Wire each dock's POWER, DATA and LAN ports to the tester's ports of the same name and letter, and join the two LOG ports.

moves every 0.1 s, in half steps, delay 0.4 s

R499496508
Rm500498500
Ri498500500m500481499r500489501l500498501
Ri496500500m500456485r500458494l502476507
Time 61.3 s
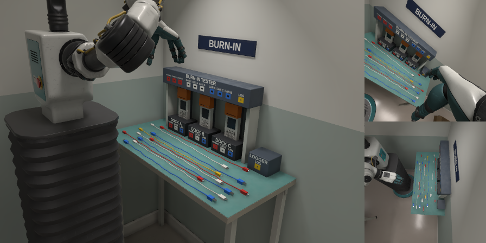C520 R486539506500600500577500563096t515488623i521606624m504606625r487607622l472604602e470516417

R499496506i495500500m502444462r502436467l506446496
Rm502458456r503448447l507438468
Ri498500500m502482468r502476456l504462454
Rl502488463
Rm500499494l500500484
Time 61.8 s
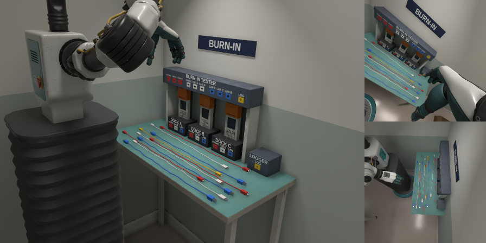C520 R486539506500600500577500563086t515488623i518605624m504573618r487578620l473590608e470516417

Rt500501500i500499500m500500496r500501495l501500494
R494494503t500511501i500489501
R484492496t500514501i500488501
R483492494t500515501i500485501
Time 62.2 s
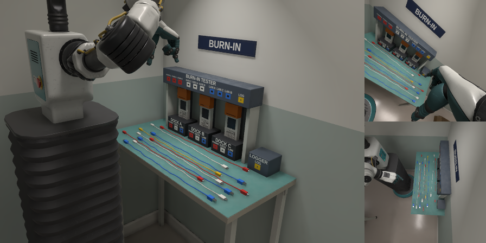C520 R486539506500600500577500563072t515488623i516605624m506544578r490539571l478539563e471516417

Rt500513500i500486500
R498494504498500500500t500513500i500487500
Rt500513500i500488500
Rt500512500i500488500
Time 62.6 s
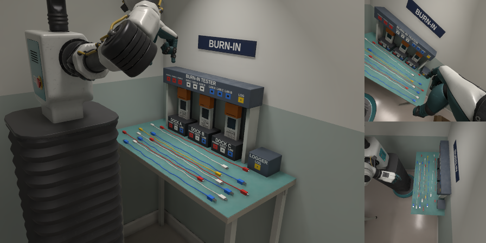C520 R485538505500600500577500563058t515497624i516596625m506544575r490540566l479539559e472519417

Rt500510500i500490500
R499496508t500508500i499495500
R501498510502500502500t500502500i499497500
R500498514503502504500t500502500
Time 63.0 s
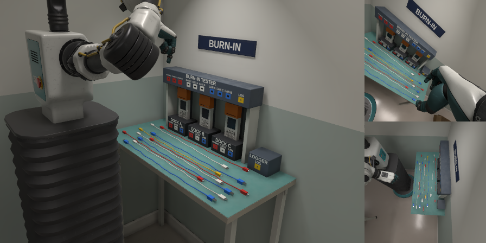C520 R484538504500600500577500564031t515515624i516578625m506544575r490540566l479539559e473520417

R497500522505502507500t501506499i501492499m500500499r500500499
R497502526509504511500t500502500i500499500r501500500
R494504532512506516500r501500500
R496504538514506520500r500500501
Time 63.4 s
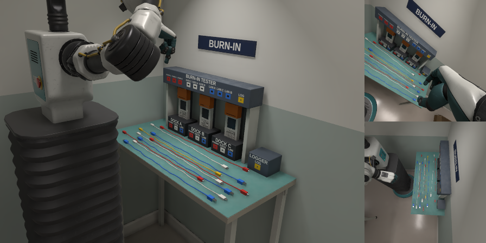C520 R484538505499600501577500564019t515523624i515570625m506544575r490540566l479539559e474521417

R495506542515508524500m500500501r499500500
R494508548519510528500
R492510551522514533500
R494510554524516539500
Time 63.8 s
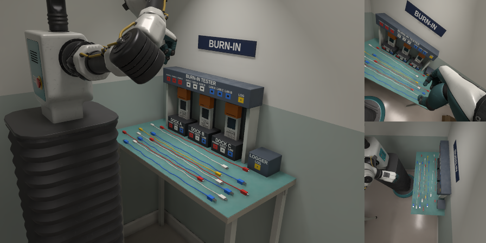C520 R483539509491599508579503561016t515525624i515568625m506544574r491540566l479539559e476523419

R493508558523518543500
R495510562525520547500
R495510562524526553500
R494510564525528559500
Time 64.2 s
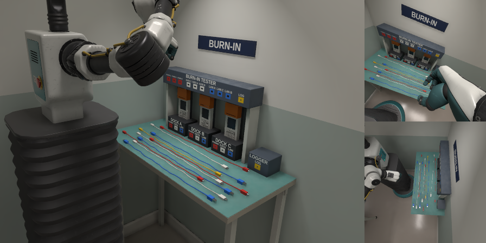C520 R481542517472594522582511556017t515525624i515569625m506544575r490540566l479539559e479524421

R501510563523532563500
R507512563524534569500
R511514560521538575500
R517516558521540581500
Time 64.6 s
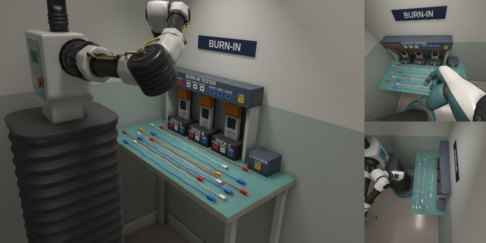C520 R479544529448574542582532547017t515525624i515569625m506544575r490540566l479539559e484531424

R526520555518544585500
R532522550516546588500
R541524545515550592500
R550522538517550597500
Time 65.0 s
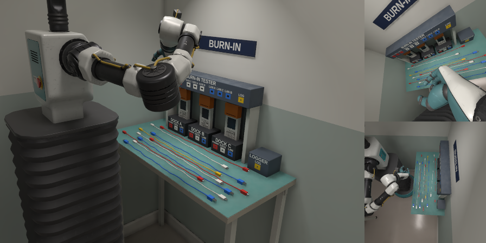C520 R480545539434541563572559537017t515525624i515569625m506544575r490540566l479539559e487542427

R559520531516552599500
R566516524520552599500
R574512519522552599500
R581506510528550600500
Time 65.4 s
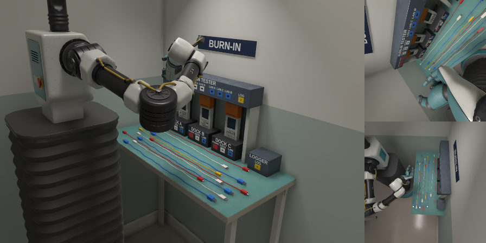C520 R488549550451489586529591528017t515525624i515569625m506544575r490540566l479539559e486557430

R585502500532548601500
R590504491536548601500
R589504482541544599500
R589508476547542598500
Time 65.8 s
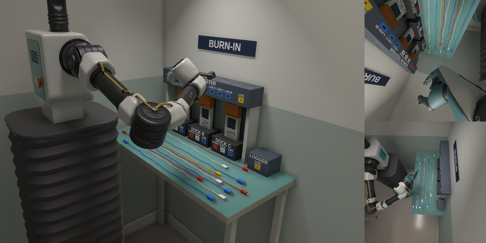C520 R501551553496461592483591538017t515525624i515569625m506544575r490540566l479539559e481568430

R588512468551540599500
R585518464555538597500
R579524459557536593500
R571532458562536590500
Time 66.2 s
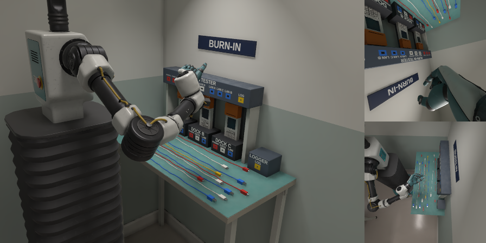C520 R524552549559459570447545572017t515525624i515569625m506544575r490540566l479539559e476579432

R566540455564534586500
R558546456567534582500e472546531
R551552458567534578500
R543558457570534575500
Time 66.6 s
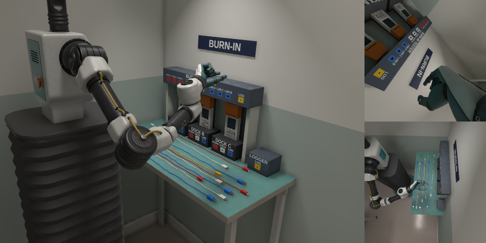C520 R540556541589485543455488589017t515525624i515569625m506544575r490540566l479539559e471587435

R535562460568534571500
R527564461567534564500
R520566464567534562500
R514570465564536558500
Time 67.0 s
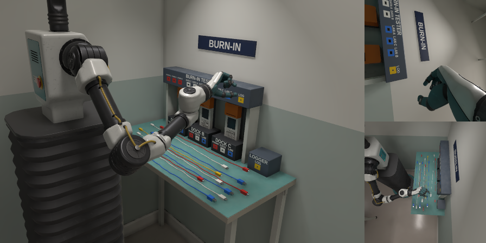C520 R554570529592531523506431572017t515525624i515569625m506544575r490540566l479539559e465596440

R508568469560536553500
R503568472557536549500
R499568474555536545500
R495566477550536540500
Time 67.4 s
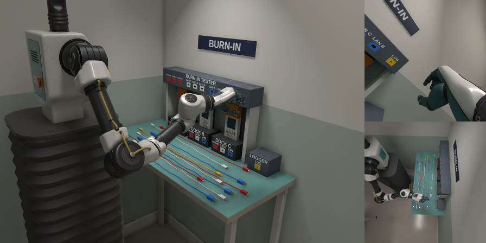C520 R559585521576559525553420528017t515525624i515569625m506544575r490540566l479539559e460602445

R488562478544536537500
R486558482540534535500
R484554484536532533500
R484550486533532528500
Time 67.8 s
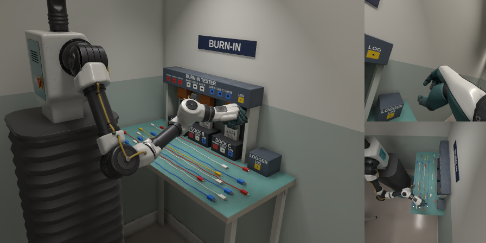C520 R559600515562571534578440484017t515525624i515569625m506544575r490540566l479539559e456607450

R483546488529530526500
R483540492525526523500
R485536492522522519500
R485530494518520516500
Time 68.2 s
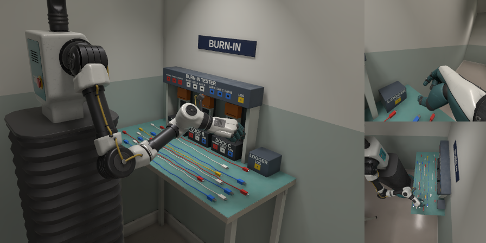C520 R557611512554574541582465455017t515525624i515569625m506544575r490540566l479539559e452610454

R487524494514516514500
R488516499511514511500
R492512499507510507500
R494506501503506504500
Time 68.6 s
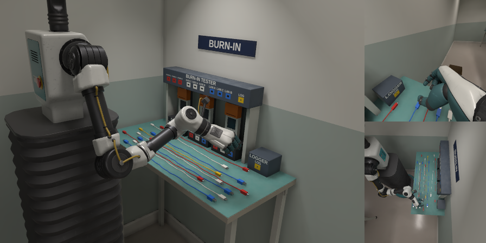C520 R553620510550574545575490434017t515525624i515569625m506544575r490540566l479539559e450612458

R496502500
hold
hold
hold
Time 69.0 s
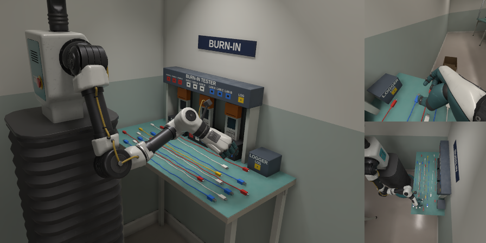C520 R551624509549574546569500428017t515525624i515569625m506544575r490540566l479539559e448613459

hold
hold
R498496504
R498494504
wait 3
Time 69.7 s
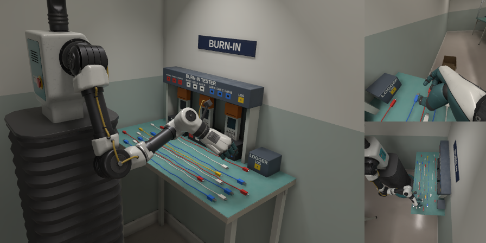C520 R551624509549574546569500427017t515525624i515569625m506544575r490540566l479539559e448613459

B500500501
B500502507
B500504517
B500507528
B500510538
B499512547
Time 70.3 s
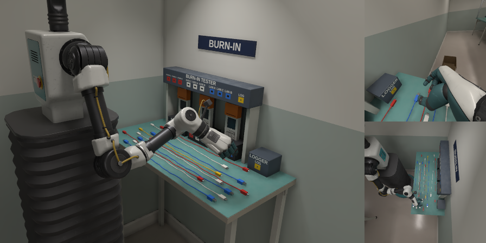C520 R551624509549574546569500427017t515525624i515569625m506544575r490540566l479539559e448613460

B499514557
B499516565
R500498502 B499518571
B498520577
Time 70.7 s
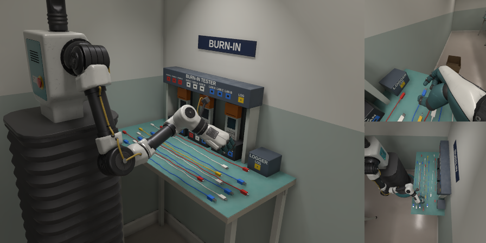C520 R549624522545574550574500432017t515525624i515569625m506544575r490540566l479539559e450613466

B498520580
B498521583
B498521585
B498521584
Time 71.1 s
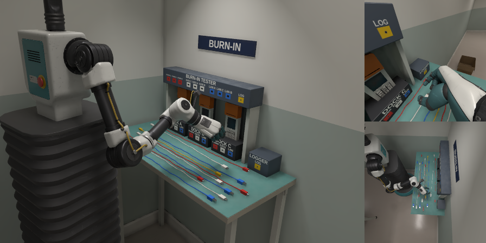C520 R542624554535574557585500447017t515525624i515569625m506544575r490540566l479539559e454613481

B499520581
B499520579
B499519574
B499517568
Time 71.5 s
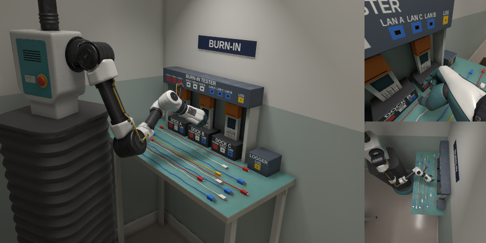C520 R525624589523574563594500465017t515525624i515569625m506544575r490540566l479539559e455614502

B499515559
B499513551
B499511542
B500508532
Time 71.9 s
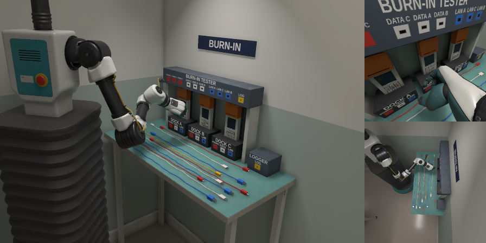C520 R496624626506574567600500490017t515525624i515569625m506544575r490540566l479539559e451613521

B500505521
B500502510
hold
hold
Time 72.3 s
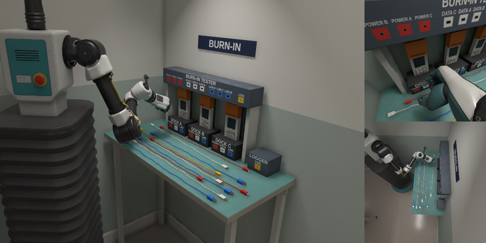C520 R475624643496574567600500506017t515525624i515569625m506544575r490540566l479539559e447613533

hold
hold
hold
hold
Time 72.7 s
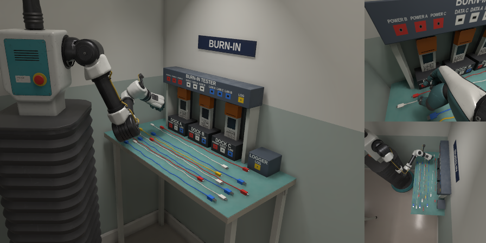C520 R469624648493574567600500510017t515525624i515569625m506544575r490540566l479539559e445613536

hold
R501510508t500501500
R502526518i500499500
R506550533
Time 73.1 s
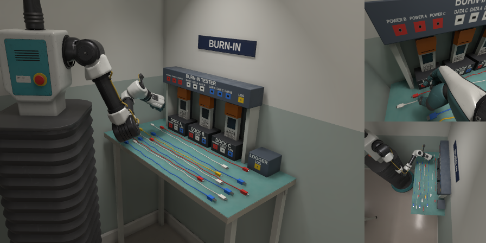C520 R469624647493574567600500510017t515525624i515569625m506544575r490540566l479539559e445613536

R509568545
R510584554
R510588556
R504584547
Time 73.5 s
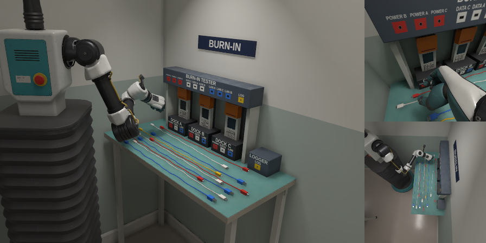C520 R470627649493574567600500510016t515525624i515569625m506544575r490540566l479539559e444614537

R502570534
R499548522
R499530512
R497514506
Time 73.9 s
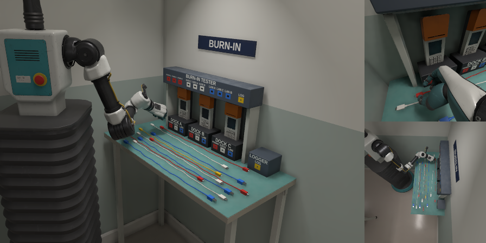C520 R472642659493574567600500510015t515526624i515568625m506544575r490540566l479539559e438615545

hold
R498496500
hold
hold
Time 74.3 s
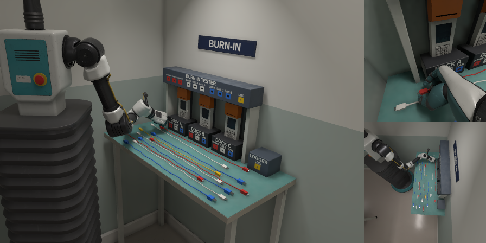C520 R472654664493574567600500510015t515526624i515568625m506544575r490540566l479539559e434615551

hold
hold
hold
R500496498
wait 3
R504500500t500503499i500497499m500500499
R512506503t500508498i500493498m500500497r500500498l500501498
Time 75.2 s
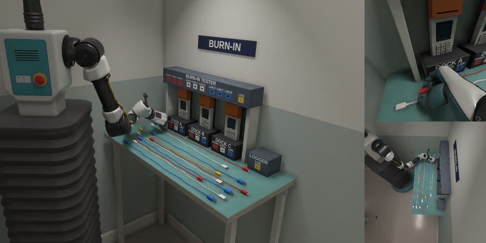C520 R472655665493574567600500510015t515526624i515568625m506544575r490540566l479539559e434615551

R516512504t500502500i500498500m500500499r500500499l500501500
R514516504t500504499i500496499m500500499r500500498l500500499
R508518501t500506499i501494499m500500497r500500497l500500497
R500518500t500499500i500500501m500500501r500500501l500500501
R498516500t499495501i499504501
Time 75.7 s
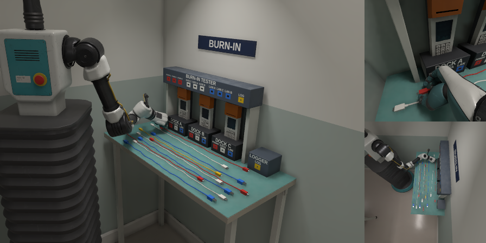C520 R474655665493574567600500510011t515529624i515566625m506544573r490540566l479539559e435615552

R496514498t499493502i499505501m500500502r500500502l500500502
R498510500m500500502r500500501l501500501
R498510500t499497501m500500501
Ri499503501
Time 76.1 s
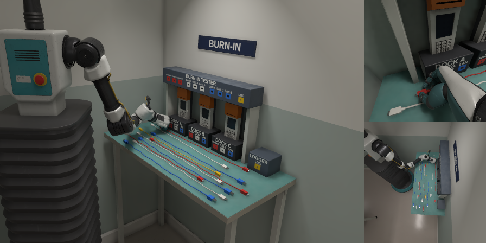C520 R476659665493574567600500510004t515534623i516561624m506544571r490540563l478539557e435615553

R500510500498500500500t498504501i499498501
hold
R498510500t498505500i500496500
R498510500498500500500t498508499i501494500
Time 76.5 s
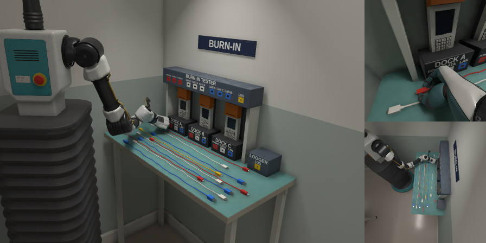C520 R476661665493574567600500510009t517530624i516564625m506543574r490540566l479539559e435615554

Rt498509499
R496510500t498506499i500498500
Rt498506498i500496498r500500499
Rt498509496i501491496m500500497r500500497l500500498
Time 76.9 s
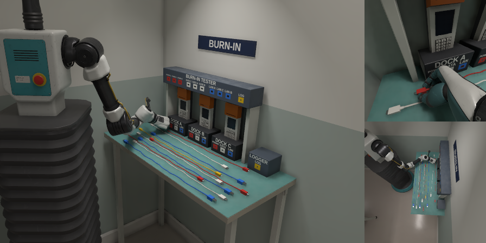C520 R476660665493574567599500510007t517531625i515562626m506543574r490540566l479539560e435615554

Rt498510496i501489496
Rm500500497r500500497l501500497
Rm500500497r500500497
Rt499509497m500500497l501501498
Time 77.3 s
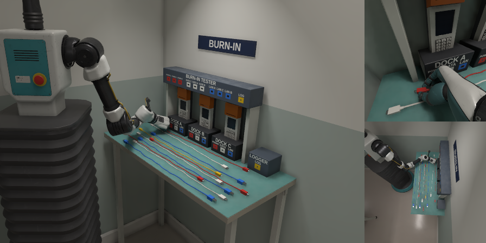C520 R476660665494574567599499510003t517534625i516561626m506543574r490540566l479539560e435615554

Rm500500497r500500497l500500498
hold
Rm500500497r500501497l500500498
hold
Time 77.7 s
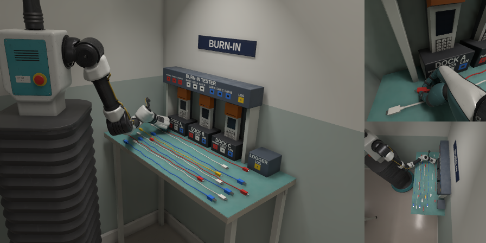C520 R476661665494574567599499510001t517536624i516559625m506544571r490540562l479539557e435615554

R496506498498502502500m500500497r500501497l500501498
R494502497498506502500
R493500495498516502500m500500497r500501498l500501498
R491498495498526500500
R491498495500536500500
R491498495500540500500m500501499r499502499l500501499
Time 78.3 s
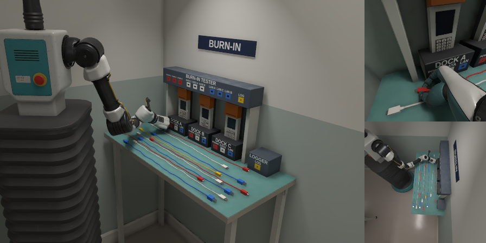C520 R476661665494574567600499510001t517536624i516559625m507544566r490541558l479540553e435615554

R491498495500542500500
R491498495500542500500
R493498495500542500500
R493498495500540500500
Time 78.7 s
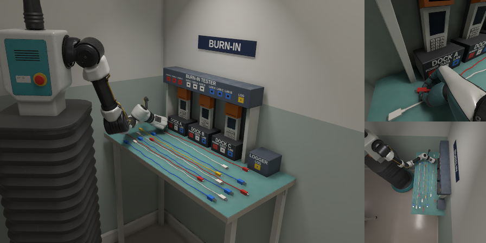C520 R475661665504574567600499494001t517536624i516559625m507544563r490542556l478541551e431615557

R492498497498534500500t500508498
R494498497498524500500t500507498i501493498
R496498498500514500500t500502499i500498499
Rt500499500i500501500
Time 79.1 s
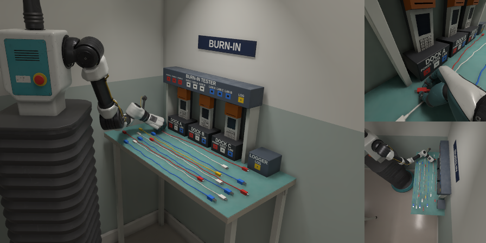C520 R475661663525574563593500463002t517535624i516559625m507545562r490543556l478542551e424614565

Rt500497500i500503500
Rt500495500i500505500
Rt499491500i499509500m500499505r500498504l501498504
Rt498491500i499510500m500499504r500499504l500499503
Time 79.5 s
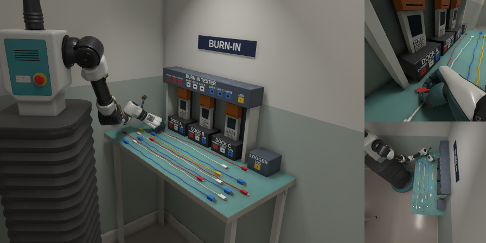C520 R474661663534574558586499450003t517535624i516559625m507545562r490543556l478542551e421611571

Rt497492500i499509501m500499508r500498507l501498506
Rt497494500i499506501m500500505r500499504
R500494498t497497500i499502500m499500507r500499506l501499505
R500490498t499505500i500498500
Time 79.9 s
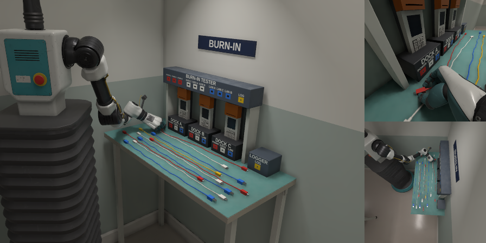C520 R474661663534574558586499450011t517529624i516565625m507544565r490542558l478541552e421611572

R500482498500494500500t500511499i501492499m499500500r501500500l501500500
R498478496500488500500t501513498i501490498m500500497r500500497l501500497
R499480492500476500500i501491498
R497484488500468500500t499493501i499503501m500500502r500500502l500500502
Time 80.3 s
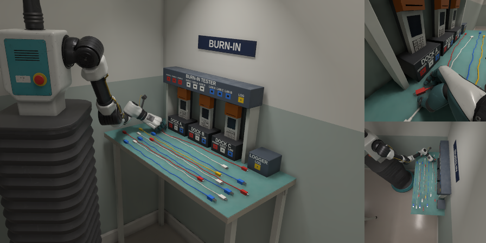C520 R474660663534574558586499450019t515523624i515571625m506543572r490541564l479539558e421611572

R498486486500464500500t499491502m500500502r500500502
R500486486500462500500m500500502r500500502
R500488486500462500500m500500502r500500501
R499488488500464500500r500500501
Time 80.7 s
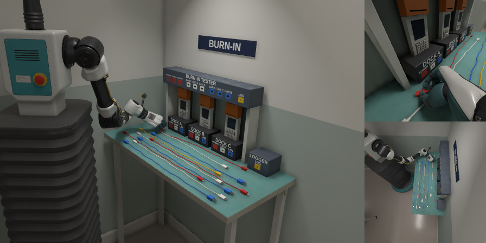C520 R474658662529574560590499457003t516535623i516562624m506543570r490540563l479539556e422613567

R499490490502470500500r500500501
R499492494502478500500
R497494496500488500500
hold
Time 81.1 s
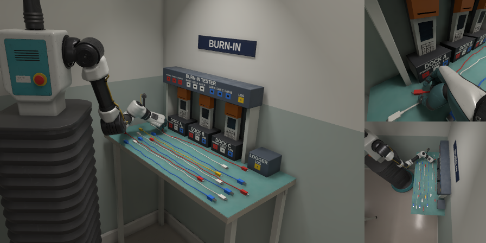C520 R474656660513575565598500481014t515527624i515568625m506543573r490540565l479539559e428616555

R498496500
hold
hold
R503500506500492500500t501501500i500499500
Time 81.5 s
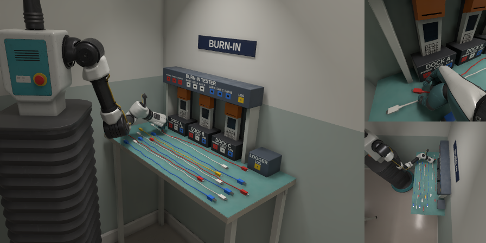C520 R473655659502574567600500497014t514526625i515568625m506543574r490540566l479539560e432616549

R506504515502486500500t501506499i501495499m500501500
R510510519502482500500t500503500i500497500
R508516517500482500500t500506499i500494499r500500499l500500499
R505518511500486500500t500499500i500501500r500500501l500499500
R500518504i499500500l500499500
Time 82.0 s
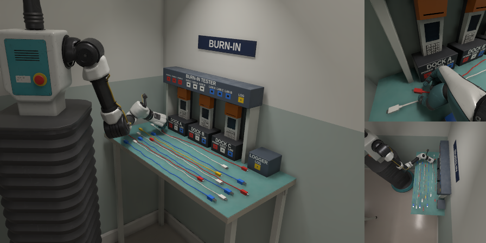C520 R474655660500575567600500500014t515527625i515568626m506543574r490540566l479539560e433616549

R498516500r500500501l500500501
R496514500
R498510498
R498510498
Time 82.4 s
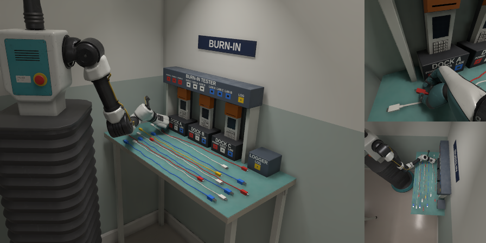C520 R475658663493574567599500510007t515531624i516563625m506544574r490540565l479539559e436615550

hold
hold
Rt499504500i501496500
Ri500496500
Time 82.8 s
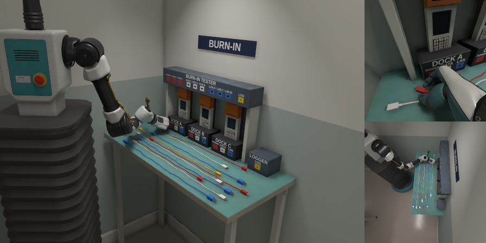C520 R475660663493574567599500511010t516529624i515564625m506544574r490540567l479539560e435615551

hold
Rt498504500i500495500
Rt498504500i500495500
Ri500494500
Rt499505500i501493500
Rt499505500i501492499
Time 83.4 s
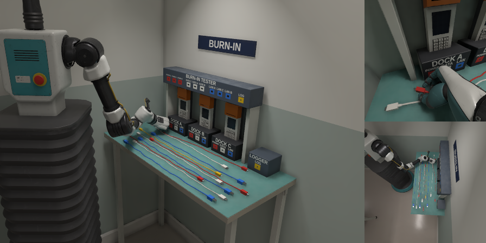C520 R475661663493574567599499511006t517532624i516562626m506544574r490540567l479539560e436615551

Rt499502499i500495498
Rt499508497i501489496m500500499r500500498l500500498
Rt500514494i503483493m500500497r500500497l501500497
Rt500518493i503480492
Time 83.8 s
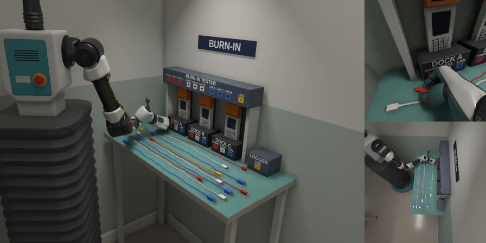C520 R475660663493573567599499511002t516534625i516560627m506544574r490540567l479539560e436615551

Rt500517494m500500497r500500497l501501497
Rm500500497r500500497
Rm500500497r500500497l500500498
Rm500500497r500500497l500500498
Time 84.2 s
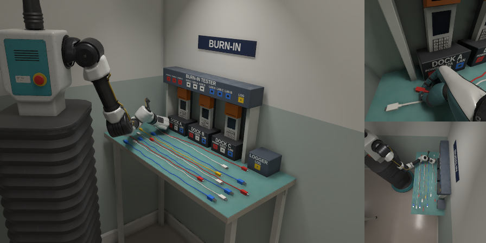C520 R475660663493573567599499511001t516535624i516558626m506544574r490540566l478539559e436615551

hold
Rt501520492i504478491m500500497r500501497l500501498
R497502496t503528487i506470485m500500497l500501498
R495494495t503529486i506469484m500500497r500501498l500501498
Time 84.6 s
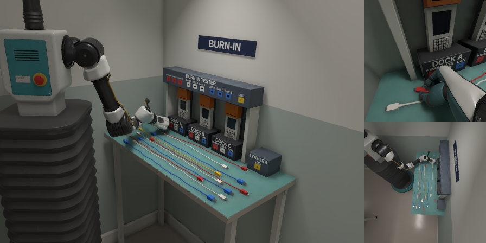C520 R475660663493573567599499511000t516536624i516557626m506544569r490540561l479540555e435615551

R491478493498504500500m500500497r499501498
R489466491500510500500t502526489i505472486m500501498l500501499
R484460484500518500500t501518493i503479491m500501498l500501499
R482464480500526500500t500513496i502484494r500501499l500501499
R479472477500534500500t501514495i501483493
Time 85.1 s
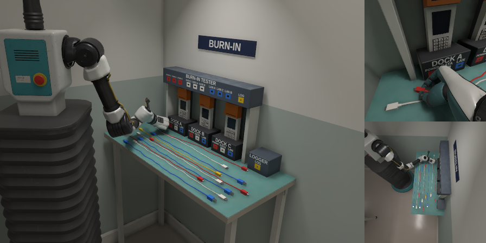C520 R475661663493574567599500511000t516537624i516557626m506544565r490541558l479541552e435615550

R479478475500538500500t504517494i497479491r500501499
R479482475500540500500t506521492i502477490
R481482474500540500500t506524490i500474488
R483488472500540500500t508527488i498473486
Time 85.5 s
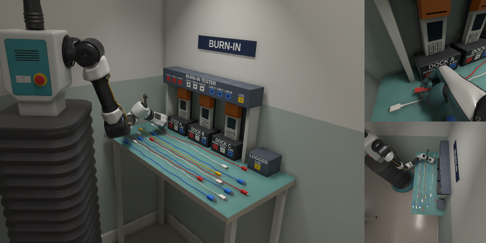C520 R473654660500574567600500500000t514537624i522557626m506545562r490542556l478542551e433616549

R487494472500540500500t509530486i503470484
R495502473500540500500t509530486
R503508476500542500500i506470485
R508512485500540500500t504523491i504477490r500501500
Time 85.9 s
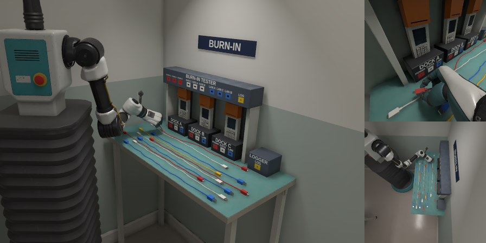C520 R470651655518574565596500473000t513536624i519556626m506545562r490543556l478542551e424617551

R513512495498540500500t502515495i503485494
R519510506498536500500t501514495i502486494
R526508515500532500500t501515494i502483493
R528506519500526500500t501514495i502485494
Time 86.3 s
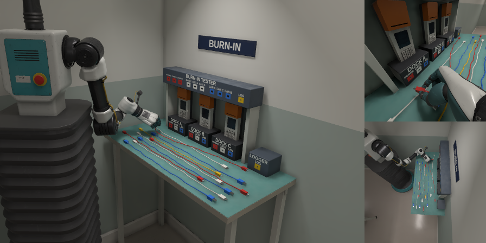C520 R470651649535574558585501448000t518536624i516557626m506545562r490543556l478542551e419617556

R526504519500518500500
R520502515
R515500510t500514495
R507496505
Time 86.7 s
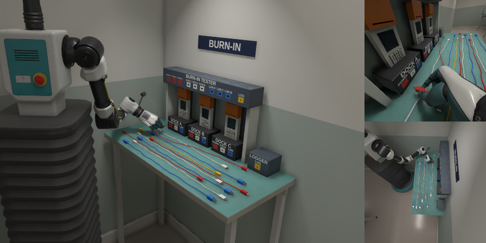C520 R473654649547574548572500430000t518536624i516557626m506545562r490543556l478542551e419613568

hold
hold
hold
hold
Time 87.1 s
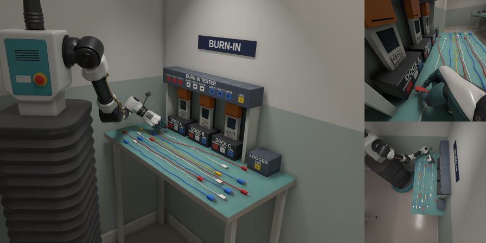C520 R479655653552574543564500423000t518536624i517557626m506545562r490543556l478542551e421609575

R504496502
R507496507502498498500
R509494507
R504496502
R504496502
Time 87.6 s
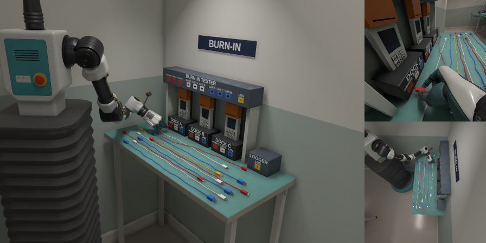C520 R479655653551574543564500423000t518536624i517557626m506545562r490543556l478542551e421609576

hold
R504496502
R504496502t501515495i502483494
R504496502
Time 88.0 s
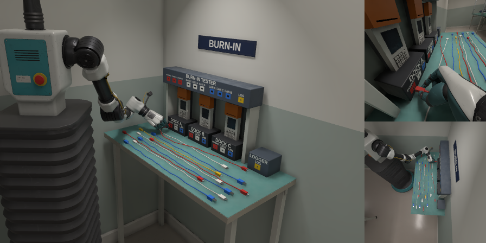C520 R481655655552573544565500424000t518536624i517557626m506545562r490543556l478542551e422608577

Rt502518494i503480492
Rt502521492i504477490
Rt503524490i505474488
Rt503526488i505471486
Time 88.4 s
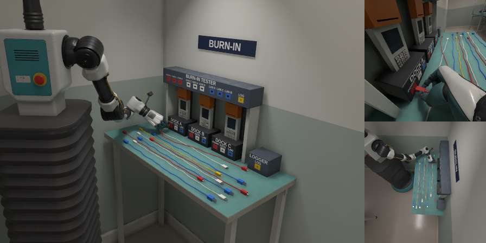C520 R481655655552573544565500424000t517536624i517558626m506545562r490543556l478542551e422607578

Rt504529486i505468483
Rt504532484i507466481
R502494504t504533483i507464479
R503494506t505534482
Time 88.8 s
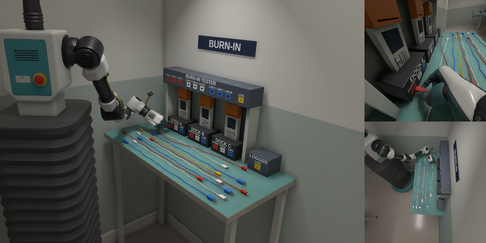C520 R482655655552574544565500424000t517537624i517558626m506545562r490543556l478542551e423607578

R505494509i508463478
R505494509
R507494511
R507494511
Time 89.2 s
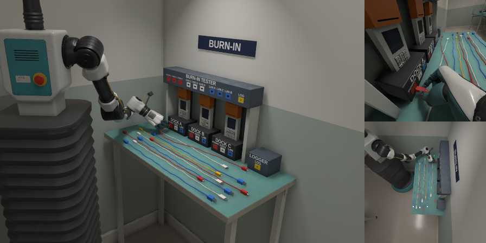C520 R482655655552573544565500424000t517537624i516557626m506545562r490543556l478542551e423607578

hold
hold
Rt504531484i507464480
R503496504t502516494i503481493
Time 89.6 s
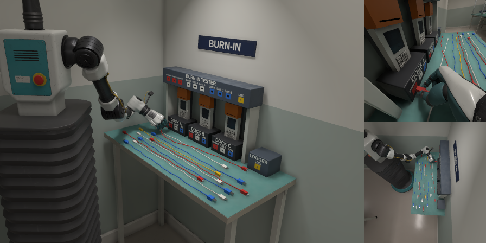C520 R482655656552574544564500424000t517538624i516558626m506545562r490543556l478542551e423606579

R500496502500500500500t500499500i500501500
R500498500t500498500i500502500
R496502498t500496500i499504500
R493502493t500492500i499507499m500499503r500498502l500499502
R485502488500502500500t499491501m500500504r500499504l500499503
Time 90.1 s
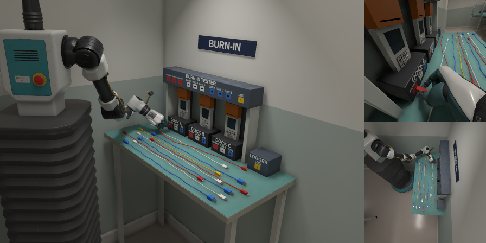C520 R482655656552574544564500423000t516538624i516558626m506545562r490543556l478542551e423606579

R486498486t499495500i500504499m500499508r500498507l500498503
R485496488i500501500m500499504l501498505
Rt500501500i500499500m500500503r500500504
Rm500500502r500500502l500500503
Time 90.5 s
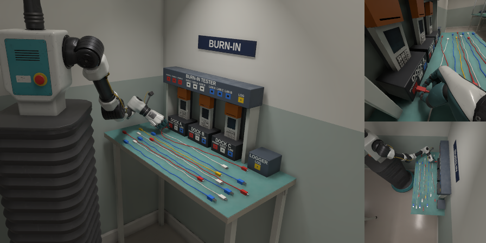C520 R482655656551574543564500423006t516533624i515563626m506545563r490543556l478542551e423607579

Rm500501503r500500502l500500502
Ri500499500m500500502
Rm500500502
R498498498m500500502r500499501l501500501
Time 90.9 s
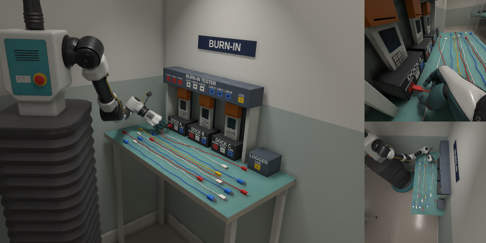C520 R480656654552574543564500423012t515528624i515567626m506544569r490541563l478539556e421608577

R498500496
Rt500504500i501494500m500500502
R498500498l500500501
Rt500504500i501494500
Rt499504500i500494500
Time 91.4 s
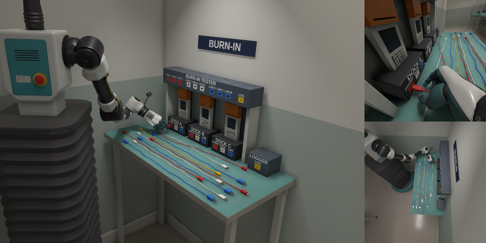C520 R480656654552574543564500423011t515529624i515566626m507544572r490541565l478539559e421608577

R498496498i500494500
Rt500504500i501494500
Rt500504500i500497500
Rt500504500i500499499
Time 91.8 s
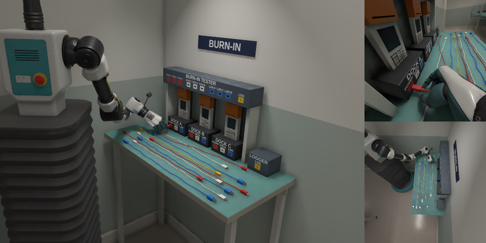C520 R480656654552574543564500423006t515532624i516561626m507544574r490540566l479539559e421608577

Rt500501500i500496499
Rt501507498i502489497m500500499r500500499l500500499
R500494500t502513495i503482494m500500497r500500497l501500497
R503494504t502518493i504478491
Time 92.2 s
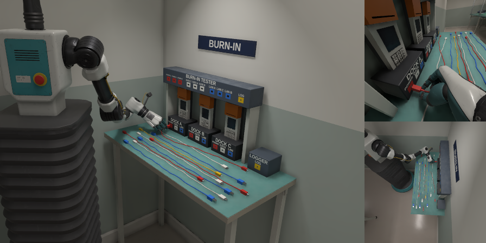C520 R480656653552574543564500423000t515536624i516555626m507544574r490540566l479539560e421608577

R505492509500500500500t502519493i504478491m500500497r500500497
R507490511t502520492i504477490m500500497r500500497l501500498
R509490513m500500497l500500498
R512490516m500500497r500500497l500500498
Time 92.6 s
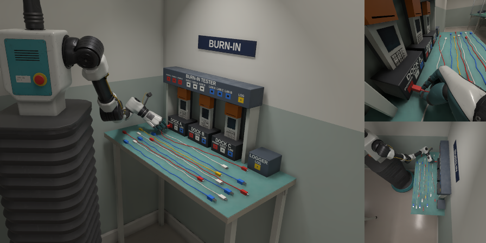C520 R480656653552574543564500423000t515537624i516554626m507544573r490540565l479539559e421608577

R514492518m500500497r500500497l500500498
R516490522
Rm500500497r500501498l500501498
R510494517
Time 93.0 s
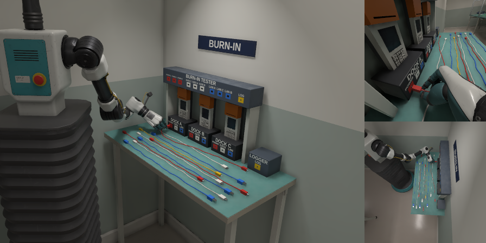C520 R480656654552575542563500423000t514538624i516554626m507544569r490540561l479539556e422607578

R508494515m500500497r500501498l500501498
R505494511
R503494508
Rm500501499r499502499l500501499
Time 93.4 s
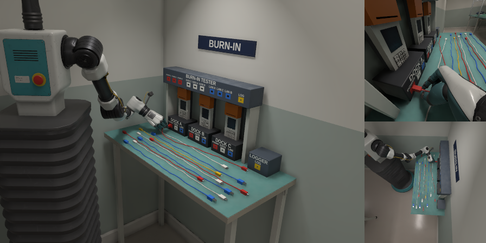C520 R481656655552575541563500422000t514539624i516554626m507544566r490540558l479540553e422606580

hold
hold
R499496506
R494498499
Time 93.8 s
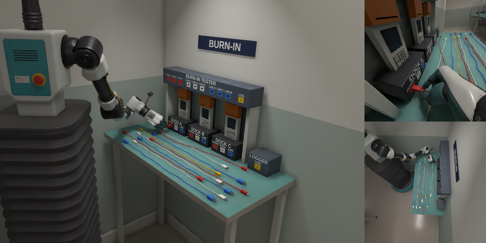C520 R481656654552575542563500422000t514539624i516554626m507544563r490541557l478541552e422606579

R491498495
R489498493
R489498493
hold
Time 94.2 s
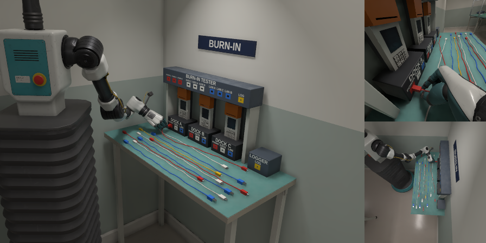C520 R481656654552574542563500422000t514539624i517554626m507545562r490543556l478542551e422607579

hold
R494498497t501517494i503480492m500500501r500500501l500500501
R500498500t499505497i500494496m500499505r500500503l501498502
R500496500t499492500i499509499m500497508r500498508l501497505
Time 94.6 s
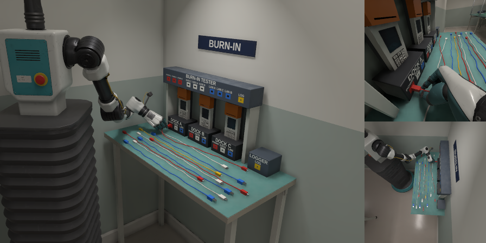C520 R480656654552574543563500423000t516538624i517553626m507545562r490543556l478542551e422608577

Rt499488500i498517500m500499507r500499506l501498507
R493490495t499487501i499516500m500500505r500499503
R487486488t499492501i499509500m499501504r500500502
R478478483500498500500t500498500i500501499m499500502r500500502l500500502
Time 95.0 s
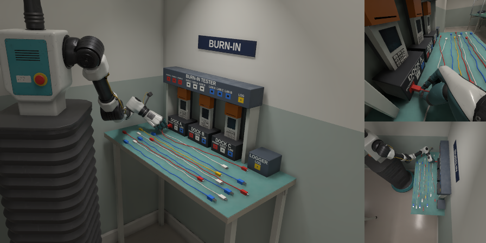C520 R481656654552574543563500423000t516538624i516554626m507544565r490542558l478540552e422607578

R470474480500494502500i500499500m500500502
R461470485500488504500i500499500r500500502
R459474491499482508500
R456478501499474510500r500499501
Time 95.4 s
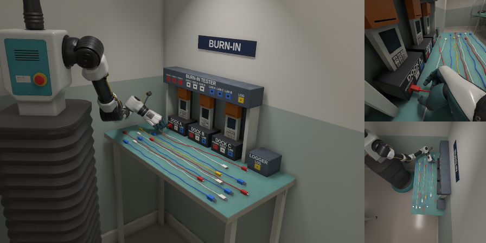C520 R479654653552574543564500423017t515525625i515569625m506544573r490541564l479539559e421608577

R457482507496466514500
R456484511496462514500
R456484513498462514500
R456486513498464516500
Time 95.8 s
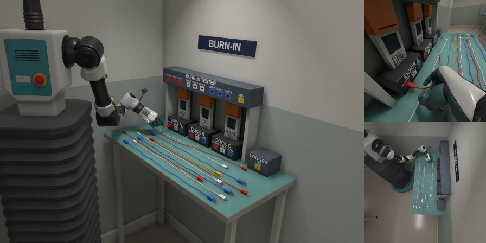C520 R471650651544576547571503429015t515526624i515569625m507543574r490541566l478539560e419612570

R456486515496462516500
R456486515494462515500
R456486515494462513500
R454484515492464513500
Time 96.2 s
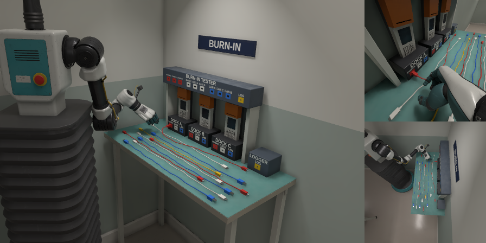C520 R462647654524581554585509449015t515526624i515569625m507543574r490540566l478539560e416615563

R454486515492464513500
R454486517492464515500
R456486517492464515500
R458486517492466513500
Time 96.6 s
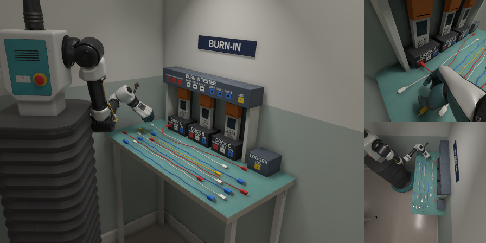C520 R453645657502584554594517472015t515526624i515569625m507543574r490540566l478539560e415616560

R464488514493470511500
R471490511495478509500
R481492506495484505500
R490494503
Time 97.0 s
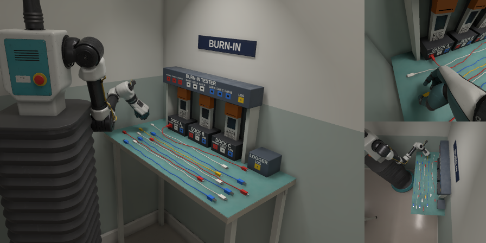C520 R444644660483586548597524491015t515526624i515569625m507543574r490540566l478539560e415616561

hold
hold
hold
B499500496
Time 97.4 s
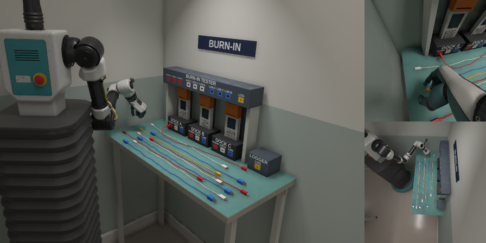C520 R438642662470587540595530507015t515526624i515569625m507543574r490540566l478539560e415615564

B498502486
B495504471
B492506455
B490508442
B489510432
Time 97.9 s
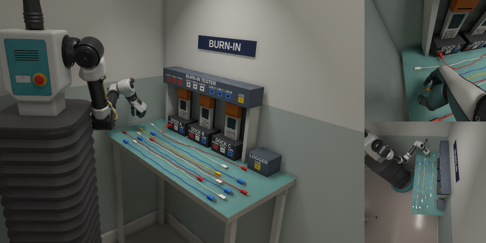C520 R439642661470587540595530506015t515526624i515569625m507543574r490540566l478539560e415615564

B488510427
B487510426
B488510428
B489510434
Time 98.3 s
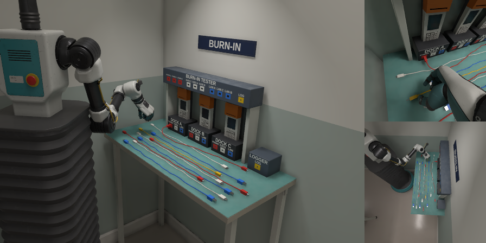C520 R451642650475587543595530495015t515526624i515569625m507543574r490540566l478539560e416615555

B491508443
B493506457
B495503473
hold
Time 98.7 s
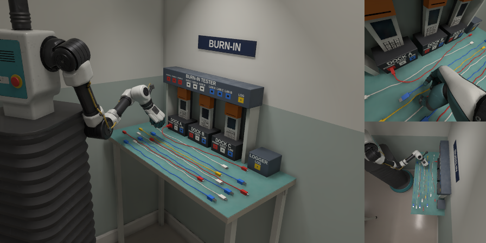C520 R471642621485586548592530474015t515526624i515569625m507543574r490540566l478539560e416615540

hold
hold
R498498502500500500500
hold
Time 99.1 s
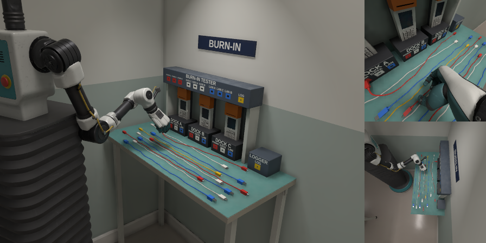C520 R478642607491586549588530464015t515526624i515569625m507543574r490540566l478539560e414615530

hold
hold
hold
hold
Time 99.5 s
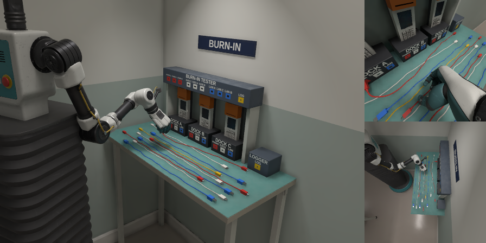C520 R479642607490586549588530464015t515526624i515569625m507543574r490540566l478539560e414615530

R498498504500496498500
R495498507502490496500
R492498515503482492500
R489498521505476491500
R487500527505470489500
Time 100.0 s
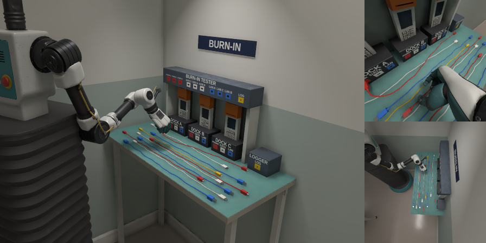C520 R479642607490586549588530464015t515526624i515569625m507543574r490540566l478539560e414615530

R486502531508464487500
R488502533510462487500
R488502533510462487500
R488500533512464487500
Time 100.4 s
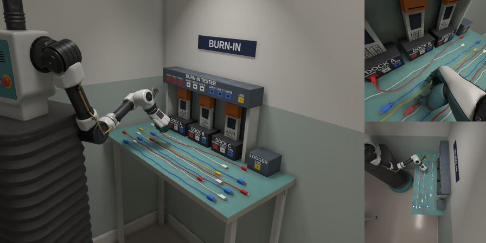C520 R477642610488586550593527477015t515526624i515569625m507543574r490540566l478539560e413615529

R488500533513464490500
R488502533513464490500
R488502533513462490500
R488502535513462491500
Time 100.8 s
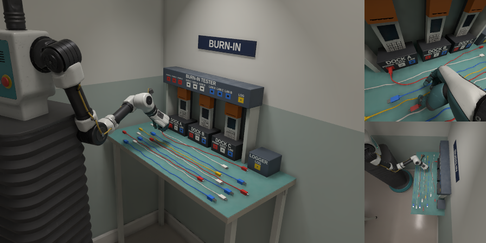C520 R475643617482584551598519503015t515526624i515569625m507543574r490540566l478539560e412616528

R488500535515464494500
R488502535515464496500
R488504533517464496500
R488510533514468498500
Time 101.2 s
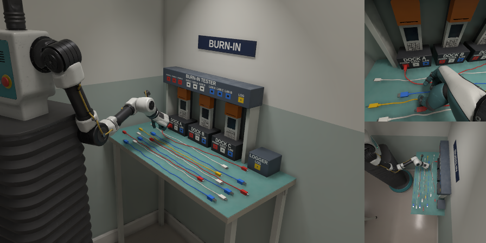C520 R473644624475581553595511529015t515526624i515569625m507543574r490540566l478539560e414616526

R486520531512474497500
R487528527508482499500
R485534520504488498500
R488530515
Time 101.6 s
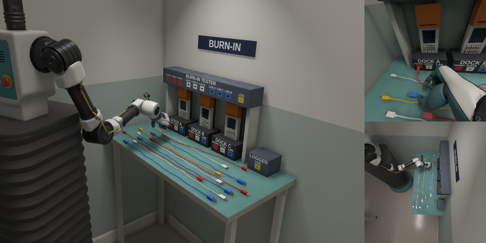C520 R470646631464577553585503552015t515526624i515569625m507543574r490540566l478539560e419614527

R491522507
R494512501
hold
hold
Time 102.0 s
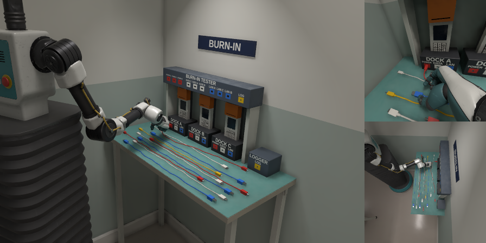C520 R468652636458575552578500562015t515526624i515569625m507543574r490540566l478539560e421613530

R498496500
hold
hold
R496500502t500502500i500498500
R496506503502498500500t501507499i501493499m500500499r500500499l501500498
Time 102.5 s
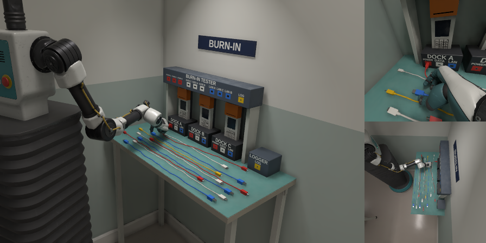C520 R467654637459575552578500562015t515526624i515569625m507543574r490540566l478539560e420613531

R495514505t500502500i500498500m499500500r501500500l501500500
R495516505t500508498i501492498m500500499r500500498l500500498
R495516505500498500500t499497501i499502501m500500501r500500501l500500501
R498514504
R500514502i499504501
R500512500t500498500
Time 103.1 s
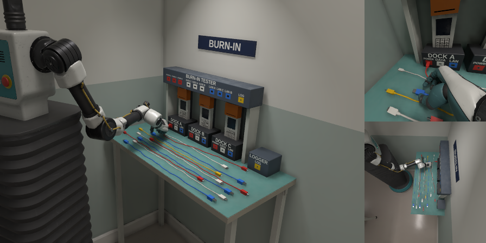C520 R467656637458574552578500563010t516529624i516565625m507543573r490540565l479539559e421612532

R498508500
R496508500
hold
Rt498501500
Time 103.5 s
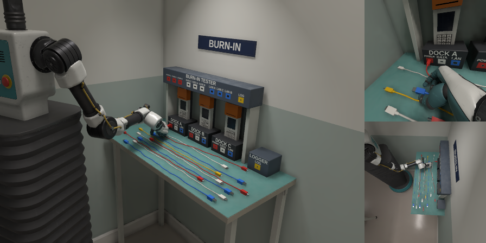C520 R467659638457574552577500564011t515528624i515566626m506543574r490540566l479539560e421611534

R496506500t499505500i500496500
hold
Ri500495500
Rt498505500i500494500
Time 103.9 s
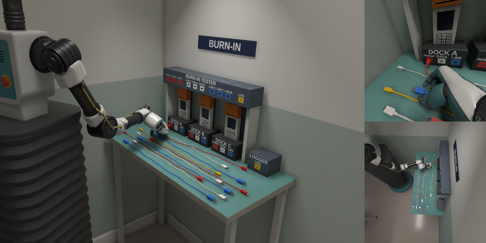C520 R467661639458574552577499563013t516527624i515565625m506543574r490540566l479539560e421611534

Ri500494500
Rt498505500i500493500
Rt499505500i501492500
Rt499505499i501493498
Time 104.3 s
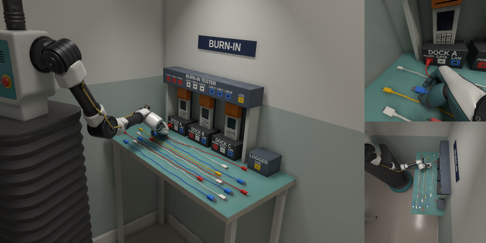C520 R467660639458574553577499563008t517531624i516563626m506543574r490540566l479539560e422611534

Rt500514496i503485495m500500498r500500498l500501498
Rt501521493i504478491m500500497r500500497l501500497
Rt500522492i503477491m500500497l501500497
Ri502477491m500500497r500500497l501500497
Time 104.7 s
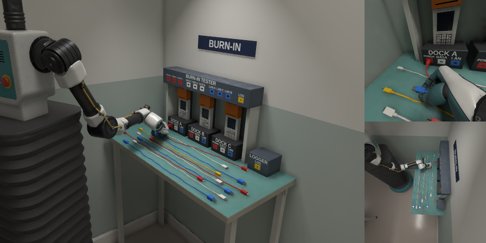C520 R467660639458574553577499563004t516533625i515560627m506543574r490540566l479539560e422611534

Rm500500497r500500497
Ri493480492m500500497l500500498
Ri501477491m500500497r500500497l500500498
hold
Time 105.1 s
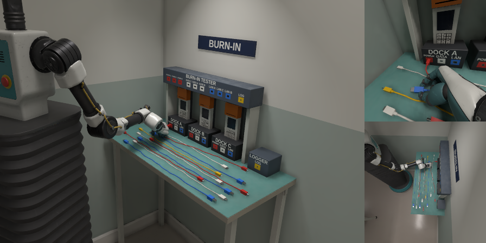C520 R467661638457574552577500563001t517534625i523558627m506543571r490540564l479539557e422611534

R496504500t501525490i503473488m500500497r500501497l500501498
R497498496t503533486i507466483m500500497l500501498
R497490494t503534485i507465482
R499476490496504502500m500501498r500501498l500501499
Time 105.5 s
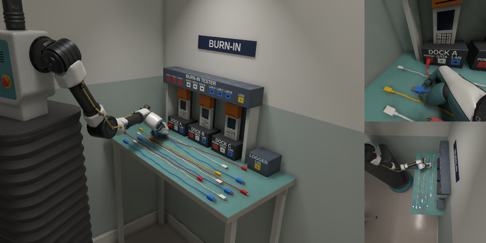C520 R467660639457574552577500563001t516535625i516559627m506544567r490540560l479539554e422611534

R504466486494510503500t503526490i505472488m500501498l500501499
R513468475489518507500t502517494i503480493l500501499
R520478468485524510500m500501499r499501499l500501499
R529486461482530512500
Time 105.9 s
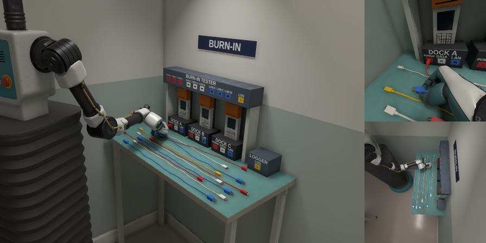C520 R467660638457574552577500563001t515535625i516558627m507544564r490541558l479540552e421612534

R533494460480534512500t502519494i504478492r499502499
R535498456481536510500t502518494i504480492
R537496456483536508500t502520494i504478492r500501500
R535496456485538506500t503523492i503476490
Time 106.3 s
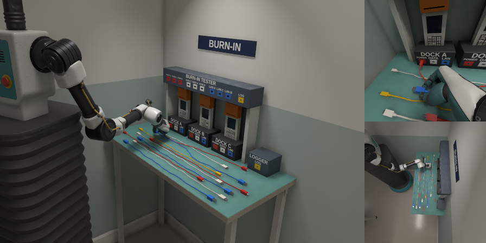C520 R470655633460576551585510552002t515535625i515559627m507545563r490542556l478542551e420613531

R535494456485540504500t503521493i501479492
R535494456488540503500
R537496456488540501500t504523491i503476490
R537498456490540499500t504521493i504479492
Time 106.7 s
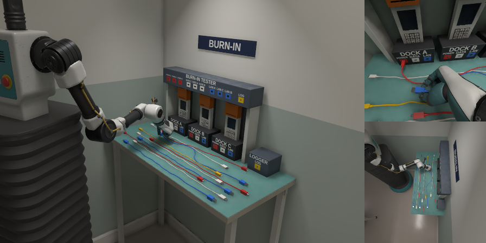C520 R477655626466579551593520531003t515534625i518558627m507545563r490543556l478542551e421613529

R537498456492540497500t503519494i502481493
R538496454495540493500t503518494i500480492
R538496454495542491500
R535496456497542490500t504521493
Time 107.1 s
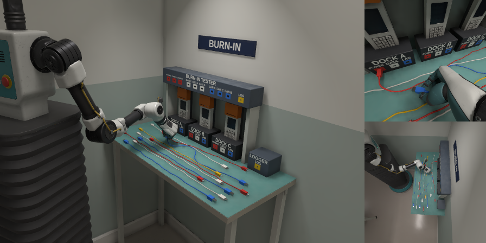C520 R486655616480584551597524499002t515535625i518558627m507545563r490543556l478542551e422614527

R533498458499540488500t502519493i503481493
R533498458500540486500
R533498458502540484500
R531498457504538482500
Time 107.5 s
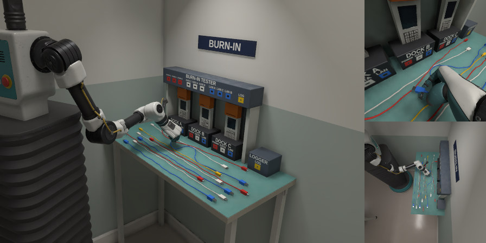C520 R495655607498586551594519471003t516534625i516558627m507545563r490543556l478542551e422614526

R529498459504536480500
R529498461505536478500
R528496465507534479500
R529498477506528481500
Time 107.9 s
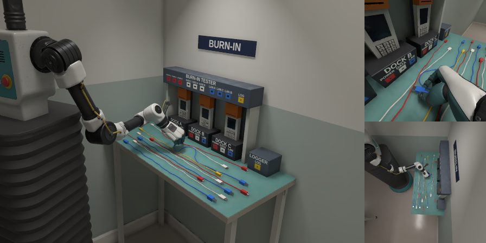C520 R503655598520584550584511447003t517534625i516558627m507545563r490543556l478542551e422614525

R531498492506522485500
R537498510503514490500
R542496523503506494500
R541496531
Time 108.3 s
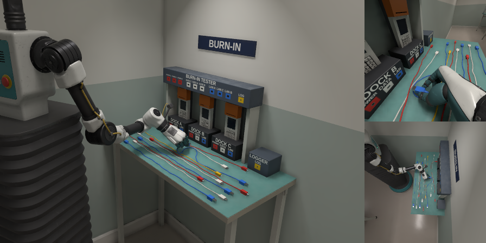C520 R509655591540579546572504430003t517534625i516558627m507545563r490543556l478542551e422614524

R535498528t500519494
R525496523
R516496514
R505496507
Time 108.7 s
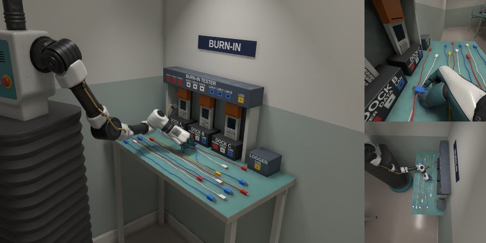C520 R518655593551574543564500423003t517534625i516558627m507545563r490543556l478542551e426611530

hold
hold
hold
hold
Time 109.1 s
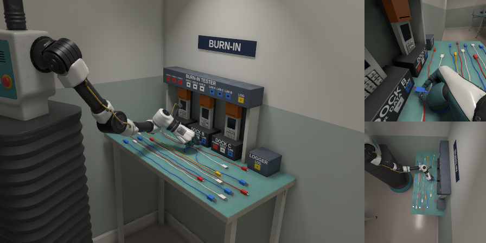C520 R523655597551574543564500423003t516534625i516558627m507545563r490543556l478542551e431607536

R500496502500500498500
R502494502498502496500
R502494502499502494500
R502494502499500494500
hold
R500494500500500496500
R498494500500500498500
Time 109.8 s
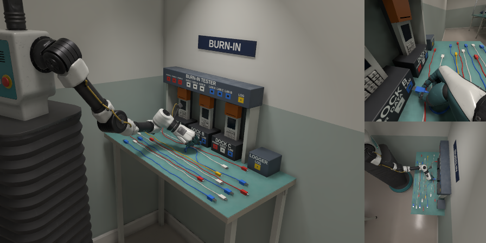C520 R524655598552574543564499423003t516534625i516558627m507545563r490543556l478542551e431606537

hold
hold
hold
hold
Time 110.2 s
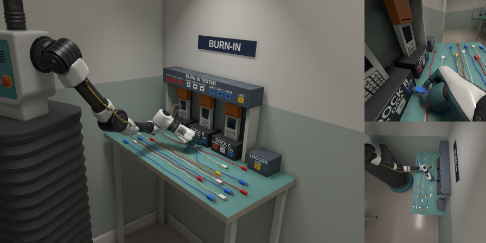C520 R525655598555572542564497423003t516534625i516558627m507545563r490543556l478542551e431606538

hold
R496496498
hold
hold
R498496498
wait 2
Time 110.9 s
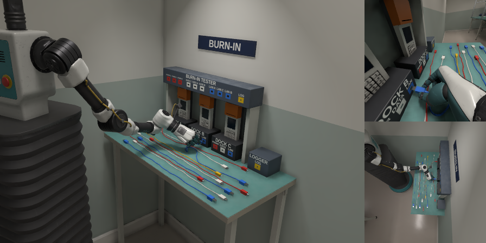C520 R524654598555572542564497423003t516534625i516558627m507545563r490543556l478542551e431606538

R500496500
R504496500502498498500
R504496502
R504498502
R502496504
R503496504
R503494504500500500500
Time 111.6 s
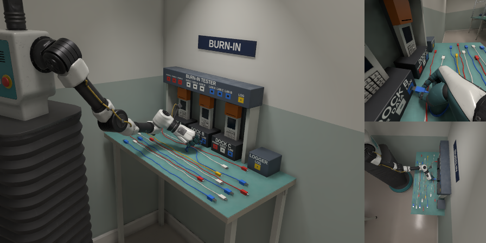C520 R525654598555572543564497423003t516534625i516558627m507545563r490543556l478542551e431606538

hold
Rt501520493i504479492
R500496500t502523491i505476490
Rt501519494i503481493
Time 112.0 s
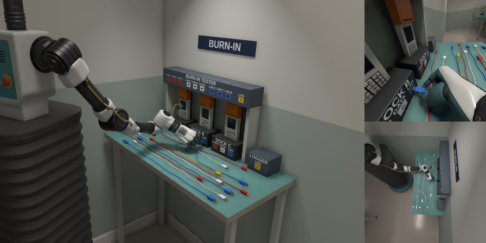C520 R526655599555572543564497423003t516534625i516558627m507545563r490543556l478542551e432605539

Rt502522492i503477491
Rt502520493i504479492
R500496502t503528489i505471487
R501494506t504534484i504464481
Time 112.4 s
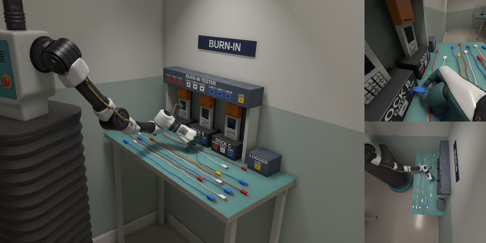C520 R526655599555572543564497423003t515534625i517558627m507545563r490543556l478542551e433604539

R501494510t505538481i506461477
R501494510t506541478i508458474
R503496510t507543477i509456473
R503496512
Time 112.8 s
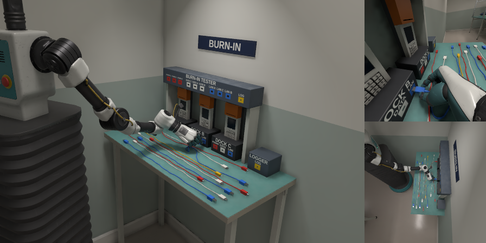C520 R526655599555572543564497423003t515534625i519558627m507545563r490543556l478542551e433604540

R503496510
R501496508i510454472
hold
hold
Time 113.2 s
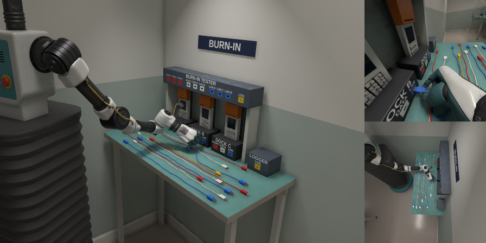C520 R527654600555572543564497423001t514536625i516558627m507545563r490543556l478542551e433603541

R502496502t507535481i509456476m500499501r500500501l500499501
R500498500500500500500t504519491i505473488m500499504r500499502l501498502
Rt502498499i501496497m500498508r500499505l501499505
R496502500t502491500i500505498m500499509r500498505l501498505
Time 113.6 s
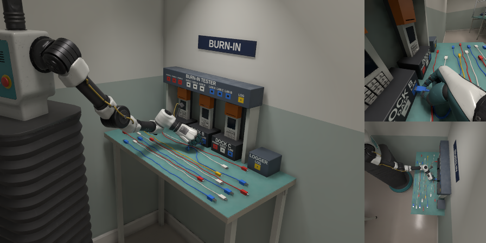C520 R527654600555572543564497423000t513539624i515561627m507546563r490543556l478542551e434603542

R493502495500500504500t501491500r500499504
R485502490499502508500t501491500i499506499m500499503l500500502
R483498488t500496500i499503500m500500502r500500502l500500502
R485498490t500500501i499500500r500500502l500500502
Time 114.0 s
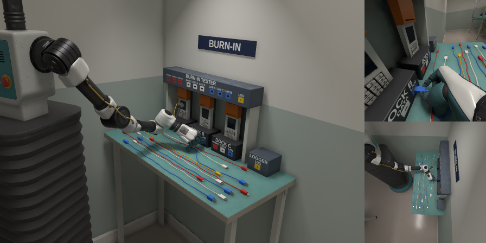C520 R527654600555572543564497423001t514537624i516560627m507544565r490543557l478541552e434603542

R491496493r500500502l500500503
Rt500502500i500499500r500500502l501500503
Rl501500503
Rr500499501
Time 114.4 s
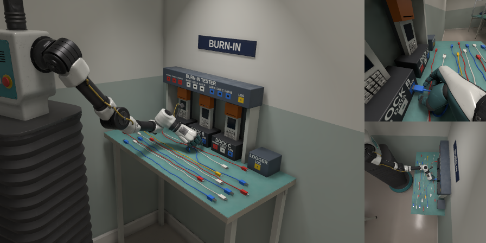C520 R526656599552574542563499423013t515527624i515566625m507543573r490541562l479540557e433604540

R496496498502500500500r500499501
R496496498
hold
Rl500500499
hold
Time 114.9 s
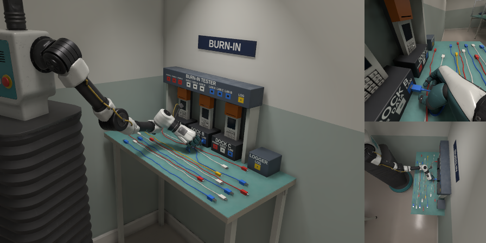C520 R525656598552574542563499423011t515529624i515566625m507543574r490541565l479539561e432605539

R500496498
R500496496t500504500i500496500l500500499
hold
Rt500504500i501496500
Rt500504500i501496500
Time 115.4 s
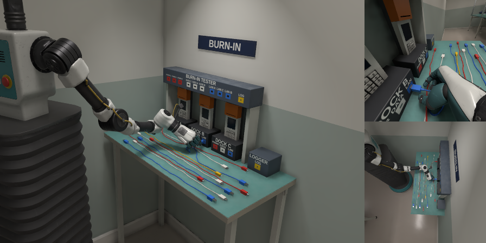C520 R525656598552574542563500423011t515529624i515566625m507543574r490540566l479539561e432605539

Ri501496500
Rt500504500i500496500
Rt500504500i500496500
Rt500504500i500496500
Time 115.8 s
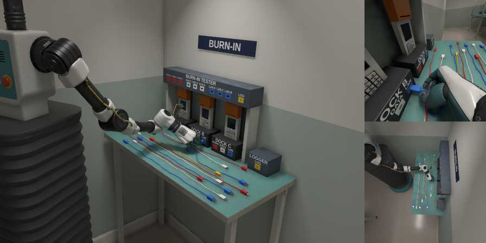C520 R525656598552574543563500423006t515532624i515562625m507543574r490540566l479539560e432605538

Rt500504500i501496500
Rt500501500i500499500
Rt500507498i501492498m500500499r500500499l500500499
Rt501512496i502487496m500500497r500500497l500500497
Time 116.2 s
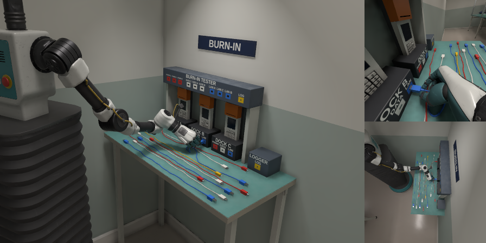C520 R525656598552574542563500423000t515537624i516557625m507543574r490540566l479539560e432605538

Rt501513495i502487495
Rm500500497r500500497l501500497
R500494502t501513496m500500497r500500497l501501498
R501494506m500500497l501501498
R503494508i502488496m500500497r500500497l500500498
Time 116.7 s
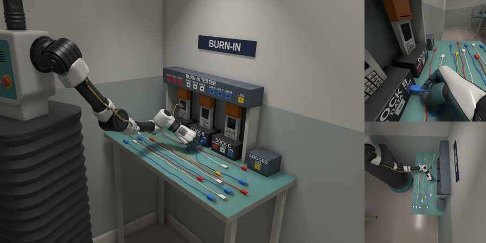C520 R525656598552574542563500423000t515538624i516555626m507544573r490540565l479539559e432605538

R505494513t502514495i503485495m500500497l500500498
R508492515t503516494i503483493m500500497r500501497l500500498
R510492515t503517493i503480492m500500497l500501498
R512492518t504519492i504478490m500500497r500501498l500501498
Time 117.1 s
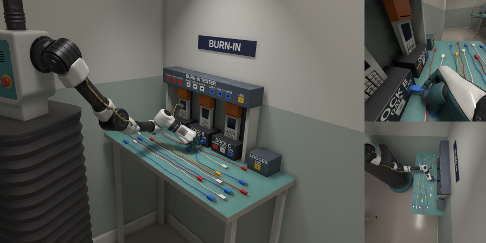C520 R525656598552574542563500422000t514540624i516555625m507544569r490540561l479540555e432605539

R514490522t503519492m500501498r500501498
R515490528i497481491m500501498l500501499
Rr499501499l500501499
R506494515
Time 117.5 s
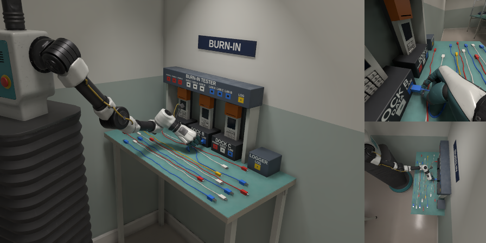C520 R525656598552575541562500422000t515541624i522555626m507544565r490541558l479541553e433603541

R505490511
R503492508
hold
hold
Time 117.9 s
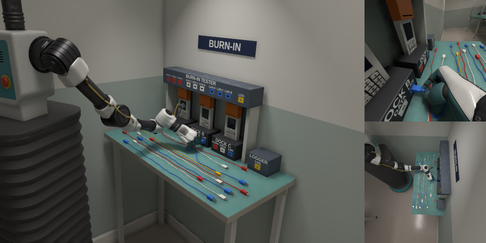C520 R526656599552575541562499422000t510541623i516554625m507545563r490542556l478542551e434602543

R499492506
R496494502
R492494497500498500500
R491494493
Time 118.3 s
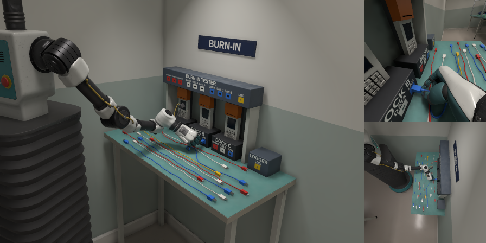C520 R526656599552574542563500422000t510541623i516554625m507545563r490542556l478542551e433603542

R491494493
Rt504517494i503483493r500501499
Rt504519493i504482492
hold
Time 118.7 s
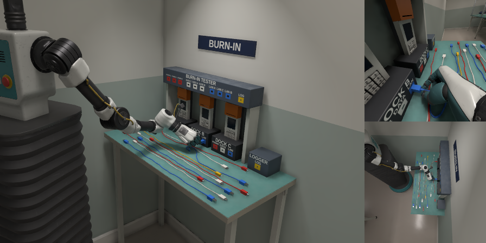C520 R526656599552574542563500422000t512541624i516553625m507545563r490542556l478542551e433604540

hold
R498496498t503515494i503484493m500500501r500500501l500500501
R500496500t502503498i501496497m500499505r500499504
Rt501489500i499509500m499499510r500498508l501499504
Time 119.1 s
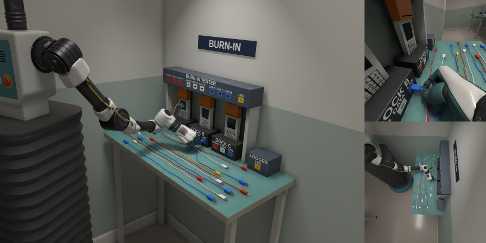C520 R525656599552574542563500423000t514542624i516553625m507545563r490543556l478542551e432605539

Rt502484501i499514500m499500507r500499505l501498505
R493490495t501483501i498515501m500500503
R485486488t500491501i499509501m500500502r500500502
R478478479498498502500i500503500m500500502l500500502
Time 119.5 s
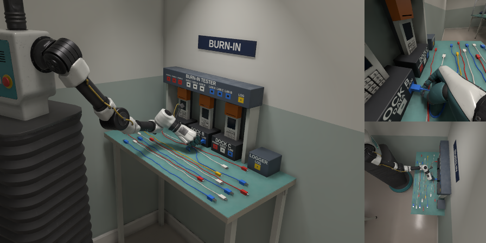C520 R526656599552574542563500423000t514541623i516554625m507544566r490542558l478542552e433604540

R476472469496496503500t500501500i500499500r500500502
R479470457491490505500i500499500m500500502r500500502l500500502
R484472448487484509500
R493476441482478514500
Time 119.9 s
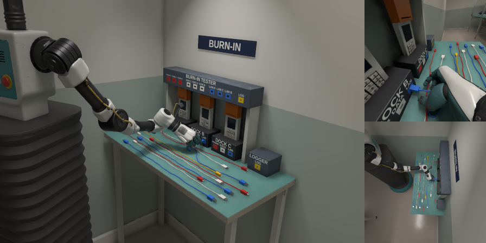C520 R525655598552574542563500423016t515525624i515568625m506544571r490541562l479540556e432605538

R497480437478474516500r500499501l500499501
R502482436476472517500
R502482436476472517500
R504480436476472519500l501500500
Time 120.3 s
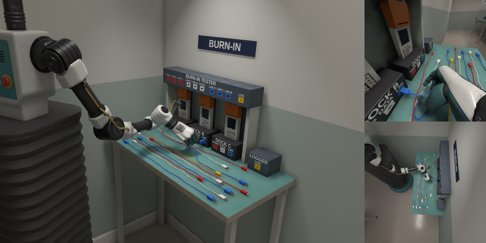C520 R520649589545580541569498428015t515526624i515568626m506544574r490541565l478540559e430611528

R501482438476472519500
R507484438476472517500
R511486439474472515500
R523488444472472513500
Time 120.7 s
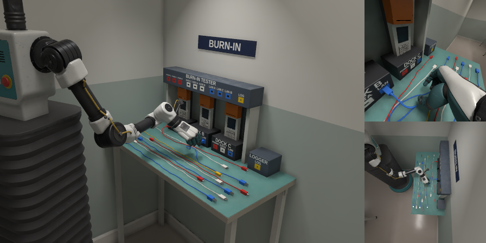C520 R520647576527590534582497443015t515526624i515568626m506544574r490540566l478539559e434612513

R528490447473472511500
R536492450473472509500
R540492452471472507500
R542492453471472507500
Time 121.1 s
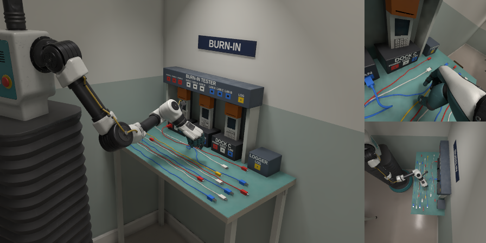C520 R521645565513596524591498458015t515526624i515568626m506544574r490540566l479539559e442608500

R542492453471472505500
R540494450470472502500
R538494452470472502500
R540494452470470500500
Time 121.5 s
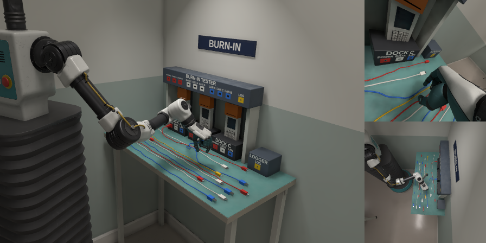C520 R528644554503600506597498477015t515526624i515568626m506544574r490540566l479539559e450601493

R540494454470470496500
R538496452470472494500
R536494452470472494500
R536494450470472494500
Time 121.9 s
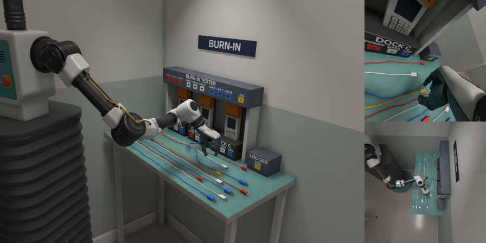C520 R536644543501599486600499497015t515526624i515568626m506544574r490540566l479539559e456596491

R532496451472472495500
R530500447473472493500
R527502445473472489500
R525504443473472487500
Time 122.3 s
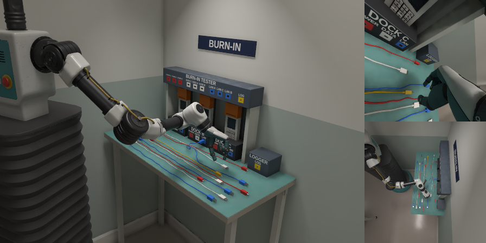C520 R546643532509593465598498520015t515526624i515568626m506544574r490540566l479539559e458593488

R521504442474472485500
R519506442474472485500
R519508442474472485500
R521514446477474487500
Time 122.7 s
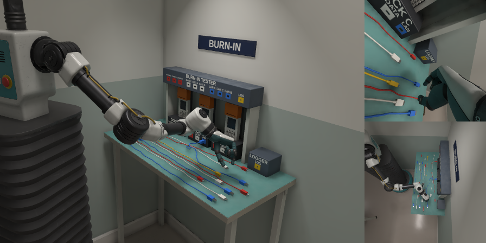C520 R552643522520585452593499536015t515526624i515568626m506544574r490540566l479539559e459590483

R520522448481478490500
R519530458487486492500
R514538469493492495500
R510532483496496498500
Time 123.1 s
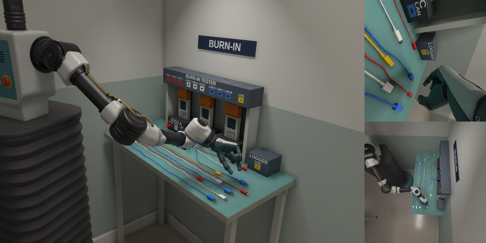C520 R558645509540571442583498556015t515526624i515568626m506544574r490540566l479539559e458587475

R505524491
hold
R498502500
hold
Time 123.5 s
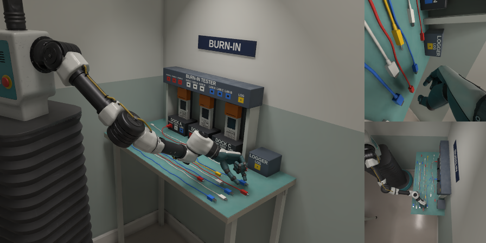C520 R562652501548565441577500563015t515526624i515568626m506544574r490540566l479539559e457589475

hold
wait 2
R498496502
hold
hold
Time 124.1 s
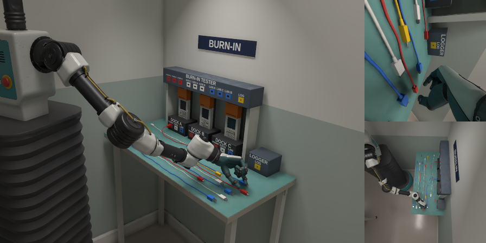C520 R563654500549564441577500564015t515526624i515568626m506544574r490540566l479539559e456591477

R498500502t500503499i500497499
R500504500500498500500t501508498i501491498m500500498r500501498l500500499
R502512498t500503499i500497499m499500500r500501500l500499500
R502516496t501507499i501493499m500500498r500500498l500500499
R500518496500498500500t501511497i502489497m500500497r500500497l500500497
R498514498t501513496i502487496l501500497
R498512500t499497501i499503501m500500502r500500502l500500501
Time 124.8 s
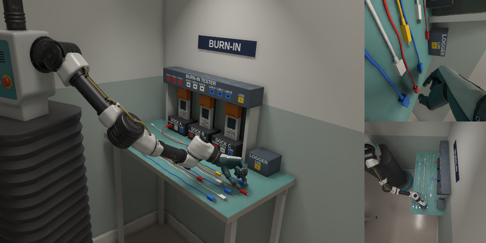C520 R563655500549564441577500564008t515530623i516563624m506544573r490540565l479539559e456592478

R496512502t499489504i497512504r500500502l500500502
R496514502t500486504i497514504m500500502r500500502l500500502
R496512498t502487503i498507501m500500501r500500501l500500501
Rt504499501i501494500m500500501
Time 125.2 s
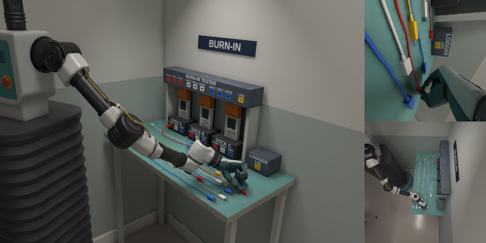C520 R564659499550564442576500565000t516540621i517554622m506544570r490540563l479539556e455594481

Rt501503500i501493500r500500501
hold
Ri501491499
Ri501490499
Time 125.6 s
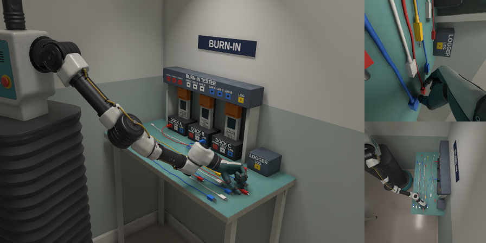C520 R564661499550564442576500565013t514526625i515566626m506544574r490540565l478539559e455595484

hold
Rt500501500i501490499
Rt501509498i502487496m500500499r500500499
Rt501515496i503481493m500500497r500500497l501501498
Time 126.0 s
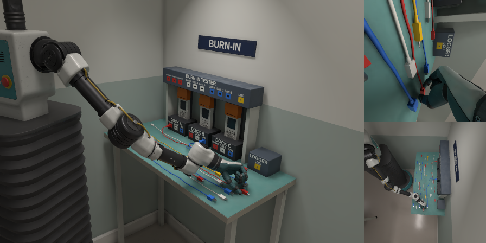C520 R564661500550564442576499565008t515529625i515562627m506544574r490540566l478539559e455595484

Rt502519494i504478491
Rm500500497r500500497l501501497
Rt502516495i504480492m500500497r500500497
Rm500500497l500500498
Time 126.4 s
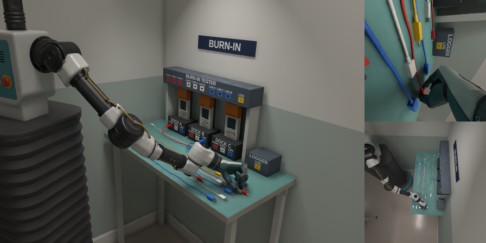C520 R564661500550564442576499565002t515533624i516556626m506544574r490540566l478539559e455595484

Rm500500497r500500497l500500498
Rm500500497l500500498
Rt502519493i504476490m500500497r500501497l500501498
R496494498t503527488i506468483m500500497l500501498
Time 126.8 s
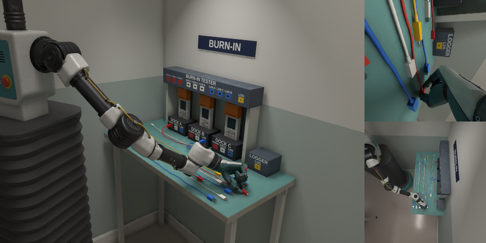C520 R564661499550564442576499565000t515534624i516556626m506544570r490540562l479540556e455595484

R494484499t504528488i507467483m500500497r500501498l500501498
R487474507500496504500t504529487i506466482r500501498l500501498
R479462522497492506500t504526489i505470485m500501498
R467466542494486513500t503519494i504478491
R456474561494478517500t503514496i503483494r499501499l500500499
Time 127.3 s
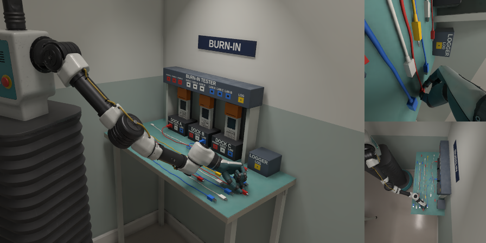C520 R564660499550564442576500565000t515535624i517555626m506544565r490541558l478541553e455595483

R448486578493470521500
R445492588493468523500r499501499
R443496592493466523500t503519494i502481492r500501500
R443496594496464520500t503522492i502478490
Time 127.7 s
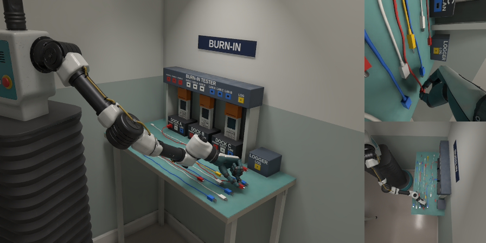C520 R559655504550566444571506570001t515534624i516555626m506545563r490542556l478542551e455591476

R443496594498462518500t504525490i504475488
R442494596500460516500t505528488i506473487
R443494594501460512500t505531486i506471484
R440496596503458510500t505532485i506469483
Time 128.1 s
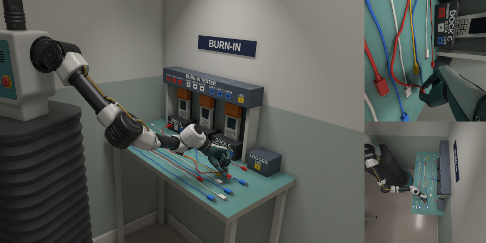C520 R550654519551570451555517582002t515533625i517554626m506545563r490543556l478542550e455590474

R442498596505458509500t505531486
R442496596505458507500t505528488i506471485
R443496594508460503500t505530486i506468483
R441496594510460501500
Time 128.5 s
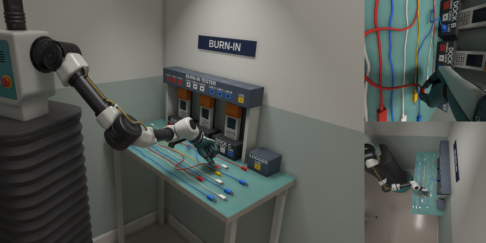C520 R538654541556576467526522594001t515534624i516554626m506545563r490543556l478542550e454593477

R441498592510460499500
R441498592510460497500
R439498589513460495500
R439498591515460494500
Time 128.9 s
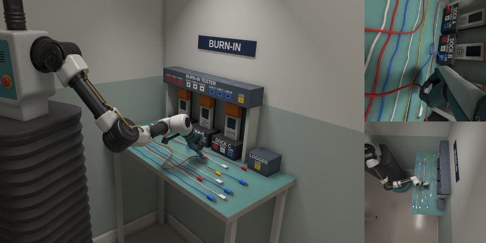C520 R528654558559579484501520598001t515534624i516554626m506545563r490543556l478542550e451598483

R439498587517460492500
R439498587517462490500t504531486i507466482
R440498583517464490500
R444498580517466490500
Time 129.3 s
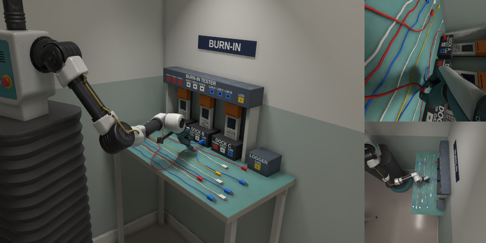C520 R517654577562578506474513596000t515534624i516554626m506545563r490543556l478542550e446604490

R457498573517470490500
R476500564513476491500
R502498555509486495500t503525491i505473488
R523496547504492497500t502517495i503481493m500501499r500500499
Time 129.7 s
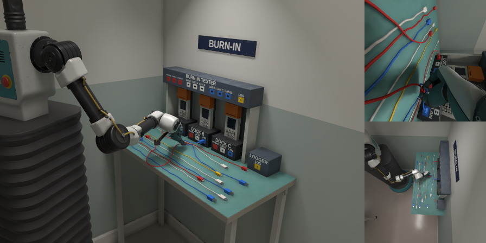C520 R504654598562571534448504585000t514534624i516554626m506545563r490543556l478542550e440609498

R533498540t502516495i503482493
R534498532t504518494i501481492
R526498521t508517495i495486494
R516496514t508518495i494490495
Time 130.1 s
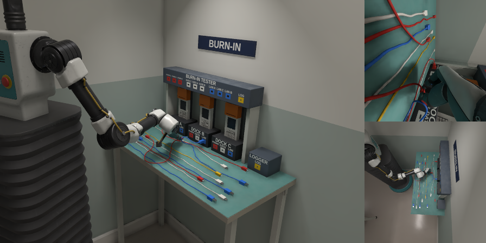C520 R501655611559564548437500578001t513534624i517554626m506545563r490543556l478542550e438610508

R507496505i499486494m500499501
Ri501484493
Rt508518496i503480492
hold
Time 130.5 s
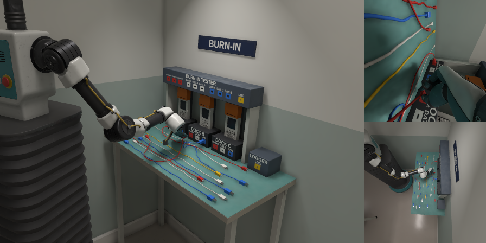C520 R507655617559564549436500577000t506533624i520549625m506546562r490543555l478542550e442607518

hold
Rt508521494i503484493
hold
Rt507522494
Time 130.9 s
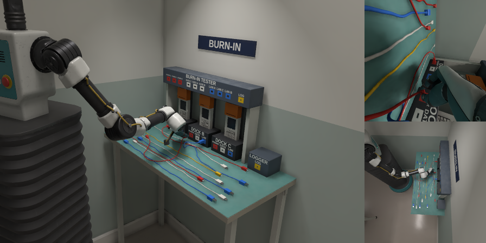C520 R508655617559564549436500577000t507533625i518551625m506545563r490543555l478542550e443606519

hold
hold
hold
Rt506520494i503483492
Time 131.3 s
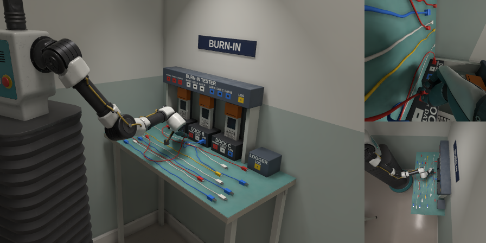C520 R508655617559564549436500577001t506531625i517550625m506545563r490543555l478542550e443606519

hold
hold
hold
Rt510517496i501486494
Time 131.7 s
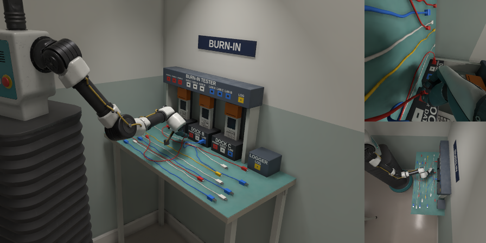C520 R508655617559564549436500577000t505532625i517550625m506545563r490543555l478542550e443606519

Rt514517496i500488495
R494496497t514515497i500489496
R490496497500498500500t514514497i502488495
R483496494500494500500t513513497
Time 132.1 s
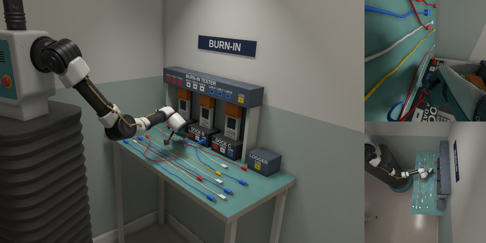C520 R508655617559564549436500577000t502535623i519548624m506545563r490543555l478542550e443606519

R473496491500490500500t512513498i502489496
R465496486500486500500t510514497
R461496485500484500500t507514497i502489496
R459498487500482500500
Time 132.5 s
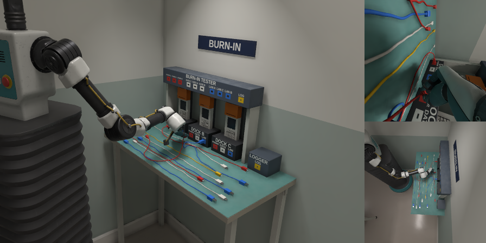C520 R507655617559564549436500577000t503534624i517550625m506545563r490543555l478542550e443606519

R457502489500482500500t505515497r500500501
R457504489500482500500t506514497l501500501
R457504489500482500500
R459506489500480500500
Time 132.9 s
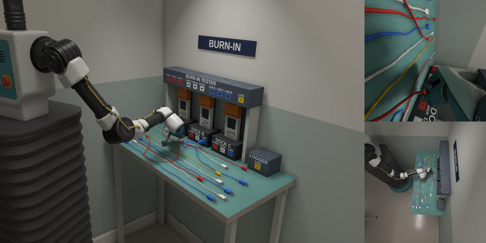C520 R500655615554564555429500570001t506532625i517550625m506545563r490543555l478542550e442607514

R463508490500482500500
R471508492500486500500i501490497
R480510496
R490512499
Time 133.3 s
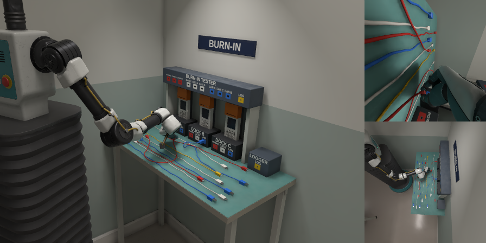C520 R492656613547564561421501561000t505532625i517550625m506545563r490543556l478542551e441608510

R496510500500498500500
R498504500t504508499i501493498
R498500500t500501500i500499500
Rt500498500i500501500
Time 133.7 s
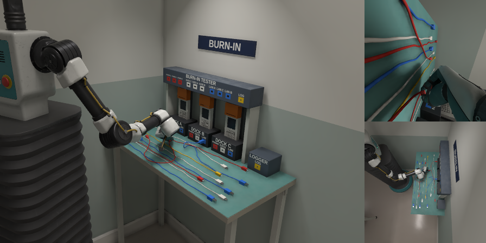C520 R487659612542564564416501554001t505532625i517551625m506545563r490543556l478542551e441609508

Rt500496500i499503500
R498496500t503493500i499511500m500500502r500499501l500499501
Rt507489499i498519499r500498504l500500503
Rt508493499i499515499m500499507r500499504l500499503
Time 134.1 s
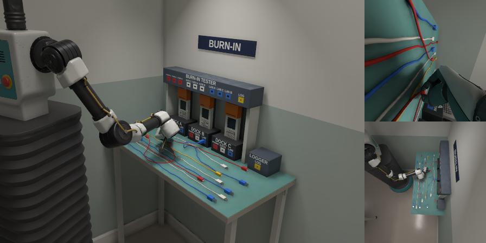C520 R487660612541564565415501553002t505531625i517552626m506545563r490543556l478542551e440609509

Rt506500500i499507500m500499504r500497504l501498506
Rt504504500m500499507r500499506
Rm500500505l500500503
Ri500499500m500500505l500500502
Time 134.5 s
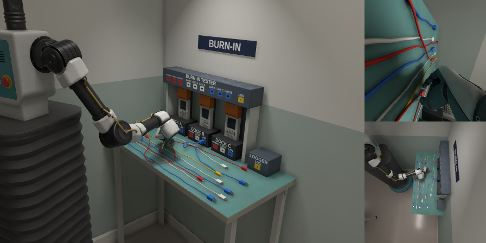C520 R487660612541564565415501553017t509523624i515565625m506545565r490541559l478541553e440609509

hold
R498496500r500500501
R498492500l500500501
R498488500
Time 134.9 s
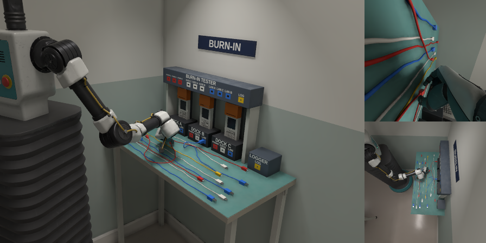C520 R487660612541564565415501553016t514525624i515569626m507543572r490540565l479540558e440609509

R498484500500498500500
R500482498500492500500
R502480496500484500500
R507482495500476500500
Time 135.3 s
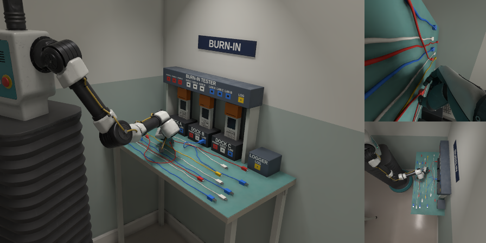C520 R487660612541564565415500553016t514525624i515568625m507543574r490540566l479539559e440609509

R507488495500468500500
R511488495500464500500
R509490493500460502500
R511488493500462502500
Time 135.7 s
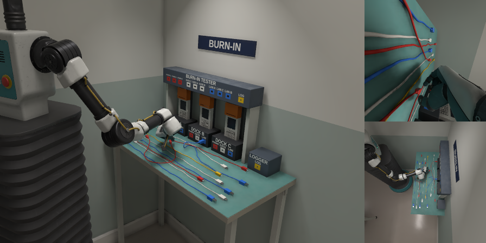C520 R487657611536564568412501547016t515525624i515568625m507543574r490540566l478539560e443608508

R509490495500466500500
R506490497500472500500
R502492496498478500500
R498494496498486500500
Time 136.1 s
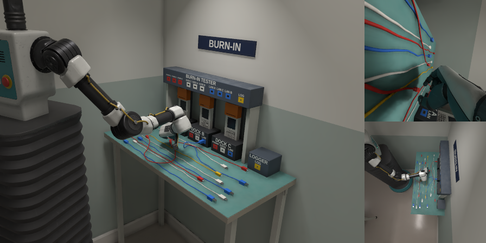C520 R489655610521564574404500527016t515525624i515568625m507543574r490540566l478539560e450602515

hold
hold
R498496500500500500500
hold
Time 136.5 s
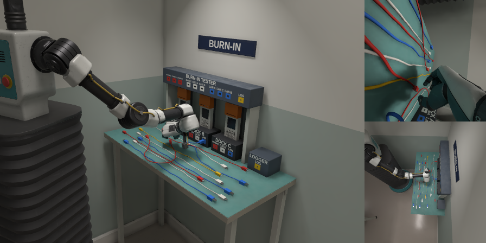C520 R490654610506564577400500507016t515525624i515568625m507543574r490540566l478539560e454595525

hold
hold
R486488500500496500500
R471480505500492500500
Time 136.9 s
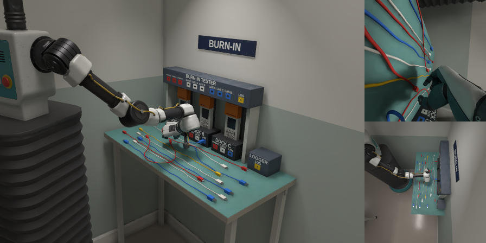C520 R490654610503564577400500505016t515525624i515568625m507543574r490540566l478539560e455594527

R450468510502486502500
R436460517502482502500
R425452519503478504500
R425454519502478504500
R442462513502482502500
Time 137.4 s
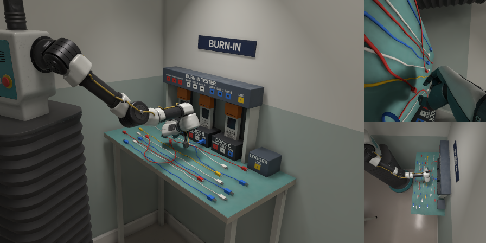C520 R489654610502564577400500503016t515525624i515568625m507543574r490540566l478539560e454595527

R461474509502488502500
R479486504
hold
hold
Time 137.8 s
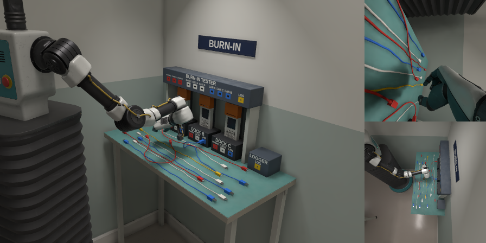C520 R474645614490563577401498489016t515525624i515568625m507543574r490540566l478539560e451599525

hold
B503499497
B511496487
B521492473
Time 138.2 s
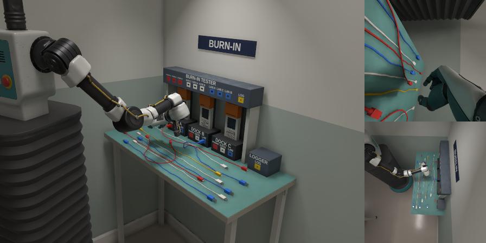C520 R469642615485562577401497483016t515525624i515568625m507543574r490540566l478539560e449600526

B531488462
B537485454
B540483451
B538484453
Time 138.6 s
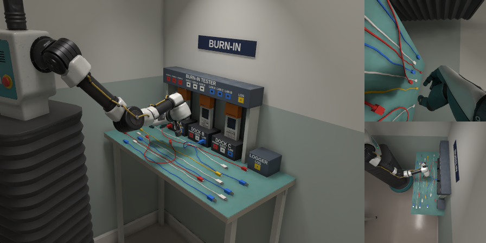C520 R473641614487562577401497486016t515525624i515568625m507543574r490540566l478539560e451600526

B532487461
B522492473
B510496487
hold
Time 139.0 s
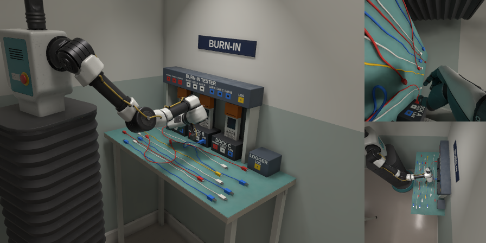C520 R494642610495562578400496497016t515525624i515568625m507543574r490540566l478539560e462599524

R492492499500500498500
hold
hold
hold
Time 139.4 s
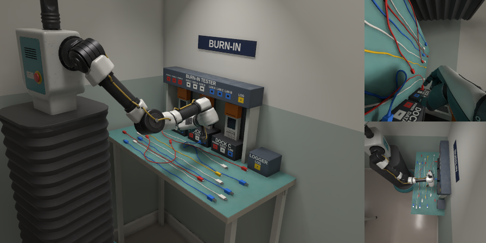C520 R509643606502562578400496505016t515525624i515568625m507543574r490540566l478539560e469600522

hold
hold
hold
R484498498500496498500
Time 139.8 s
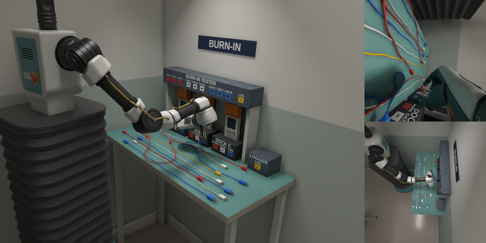C520 R508642605502562578400497505016t515525624i515568625m507543574r490540566l478539560e469600523

R472500501498492498500
R453506503498484498500
R439510503498480498500
R431522506498478496500
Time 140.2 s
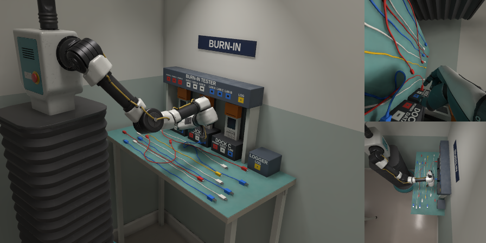C520 R508642606502562578400497505016t515525624i515568625m507543574r490540566l478539560e469600523

R434530510497478496500
R454536515498484498500
R472536517498490500500
R486530512
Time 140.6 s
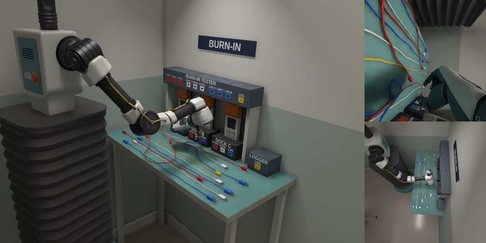C520 R499644606495563577400499494016t515525624i515568625m507543574r490540566l478539560e466602523

R493518511
R496510503
R498500502
hold
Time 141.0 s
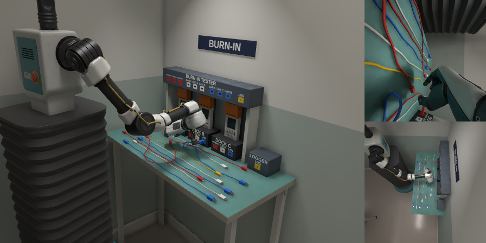C520 R491652609488564576401500484016t515525624i515568625m507543574r490540566l478539560e461605528

hold
hold
R498500502t500504500i500496500
R498506504t501504499i501495499r500500499
R497512506t500503500i500497500r499500500
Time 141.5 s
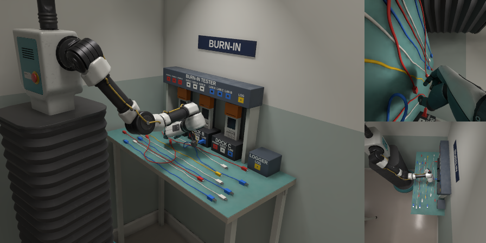C520 R490654610488564576401500484016t515525624i515568625m507543574r490540566l478539560e460605531

R497516506500500498500t501504499i501495499r500500499l501500499
R495518505t500500501i500500501r500500501l501500500
R496518503t500504499i500495499m500500499r500500499l500500499
R496514502t500498500i499501500m499500500r500500501l500500501
R498512500t500499500i500502500
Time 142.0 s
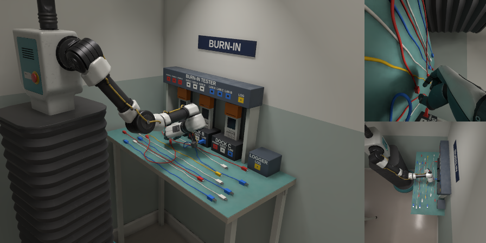C520 R490656610488564576401500484010t515529624i516564625m507543574r490540566l478539560e460604532

R498508500t500498501i500503501m500500501
R498504500
hold
Ri500501500
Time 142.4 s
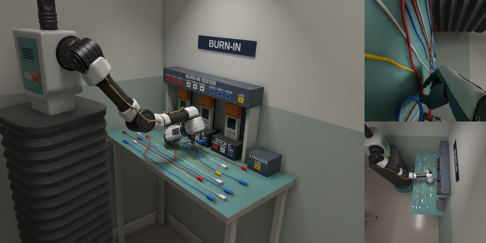C520 R490660611488564576401500484007t515530623i515562625m506543574r490540566l479539559e460604534

Rt500505500i500495500
hold
Rt501505500
Rt500505500i501493500
Rt500504500i501493499
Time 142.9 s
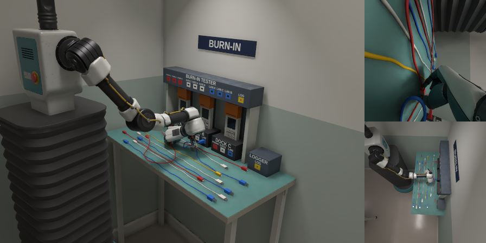C520 R490661611488564576401501484009t515529624i515563625m506543574r490540567l479539560e461603535

Rt500505500i501492499
Rt500503499i501492498r500500499l500500499
Rt501509496i502486495m500500498r500500497l500500498
Rt502515494i504480492m500500497l501500497
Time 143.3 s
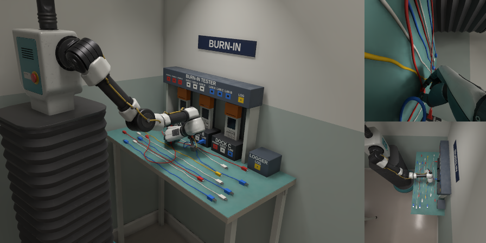C520 R490661611488564576401500484003t515534624i515561626m506543574r490540567l479539560e461603535

Rt502517494i504479492m500500497r500500497
Rm500500497r500500497l501500497
Rm500500497r500500497
Rt502515494m500500497r500500497l500500498
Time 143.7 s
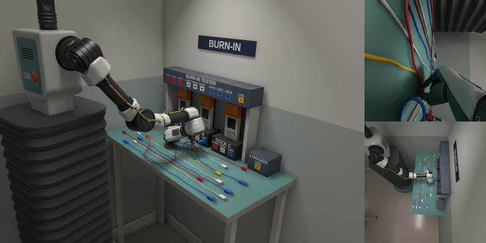C520 R490661611488564576401500484000t515536624i515559627m506543574r490540566l479539559e461603535

Rm500500497r500500497l500500498
hold
Rm500500497r500501497l500501498
R498502498t502517494i503477491m500500497l500501498
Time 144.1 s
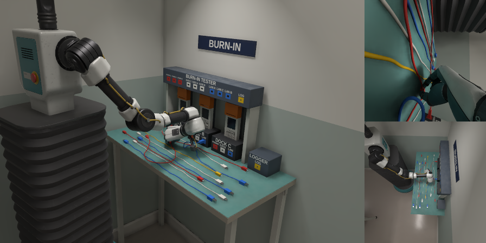C520 R490660611488564576401500484000t515537624i517559626m506544570r490540562l479539556e461603535

R498494496i503477490m500500497
R495480493500502500500t503518493m500501498r500501499l500501498
R489466491500506500500t502513495i503484494m500501498
R482460484500514498500t502508498i502490497r499501499l500501499
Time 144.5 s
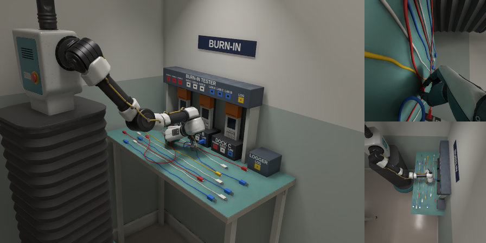C520 R490660611488564576401500484000t515538624i517559627m507544567r490540559l479540554e461603535

R473462477500524498500t502509497r499501499
R468468468500532500500t502512496i502488496
R464472465502538502500t502514495i502486495r500502499
R466480464502542500500t501516495i502484494
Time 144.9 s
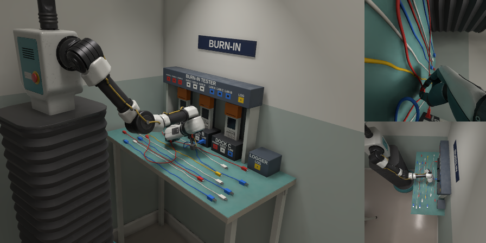C520 R490658610489564576401500486000t515536624i516557626m507545564r490541557l478541551e459605531

R470488464502542500500t502518494i503482493
R480498467502542500500t502519493i503480492
R493504477502542500500t502517494i503482493
R509508493500540500500t503519493i504480492
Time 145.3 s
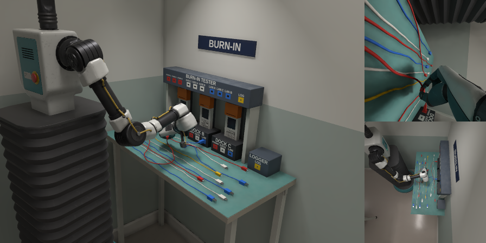C520 R485652605505565576400501506000t516536624i516557626m507545563r490542556l478542551e452612513

R521508511500540500500t502517494i503482493
R529508524500542500500t502511497i502488496
R533508530500542498500t502510497i500489496
R536506535500540498500t502512496i502487495
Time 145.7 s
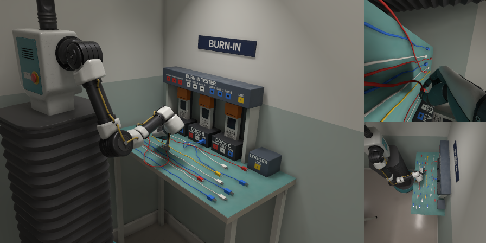C520 R482651598527564572406500535000t515536624i516557626m507545563r490543556l478542551e442614497

R538506537500538500500t502515495i502485495
R540502537500532500500t502517494i503483494
R540502537500524498500t502519493i503482493
R542500539500514498500t503521492i504479491
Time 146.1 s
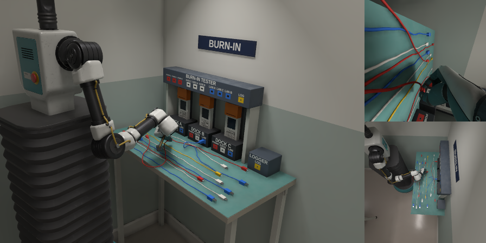C520 R487653600543564563417500556000t516536624i516557626m507545563r490543556l478542551e434617500

R544500539
R542498537500502500500t502518493i503483493
R538498533t501511496i502489496
R531498528t501510497i501491497
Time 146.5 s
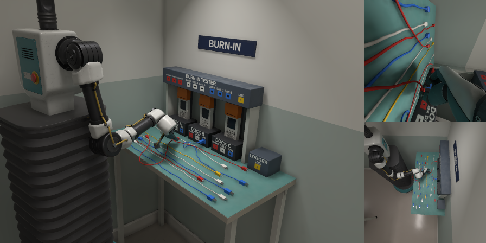C520 R495654606557564552433500574000t516536624i516557626m507545563r490543556l478542551e431619510

R522498521
R511498511
R503496504
hold
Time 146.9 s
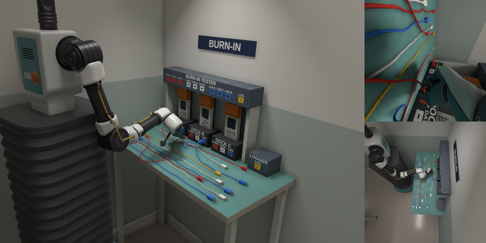C520 R504654614559564549436500577000t516536624i516557626m507545563r490543556l478542551e437617519

hold
hold
hold
R500498502t501514495i502486495
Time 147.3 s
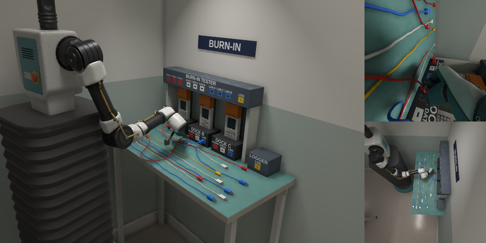C520 R509655617559564549436500577001t516535624i516557626m507545563r490543556l478542551e440616522

R500498502500498500500t502515495i503485495
R502498504500496500500
R502498502i503485494
R502498502500498500500
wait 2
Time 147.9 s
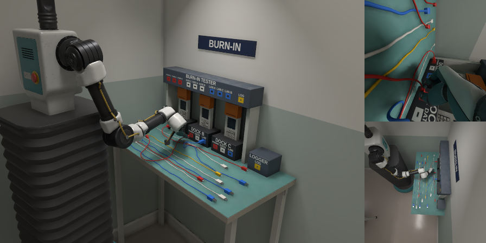C520 R509655618559564549436500577000t516536624i516557626m507545563r490543556l478542551e440616522

R498496500
hold
hold
R500496504500504496500
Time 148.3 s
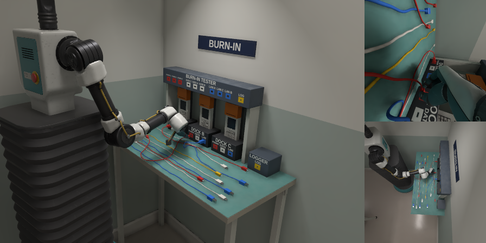C520 R509655618558564550435500576000t516536624i517557626m507545563r490543556l478542551e441615523

R501494506503506494500
R501496508502506496500
R501496506
R502498504
R503496504
R503496504
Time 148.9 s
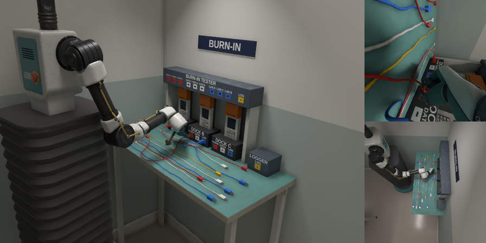C520 R510655619560563549436500577000t516536624i517557626m507545563r490543556l478542551e440616523

R505496505
R503496504t502519493i502483493
Rt502522492i502480492
Rt503524490i503477490
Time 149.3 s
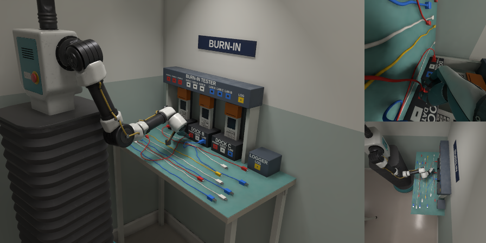C520 R510655619561562549437500578000t516536624i517557626m507545563r490543556l478542551e440615524

Rt503527488i505474488
Rt503529487i506471486
R504498502t504534482i507465481
R505498505t504535482i507464480
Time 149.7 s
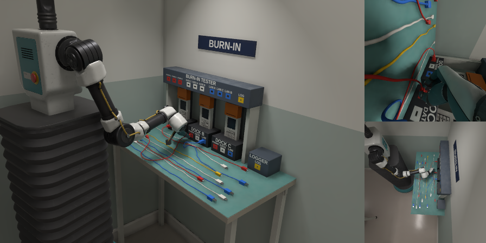C520 R511655620561562549437500578000t516536624i517557626m507545563r490543556l478542551e441615525

R507498505t504535481
R509498507i508464479
R511498507
R513496508
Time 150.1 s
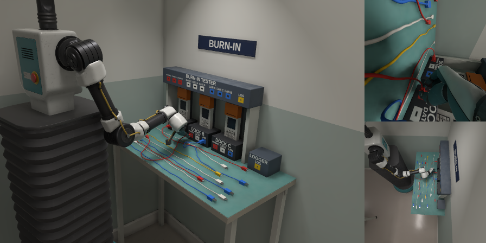C520 R511655620561562549437500578000t517537624i516557626m507545563r490543556l478542551e441615525

R513496508t503534482
hold
hold
R505496505500500498500t502526488i506471486
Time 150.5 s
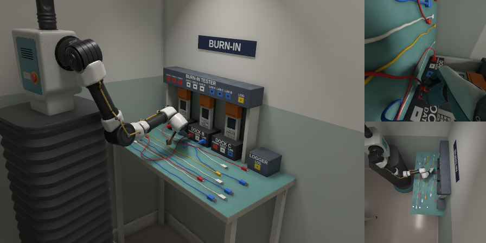C520 R511655620561562549437500578000t517538624i516558626m507545563r490543556l478542551e441615526

R502496502t501509497i502490497
R500498500498500500500t500499500i500501500
R500500498t500497500i500503500
R495500495498498502500t500495500i499505500
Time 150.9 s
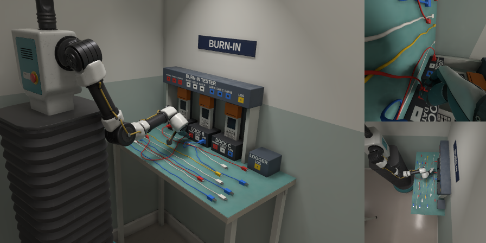C520 R512655620561563549437500578000t517538624i516558626m507545563r490543556l478542551e442615526

R489500491498498502500t499492500i499507499m500499505r500498504l500498504
R485498488t498493500m500499504r500499503l500499503
R485498488t498496500i499503499m500499508r500498507l501498506
Ri499500500r500499504l501500503
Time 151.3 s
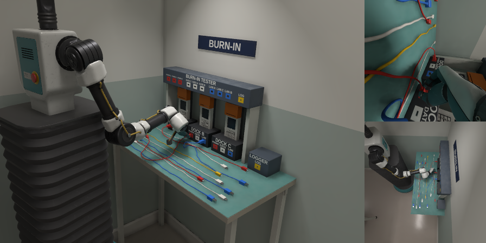C520 R512655620560563549437501578002t517535624i516560626m507545563r490543556l478542551e442615525

Ri500499500m500501504r500500504l500500503
Rm500500502r500500502l500500502
Rm499500502r500500502
hold
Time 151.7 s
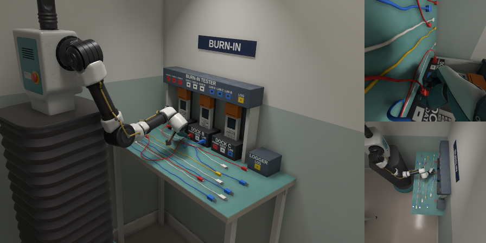C520 R510656618559564549436501577012t516528624i515567625m507543568r490542560l478540554e441616523

Rm500500502r500500502l501500501
R498500498r500499501
Rt500504500i500495500r500499501
hold
Ri501495500l500499501
Rt500503500i501495500
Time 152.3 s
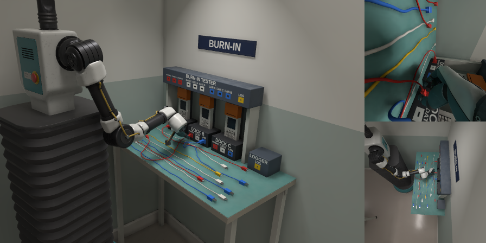C520 R509656618559564549436501577012t515528624i515566625m506543573r490541565l478540558e440616523

Ri501495500
Rt500503500i500495500
Rt500503500i500495500
Rt500503500i500497500
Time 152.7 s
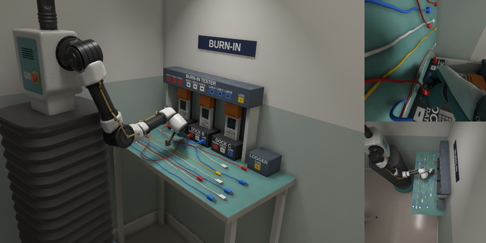C520 R509656617559564549436501577006t515531624i515561625m507543574r490540566l479539559e440616523

Rt500503501i500500499
Rt500503500
Rt500504500i500501500
hold
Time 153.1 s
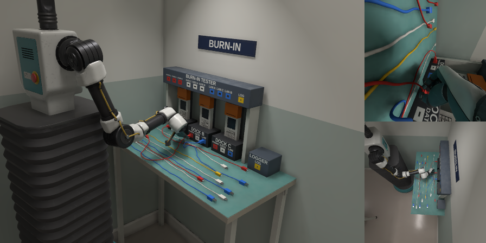C520 R509656617559564549436501577000t515534624i516556626m507543574r490540566l479539560e440616523

Rt500506498i501493498m500500499l500501499
Rt501512495i503485494m500500497r500500497l501500497
Rt501515495
Ri502486495m500500497r500500497l501500497
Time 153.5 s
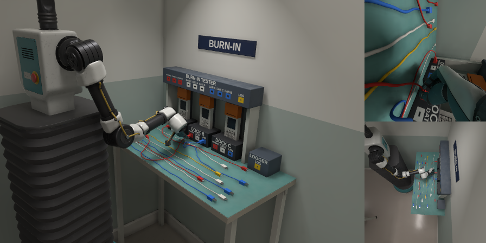C520 R509656617559564549436501577000t516537624i516557625m507543574r490540566l479539560e440616523

Rm500500497r500500497l501500497
Rm500500497
R500496502t501511496i502489496m500500497r500500497l500500498
R503496506t501509497i502491497m500500497r500500497l500500498
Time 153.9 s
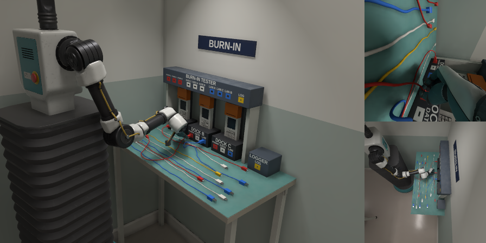C520 R510656618559564549436501577000t516539624i517555625m507543572r490540564l479539557e440616523

R505494509m500500497l500500498
R507492511500500500500t501511496i502489496m500500497r500501498l500501498
R511492511t500513495i501487495m500500497r500501498
R512492514t500515494i502485494m500501498
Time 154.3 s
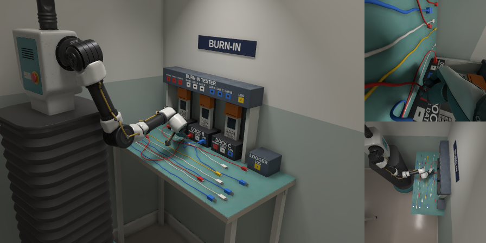C520 R509656617559564549436501577000t515540624i516555625m507543568r490540561l479539555e440616523

R516490516t500517493i502483493m500501498r499501499l500501499
R520490518t500519492i503482492m500501499
Rt500520492i503481492r500501499l500501499
R520490517r500502499l500501499
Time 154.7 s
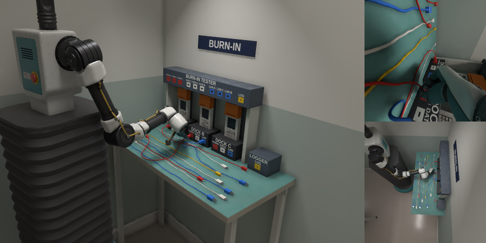C520 R510656618559565548436501577000t517539624i517555625m507544565r490540558l479540552e441615524

R516490514i502481492
R509494509
R505494507
hold
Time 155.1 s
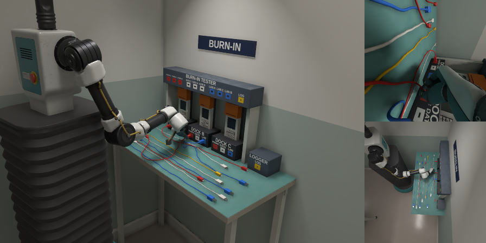C520 R510656618558565548436500577000t518539624i518554625m507545563r490541557l478541551e442615525

hold
hold
R514486514
R518482516
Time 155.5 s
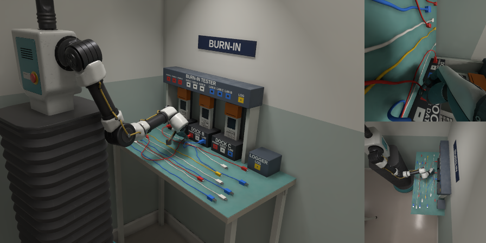C520 R510656618558566548436501577000t518540624i517555626m507545563r490543556l478542551e442615525

R520482517t500517493i503482492
R522486519t499512496i502487495l500500501
Rt498510497i500489496m500500502r500500502l501499502
R510494513t497511496i498487495r500499502
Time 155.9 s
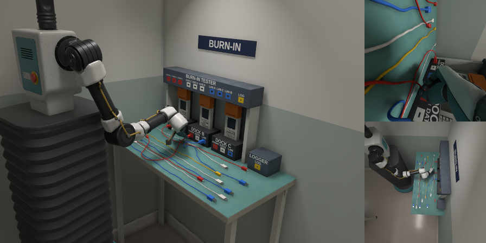C520 R510656618558565548436501577000t518540624i517555626m507545563r490543556l478542551e442615525

R512492514i499488495
R514490514t498507498i500492498m500499502r500499502l500500502
R517490512m500499503
R517490510
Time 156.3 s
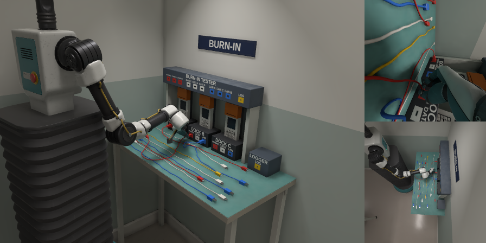C520 R511654619558565548436500577000t519540624i519556626m507545563r490543556l478541551e443614526

R517494510m500500502r500500502l501499502
R517496510
R517496512
R514496514
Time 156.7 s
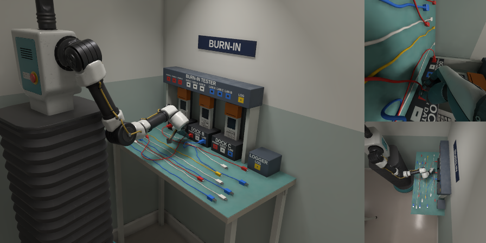C520 R511655619558566548436500577000t518539624i517556626m507544567r490542559l478541554e443614526

R514494516
R512492516
R511492511
R509494507
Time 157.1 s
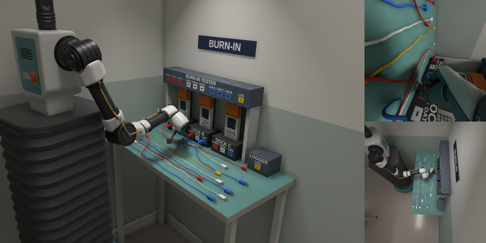C520 R511655619558565549436500577000t518539624i517556626m507544568r490541561l479540555e443614526

R509494505
hold
hold
R504496502
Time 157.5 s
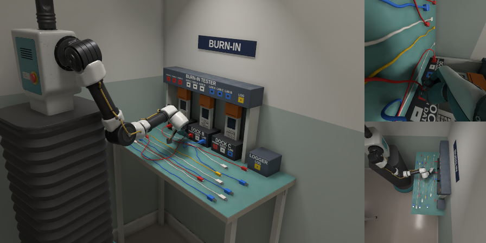C520 R511655619558565548436501577000t518539625i517555626m507544568r490541561l479540555e442615526

R500498498
R497500496t498509497i500491496m500500501
R493502495t499510497i501489496
R493500495t500511497i502488496m499500500r500500499l500500499
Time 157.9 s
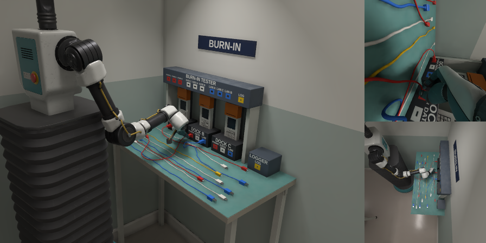C520 R511655619558565549436500577000t518539625i517556626m507544568r490541561l479540555e442615525

Rt501512496i502487495m500500499
Rt501513496i502485495m500500498l500501499
Rt502514495i503484494r500500499l500501499
Rt502515494i503483493m500500498r500501498l500501499
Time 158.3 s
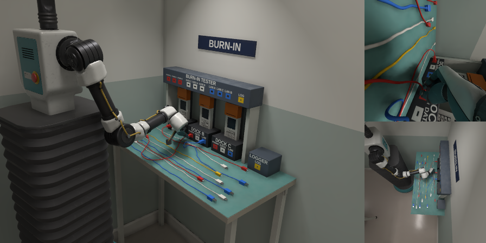C520 R510655618559564549436501577000t515540624i516556626m507544569r490541561l479540555e441615524

R496498500t502512495i503485494m500500499r500500499
R500498500t501502498i501496497m500500502r500500502l500500502
R500496502t500490500i499508499r500500502l500500503
Rt500486500i499512499m500500507r500497504l500498505
R494492497500500498500t500485500i499512500r500498504l501498503
R489488493t500492500i499507500m500499504l501499503
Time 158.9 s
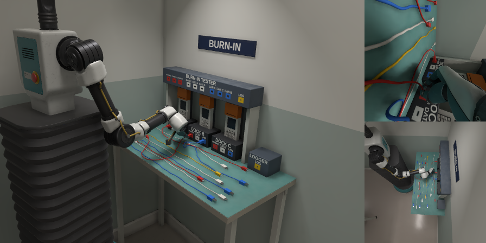C520 R510655618559564549436501577000t515540624i516556626m507544566r490542559l478541554e441615524

R484482486498500500500i499502500m500500502
R479476475498502502500r500501502
R480474463494508503500
R484476450489514507500
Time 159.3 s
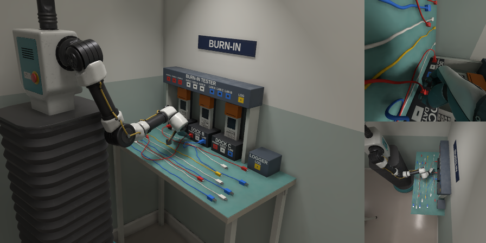C520 R510655618559564549436501577012t515528624i516566625m507544573r490539563l478539558e441615524

R495480439485520508500
R507488428480526512500
R513494425478530512500
R515496423478534512500
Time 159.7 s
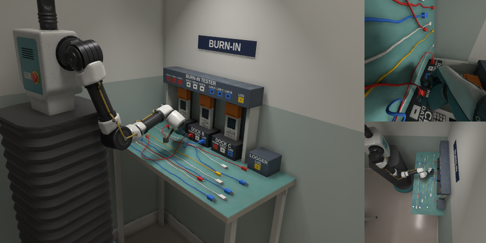C520 R507651614560566546438502578016t515525624i515569625m507544574r490540566l479539560e438617519

R515496423481534510500
R515494423481536508500
R513496423483536506500
R513496423483538504500
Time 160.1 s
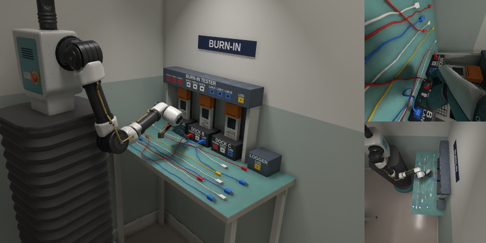C520 R508649599561574528451508587016t515525624i515569625m507544574r490540566l479539560e436617512

R513496423486540502500
R513496425486540500500
R511498427488538499500
R512498429490540497500
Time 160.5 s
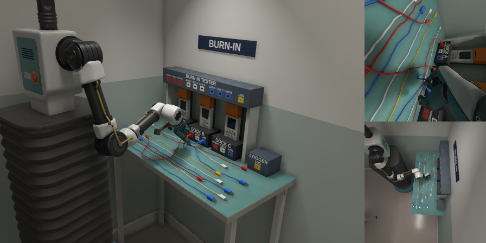C520 R511649583560580504472517595016t515525624i515569625m507544574r490540566l479539560e437617504

R510500429493540495500
R510498433493540491500
R510498435495538489500
R510498437495538487500
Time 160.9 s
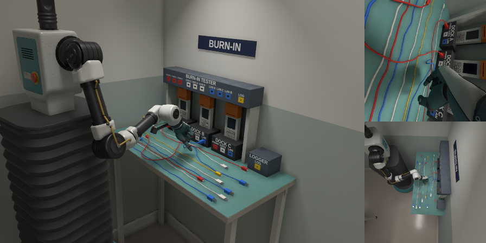C520 R514649567557580481498525597016t515525624i515569625m507544574r490540566l479539560e436616497

R509498439498538486500
R507498442500538482500
R506498446502536480500
R506498448505534478500
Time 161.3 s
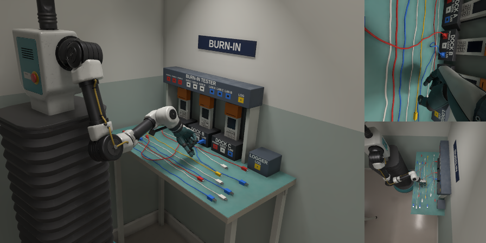C520 R516649552552577463525528593016t515525624i515569625m507544574r490540566l479539560e435614490

R506494450507534477500
R505488454507532475500
R507488461509528475500
R506496464509522477500
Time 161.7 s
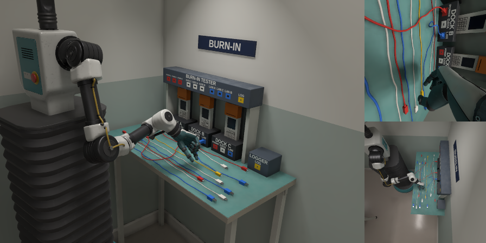C520 R518649540549571450551523583016t515525624i515569625m507544574r490540566l479539560e432613484

R508508469506516483500
R511522473503512488500
R510530481
R507528489
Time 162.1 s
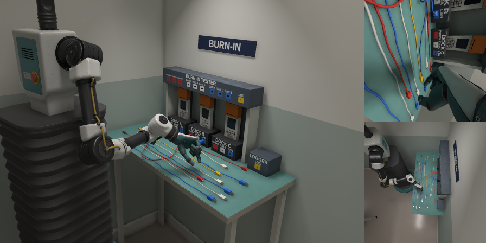C520 R519648531548567443568511572016t515525624i515569625m507544574r490540566l479539560e430611479

R505518495500500498500
hold
hold
hold
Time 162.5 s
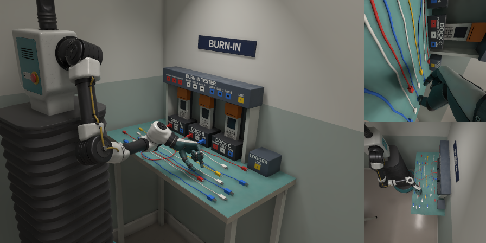C520 R521651524549564441577500564016t515525624i515569625m507544574r490540566l479539560e429610476

hold
hold
R502498504
hold
hold
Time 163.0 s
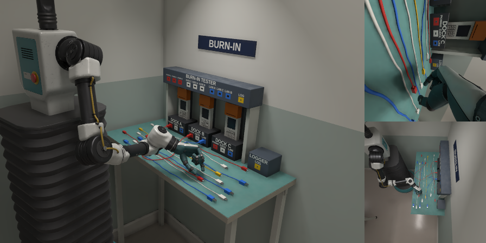C520 R522654523550564441577499564016t515525624i515569625m507544574r490540566l479539560e429610476

hold
R500502502t500504500i500497500
R500508500500500502500
R500514498t500504500i500497500
R500518496t500503500i500496500
R500520498t500499500i500501500
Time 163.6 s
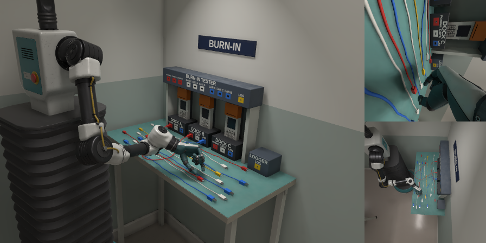C520 R522654523550564441577500564016t515525624i515569625m507544574r490540566l479539560e429610476

R500518500t500504499i501496499m499500499r500500499l500500499
R500516502t500501500i500498500m499500500r499500500l500499500
R500514502t500505499i500495499m500500499r500500499l500500499
R500510502t501509498i501491498m500500497r500500497l500500498
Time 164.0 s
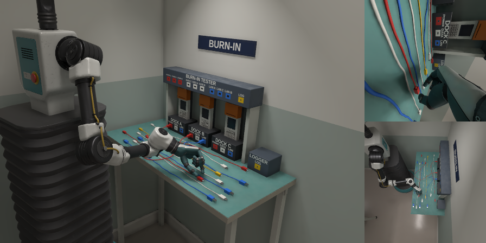C520 R522657522549564441577500564010t515530624i515565625m507544574r490540566l479539560e429610476

R500506502t500498501i500502501m500500501r500500501l500501500
Rt500502499i500496499m500499500r500500501
Rt501508498i502490497m500500498r500501498l500500498
Rt501514495i502486495m500500497r500500497l501500497
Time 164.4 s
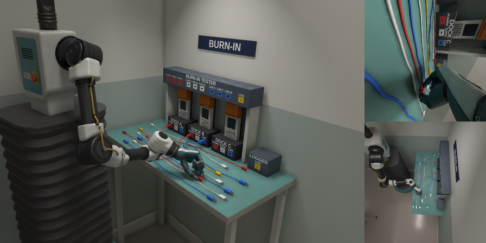C520 R523660522549564441577500564007t515532624i515563625m506544574r490540566l479539559e428611478

R498504500i502486495m500500497r500500497
Ri503486495m500500497r500500497l501501498
Rt501510497m500500497l500501498
Rm500500497r500500497l500500498
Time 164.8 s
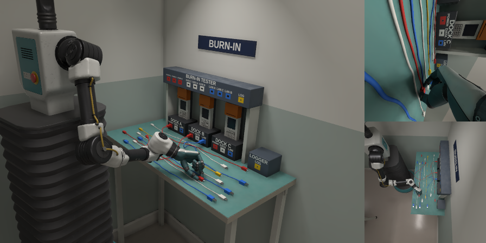C520 R523661522550564441577500564001t516536623i515561625m506543573r490540565l478540559e429611478

Ri502486495m500500497r500500497l500500498
Ri502485495m500500497l500501498
hold
Rm500500497r500501498l500501498
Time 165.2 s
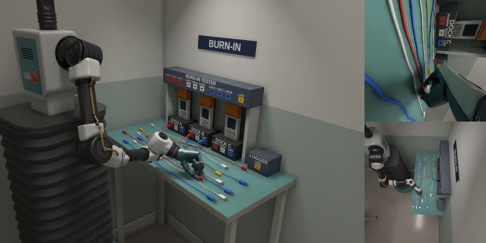C520 R523661522550564441576499564000t516538622i516561624m506544569r490541561l479540555e429611478

R496500500t501513495i503483494m500501498
R496492498i503482494m500501498
R496480500498498504500m500501499r499501499
R498468502497494506500t502514495
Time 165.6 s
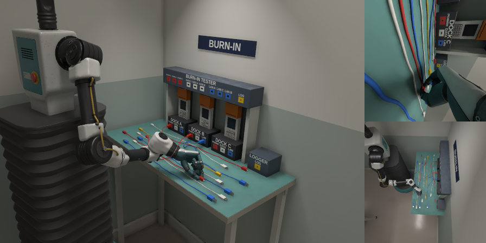C520 R523661523550564441576499564000t515538623i516560625m507544565r490541558l478541552e429611478

R500466504495490511500
R501474506492486519500
R505482513489478523500
R504490517489474527500
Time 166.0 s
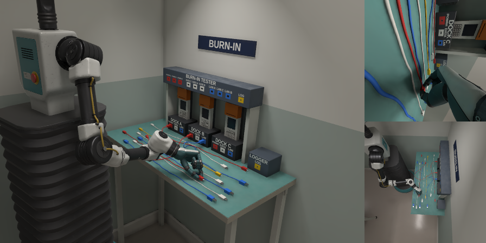C520 R522660522549564441576500565000t515538623i516559625m507545563r490542557l478541551e429611477

R504494519489470527500
R504496521491468525500
R503496523493466523500
R503496525495466524500
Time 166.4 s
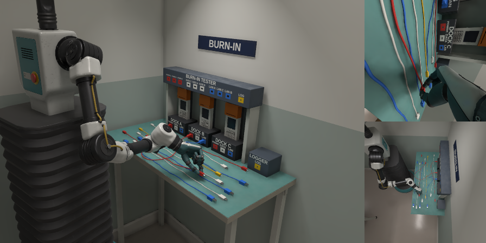C520 R523655523548567443569512572000t516538623i516559625m507545563r490542556l478541551e433608473

R501496528497464522500
R500496530500462518500
R500494534502462516500
R500496536504462515500
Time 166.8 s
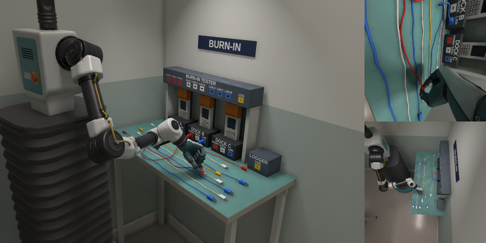C520 R524655527548572450545529584000t516537623i516559625m507545563r490542556l478541551e441604471

R499496540507460513500
R499496540509460511500
R499496542511460507500
R499496544511462505500
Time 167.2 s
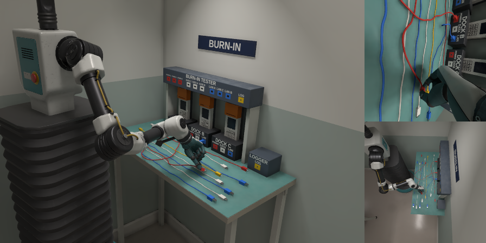C520 R524654534550578462518533593000t516537623i516559625m507545563r490542556l478541551e448599468

R499498546514462502500
R500496550516462500500
R500498550521462496500
R500498552521462494500
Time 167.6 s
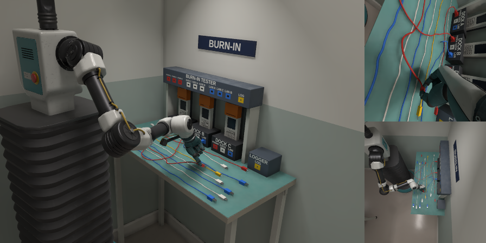C520 R524655542553583481490528596000t516537623i516559625m507545563r490542556l478541551e454595468

R500500550523464491500
R502498553524468489500
R504498553526470487500
R506500553526472485500
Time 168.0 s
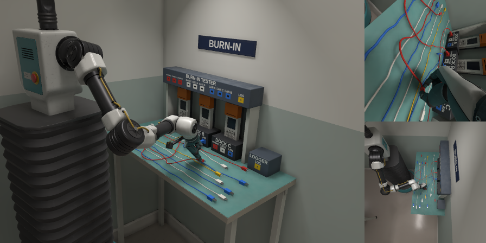C520 R524655553555583505466517592000t516537623i516559625m507545563r490542556l478541551e457595470

R510500552524474485500
R516500550522480486500
R525498547515486490500
R533498542509492493500
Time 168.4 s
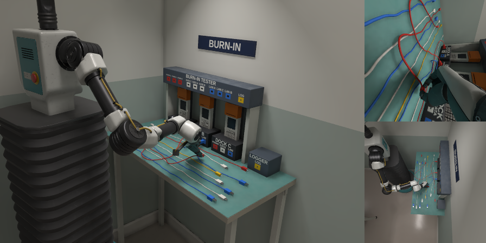C520 R525655563558577527449508586000t516537623i516559625m507545563r490542556l478541551e458596473

R539498541
R538500537
R531498530
R522498521
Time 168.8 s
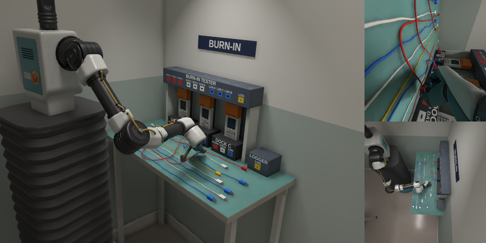C520 R530655574559566547438500578000t516537623i516559625m507545563r490542556l478541551e460599481

R513496512500500500500
hold
hold
hold
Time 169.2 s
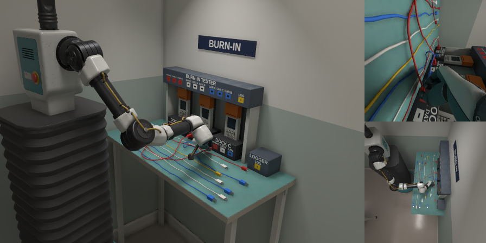C520 R537655581559565548437500577000t516537623i516559625m507545563r490542556l478541551e463602492

hold
hold
hold
hold
hold
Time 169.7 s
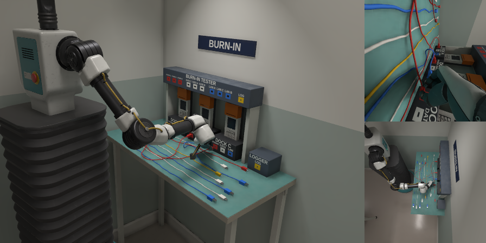C520 R538655582559565548437500577000t516537623i516559625m507545563r490542556l478541551e464602495

R496496498
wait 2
R498496502
hold
R500496502t502523490i504476489r500501500
R502496504500498498500t503525489i505474488
R503496504502496498500t503526488i505473487
R505496505502496498500
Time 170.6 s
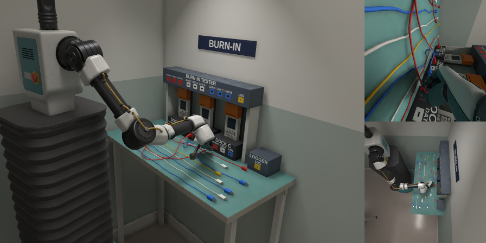C520 R538655581559565548437500577000t516537623i516559625m507545563r490542556l478541551e464602495

hold
R502496502
hold
hold
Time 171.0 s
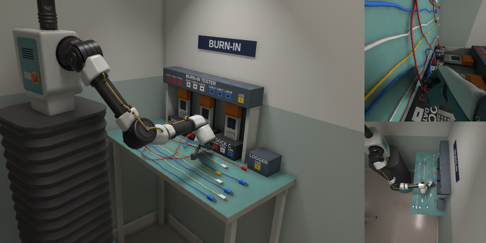C520 R539655582559564550435500576000t515538623i516558625m507545563r490543556l478542551e465602496

hold
R498496504500506500500
R497496506500510500500
R499496506
R502496504
R503496504
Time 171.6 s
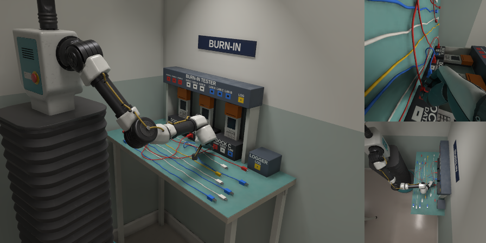C520 R539655582559564550435500576000t515538623i516558625m507545563r490543556l478542551e466601497

R503496504500502500500t505527487
R503496504
R502496504
hold
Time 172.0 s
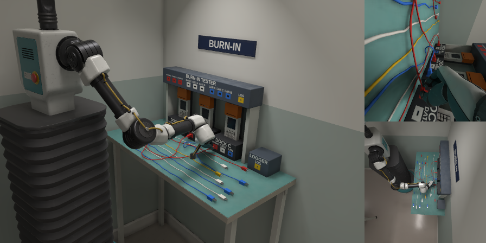C520 R540655583561564548438500579000t515538623i516558625m507545563r490543556l478542551e464602497

hold
hold
R506498503t505531484i506469483
R508498503i507468483
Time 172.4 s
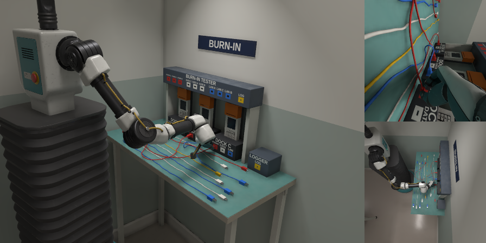C520 R540655584561564547439499579000t515538623i516559625m507545563r490543556l478542551e465603498

R509496505t506532483
R509496505
R511496507
R511496507
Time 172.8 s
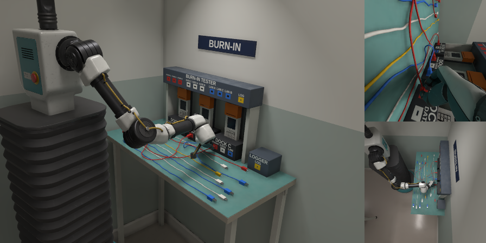C520 R541655584561564547439499579000t515538623i516559625m507545563r490543556l478542551e465602498

R511496507
hold
hold
R505496505500500498500t503522490i504478490
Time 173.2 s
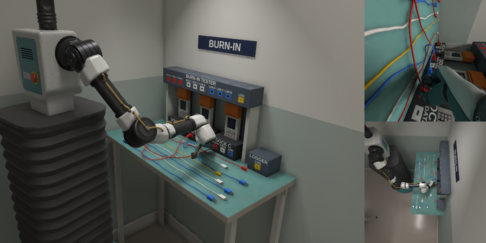C520 R541655584560564547439499579000t516539623i516559625m507545563r490543556l478542551e465602499

R502496504500500500500t501505498i501494498
R500498502t500498500i500501500
R496500500500500500500t500497500i499503500
R493500495498496498500t500496500i499504500
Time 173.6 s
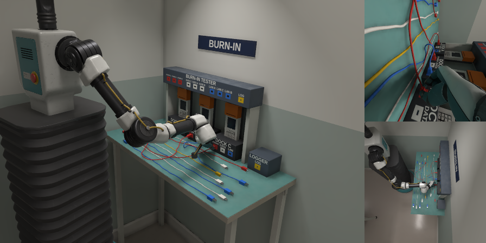C520 R541655584560564547439499579000t516539623i516559625m507545563r490543556l478542551e465602500

R487500490498494498500
R483498490498494500500t500496500m500500501r500500501l500500501
R485496490t499496501m500499505r500499502
R491496495t499496501i499501500m500499504r500498506l501498505
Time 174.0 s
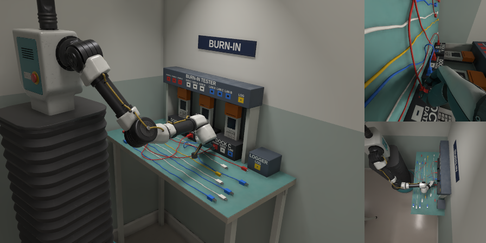C520 R541655584560564548439499579002t516536623i516561625m507545563r490543556l478542551e465602499

Rt499497501m500499507r500499504l500499503
Rl501497504
Rr500500502l501498503
Rm499501503
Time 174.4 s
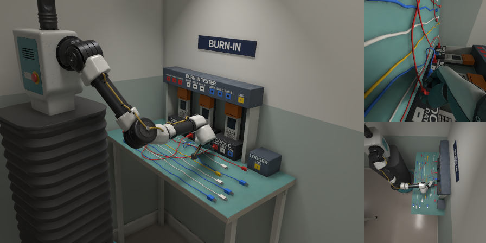C520 R539655582559564549436500577008t516532623i516564625m507544564r490542557l478542552e465602497

Rm500500502r500500502
R496500502m500500502r500500502l500501501
Rt500504500i501496500m500500502r500499503l500501502
hold
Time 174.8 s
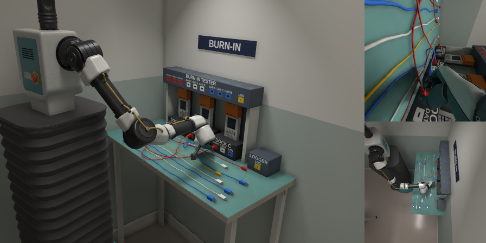C520 R539656582559564549436500577010t515529624i515565625m507543570r490541561l478539556e465602496

hold
Rt500503500i500496500
Rt500503500i500496500
Rt500503500i500496500
Rt499503500i500496500
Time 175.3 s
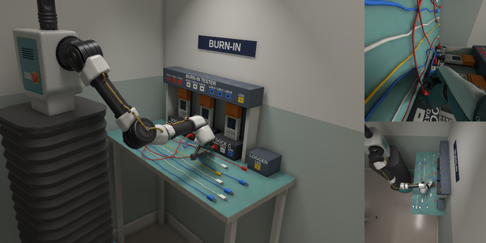C520 R538656582559564549436500577007t515531624i516562625m506543574r490540566l479539559e465602497

Rt499503500i500496500
Rt500503500i501496500
Rt500504500i500499500
Rt501503499i501496499
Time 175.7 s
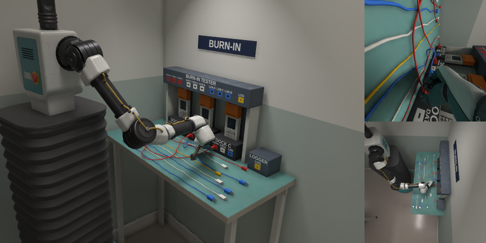C520 R538656582559565549436500577001t515535624i516558625m506544574r490540566l479539560e465602497

Rt501510496i502488495m500500498r500501498l500501498
Rt502518493i503480492m500500497r500500497l501500497
Rt502520492i503479491m500500497l501500497
Rm500500497r500500497l501500497
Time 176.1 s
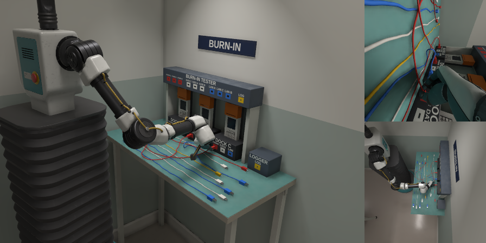C520 R538656582559565549436500577000t515537624i516556626m506544574r490540566l479539560e465602497

Ri496483492m500500497r500500497
R500494502m500500497l500500498
R503494506i501481491m500500497r500500497l500500498
R509492509
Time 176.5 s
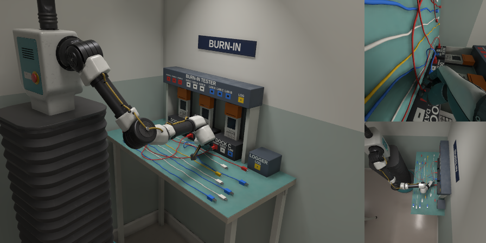C520 R539656582559564549436500577000t516539624i524552625m506544571r490540563l479539557e465602497

R511492511m500500497r500501497l500501498
R512490514
R514490516m500500497r500501498l500501498
R516492518
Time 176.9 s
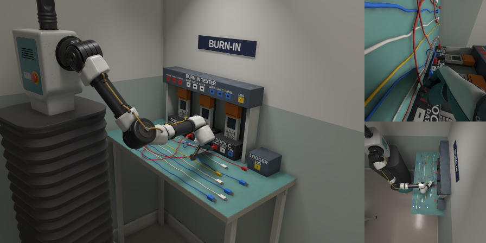C520 R538656582559565549436500577000t512539624i516553625m506544568r490540560l479539554e465602497

R518492518
R518492518m500501499r499501499l500501499
R518492518
R511496511
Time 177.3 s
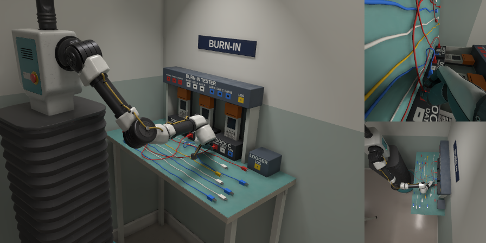C520 R539656582558565549436500577000t514538624i516552625m506544565r490541558l479540552e465602498

R509494507r500502499
R507496507
R507496507
hold
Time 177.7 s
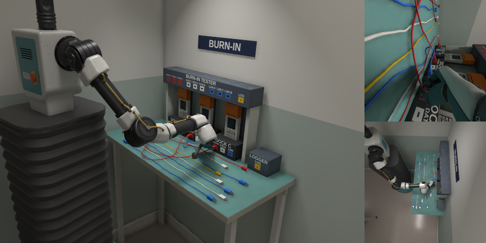C520 R540655583558565549436500577000t515537624i517552625m506544563r490542557l478541551e466602500

hold
R504496502
R498498500
R494498497
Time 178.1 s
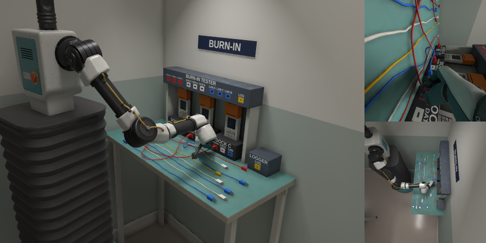C520 R540655583558565549436500577000t515538624i516552625m506545563r490543556l478542551e466602499

R491498495
hold
hold
hold
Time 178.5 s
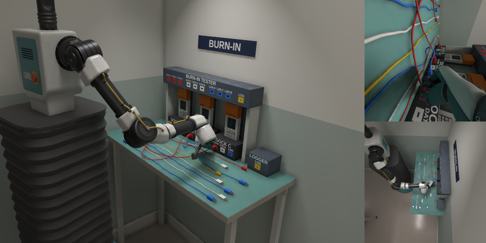C520 R539655583559565549436500577000t514538624i516552625m506545563r490543556l478542551e465602498

R496496500t504517494i503485493r500499501l500500501
R498496502t503506498i501497498m500499505r500498503l500500503
R498496502t502493500i499510500m500499509r500499505l501498506
Rt502488500i498515500m500499506r500498506l501498507
R492492497t502487500i498515500r500499504
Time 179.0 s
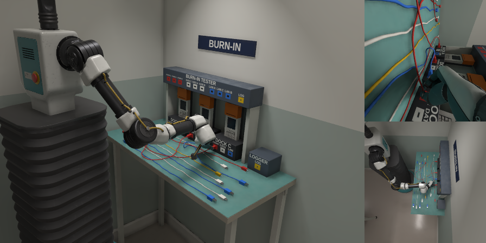C520 R539656583559564549436500577000t513538624i516552625m506545563r490543556l478542551e465602497

R485486492500498500500t500492501i499508501m500500502r500500502l501499503
R475474487r500500502l500500501
R463464490500494498500t500500501i500499500r500500502l500500501
R447456504502486500500t500501500m500500502r500500502
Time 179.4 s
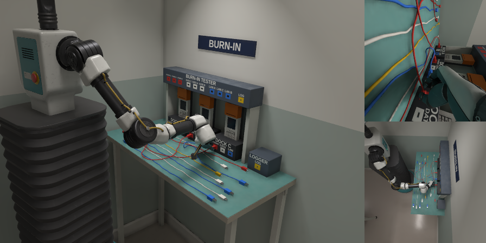C520 R539655583559565549436500577008t515530624i516563625m506544570r490541562l479540557e465602498

R433452522504478500500m500500502r500500502
R425446541504472502500
R419446555504466502500r500499501
R416444563504464502500
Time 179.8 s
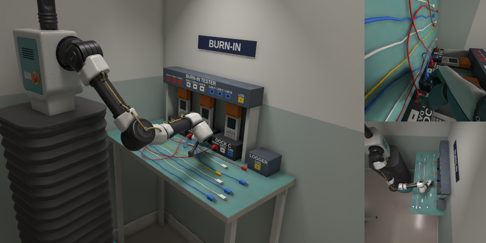C520 R534651581558564551434500575016t515525625i515568625m507544572r490541564l478539559e464601491

R416446564504462502500
R416446564504462502500
R416444564503462504500
R416444563503464504500
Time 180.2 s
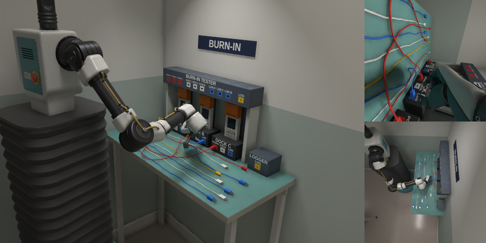C520 R521642588548564561422498563015t515526625i515568625m507543574r490541566l478539559e463601488

R418446563503464504500
R424450559504466502500
R433456554502468502500
R449466540502476502500
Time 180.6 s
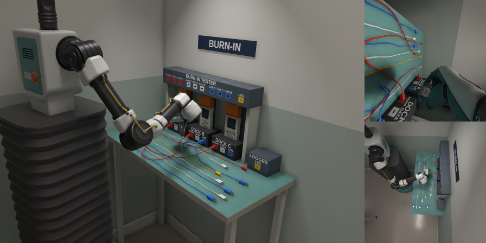C520 R501630602527562573408495538015t515526624i515568625m507543574r490540566l478539559e461605498

R465476526502484502500
R482486512
hold
hold
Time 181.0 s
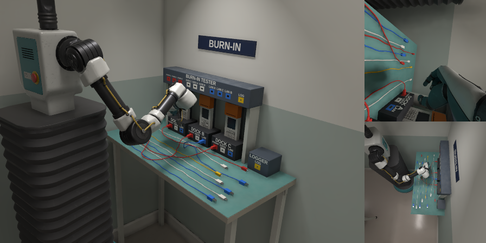C520 R488622613511561578402493519015t515526624i515568625m507543574r490540566l478539559e458608513

hold
hold
B499498504
B497494515
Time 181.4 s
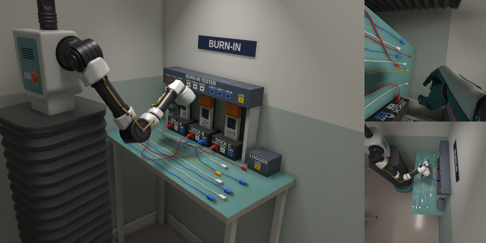C520 R483619616505561579401492512015t515526624i515568625m507543574r490540566l478539559e457609519

B494487530
B490479545
B488473559
B486469567
B485466574
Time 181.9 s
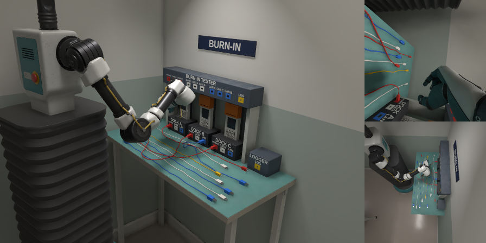C520 R482619617503561579401492510015t515526624i515568625m507543574r490540566l478539559e458609519

B485466574
B487468571
B488472563
B489477553
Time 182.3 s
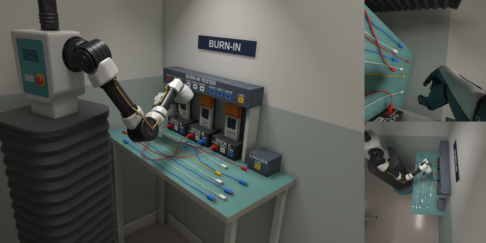C520 R475619622491561579400492495015t515526624i515568625m507543574r490540566l478539559e466608521

B492483539
B495490522
hold
hold
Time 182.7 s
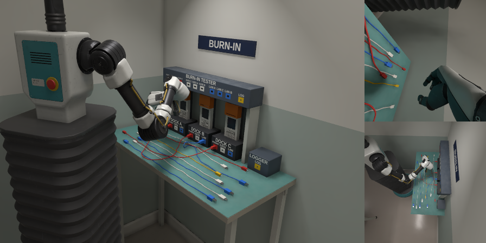C520 R463619627475560576404492475015t515526624i515568625m507543574r490540566l478539559e475609528

R496498500
hold
hold
hold
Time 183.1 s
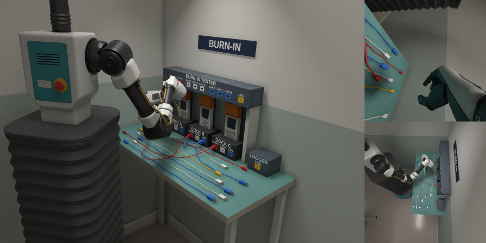C520 R459619629469561573406492468015t515526624i515568625m507543574r490540566l478539559e477609530

hold
hold
hold
R498500500
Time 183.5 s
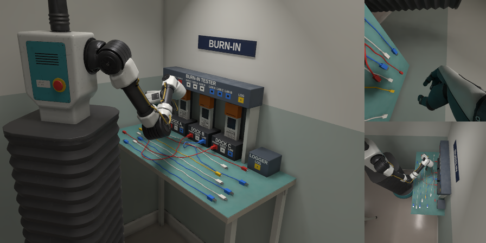C520 R458619629470561573406492468015t515526624i515568625m507543574r490540566l478539559e478609530

R498512500e504512498
R498528498e504530498
R498546498e504546498
R498556500e502552498
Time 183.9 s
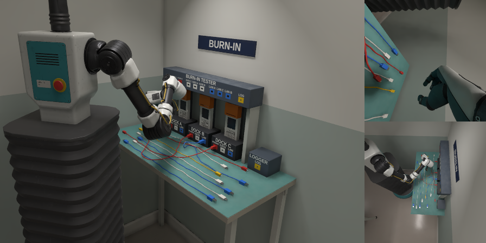C520 R459619629470561573406492468015t515526624i515568625m507543574r490540566l478539559e478609530

R498552500e502550498
R496544500e504548498
R498540500e506546499
R498538500e508544499
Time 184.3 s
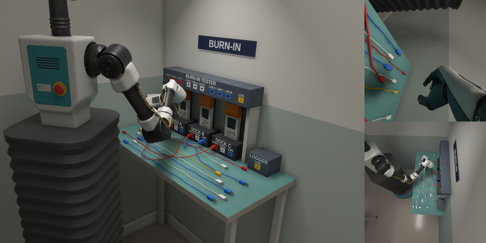C520 R459625629470561573406492468015t515526624i515568625m507543574r490540566l478539559e478613530

R498538498e508544499
R498530498e510544499
R498516500e512536501
hold
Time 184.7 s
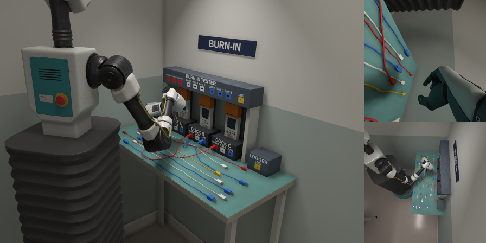C520 R459636629470561573406492468015t515526624i515568625m507543574r490540566l478539559e478623529

hold
hold
hold
hold
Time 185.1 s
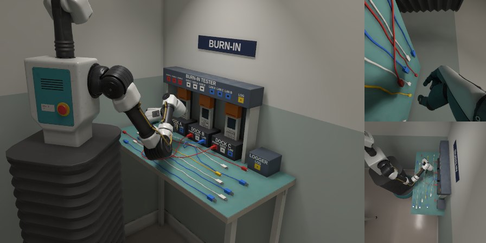C520 R459643629470561573406492468015t515526624i515568625m507543574r490540566l478539559e479632529

R494500501500496500500
R487502505502492498500
R479504510502484496500
R473508511505476495500
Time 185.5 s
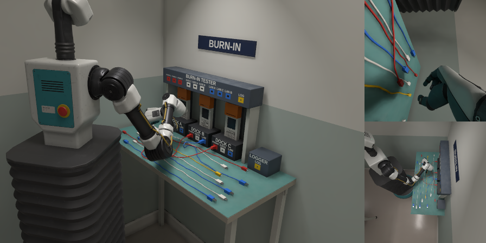C520 R459642629470561574406492468015t515526624i515568625m507543574r490540566l478539559e479633530

R468510516505470495500
R465514520505468495500
R465520522505470495500
R467528520505476495500
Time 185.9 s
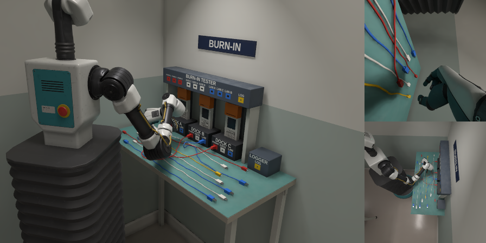C520 R457643630466560572407493463015t515526624i515568625m507543574r490540566l478539559e477633533

R470536519502484496500
R476536515500490498500
R485530510
R491520507
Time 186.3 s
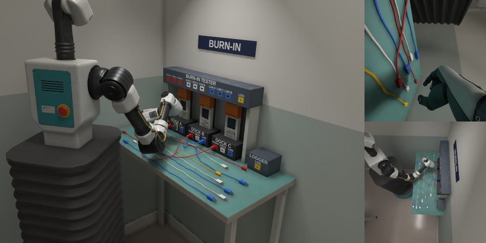C520 R450646634454559566417498444015t515526624i515568625m507543574r490540566l478539559e470631544

R496510503
hold
hold
hold
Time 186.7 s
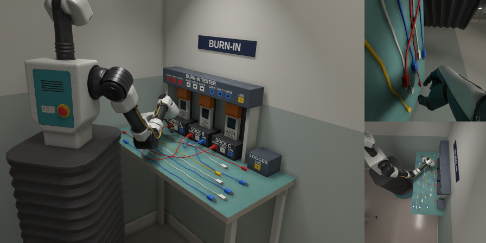C520 R445653637449559563422500437015t515526624i515568625m507543574r490540566l478539559e464630550

R498504502t500503500i500498500
R500510504502500498500t501508498i501493498m500500499r500500499l501500499
R497518506t500503499i500498499m499500500r500501500l501500500
R498522504t501508498i501493498m500500498r500501498l500500499
R498522502t499499501i499502501m500500501r500500501l500500501
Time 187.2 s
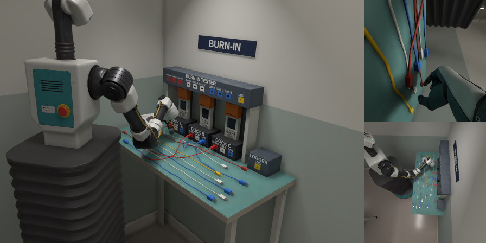C520 R445655638449559563422500438015t515526624i515568625m507543574r490540566l478539559e464630550

R500518500t500505499i500496499m500500499r500500499l500500499
R498512498t500510497i501490497m500500497r500500497l500500497
R498508498t500496501i500502501m500500501r500500501l500500501
Rt500492502i499505502l500500501
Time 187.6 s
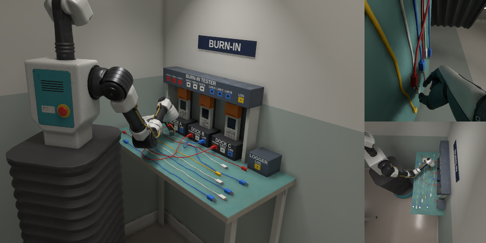C520 R445658639450559563422501437007t516531623i516563624m506543573r490541565l479539559e463630551

Rt500491502i499506502m500500502r500500502
Rt500494501i499507502m500501501r500500501l500500501
Rt501505500i500500501
hold
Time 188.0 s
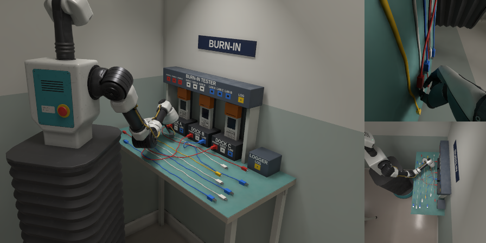C520 R445661639450558564422501437001t515536622i516560623m506543571r490541563l479539557e463630551

Rt501507500i500499501
Rt500506500i500498501
Rt500505500i500497501
Rt500501499i500500501
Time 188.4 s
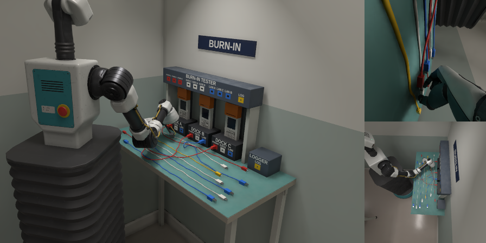C520 R446661639450558564422501438010t514527625i515561624m507544574r490540566l478539560e463629551

R496506500t501507498i501495498m500500499r500500499l501500499
Rt502514495i502489495m500500497r500500497l501500497
Rt502518494i503484493
Rm500500497r500500497l501500497
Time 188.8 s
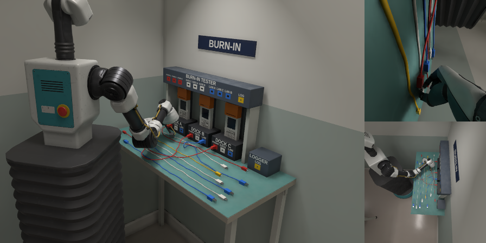C520 R446661639449558564422501437003t515534625i516560625m507544574r490540566l478539560e463629551

Rm500500497r500500497l501500497
Rm500500497r500500497
Rm500500497r500500497l500500498
Rm500500497r500500497l500500498
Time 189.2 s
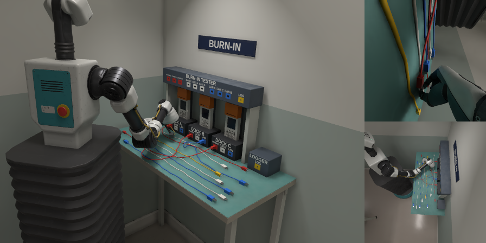C520 R445661639449558564422501437001t515536624i516559625m507544572r490540565l479539558e463630551

hold
Rt502517494i503483494m500500497r500501497l500501498
R496498500t502518493i503482493m500500497
R494490501
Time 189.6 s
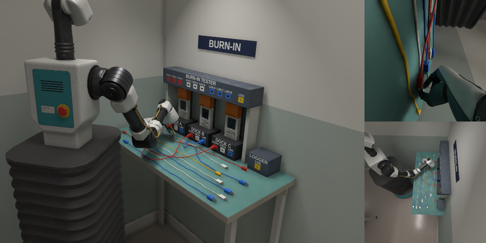C520 R445661639449558564422501437000t515536624i516559625m507544568r491540560l479539554e463630551

R490474503498504498500m500501498r499501499l500501499
R487456505500508500500t502515495i503484494
R486446502500518500500t501509497i502490496r499501499
R486444502500526500500t501507498i501492497m500500499r500501499l500501499
R488446503500534500500r500502499
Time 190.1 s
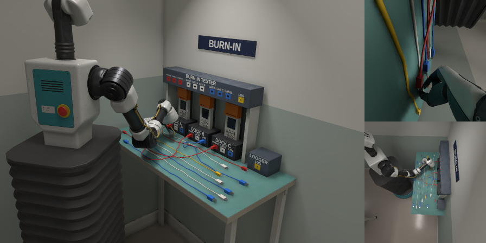C520 R445660639450559563422500438000t515537624i516559625m507544564r491541557l479540552e463630551

R490448503502538500500i501492498
R490450503502540500500t501509497i501491497
R488448503502540500500t501508498i501492498
R490448503500540500500
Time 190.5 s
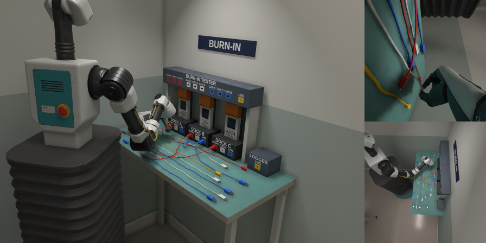C520 R443652640457559568416500446002t515536624i516559625m507545563r490542556l478541551e461632548

R492450499500540500500
R503458488500540500500
R515468472502538500500
R536480448502536500500
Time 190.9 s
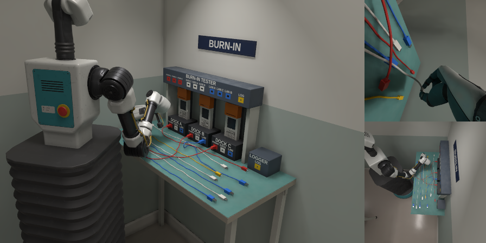C520 R442641641479559578404501474002t515535624i516559625m507545562r490543556l478542551e455636542

R552492432500534498500
R564500417500534498500t502509497i502491497
R567502413500534500500t502511496i502489496
R569504410500534500500t502513495i502487495
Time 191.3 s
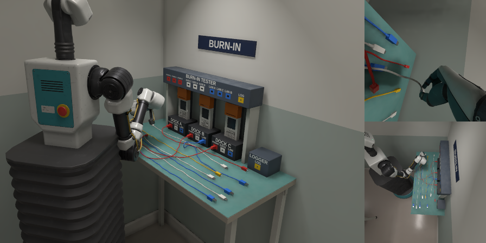C520 R445634638500559581400500500002t515535624i516559625m507545562r490543556l478542551e445639538

R569506412500532500500t501515495i502485494
R567514413500532500500t502517494i503484493
R566522417500534498500t502519493i503482493
R564532419500534498500
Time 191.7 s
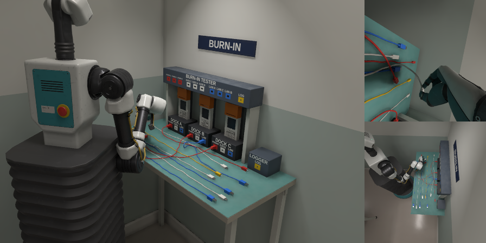C520 R459634622519559579403500524001t515536624i516559625m507545562r490543556l478542551e452643519

R563540425500534498500
R564542437500534498500
R568540456502534498500
R573530480502532498500
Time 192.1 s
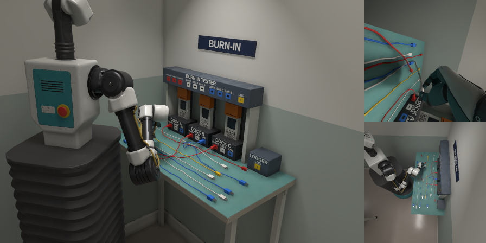C520 R473637605536559572411500545001t515536624i516558625m507545562r490543556l478542551e470637492

R578520503500530498500
R578510525500526498500
R574508537500522500500
R564510540500516500500
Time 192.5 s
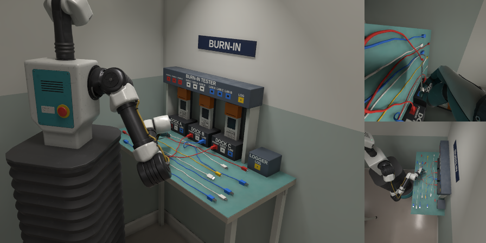C520 R487645593552558563423500564001t515536624i516558625m507545562r490543556l478542551e480625471

R554514539498510498500
R546516536500506498500
R542516535t502516495i503485494
R536516533500500500500t501514496i502486495
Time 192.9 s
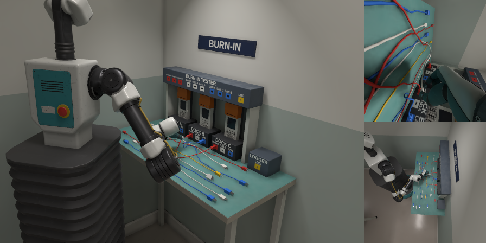C520 R503648597561559554434499575001t515536624i516558625m507545562r490543556l478542551e487622474

R531516530t501507498i501492497
R523512523
R514506514
R505500507
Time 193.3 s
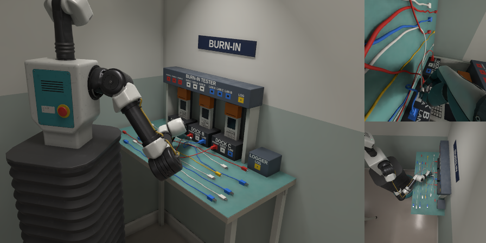C520 R512652604563558551437500577001t515536624i516558625m507545562r490543556l478542551e489624482

hold
hold
hold
hold
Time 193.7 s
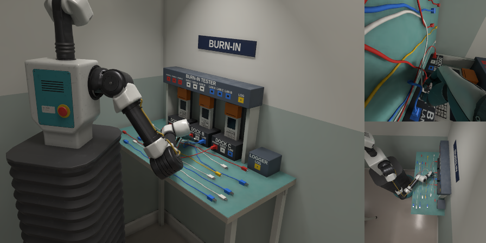C520 R517654608563559552436500577002t515535624i516558625m507545562r490543556l478542551e489626487

R500498502500498500500t501512496i502490496
R502498502500496502500i502489496
R504498502500494502500
R504498502500494502500i502488496
R502498502
hold
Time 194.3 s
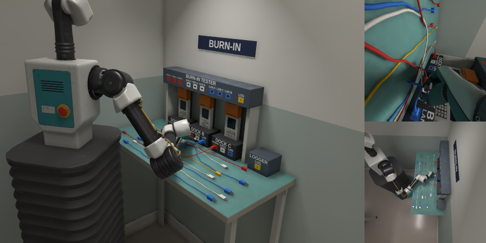C520 R517654608562558552436500577002t515535624i516558625m507545562r490543556l478542551e490626487

hold
hold
hold
R500498504500502502500
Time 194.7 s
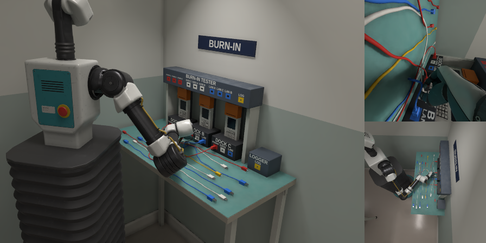C520 R518654608560559554434499575001t515536624i516559625m507545562r490543556l478542551e493624487

R501498508502504502500
R503498508
R503496506
R503496504
R502496504
R502498504
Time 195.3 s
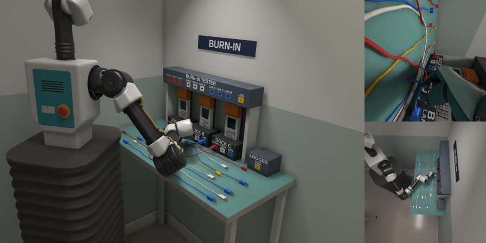C520 R518654609560560553434498576001t515536624i516558625m507545562r490543556l478542551e492624488

R503498504t501514495i502485494
Rt502517494i503483493
Rt502520493i503480492
Rt502522491i504478490
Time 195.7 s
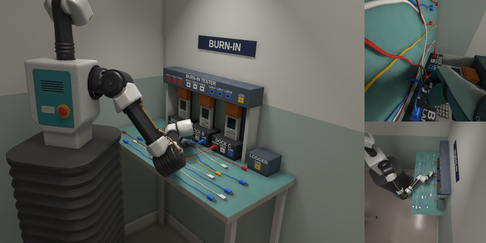C520 R519654610560560553435498576001t515536624i516558625m507545562r490543556l478542551e492625489

Rt502525490i504476489
Rt502526489i505474488
R503498504t504535482i507466481
R507500505t505537480i508464479
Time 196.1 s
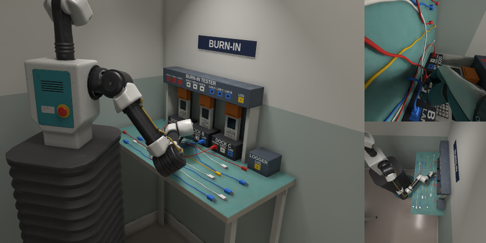C520 R519654610560559553435498576001t516536624i517558625m507545562r490543556l478542551e492625489

R511500507i508464478
R513500510
R515502510
R517502510
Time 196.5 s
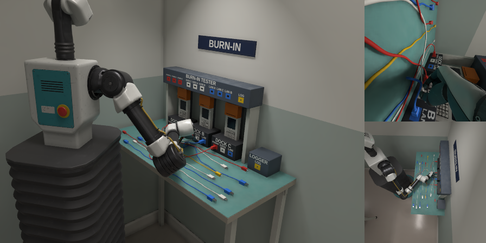C520 R519654610560560553435498576000t516536624i516558625m507545562r490543556l478542551e492625489

R517504510
Rt504537479i508464479
R509502507
R503500504
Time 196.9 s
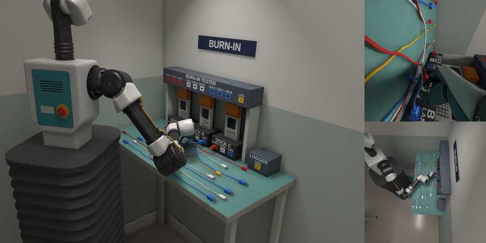C520 R520654610560560554435497576000t517537624i516558625m507545562r490543556l478542551e493624490

R502500502
hold
hold
R500500502
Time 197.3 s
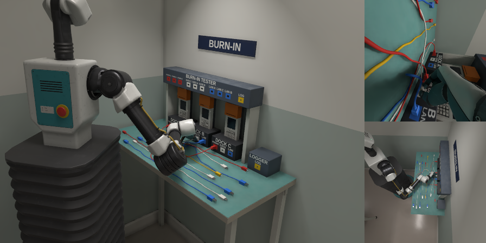C520 R521654611560560554435497576000t517538624i516558625m507545562r490543556l478542551e494624491

R496500500
R494498497
R492498497
Rt504531485i506469484
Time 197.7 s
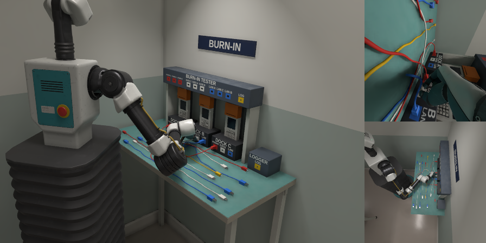C520 R521654611560560554435498576000t517538624i516558625m507545562r490543556l478542551e493624490

Rt504530485i506470484
Rt505534482i507467481
Rt506537479i508463478
hold
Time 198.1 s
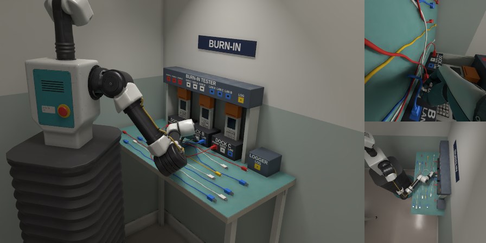C520 R520654611560559554435498576000t516538624i516559625m507545562r490543556l478542551e493624490

Rt503520492i504480492
R498498502t500499500i501500500
R500498502t500498500i499502500
Rt499496500i497504500
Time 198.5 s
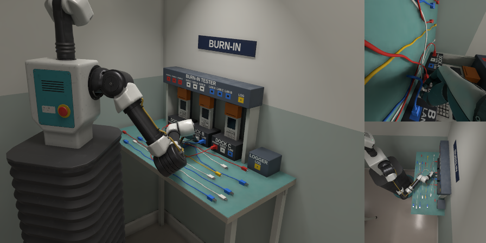C520 R520655611560559553435498576000t515537624i516558625m507545562r490543556l478542551e492625490

R496494498t499490500i498509500m500499503r500499502l500499501
R491490495t499489500i498510500m500499506r500496503l501498505
R481482490500498500500t500493500i499504500r500499505l500498504
R472476485498496502500i499500500m499500506r500499504l501498506
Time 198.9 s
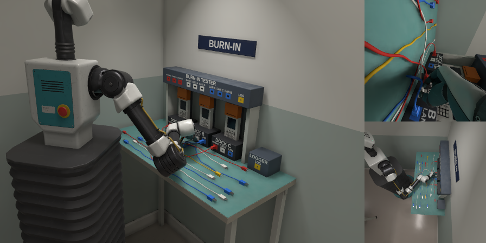C520 R520655611560559553435498576003t516535624i518560625m507545562r490543556l478542551e492625490

R464470484496490502500m499500506r500501505
R459470489494482503500m500500502l501499504
R456474499492474503500m500500502r500500503
R455480507489468505500m500500502r500500502
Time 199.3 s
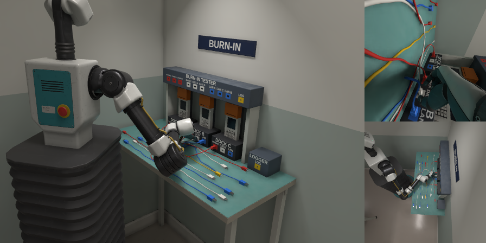C520 R519653610560560553435498576017t515525624i515570625m507544567r490540559l478540554e493624489

R454482515487464507500
R456484517485462506500m500500502r500499501
R456484517485460504500r500499501
R456484515483460504500
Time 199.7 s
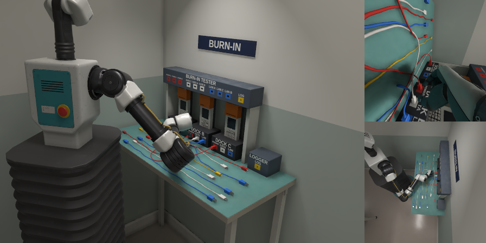C520 R510648608551563558425500566016t515525624i515568625m506544572r490541564l479539559e499618486

R456484515484460502500
R454484517484460500500
R456486517486462500500
R458486515486466500500
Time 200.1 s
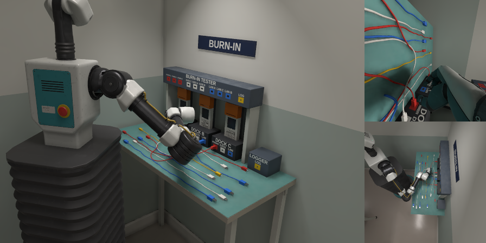C520 R501646611534570563411503545016t515525624i515568625m506544574r490540566l479539559e506613491

R466488512488472501500
R475490509492480501500
R485492504496488500500
R492494501498494500500
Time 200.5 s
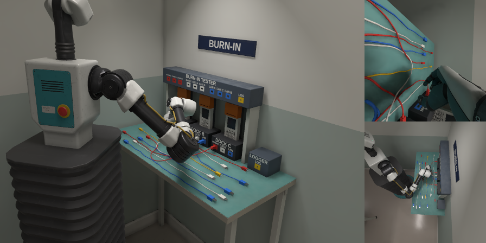C520 R492643614517577562402506519016t515525624i515568625m506544574r490540566l479539559e504617503

hold
hold
R498498500
hold
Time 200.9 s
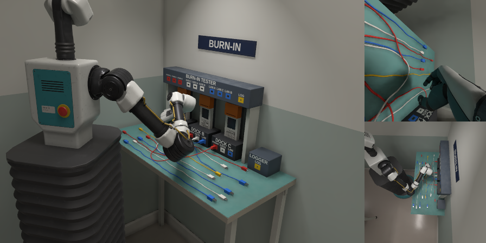C520 R487642615509580560400507506016t515525624i515568625m506544574r490540566l479539559e500621512

hold
B497500505
B489498518
B478496537
B469494552
B464493559
B465493557
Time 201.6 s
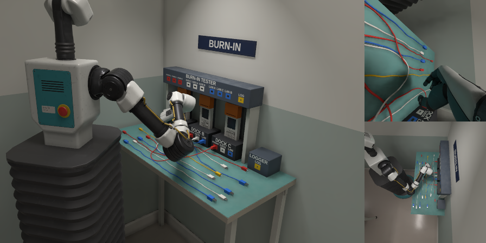C520 R486642616508580560400506505016t515525624i515568625m506544574r490540566l479539559e500622513

B471495547
B482497531
hold
hold
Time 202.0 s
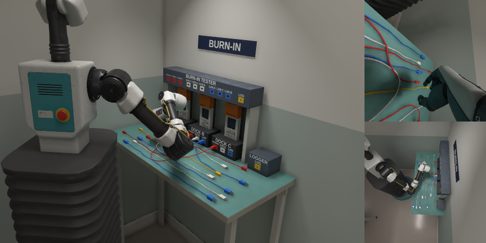C520 R473642614500580560401506492016t515525624i515568625m506544574r490540566l479539559e500621514

hold
hold
hold
hold
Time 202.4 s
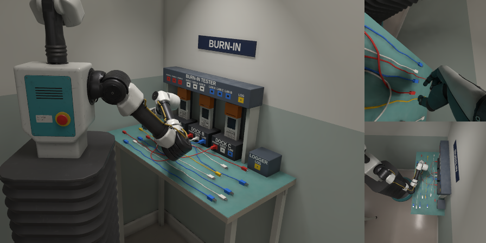C520 R463642612495580560402507483016t515525624i515568625m506544574r490540566l479539559e498622516

hold
hold
hold
R496498500502496500500
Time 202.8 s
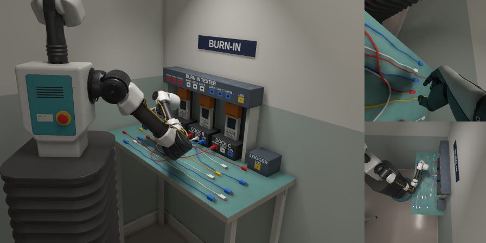C520 R463642613495580560402506483016t515525624i515568625m506544574r490540566l479539559e498622516

R492500501504490502500
R488502501507482505500
R484504502509474509500
R481506504511468509500
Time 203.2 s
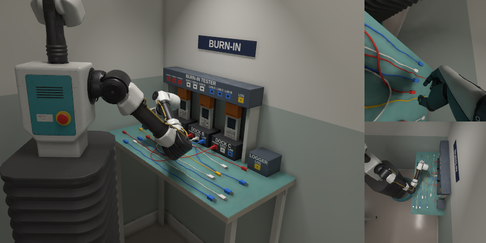C520 R463642613495580560402506483016t515525624i515568625m506544574r490540566l479539559e498622516

R479506506513464512500
R477506505513462512500
R477508505513462512500
R477516509511466509500
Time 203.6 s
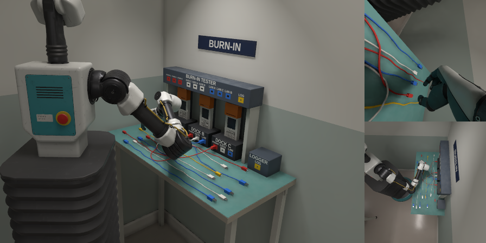C520 R460643613483576562405504470016t515525624i515568625m506544574r490540566l479539559e498621517

R478524512509472507500
R480532512505482505500
R482536512504488502500
R485532510
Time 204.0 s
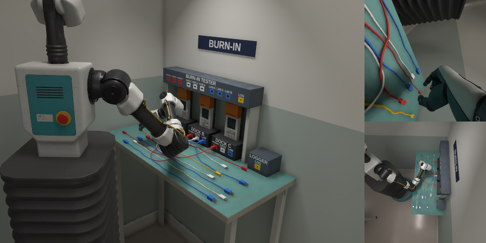C520 R455645615461568562415500447016t515525624i515568625m506544574r490540566l479539559e495622522

R489524507
R494512503
hold
hold
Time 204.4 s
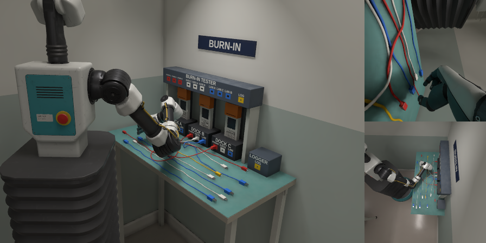C520 R451652617452565559422500437016t515525624i515568625m506544574r490540566l479539559e487626528

hold
R498500500t500501500i500497499
R498506500t500506499i501492498m500500499r500500499l500501499
R498512502502498500500t500501500i500498500m499500500r500501500l500501500
R496516503t501506499i501494499m500500499r500500499l500501499
R496516503t500499501i500503501m500500501r500500501l500500501
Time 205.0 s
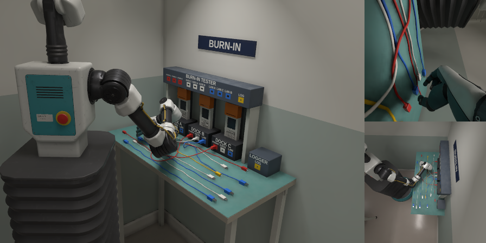C520 R450655618452565559422500437016t515525624i515568625m506544574r490540566l479539559e484627529

R496516500t500504499i500497499m501500500r499500500l500499500
R498514498t499498501i499504501m500500501r500500501l500499501
R498512498t500498501
R498508498
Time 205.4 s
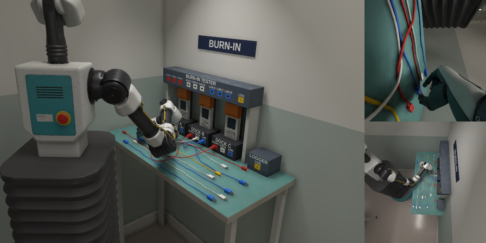C520 R450657619451564559423500436011t515528623i515564625m506543573r490540565l479539559e483628530

R498504498
R498504498
hold
hold
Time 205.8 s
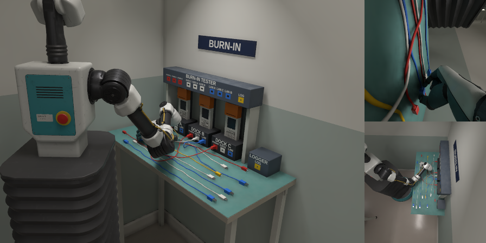C520 R450661619451564559423500436011t515529624i515565625m506543574r490540566l478539559e481628530

Rt501506500i501496500
hold
Rt501506500
Rt501506500i501495500
Rt501505500i501494500
Rt501506500i501494500
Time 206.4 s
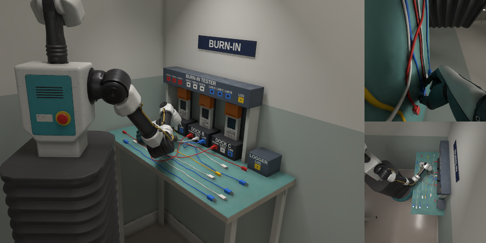C520 R450661619451564559423500436011t514528625i515565625m506543574r490540566l479539560e481628530

Rt501502499i501496499
Rt501508497i502490497m500500499r500500499l500501499
Rt502514494i503484494m500500497r500500497l501500497
Rt502518494i504480493
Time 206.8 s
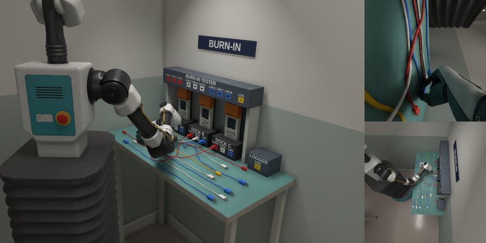C520 R450661619451564559423500436004t515535625i515563626m506543574r490540566l479539560e481628530

Rt502516494m500500497r500500497l501501497
Rm500500497r500500497l501501497
Rm500500497r500500497
Rt501514495m500500497r500500497l500500498
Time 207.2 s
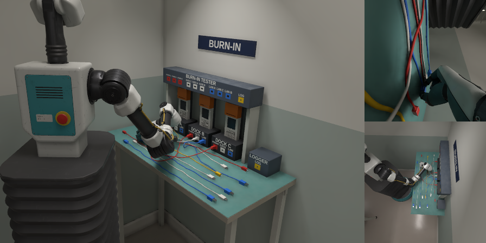C520 R450661619451564559423500436001t515537624i515563626m506544573r490540565l479539559e481628530

hold
Rt502516494i503479492m500500497r500501497l500500498
R500498502t502517494i503478492m500500497
R498490504m500500497l500501498
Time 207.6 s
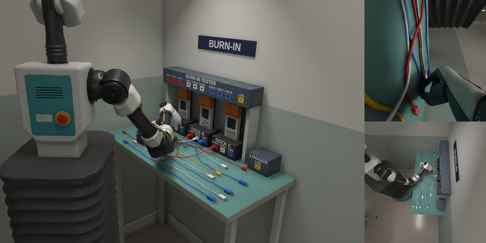C520 R450661619450564559423500436000t515538624i516563626m506544569r490540561l479540555e481628530

R493474505500504498500m500500497r499501498
R487460507500510500500t502516494i502482493m500501498
R489456505500518500500t502510497i501488496m500501498l500501499
R493458505500528500500t502508497i501490497r500502499
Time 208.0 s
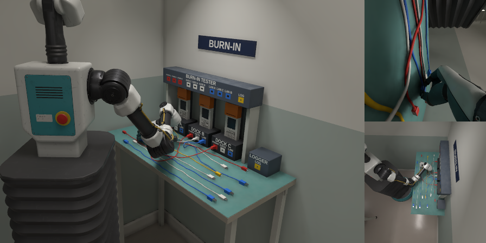C520 R450661619451564559423500436000t515538624i516562626m507544566r491541558l479540553e481628530

R497462508500534500500
R497464510500538500500
R499466510502540500500t501510497
R499468510502542500500
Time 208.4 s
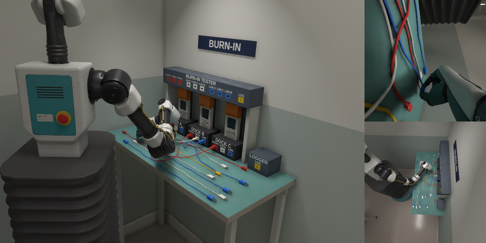C520 R449655621455564562419500441001t515537624i515561626m507545563r490541556l478541551e482628529

R499470508502542500500
R501472508500542500500
R508476501500542500500
R517482494500542500500t501511497
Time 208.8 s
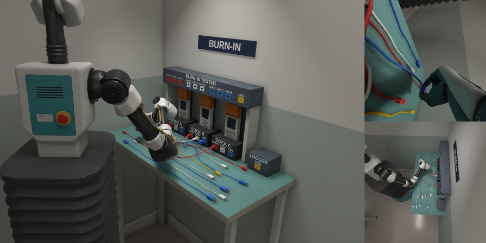C520 R449648623472565571407500463002t515536624i515561626m507545562r490543556l478542551e484630523

R528492483502542500500
R539500476502542498500t501513496i502487496
R546508471500542498500t501515495i502485495
R549512474500542498500t501512496i502487496
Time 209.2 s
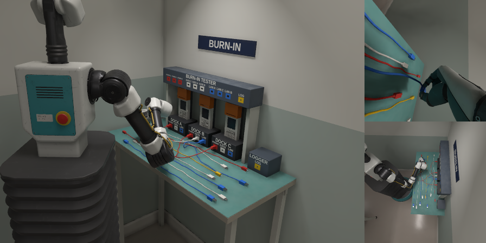C520 R450644625490565576401500488002t515536624i515561626m507545562r490543556l478542551e481633517

R547520481500542500500t502514495i503485495
R545526491500542500500t502516494i503484494
R544532501500542500500t502518493i503482493
R545532511500540498500t502520493i503480492
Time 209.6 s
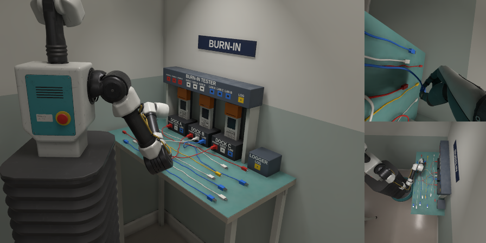C520 R458643622512564576401500516002t515536624i515561626m507545562r490543556l478542551e481635507

R546528518500540498500
R547522526500542498500
R549514532500538498500
R548510536500534498500
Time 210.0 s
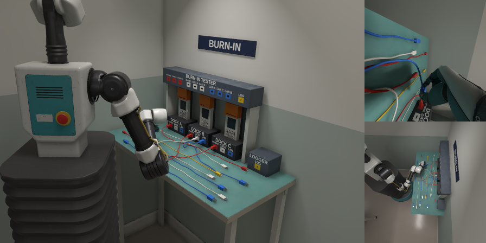C520 R470648618535565568412499547001t515537624i516561626m507545562r490543556l478542551e476637501

R548506538500524498500
R546504538500516500500
R544502535500508500500
R537500531t502514495i501486495
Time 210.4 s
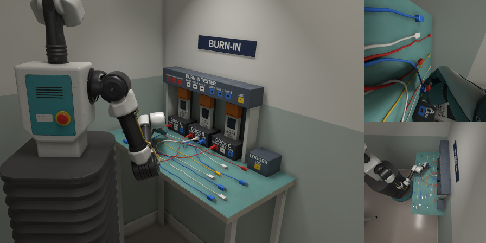C520 R480653622552565556427500568001t515537624i516561626m507545562r490543556l478542551e469640504

R526498521t502509497i500491497
R516496514
hold
hold
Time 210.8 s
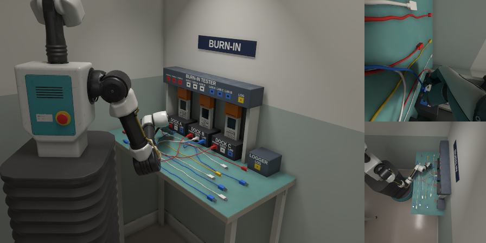C520 R490655630559565549436500577001t515537624i516561626m507545562r490543556l478542551e470639512

hold
hold
hold
hold
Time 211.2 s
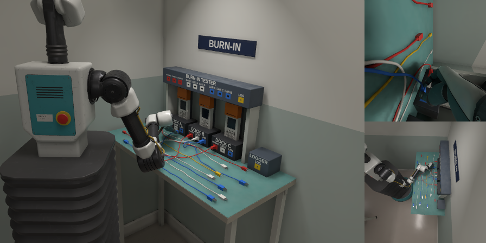C520 R494655633559565549436500577002t515536624i515561626m507545562r490543556l478542551e473637515

R502496500500500498500t502511497i502489497
R504496500500500496500t502514495i502486495
R506496501t502515495
R506498501502498496500i502485495
hold
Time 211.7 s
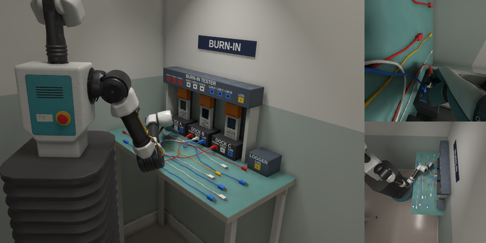C520 R494655633559564549436500577002t515536624i515561626m507545562r490543556l478542551e473637515

R500498498500500498500
hold
hold
R498496500
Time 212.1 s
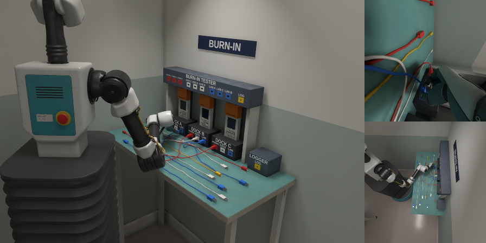C520 R495655633560563549436501577002t515536624i515561625m507545562r490543556l478542551e473637515

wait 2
R500494502
R500494504500500498500
R502494504
R502496504
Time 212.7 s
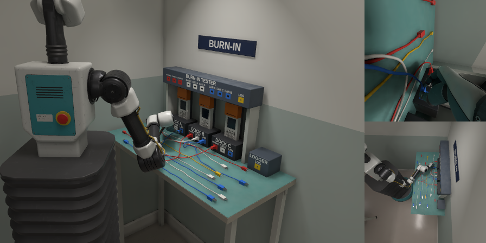C520 R496655633561562549436501577002t515536624i515561625m507545562r490543556l478542551e473637515

R504496502
R504496502
R504498502
R504496502
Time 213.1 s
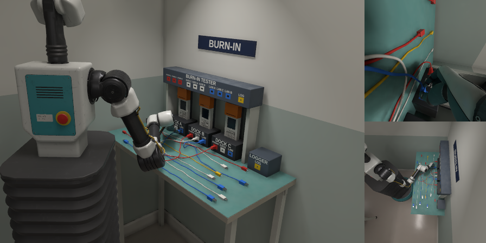C520 R496655634561562549436502577002t515536624i515561625m507545562r490543556l478542551e473637516

R502496502
Rt501518494i503483494
Rt502521492i504480492
Rt502524490i504477490
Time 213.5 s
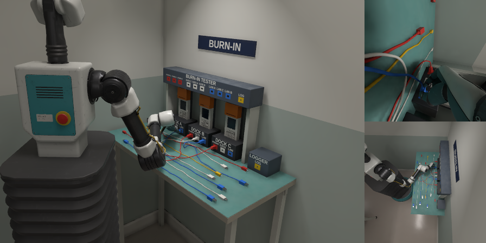C520 R497655635561562550436501577002t516536624i515561625m507545562r490543556l478542551e473636517

Rt502526488i504474488
Rt503530486i505471486
R502498500t505538479i508463479
R504498500t504535481i506465481
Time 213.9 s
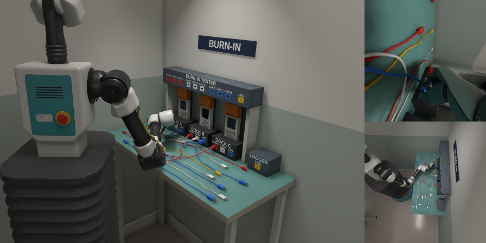C520 R497655635561562550436501577001t516537624i517561626m507545562r490543556l478542551e474636517

R506500503t505538479i508462479
R508500503t505538478i508462478
R507498505
R507498505
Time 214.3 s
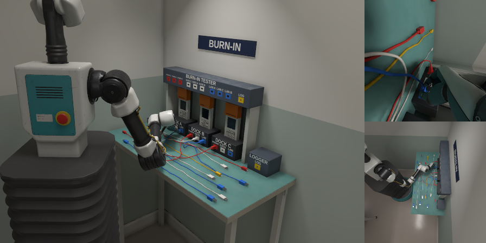C520 R497655635561562550436501577000t516537624i516560625m507545562r490543556l478542551e474636517

hold
hold
R509498505
R513498508
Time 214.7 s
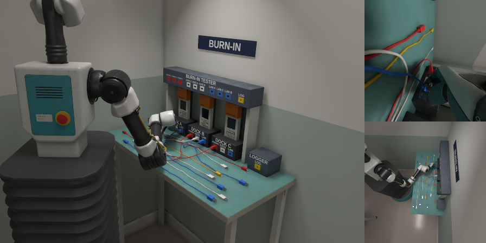C520 R498655636561562550436501577000t516538624i516561625m507545562r490543556l478542551e474636517

R515496510t504537479
R517498512
R517498512
R511498507
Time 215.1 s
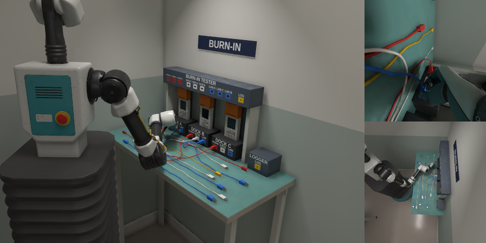C520 R499655636560562550436501577000t516539624i516561625m507545562r490543556l478542551e475636518

R506498503
R502498502
hold
hold
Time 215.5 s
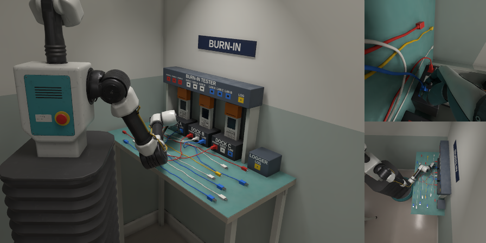C520 R500655637560562550436501577000t517539624i516561625m507545562r490543556l478542551e476635519

R500498500
R496498498
R493496495
R491496493
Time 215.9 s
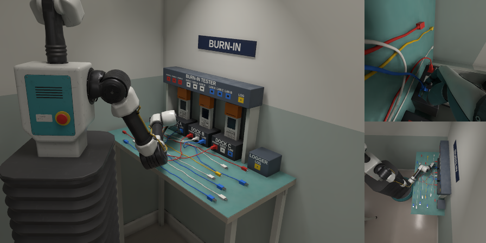C520 R500655637561562550436501577000t516539624i516561625m507545562r490543556l478542551e475635518

Rt505531484i507466483
hold
Rt506534482i508464481
Rt507538478i509461477
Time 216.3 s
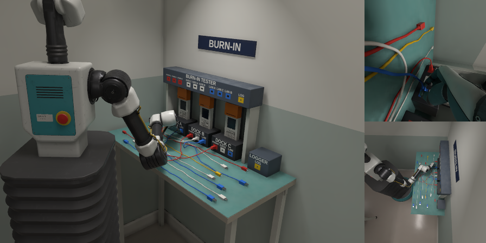C520 R499655636561562550436501577000t515539624i516561625m507545562r490543556l478542551e475636518

hold
R495496495t503521492i504478492
R498496500t500499500i500499500
R500496500t500498500i500502500
Rt500496500i499504500
R496494498t500489499i499508499m500500502r500499502l500499501
R491488493t500489500i499508499m500499507r500497503l501497503
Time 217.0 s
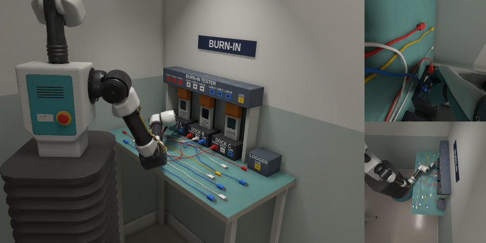C520 R499655636561562550436502577001t515538624i516562626m507545562r490543556l478542551e475636518

R479480487500498500500t500493500i500503500m500499505r500499505l500498505
R464470484500494498500i500499500m500500506r500499503
R447464490500488498500m500500506r500501505l500500502
R431460502502480500500i500498500r500499505l500501503
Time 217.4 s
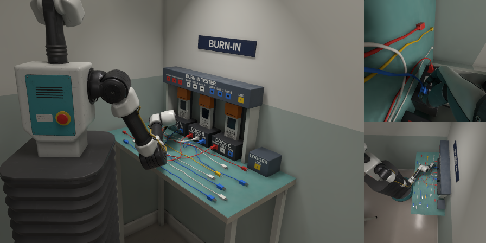C520 R499655636561562550436502577011t515530624i515568625m507545563r490542557l478541551e475636518

R423462523502472500500r500499505
R418468545502464500500m499500502
R418476563502458500500l501500501
R423484575502456500500
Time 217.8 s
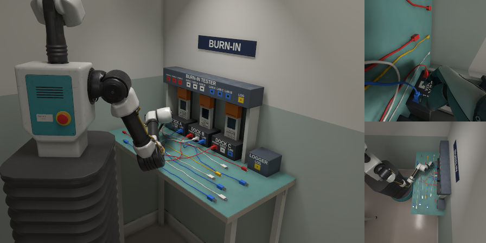C520 R491649634559561553432502573016t515526624i515569625m507544572r490541562l478539556e473637516

R428490584502456500500
R435496587502458500500l500499501
R441506588502460500500
R452518583502464500500
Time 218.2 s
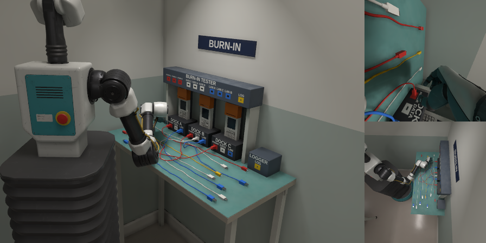C520 R475644644544560567416501554015t515526624i515568625m506543574r490540566l478540558e466637524

R465530570502470500500
R479538554502480500500
R492538535500490500500
R498532520
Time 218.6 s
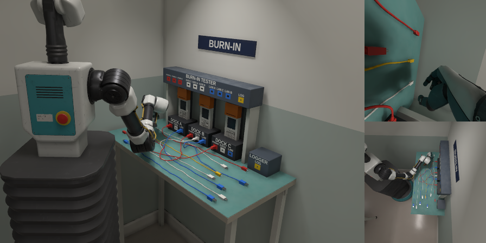C520 R463644660526559576405501532015t515526624i515568625m506543574r490540566l479539559e461630542

R501518508
hold
R500500498
hold
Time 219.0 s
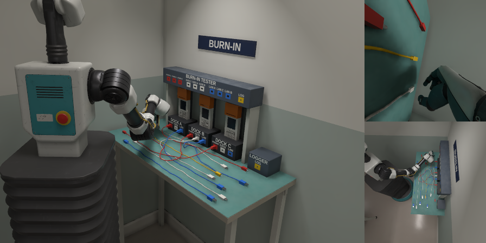C520 R458652673514559580401501517015t515526624i515568625m506543574r490540566l478539559e459622554

hold
hold
R498498500t500498500i500502500
R500504502
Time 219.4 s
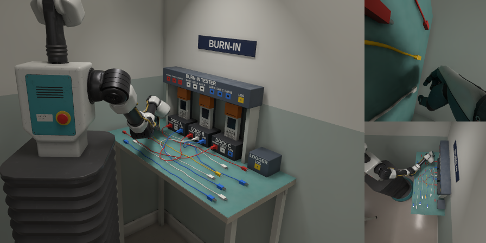C520 R458655674514559580401501517015t515526624i515568625m506543574r490540566l478539559e459620556

R502510504
R503516506500502502500
R503516506
R502516504
R500514502
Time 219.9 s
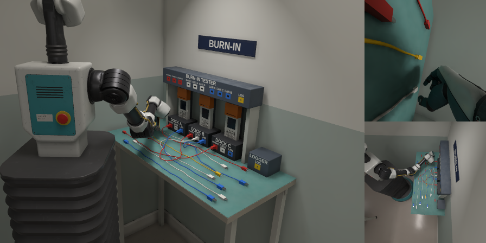C520 R458655674514559580401501517017t515524624i515570625m506544574r490540566l478539559e459620556

R498510500
R496508498
R496504498
hold
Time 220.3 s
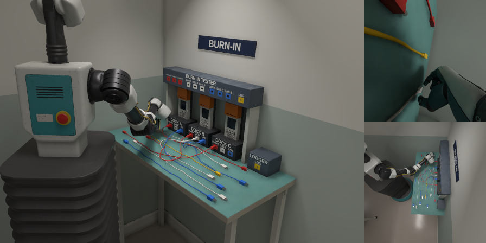C520 R459660676514559579402500518018t515524624i515570625m506544574r490540566l478539559e459618558

hold
R498502498500500500500
Rt501505500i500495500
hold
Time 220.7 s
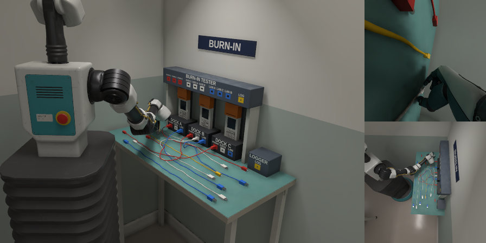C520 R459661676514559580402500518018t514524624i515570625m506544574r490540566l478539559e459617559

hold
Rt501504500i501494500
Rt501504500i501494500
Ri501493499
Rt501504500i501492499
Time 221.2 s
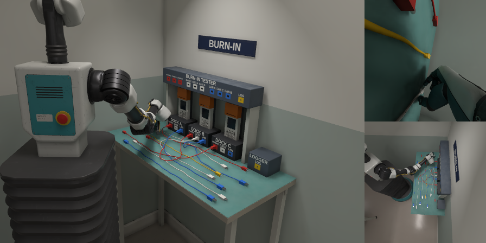C520 R459661676514559580402499518016t514525624i515569626m506544574r490540566l478539559e459617559

Rt501504500i501492499
Rt501504500
Rt501500500i501496499
Rt501504499i501493498m500500499r500500499
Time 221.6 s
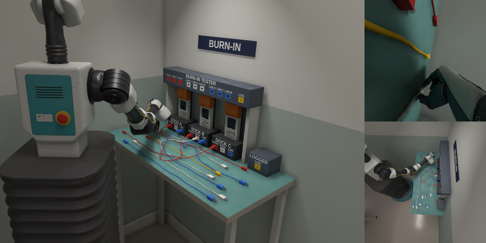C520 R459661676514558580402499518010t514530624i515565626m506543574r490540566l478539559e459617559

Rt501508497i502489496m500500497r500500497l501500498
Rt501509497i502488496
Rt501509498m500500497r500500497l501501497
Rt501507498m500500497r500500497
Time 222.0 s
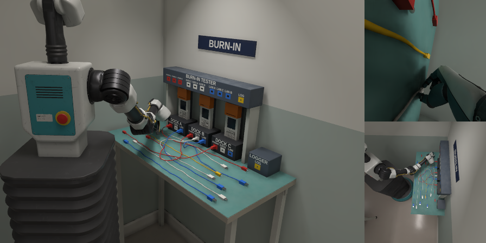C520 R458661676514558580402499518007t514532624i515562626m506544574r490540566l478539559e459617559

Rm500500497r500500497l501500498
Rm500500497r500500497l500500498
Rm500500497r500500497l500500498
hold
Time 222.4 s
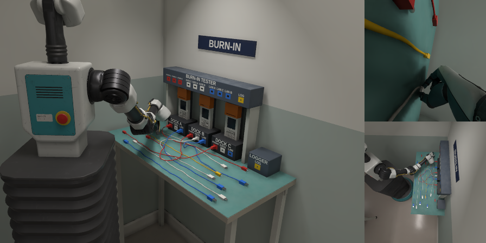C520 R459661676514558580402499518002t515535623i516560625m506544571r490540563l479540557e459617559

R501498494498502498500m500500497r500501497l500501498
R499496494498508498500
R495494493498518500500m500500497l500501498
R493494495500528500500
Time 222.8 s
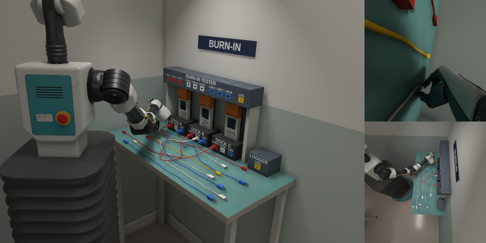C520 R459661676514558580402499518002t515535623i516560625m506544568r490540560l479540554e459617559

R491494495500536500500t500505499i501492498m500501498r499501499l500501499
R491494495500540498500t500507498i501491497
R491494495500542498500r499502499
R491494495502542498500t501508498
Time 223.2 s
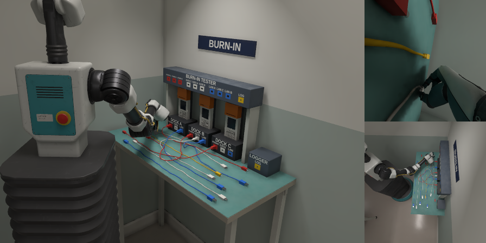C520 R459661676518559578403500523002t515535623i516559625m506544565r491541557l479541552e457619557

R490496497502544500500i501492498
R490496497502542500500
R490494497500534498500
R492494497500522498500t501506498i501494498
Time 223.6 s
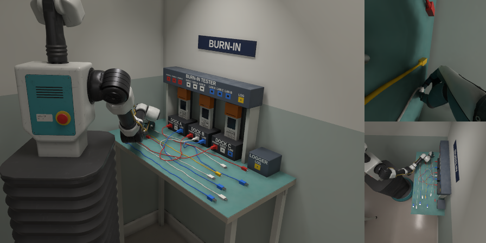C520 R458661675540560570413500550003t515534624i516558625m506545563r490542556l478542551e448624553

Rt500501500i500499500
Rt500498500i500501500
Rt500496500i500503500
Rt500494500i499507499m500500501r500500501l500500501
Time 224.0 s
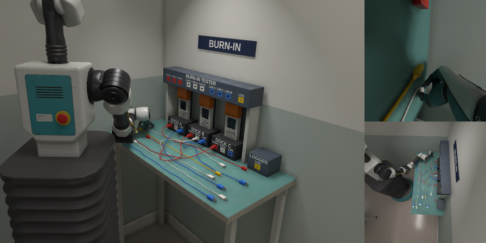C520 R457661674556559558428500570003t515534624i516559625m506545563r490543556l478542551e439625552

R498496498500502500500t500493500i499508499m500498504r500500503l501498503
Rt500496500i499506500m500499504r500499503l500499503
Rm500499507r500498506l501498505
R498494498m500500504r500499504
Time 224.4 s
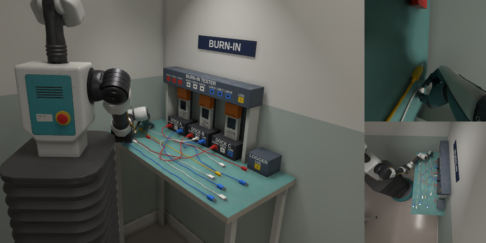C520 R457661674558559556430500572008t515531624i516561625m506545563r490543556l478542551e438625552

R498490498i500499500r500500504l500500503
R498486498500498500500m500500502r500500502l500500502
R500482496500494500500m500500502r500500502l500500502
R501480494500486498500m500500502r500500502
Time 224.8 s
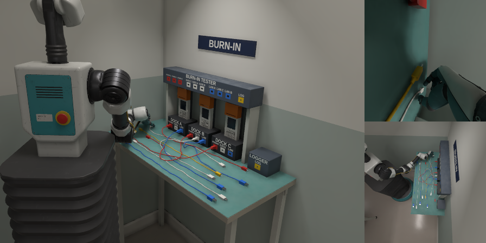C520 R457661674558559556431500572015t514526624i515569625m506543569r490541561l478540556e438624552

R501482490500476498500m500500502r500500502
R501484488500466500500m500500502
R501486488500462500500m500500502r500499501
R501486490500462500500m500501502
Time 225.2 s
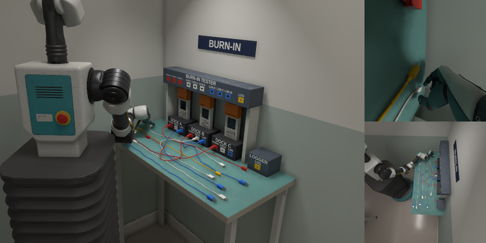C520 R457659674557559557430500571015t514526624i515568625m506543571r490541564l478539558e438625552

R501490488500462500500
R501488490500464502500
R501490492500470502500
R501490494500480502500
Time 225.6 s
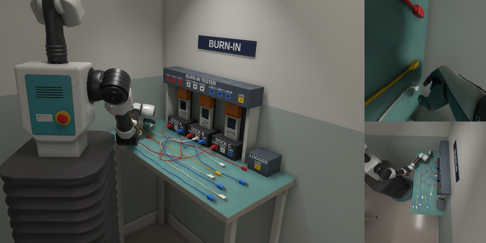C520 R457656672543559569415500553015t514526624i515568625m506543573r490541566l478539559e444627550

R500494496500490500500
R498494498500496500500
hold
hold
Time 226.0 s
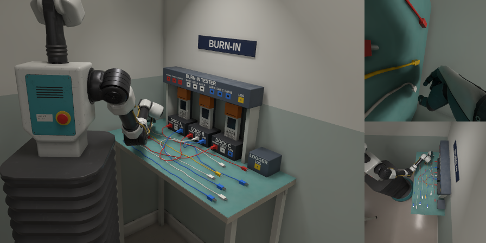C520 R457654671527559576406500533015t514526624i515568625m506544574r490540566l478539559e453626550

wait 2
R500500498500498500500
R500506498500494500500t501504499i501495499m500500499r500500499
R502514500500488500500t500503500i500497500m499500500r501500500
R502518502500486498500t501504499i501495499m500500499r500500499
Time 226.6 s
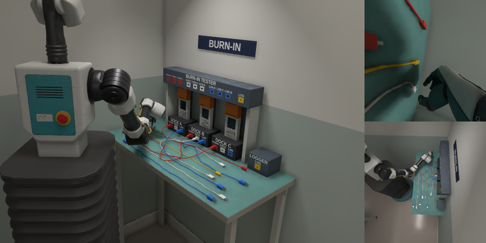C520 R457654671524559577405500530015t514526624i515568625m506544574r490540566l478539559e455626550

R504518502500486498500t501509498i501491497m500500497r500500497l501500498
R502518500500490500500t500500501i500499500m500500501r499500500l501500500
R500514498500494500500t500504499i500495499m500500499r500500499l500500499
R498512498t499495502i499507502m500500502r500500502l500500502
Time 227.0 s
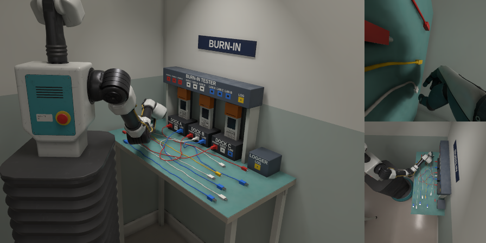C520 R457657671520559578403500525011t515528623i515565625m506544574r490540566l478539559e456625551

R498508498i499504501
R498504498
Ri499503501
Ri500504501
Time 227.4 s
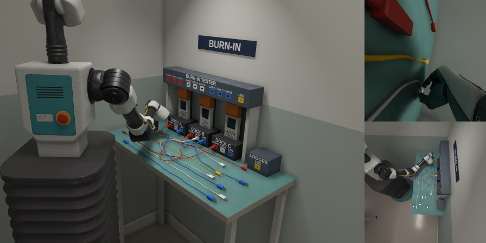C520 R458661672516559579402500519005t515532623i516560624m506544573r490540565l479539558e458622553

Rt501499500
Rt501506500i500498501
hold
Ri500497501
R498506498t501505500i501494500
Rt500505500i501494500
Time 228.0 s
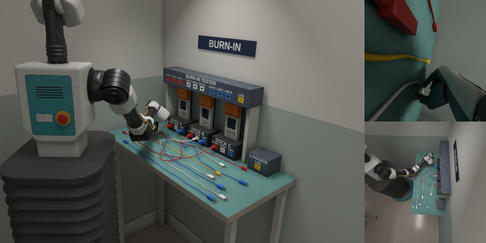C520 R458661672516558580402500519010t514529624i515563625m506544574r490540566l479539560e458622554

Rt500501500i500496500
R500506498498500500500t501507497i502492497m500500499r500500499l500500499
Rt502513495i503486494m500500497r500500497l500500497
Rt502518493i503481492l501500497
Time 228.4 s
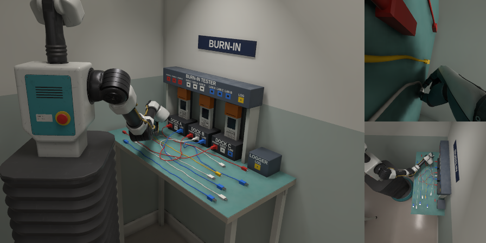C520 R458661672515558580402500519003t515534625i515560626m506544574r490540566l479539560e458622554

R500506496m500500497r500500497
Rt501515495m500500497r500500497l501501498
Rm500500497l501500498
Rt502515495m500500497r500500497l500500498
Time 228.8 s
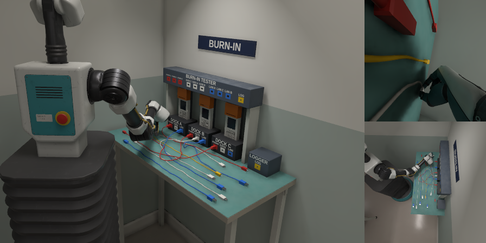C520 R458661672515558580402500519000t515536624i516559626m506544572r490540564l478539558e458622554

Rm500500497r500500497l500500498
hold
R500504496t502516494i504480492m500500497r500501497l500501498
R501498494t502517494i504479492m500500497l500501498
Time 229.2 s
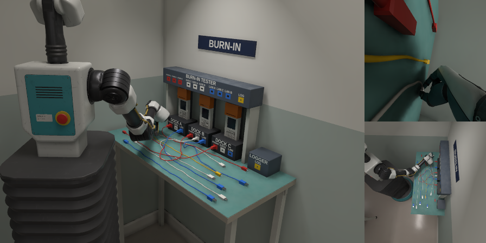C520 R458661672515558580402500519000t515537624i515559626m507544569r490540561l479540555e458622554

R499488492
R490472479498504500500m500501498r500501499l500501498
R482456466496506500500t502515495i501482493
R472446444494512501500t502510497i500488496m500501499r500501499
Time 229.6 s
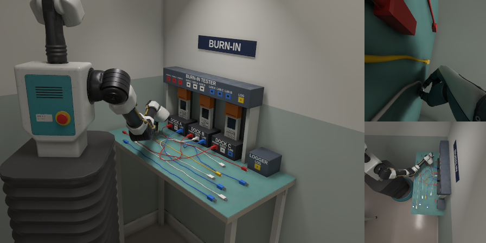C520 R458661672515558580402500519000t515537624i516559626m507544566r490540559l479540553e458622554

R468446430492518501500t503512496i501487495r499501499
R470458416492526503500t503514495i503485494r499502499
R472470412492530503500t502516494i503483493
R480486413492536503500t502519493i503481492
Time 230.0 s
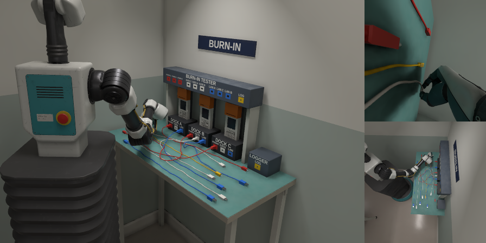C520 R456656668517560578402500521001t514536624i516558626m507545563r490541557l478542551e458626550

R488492416494540501500i503481492
R502500418498542500500
R519504424502540498500
R544512439502538496500
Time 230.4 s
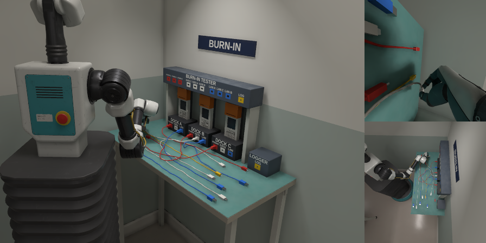C520 R451649651529565570407500538001t515536624i516558625m507545563r490543556l478542551e451635536

R564514457505534495500
R577516483507526493500
R582516504507520493500t502517494i503484494
R580514522505516493500t502515495i502486495
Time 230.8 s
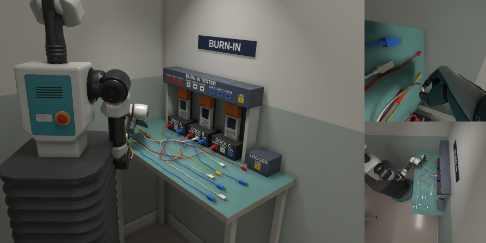C520 R454649635546566559421500562001t515536624i516558625m507545563r490543556l478542551e439641522

R573510529505510495500t502513496i502487496
R564506534505506495500t502515495i502485494
R554502535t502512496i502487495
R544498533500502498500t501508498i501490497
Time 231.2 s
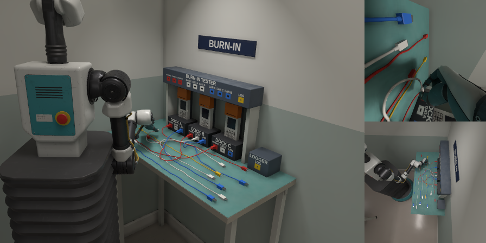C520 R470653632559562553433500574001t515536624i517558625m507545563r490543556l478542551e445642515

R537498529i501491497
R526498519
R515498512t501509497
R507494505
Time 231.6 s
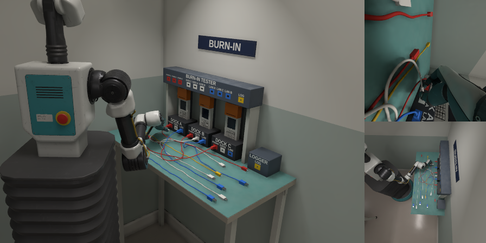C520 R482654639562559552436500577001t516536624i516558626m507545563r490543556l478542551e456640520

hold
hold
hold
hold
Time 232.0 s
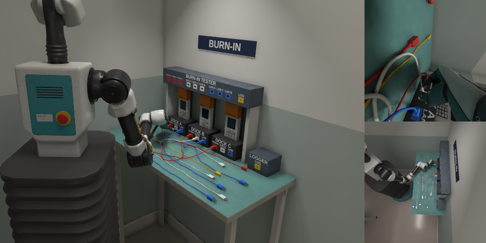C520 R487655643563559551436500577002t516535624i516559626m507545563r490543556l478542551e461638524

hold
R498498502502500498500t501510497i502489496
R500498504t501512496i502487495
R502498504502502496500
R503496504502502496500t501513496
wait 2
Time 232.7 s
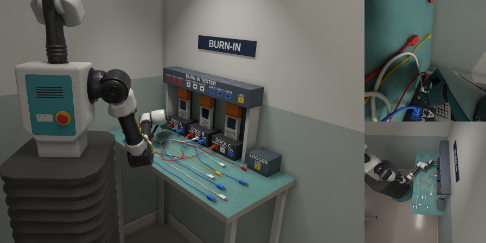C520 R488655643563559551436500577002t516535624i516559626m507545563r490543556l478542551e461638525

hold
hold
hold
hold
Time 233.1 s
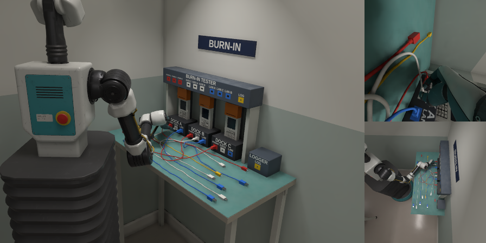C520 R488655645564557552437500578001t516535624i516558625m507545563r490543556l478542551e460638525

R498494498
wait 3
R502496500
R506494503500502502500
R505494505500502504500
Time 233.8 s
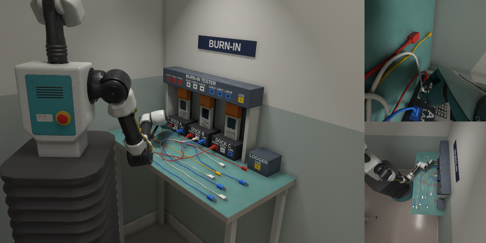C520 R489654645564557552437500578001t516535624i516558625m507545563r490543556l478542551e461638525

R503494504
R502496502
R502496500
R504496500
R504496502
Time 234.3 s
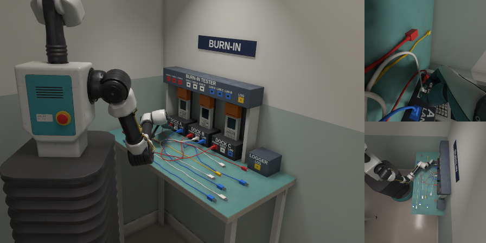C520 R490654645564558551438500578001t516535624i516558625m507545563r490543556l478542551e461637526

Rt501516495i502485495
Rt501519493i503482493
Rt502521492i504479492
Rt502523490i505476489
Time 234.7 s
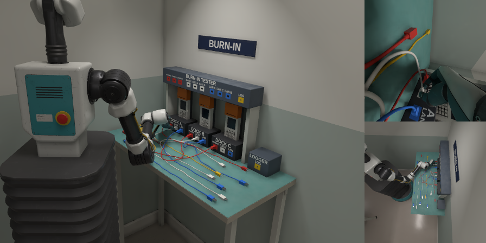C520 R490654646564558551438499578001t516535624i516558625m507545563r490543556l478542551e462637527

Rt502525489i504473487
Rt503528487i502470484
R504498500t505536480i508463478
R510498503t505537479i508462477
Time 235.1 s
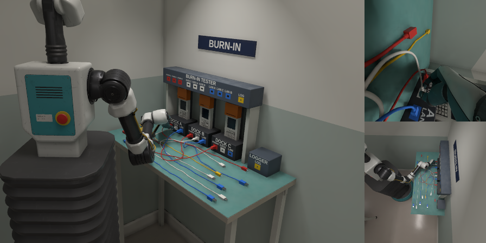C520 R490654646564558551438499578000t516537624i519558626m507545563r490543556l478542551e462637527

R511498505
R515500508t505536480
R517500508
R521500511t504533482i508460476
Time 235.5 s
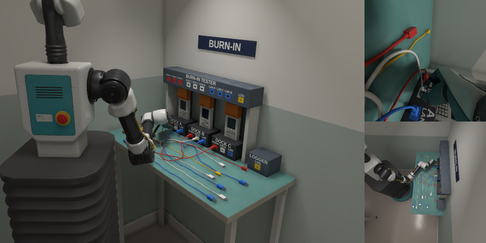C520 R490654646563558551438499578000t515537624i516558626m507545563r490543556l478542551e462637527

hold
Rt502530483
R508500501t500530484i509457474
R504500498
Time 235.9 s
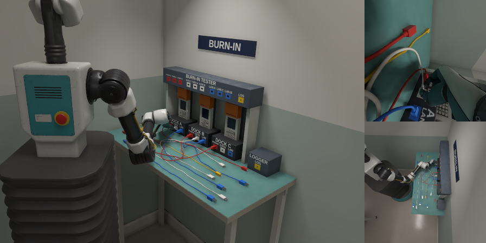C520 R491654647563558551438499578000t518541622i516561626m507545563r490543556l478542551e463636528

hold
R504500500
hold
hold
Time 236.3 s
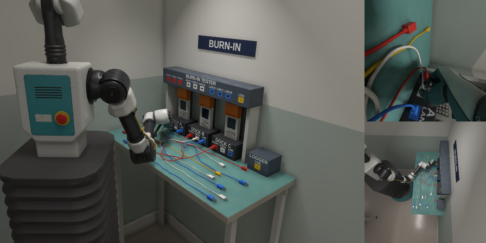C520 R492654647563558551437499578000t519541622i516562626m507545563r490543556l478542551e464636528

hold
R502498498
R498498496t500530484i509456473
R497498494
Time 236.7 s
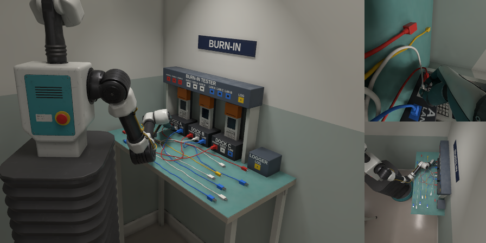C520 R492654647563558551438499578000t518541622i515561626m507545563r490543556l478542551e463636528

R495496493
hold
R495496495t502528486i508459476
Rt503531483i509457473
hold
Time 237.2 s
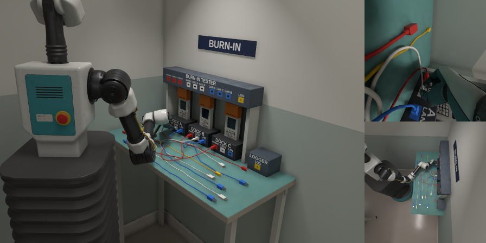C520 R492655647563558551438499578000t516540623i516561626m507545563r490543556l478542551e463637528

hold
R498494498
R502494500
R504494502
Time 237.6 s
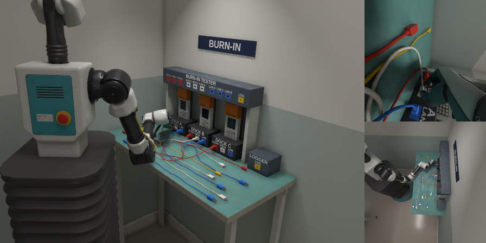C520 R491655646564558551438499578000t515540623i516561626m507545563r490543556l478542551e463637527

R505496505t502525488i507463480m500500499
R507496507
R509496507t503529486i508461477
R505496505t503533482i508459474
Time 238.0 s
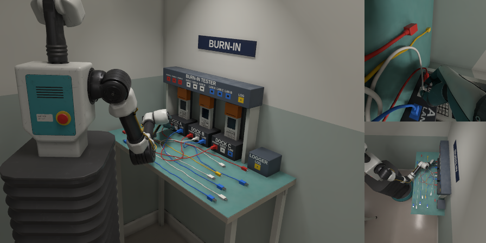C520 R492654647564558551438499578000t515540623i516560626m507545563r490543556l478542551e463637528

R502498500t503534482m500500501
hold
hold
hold
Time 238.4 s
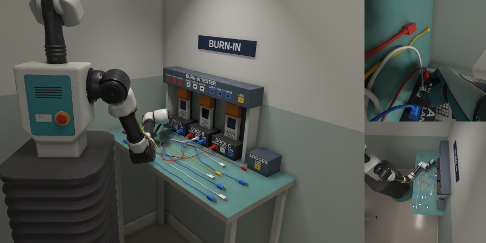C520 R492654647563558551438499578000t516538623i516559625m507545562r490543556l478542551e463636528

R502496500t502526488i506467483
R500496500t501509497i502488496
Rt500499500i500501500
R500496498t500497500i500503500
R495492495t499495500i499505500
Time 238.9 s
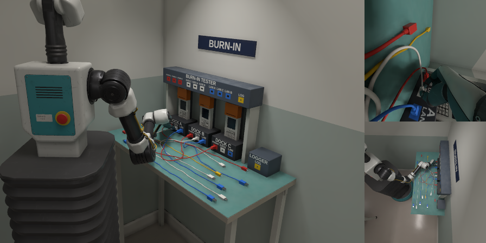C520 R492654647563558551438499578000t515538623i516559625m507545563r490543556l478542551e463636528

R487486490t499489500i499508499m500498503r500498504l500498504
R478478481500498500500i499508500m500499503l500499503
R473474475500494500500t500494501i499503500m500499508r500498507l501498506
R471472472500486500500m500499507r500500504l501499503
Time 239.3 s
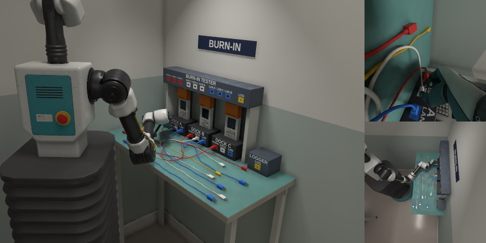C520 R492654647564558551438499578002t516536623i516562626m507545563r490543556l478542551e463636528

R471476472498478502500i500498500m499500506r500500504l500500502
R475482475498468502500l500500502
R479488477498462502500m500500502r500500502
R481490478498460500500m500500502r500500502
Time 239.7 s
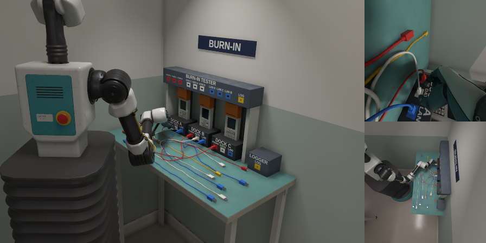C520 R489651644563558552437500577016t515526624i515570625m507544567r490541560l478540554e462638525

R483490478498458500500l501500502
R483490478498458502500r500499501
R482490480498458502500
R482490480498458502500
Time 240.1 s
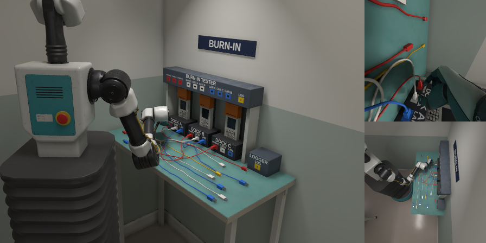C520 R483648640551559562423500564015t515526624i515568626m506543573r490541564l478539558e469637520

R482490480498458502500
R482492480498458502500
R482492480498458502500
R482490482498458502500
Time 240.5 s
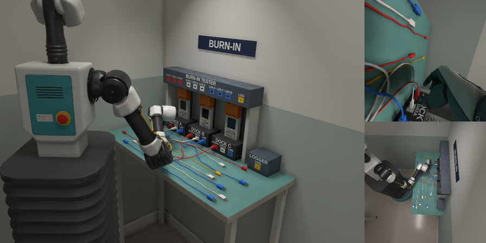C520 R479647636532560573408501540015t515526624i515568626m506543574r490540566l479539559e482633516

R482490482498458500500
R484490484498458500500
R484490484496458500500
R486488484496458500500
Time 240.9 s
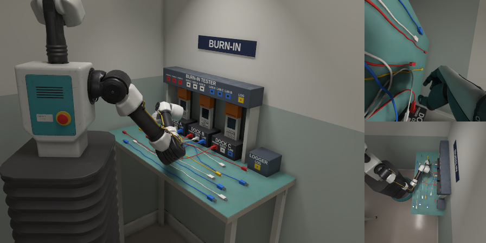C520 R475646632510561579401500513015t515526624i515568626m506543574r490540566l479539560e493626515

R486490484498458500500
R488494486498458500500
R488496486498458500500
R484500486496460500500
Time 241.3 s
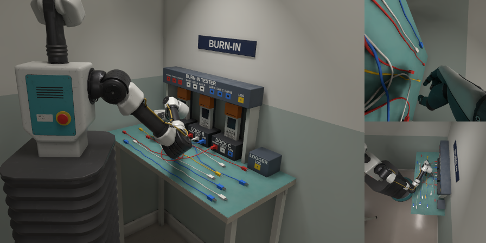C520 R471645629488562577401501485015t515526624i515568626m506543574r490540566l479539560e498621519

R484506486496460498500
R481516490498464498500
R480524496498470498500
R480532500498480500500
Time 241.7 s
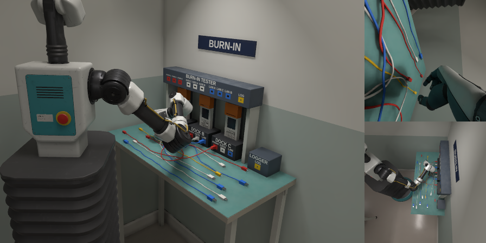C520 R468644626467563570410501457015t515526624i515568626m506543574r490540566l479539560e497619527

R481536506498488500500
R485532506
R489522507500498498500
R496512502
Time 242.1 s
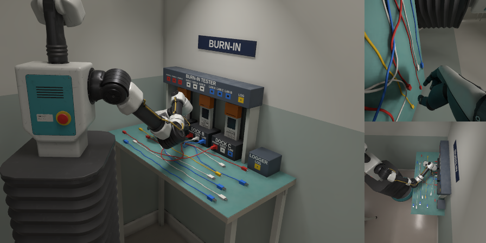C520 R464646624453564561422501438015t515526624i515568626m506543574r490540566l479539560e491619536

hold
hold
hold
R498500500t500503499i500497499
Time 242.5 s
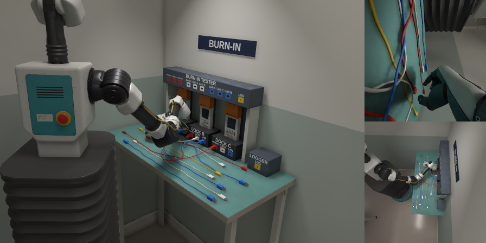C520 R461653625448565556427500432015t515526624i515568626m506543574r490540566l479539560e485621540

R496504502t501508498i501492498m500500499r500500499l500500499
R496510503t500503499i500497499m500501500r501500500l500499500
R496516503t501507499i501493499m500500498r500500498l500500499
R496516502t501511497i502490497m500500497r500500497l501500497
R496514500500500502500t501513496i502487496
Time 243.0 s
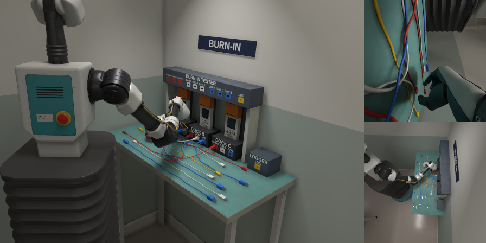C520 R461655625448565556427500432014t515526624i515568625m506543574r490540566l479539560e484621540

R498512498t499496501i499504501m500500502r500500502l500500501
R498514498500500500500t499489503i498510503m500500502r500500502l500500502
R498514498t500487504i498511504m500500502r500500502
R498510500t501490503m500500501r500500501l500500501
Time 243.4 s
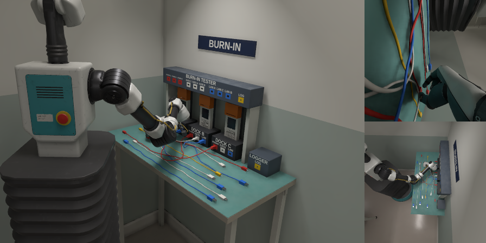C520 R460658626448565556427500432001t516535623i517559623m506543572r490540564l479539558e483621542

Rt500498501i499502501
Rm500500501
Rt501509500i501494500
hold
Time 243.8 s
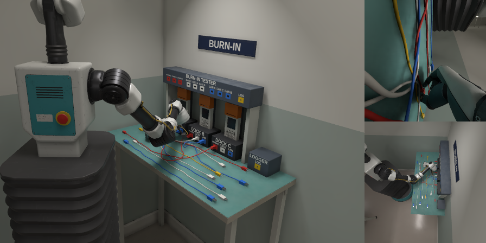C520 R460661626448564556427500432007t515532623i516563625m506543573r490540565l479539559e482621542

Ri501493500
Rt501507499i501491499
Rt500507499i501491499
Ri501490499
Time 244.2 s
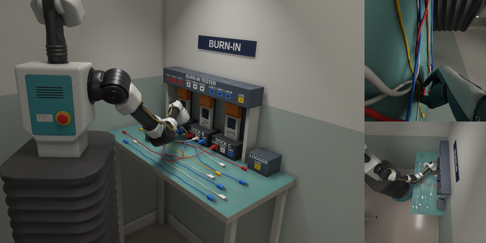C520 R460661626447564556427500432008t514530625i515564626m506543574r490540566l478539559e482621542

Rt501504499i502490498
Rt502512496i503483495m500500498r500501498l500500499
Rt502520493i504476491m500500497r500500497l501500497
Rt502521492i504474490m500500497
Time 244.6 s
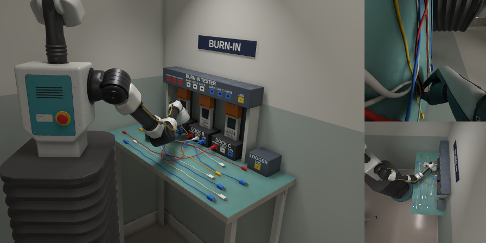C520 R460661626447564556427500431001t515537625i515561627m506543574r490540566l478539559e482621542

Rm500500497r500500497
Rm500500497r500500497l501501498
Ri501475490m500500497l501501498
Rt504519493m500500497r500500497l500500498
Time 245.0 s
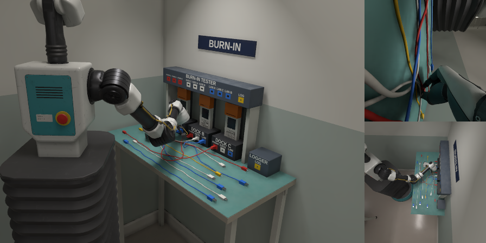C520 R460661626447564556427500431000t514538625i515559627m506543572r490540563l479539557e482621542

Rm500500497l500500498
hold
R500502498t506521492i504473489m500500497r500501498l500501498
R498494498t506522492i504472489
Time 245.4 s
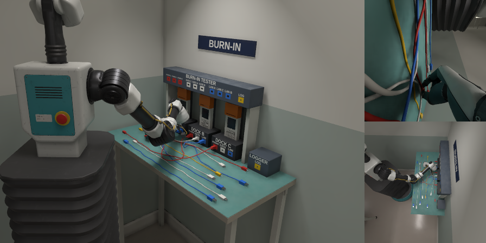C520 R460660626447563556427499432000t511539624i518559627m506543568r490540561l479540555e482621543

R498478498500502498500m500501498
R494458497500506498500t505520493i504476491m500501498r499501499l500501499
R493440495500514498500t505514495i503483494r499501499l500501499
R489428495500522500500t504512496i501485495m500501499
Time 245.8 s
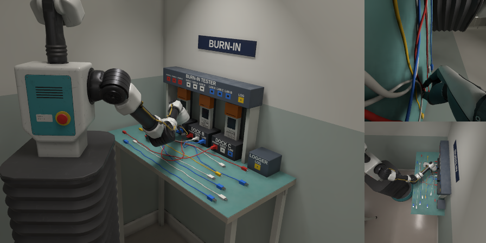C520 R460661626447564556427499432000t511539624i516559627m506544565r490540558l479540553e482621542

R490424497502530500500t504514496i499483494r500501499
R488424501502536500500t504517494i501481493
R488422503500540500500t504520493i503479492r500501499
R488422503500540502500t503518494i503481493
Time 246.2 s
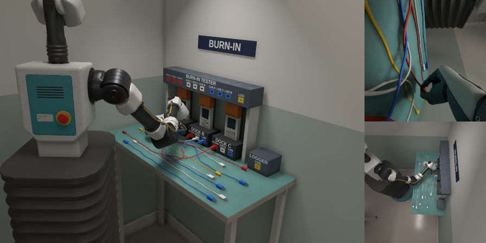C520 R460653626452565559423500437000t512537625i519558627m506545563r490542557l478541551e484622539

R487422505502540502500t503516495i503483494
R485422506502540500500t503514496i503485495
R485422508502540500500t502514496
R485422508500540500500
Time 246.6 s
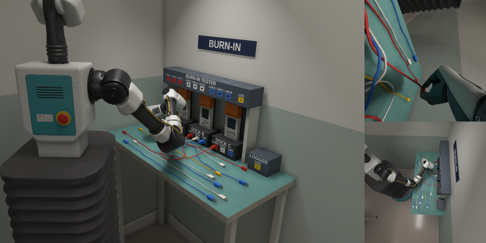C520 R459640627466565568411501455000t512537625i516558627m506545562r490542556l478542551e491622530

R485424510500540500500
R483422510502542500500
R483424510502540500500t502515495
R485422510500540500500
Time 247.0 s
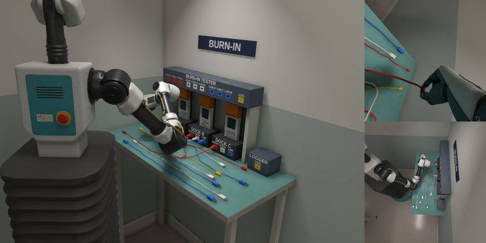C520 R457623629488564576401500484000t512536625i517557627m506545562r490543556l478542551e493622527

R486422512500542500500t503517495i502482494
R488424515500542500500t503519494i502480493
R492426519500542498500t504521493i503478492
R495426524500542498500t504523491i504476490
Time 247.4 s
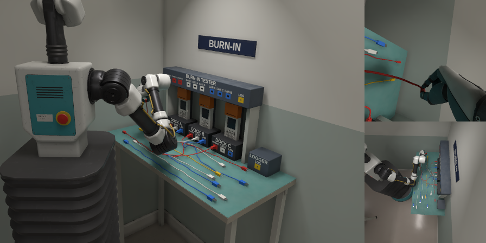C520 R455608631508564576401500511000t511537625i517557627m506545562r490543556l478542551e484626533

R500434530498542498500t505525490i505474489
R508446535498540498500t505524491i504475489
R517462540500540498500t508524491
R527480545500540498500
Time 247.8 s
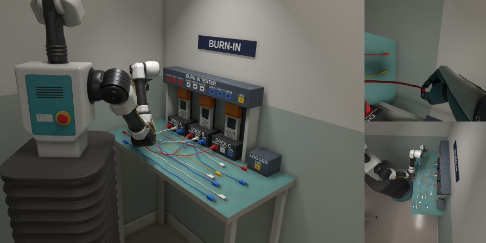C520 R454596634527564572406499535000t510537625i516557627m506545562r490543556l478542551e461626548

R537494549500536498500
R542502549500530498500
R545504548500522498500t511524492i502477490
R545504544500514498500
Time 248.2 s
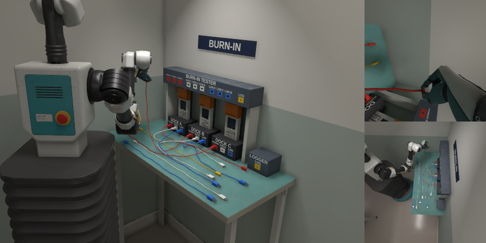C520 R458585641547565560422499562000t506538624i518555627m506545562r490543556l478542551e442618560

R544502537t512524491
R539500531500502498500
R529498524t512521493i501480492
R518498516t511515496i500486495
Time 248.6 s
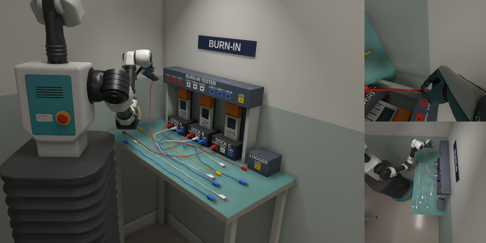C520 R465585650557565550434500576000t506538624i518555627m506545562r490543556l478542551e442613564

R509498507t511513497i499487496
R504496502
Rt506513496
hold
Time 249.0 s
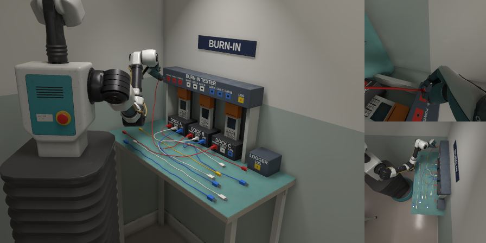C520 R474586657559565548437500578000t509538624i520556627m506545562r490543556l478542551e448610566

Rt501515495
hold
hold
hold
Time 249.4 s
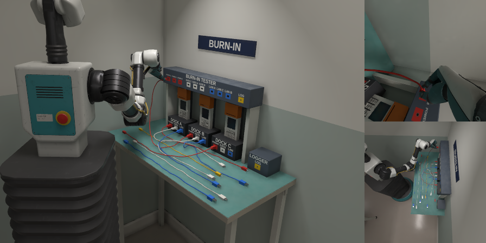C520 R475586658559564548437500577000t515536626i517557627m506545562r490543556l478542551e450610566

R498498500500502502500t502518494i502485495
R498496502498506502500t502520493i502482493
R498496502498506504500t502521493
R498494502498506504500i503480493
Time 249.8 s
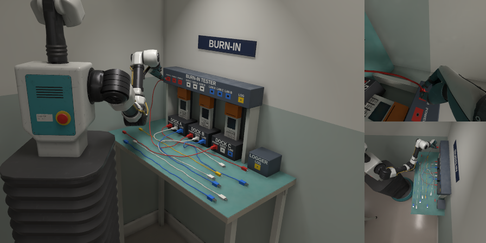C520 R475586658559564548437500577001t514536626i516557627m506545562r490543556l478542551e450610566

hold
hold
hold
hold
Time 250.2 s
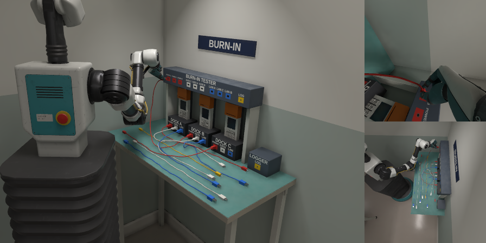C520 R475586659559566546439500579000t512537625i516557627m506545562r490543556l478542551e449609567

hold
Rt503519493
hold
R496496498500502500500
R498496500498506502500
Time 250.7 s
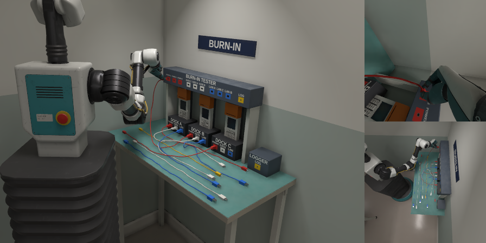C520 R475586659560567544440500580000t511537625i515558627m506545562r490543556l478542551e449608568

R500496502498508504500
R502496502
R504498502
R504496500500502500500
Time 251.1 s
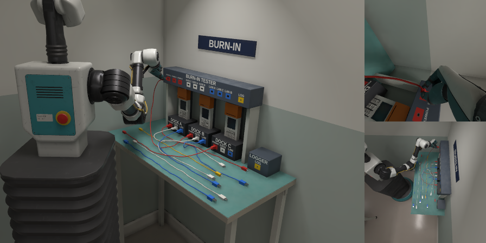C520 R475586659560567544441500581000t510537625i516558627m506545562r490543556l478542551e449608568

R504496500
R502494502
R504496502
Rt503522492i504476490
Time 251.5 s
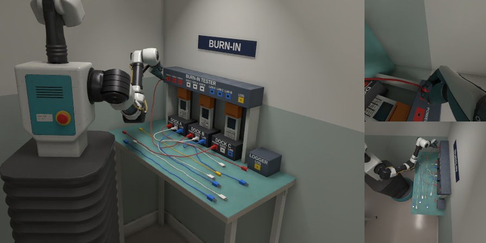C520 R476586660560568541443500582000t510537625i516558627m506545562r490543556l478542551e449607569

Rt503525490i505474488
R502498500t504528489i505471487
Rt505531486i504470485
Rt507534484i505468483
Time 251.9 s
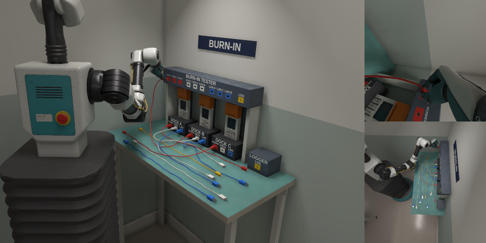C520 R477586660560569541444500583000t511537625i516557627m506545562r490543556l478542551e449606569

Rt508535483i505466482
Rt509534484
hold
hold
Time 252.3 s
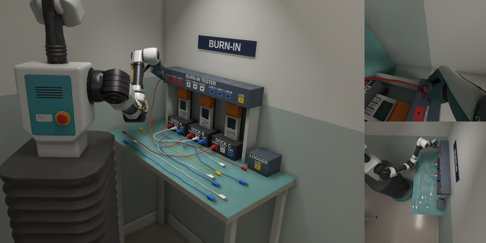C520 R477586660560569541444500583000t508537624i517556627m506545562r490543556l478542551e449606569

Rt514533485i505468483
Rt519533484i505470480
R500498500t513516492i502493495
R500496500t510516491i501495496
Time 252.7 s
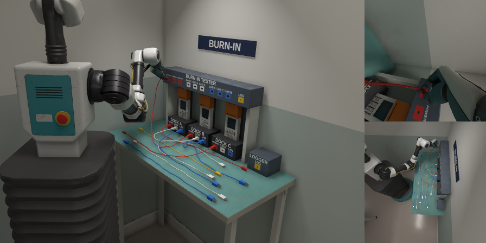C520 R477586660561568540445500583000t502540623i518553626m506545562r490543556l478542551e449606569

R502496500
R502498500i501494496
R504498500t509515492
R502498502
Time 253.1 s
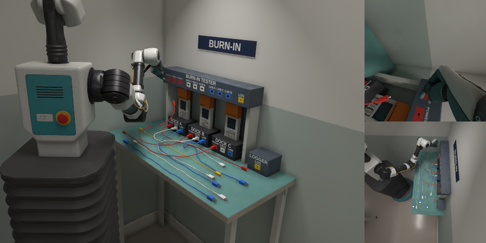C520 R478586661560569541444500583000t508558616i521527613m507547562r490543556l478542551e450606569

Rt507510495i500499499m500499499r500501498l500501499
R498496498t506503499i500506504m500500498l500501498
Rt505495503i499513508m500501498r500501498
Rt504487505i498519510r500501498l500501498
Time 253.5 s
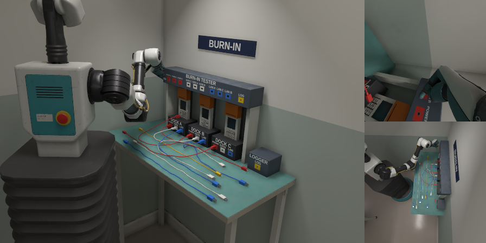C520 R479587661560569541444500583000t510558616i521527613m506547562r490543556l478542551e450606569

Rt501487505i498519510m500499499r500501500l500501500
R493498493t501485505i499519508m500497501r500499501l500499501
R487498488t500481504i500521505m500496507r500497504l502496504
R476504481t502477503i500525504m500497511r500497511l502496508
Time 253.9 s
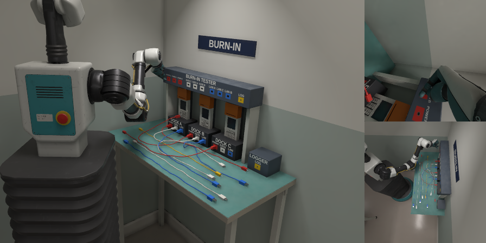C520 R479587662560569541444500583000t510556617i520532617m506548562r490543554l478543549e451606569

R467510474500502498500t505480503i500522502m500499508l501498507
R464530467502508496500t504489501i499511500m500500506l500499504
R468548468503516494500i498503499r500500502l500500502
R477574475503524490500r500500502l500500502
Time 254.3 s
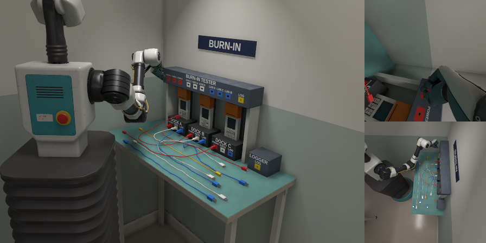C520 R477587660560569541444500583000t509539622i519554626m506544566r490541556l478540551e450606569

R490590483505530489500t501500500i498499499
R503602492506534487500l500500502
R516606500506536487500
R529600510504534486500t501501501i499500500
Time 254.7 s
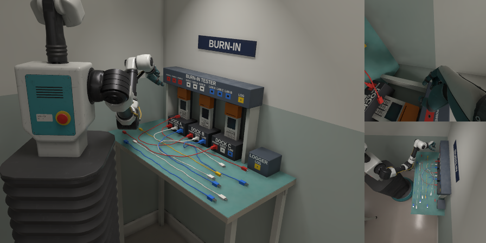C520 R471594655565566537450500587017t513525624i518569626m506544574r490540565l479539557e442613564

R539594515504532486500
R548582516503526488500i499500500
R551566514503520490500
R549546510503512494500
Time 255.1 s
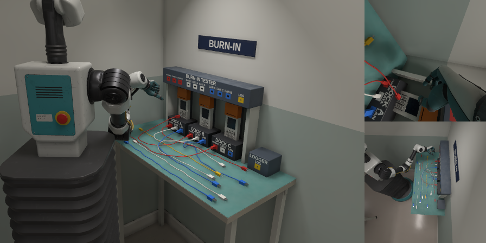C520 R474615653577559523471501596016t514525624i516568626m506544574r490540566l479539560e435622554

R543530507
R534516504
R524510501
hold
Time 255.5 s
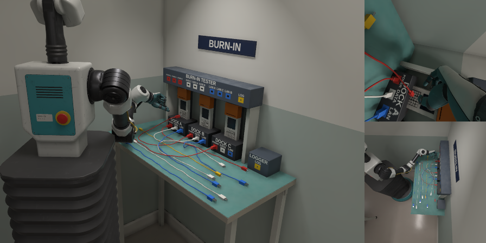C520 R484631656584553510488501599016t515525625i515568626m506544574r490540566l479539560e439624553

R502498498
hold
hold
R502500498t500502500i500498500
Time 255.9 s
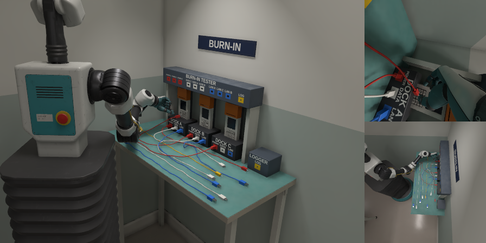C520 R490635657584553509489500599016t515525625i515568626m506544574r490540566l479539560e444624553

R508506497500498500500t501508498i501493498m500500499r500500499l500500499
R514514498500496500500t500504499i500497499m500499500l501500500
R517518496500494500500t501509498i501492498m500500498r500500498l500500498
R514518498t500500501i500500501m500500501r499500500l501500500
R512514497t501506499i501494499m500500499r500500498l500500499
R508508499t500496501i499505501m500500502r500500501l500500501
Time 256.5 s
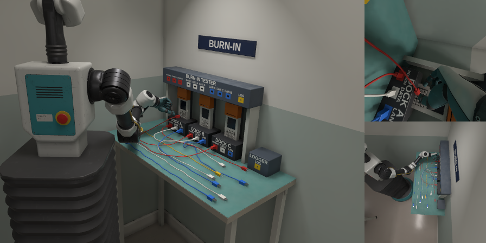C520 R492636657584553510488500599009t515530624i516564625m506544573r490540566l478539559e445624553

R504506498t500496501i499504501m500500501
hold
hold
Rt500498500
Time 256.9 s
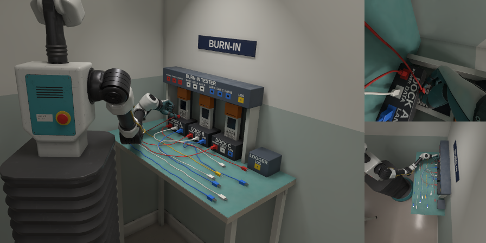C520 R494640657584553512486500599005t516533624i516562625m506543573r490540565l479539559e448625551

Rt500505500i500495500
hold
Ri500494500
Rt500505500i501493500
Rt500504500i501493500
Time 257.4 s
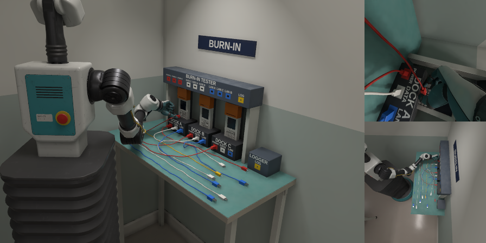C520 R495641657584553512486500599010t515529624i515565626m506544574r490540566l479539559e448625551

Rt500504500i501492499
Rt500504498i501492497
Rt501511496i502487495m500500497r500500498l500500498
Rt502517493i503481492r500500497l501500497
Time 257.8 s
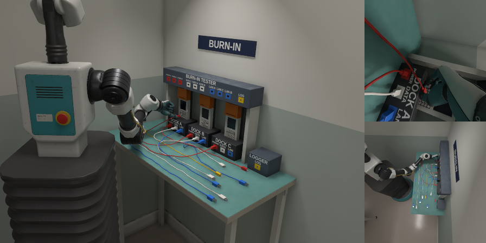C520 R495641658584553512486500599003t515535624i515561626m506544574r490540566l479539559e448625551

Rt502518494m500500497
Rt502517494m500500497r500500497l501501497
Rm500500497r500500497
Rm500500497l500501498
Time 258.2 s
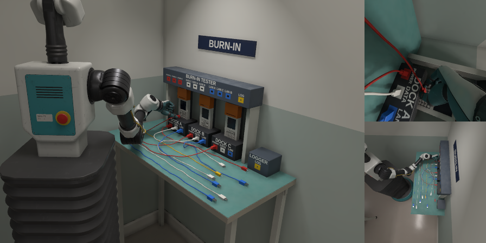C520 R495641658584553512486500599000t515536624i516558626m506544574r490540565l478539559e448625551

Rm500500497r500500497l500500498
hold
Rt503518493i504480492m500500497r500501497l500501498
R494494497t503519493i504479492m500500497l500501498
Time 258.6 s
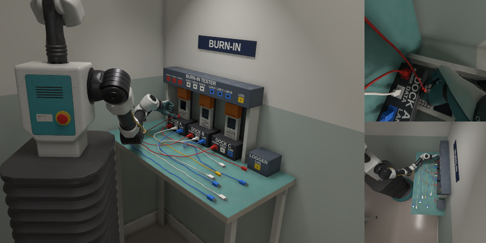C520 R495641657584553512486500599000t515537624i516558626m506544570r490540561l479540555e448625551

R489490495500498500500i504479491
R477486491m500501498r499501498l500501499
R465476488500494502500
R448458480498490504500
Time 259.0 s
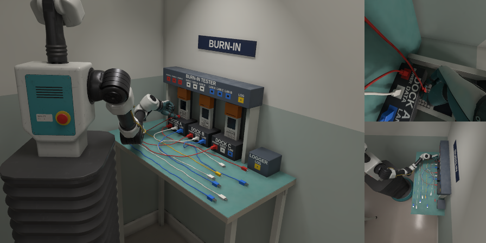C520 R495640658584553512486500599000t515537624i517558626m506544566r490541558l479541553e448625551

R435440472497484508500t506513495i496485494m500500499r500502499
R424426465497478510500t508508497i495490496
R422416463497474512500t508511497i496488496
R426408463495472511500t507514495i500487495
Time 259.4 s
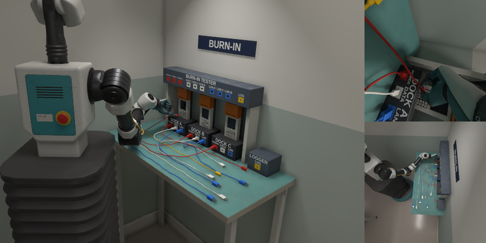C520 R491637656583553514483500599000t512538624i523556626m506545564r490542556l478542551e446626550

R433398468495472511500t503517495i502486495
R441392475495472511500t501518493i503483493
R448388480493472511500t500519493i504481492
R463392490493472511500t500520492i504480491
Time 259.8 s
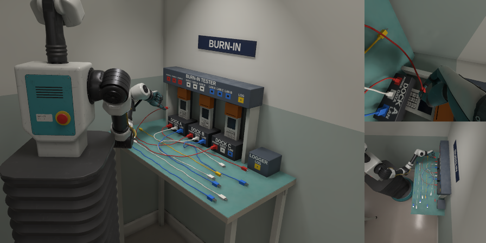C520 R476624650576559525468500595000t518536624i516557626m507545563r490543556l478542551e439629547

R480394500493474511500t499519492i503479491
R502410514493478509500
R521426527495482507500
R534452534497488506500t505516494i498481492
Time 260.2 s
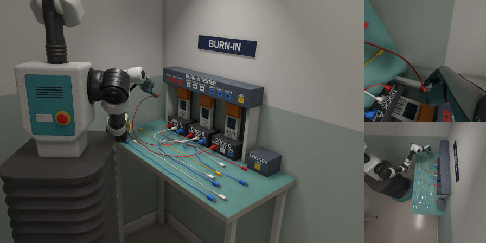C520 R465604646566566537450501587000t519537624i518558626m507545563r490543556l478542551e432624552

R540470537t507517494i498479491
R538488535500496502500t508518493i499478490
R535494530500498500500t507516494i499481492
R528496521t505518493
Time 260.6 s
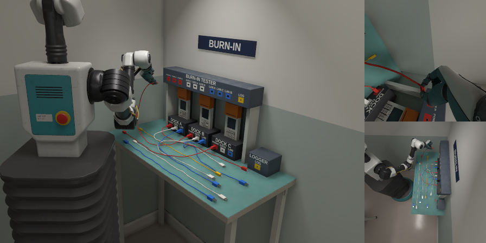C520 R465588650556571543438501579000t514538623i522557626m506545563r490543556l478542551e440613564

R519496512t501513496i502487496
R507496505t498509497i501491497
hold
hold
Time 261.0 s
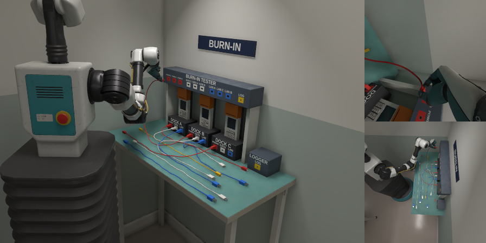C520 R473586657555572543437501577000t520536624i516557626m507545563r490543556l478542551e450607568

hold
hold
hold
Rt499509498i502489497
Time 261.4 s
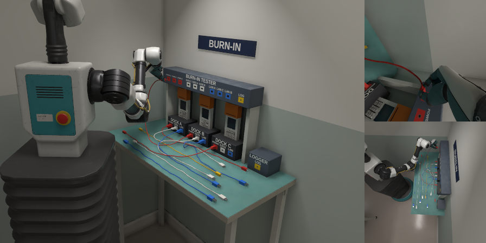C520 R475586658555572544437501577000t519536624i516558626m507545563r490543556l478542551e452606569

hold
R498496498502496498500t499513496i503486495
R502496498505488495500t500514495i503485494
R506496499505482493500t500516494i502484494
R506496499507478491500
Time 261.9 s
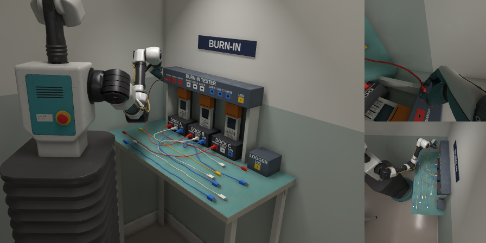C520 R475586658555571544437501577000t518536624i516558626m507545563r490543556l478542551e452606569

R504496498505482493500
hold
hold
hold
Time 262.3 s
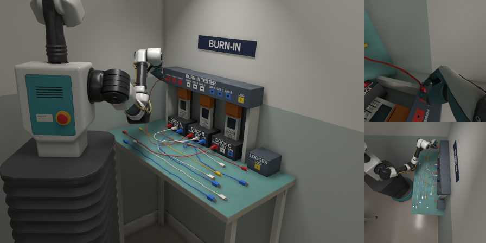C520 R476586659554569549432501573000t516536624i517558626m507545563r490543556l478542551e454607568

hold
hold
hold
hold
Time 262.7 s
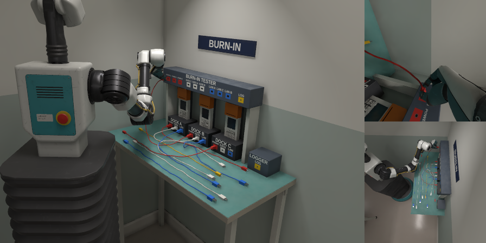C520 R477586659552566554426502567000t516537624i516558626m507545563r490543556l478542551e457608566

R498498500500506502500
R498498502500514502500
R496498502500518502500
R494496501498518502500
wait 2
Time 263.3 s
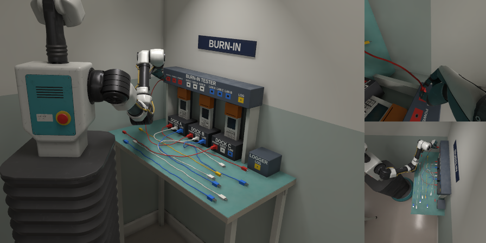C520 R477586659552567553428502569000t516537624i516558626m507545563r490543556l478542551e457608567

hold
hold
R498496498
hold
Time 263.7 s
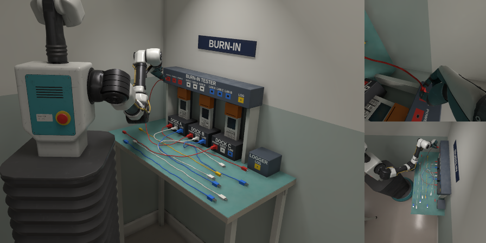C520 R476586660556568547435502576000t516537624i516558626m507545563r490543556l478542551e453607568

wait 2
R500496496502496498500
R502496496502492496500
R504496498t501515495
R504496500
R504496502
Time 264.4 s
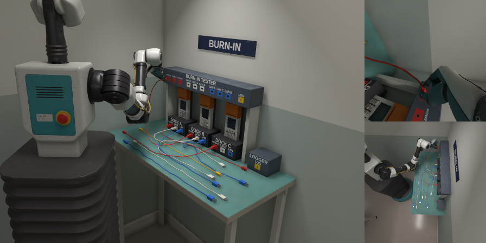C520 R476587660556568547435502576000t516537624i516558626m507545563r490543556l478542551e453607568

R502496502
R502494502502500500500
R504496502t501518494i504481493
Rt501521492i504478491
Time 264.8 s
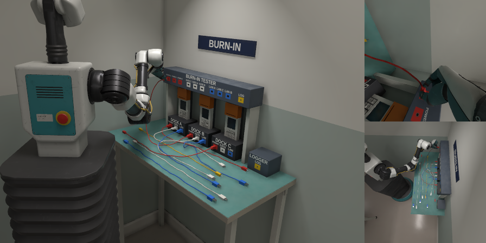C520 R477587660556567550432502573000t516537624i516558626m507545563r490543556l478542551e455608567

Rt501524490i504475489
Rt501527488i502472486
Rt502529486i504469484
Rt503530486i506468484
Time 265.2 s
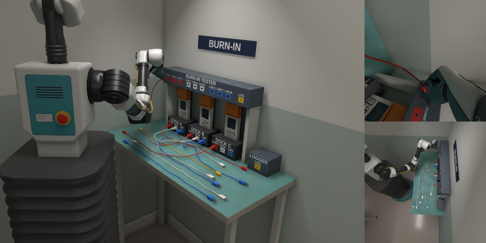C520 R478586661556566550432502573000t516537624i517558626m507545563r490543556l478542551e455607567

Rt503532484i506466482
R502496500t504535482i507463479
R504496502t504535481
R505496505i508463478
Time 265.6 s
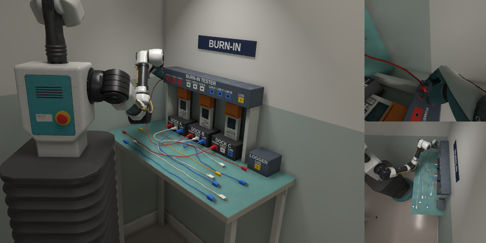C520 R478586661555566550432501573000t516537624i517558626m507545563r490543556l478542551e455607567

R507498505
R509498505i508462478
R512498503
R512496503
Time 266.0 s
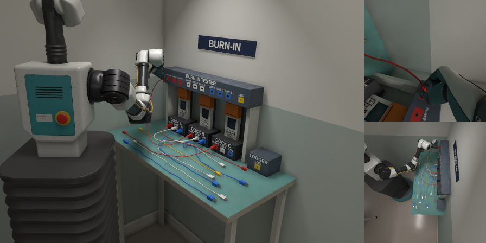C520 R478586661555567550432501573000t516538624i516558626m507545563r490543556l478542551e456607568

hold
Rt500534482
hold
hold
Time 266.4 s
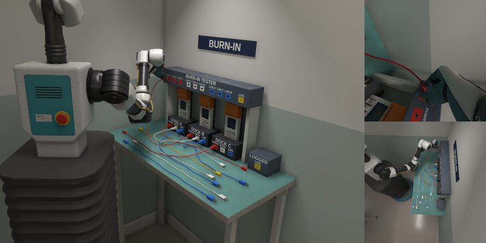C520 R478586662555567550432501573000t518539624i516558626m507545563r490543556l478542551e456607568

R512496501
R514496500
hold
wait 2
R508496501t499524489i505471486
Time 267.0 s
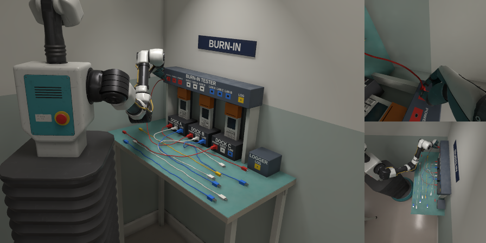C520 R478586662555567550432501573000t518539624i516558626m507545563r490543556l478542551e456606568

R502496500t499507497i501491497
R500498498t500499500i500501500
R498498496t500497500i499503500
R493500489504508498500t500495500i499505499m500500501r500500501
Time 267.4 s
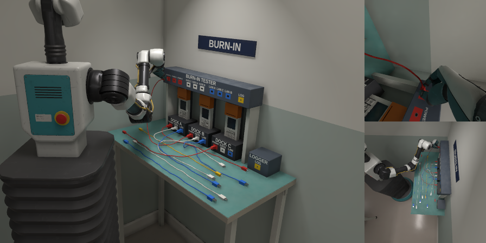C520 R478586661555567550432501573000t518539624i516558626m507545563r490543556l478542551e457606568

R484500484506512497500t498491500i499507499m500500502r500499502l500500503
R478500483506510497500i499506499m500499507r500498506l501498505
R480494485t498496501i500502500m500499505r500499504l500499503
R489496491i500499500m500497505r500498506l501498505
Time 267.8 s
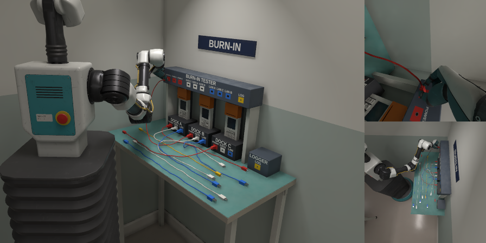C520 R479587661555567550432501573002t518536624i516561627m507545563r490543556l478542551e456607568

Rm500498504r500499505
Rr500498503
Ri500499500r500500502l500500502
Rm500501501
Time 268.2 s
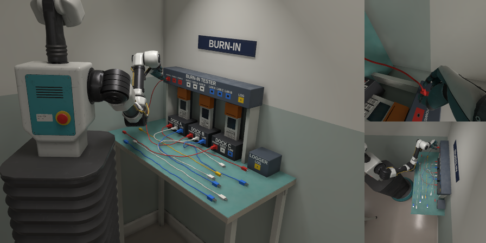C520 R476587659559564549436500577012t516528624i515567626m507544568r490542561l478540555e451610566

Rm500501501r500500501
hold
R496496498m500501501
R496496498m500501501
Rm499501501
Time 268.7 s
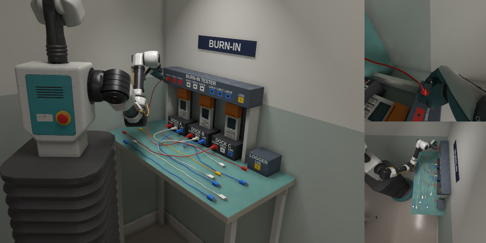C520 R476587659559564549436500577010t516528625i515566626m507542572r490540565l478539560e451610566

R496496498m499501501
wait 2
R496498498
R496502498t499506500i500494500
hold
Rt500506500i501494500
Rt500506500i501494500
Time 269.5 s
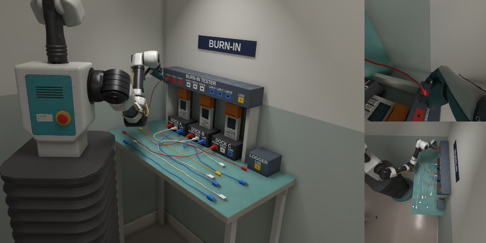C520 R475587659559564549436500577011t516528625i515566626m506543574r490540566l478539560e450610566

Rt500505500i501494500
Rt500505500i500494500
Rt500506499i501494499
Rt500507498i501492498
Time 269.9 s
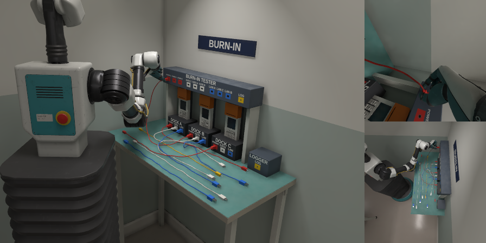C520 R475588659559564549436500577002t515535625i516560626m506544574r490540566l478539560e450611566

Rt501515495i502484495m500500498r500501498l500500498
R502494500t502522491i504478490m501500497r500500497l501500497
R506492503t502523491i504477490
R509490505t502524491i504477490m500500497r500500497l501501497
R511490505m500500497r500500497
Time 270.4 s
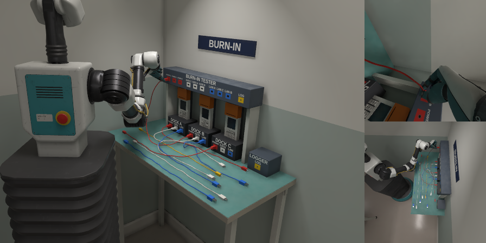C520 R475588659559564549436500577000t515538625i516555626m506544574r490540566l478539560e450611566

R513492508m500500497l500500498
R517496510m500500497r500500497l500500498
R519498510
R521498511500502498500m500500497r500501497l500501498
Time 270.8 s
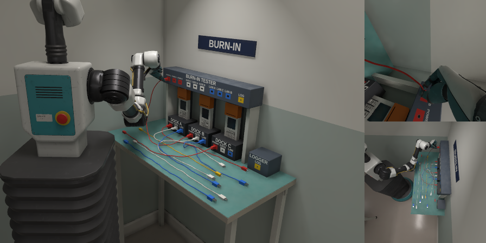C520 R475587659559564549436500577000t516540625i517554626m507544571r490540563l479540557e451610566

R521498511
Rm500500497l500501498
R517500506m500501498r500501498
R514502504
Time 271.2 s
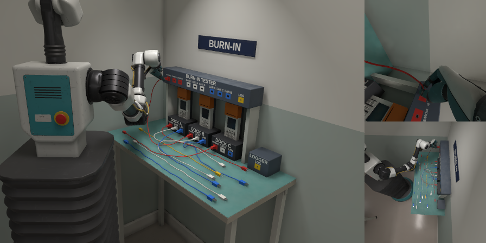C520 R476586660559564549436500577000t517541625i518555627m506544567r490540559l479540554e452609567

hold
Rm500501499r499502499l500501499
hold
R508496501
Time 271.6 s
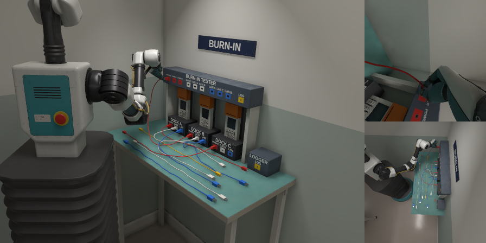C520 R476586660559565549436500577000t518541625i518555627m506544564r490541557l478541552e452609567

hold
hold
R502498498
R497500494
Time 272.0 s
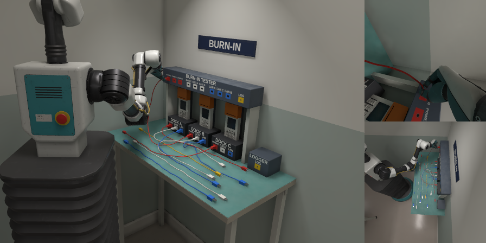C520 R477587660559564549436500577000t517541625i518555627m506545563r490543555l478542551e452609567

R493500491
R489500491
Rt501518493i502479492
Rt502516494i502481493
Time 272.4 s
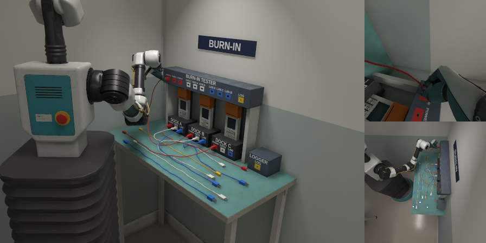C520 R477587660559564549437500577000t517541625i518555627m506546562r490543555l478542551e452609567

Rt503518493i502479491
Rt503521491i502478490
R493494495t504522491i502478490
Ri502480491
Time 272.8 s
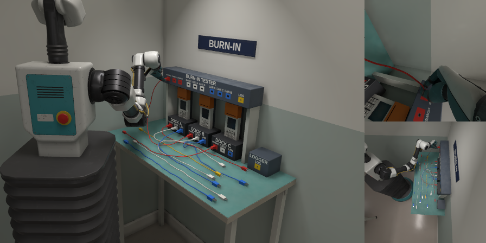C520 R476587659560564548437500578000t514541625i518553626m506546562r490543555l478542551e451610566

hold
hold
Ri503481491
Rt505522491
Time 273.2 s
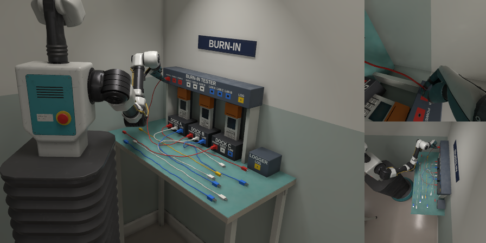C520 R476587659560564548437500578000t511542624i517550625m506546562r490543555l478542551e450610566

hold
hold
hold
R496494498t506519492i503483492m500499501r500500501l500499501
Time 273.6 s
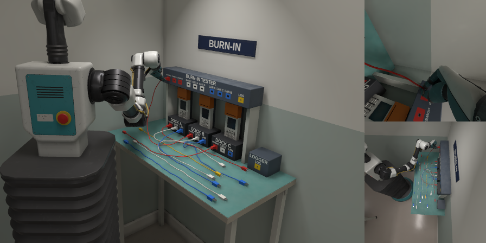C520 R476587659560564548437500578000t512542624i518549625m506546562r490543555l478542551e450610566

R500496500502500500500t505507497i501496498m500499505r500499502l501498502
Rt504491500i498513501m500497508r500499505l501499504
R498494498t503484500i497521501m500499507r500498506l501498505
R493490493500500498500t502483500i497520500m500500506r500499504
R487486488t500489501i499511500m500500502
R478482483500502502500t500497500i500502500m500500502r500500502l500500502
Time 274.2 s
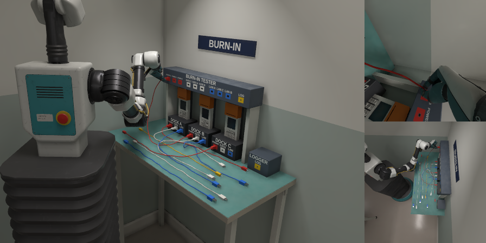C520 R476587659560564548437500578000t512541624i518549625m506544565r490543557l478541552e451610566

R471480476500502504500m500500502
R461486469501506510500r500500502
R456496465500508516500r500500502l500500502
R452510462501514524500
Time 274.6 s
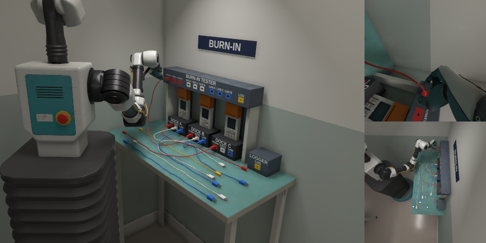C520 R475587658560563548437500578016t515526624i515569625m506543572r490541562l478539556e450610566

R452522462500516530500l501500501
R450532462500518532500r500499501
R452532462500518532500
R456530465500516530500r500499501
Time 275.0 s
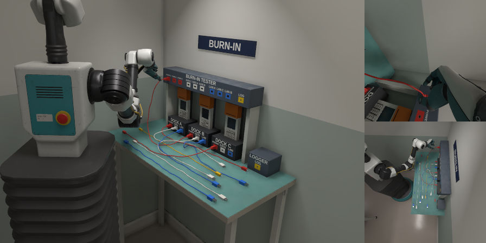C520 R469585653558567547440496580015t515526624i515568626m506543574r490541564l478539558e444611565

R461524469501514526500
R473518477502510520500
R480510483500508514500
hold
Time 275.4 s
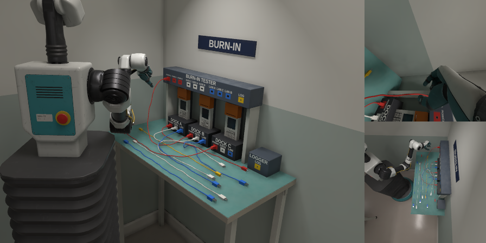C520 R458592645546579540454482587015t515526624i515568626m506543574r490540566l479539559e435617560

hold
hold
hold
hold
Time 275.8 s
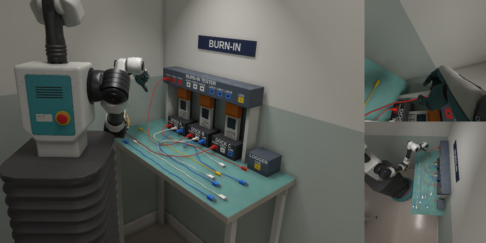C520 R453596640538585538463476590015t515526624i515568626m506543574r490540566l479539559e430620556

B501503498
B503512493
B506526485
B510539477
B513550470
B515558465
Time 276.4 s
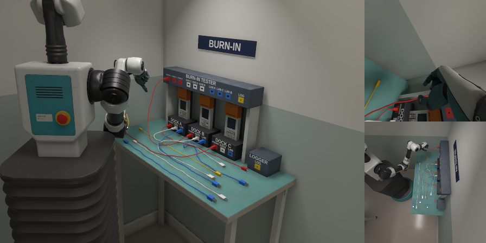C520 R453596640537585538463477590015t515526624i515568626m506543574r490540566l479539559e429620556

B516563463
B517562463
B516559464
B514554468
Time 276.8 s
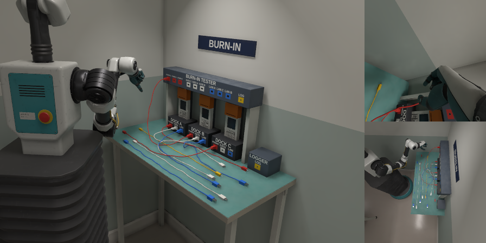C520 R445596640540585535469476592015t515526624i515568626m506543574r490540566l479539559e417620557

B511545473
B508532481
B505519488
hold
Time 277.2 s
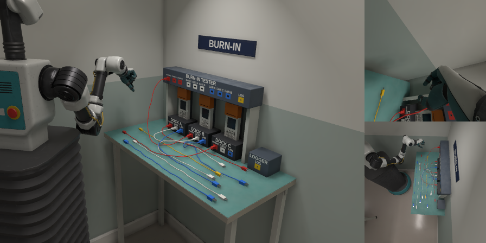C520 R435596641544585530479477595015t515526624i515568626m506543574r490540566l479539559e400620561

hold
hold
hold
hold
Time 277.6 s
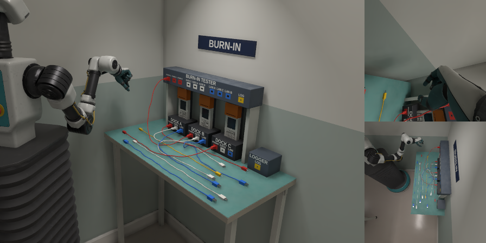C520 R430596642545585528484477596015t515526624i515568626m506543574r490540566l479539559e389620565

hold
hold
hold
hold
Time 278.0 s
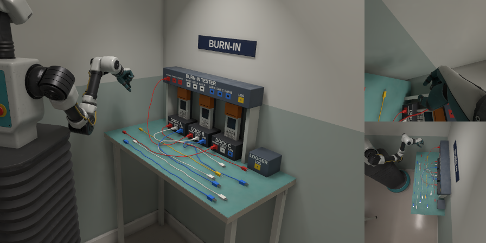C520 R432596641545585528484477596015t515526624i515568626m506543574r490540566l479539559e389620565

hold
hold
R496502500500502504500
R498508500499506508500
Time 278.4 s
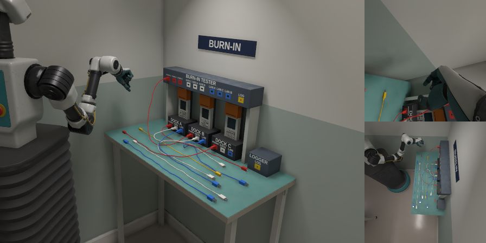C520 R431596642545585528484477596015t515526624i515568626m506543574r490540566l479539559e389620565

R498516498498512514500
R498524498498518520500
R496532498497522526500
R495536495496524530500
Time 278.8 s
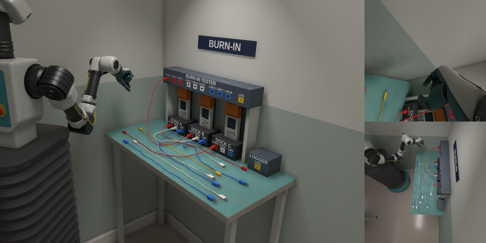C520 R431596642544586528485477596015t515526624i515568626m506543574r490540566l479539559e389620565

R493538493496526532500
R493538491498526532500
R493538491500526532500
R493538489502524532500
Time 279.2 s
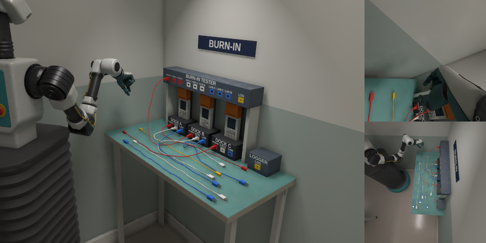C520 R430602642534592521501477597015t515526624i515568626m506543574r490540566l479539559e390621564

R491540489502524532500
R491538489504524531500
R493542491504524533500
R495542491506524531500
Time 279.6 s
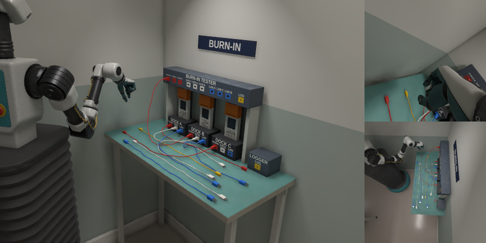C520 R429610640518597516520480596015t515526624i515568626m506543574r490540566l479539559e391623561

R497544494508524533500
R499544494510522531500
R500544496512522532500
R502544496512522532500
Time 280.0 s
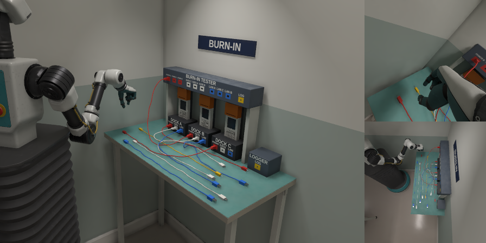C520 R427620638496598517542486590015t515526624i515568626m506543574r490540566l479539559e393628556

R500546496515522530500
R501546494517522528500
R501548494519522528500
R501548494519522528500
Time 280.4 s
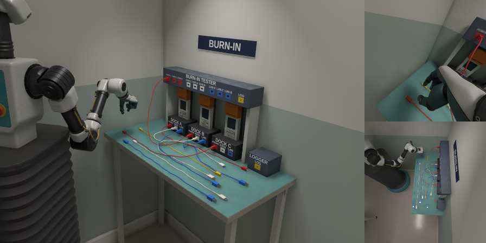C520 R427629638478594526558491581015t515526624i515568626m506543574r490540566l479539559e396633548

R498552498517520526500
R494554501516516522500
R491554507510510513500
R489550509507506507500
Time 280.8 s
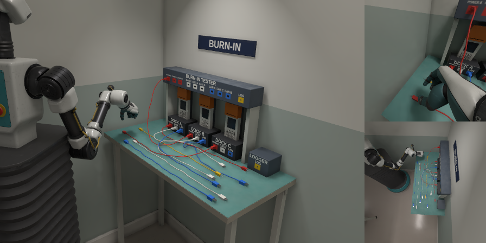C520 R427637638466586539569495572015t515526624i515568626m506543574r490540566l479539559e399637537

R491538509
R491526505
R496510503500500500500
hold
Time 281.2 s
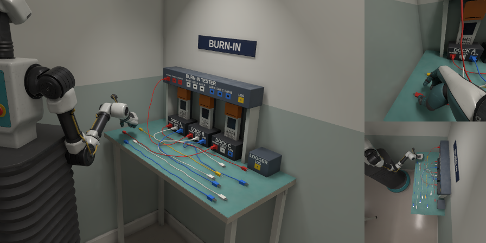C520 R426648639459576551577499563015t515526624i515568626m506543574r490540566l479539559e398640528

hold
hold
hold
hold
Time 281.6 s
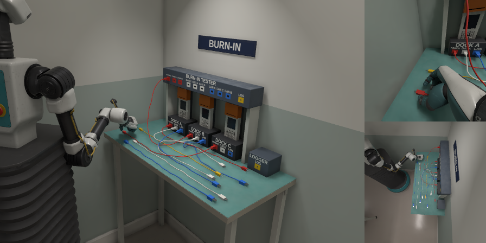C520 R425654640458574552578500562015t515526624i515568626m506543574r490540566l479539559e396641527

hold
R500496500
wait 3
R496502500t500503500i500496500
R496506502t500504499i500495499r500500499
R496514503t500503500i500497500r500501500
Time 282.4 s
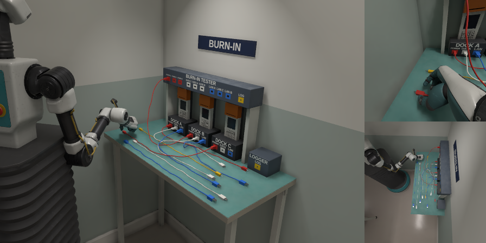C520 R425654640458574552578500562015t515526624i515568626m506543574r490540566l479539559e396641528

R496518503500498500500t500504499i500495498r500500499
R496520502t500500501i500500501r500500501
R496516500t500504499i500495499r500500499
R498514500t500498501i500502501r500500501
R498512500t500499500
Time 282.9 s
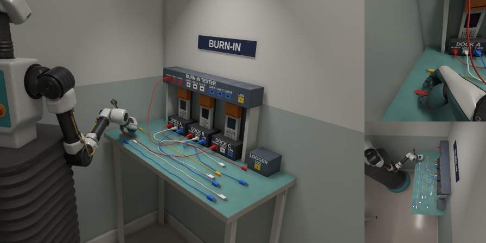C520 R425656641458574552578500562010t515529624i515564625m507543574r490540566l479539559e396641528

R498508500
R498508498
Rt498498501i499502500
hold
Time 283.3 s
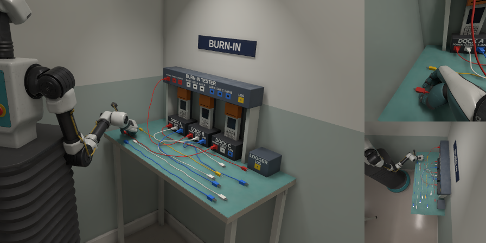C520 R424660641458574552578500563006t515531624i515562625m507543574r490540566l479539559e396641527

hold
R496508500t498504500i500497500
hold
Rt498505500i500496500
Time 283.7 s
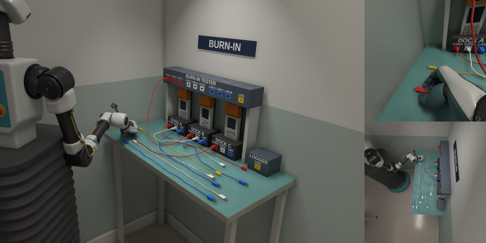C520 R424661641458574552578499563008t517530624i516563625m506544574r490540566l479539559e396641527

Rt498505500i500495500
Rt498505500i500495500
Rt498506500i500494500
Rt498506499i501493499
Rt498505498i500495498r500500499
Rt499511496i502489496m500500498r500500498l500500499
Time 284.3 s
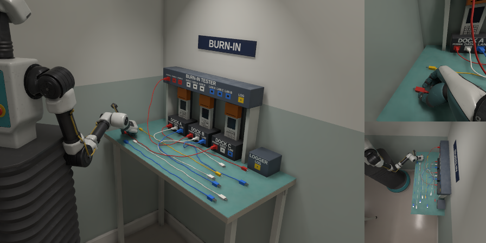C520 R424660641458574553578499563004t517533625i516561626m506544574r490540566l479539559e396641527

Rt500517493i503483493m500500497r500500497l500500497
Rt500518493i503481493m500500497r500500497
Ri503482493m500500497r500500497
Rm500500497r500500497l501501498
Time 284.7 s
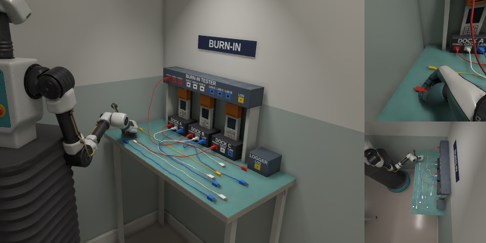C520 R425660641458574553578499563001t517535626i516559626m506544574r490540566l479539559e396641527

Rm500500497r500500497l501501498
hold
R496506500t500519493i503478491m500500497r500500497l500500498
R496498500t501528487i504470485m500500497l500500498
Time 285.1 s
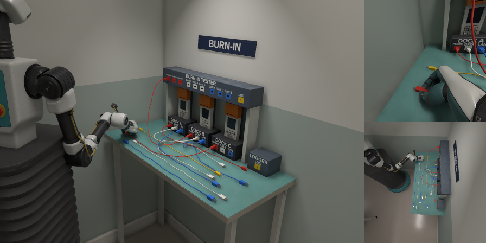C520 R425661642458574553578499563000t517537624i516559626m507544571r490540563l479539556e396641527

R498488498t502529486m500500497r500501497l500500498
R502468496498504500500i506470485m500500497l500501498
R508444499500510500500t502526488i505473487
R514428498500520500500t501518493i503480492m500501498r500501499
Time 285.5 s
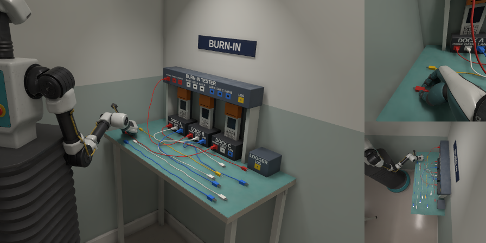C520 R424661641458574553578499563000t517538624i516559626m507544568r490540560l479540554e396641527

R523420497500530500500t500513496i502485495l500501499
R529416495500536500500t500515495i503483494r499501499
R533414496500540500500t501518493i504480492r499501499
R533414492500542500500t502522491i504478490r499502499
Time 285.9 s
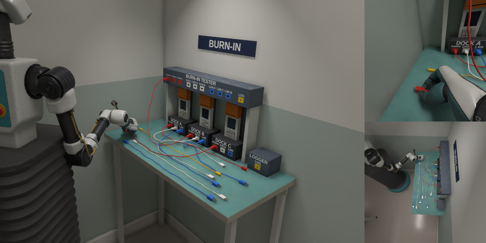C520 R425657641459574553579500562000t517538624i516558626m507544564r490541557l479541552e396641528

R534414486500542500500t502525489i504475488
R533414480500542498500t503527488i502472486r500501500
R531416476500542498500t504530485i503470484
R530418471500542500500t505530486
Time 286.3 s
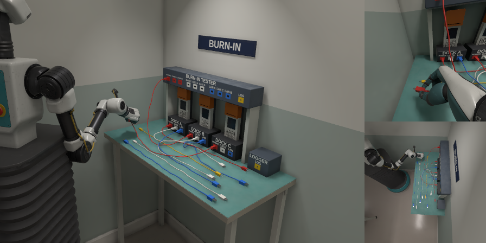C520 R432640641472574561591500541000t516537625i517558626m507545563r490542556l478542551e393639534

R530416469500542500500
R530416469498542500500i505471485
R532416472498542500500
R533418474500542500500
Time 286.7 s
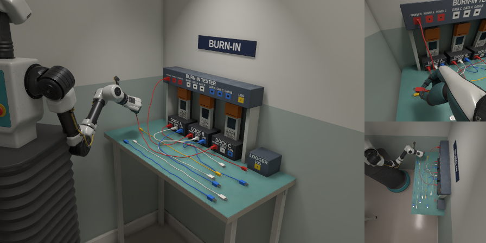C520 R439624638491574567599500514000t515537624i517558626m507545563r490543556l478542551e390635543

R537420476500542500500
R544426483500542500500t506530485
R554434490500542500500t505523490i504477490
R563442499498542500500t504515495i502485495m500501499r500500499
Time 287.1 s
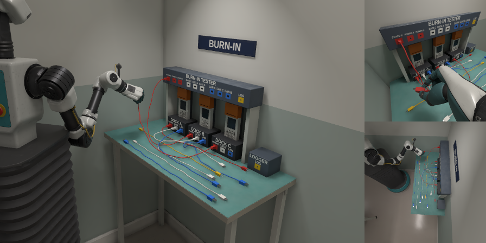C520 R446608632510574566599500485000t516537624i516558625m507545563r490543556l478542551e390629553

R570446504498542498500t502514495i502486495
R572456505500542498500
R572466505500540498500t500514495m500500501
R570480506500536500500
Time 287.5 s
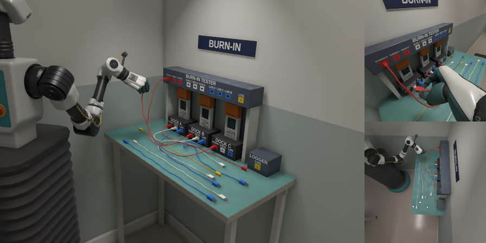C520 R456594629528574561591501458000t517537624i516558625m507545563r490543556l478542551e397620564

R567490512500528500500
R560498519500520500500
R553500526500512500500
R545500530t500517494i503482493
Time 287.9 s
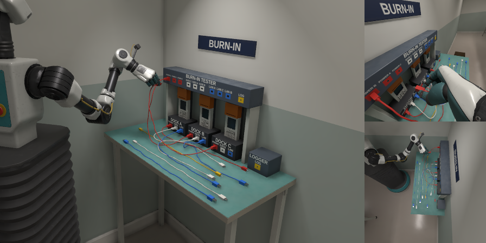C520 R472586629545574550575500434000t519537624i516558626m507546562r490543555l478542550e408608572

R535498526t500520493i504479491
R524498519t501523491i505476489
R515498512t500520492i504479491
R505496507t500514495i502485494
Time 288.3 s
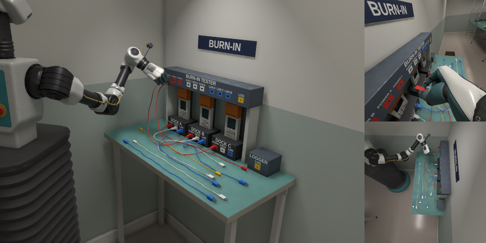C520 R483586632551575542564499423000t519537624i516558626m507546563r490543555l478542550e416599576

Rt499514495
Rt500514495
hold
hold
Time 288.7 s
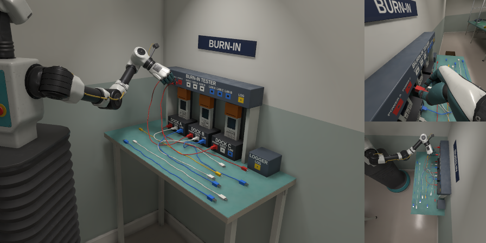C520 R491586637552575542563500422000t518537625i516558626m507546563r490543555l478542550e419594578

R498496498
hold
R498496498502500498500
R498496500502498498500
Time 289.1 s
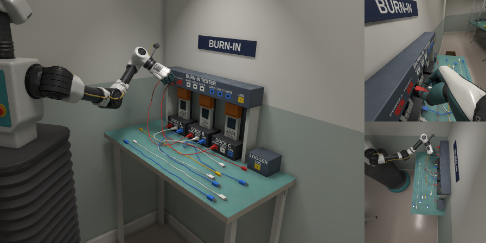C520 R491586638552575542563500422000t517537625i516558626m507546563r490543555l478542550e419593578

R500496502502496496500
R502496502
R500496500502498498500
hold
hold
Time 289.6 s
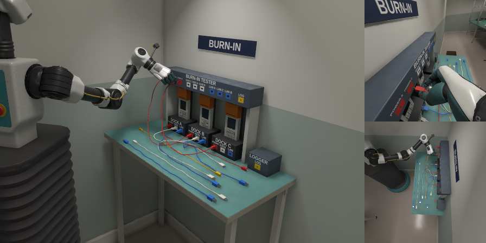C520 R492586638552574543564500423000t517537625i516558626m507546563r490543555l478542550e419594577

hold
hold
hold
hold
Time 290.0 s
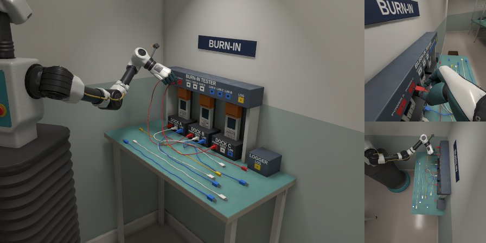C520 R492586639552573545565500424000t517537625i516558626m507546563r490543555l478542550e419594577

hold
R498496500
R500496500500498500500
R502496502
R504496502
R504496502
R502496500
R502496502
R502496502
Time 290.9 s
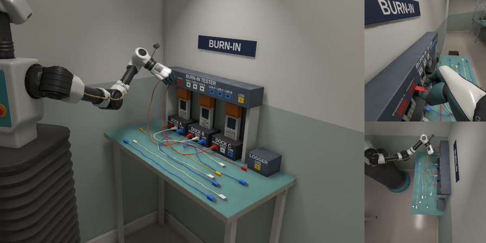C520 R492586639552573545566500425000t517537625i516558626m507546563r490543555l478542550e419594577

R502496502t502516494i503484494
R502496500500500500500t502519493i503481492
Rt503522491i504478490
Rt504524490i505475489
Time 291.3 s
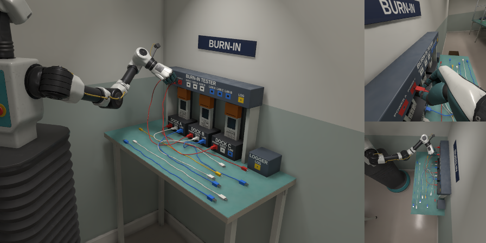C520 R493586640552573545566500424000t517537625i516558626m507546563r490543555l478542550e419593577

Rt504527488i505473487
R500496502t505534482i507466481
R502496504t505535481i507465480
R503496506i507465480
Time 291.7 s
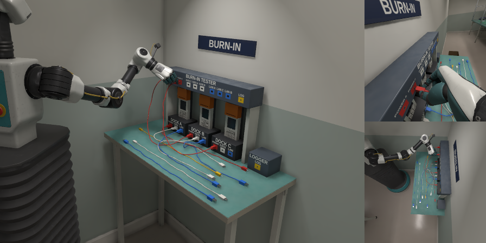C520 R494586640552573545566500424000t517537624i516558625m507546563r490543555l478542550e420593578

R503496506
R505498509
R505498509
R505498509
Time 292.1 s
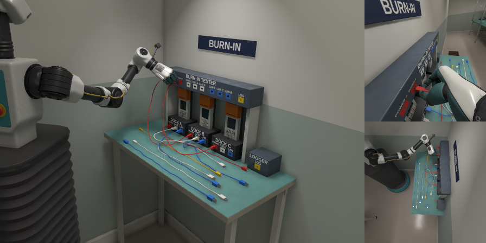C520 R494586640552573545565500424000t517538624i516558625m507546563r490543555l478542550e420592578

hold
hold
Rt506532483i508466481
R502498504500500500500t502516494i503482493
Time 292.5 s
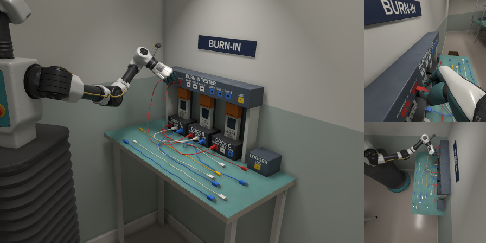C520 R494586641552573544565500424000t516538624i516558625m507546563r490543555l478542550e420591578

R500496500t500499500i500501500
R498498498t500498500i500502500
R497502496t500496500i499504500
R491502491498502500500t500492500i499506500m500499503r500498502l500498502
R486500486498504502500t500491500i500506499r500499504l500499503
R482498486t500495500i500503499m500498507r500498507l501498506
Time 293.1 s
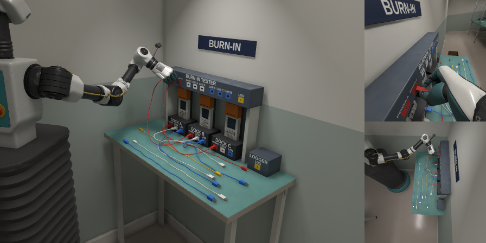C520 R494586641552573544565500424000t516537624i516559626m507546563r490543555l478542550e420590578

R485498488t499498500m500500503l501498505
Ri500499500m500498505r500499503l500500502
R496496498500502500500i500499501m499499504r500500502l500500502
Rr500500502
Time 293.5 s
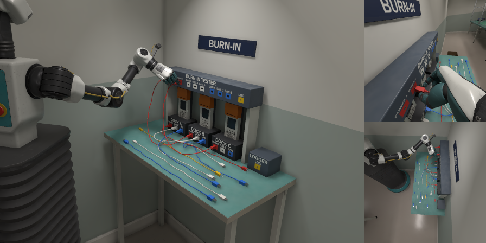C520 R494587640552574543564500424008t516532624i515564626m507545564r490542556l478541551e419592578

Rl501499503
Rm500501502r500500502l500500502
Rr500500502l500500501
Rl500500501
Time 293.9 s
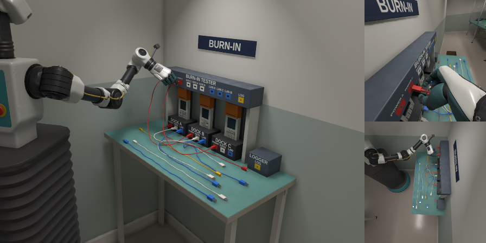C520 R492587639552574542563500423012t515528624i515566625m507543571r490541563l478540556e419593578

R497498496
R498500496t500504501i500494500
R498500496
Rt500505500i500493500
Rt500506500i501493500
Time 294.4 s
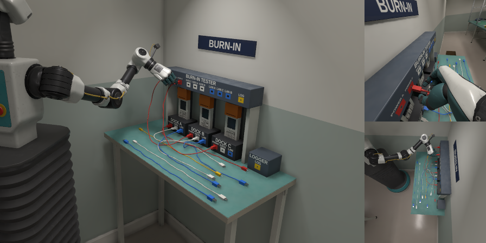C520 R492587639552574542563500422012t515528624i515566626m506543574r490540566l478539559e419593578

Rt500506500i501493500
Rt500505500i501493500
Rt500506499i501495499
Rt500504498i501494498
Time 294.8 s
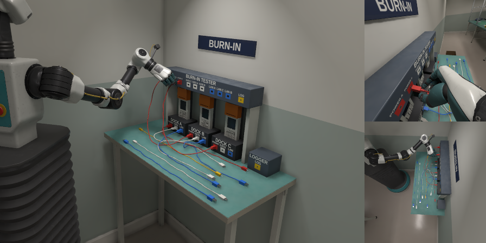C520 R492587638552574542563500422004t515532625i516559626m506543574r490541566l478539560e419594577

Rt501513496i502486495m500500498r500500498l501500498
R500496502t502521493i503480492m500500497r500500497
R501494506t502525491i504478490m500500497l501500497
R505492509m500500497r500500497l501500497
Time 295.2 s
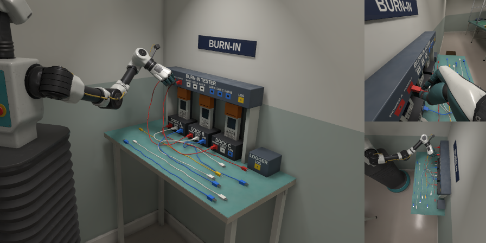C520 R492587638552574542563500422000t515536625i517553626m506543574r490541566l478539560e419594577

R507490513m500500497r500500497
R510492513t503524491m500500497l501500498
R510496515m500500497r500500497l500500498
R512498518
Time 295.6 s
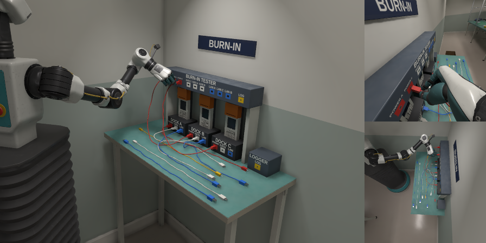C520 R492587638552574542563500422000t514537625i517552626m506543571r490540563l479539557e419593578

R514500520m500500497r500501497l500500498
R510498515
Rm500500497r500501498l500501498
R507502511
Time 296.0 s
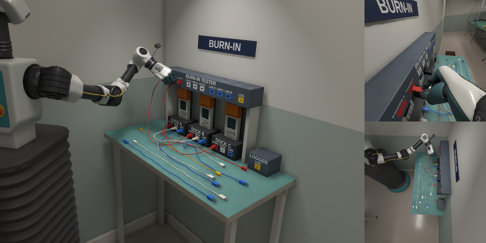C520 R493586639552574542563500422000t513538625i516553626m506544567r490540560l479539554e419591579

R503502506
Rm500501499r499501499l500501499
hold
hold
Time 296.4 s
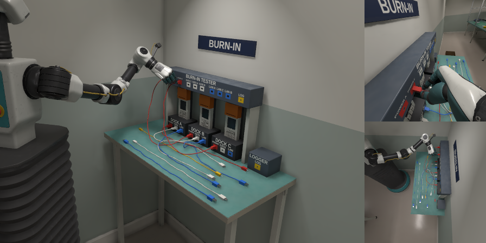C520 R493586640552575541562500422000t513539624i516554626m506544564r490541557l479540552e420589579

R498502502
R492502497
R489504493
R487502490
R487498490
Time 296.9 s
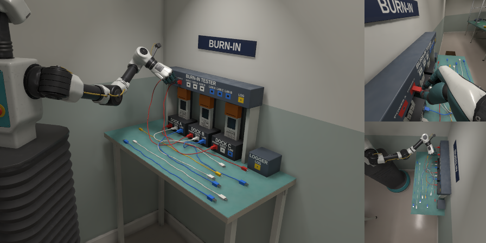C520 R493586640552574542563500422000t513539625i516553626m506545563r490542556l478541551e419590579

hold
hold
hold
hold
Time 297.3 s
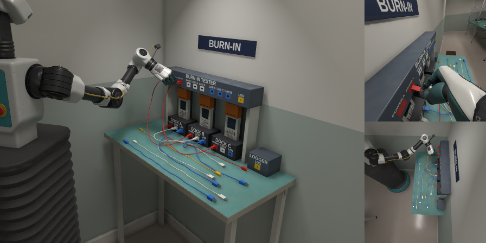C520 R493587639552574542563500422000t515538625i517553626m506545563r490542556l478541551e419593578

R494496497r500501499l500501500
R498496500t500516493i502484493m500500502r500500501l500500501
R498496500t500501498i500500498m500500506l501499503
R496496498t499490499i498514500m500497508r501497507l501498507
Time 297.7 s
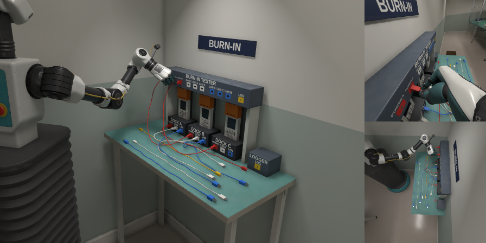C520 R492587639552574542563500422000t516538625i517553626m506545563r490542556l478541551e419593578

R491492493t500488500i499516500m500498506r500498508l501499504
R485486488t499488500i498516500m500500502l500499503
R480480480498500500500t500495500i500506499m500500502l500500502
R479478469494496499500i500501500m500500502r500500502
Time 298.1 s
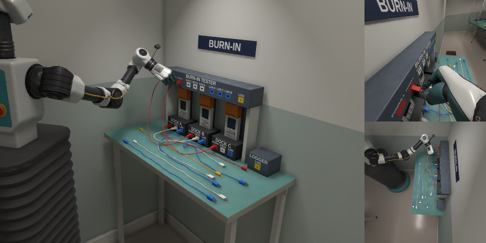C520 R493587639552574542563500422000t515537625i516553626m506544565r490542557l478541552e419593578

R487484458488492499500m500500502
R496494449482488500500m500501502l500500501
R511508441474484501500i500499500
R522518436468480500500
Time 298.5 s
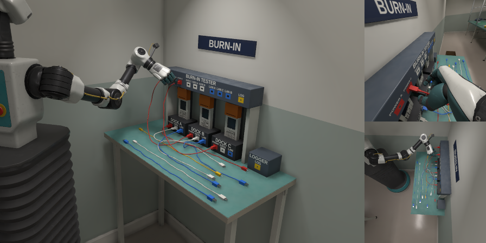C520 R491586638552574542563500422016t515525624i515569625m506543571r490540565l478539557e418594577

R526526435466478502500
R526530435466478502500m500500501
R528530437466480502500
R530532437466480502500
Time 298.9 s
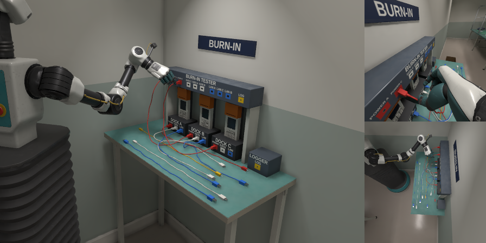C520 R490585628549579537569491428016t515525624i515569626m506543573r490540566l478539559e420600573

R530532437465480504500
R532534437465478506500
R531536439465480506500
R533538442463480504500
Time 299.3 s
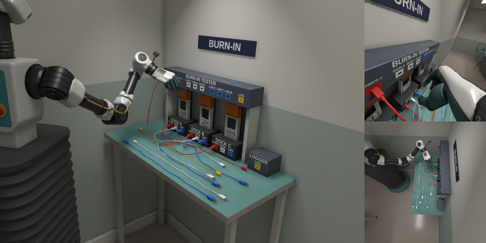C520 R495591616544586526578478441016t515525624i515569626m506543574r490540566l478539559e428609563

R533542445463480506500
R534542448465480506500
R536542448465480506500
R538542450465480506500
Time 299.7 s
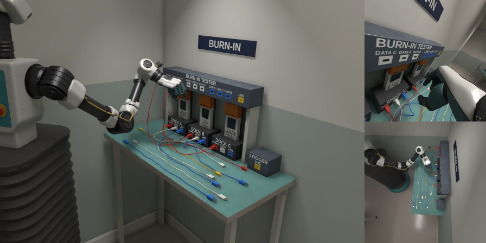C520 R502599602538592509587468462016t515525624i515569626m506543574r490540566l478539559e436614551

R540544452465480506500
R540546454465480506500
R542546455465480506500
R541544459465482506500
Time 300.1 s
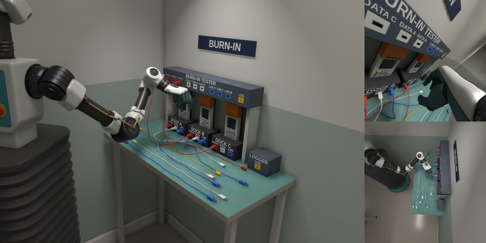C520 R508607592535594493592465480016t515525624i515569626m506543574r490540566l478539559e444616538

R543546459463482506500
R545546461463482508500
R547544461465482506500
R547546463465482506500
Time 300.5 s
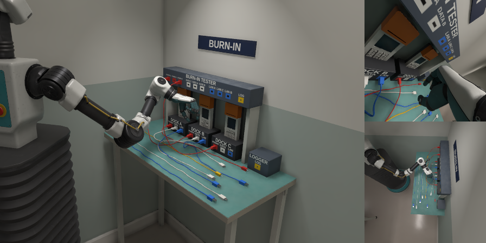C520 R518618581533590473594467505016t515525624i515569626m506543574r490540566l478539559e449616526

R548546465465482506500
R548546465463482506500
R548544465463482504500
R548548465465482504500
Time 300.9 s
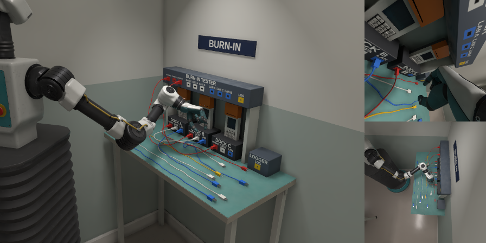C520 R527628573533583455594476524016t515525624i515569626m506543574r490540566l478539559e452615520

R546552467469484504500
R540554467473486505500
R530552471484490502500
R521546474490494501500
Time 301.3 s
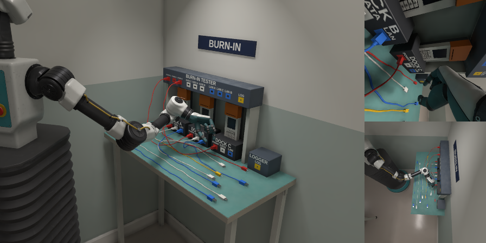C520 R538637565536571439591488540016t515525624i515568626m506543574r490540566l478540559e453615519

R512536481
R506524487
R501510494
R498502496
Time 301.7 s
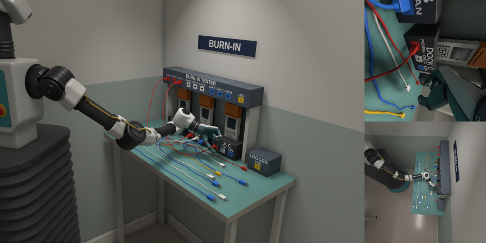C520 R546648559540560431587499549016t515525624i515568626m506543574r490540566l478540559e452615521

hold
hold
R496500498t500502500i500497499l501500500
R498504496t501508499i501491498m500500498r500501498l501500499
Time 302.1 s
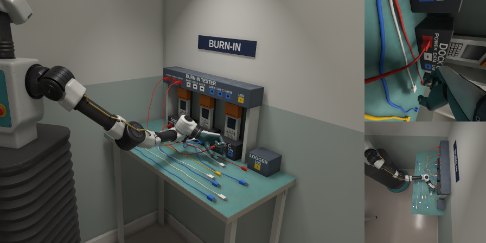C520 R549654556540558430587500550016t515525624i515568626m506543574r490540566l478540559e451616522

R499512494500498500500t500503499i500497499m500500499r500501500l501500500
R501516494t501508498i501492498m500500498r500501498l500500499
R499518492500498498500t499497501i499504501m500500501r500500501l500499501
R500516496502498498500
R498514496
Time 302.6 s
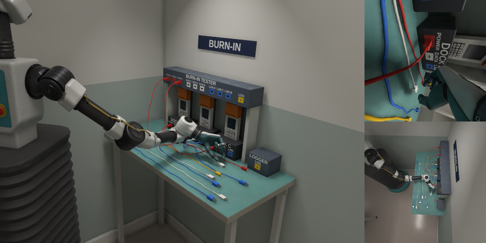C520 R549655556541559430586500550009t516530624i516563624m506543573r490540565l479540558e451616522

R498512498
R496508498t500499500
R496504500
R496502500t501499500
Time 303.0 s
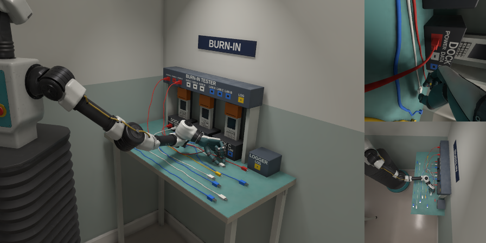C520 R549660555542559431586500552011t515529624i515565625m507543574r490540566l479539559e450617522

hold
hold
Rt501504500i500497500
hold
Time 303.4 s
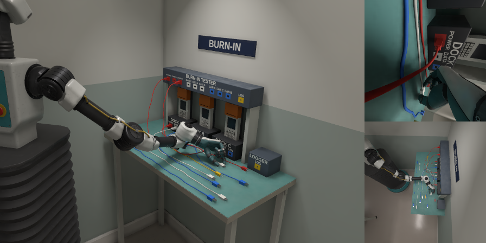C520 R549661555542559431586499552012t514528624i515566625m507543574r490540566l479539559e450617523

Rt501505500i500496500
Rt501505500i500495500
hold
Rt501504500i501494500
Rt501505500i501492500
Ri501492499
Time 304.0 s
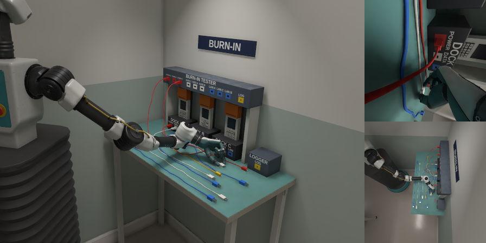C520 R549661555542559431586499552009t514530624i515565625m507543574r490540566l479539559e450617523

Rt501501499i501494498
Rt501507497i502488496m500500499r500500499l500501499
Rt502514495i503482494m500500497r500500497l501500498
Rt502518494i503479493l501500497
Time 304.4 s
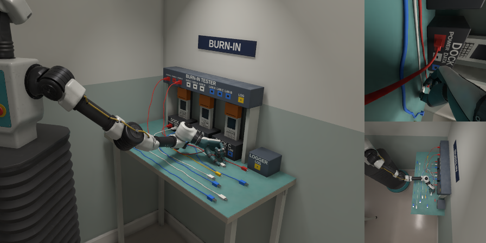C520 R550661555543559431585499552004t514534625i515563627m507543574r490540566l479539559e450617523

Rt502516495i504479493m500500497r500500497l501501497
Rm500500497r500500497l501500497
Rm500500497r500500497l500500498
Rm500500497r500500497l500500498
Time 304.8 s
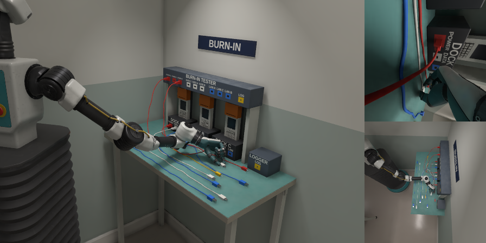C520 R550661555543559431585499552002t515536624i515562626m507543573r490540565l479539558e450617523

hold
Rm500500497r500501497l500501498
R493500495t502517493i503477491m500500497l500501498
R491494493t503518493m500500497r500501498
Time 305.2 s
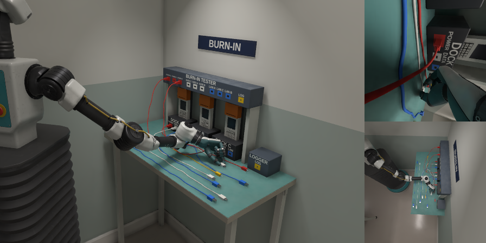C520 R550661555543558431585498552001t515536624i516562627m507544569r490540561l479539555e450617523

R483484490m500501497r500501498l500501499
R474470485t502516495i503481493l500501499
R454462478t501510497i502487496r499501499
R435462472t501509497i502488496r499501499l500501499
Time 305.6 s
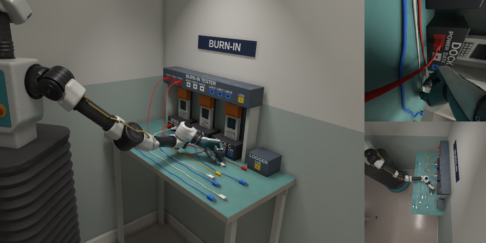C520 R549661555543559431586499552001t515536624i516561626m507544565r490541558l479540552e450617523

R419470470t502512496i502486495
R413474468t502514495i503484494r500501499
R409476467t502517494i503483494r500501500
R409476467t502519493i503482493
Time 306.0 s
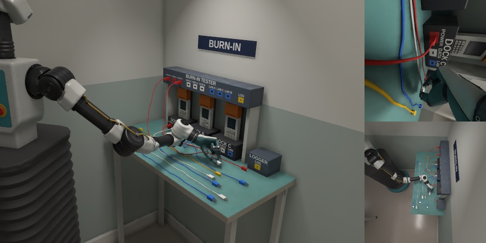C520 R543656552542559431585499552003t515535624i515561626m507545563r490542556l478541551e451618513

R410476475500500502500t503521492i503480492
R415476488500494504500
R418476510501486506500
R424474533503478508500t502520493
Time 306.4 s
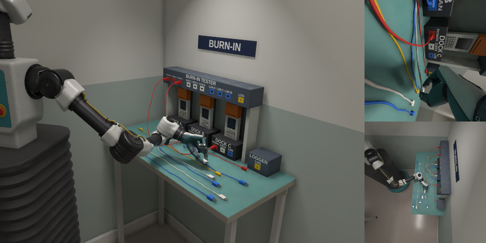C520 R529652546543559432585499552003t515535624i516560626m507545563r490543556l478542551e453615495

R427474554505472509500
R432474566507466511500
R433474573507464513500t502517494i502482493
R435472575507462513500t503519493i503481492
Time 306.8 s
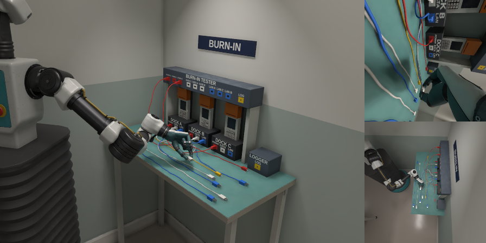C520 R510648545546561435581500558002t515535624i516560626m507545563r490543556l478542551e455608484

R434474577505462513500t503518494i503483494
R435474575505462513500t502516495i502484495
R435476573503462512500t501509497i500490497
R435474573501462512500
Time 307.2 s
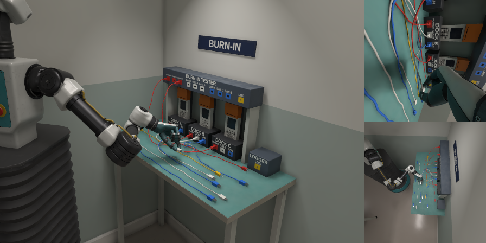C520 R497643558555567449566503575002t515535624i515560626m507545563r490543556l478542551e452612484

R435476573500462514500
R435474575500462514500
R437474573500462514500t502511497i502489496
R437474573499462512500t502510497i502490497
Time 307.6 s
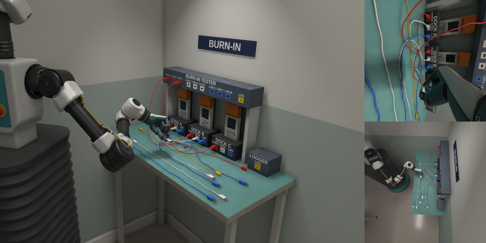C520 R485639573560572466543506590003t515535624i515561626m507545563r490543556l478542551e444622491

R437474573497460512500t501510497
R437476573497460512500
R437476571494462513500
R439476571494462513500
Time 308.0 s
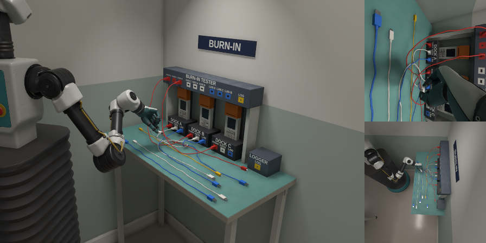C520 R472634588560578482518509598003t515535624i515561626m507545563r490543556l478542551e434631504

R441474570495464511500
R446476562495468509500
R456480549495474507500
R468486532497480506500
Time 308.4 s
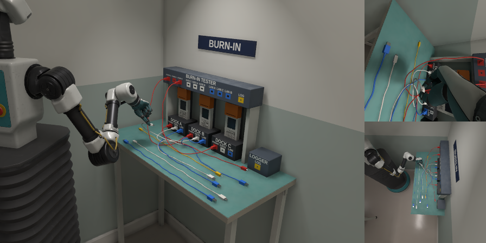C520 R462631601557582493494513599003t515535624i516561626m507545563r490543556l478542551e424635521

R480490518500488504500
hold
hold
hold
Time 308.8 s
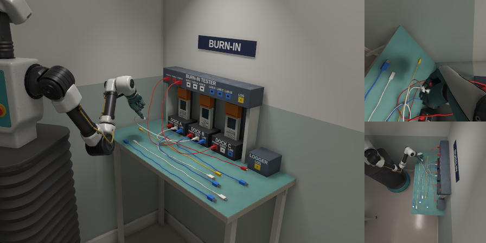C520 R450627615551586502469516594003t515535624i516561626m507545563r490543556l478542551e416633538

R498496500
hold
B499497498
B497491494
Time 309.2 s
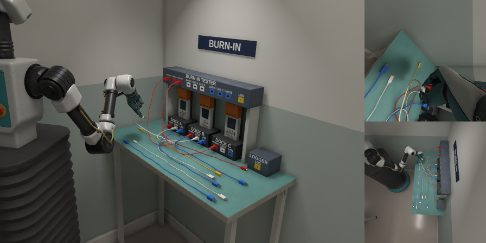C520 R449626617550586504466515593003t515535624i516561626m507545563r490543556l478542551e416632540

B495482488
B493474482
B491466477
B488461474
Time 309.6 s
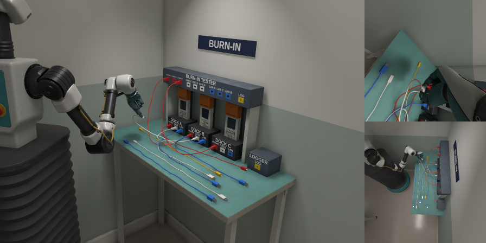C520 R450626617550586504466515593003t515535624i516561626m507545563r490543556l478542551e416632540

B487457471
R496496498 B486455469
B486454469
B487456470
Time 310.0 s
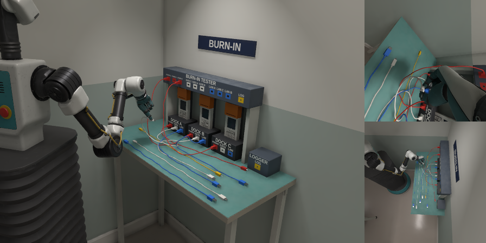C520 R463626607551586502471515594003t515535624i516561626m507545563r490543556l478542551e427632531

B488459472
B489463475
B491469480
B494477485
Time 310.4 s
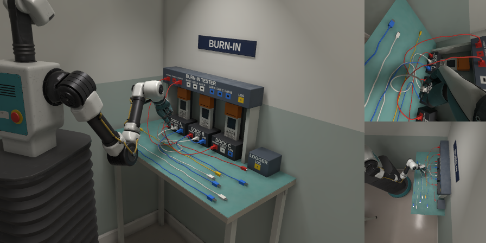C520 R488626587550586498479515597003t515535624i516561626m507545563r490543556l478542551e445632515

B496486490
hold
hold
hold
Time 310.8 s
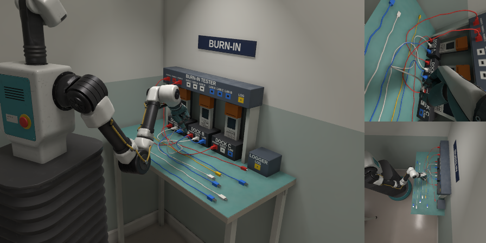C520 R509626567550587494486515598003t515535624i516561626m507545563r490543556l478542551e458632501

hold
hold
hold
hold
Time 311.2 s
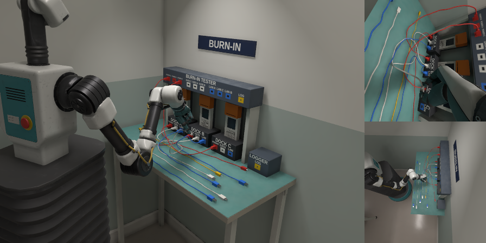C520 R511626565550586493487515598003t515535624i516561626m507545563r490543556l478542551e461632498

hold
hold
R495488507502496498500
R492478515505492495500
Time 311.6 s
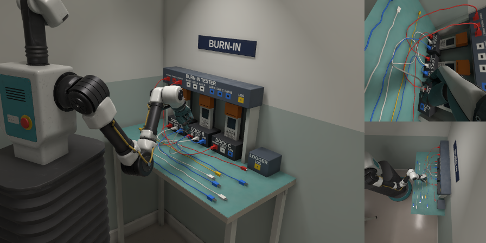C520 R511626564550586493487515598003t515535624i516561626m507545563r490543556l478542551e462632497

R486462531507486491500
R480448546510480487500t503510497i501490497
R475434559514474484500
R474428563516472482500
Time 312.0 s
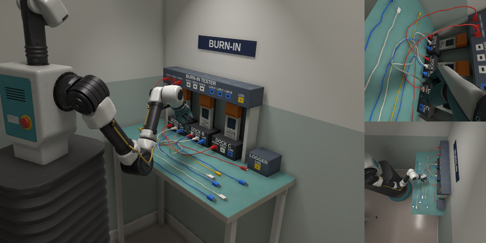C520 R511625565550586495486514598003t515535624i516561626m507545563r490543556l478542551e462632497

R474424565516470482500
R474424565516470482500t500511497i501489497
R474424567516470482500t501513496i502487496
R474424567516470482500t501515495i503485495
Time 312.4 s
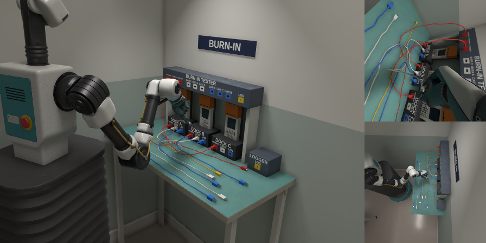C520 R508617574557582506475510596003t516535624i516561626m507545563r490543556l478542551e458630506

R476426568516470482500t501516495i503482494
R480432564516472484500t501518494i503481493
R491442559514476488500t502520493i503479492
R506456553511482489500t502520492
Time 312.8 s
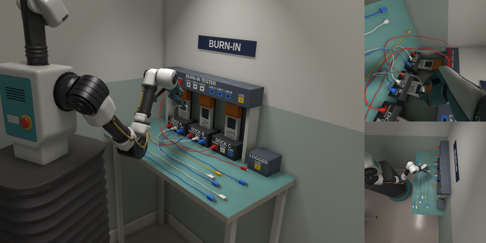C520 R504600590564571529455504589003t516535624i515561626m507545563r490543556l478542551e454624517

R521474545507488493500
R531486540
R534494532
R531496528t501513496i502485495
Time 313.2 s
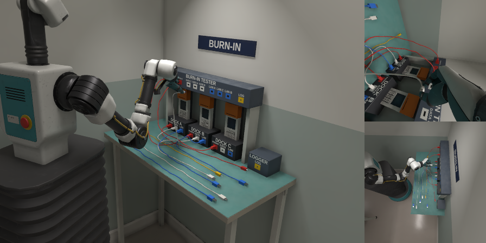C520 R501589602564562546441501581002t516535624i516561626m507545563r490543556l478542551e454617526

R522498521t501515495i502483494
R514496514t500510497i501489496
R505496505t501509497i502490497
hold
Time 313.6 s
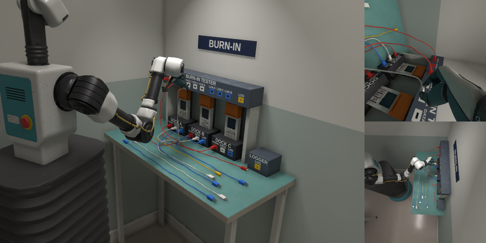C520 R508586611563559551437501578002t516536624i516561626m507545563r490543556l478542551e460612528

hold
Rt501510497
hold
hold
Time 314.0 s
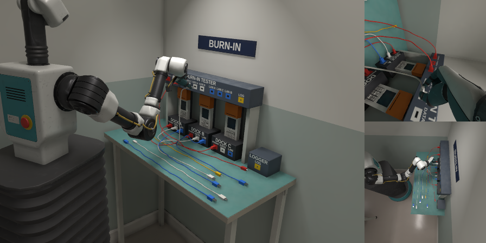C520 R511586614563559551437500578003t515535624i516561626m507545563r490543556l478542551e462609529

R500498502502500500500t501514495i502486495
R503498504504502498500i502485495
R505498505506502499500t501515495
R505498505506502499500i502485495
hold
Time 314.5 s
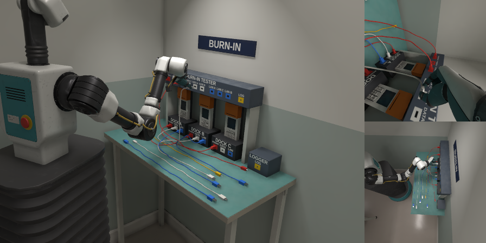C520 R511586614563559551437500578003t515535624i516561626m507545563r490543556l478542551e462609529

hold
hold
R498494500500498502500
R498494502500496504500
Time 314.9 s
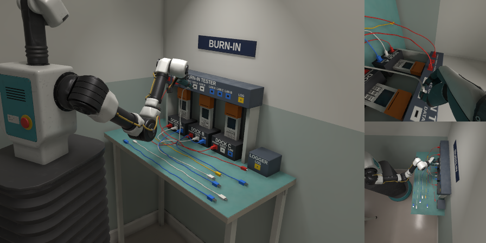C520 R512586615564557552438498578003t515535624i516561626m507545563r490543556l478542551e463610528

R498494500500494504500
R498496500500494504500
hold
hold
hold
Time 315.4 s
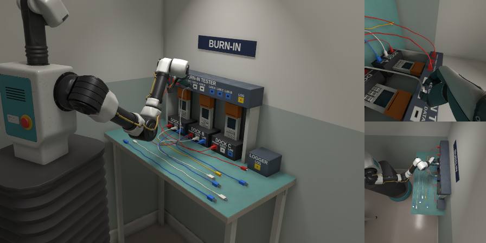C520 R513586615562558553437497578003t515535624i516561626m507545563r490543556l478542551e464610528

R498496502500502500500
R500496504500504500500
R502496504
R502496504
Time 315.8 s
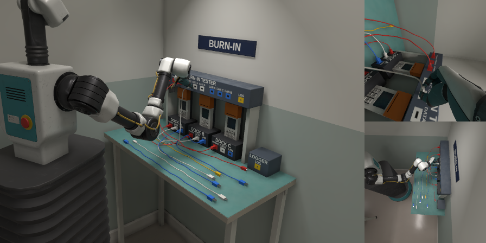C520 R513586616560559554435496576003t515535624i516561626m507545563r490543556l478542551e465609527

R502496502
R502496502
R502496502
R503496504t502516494i503483494
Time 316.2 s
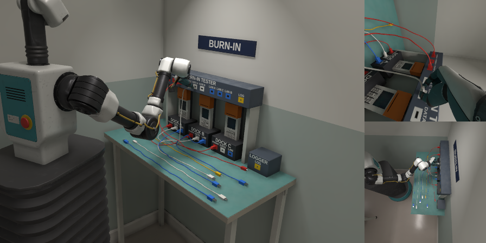C520 R513586616561559553436496577003t515535624i516561626m507545563r490543556l478542551e465609528

Rt502519493i503480493
Rt502522492i503477491
Rt502524490i504474489
Rt503527488i506472487
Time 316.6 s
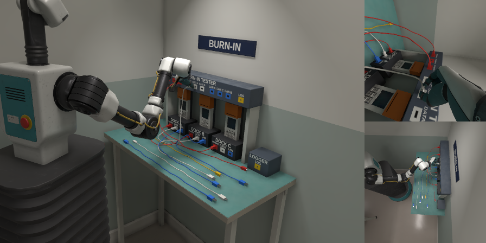C520 R514586617561559553436496577002t515535624i516561626m507545563r490543556l478542551e465608528

Rt503530486i506469485
R502500500t504536481i508462479
R504500500t504538479i508461477
R508502501
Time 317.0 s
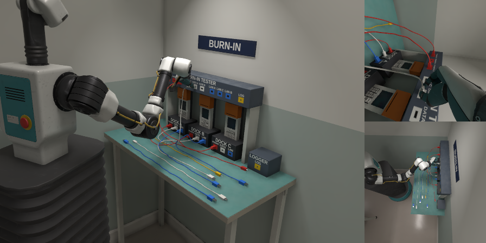C520 R514586617561559553436496577002t516536624i515561626m507545563r490543556l478542551e466607528

R510500503i508460477
R510500503
hold
hold
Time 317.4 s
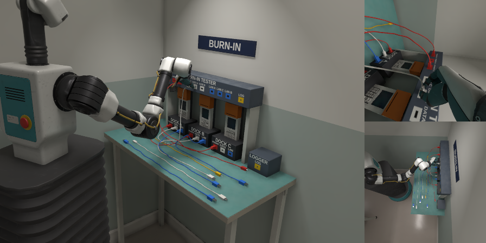C520 R514586617561559553436496577001t516537623i516561626m507545563r490543556l478542551e466607528

R512500503
R515500506
R517500508
R517502508
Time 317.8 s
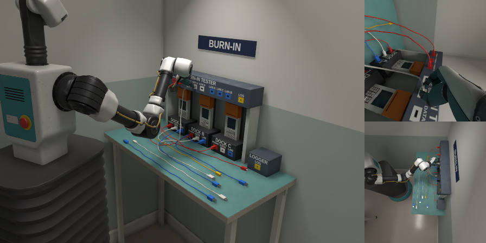C520 R515586617560559554436496577000t516537623i516561626m507545563r490543556l478542551e466607528

Rt503535481i508459476
hold
R508502503
R504502500
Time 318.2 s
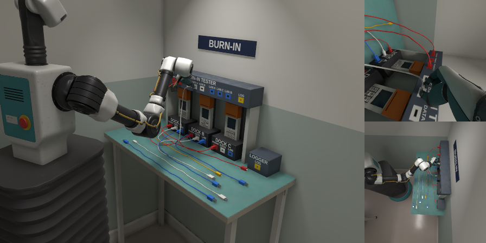C520 R515585618560559554436496577000t516538623i516562626m507545563r490543556l478542551e467606528

hold
R504500500
hold
hold
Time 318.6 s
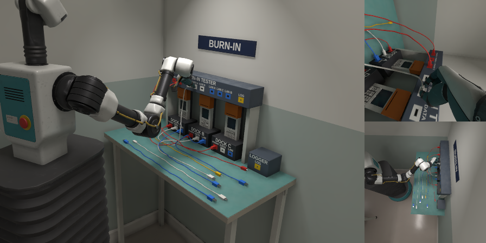C520 R516586618560559554436496577000t516538623i516562626m507545563r490543556l478542551e467606528

R500498498
R496498498
R494498497
R491496495
hold
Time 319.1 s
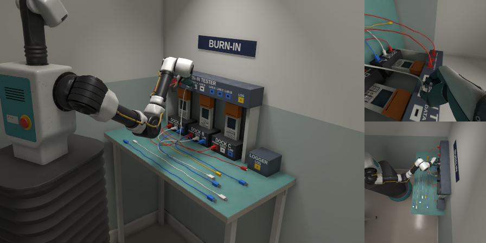C520 R516586618560559554436496577000t515538623i516562626m507545563r490543556l478542551e467607528

Rt505532484i507461479
Rt506536481i508459476
hold
hold
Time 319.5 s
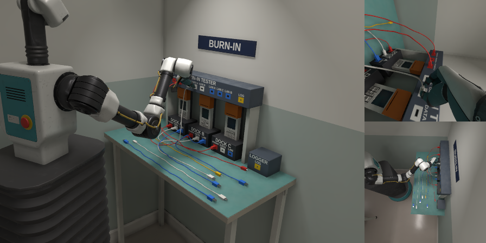C520 R516586618561559554436496577000t514538623i516562626m507545563r490543556l478542551e466607528

R496496500t503520492i503477491
R498496502t500499500i500499500
Rt500498500i500502500
R498496500t500496500i500504500
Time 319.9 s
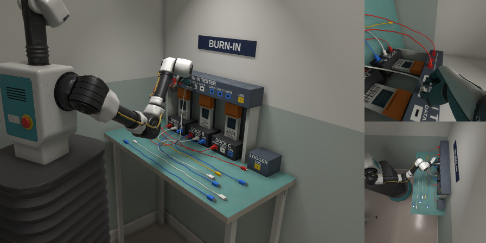C520 R515586618561559553437496577000t514538623i516561626m507545563r490543556l478542551e466608528

R493492495t500491500i500508500m500500502r500499502l500499501
R485486488t501490500i500508499m500497504r500500504l501497503
R477480475500504500500t501494500i500503499m500499507r500499504l500498504
R470476462500508500500m500500506r500498506l501498506
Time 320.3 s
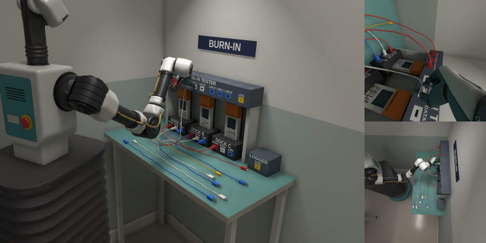C520 R515586618561559553436496577005t514534624i515563626m507545563r490543556l478542551e466607528

R469480442500516502500i500498500m499501506r500498505
R469488422498522502500m499500505r500499504l501500504
R475502404498532502500m500500502r500500502l500500502
R480510395498538500500m500500502r500500502l500500502
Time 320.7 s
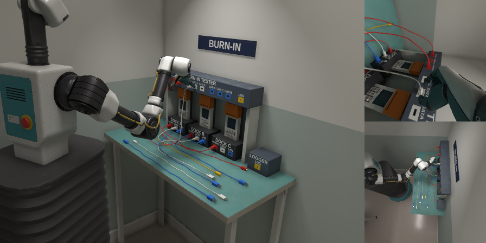C520 R513584615562559552438496578016t514526624i515570625m507543568r490542560l478540554e465608528

R488520394498542500500t501500501
R494528395496544502500
R508540402496544502500
R519550410496544502500
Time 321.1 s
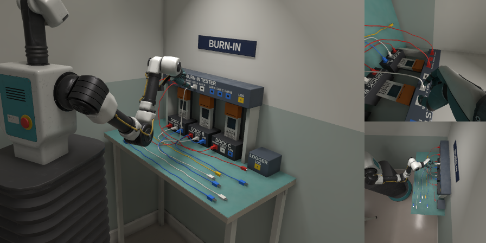C520 R508583599569560541452496587015t514526624i515569625m506543573r490541565l479539559e459615526

R532560417498544502500
R538566418498544502500
R542570418498544502500
R540570420498544500500
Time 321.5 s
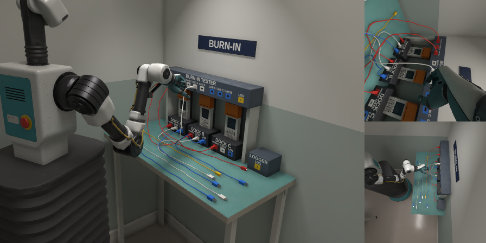C520 R508588580576560522475496597015t515526625i515569625m506543574r490540566l478539560e450624520

R539566422498542500500
R539566422498542502500
R537568422498542502500
R535570424500542502500
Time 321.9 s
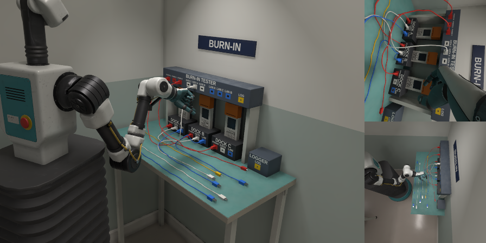C520 R517603561578562495508497600015t515526625i515569625m506543574r490540566l478539560e449633506

R532574421500544502500
R529574423500544502500
R525576424498542502500
R523578424498540500500
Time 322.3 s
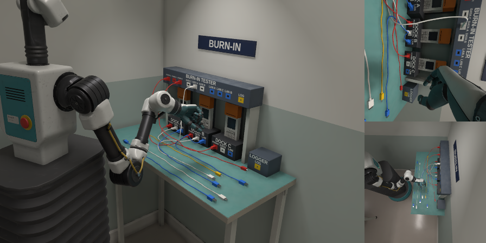C520 R525617544573563473536499593015t515526625i515569625m506543574r490540566l478539560e453638488

R522578430500538500500
R521576438500532500500
R520570450500524502500
R517560462500514502500
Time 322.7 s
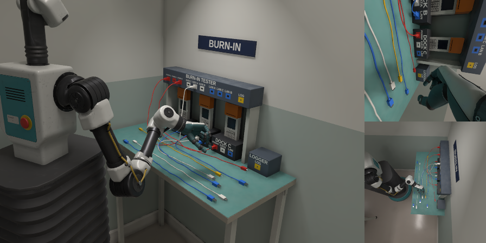C520 R530631530562564455559499581015t515526625i515569625m506543574r490540566l478539560e457639472

R511544477
R505528489
R502512496
hold
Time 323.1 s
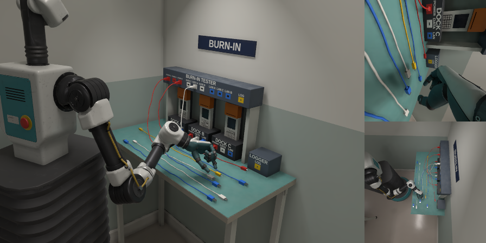C520 R535648516550564442576500565015t515526625i515569625m506543574r490540566l478539560e459638461

hold
hold
hold
hold
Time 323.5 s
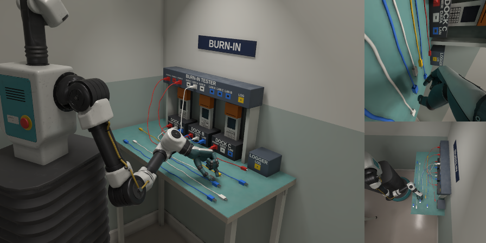C520 R536654513549564441577500564015t515526625i515569625m506543574r490540566l478539560e459637457

R498496502
hold
hold
R500498502
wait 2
R498500500t500504499i500498500
R500506498t501509498i501493499m500500498r500500499l501500499
R500514496t500504499i500498499m500501500r500499500l501500500
R503516494500498498500t500508498i500493498m500500498r500500498l500500498
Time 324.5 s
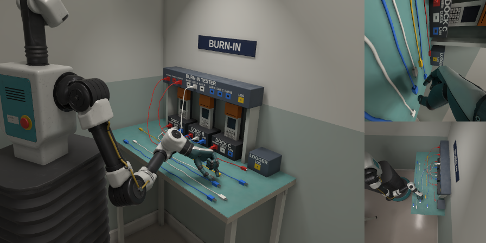C520 R536654514549564441577500564015t515526625i515569625m506543574r490540566l478539560e459637458

R502518496t499496501i499502501m500500501r500500501l500500501
R500516498m500500501
R498514500r500500501l500500501
R498512500
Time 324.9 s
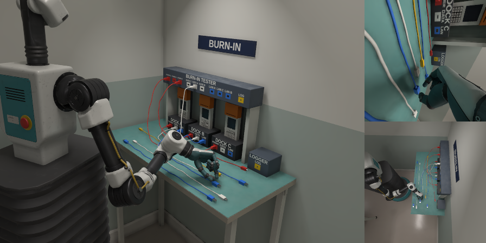C520 R537656513549564441577500564007t516532623i516565624m506543573r490540566l479539559e459637457

R498510500
R500506502t500499500
hold
hold
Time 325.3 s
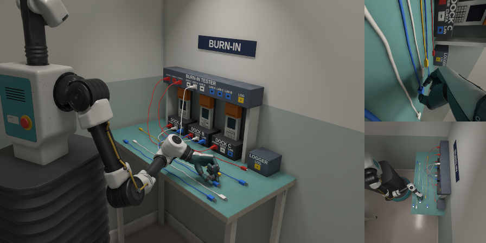C520 R537660513550564442576500565011t515529624i515566626m506543574r490540566l479539560e458638456

R498500500t501500500
Rt501505500i501495500
hold
Ri501494500
Rt501504500i501493499
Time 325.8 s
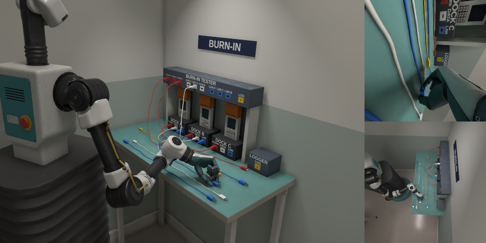C520 R537661513550564442576499565012t514528624i515566625m506543574r490540566l478539560e458638456

Rt501504500i501492499
Rt500504500i501492499
Rt500501500i500497500
Rt501507498i501492497m500500499r500500499l501500499
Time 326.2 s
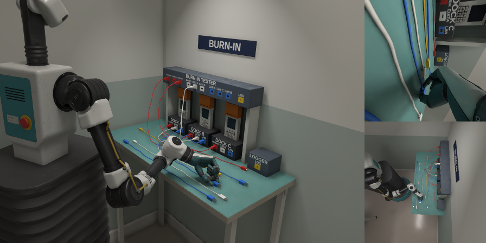C520 R537661513550564442576499565007t515532624i515564626m506543574r490540566l478539560e458638456

Rt502513495i503486494m500500497r500500497l501500497
Rt502517494i503482493
Rm500500497r500500497l501500497
Rm500500497r500500497l501501497
Rm500500497
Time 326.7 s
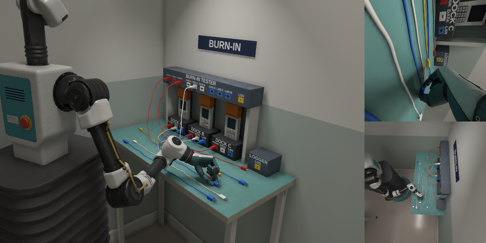C520 R537661513550564442576499565004t515533625i515560626m506543574r490540566l478539560e458638456

Rm500500497r500500497l500500498
Rm500500497r500500497l500500498
Rt502517494i503481493m500500497l500500498
R496492500t502518493i504480492m500500497r500501498l500501498
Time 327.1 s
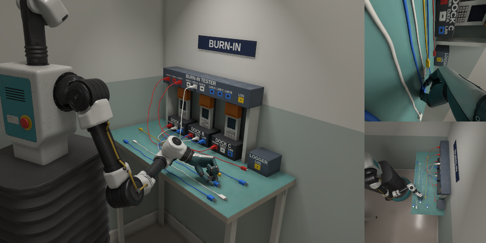C520 R538661513550564442576499565002t515535624i516560625m506544570r490540562l479539556e458638456

R494482499m500500497r500501498
R490462503500496500500t502516495i503483494l500501499
R485446508500490500500t502509497i500488496m500501498r500501499l500501499
R476430519500480500500t502507498i499490497
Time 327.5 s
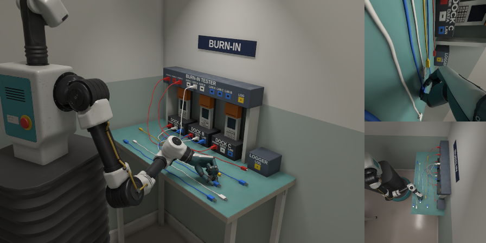C520 R538661513550564442576499565002t515535624i516559626m507544567r490540559l479540553e458638456

R468420528500472500500r499501499l500501499
R461416538500466500500i501491497r499501499
R461416544500462500500r499501499
R462416550500458500500
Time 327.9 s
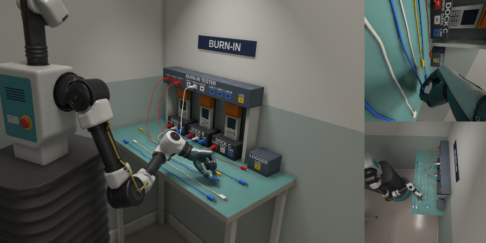C520 R536654514552564444573499568003t514534624i516559626m507545563r490541557l478541551e459637455

R464414550500458500500t502511497i502489496r500501500
R464416550500458500500t502513496i502487495
R464414550500458500500t502515495i502485495
R464416550500460500500t502517494i502484494
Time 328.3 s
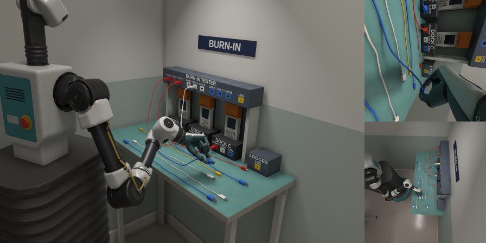C520 R529637522564564458555499584003t515534624i516559626m507545563r490542556l478542551e459637455

R466414550500460500500t503519493i503482493
R466418552500458500500t503520493i504481492
R467416555500458500500
R469420557500458502500i503481492
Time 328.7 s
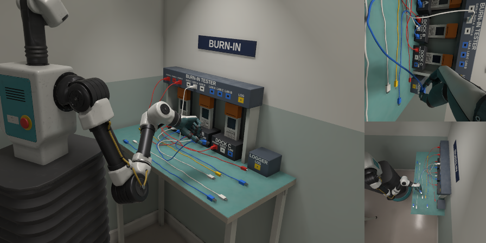C520 R523621532574564478528500596003t515534624i516559625m507545563r490543556l478542551e461637461

R475422561500458502500
R480426568500458500500
R483432575500458500500
R487438579500458500500
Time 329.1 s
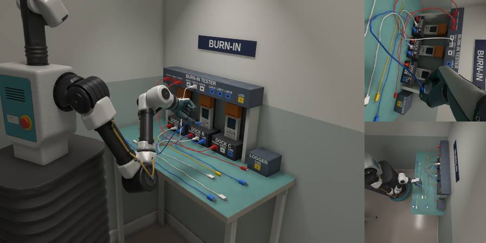C520 R517607542577564497504500600002t515535624i519558626m507545563r490543556l478542551e468634472

R493444580500458500500
R505458577502460502500
R519472577502460502500
R534490572502464500500
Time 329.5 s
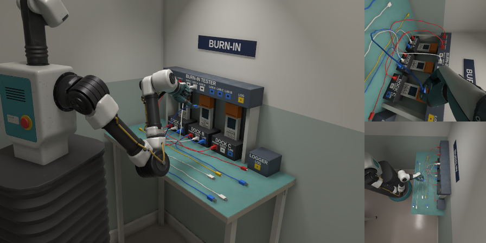C520 R513593556575564518476500597002t515535624i517559625m507545563r490543556l478542551e477627486

R544500570502470500500
R545506558502482500500
R546504550500490500500t505519493
R542502539
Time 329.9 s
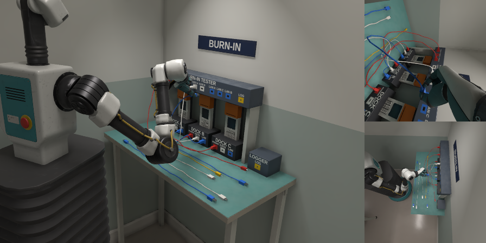C520 R515585574565564540447501585002t515535624i517559625m507545563r490543556l478542551e485618494

R536498533
R526498521502500500500
R516498514t501514496i501487496
Rt501509498i500492498
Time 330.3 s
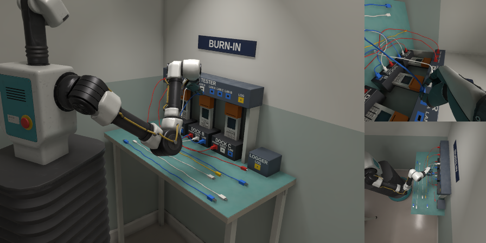C520 R524586586560565548437501578002t516534624i517558625m507545563r490543556l478542551e488612499

hold
hold
Rt500508497
hold
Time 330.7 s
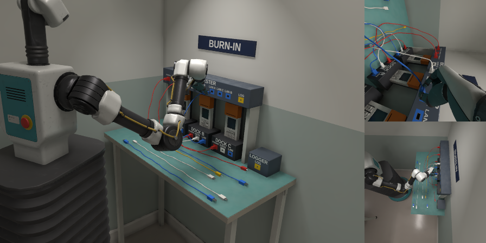C520 R529586590559564548437500577003t517534624i516559626m507545563r490543556l478542551e488609504

hold
hold
hold
R496496498
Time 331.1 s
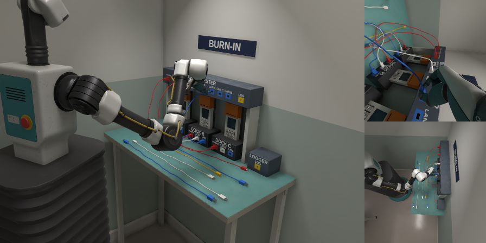C520 R529586590559564548437500578003t517534624i515560626m507545563r490543556l478542551e488609504

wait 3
R502496500500494498500t500510497i502488496
R506496503498488496500t500513496i503485494
R508496503498486496500
R506496503498486498500t500514496
R502496502
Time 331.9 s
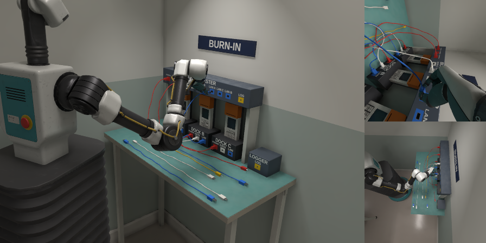C520 R529586590559564548437500578003t516534624i515560626m507545563r490543556l478542551e488609504

R498496500500496498500
hold
hold
hold
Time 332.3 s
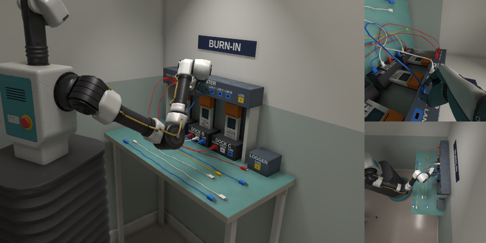C520 R531586591557564552431502573003t516534624i517559625m507545563r490543556l478542551e490607503

Rt502515495
R498496500
R498496500500504502500
R496496502503512504500
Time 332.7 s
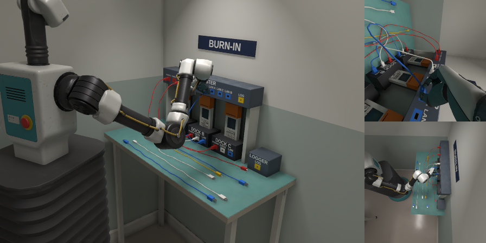C520 R531586591556563554429502571003t515534624i517558625m507545563r490543556l478542551e491607503

R494496503505520505500
R494496503507522505500
R494494503505518505500
hold
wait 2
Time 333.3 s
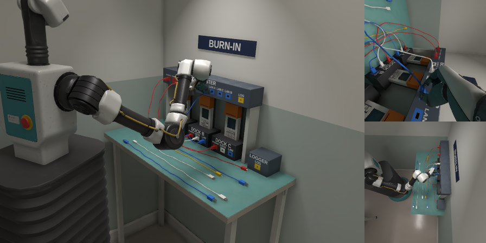C520 R531586591557564552433500574003t515534624i517559625m507545563r490543556l478542551e489608503

R500498500
R500498500502500500500t503515495
R502496502
R502496502
R502494504
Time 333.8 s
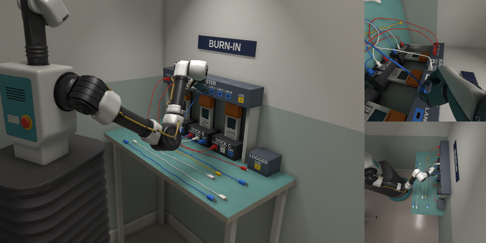C520 R531586592561564548441496580003t515534624i517559625m507545563r490543556l478542551e487610505

R502496502
R502496502i501486495
R504496502
Rt502518494i502483494
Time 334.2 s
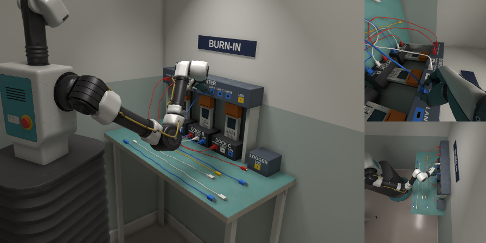C520 R532586592560563548441495580003t516534624i517559625m507545563r490543556l478542551e487610505

Rt502521492i504480492
Rt501523491i504477490
Rt502525489i505473488
Rt502527488i503470485
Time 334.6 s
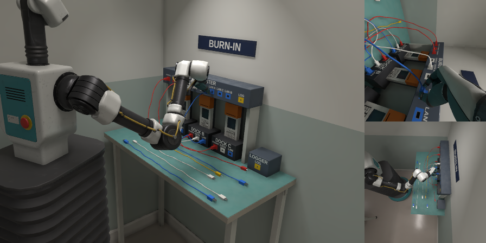C520 R532586593560564548441495580003t517534624i516559625m507545563r490543556l478542551e487609505

Rt502528487i503469484
hold
R502498500i506469485
hold
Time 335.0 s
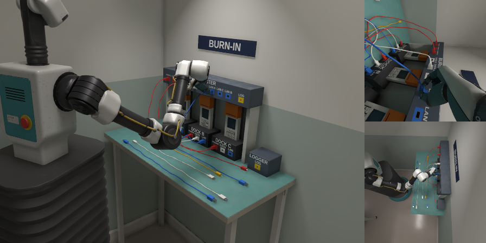C520 R533586593560564548441495580001t517536624i519559626m507545563r490543556l478542551e487609505

R500498498
R496496498
hold
R496496502
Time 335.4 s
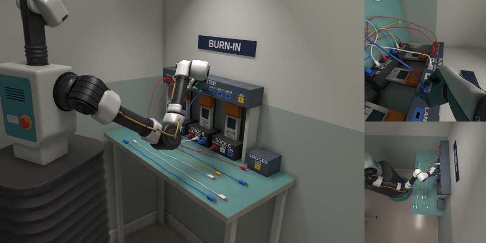C520 R532586593560564548441495580001t517536624i516559626m507545563r490543556l478542551e487609505

Rt500521492i504475489
R498494502t500522491i505474488
Rt499515495i503481493m500500499r500501499
R500496500t499513495i502482493
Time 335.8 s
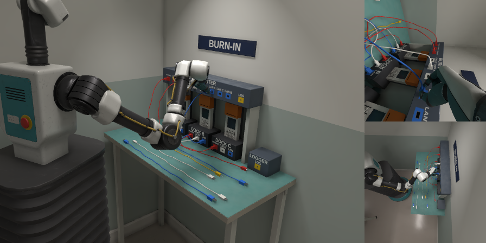C520 R532586593560564548441495580001t517536624i516559626m507545563r490543556l478542551e487609505

R502498500t499517494i503480492
R502498500t499520492i503477490
Rt500523491i505474489m500500501
Rt500526489i505472487
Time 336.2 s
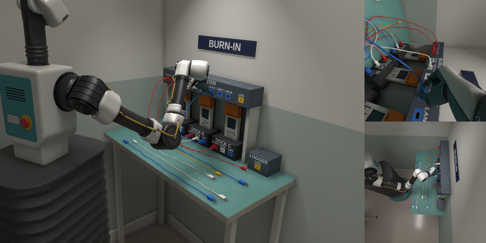C520 R532586593560564548441495580002t517536624i516559626m507545563r490543556l478542551e487609506

Rt501529487i505469484
R502496500
hold
R500496498
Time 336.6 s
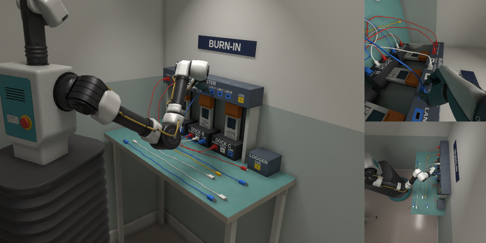C520 R532586593560564548441495580002t517535624i516559626m507545562r490544555l478542550e487609506

R498498498
R497498496
R495496495
R493496495
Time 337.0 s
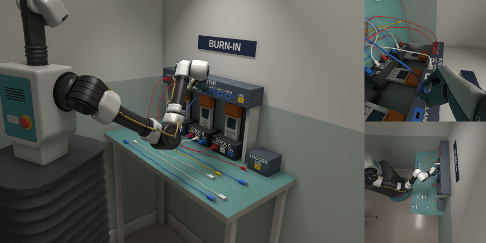C520 R532586593560564548441495580001t517536624i517559626m507545563r490544555l478542550e487609506

R493496495t502522491i504476489
R491496493t502513496i502484494m500500499
R491496493t503512496
Rt503513496i503485495
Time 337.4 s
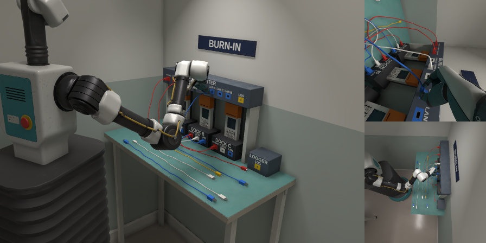C520 R532586592561563548441495580001t515535624i517559626m507545563r490544555l478542550e487609505

R494496497
hold
hold
hold
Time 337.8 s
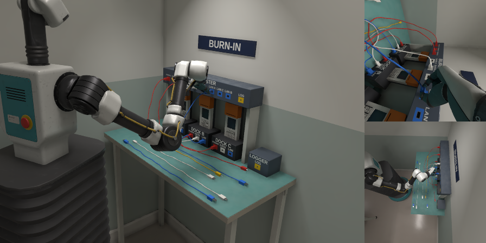C520 R531586592561563548441495580002t513535624i516559626m507545562r490544555l478542550e487610504

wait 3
R500496502505502505500
R503496504511504511500t503514496m500500501
R505496505
R503496504
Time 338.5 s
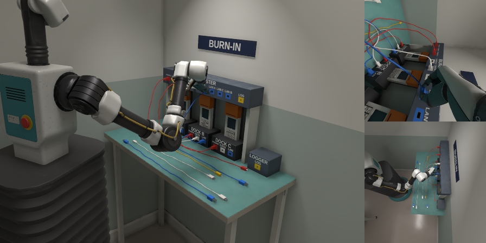C520 R531586591560563548441495580003t514534624i517559626m507545562r490544555l478542550e487610504

R502496504
R500496504
R502494504t504515495
hold
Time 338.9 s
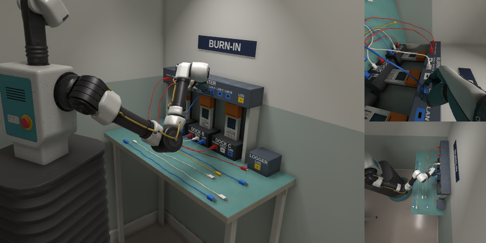C520 R532586592558564550443489581003t514534624i517559626m507545562r490544555l478542550e488610502

R502496502
Rt503518494i502483493
Rt502521492i502479491
Rt503523491i503477490
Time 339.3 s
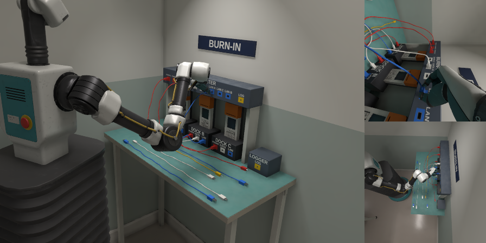C520 R532586593558564550443489581003t516534624i517559626m507545563r490544555l478542550e488610503

Rt503526489i505475488
Rt504528488i505473487
Rt505534483i507467482
R502498500497500496500t506538480i508463478
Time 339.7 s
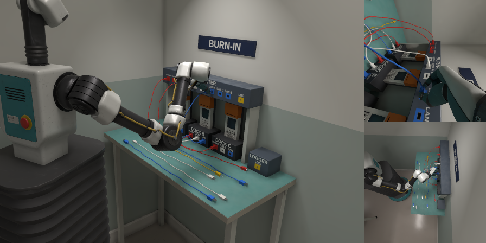C520 R532586593558564550442489581002t516534624i516558625m507545563r490544555l478542550e488609504

R504498500491500493500t506539479i508462477
R506498503493500493500i508462477
R508498503
R510498501
R508496501
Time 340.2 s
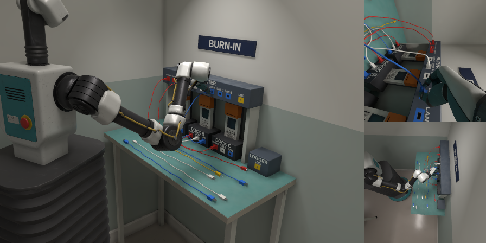C520 R533586593558564550442490581001t516535624i516558625m507545563r490544555l478542550e488609504

hold
R506498501
hold
hold
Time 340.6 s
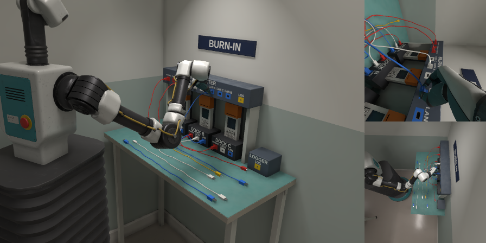C520 R533586594560564548442494581001t516536624i516558625m507545563r490544555l478542550e487608506

hold
hold
R510500503
R513502506
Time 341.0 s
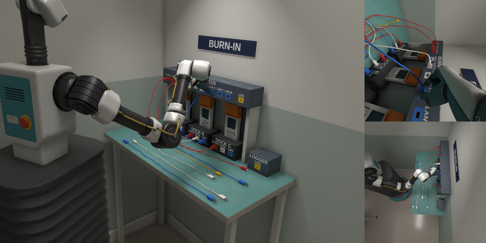C520 R534586594560564548441494581001t516536624i516559625m507545563r490544555l478542550e487608506

R517500508
R519500508t504537480
hold
hold
R508500501
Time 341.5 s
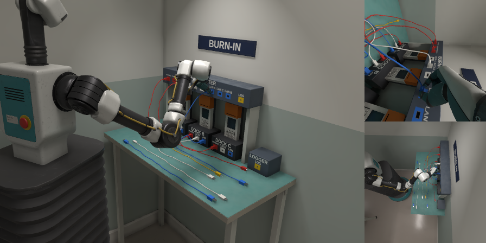C520 R534586594559564548441494581001t517536624i516559625m507545563r490544555l478542550e488608506

R504500500
R504500500
R504500500
hold
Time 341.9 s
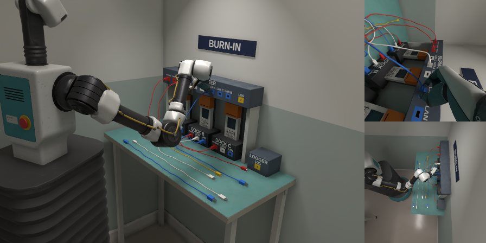C520 R535586595559564548441494581001t516536624i516559625m507545563r490544555l478542550e488607507

hold
R500500498
R497498496t505538479
R495498495
R493496495
R491496495
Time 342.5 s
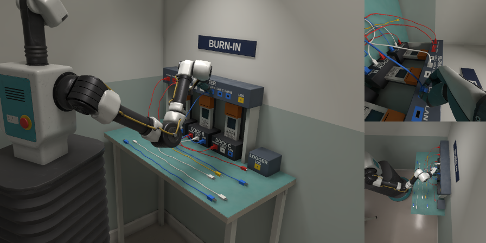C520 R535586595560564548441493581001t516536624i516559625m507545563r490544555l478542550e488608507

hold
R493496495
hold
hold
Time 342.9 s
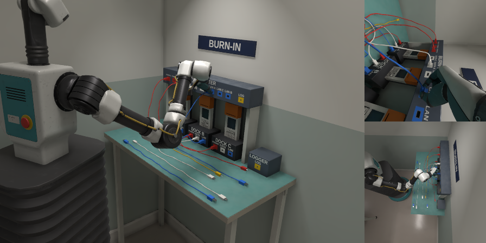C520 R535586594560564548442494581001t514536624i516559625m507545563r490544555l478542550e487608506

R496496498t504521492i504479491
R498496500t501500500i500499500
R498496500t500498500i499502500
R496496500t499496500i498504500
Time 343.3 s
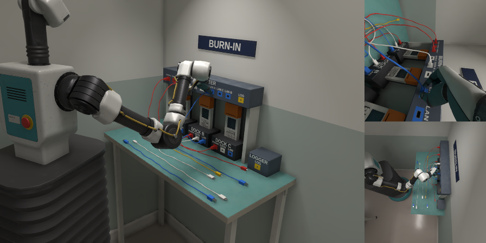C520 R534587594560564548442494581001t514536624i516559625m507545563r490544555l478542550e487608506

R493492495t500491499i499509499m500500502r500499502l500499501
R485486490t501491500i499509499m500497504r500497504l501498505
R468480480498498498500t501494500i499505499m500500505r500498504l500499504
R453476474498494498500t501499500m500500506r500498507l501498504
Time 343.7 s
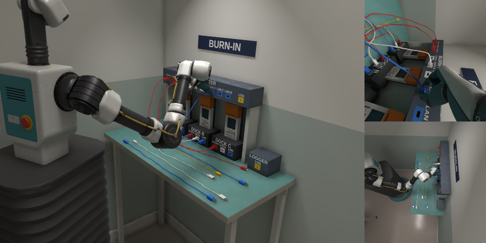C520 R534586594560564548442494581004t514534624i516560626m507545563r490544555l478542550e487608506

R431482470494488499500t500501500i500499500m500500506l500499504
R413492468492482499500m499500505l501499504
R395508469488474499500m499499503r500500502
R386518472488468499500m500500502r500500502
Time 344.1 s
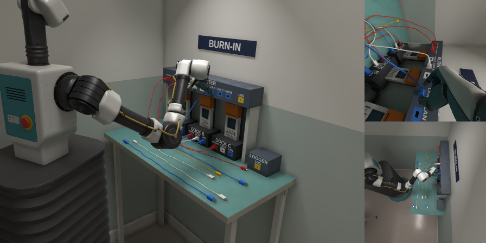C520 R532585592560564548442494581016t515525624i515569625m507543566r490541559l478540554e487609506

R384530478486462498500m500500502l500500501
R391536483488460499500
R400546492488458499500
R411554502490458499500
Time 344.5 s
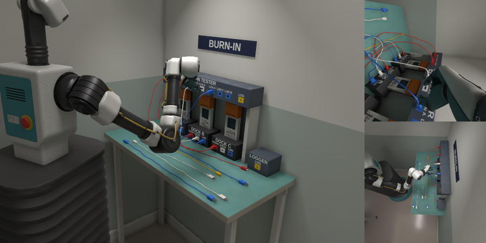C520 R516583587556565551433499574015t515526624i515569625m506543572r490540564l479539558e486612503

R424564515494456501500
R439570525496456502500
R456578535498456502500
R467582542500458502500
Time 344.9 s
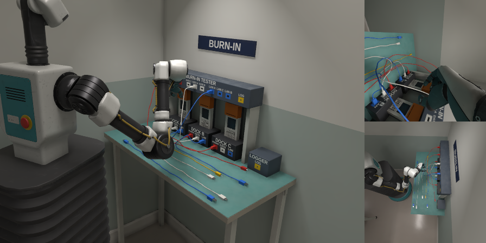C520 R495591583543569559416505554015t515526624i515569625m506543574r490540566l479539559e480618503

R478580546502460502500
R485574544504464502500
R492554537504472500500
R493538525502482500500
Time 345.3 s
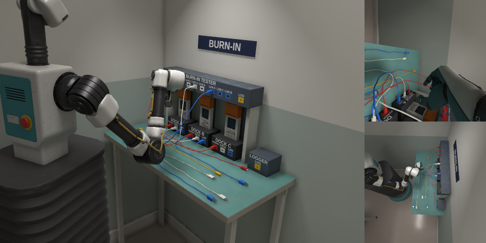C520 R483603587526571565405507531015t515526624i515569625m506543574r490540566l478539559e472624504

R495514511
R496504502
hold
R498496498500500500500
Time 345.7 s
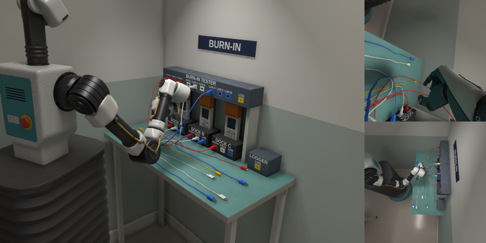C520 R478620597506570571400505503015t515526624i515569625m506543574r490540566l478539559e467625507

hold
R498496500
hold
B499504500
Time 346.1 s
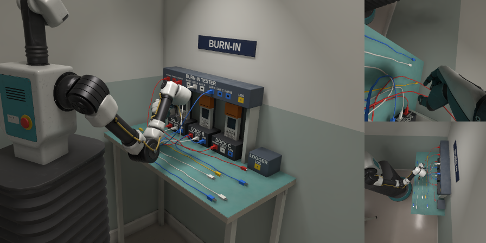C520 R478623599503570571400505500015t515526624i515569625m506543574r490540566l478539559e467624508

B496514499
B493528498
B490538497
B489542497
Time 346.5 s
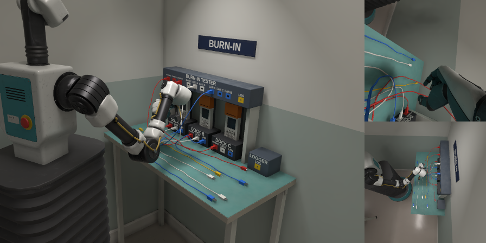C520 R478623599503570571400505499015t515526624i515569625m506543574r490540566l478539559e467624508

B490537498
B493526499
hold
hold
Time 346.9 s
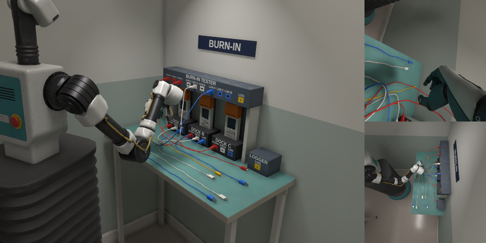C520 R466623600503570571400505500015t515526624i515569625m506543574r490540566l478539559e456624510

hold
hold
hold
hold
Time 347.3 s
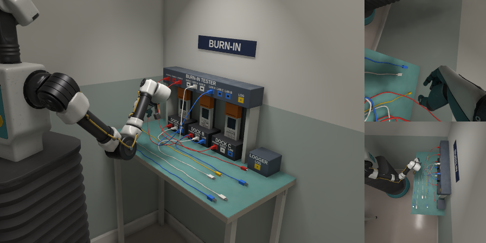C520 R456622602504570571400505500015t515526624i515569625m506543574r490540566l478539559e446624511

hold
hold
hold
hold
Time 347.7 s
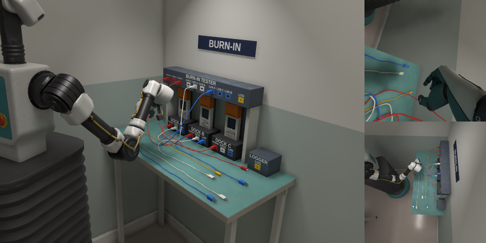C520 R459623601504570571400505500015t515526624i515569625m506543574r490540566l478539559e446624511

hold
R490506501502496500500
R484518502504492502500
R473538503506484503500
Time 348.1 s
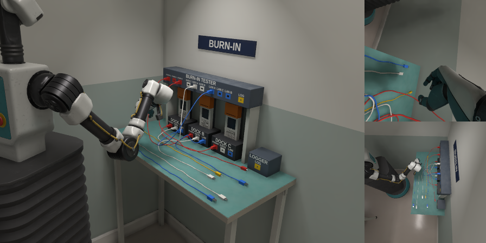C520 R458623601504570571400505500015t515526624i515569625m506543574r490540566l478539559e446624511

R465552506509476505500
R457568509511470505500
R452574510513468506500
R452578512511472505500
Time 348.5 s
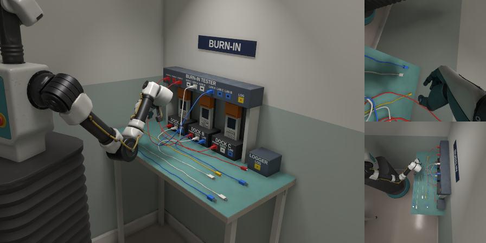C520 R456625602501569573400504497015t515526624i515569625m506543574r490540566l478539559e445625511

R460576515509476505500
R470564517505484505500
R480554518504490502500
R488538515
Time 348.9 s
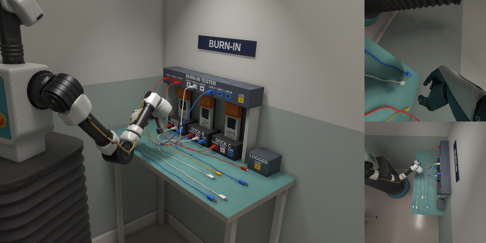C520 R447639604483563576403501477015t515526624i515569625m506543574r490540566l478539559e441627510

R493522509
R496508503
hold
hold
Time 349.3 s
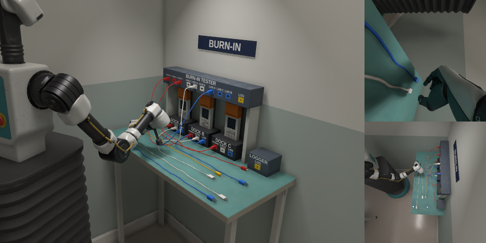C520 R442651607474559576405499468015t515526624i515569625m506543574r490540566l478539559e437627513

hold
R502502504
R505508511t501505499i501495499m500500498r500500499l500500499
R507518511t501500500i500499500m500501500r500500501l501500500
R503524506t501504500i501496500m500500499r500500499l501500499
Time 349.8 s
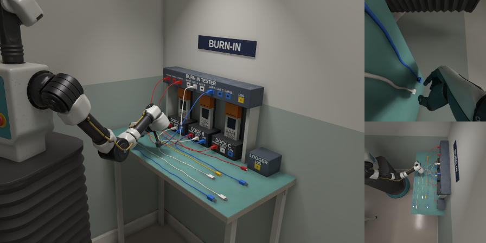C520 R441654608473559576405500467015t515526624i515569625m506543574r490540566l478539559e436627515

R500522502500500498500t501507499i501493499m500500497r500500497l501501498
R498518502t500499500i499500500m500500501r499500500l500500501
R498512500t500503499i500497499m500501500r500501500l500501500
R498508498t499495501i499504501m500500502r500500502l500500502
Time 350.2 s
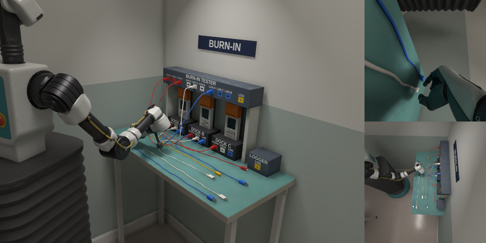C520 R443657610473559576405500467011t515528623i516566624m506543573r490540566l479539559e437625516

R498504498m500500501l500500501
Rt500499501i500500501
Rt501506499i501495499m500500499r500500498l500500498
Rt501509498i501493498m500500497r500500497
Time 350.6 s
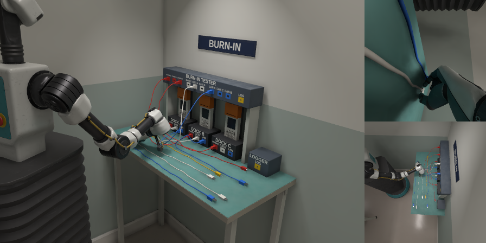C520 R443661611474559576406500467008t515531623i516564624m506544573r490541565l479539559e437625517

Rt501509498i501492498l501500497
Rm500500497r500500497l501501497
Rm500500497r500500497
Ri501493498m500500497l500500498
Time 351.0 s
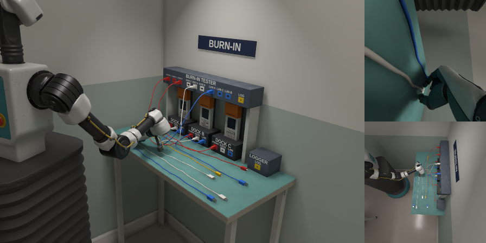C520 R443661610474559577406500467009t515529624i515564625m506543573r490540566l479539559e437625517

Rt500504499m500500497r500500497l500500498
Ri501492498m500500497l500500498
Rm500500497r500501497l500501498
R500502498m500500497l500501498
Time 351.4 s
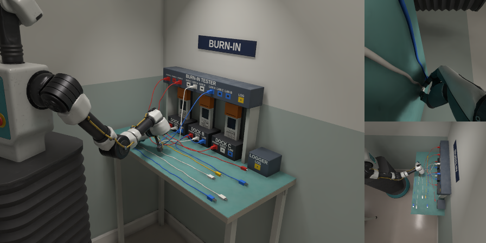C520 R443661610473559577406500467002t515536623i515562624m507543569r490540562l479540555e437625517

R500498498m500501498r500501498
R500496498500508500500m500501498r500501499
R498494498500518500500i501492498m500501499l500501499
R495492495500528500500i501494499r499501499
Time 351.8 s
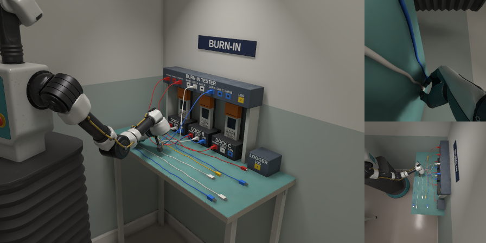C520 R443661610473559577406500467002t515536623i515562625m507543566r490540559l479540553e437625517

R493494495500534498500t501503500i501496499r499501499
R493496495500538498500t500500501i500499500m500500501r500501500l501500501
R493496495500538500500m500500503r500500502l501499502
R494496497500538500500t500502500i500497500r500500503
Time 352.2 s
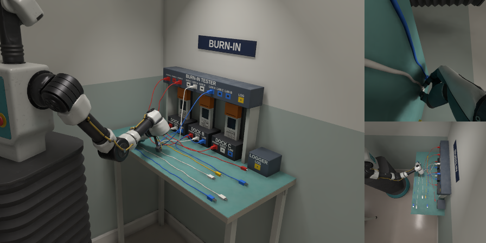C520 R443661610479559578403500475002t515536623i516560624m507545563r490542557l478542551e436627515

R494496497502538500500t500504499m500500503l500499502
R494498497502534498500r500500502
R494496497500526500500t500504499i500496499
R496496500500516500500t500502499i500498499
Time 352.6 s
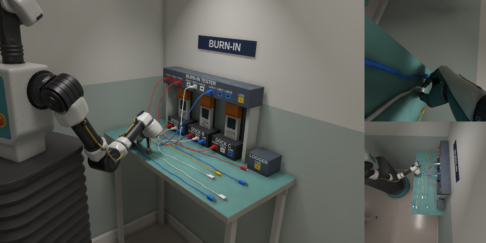C520 R443661610497559580400500496004t515534624i516561625m507544564r490542557l479542552e429634507

R498496500t500499500i501500500m500500499r500500499l500500499
Rt500497500i500502500
Rt500496500i499505500
Rt500493500i499507500m500500502r500500502l501500501
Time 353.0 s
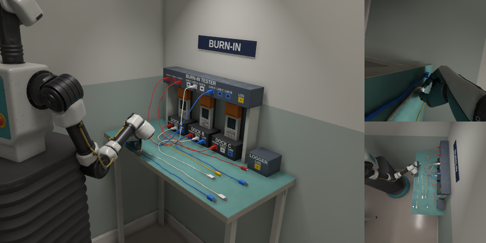C520 R443660609516559579402500520003t515535624i515561625m507544567r490542560l478541554e420638502

Rm500498504r500499504l501498503
Ri500503500m500499504r500499505l501498503
Rm499499504r500498503l501498503
R498494500r500499503l500500502
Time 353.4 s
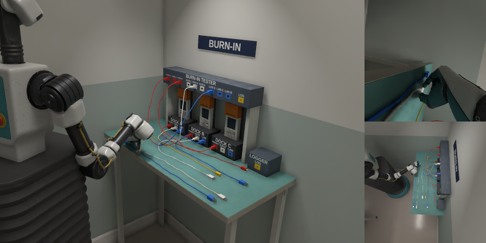C520 R443660609518559579402500522008t515531624i515564625m507544566r490542559l478541553e418638501

R498488498m500500502r500500502l500500502
R498482498500496498500m500500502
R500478496500490500500r500500501l500500502
R503478494500478500500m500501502
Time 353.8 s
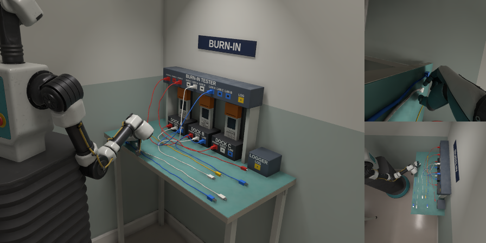C520 R443660609518559579402500522014t515526624i515568625m506543571r490540564l479538557e418638501

R505482493500468500500
R507486491500460500500
R507486491500458500500
R505486491500462500500
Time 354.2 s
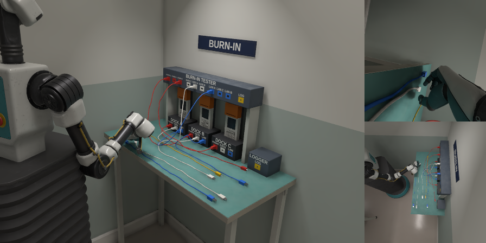C520 R443657609514559580402500518014t514526624i515568625m506543573r490540566l479539559e420638502

R503488492500470500500
R500492496500480500500
hold
hold
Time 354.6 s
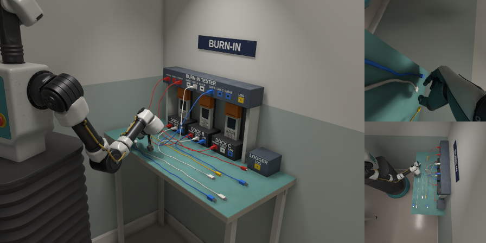C520 R444655607493559581400500491015t514526624i515568625m507544574r490540566l479539560e431634505

hold
R498500500500498500500t501502500i500497500
R498506502t501507499i501492498m500500499r500500499l500501499
R497514506500496500500t500502500i500497499m499500500r500501500l500501500
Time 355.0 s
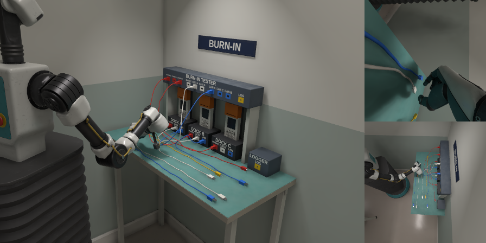C520 R444654607484559579402500480015t514526624i515568625m507544574r490540566l479539560e436631509

R497518510498494500500t501508498i501492498m500500498r500501498l500501499
R497518510498492500500t500500501i500500501m500500501r500500501l501500500
R497518506t501506499i501494499m500500499r500500498l501500499
R496516502500498500500t499496501i499504501m500500502r500499501l500499501
R496512500i499504501m500500501r500500501
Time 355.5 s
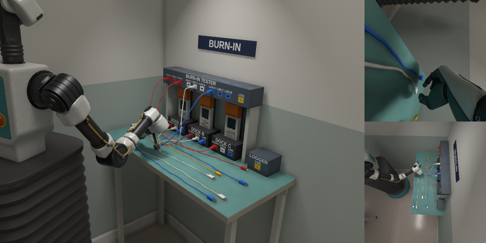C520 R444656607482559579402500478008t515530624i516563624m506544573r490540565l478539559e436630510

R498508500t499495501
R498506500
hold
Rt501498500
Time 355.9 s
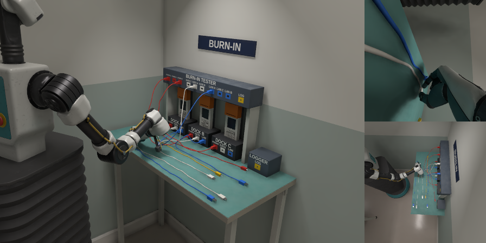C520 R444660609479559578403500475003t516534623i516560624m506543573r490540565l479539559e436628512

R498504500i500502500
Rt501505500i501497500
Rt501504500
hold
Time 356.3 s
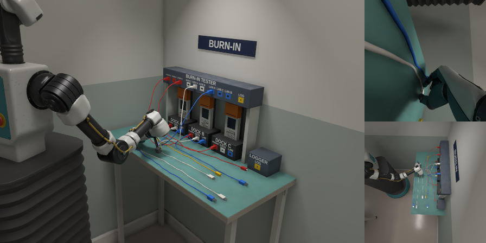C520 R444661609479559578403500475010t514529624i515564625m506543574r490540566l478539560e436628513

Rt501504500i501496500
Ri501495500
Rt501504500
Rt501504500i501494500
Rt500504500i501493500
Rt500501500i500496499
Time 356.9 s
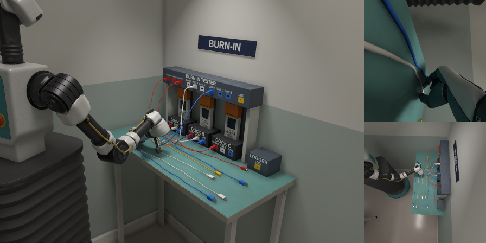C520 R444661609479559578403500474006t515532624i515563625m506543574r490540566l478539560e436628513

Rt501507498i502491497m500500499r500500499l501501499
Rt502513495i503485494m500500497r500500497l501500497
Rt502517493i504480492
Rt502515494m500500497r500500497l501500497
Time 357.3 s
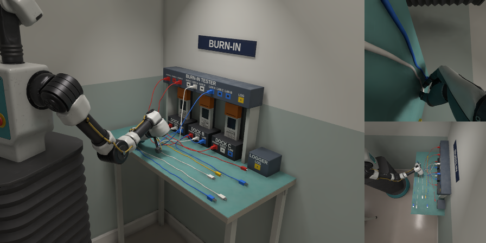C520 R444661609479559578403500474002t515535625i515561626m506543574r490540566l478539560e436628513

Rt501515495m500500497r500500497l501501497
Rm500500497r500500497
Rm500500497r500500497l500500498
Rt502515495m500500497r500500497l500500498
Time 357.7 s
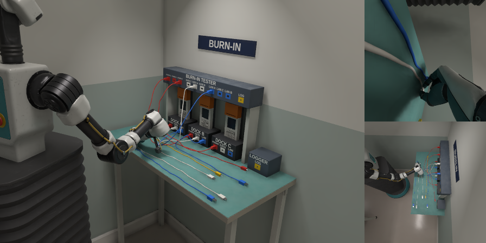C520 R444661609479559578403499474000t515537624i516560626m506544572r490540564l479539557e436628513

Rt503516494i503479492m500500497l500500498
R500500498t503517493i503478491m500500497r500501497l500501498
R501490494t503518493i503477491m500500497
R504478486496504498500
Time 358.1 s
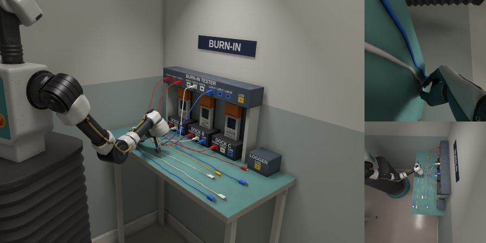C520 R444661609479558578403499474000t515538624i517560626m507544569r491540560l479540554e436628513

R509466475496510500500m500501498r499501499l500501499
R519464458496520500500t505515495i497481492
R529466441494528499500t507509498i494487495r499501499
R541474428492536499500t509511497i495486494r500502499
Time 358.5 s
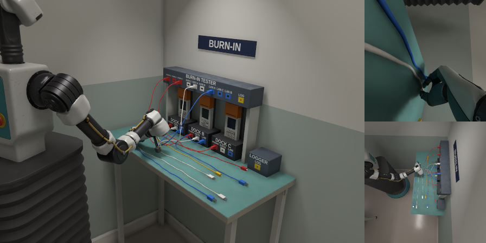C520 R444660609479559578403499475000t515538624i518560626m507544565r491541558l479540552e436628512

R549478423492540501500t509515495i498484494
R556484422494540501500t505515495i501488496
R564486423496540500500t501517494i502486495
R571486426496540500500t499518493i503484493
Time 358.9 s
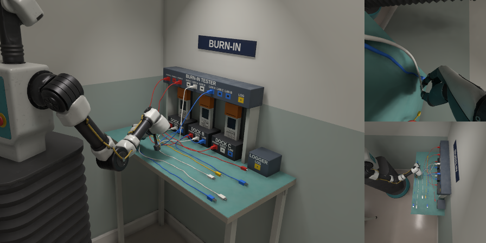C520 R448654601489562578401499486000t512537624i520558626m507545563r490542556l478541551e437633503

R581488431496542500500t498519492i504481492
R590492436498540498500t498515494i503485493
R595496445500538496500t497513495
R600498454500536496500t495497502i498501502m500499511r500497510l500498509
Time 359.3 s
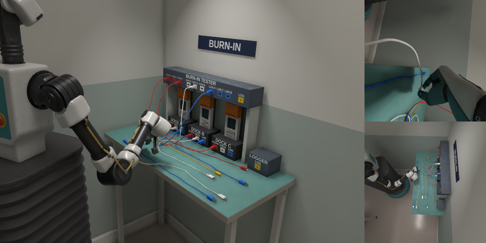C520 R460651586510565575401499514000t521537624i516558626m507545563r490543556l478541551e445635481

R568498474500524498500t495499502
R527500491i498498501
Rt499502499i500495498
Rt500511496i502486495m500500499r500500499l501500498
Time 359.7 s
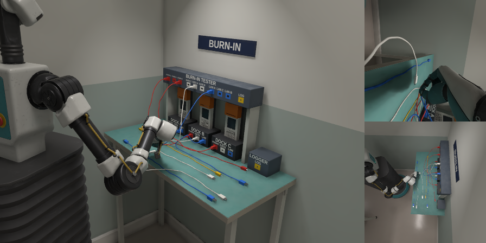C520 R479650573530567568408500540000t520543622i519552624m507545563r490543556l478541551e457627460

R498496500t501518493i503481492m500500497r500500498l501500498
R498490500t501513495i502487495
R496482500t500499499i499501499m499500500r499500500l500500501
R487470509t500486500i498513500m500500503r500500502
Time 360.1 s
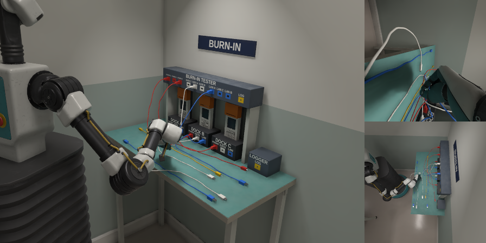C520 R488650569537566565413501549000t516541625i516554626m507544573r490540565l478539560e461623455

R477460521t500483500i499517500
R463460542m500500502l500500501
R451468559t499493500
R452478561i499503500
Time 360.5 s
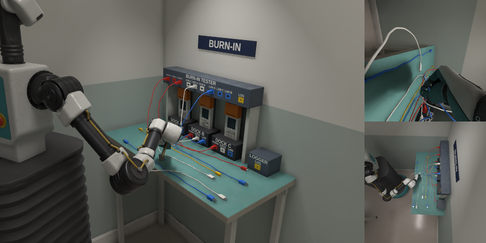C520 R488649569537566565413501549000t515541624i517552625m506544571r490540564l479539558e462622455

R464486548
R479492528
hold
R496496500
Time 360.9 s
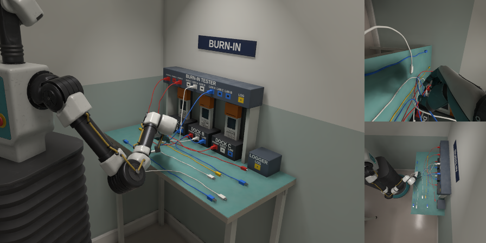C520 R483643575537566565413501549015t515526624i516567625m506544574r490540566l479539559e456628465

hold
hold
hold
Rt501501500
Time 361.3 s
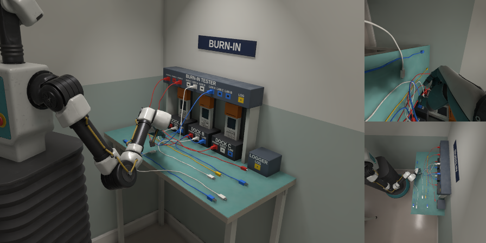C520 R477641583537566565413501549017t515525624i515569625m506544574r490540566l478539560e449633475

hold
R499498494500504500500
R497500488500510500500
R497500475498518498500
R496500463497526496500
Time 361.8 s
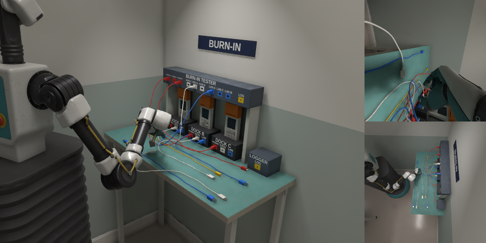C520 R477641583537566565413501549016t515525624i515569625m506544574r490540566l478539560e449633475

R497502455497532494500
R497502453497534494500
R499500462497528496500
R499500472498520498500
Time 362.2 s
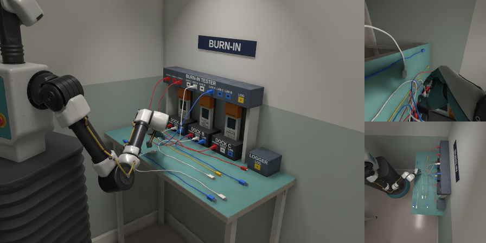C520 R477641579543567561417502556016t515526624i515569625m506544574r490540566l478539560e448634472

R500500486500512498500
R499498494
hold
hold
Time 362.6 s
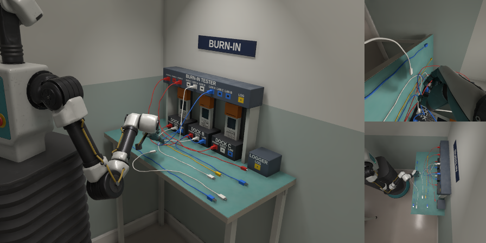C520 R478642571556566549431506572016t515526624i515569625m506544574r490540566l478539560e439637466

R498498502
hold
hold
hold
hold
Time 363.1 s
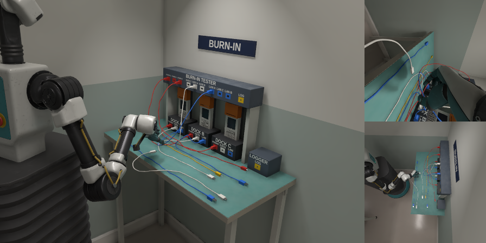C520 R478642569559566547433506574016t515526624i515569625m506544574r490540566l478539560e437638464

R498498502
hold
R498498502
R498498502
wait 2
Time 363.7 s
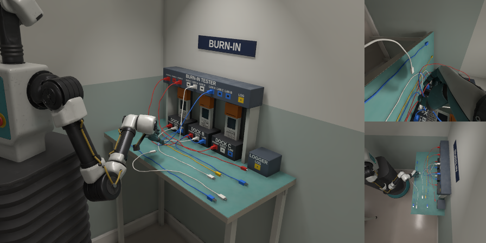C520 R478642569559566547433506574016t515526624i515569625m506544574r490540566l478539560e437638465

B500500502
B500500514
B500500532
R498498502498500500500 B500499548
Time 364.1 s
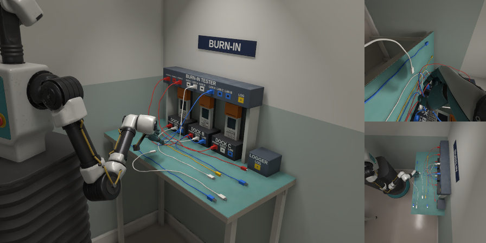C520 R478642570559566547433506574016t515526624i515569625m506544574r490540566l478539560e437638465

R498498502 B500499558
B500500559
B500500553
B500500539
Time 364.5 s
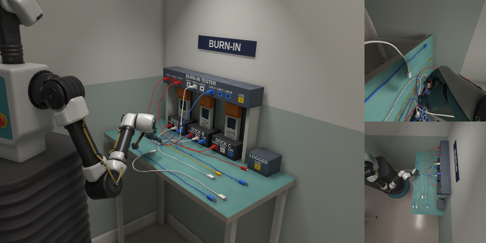C520 R473642576556566551429506570016t515526624i515569625m506544574r490540566l478539560e438638468

B500500519
hold
hold
R501498492502504500500 B500500500
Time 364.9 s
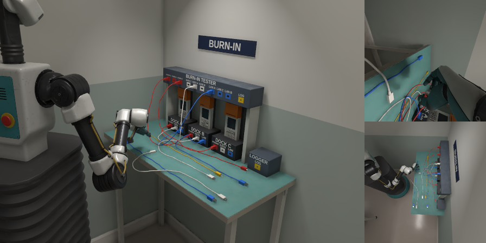C520 R458643592547566558419507558016t515526624i515569625m506544574r490540566l478539560e440639480

R502500486502510498500
R505502474504516498500
R510504465508524499500
R516508454510530497500
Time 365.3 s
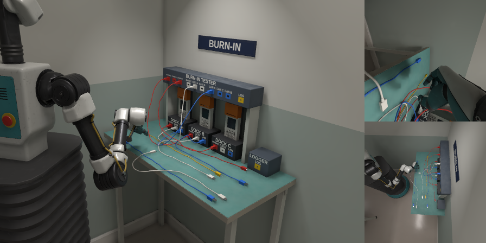C520 R456643594546566559418506557016t515526624i515569625m506544574r490540566l478539560e440638483

R518512450510534497500
R517518456510530497500
R518526468508524497500
R518534484504516498500
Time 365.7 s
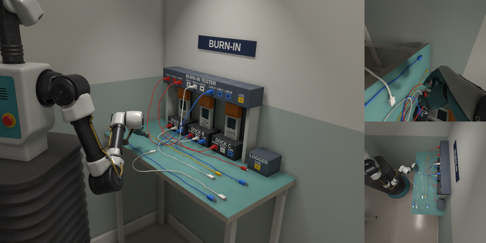C520 R458643588554564555426504567016t515526624i515569625m506544574r490540566l478539560e437639477

R519538496502510498500
R513532506502506498500
R507522505
R502510504
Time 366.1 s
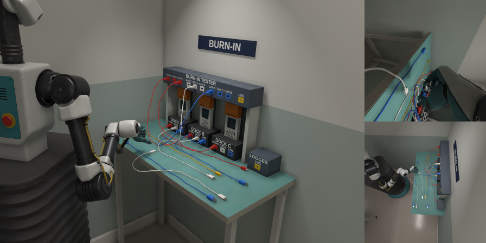C520 R462648580564559548440501580016t515526624i515569625m506544574r490540566l478539560e430640466

hold
hold
hold
R500502502i500499500
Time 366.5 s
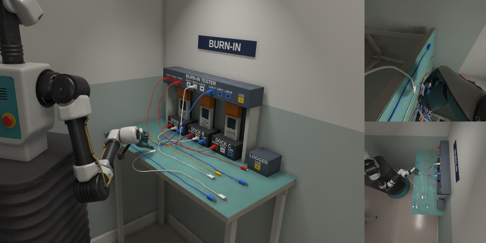C520 R465654580566559546443500582016t515526624i515569625m506544574r490540566l478539560e428640465

R502506502t500506499i501494499m500500499r500500499l501500499
R502514502t500501500i500499500m500499500r500500501l501500500
R504518502500498500500t500507499i500493499m500500498r500500499l500500499
R502520504t500499500i500501500m500500501r500500501l500500501
R502520502t500506499i500494499m500500499r500500499l500500499
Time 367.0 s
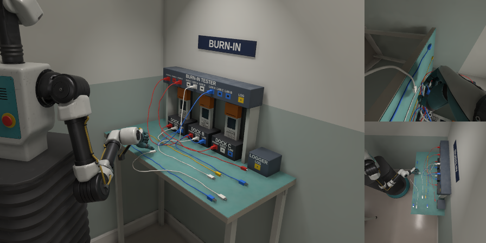C520 R465655580566559546443500582015t515526624i515569625m506544574r490540566l478539560e428640465

R500516502t500499500i500501500m500500501r500500501l500500501
R500514500498500500500t500506499i500494499m500500499r500500498l500500499
R498510502t500499501i500501501m500500501r500500501l500500501
R498506502t501506499i501494499m500500499r500500498l500500498
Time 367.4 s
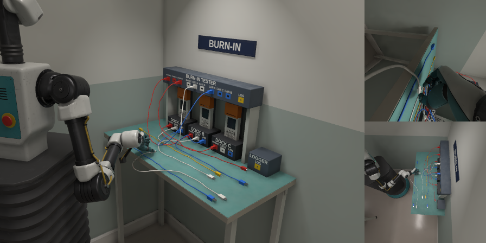C520 R466659581566559547442500581009t515530623i516564625m506543573r490540566l479539559e429640464

Rt500495501i500505501m500500501r500500501l500500501
Rt500494501i499507501
Rt500495501i500500501
Rt500498501
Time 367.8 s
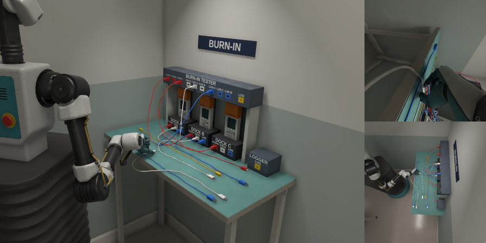C520 R466661581566559547442500581004t515533623i516561624m506543573r490540565l479539559e428640465

hold
Ri500496500
Ri500495500
Ri501495500
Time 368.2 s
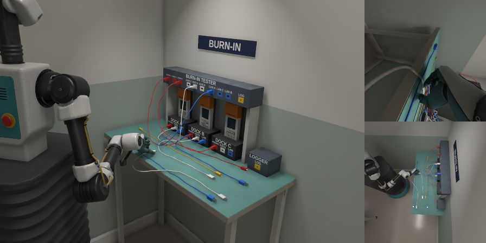C520 R466661581566559547442500581009t515529624i515562625m506543574r490540566l478539560e428640465

Ri501494500
Ri501493500
Ri501492499
Rt501506499i502492497l501500499
Rt501514497i502485495m500500498r500500498l501500498
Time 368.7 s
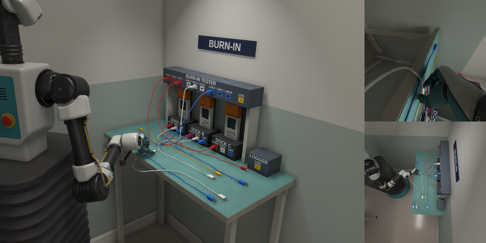C520 R466661581566558547442500581007t515529624i516559626m506543574r490540566l478539560e428640465

Rt502519495i504480492m500500497r500500497l501500497
R500506498i504479492m500500497
Rt502516495m500500497r500500497l500500497
Rt503516495m500500497r500500497
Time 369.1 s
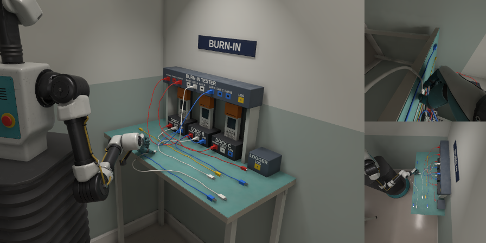C520 R466661581566558547442500581005t515530624i516556627m506543574r490540566l479539560e428640465

Rm500500497l500500498
Rm500500497r500500497l501501498
hold
R500502498t504519493i504478490m500500497r500501497l500501498
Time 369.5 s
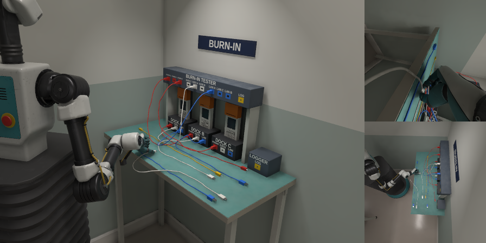C520 R466661581566558547442500581001t514533624i516555626m506543571r490540563l479539557e428640465

R500494498m500500497l500500498
R498480500498498500500i504477490l500500498
R498462502498494500500m500501498r499501499l500501498
R499446506498486500500t503514496i502484494r499501499
R505438511498478500500t503509498i501489496m500501499
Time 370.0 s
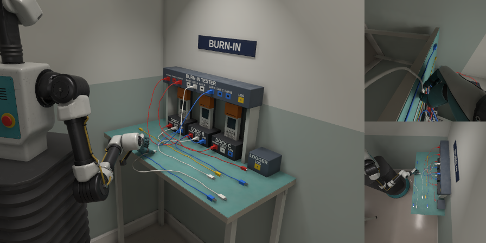C520 R466661581566558547442500581001t514533624i516555626m506543566r491540559l479540553e428640465

R506440515496470500500m500501499r500501499
R508444519496468500500t503511497i500487495r500502499
R506454517496472500500i500488496
R505466513498480502500t502514496i501487495
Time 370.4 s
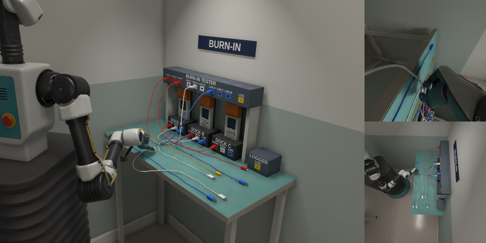C520 R466656581565559548440501580002t515533624i518554626m506544564r490541557l479541551e433638464

R501480506498488502500t502511497i501489496
hold
hold
hold
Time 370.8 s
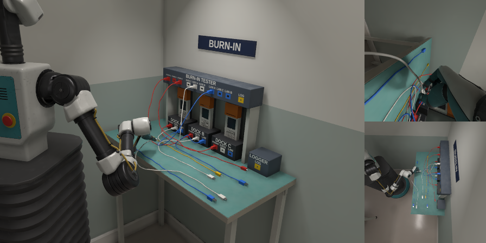C520 R468645584555560559425503567003t516531625i517554626m506545562r490543556l478541551e455629465

B500500499
B497496489
B492489472
B486482455
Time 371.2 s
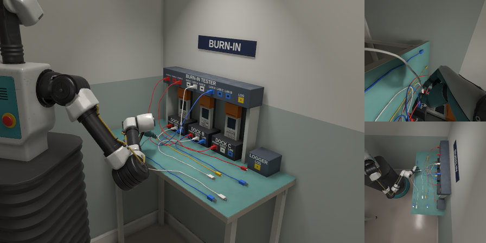C520 R468642585550561562421503561004t516531625i516554626m506545562r490543556l478541551e461624465

B482478443
B481477440
B483479445
B488485460
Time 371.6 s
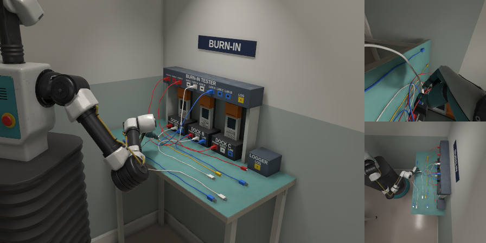C520 R472642581552561560423503564004t516531625i516554626m506545562r490543556l478541551e462624460

R491496509500500498500 B494492479
hold
hold
hold
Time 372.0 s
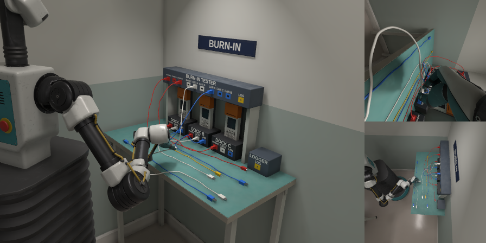C520 R494643552560561551434502575004t516531625i516554626m506545562r490543556l478541551e464624435

Rt500511497i502490497
hold
hold
hold
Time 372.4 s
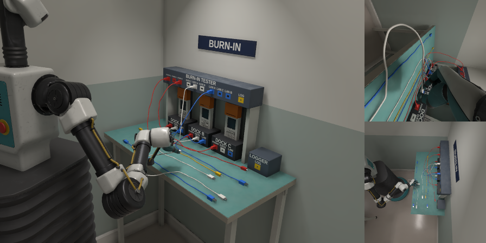C520 R497642546563560549437503578004t516531625i516554626m506545562r490543556l478541551e462625431

hold
hold
hold
hold
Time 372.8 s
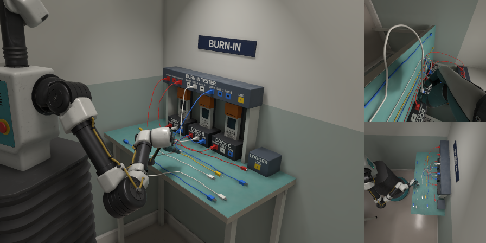C520 R497642546563561549437503578003t515532625i517555626m506545562r490543556l478541551e463624430

R509502505
R525506513
R550512522
R569518530502500500500
R586524536
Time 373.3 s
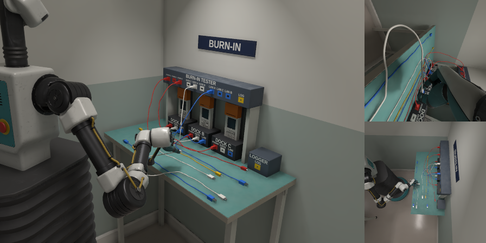C520 R497642546563561549437503578003t515532625i517555627m506545562r490543556l478541551e463624430

R594526541504500498500t502512497i502488496
R596526542t502514496i502486495
R596526542t502516495i502484493
R588522541502500500500t502517494i502481492
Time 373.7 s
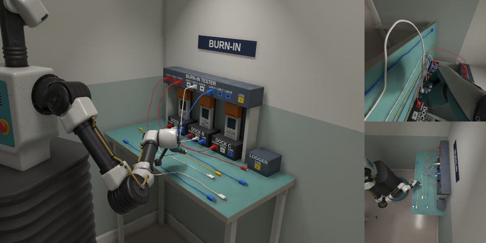C520 R506645550563561549437503578003t515532625i517555627m506545562r490543556l478541551e466624435

R578518539t503519493i503480491
R566510538t503521492i504479491
R556504539
R546498536i504479491
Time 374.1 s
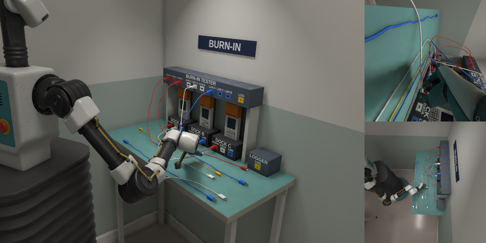C520 R523650557563559550437501578003t515532624i517555627m506545562r490543556l478541551e470625449

R537498531
R526496521
R514496514t502515495i503485494
R505494507t501510498i502490497
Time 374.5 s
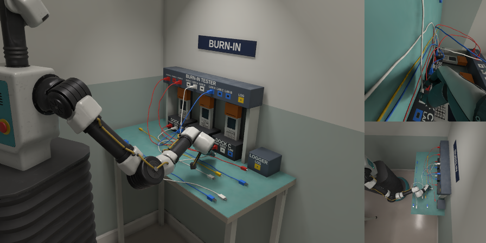C520 R540654566563559551437500578002t515533624i516554626m506545562r490543556l478541551e474623464

hold
Ri501489496
Ri501488496
hold
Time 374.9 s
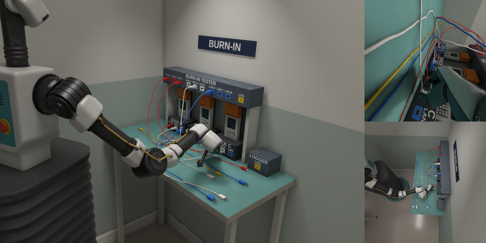C520 R546655571563559551437501577002t515533624i516555626m506545562r490543556l478541551e475620474

hold
hold
hold
R498494498
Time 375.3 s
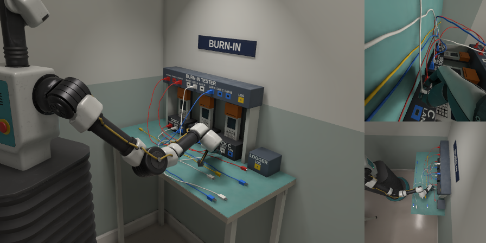C520 R547655571563559551437501578003t515532625i516555626m506545562r490543556l478541551e475619475

R498494496
hold
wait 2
R496496503506500499500t502514496i503486495
R495498507512500499500t502515495
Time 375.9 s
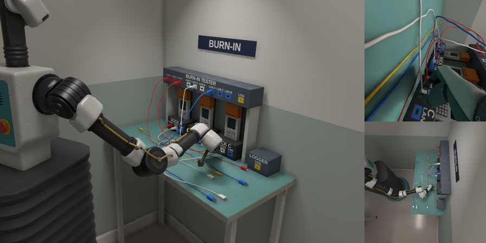C520 R547654571563559551437501578003t515532625i516555626m506545562r490543556l478541551e476619474

R495498509516502500500i502485494
R495498507514502502500
R495498505510500501500
hold
hold
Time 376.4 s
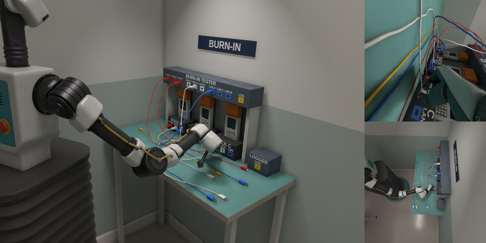C520 R547654572563557553437498578003t515532625i518555626m506545562r490543556l478541551e475620474

hold
R500496500499496492500
R502496502499492488500
R502496504499492490500
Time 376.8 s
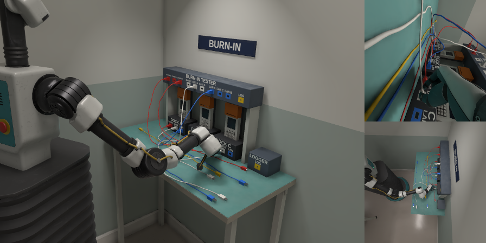C520 R546655573563554556437492578003t515532624i516555626m506545562r490543556l478541551e475620473

R502496504
R502496504
R502494502
R502494502
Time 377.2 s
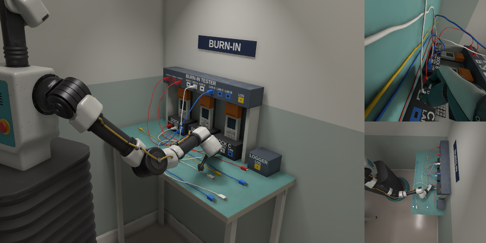C520 R547655574564551558435495576003t515532624i516555626m506545562r490543556l478541551e476619474

Rt501517494i503483493
R502496502t502520493i504480492
Rt501522491i504477490
R500494502t502525490i505475488
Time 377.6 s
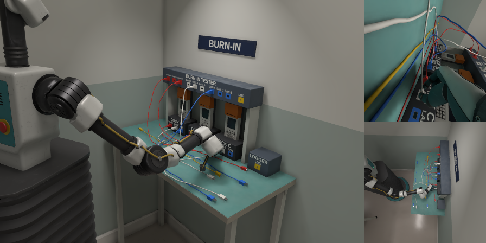C520 R548655575563550559434496575003t516532624i516555626m506545562r490543556l478541551e476618476

Rt502527489i506471486
Rt503527489i506470485
R502494502t504537481i508462477
R505494505t505539479i509460475
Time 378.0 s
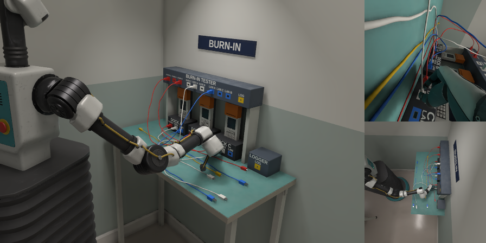C520 R548655575563551559434496575002t516533624i516555626m506545562r490543556l478541551e476618476

R509494507
R511494507i509459474
R515494508
R517496508t502535482
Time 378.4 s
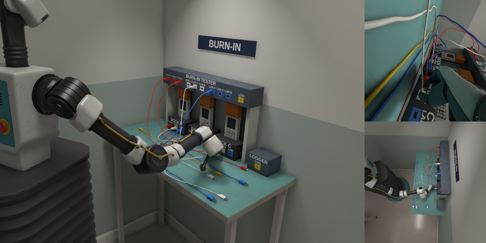C520 R548655575563551559434496575001t516534624i516555626m506545562r490543556l478541551e476618476

R517496508t501532483
Rt500530485
R509494505t499528485i510453471
R504494502
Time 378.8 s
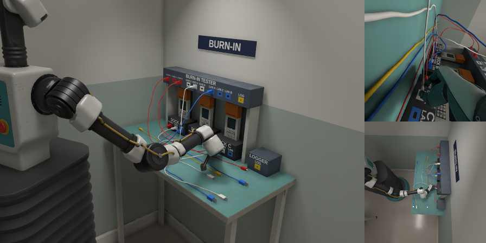C520 R549655576563551559433496574000t518538622i516558627m506545562r490543556l478541551e477617478

R502494500
hold
Rt498528486
hold
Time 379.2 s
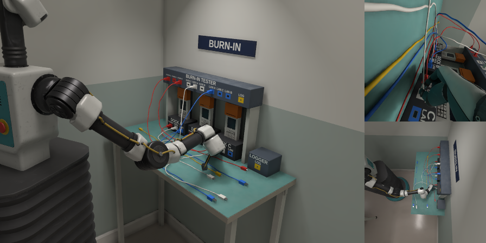C520 R549655576563551559433496574000t520541621i515560627m506545562r490543556l478541551e477616480

hold
R510496501493502493500t497529485i510452469
R514496502487502488500
R518496504489502489500
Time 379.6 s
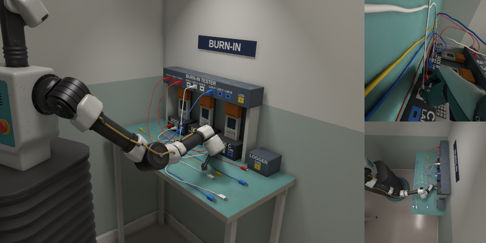C520 R549655576563551559433496575000t519540622i515560627m506545562r490543556l478541551e477617479

R517496506t497527486i510451470
hold
Rt502530483i510452471
R510496501
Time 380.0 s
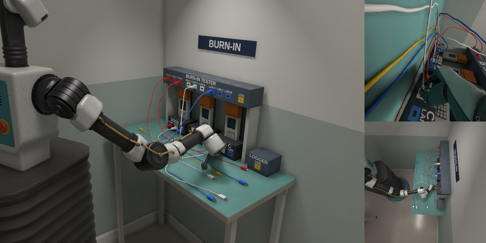C520 R549655576564551557434499575000t519541622i515560627m506545562r490543556l478541551e476617480

R506496499
hold
hold
hold
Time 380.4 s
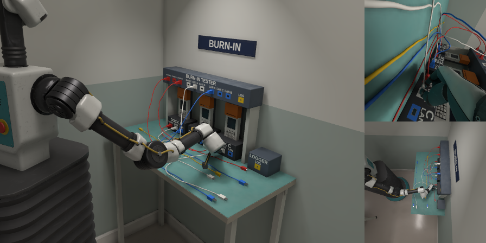C520 R550655576565551556433504575000t518542621i516561627m506545562r490543556l478541551e476616481

R502496498
R496496498
R493496495
R491496495
hold
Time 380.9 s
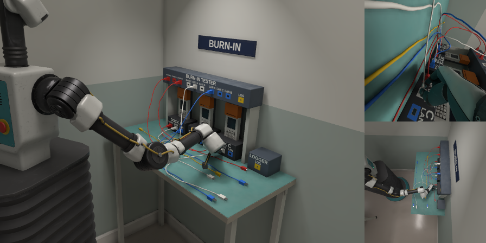C520 R550655576566551556434504575000t519542621i515562627m506545562r490543556l478541551e476617480

hold
R494496497
R498496500
R502496502
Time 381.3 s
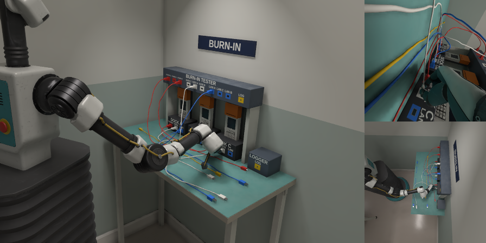C520 R550655575566550555434504575000t518541621i515562627m506545562r490543556l478541551e476618478

R503494504
R505494507t501524488i509457478
R507496507i509458479
R504496502t501527486i509455476
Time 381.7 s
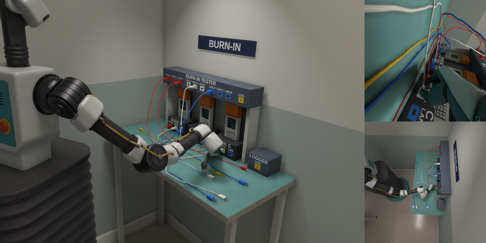C520 R550655576566550555434504575000t518541621i515561627m506545562r490543556l478541551e476618479

R502496500500500498500t501531483i510452472
R502496500
hold
hold
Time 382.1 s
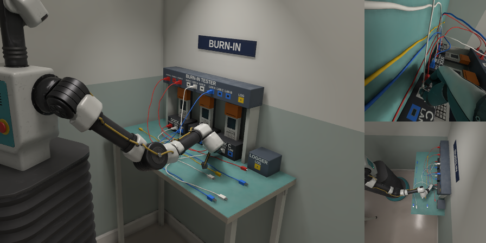C520 R550655576566551555434504575000t519541622i515561627m506545562r490543556l478541551e476617480

R506494501
R510494501
R514494504
R514496504
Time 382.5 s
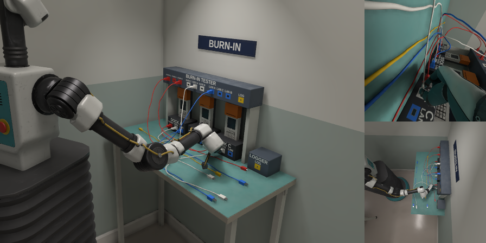C520 R550655576566550556434505575000t519541622i515561627m506545562r490543556l478541551e476617480

R508496501
R502496498
R502496498t500528484i510450471
R502496498
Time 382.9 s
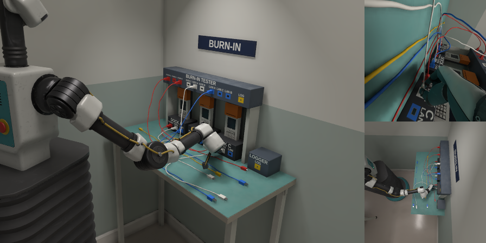C520 R550655576566551556433504574000t519543621i515562627m506545562r490543556l478541551e476617480

hold
hold
R502494500t500515493i505472490
R500494500t501500500i500499500
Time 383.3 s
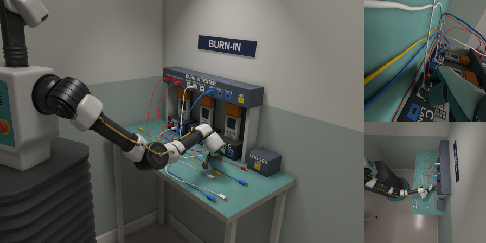C520 R550655575566551556433504574000t519543621i515562628m506545562r490543556l478541551e476617480

R498496500t500498500i500502500
R498498498498500500500t500497500i500504500
R495498495495502507500t498490501i500508498m500500502r500499502l500499501
R491496495492506517500t497486502i500505497m500497504r500500504l500498505
R489496495489508521500t497491502i500501497m500499505r500499504l500499504
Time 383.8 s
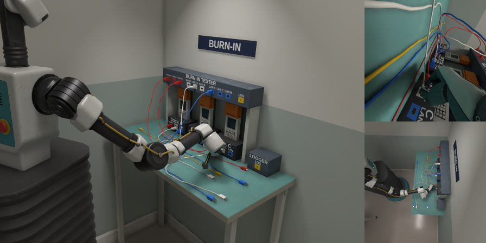C520 R550654575566550556433504575000t519541622i515563628m506545562r490543556l478541551e476617479

R487494492489506521500t497496501i500497499m500498508r500498506l500499503
R487496490492504513500t498500501m500500506r500498505l501499504
R487494490497502506500i500497501m500500505r500500503l501499504
R489496493m500500502r500500502l501500504
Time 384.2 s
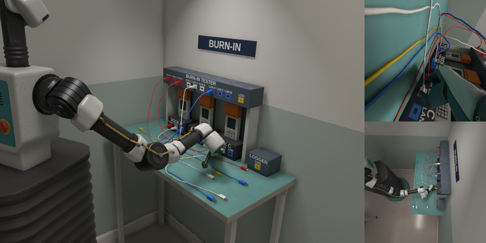C520 R550655575564555553435503576009t518533623i515569626m506544564r490542558l478540552e476617480

Rm500500502r500500502l500500502
Rm500501502
Rt500499500r500499501
hold
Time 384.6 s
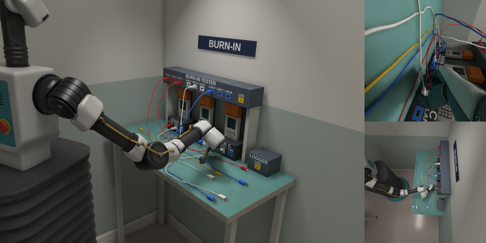C520 R548655573560564548437501577011t515529624i515567625m507543572r490541564l479539558e476617480

hold
R494496503
R491496507t500505500i501493500
R491496507
Ri501493500
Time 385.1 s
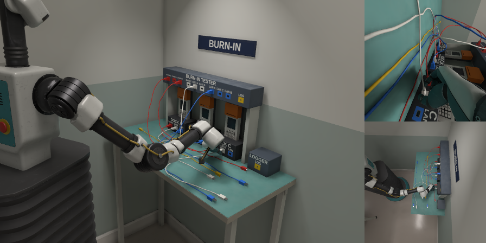C520 R547655573560564548437501577011t515528624i515566626m507544574r490540566l478539560e476617479

Rt500504500i501493500
Rt500504500i501493500
Rt500504500i500497499
Rt500504500i500500499
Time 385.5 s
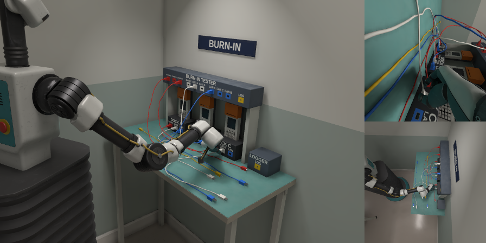C520 R547655574560564548437501577008t515530624i516563626m507544574r490540566l478539560e476618480

Ri500501499
Rt500507498i501490497m500500499
Rt501514495i503483494m500500497r500500497l501501498
Rt502519493i504478491
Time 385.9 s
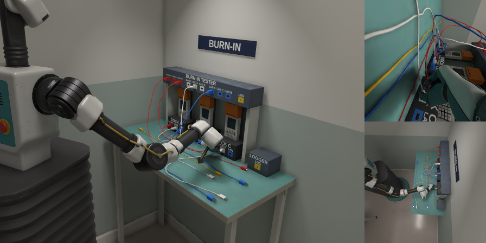C520 R546655574560564548437501577000t515535624i516555627m507544574r490540566l478539560e475618480

Rm500500497r500500497l501500497
Rt501520493i502480491m500500497r500500497l501500497
R504494498m500500497r500500497
R510494497t501514495i502486494m500500497r500500497l500500498
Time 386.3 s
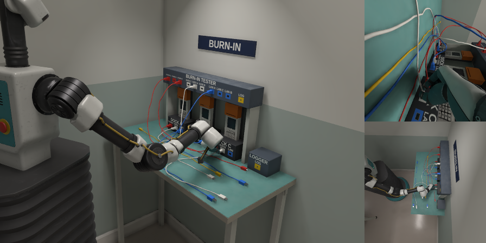C520 R546655574560564548437501577000t515536625i517552626m507544573r490540565l479539559e476618480

R514492500t501512496i502488495m500500497r500500497l500500498
R516492504t501514495i503486494m500500497l500500498
R515492508t501517494i503484493m500500497r500501498l500501498
R515494510t501519493i502483492m500500497r500501498l500501498
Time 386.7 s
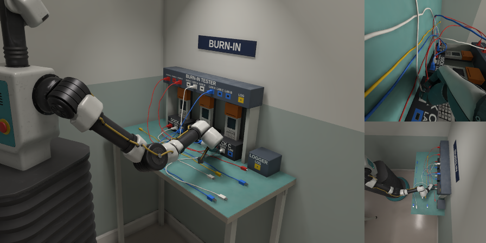C520 R546655574560564548437501577000t515536625i517551625m507544570r490540562l479539556e476618480

R513494510t501521492i501481491
Rt501522492i502479490m500501498r499501499l500501499
R509496507l500501499
R507496505r500502499
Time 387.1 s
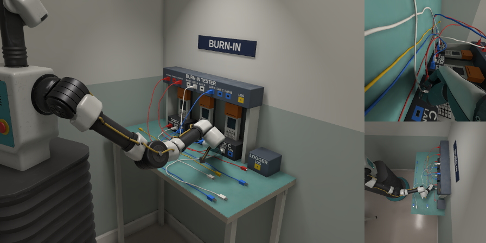C520 R548655573559565548437501577000t517535625i520550625m507544566r490540558l479540553e477616481

hold
hold
R509494505
hold
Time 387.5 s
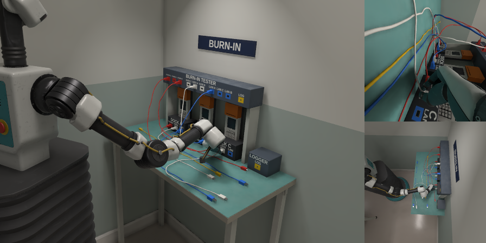C520 R548655573559565548436500577000t515535625i517550625m507545563r490541557l478541551e477616482

R509494505
R507494505
R503494504
R500496502
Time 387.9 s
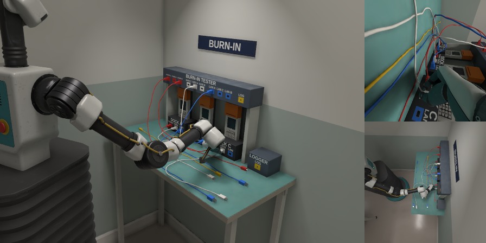C520 R548655573559565548436501577000t515535625i517550625m507545563r490542556l478541551e477616481

R498496502
R496496502
hold
hold
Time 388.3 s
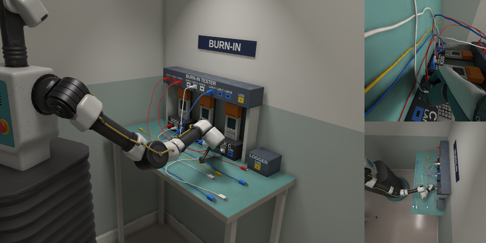C520 R548655573559565548437501577000t515535625i517550625m507545563r490542556l478541551e477616481

hold
R498494504
R497494506
R497494508
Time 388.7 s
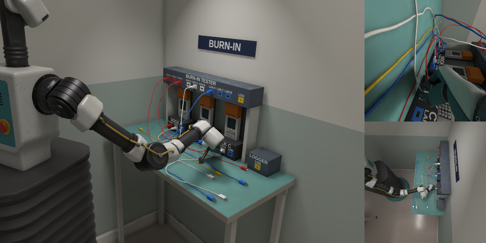C520 R547655573560564548437501577000t515535625i517550625m507545563r490542556l478541551e476617480

R497494508
hold
hold
hold
R502492504
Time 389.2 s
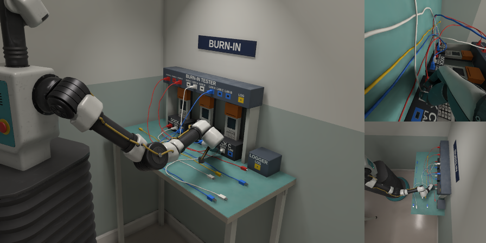C520 R547655574560564548437501577000t515535625i517550625m507545563r490542556l478541551e476617480

R503490506
R505490507
R505490507
hold
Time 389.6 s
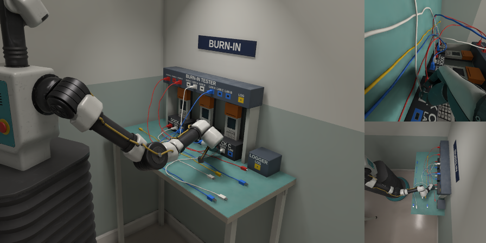C520 R547655574560564548437501578000t516535625i517550625m507545563r490542556l478541551e476617481

hold
hold
R500494502
R496496500
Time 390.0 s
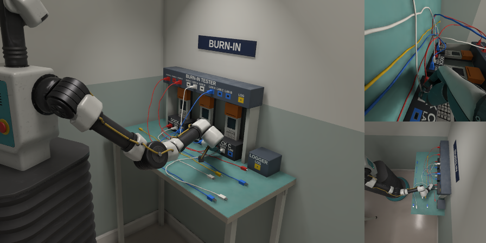C520 R547655574559565548437501577000t516535625i517550625m507545563r490542556l478541551e476617481

R492498499
R490498497
R490496497t501520493i503482492
Rt500514496i502488496r499501499
Rt501515495i502486494
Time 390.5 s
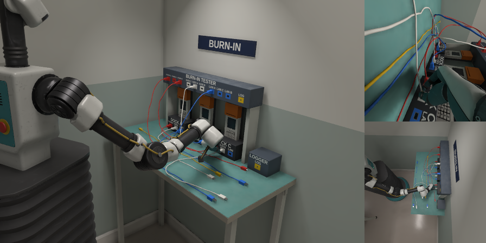C520 R547654574560564548437501578000t516535625i517550625m507545563r490542556l478541551e476617481

Rt502517494i503483493
Rt502520493i503481492
Rt502517494i503485493m500500501r500500501
R498494500t501507497i501498498m500499505r500500503l501498502
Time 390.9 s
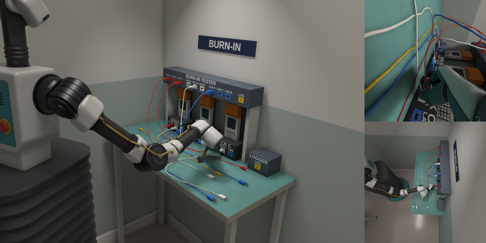C520 R546655574560564548437501578000t515535625i517551625m507545563r490543556l478541551e475618480

R500496500500500498500t500495499i497515501m500499509r500498507l501498505
Rt500491500i497520501m500501507l501498508
R495492495t500489500i498518499m500500506l500499506
R489488491t500493500i499508499r500500502
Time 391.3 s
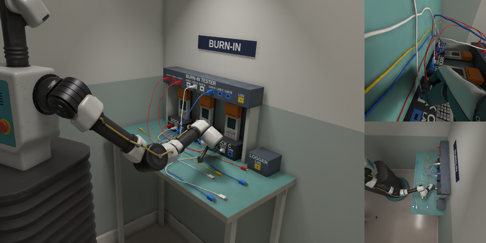C520 R546655574560564548437501578000t515535625i518549625m507545563r490543556l478541551e475618480

R482482484498502500500t500498500i500501500m499499503r500500502
R475474477500504500500r500500502l500500501
R470470468500510500500
R469470460500518500500r500499501
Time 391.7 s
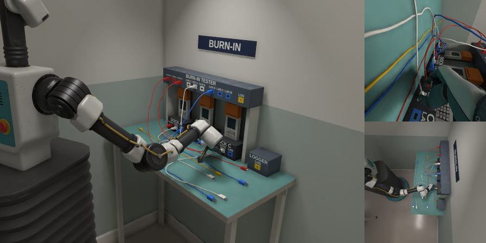C520 R546654574561563548437501578015t515526624i515568625m507544573r490541563l479539559e475618480

R469474454500528500500r500499501
R474478451500536500500
R478482449500540500500r500500501
R480484451502542500500
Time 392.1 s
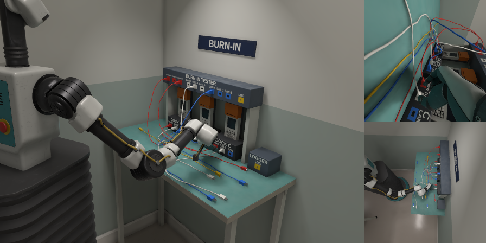C520 R542650569563564545441502580016t515525624i515569626m506544574r490541565l478539560e474621472

R482484451502542500500
R486484450500542498500
R496486451500542498500
R505490454500542500500
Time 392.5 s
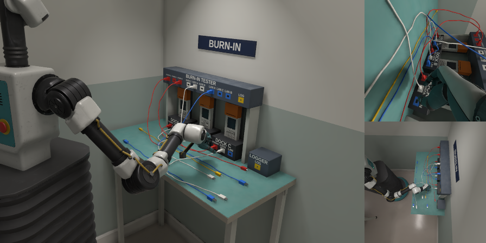C520 R538646558571564529461502592016t515525624i515568626m506544574r490540566l478539560e470626460

R517490456500542500500
R527492457500542500500
R535494458500542498500
R537494460500542498500
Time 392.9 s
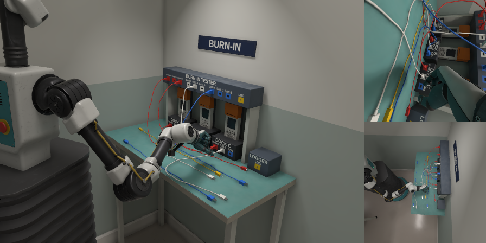C520 R536644549576563511485501599016t515525624i515568626m506544574r490540566l478539560e464630455

R537492460498544500500
R537492460498544500500
R537494460500542500500
R539496462500542498500
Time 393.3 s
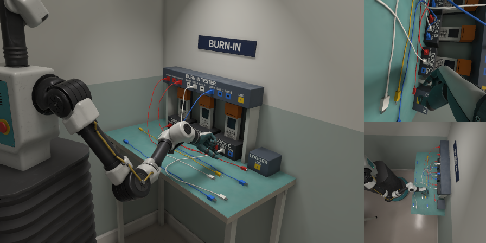C520 R542643539576564487517500599016t515525624i515568626m506544574r490540566l478539560e463631456

R542498465500542498500
R546504467500542498500
R546510469500538500500
R542518471500534500500
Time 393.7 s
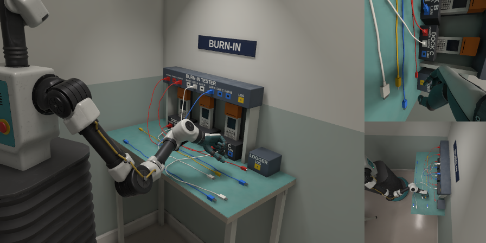C520 R549643531570564468542501591016t515525624i515568626m506544574r490540566l478539560e464630461

R536526472500526500500
R527536475498516498500
R518534480500508498500
R510528487
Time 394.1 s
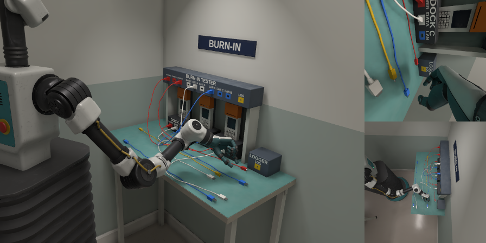C520 R558644524558564450565500576016t515525624i515568626m506544574r490540566l478539560e467628468

R505516493
R500506496
hold
hold
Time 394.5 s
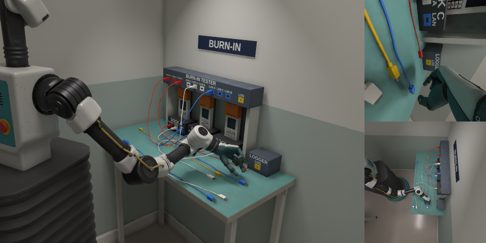C520 R564652518551564442575500566016t515525624i515568626m506544574r490540566l478539560e468626472

hold
R498500498t500503499i500495499
R498504496t501509498i501490497m500500498r500500498l501501498
R499512494t500503499i500495499m500500499r500500499l501500500
R501516494500498500500t501507498i501493498m500500498r500500498l501500498
R501518494t501511497i502490497m500500497r500500497l500500497
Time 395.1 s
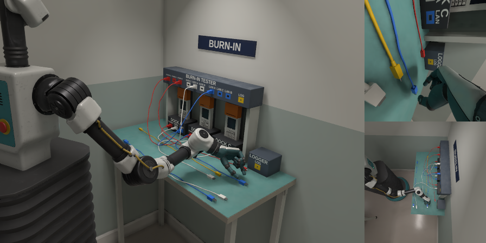C520 R565654518551564442575500566016t515525624i515568626m506544574r490540566l478539560e468626471

R498516496t499496501i499505501m500500501r500500501l500500501
R498514498l500500502
R496516500i498512503r500500502l500500502
R498514498t500496501i499506501m500500501r500500501l500500501
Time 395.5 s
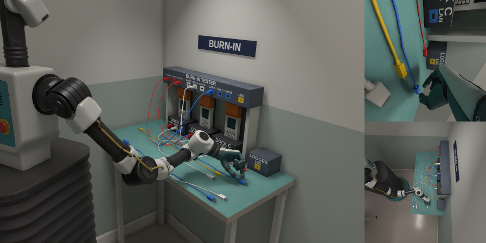C520 R565656517551564443575500566006t515531623i516561624m506543573r490540565l479539559e468627471

R498510496498500502500i500502501
R498500498i500499500
hold
Ri500498500
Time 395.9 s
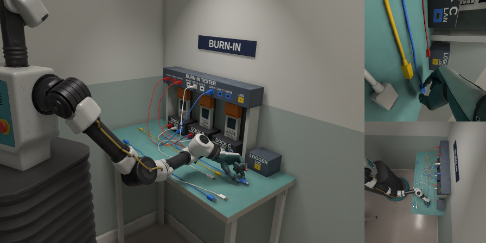C520 R565659517552564443574499567012t515528624i515567625m506544574r490540565l479539559e467627471

Rt500504500i500494500
Ri501494500
Ri501492499
Rt500503500i501492499
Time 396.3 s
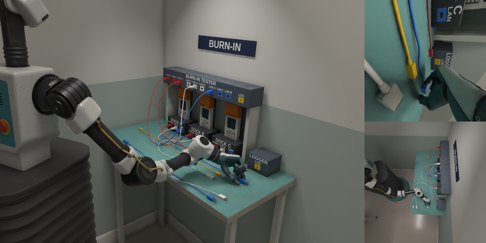C520 R565661516552564442574501567014t515527624i515568626m506543574r490540566l478539560e467627471

Rt500503500i501492499
Ri501494500
Rt500503500i501494499
Rt500504500i501493499
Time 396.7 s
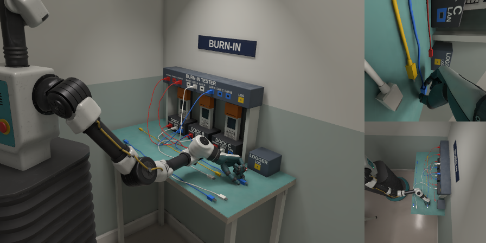C520 R565661517552564443574500567009t515530624i515565626m506543574r490540566l478539560e467627471

Rt500502499i501494498
Rt501508497i502488496m500500498r500500498l501500498
Rt502515495i503482493m500500497r500500497
Rt502517494i503482493m500500497l501500497
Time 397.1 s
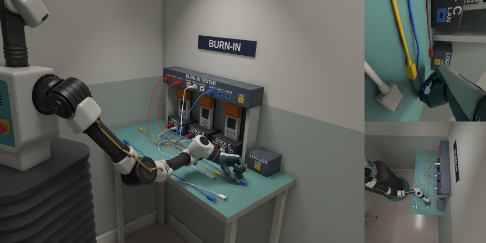C520 R565661517552563443574500567004t515533624i515560626m506543574r490540566l478539560e467627471

Rm500500497r500500497l501500497
Rm500500497r500500497
Rm500500497l500500498
Rm500500497r500500497l500500498
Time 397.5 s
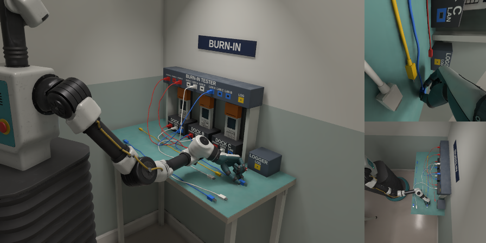C520 R565661517552563443574500567001t515534624i516557626m506544573r490540564l479539558e467627471

hold
Rm500500497r500501497l500501498
R496494498t502517494i504480492m500500497l500501498
R496486498t502518494m500500497r500501498
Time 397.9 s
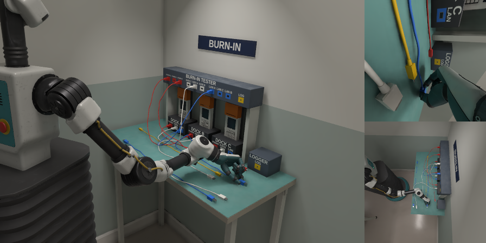C520 R565661517552563443574500567001t515535624i516557626m506544569r490540561l479539555e467627471

R488474499500498500500m500500497r500501498l500501499
R473460503500494500500t504518493i498480491m500501498l500501499
R455440509500488500500t506514495i495483492r499501499
R436428513500482500500t508508498i495489496r499501499l500501499
R417424516500478500500t509512497r500502499
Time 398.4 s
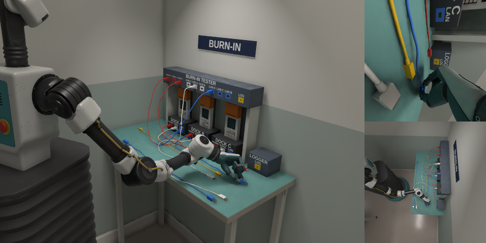C520 R565660516552563443574500567000t515535624i520557626m506544565r490541558l479540552e467627471

R409420519500474500500t506516495i502487495
R407422523500472502500t503518494i503485494r500501500
R410422526500470502500t501519493i503482493
R416426528500470502500t501520493i503481492
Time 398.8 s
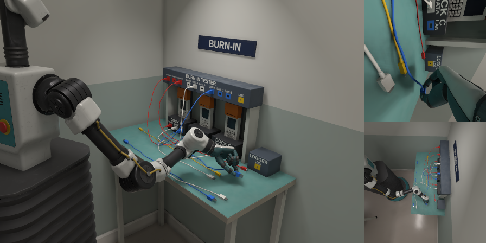C520 R558650518556564447569500572002t514533624i516556625m506545563r490542556l478541551e466629464

R426428529500466500500
R438430531500464500500
R448432532500462500500
R456432535498460500500
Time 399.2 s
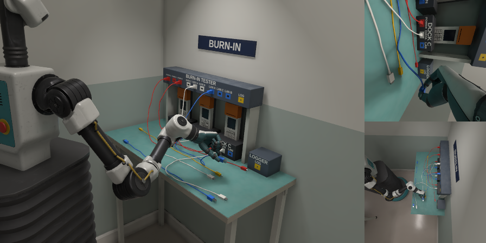C520 R543637522564564457556500583002t518534624i516557626m506545563r490543556l478542551e463631458

R458434535500458500500
R460434535500458502500
R460434535500458502500
R459434537500458502500t500519493
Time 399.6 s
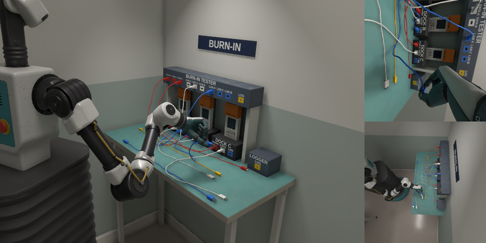C520 R528622529573564475532500595001t517535624i516557626m506545563r490543556l478542551e462631457

R462436536500458500500
R470436535500458500500
R484438534500458500500
R502442534502458502500
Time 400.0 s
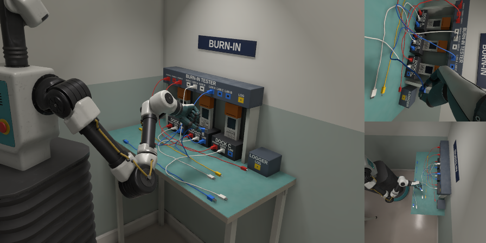C520 R522612536577564493508501600001t517535624i516557626m506545563r490543556l478542551e469626456

R520446533502458502500
R534450532500460502500
R542454533500462502500
R552462538502466502500
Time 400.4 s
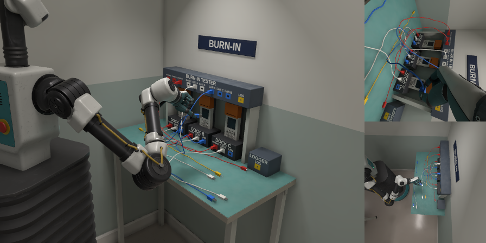C520 R515599544576563515479502598001t516535624i516557626m506545563r490543556l478542551e482614452

R560472541502472502500
R563484544502480500500
R563492546502488500500
R557498543500494498500
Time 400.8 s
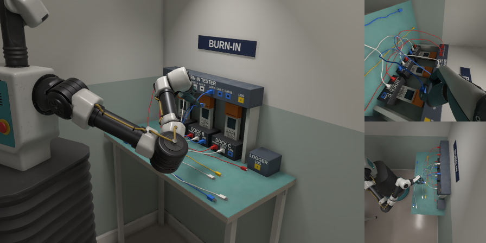C520 R521589551567564537450502587001t516535624i516557626m506545563r490543556l478542551e493594445

R552498540
R542498535
R537496531500500500500
R529498524
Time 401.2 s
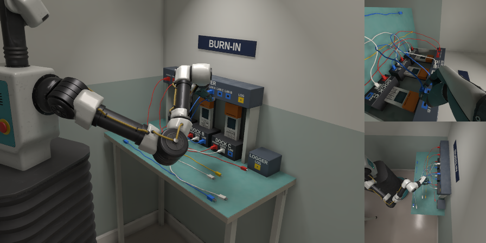C520 R533586560560565547438500578001t516535624i516557626m506545563r490543556l478542551e493598462

R520496517t500513496i502486495
R509498509t499508498i501491497
hold
R498496500
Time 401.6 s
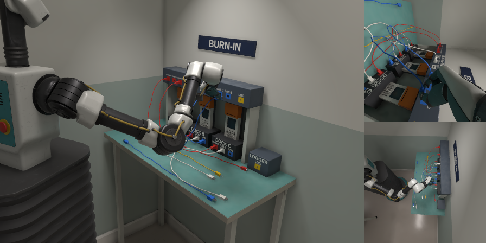C520 R543586568559565548436501577001t516535624i516557626m506545563r490543556l478542551e490599478

Rt501509497
hold
hold
hold
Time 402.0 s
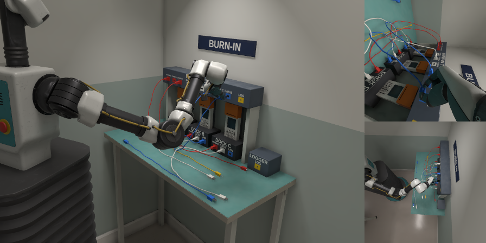C520 R546586570559565548436501577002t515534624i516557626m506545563r490543556l478542551e490597483

R500496502500500502500
R503496504500502504500t502513496i502488496
R505496507500502504500t502514495i502487495
R503496506502502504500t503515495i503486495
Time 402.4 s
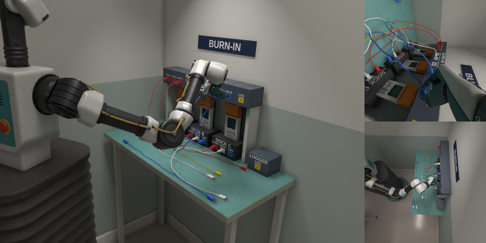C520 R546586570559565548436501577002t514534624i516557626m506545563r490543556l478542551e489597483

hold
R498494500
R498494498500500500500
hold
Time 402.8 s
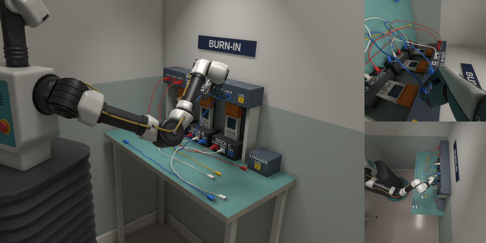C520 R547586571558566548437499578002t515534624i516557626m506545563r490543556l478542551e489596485

hold
hold
R496496500
hold
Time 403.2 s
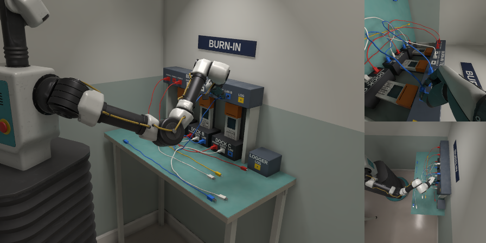C520 R547586572558566548437498578002t515535624i518557626m506545563r490543556l478542551e489596486

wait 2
R500496498505496505500
R504494498511494509500
R506494499511496509500
R504494502
R502496504t504514495i501485494
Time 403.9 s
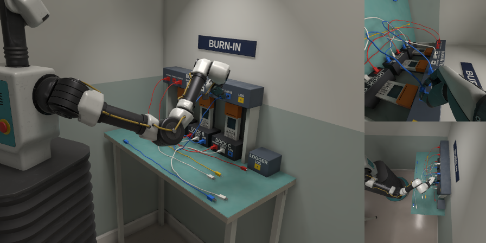C520 R547586572557567548437498578002t515535624i518557626m506545563r490543556l478542551e489596486

R502496504
Rt503517494i502482493
R504498502t502521493i503480492
R504498502t502524491i504477490
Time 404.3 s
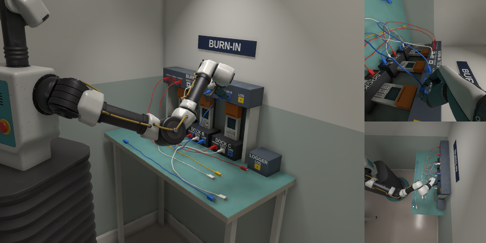C520 R549586572553567553436490576001t516535624i518557626m506545563r490543556l478542551e491594484

Rt502526489i503473487
Rt502528488i504470485
Rt502529487i506469485
hold
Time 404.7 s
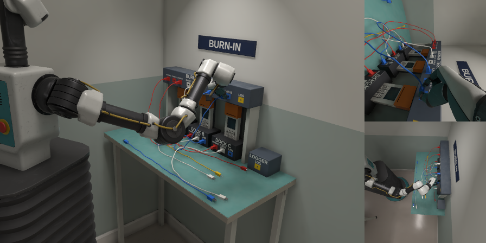C520 R549586573552567553436490576001t518535624i518557626m506545563r490543556l478542551e490594485

hold
R500500502
R498500502
R498502504
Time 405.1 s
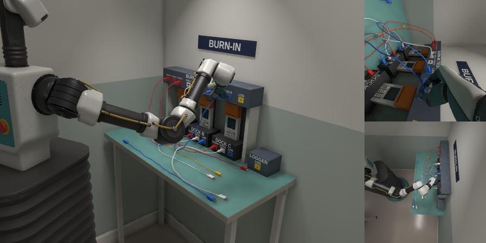C520 R549586573552567553436490576000t518536624i516557626m506545563r490543556l478542551e490594485

R498500504
R497498506
hold
R502498504
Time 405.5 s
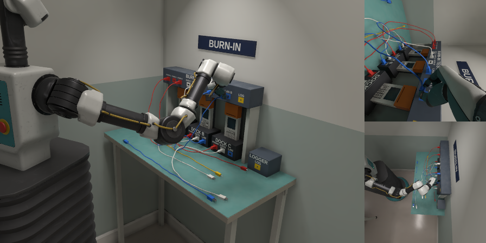C520 R549586573552567553436490576000t518536624i516557626m506545563r490543556l478542551e490594485

R504500502t500529487i506469484
R506498501
hold
hold
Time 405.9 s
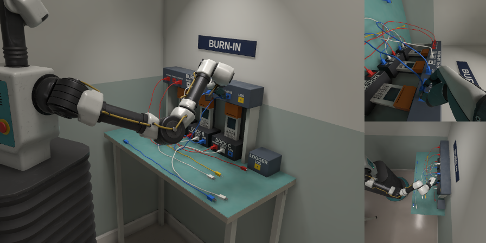C520 R548586573553566553436490576000t518536624i516557626m506545563r490543556l478542551e490594485

hold
hold
R502500500
R500500498
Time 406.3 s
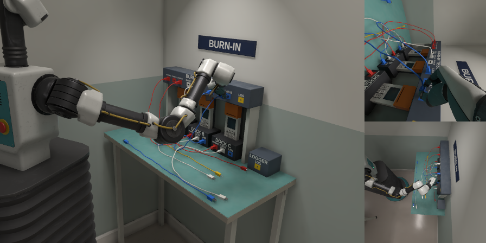C520 R549586573552567553436490576000t518536624i516557626m506545563r490543556l478542551e490594485

R498500498
R496498498t500528487
R495498495
R493496493
R491496493t501525489i506471485
R491494493t500517494i504479491m500500499r500500499
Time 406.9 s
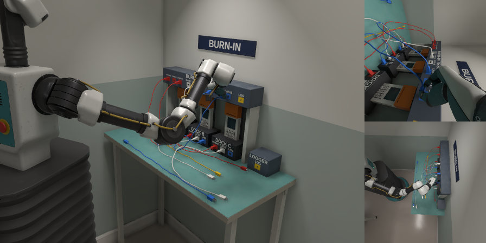C520 R549586573552567553436490576000t517536624i516557626m506545563r490543556l478542551e490594484

Rt501512496i503484494
hold
Rt503514495i503485494
Rm500500501
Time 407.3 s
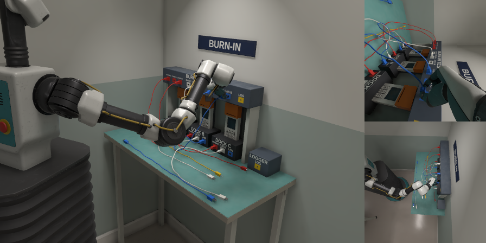C520 R548586572553566553436490576000t514536624i516557626m506545563r490543556l478542551e491595483

hold
hold
R496496502498502500500
R495496505498506500500
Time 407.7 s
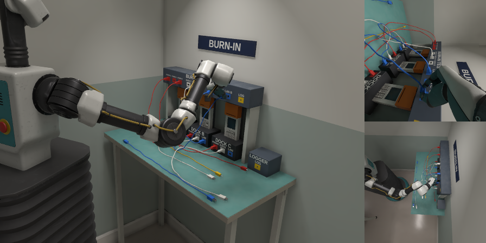C520 R548586571553566553436490576001t513534624i517557626m506545562r490543555l478542551e491595482

R497496506
R500496504
R502496502t504515496
R502496502
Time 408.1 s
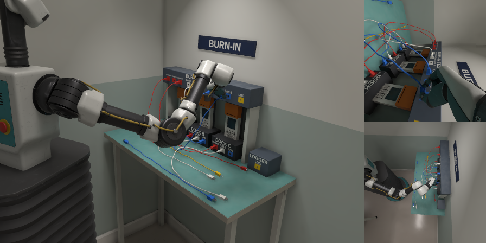C520 R548586571553567553436491576002t514534624i517556626m506545563r490543555l478542551e491595482

R502496502
R504496502t503516494i502484494
Rt503520493i502481492
R502498502t503522491i503478490
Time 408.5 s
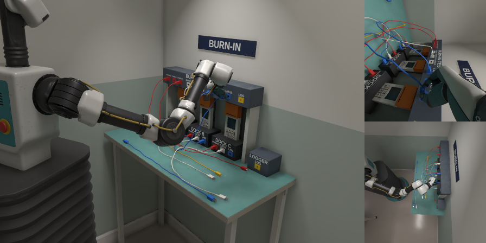C520 R548586573554567551438491578002t514534624i517556626m506545563r490543555l478542551e490595484

R502500502t503525490i504475489
Rt503528488i505473487
Rt504530486i506470485
R502498500
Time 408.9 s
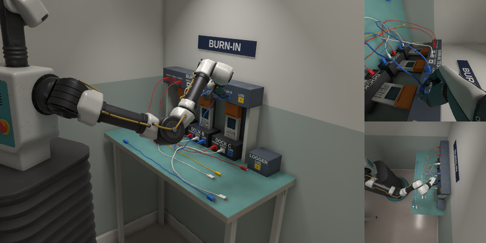C520 R549586573554567551438491578001t516535624i517557626m506545563r490543555l478542551e490595486

R498496500
Ri506470484
R498498502
R498500502
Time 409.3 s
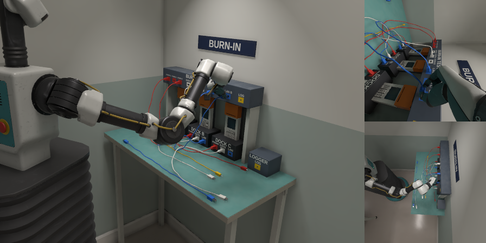C520 R549586573554567551438491578001t516535624i516556626m506545563r490543555l478542551e490595486

R498502500
R500502498
R502500498
R504498498
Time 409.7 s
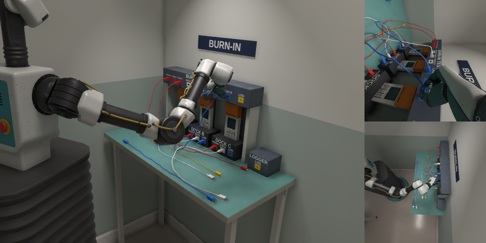C520 R548586573554567551438491578000t516535624i516557626m506545563r490543555l478542551e490595486

R504496498
R502494498
R502494502
hold
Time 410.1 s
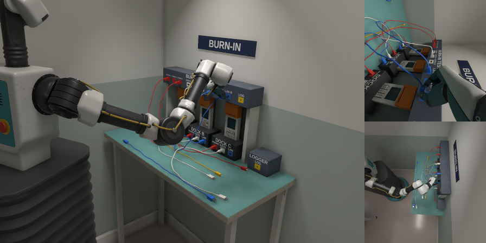C520 R548586573554567551438491578000t516535624i516557626m506545563r490543555l478542551e490595485

R500498502
R500502502
hold
hold
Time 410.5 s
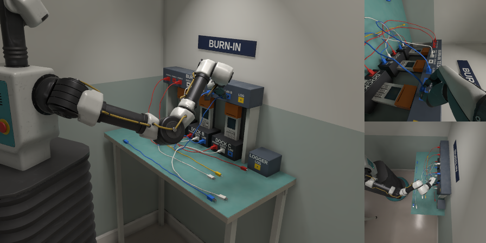C520 R549586573554567551438491578000t516535624i516557626m506545563r490543555l478542551e490594485

Rt502529487
hold
hold
R500498500
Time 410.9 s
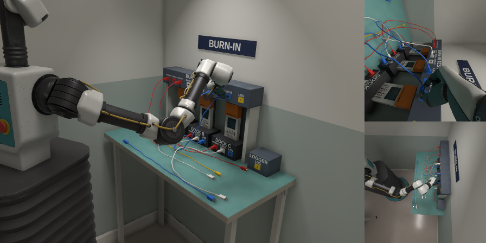C520 R549586573554567551438491578000t516535624i516557626m506545563r490543555l478542551e490595486

R498498498
R497498496
R495498495
R493496495
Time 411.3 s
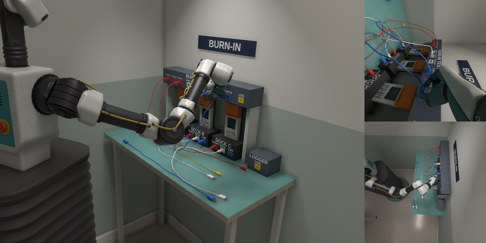C520 R549586573554567551438491578000t516535624i516556626m506545563r490543555l478542551e490595486

R491496495t502522491i504476489m500500499
R489494495t501514495i503484494
R491496495t501513496i502485495
R493496495
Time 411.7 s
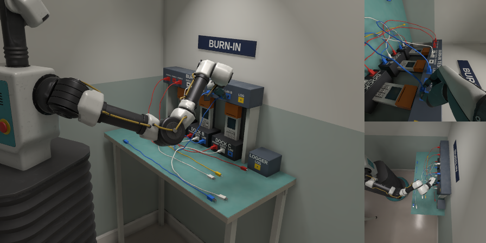C520 R548587573554567551438491578000t515535624i516557626m506545563r490543555l478542551e490595485

hold
hold
Rt503515495i503486494m500500501
hold
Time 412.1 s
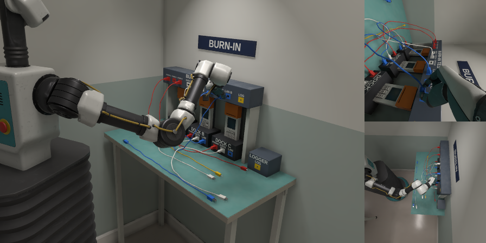C520 R547586572554567551438491578001t515535624i517557626m506545562r490543555l478542551e490596483

hold
hold
hold
R496496498505498493500
R497496496510498487500
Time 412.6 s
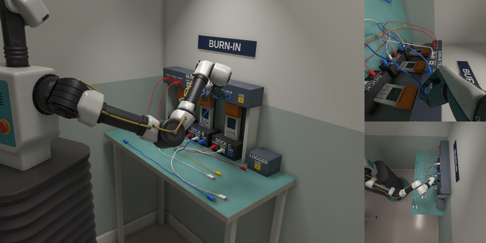C520 R547587572554567551438491578002t515534624i517557626m506545563r490543555l478542551e490596483

R497496496514498484500
R497496496514496486500
R496498498509498489500
hold
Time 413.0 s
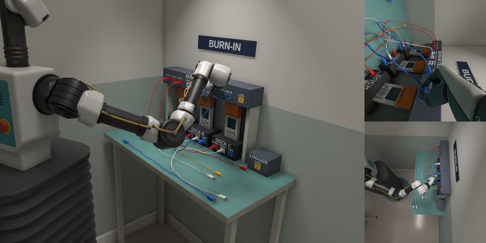C520 R547586572556564553437491577002t515534624i517557626m506545563r490543555l478542551e490596482

hold
hold
hold
hold
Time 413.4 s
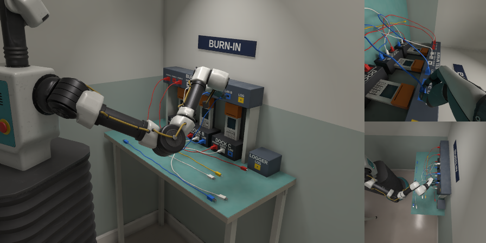C520 R547586571560555558435491576002t515534624i517557626m506545563r490543555l478542551e491599475

hold
hold
Rt504515495i501486495
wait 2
R500494498500494500500
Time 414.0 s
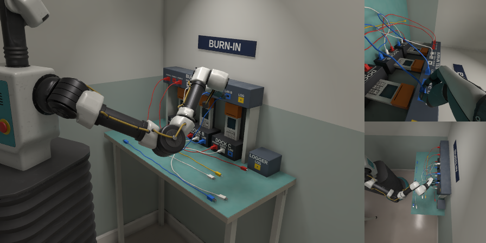C520 R547586571560555558435491576002t515534624i517557626m506545563r490543555l478542551e491599475

R504494498500490502500
R508494501
R504496502
R502496504t500514495
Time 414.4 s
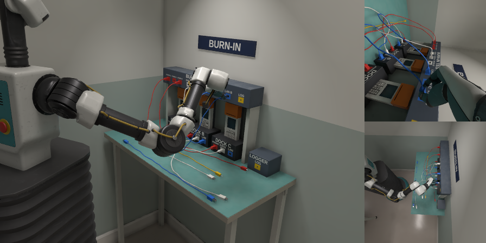C520 R547586571560555558435491576002t517535624i516557626m506545563r490543555l478542551e491599475

R502496502
R502496504
Rt501515495i503483494
R502496504t501518493i504480492
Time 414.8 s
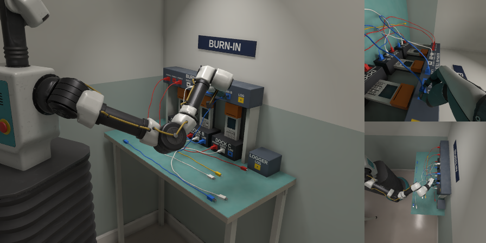C520 R549586572557556560432491573002t517535624i516557626m506545563r490543555l478542551e491597476

R502496502t501521492i504477490
Rt500524490i502474488
Rt501526488i500471485
Rt502529487i503469484
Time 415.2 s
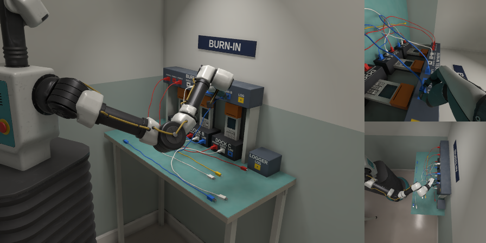C520 R549586572557556560432491573001t517535624i516557626m506545563r490543555l478542551e491597478

hold
Rt503528487i505469484
hold
hold
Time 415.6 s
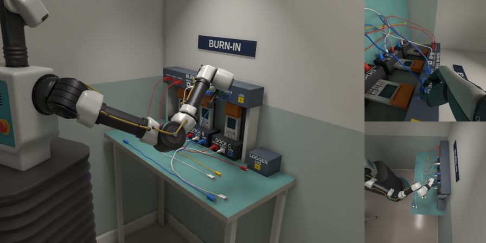C520 R549586572557556560432491573000t516536623i518557626m506545563r490543555l478542551e491597478

R498496502
R496494500
R496494502
R496494502
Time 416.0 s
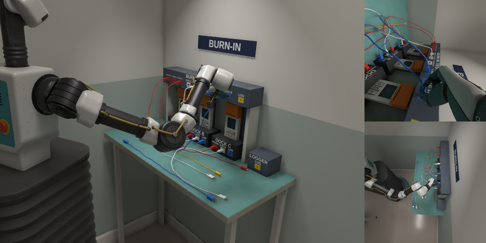C520 R549586572557556560432491573000t517536623i516557626m506545563r490543555l478542551e491597478

R496494503
R496492503
R498492504
R500496502
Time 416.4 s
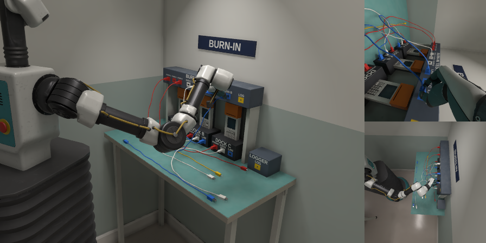C520 R549586572557556560432491573000t517536624i516557626m506545563r490543555l478542551e491597478

R502498500
R504498498
hold
R502498500
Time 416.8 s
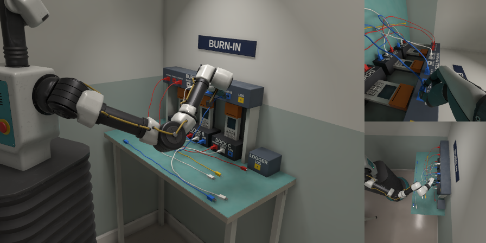C520 R549586573557556560432491573000t517536624i516557626m506545563r490543555l478542551e491597478

hold
hold
hold
R500496500
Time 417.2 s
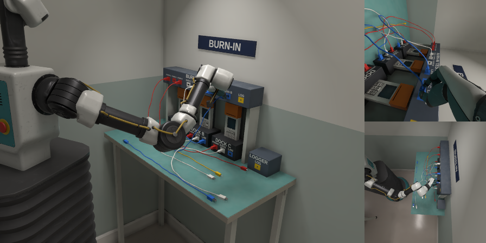C520 R549586573557556560432491573000t517536623i516557626m506545563r490543555l478542551e491597478

R498496498
R497496496t501528488
R495498495
R493496495t501525489i505471486
R491496495t501517493i504479491m500500499
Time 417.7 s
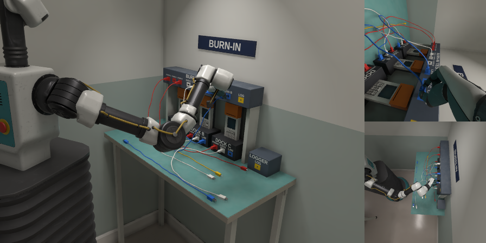C520 R549586573557556560432491573000t517536623i516557626m506545563r490543555l478542551e491597478

R491494493t501512496i502484494
R491496493
Rt502513496
Ri503485494
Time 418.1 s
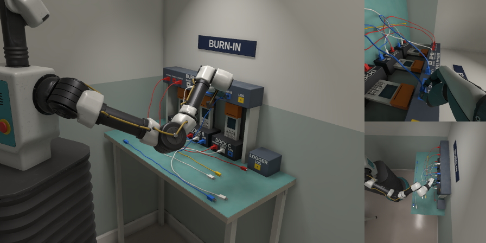C520 R549586572557556560432491573000t515536624i516557626m506545563r490543555l478542551e491597476

hold
hold
hold
hold
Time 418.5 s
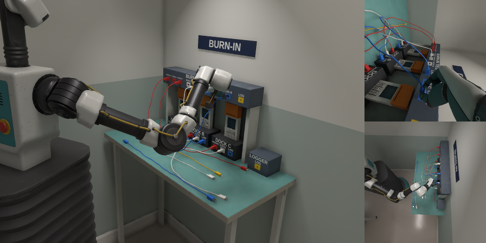C520 R548586571557556560432491573002t515534624i516557626m506545562r490543555l478542551e491598475

hold
R494496499499498494500
R494496501497496488500
R492498501498494486500
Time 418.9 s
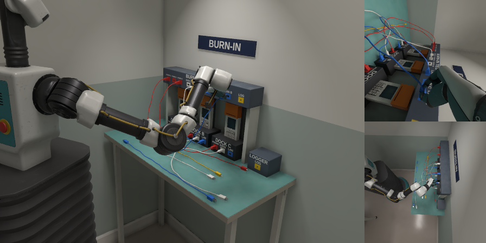C520 R548586571557556560432491573002t515534624i517556626m506545562r490543555l478542551e491598475

R492498501498494486500
Rt502515495m500500501
R496496500498498496500
hold
hold
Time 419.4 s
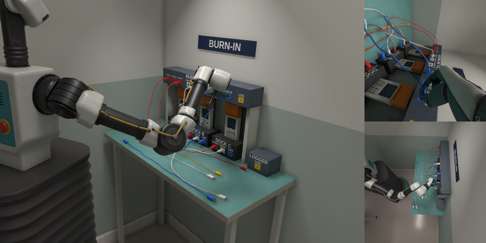C520 R547586571559554561431495572002t515534624i517556626m506545562r490543555l478542551e491598475

hold
hold
hold
R500494500500502502500
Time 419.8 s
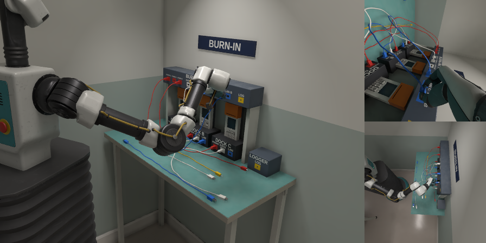C520 R547586571560551562429499570002t515534624i517557626m506545563r490543555l478542551e491599475

R504494500502502504500
R504494502502502504500
R504494502t503515495i501486495
R502496504
R502496504
R500496504
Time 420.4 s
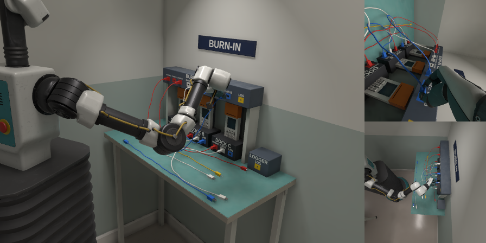C520 R548586572559552561429497571002t515534624i517557626m506545563r490543555l478542551e491598476

R502496502t502516495i503484494
R502496502t502519493i504480492
Rt502521492i504477491
Rt502524490i503474488
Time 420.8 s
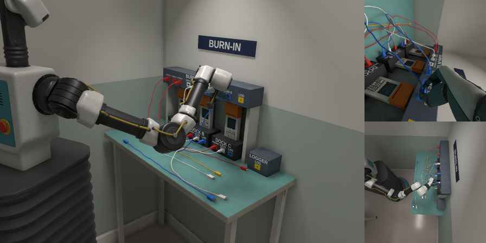C520 R549586573559552561429497571001t516535624i516557626m506545563r490543555l478542551e491598477

Rt502526488i500471485
Rt503529487i504469483
hold
Ri505469484
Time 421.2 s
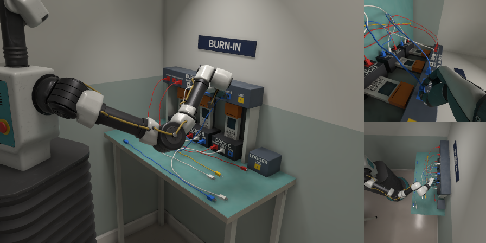C520 R549586573559552561430497571000t517536624i520557626m506545563r490543555l478542551e491597478

hold
hold
R498496500
R496496498
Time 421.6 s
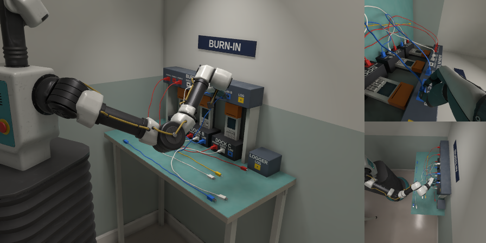C520 R549586573559553561429497571000t517535624i516557626m506545563r490543555l478542551e491598478

R496496500
Rt503526489i505473487
R496492502t501519493i503480492m500500499
hold
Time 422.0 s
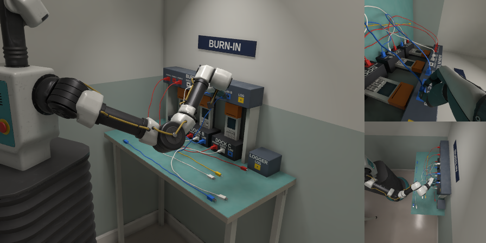C520 R549586573559552561429497571000t517535624i516557626m506545563r490543555l478542551e491598478

R498494502t502523491i505476489
R500496502t502525489i505473487
R502498500t502528488i506470485
R502498500t502529486i506469484m500500501
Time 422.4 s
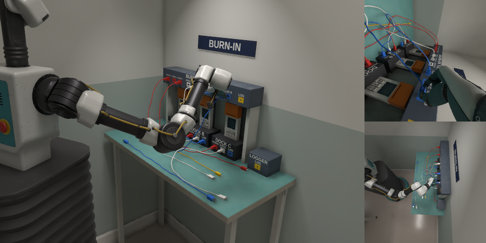C520 R548586573559552561430497571001t517535624i516557626m506545562r490543555l478542551e491598478

Rt502529487
hold
hold
R498496500
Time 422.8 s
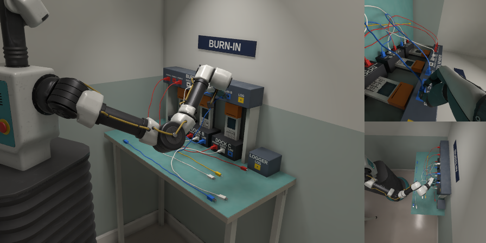C520 R549586573559552561430497571000t517535624i516557626m506545562r490543555l478542551e491598478

R496496498
R494496497
R493496495
R491496495t501522491i504476489m500500499
R491496493t500514496i502484494
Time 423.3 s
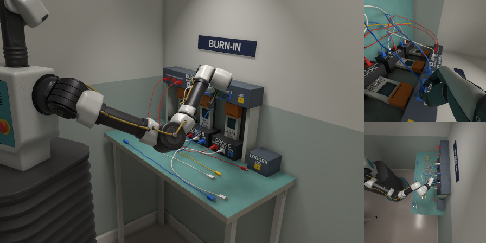C520 R549586573559552561430497571000t517536624i516557626m507545563r490543555l478542551e491598478

R491496493t500513496i502485494
R493496493
hold
hold
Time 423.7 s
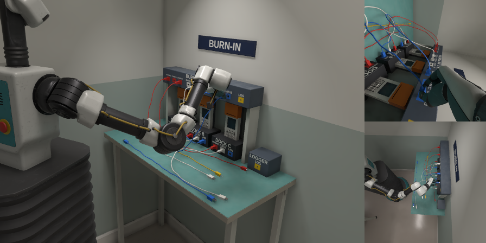C520 R548586572559552561430497571001t516535624i516557626m507545562r490543555l478542551e491598477

R496496500
hold
hold
hold
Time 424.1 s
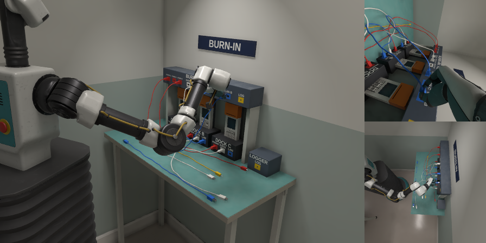C520 R547586571559552561430497571002t515534624i516557626m507545562r490543555l478542551e491598475

R496496500496500503500
R498496502489502507500
R500494504482504512500
R500496504476506515500
R498494504478504514500t501516494i503484494m500500501
R496494502485504510500t502520493i504481493
R496494500491502505500t501515495i502486495
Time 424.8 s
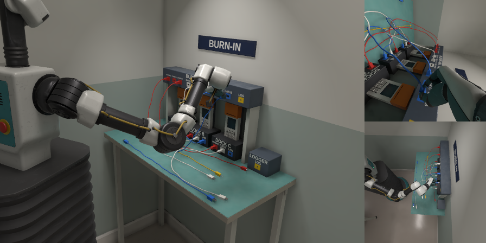C520 R547586571558557558430498572002t515534624i516557626m507545562r490543555l478542551e491598477

Ri500485494
R498496498t503513496i498484494
Ri502484494
hold
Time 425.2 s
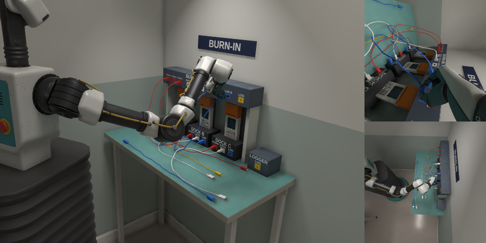C520 R547586572554568549432501573001t515535624i518557626m507545563r490543555l478542551e490593488

hold
R492496497496500498500
R489496495491500493500t502513496i503486495
R483496492485500488500
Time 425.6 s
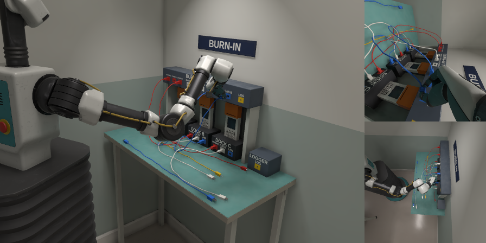C520 R548586572554569548432502574001t515535624i516557626m507545563r490543555l478542551e490593489

R481496492480500482500i502487495
R479496491473498477500t501512496
R481498494469498474500t502513496i502486495
R482498496469500474500t502516494i503483493
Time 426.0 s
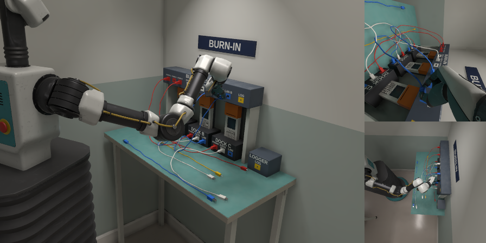C520 R547587571556569545432507573002t515535624i516557626m507545563r490543555l478542551e489593490

R486498498469500472500t502518493i503481492
R488498499469500472500t503521492i503478491
R490500499467500474500t503523491i504476490
R490500499467500474500t503525489i505474488
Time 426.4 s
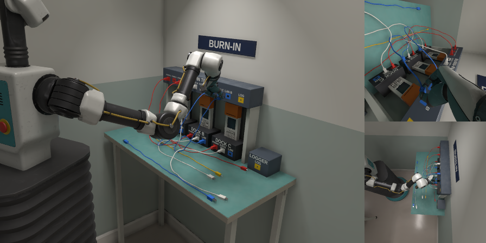C520 R544587569566567534435530569002t516535624i517557626m507545563r490543555l478542551e485594496

R492500501467498472500
R492498501469498472500
R494500501469500472500t503524490
R496502502469500472500
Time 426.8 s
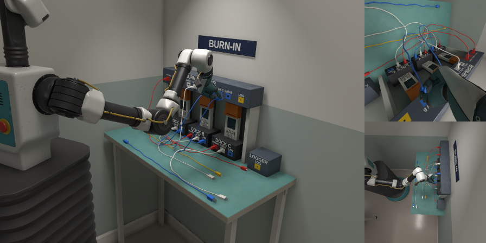C520 R543587569578559520442555560001t516535624i516557626m507545563r490543555l478542551e478594507

R498502502467500472500t502522491i504476489
R498500504467500472500t502520493i503478491m500500499
R498500504469500472500t502517494i503481492
R500502504469498472500t502519493i501478491
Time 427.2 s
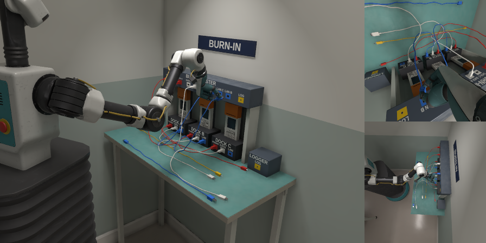C520 R542587569588547510454576545001t516535624i516557626m507545563r490543555l478542551e471594515

R502502504469500472500t504517494i498480492
R505502507469500474500t505515495i500483493
R507502509473500475500t505511497i500487495
R509500507476498479500i502488495
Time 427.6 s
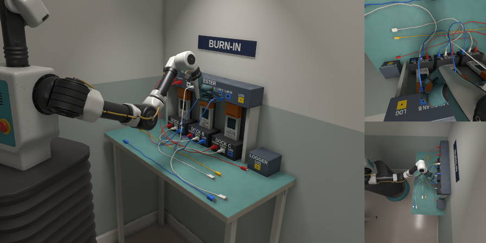C520 R543588569594533502468590529000t514536624i521557626m507545562r490543555l478542551e463595521

R507500509480498483500t501512496
R507498507487500488500
R503498504493500493500i502488496
R502496500
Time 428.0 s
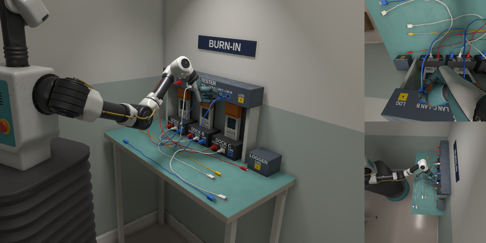C520 R545588571599514498486599507002t517534624i516557626m507545562r490543555l478542551e459596524

Rt499511496i502487496
hold
R496496500
hold
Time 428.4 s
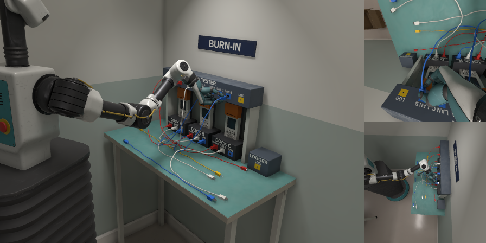C520 R547588572600507497493600499002t518535624i516558626m507545562r490543555l478542551e458595525

hold
hold
hold
hold
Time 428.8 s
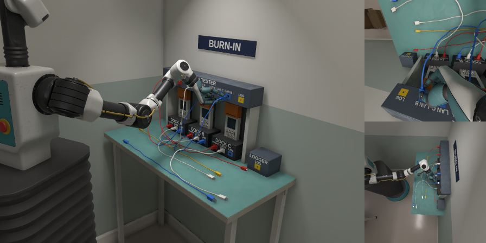C520 R547588572600507497493600499002t517535624i516558626m507545562r490543555l478542551e458595525

R496494498496500500500t500512496i503485494
R498494500492500501500t500513496i503484494
R498492500490500501500
R498492500492498501500
R496494500494498501500
hold
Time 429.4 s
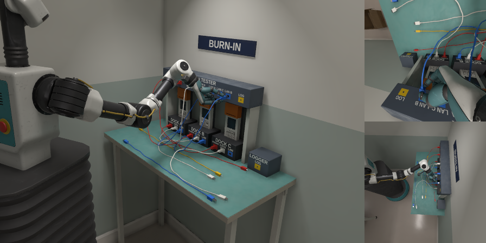C520 R547588572600507497493600497002t516535624i516557626m507545562r490543555l478542551e458595525

hold
hold
hold
hold
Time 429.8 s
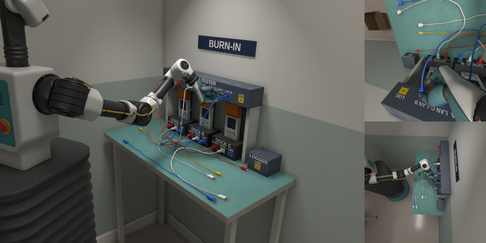C520 R547588573600508498492599492002t516534624i516557626m507545562r490543555l478542551e458593526

R498496500506500497500
R500496500513500493500
R502498502511500495500
R502496502
R502496502
R502496502
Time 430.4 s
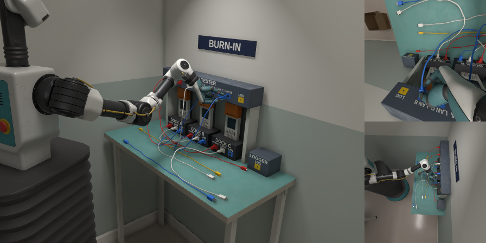C520 R547588573600508498492599493002t516534624i516557626m507545562r490543555l478542551e458593526

R502496502
R502496502
R500496502
hold
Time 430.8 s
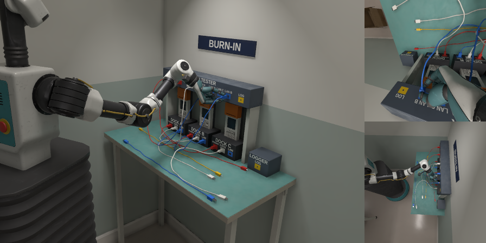C520 R548588573600506498494600498002t516534624i516557626m507545562r490543555l478542551e458594525

Rt501517494i502482493
Rt501520492i503479491m500500501
Rt502523491i505476490
Rt502526489i505473487
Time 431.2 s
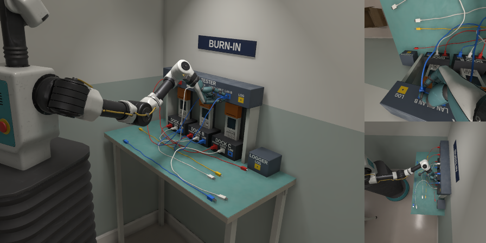C520 R549588574600506498494600498002t516534624i517557626m507545562r490543555l478542551e458593525

R498496498t502527489i503472486
Rt503529487i506469484
hold
hold
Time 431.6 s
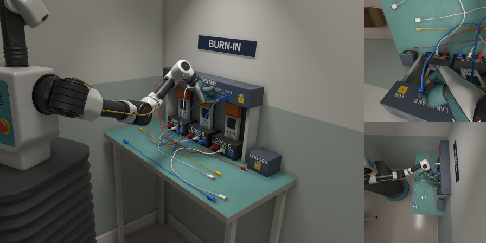C520 R549588574600506498494600498001t516535624i518557626m507545563r490543555l478542551e458593526

hold
hold
hold
R500494500t504533483i507465480r500500501
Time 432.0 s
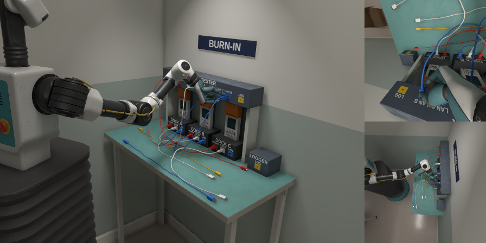C520 R549588574600506498494600498000t516536624i516557626m507545563r490543555l478542551e458593525

R502494502t504537480i508462476
R503494504i508461476
R505494505t504537480i508460475
R505494505
R506494503
R504494502
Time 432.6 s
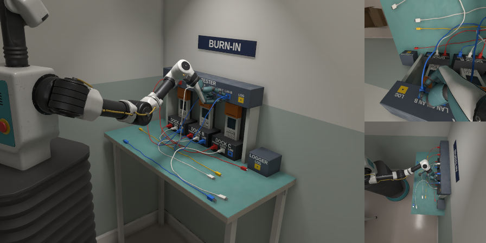C520 R549588574600506498494600497000t516536623i516557626m507545563r490543556l478542551e458592526

R504494502
R504494502502498498500
hold
hold
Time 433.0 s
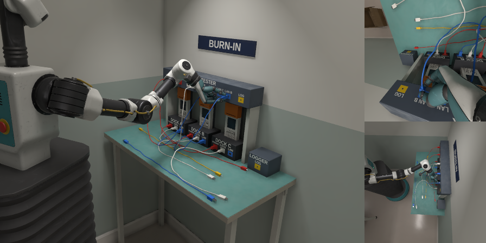C520 R550588575600506498494600497000t516536623i516557626m507545563r490543556l478542551e459591526

hold
hold
hold
hold
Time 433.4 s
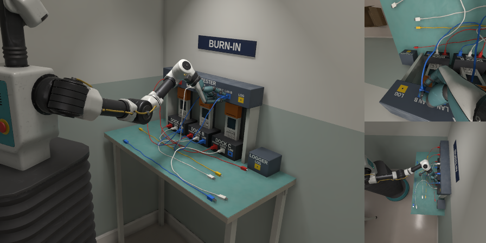C520 R550588575600506498494600498000t516537623i517557626m507545563r490543556l478542551e459591526

R505494505
R509494509
R511494509
R513494510
R511494509
hold
R502494502
R498494500
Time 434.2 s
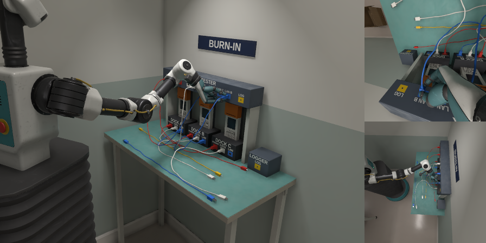C520 R550588575600506498494600498000t517537623i517557626m507545563r490543556l478542551e459590526

R498494500
R498494500
hold
hold
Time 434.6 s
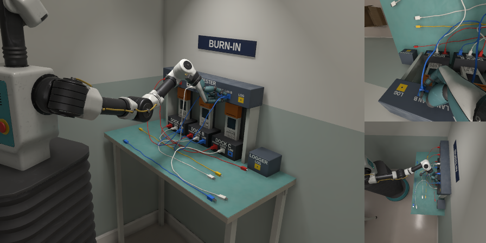C520 R551587576600506498494600498000t517537623i517558626m507545563r490543556l478542551e459589526

R496494498
R495496495
R493496495
R491496495t505534482i508462477m500500499r500500499
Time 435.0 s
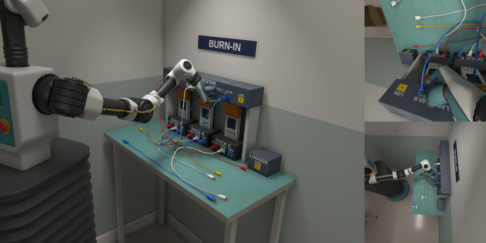C520 R551587576600506499494600498000t516537623i517558626m507545563r490543556l478542551e459590526

R491496495t504528487i506468483
Rt505532484i507465480
Rt506536481i509462477
Rt506538479i509460475
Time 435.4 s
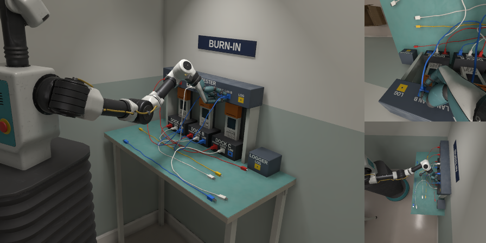C520 R551588575600506499494600498000t515537623i516557626m507545563r490543556l478542551e459591526

hold
R492496497t503520492i504478491
R496496498t500499500i500499500
R498496500t500498500i500502500
Rt500496500i499504500
R494496497t500490500i499510499m500500502r500499502l500499501
R484496496t500490500i499510498m500499507r500498506l501498505
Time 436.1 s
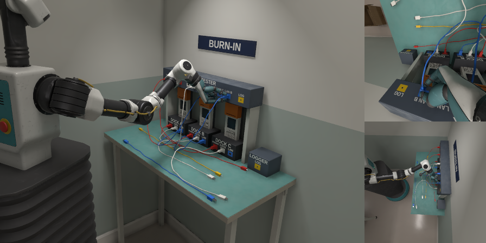C520 R551588575600506499494600498000t515536623i516557626m507545562r490543555l478542551e459591526

R471496492t500494501i499507499m500499505r500499504l500499504
R455492487i500501500m500499507r500498504l501498504
R438486477m500500505r500499505l500499504
R426480465m499500505l501499504
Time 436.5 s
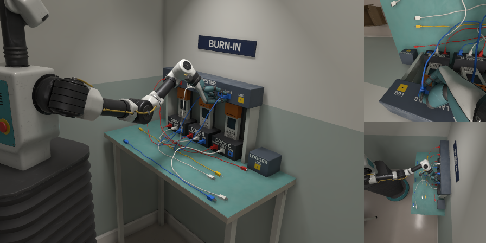C520 R550587575600505499495600498008t515531624i515563626m507545562r490543556l478542551e459591526

R423478453502502500500r500501503l500501503
R424480443502504498500m500500502r500500502l501500502
R441490439506508497500l500500501
R463506441511512495500m500500501
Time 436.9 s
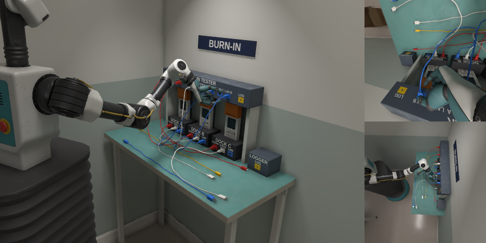C520 R543587573600506499494600498016t515525625i515569625m507543571r490540562l478539556e455597525

R494524447517518494500
R520540450523522493500
R536550450527524491500
R540556450529526489500
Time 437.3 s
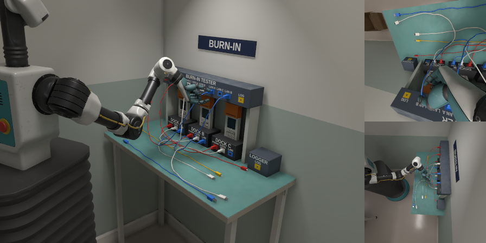C520 R529584563600505498495600501016t515525625i515568626m506544574r490540566l479539560e448607522

R538554450531524490500
R536554450531524490500
R534550448533522490500
R534550448533520490500
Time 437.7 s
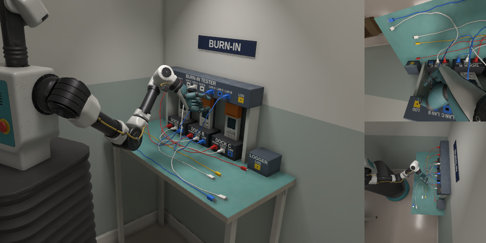C520 R532591552599502485501599515016t515525625i515568625m506543574r490540566l478539560e450616514

R532546447534518488500
R530544449533518490500
R526542451535516490500
R526542451537516490500
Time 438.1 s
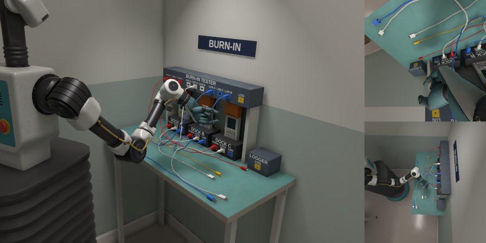C520 R539602541595500468512593535016t515525625i515568625m506543574r490540566l478539560e455623501

R524540452537514490500
R524538454537512492500
R519536456539510495500
R517534458539510497500
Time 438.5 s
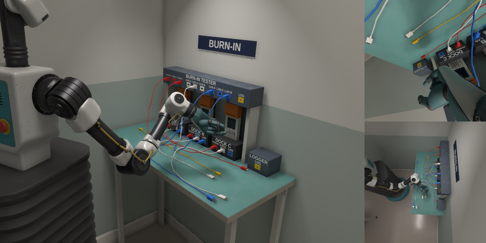C520 R546612531590502457524581554016t515525625i515568625m506543574r490540566l478539560e460628487

R515532459539510497500
R514532463540508499500
R510530469540506501500
R507528473540506503500
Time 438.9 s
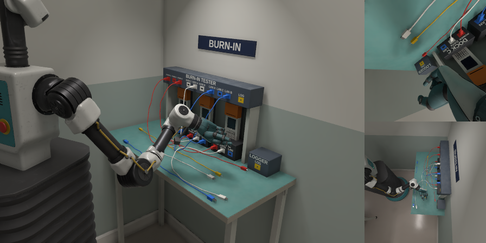C520 R550620523587508451532566568016t515525625i515568625m506543574r490540566l478539560e464629471

R503526476540506505500
R501526478539504507500
R496526483539504511500
R492526485539504513500
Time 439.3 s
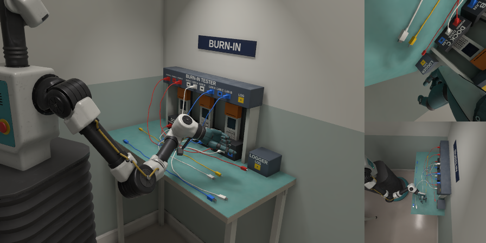C520 R554629514584523450538542582016t515525625i515568625m506543574r490540566l478539560e468627455

R489526489537504514500
R487524492533502514500
R488516497525502511500
R490510497517502508500
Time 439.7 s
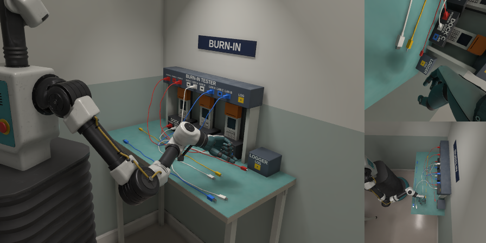C520 R555635510581539456539521590016t515525625i515568625m506543574r490540566l478539560e471622442

R494506499511500505500
hold
hold
hold
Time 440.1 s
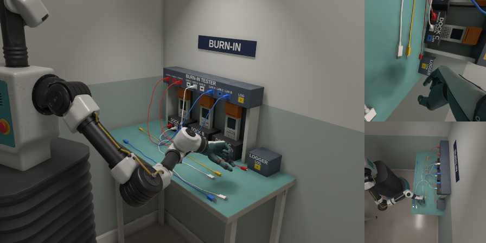C520 R552641509575555465540504592016t515525625i515568625m506543574r490540566l478539560e474615432

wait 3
R500496502
hold
hold
R498498500
hold
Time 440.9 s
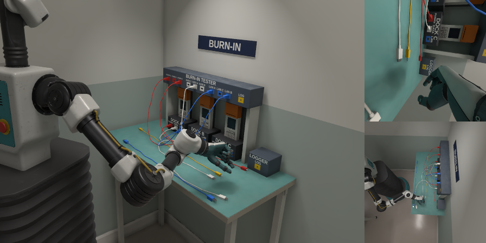C520 R552642509574559467540500592016t515525625i515568625m506543574r490540566l478539560e475613429

B500501499
B503509490
B508522475
B514537458
B519547447
B520550444
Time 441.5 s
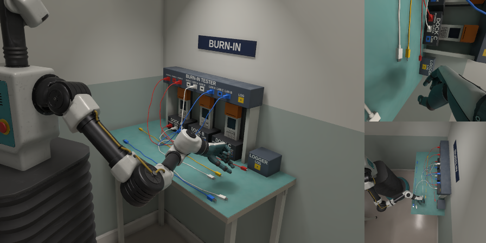C520 R552642509574559467540500592016t515525625i515568625m506543574r490540566l478539560e475613430

B518546449
B514537459
B508521476
hold
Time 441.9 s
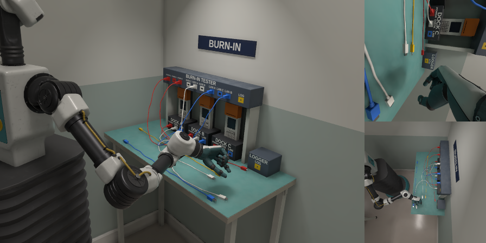C520 R547642501571559461548500588016t515525625i515568625m506543574r490540566l478539560e460614430

hold
hold
hold
hold
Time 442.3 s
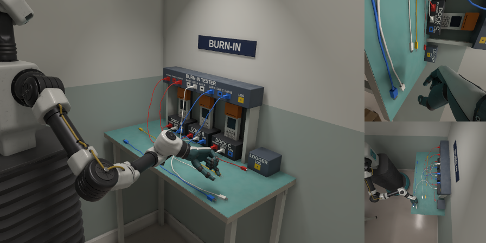C520 R535642493565558451559501580016t515525625i515568625m506543574r490540566l478539560e443613432

hold
hold
hold
hold
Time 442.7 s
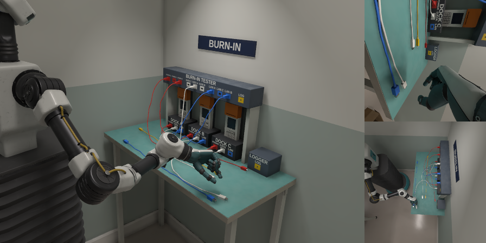C520 R537643491565559452560500580016t515525625i515568625m506543574r490540566l478539560e443613431

hold
hold
R502508502
R506522503
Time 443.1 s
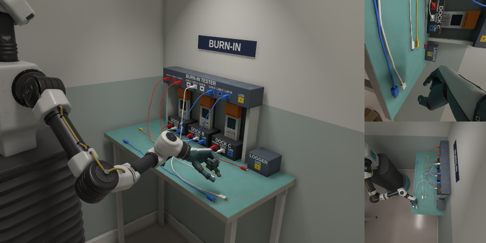C520 R535642492565559452559500580016t515525625i515568625m506543574r490540566l478539560e443613432

R512540499
R516548498500502498500
R515544494
R509530495
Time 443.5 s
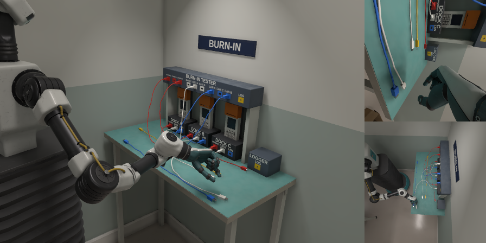C520 R536643492565559452559500580016t515525625i515568625m506543574r490540566l478539560e443614432

R504514497
hold
hold
hold
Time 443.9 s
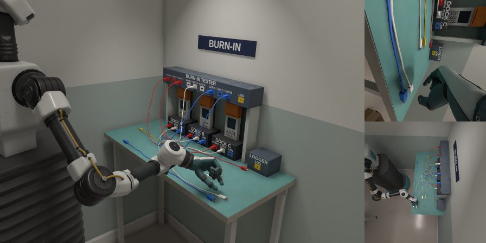C520 R539652491565558451560500580016t515525625i515568625m506543574r490540566l478539560e439620438

R498500500t500502500i500498500
R500506500500498500500
R500514498500498502500
R500518496500498502500
R500518496
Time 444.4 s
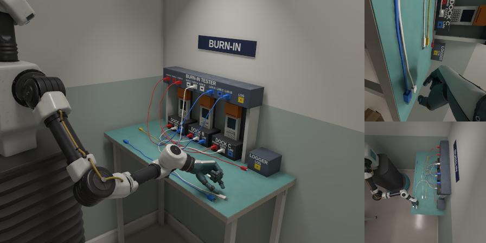C520 R540654491565558451560500580016t515525625i515568625m506543574r490540566l478539560e439621438

R500518498500498500500
R500514500
R500512502
R498510500
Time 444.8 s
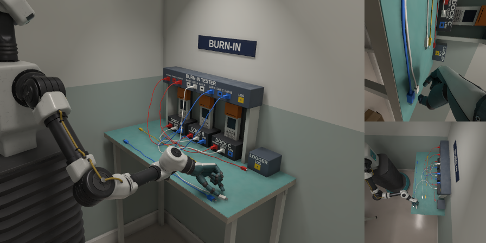C520 R540657490565559452559501580013t515527625i515567626m506543574r490540566l478539560e438622439

R498508500t503499500
R498506498
Rt505497500
Rt506496501
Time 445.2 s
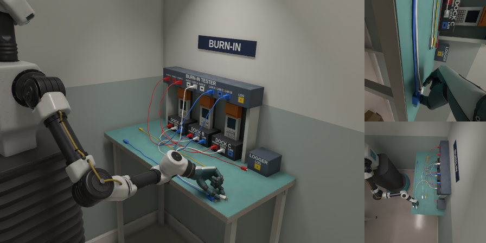C520 R540660490565559452559501581012t513528624i515567626m506543574r490540566l478539560e437623440

Rt504502501i500495500
hold
Rt503504501i500494500
Rt502504500i501493499
Rt502505500i501492499
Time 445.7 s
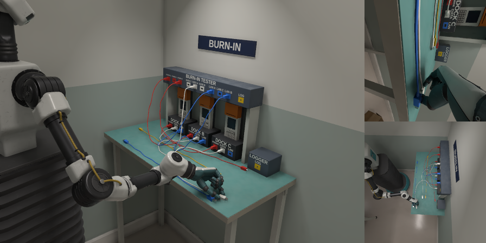C520 R541661490565559452558501581010t512530623i515566626m506543574r490540566l478539560e437624440

Rt502505500i501492499
Rt502503499i501494498
Rt502510497i502488496m500500498r500500498l500500498
Rt502516494i503482493m500500497r500500497l501500497
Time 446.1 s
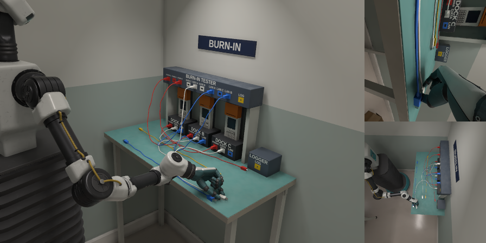C520 R541661490566559453558500581006t513533625i515563626m506543574r490540566l478539560e437624440

Rt502517494i503481493
Ri503480493m500500497r500500497l501501497
Rm500500497r500500497
Rm500500497l501501498
Rt503516494m500500497r500500497l500500498
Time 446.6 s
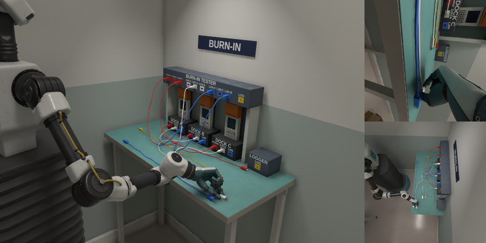C520 R541661490566559453558500581002t514535624i515561626m506544572r490540564l479539558e437624440

hold
Rm500500497r500501497l500500498
R496498498t503518494i504479492m500500497l500501498
R496490498t503519493i504478491m500500497
R492474501500498502500m500500497r499501499
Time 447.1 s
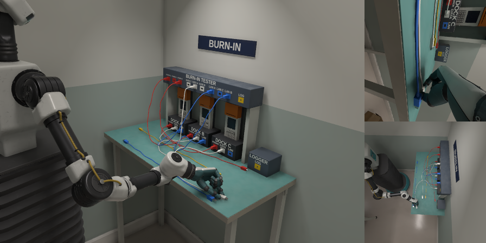C520 R541661490566559453558500581002t514536624i515561626m506544568r491540560l479540554e437624440

R485452508500494500500t502516494i503481493m500501498r499501499l500501499
R473432521500490500500t502510497i502488496
R463420536500484500500t502509498i502490497r500501499
R454410549500478500500t502510497i502489497
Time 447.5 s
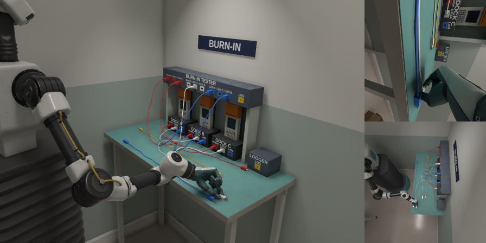C520 R540661490565559452559500581002t514535624i516560626m506544565r491541557l479541552e437623440

R449410558500476500500t501511497r500501499
R444412566500474500500t501513496i501487496
R443416572500472500500t502515495i502485495
R441422576500472500500t502517494i502483494
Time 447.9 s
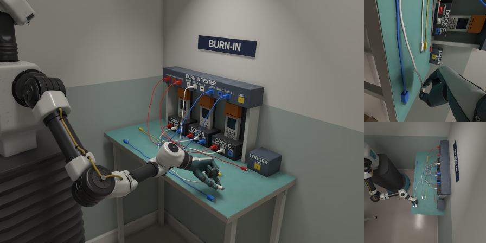C520 R536649493568559457553500585004t514534624i516560626m506545563r490542556l478542551e440617433

R440428581500472502500t502515495i502485495
R440432583500472502500t502509497i502490497
R439432587500472500500
R439434585500474500500
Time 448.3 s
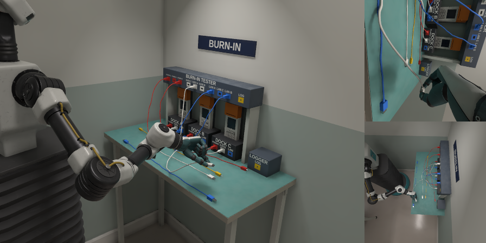C520 R526633506575559470537500593003t514534624i515560626m506545563r490543556l478542551e446607428

R439434585500472500500t501510497
R439432585500472500500
R440434583500472500500
R439434585500472500500
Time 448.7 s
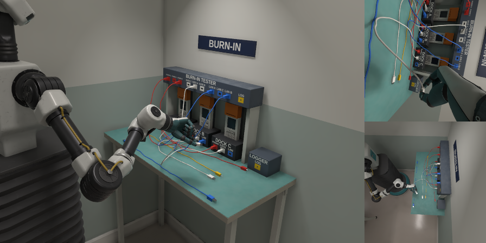C520 R516621520579559483521500598003t514534624i516560626m506545563r490543556l478542551e444618439

R443436586500472500500
R451440593500472500500
R458448598500472500500
R465456605500472500500
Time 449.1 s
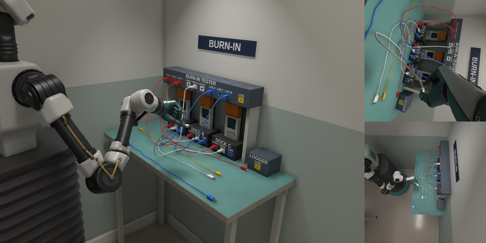C520 R503607540581559500500500600004t514534624i516560626m506545563r490543556l478542551e438631469

R473462608500472500500
R477466610500472500500
R479466610500472500500t502512497i501488496
R479466610502472500500t503514496i502486495
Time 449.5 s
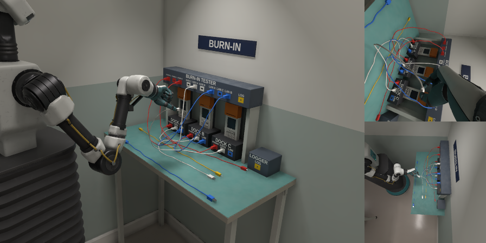C520 R493595558579559516481500598004t514534624i516560626m506545563r490543556l478542551e431630501

R481466612502472500500t503516495i502484494
R489474609502474500500t503518494i503482494
R504482601500474500500t503520493i503481493
R522494589500476500500t503521492i504480492
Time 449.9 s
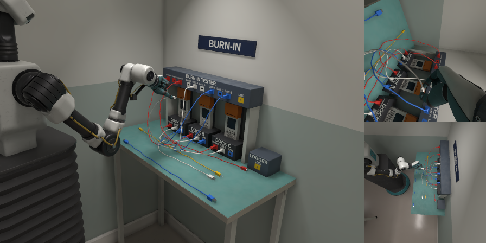C520 R489589581575559530462501593003t514534624i516560626m506545563r490543556l478542551e426621521

R535502577502480500500
R545506566502486500500
R546506554502492500500
R545502544502496498500
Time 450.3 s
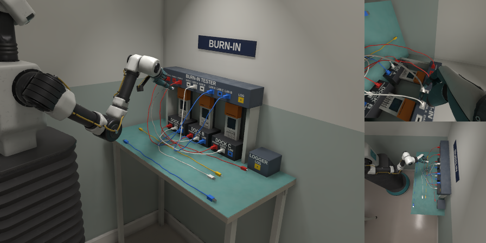C520 R486584601569560542448500585003t514535624i516560626m506545563r490543556l478542551e427610532

R540502535
R533498526t506519493
R524498515
R513498508
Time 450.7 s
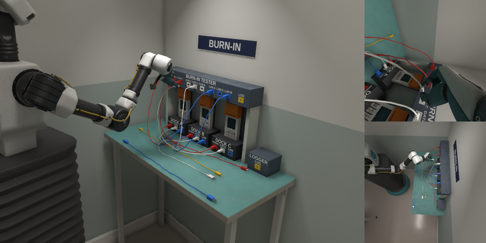C520 R495585618562560550437500578002t513536624i519560626m506545563r490543556l478542551e435601535

Rt505514496i499485495
Rt505508498i498490497
Rt505509498
Rt503510497i501490497
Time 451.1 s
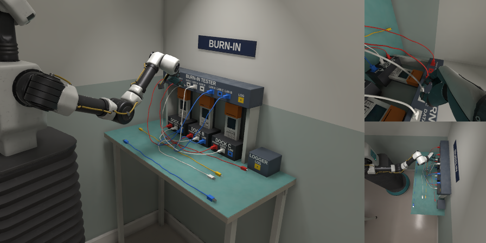C520 R502586624562559551437500577002t513535624i519560626m506545563r490543556l478542551e439594536

Rt500510497
R498496500
hold
hold
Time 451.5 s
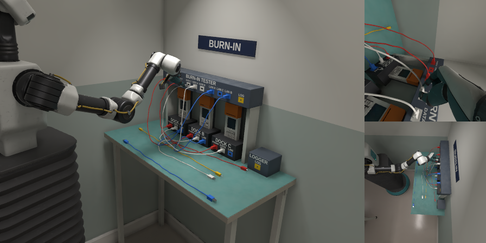C520 R503586624562559551437500577004t517534625i515560626m506545563r490543556l478542551e439593536

hold
hold
R494496499
hold
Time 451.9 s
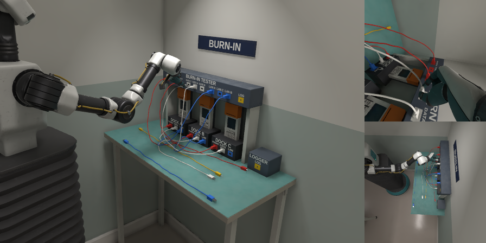C520 R503586624562559551437500577004t516534625i515560626m506545563r490543556l478542551e439593536

R494496499t499510497
hold
hold
hold
hold
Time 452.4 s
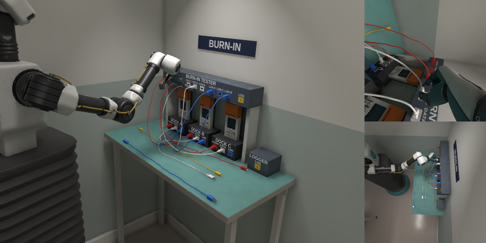C520 R503586624562559551437500578004t516534625i515560626m506545563r490543556l478542551e439593536

R498496502496500500500t501511497i502488496
R502494504494500499500t501514495i503485494
R503492506494500501500
R503494504494502501500t501515495
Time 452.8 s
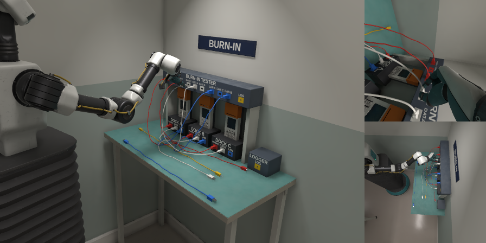C520 R502586624562559551437500577003t515535624i515561626m506545563r490543556l478542551e439593536

hold
hold
hold
R500496500509504507500
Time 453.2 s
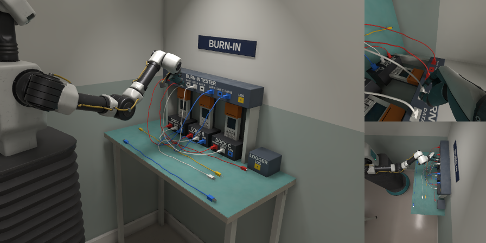C520 R503586625562561549437502577003t514534624i516560625m506545563r490543556l478542551e440591537

R504496502516506514500
R506498503515506512500
R504496502t504515495
R502496502
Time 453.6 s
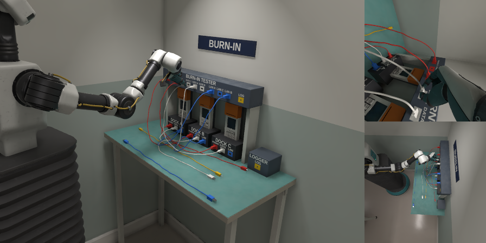C520 R504586625562562548437503578003t513534624i517560625m506545563r490543556l478542551e440589538

R502496504500500500500
R502496504
hold
R502498502t501518494i502482494
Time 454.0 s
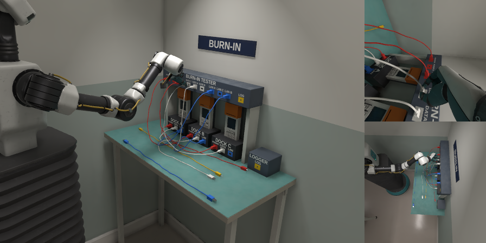C520 R505586626560562551440493580003t513534624i517560625m506545563r490543556l478542551e441591536

Rt502521492i503479492
Rt502524490i504476490
R502498500t502526489i505473488
Rt502528488i505470486
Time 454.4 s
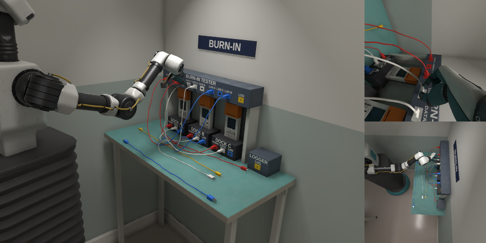C520 R505585627560562551440492580003t516535624i516560625m506545563r490543556l478542551e441590536

Rt502529487i506469485
hold
hold
R504498502491500493500t503533483i507464481
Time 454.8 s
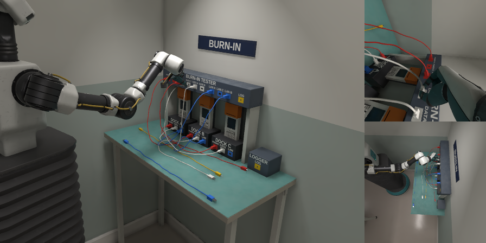C520 R505586627560562551440492580002t516536624i515561626m506545563r490543556l478542551e441589536

R506500503484500486500t503537480i507461477
R507498505486500486500i508460477
R512500503i508460476
hold
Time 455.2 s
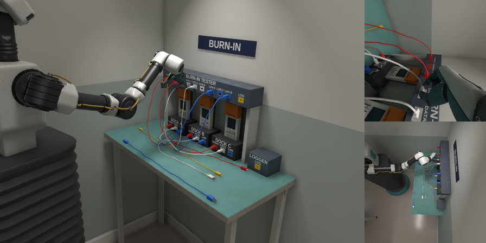C520 R505586627560562551440493580002t516536624i516561626m506545563r490543556l478542551e441589536

hold
hold
R506498499t502532483i508459477
R502498498t500529485i507460479
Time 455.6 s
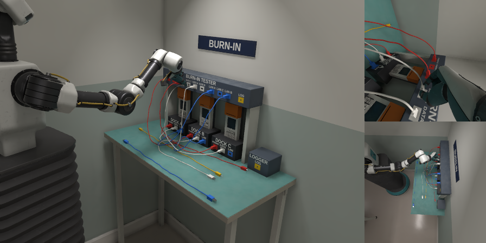C520 R506586627563562546439503580001t517538623i516562626m506545563r490543556l478542551e440586538

R498498496t500528486i507462480
R497498494t501527487i507463481
R493498493t501526488i507464482
R491496495i506465483
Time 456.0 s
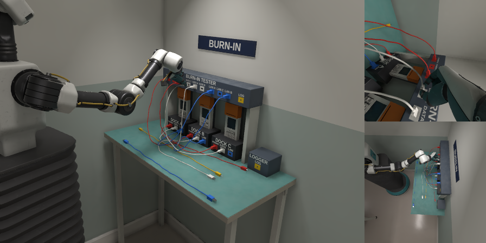C520 R506586627563562546439503580000t517539623i516563626m506545563r490543556l478542551e441586538

R487494494
R487494494t504521491i505473488
R489496495t505513496i502481493m500500499r500501499l500501499
Rt508512496i502484494
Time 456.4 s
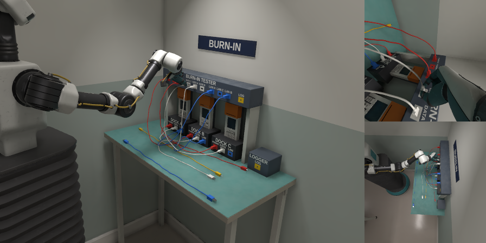C520 R505586626564562546440503580001t513537623i515561626m506545563r490543556l478542551e440588538

hold
Ri503485495
hold
Rt502515495m500500501r500500501l500499501
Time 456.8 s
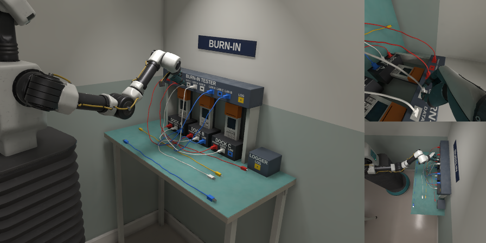C520 R504586625564562546440503580002t510535624i516560625m506545562r490543555l478542550e439590538

R496496500
hold
hold
R498496500505500505500
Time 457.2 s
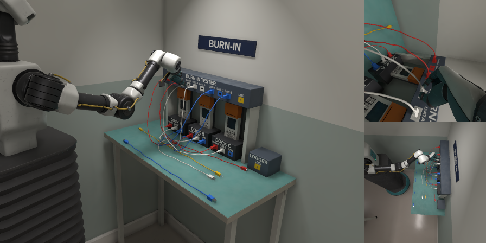C520 R504586625564562546440503580003t514534624i517560626m506545562r490543555l478543550e439590538

R498496500513502510500
R500498500517502512500
R498498500519502510500
R496496500511500505500t504515496i501485495
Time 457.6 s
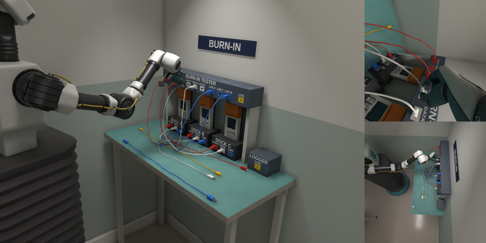C520 R504586625564562546440503580003t513534624i517560626m506545563r490543556l478542551e439590538

R496496500
hold
R496498500500500500500
hold
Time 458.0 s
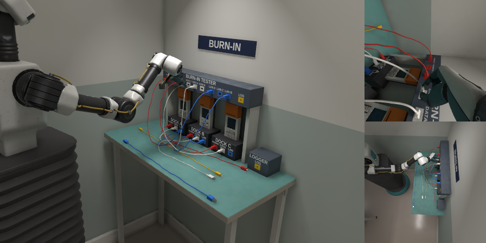C520 R504586626560561551441491580003t513535624i517560626m506545563r490543556l478542551e440593536

hold
R500496500493494495500
R502494502485488490500
R503492504487488490500
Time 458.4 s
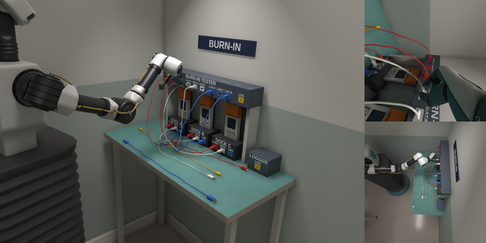C520 R504586626559561553441489580003t515535624i515560626m507545563r490543556l478542551e440594535

R502496504
R502498502
R500496504
R502494504
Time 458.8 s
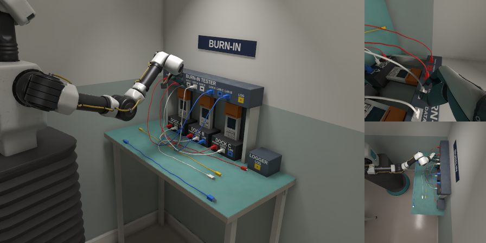C520 R504586626559562552438494578003t515535624i515560626m507545563r490543556l478542551e441591536

R502496504t501516494i503483494
Rt501519493i504480492
Rt501522491i504477490
Rt501525490i504474489
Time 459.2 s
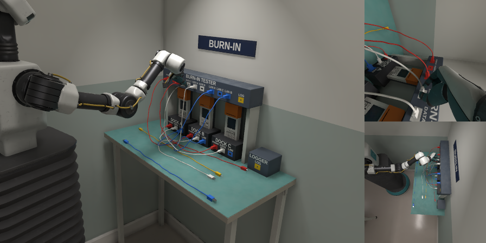C520 R505586627559562552436497576003t515535625i515560626m507545563r490543556l478542551e442588536

Rt503527488i502472486
Rt504530486i501470484
hold
R500498502i505470485
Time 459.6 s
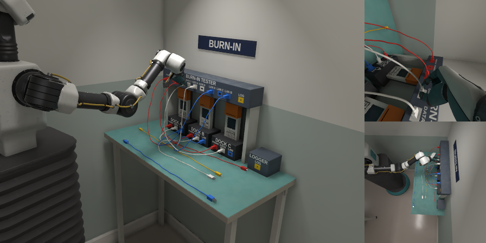C520 R506585627559562552436497577002t515535624i521559626m506545563r490543556l478542551e442587537

hold
R500498502504500502500
R500500502511500507500
R500502502511500507500
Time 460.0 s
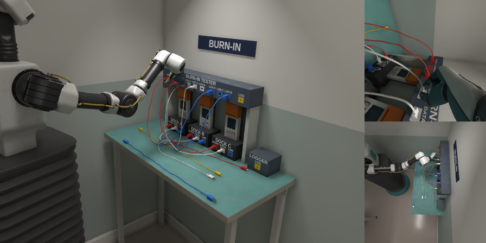C520 R506586627559562552436497576002t514535624i516559625m507545563r490543556l478542551e442587537

hold
R500498504502500502500
hold
hold
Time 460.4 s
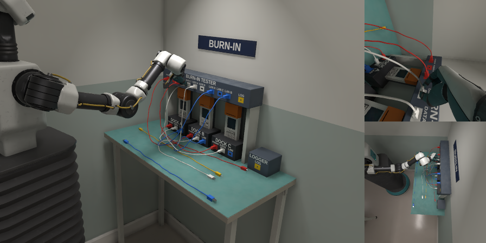C520 R506586627558562554436494576002t514535624i517559626m507545563r490543556l478542551e443588536

hold
R503500504t506534483i506466482l501500500
R505500505t507538480i507463478
R507498505t506539479i507462477
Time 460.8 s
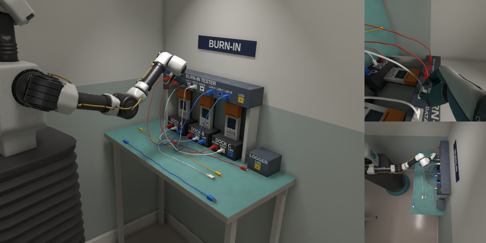C520 R506586627556562555436490576002t515535624i517559626m507545563r490543556l478542551e443589535

R507498505
hold
hold
hold
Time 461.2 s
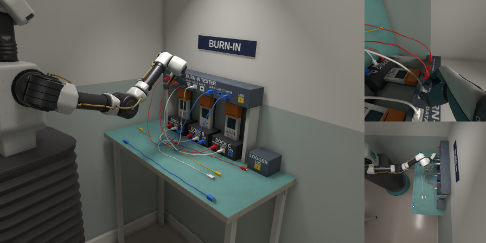C520 R506586627556562555436490576002t515535624i516559625m507545563r490543556l478542551e443588535

R509502507
R513502508
R515500510
R517502510
hold
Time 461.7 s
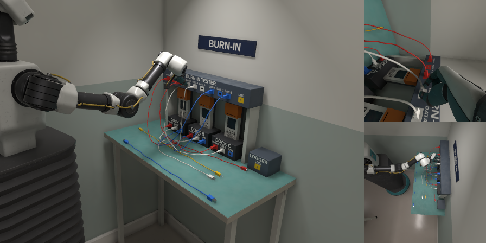C520 R506586628556562555436490576002t515536624i516559626m507545563r490543556l478542551e444587535

hold
R505502505
R502502502
R502502502
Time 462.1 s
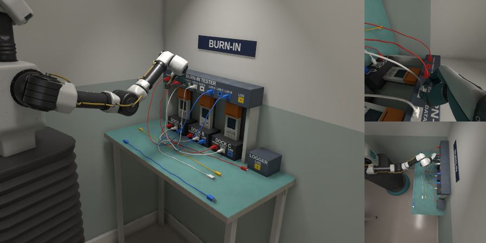C520 R507586628556562555436490576001t516536624i516560626m507545563r490543556l478542551e444586535

hold
hold
R498500500
R494498497
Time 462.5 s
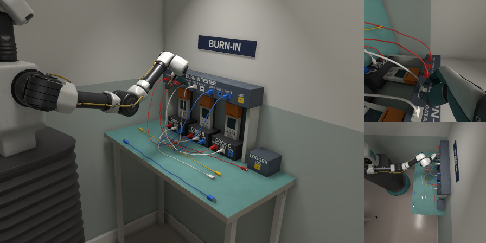C520 R507586628556562556436490576001t515536624i516560626m507545563r490543556l478542551e444586535

R491498495
R489496495
R489496495t506532484i506467482m500500499r499500499
Rt507532485i506467483
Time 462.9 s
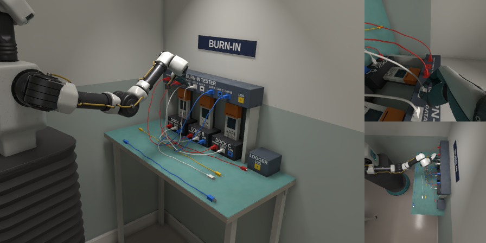C520 R507586628556562556436490576001t515536624i516560626m507545563r490543556l478542551e444587535

Rt508535482i507464480
Rt508539479i508461477
Rm500500501
R492496497t504521492i503478491
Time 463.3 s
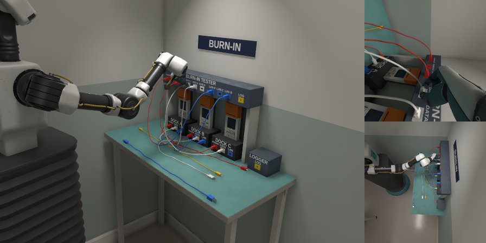C520 R507586628556561555436490576002t513536624i516560626m507545562r490543556l478542551e444589535

R498496500t501500500i501500500m500500499
R500496500t501498500i501502500m500500499
Rt501496500i500504500
R496494498t501490500i500508500m500499503r500499502l500499501
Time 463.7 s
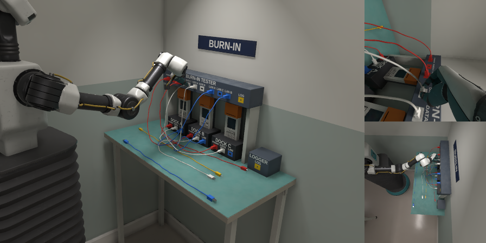C520 R507586628556561555436490576002t513536624i516560626m507545562r489543556l478542551e443589535

R489490493t501491500i499508499m500499504r501496503l501497503
R480482483500502500500t501494500i499504499m500499509r500499505l501498505
R471476470500504500500t501499500i499500500m500499509r500499504
R465478452500512500500i500498500r500500506l500500502
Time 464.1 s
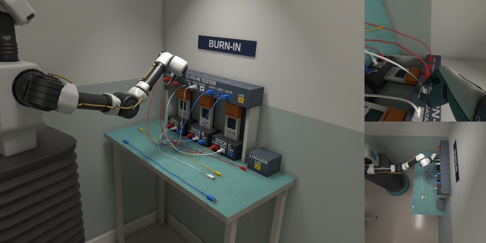C520 R507586628556562555436490576007t513532624i516563626m507545562r489543556l478542551e444588535

R466486431500520498500r500499505l500500502
R466496413498530498500m500501502
R470506400498536498500r500500502
R474514394496542500500l501500502
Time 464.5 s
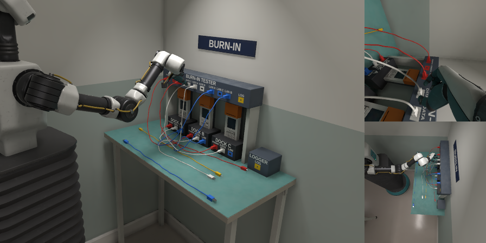C520 R504583623557561554437490577016t514525624i515569625m507543571r490541561l479539556e443592534

R482522395496542500500
R492530400496542500500
R505542406496544498500l500500501
R519554410496544498500
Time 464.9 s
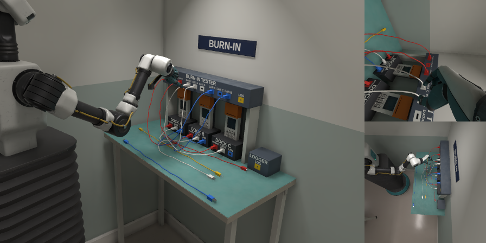C520 R498583605568561541455491589015t514526624i515568625m507544574r490540565l478539557e435606530

R530562417496544500500
R538568420496544500500
R539570422496544500500
R539572422494544497500
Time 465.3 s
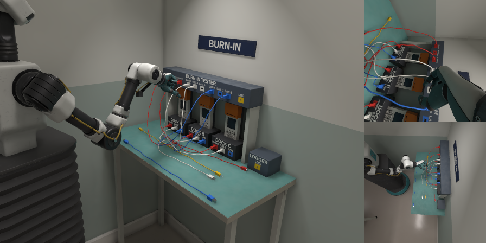C520 R498590585577561519482493598015t514526624i515568625m507544574r490540566l479539559e427618525

R539568422494542497500
R539570424496542500500
R541572424496544500500
R543574429496544500500
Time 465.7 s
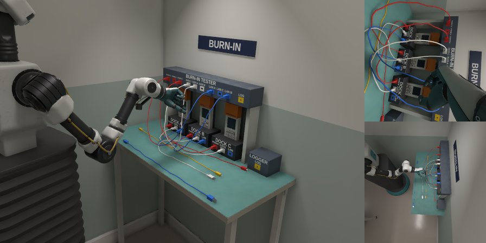C520 R506604568579561495511495599015t514526624i515568625m507544574r490540566l479539559e423627515

R544576433496544500500
R546578439496542500500
R549580441496542500500
R549582443498540500500
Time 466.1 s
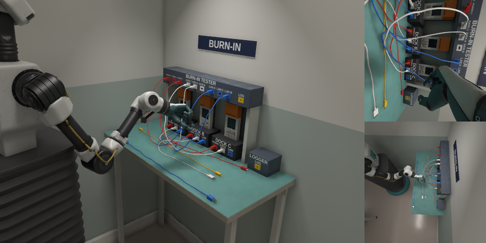C520 R514619552574560470539497592015t514526624i515568625m507544574r490540566l479539559e423633503

R545580447498534500500
R537576456498526500500
R529568463498518500500
R519552474500510500500
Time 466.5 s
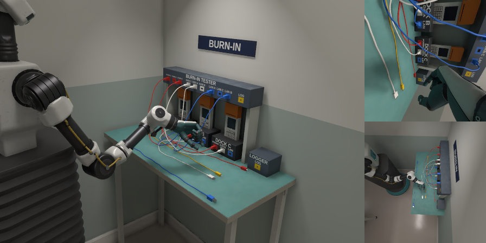C520 R524635539562560449564500577015t514526624i515568625m507544574r490540566l479539559e426634495

R510534483
R505518493
hold
hold
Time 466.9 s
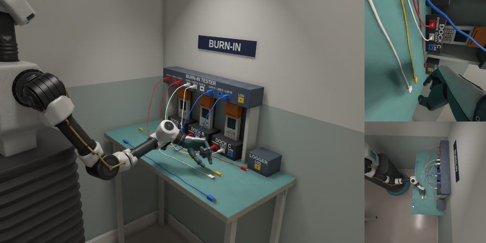C520 R531649531553559439576500565015t514526624i515568625m507544574r490540566l479539559e430633492

hold
hold
hold
hold
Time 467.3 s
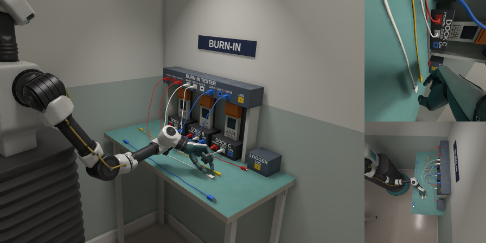C520 R533655528551559438577501564015t514526624i515568625m507544574r490540566l479539559e431633491

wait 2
R500500498500500498500t501502500i500498500
R502508496t501508499i501493499m500500498r500500498l500500499
R503516494498498498500t500503500i500497500m499500500r500501500l501500500
R503520494t501509498i501492498m500500498r500500498l501500499
R501520494t500497501i499503501m500500502r500500501l500500501
R500518496t500496501l500500501
R498512500
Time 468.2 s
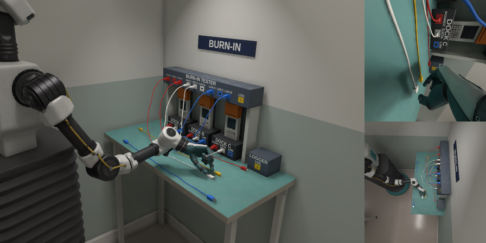C520 R533656528552559438577500564012t515528624i515566625m507544574r490540566l478539559e431633490

R498508500
hold
hold
hold
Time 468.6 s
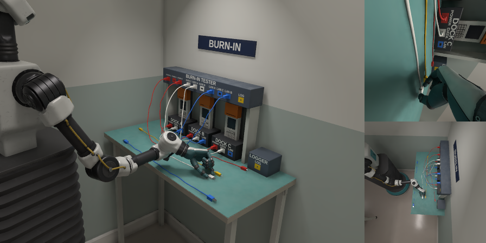C520 R534661527553558438576500565011t515529624i515566626m507544574r490540566l479539559e431634489

Rt501506500i501494500
hold
Rt501506500i501493500
Rt501505500i501492499
Rt500505500i501491499
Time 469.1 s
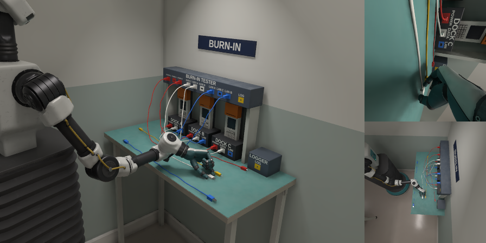C520 R534661527553558438576500565012t514528624i515566626m507544575r490540566l479539560e431634490

Rt501501500i501494499
Rt501507498i502490497m500500499r500500499l500500499
Rt502514495i503484494m500500497r500500497l500500497
Rt502519493i503480492l501500497
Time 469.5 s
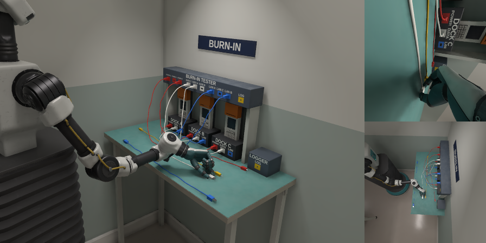C520 R534661527553558438576499565005t515533625i515562626m507544575r490540566l479539560e431634490

Rm500500497r500500497
Ri504480493m500500497r500500497l501501497
Rm500500497
Rm500500497r500500497
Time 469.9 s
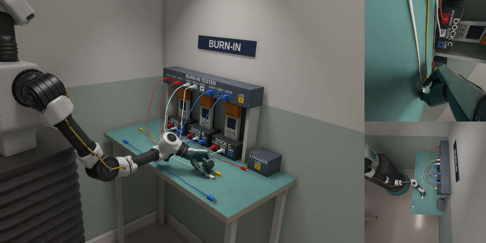C520 R534661527553558438576499565003t515534625i515561626m507544574r490540565l478539559e431634490

Rm500500497r500500497l500500498
hold
Rt502512496i501484495m500500498
R494504499t501504499i500495499m500500501r500500501l500500501
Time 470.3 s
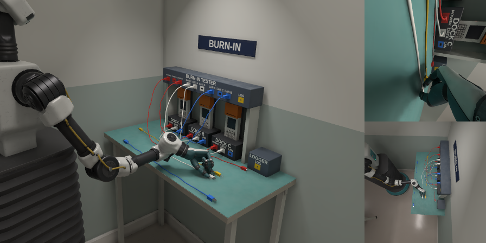C520 R534661527553558438576499565002t515535624i517561626m507544569r490540561l479540555e431634489

R496502500t500499500i500501500
R496500500t500497500i501503500
Rt500496500i501505500
R496498502t501491500i500510499m500500502r500500502l500500502
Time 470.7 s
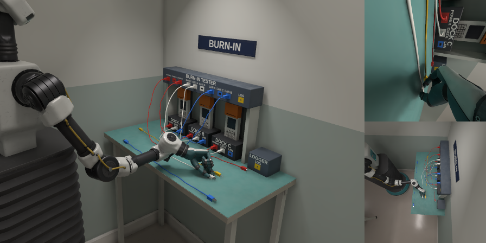C520 R534661527553558438576499565002t514535624i517561627m507544567r490540558l479540553e431634489

R496496502i499510499m500499504r500501503
R496488502t501496500i498508499m500499505r500500504
R496476502i498503499r500501503l500500502
R496468502i499498500r500500502
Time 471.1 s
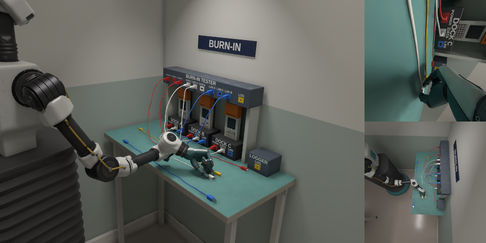C520 R534661527553558438576499565007t514531624i517563626m507544568r490540560l478540554e431634489

R496466503i500496500m499500501r500500502l500500502
R494472503
R496478503i500498500l500500501
Rl501499502
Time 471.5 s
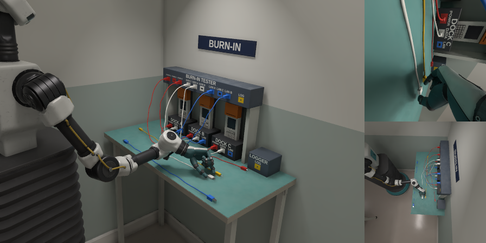C520 R534658528553559438576500565017t515525624i515572625m507543573r490541564l478540557e431634490

Rm500501501
R496496500
hold
hold
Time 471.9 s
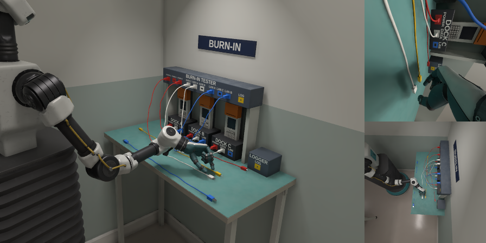C520 R533654528553558438576500565015t515526624i515569625m506543574r491540566l478540558e431634490

R498496500
Ri500501500
R498500498500498500500t500505499i500496499m500500499l500500499
R498504496t500501500i500498500m501500500l500500499
R501512494500498500500t500506499i500495499m500500499
R503518492500496500500t501511498i501490498m500500497r500500497l500500498
R501520492t500502500i500498500m499500500r499500500l500500501
R499518494t500495501i500503501l500500501
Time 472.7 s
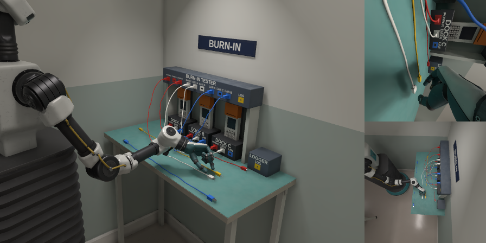C520 R533654528553559439576500565013t515528624i515567625m506544574r491540566l479539559e431634490

R498514498i499506502m500500502r500500502
R498512500
R498510500
R498506500
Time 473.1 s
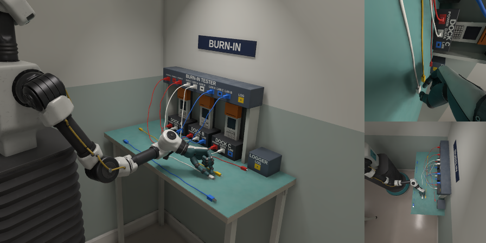C520 R534658527554559440574500567004t515534623i516562624m506543572r490540565l479539559e431634488

hold
hold
hold
Rt501506500i501494500
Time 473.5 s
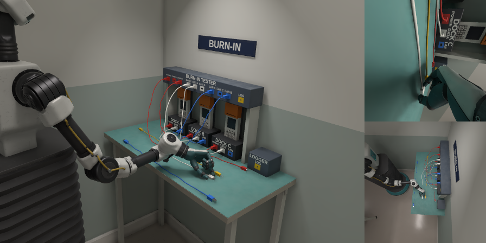C520 R534661527554558440574500567013t515527624i515566626m506543574r490540566l479539560e431634488

hold
Ri501493500
Rt501505500i501491499
Rt500505500i501491499
Ri501490499
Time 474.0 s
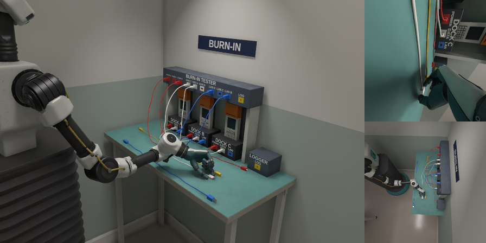C520 R534661527554558440574500567011t514529625i515565626m506543574r490540566l479539560e431634488

Rt501504499i502492498
Rt501510496i502486495m500500498r500500498l500500498
Rt502517494i503480492m500500497r500500497l501500497
Rt502517494i504480492m500500497
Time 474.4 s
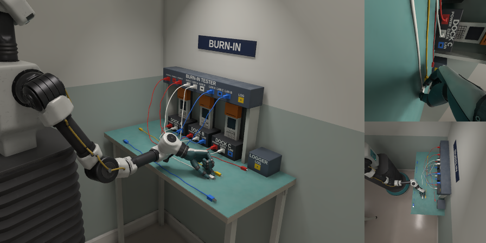C520 R534661527555558440574500567004t515533625i515562627m506543574r490540566l479539560e431634488

Rt502517494i504479492m500500497r500500497l501501497
Rm500500497r500500497
Rm500500497l500500498
Rm500500497r500500497l500500498
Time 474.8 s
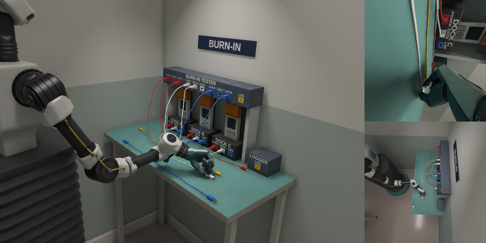C520 R534661527555558440574499567003t515534624i515560626m506544572r490540564l479539558e431634488

hold
Rt502518493i503478491m500500497r500501497l500501498
R492498497t502519493i503477491m500500497l500501498
R488488497500498502500t503520493
R478472497500494502500m500501498r499501498l500501499
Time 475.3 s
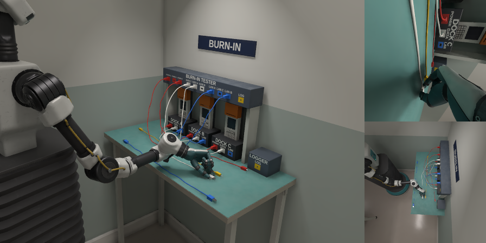C520 R534661527555558440574499567002t515535624i516560626m506544568r491540560l479540554e431634488

R466458500500490500500t502514496i503483494m500501498l500501499
R447450506500484500500t501509497i502489496
R434444512500478500500r500502499
R427436518500470500500t502511497
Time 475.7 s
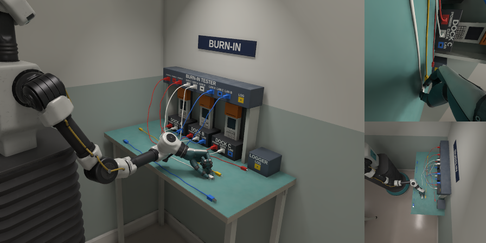C520 R533660526555559440574500568002t515534624i516559626m506544564r491541557l479541552e430634487

R429426520498466500500t502513496i502487496
R435416518498464500500t502515495i502485495
R441404519500462500500t502517494i502483494
R446398518500462500500t502519494i503481493
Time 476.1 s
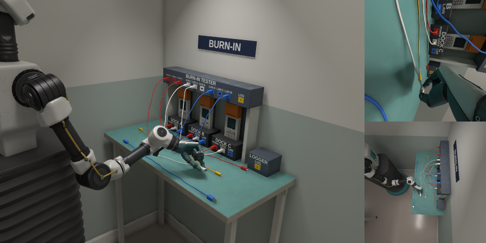C520 R523650528562559448565500576004t515533624i516559626m506545563r490543556l478542551e425638482

R447394520500462500500t503520493i504479492
R452398529500462502500t503521492
R457400539500462502500i504478491
R461406554500462500500
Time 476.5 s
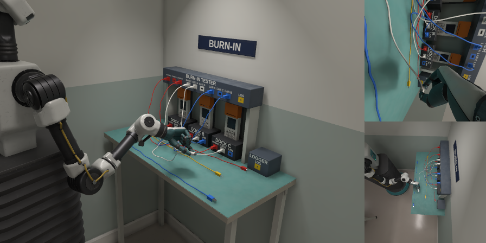C520 R512637532572558462546500589003t515534624i516559626m506545563r490543556l478542551e419640478

R464408564500460500500
R467412573500460502500t506519493i495478490
R469414573500460502500t509518494i494478490
R473420575500462500500
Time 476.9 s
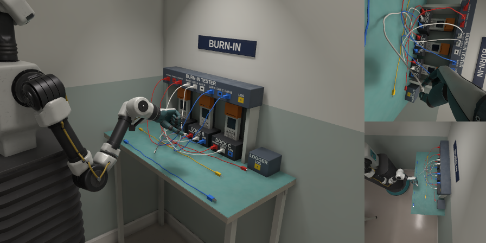C520 R503617538579559482522500598002t515535624i520559626m506545563r490543556l478542551e422639481

R479422576500460500500t512519494
R493434580500460500500i500478491
R508444584502460500500t507521492i501479491
R526460590502462502500
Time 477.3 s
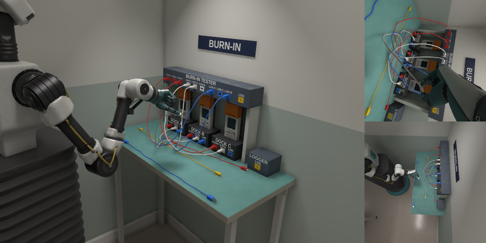C520 R496598554581559506491501600001t512535623i521558626m506545563r490543556l478542551e428633497

R537472591502462502500t499522492i503480492
R545486592500464500500t497520492
R548494586502466500500
R547502576502472500500
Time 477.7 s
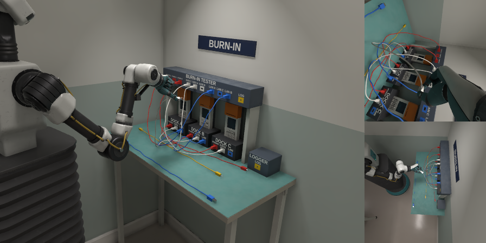C520 R496586571576559528465501594003t522534625i516558626m506545563r490543556l478542551e437623510

R547504564502478500500t497520493
R546506552502486498500
R545504544502492498500
R540502537
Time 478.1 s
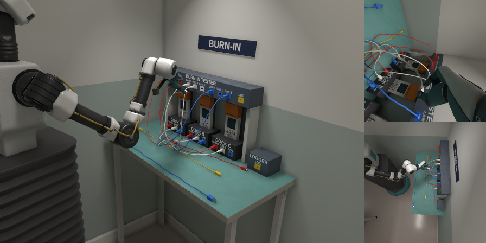C520 R505584590567559545444501583003t521534624i516559626m506545563r490543556l478542551e446611515

R535500530500500500500
R526500521t499521492
R517498512
Rt498518494i503482493
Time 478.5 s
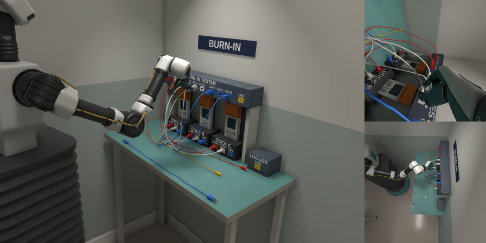C520 R514585601562559551436500577003t519534625i516559626m506545563r490543556l478542551e451602519

Rt498512496i502488496
Rt499510497i502490497
hold
hold
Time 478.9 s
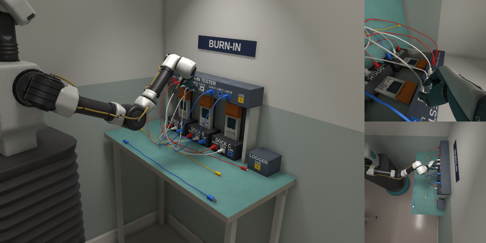C520 R519586605562559551436500577003t517534624i516559626m506545563r490543556l478542551e452596522

Ri501489496
hold
R496498500
hold
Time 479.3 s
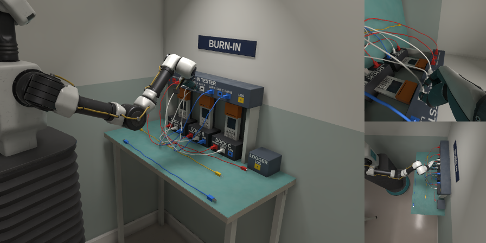C520 R519586605562559551436500577004t515533624i516559626m506545563r490543556l478542551e452596522

hold
hold
hold
hold
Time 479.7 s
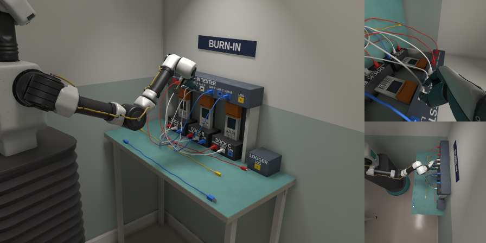C520 R519586605562559551436500577004t515533624i516559626m506545563r490543556l478542551e452596522

R500496502504500500500t501515495i502485495
R503496504506500501500t502516495i503484495
R505498505508502499500
R503496504508502499500
R500496504
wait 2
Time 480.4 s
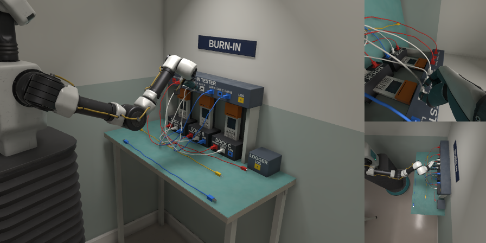C520 R520586605562558553436498577003t515534624i516559626m506545563r490543556l478542551e453596522

hold
hold
hold
hold
hold
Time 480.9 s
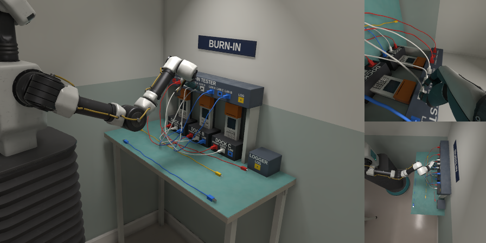C520 R521586606563556554437496578003t515534624i517559626m506545563r490543556l478542551e453596521

hold
R500494500500502504500
R502492500501504508500
R504492502501502508500
R504496502
R502494504
R502496504
R500496504
R502496504t502517494i502482493
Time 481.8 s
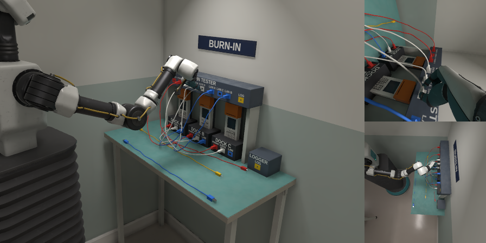C520 R521586606561559553438493579003t515534624i517559626m506545563r490543556l478542551e453595522

Rt502520493i503479492
Rt502523491i503476490
Rt502526490i504473488
Rt502528488i501470485
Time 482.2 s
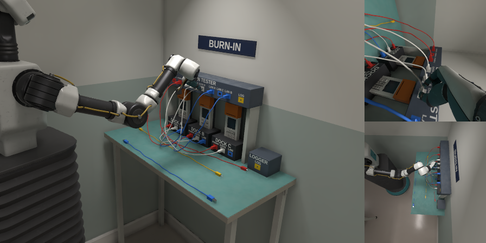C520 R522586607561559553438493578003t516534624i517559626m506545563r490543556l478542551e454593522

Rt505530486i500468483
hold
Rt507531486
Rt506530486i505469484
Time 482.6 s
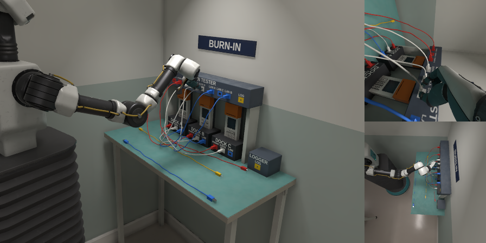C520 R523585607561559553438493578002t516535624i522559627m506545563r490543556l478542551e454593523

hold
hold
R502496498504502502500
R502496498509502507500
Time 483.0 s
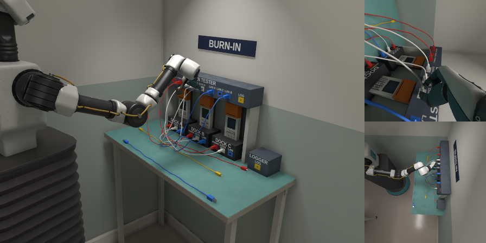C520 R522586608561559553438493578002t515535624i516559626m506545563r490543556l478542551e454593523

R502496498511500509500
R502498500
R502498500
hold
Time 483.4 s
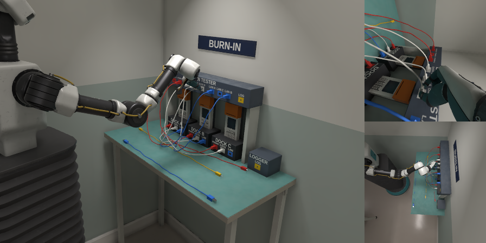C520 R522585608560559553438492578002t516535624i516559626m506545563r490543556l478542551e454593522

hold
R506498501498502496500t505535483i507464481
R508500503495502495500t505538479i508461477
R510500503t505539479i508460476
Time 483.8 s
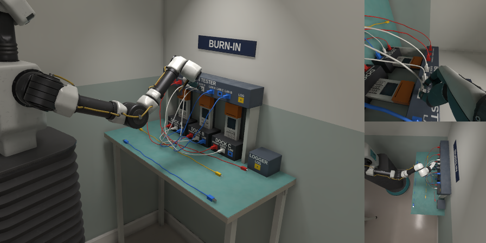C520 R523585608558559556439486578002t516535624i516559626m506545563r490543556l478542551e455593521

R511500505
hold
R512500503
R512500503500502498500
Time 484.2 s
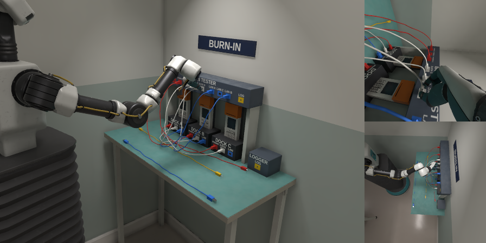C520 R523585608559559555439488578002t517535624i516559626m506545563r490543556l478542551e455593522

hold
hold
R511502507498502496500
R515504510495502493500
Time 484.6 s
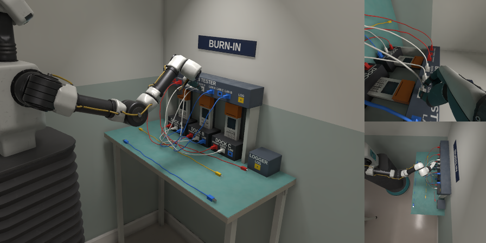C520 R523585608559560555438489578001t517536624i516560626m506545563r490543556l478542551e455592522

R517504510t504538479i508458474
R519504510
hold
hold
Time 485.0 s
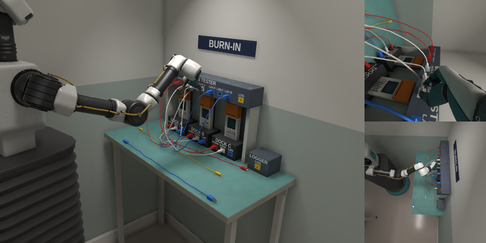C520 R523585608560559554438490578001t517536624i516560626m506545563r490543556l478542551e455591522

R508502503
R500500498
hold
hold
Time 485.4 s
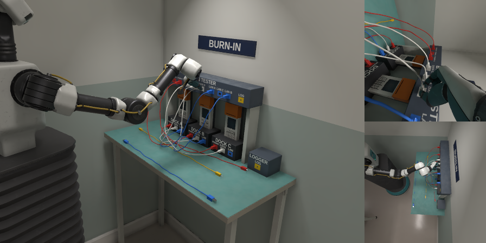C520 R524586608560559553438492578000t517538623i516561626m506545563r490543556l478542551e455590523

hold
R498498498
R494498497
R493498495
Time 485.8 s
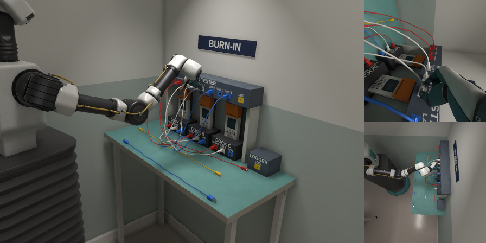C520 R524586608561559553438492578001t516538623i516561626m506545563r490543556l478542551e455591523

R489496495
Rt506533483i508460478
R491494495t507536480i509457475
hold
hold
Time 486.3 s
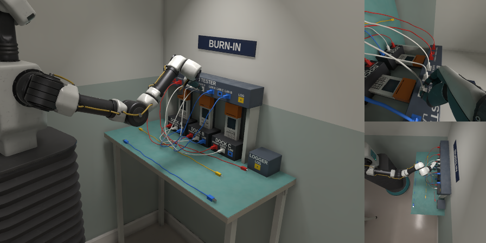C520 R524586608561559553439492579001t515537623i516561626m506545563r490543556l478542551e454592523

R496494498
R498494500
R502494502
R505494507
R507494507t507534482i509460478
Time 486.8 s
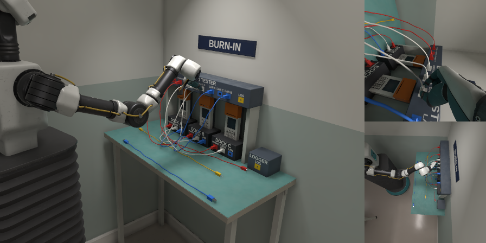C520 R524586608561559553439493579001t514537623i515561626m506545563r490543556l478542551e454593523

R509496507t506535481i509459477
R505498505t505537479i509458475
R502498502
hold
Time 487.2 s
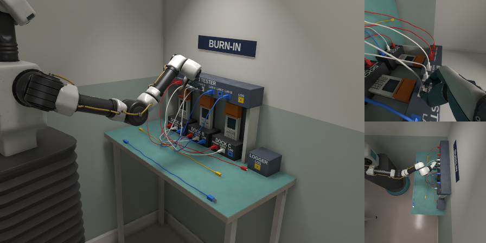C520 R524586608561559553439493579001t516537623i515561626m506545563r490543556l478542551e454591523

R502498502
hold
R502498502
hold
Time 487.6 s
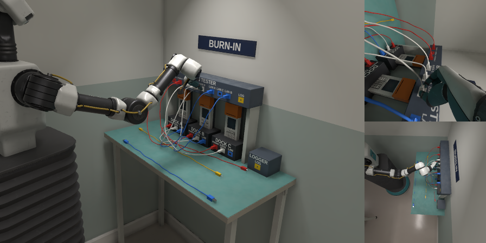C520 R524586609561559553438493578001t517537623i516561626m506545563r490543556l478542551e454590523

R500498502t502520492i504477491
R498496500t501500500i500499500
Rt500498500i499502500
Rt499496500i497504500
R494494497t499491500i498508499m500499503r500499502l500499501
R487488492t498490500i498507498m500497504r500496503l501497503
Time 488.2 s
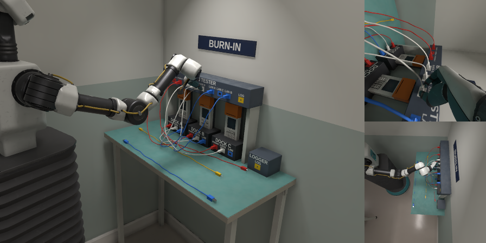C520 R524586609561559553439493579001t517537623i517561626m506545563r490543556l478542551e454590523

R478482485t499494501i499503499m500499509r500499505l501498505
R471478476500502502500m500499507r500499504l500499503
R463480469499504508500m500500503r500501505l500500502
R456486463498510514500m500500502r500499505l500500502
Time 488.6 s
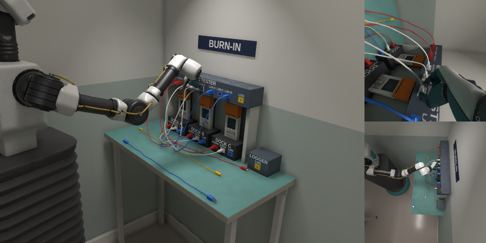C520 R524586609561559553439493579008t517532624i516566626m506545563r490543556l478541551e454591523

R451498458498516520500i500499500m500500502
R449512456497520526500t499500500r500500502
R449520454498522532500m500501502r500500501l500500502
R449522452500524532500i500499500
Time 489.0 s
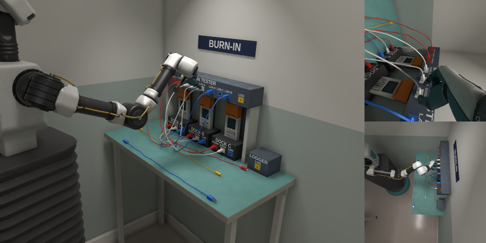C520 R520583604561560552440492580015t516526625i515569625m507543571r490541562l478539555e454595521

R451522452502526530500
R451522452504526531500l501500501
R455522454507524529500
R459520459507522527500
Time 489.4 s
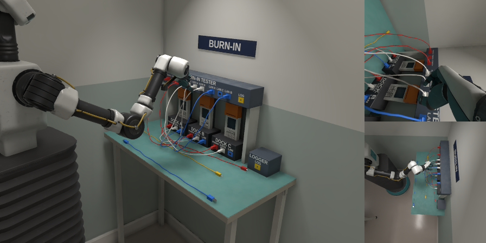C520 R510585595556571544453484586015t515526625i515569625m507543573r490540565l478539557e451604517

R466516468505518523500
R475508477504512517500
R485504488503508508500
hold
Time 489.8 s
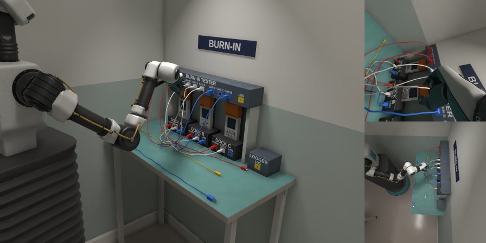C520 R502590587548579538470474592015t515526625i515568626m507543574r490540566l479539559e447614510

R496498500
R496496500
hold
hold
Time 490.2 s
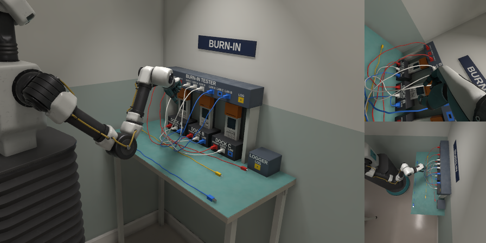C520 R496593580541584536485467593015t515526625i515568625m507543574r490540566l479539559e445619505

hold
B500501504
B499505515
B497510530
B495515545
B493519558
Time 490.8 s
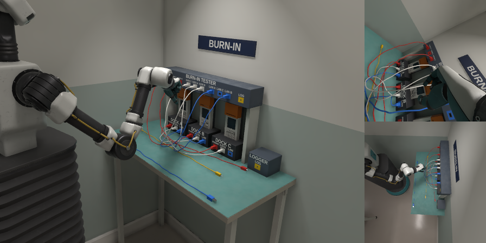C520 R496593580541584536486467593015t515526625i515568625m507543574r490540566l479539559e445619505

B492523568
B492524573
B492524574
B492523571
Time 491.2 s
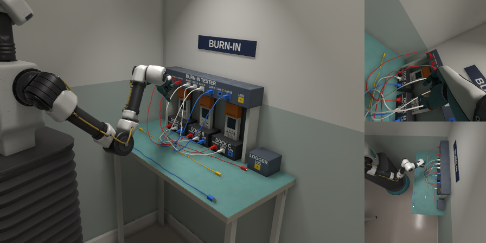C520 R483594595537584540477467592015t515526625i515568625m507543574r490540566l479539559e440619513

B493521564
B494517553
B496513539
B498508522
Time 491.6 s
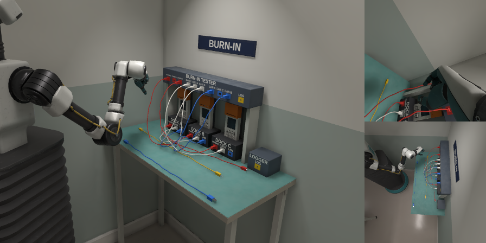C520 R449593622528584546459467585015t515526625i515568625m507543574r490540566l479539559e426619533

hold
hold
hold
hold
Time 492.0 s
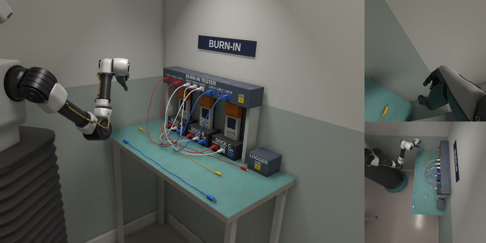C520 R425593636522584550447467578015t515526625i515568625m507543574r490540566l479539559e413619545

hold
R494500499498504502500
R496506500495508505500
R498516500493516509500
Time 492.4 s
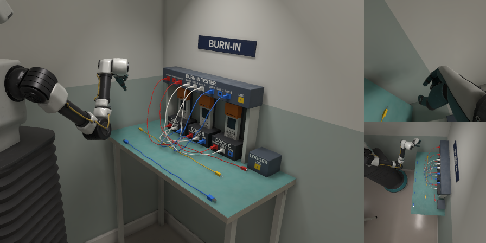C520 R424594637521584550447467578015t515526625i515568625m507543574r490540566l479539559e411619546

R498524500490524513500
R498530500488528519500
R496532500487532521500
R496534500489532523500
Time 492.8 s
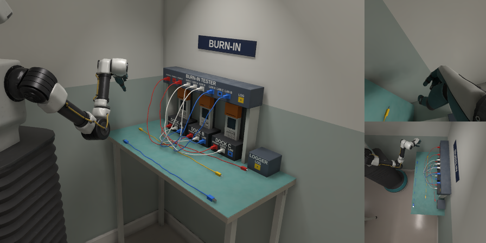C520 R424594637521585548449467580015t515526625i515568625m507543574r490540566l479539559e410619547

R494536497489534523500
R496534498489532523500
R496536498489532523500
R496536498491532523500
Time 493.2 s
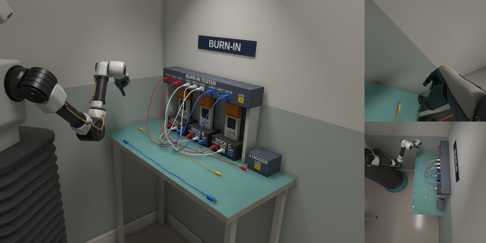C520 R424602636518591536472469591015t515526625i515568625m507543574r490540566l479539559e404621548

R497538496493532525500
R497536496495532526500
R497536496497532526500
R497538496497532526500
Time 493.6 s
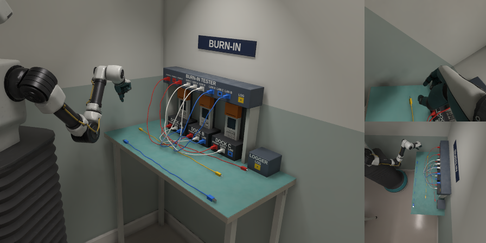C520 R423608636510596528494473596015t515526625i515568625m507543574r490540566l479539559e399623548

R498538498499532526500
R498540496501532526500
R500540496505530527500
R500542496505530527500
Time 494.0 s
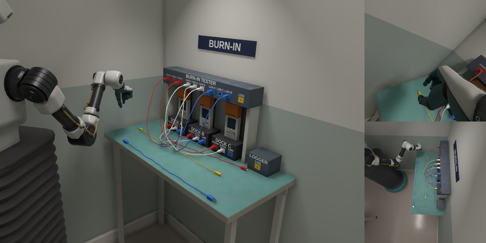C520 R422618635497597523523479595015t515526625i515568625m507543574r490540566l479539559e395626546

R500542498507530527500
R500540498507530527500
R500542496509530527500
R501542494511530525500
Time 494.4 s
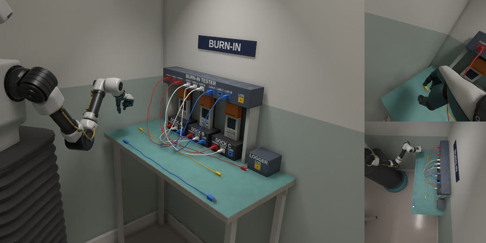C520 R422626635484595526546484587015t515526625i515568625m507543574r490540566l479539559e394629541

R499544494513530526500
R498542496515530524500
R500544496515530524500
R506540501516526520500
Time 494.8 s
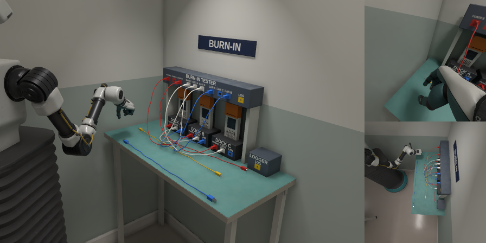C520 R422634635473590534564490577015t515526625i515568625m507543574r490540566l479539559e393633536

R513534508512522516500
R526526519509514511500
R537520531505508507500
R546512538
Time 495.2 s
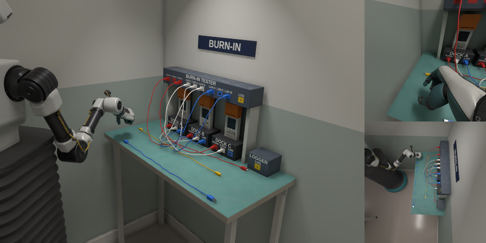C520 R423644635466580550581497559015t515526625i515568625m507543574r490540566l479539559e390637528

R550510540500502500500
R551508542
R550508540
R542508535
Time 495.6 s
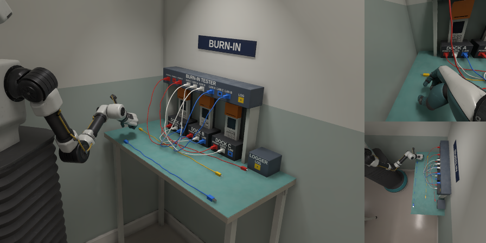C520 R427649639466575557585500552015t515526625i515568625m507543574r490540566l479539559e393637527

R535508528
R524506519
R515504510
hold
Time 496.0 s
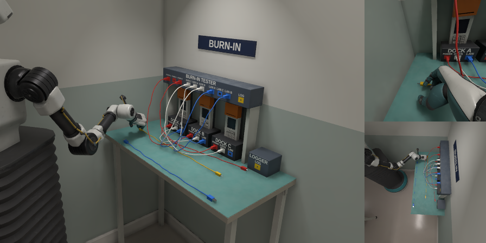C520 R439652648466575557586500551015t515526625i515568625m507543574r490540566l479539559e400632535

R500498500
hold
hold
hold
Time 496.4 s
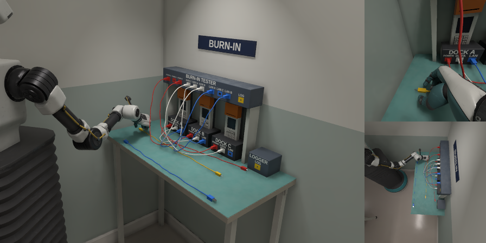C520 R443654652466575557586500551015t515526625i515568625m507543574r490540566l479539559e403628539

R500500504t500503499i500497499
R503504506t501509498i501492498m500500499r500500499l500500499
R505512509502500500500t500503499i500497499m499500500r499500500l500500501
R505518507t501507499i501493499m500500498r500500498l500500499
R503518504t501511497i501489497m500500497r500500497l500500497
R500514502t501513496i502487496l501500497
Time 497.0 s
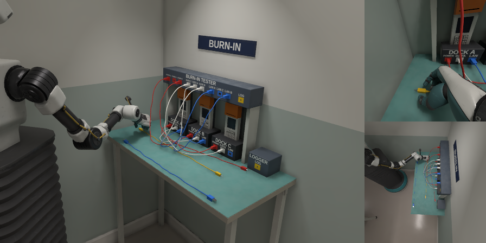C520 R444655652466575557586500551014t515526624i515567625m507543574r490540566l479539559e403628540

R498512500500500500500t499494502i499506502m500500502r500500502l500500502
R496512498m500500502r500500502l500500502
R497514496t498486504i498512504m500500502r500500502
R498508498t499492502i499504501m500500502r500500501l500500501
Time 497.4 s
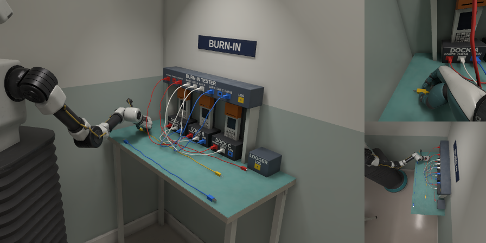C520 R445658654466574558586500551001t516535623i516558623m506543572r490540564l479539558e403626542

R498506498t498494501i499503500
hold
hold
Rt498503501i500498501
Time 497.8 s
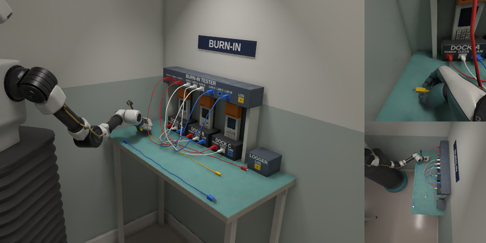C520 R445661654466574558586500551006t516532624i516563625m507543573r490540565l479539559e403626542

Rt498504500
Rt498506500i500496501
Rt498508499i500494500
Ri501493499
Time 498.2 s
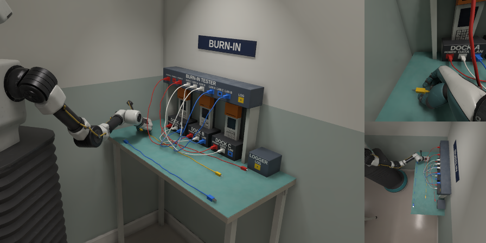C520 R445661654466574558586500551009t517530624i515564625m507543575r490540566l478539559e403626542

Rt499506499i501491499
Rt499502499i501495498
Rt499508497i501490496m500500498r500500499l500500499
Rt500514495i502484494m500500497r500500497l501500497
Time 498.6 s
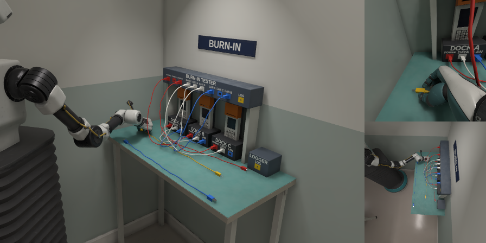C520 R446660654466574558586499551004t516533625i516562626m507543575r490540566l478539560e403626542

Rt500518493i503481493m500500497
Rm500500497r500500497l501501497
Rm500500497r500500497l501501497
Rt500517494m500500497r500500497
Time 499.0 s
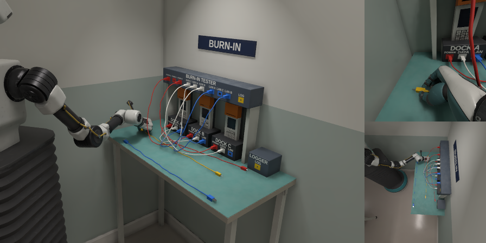C520 R446661654466574558586499551000t517536624i516558626m507543574r490540566l478539559e403626542

hold
Rm500500497r500500497l500500498
hold
R494502497t502525489i505475488m500500497l500500498
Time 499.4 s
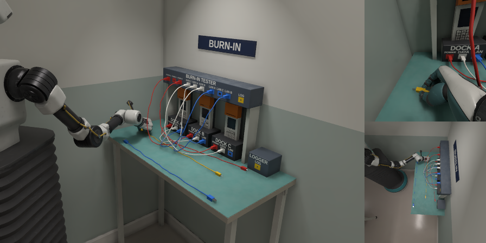C520 R446661654466574558586499551000t516537624i516557626m507544570r490540562l479540556e403626542

R495494495t502530486i506471485m500500497r500501498l500501499
R489484489i506470485m500500497l500501499
R485470476500502500500m500501498
R479458457500506500500t502523490i504477490m500501498r499501499l500501499
R472458434500510500500t501515495i503485495
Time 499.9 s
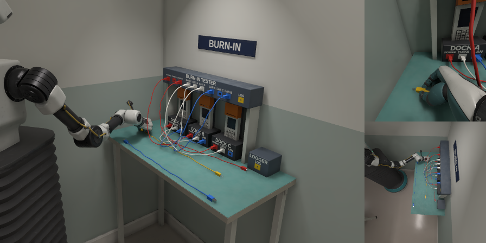C520 R446661654466574558586499551000t516537624i516557626m507544567r491540559l479540553e403626542

R466462415500512500500t501517494i503482493r499501499
R463468401500512500500t501520492i502479491r500502499
R468472395500512500500t502523490i503476489
R475478390500510500500t503526488i503473487
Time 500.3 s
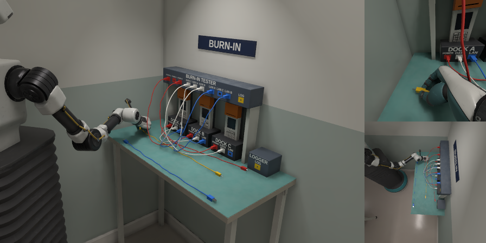C520 R444657652466574558586500550000t516537624i516557626m507544564r491541557l479541552e402629537

R485482389498508500500t504529486i504471485
R493484388496508500500t505530485i506470484
R500482385494512499500t505529486
R506482386490516499500
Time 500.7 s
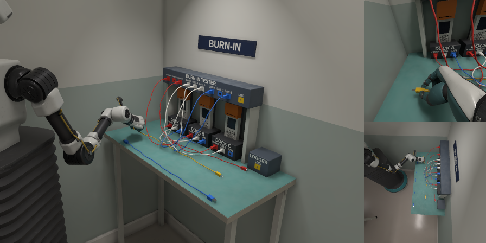C520 R437650632472574561591500542000t515538624i518557626m507545563r490543556l478542551e398638521

R511484395486518496500
R513486407484518496500
R511486427486516496500
R508490449490512497500
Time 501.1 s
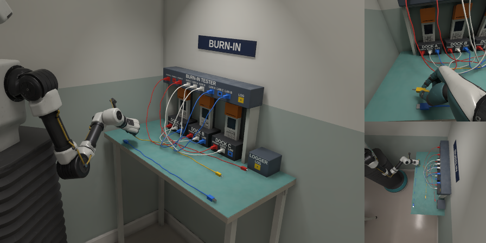C520 R436647613476575561593500537000t515538624i516557626m507545563r490543556l478542551e400641500

R504494470494508497500
Rt504526488i506473487
R498498498498500500500t503518493i504481492
Rt502514495i502486495
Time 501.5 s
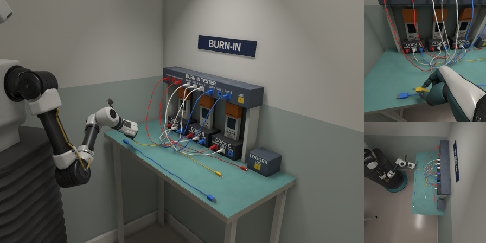C520 R438645592485580557597501525000t516538624i516557626m507545563r490543556l478542551e406638485

hold
Ri499485494
R498496502
hold
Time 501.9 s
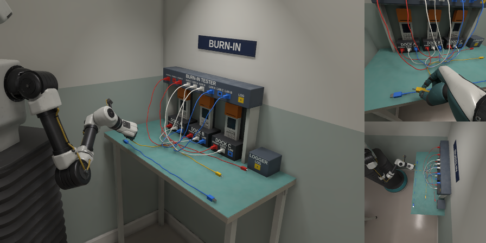C520 R439644587488583555598500520000t516538624i517557626m507545563r490543556l478542551e407638483

B501497496
B503490484
B506479468
B508469453
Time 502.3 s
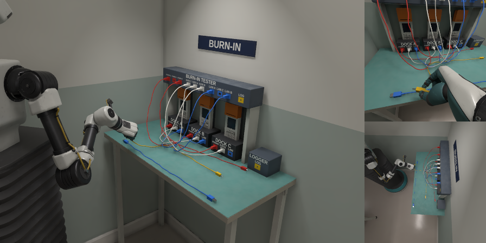C520 R440644587488583555598500521000t516537624i516558626m507545563r490543556l478542551e407638483

B510460441
B511455432
B511452427
B511452427
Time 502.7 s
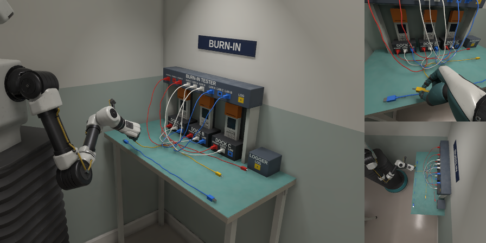C520 R446644583491583555599500516000t516537624i516558626m507545563r490543556l478542551e411637480

B511454429
B510459436
B508466448
B506475463
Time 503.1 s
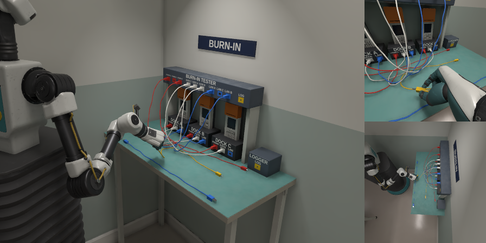C520 R479645560501583556600501498000t517537624i516558626m507545563r490543556l478542551e424637466

B504486478
hold
hold
hold
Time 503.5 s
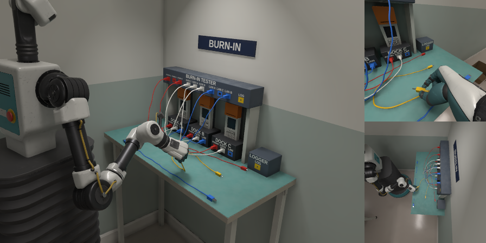C520 R506644532511583555598501479000t517537624i516558626m507545563r490543556l478542551e433638450

hold
hold
hold
hold
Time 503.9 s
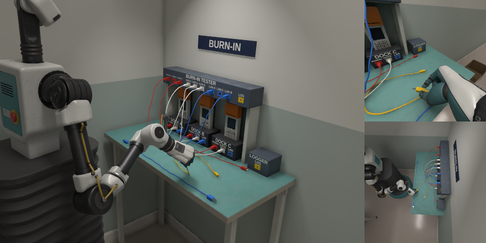C520 R509644526513583555597500476000t517537624i516558626m507545563r490543556l478542551e434638448

hold
hold
hold
hold
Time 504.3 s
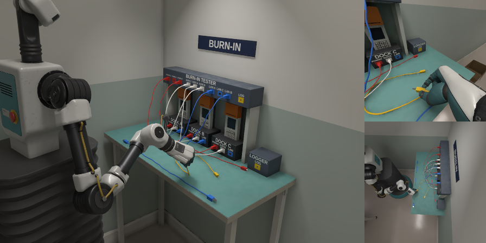C520 R510644526513583555597500476000t517537624i516558626m507545563r490543556l478542551e435637446

R503496492498504498500
R506494483498510498500
R514492467497518496500
R522492454495526491500
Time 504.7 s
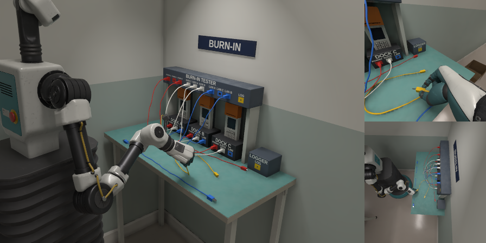C520 R510644526513583555597500476000t517537624i516558626m507545563r490543556l478542551e435638447

R529490441493532489500
R532490435493536489500
R532486433493538489500t501516494i503484494
R534488432493540489500t502519493i504480492
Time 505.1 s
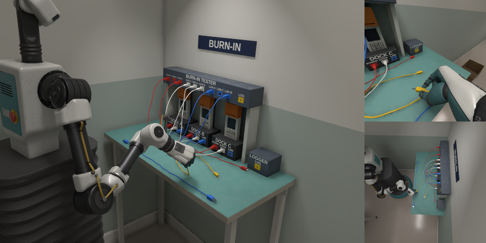C520 R511643523518583553595499470000t517537624i516558626m507545563r490543556l478542551e435637445

R540490432491536489500t502522491i504478490
R550492435489532489500t502524489i503474488
R564494439488526486500t502522491i500476489
R577494443488522486500t503518493i501481492
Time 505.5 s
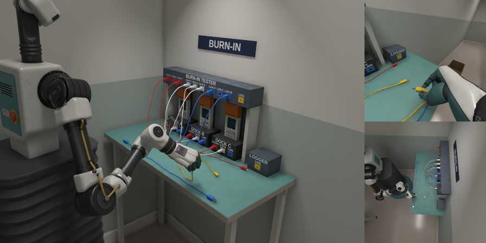C520 R518642510535583543585491449000t517537624i516558626m507545563r490543556l478542551e439633438

R587498448488518486500t503514495i501485494
R592500459489514489500t504516495i501484494
R587508482495508489500t504519493i502481492
R581514512505504493500t503522491i503478491
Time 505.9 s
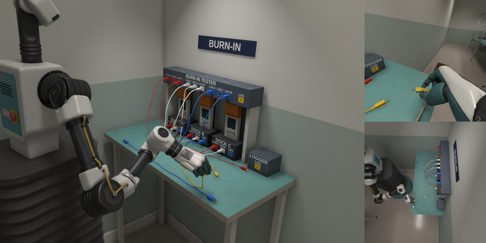C520 R529641496550582529571481432000t516538624i518557626m507545563r490543556l478542551e447627432

R571524545517502496500t502525489i503475489
R564528570522498499500t502527487i503472486
R552530585526498501500t503530485i505469484
R546530590526498505500
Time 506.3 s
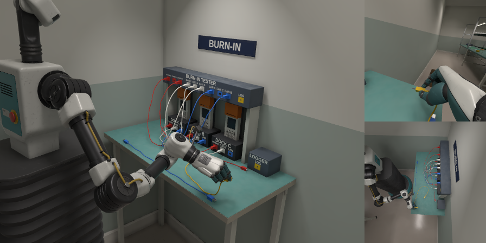C520 R547641487558579518562471427000t518537624i517558626m507545563r490543556l478542551e457621432

R536528591523498509500t503529486
R529524592521498511500
R526518586517498510500
R529514578513498508500
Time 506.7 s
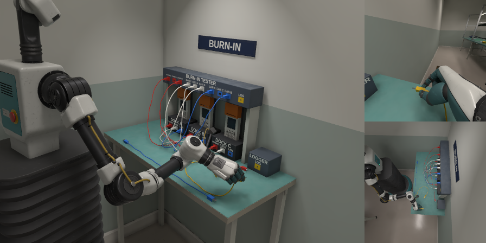C520 R561647498559576528561480424000t518538624i517558626m507545563r490543556l478542551e459628449

R533508560507500505500
R537504549504500502500
R536498538
R530498532
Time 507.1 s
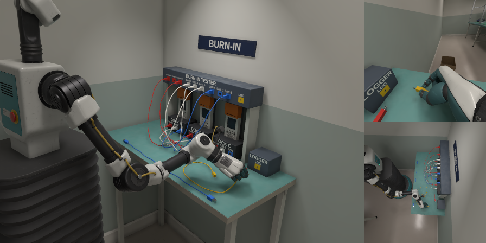C520 R568653516554575539563495422000t518539624i516558626m507545563r490543556l478542551e461630470

R521496523502500500500
R514496514t501522490i505476489
Rt500514495i503484494m500501499
Rt499513495i503485494
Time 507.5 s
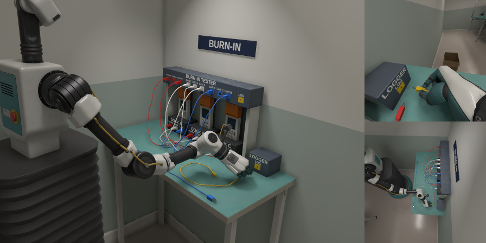C520 R575655526552575541563499422000t518538624i516558626m507545563r490543556l478542551e466626484

hold
Rm500500501
hold
hold
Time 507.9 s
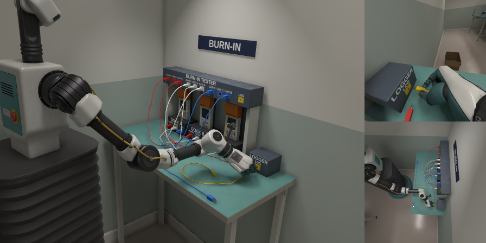C520 R579655530552575542563500422000t518538624i516558626m507545562r490543556l478542551e468623489

hold
hold
hold
hold
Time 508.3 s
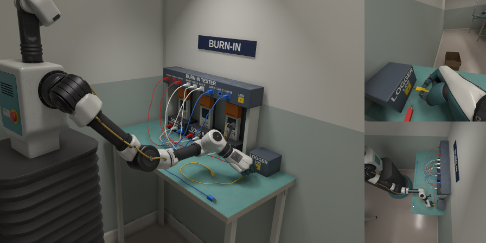C520 R579655530552575542563500422000t517538624i517558626m507546563r490543556l478542551e468623489

R498496504502500496500
R497496508505500495500
R495498509505500493500
R495496507505500493500
R495498505
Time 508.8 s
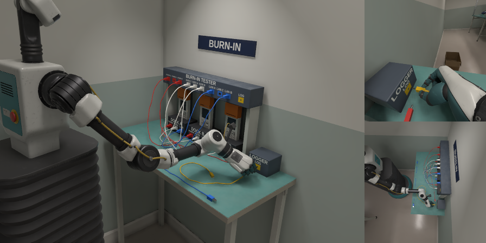C520 R579655530552575542563500422000t517538624i517558626m507546563r490543556l478542551e468623489

R498496502
hold
hold
hold
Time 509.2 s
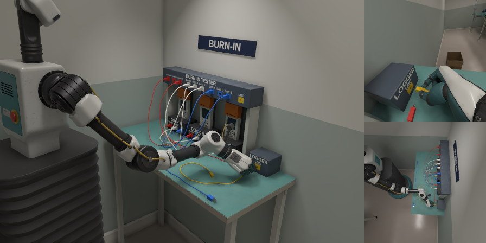C520 R579655531555571544563500422000t517538624i517558626m507546563r490543556l478542551e467624489

hold
hold
R498494498
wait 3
R498498502500498500500
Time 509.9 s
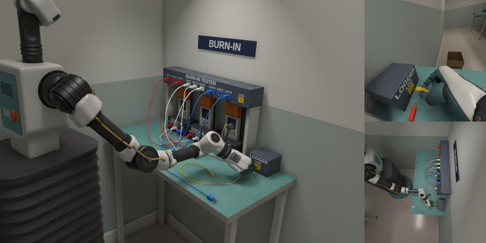C520 R579655532555570545563500422000t517538624i517558626m507546563r490543556l478542551e467624489

R502498502500496500500
R504498502500496498500
R504496502
R502496504
R502494504
R502494504
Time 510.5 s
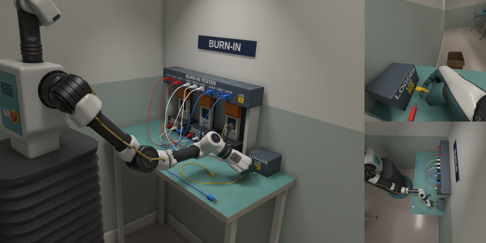C520 R579655532555570545564500423000t517538624i517558626m507546563r490543556l478542551e467623489

R502494502
hold
R500496502t501515495i502483494
Rt502518493i503480492
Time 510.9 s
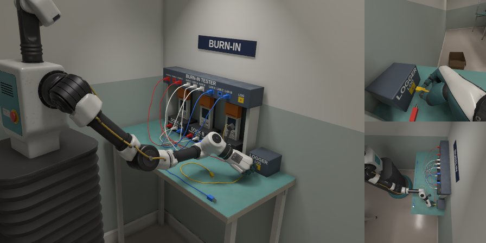C520 R581655532555570546565499424000t517538624i517558626m507546563r490543556l478542551e468623490

Rt503521491i504477490
Rt503524490i504474489
Rt503526488i504472487
R498496504t505534482i508465480
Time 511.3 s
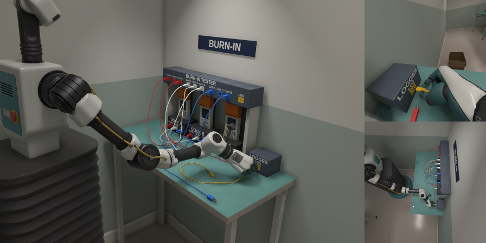C520 R581655533555570546564499424000t516538624i516558626m507546563r490543556l478542551e468622490

R499496506t505536480i508463478
R501496510
R501494510
R503494512502498500500
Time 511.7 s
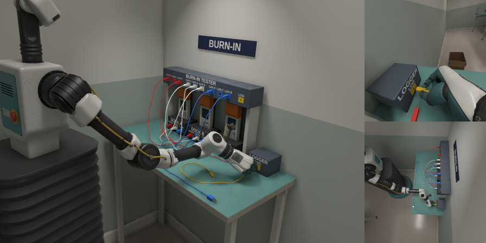C520 R581655533555570546564499424000t516538624i516558626m507546563r490543556l478542551e468622491

R503496510
R503494508
hold
hold
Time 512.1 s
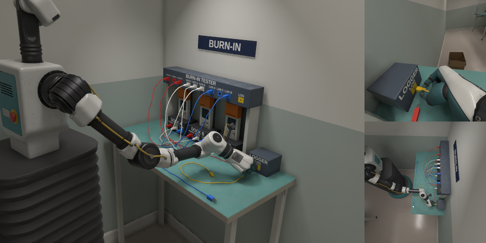C520 R581655534555570546564499423000t517539624i516557626m507546563r490543556l478542551e469621492

hold
R500496504500500500500t502524489i505474488
R500496502t500506498i501493498
R500498500t500499500i500501500
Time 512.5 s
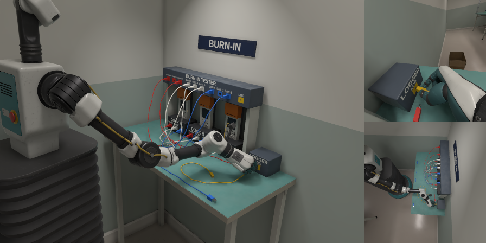C520 R582655534554570546565500424000t517539624i516558626m507546563r490543556l478542551e469621493

R498500498500500500500t500497500i500503500
R493500493495502505500t500494500i499506499m500500501r500499501l500500501
R489500489493504509500t499491500i499507499m500498504r500498504l500498504
R485496488t498492500i499505499m500497506r500499503l500499503
R485496488498502504500t499496500i500502500m499500505r500499506l501498505
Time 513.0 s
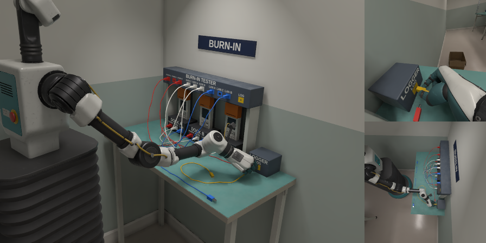C520 R582655534554570546564500424000t517537624i516559626m507546563r490543556l478542551e469621493

Rm499500503r500499505l500500503
Rm500500502r500500504l500500503
Ri500499500m500500502r500500502l500500502
Rm500500502r500500502
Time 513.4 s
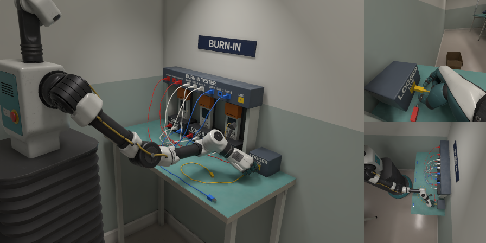C520 R581656533552574543563500423009t516531624i515565625m507544565r490541558l478541553e469621492

Rm500500502
Rm500500502l501500501
Rm500500502r500500501
Rt499503500i500495500m500500503l500499501
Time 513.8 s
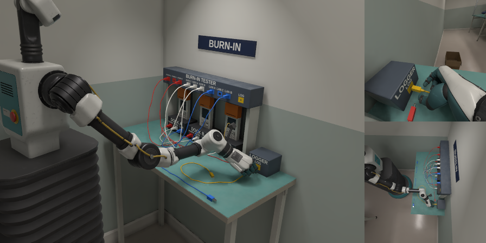C520 R580656532552575542563500422012t516528624i515566625m506544570r490541564l478540558e469622491

hold
Ri500495500
Rt500503501i501495500
Ri500495500
Rt500504500i500495500
Rt500506500i500495500
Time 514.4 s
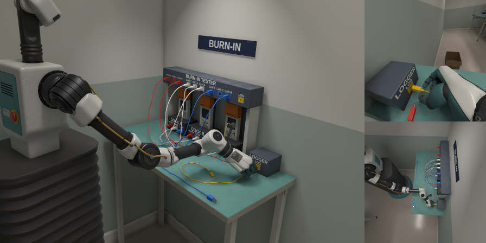C520 R580656532552575542563500422008t515530624i515563626m507543574r490541566l478539559e469622491

Rt500506500i501494500
Rt500505500i501495500
Rt500505498i501494498
Rt501513496i502485495m500500498r500500498l501501498
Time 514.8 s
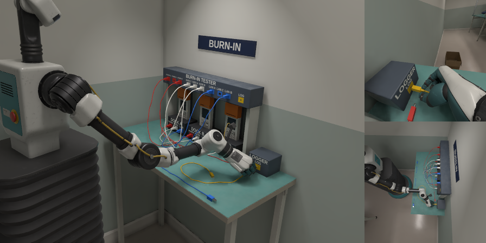C520 R580656532552575542563500422002t515533625i516557626m507543574r490541566l478539559e469622491

Rt502521492i504478491m500500497r500500497
Rt502523491i504477490m500500497l501501497
Rm500500497r500500497
R500496502m500500497r500500497l500500498
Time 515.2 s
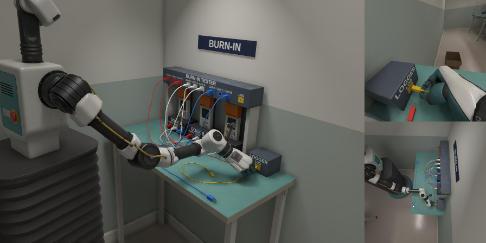C520 R580656532552575542563500422000t515537625i516554626m506543574r490541566l478539559e468622491

R501494506m500500497l500500498
R503494508m500500497r500500497l500500498
R507492511
R509492513m500500497r500501497l500501498
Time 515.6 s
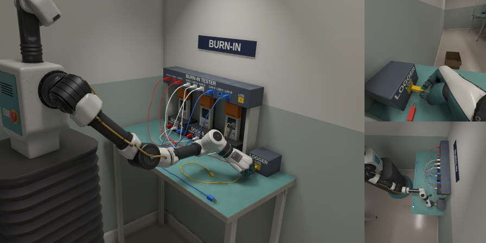C520 R580656532552575542563500422000t515538625i517553626m507543571r490541562l479540556e468622491

R510492517
R510494519t504521492m500500497r500501498l500501498
R512492522
R510494519m500501498r499501498l500501498
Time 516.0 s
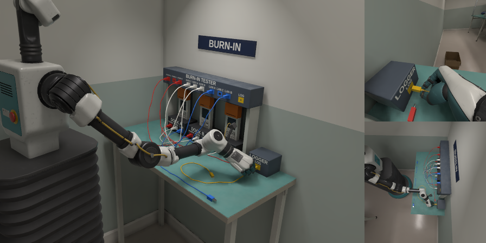C520 R580656532552575541562500422000t513538624i517553626m507543567r490541559l479540554e469621493

hold
R506494515
R503494510
R501494508
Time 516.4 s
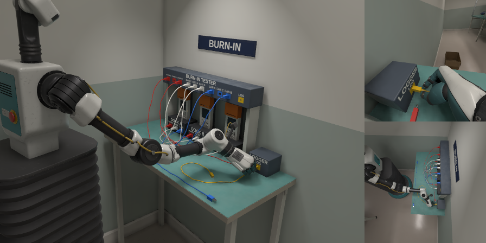C520 R581656533552575541562500422000t513539624i517553626m507543564r490542557l478541552e470619495

hold
hold
R497494506
R494494501
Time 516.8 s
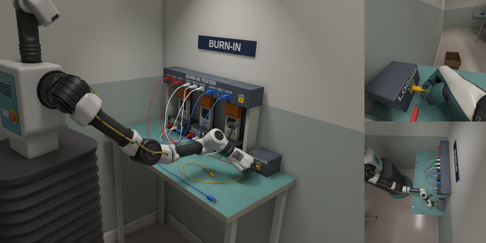C520 R581656533552575541562500422000t513539624i517553626m507544563r490542556l478542551e470619495

R490496497
R489496495
R489496495
hold
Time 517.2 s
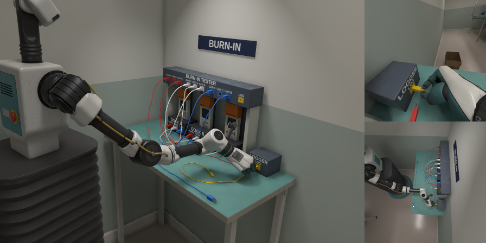C520 R581656533552575542562500422000t514539624i517554626m507544563r490542556l478542551e470620494

hold
hold
R496496500t501518493i503480492r500501501l500500501
R498496502t500506497i501493497m500500504r500498502l500500503
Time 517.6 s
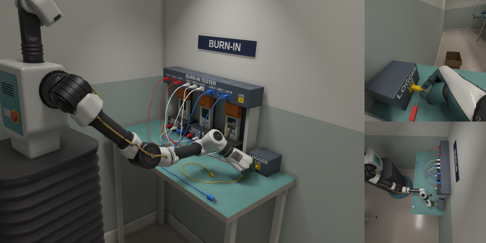C520 R580656533552574542563500422000t516539624i517553626m507544563r490542556l478542551e469621492

R498496502t499492500i499511500m500499509r500499506l501498506
Rt499487500i499515499m500500508r500498509l501498505
R491490495t499486500i498515498m500500506
R485484488t500492500i499508499l500500502
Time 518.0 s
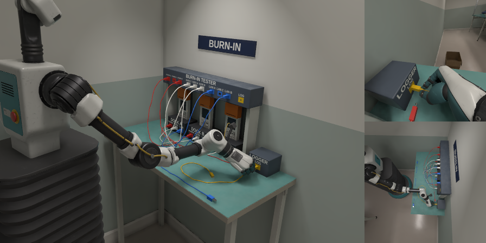C520 R580656533552574542563500422000t516539624i516553626m507544563r490542556l478542551e469621492

R476476479498498500500m500500502l500500502
R471470470494496501500i500500501
R467468460487492505500i500499501
R467470452481488508500l501500501
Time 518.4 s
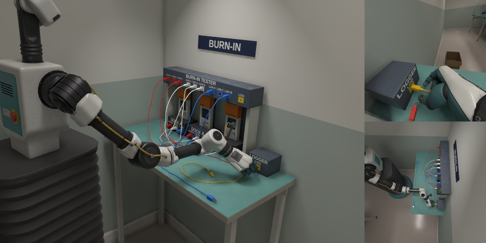C520 R580655533552574542563500422012t515528624i516566625m507544572r490540564l478540557e469621492

R470476446475484511500
R474480445468480514500
R476482445466478514500l500499501
R477480443464478512500
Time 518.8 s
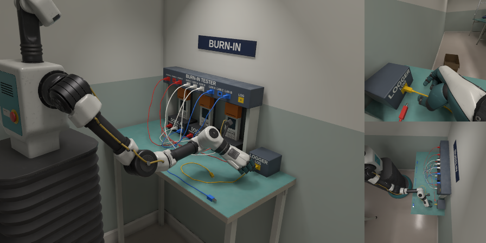C520 R574650526549578540566497425016t515525624i515569626m507544574r490540566l478540558e466625484

R475482443465478510500
R474482445465478508500
R474484447465476506500
R474484447466476502500
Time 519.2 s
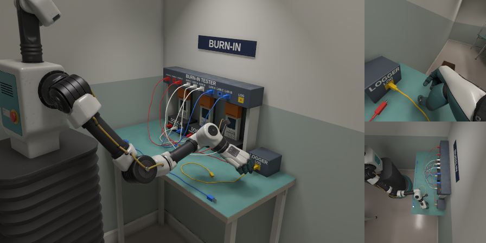C520 R569647514537589528576488436016t515525624i515568626m507544574r490540566l479539559e467626473

R474484447466476500500
R474486449468476500500
R477486453470476500500
R479488457472480501500
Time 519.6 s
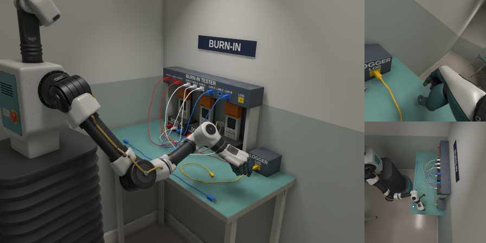C520 R564645503530595511585479453016t515525624i515568626m507544574r490540566l478539560e467625461

R483490470478484499500
R486492480484490500500
R493494491
hold
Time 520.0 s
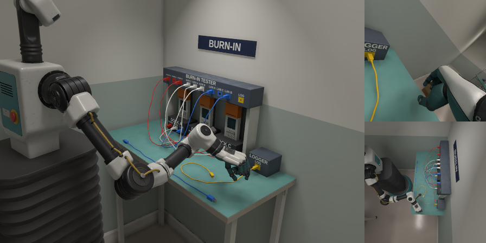C520 R559643492529595494592470473016t515525624i515568626m507544574r490540566l478539560e467621446

R498498500500500500500
hold
hold
hold
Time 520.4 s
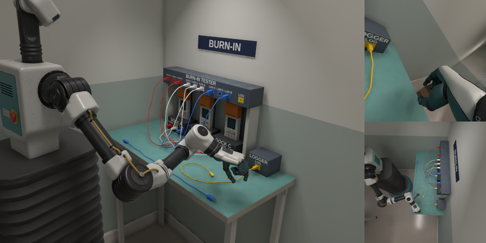C520 R557642488530595487593468482016t515525624i515568626m507544574r490540566l478539560e467617438

hold
R500496502
hold
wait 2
B500500501
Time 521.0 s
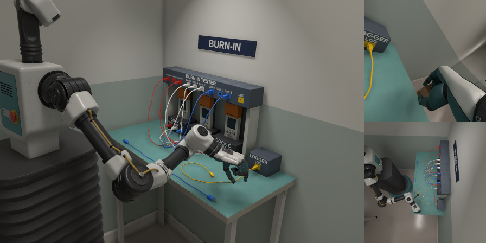C520 R557642488530595487593468482016t515525624i515568626m507544574r490540566l478539560e467617438

B497499508
B493498522
R498496500 B488496539
B484494554
B481492564
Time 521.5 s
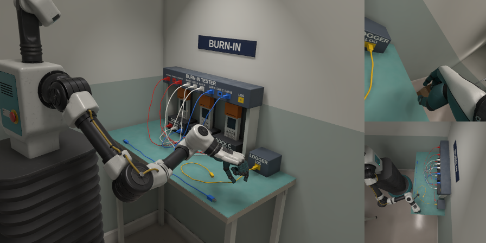C520 R558642488530595487593468482016t515525624i515568626m507544574r490540566l478539560e467617438

B479491571
B478491573
B479491572
B480492567
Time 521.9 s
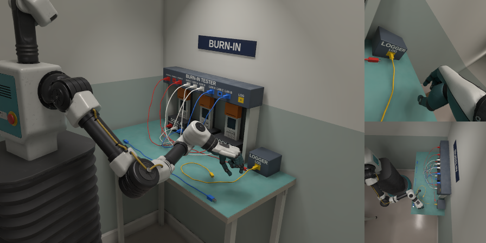C520 R556642502531595490594468491016t515525624i515568626m507544574r490540566l478539560e471617443

B483493558
B487495545
B491497530
hold
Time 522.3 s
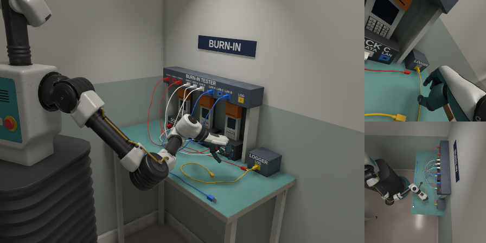C520 R549642529532595497594468510016t515525624i515568626m507544574r490540566l478539560e477617455

hold
hold
hold
hold
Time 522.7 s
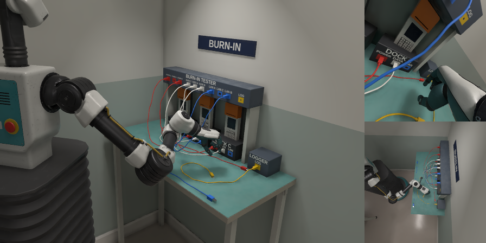C520 R541642547532595501592468524016t515525624i515568626m507544574r490540566l478539560e480617463

hold
hold
hold
R494494497496498500500
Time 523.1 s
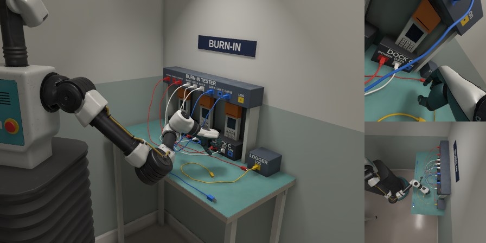C520 R541642547532595501592468524016t515525624i515568626m507544574r490540566l478539560e480617463

R491492493490494501500
R484488486484488500500
R478484481478484499500
R473482477472480501500
R471480474466478500500
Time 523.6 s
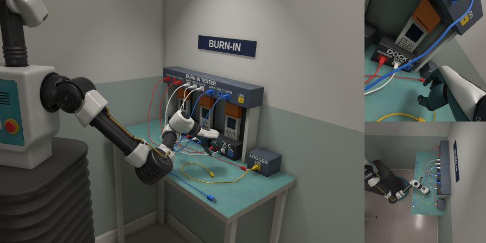C520 R541642546532595501592468524016t515525624i515568626m507544574r490540566l478539560e480617463

R469478472464476500500
R469480472466478498500
R467480472466478496500
R467482472464480494500
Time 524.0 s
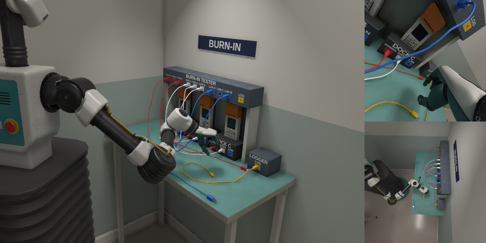C520 R537640542533594491589473537016t515525624i515568626m507544574r490540566l478539560e483613459

R467480470465480492500
R471482470465480490500
R481486470465480488500
R494494469467480486500
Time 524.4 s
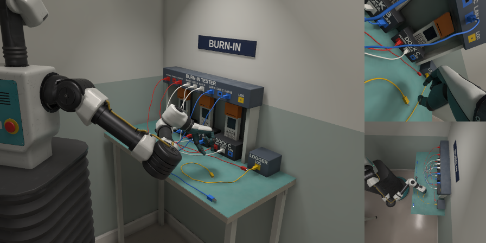C520 R532637537536590476582481554016t515525624i515568626m507544574r490540566l478539560e488606454

R513504475469482486500
R533510490475484487500
R555518513483490490500
R571520533491494493500
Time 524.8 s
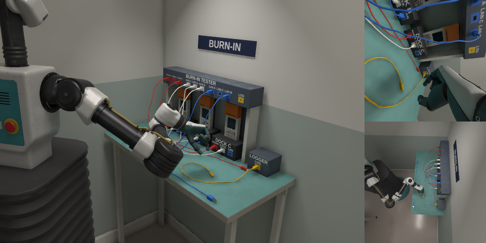C520 R527633529548578460571492570016t515525624i515568626m507544574r490540566l478539560e489603451

R582526552
R591528563498498498500
R595530568
R593530565
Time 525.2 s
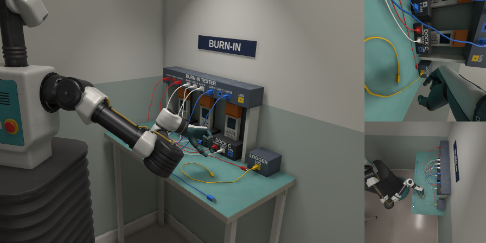C520 R532634526558567454563499578016t515525624i515568626m507544574r490540566l478539560e488604450

R584532556
R573538545
R557542527
R539542511
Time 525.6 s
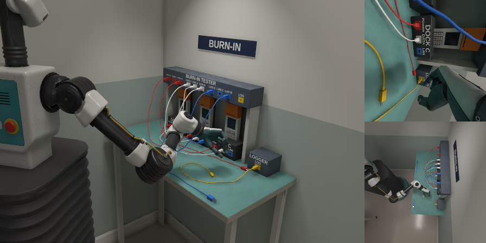C520 R551640537560564452562501578016t515525624i515568626m507544574r490540566l478539560e479618468

R524534499
R511524493
R503510494
hold
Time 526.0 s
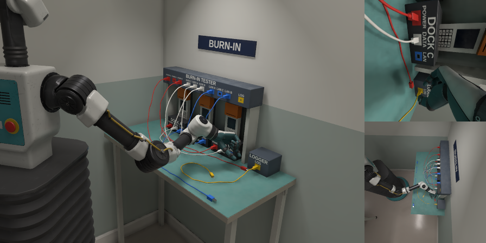C520 R566648547560564452562501578016t515525624i515568626m507544574r490540566l478539560e476619486

hold
hold
R504502498t500501500i500497499
R510508497t500507499i501492498m500500499r500500499l501500499
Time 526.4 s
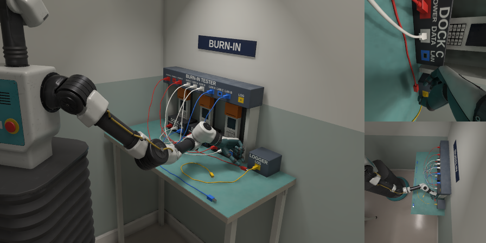C520 R570654546560564452562501579016t515525624i515568626m507544574r490540566l478539560e476619489

R512516497t500502500i500497500m500500501r501500500l501500500
R508520497500498500500t500507499i501493499m500500499r500500499l500500499
R502522498t499498501i499503501m500500501r500500501l500500501
R500516498t500505499i500496499m500500499r500500499l500500499
R498510500t500498501i499504501m499500501r500500501l500500501
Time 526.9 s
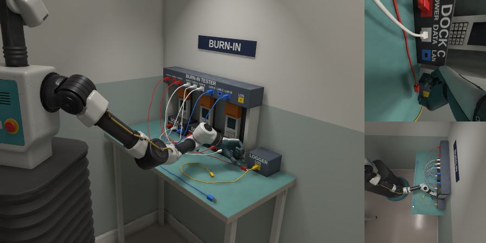C520 R571655546560564453562500579013t515527624i516565625m507544574r490540566l479539560e476619490

R498506498
R496502498
Rt500497500
Ri500503500
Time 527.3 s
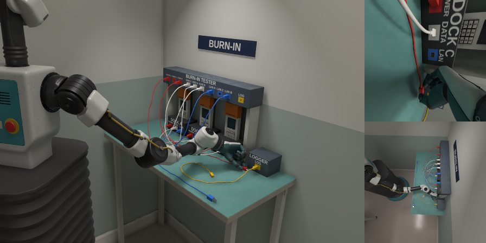C520 R573660546561564453561501579008t515530624i515563625m507544574r490540566l479539559e475619492

Rt501505500i501496500
Rt501505500
hold
Rt500505500i500494500
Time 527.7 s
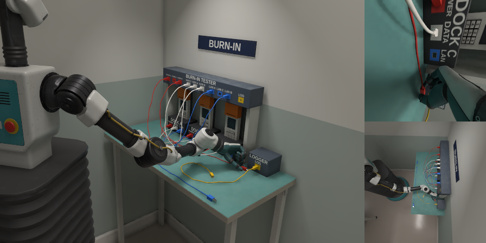C520 R573661546561564453561500579009t514530624i515564625m506544574r490540566l478539560e475619492

Ri501494500
Rt500504500i501493499
Rt500505500i501491499
Rt500503499i501493498l501500499
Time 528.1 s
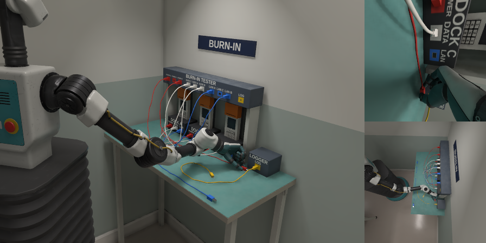C520 R573661547561564453561500579006t515533624i515563626m506544574r490540566l478539560e475619492

Rt501509497i502487496m500500498r500500498l501500498
Rt502515494i503481493m501500497r500500497l501500497
Rt502517493i504480492r500500497
Rt502517494i504479492m500500497r500500497l501500497
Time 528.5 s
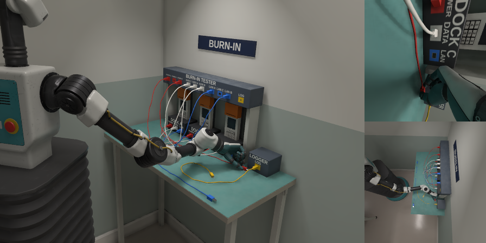C520 R573661547561564454561500579001t515536625i515561627m506544574r490540566l478539560e475619492

Rt502516494m500500497r500500497
Rm500500497r500500497l501500497
Rm500500497r500500497
Rm500500497r500500497l500500498
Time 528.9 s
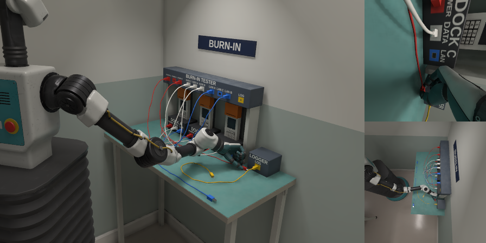C520 R573661547561564454561500579000t515538624i515559626m507544572r490540564l479539557e475619492

R495502495t503518493i502477490m500500497l500501498
R493494495m500500497r500501498
R485486490m500500497
R474482485t507519493i494479491l500501499
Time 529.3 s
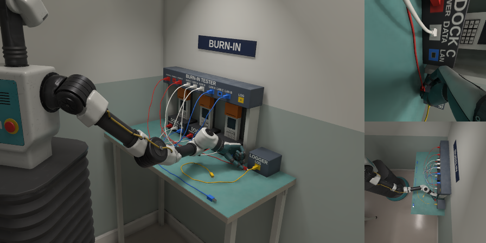C520 R573660547561564453561499579000t515538624i517559627m506544568r490540560l480539554e475619492

R459472475t507517494i492485493m500501498r499501499
R441464469t507513496i492487494
R422470461498500502500t508516494i498481491r499501499l500501499
R406474457493498505500t509519493i504477490r500501499
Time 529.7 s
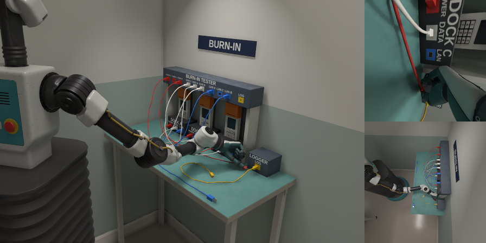C520 R572658546561564453561499579000t510540623i527553625m506544564r491540558l479540552e475619491

R396480457489496509500
R392484459487492510500t506520493i504479491r500502499
R390486463487490510500
R385488468486490512500
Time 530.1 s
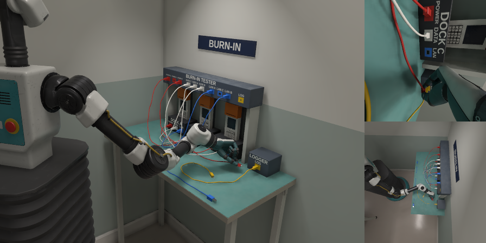C520 R562654541561564453561500580000t509537624i516557626m506545563r490541557l479541552e476621476

R382486478490488513500t505520493i504479491
R381486488494486513500
R380486496499484512500
R381488500503482512500t505520493
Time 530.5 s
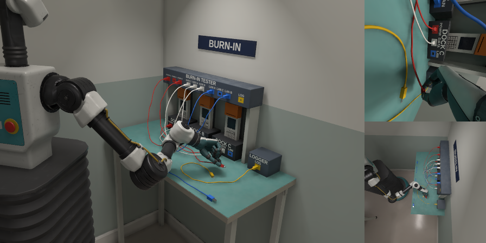C520 R541651533560564452556510582000t508537624i516556626m506545562r490543556l478542551e476621460

R380488506504480515500
R384486512504478515500
R393484521504476515500
R402484531504474519500
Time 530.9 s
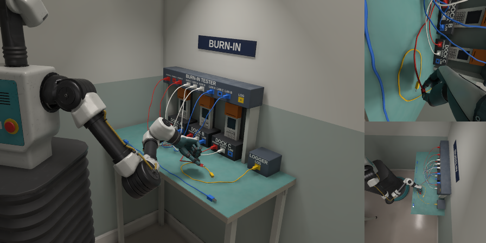C520 R521649530559566454548517586000t507537623i517555626m506545562r490543556l478542551e470625453

R413482540504470521500
R420480547503468523500t508517495i502484493
R424480549503466523500t509519494i502482492
R428480550503466523500
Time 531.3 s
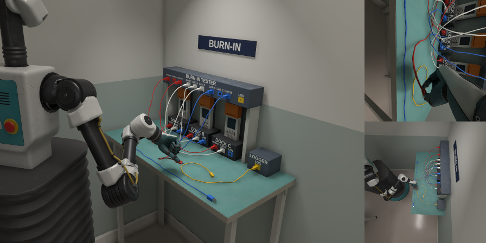C520 R496647532559573466531517593000t503538623i517554625m506545562r490543556l478542551e452635454

R430480550504464521500
R434476551504464519500t515515495
R439470553506464515500
R445464556509462511500
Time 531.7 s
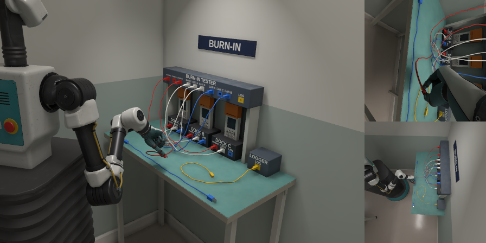C520 R480644541553582480508518598000t502538622i518553625m506545562r490543556l478542551e438641464

R451462555509462507500t514507499i496490495
R455460555509462505500t514504500i496492496
R455460555509460505500t514507499i497489495
R455458557509460505500t517504501i500494497
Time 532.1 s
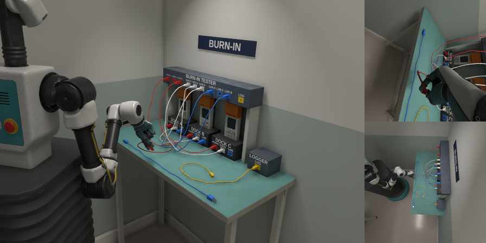C520 R467640551546589495482515597000t502548619i523548624m506545562r490543556l478542551e431643476

R459458560510462503500t517508500i501492497
R464454562512466501500t518512499i502490496
R472448567512474499500t517514497i502488495
R481440574513482495500t517517495i502485493
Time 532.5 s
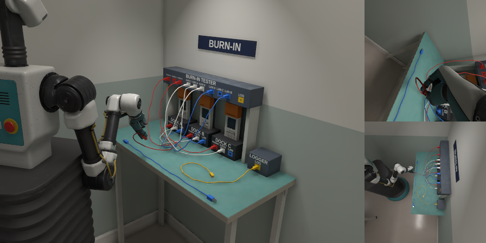C520 R458633563541590512456508590000t499544620i518549624m506545562r490543556l478542551e429641487

R490432583513488491500t516515496i500487494
R496426588512492487500t515515496i499485493
R500424589512496485500t518516496i503485493
R500424589514498486500
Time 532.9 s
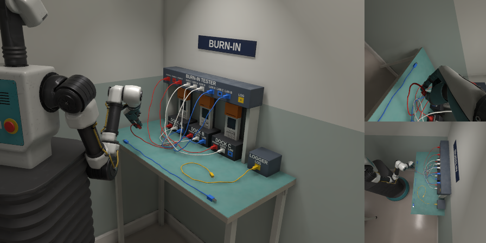C520 R451625574536589526438502578000t500541622i518550624m506545562r490543556l478542551e428638500

R502426587514498486500i501486493
R506428587514498488500
R514434584514500488500
R525446579512502487500
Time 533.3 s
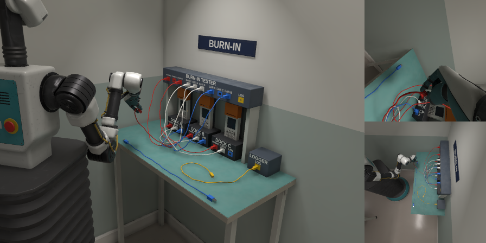C520 R450610594540584537432500573000t499545620i519547624m506545562r490543556l478542551e424628519

R537456577512504487500
R550466572511506489500
R558472569511508491500
R560476568509508491500
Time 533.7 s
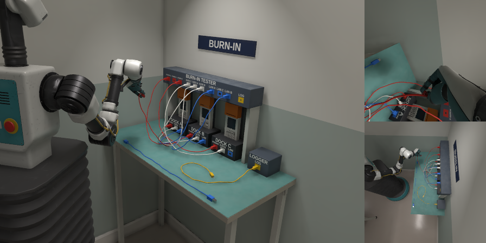C520 R452597612546577544431500572000t497545620i518546623m506545562r490543556l478542551e423617532

R561478566509506491500
R557482561507506491500
R554486553507504495500
R551492546504502497500
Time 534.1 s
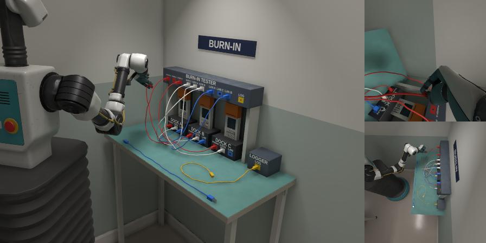C520 R462590627553570547433500575000t497545620i518546623m506545562r490543556l478542551e429608538

R546496538
R541498531
R531500524
R522498517t518512498i501490495
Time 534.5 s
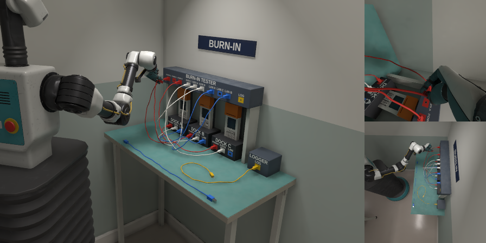C520 R473586640558566548436501577000t497545620i518546623m506545562r490543556l478542551e435598543

R511498507t518510499i501492496
Rt517503502i498498499
hold
Ri499495498
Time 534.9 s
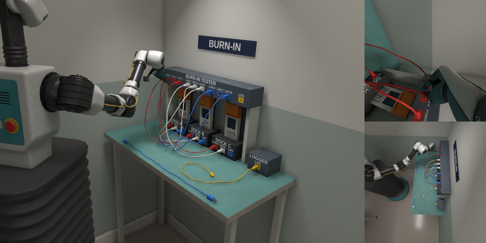C520 R482586647559565548436500577000t497545620i518546623m506545562r490543556l478542551e440591545

Rt517507500
hold
hold
hold
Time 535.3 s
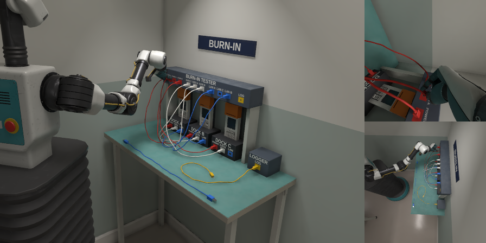C520 R484586648559565548436500577000t498542621i517549624m506545562r490543556l478542551e441589545

hold
R496496498
hold
hold
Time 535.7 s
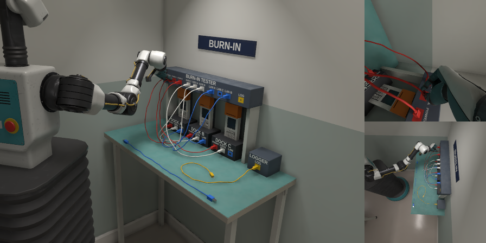C520 R484586648559565549436500577000t500539623i518550625m506545562r490543556l478542551e441589545

R494486497t507506500i500496499
R497478494t499500500i500499500
R502468480t500498500i500501500
R513468461t500496499i500503499
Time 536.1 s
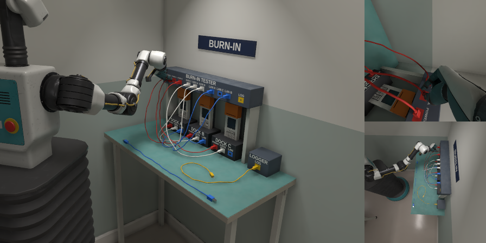C520 R484586648559565548436500577000t501538623i517551625m506545562r490543556l478542551e441589545

R523476440t506491500i499511499m500499503r500499502l500499501
R533488427t512486501i498518499r500497503l501497503
R530498435t513491502m500499508r500498506l500498505
R522500452t509496501i499507501m500500504r500499504
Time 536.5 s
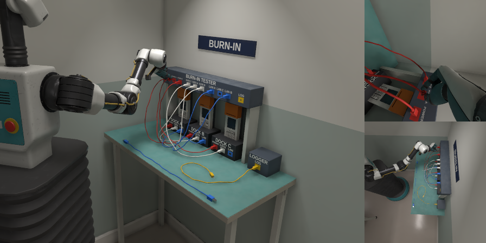C520 R484584647559565549436500577000t499536623i517552626m506545562r490543556l478542551e442589545

R509500475t504501501m500500506l500500502
Rt502502500m500500502r500500502l501500502
R496496498m500500502
Rm500500502r500500502
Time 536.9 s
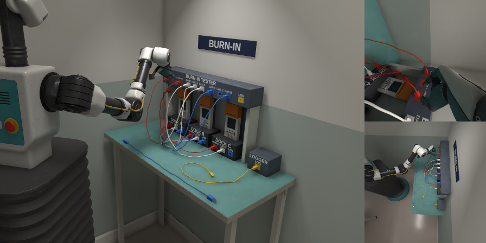C520 R490581635559564549436500577017t510524624i516568624m506544566r490540559l479539554e448596540

Rr500500502l500500502
Rm500500502r500500502
Rm500500502r500500502l500500502
hold
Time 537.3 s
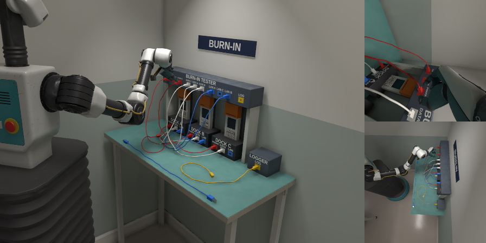C520 R491581632559564549436500577016t514525624i515569626m506544571r490541563l479539557e450597539

hold
Rt501500500
hold
hold
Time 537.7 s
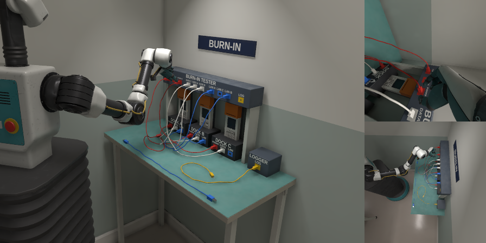C520 R491581632559565548436500577015t514526624i515569626m507544573r490541565l479539559e450597539

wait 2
R487498490
R474500479
R454504464500502500500
R439510452502502500500
R426526449503504504500
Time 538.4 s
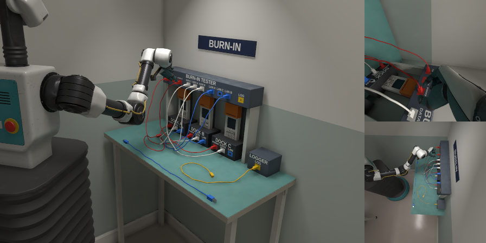C520 R491581632559565548436500577015t515526624i515569626m507544574r490541566l479539559e450597539

R423546451505506507500
R426568461509508511500
R431584468511510511500
R443598473512510514500
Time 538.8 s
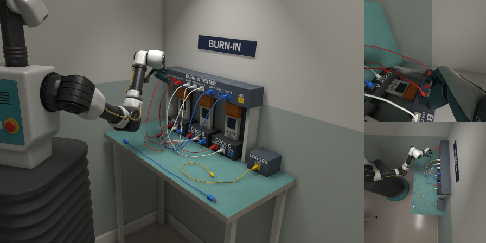C520 R482583625559564549437499578015t515526624i515569626m507544574r490541566l479539559e446604536

R458602479512510514500
R478610483512510516500
R491614487512512514500
R502614496513510512500
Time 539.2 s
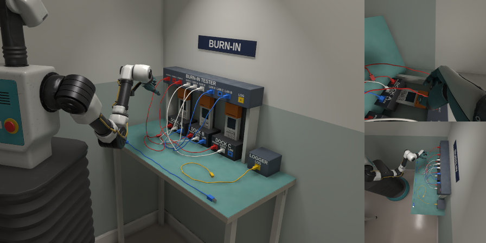C520 R468598617557565550442490581015t515526624i515569626m507544574r490541566l479539559e433620528

R507610507511508509500
R513600524507506507500
R516590536
R515578544502500502500
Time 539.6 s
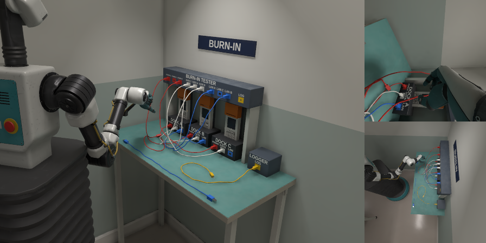C520 R464620614555567551450477583015t515526624i515568626m507544574r490541566l479539559e424632513

R513570542
R512558536
R507548525
R502532514
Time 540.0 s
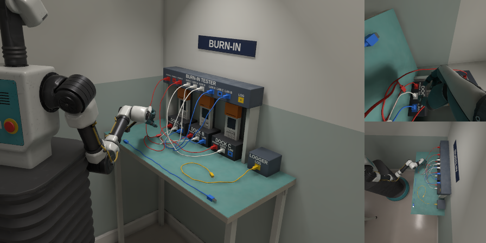C520 R467640620553567552454472584015t515526624i515568626m507544574r490541566l479539559e425636505

R499520508
hold
hold
hold
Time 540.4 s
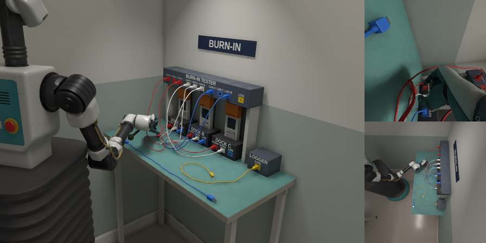C520 R470652627553567552454471584015t515526624i515568626m507544574r490541566l479539559e427634509

hold
R500502502500502498500i500498500
R502506504t500505499i500495499m500500499
R501512506500502498500t500503500i500497500m499500500
R503514508502502498500t500505499i500495499m500500499
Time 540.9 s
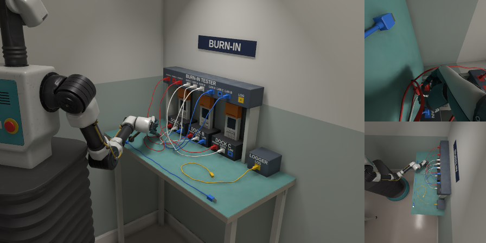C520 R470654627553567552454471584015t515526624i515568626m507544574r490541566l479539559e427634509

R501518508t500498500i500501500m500500501
R497514506t500504499i500495499m500500499l500500499
R496510502t500498501i500502501m500500501l501500500
R496506500t500504499i500496499m500500499
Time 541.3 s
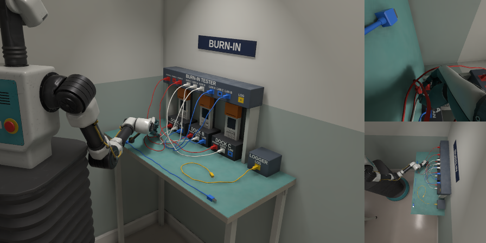C520 R470656628554566552454472584010t515529624i516565625m506544574r490541566l479539559e427633510

R498502500t500498501i499502500m500500501l500500501
hold
Rt501496502
Rt501502501i500497501
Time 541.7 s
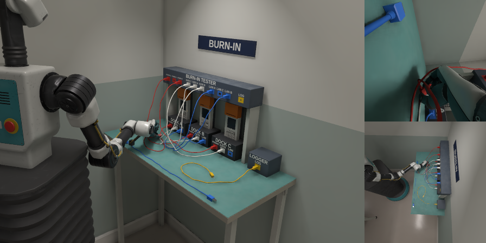C520 R470660630555566552455471584008t515531624i516563625m506543574r490541566l479539559e427633511

Rt501503501
Rt501505500i500496500
Rt502506500i501494500
Rt502506500i501494500
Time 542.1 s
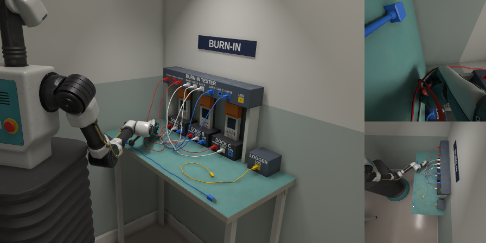C520 R470660630555566552455471584008t514531624i515564625m506543574r490541566l478539560e427632512

Rt502503499i501496499
Rt502510497i501489496m500500498r500500499l500500498
Rt503516495i503483494m500500497r500500497l501500497
Rt503516495
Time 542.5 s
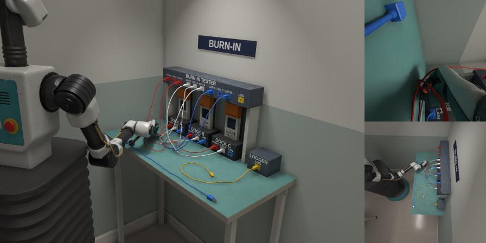C520 R470660630555566552455471584002t513535625i515560626m506543574r490541566l478539560e427632512

Rt503511497i502488497m500500497r500500497l501501497
Rt503508498i501490497m500500497r500500497
Rt502508498m500500497l500500498
Rm500500497r500500497l500500498
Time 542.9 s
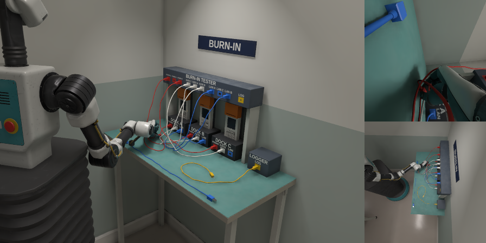C520 R470660630555566552455471584000t513537624i516559626m506544573r490541565l478539558e427632512

Rm500500497r500501498l500500498
R498494498
R497486494t502509497m500501498r500501499l500501499
R493476491m500501498r499501499l500501499
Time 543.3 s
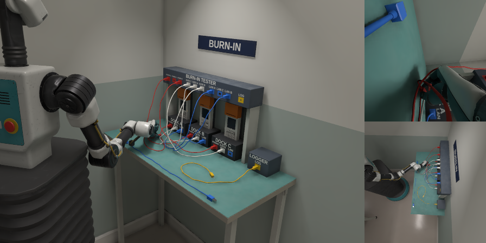C520 R470660630555566552455471584000t513537625i516559626m506544569r490540561l479540555e427632512

R490464487
R490462487
R491468489
R493480493
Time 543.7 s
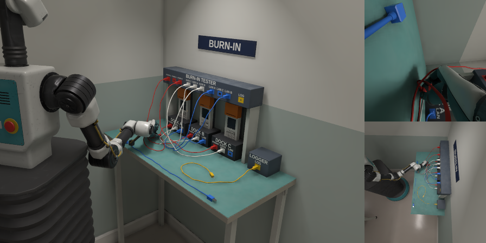C520 R470659629555566552455471584000t513537625i516559626m506544566r490541559l479540553e427633511

hold
hold
hold
R495490495498496500500
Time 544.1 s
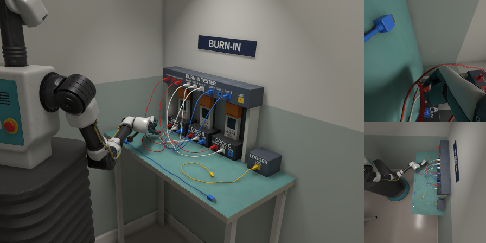C520 R469653627555566552455471584000t513537625i516559626m506545565r490542558l478541553e426634509

R491484489496490500500
R486474480492482501500
R481464474490474501500
R475458471488468503500i501489497
R470460468486462502500t503511497i502488496r500501499
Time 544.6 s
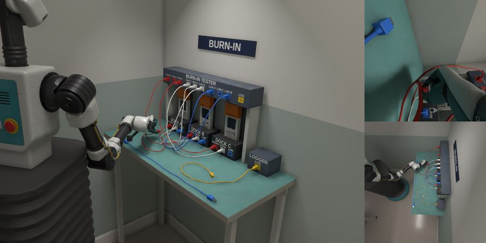C520 R468653627554566552454471584000t513537625i516559626m506545565r490542558l478541553e426634509

R465468470484460502500t503513496i502487495m500500499l500501499
R461476471484460502500t503514496i502485495m500500498r500501498
R459488475484460502500t503516495i502485495
R456498479484460502500t503518494i502483494l500500499
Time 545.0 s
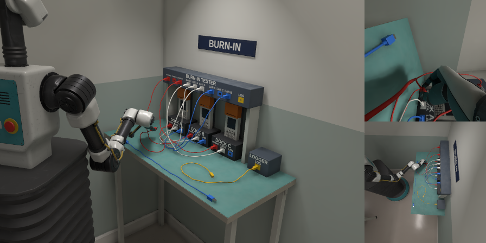C520 R464646622543570556439477576000t513537625i516559626m506545565r490542558l478541553e429635507

R456506483484462502500t503517494
R457512487484462502500
R462520497486464502500
R467530506486466502500
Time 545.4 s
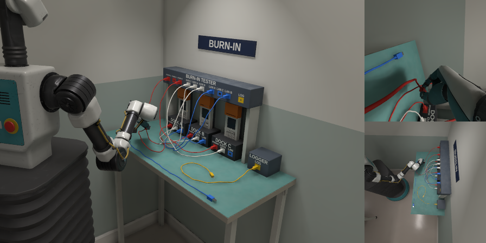C520 R456643617527577558421484559000t513537625i516558626m507545563r490543556l478542552e436634507

R472538513488472503500t504515495i503485494
R478540516490478501500t503510497i502489496
R484538512494484501500t503509497i502491497
R491530507t502510497i501490497m500500501l501500501
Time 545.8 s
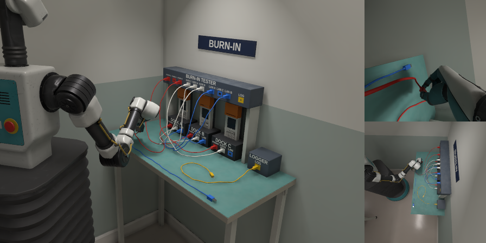C520 R448647615512583555409488539000t513537625i516558626m507545563r490543556l478542551e438631510

R496524502500496500500t502509497i501491497r500500501
R496518500500498500500
R496512500m500500501r500499501
R498506500t502507498i501493498
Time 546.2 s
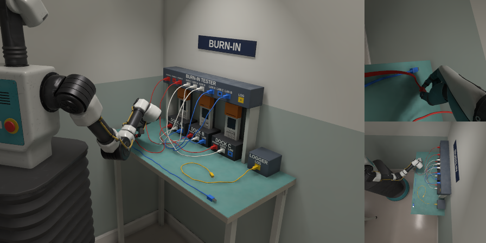C520 R444656618504586551404489526000t513537625i516559626m507545563r490543556l478542551e438627517

Rt500502500i500498500r500500499
Rt500499500i500501500m500500499r500501499
Rt500497500i500503500
Rt500495500i499505500
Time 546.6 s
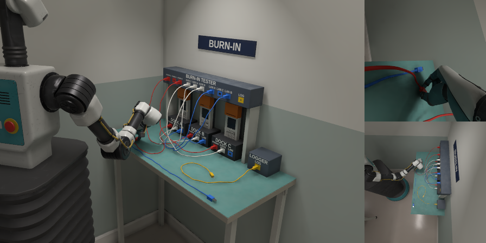C520 R443660618503586550404489525000t513537624i516559626m507545564r490542557l478542552e438627517

Rt501488500i499510499m500501503r500500503l500499502
Rt502488499i499507499m500500505r500498506l501497503
Rt503489499i500503499m500499504r500499504l500499503
Rt504492500m500498507
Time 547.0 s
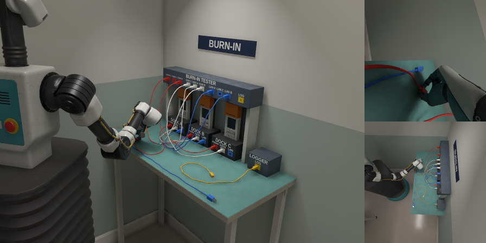C520 R444660618503586551404489525003t513535625i516561626m507545564r490543557l478542552e438627517

Rt503495500r500498503l500500502
Rt503497501m499500505r500498504
R498496498
R498490498t503499501r500500502l500500502
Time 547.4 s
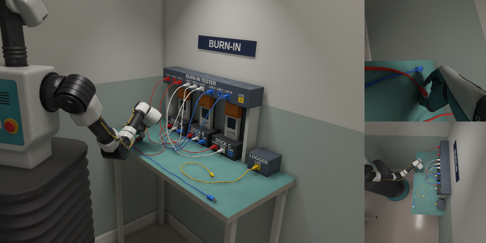C520 R444660618503586551404489525017t514524623i515569625m507544568r490542561l478540555e438627517

R496484498504502497500m500500501
R497478496509502493500t501502501
R493480493516504488500t499504500l501500501
R493484491522506484500t498504500l501500501
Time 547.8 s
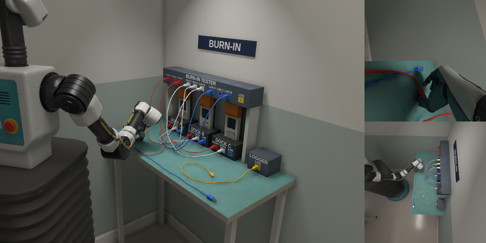C520 R444660618503586551404489525019t515522624i515568625m506544574r490540565l478539557e438627517

R491490491528508481500
R493488491528508481500
R493490491524506485500
R495492493516504488500
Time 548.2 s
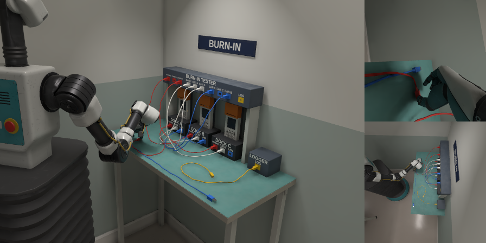C520 R443656618509582556404493526017t516524625i515568625m506543574r490540566l479539559e436629515

R496496498509502493500
hold
hold
R498496498
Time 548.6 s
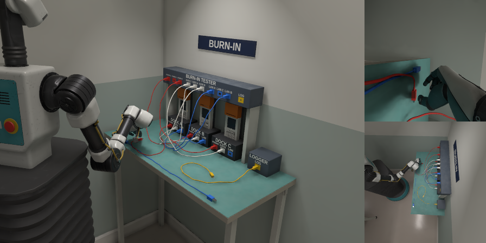C520 R443654616521569569405499530015t515526624i515568625m506543574r490540566l479540559e430635507

hold
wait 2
R500498498 B500500501
R507498495500502500500 B500501503
R515496492500504500500 B500502506
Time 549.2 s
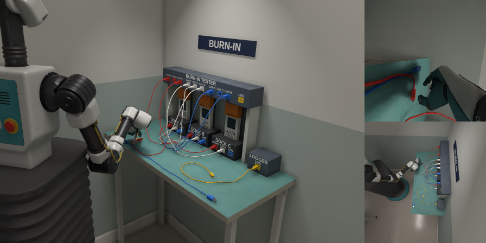C520 R443654616523567571405500531015t515526624i515568625m506543574r490540566l479540559e429636505

R524496487500504500500 B500503509
R530496483500506498500 B500504513
R539498480500506498500 B500505515
R545496479500508500500 B500506518
R551496476500508500500 B500506520
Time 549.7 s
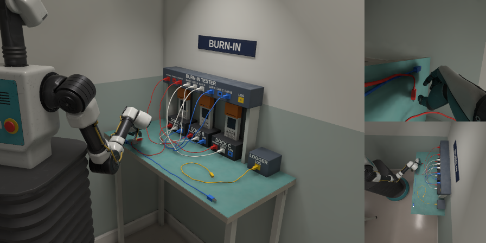C520 R443654616523567570405500531015t515526624i515568625m506543574r490540566l479540559e429636505

R556496472500510500500 B500507522
R558498471500510500500 B500507522
R560496471500510500500 B500507523
R560496471500510500500 B500507524
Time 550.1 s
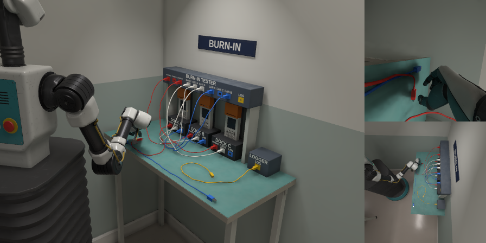C520 R443654616523567570405500531015t515526624i515568625m506543574r490540566l479540559e432636504

R562496471500510500500 B500508524
R558498471500510498500 B499507523
R553496474502508498500 B499507521
R549496474500508500500 B500506520
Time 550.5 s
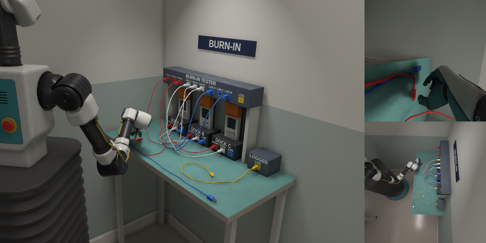C520 R443654616523567570405500531015t515526624i515568625m506543574r490540566l479540559e438636502

R545496477500508500500 B500506518
R538496482500506500500 B500505515
R530498485500504500500 B500504512
R522496488500504500500 B500503509
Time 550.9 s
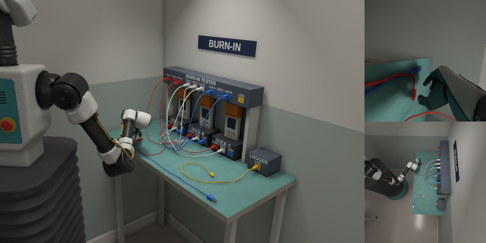C520 R443654616523567571405500531015t515526624i515568625m506543574r490540566l479540559e444634500

R515498492 B500502506
hold
hold
hold
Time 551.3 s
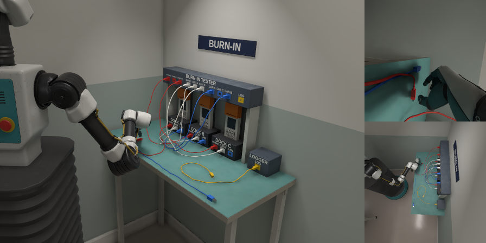C520 R443654616523567570405500531015t515526624i515568625m506543574r490540566l479540559e449632499

R498496500500504498500
R496496500498510498500
R496496500496518498500
R496494502495526495500
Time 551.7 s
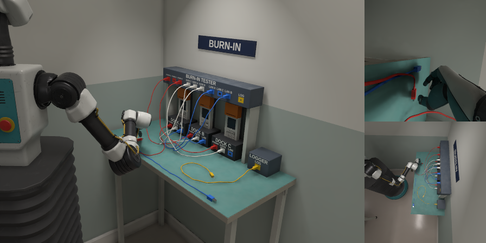C520 R443654616523567570405500531015t515526624i515568625m506543574r490540566l479540559e450631499

R496496503493532493500
R496496503493536491500
R498496504491538491500
R498494504491538491500
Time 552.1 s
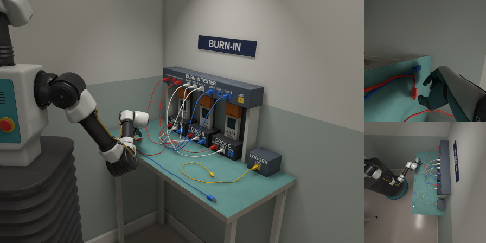C520 R444654616528568568407501537015t515526624i515568625m506543574r490540566l479540559e447632499

R497496506491540491500
R498496504493538491500
R498496504493536491500
R498496504493532493500
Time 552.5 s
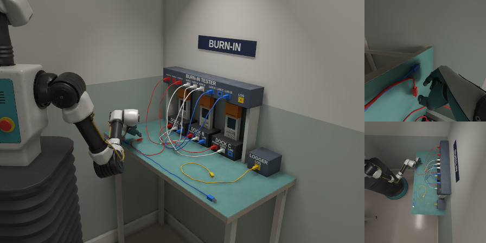C520 R444654617548570553420509560015t515526624i515568625m506543574r490540566l479540559e434637502

R498496502495524493500
R498496500498514496500
R498496500498508498500
R498496500
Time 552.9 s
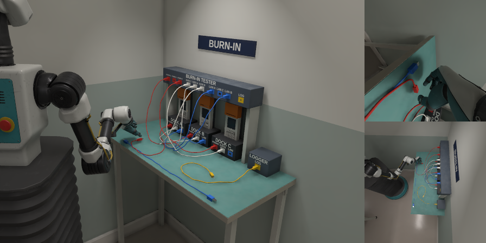C520 R445654617561569538436515575015t515526624i515568625m506543574r490540566l479540559e420639508

hold
hold
hold
R498502498502498500500t500504500i500495500
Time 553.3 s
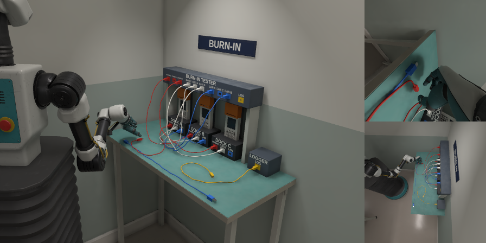C520 R445654617567568528446519582015t515526624i515568625m506543574r490540566l479540559e415638512

R498510496502496500500t500504499i500496499m500500499
R498518496500494500500t500503500i500496500m500501500
R498520496t500504499i500496499m500500499
R500518496500496500500t500500501i500499500m500500501
R500516496t500504499i500496499m500500499
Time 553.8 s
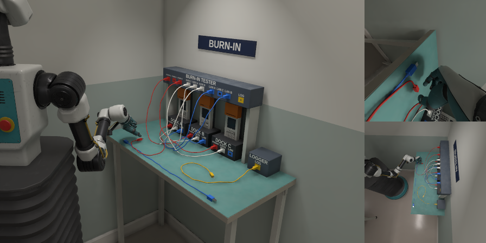C520 R445655617567569529446519582012t515528624i515566625m506543574r490540566l479540559e414638512

R500512496t500498500i500502500m500500501
R498508496t500499500i500501501
Rm500500501
R498502498500500500500i500502501
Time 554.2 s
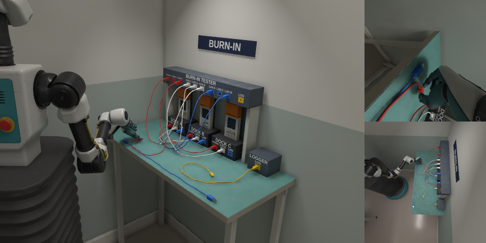C520 R445659617566569530443519580008t515530624i516563625m506543574r490540566l479540559e415639510

Rt500504501i500497501
Rt500505500
Rt500505500i500496500
Rt500506500i501493500
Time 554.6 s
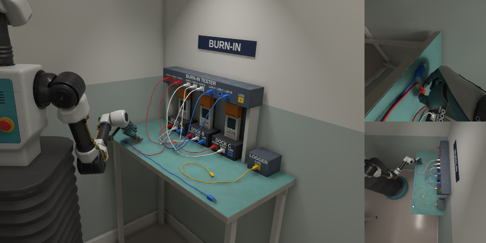C520 R445660616566568531443519580008t515530624i516562625m506543574r490540566l479540559e416639509

R500504498
Rt500503499i501496499
Rt501509496i502491496m500500498r500501498l500500499
Rt502515494i503485493m500500497r500500497l500500497
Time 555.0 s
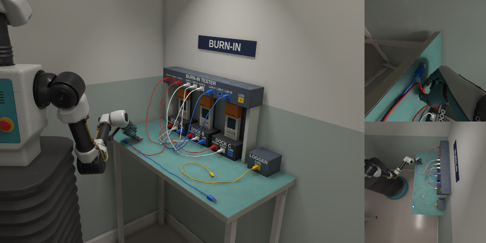C520 R445660617566568532443518580003t515534625i516560626m506543574r490540566l479540559e416639509

Rt502516494i503484493m500500497
Ri503483494m500500497r500500497
Rm500500497r500500497l501501498
Rm500500497l501501498
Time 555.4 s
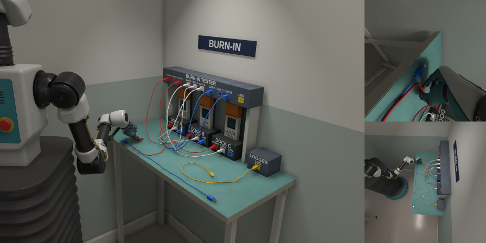C520 R445660617566568532443518580000t515535624i516558626m506544573r490540565l479540558e416639509

Rm500500497r500500497l501501498
Rm500500497l500500498
Rt501512496i502487495m500500497r500501497l500500498
Rt501510497i502489496m500500497l500500498
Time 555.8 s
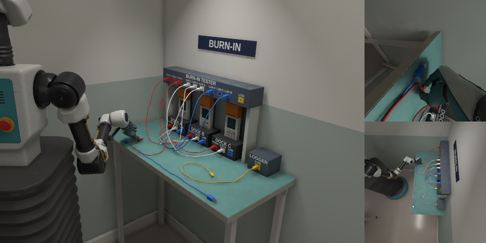C520 R445660617566568532443518580000t515536624i516557626m506544570r490540562l479540556e416639509

R500504496504500502500t501508498i502491497m500500497r500501498
R501506494511500507500t501507498i501492497r499501499l500501499
R501506492517500510500t501506498i501493498m500501499r499502499
R503508490521500513500i501494498r500501500
R503508492517500510500i501494498m500500501r500501501l500500501
Rt501505499m500499502r500500502l500499502
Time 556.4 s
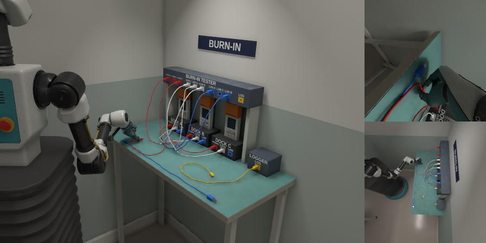C520 R445660617566568532443517580000t515535624i516557626m506544565r490541557l479541552e416639508

Rm500499502
Ri501494498m500500502
Rr500499501l501500501
R498504498t501507498i501493498m500500502r500499501
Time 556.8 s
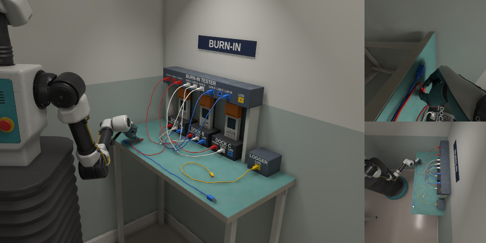C520 R445661616561568541442502582001t515535624i516558626m507545564r490542557l478542552e420641502

R498496496t502513496i502487496m500500501
R497486496t503519493i504480492m500500499r500501499l500500499
R497460496t503519493i504479491m500500497r500501498l500501498
R494432497t502513496i502485495r500501497
R494404497500498500500t501508498i497490497m500500497l500501498
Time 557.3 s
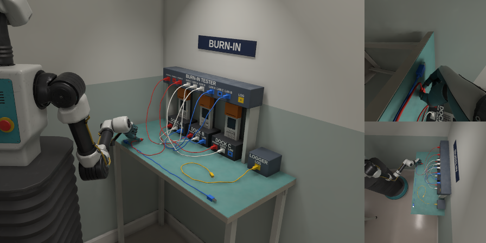C520 R445661616560568542442501582001t515535624i516558626m507544567r490541559l479541554e420641501

R496392498500498500500t503508498m500501498r500501498
R500380500t504510497i500489496
R502376502500498500500t503510497i501491496
R505374507t502511497i501490496
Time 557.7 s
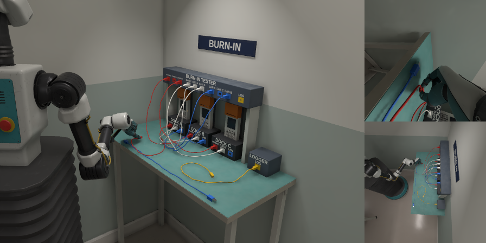C520 R445656616560568542442502582000t515536624i521557626m507544565r490542558l478541553e420640502

R509374509500496500500
R509376509t501510497i501491497
R513376510
R520380517502498502500
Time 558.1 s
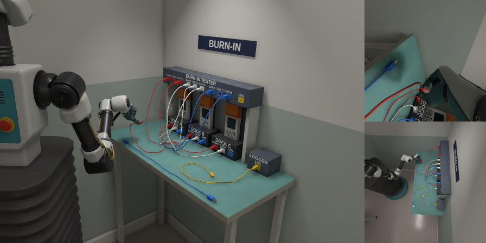C520 R445632616560568543441501581001t516535624i516557626m507545563r490543556l478542551e423637510

R531390526
R548406540500496500500
R560418551500496500500
R570438557t501511497i502490497
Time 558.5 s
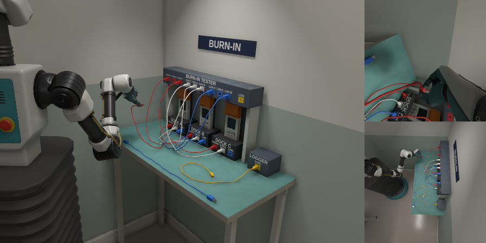C520 R447608618559568544439501580001t516535624i516557626m507545563r490543556l478542551e428629525

R572460559502498500500t501513496i502488496
R570482559t501514495i503486495
R566496554502498500500t501516494i503483493
R561502550t501518493i503481492
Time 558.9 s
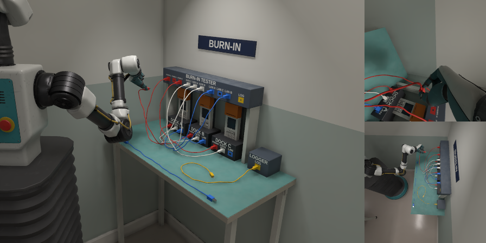C520 R456590626557568545438501578001t516535624i516557626m507545563r490543556l478542551e438615538

R553502543t502519492i503479491
R544502537i503480492
R536500533
R525498523t502519493
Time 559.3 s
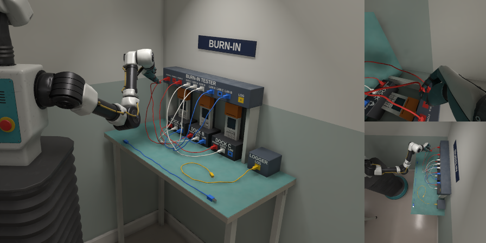C520 R471585638556569546437500578000t516536624i517558626m507545563r490543556l478542551e444604544

R516498514
R507498505t502512496i500485494
Rt502507498i498490496m500500499
hold
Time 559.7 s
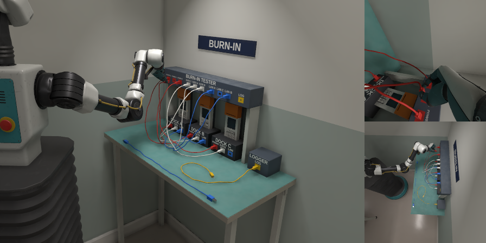C520 R481586646556569546437500577000t516537624i518557626m507545563r490543556l478542551e446596547

Rt502509498
Ri501491497
hold
hold
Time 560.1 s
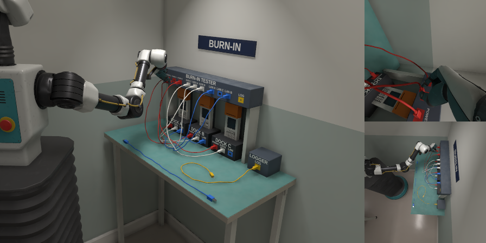C520 R483586648556569546437500577000t516536624i517557626m507545563r490543556l478542551e446594548

R498496500t501514495i502487495m500500501
R500494504t501515495i502486495
R501492506
R501494506500502500500t501515495
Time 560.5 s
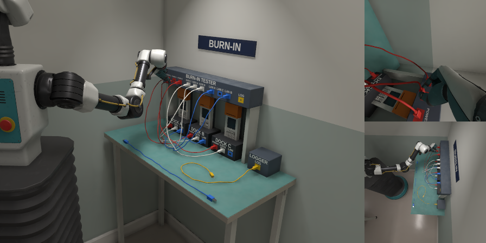C520 R483586648556568546437500577001t516535625i516557626m507545562r490543556l478542551e446594548

hold
hold
hold
R500494498500498500500
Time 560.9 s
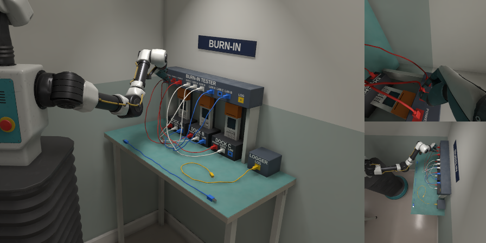C520 R484586649556568546437500577001t516536624i516557626m507545563r490543556l478542551e446593549

R504492498
R504492500500498500500
R504494500
R502496502
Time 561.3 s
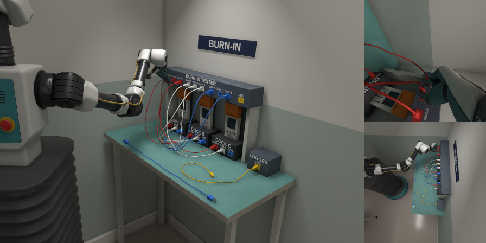C520 R484586650557569546437500578001t516536624i516557626m507545563r490543556l478542551e445593550

R504496500
R502496500
R504494500t501516494i503483494
Rt501519493i504480492
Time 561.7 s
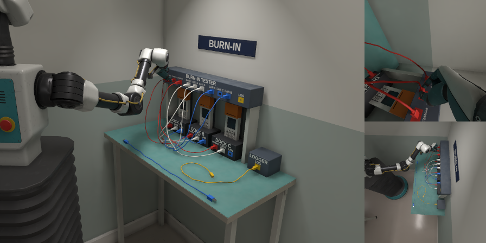C520 R485585650556569546436500577001t516536624i516557626m507545563r490543556l478542551e446591550

Rt501522491i504477490
Rt501525490i503474488
Rt502527488i500472485
R500498500t504529486i503469483
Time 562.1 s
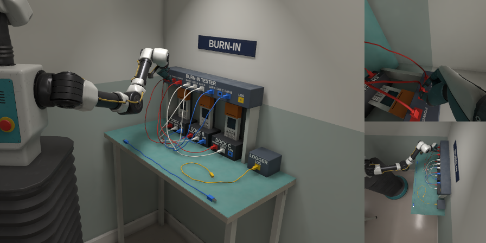C520 R485585651556569547436500577000t517536624i516557626m507545563r490543556l478542551e446590550

Ri505470484
hold
hold
R504496500
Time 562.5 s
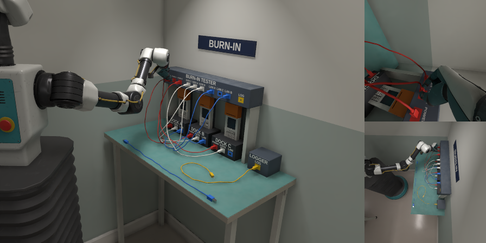C520 R486585651556569546436500577000t515537624i517557626m507545563r490543556l478542551e446590550

R506498501t504534483i507466481
R506498501t505535482i508465479
R508498501t504535482
R512498503
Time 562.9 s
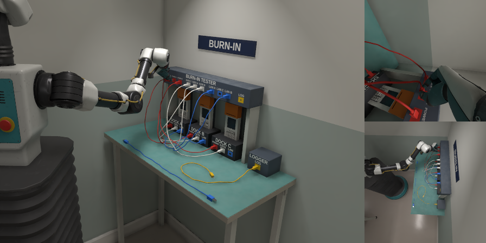C520 R485585651556569546436500577000t516537624i516557626m507545563r490543556l478542551e446590551

R512498503
hold
hold
R512500499
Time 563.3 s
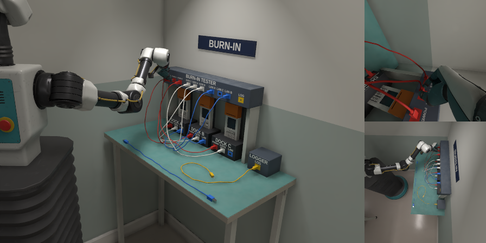C520 R486585651556569547436500577000t517537624i516557625m507545563r490543556l478542551e446589551

R514502500
hold
R514502500
Rt501535482
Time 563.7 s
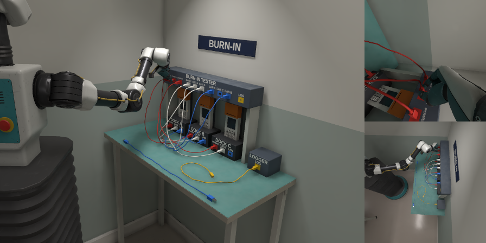C520 R486585652555569547436500577000t518537624i516556625m507545563r490543556l478542551e446588551

hold
hold
R506498501t500519493i504481492
R502496500500500500500t501500500i500499500
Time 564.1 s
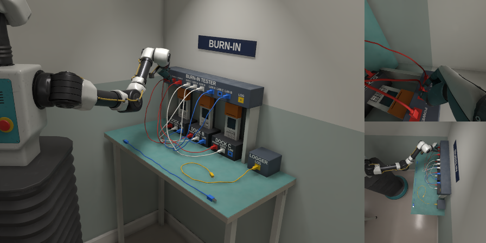C520 R486585652555569547436499577000t518537624i516557625m507545563r490543556l478542551e446588551

R498498498t500498500i498502500
R495500495t499496499i493504499
R489502489505502493500t499493500i497507499m500499503r500499502l500499501
R482502482507502489500t497493500i498507499m500499505r500500504l500500503
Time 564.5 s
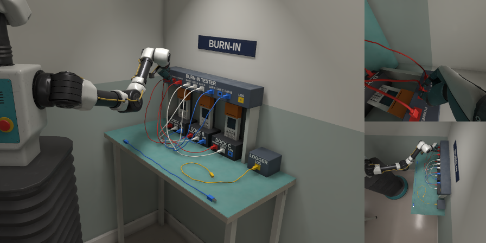C520 R487585652556569547436500577000t519536624i522557626m507545563r490543556l478542551e446589551

R480502480t497496500i499505500m500497505r500499503l500499503
R484496484502500496500t498499500i500501500m500499506r500498506l501498506
R491496491t499500500m499500505r500498505
Rr500500504l500500503
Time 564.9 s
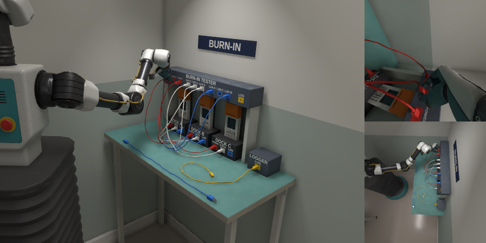C520 R486586651557567548436500577008t518531624i516563625m507544565r490542557l478541552e446591550

Rm500500502r500500502l500500502
Rm500500502r500500502
hold
R497498496
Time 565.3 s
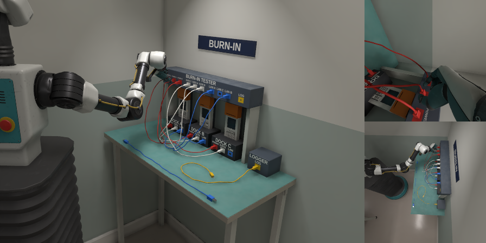C520 R484586649559564549436500577011t516528624i515566625m506543571r490540563l479539558e446596547

R498500496m500501501
R498502496t500504500i500496500
hold
Ri500496500
Rt499503500i500496500
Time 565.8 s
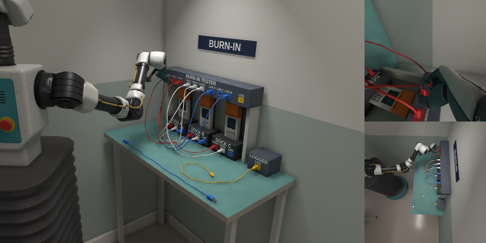C520 R484587649559565549436500577012t515528624i516566625m506543574r490541566l478539559e446596547

Rt499503500i500496500
R498496498t499503500i500496500
Rt500504500i500496500
Rt500504500i500496500
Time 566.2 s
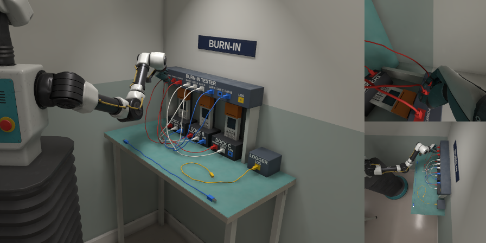C520 R484588648559565548436500577006t516532624i516562625m506544574r490541566l478539559e446597547

Rt500504500i500495500
Rt500504500i500499500
Rt500501500i500498499
Rt501509497i502490496m500500499r500500499
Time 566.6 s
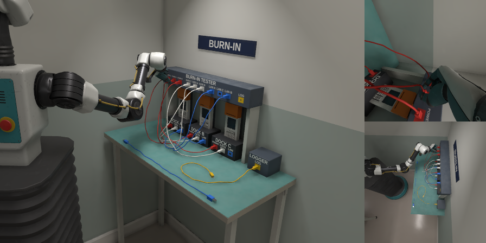C520 R484588649559565549436500577000t515536624i516557626m506544574r490541566l478539559e446597547

Rt502516494i503482493m500500497r500500497l501500497
Rt502520492i504478491
Rm500500497r500500497
Rm500500497r500500497l501500498
R500494498m500500497l500500498
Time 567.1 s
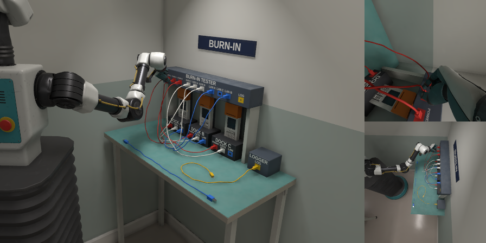C520 R484588648559565549436500577000t515538624i516555626m506544574r490541566l478539559e446597547

R502492500m500500497r500500497l500500498
R505490505m500500497r500500497l500500498
R507490507
R511492507m500500497r499501498l500501498
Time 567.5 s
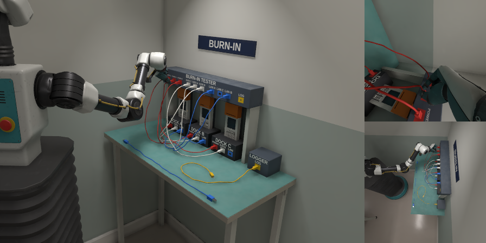C520 R484588649559565549436500577000t515538624i517554625m506544570r490541561l479539556e446597547

R513494508
R517496510m500500497r500501498
R519496510
R519498510m500501498r500501499l500501499
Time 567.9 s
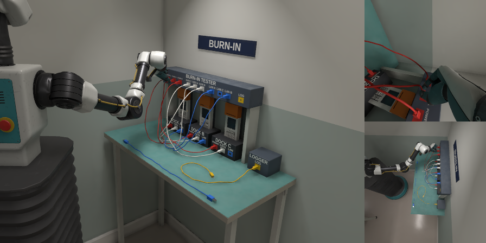C520 R484586649559565549436500577000t516538624i517553625m506544567r491540558l479540553e446595548

R513498506
R512498503
R508500501
R506500499
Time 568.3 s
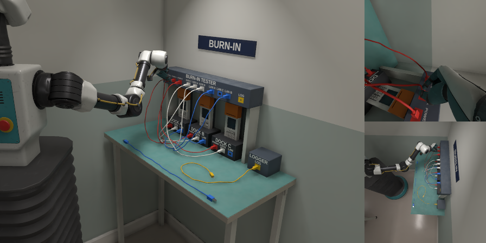C520 R485586650558565549436500577000t518538624i517553625m506544564r490541557l479541552e446593549

hold
hold
R502500496
R499502492
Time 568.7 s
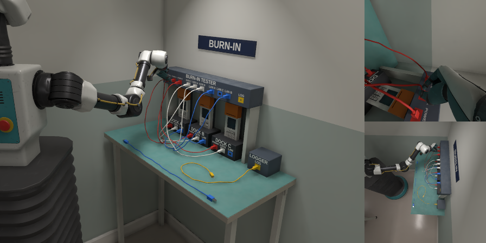C520 R485586650558565549436500577000t517538624i517553625m506545563r490542556l478542551e446593549

R495504489
R491502487
hold
hold
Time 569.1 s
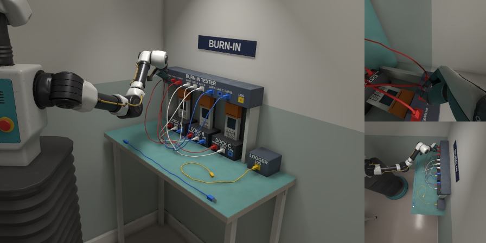C520 R485586650559565549436500577000t517538624i517554625m506545563r490542556l478542551e446594549

hold
hold
hold
hold
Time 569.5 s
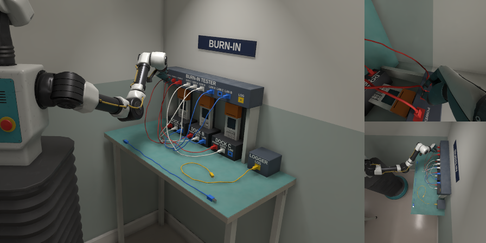C520 R485587649559564549436500577000t514539624i517554626m506545563r490542556l478542551e447596547

R496496498t503517493i503482492m500500501r500501500
R500496498t502506497i501493496m500499504r500500503l501499502
Rt501493500i498508499m500498509r500498508l501498506
R496494498t501487501i497514500m500500508r500499506l501498507
R491490493t501486501i497514500r500499503
R485486488t500491501i498509501m500500502r500500502l500500503
R477482477500502500500t500497500i499503500m500500502r500500502l500500502
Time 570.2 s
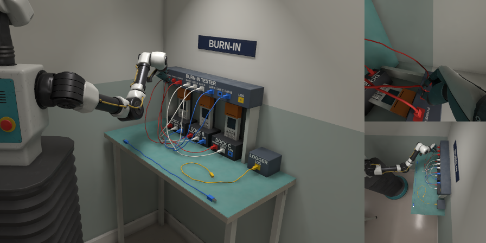C520 R485587649559565549436500577000t514539624i519554626m506545564r490542557l478541552e447596547

R468478464498504500500r500500502
R460484445496510502500t500501500m500500502r500500502
R458498429494514503500i500499500
R456514412490520503500
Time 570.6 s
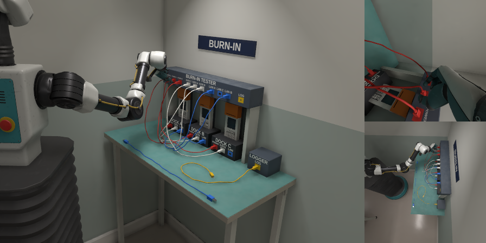C520 R484586648559565549436500577016t515526624i515568625m506544572r490541563l479539558e446596547

R457526402488526503500
R458534398488528503500
R460538399488530503500
R464540397490530503500
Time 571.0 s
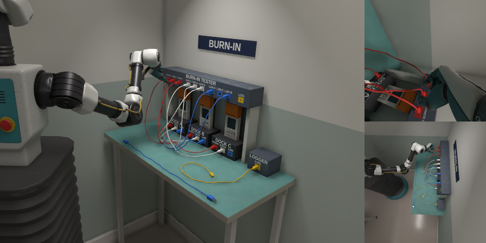C520 R477584638561566544441501581016t515526625i515568625m507544574r490541566l479539560e446602544

R468542395490530501500
R474546396492532499500
R478550399492532499500
R488558402494532497500
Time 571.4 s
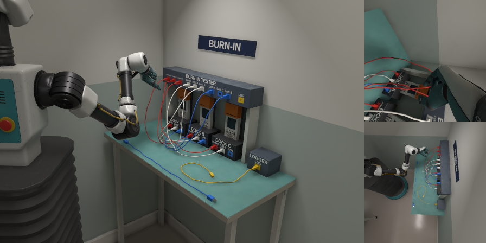C520 R470591619566570528456507589015t515526625i515568625m507544574r490541566l479539560e443614536

R497562405497532496500
R511570409499532494500
R520572416501530494500
R533578423503528494500
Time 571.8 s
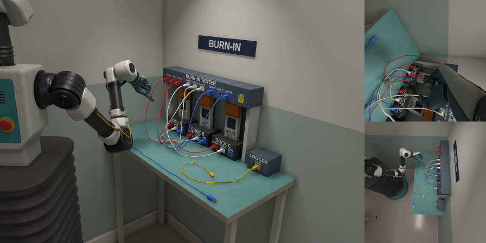C520 R465600598570571510475511596015t515526625i515568625m507544574r490541566l479539560e437625526

R543580431505526493500
R554582438507522493500
R557580446509520493500
R558574456511516495500
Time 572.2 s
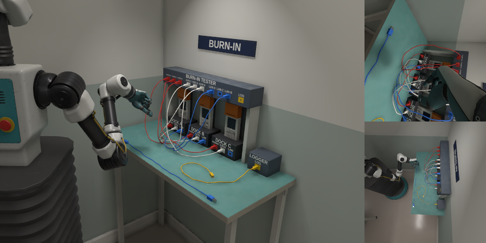C520 R466614580573568495496512599015t515526625i515568625m507544574r490541566l479539560e437634508

R552566466511514495500
R539548476506510497500
R526532485504506497500
R511514493
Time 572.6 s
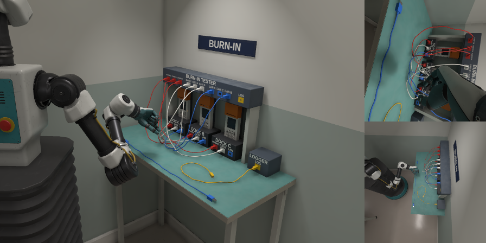C520 R477630567574566486512507599015t515526625i515568625m507544574r490541566l479539560e452632482

R502504498
hold
hold
hold
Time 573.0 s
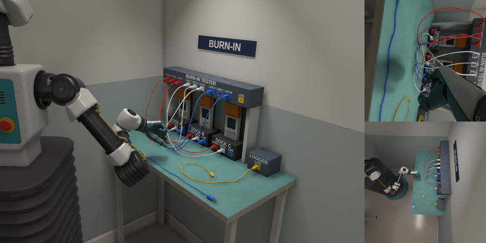C520 R486641561575564484520501598015t515526625i515568625m507544574r490541566l479539560e462623469

hold
R498498504
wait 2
R496498502
hold
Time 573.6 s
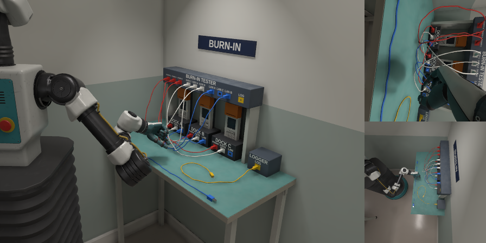C520 R486642561575564484520501598015t515526625i515568625m507544574r490541566l479539560e463622468

R498498502
B501500498
B503500490
B505499477
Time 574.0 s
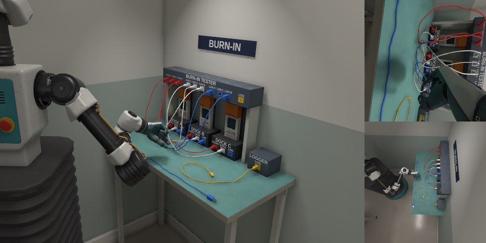C520 R486642561575564484520501598015t515526625i515568625m507544574r490541566l479539560e463623469

B508497464
B512496452
B515496441
B516496432
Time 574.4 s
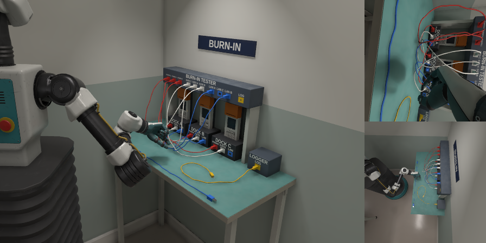C520 R487642560575564484521501598015t515526625i515568625m507544574r490541566l479539560e462623468

B518495426
B519494423
B519494420
B519494419
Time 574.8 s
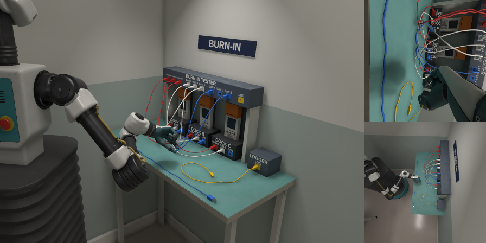C520 R499642548572564474533501594015t515526625i515568625m507544574r490541566l479539560e462623460

B519494422
B517495429
B515496435
B513496444
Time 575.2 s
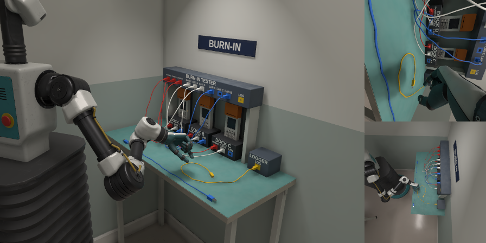C520 R513642525565564459553501585015t515526625i515568625m507544574r490541566l479539560e459623447

B511497455
B508498468
B505499480
hold
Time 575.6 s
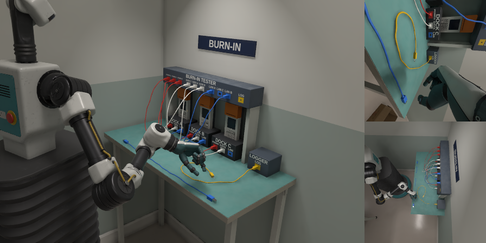C520 R522642499555564446570501572015t515526625i515568625m507544574r490541566l479539560e452623435

hold
hold
hold
hold
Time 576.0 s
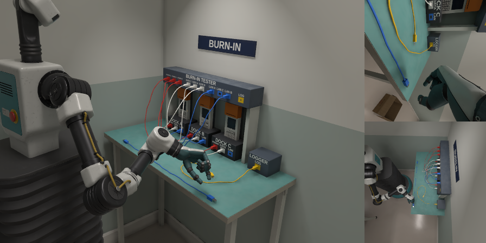C520 R525642487549564441576501565015t515526625i515568625m507544574r490541566l479539560e449623429

R503504508
R506512515500502500500
R510524517
R512534516
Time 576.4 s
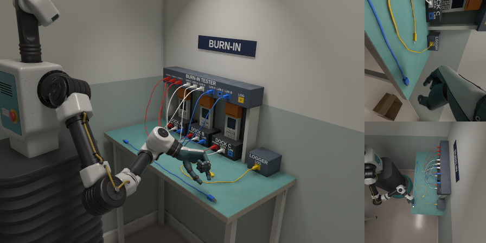C520 R525642486549564441577501564015t515526625i515568625m507544574r490541566l479539560e449623429

R513540510
R514540504
R510530497500500498500
R507520495
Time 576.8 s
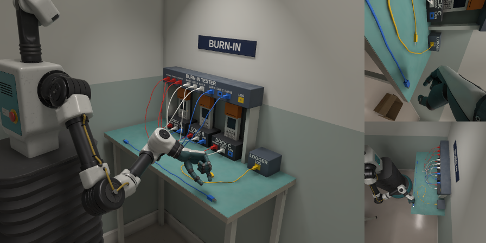C520 R526645488548564440577501563015t515526625i515568625m507544574r490541566l479539560e446627434

R500510496
R500500500500500500500
hold
hold
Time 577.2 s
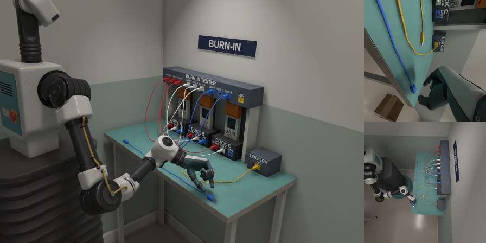C520 R529653489548564440577501563015t515526625i515568625m507544574r490541566l479539560e443630438

hold
hold
hold
hold
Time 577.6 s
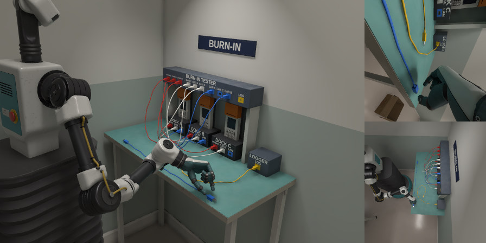C520 R529654488548564440578501563015t515526625i515568625m507544574r490541566l479539560e443630437

R498496500
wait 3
R500502500t500504499i500497499
R502508500t501509498i501492498m500500498r500500498l500500498
R502514498t500504499i500497499m499500500r500499500l500500499
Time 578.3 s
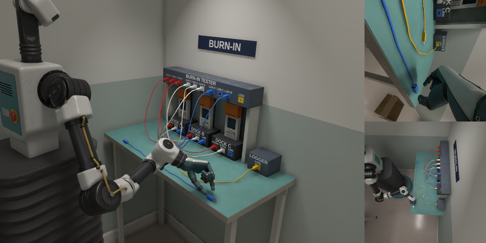C520 R529654488548564440578500563015t515526625i515568625m507544574r490541566l479539560e443630437

R502518498t500507498i501493498m500500498r500500498l500500498
R502518498t499496501i499504501m500500501r500500501l500500501
R502516500
R500514502i499505502
R500514502
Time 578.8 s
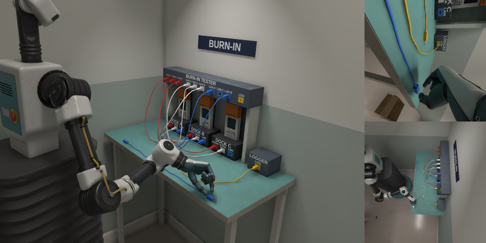C520 R530656488548564440578501563006t516532623i516562624m506544573r490540565l479539559e443630437

R498510502
R498506502
hold
Rt501499500
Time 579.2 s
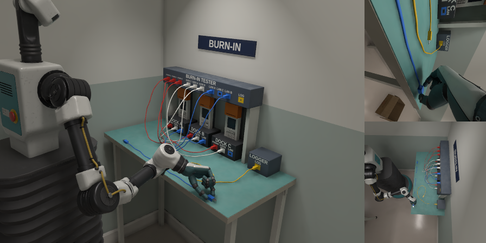C520 R530660487548564440578501563011t515529624i515566625m506544574r490540566l478539559e441631438

hold
Rt501505500i501494500
Rt501504500
Rt501504500i501494500
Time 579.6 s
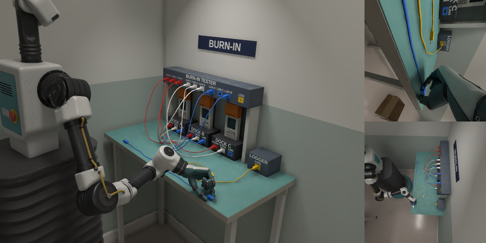C520 R530661487549564440578500563012t514528624i515566626m506544574r490540566l478539560e440632438

Rt500504500i501492499
Ri501491499
Rt500504500i501491499
Rt500504500i501491499
Rt500502499i501492498
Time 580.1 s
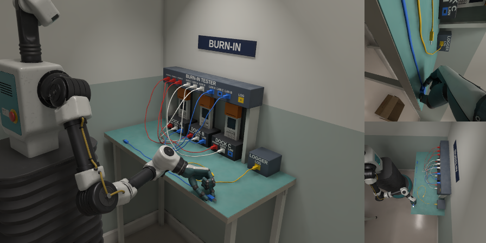C520 R530661488549564440577500563008t515531624i515565626m506544574r490540566l478539560e440632438

R498504498t501509497i502486495m500500498r500500498l500500498
Rt502515494i504480492m500500497r500500497l501500497
R498504498500500502500t502517494i504480492
Ri504480492m500500497r500500497l501501497
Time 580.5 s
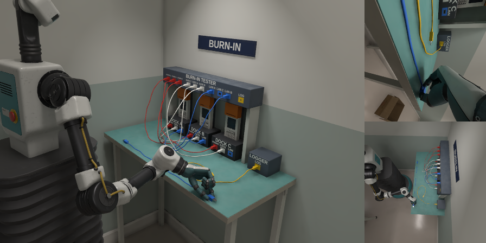C520 R530661488549564441577500563004t515534625i515562627m506544574r490540566l478539560e440632438

Rm500500497r500500497
Rm500500497l500500498
Rm500500497r500500497l500500498
R496504500t502517494i502478492m500500497l500500498
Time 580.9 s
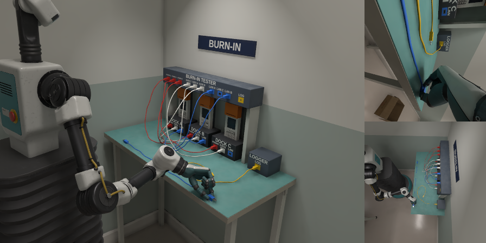C520 R531661488549564441577500563002t515535624i516560626m506544572r490540563l479539557e441631438

R494498499t503518493i503477491m500500497r500501497l500501498
R494486499m500500497l500501498
R496474502499496506500t503519493m500500497
R498474504497492510500m500501498r499501499
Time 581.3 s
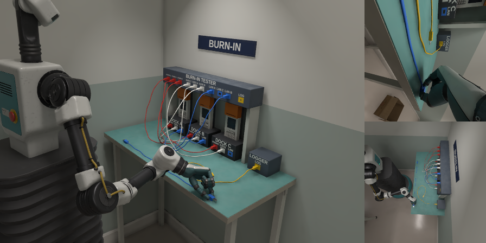C520 R531660488549564441577499564001t515536624i517560626m507544568r490540560l479540554e441631438

R505474513492486515500t507518494i493479490m500501498r499501499l500501499
R508478521490480519500t510512496i492485493
R511486527487474523500t509506499i491490496r500501499
R511490529489470525500i493490496
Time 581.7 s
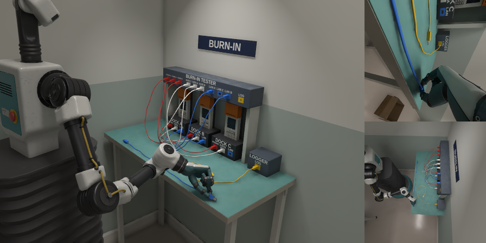C520 R530658488549565441577500564000t512537623i526557626m507544564r491541557l479541552e442630437

R510494533489468525500t506510497i498490496r500501499
R510494537491466523500t503514496
R509496539493464521500t501512496i501492497
R509496541496464520500t500513496i501489497
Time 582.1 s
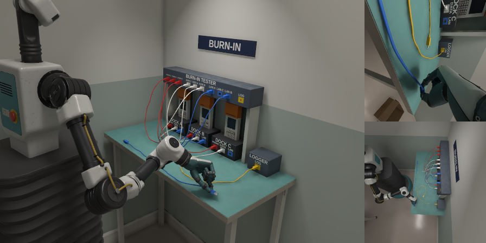C520 R532655491548567443567514573002t514535624i519558626m507545562r490542556l478542551e449627436

R509496543498462518500t500514495i502486495
R507496545500462516500t500515495i503483494
R506496547502460514500t500517494i503481493
R506494551507460511500t501519493i504480492
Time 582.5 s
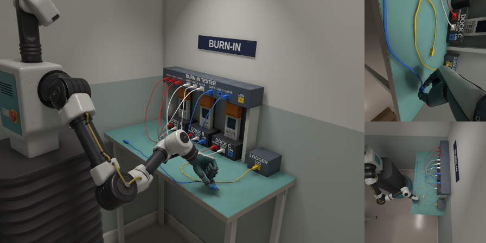C520 R534654497549570449548527583003t519534624i516559626m507545562r490543556l478542551e456624438

R506496551509460509500t501520493i504479492
R506494553509460507500
R506490555509460505500
R505486559514460504500
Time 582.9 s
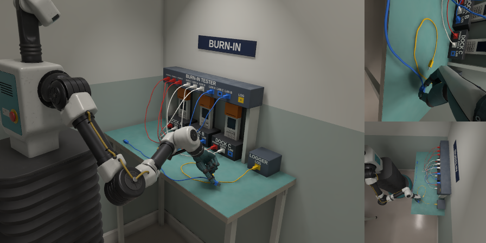C520 R536655507553576463518533593002t518535624i516559626m507545562r490543556l478542551e462621441

R505478559516460500500
R505470557518462498500
R505468561521462494500
R505474561521464494500
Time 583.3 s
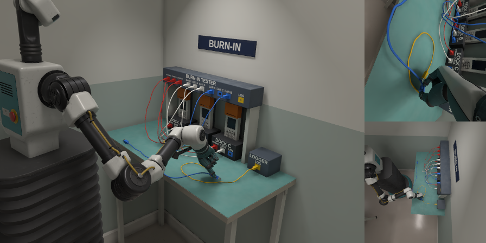C520 R538654518556581482490528596002t517535624i519559626m507545562r490543556l478542551e465620444

R505486561523466491500
R507492561525468489500
R507498559526470487500t504517494i500481492
R509500557526472487500t504515495i500483494
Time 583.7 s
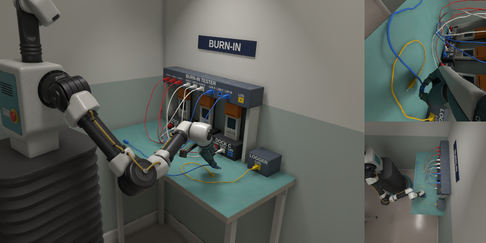C520 R539650531559581507466517592002t516535624i519559626m507545562r490543556l478542551e469618448

R516506550522478488500t504513496i500485495
R525510547515484492500t502511496i501488496
R531516542509492495500t501509497i500489496
R534520538t500509497
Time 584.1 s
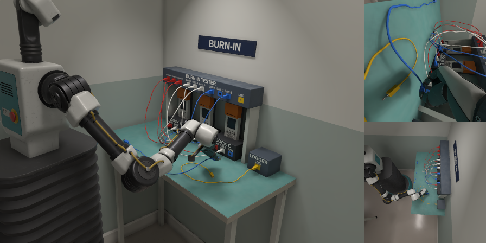C520 R541648544560573533446506584002t516535624i518559626m507545562r490543556l478542551e471619454

R534520532i501490497
R533516530500500498500t500512496i502488496
R524510521t500514495i502486495
R514506514t500510497i502490497
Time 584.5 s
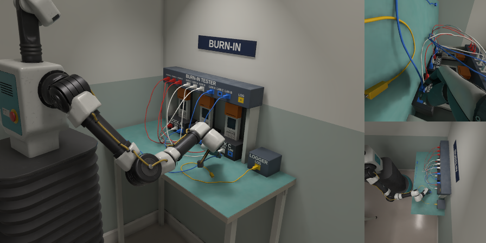C520 R546650554559565548437500578003t518534624i516559626m507545562r490543556l478542551e472620465

R505500505
Rt500509497
Ri501489497
hold
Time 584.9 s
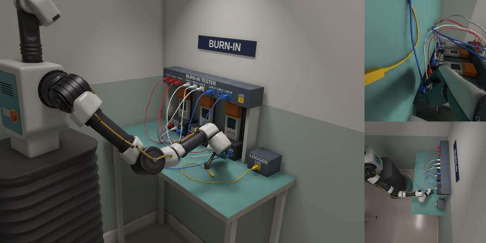C520 R552654560559564548437500578003t518534624i516559626m507545562r490543556l478542551e474619477

hold
hold
Rt499510497
R496496498
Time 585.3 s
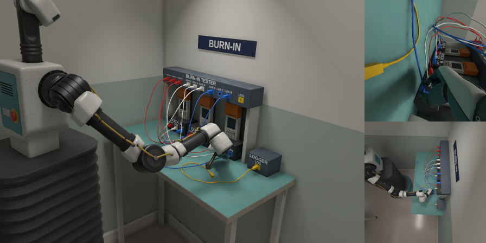C520 R554655561559564548437500578003t518534624i516560626m507545562r490543556l478542551e474618478

R494496497
hold
hold
hold
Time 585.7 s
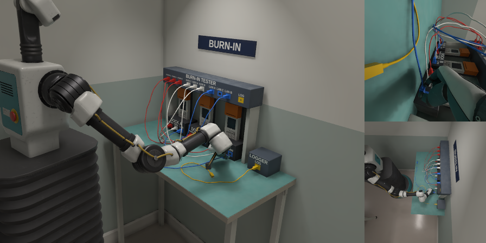C520 R554655561559564548437500578003t517534624i515559626m507545562r490543556l478542551e474618478

R500496504502500496500t500513496i502485495
R501496510503500490500t501514495i503484494
R501496512505502489500
R501496510503502488500
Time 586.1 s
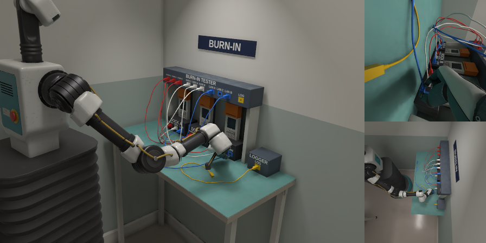C520 R553655561559564548437500578003t516534624i515559626m507545562r490543556l478542551e474619478

R499496506503502492500
hold
hold
hold
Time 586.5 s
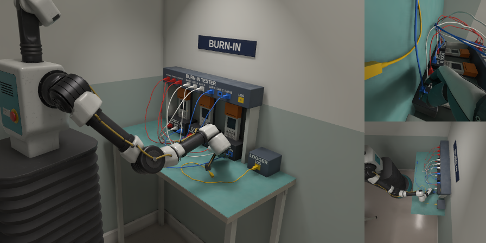C520 R554655563563560549438501578003t516534624i516559626m507545562r490543556l478542551e473619478

R498496500502496500500
R498496500504492500500
R500496498506492501500
R498496498506492501500
hold
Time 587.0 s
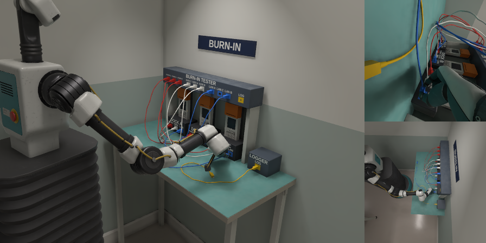C520 R554655563565558550438502578003t516534624i516559626m507545562r490543556l478542551e473620479

hold
hold
R500494502500498504500
R502492502501496506500
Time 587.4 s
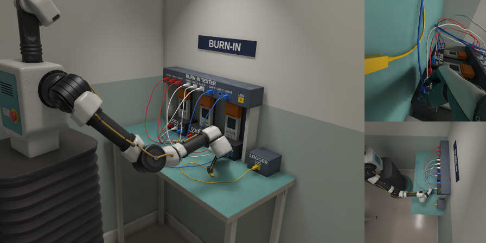C520 R555655563562556555434499575003t516534624i516559626m507545562r490543556l478542551e474618478

R504492502502496504500
R502496502
R502496504
R502496504
R502496504
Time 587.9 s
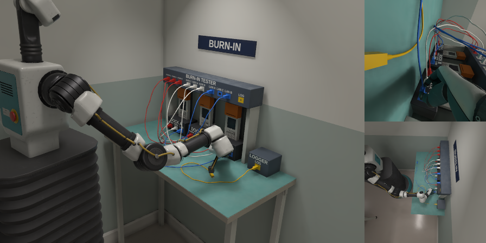C520 R555655564559557556433497574003t516534624i516559626m507545562r490543556l478542551e476617480

hold
R500494502
Rt501518494i503482493
Rt500516495i502483494
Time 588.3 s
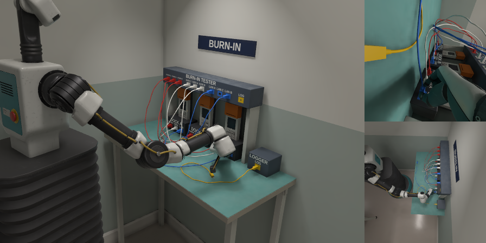C520 R556655564559558557432497573003t516534624i516559626m507545562r490543556l478542551e477615482

Rt501519493i503480492
Rt501522492i503477491
Rt502525490i504474488
R500496502t504535483i505465480
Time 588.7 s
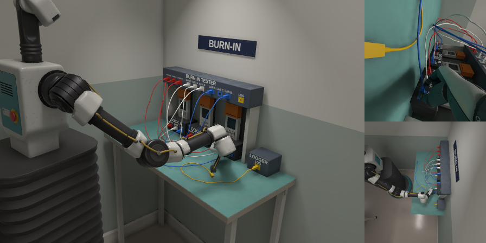C520 R556655565558558557432497573003t516534624i516559626m507545562r490543556l478542551e477615482

R502498504t505539479i507461476
R503498504i507461476
R505498505
R505496505
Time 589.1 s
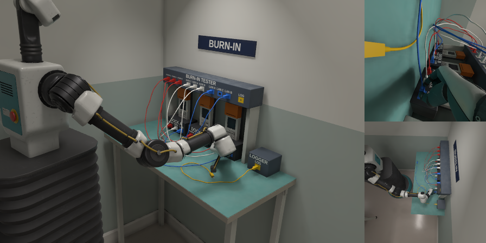C520 R556655565559558557432497573002t516535624i518559626m507545562r490543556l478542551e477615482

R505496505
hold
hold
R507496505
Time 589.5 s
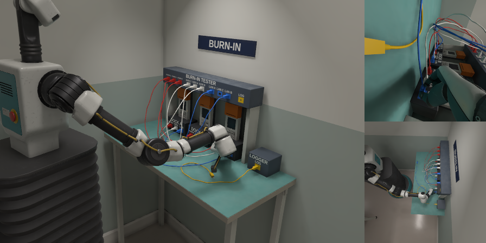C520 R557655565558558557432497573001t516536624i516558626m507545562r490543556l478542551e478614484

R511496507
R513494510
R515494512
hold
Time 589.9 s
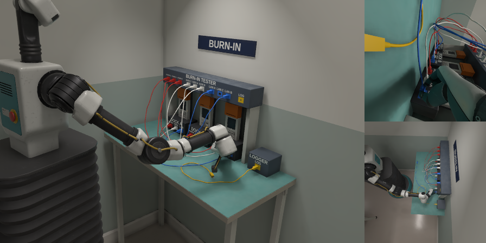C520 R557655565558558557432497573001t516536623i516559626m507545562r490543556l478542551e478613485

Rt504536480i509459475
R504496502
R500496502
R500496502
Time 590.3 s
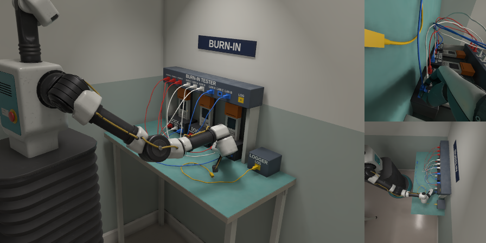C520 R558655566558558557432497573000t517537623i516560626m507545562r490543556l478542551e479612487

hold
hold
R498496500
R494494497
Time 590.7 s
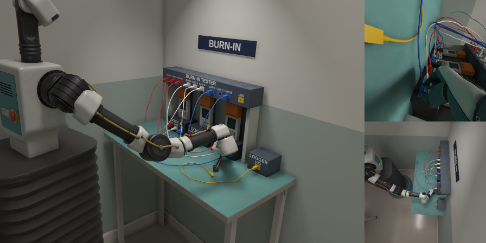C520 R558655566558558557432497573001t516537623i516559626m507545562r490543556l478542551e479612487

R492494497
R491494495t504534482i508462478
Rt503528488i506468485r500501499l500500499
Rt504525489i506471486
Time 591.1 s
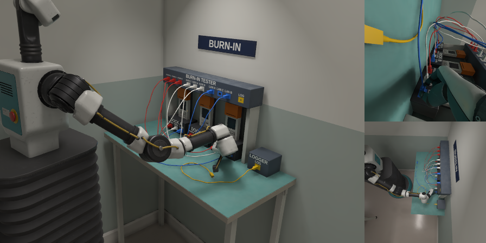C520 R558655566558558557432497573001t516537623i516559626m507545562r490543556l478542551e479612486

Rt504529487i506468484
Rt505534483i507465480
Rt506537480i508461477r500500501l500500501
R494496497t503520492i504479491
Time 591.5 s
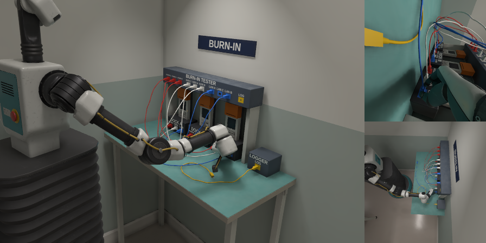C520 R558655566559558557432497573001t515536623i516559626m507545562r490543556l478542551e478614485

R496496500t500499500i499500500r500500499l500500499
R496496502t500498500i499503500r500500499l500500499
Rt498496500i496504500
R494492497t500491500i498510499m500500502r500499502l501499502
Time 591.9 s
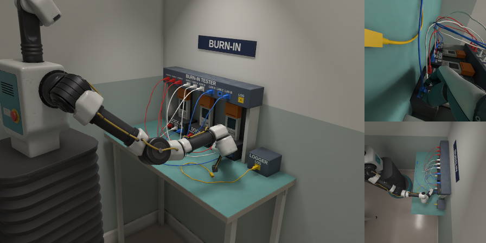C520 R558655566559558557432497573001t515536624i516559626m507545562r490544555l478542550e478614485

R489488493t499491500i498508499m500497504r500499504l501498505
R482480486t500495500i499505499m500500506r500498507l501497505
R472474479500504500500m500500506r500499504l501499505
R467470474500512502500i500499500m500500506r500497504
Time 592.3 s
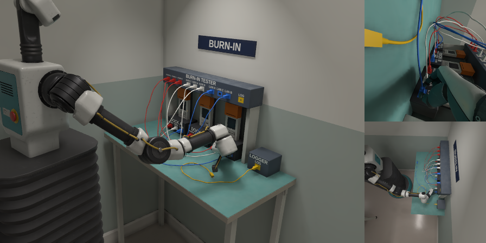C520 R558655566559558557432497573006t515532624i517562626m507545562r490543555l477542550e478613485

R463472473498520502500m500499505r500498504l500500502
R465474476498528500500l500500502
R464478480500534500500m500500502
R466482482500540500500m499501502r500501501l500500502
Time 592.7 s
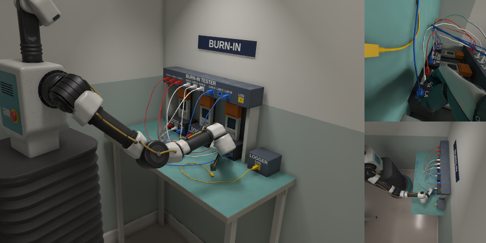C520 R555652564559558556433497574017t515525624i515569625m507544568r490541561l478539555e476616479

R466482482500542502500r500501501
R468482482498542500500r500501501
R470482482498542500500l501500501
R470484480498544500500
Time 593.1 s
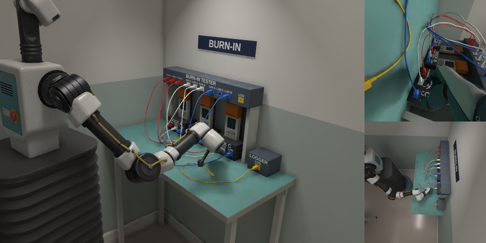C520 R549648558567559544447497585015t515525624i515568625m507543573r490539565l478539558e469623468

R470482480500544500500
R470484480500544502500
R472484481498544502500
R472486481498542502500
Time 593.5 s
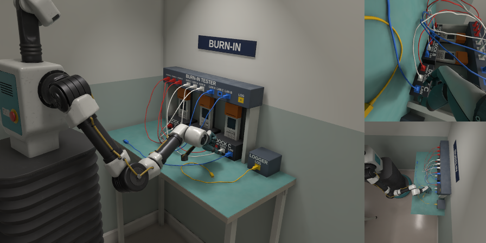C520 R544645554577560523472498596016t515525624i515568625m506544574r490540566l478539559e459631466

R472484483498542500500
R472484483498542502500
R474484483498544502500
R474484481498544502500
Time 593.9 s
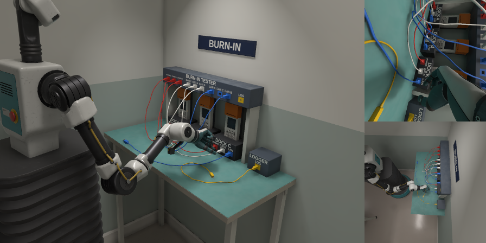C520 R538642549579561500502498600016t515525624i515568625m506544574r490540566l479539560e449637472

R474484481498542502500
R476484481498542502500
R482484480500544502500
R492486479500544502500
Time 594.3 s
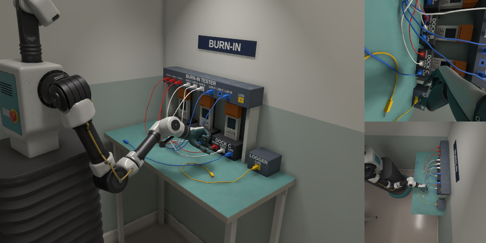C520 R533639544575562477530498595016t515525624i515568625m506544574r490540566l479539560e440639482

R504490480500542500500
R512496485500542500500
R515508490500542502500
R515518496500542502500
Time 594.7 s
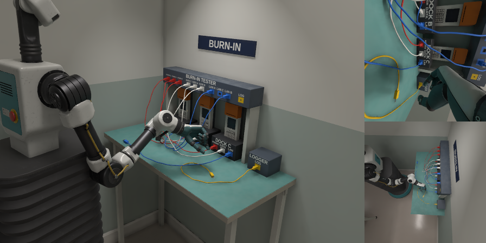C520 R529637539565563457556499583016t515525624i515568625m506544574r490540566l479539560e434639492

R514526500500542502500
R512532499500538500500
R513538495500534500500
R511544489500526500500
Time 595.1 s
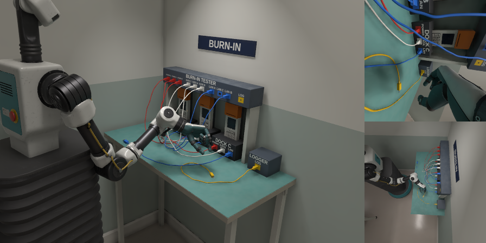C520 R530637535549564440578500563016t515525624i515568625m506544574r490540566l479539560e438636499

R510546485500518500500
R506542485500510500500
R504532486
R501518492
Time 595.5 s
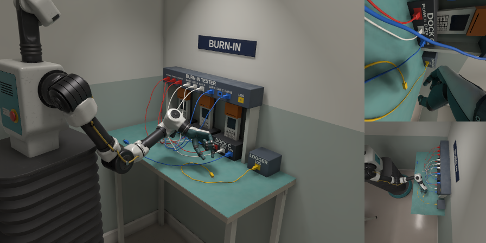C520 R532644535531564429592500540016t515525624i515568625m506544574r490540566l479539560e443632505

hold
hold
R496496500
hold
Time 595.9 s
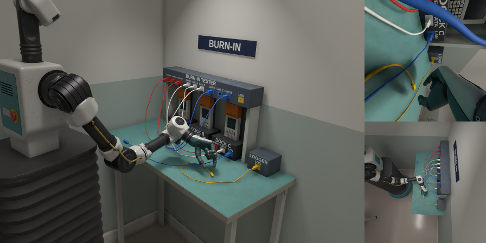C520 R534653532524564427595501532016t515525624i515568625m506544574r490540566l479539560e445632504

hold
hold
R502502500t500504500i500496500
R508510501
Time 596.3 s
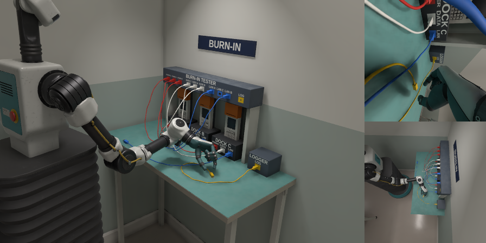C520 R534654531524564427595501532016t515525624i515568625m506544574r490540566l479539560e445632503

R510518501502502500500
R506522501t500503500i500495499m500500499
R502520500t500501501i500499500m501500500
R498518500t500504499i500494498m500500499l500500499
R498512498t500499500i500501500m500500501l500499500
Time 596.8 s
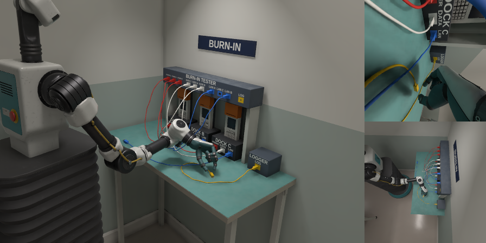C520 R535655531524564427595501532012t515528624i515566626m506544574r490540566l479539560e445632503

R498506500t500499500
R498502500
hold
Ri499502501l500501500
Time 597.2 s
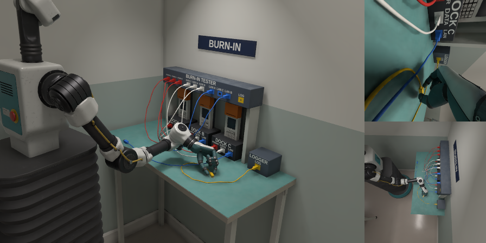C520 R536660532523564427595501531006t515531624i516561624m506544574r490540566l479539559e446632503

Rt500504500i500498501
Ri500497500
Rt500505500i500495500
R498500498500500500500t500504500i501494500
Rt500504500
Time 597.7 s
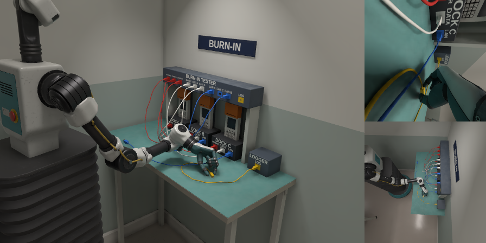C520 R536661532523564427595500531008t515530624i515563625m506544575r490540566l479539560e446632503

R496500498t500504500i501493499
Rt500501500i501495499
Rt501507498i502489497m500500498r500500499l500500499
Rt502513495i503483494m500500497r500500497l500500497
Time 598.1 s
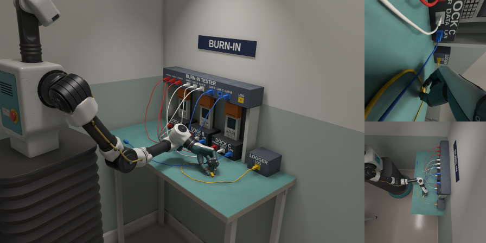C520 R536661532524564427595500531002t515535624i515560626m506544575r490540566l479539560e446632503

Rt502517493i504480492m500500497l501500497
Rm500500497r500500497
Ri503480492m500500497r500500497l501501498
Rm500500497l500500498
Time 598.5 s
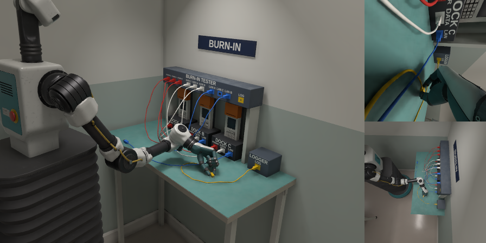C520 R536661532524564427595500531000t515537624i516559626m506544574r490540565l479539559e446632503

Rm500500497r500500497l500500498
Rm500500497r500500497l500500498
hold
Rt503513496i503484494m500500497r500501497l500501498
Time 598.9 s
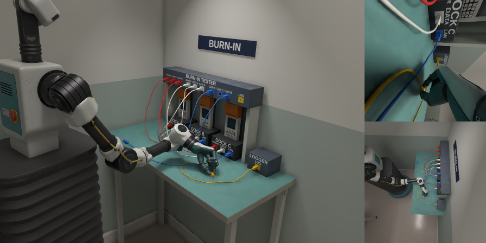C520 R536661532524564427595500531000t515538624i516558626m506544570r490540562l479540556e446632503

Rt502510497i502486495m500500497l500501498
R496500500500502498500t502508498i502488496r499501498
R496500500501508494500t502507498i502490497m500501498r499501499l500501499
R496502500501510494500t501507498r499502500
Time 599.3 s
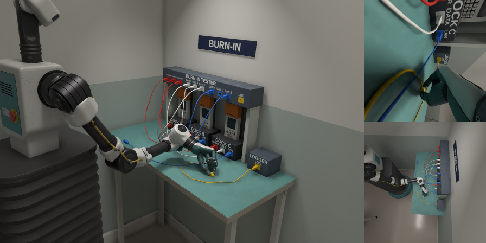C520 R536661532524564427595500531000t515537624i516558626m506544567r491540559l479540554e446632503

Rt501506499i501492498m500500501
Rr500500501l500499501
R496502498t502506499i501493498m500499502r500499502
Rm500500502l501499502
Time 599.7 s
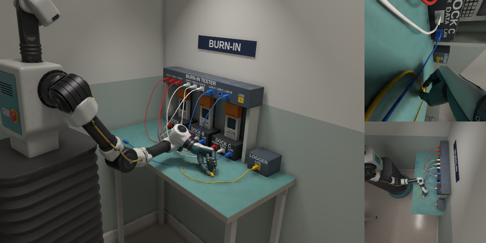C520 R536661532523564427596497528000t515536624i516558626m506545564r490542556l478541551e446631504

Rt502505498m500500502r500500502
hold
Rt502508498i501492498m500500501r500500501l500500501
R496494498t503514496i502486495
R496484498t504521492i504479491m500500499r500500499l500500499
R498466500500496500500m500500498r500501498l500501498
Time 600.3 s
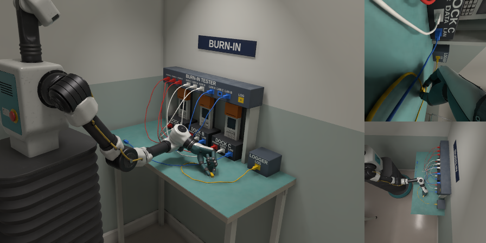C520 R536661532523564426596497527000t514536624i516558626m506544566r490542559l479540553e446631505

R500452504500490500500t502515494i502485494m500500497r500501497
R501442506500480500500t501509497i501490497m500500497l500501498
R505438509500472500500t502510497i502490497m500501498r500501498
R507438511500464500500
R509442511500462500500
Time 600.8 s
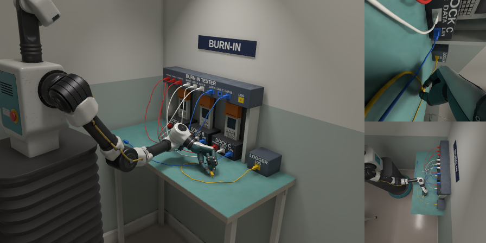C520 R536658531523564427596497527000t515537624i516557626m506544566r490542559l478541553e446631504

R509442511500458500500
R509442511500458500500t501512496i501487495
R507442509500458500500t501514495i502485494
R505440507500460500500t502516494i503484493
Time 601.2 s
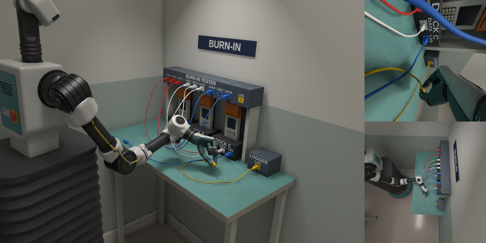C520 R538647533535564432590497544000t516536624i516557626m507545563r490543556l478542551e445633501

R500440504500458500500t502519493i503482493
R496440502500458500500t502520492i503481492
R494438499500458500500t502521492i503479492m500500499
R494438497500460502500
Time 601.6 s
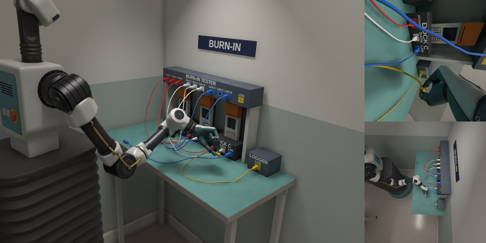C520 R541637536553564444574498567000t516536624i516557626m507545563r490543556l478542551e446634496

R494438497500460502500i503479491
R494438497500458500500t506519493i495479490
R494438497500458500500t511517494
R494438497500458502500t513519493i504479491
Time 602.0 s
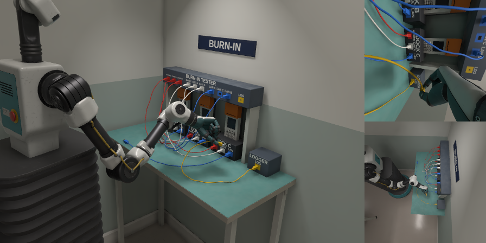C520 R542625537567564461552498586000t515537624i517557626m507545563r490543556l478542551e451634488

R494436497500458502500
R494438497500458500500t505521492i504480492
R496440498500458500500
R496438500500458502500t500521492
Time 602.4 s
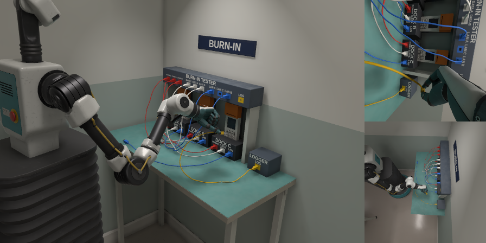C520 R541615538574564479529498596000t510538624i516556626m507545562r490543556l478542551e461630476

R500438502502458502500
R503440506502460502500i500478490
R511442509500460502500
R514442514500460502500
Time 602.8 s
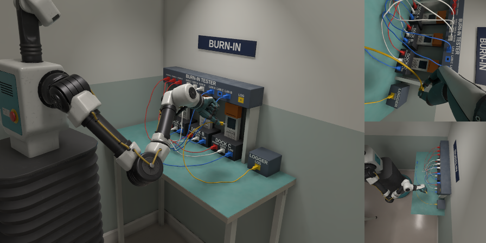C520 R541602538577564503497500600000t519536625i519557626m507545562r490543556l478542551e475616457

R520454517502460500500
R524466521502460500500t505520492
R529482526500464500500
R532492532500470500500
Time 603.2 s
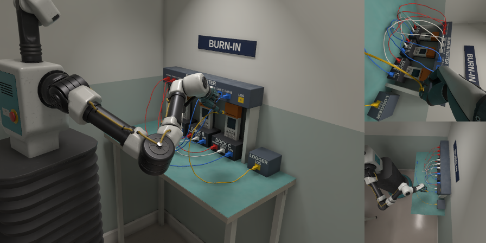C520 R541591540573564524469500595000t516537624i519557626m507545562r490543556l478542551e485594443

R538502537500480500500t505517493i500482492
R540502537500488500500t504511496i499488495
R538500535t503510497i499490496
R533498530i501491497
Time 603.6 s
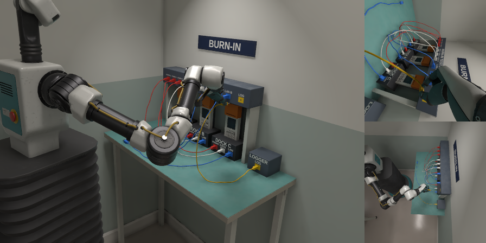C520 R546585544564564542445500583000t516537624i519557626m507545562r490543556l478542551e489593452

R523498523t500511497
R514496516
R505496507t499511497
hold
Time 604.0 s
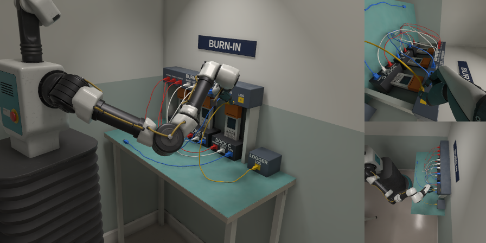C520 R553586551559565549437499577000t519536624i516557626m507545562r490543556l478542551e490595471

hold
hold
hold
hold
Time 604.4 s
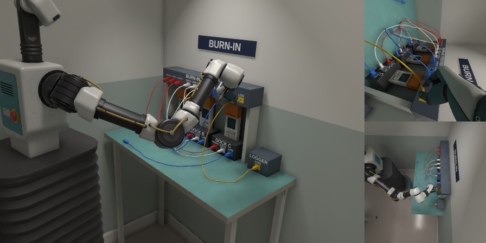C520 R558586555559565549437500577000t518536625i516557626m507545562r490543556l478542551e491595478

R500496504t500512496i502488496
R501496506t500515495i502485495
R503496508500500498500
R501496506t501515494i503484494
R500494504
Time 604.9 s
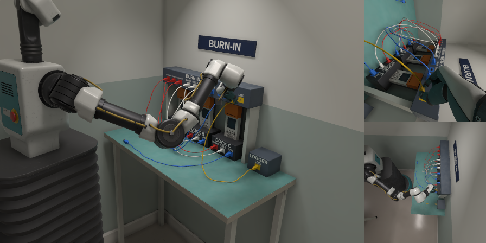C520 R558586555559564548437500578000t517536625i516557626m507545562r490543556l478542551e491595478

hold
hold
hold
R496496500500496500500
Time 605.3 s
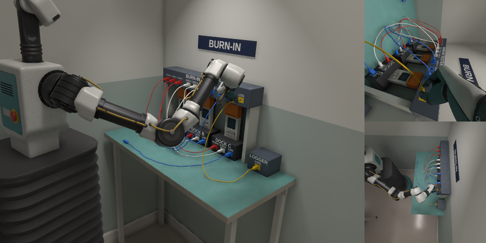C520 R559586556560564548437500577000t516537625i516557626m507545562r490543556l478542551e491594481

R498496498500492500500
R498496498500490500500
R498496498500490502500
hold
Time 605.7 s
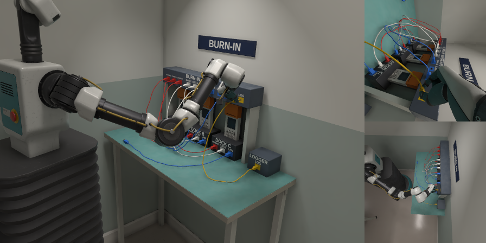C520 R559586557560564548437500578000t516536624i516557626m507545562r490543556l478542551e491594481

hold
hold
hold
R496496502
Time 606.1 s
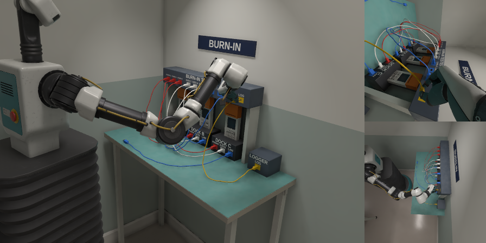C520 R559586557557564551433500574000t516536624i516557626m507545562r490543556l478542551e491592482

R498496504
R500496504
R502496504
R502496504
R502496504
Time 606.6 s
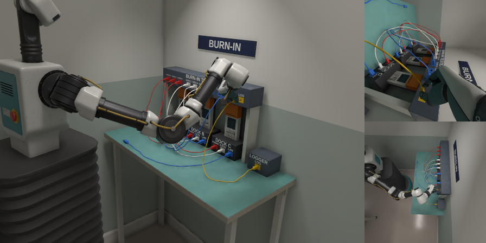C520 R559586557556565552432500573000t516536624i516557626m507545562r490543556l478542551e491592482

R502496502
hold
hold
Rt500515495
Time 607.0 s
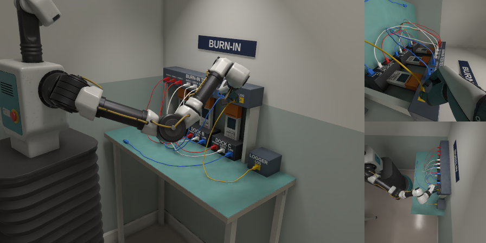C520 R560586558555565552432499573000t516536624i516557626m507545562r490543556l478542551e491591484

hold
hold
R500496502t501518493i502482493
R502496504t502519493i503482493
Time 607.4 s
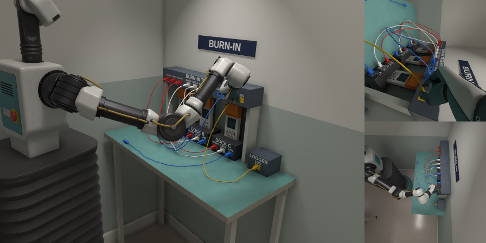C520 R561586558555565552432500573000t516536624i516557626m507545562r490543556l478542551e492591485

R503496504
R503498504t502523491i504478490
R505498505t502526489i503473488
R505498507t503529486i503470484
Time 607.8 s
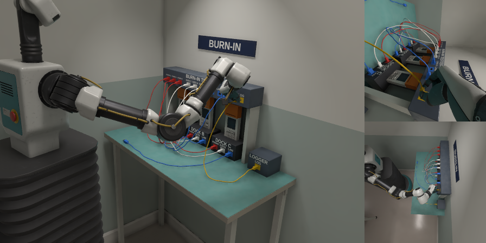C520 R561586558555565552432500573000t516537624i516557626m507545562r490543556l478542551e492591485

Rt504532484i505467482
Rt505535481i507464479
Rt506536480i508462477
hold
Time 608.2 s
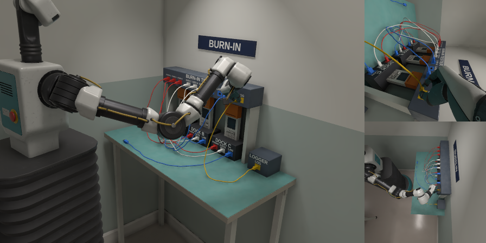C520 R562586558555565552432499573000t515537624i517557626m507545562r490543556l478542551e492590486

hold
R503498504
R505498507
R509498509
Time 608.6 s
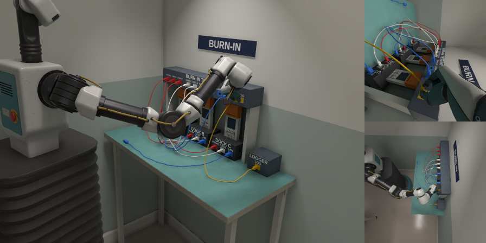C520 R562586559555565552432500573000t516538624i516557626m507545562r490543556l478542551e492589487

R511500509
R513500512
R513500512500502498500
hold
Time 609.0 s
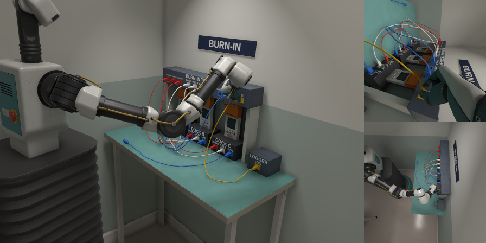C520 R562586559555565552431499573000t516538624i516557626m507545562r490543556l478542551e492589488

Rt503535481
R503500504
R500500502
R500500502
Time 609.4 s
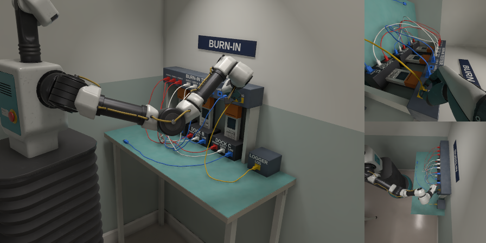C520 R564586560555565552431500573000t517538624i516557626m507545562r490543556l478542551e492587490

hold
hold
R496498500
R494498499
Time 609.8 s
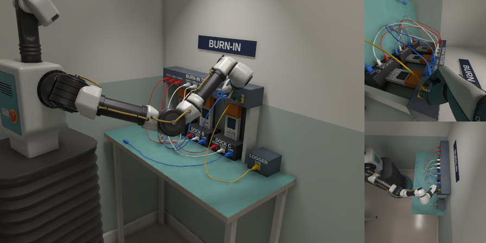C520 R563586560556565552432500573000t517538624i516557626m507545562r490543556l478542551e492588489

R492496497
R489496495t503529486i507468483
Rt502524490i505472487
Rt503526489i506471486
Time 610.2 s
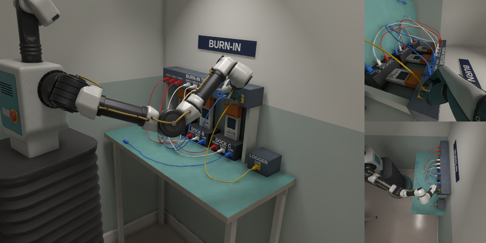C520 R563586560556564552432500573000t516538624i516557626m507545562r490543556l478542551e492588489

Rt504530486i506468483
Rt505534482i507465480
Rt506537479i508463477
R492494499t503520492i504479491
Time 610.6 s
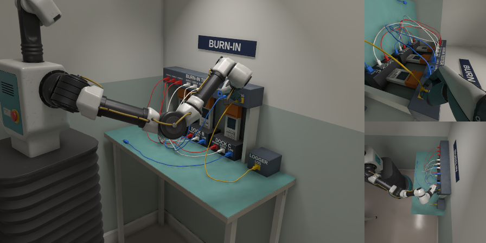C520 R563586559556564552432500573000t514537624i516557626m507545562r490543556l478542551e492590487

R496496502t501499500i499500500
Rt501497500i500502500
Rt501496500i500504500
R494494499t500490500i499510499m500500502r500499502l500499501
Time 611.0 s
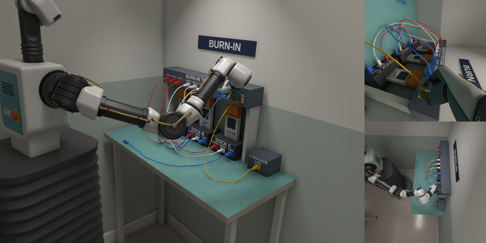C520 R563586559556564552432500574000t514538624i516557626m507545562r490543556l478542551e492590487

R489490495t501488500i499511499m500497504r500500504l501497503
R481484488t500493500i499507499m500498508r500499505l500499504
R472476481500502502500t501498500i500502500m500499504r500497505l501499503
R462474477497506506500m500500503r500497504l500501504
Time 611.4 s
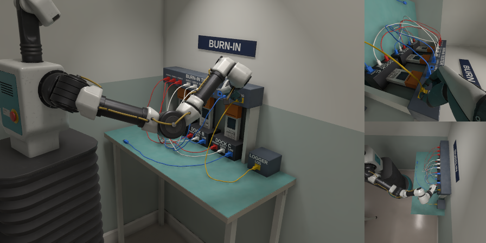C520 R563586559556564552432500573004t514533624i516560626m507545562r490543556l478542551e492589488

R452480478494512513500m500500502r500498503l501499504
R448490484494516519500r500500502l501499504
R447498488493522525500m500500502r500500502
R447504492493524527500m500500502l500500501
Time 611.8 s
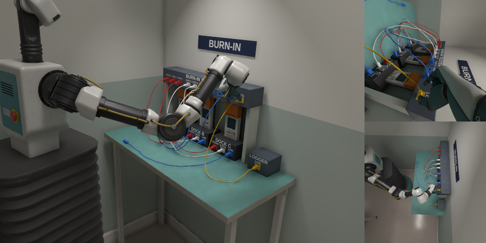C520 R559583557556565551433499574016t515525624i515569625m507543569r490541562l478540555e492591484

R447508492492526529500m500500502r500501501
R447508492494528530500m500500502
R449508492494530530500m500500502
R449510492497530528500m499501502
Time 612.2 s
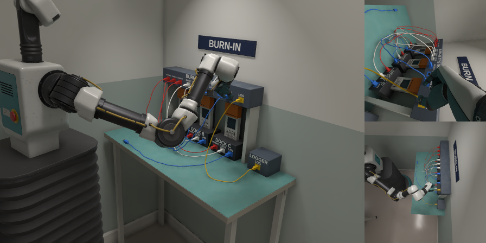C520 R551582554553573543441495581015t515525624i515568626m507543571r490540565l479539559e491594478

R450512494497530528500
R450512494499530526500
R452510496499530526500
R454512497501530526500
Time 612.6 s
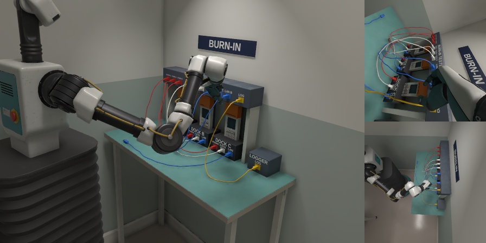C520 R541585552544584530459489591015t515525624i515568626m507543573r490540566l479539559e489598475

R456514497501530526500
R458516497503532527500
R458516497503532525500
R460516499505532525500
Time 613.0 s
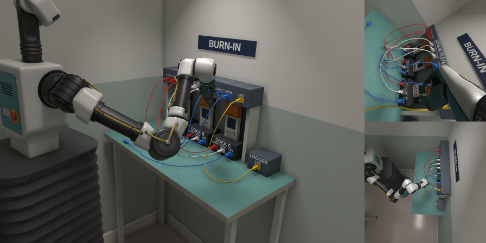C520 R530588550532593520484484597016t515525624i515568626m506543574r490541566l479539559e487601472

R462516499507532525500
R464518500507532525500
R466518500507530523500
R466518502509530523500
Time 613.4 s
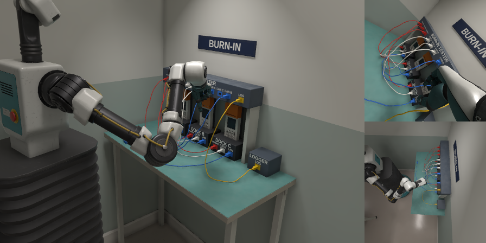C520 R522592549519597517509481598016t515525624i515568626m506543574r490541566l479539559e485605469

R467520504509532523500
R469522504509532523500
R471522505511532524500
R473520505512530522500
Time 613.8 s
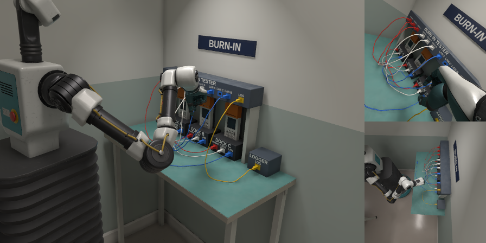C520 R515597549507598519533480592016t515525624i515568626m506543574r490541566l479539559e482609465

R473522505512530522500
R473522505512530522500
R473524505514532522500
R475524505514532522500
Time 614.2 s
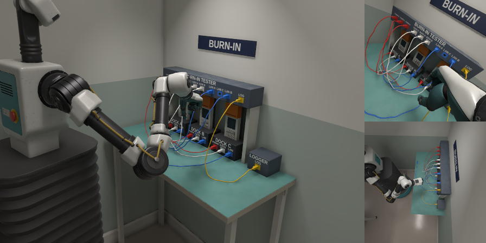C520 R509602550496596526555481581016t515525624i515568626m506543574r490541566l479539559e478614463

R477524507516530522500
R477524507516530520500
R477524507516530520500
R477524507516530520500
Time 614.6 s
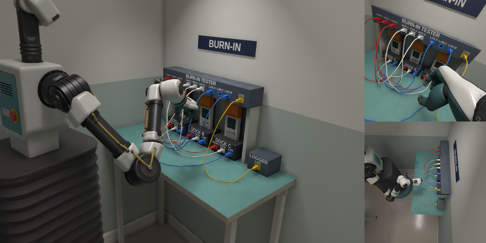C520 R504606551489593535572483568016t515525624i515568626m506543574r490541566l479539559e471621463

R477526507516530522500
R477524507516528520500
R479522506514526518500
R483518506512522514500
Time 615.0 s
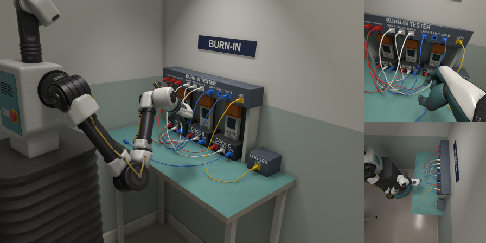C520 R499611553484585549588490547016t515525624i515568626m506543574r490541566l479539559e461629466

R489512505509516509500
R494506503505508507500
hold
hold
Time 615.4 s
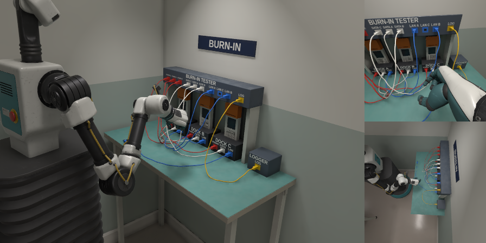C520 R496616554483578560595497531016t515525624i515568626m506543574r490541566l479539559e448637470

hold
R496496502
hold
B497504508
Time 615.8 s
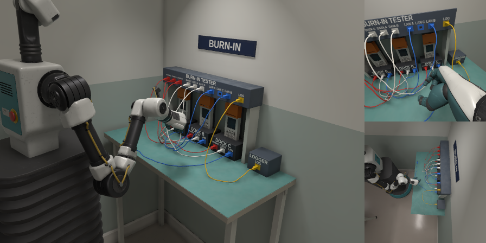C520 R495618555484574565597501524016t515525624i515568626m506543574r490541566l479539559e443639472

B493509522
B487516539
B482522552
B477527564
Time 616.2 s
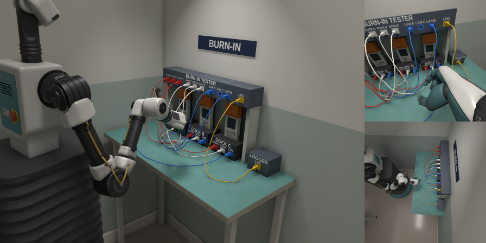C520 R495618555483575565597501524016t515525624i515568626m506543574r490541566l479539559e443639472

B475529570
B474530574
B475529572
B476527568
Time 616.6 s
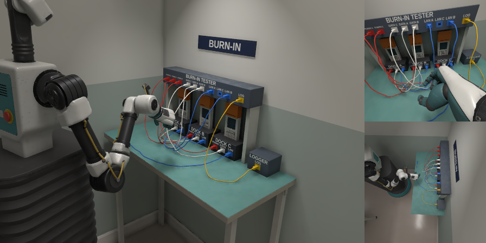C520 R478618568476575562594501535016t515525624i515568626m506543574r490541566l479539559e437639480

B480524559
B485519546
B490513531
B495506514
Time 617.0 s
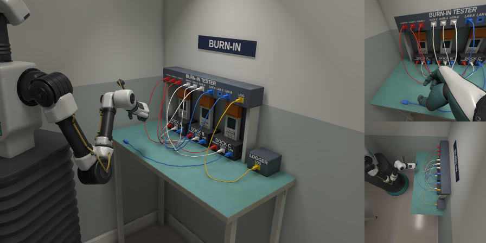C520 R448618584465575557586501552016t515525624i515568626m506543574r490541566l479539559e424639490

hold
hold
hold
hold
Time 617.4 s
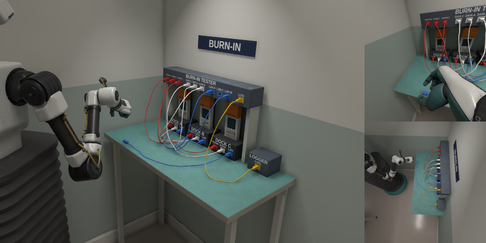C520 R423617593457575551577501563016t515525624i515568626m506543574r490541566l479539559e414639496

hold
R498508502
R503524504
R512546514
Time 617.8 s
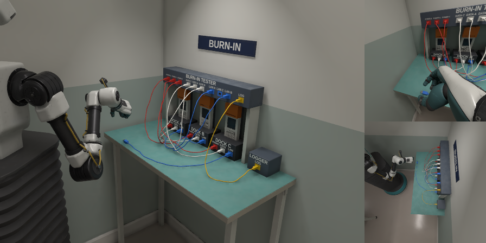C520 R425618593457575551577501564016t515525624i515568626m506543574r490541566l479539559e414639496

R521560525
R532574536
R535582540502502498500
R532588538
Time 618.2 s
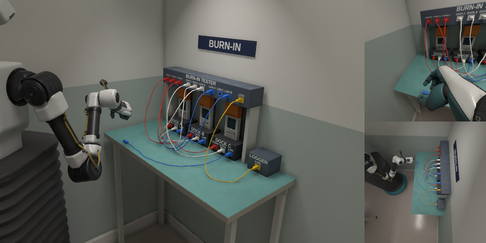C520 R425621594457575551577501564016t515525624i515568626m506543574r490541566l479539559e413639495

R521586531
R507576525
R498564520
R492544513
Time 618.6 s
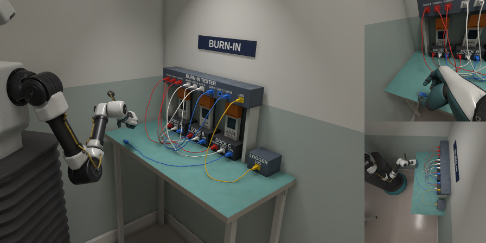C520 R430634600457575551577501564016t515525624i515568626m506543574r490541566l479539559e414639492

R493528507
hold
R498502500
hold
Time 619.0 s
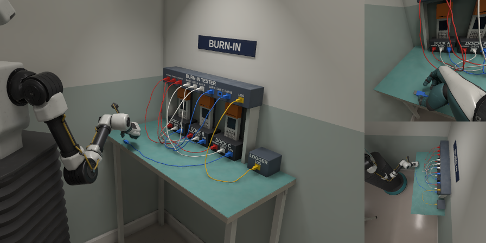C520 R433651606458574552577500563016t515525624i515568626m506543574r490541566l479539559e410640492

hold
hold
hold
R498496502
hold
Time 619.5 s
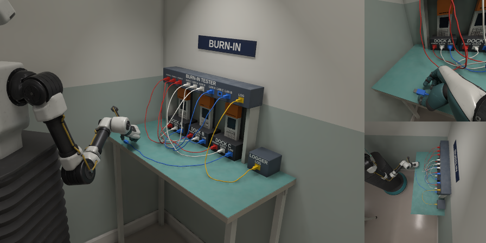C520 R433654606458574552578500563016t515525624i515568626m506543574r490541566l479539559e408641492

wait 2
R498502502t500502500i500497499
R498506502t501507499i501492498m500500498r500500499l500500499
R498514504t500502500i500497500m501500500r500500501l501500500
R500518504t501507498i501493498m500500498r500500499l500500499
R500520502t500501500i500501500m500500501r500500501l500500501
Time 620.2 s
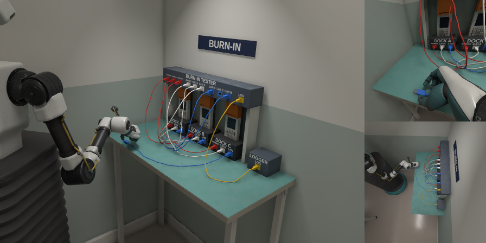C520 R433654607458574552578500563016t515525624i515568626m506543574r490541566l479539559e408641493

R500516500t499498501i499503501
R498514500
R498512500m500500501
R498508500t500499500
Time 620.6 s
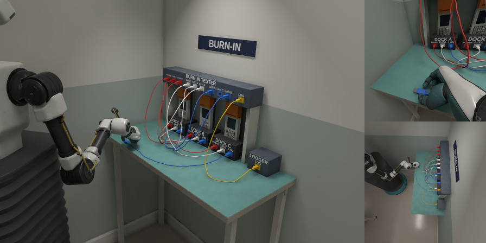C520 R433656607458574552578500563009t516529624i516564625m506543573r490540566l479539559e407641493

R498508498
Rt499499500
hold
hold
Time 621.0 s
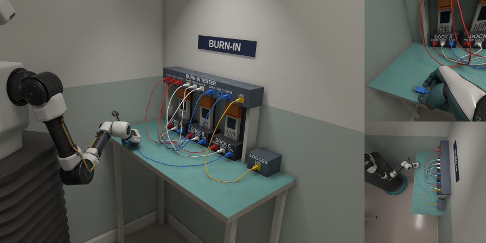C520 R433660608458574552578500563012t515528624i515566626m506543574r490540566l478539560e406641493

Rt499504500i500494500
hold
Rt499505500i500494500
Rt499505500i501492499
Ri501491499
Rt499505500
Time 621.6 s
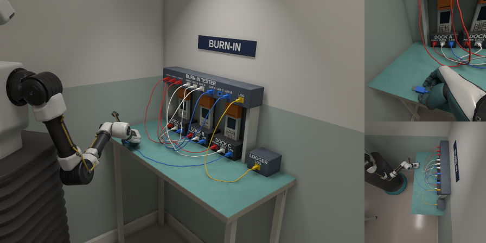C520 R433660608458574552578499563012t516528624i515566626m506543574r490540566l478539560e406641492

Rt499503499i500495498
Rt499509497i501489496m500500498r500500498l501500498
Rt500515494i503483493m500500497r500500497
Rt500517494i503482493l501500497
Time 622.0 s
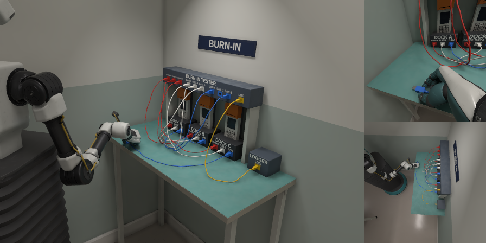C520 R433660608458574553578499563004t517533625i516560626m506543574r490540566l478539560e406641492

Rt500517494m500500497r500500497l501500497
Rm500500497r500500497
Rm500500497r500500497l500500498
Rm500500497r500500497l500500498
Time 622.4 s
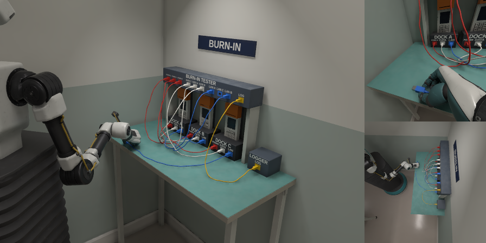C520 R433660608458574552578499563003t517533625i516559626m506543573r490540565l479539559e406641492

hold
R498504500t500520493i503479492m500500497r500501497l500501498
R498498500t502528487i505471486m500500497l500501498
R498486500t501530487i504470485m500500497
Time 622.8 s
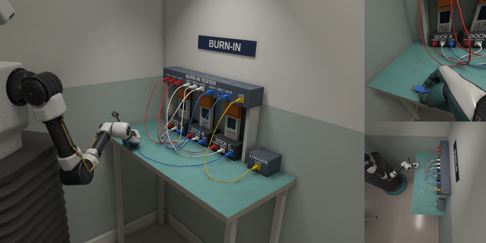C520 R433661608458574552578500563002t517534624i517559626m506544568r490540560l479539555e406641492

R504466498498504498500m500501498r499501498l500501499
R513444495500508498500t502522491i504476489m500501498l500501499
R525424489500518500500t502514495i502485494m500501498l500501499
R538414482500526500500i502485495r500501499l500501499
R549408478500532500500
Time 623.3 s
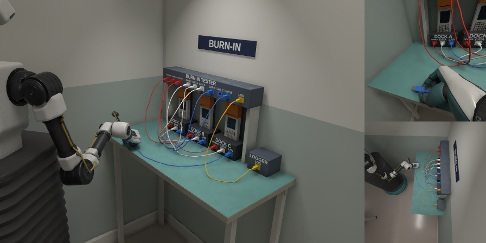C520 R433660607458574552578500563001t516535624i516558626m506544565r491541558l479540552e406641492

R556406472500536500500t502518494i503482493r500501499
R559408465500538500500t502520493i503479491r500501500
R558412456500538500500t502523491i504476489
R557416448500540498500t503526489i505474488
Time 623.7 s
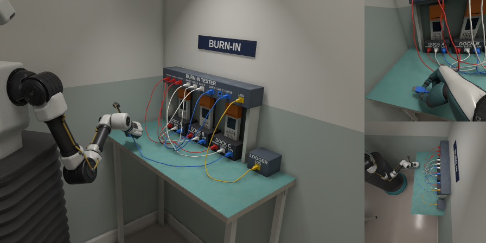C520 R438647606464575556584500554003t516534624i516558626m506545563r490542556l478541551e410640493

R555416442500540498500t504529487i506472486
R555416440500540500500t504530487i505470485
R558416438498538500500
R557418440498538500500
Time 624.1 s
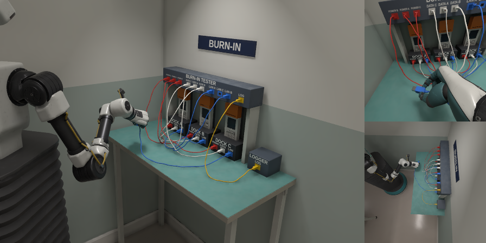C520 R450630599479574563595500531002t516534624i516558626m506545562r490543556l478542551e419637494

R557420440498540500500
R559424447500540500500
R564428451500540500500
R577434463498540500500t504527488i505473487
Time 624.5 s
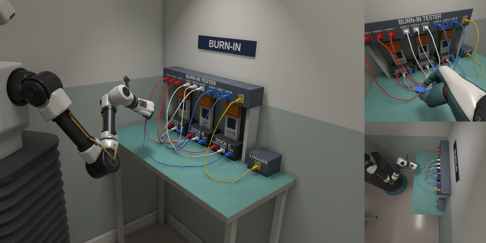C520 R463614588497574567600500505002t516535624i516558626m506545562r490543556l478542551e433630492

R586444474498538500500t503519493i503481492r500500499
R596454487498538500500t502515495i502484494
R601460494500540498500
R603464498500540498500
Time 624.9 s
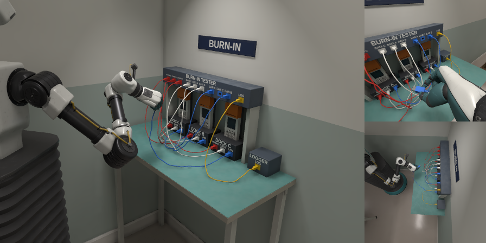C520 R474601578513574566598500481002t516535624i516558626m506545562r490543556l478542551e450615489

R603466498500540498500t502519493i504481492
R603470498500538498500t502522492i504478491
R599478500500536498500t502525490i504475489
R588490504498530498500t503527488i503472486
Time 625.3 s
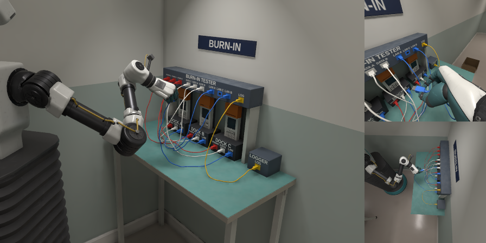C520 R493591573529575560590500456003t517534624i516558626m506545562r490543555l478542551e455607496

R575498511498524498500t505530486i503469484
R564502520500516498500i504470484
R553502528500510498500i506470485
R543502531t504529487i506470485
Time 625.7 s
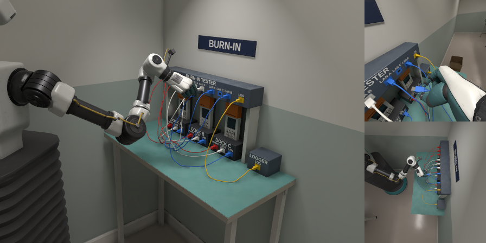C520 R517585572545574549573500432002t516535624i519558626m506545562r490543555l478542551e453604512

R533500530
R521500523
R512498516500498498500
R505498507t501522491i504477490
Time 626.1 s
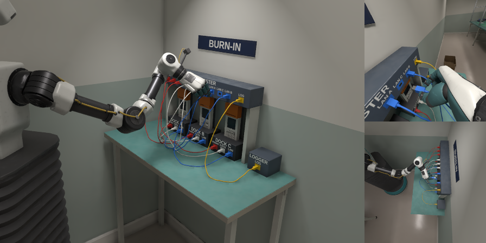C520 R532585575551575543564500423002t517535624i516558626m506545562r490543555l478542551e451598524

R500496502t501514495i503485494
Rt500513496i502485495
hold
hold
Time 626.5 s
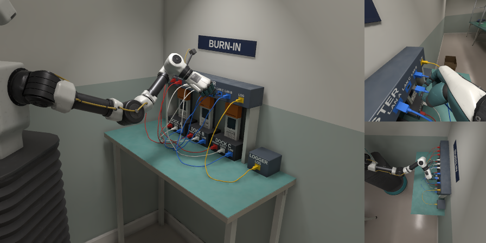C520 R537586580552575542563500423002t518535624i516558626m506545562r490543555l478542551e449594530

R498496500500500498500
R500498500500502496500
R502498500498502496500
R500498498498502496500
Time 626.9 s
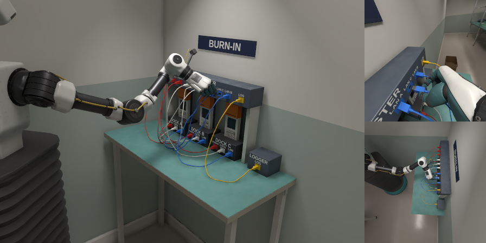C520 R538586580552574542564500423003t517534624i516559626m506545562r490543555l478542551e449594530

R500498498
R498498498
hold
hold
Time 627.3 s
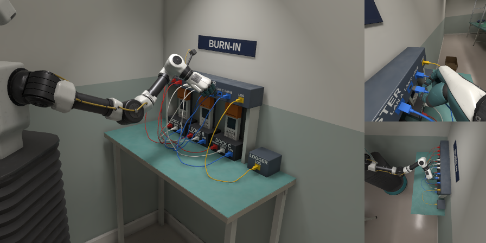C520 R538586581553574542563498422003t517534624i516558626m506545562r490543555l478542551e449594531

hold
hold
R496494498
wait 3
R498496498500498498500
R502496498498496496500
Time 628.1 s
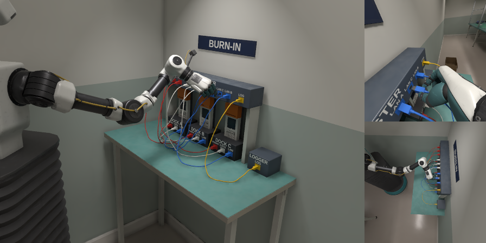C520 R539586581554573541563497422003t517534624i516558626m506545562r490543555l478542551e449594531

R502496500
R502496500
R502496502
R502496502
R502494502t502515495
R502496502
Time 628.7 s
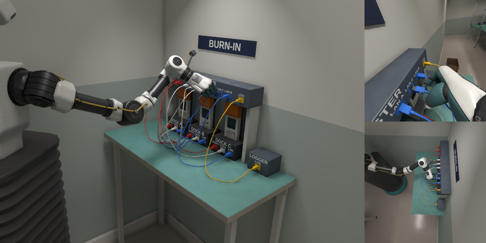C520 R539586581555572542564496423003t517534624i516558626m506545562r490543555l478542551e449594530

hold
hold
Rt503518494i503482493
Rt503521492i504479491
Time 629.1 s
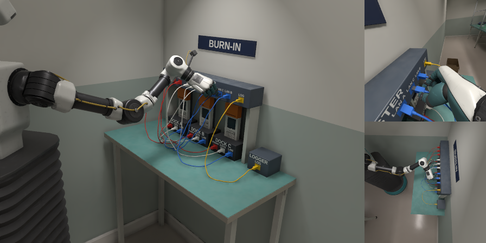C520 R540586582555573542564496423003t517534624i516558626m506545562r490543555l478542551e449593531

Rt503524491i504477490
Rt504533484i503466481m500500501r500500501
R502494504t504539479i500461475
R502496504t507536481i507464479r499500500
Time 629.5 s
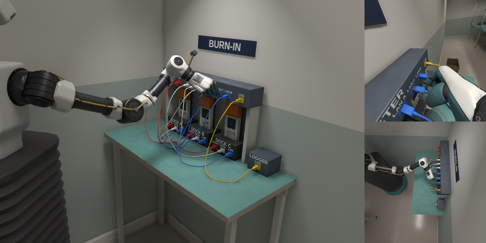C520 R541586582555572542564496423003t517534624i517558626m506545562r490543555l478542551e448593532

R502494504t506530486i506470484m500500499
R502496504t506533483i507466481
R503498506t507536481i508463478
Rt507538479i509461476
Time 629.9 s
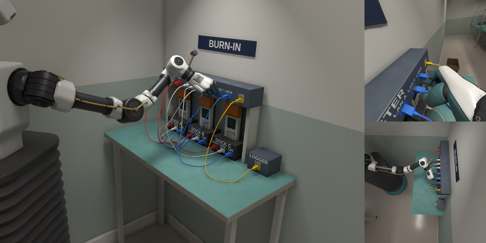C520 R541586582555573542564496423001t515535624i516558626m506545563r490543556l478542551e448593532

R502498504
Rm500500501
hold
hold
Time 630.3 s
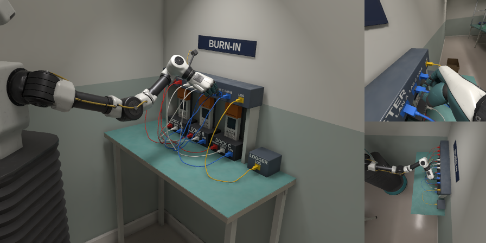C520 R541586583555573542564496423001t516536624i516558626m506545562r489543556l478542551e448591533

hold
hold
R500496500t505527488i506470486
R498496498t501508497i501491497
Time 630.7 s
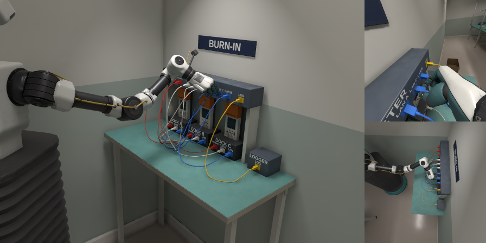C520 R541586583555573542564496423001t516536624i516559626m506545563r489543556l478542551e448591533

Rt500499500i500501500
R497500496500502500500t500497500i500503500
R491500491502502504500t500495500i499505500r500500501
R486500486503502508500t500494500i499506499m500501503r500499502l500499501
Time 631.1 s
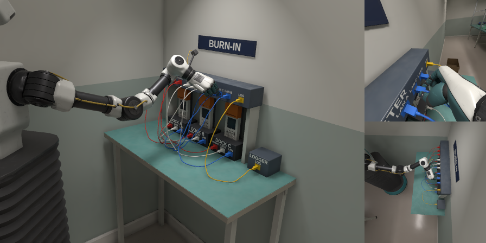C520 R541586583555573542564496423001t515536624i516559626m506545563r489543556l478542551e448591533

R484496484i499504499m500498507r500498506l501498505
R486496486502500504500m500499505r500499504l500498504
R489496491i500499500m500499507l501499506
Ri500499500m500500505r501498503
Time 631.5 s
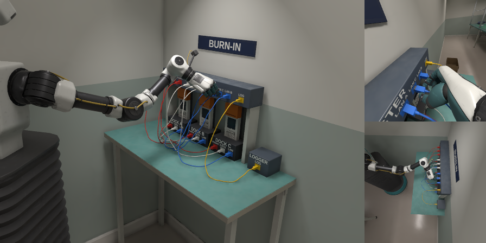C520 R541587583554573541563496423006t515532624i515562626m506545563r489543556l478542551e448592533

Rt500500501m500500505r501498504l501500504
hold
Rr500500502
hold
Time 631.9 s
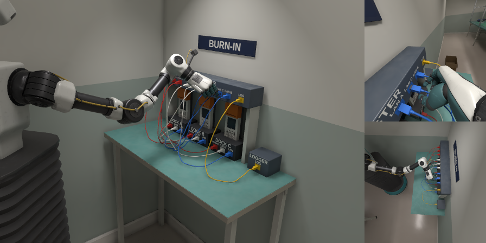C520 R539587581552574542563500423012t515528624i515566625m507544569r490541561l478540556e449593531

R498498498r500501501
Rt500506500i500496500
hold
Rt500506499i500495500
Rt500506499i500495500
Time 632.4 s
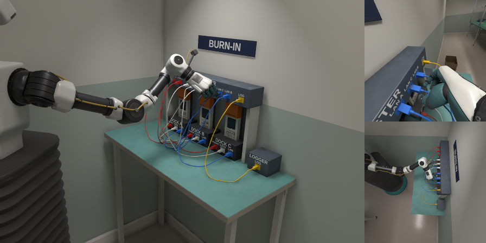C520 R539587581552574542563500423012t515528625i515566625m507543574r490539565l479539560e449593531

R496496498t500505500i500495500
Ri501495500
Rt500503500i501495500
Rt500500499i501495500
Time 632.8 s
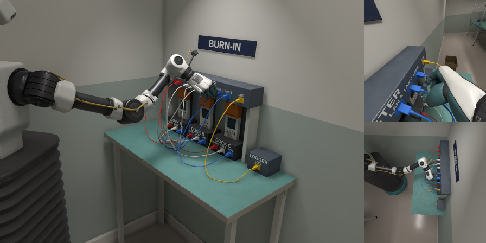C520 R539587581552574542563500423004t515534624i515561625m507543574r491540566l479540560e449593531

Rt500501500
Rt501509497i501492497m500500499l500500499
Rt501517495i502485494m500500497r499500497l500500497
Rt502523492i503480491
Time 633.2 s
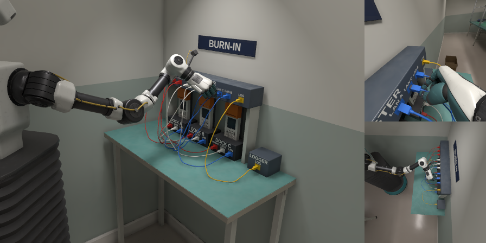C520 R539587581552574542563500423000t515537625i516556626m507544574r491540566l479540560e449593531

Rm500500497r500500497
Rm500500497r500500497l501501498
R500496502m500500497l501501498
R503494506i500479490m500500497r500500497l501501498
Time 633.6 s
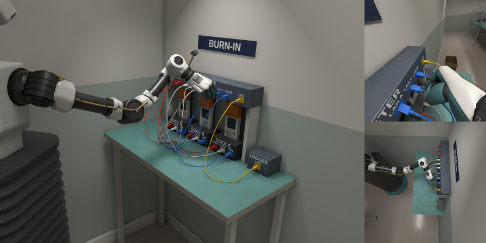C520 R539587581552574542563500423000t515538624i516554626m507544573r490540565l479540558e449593531

R505494511m500500497r500500497l500500498
R507494513
R506494515t503520492m500500497r500501497l500500498
R508496515
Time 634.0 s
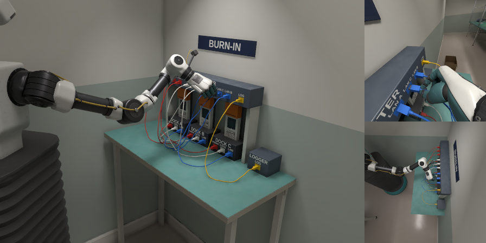C520 R539587580552575542563500422000t516540624i520555626m507544569r490540561l479540555e449593531

R510498517
R512500520m500501498r500501499l500501499
R512500522
hold
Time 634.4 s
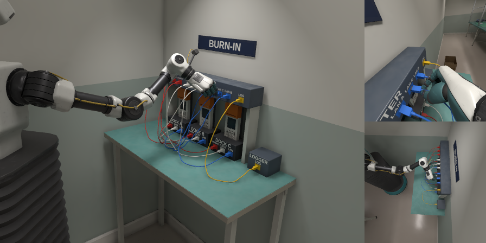C520 R540586581552575541563500422000t513541624i517555626m507544566r490540558l479541553e449591533

R508502515i504479491r499502499
R507504511
R505504511
hold
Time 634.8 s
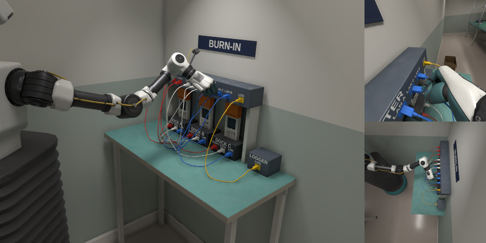C520 R540585582552575541562500422000t512541624i516555626m507545563r490541556l478542552e448589534

R505502511
hold
hold
R504502515
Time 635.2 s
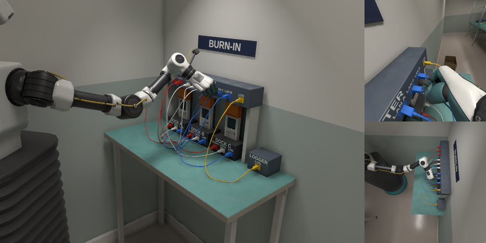C520 R540586582552575541562500422000t512541624i516555626m507545563r490543556l478542551e448590534

R506502519
R508500521
R508500519
R508500519
R506502521
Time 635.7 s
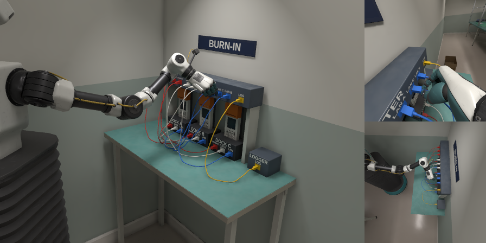C520 R540586582552575541563500422000t512541624i516555626m507545563r490543556l478542551e448590534

R506500519
R508500517
R510500515
R510500513
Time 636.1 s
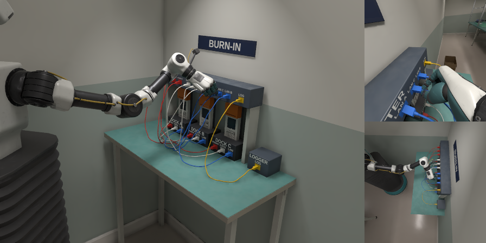C520 R541586582552575541562500422000t512541624i516555626m507545563r490543556l478542551e448589535

R510504513
hold
R508506517
R506506519
R506504519
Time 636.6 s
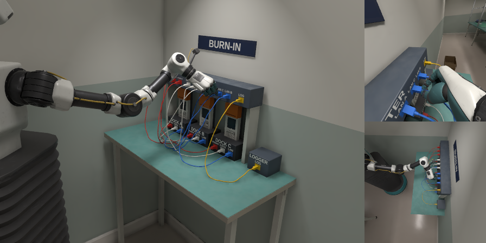C520 R540585582552575541562500422000t512541624i516555626m507545563r490543556l478542551e448588535

R506502519
R504502515
R501502510
hold
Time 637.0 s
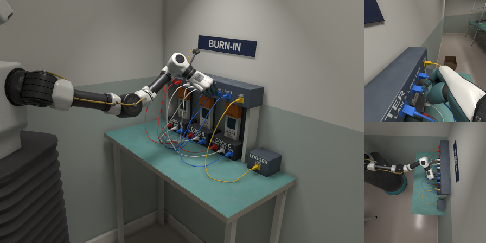C520 R540586582552575541562500422000t512541624i516555626m507545563r490543556l478542551e448588535

hold
hold
R497500506
R492502499
R491502493
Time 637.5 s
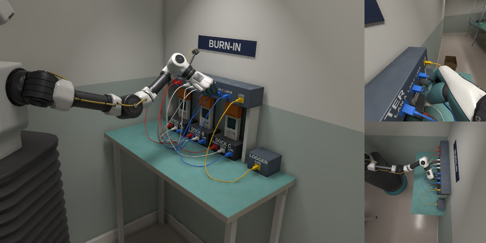C520 R540586582552575541562500422000t512541624i516555626m507545563r490543556l478542551e448589534

R487502490
R487498490
hold
hold
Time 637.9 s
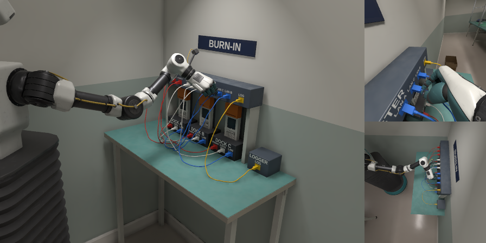C520 R540586582552574542563500422000t512541624i516555626m507545563r490543556l478542551e448591533

hold
hold
R495496495l500500499
R498494498t501516493i503484493m500500501r500500501l500500501
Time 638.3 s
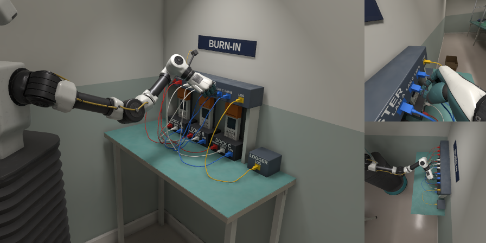C520 R539587582552574542563500423000t515540625i516554626m507545563r490543556l478542551e449593531

Rt500503498i501498498m500498504r500499502l501498503
R494494497t500490500i499510500m500498507r500498505l500499505
R491492493t500487500i499514500m500499506r500498508l501498506
R483486488t499486500i498515500m500500504
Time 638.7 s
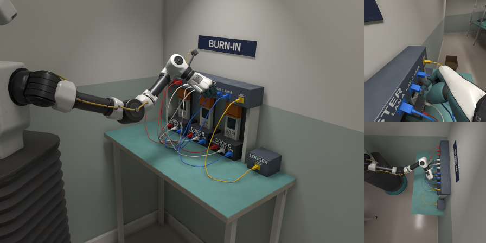C520 R539587582552574542563500423000t516539625i516554626m507545563r490543556l478542551e449593531

R477480477t499493500i499507500r500499505l501499503
R470478464t500498500m499500502r500500502
R464484445i500499500m499500502l500500501
R460494429m500500502r500500501
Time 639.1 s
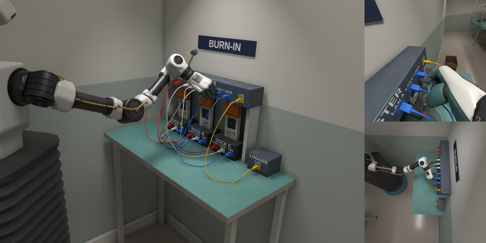C520 R539586581552574542563500423005t515532624i516561625m507543569r490541561l478540556e449593531

R461506419i500499500m500500502
R463512419500500500500
R471512436m500501502
R479508457
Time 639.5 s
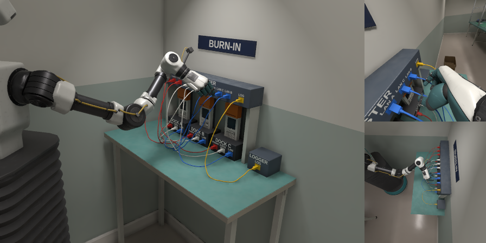C520 R534583575552574542563500423015t515525624i515569625m506543572r490540565l479539559e451597525

R488502480
R493498493
hold
hold
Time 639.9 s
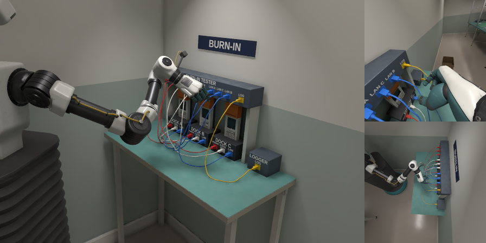C520 R527586560553574542563499423015t515526624i515569625m506543573r490540566l478539559e459599501

hold
hold
hold
R500486496t500494500i500506500
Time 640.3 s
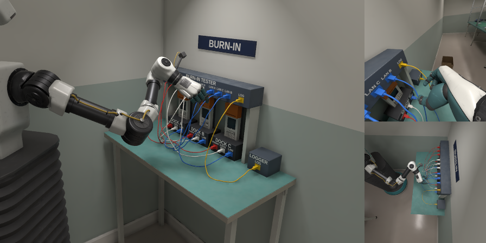C520 R526587558552574542563500423015t515526624i515568625m506544574r490540566l478539559e462597495

R505476491
R512456481
R517444474
R522426468t500499500
R524420465
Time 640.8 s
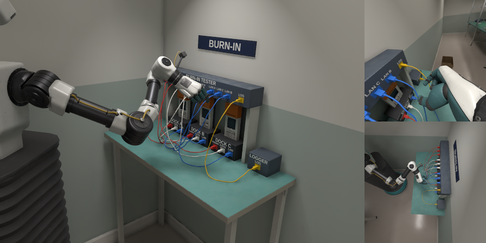C520 R526586557552574542563500423019t515523624i515571625m506544574r490540566l478539559e462596495

R524422465
R522432468
R515448478
R510466487
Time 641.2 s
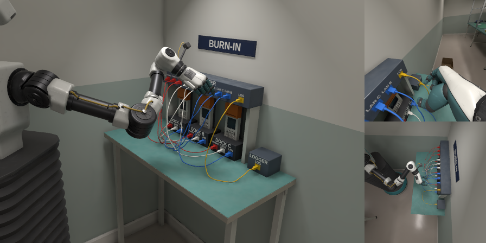C520 R531574552552574542563500423024t515520624i515574625m506544575r490540566l478539559e466588491

R503480494
hold
hold
hold
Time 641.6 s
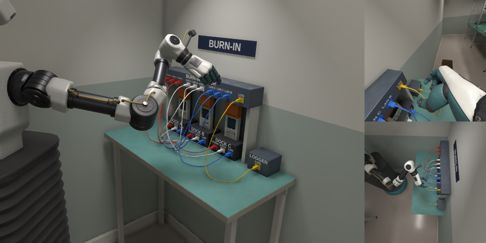C520 R535563547552574543563500423024t515520624i515574625m506544575r490540566l478539559e468580489

hold
hold
R498496504
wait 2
R498496500
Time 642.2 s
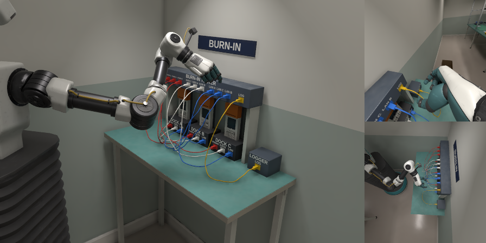C520 R535562546552574542563500423024t515520624i515574625m506544575r490540566l478539559e468580491

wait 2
R496496503498496502500t500505500i500495500
R493496509496490502500
R490498517493482505500t500505500
R487498523491476507500
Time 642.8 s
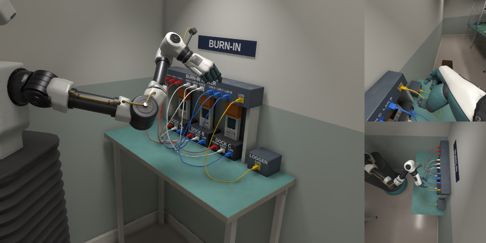C520 R535562547552574542563500423024t515520624i515574625m506544575r490540566l478539559e468581493

R484498530489470511500t501508498i501492498m500500498r500500498l501500499
R484498536487466510500t500503499i500497499m500500499r500500499l501500500
R483498538485464510500t501509498i501491498m500500498r500500498l500500499
R483498538485462510500t499500500i500501500m500500501r500500501l500500501
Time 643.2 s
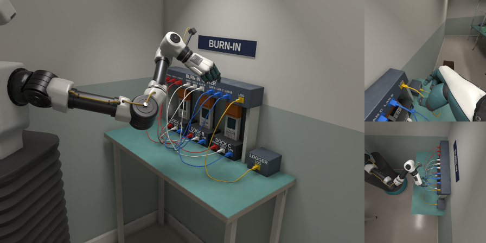C520 R535562548548576543568499427018t515524624i515570625m506544575r490540566l478539559e468581493

R484498536485464510500t500507499i500493499m500500498r500500499l500500499
R482498536483464508500t499494502i499505502m500500502r500500501l500500501
R482500536483464506500
R481500538481464504500
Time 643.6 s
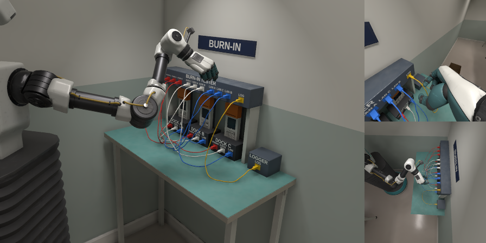C520 R531563555532583545583499444010t516530623i516565624m507544573r490540565l479539559e467582500

R482500536481464504500t500497500
R482500536481464504500
R482500536484464502500
R481500538482464500500
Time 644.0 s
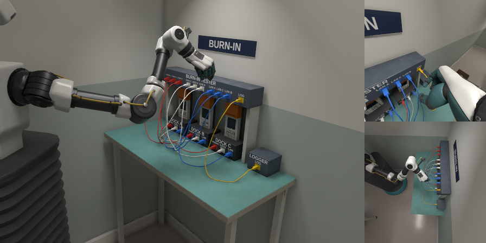C520 R528564562516590541594499466011t515529624i515566625m507543574r490540565l478539559e464583510

R479500538482464500500
R479500538482464498500
R477498538482464496500
R477500538482464496500
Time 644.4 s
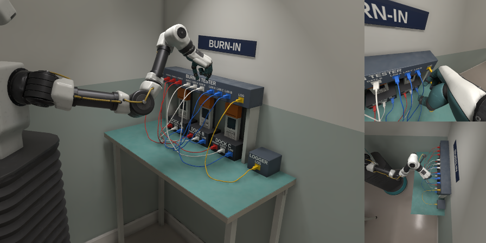C520 R524565569504595532600499491015t515526624i515567626m507544575r490540566l478539560e460581520

R480500536482464496500
R480500536482464496500
R478500536483464494500
R475500537483464492500
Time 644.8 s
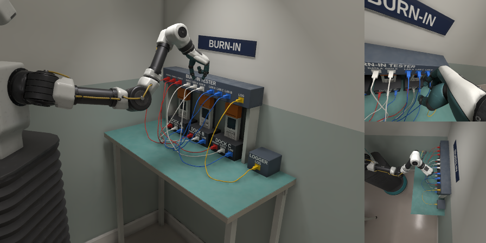C520 R520566577498598520599498516015t515526624i515567626m507544575r490540566l478539560e456578528

R477502538483464490500
R477500538485464488500
R475502537485464488500
R476500535487464488500
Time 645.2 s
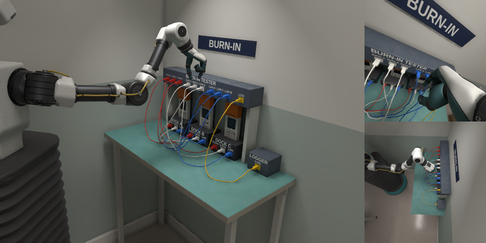C520 R517567584498600507592499540015t515526624i515567626m507544575r490540566l478539560e452575535

R476500535488464486500
R476502533488464486500
R476502535488464486500
R476502535490464485500
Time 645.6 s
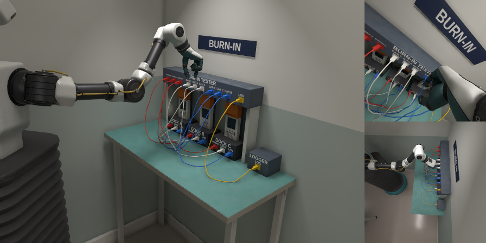C520 R514567591504600497581499559015t515526624i515567626m507544575r490540566l478539560e448573541

R476502535492464483500
R474502533492464483500
R474502533492464483500
R474502533492464483500
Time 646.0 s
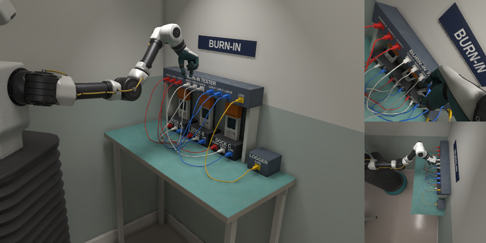C520 R510569598514599490564499577015t515526624i515567626m507544575r490540566l478539560e444573544

R476502533494464483500
R476502533496464481500
R476502531496464481500
R474502531498462482500
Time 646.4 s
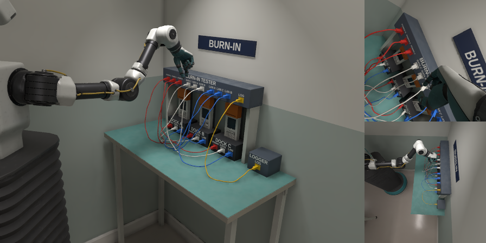C520 R505570606529595489540499592015t515526624i515567626m507544575r490540566l478539560e441575547

R474502531500462482500
R476502531500464482500
R476502531500464482500
R476502529502464482500
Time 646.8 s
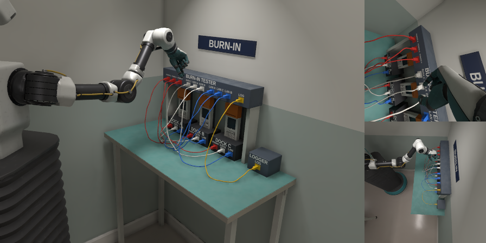C520 R502571613543590494516499599015t515526624i515567626m507544575r490540566l478539560e439577549

R476504529504464480500
R478504530506464481500
R478504530506464483500
R478502530508464483500
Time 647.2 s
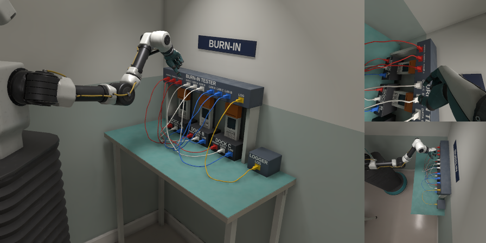C520 R498571620554584506490499600015t515526624i515567626m507544575r490540566l478539560e437580549

R478504530508464483500
R480504530508464483500
R485510528508466487500
R491520525507472489500
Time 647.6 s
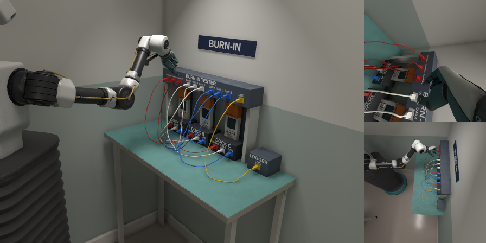C520 R494573627561576523466499594015t515526624i515567626m507544575r490540566l478539560e437584548

R500530520505482493500
R504536517503490494500
R505532513
R503522506
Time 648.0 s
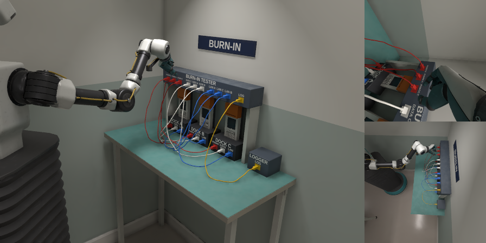C520 R491574634561568541444500583015t515526624i515567626m507544575r490540566l478539560e438586546

R502508502
hold
hold
R496496498
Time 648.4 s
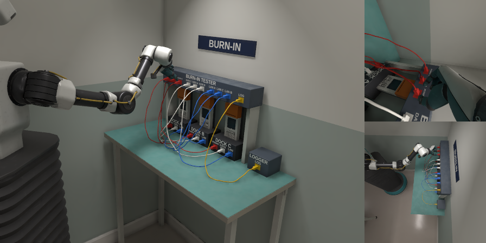C520 R492580638560564548437500578015t515526624i515567626m507544575r490540566l478539560e438589545

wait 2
R496496498500498500500
Rt500501500i500498500
R498500498t501507499i501493499m500500499l501500499
R498504500t500501500i500499500l501500500
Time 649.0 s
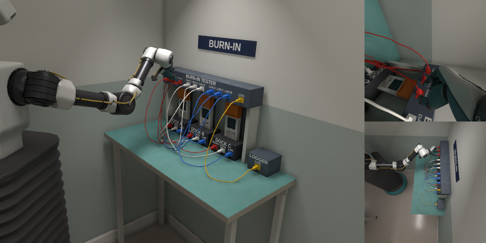C520 R492583639560564548437500578015t515526624i515567626m507544575r490540566l478539560e438589545

R500512500t501508498i501493498r500500499l501500499
R500514500t500499500i499502500r500500501l500500501
R500514498
R498508498r500500501
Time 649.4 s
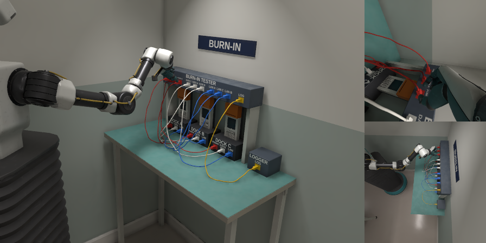C520 R492583639559564549436500577010t515529624i516564625m507544574r490540566l479539559e438589545

R498502498
hold
hold
hold
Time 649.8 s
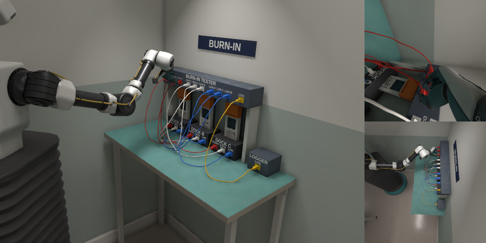C520 R493587639559564548436500577009t515530624i515564625m507544574r490540567l479539560e438590544

hold
R497496496
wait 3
R496496500
Rt500504500i501496500
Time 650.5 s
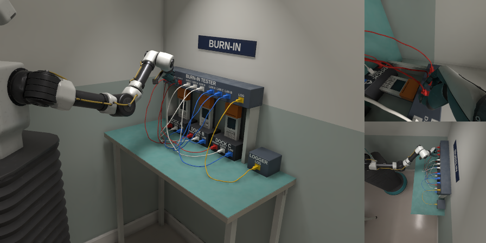C520 R493587639559564548436500577010t515529624i515565625m507544574r490540567l479539560e438591544

R496496502
Ri500496500
Rt500503500i500496500m500500501
Ri500496500
Rt499503500i500496500
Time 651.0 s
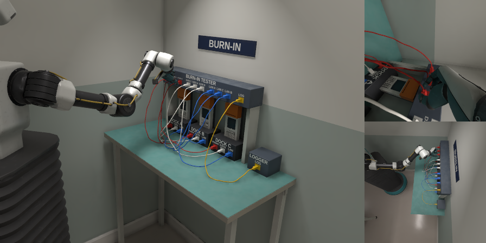C520 R493587639559564548436500577008t515530624i516563625m507544574r490540567l479539560e438591544

Ri500496500
Rt500503500i501496500
Rt500503501i500501500
Rt500503501i500501500
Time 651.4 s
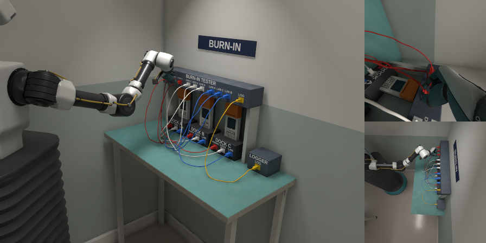C520 R493587639559564548436500577002t515534624i516559625m507543574r490540567l479539560e438591544

hold
Rt501506498i501491498m500500499r500500499l500500499
Rt502513494i503484494m500500497r500500497l501500497
Rt502520491i504477491
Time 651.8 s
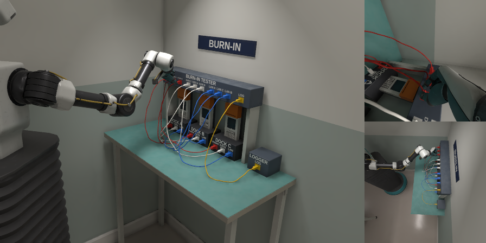C520 R493587639559564549436500577000t515537625i516557626m507544575r490540567l479539560e438591544

Rm500500497r500500497
Rm500500497r500500497l501500497
Rm500500497r500500497
R500494498m500500497r500500497
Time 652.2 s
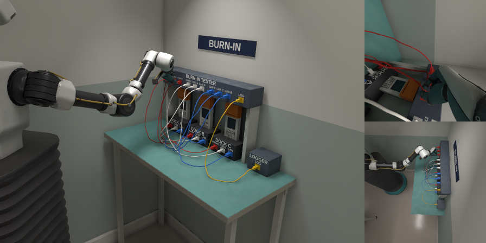C520 R493587639559564548436500577000t515539624i517554625m507544573r490540565l479539558e438591544

R504492502m500500497r500500497l500500498
R505492505
R507492507502500500500m500500497r500501497l500500498
R511496507
R513496508m500500497l500501499
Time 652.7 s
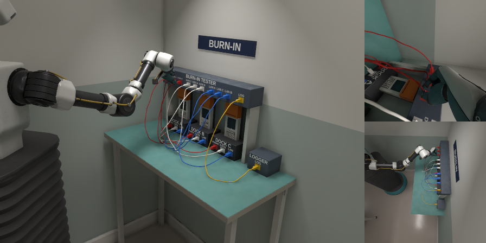C520 R493587640559564548436500577000t515539624i517554626m507544569r490540561l479539555e438590544

R515496510
R517496512m500501498r500501499l500501499
hold
hold
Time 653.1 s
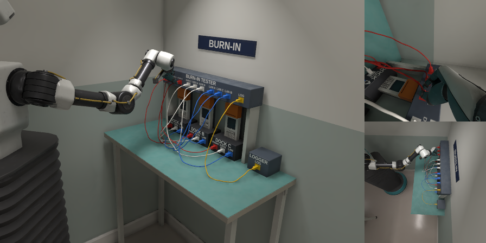C520 R493586640558565549436500577000t516539624i517554626m507544565r490540558l479539553e438588545

R513498508t500520492r499501499l500501499
R510498503
hold
R509498505
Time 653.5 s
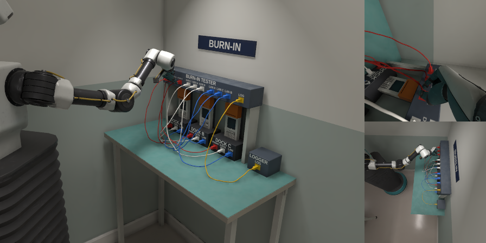C520 R493586640558565549436500577000t518538624i517553626m507545563r490541557l479540552e438587546

hold
R509498505
hold
R508498503t500517494i502483493m500500501l500500501
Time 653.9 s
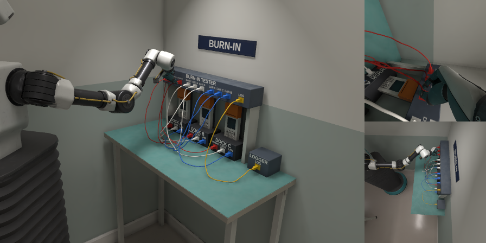C520 R493586640558565549436499577000t518538624i517553626m507545563r490542556l478541551e438588545

R502496500500500500500t498505497i500495497m500499505r500499504l501499503
R498494500t498492500i498509500m500501507r500498508l501498507
Rt498488500i498514500m499499509l500499504
R494490497t498487501i498515500l500499502
R485488490i499510500m500499504r500500502l500500502
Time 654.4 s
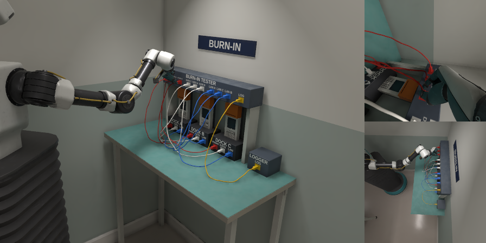C520 R493586640558565549436499577000t517538624i517554626m507545563r490542556l478541551e438588545

R474478481t500497500i500503500m500500502r500500502
R465468472
R452458460t500501500i500499500l501500502
R438454448i500499500r500500501
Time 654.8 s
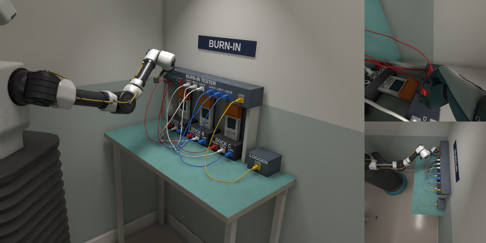C520 R493586640558565549436499577014t515526624i515567625m506544573r490540564l478540556e438588545

R427450439
R417448432
R417448432
R421452436
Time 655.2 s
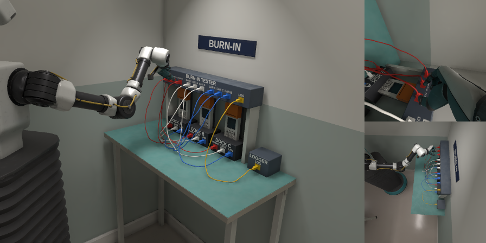C520 R486580634558565549436499577016t515525624i515569625m506544574r490540566l479539559e439593542

R434460448
R452472462
R473482477
hold
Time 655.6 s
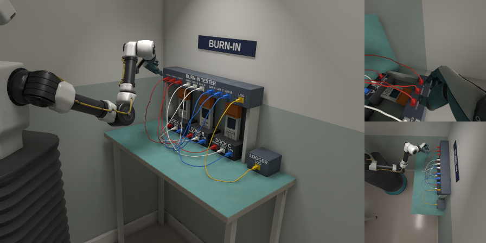C520 R471571622559564549436499577015t515526624i515568625m506544574r490540566l479539560e439599538

hold
hold
hold
hold
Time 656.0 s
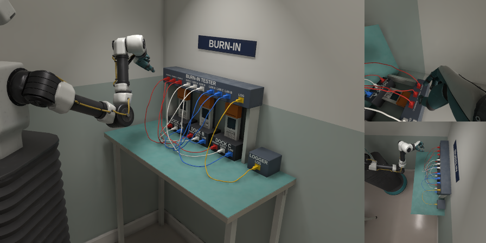C520 R462566615558565549436499577015t515526624i515568625m506544574r490540566l479539560e438600538

hold
hold
hold
hold
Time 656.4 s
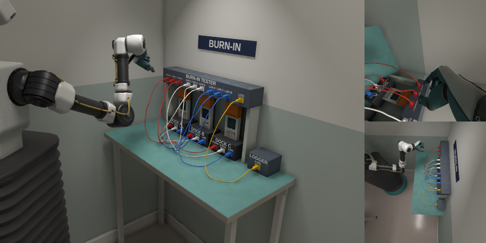C520 R463566615558565549436499577015t515526624i515568625m506544574r490540566l479539560e438600538

hold
hold
hold
hold
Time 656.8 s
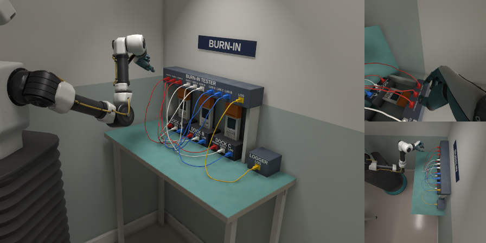C520 R463566615558565549436499577015t515526624i515568625m506544574r490540566l479539560e438600538

hold
hold
hold
hold
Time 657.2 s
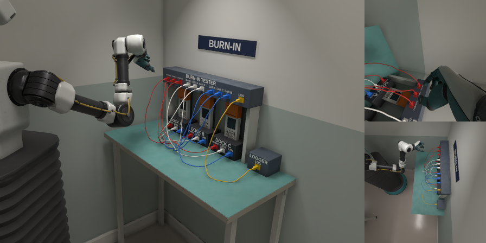C520 R463566615558565549436499577015t515526624i515568625m506544574r490540566l479539560e438600538

done
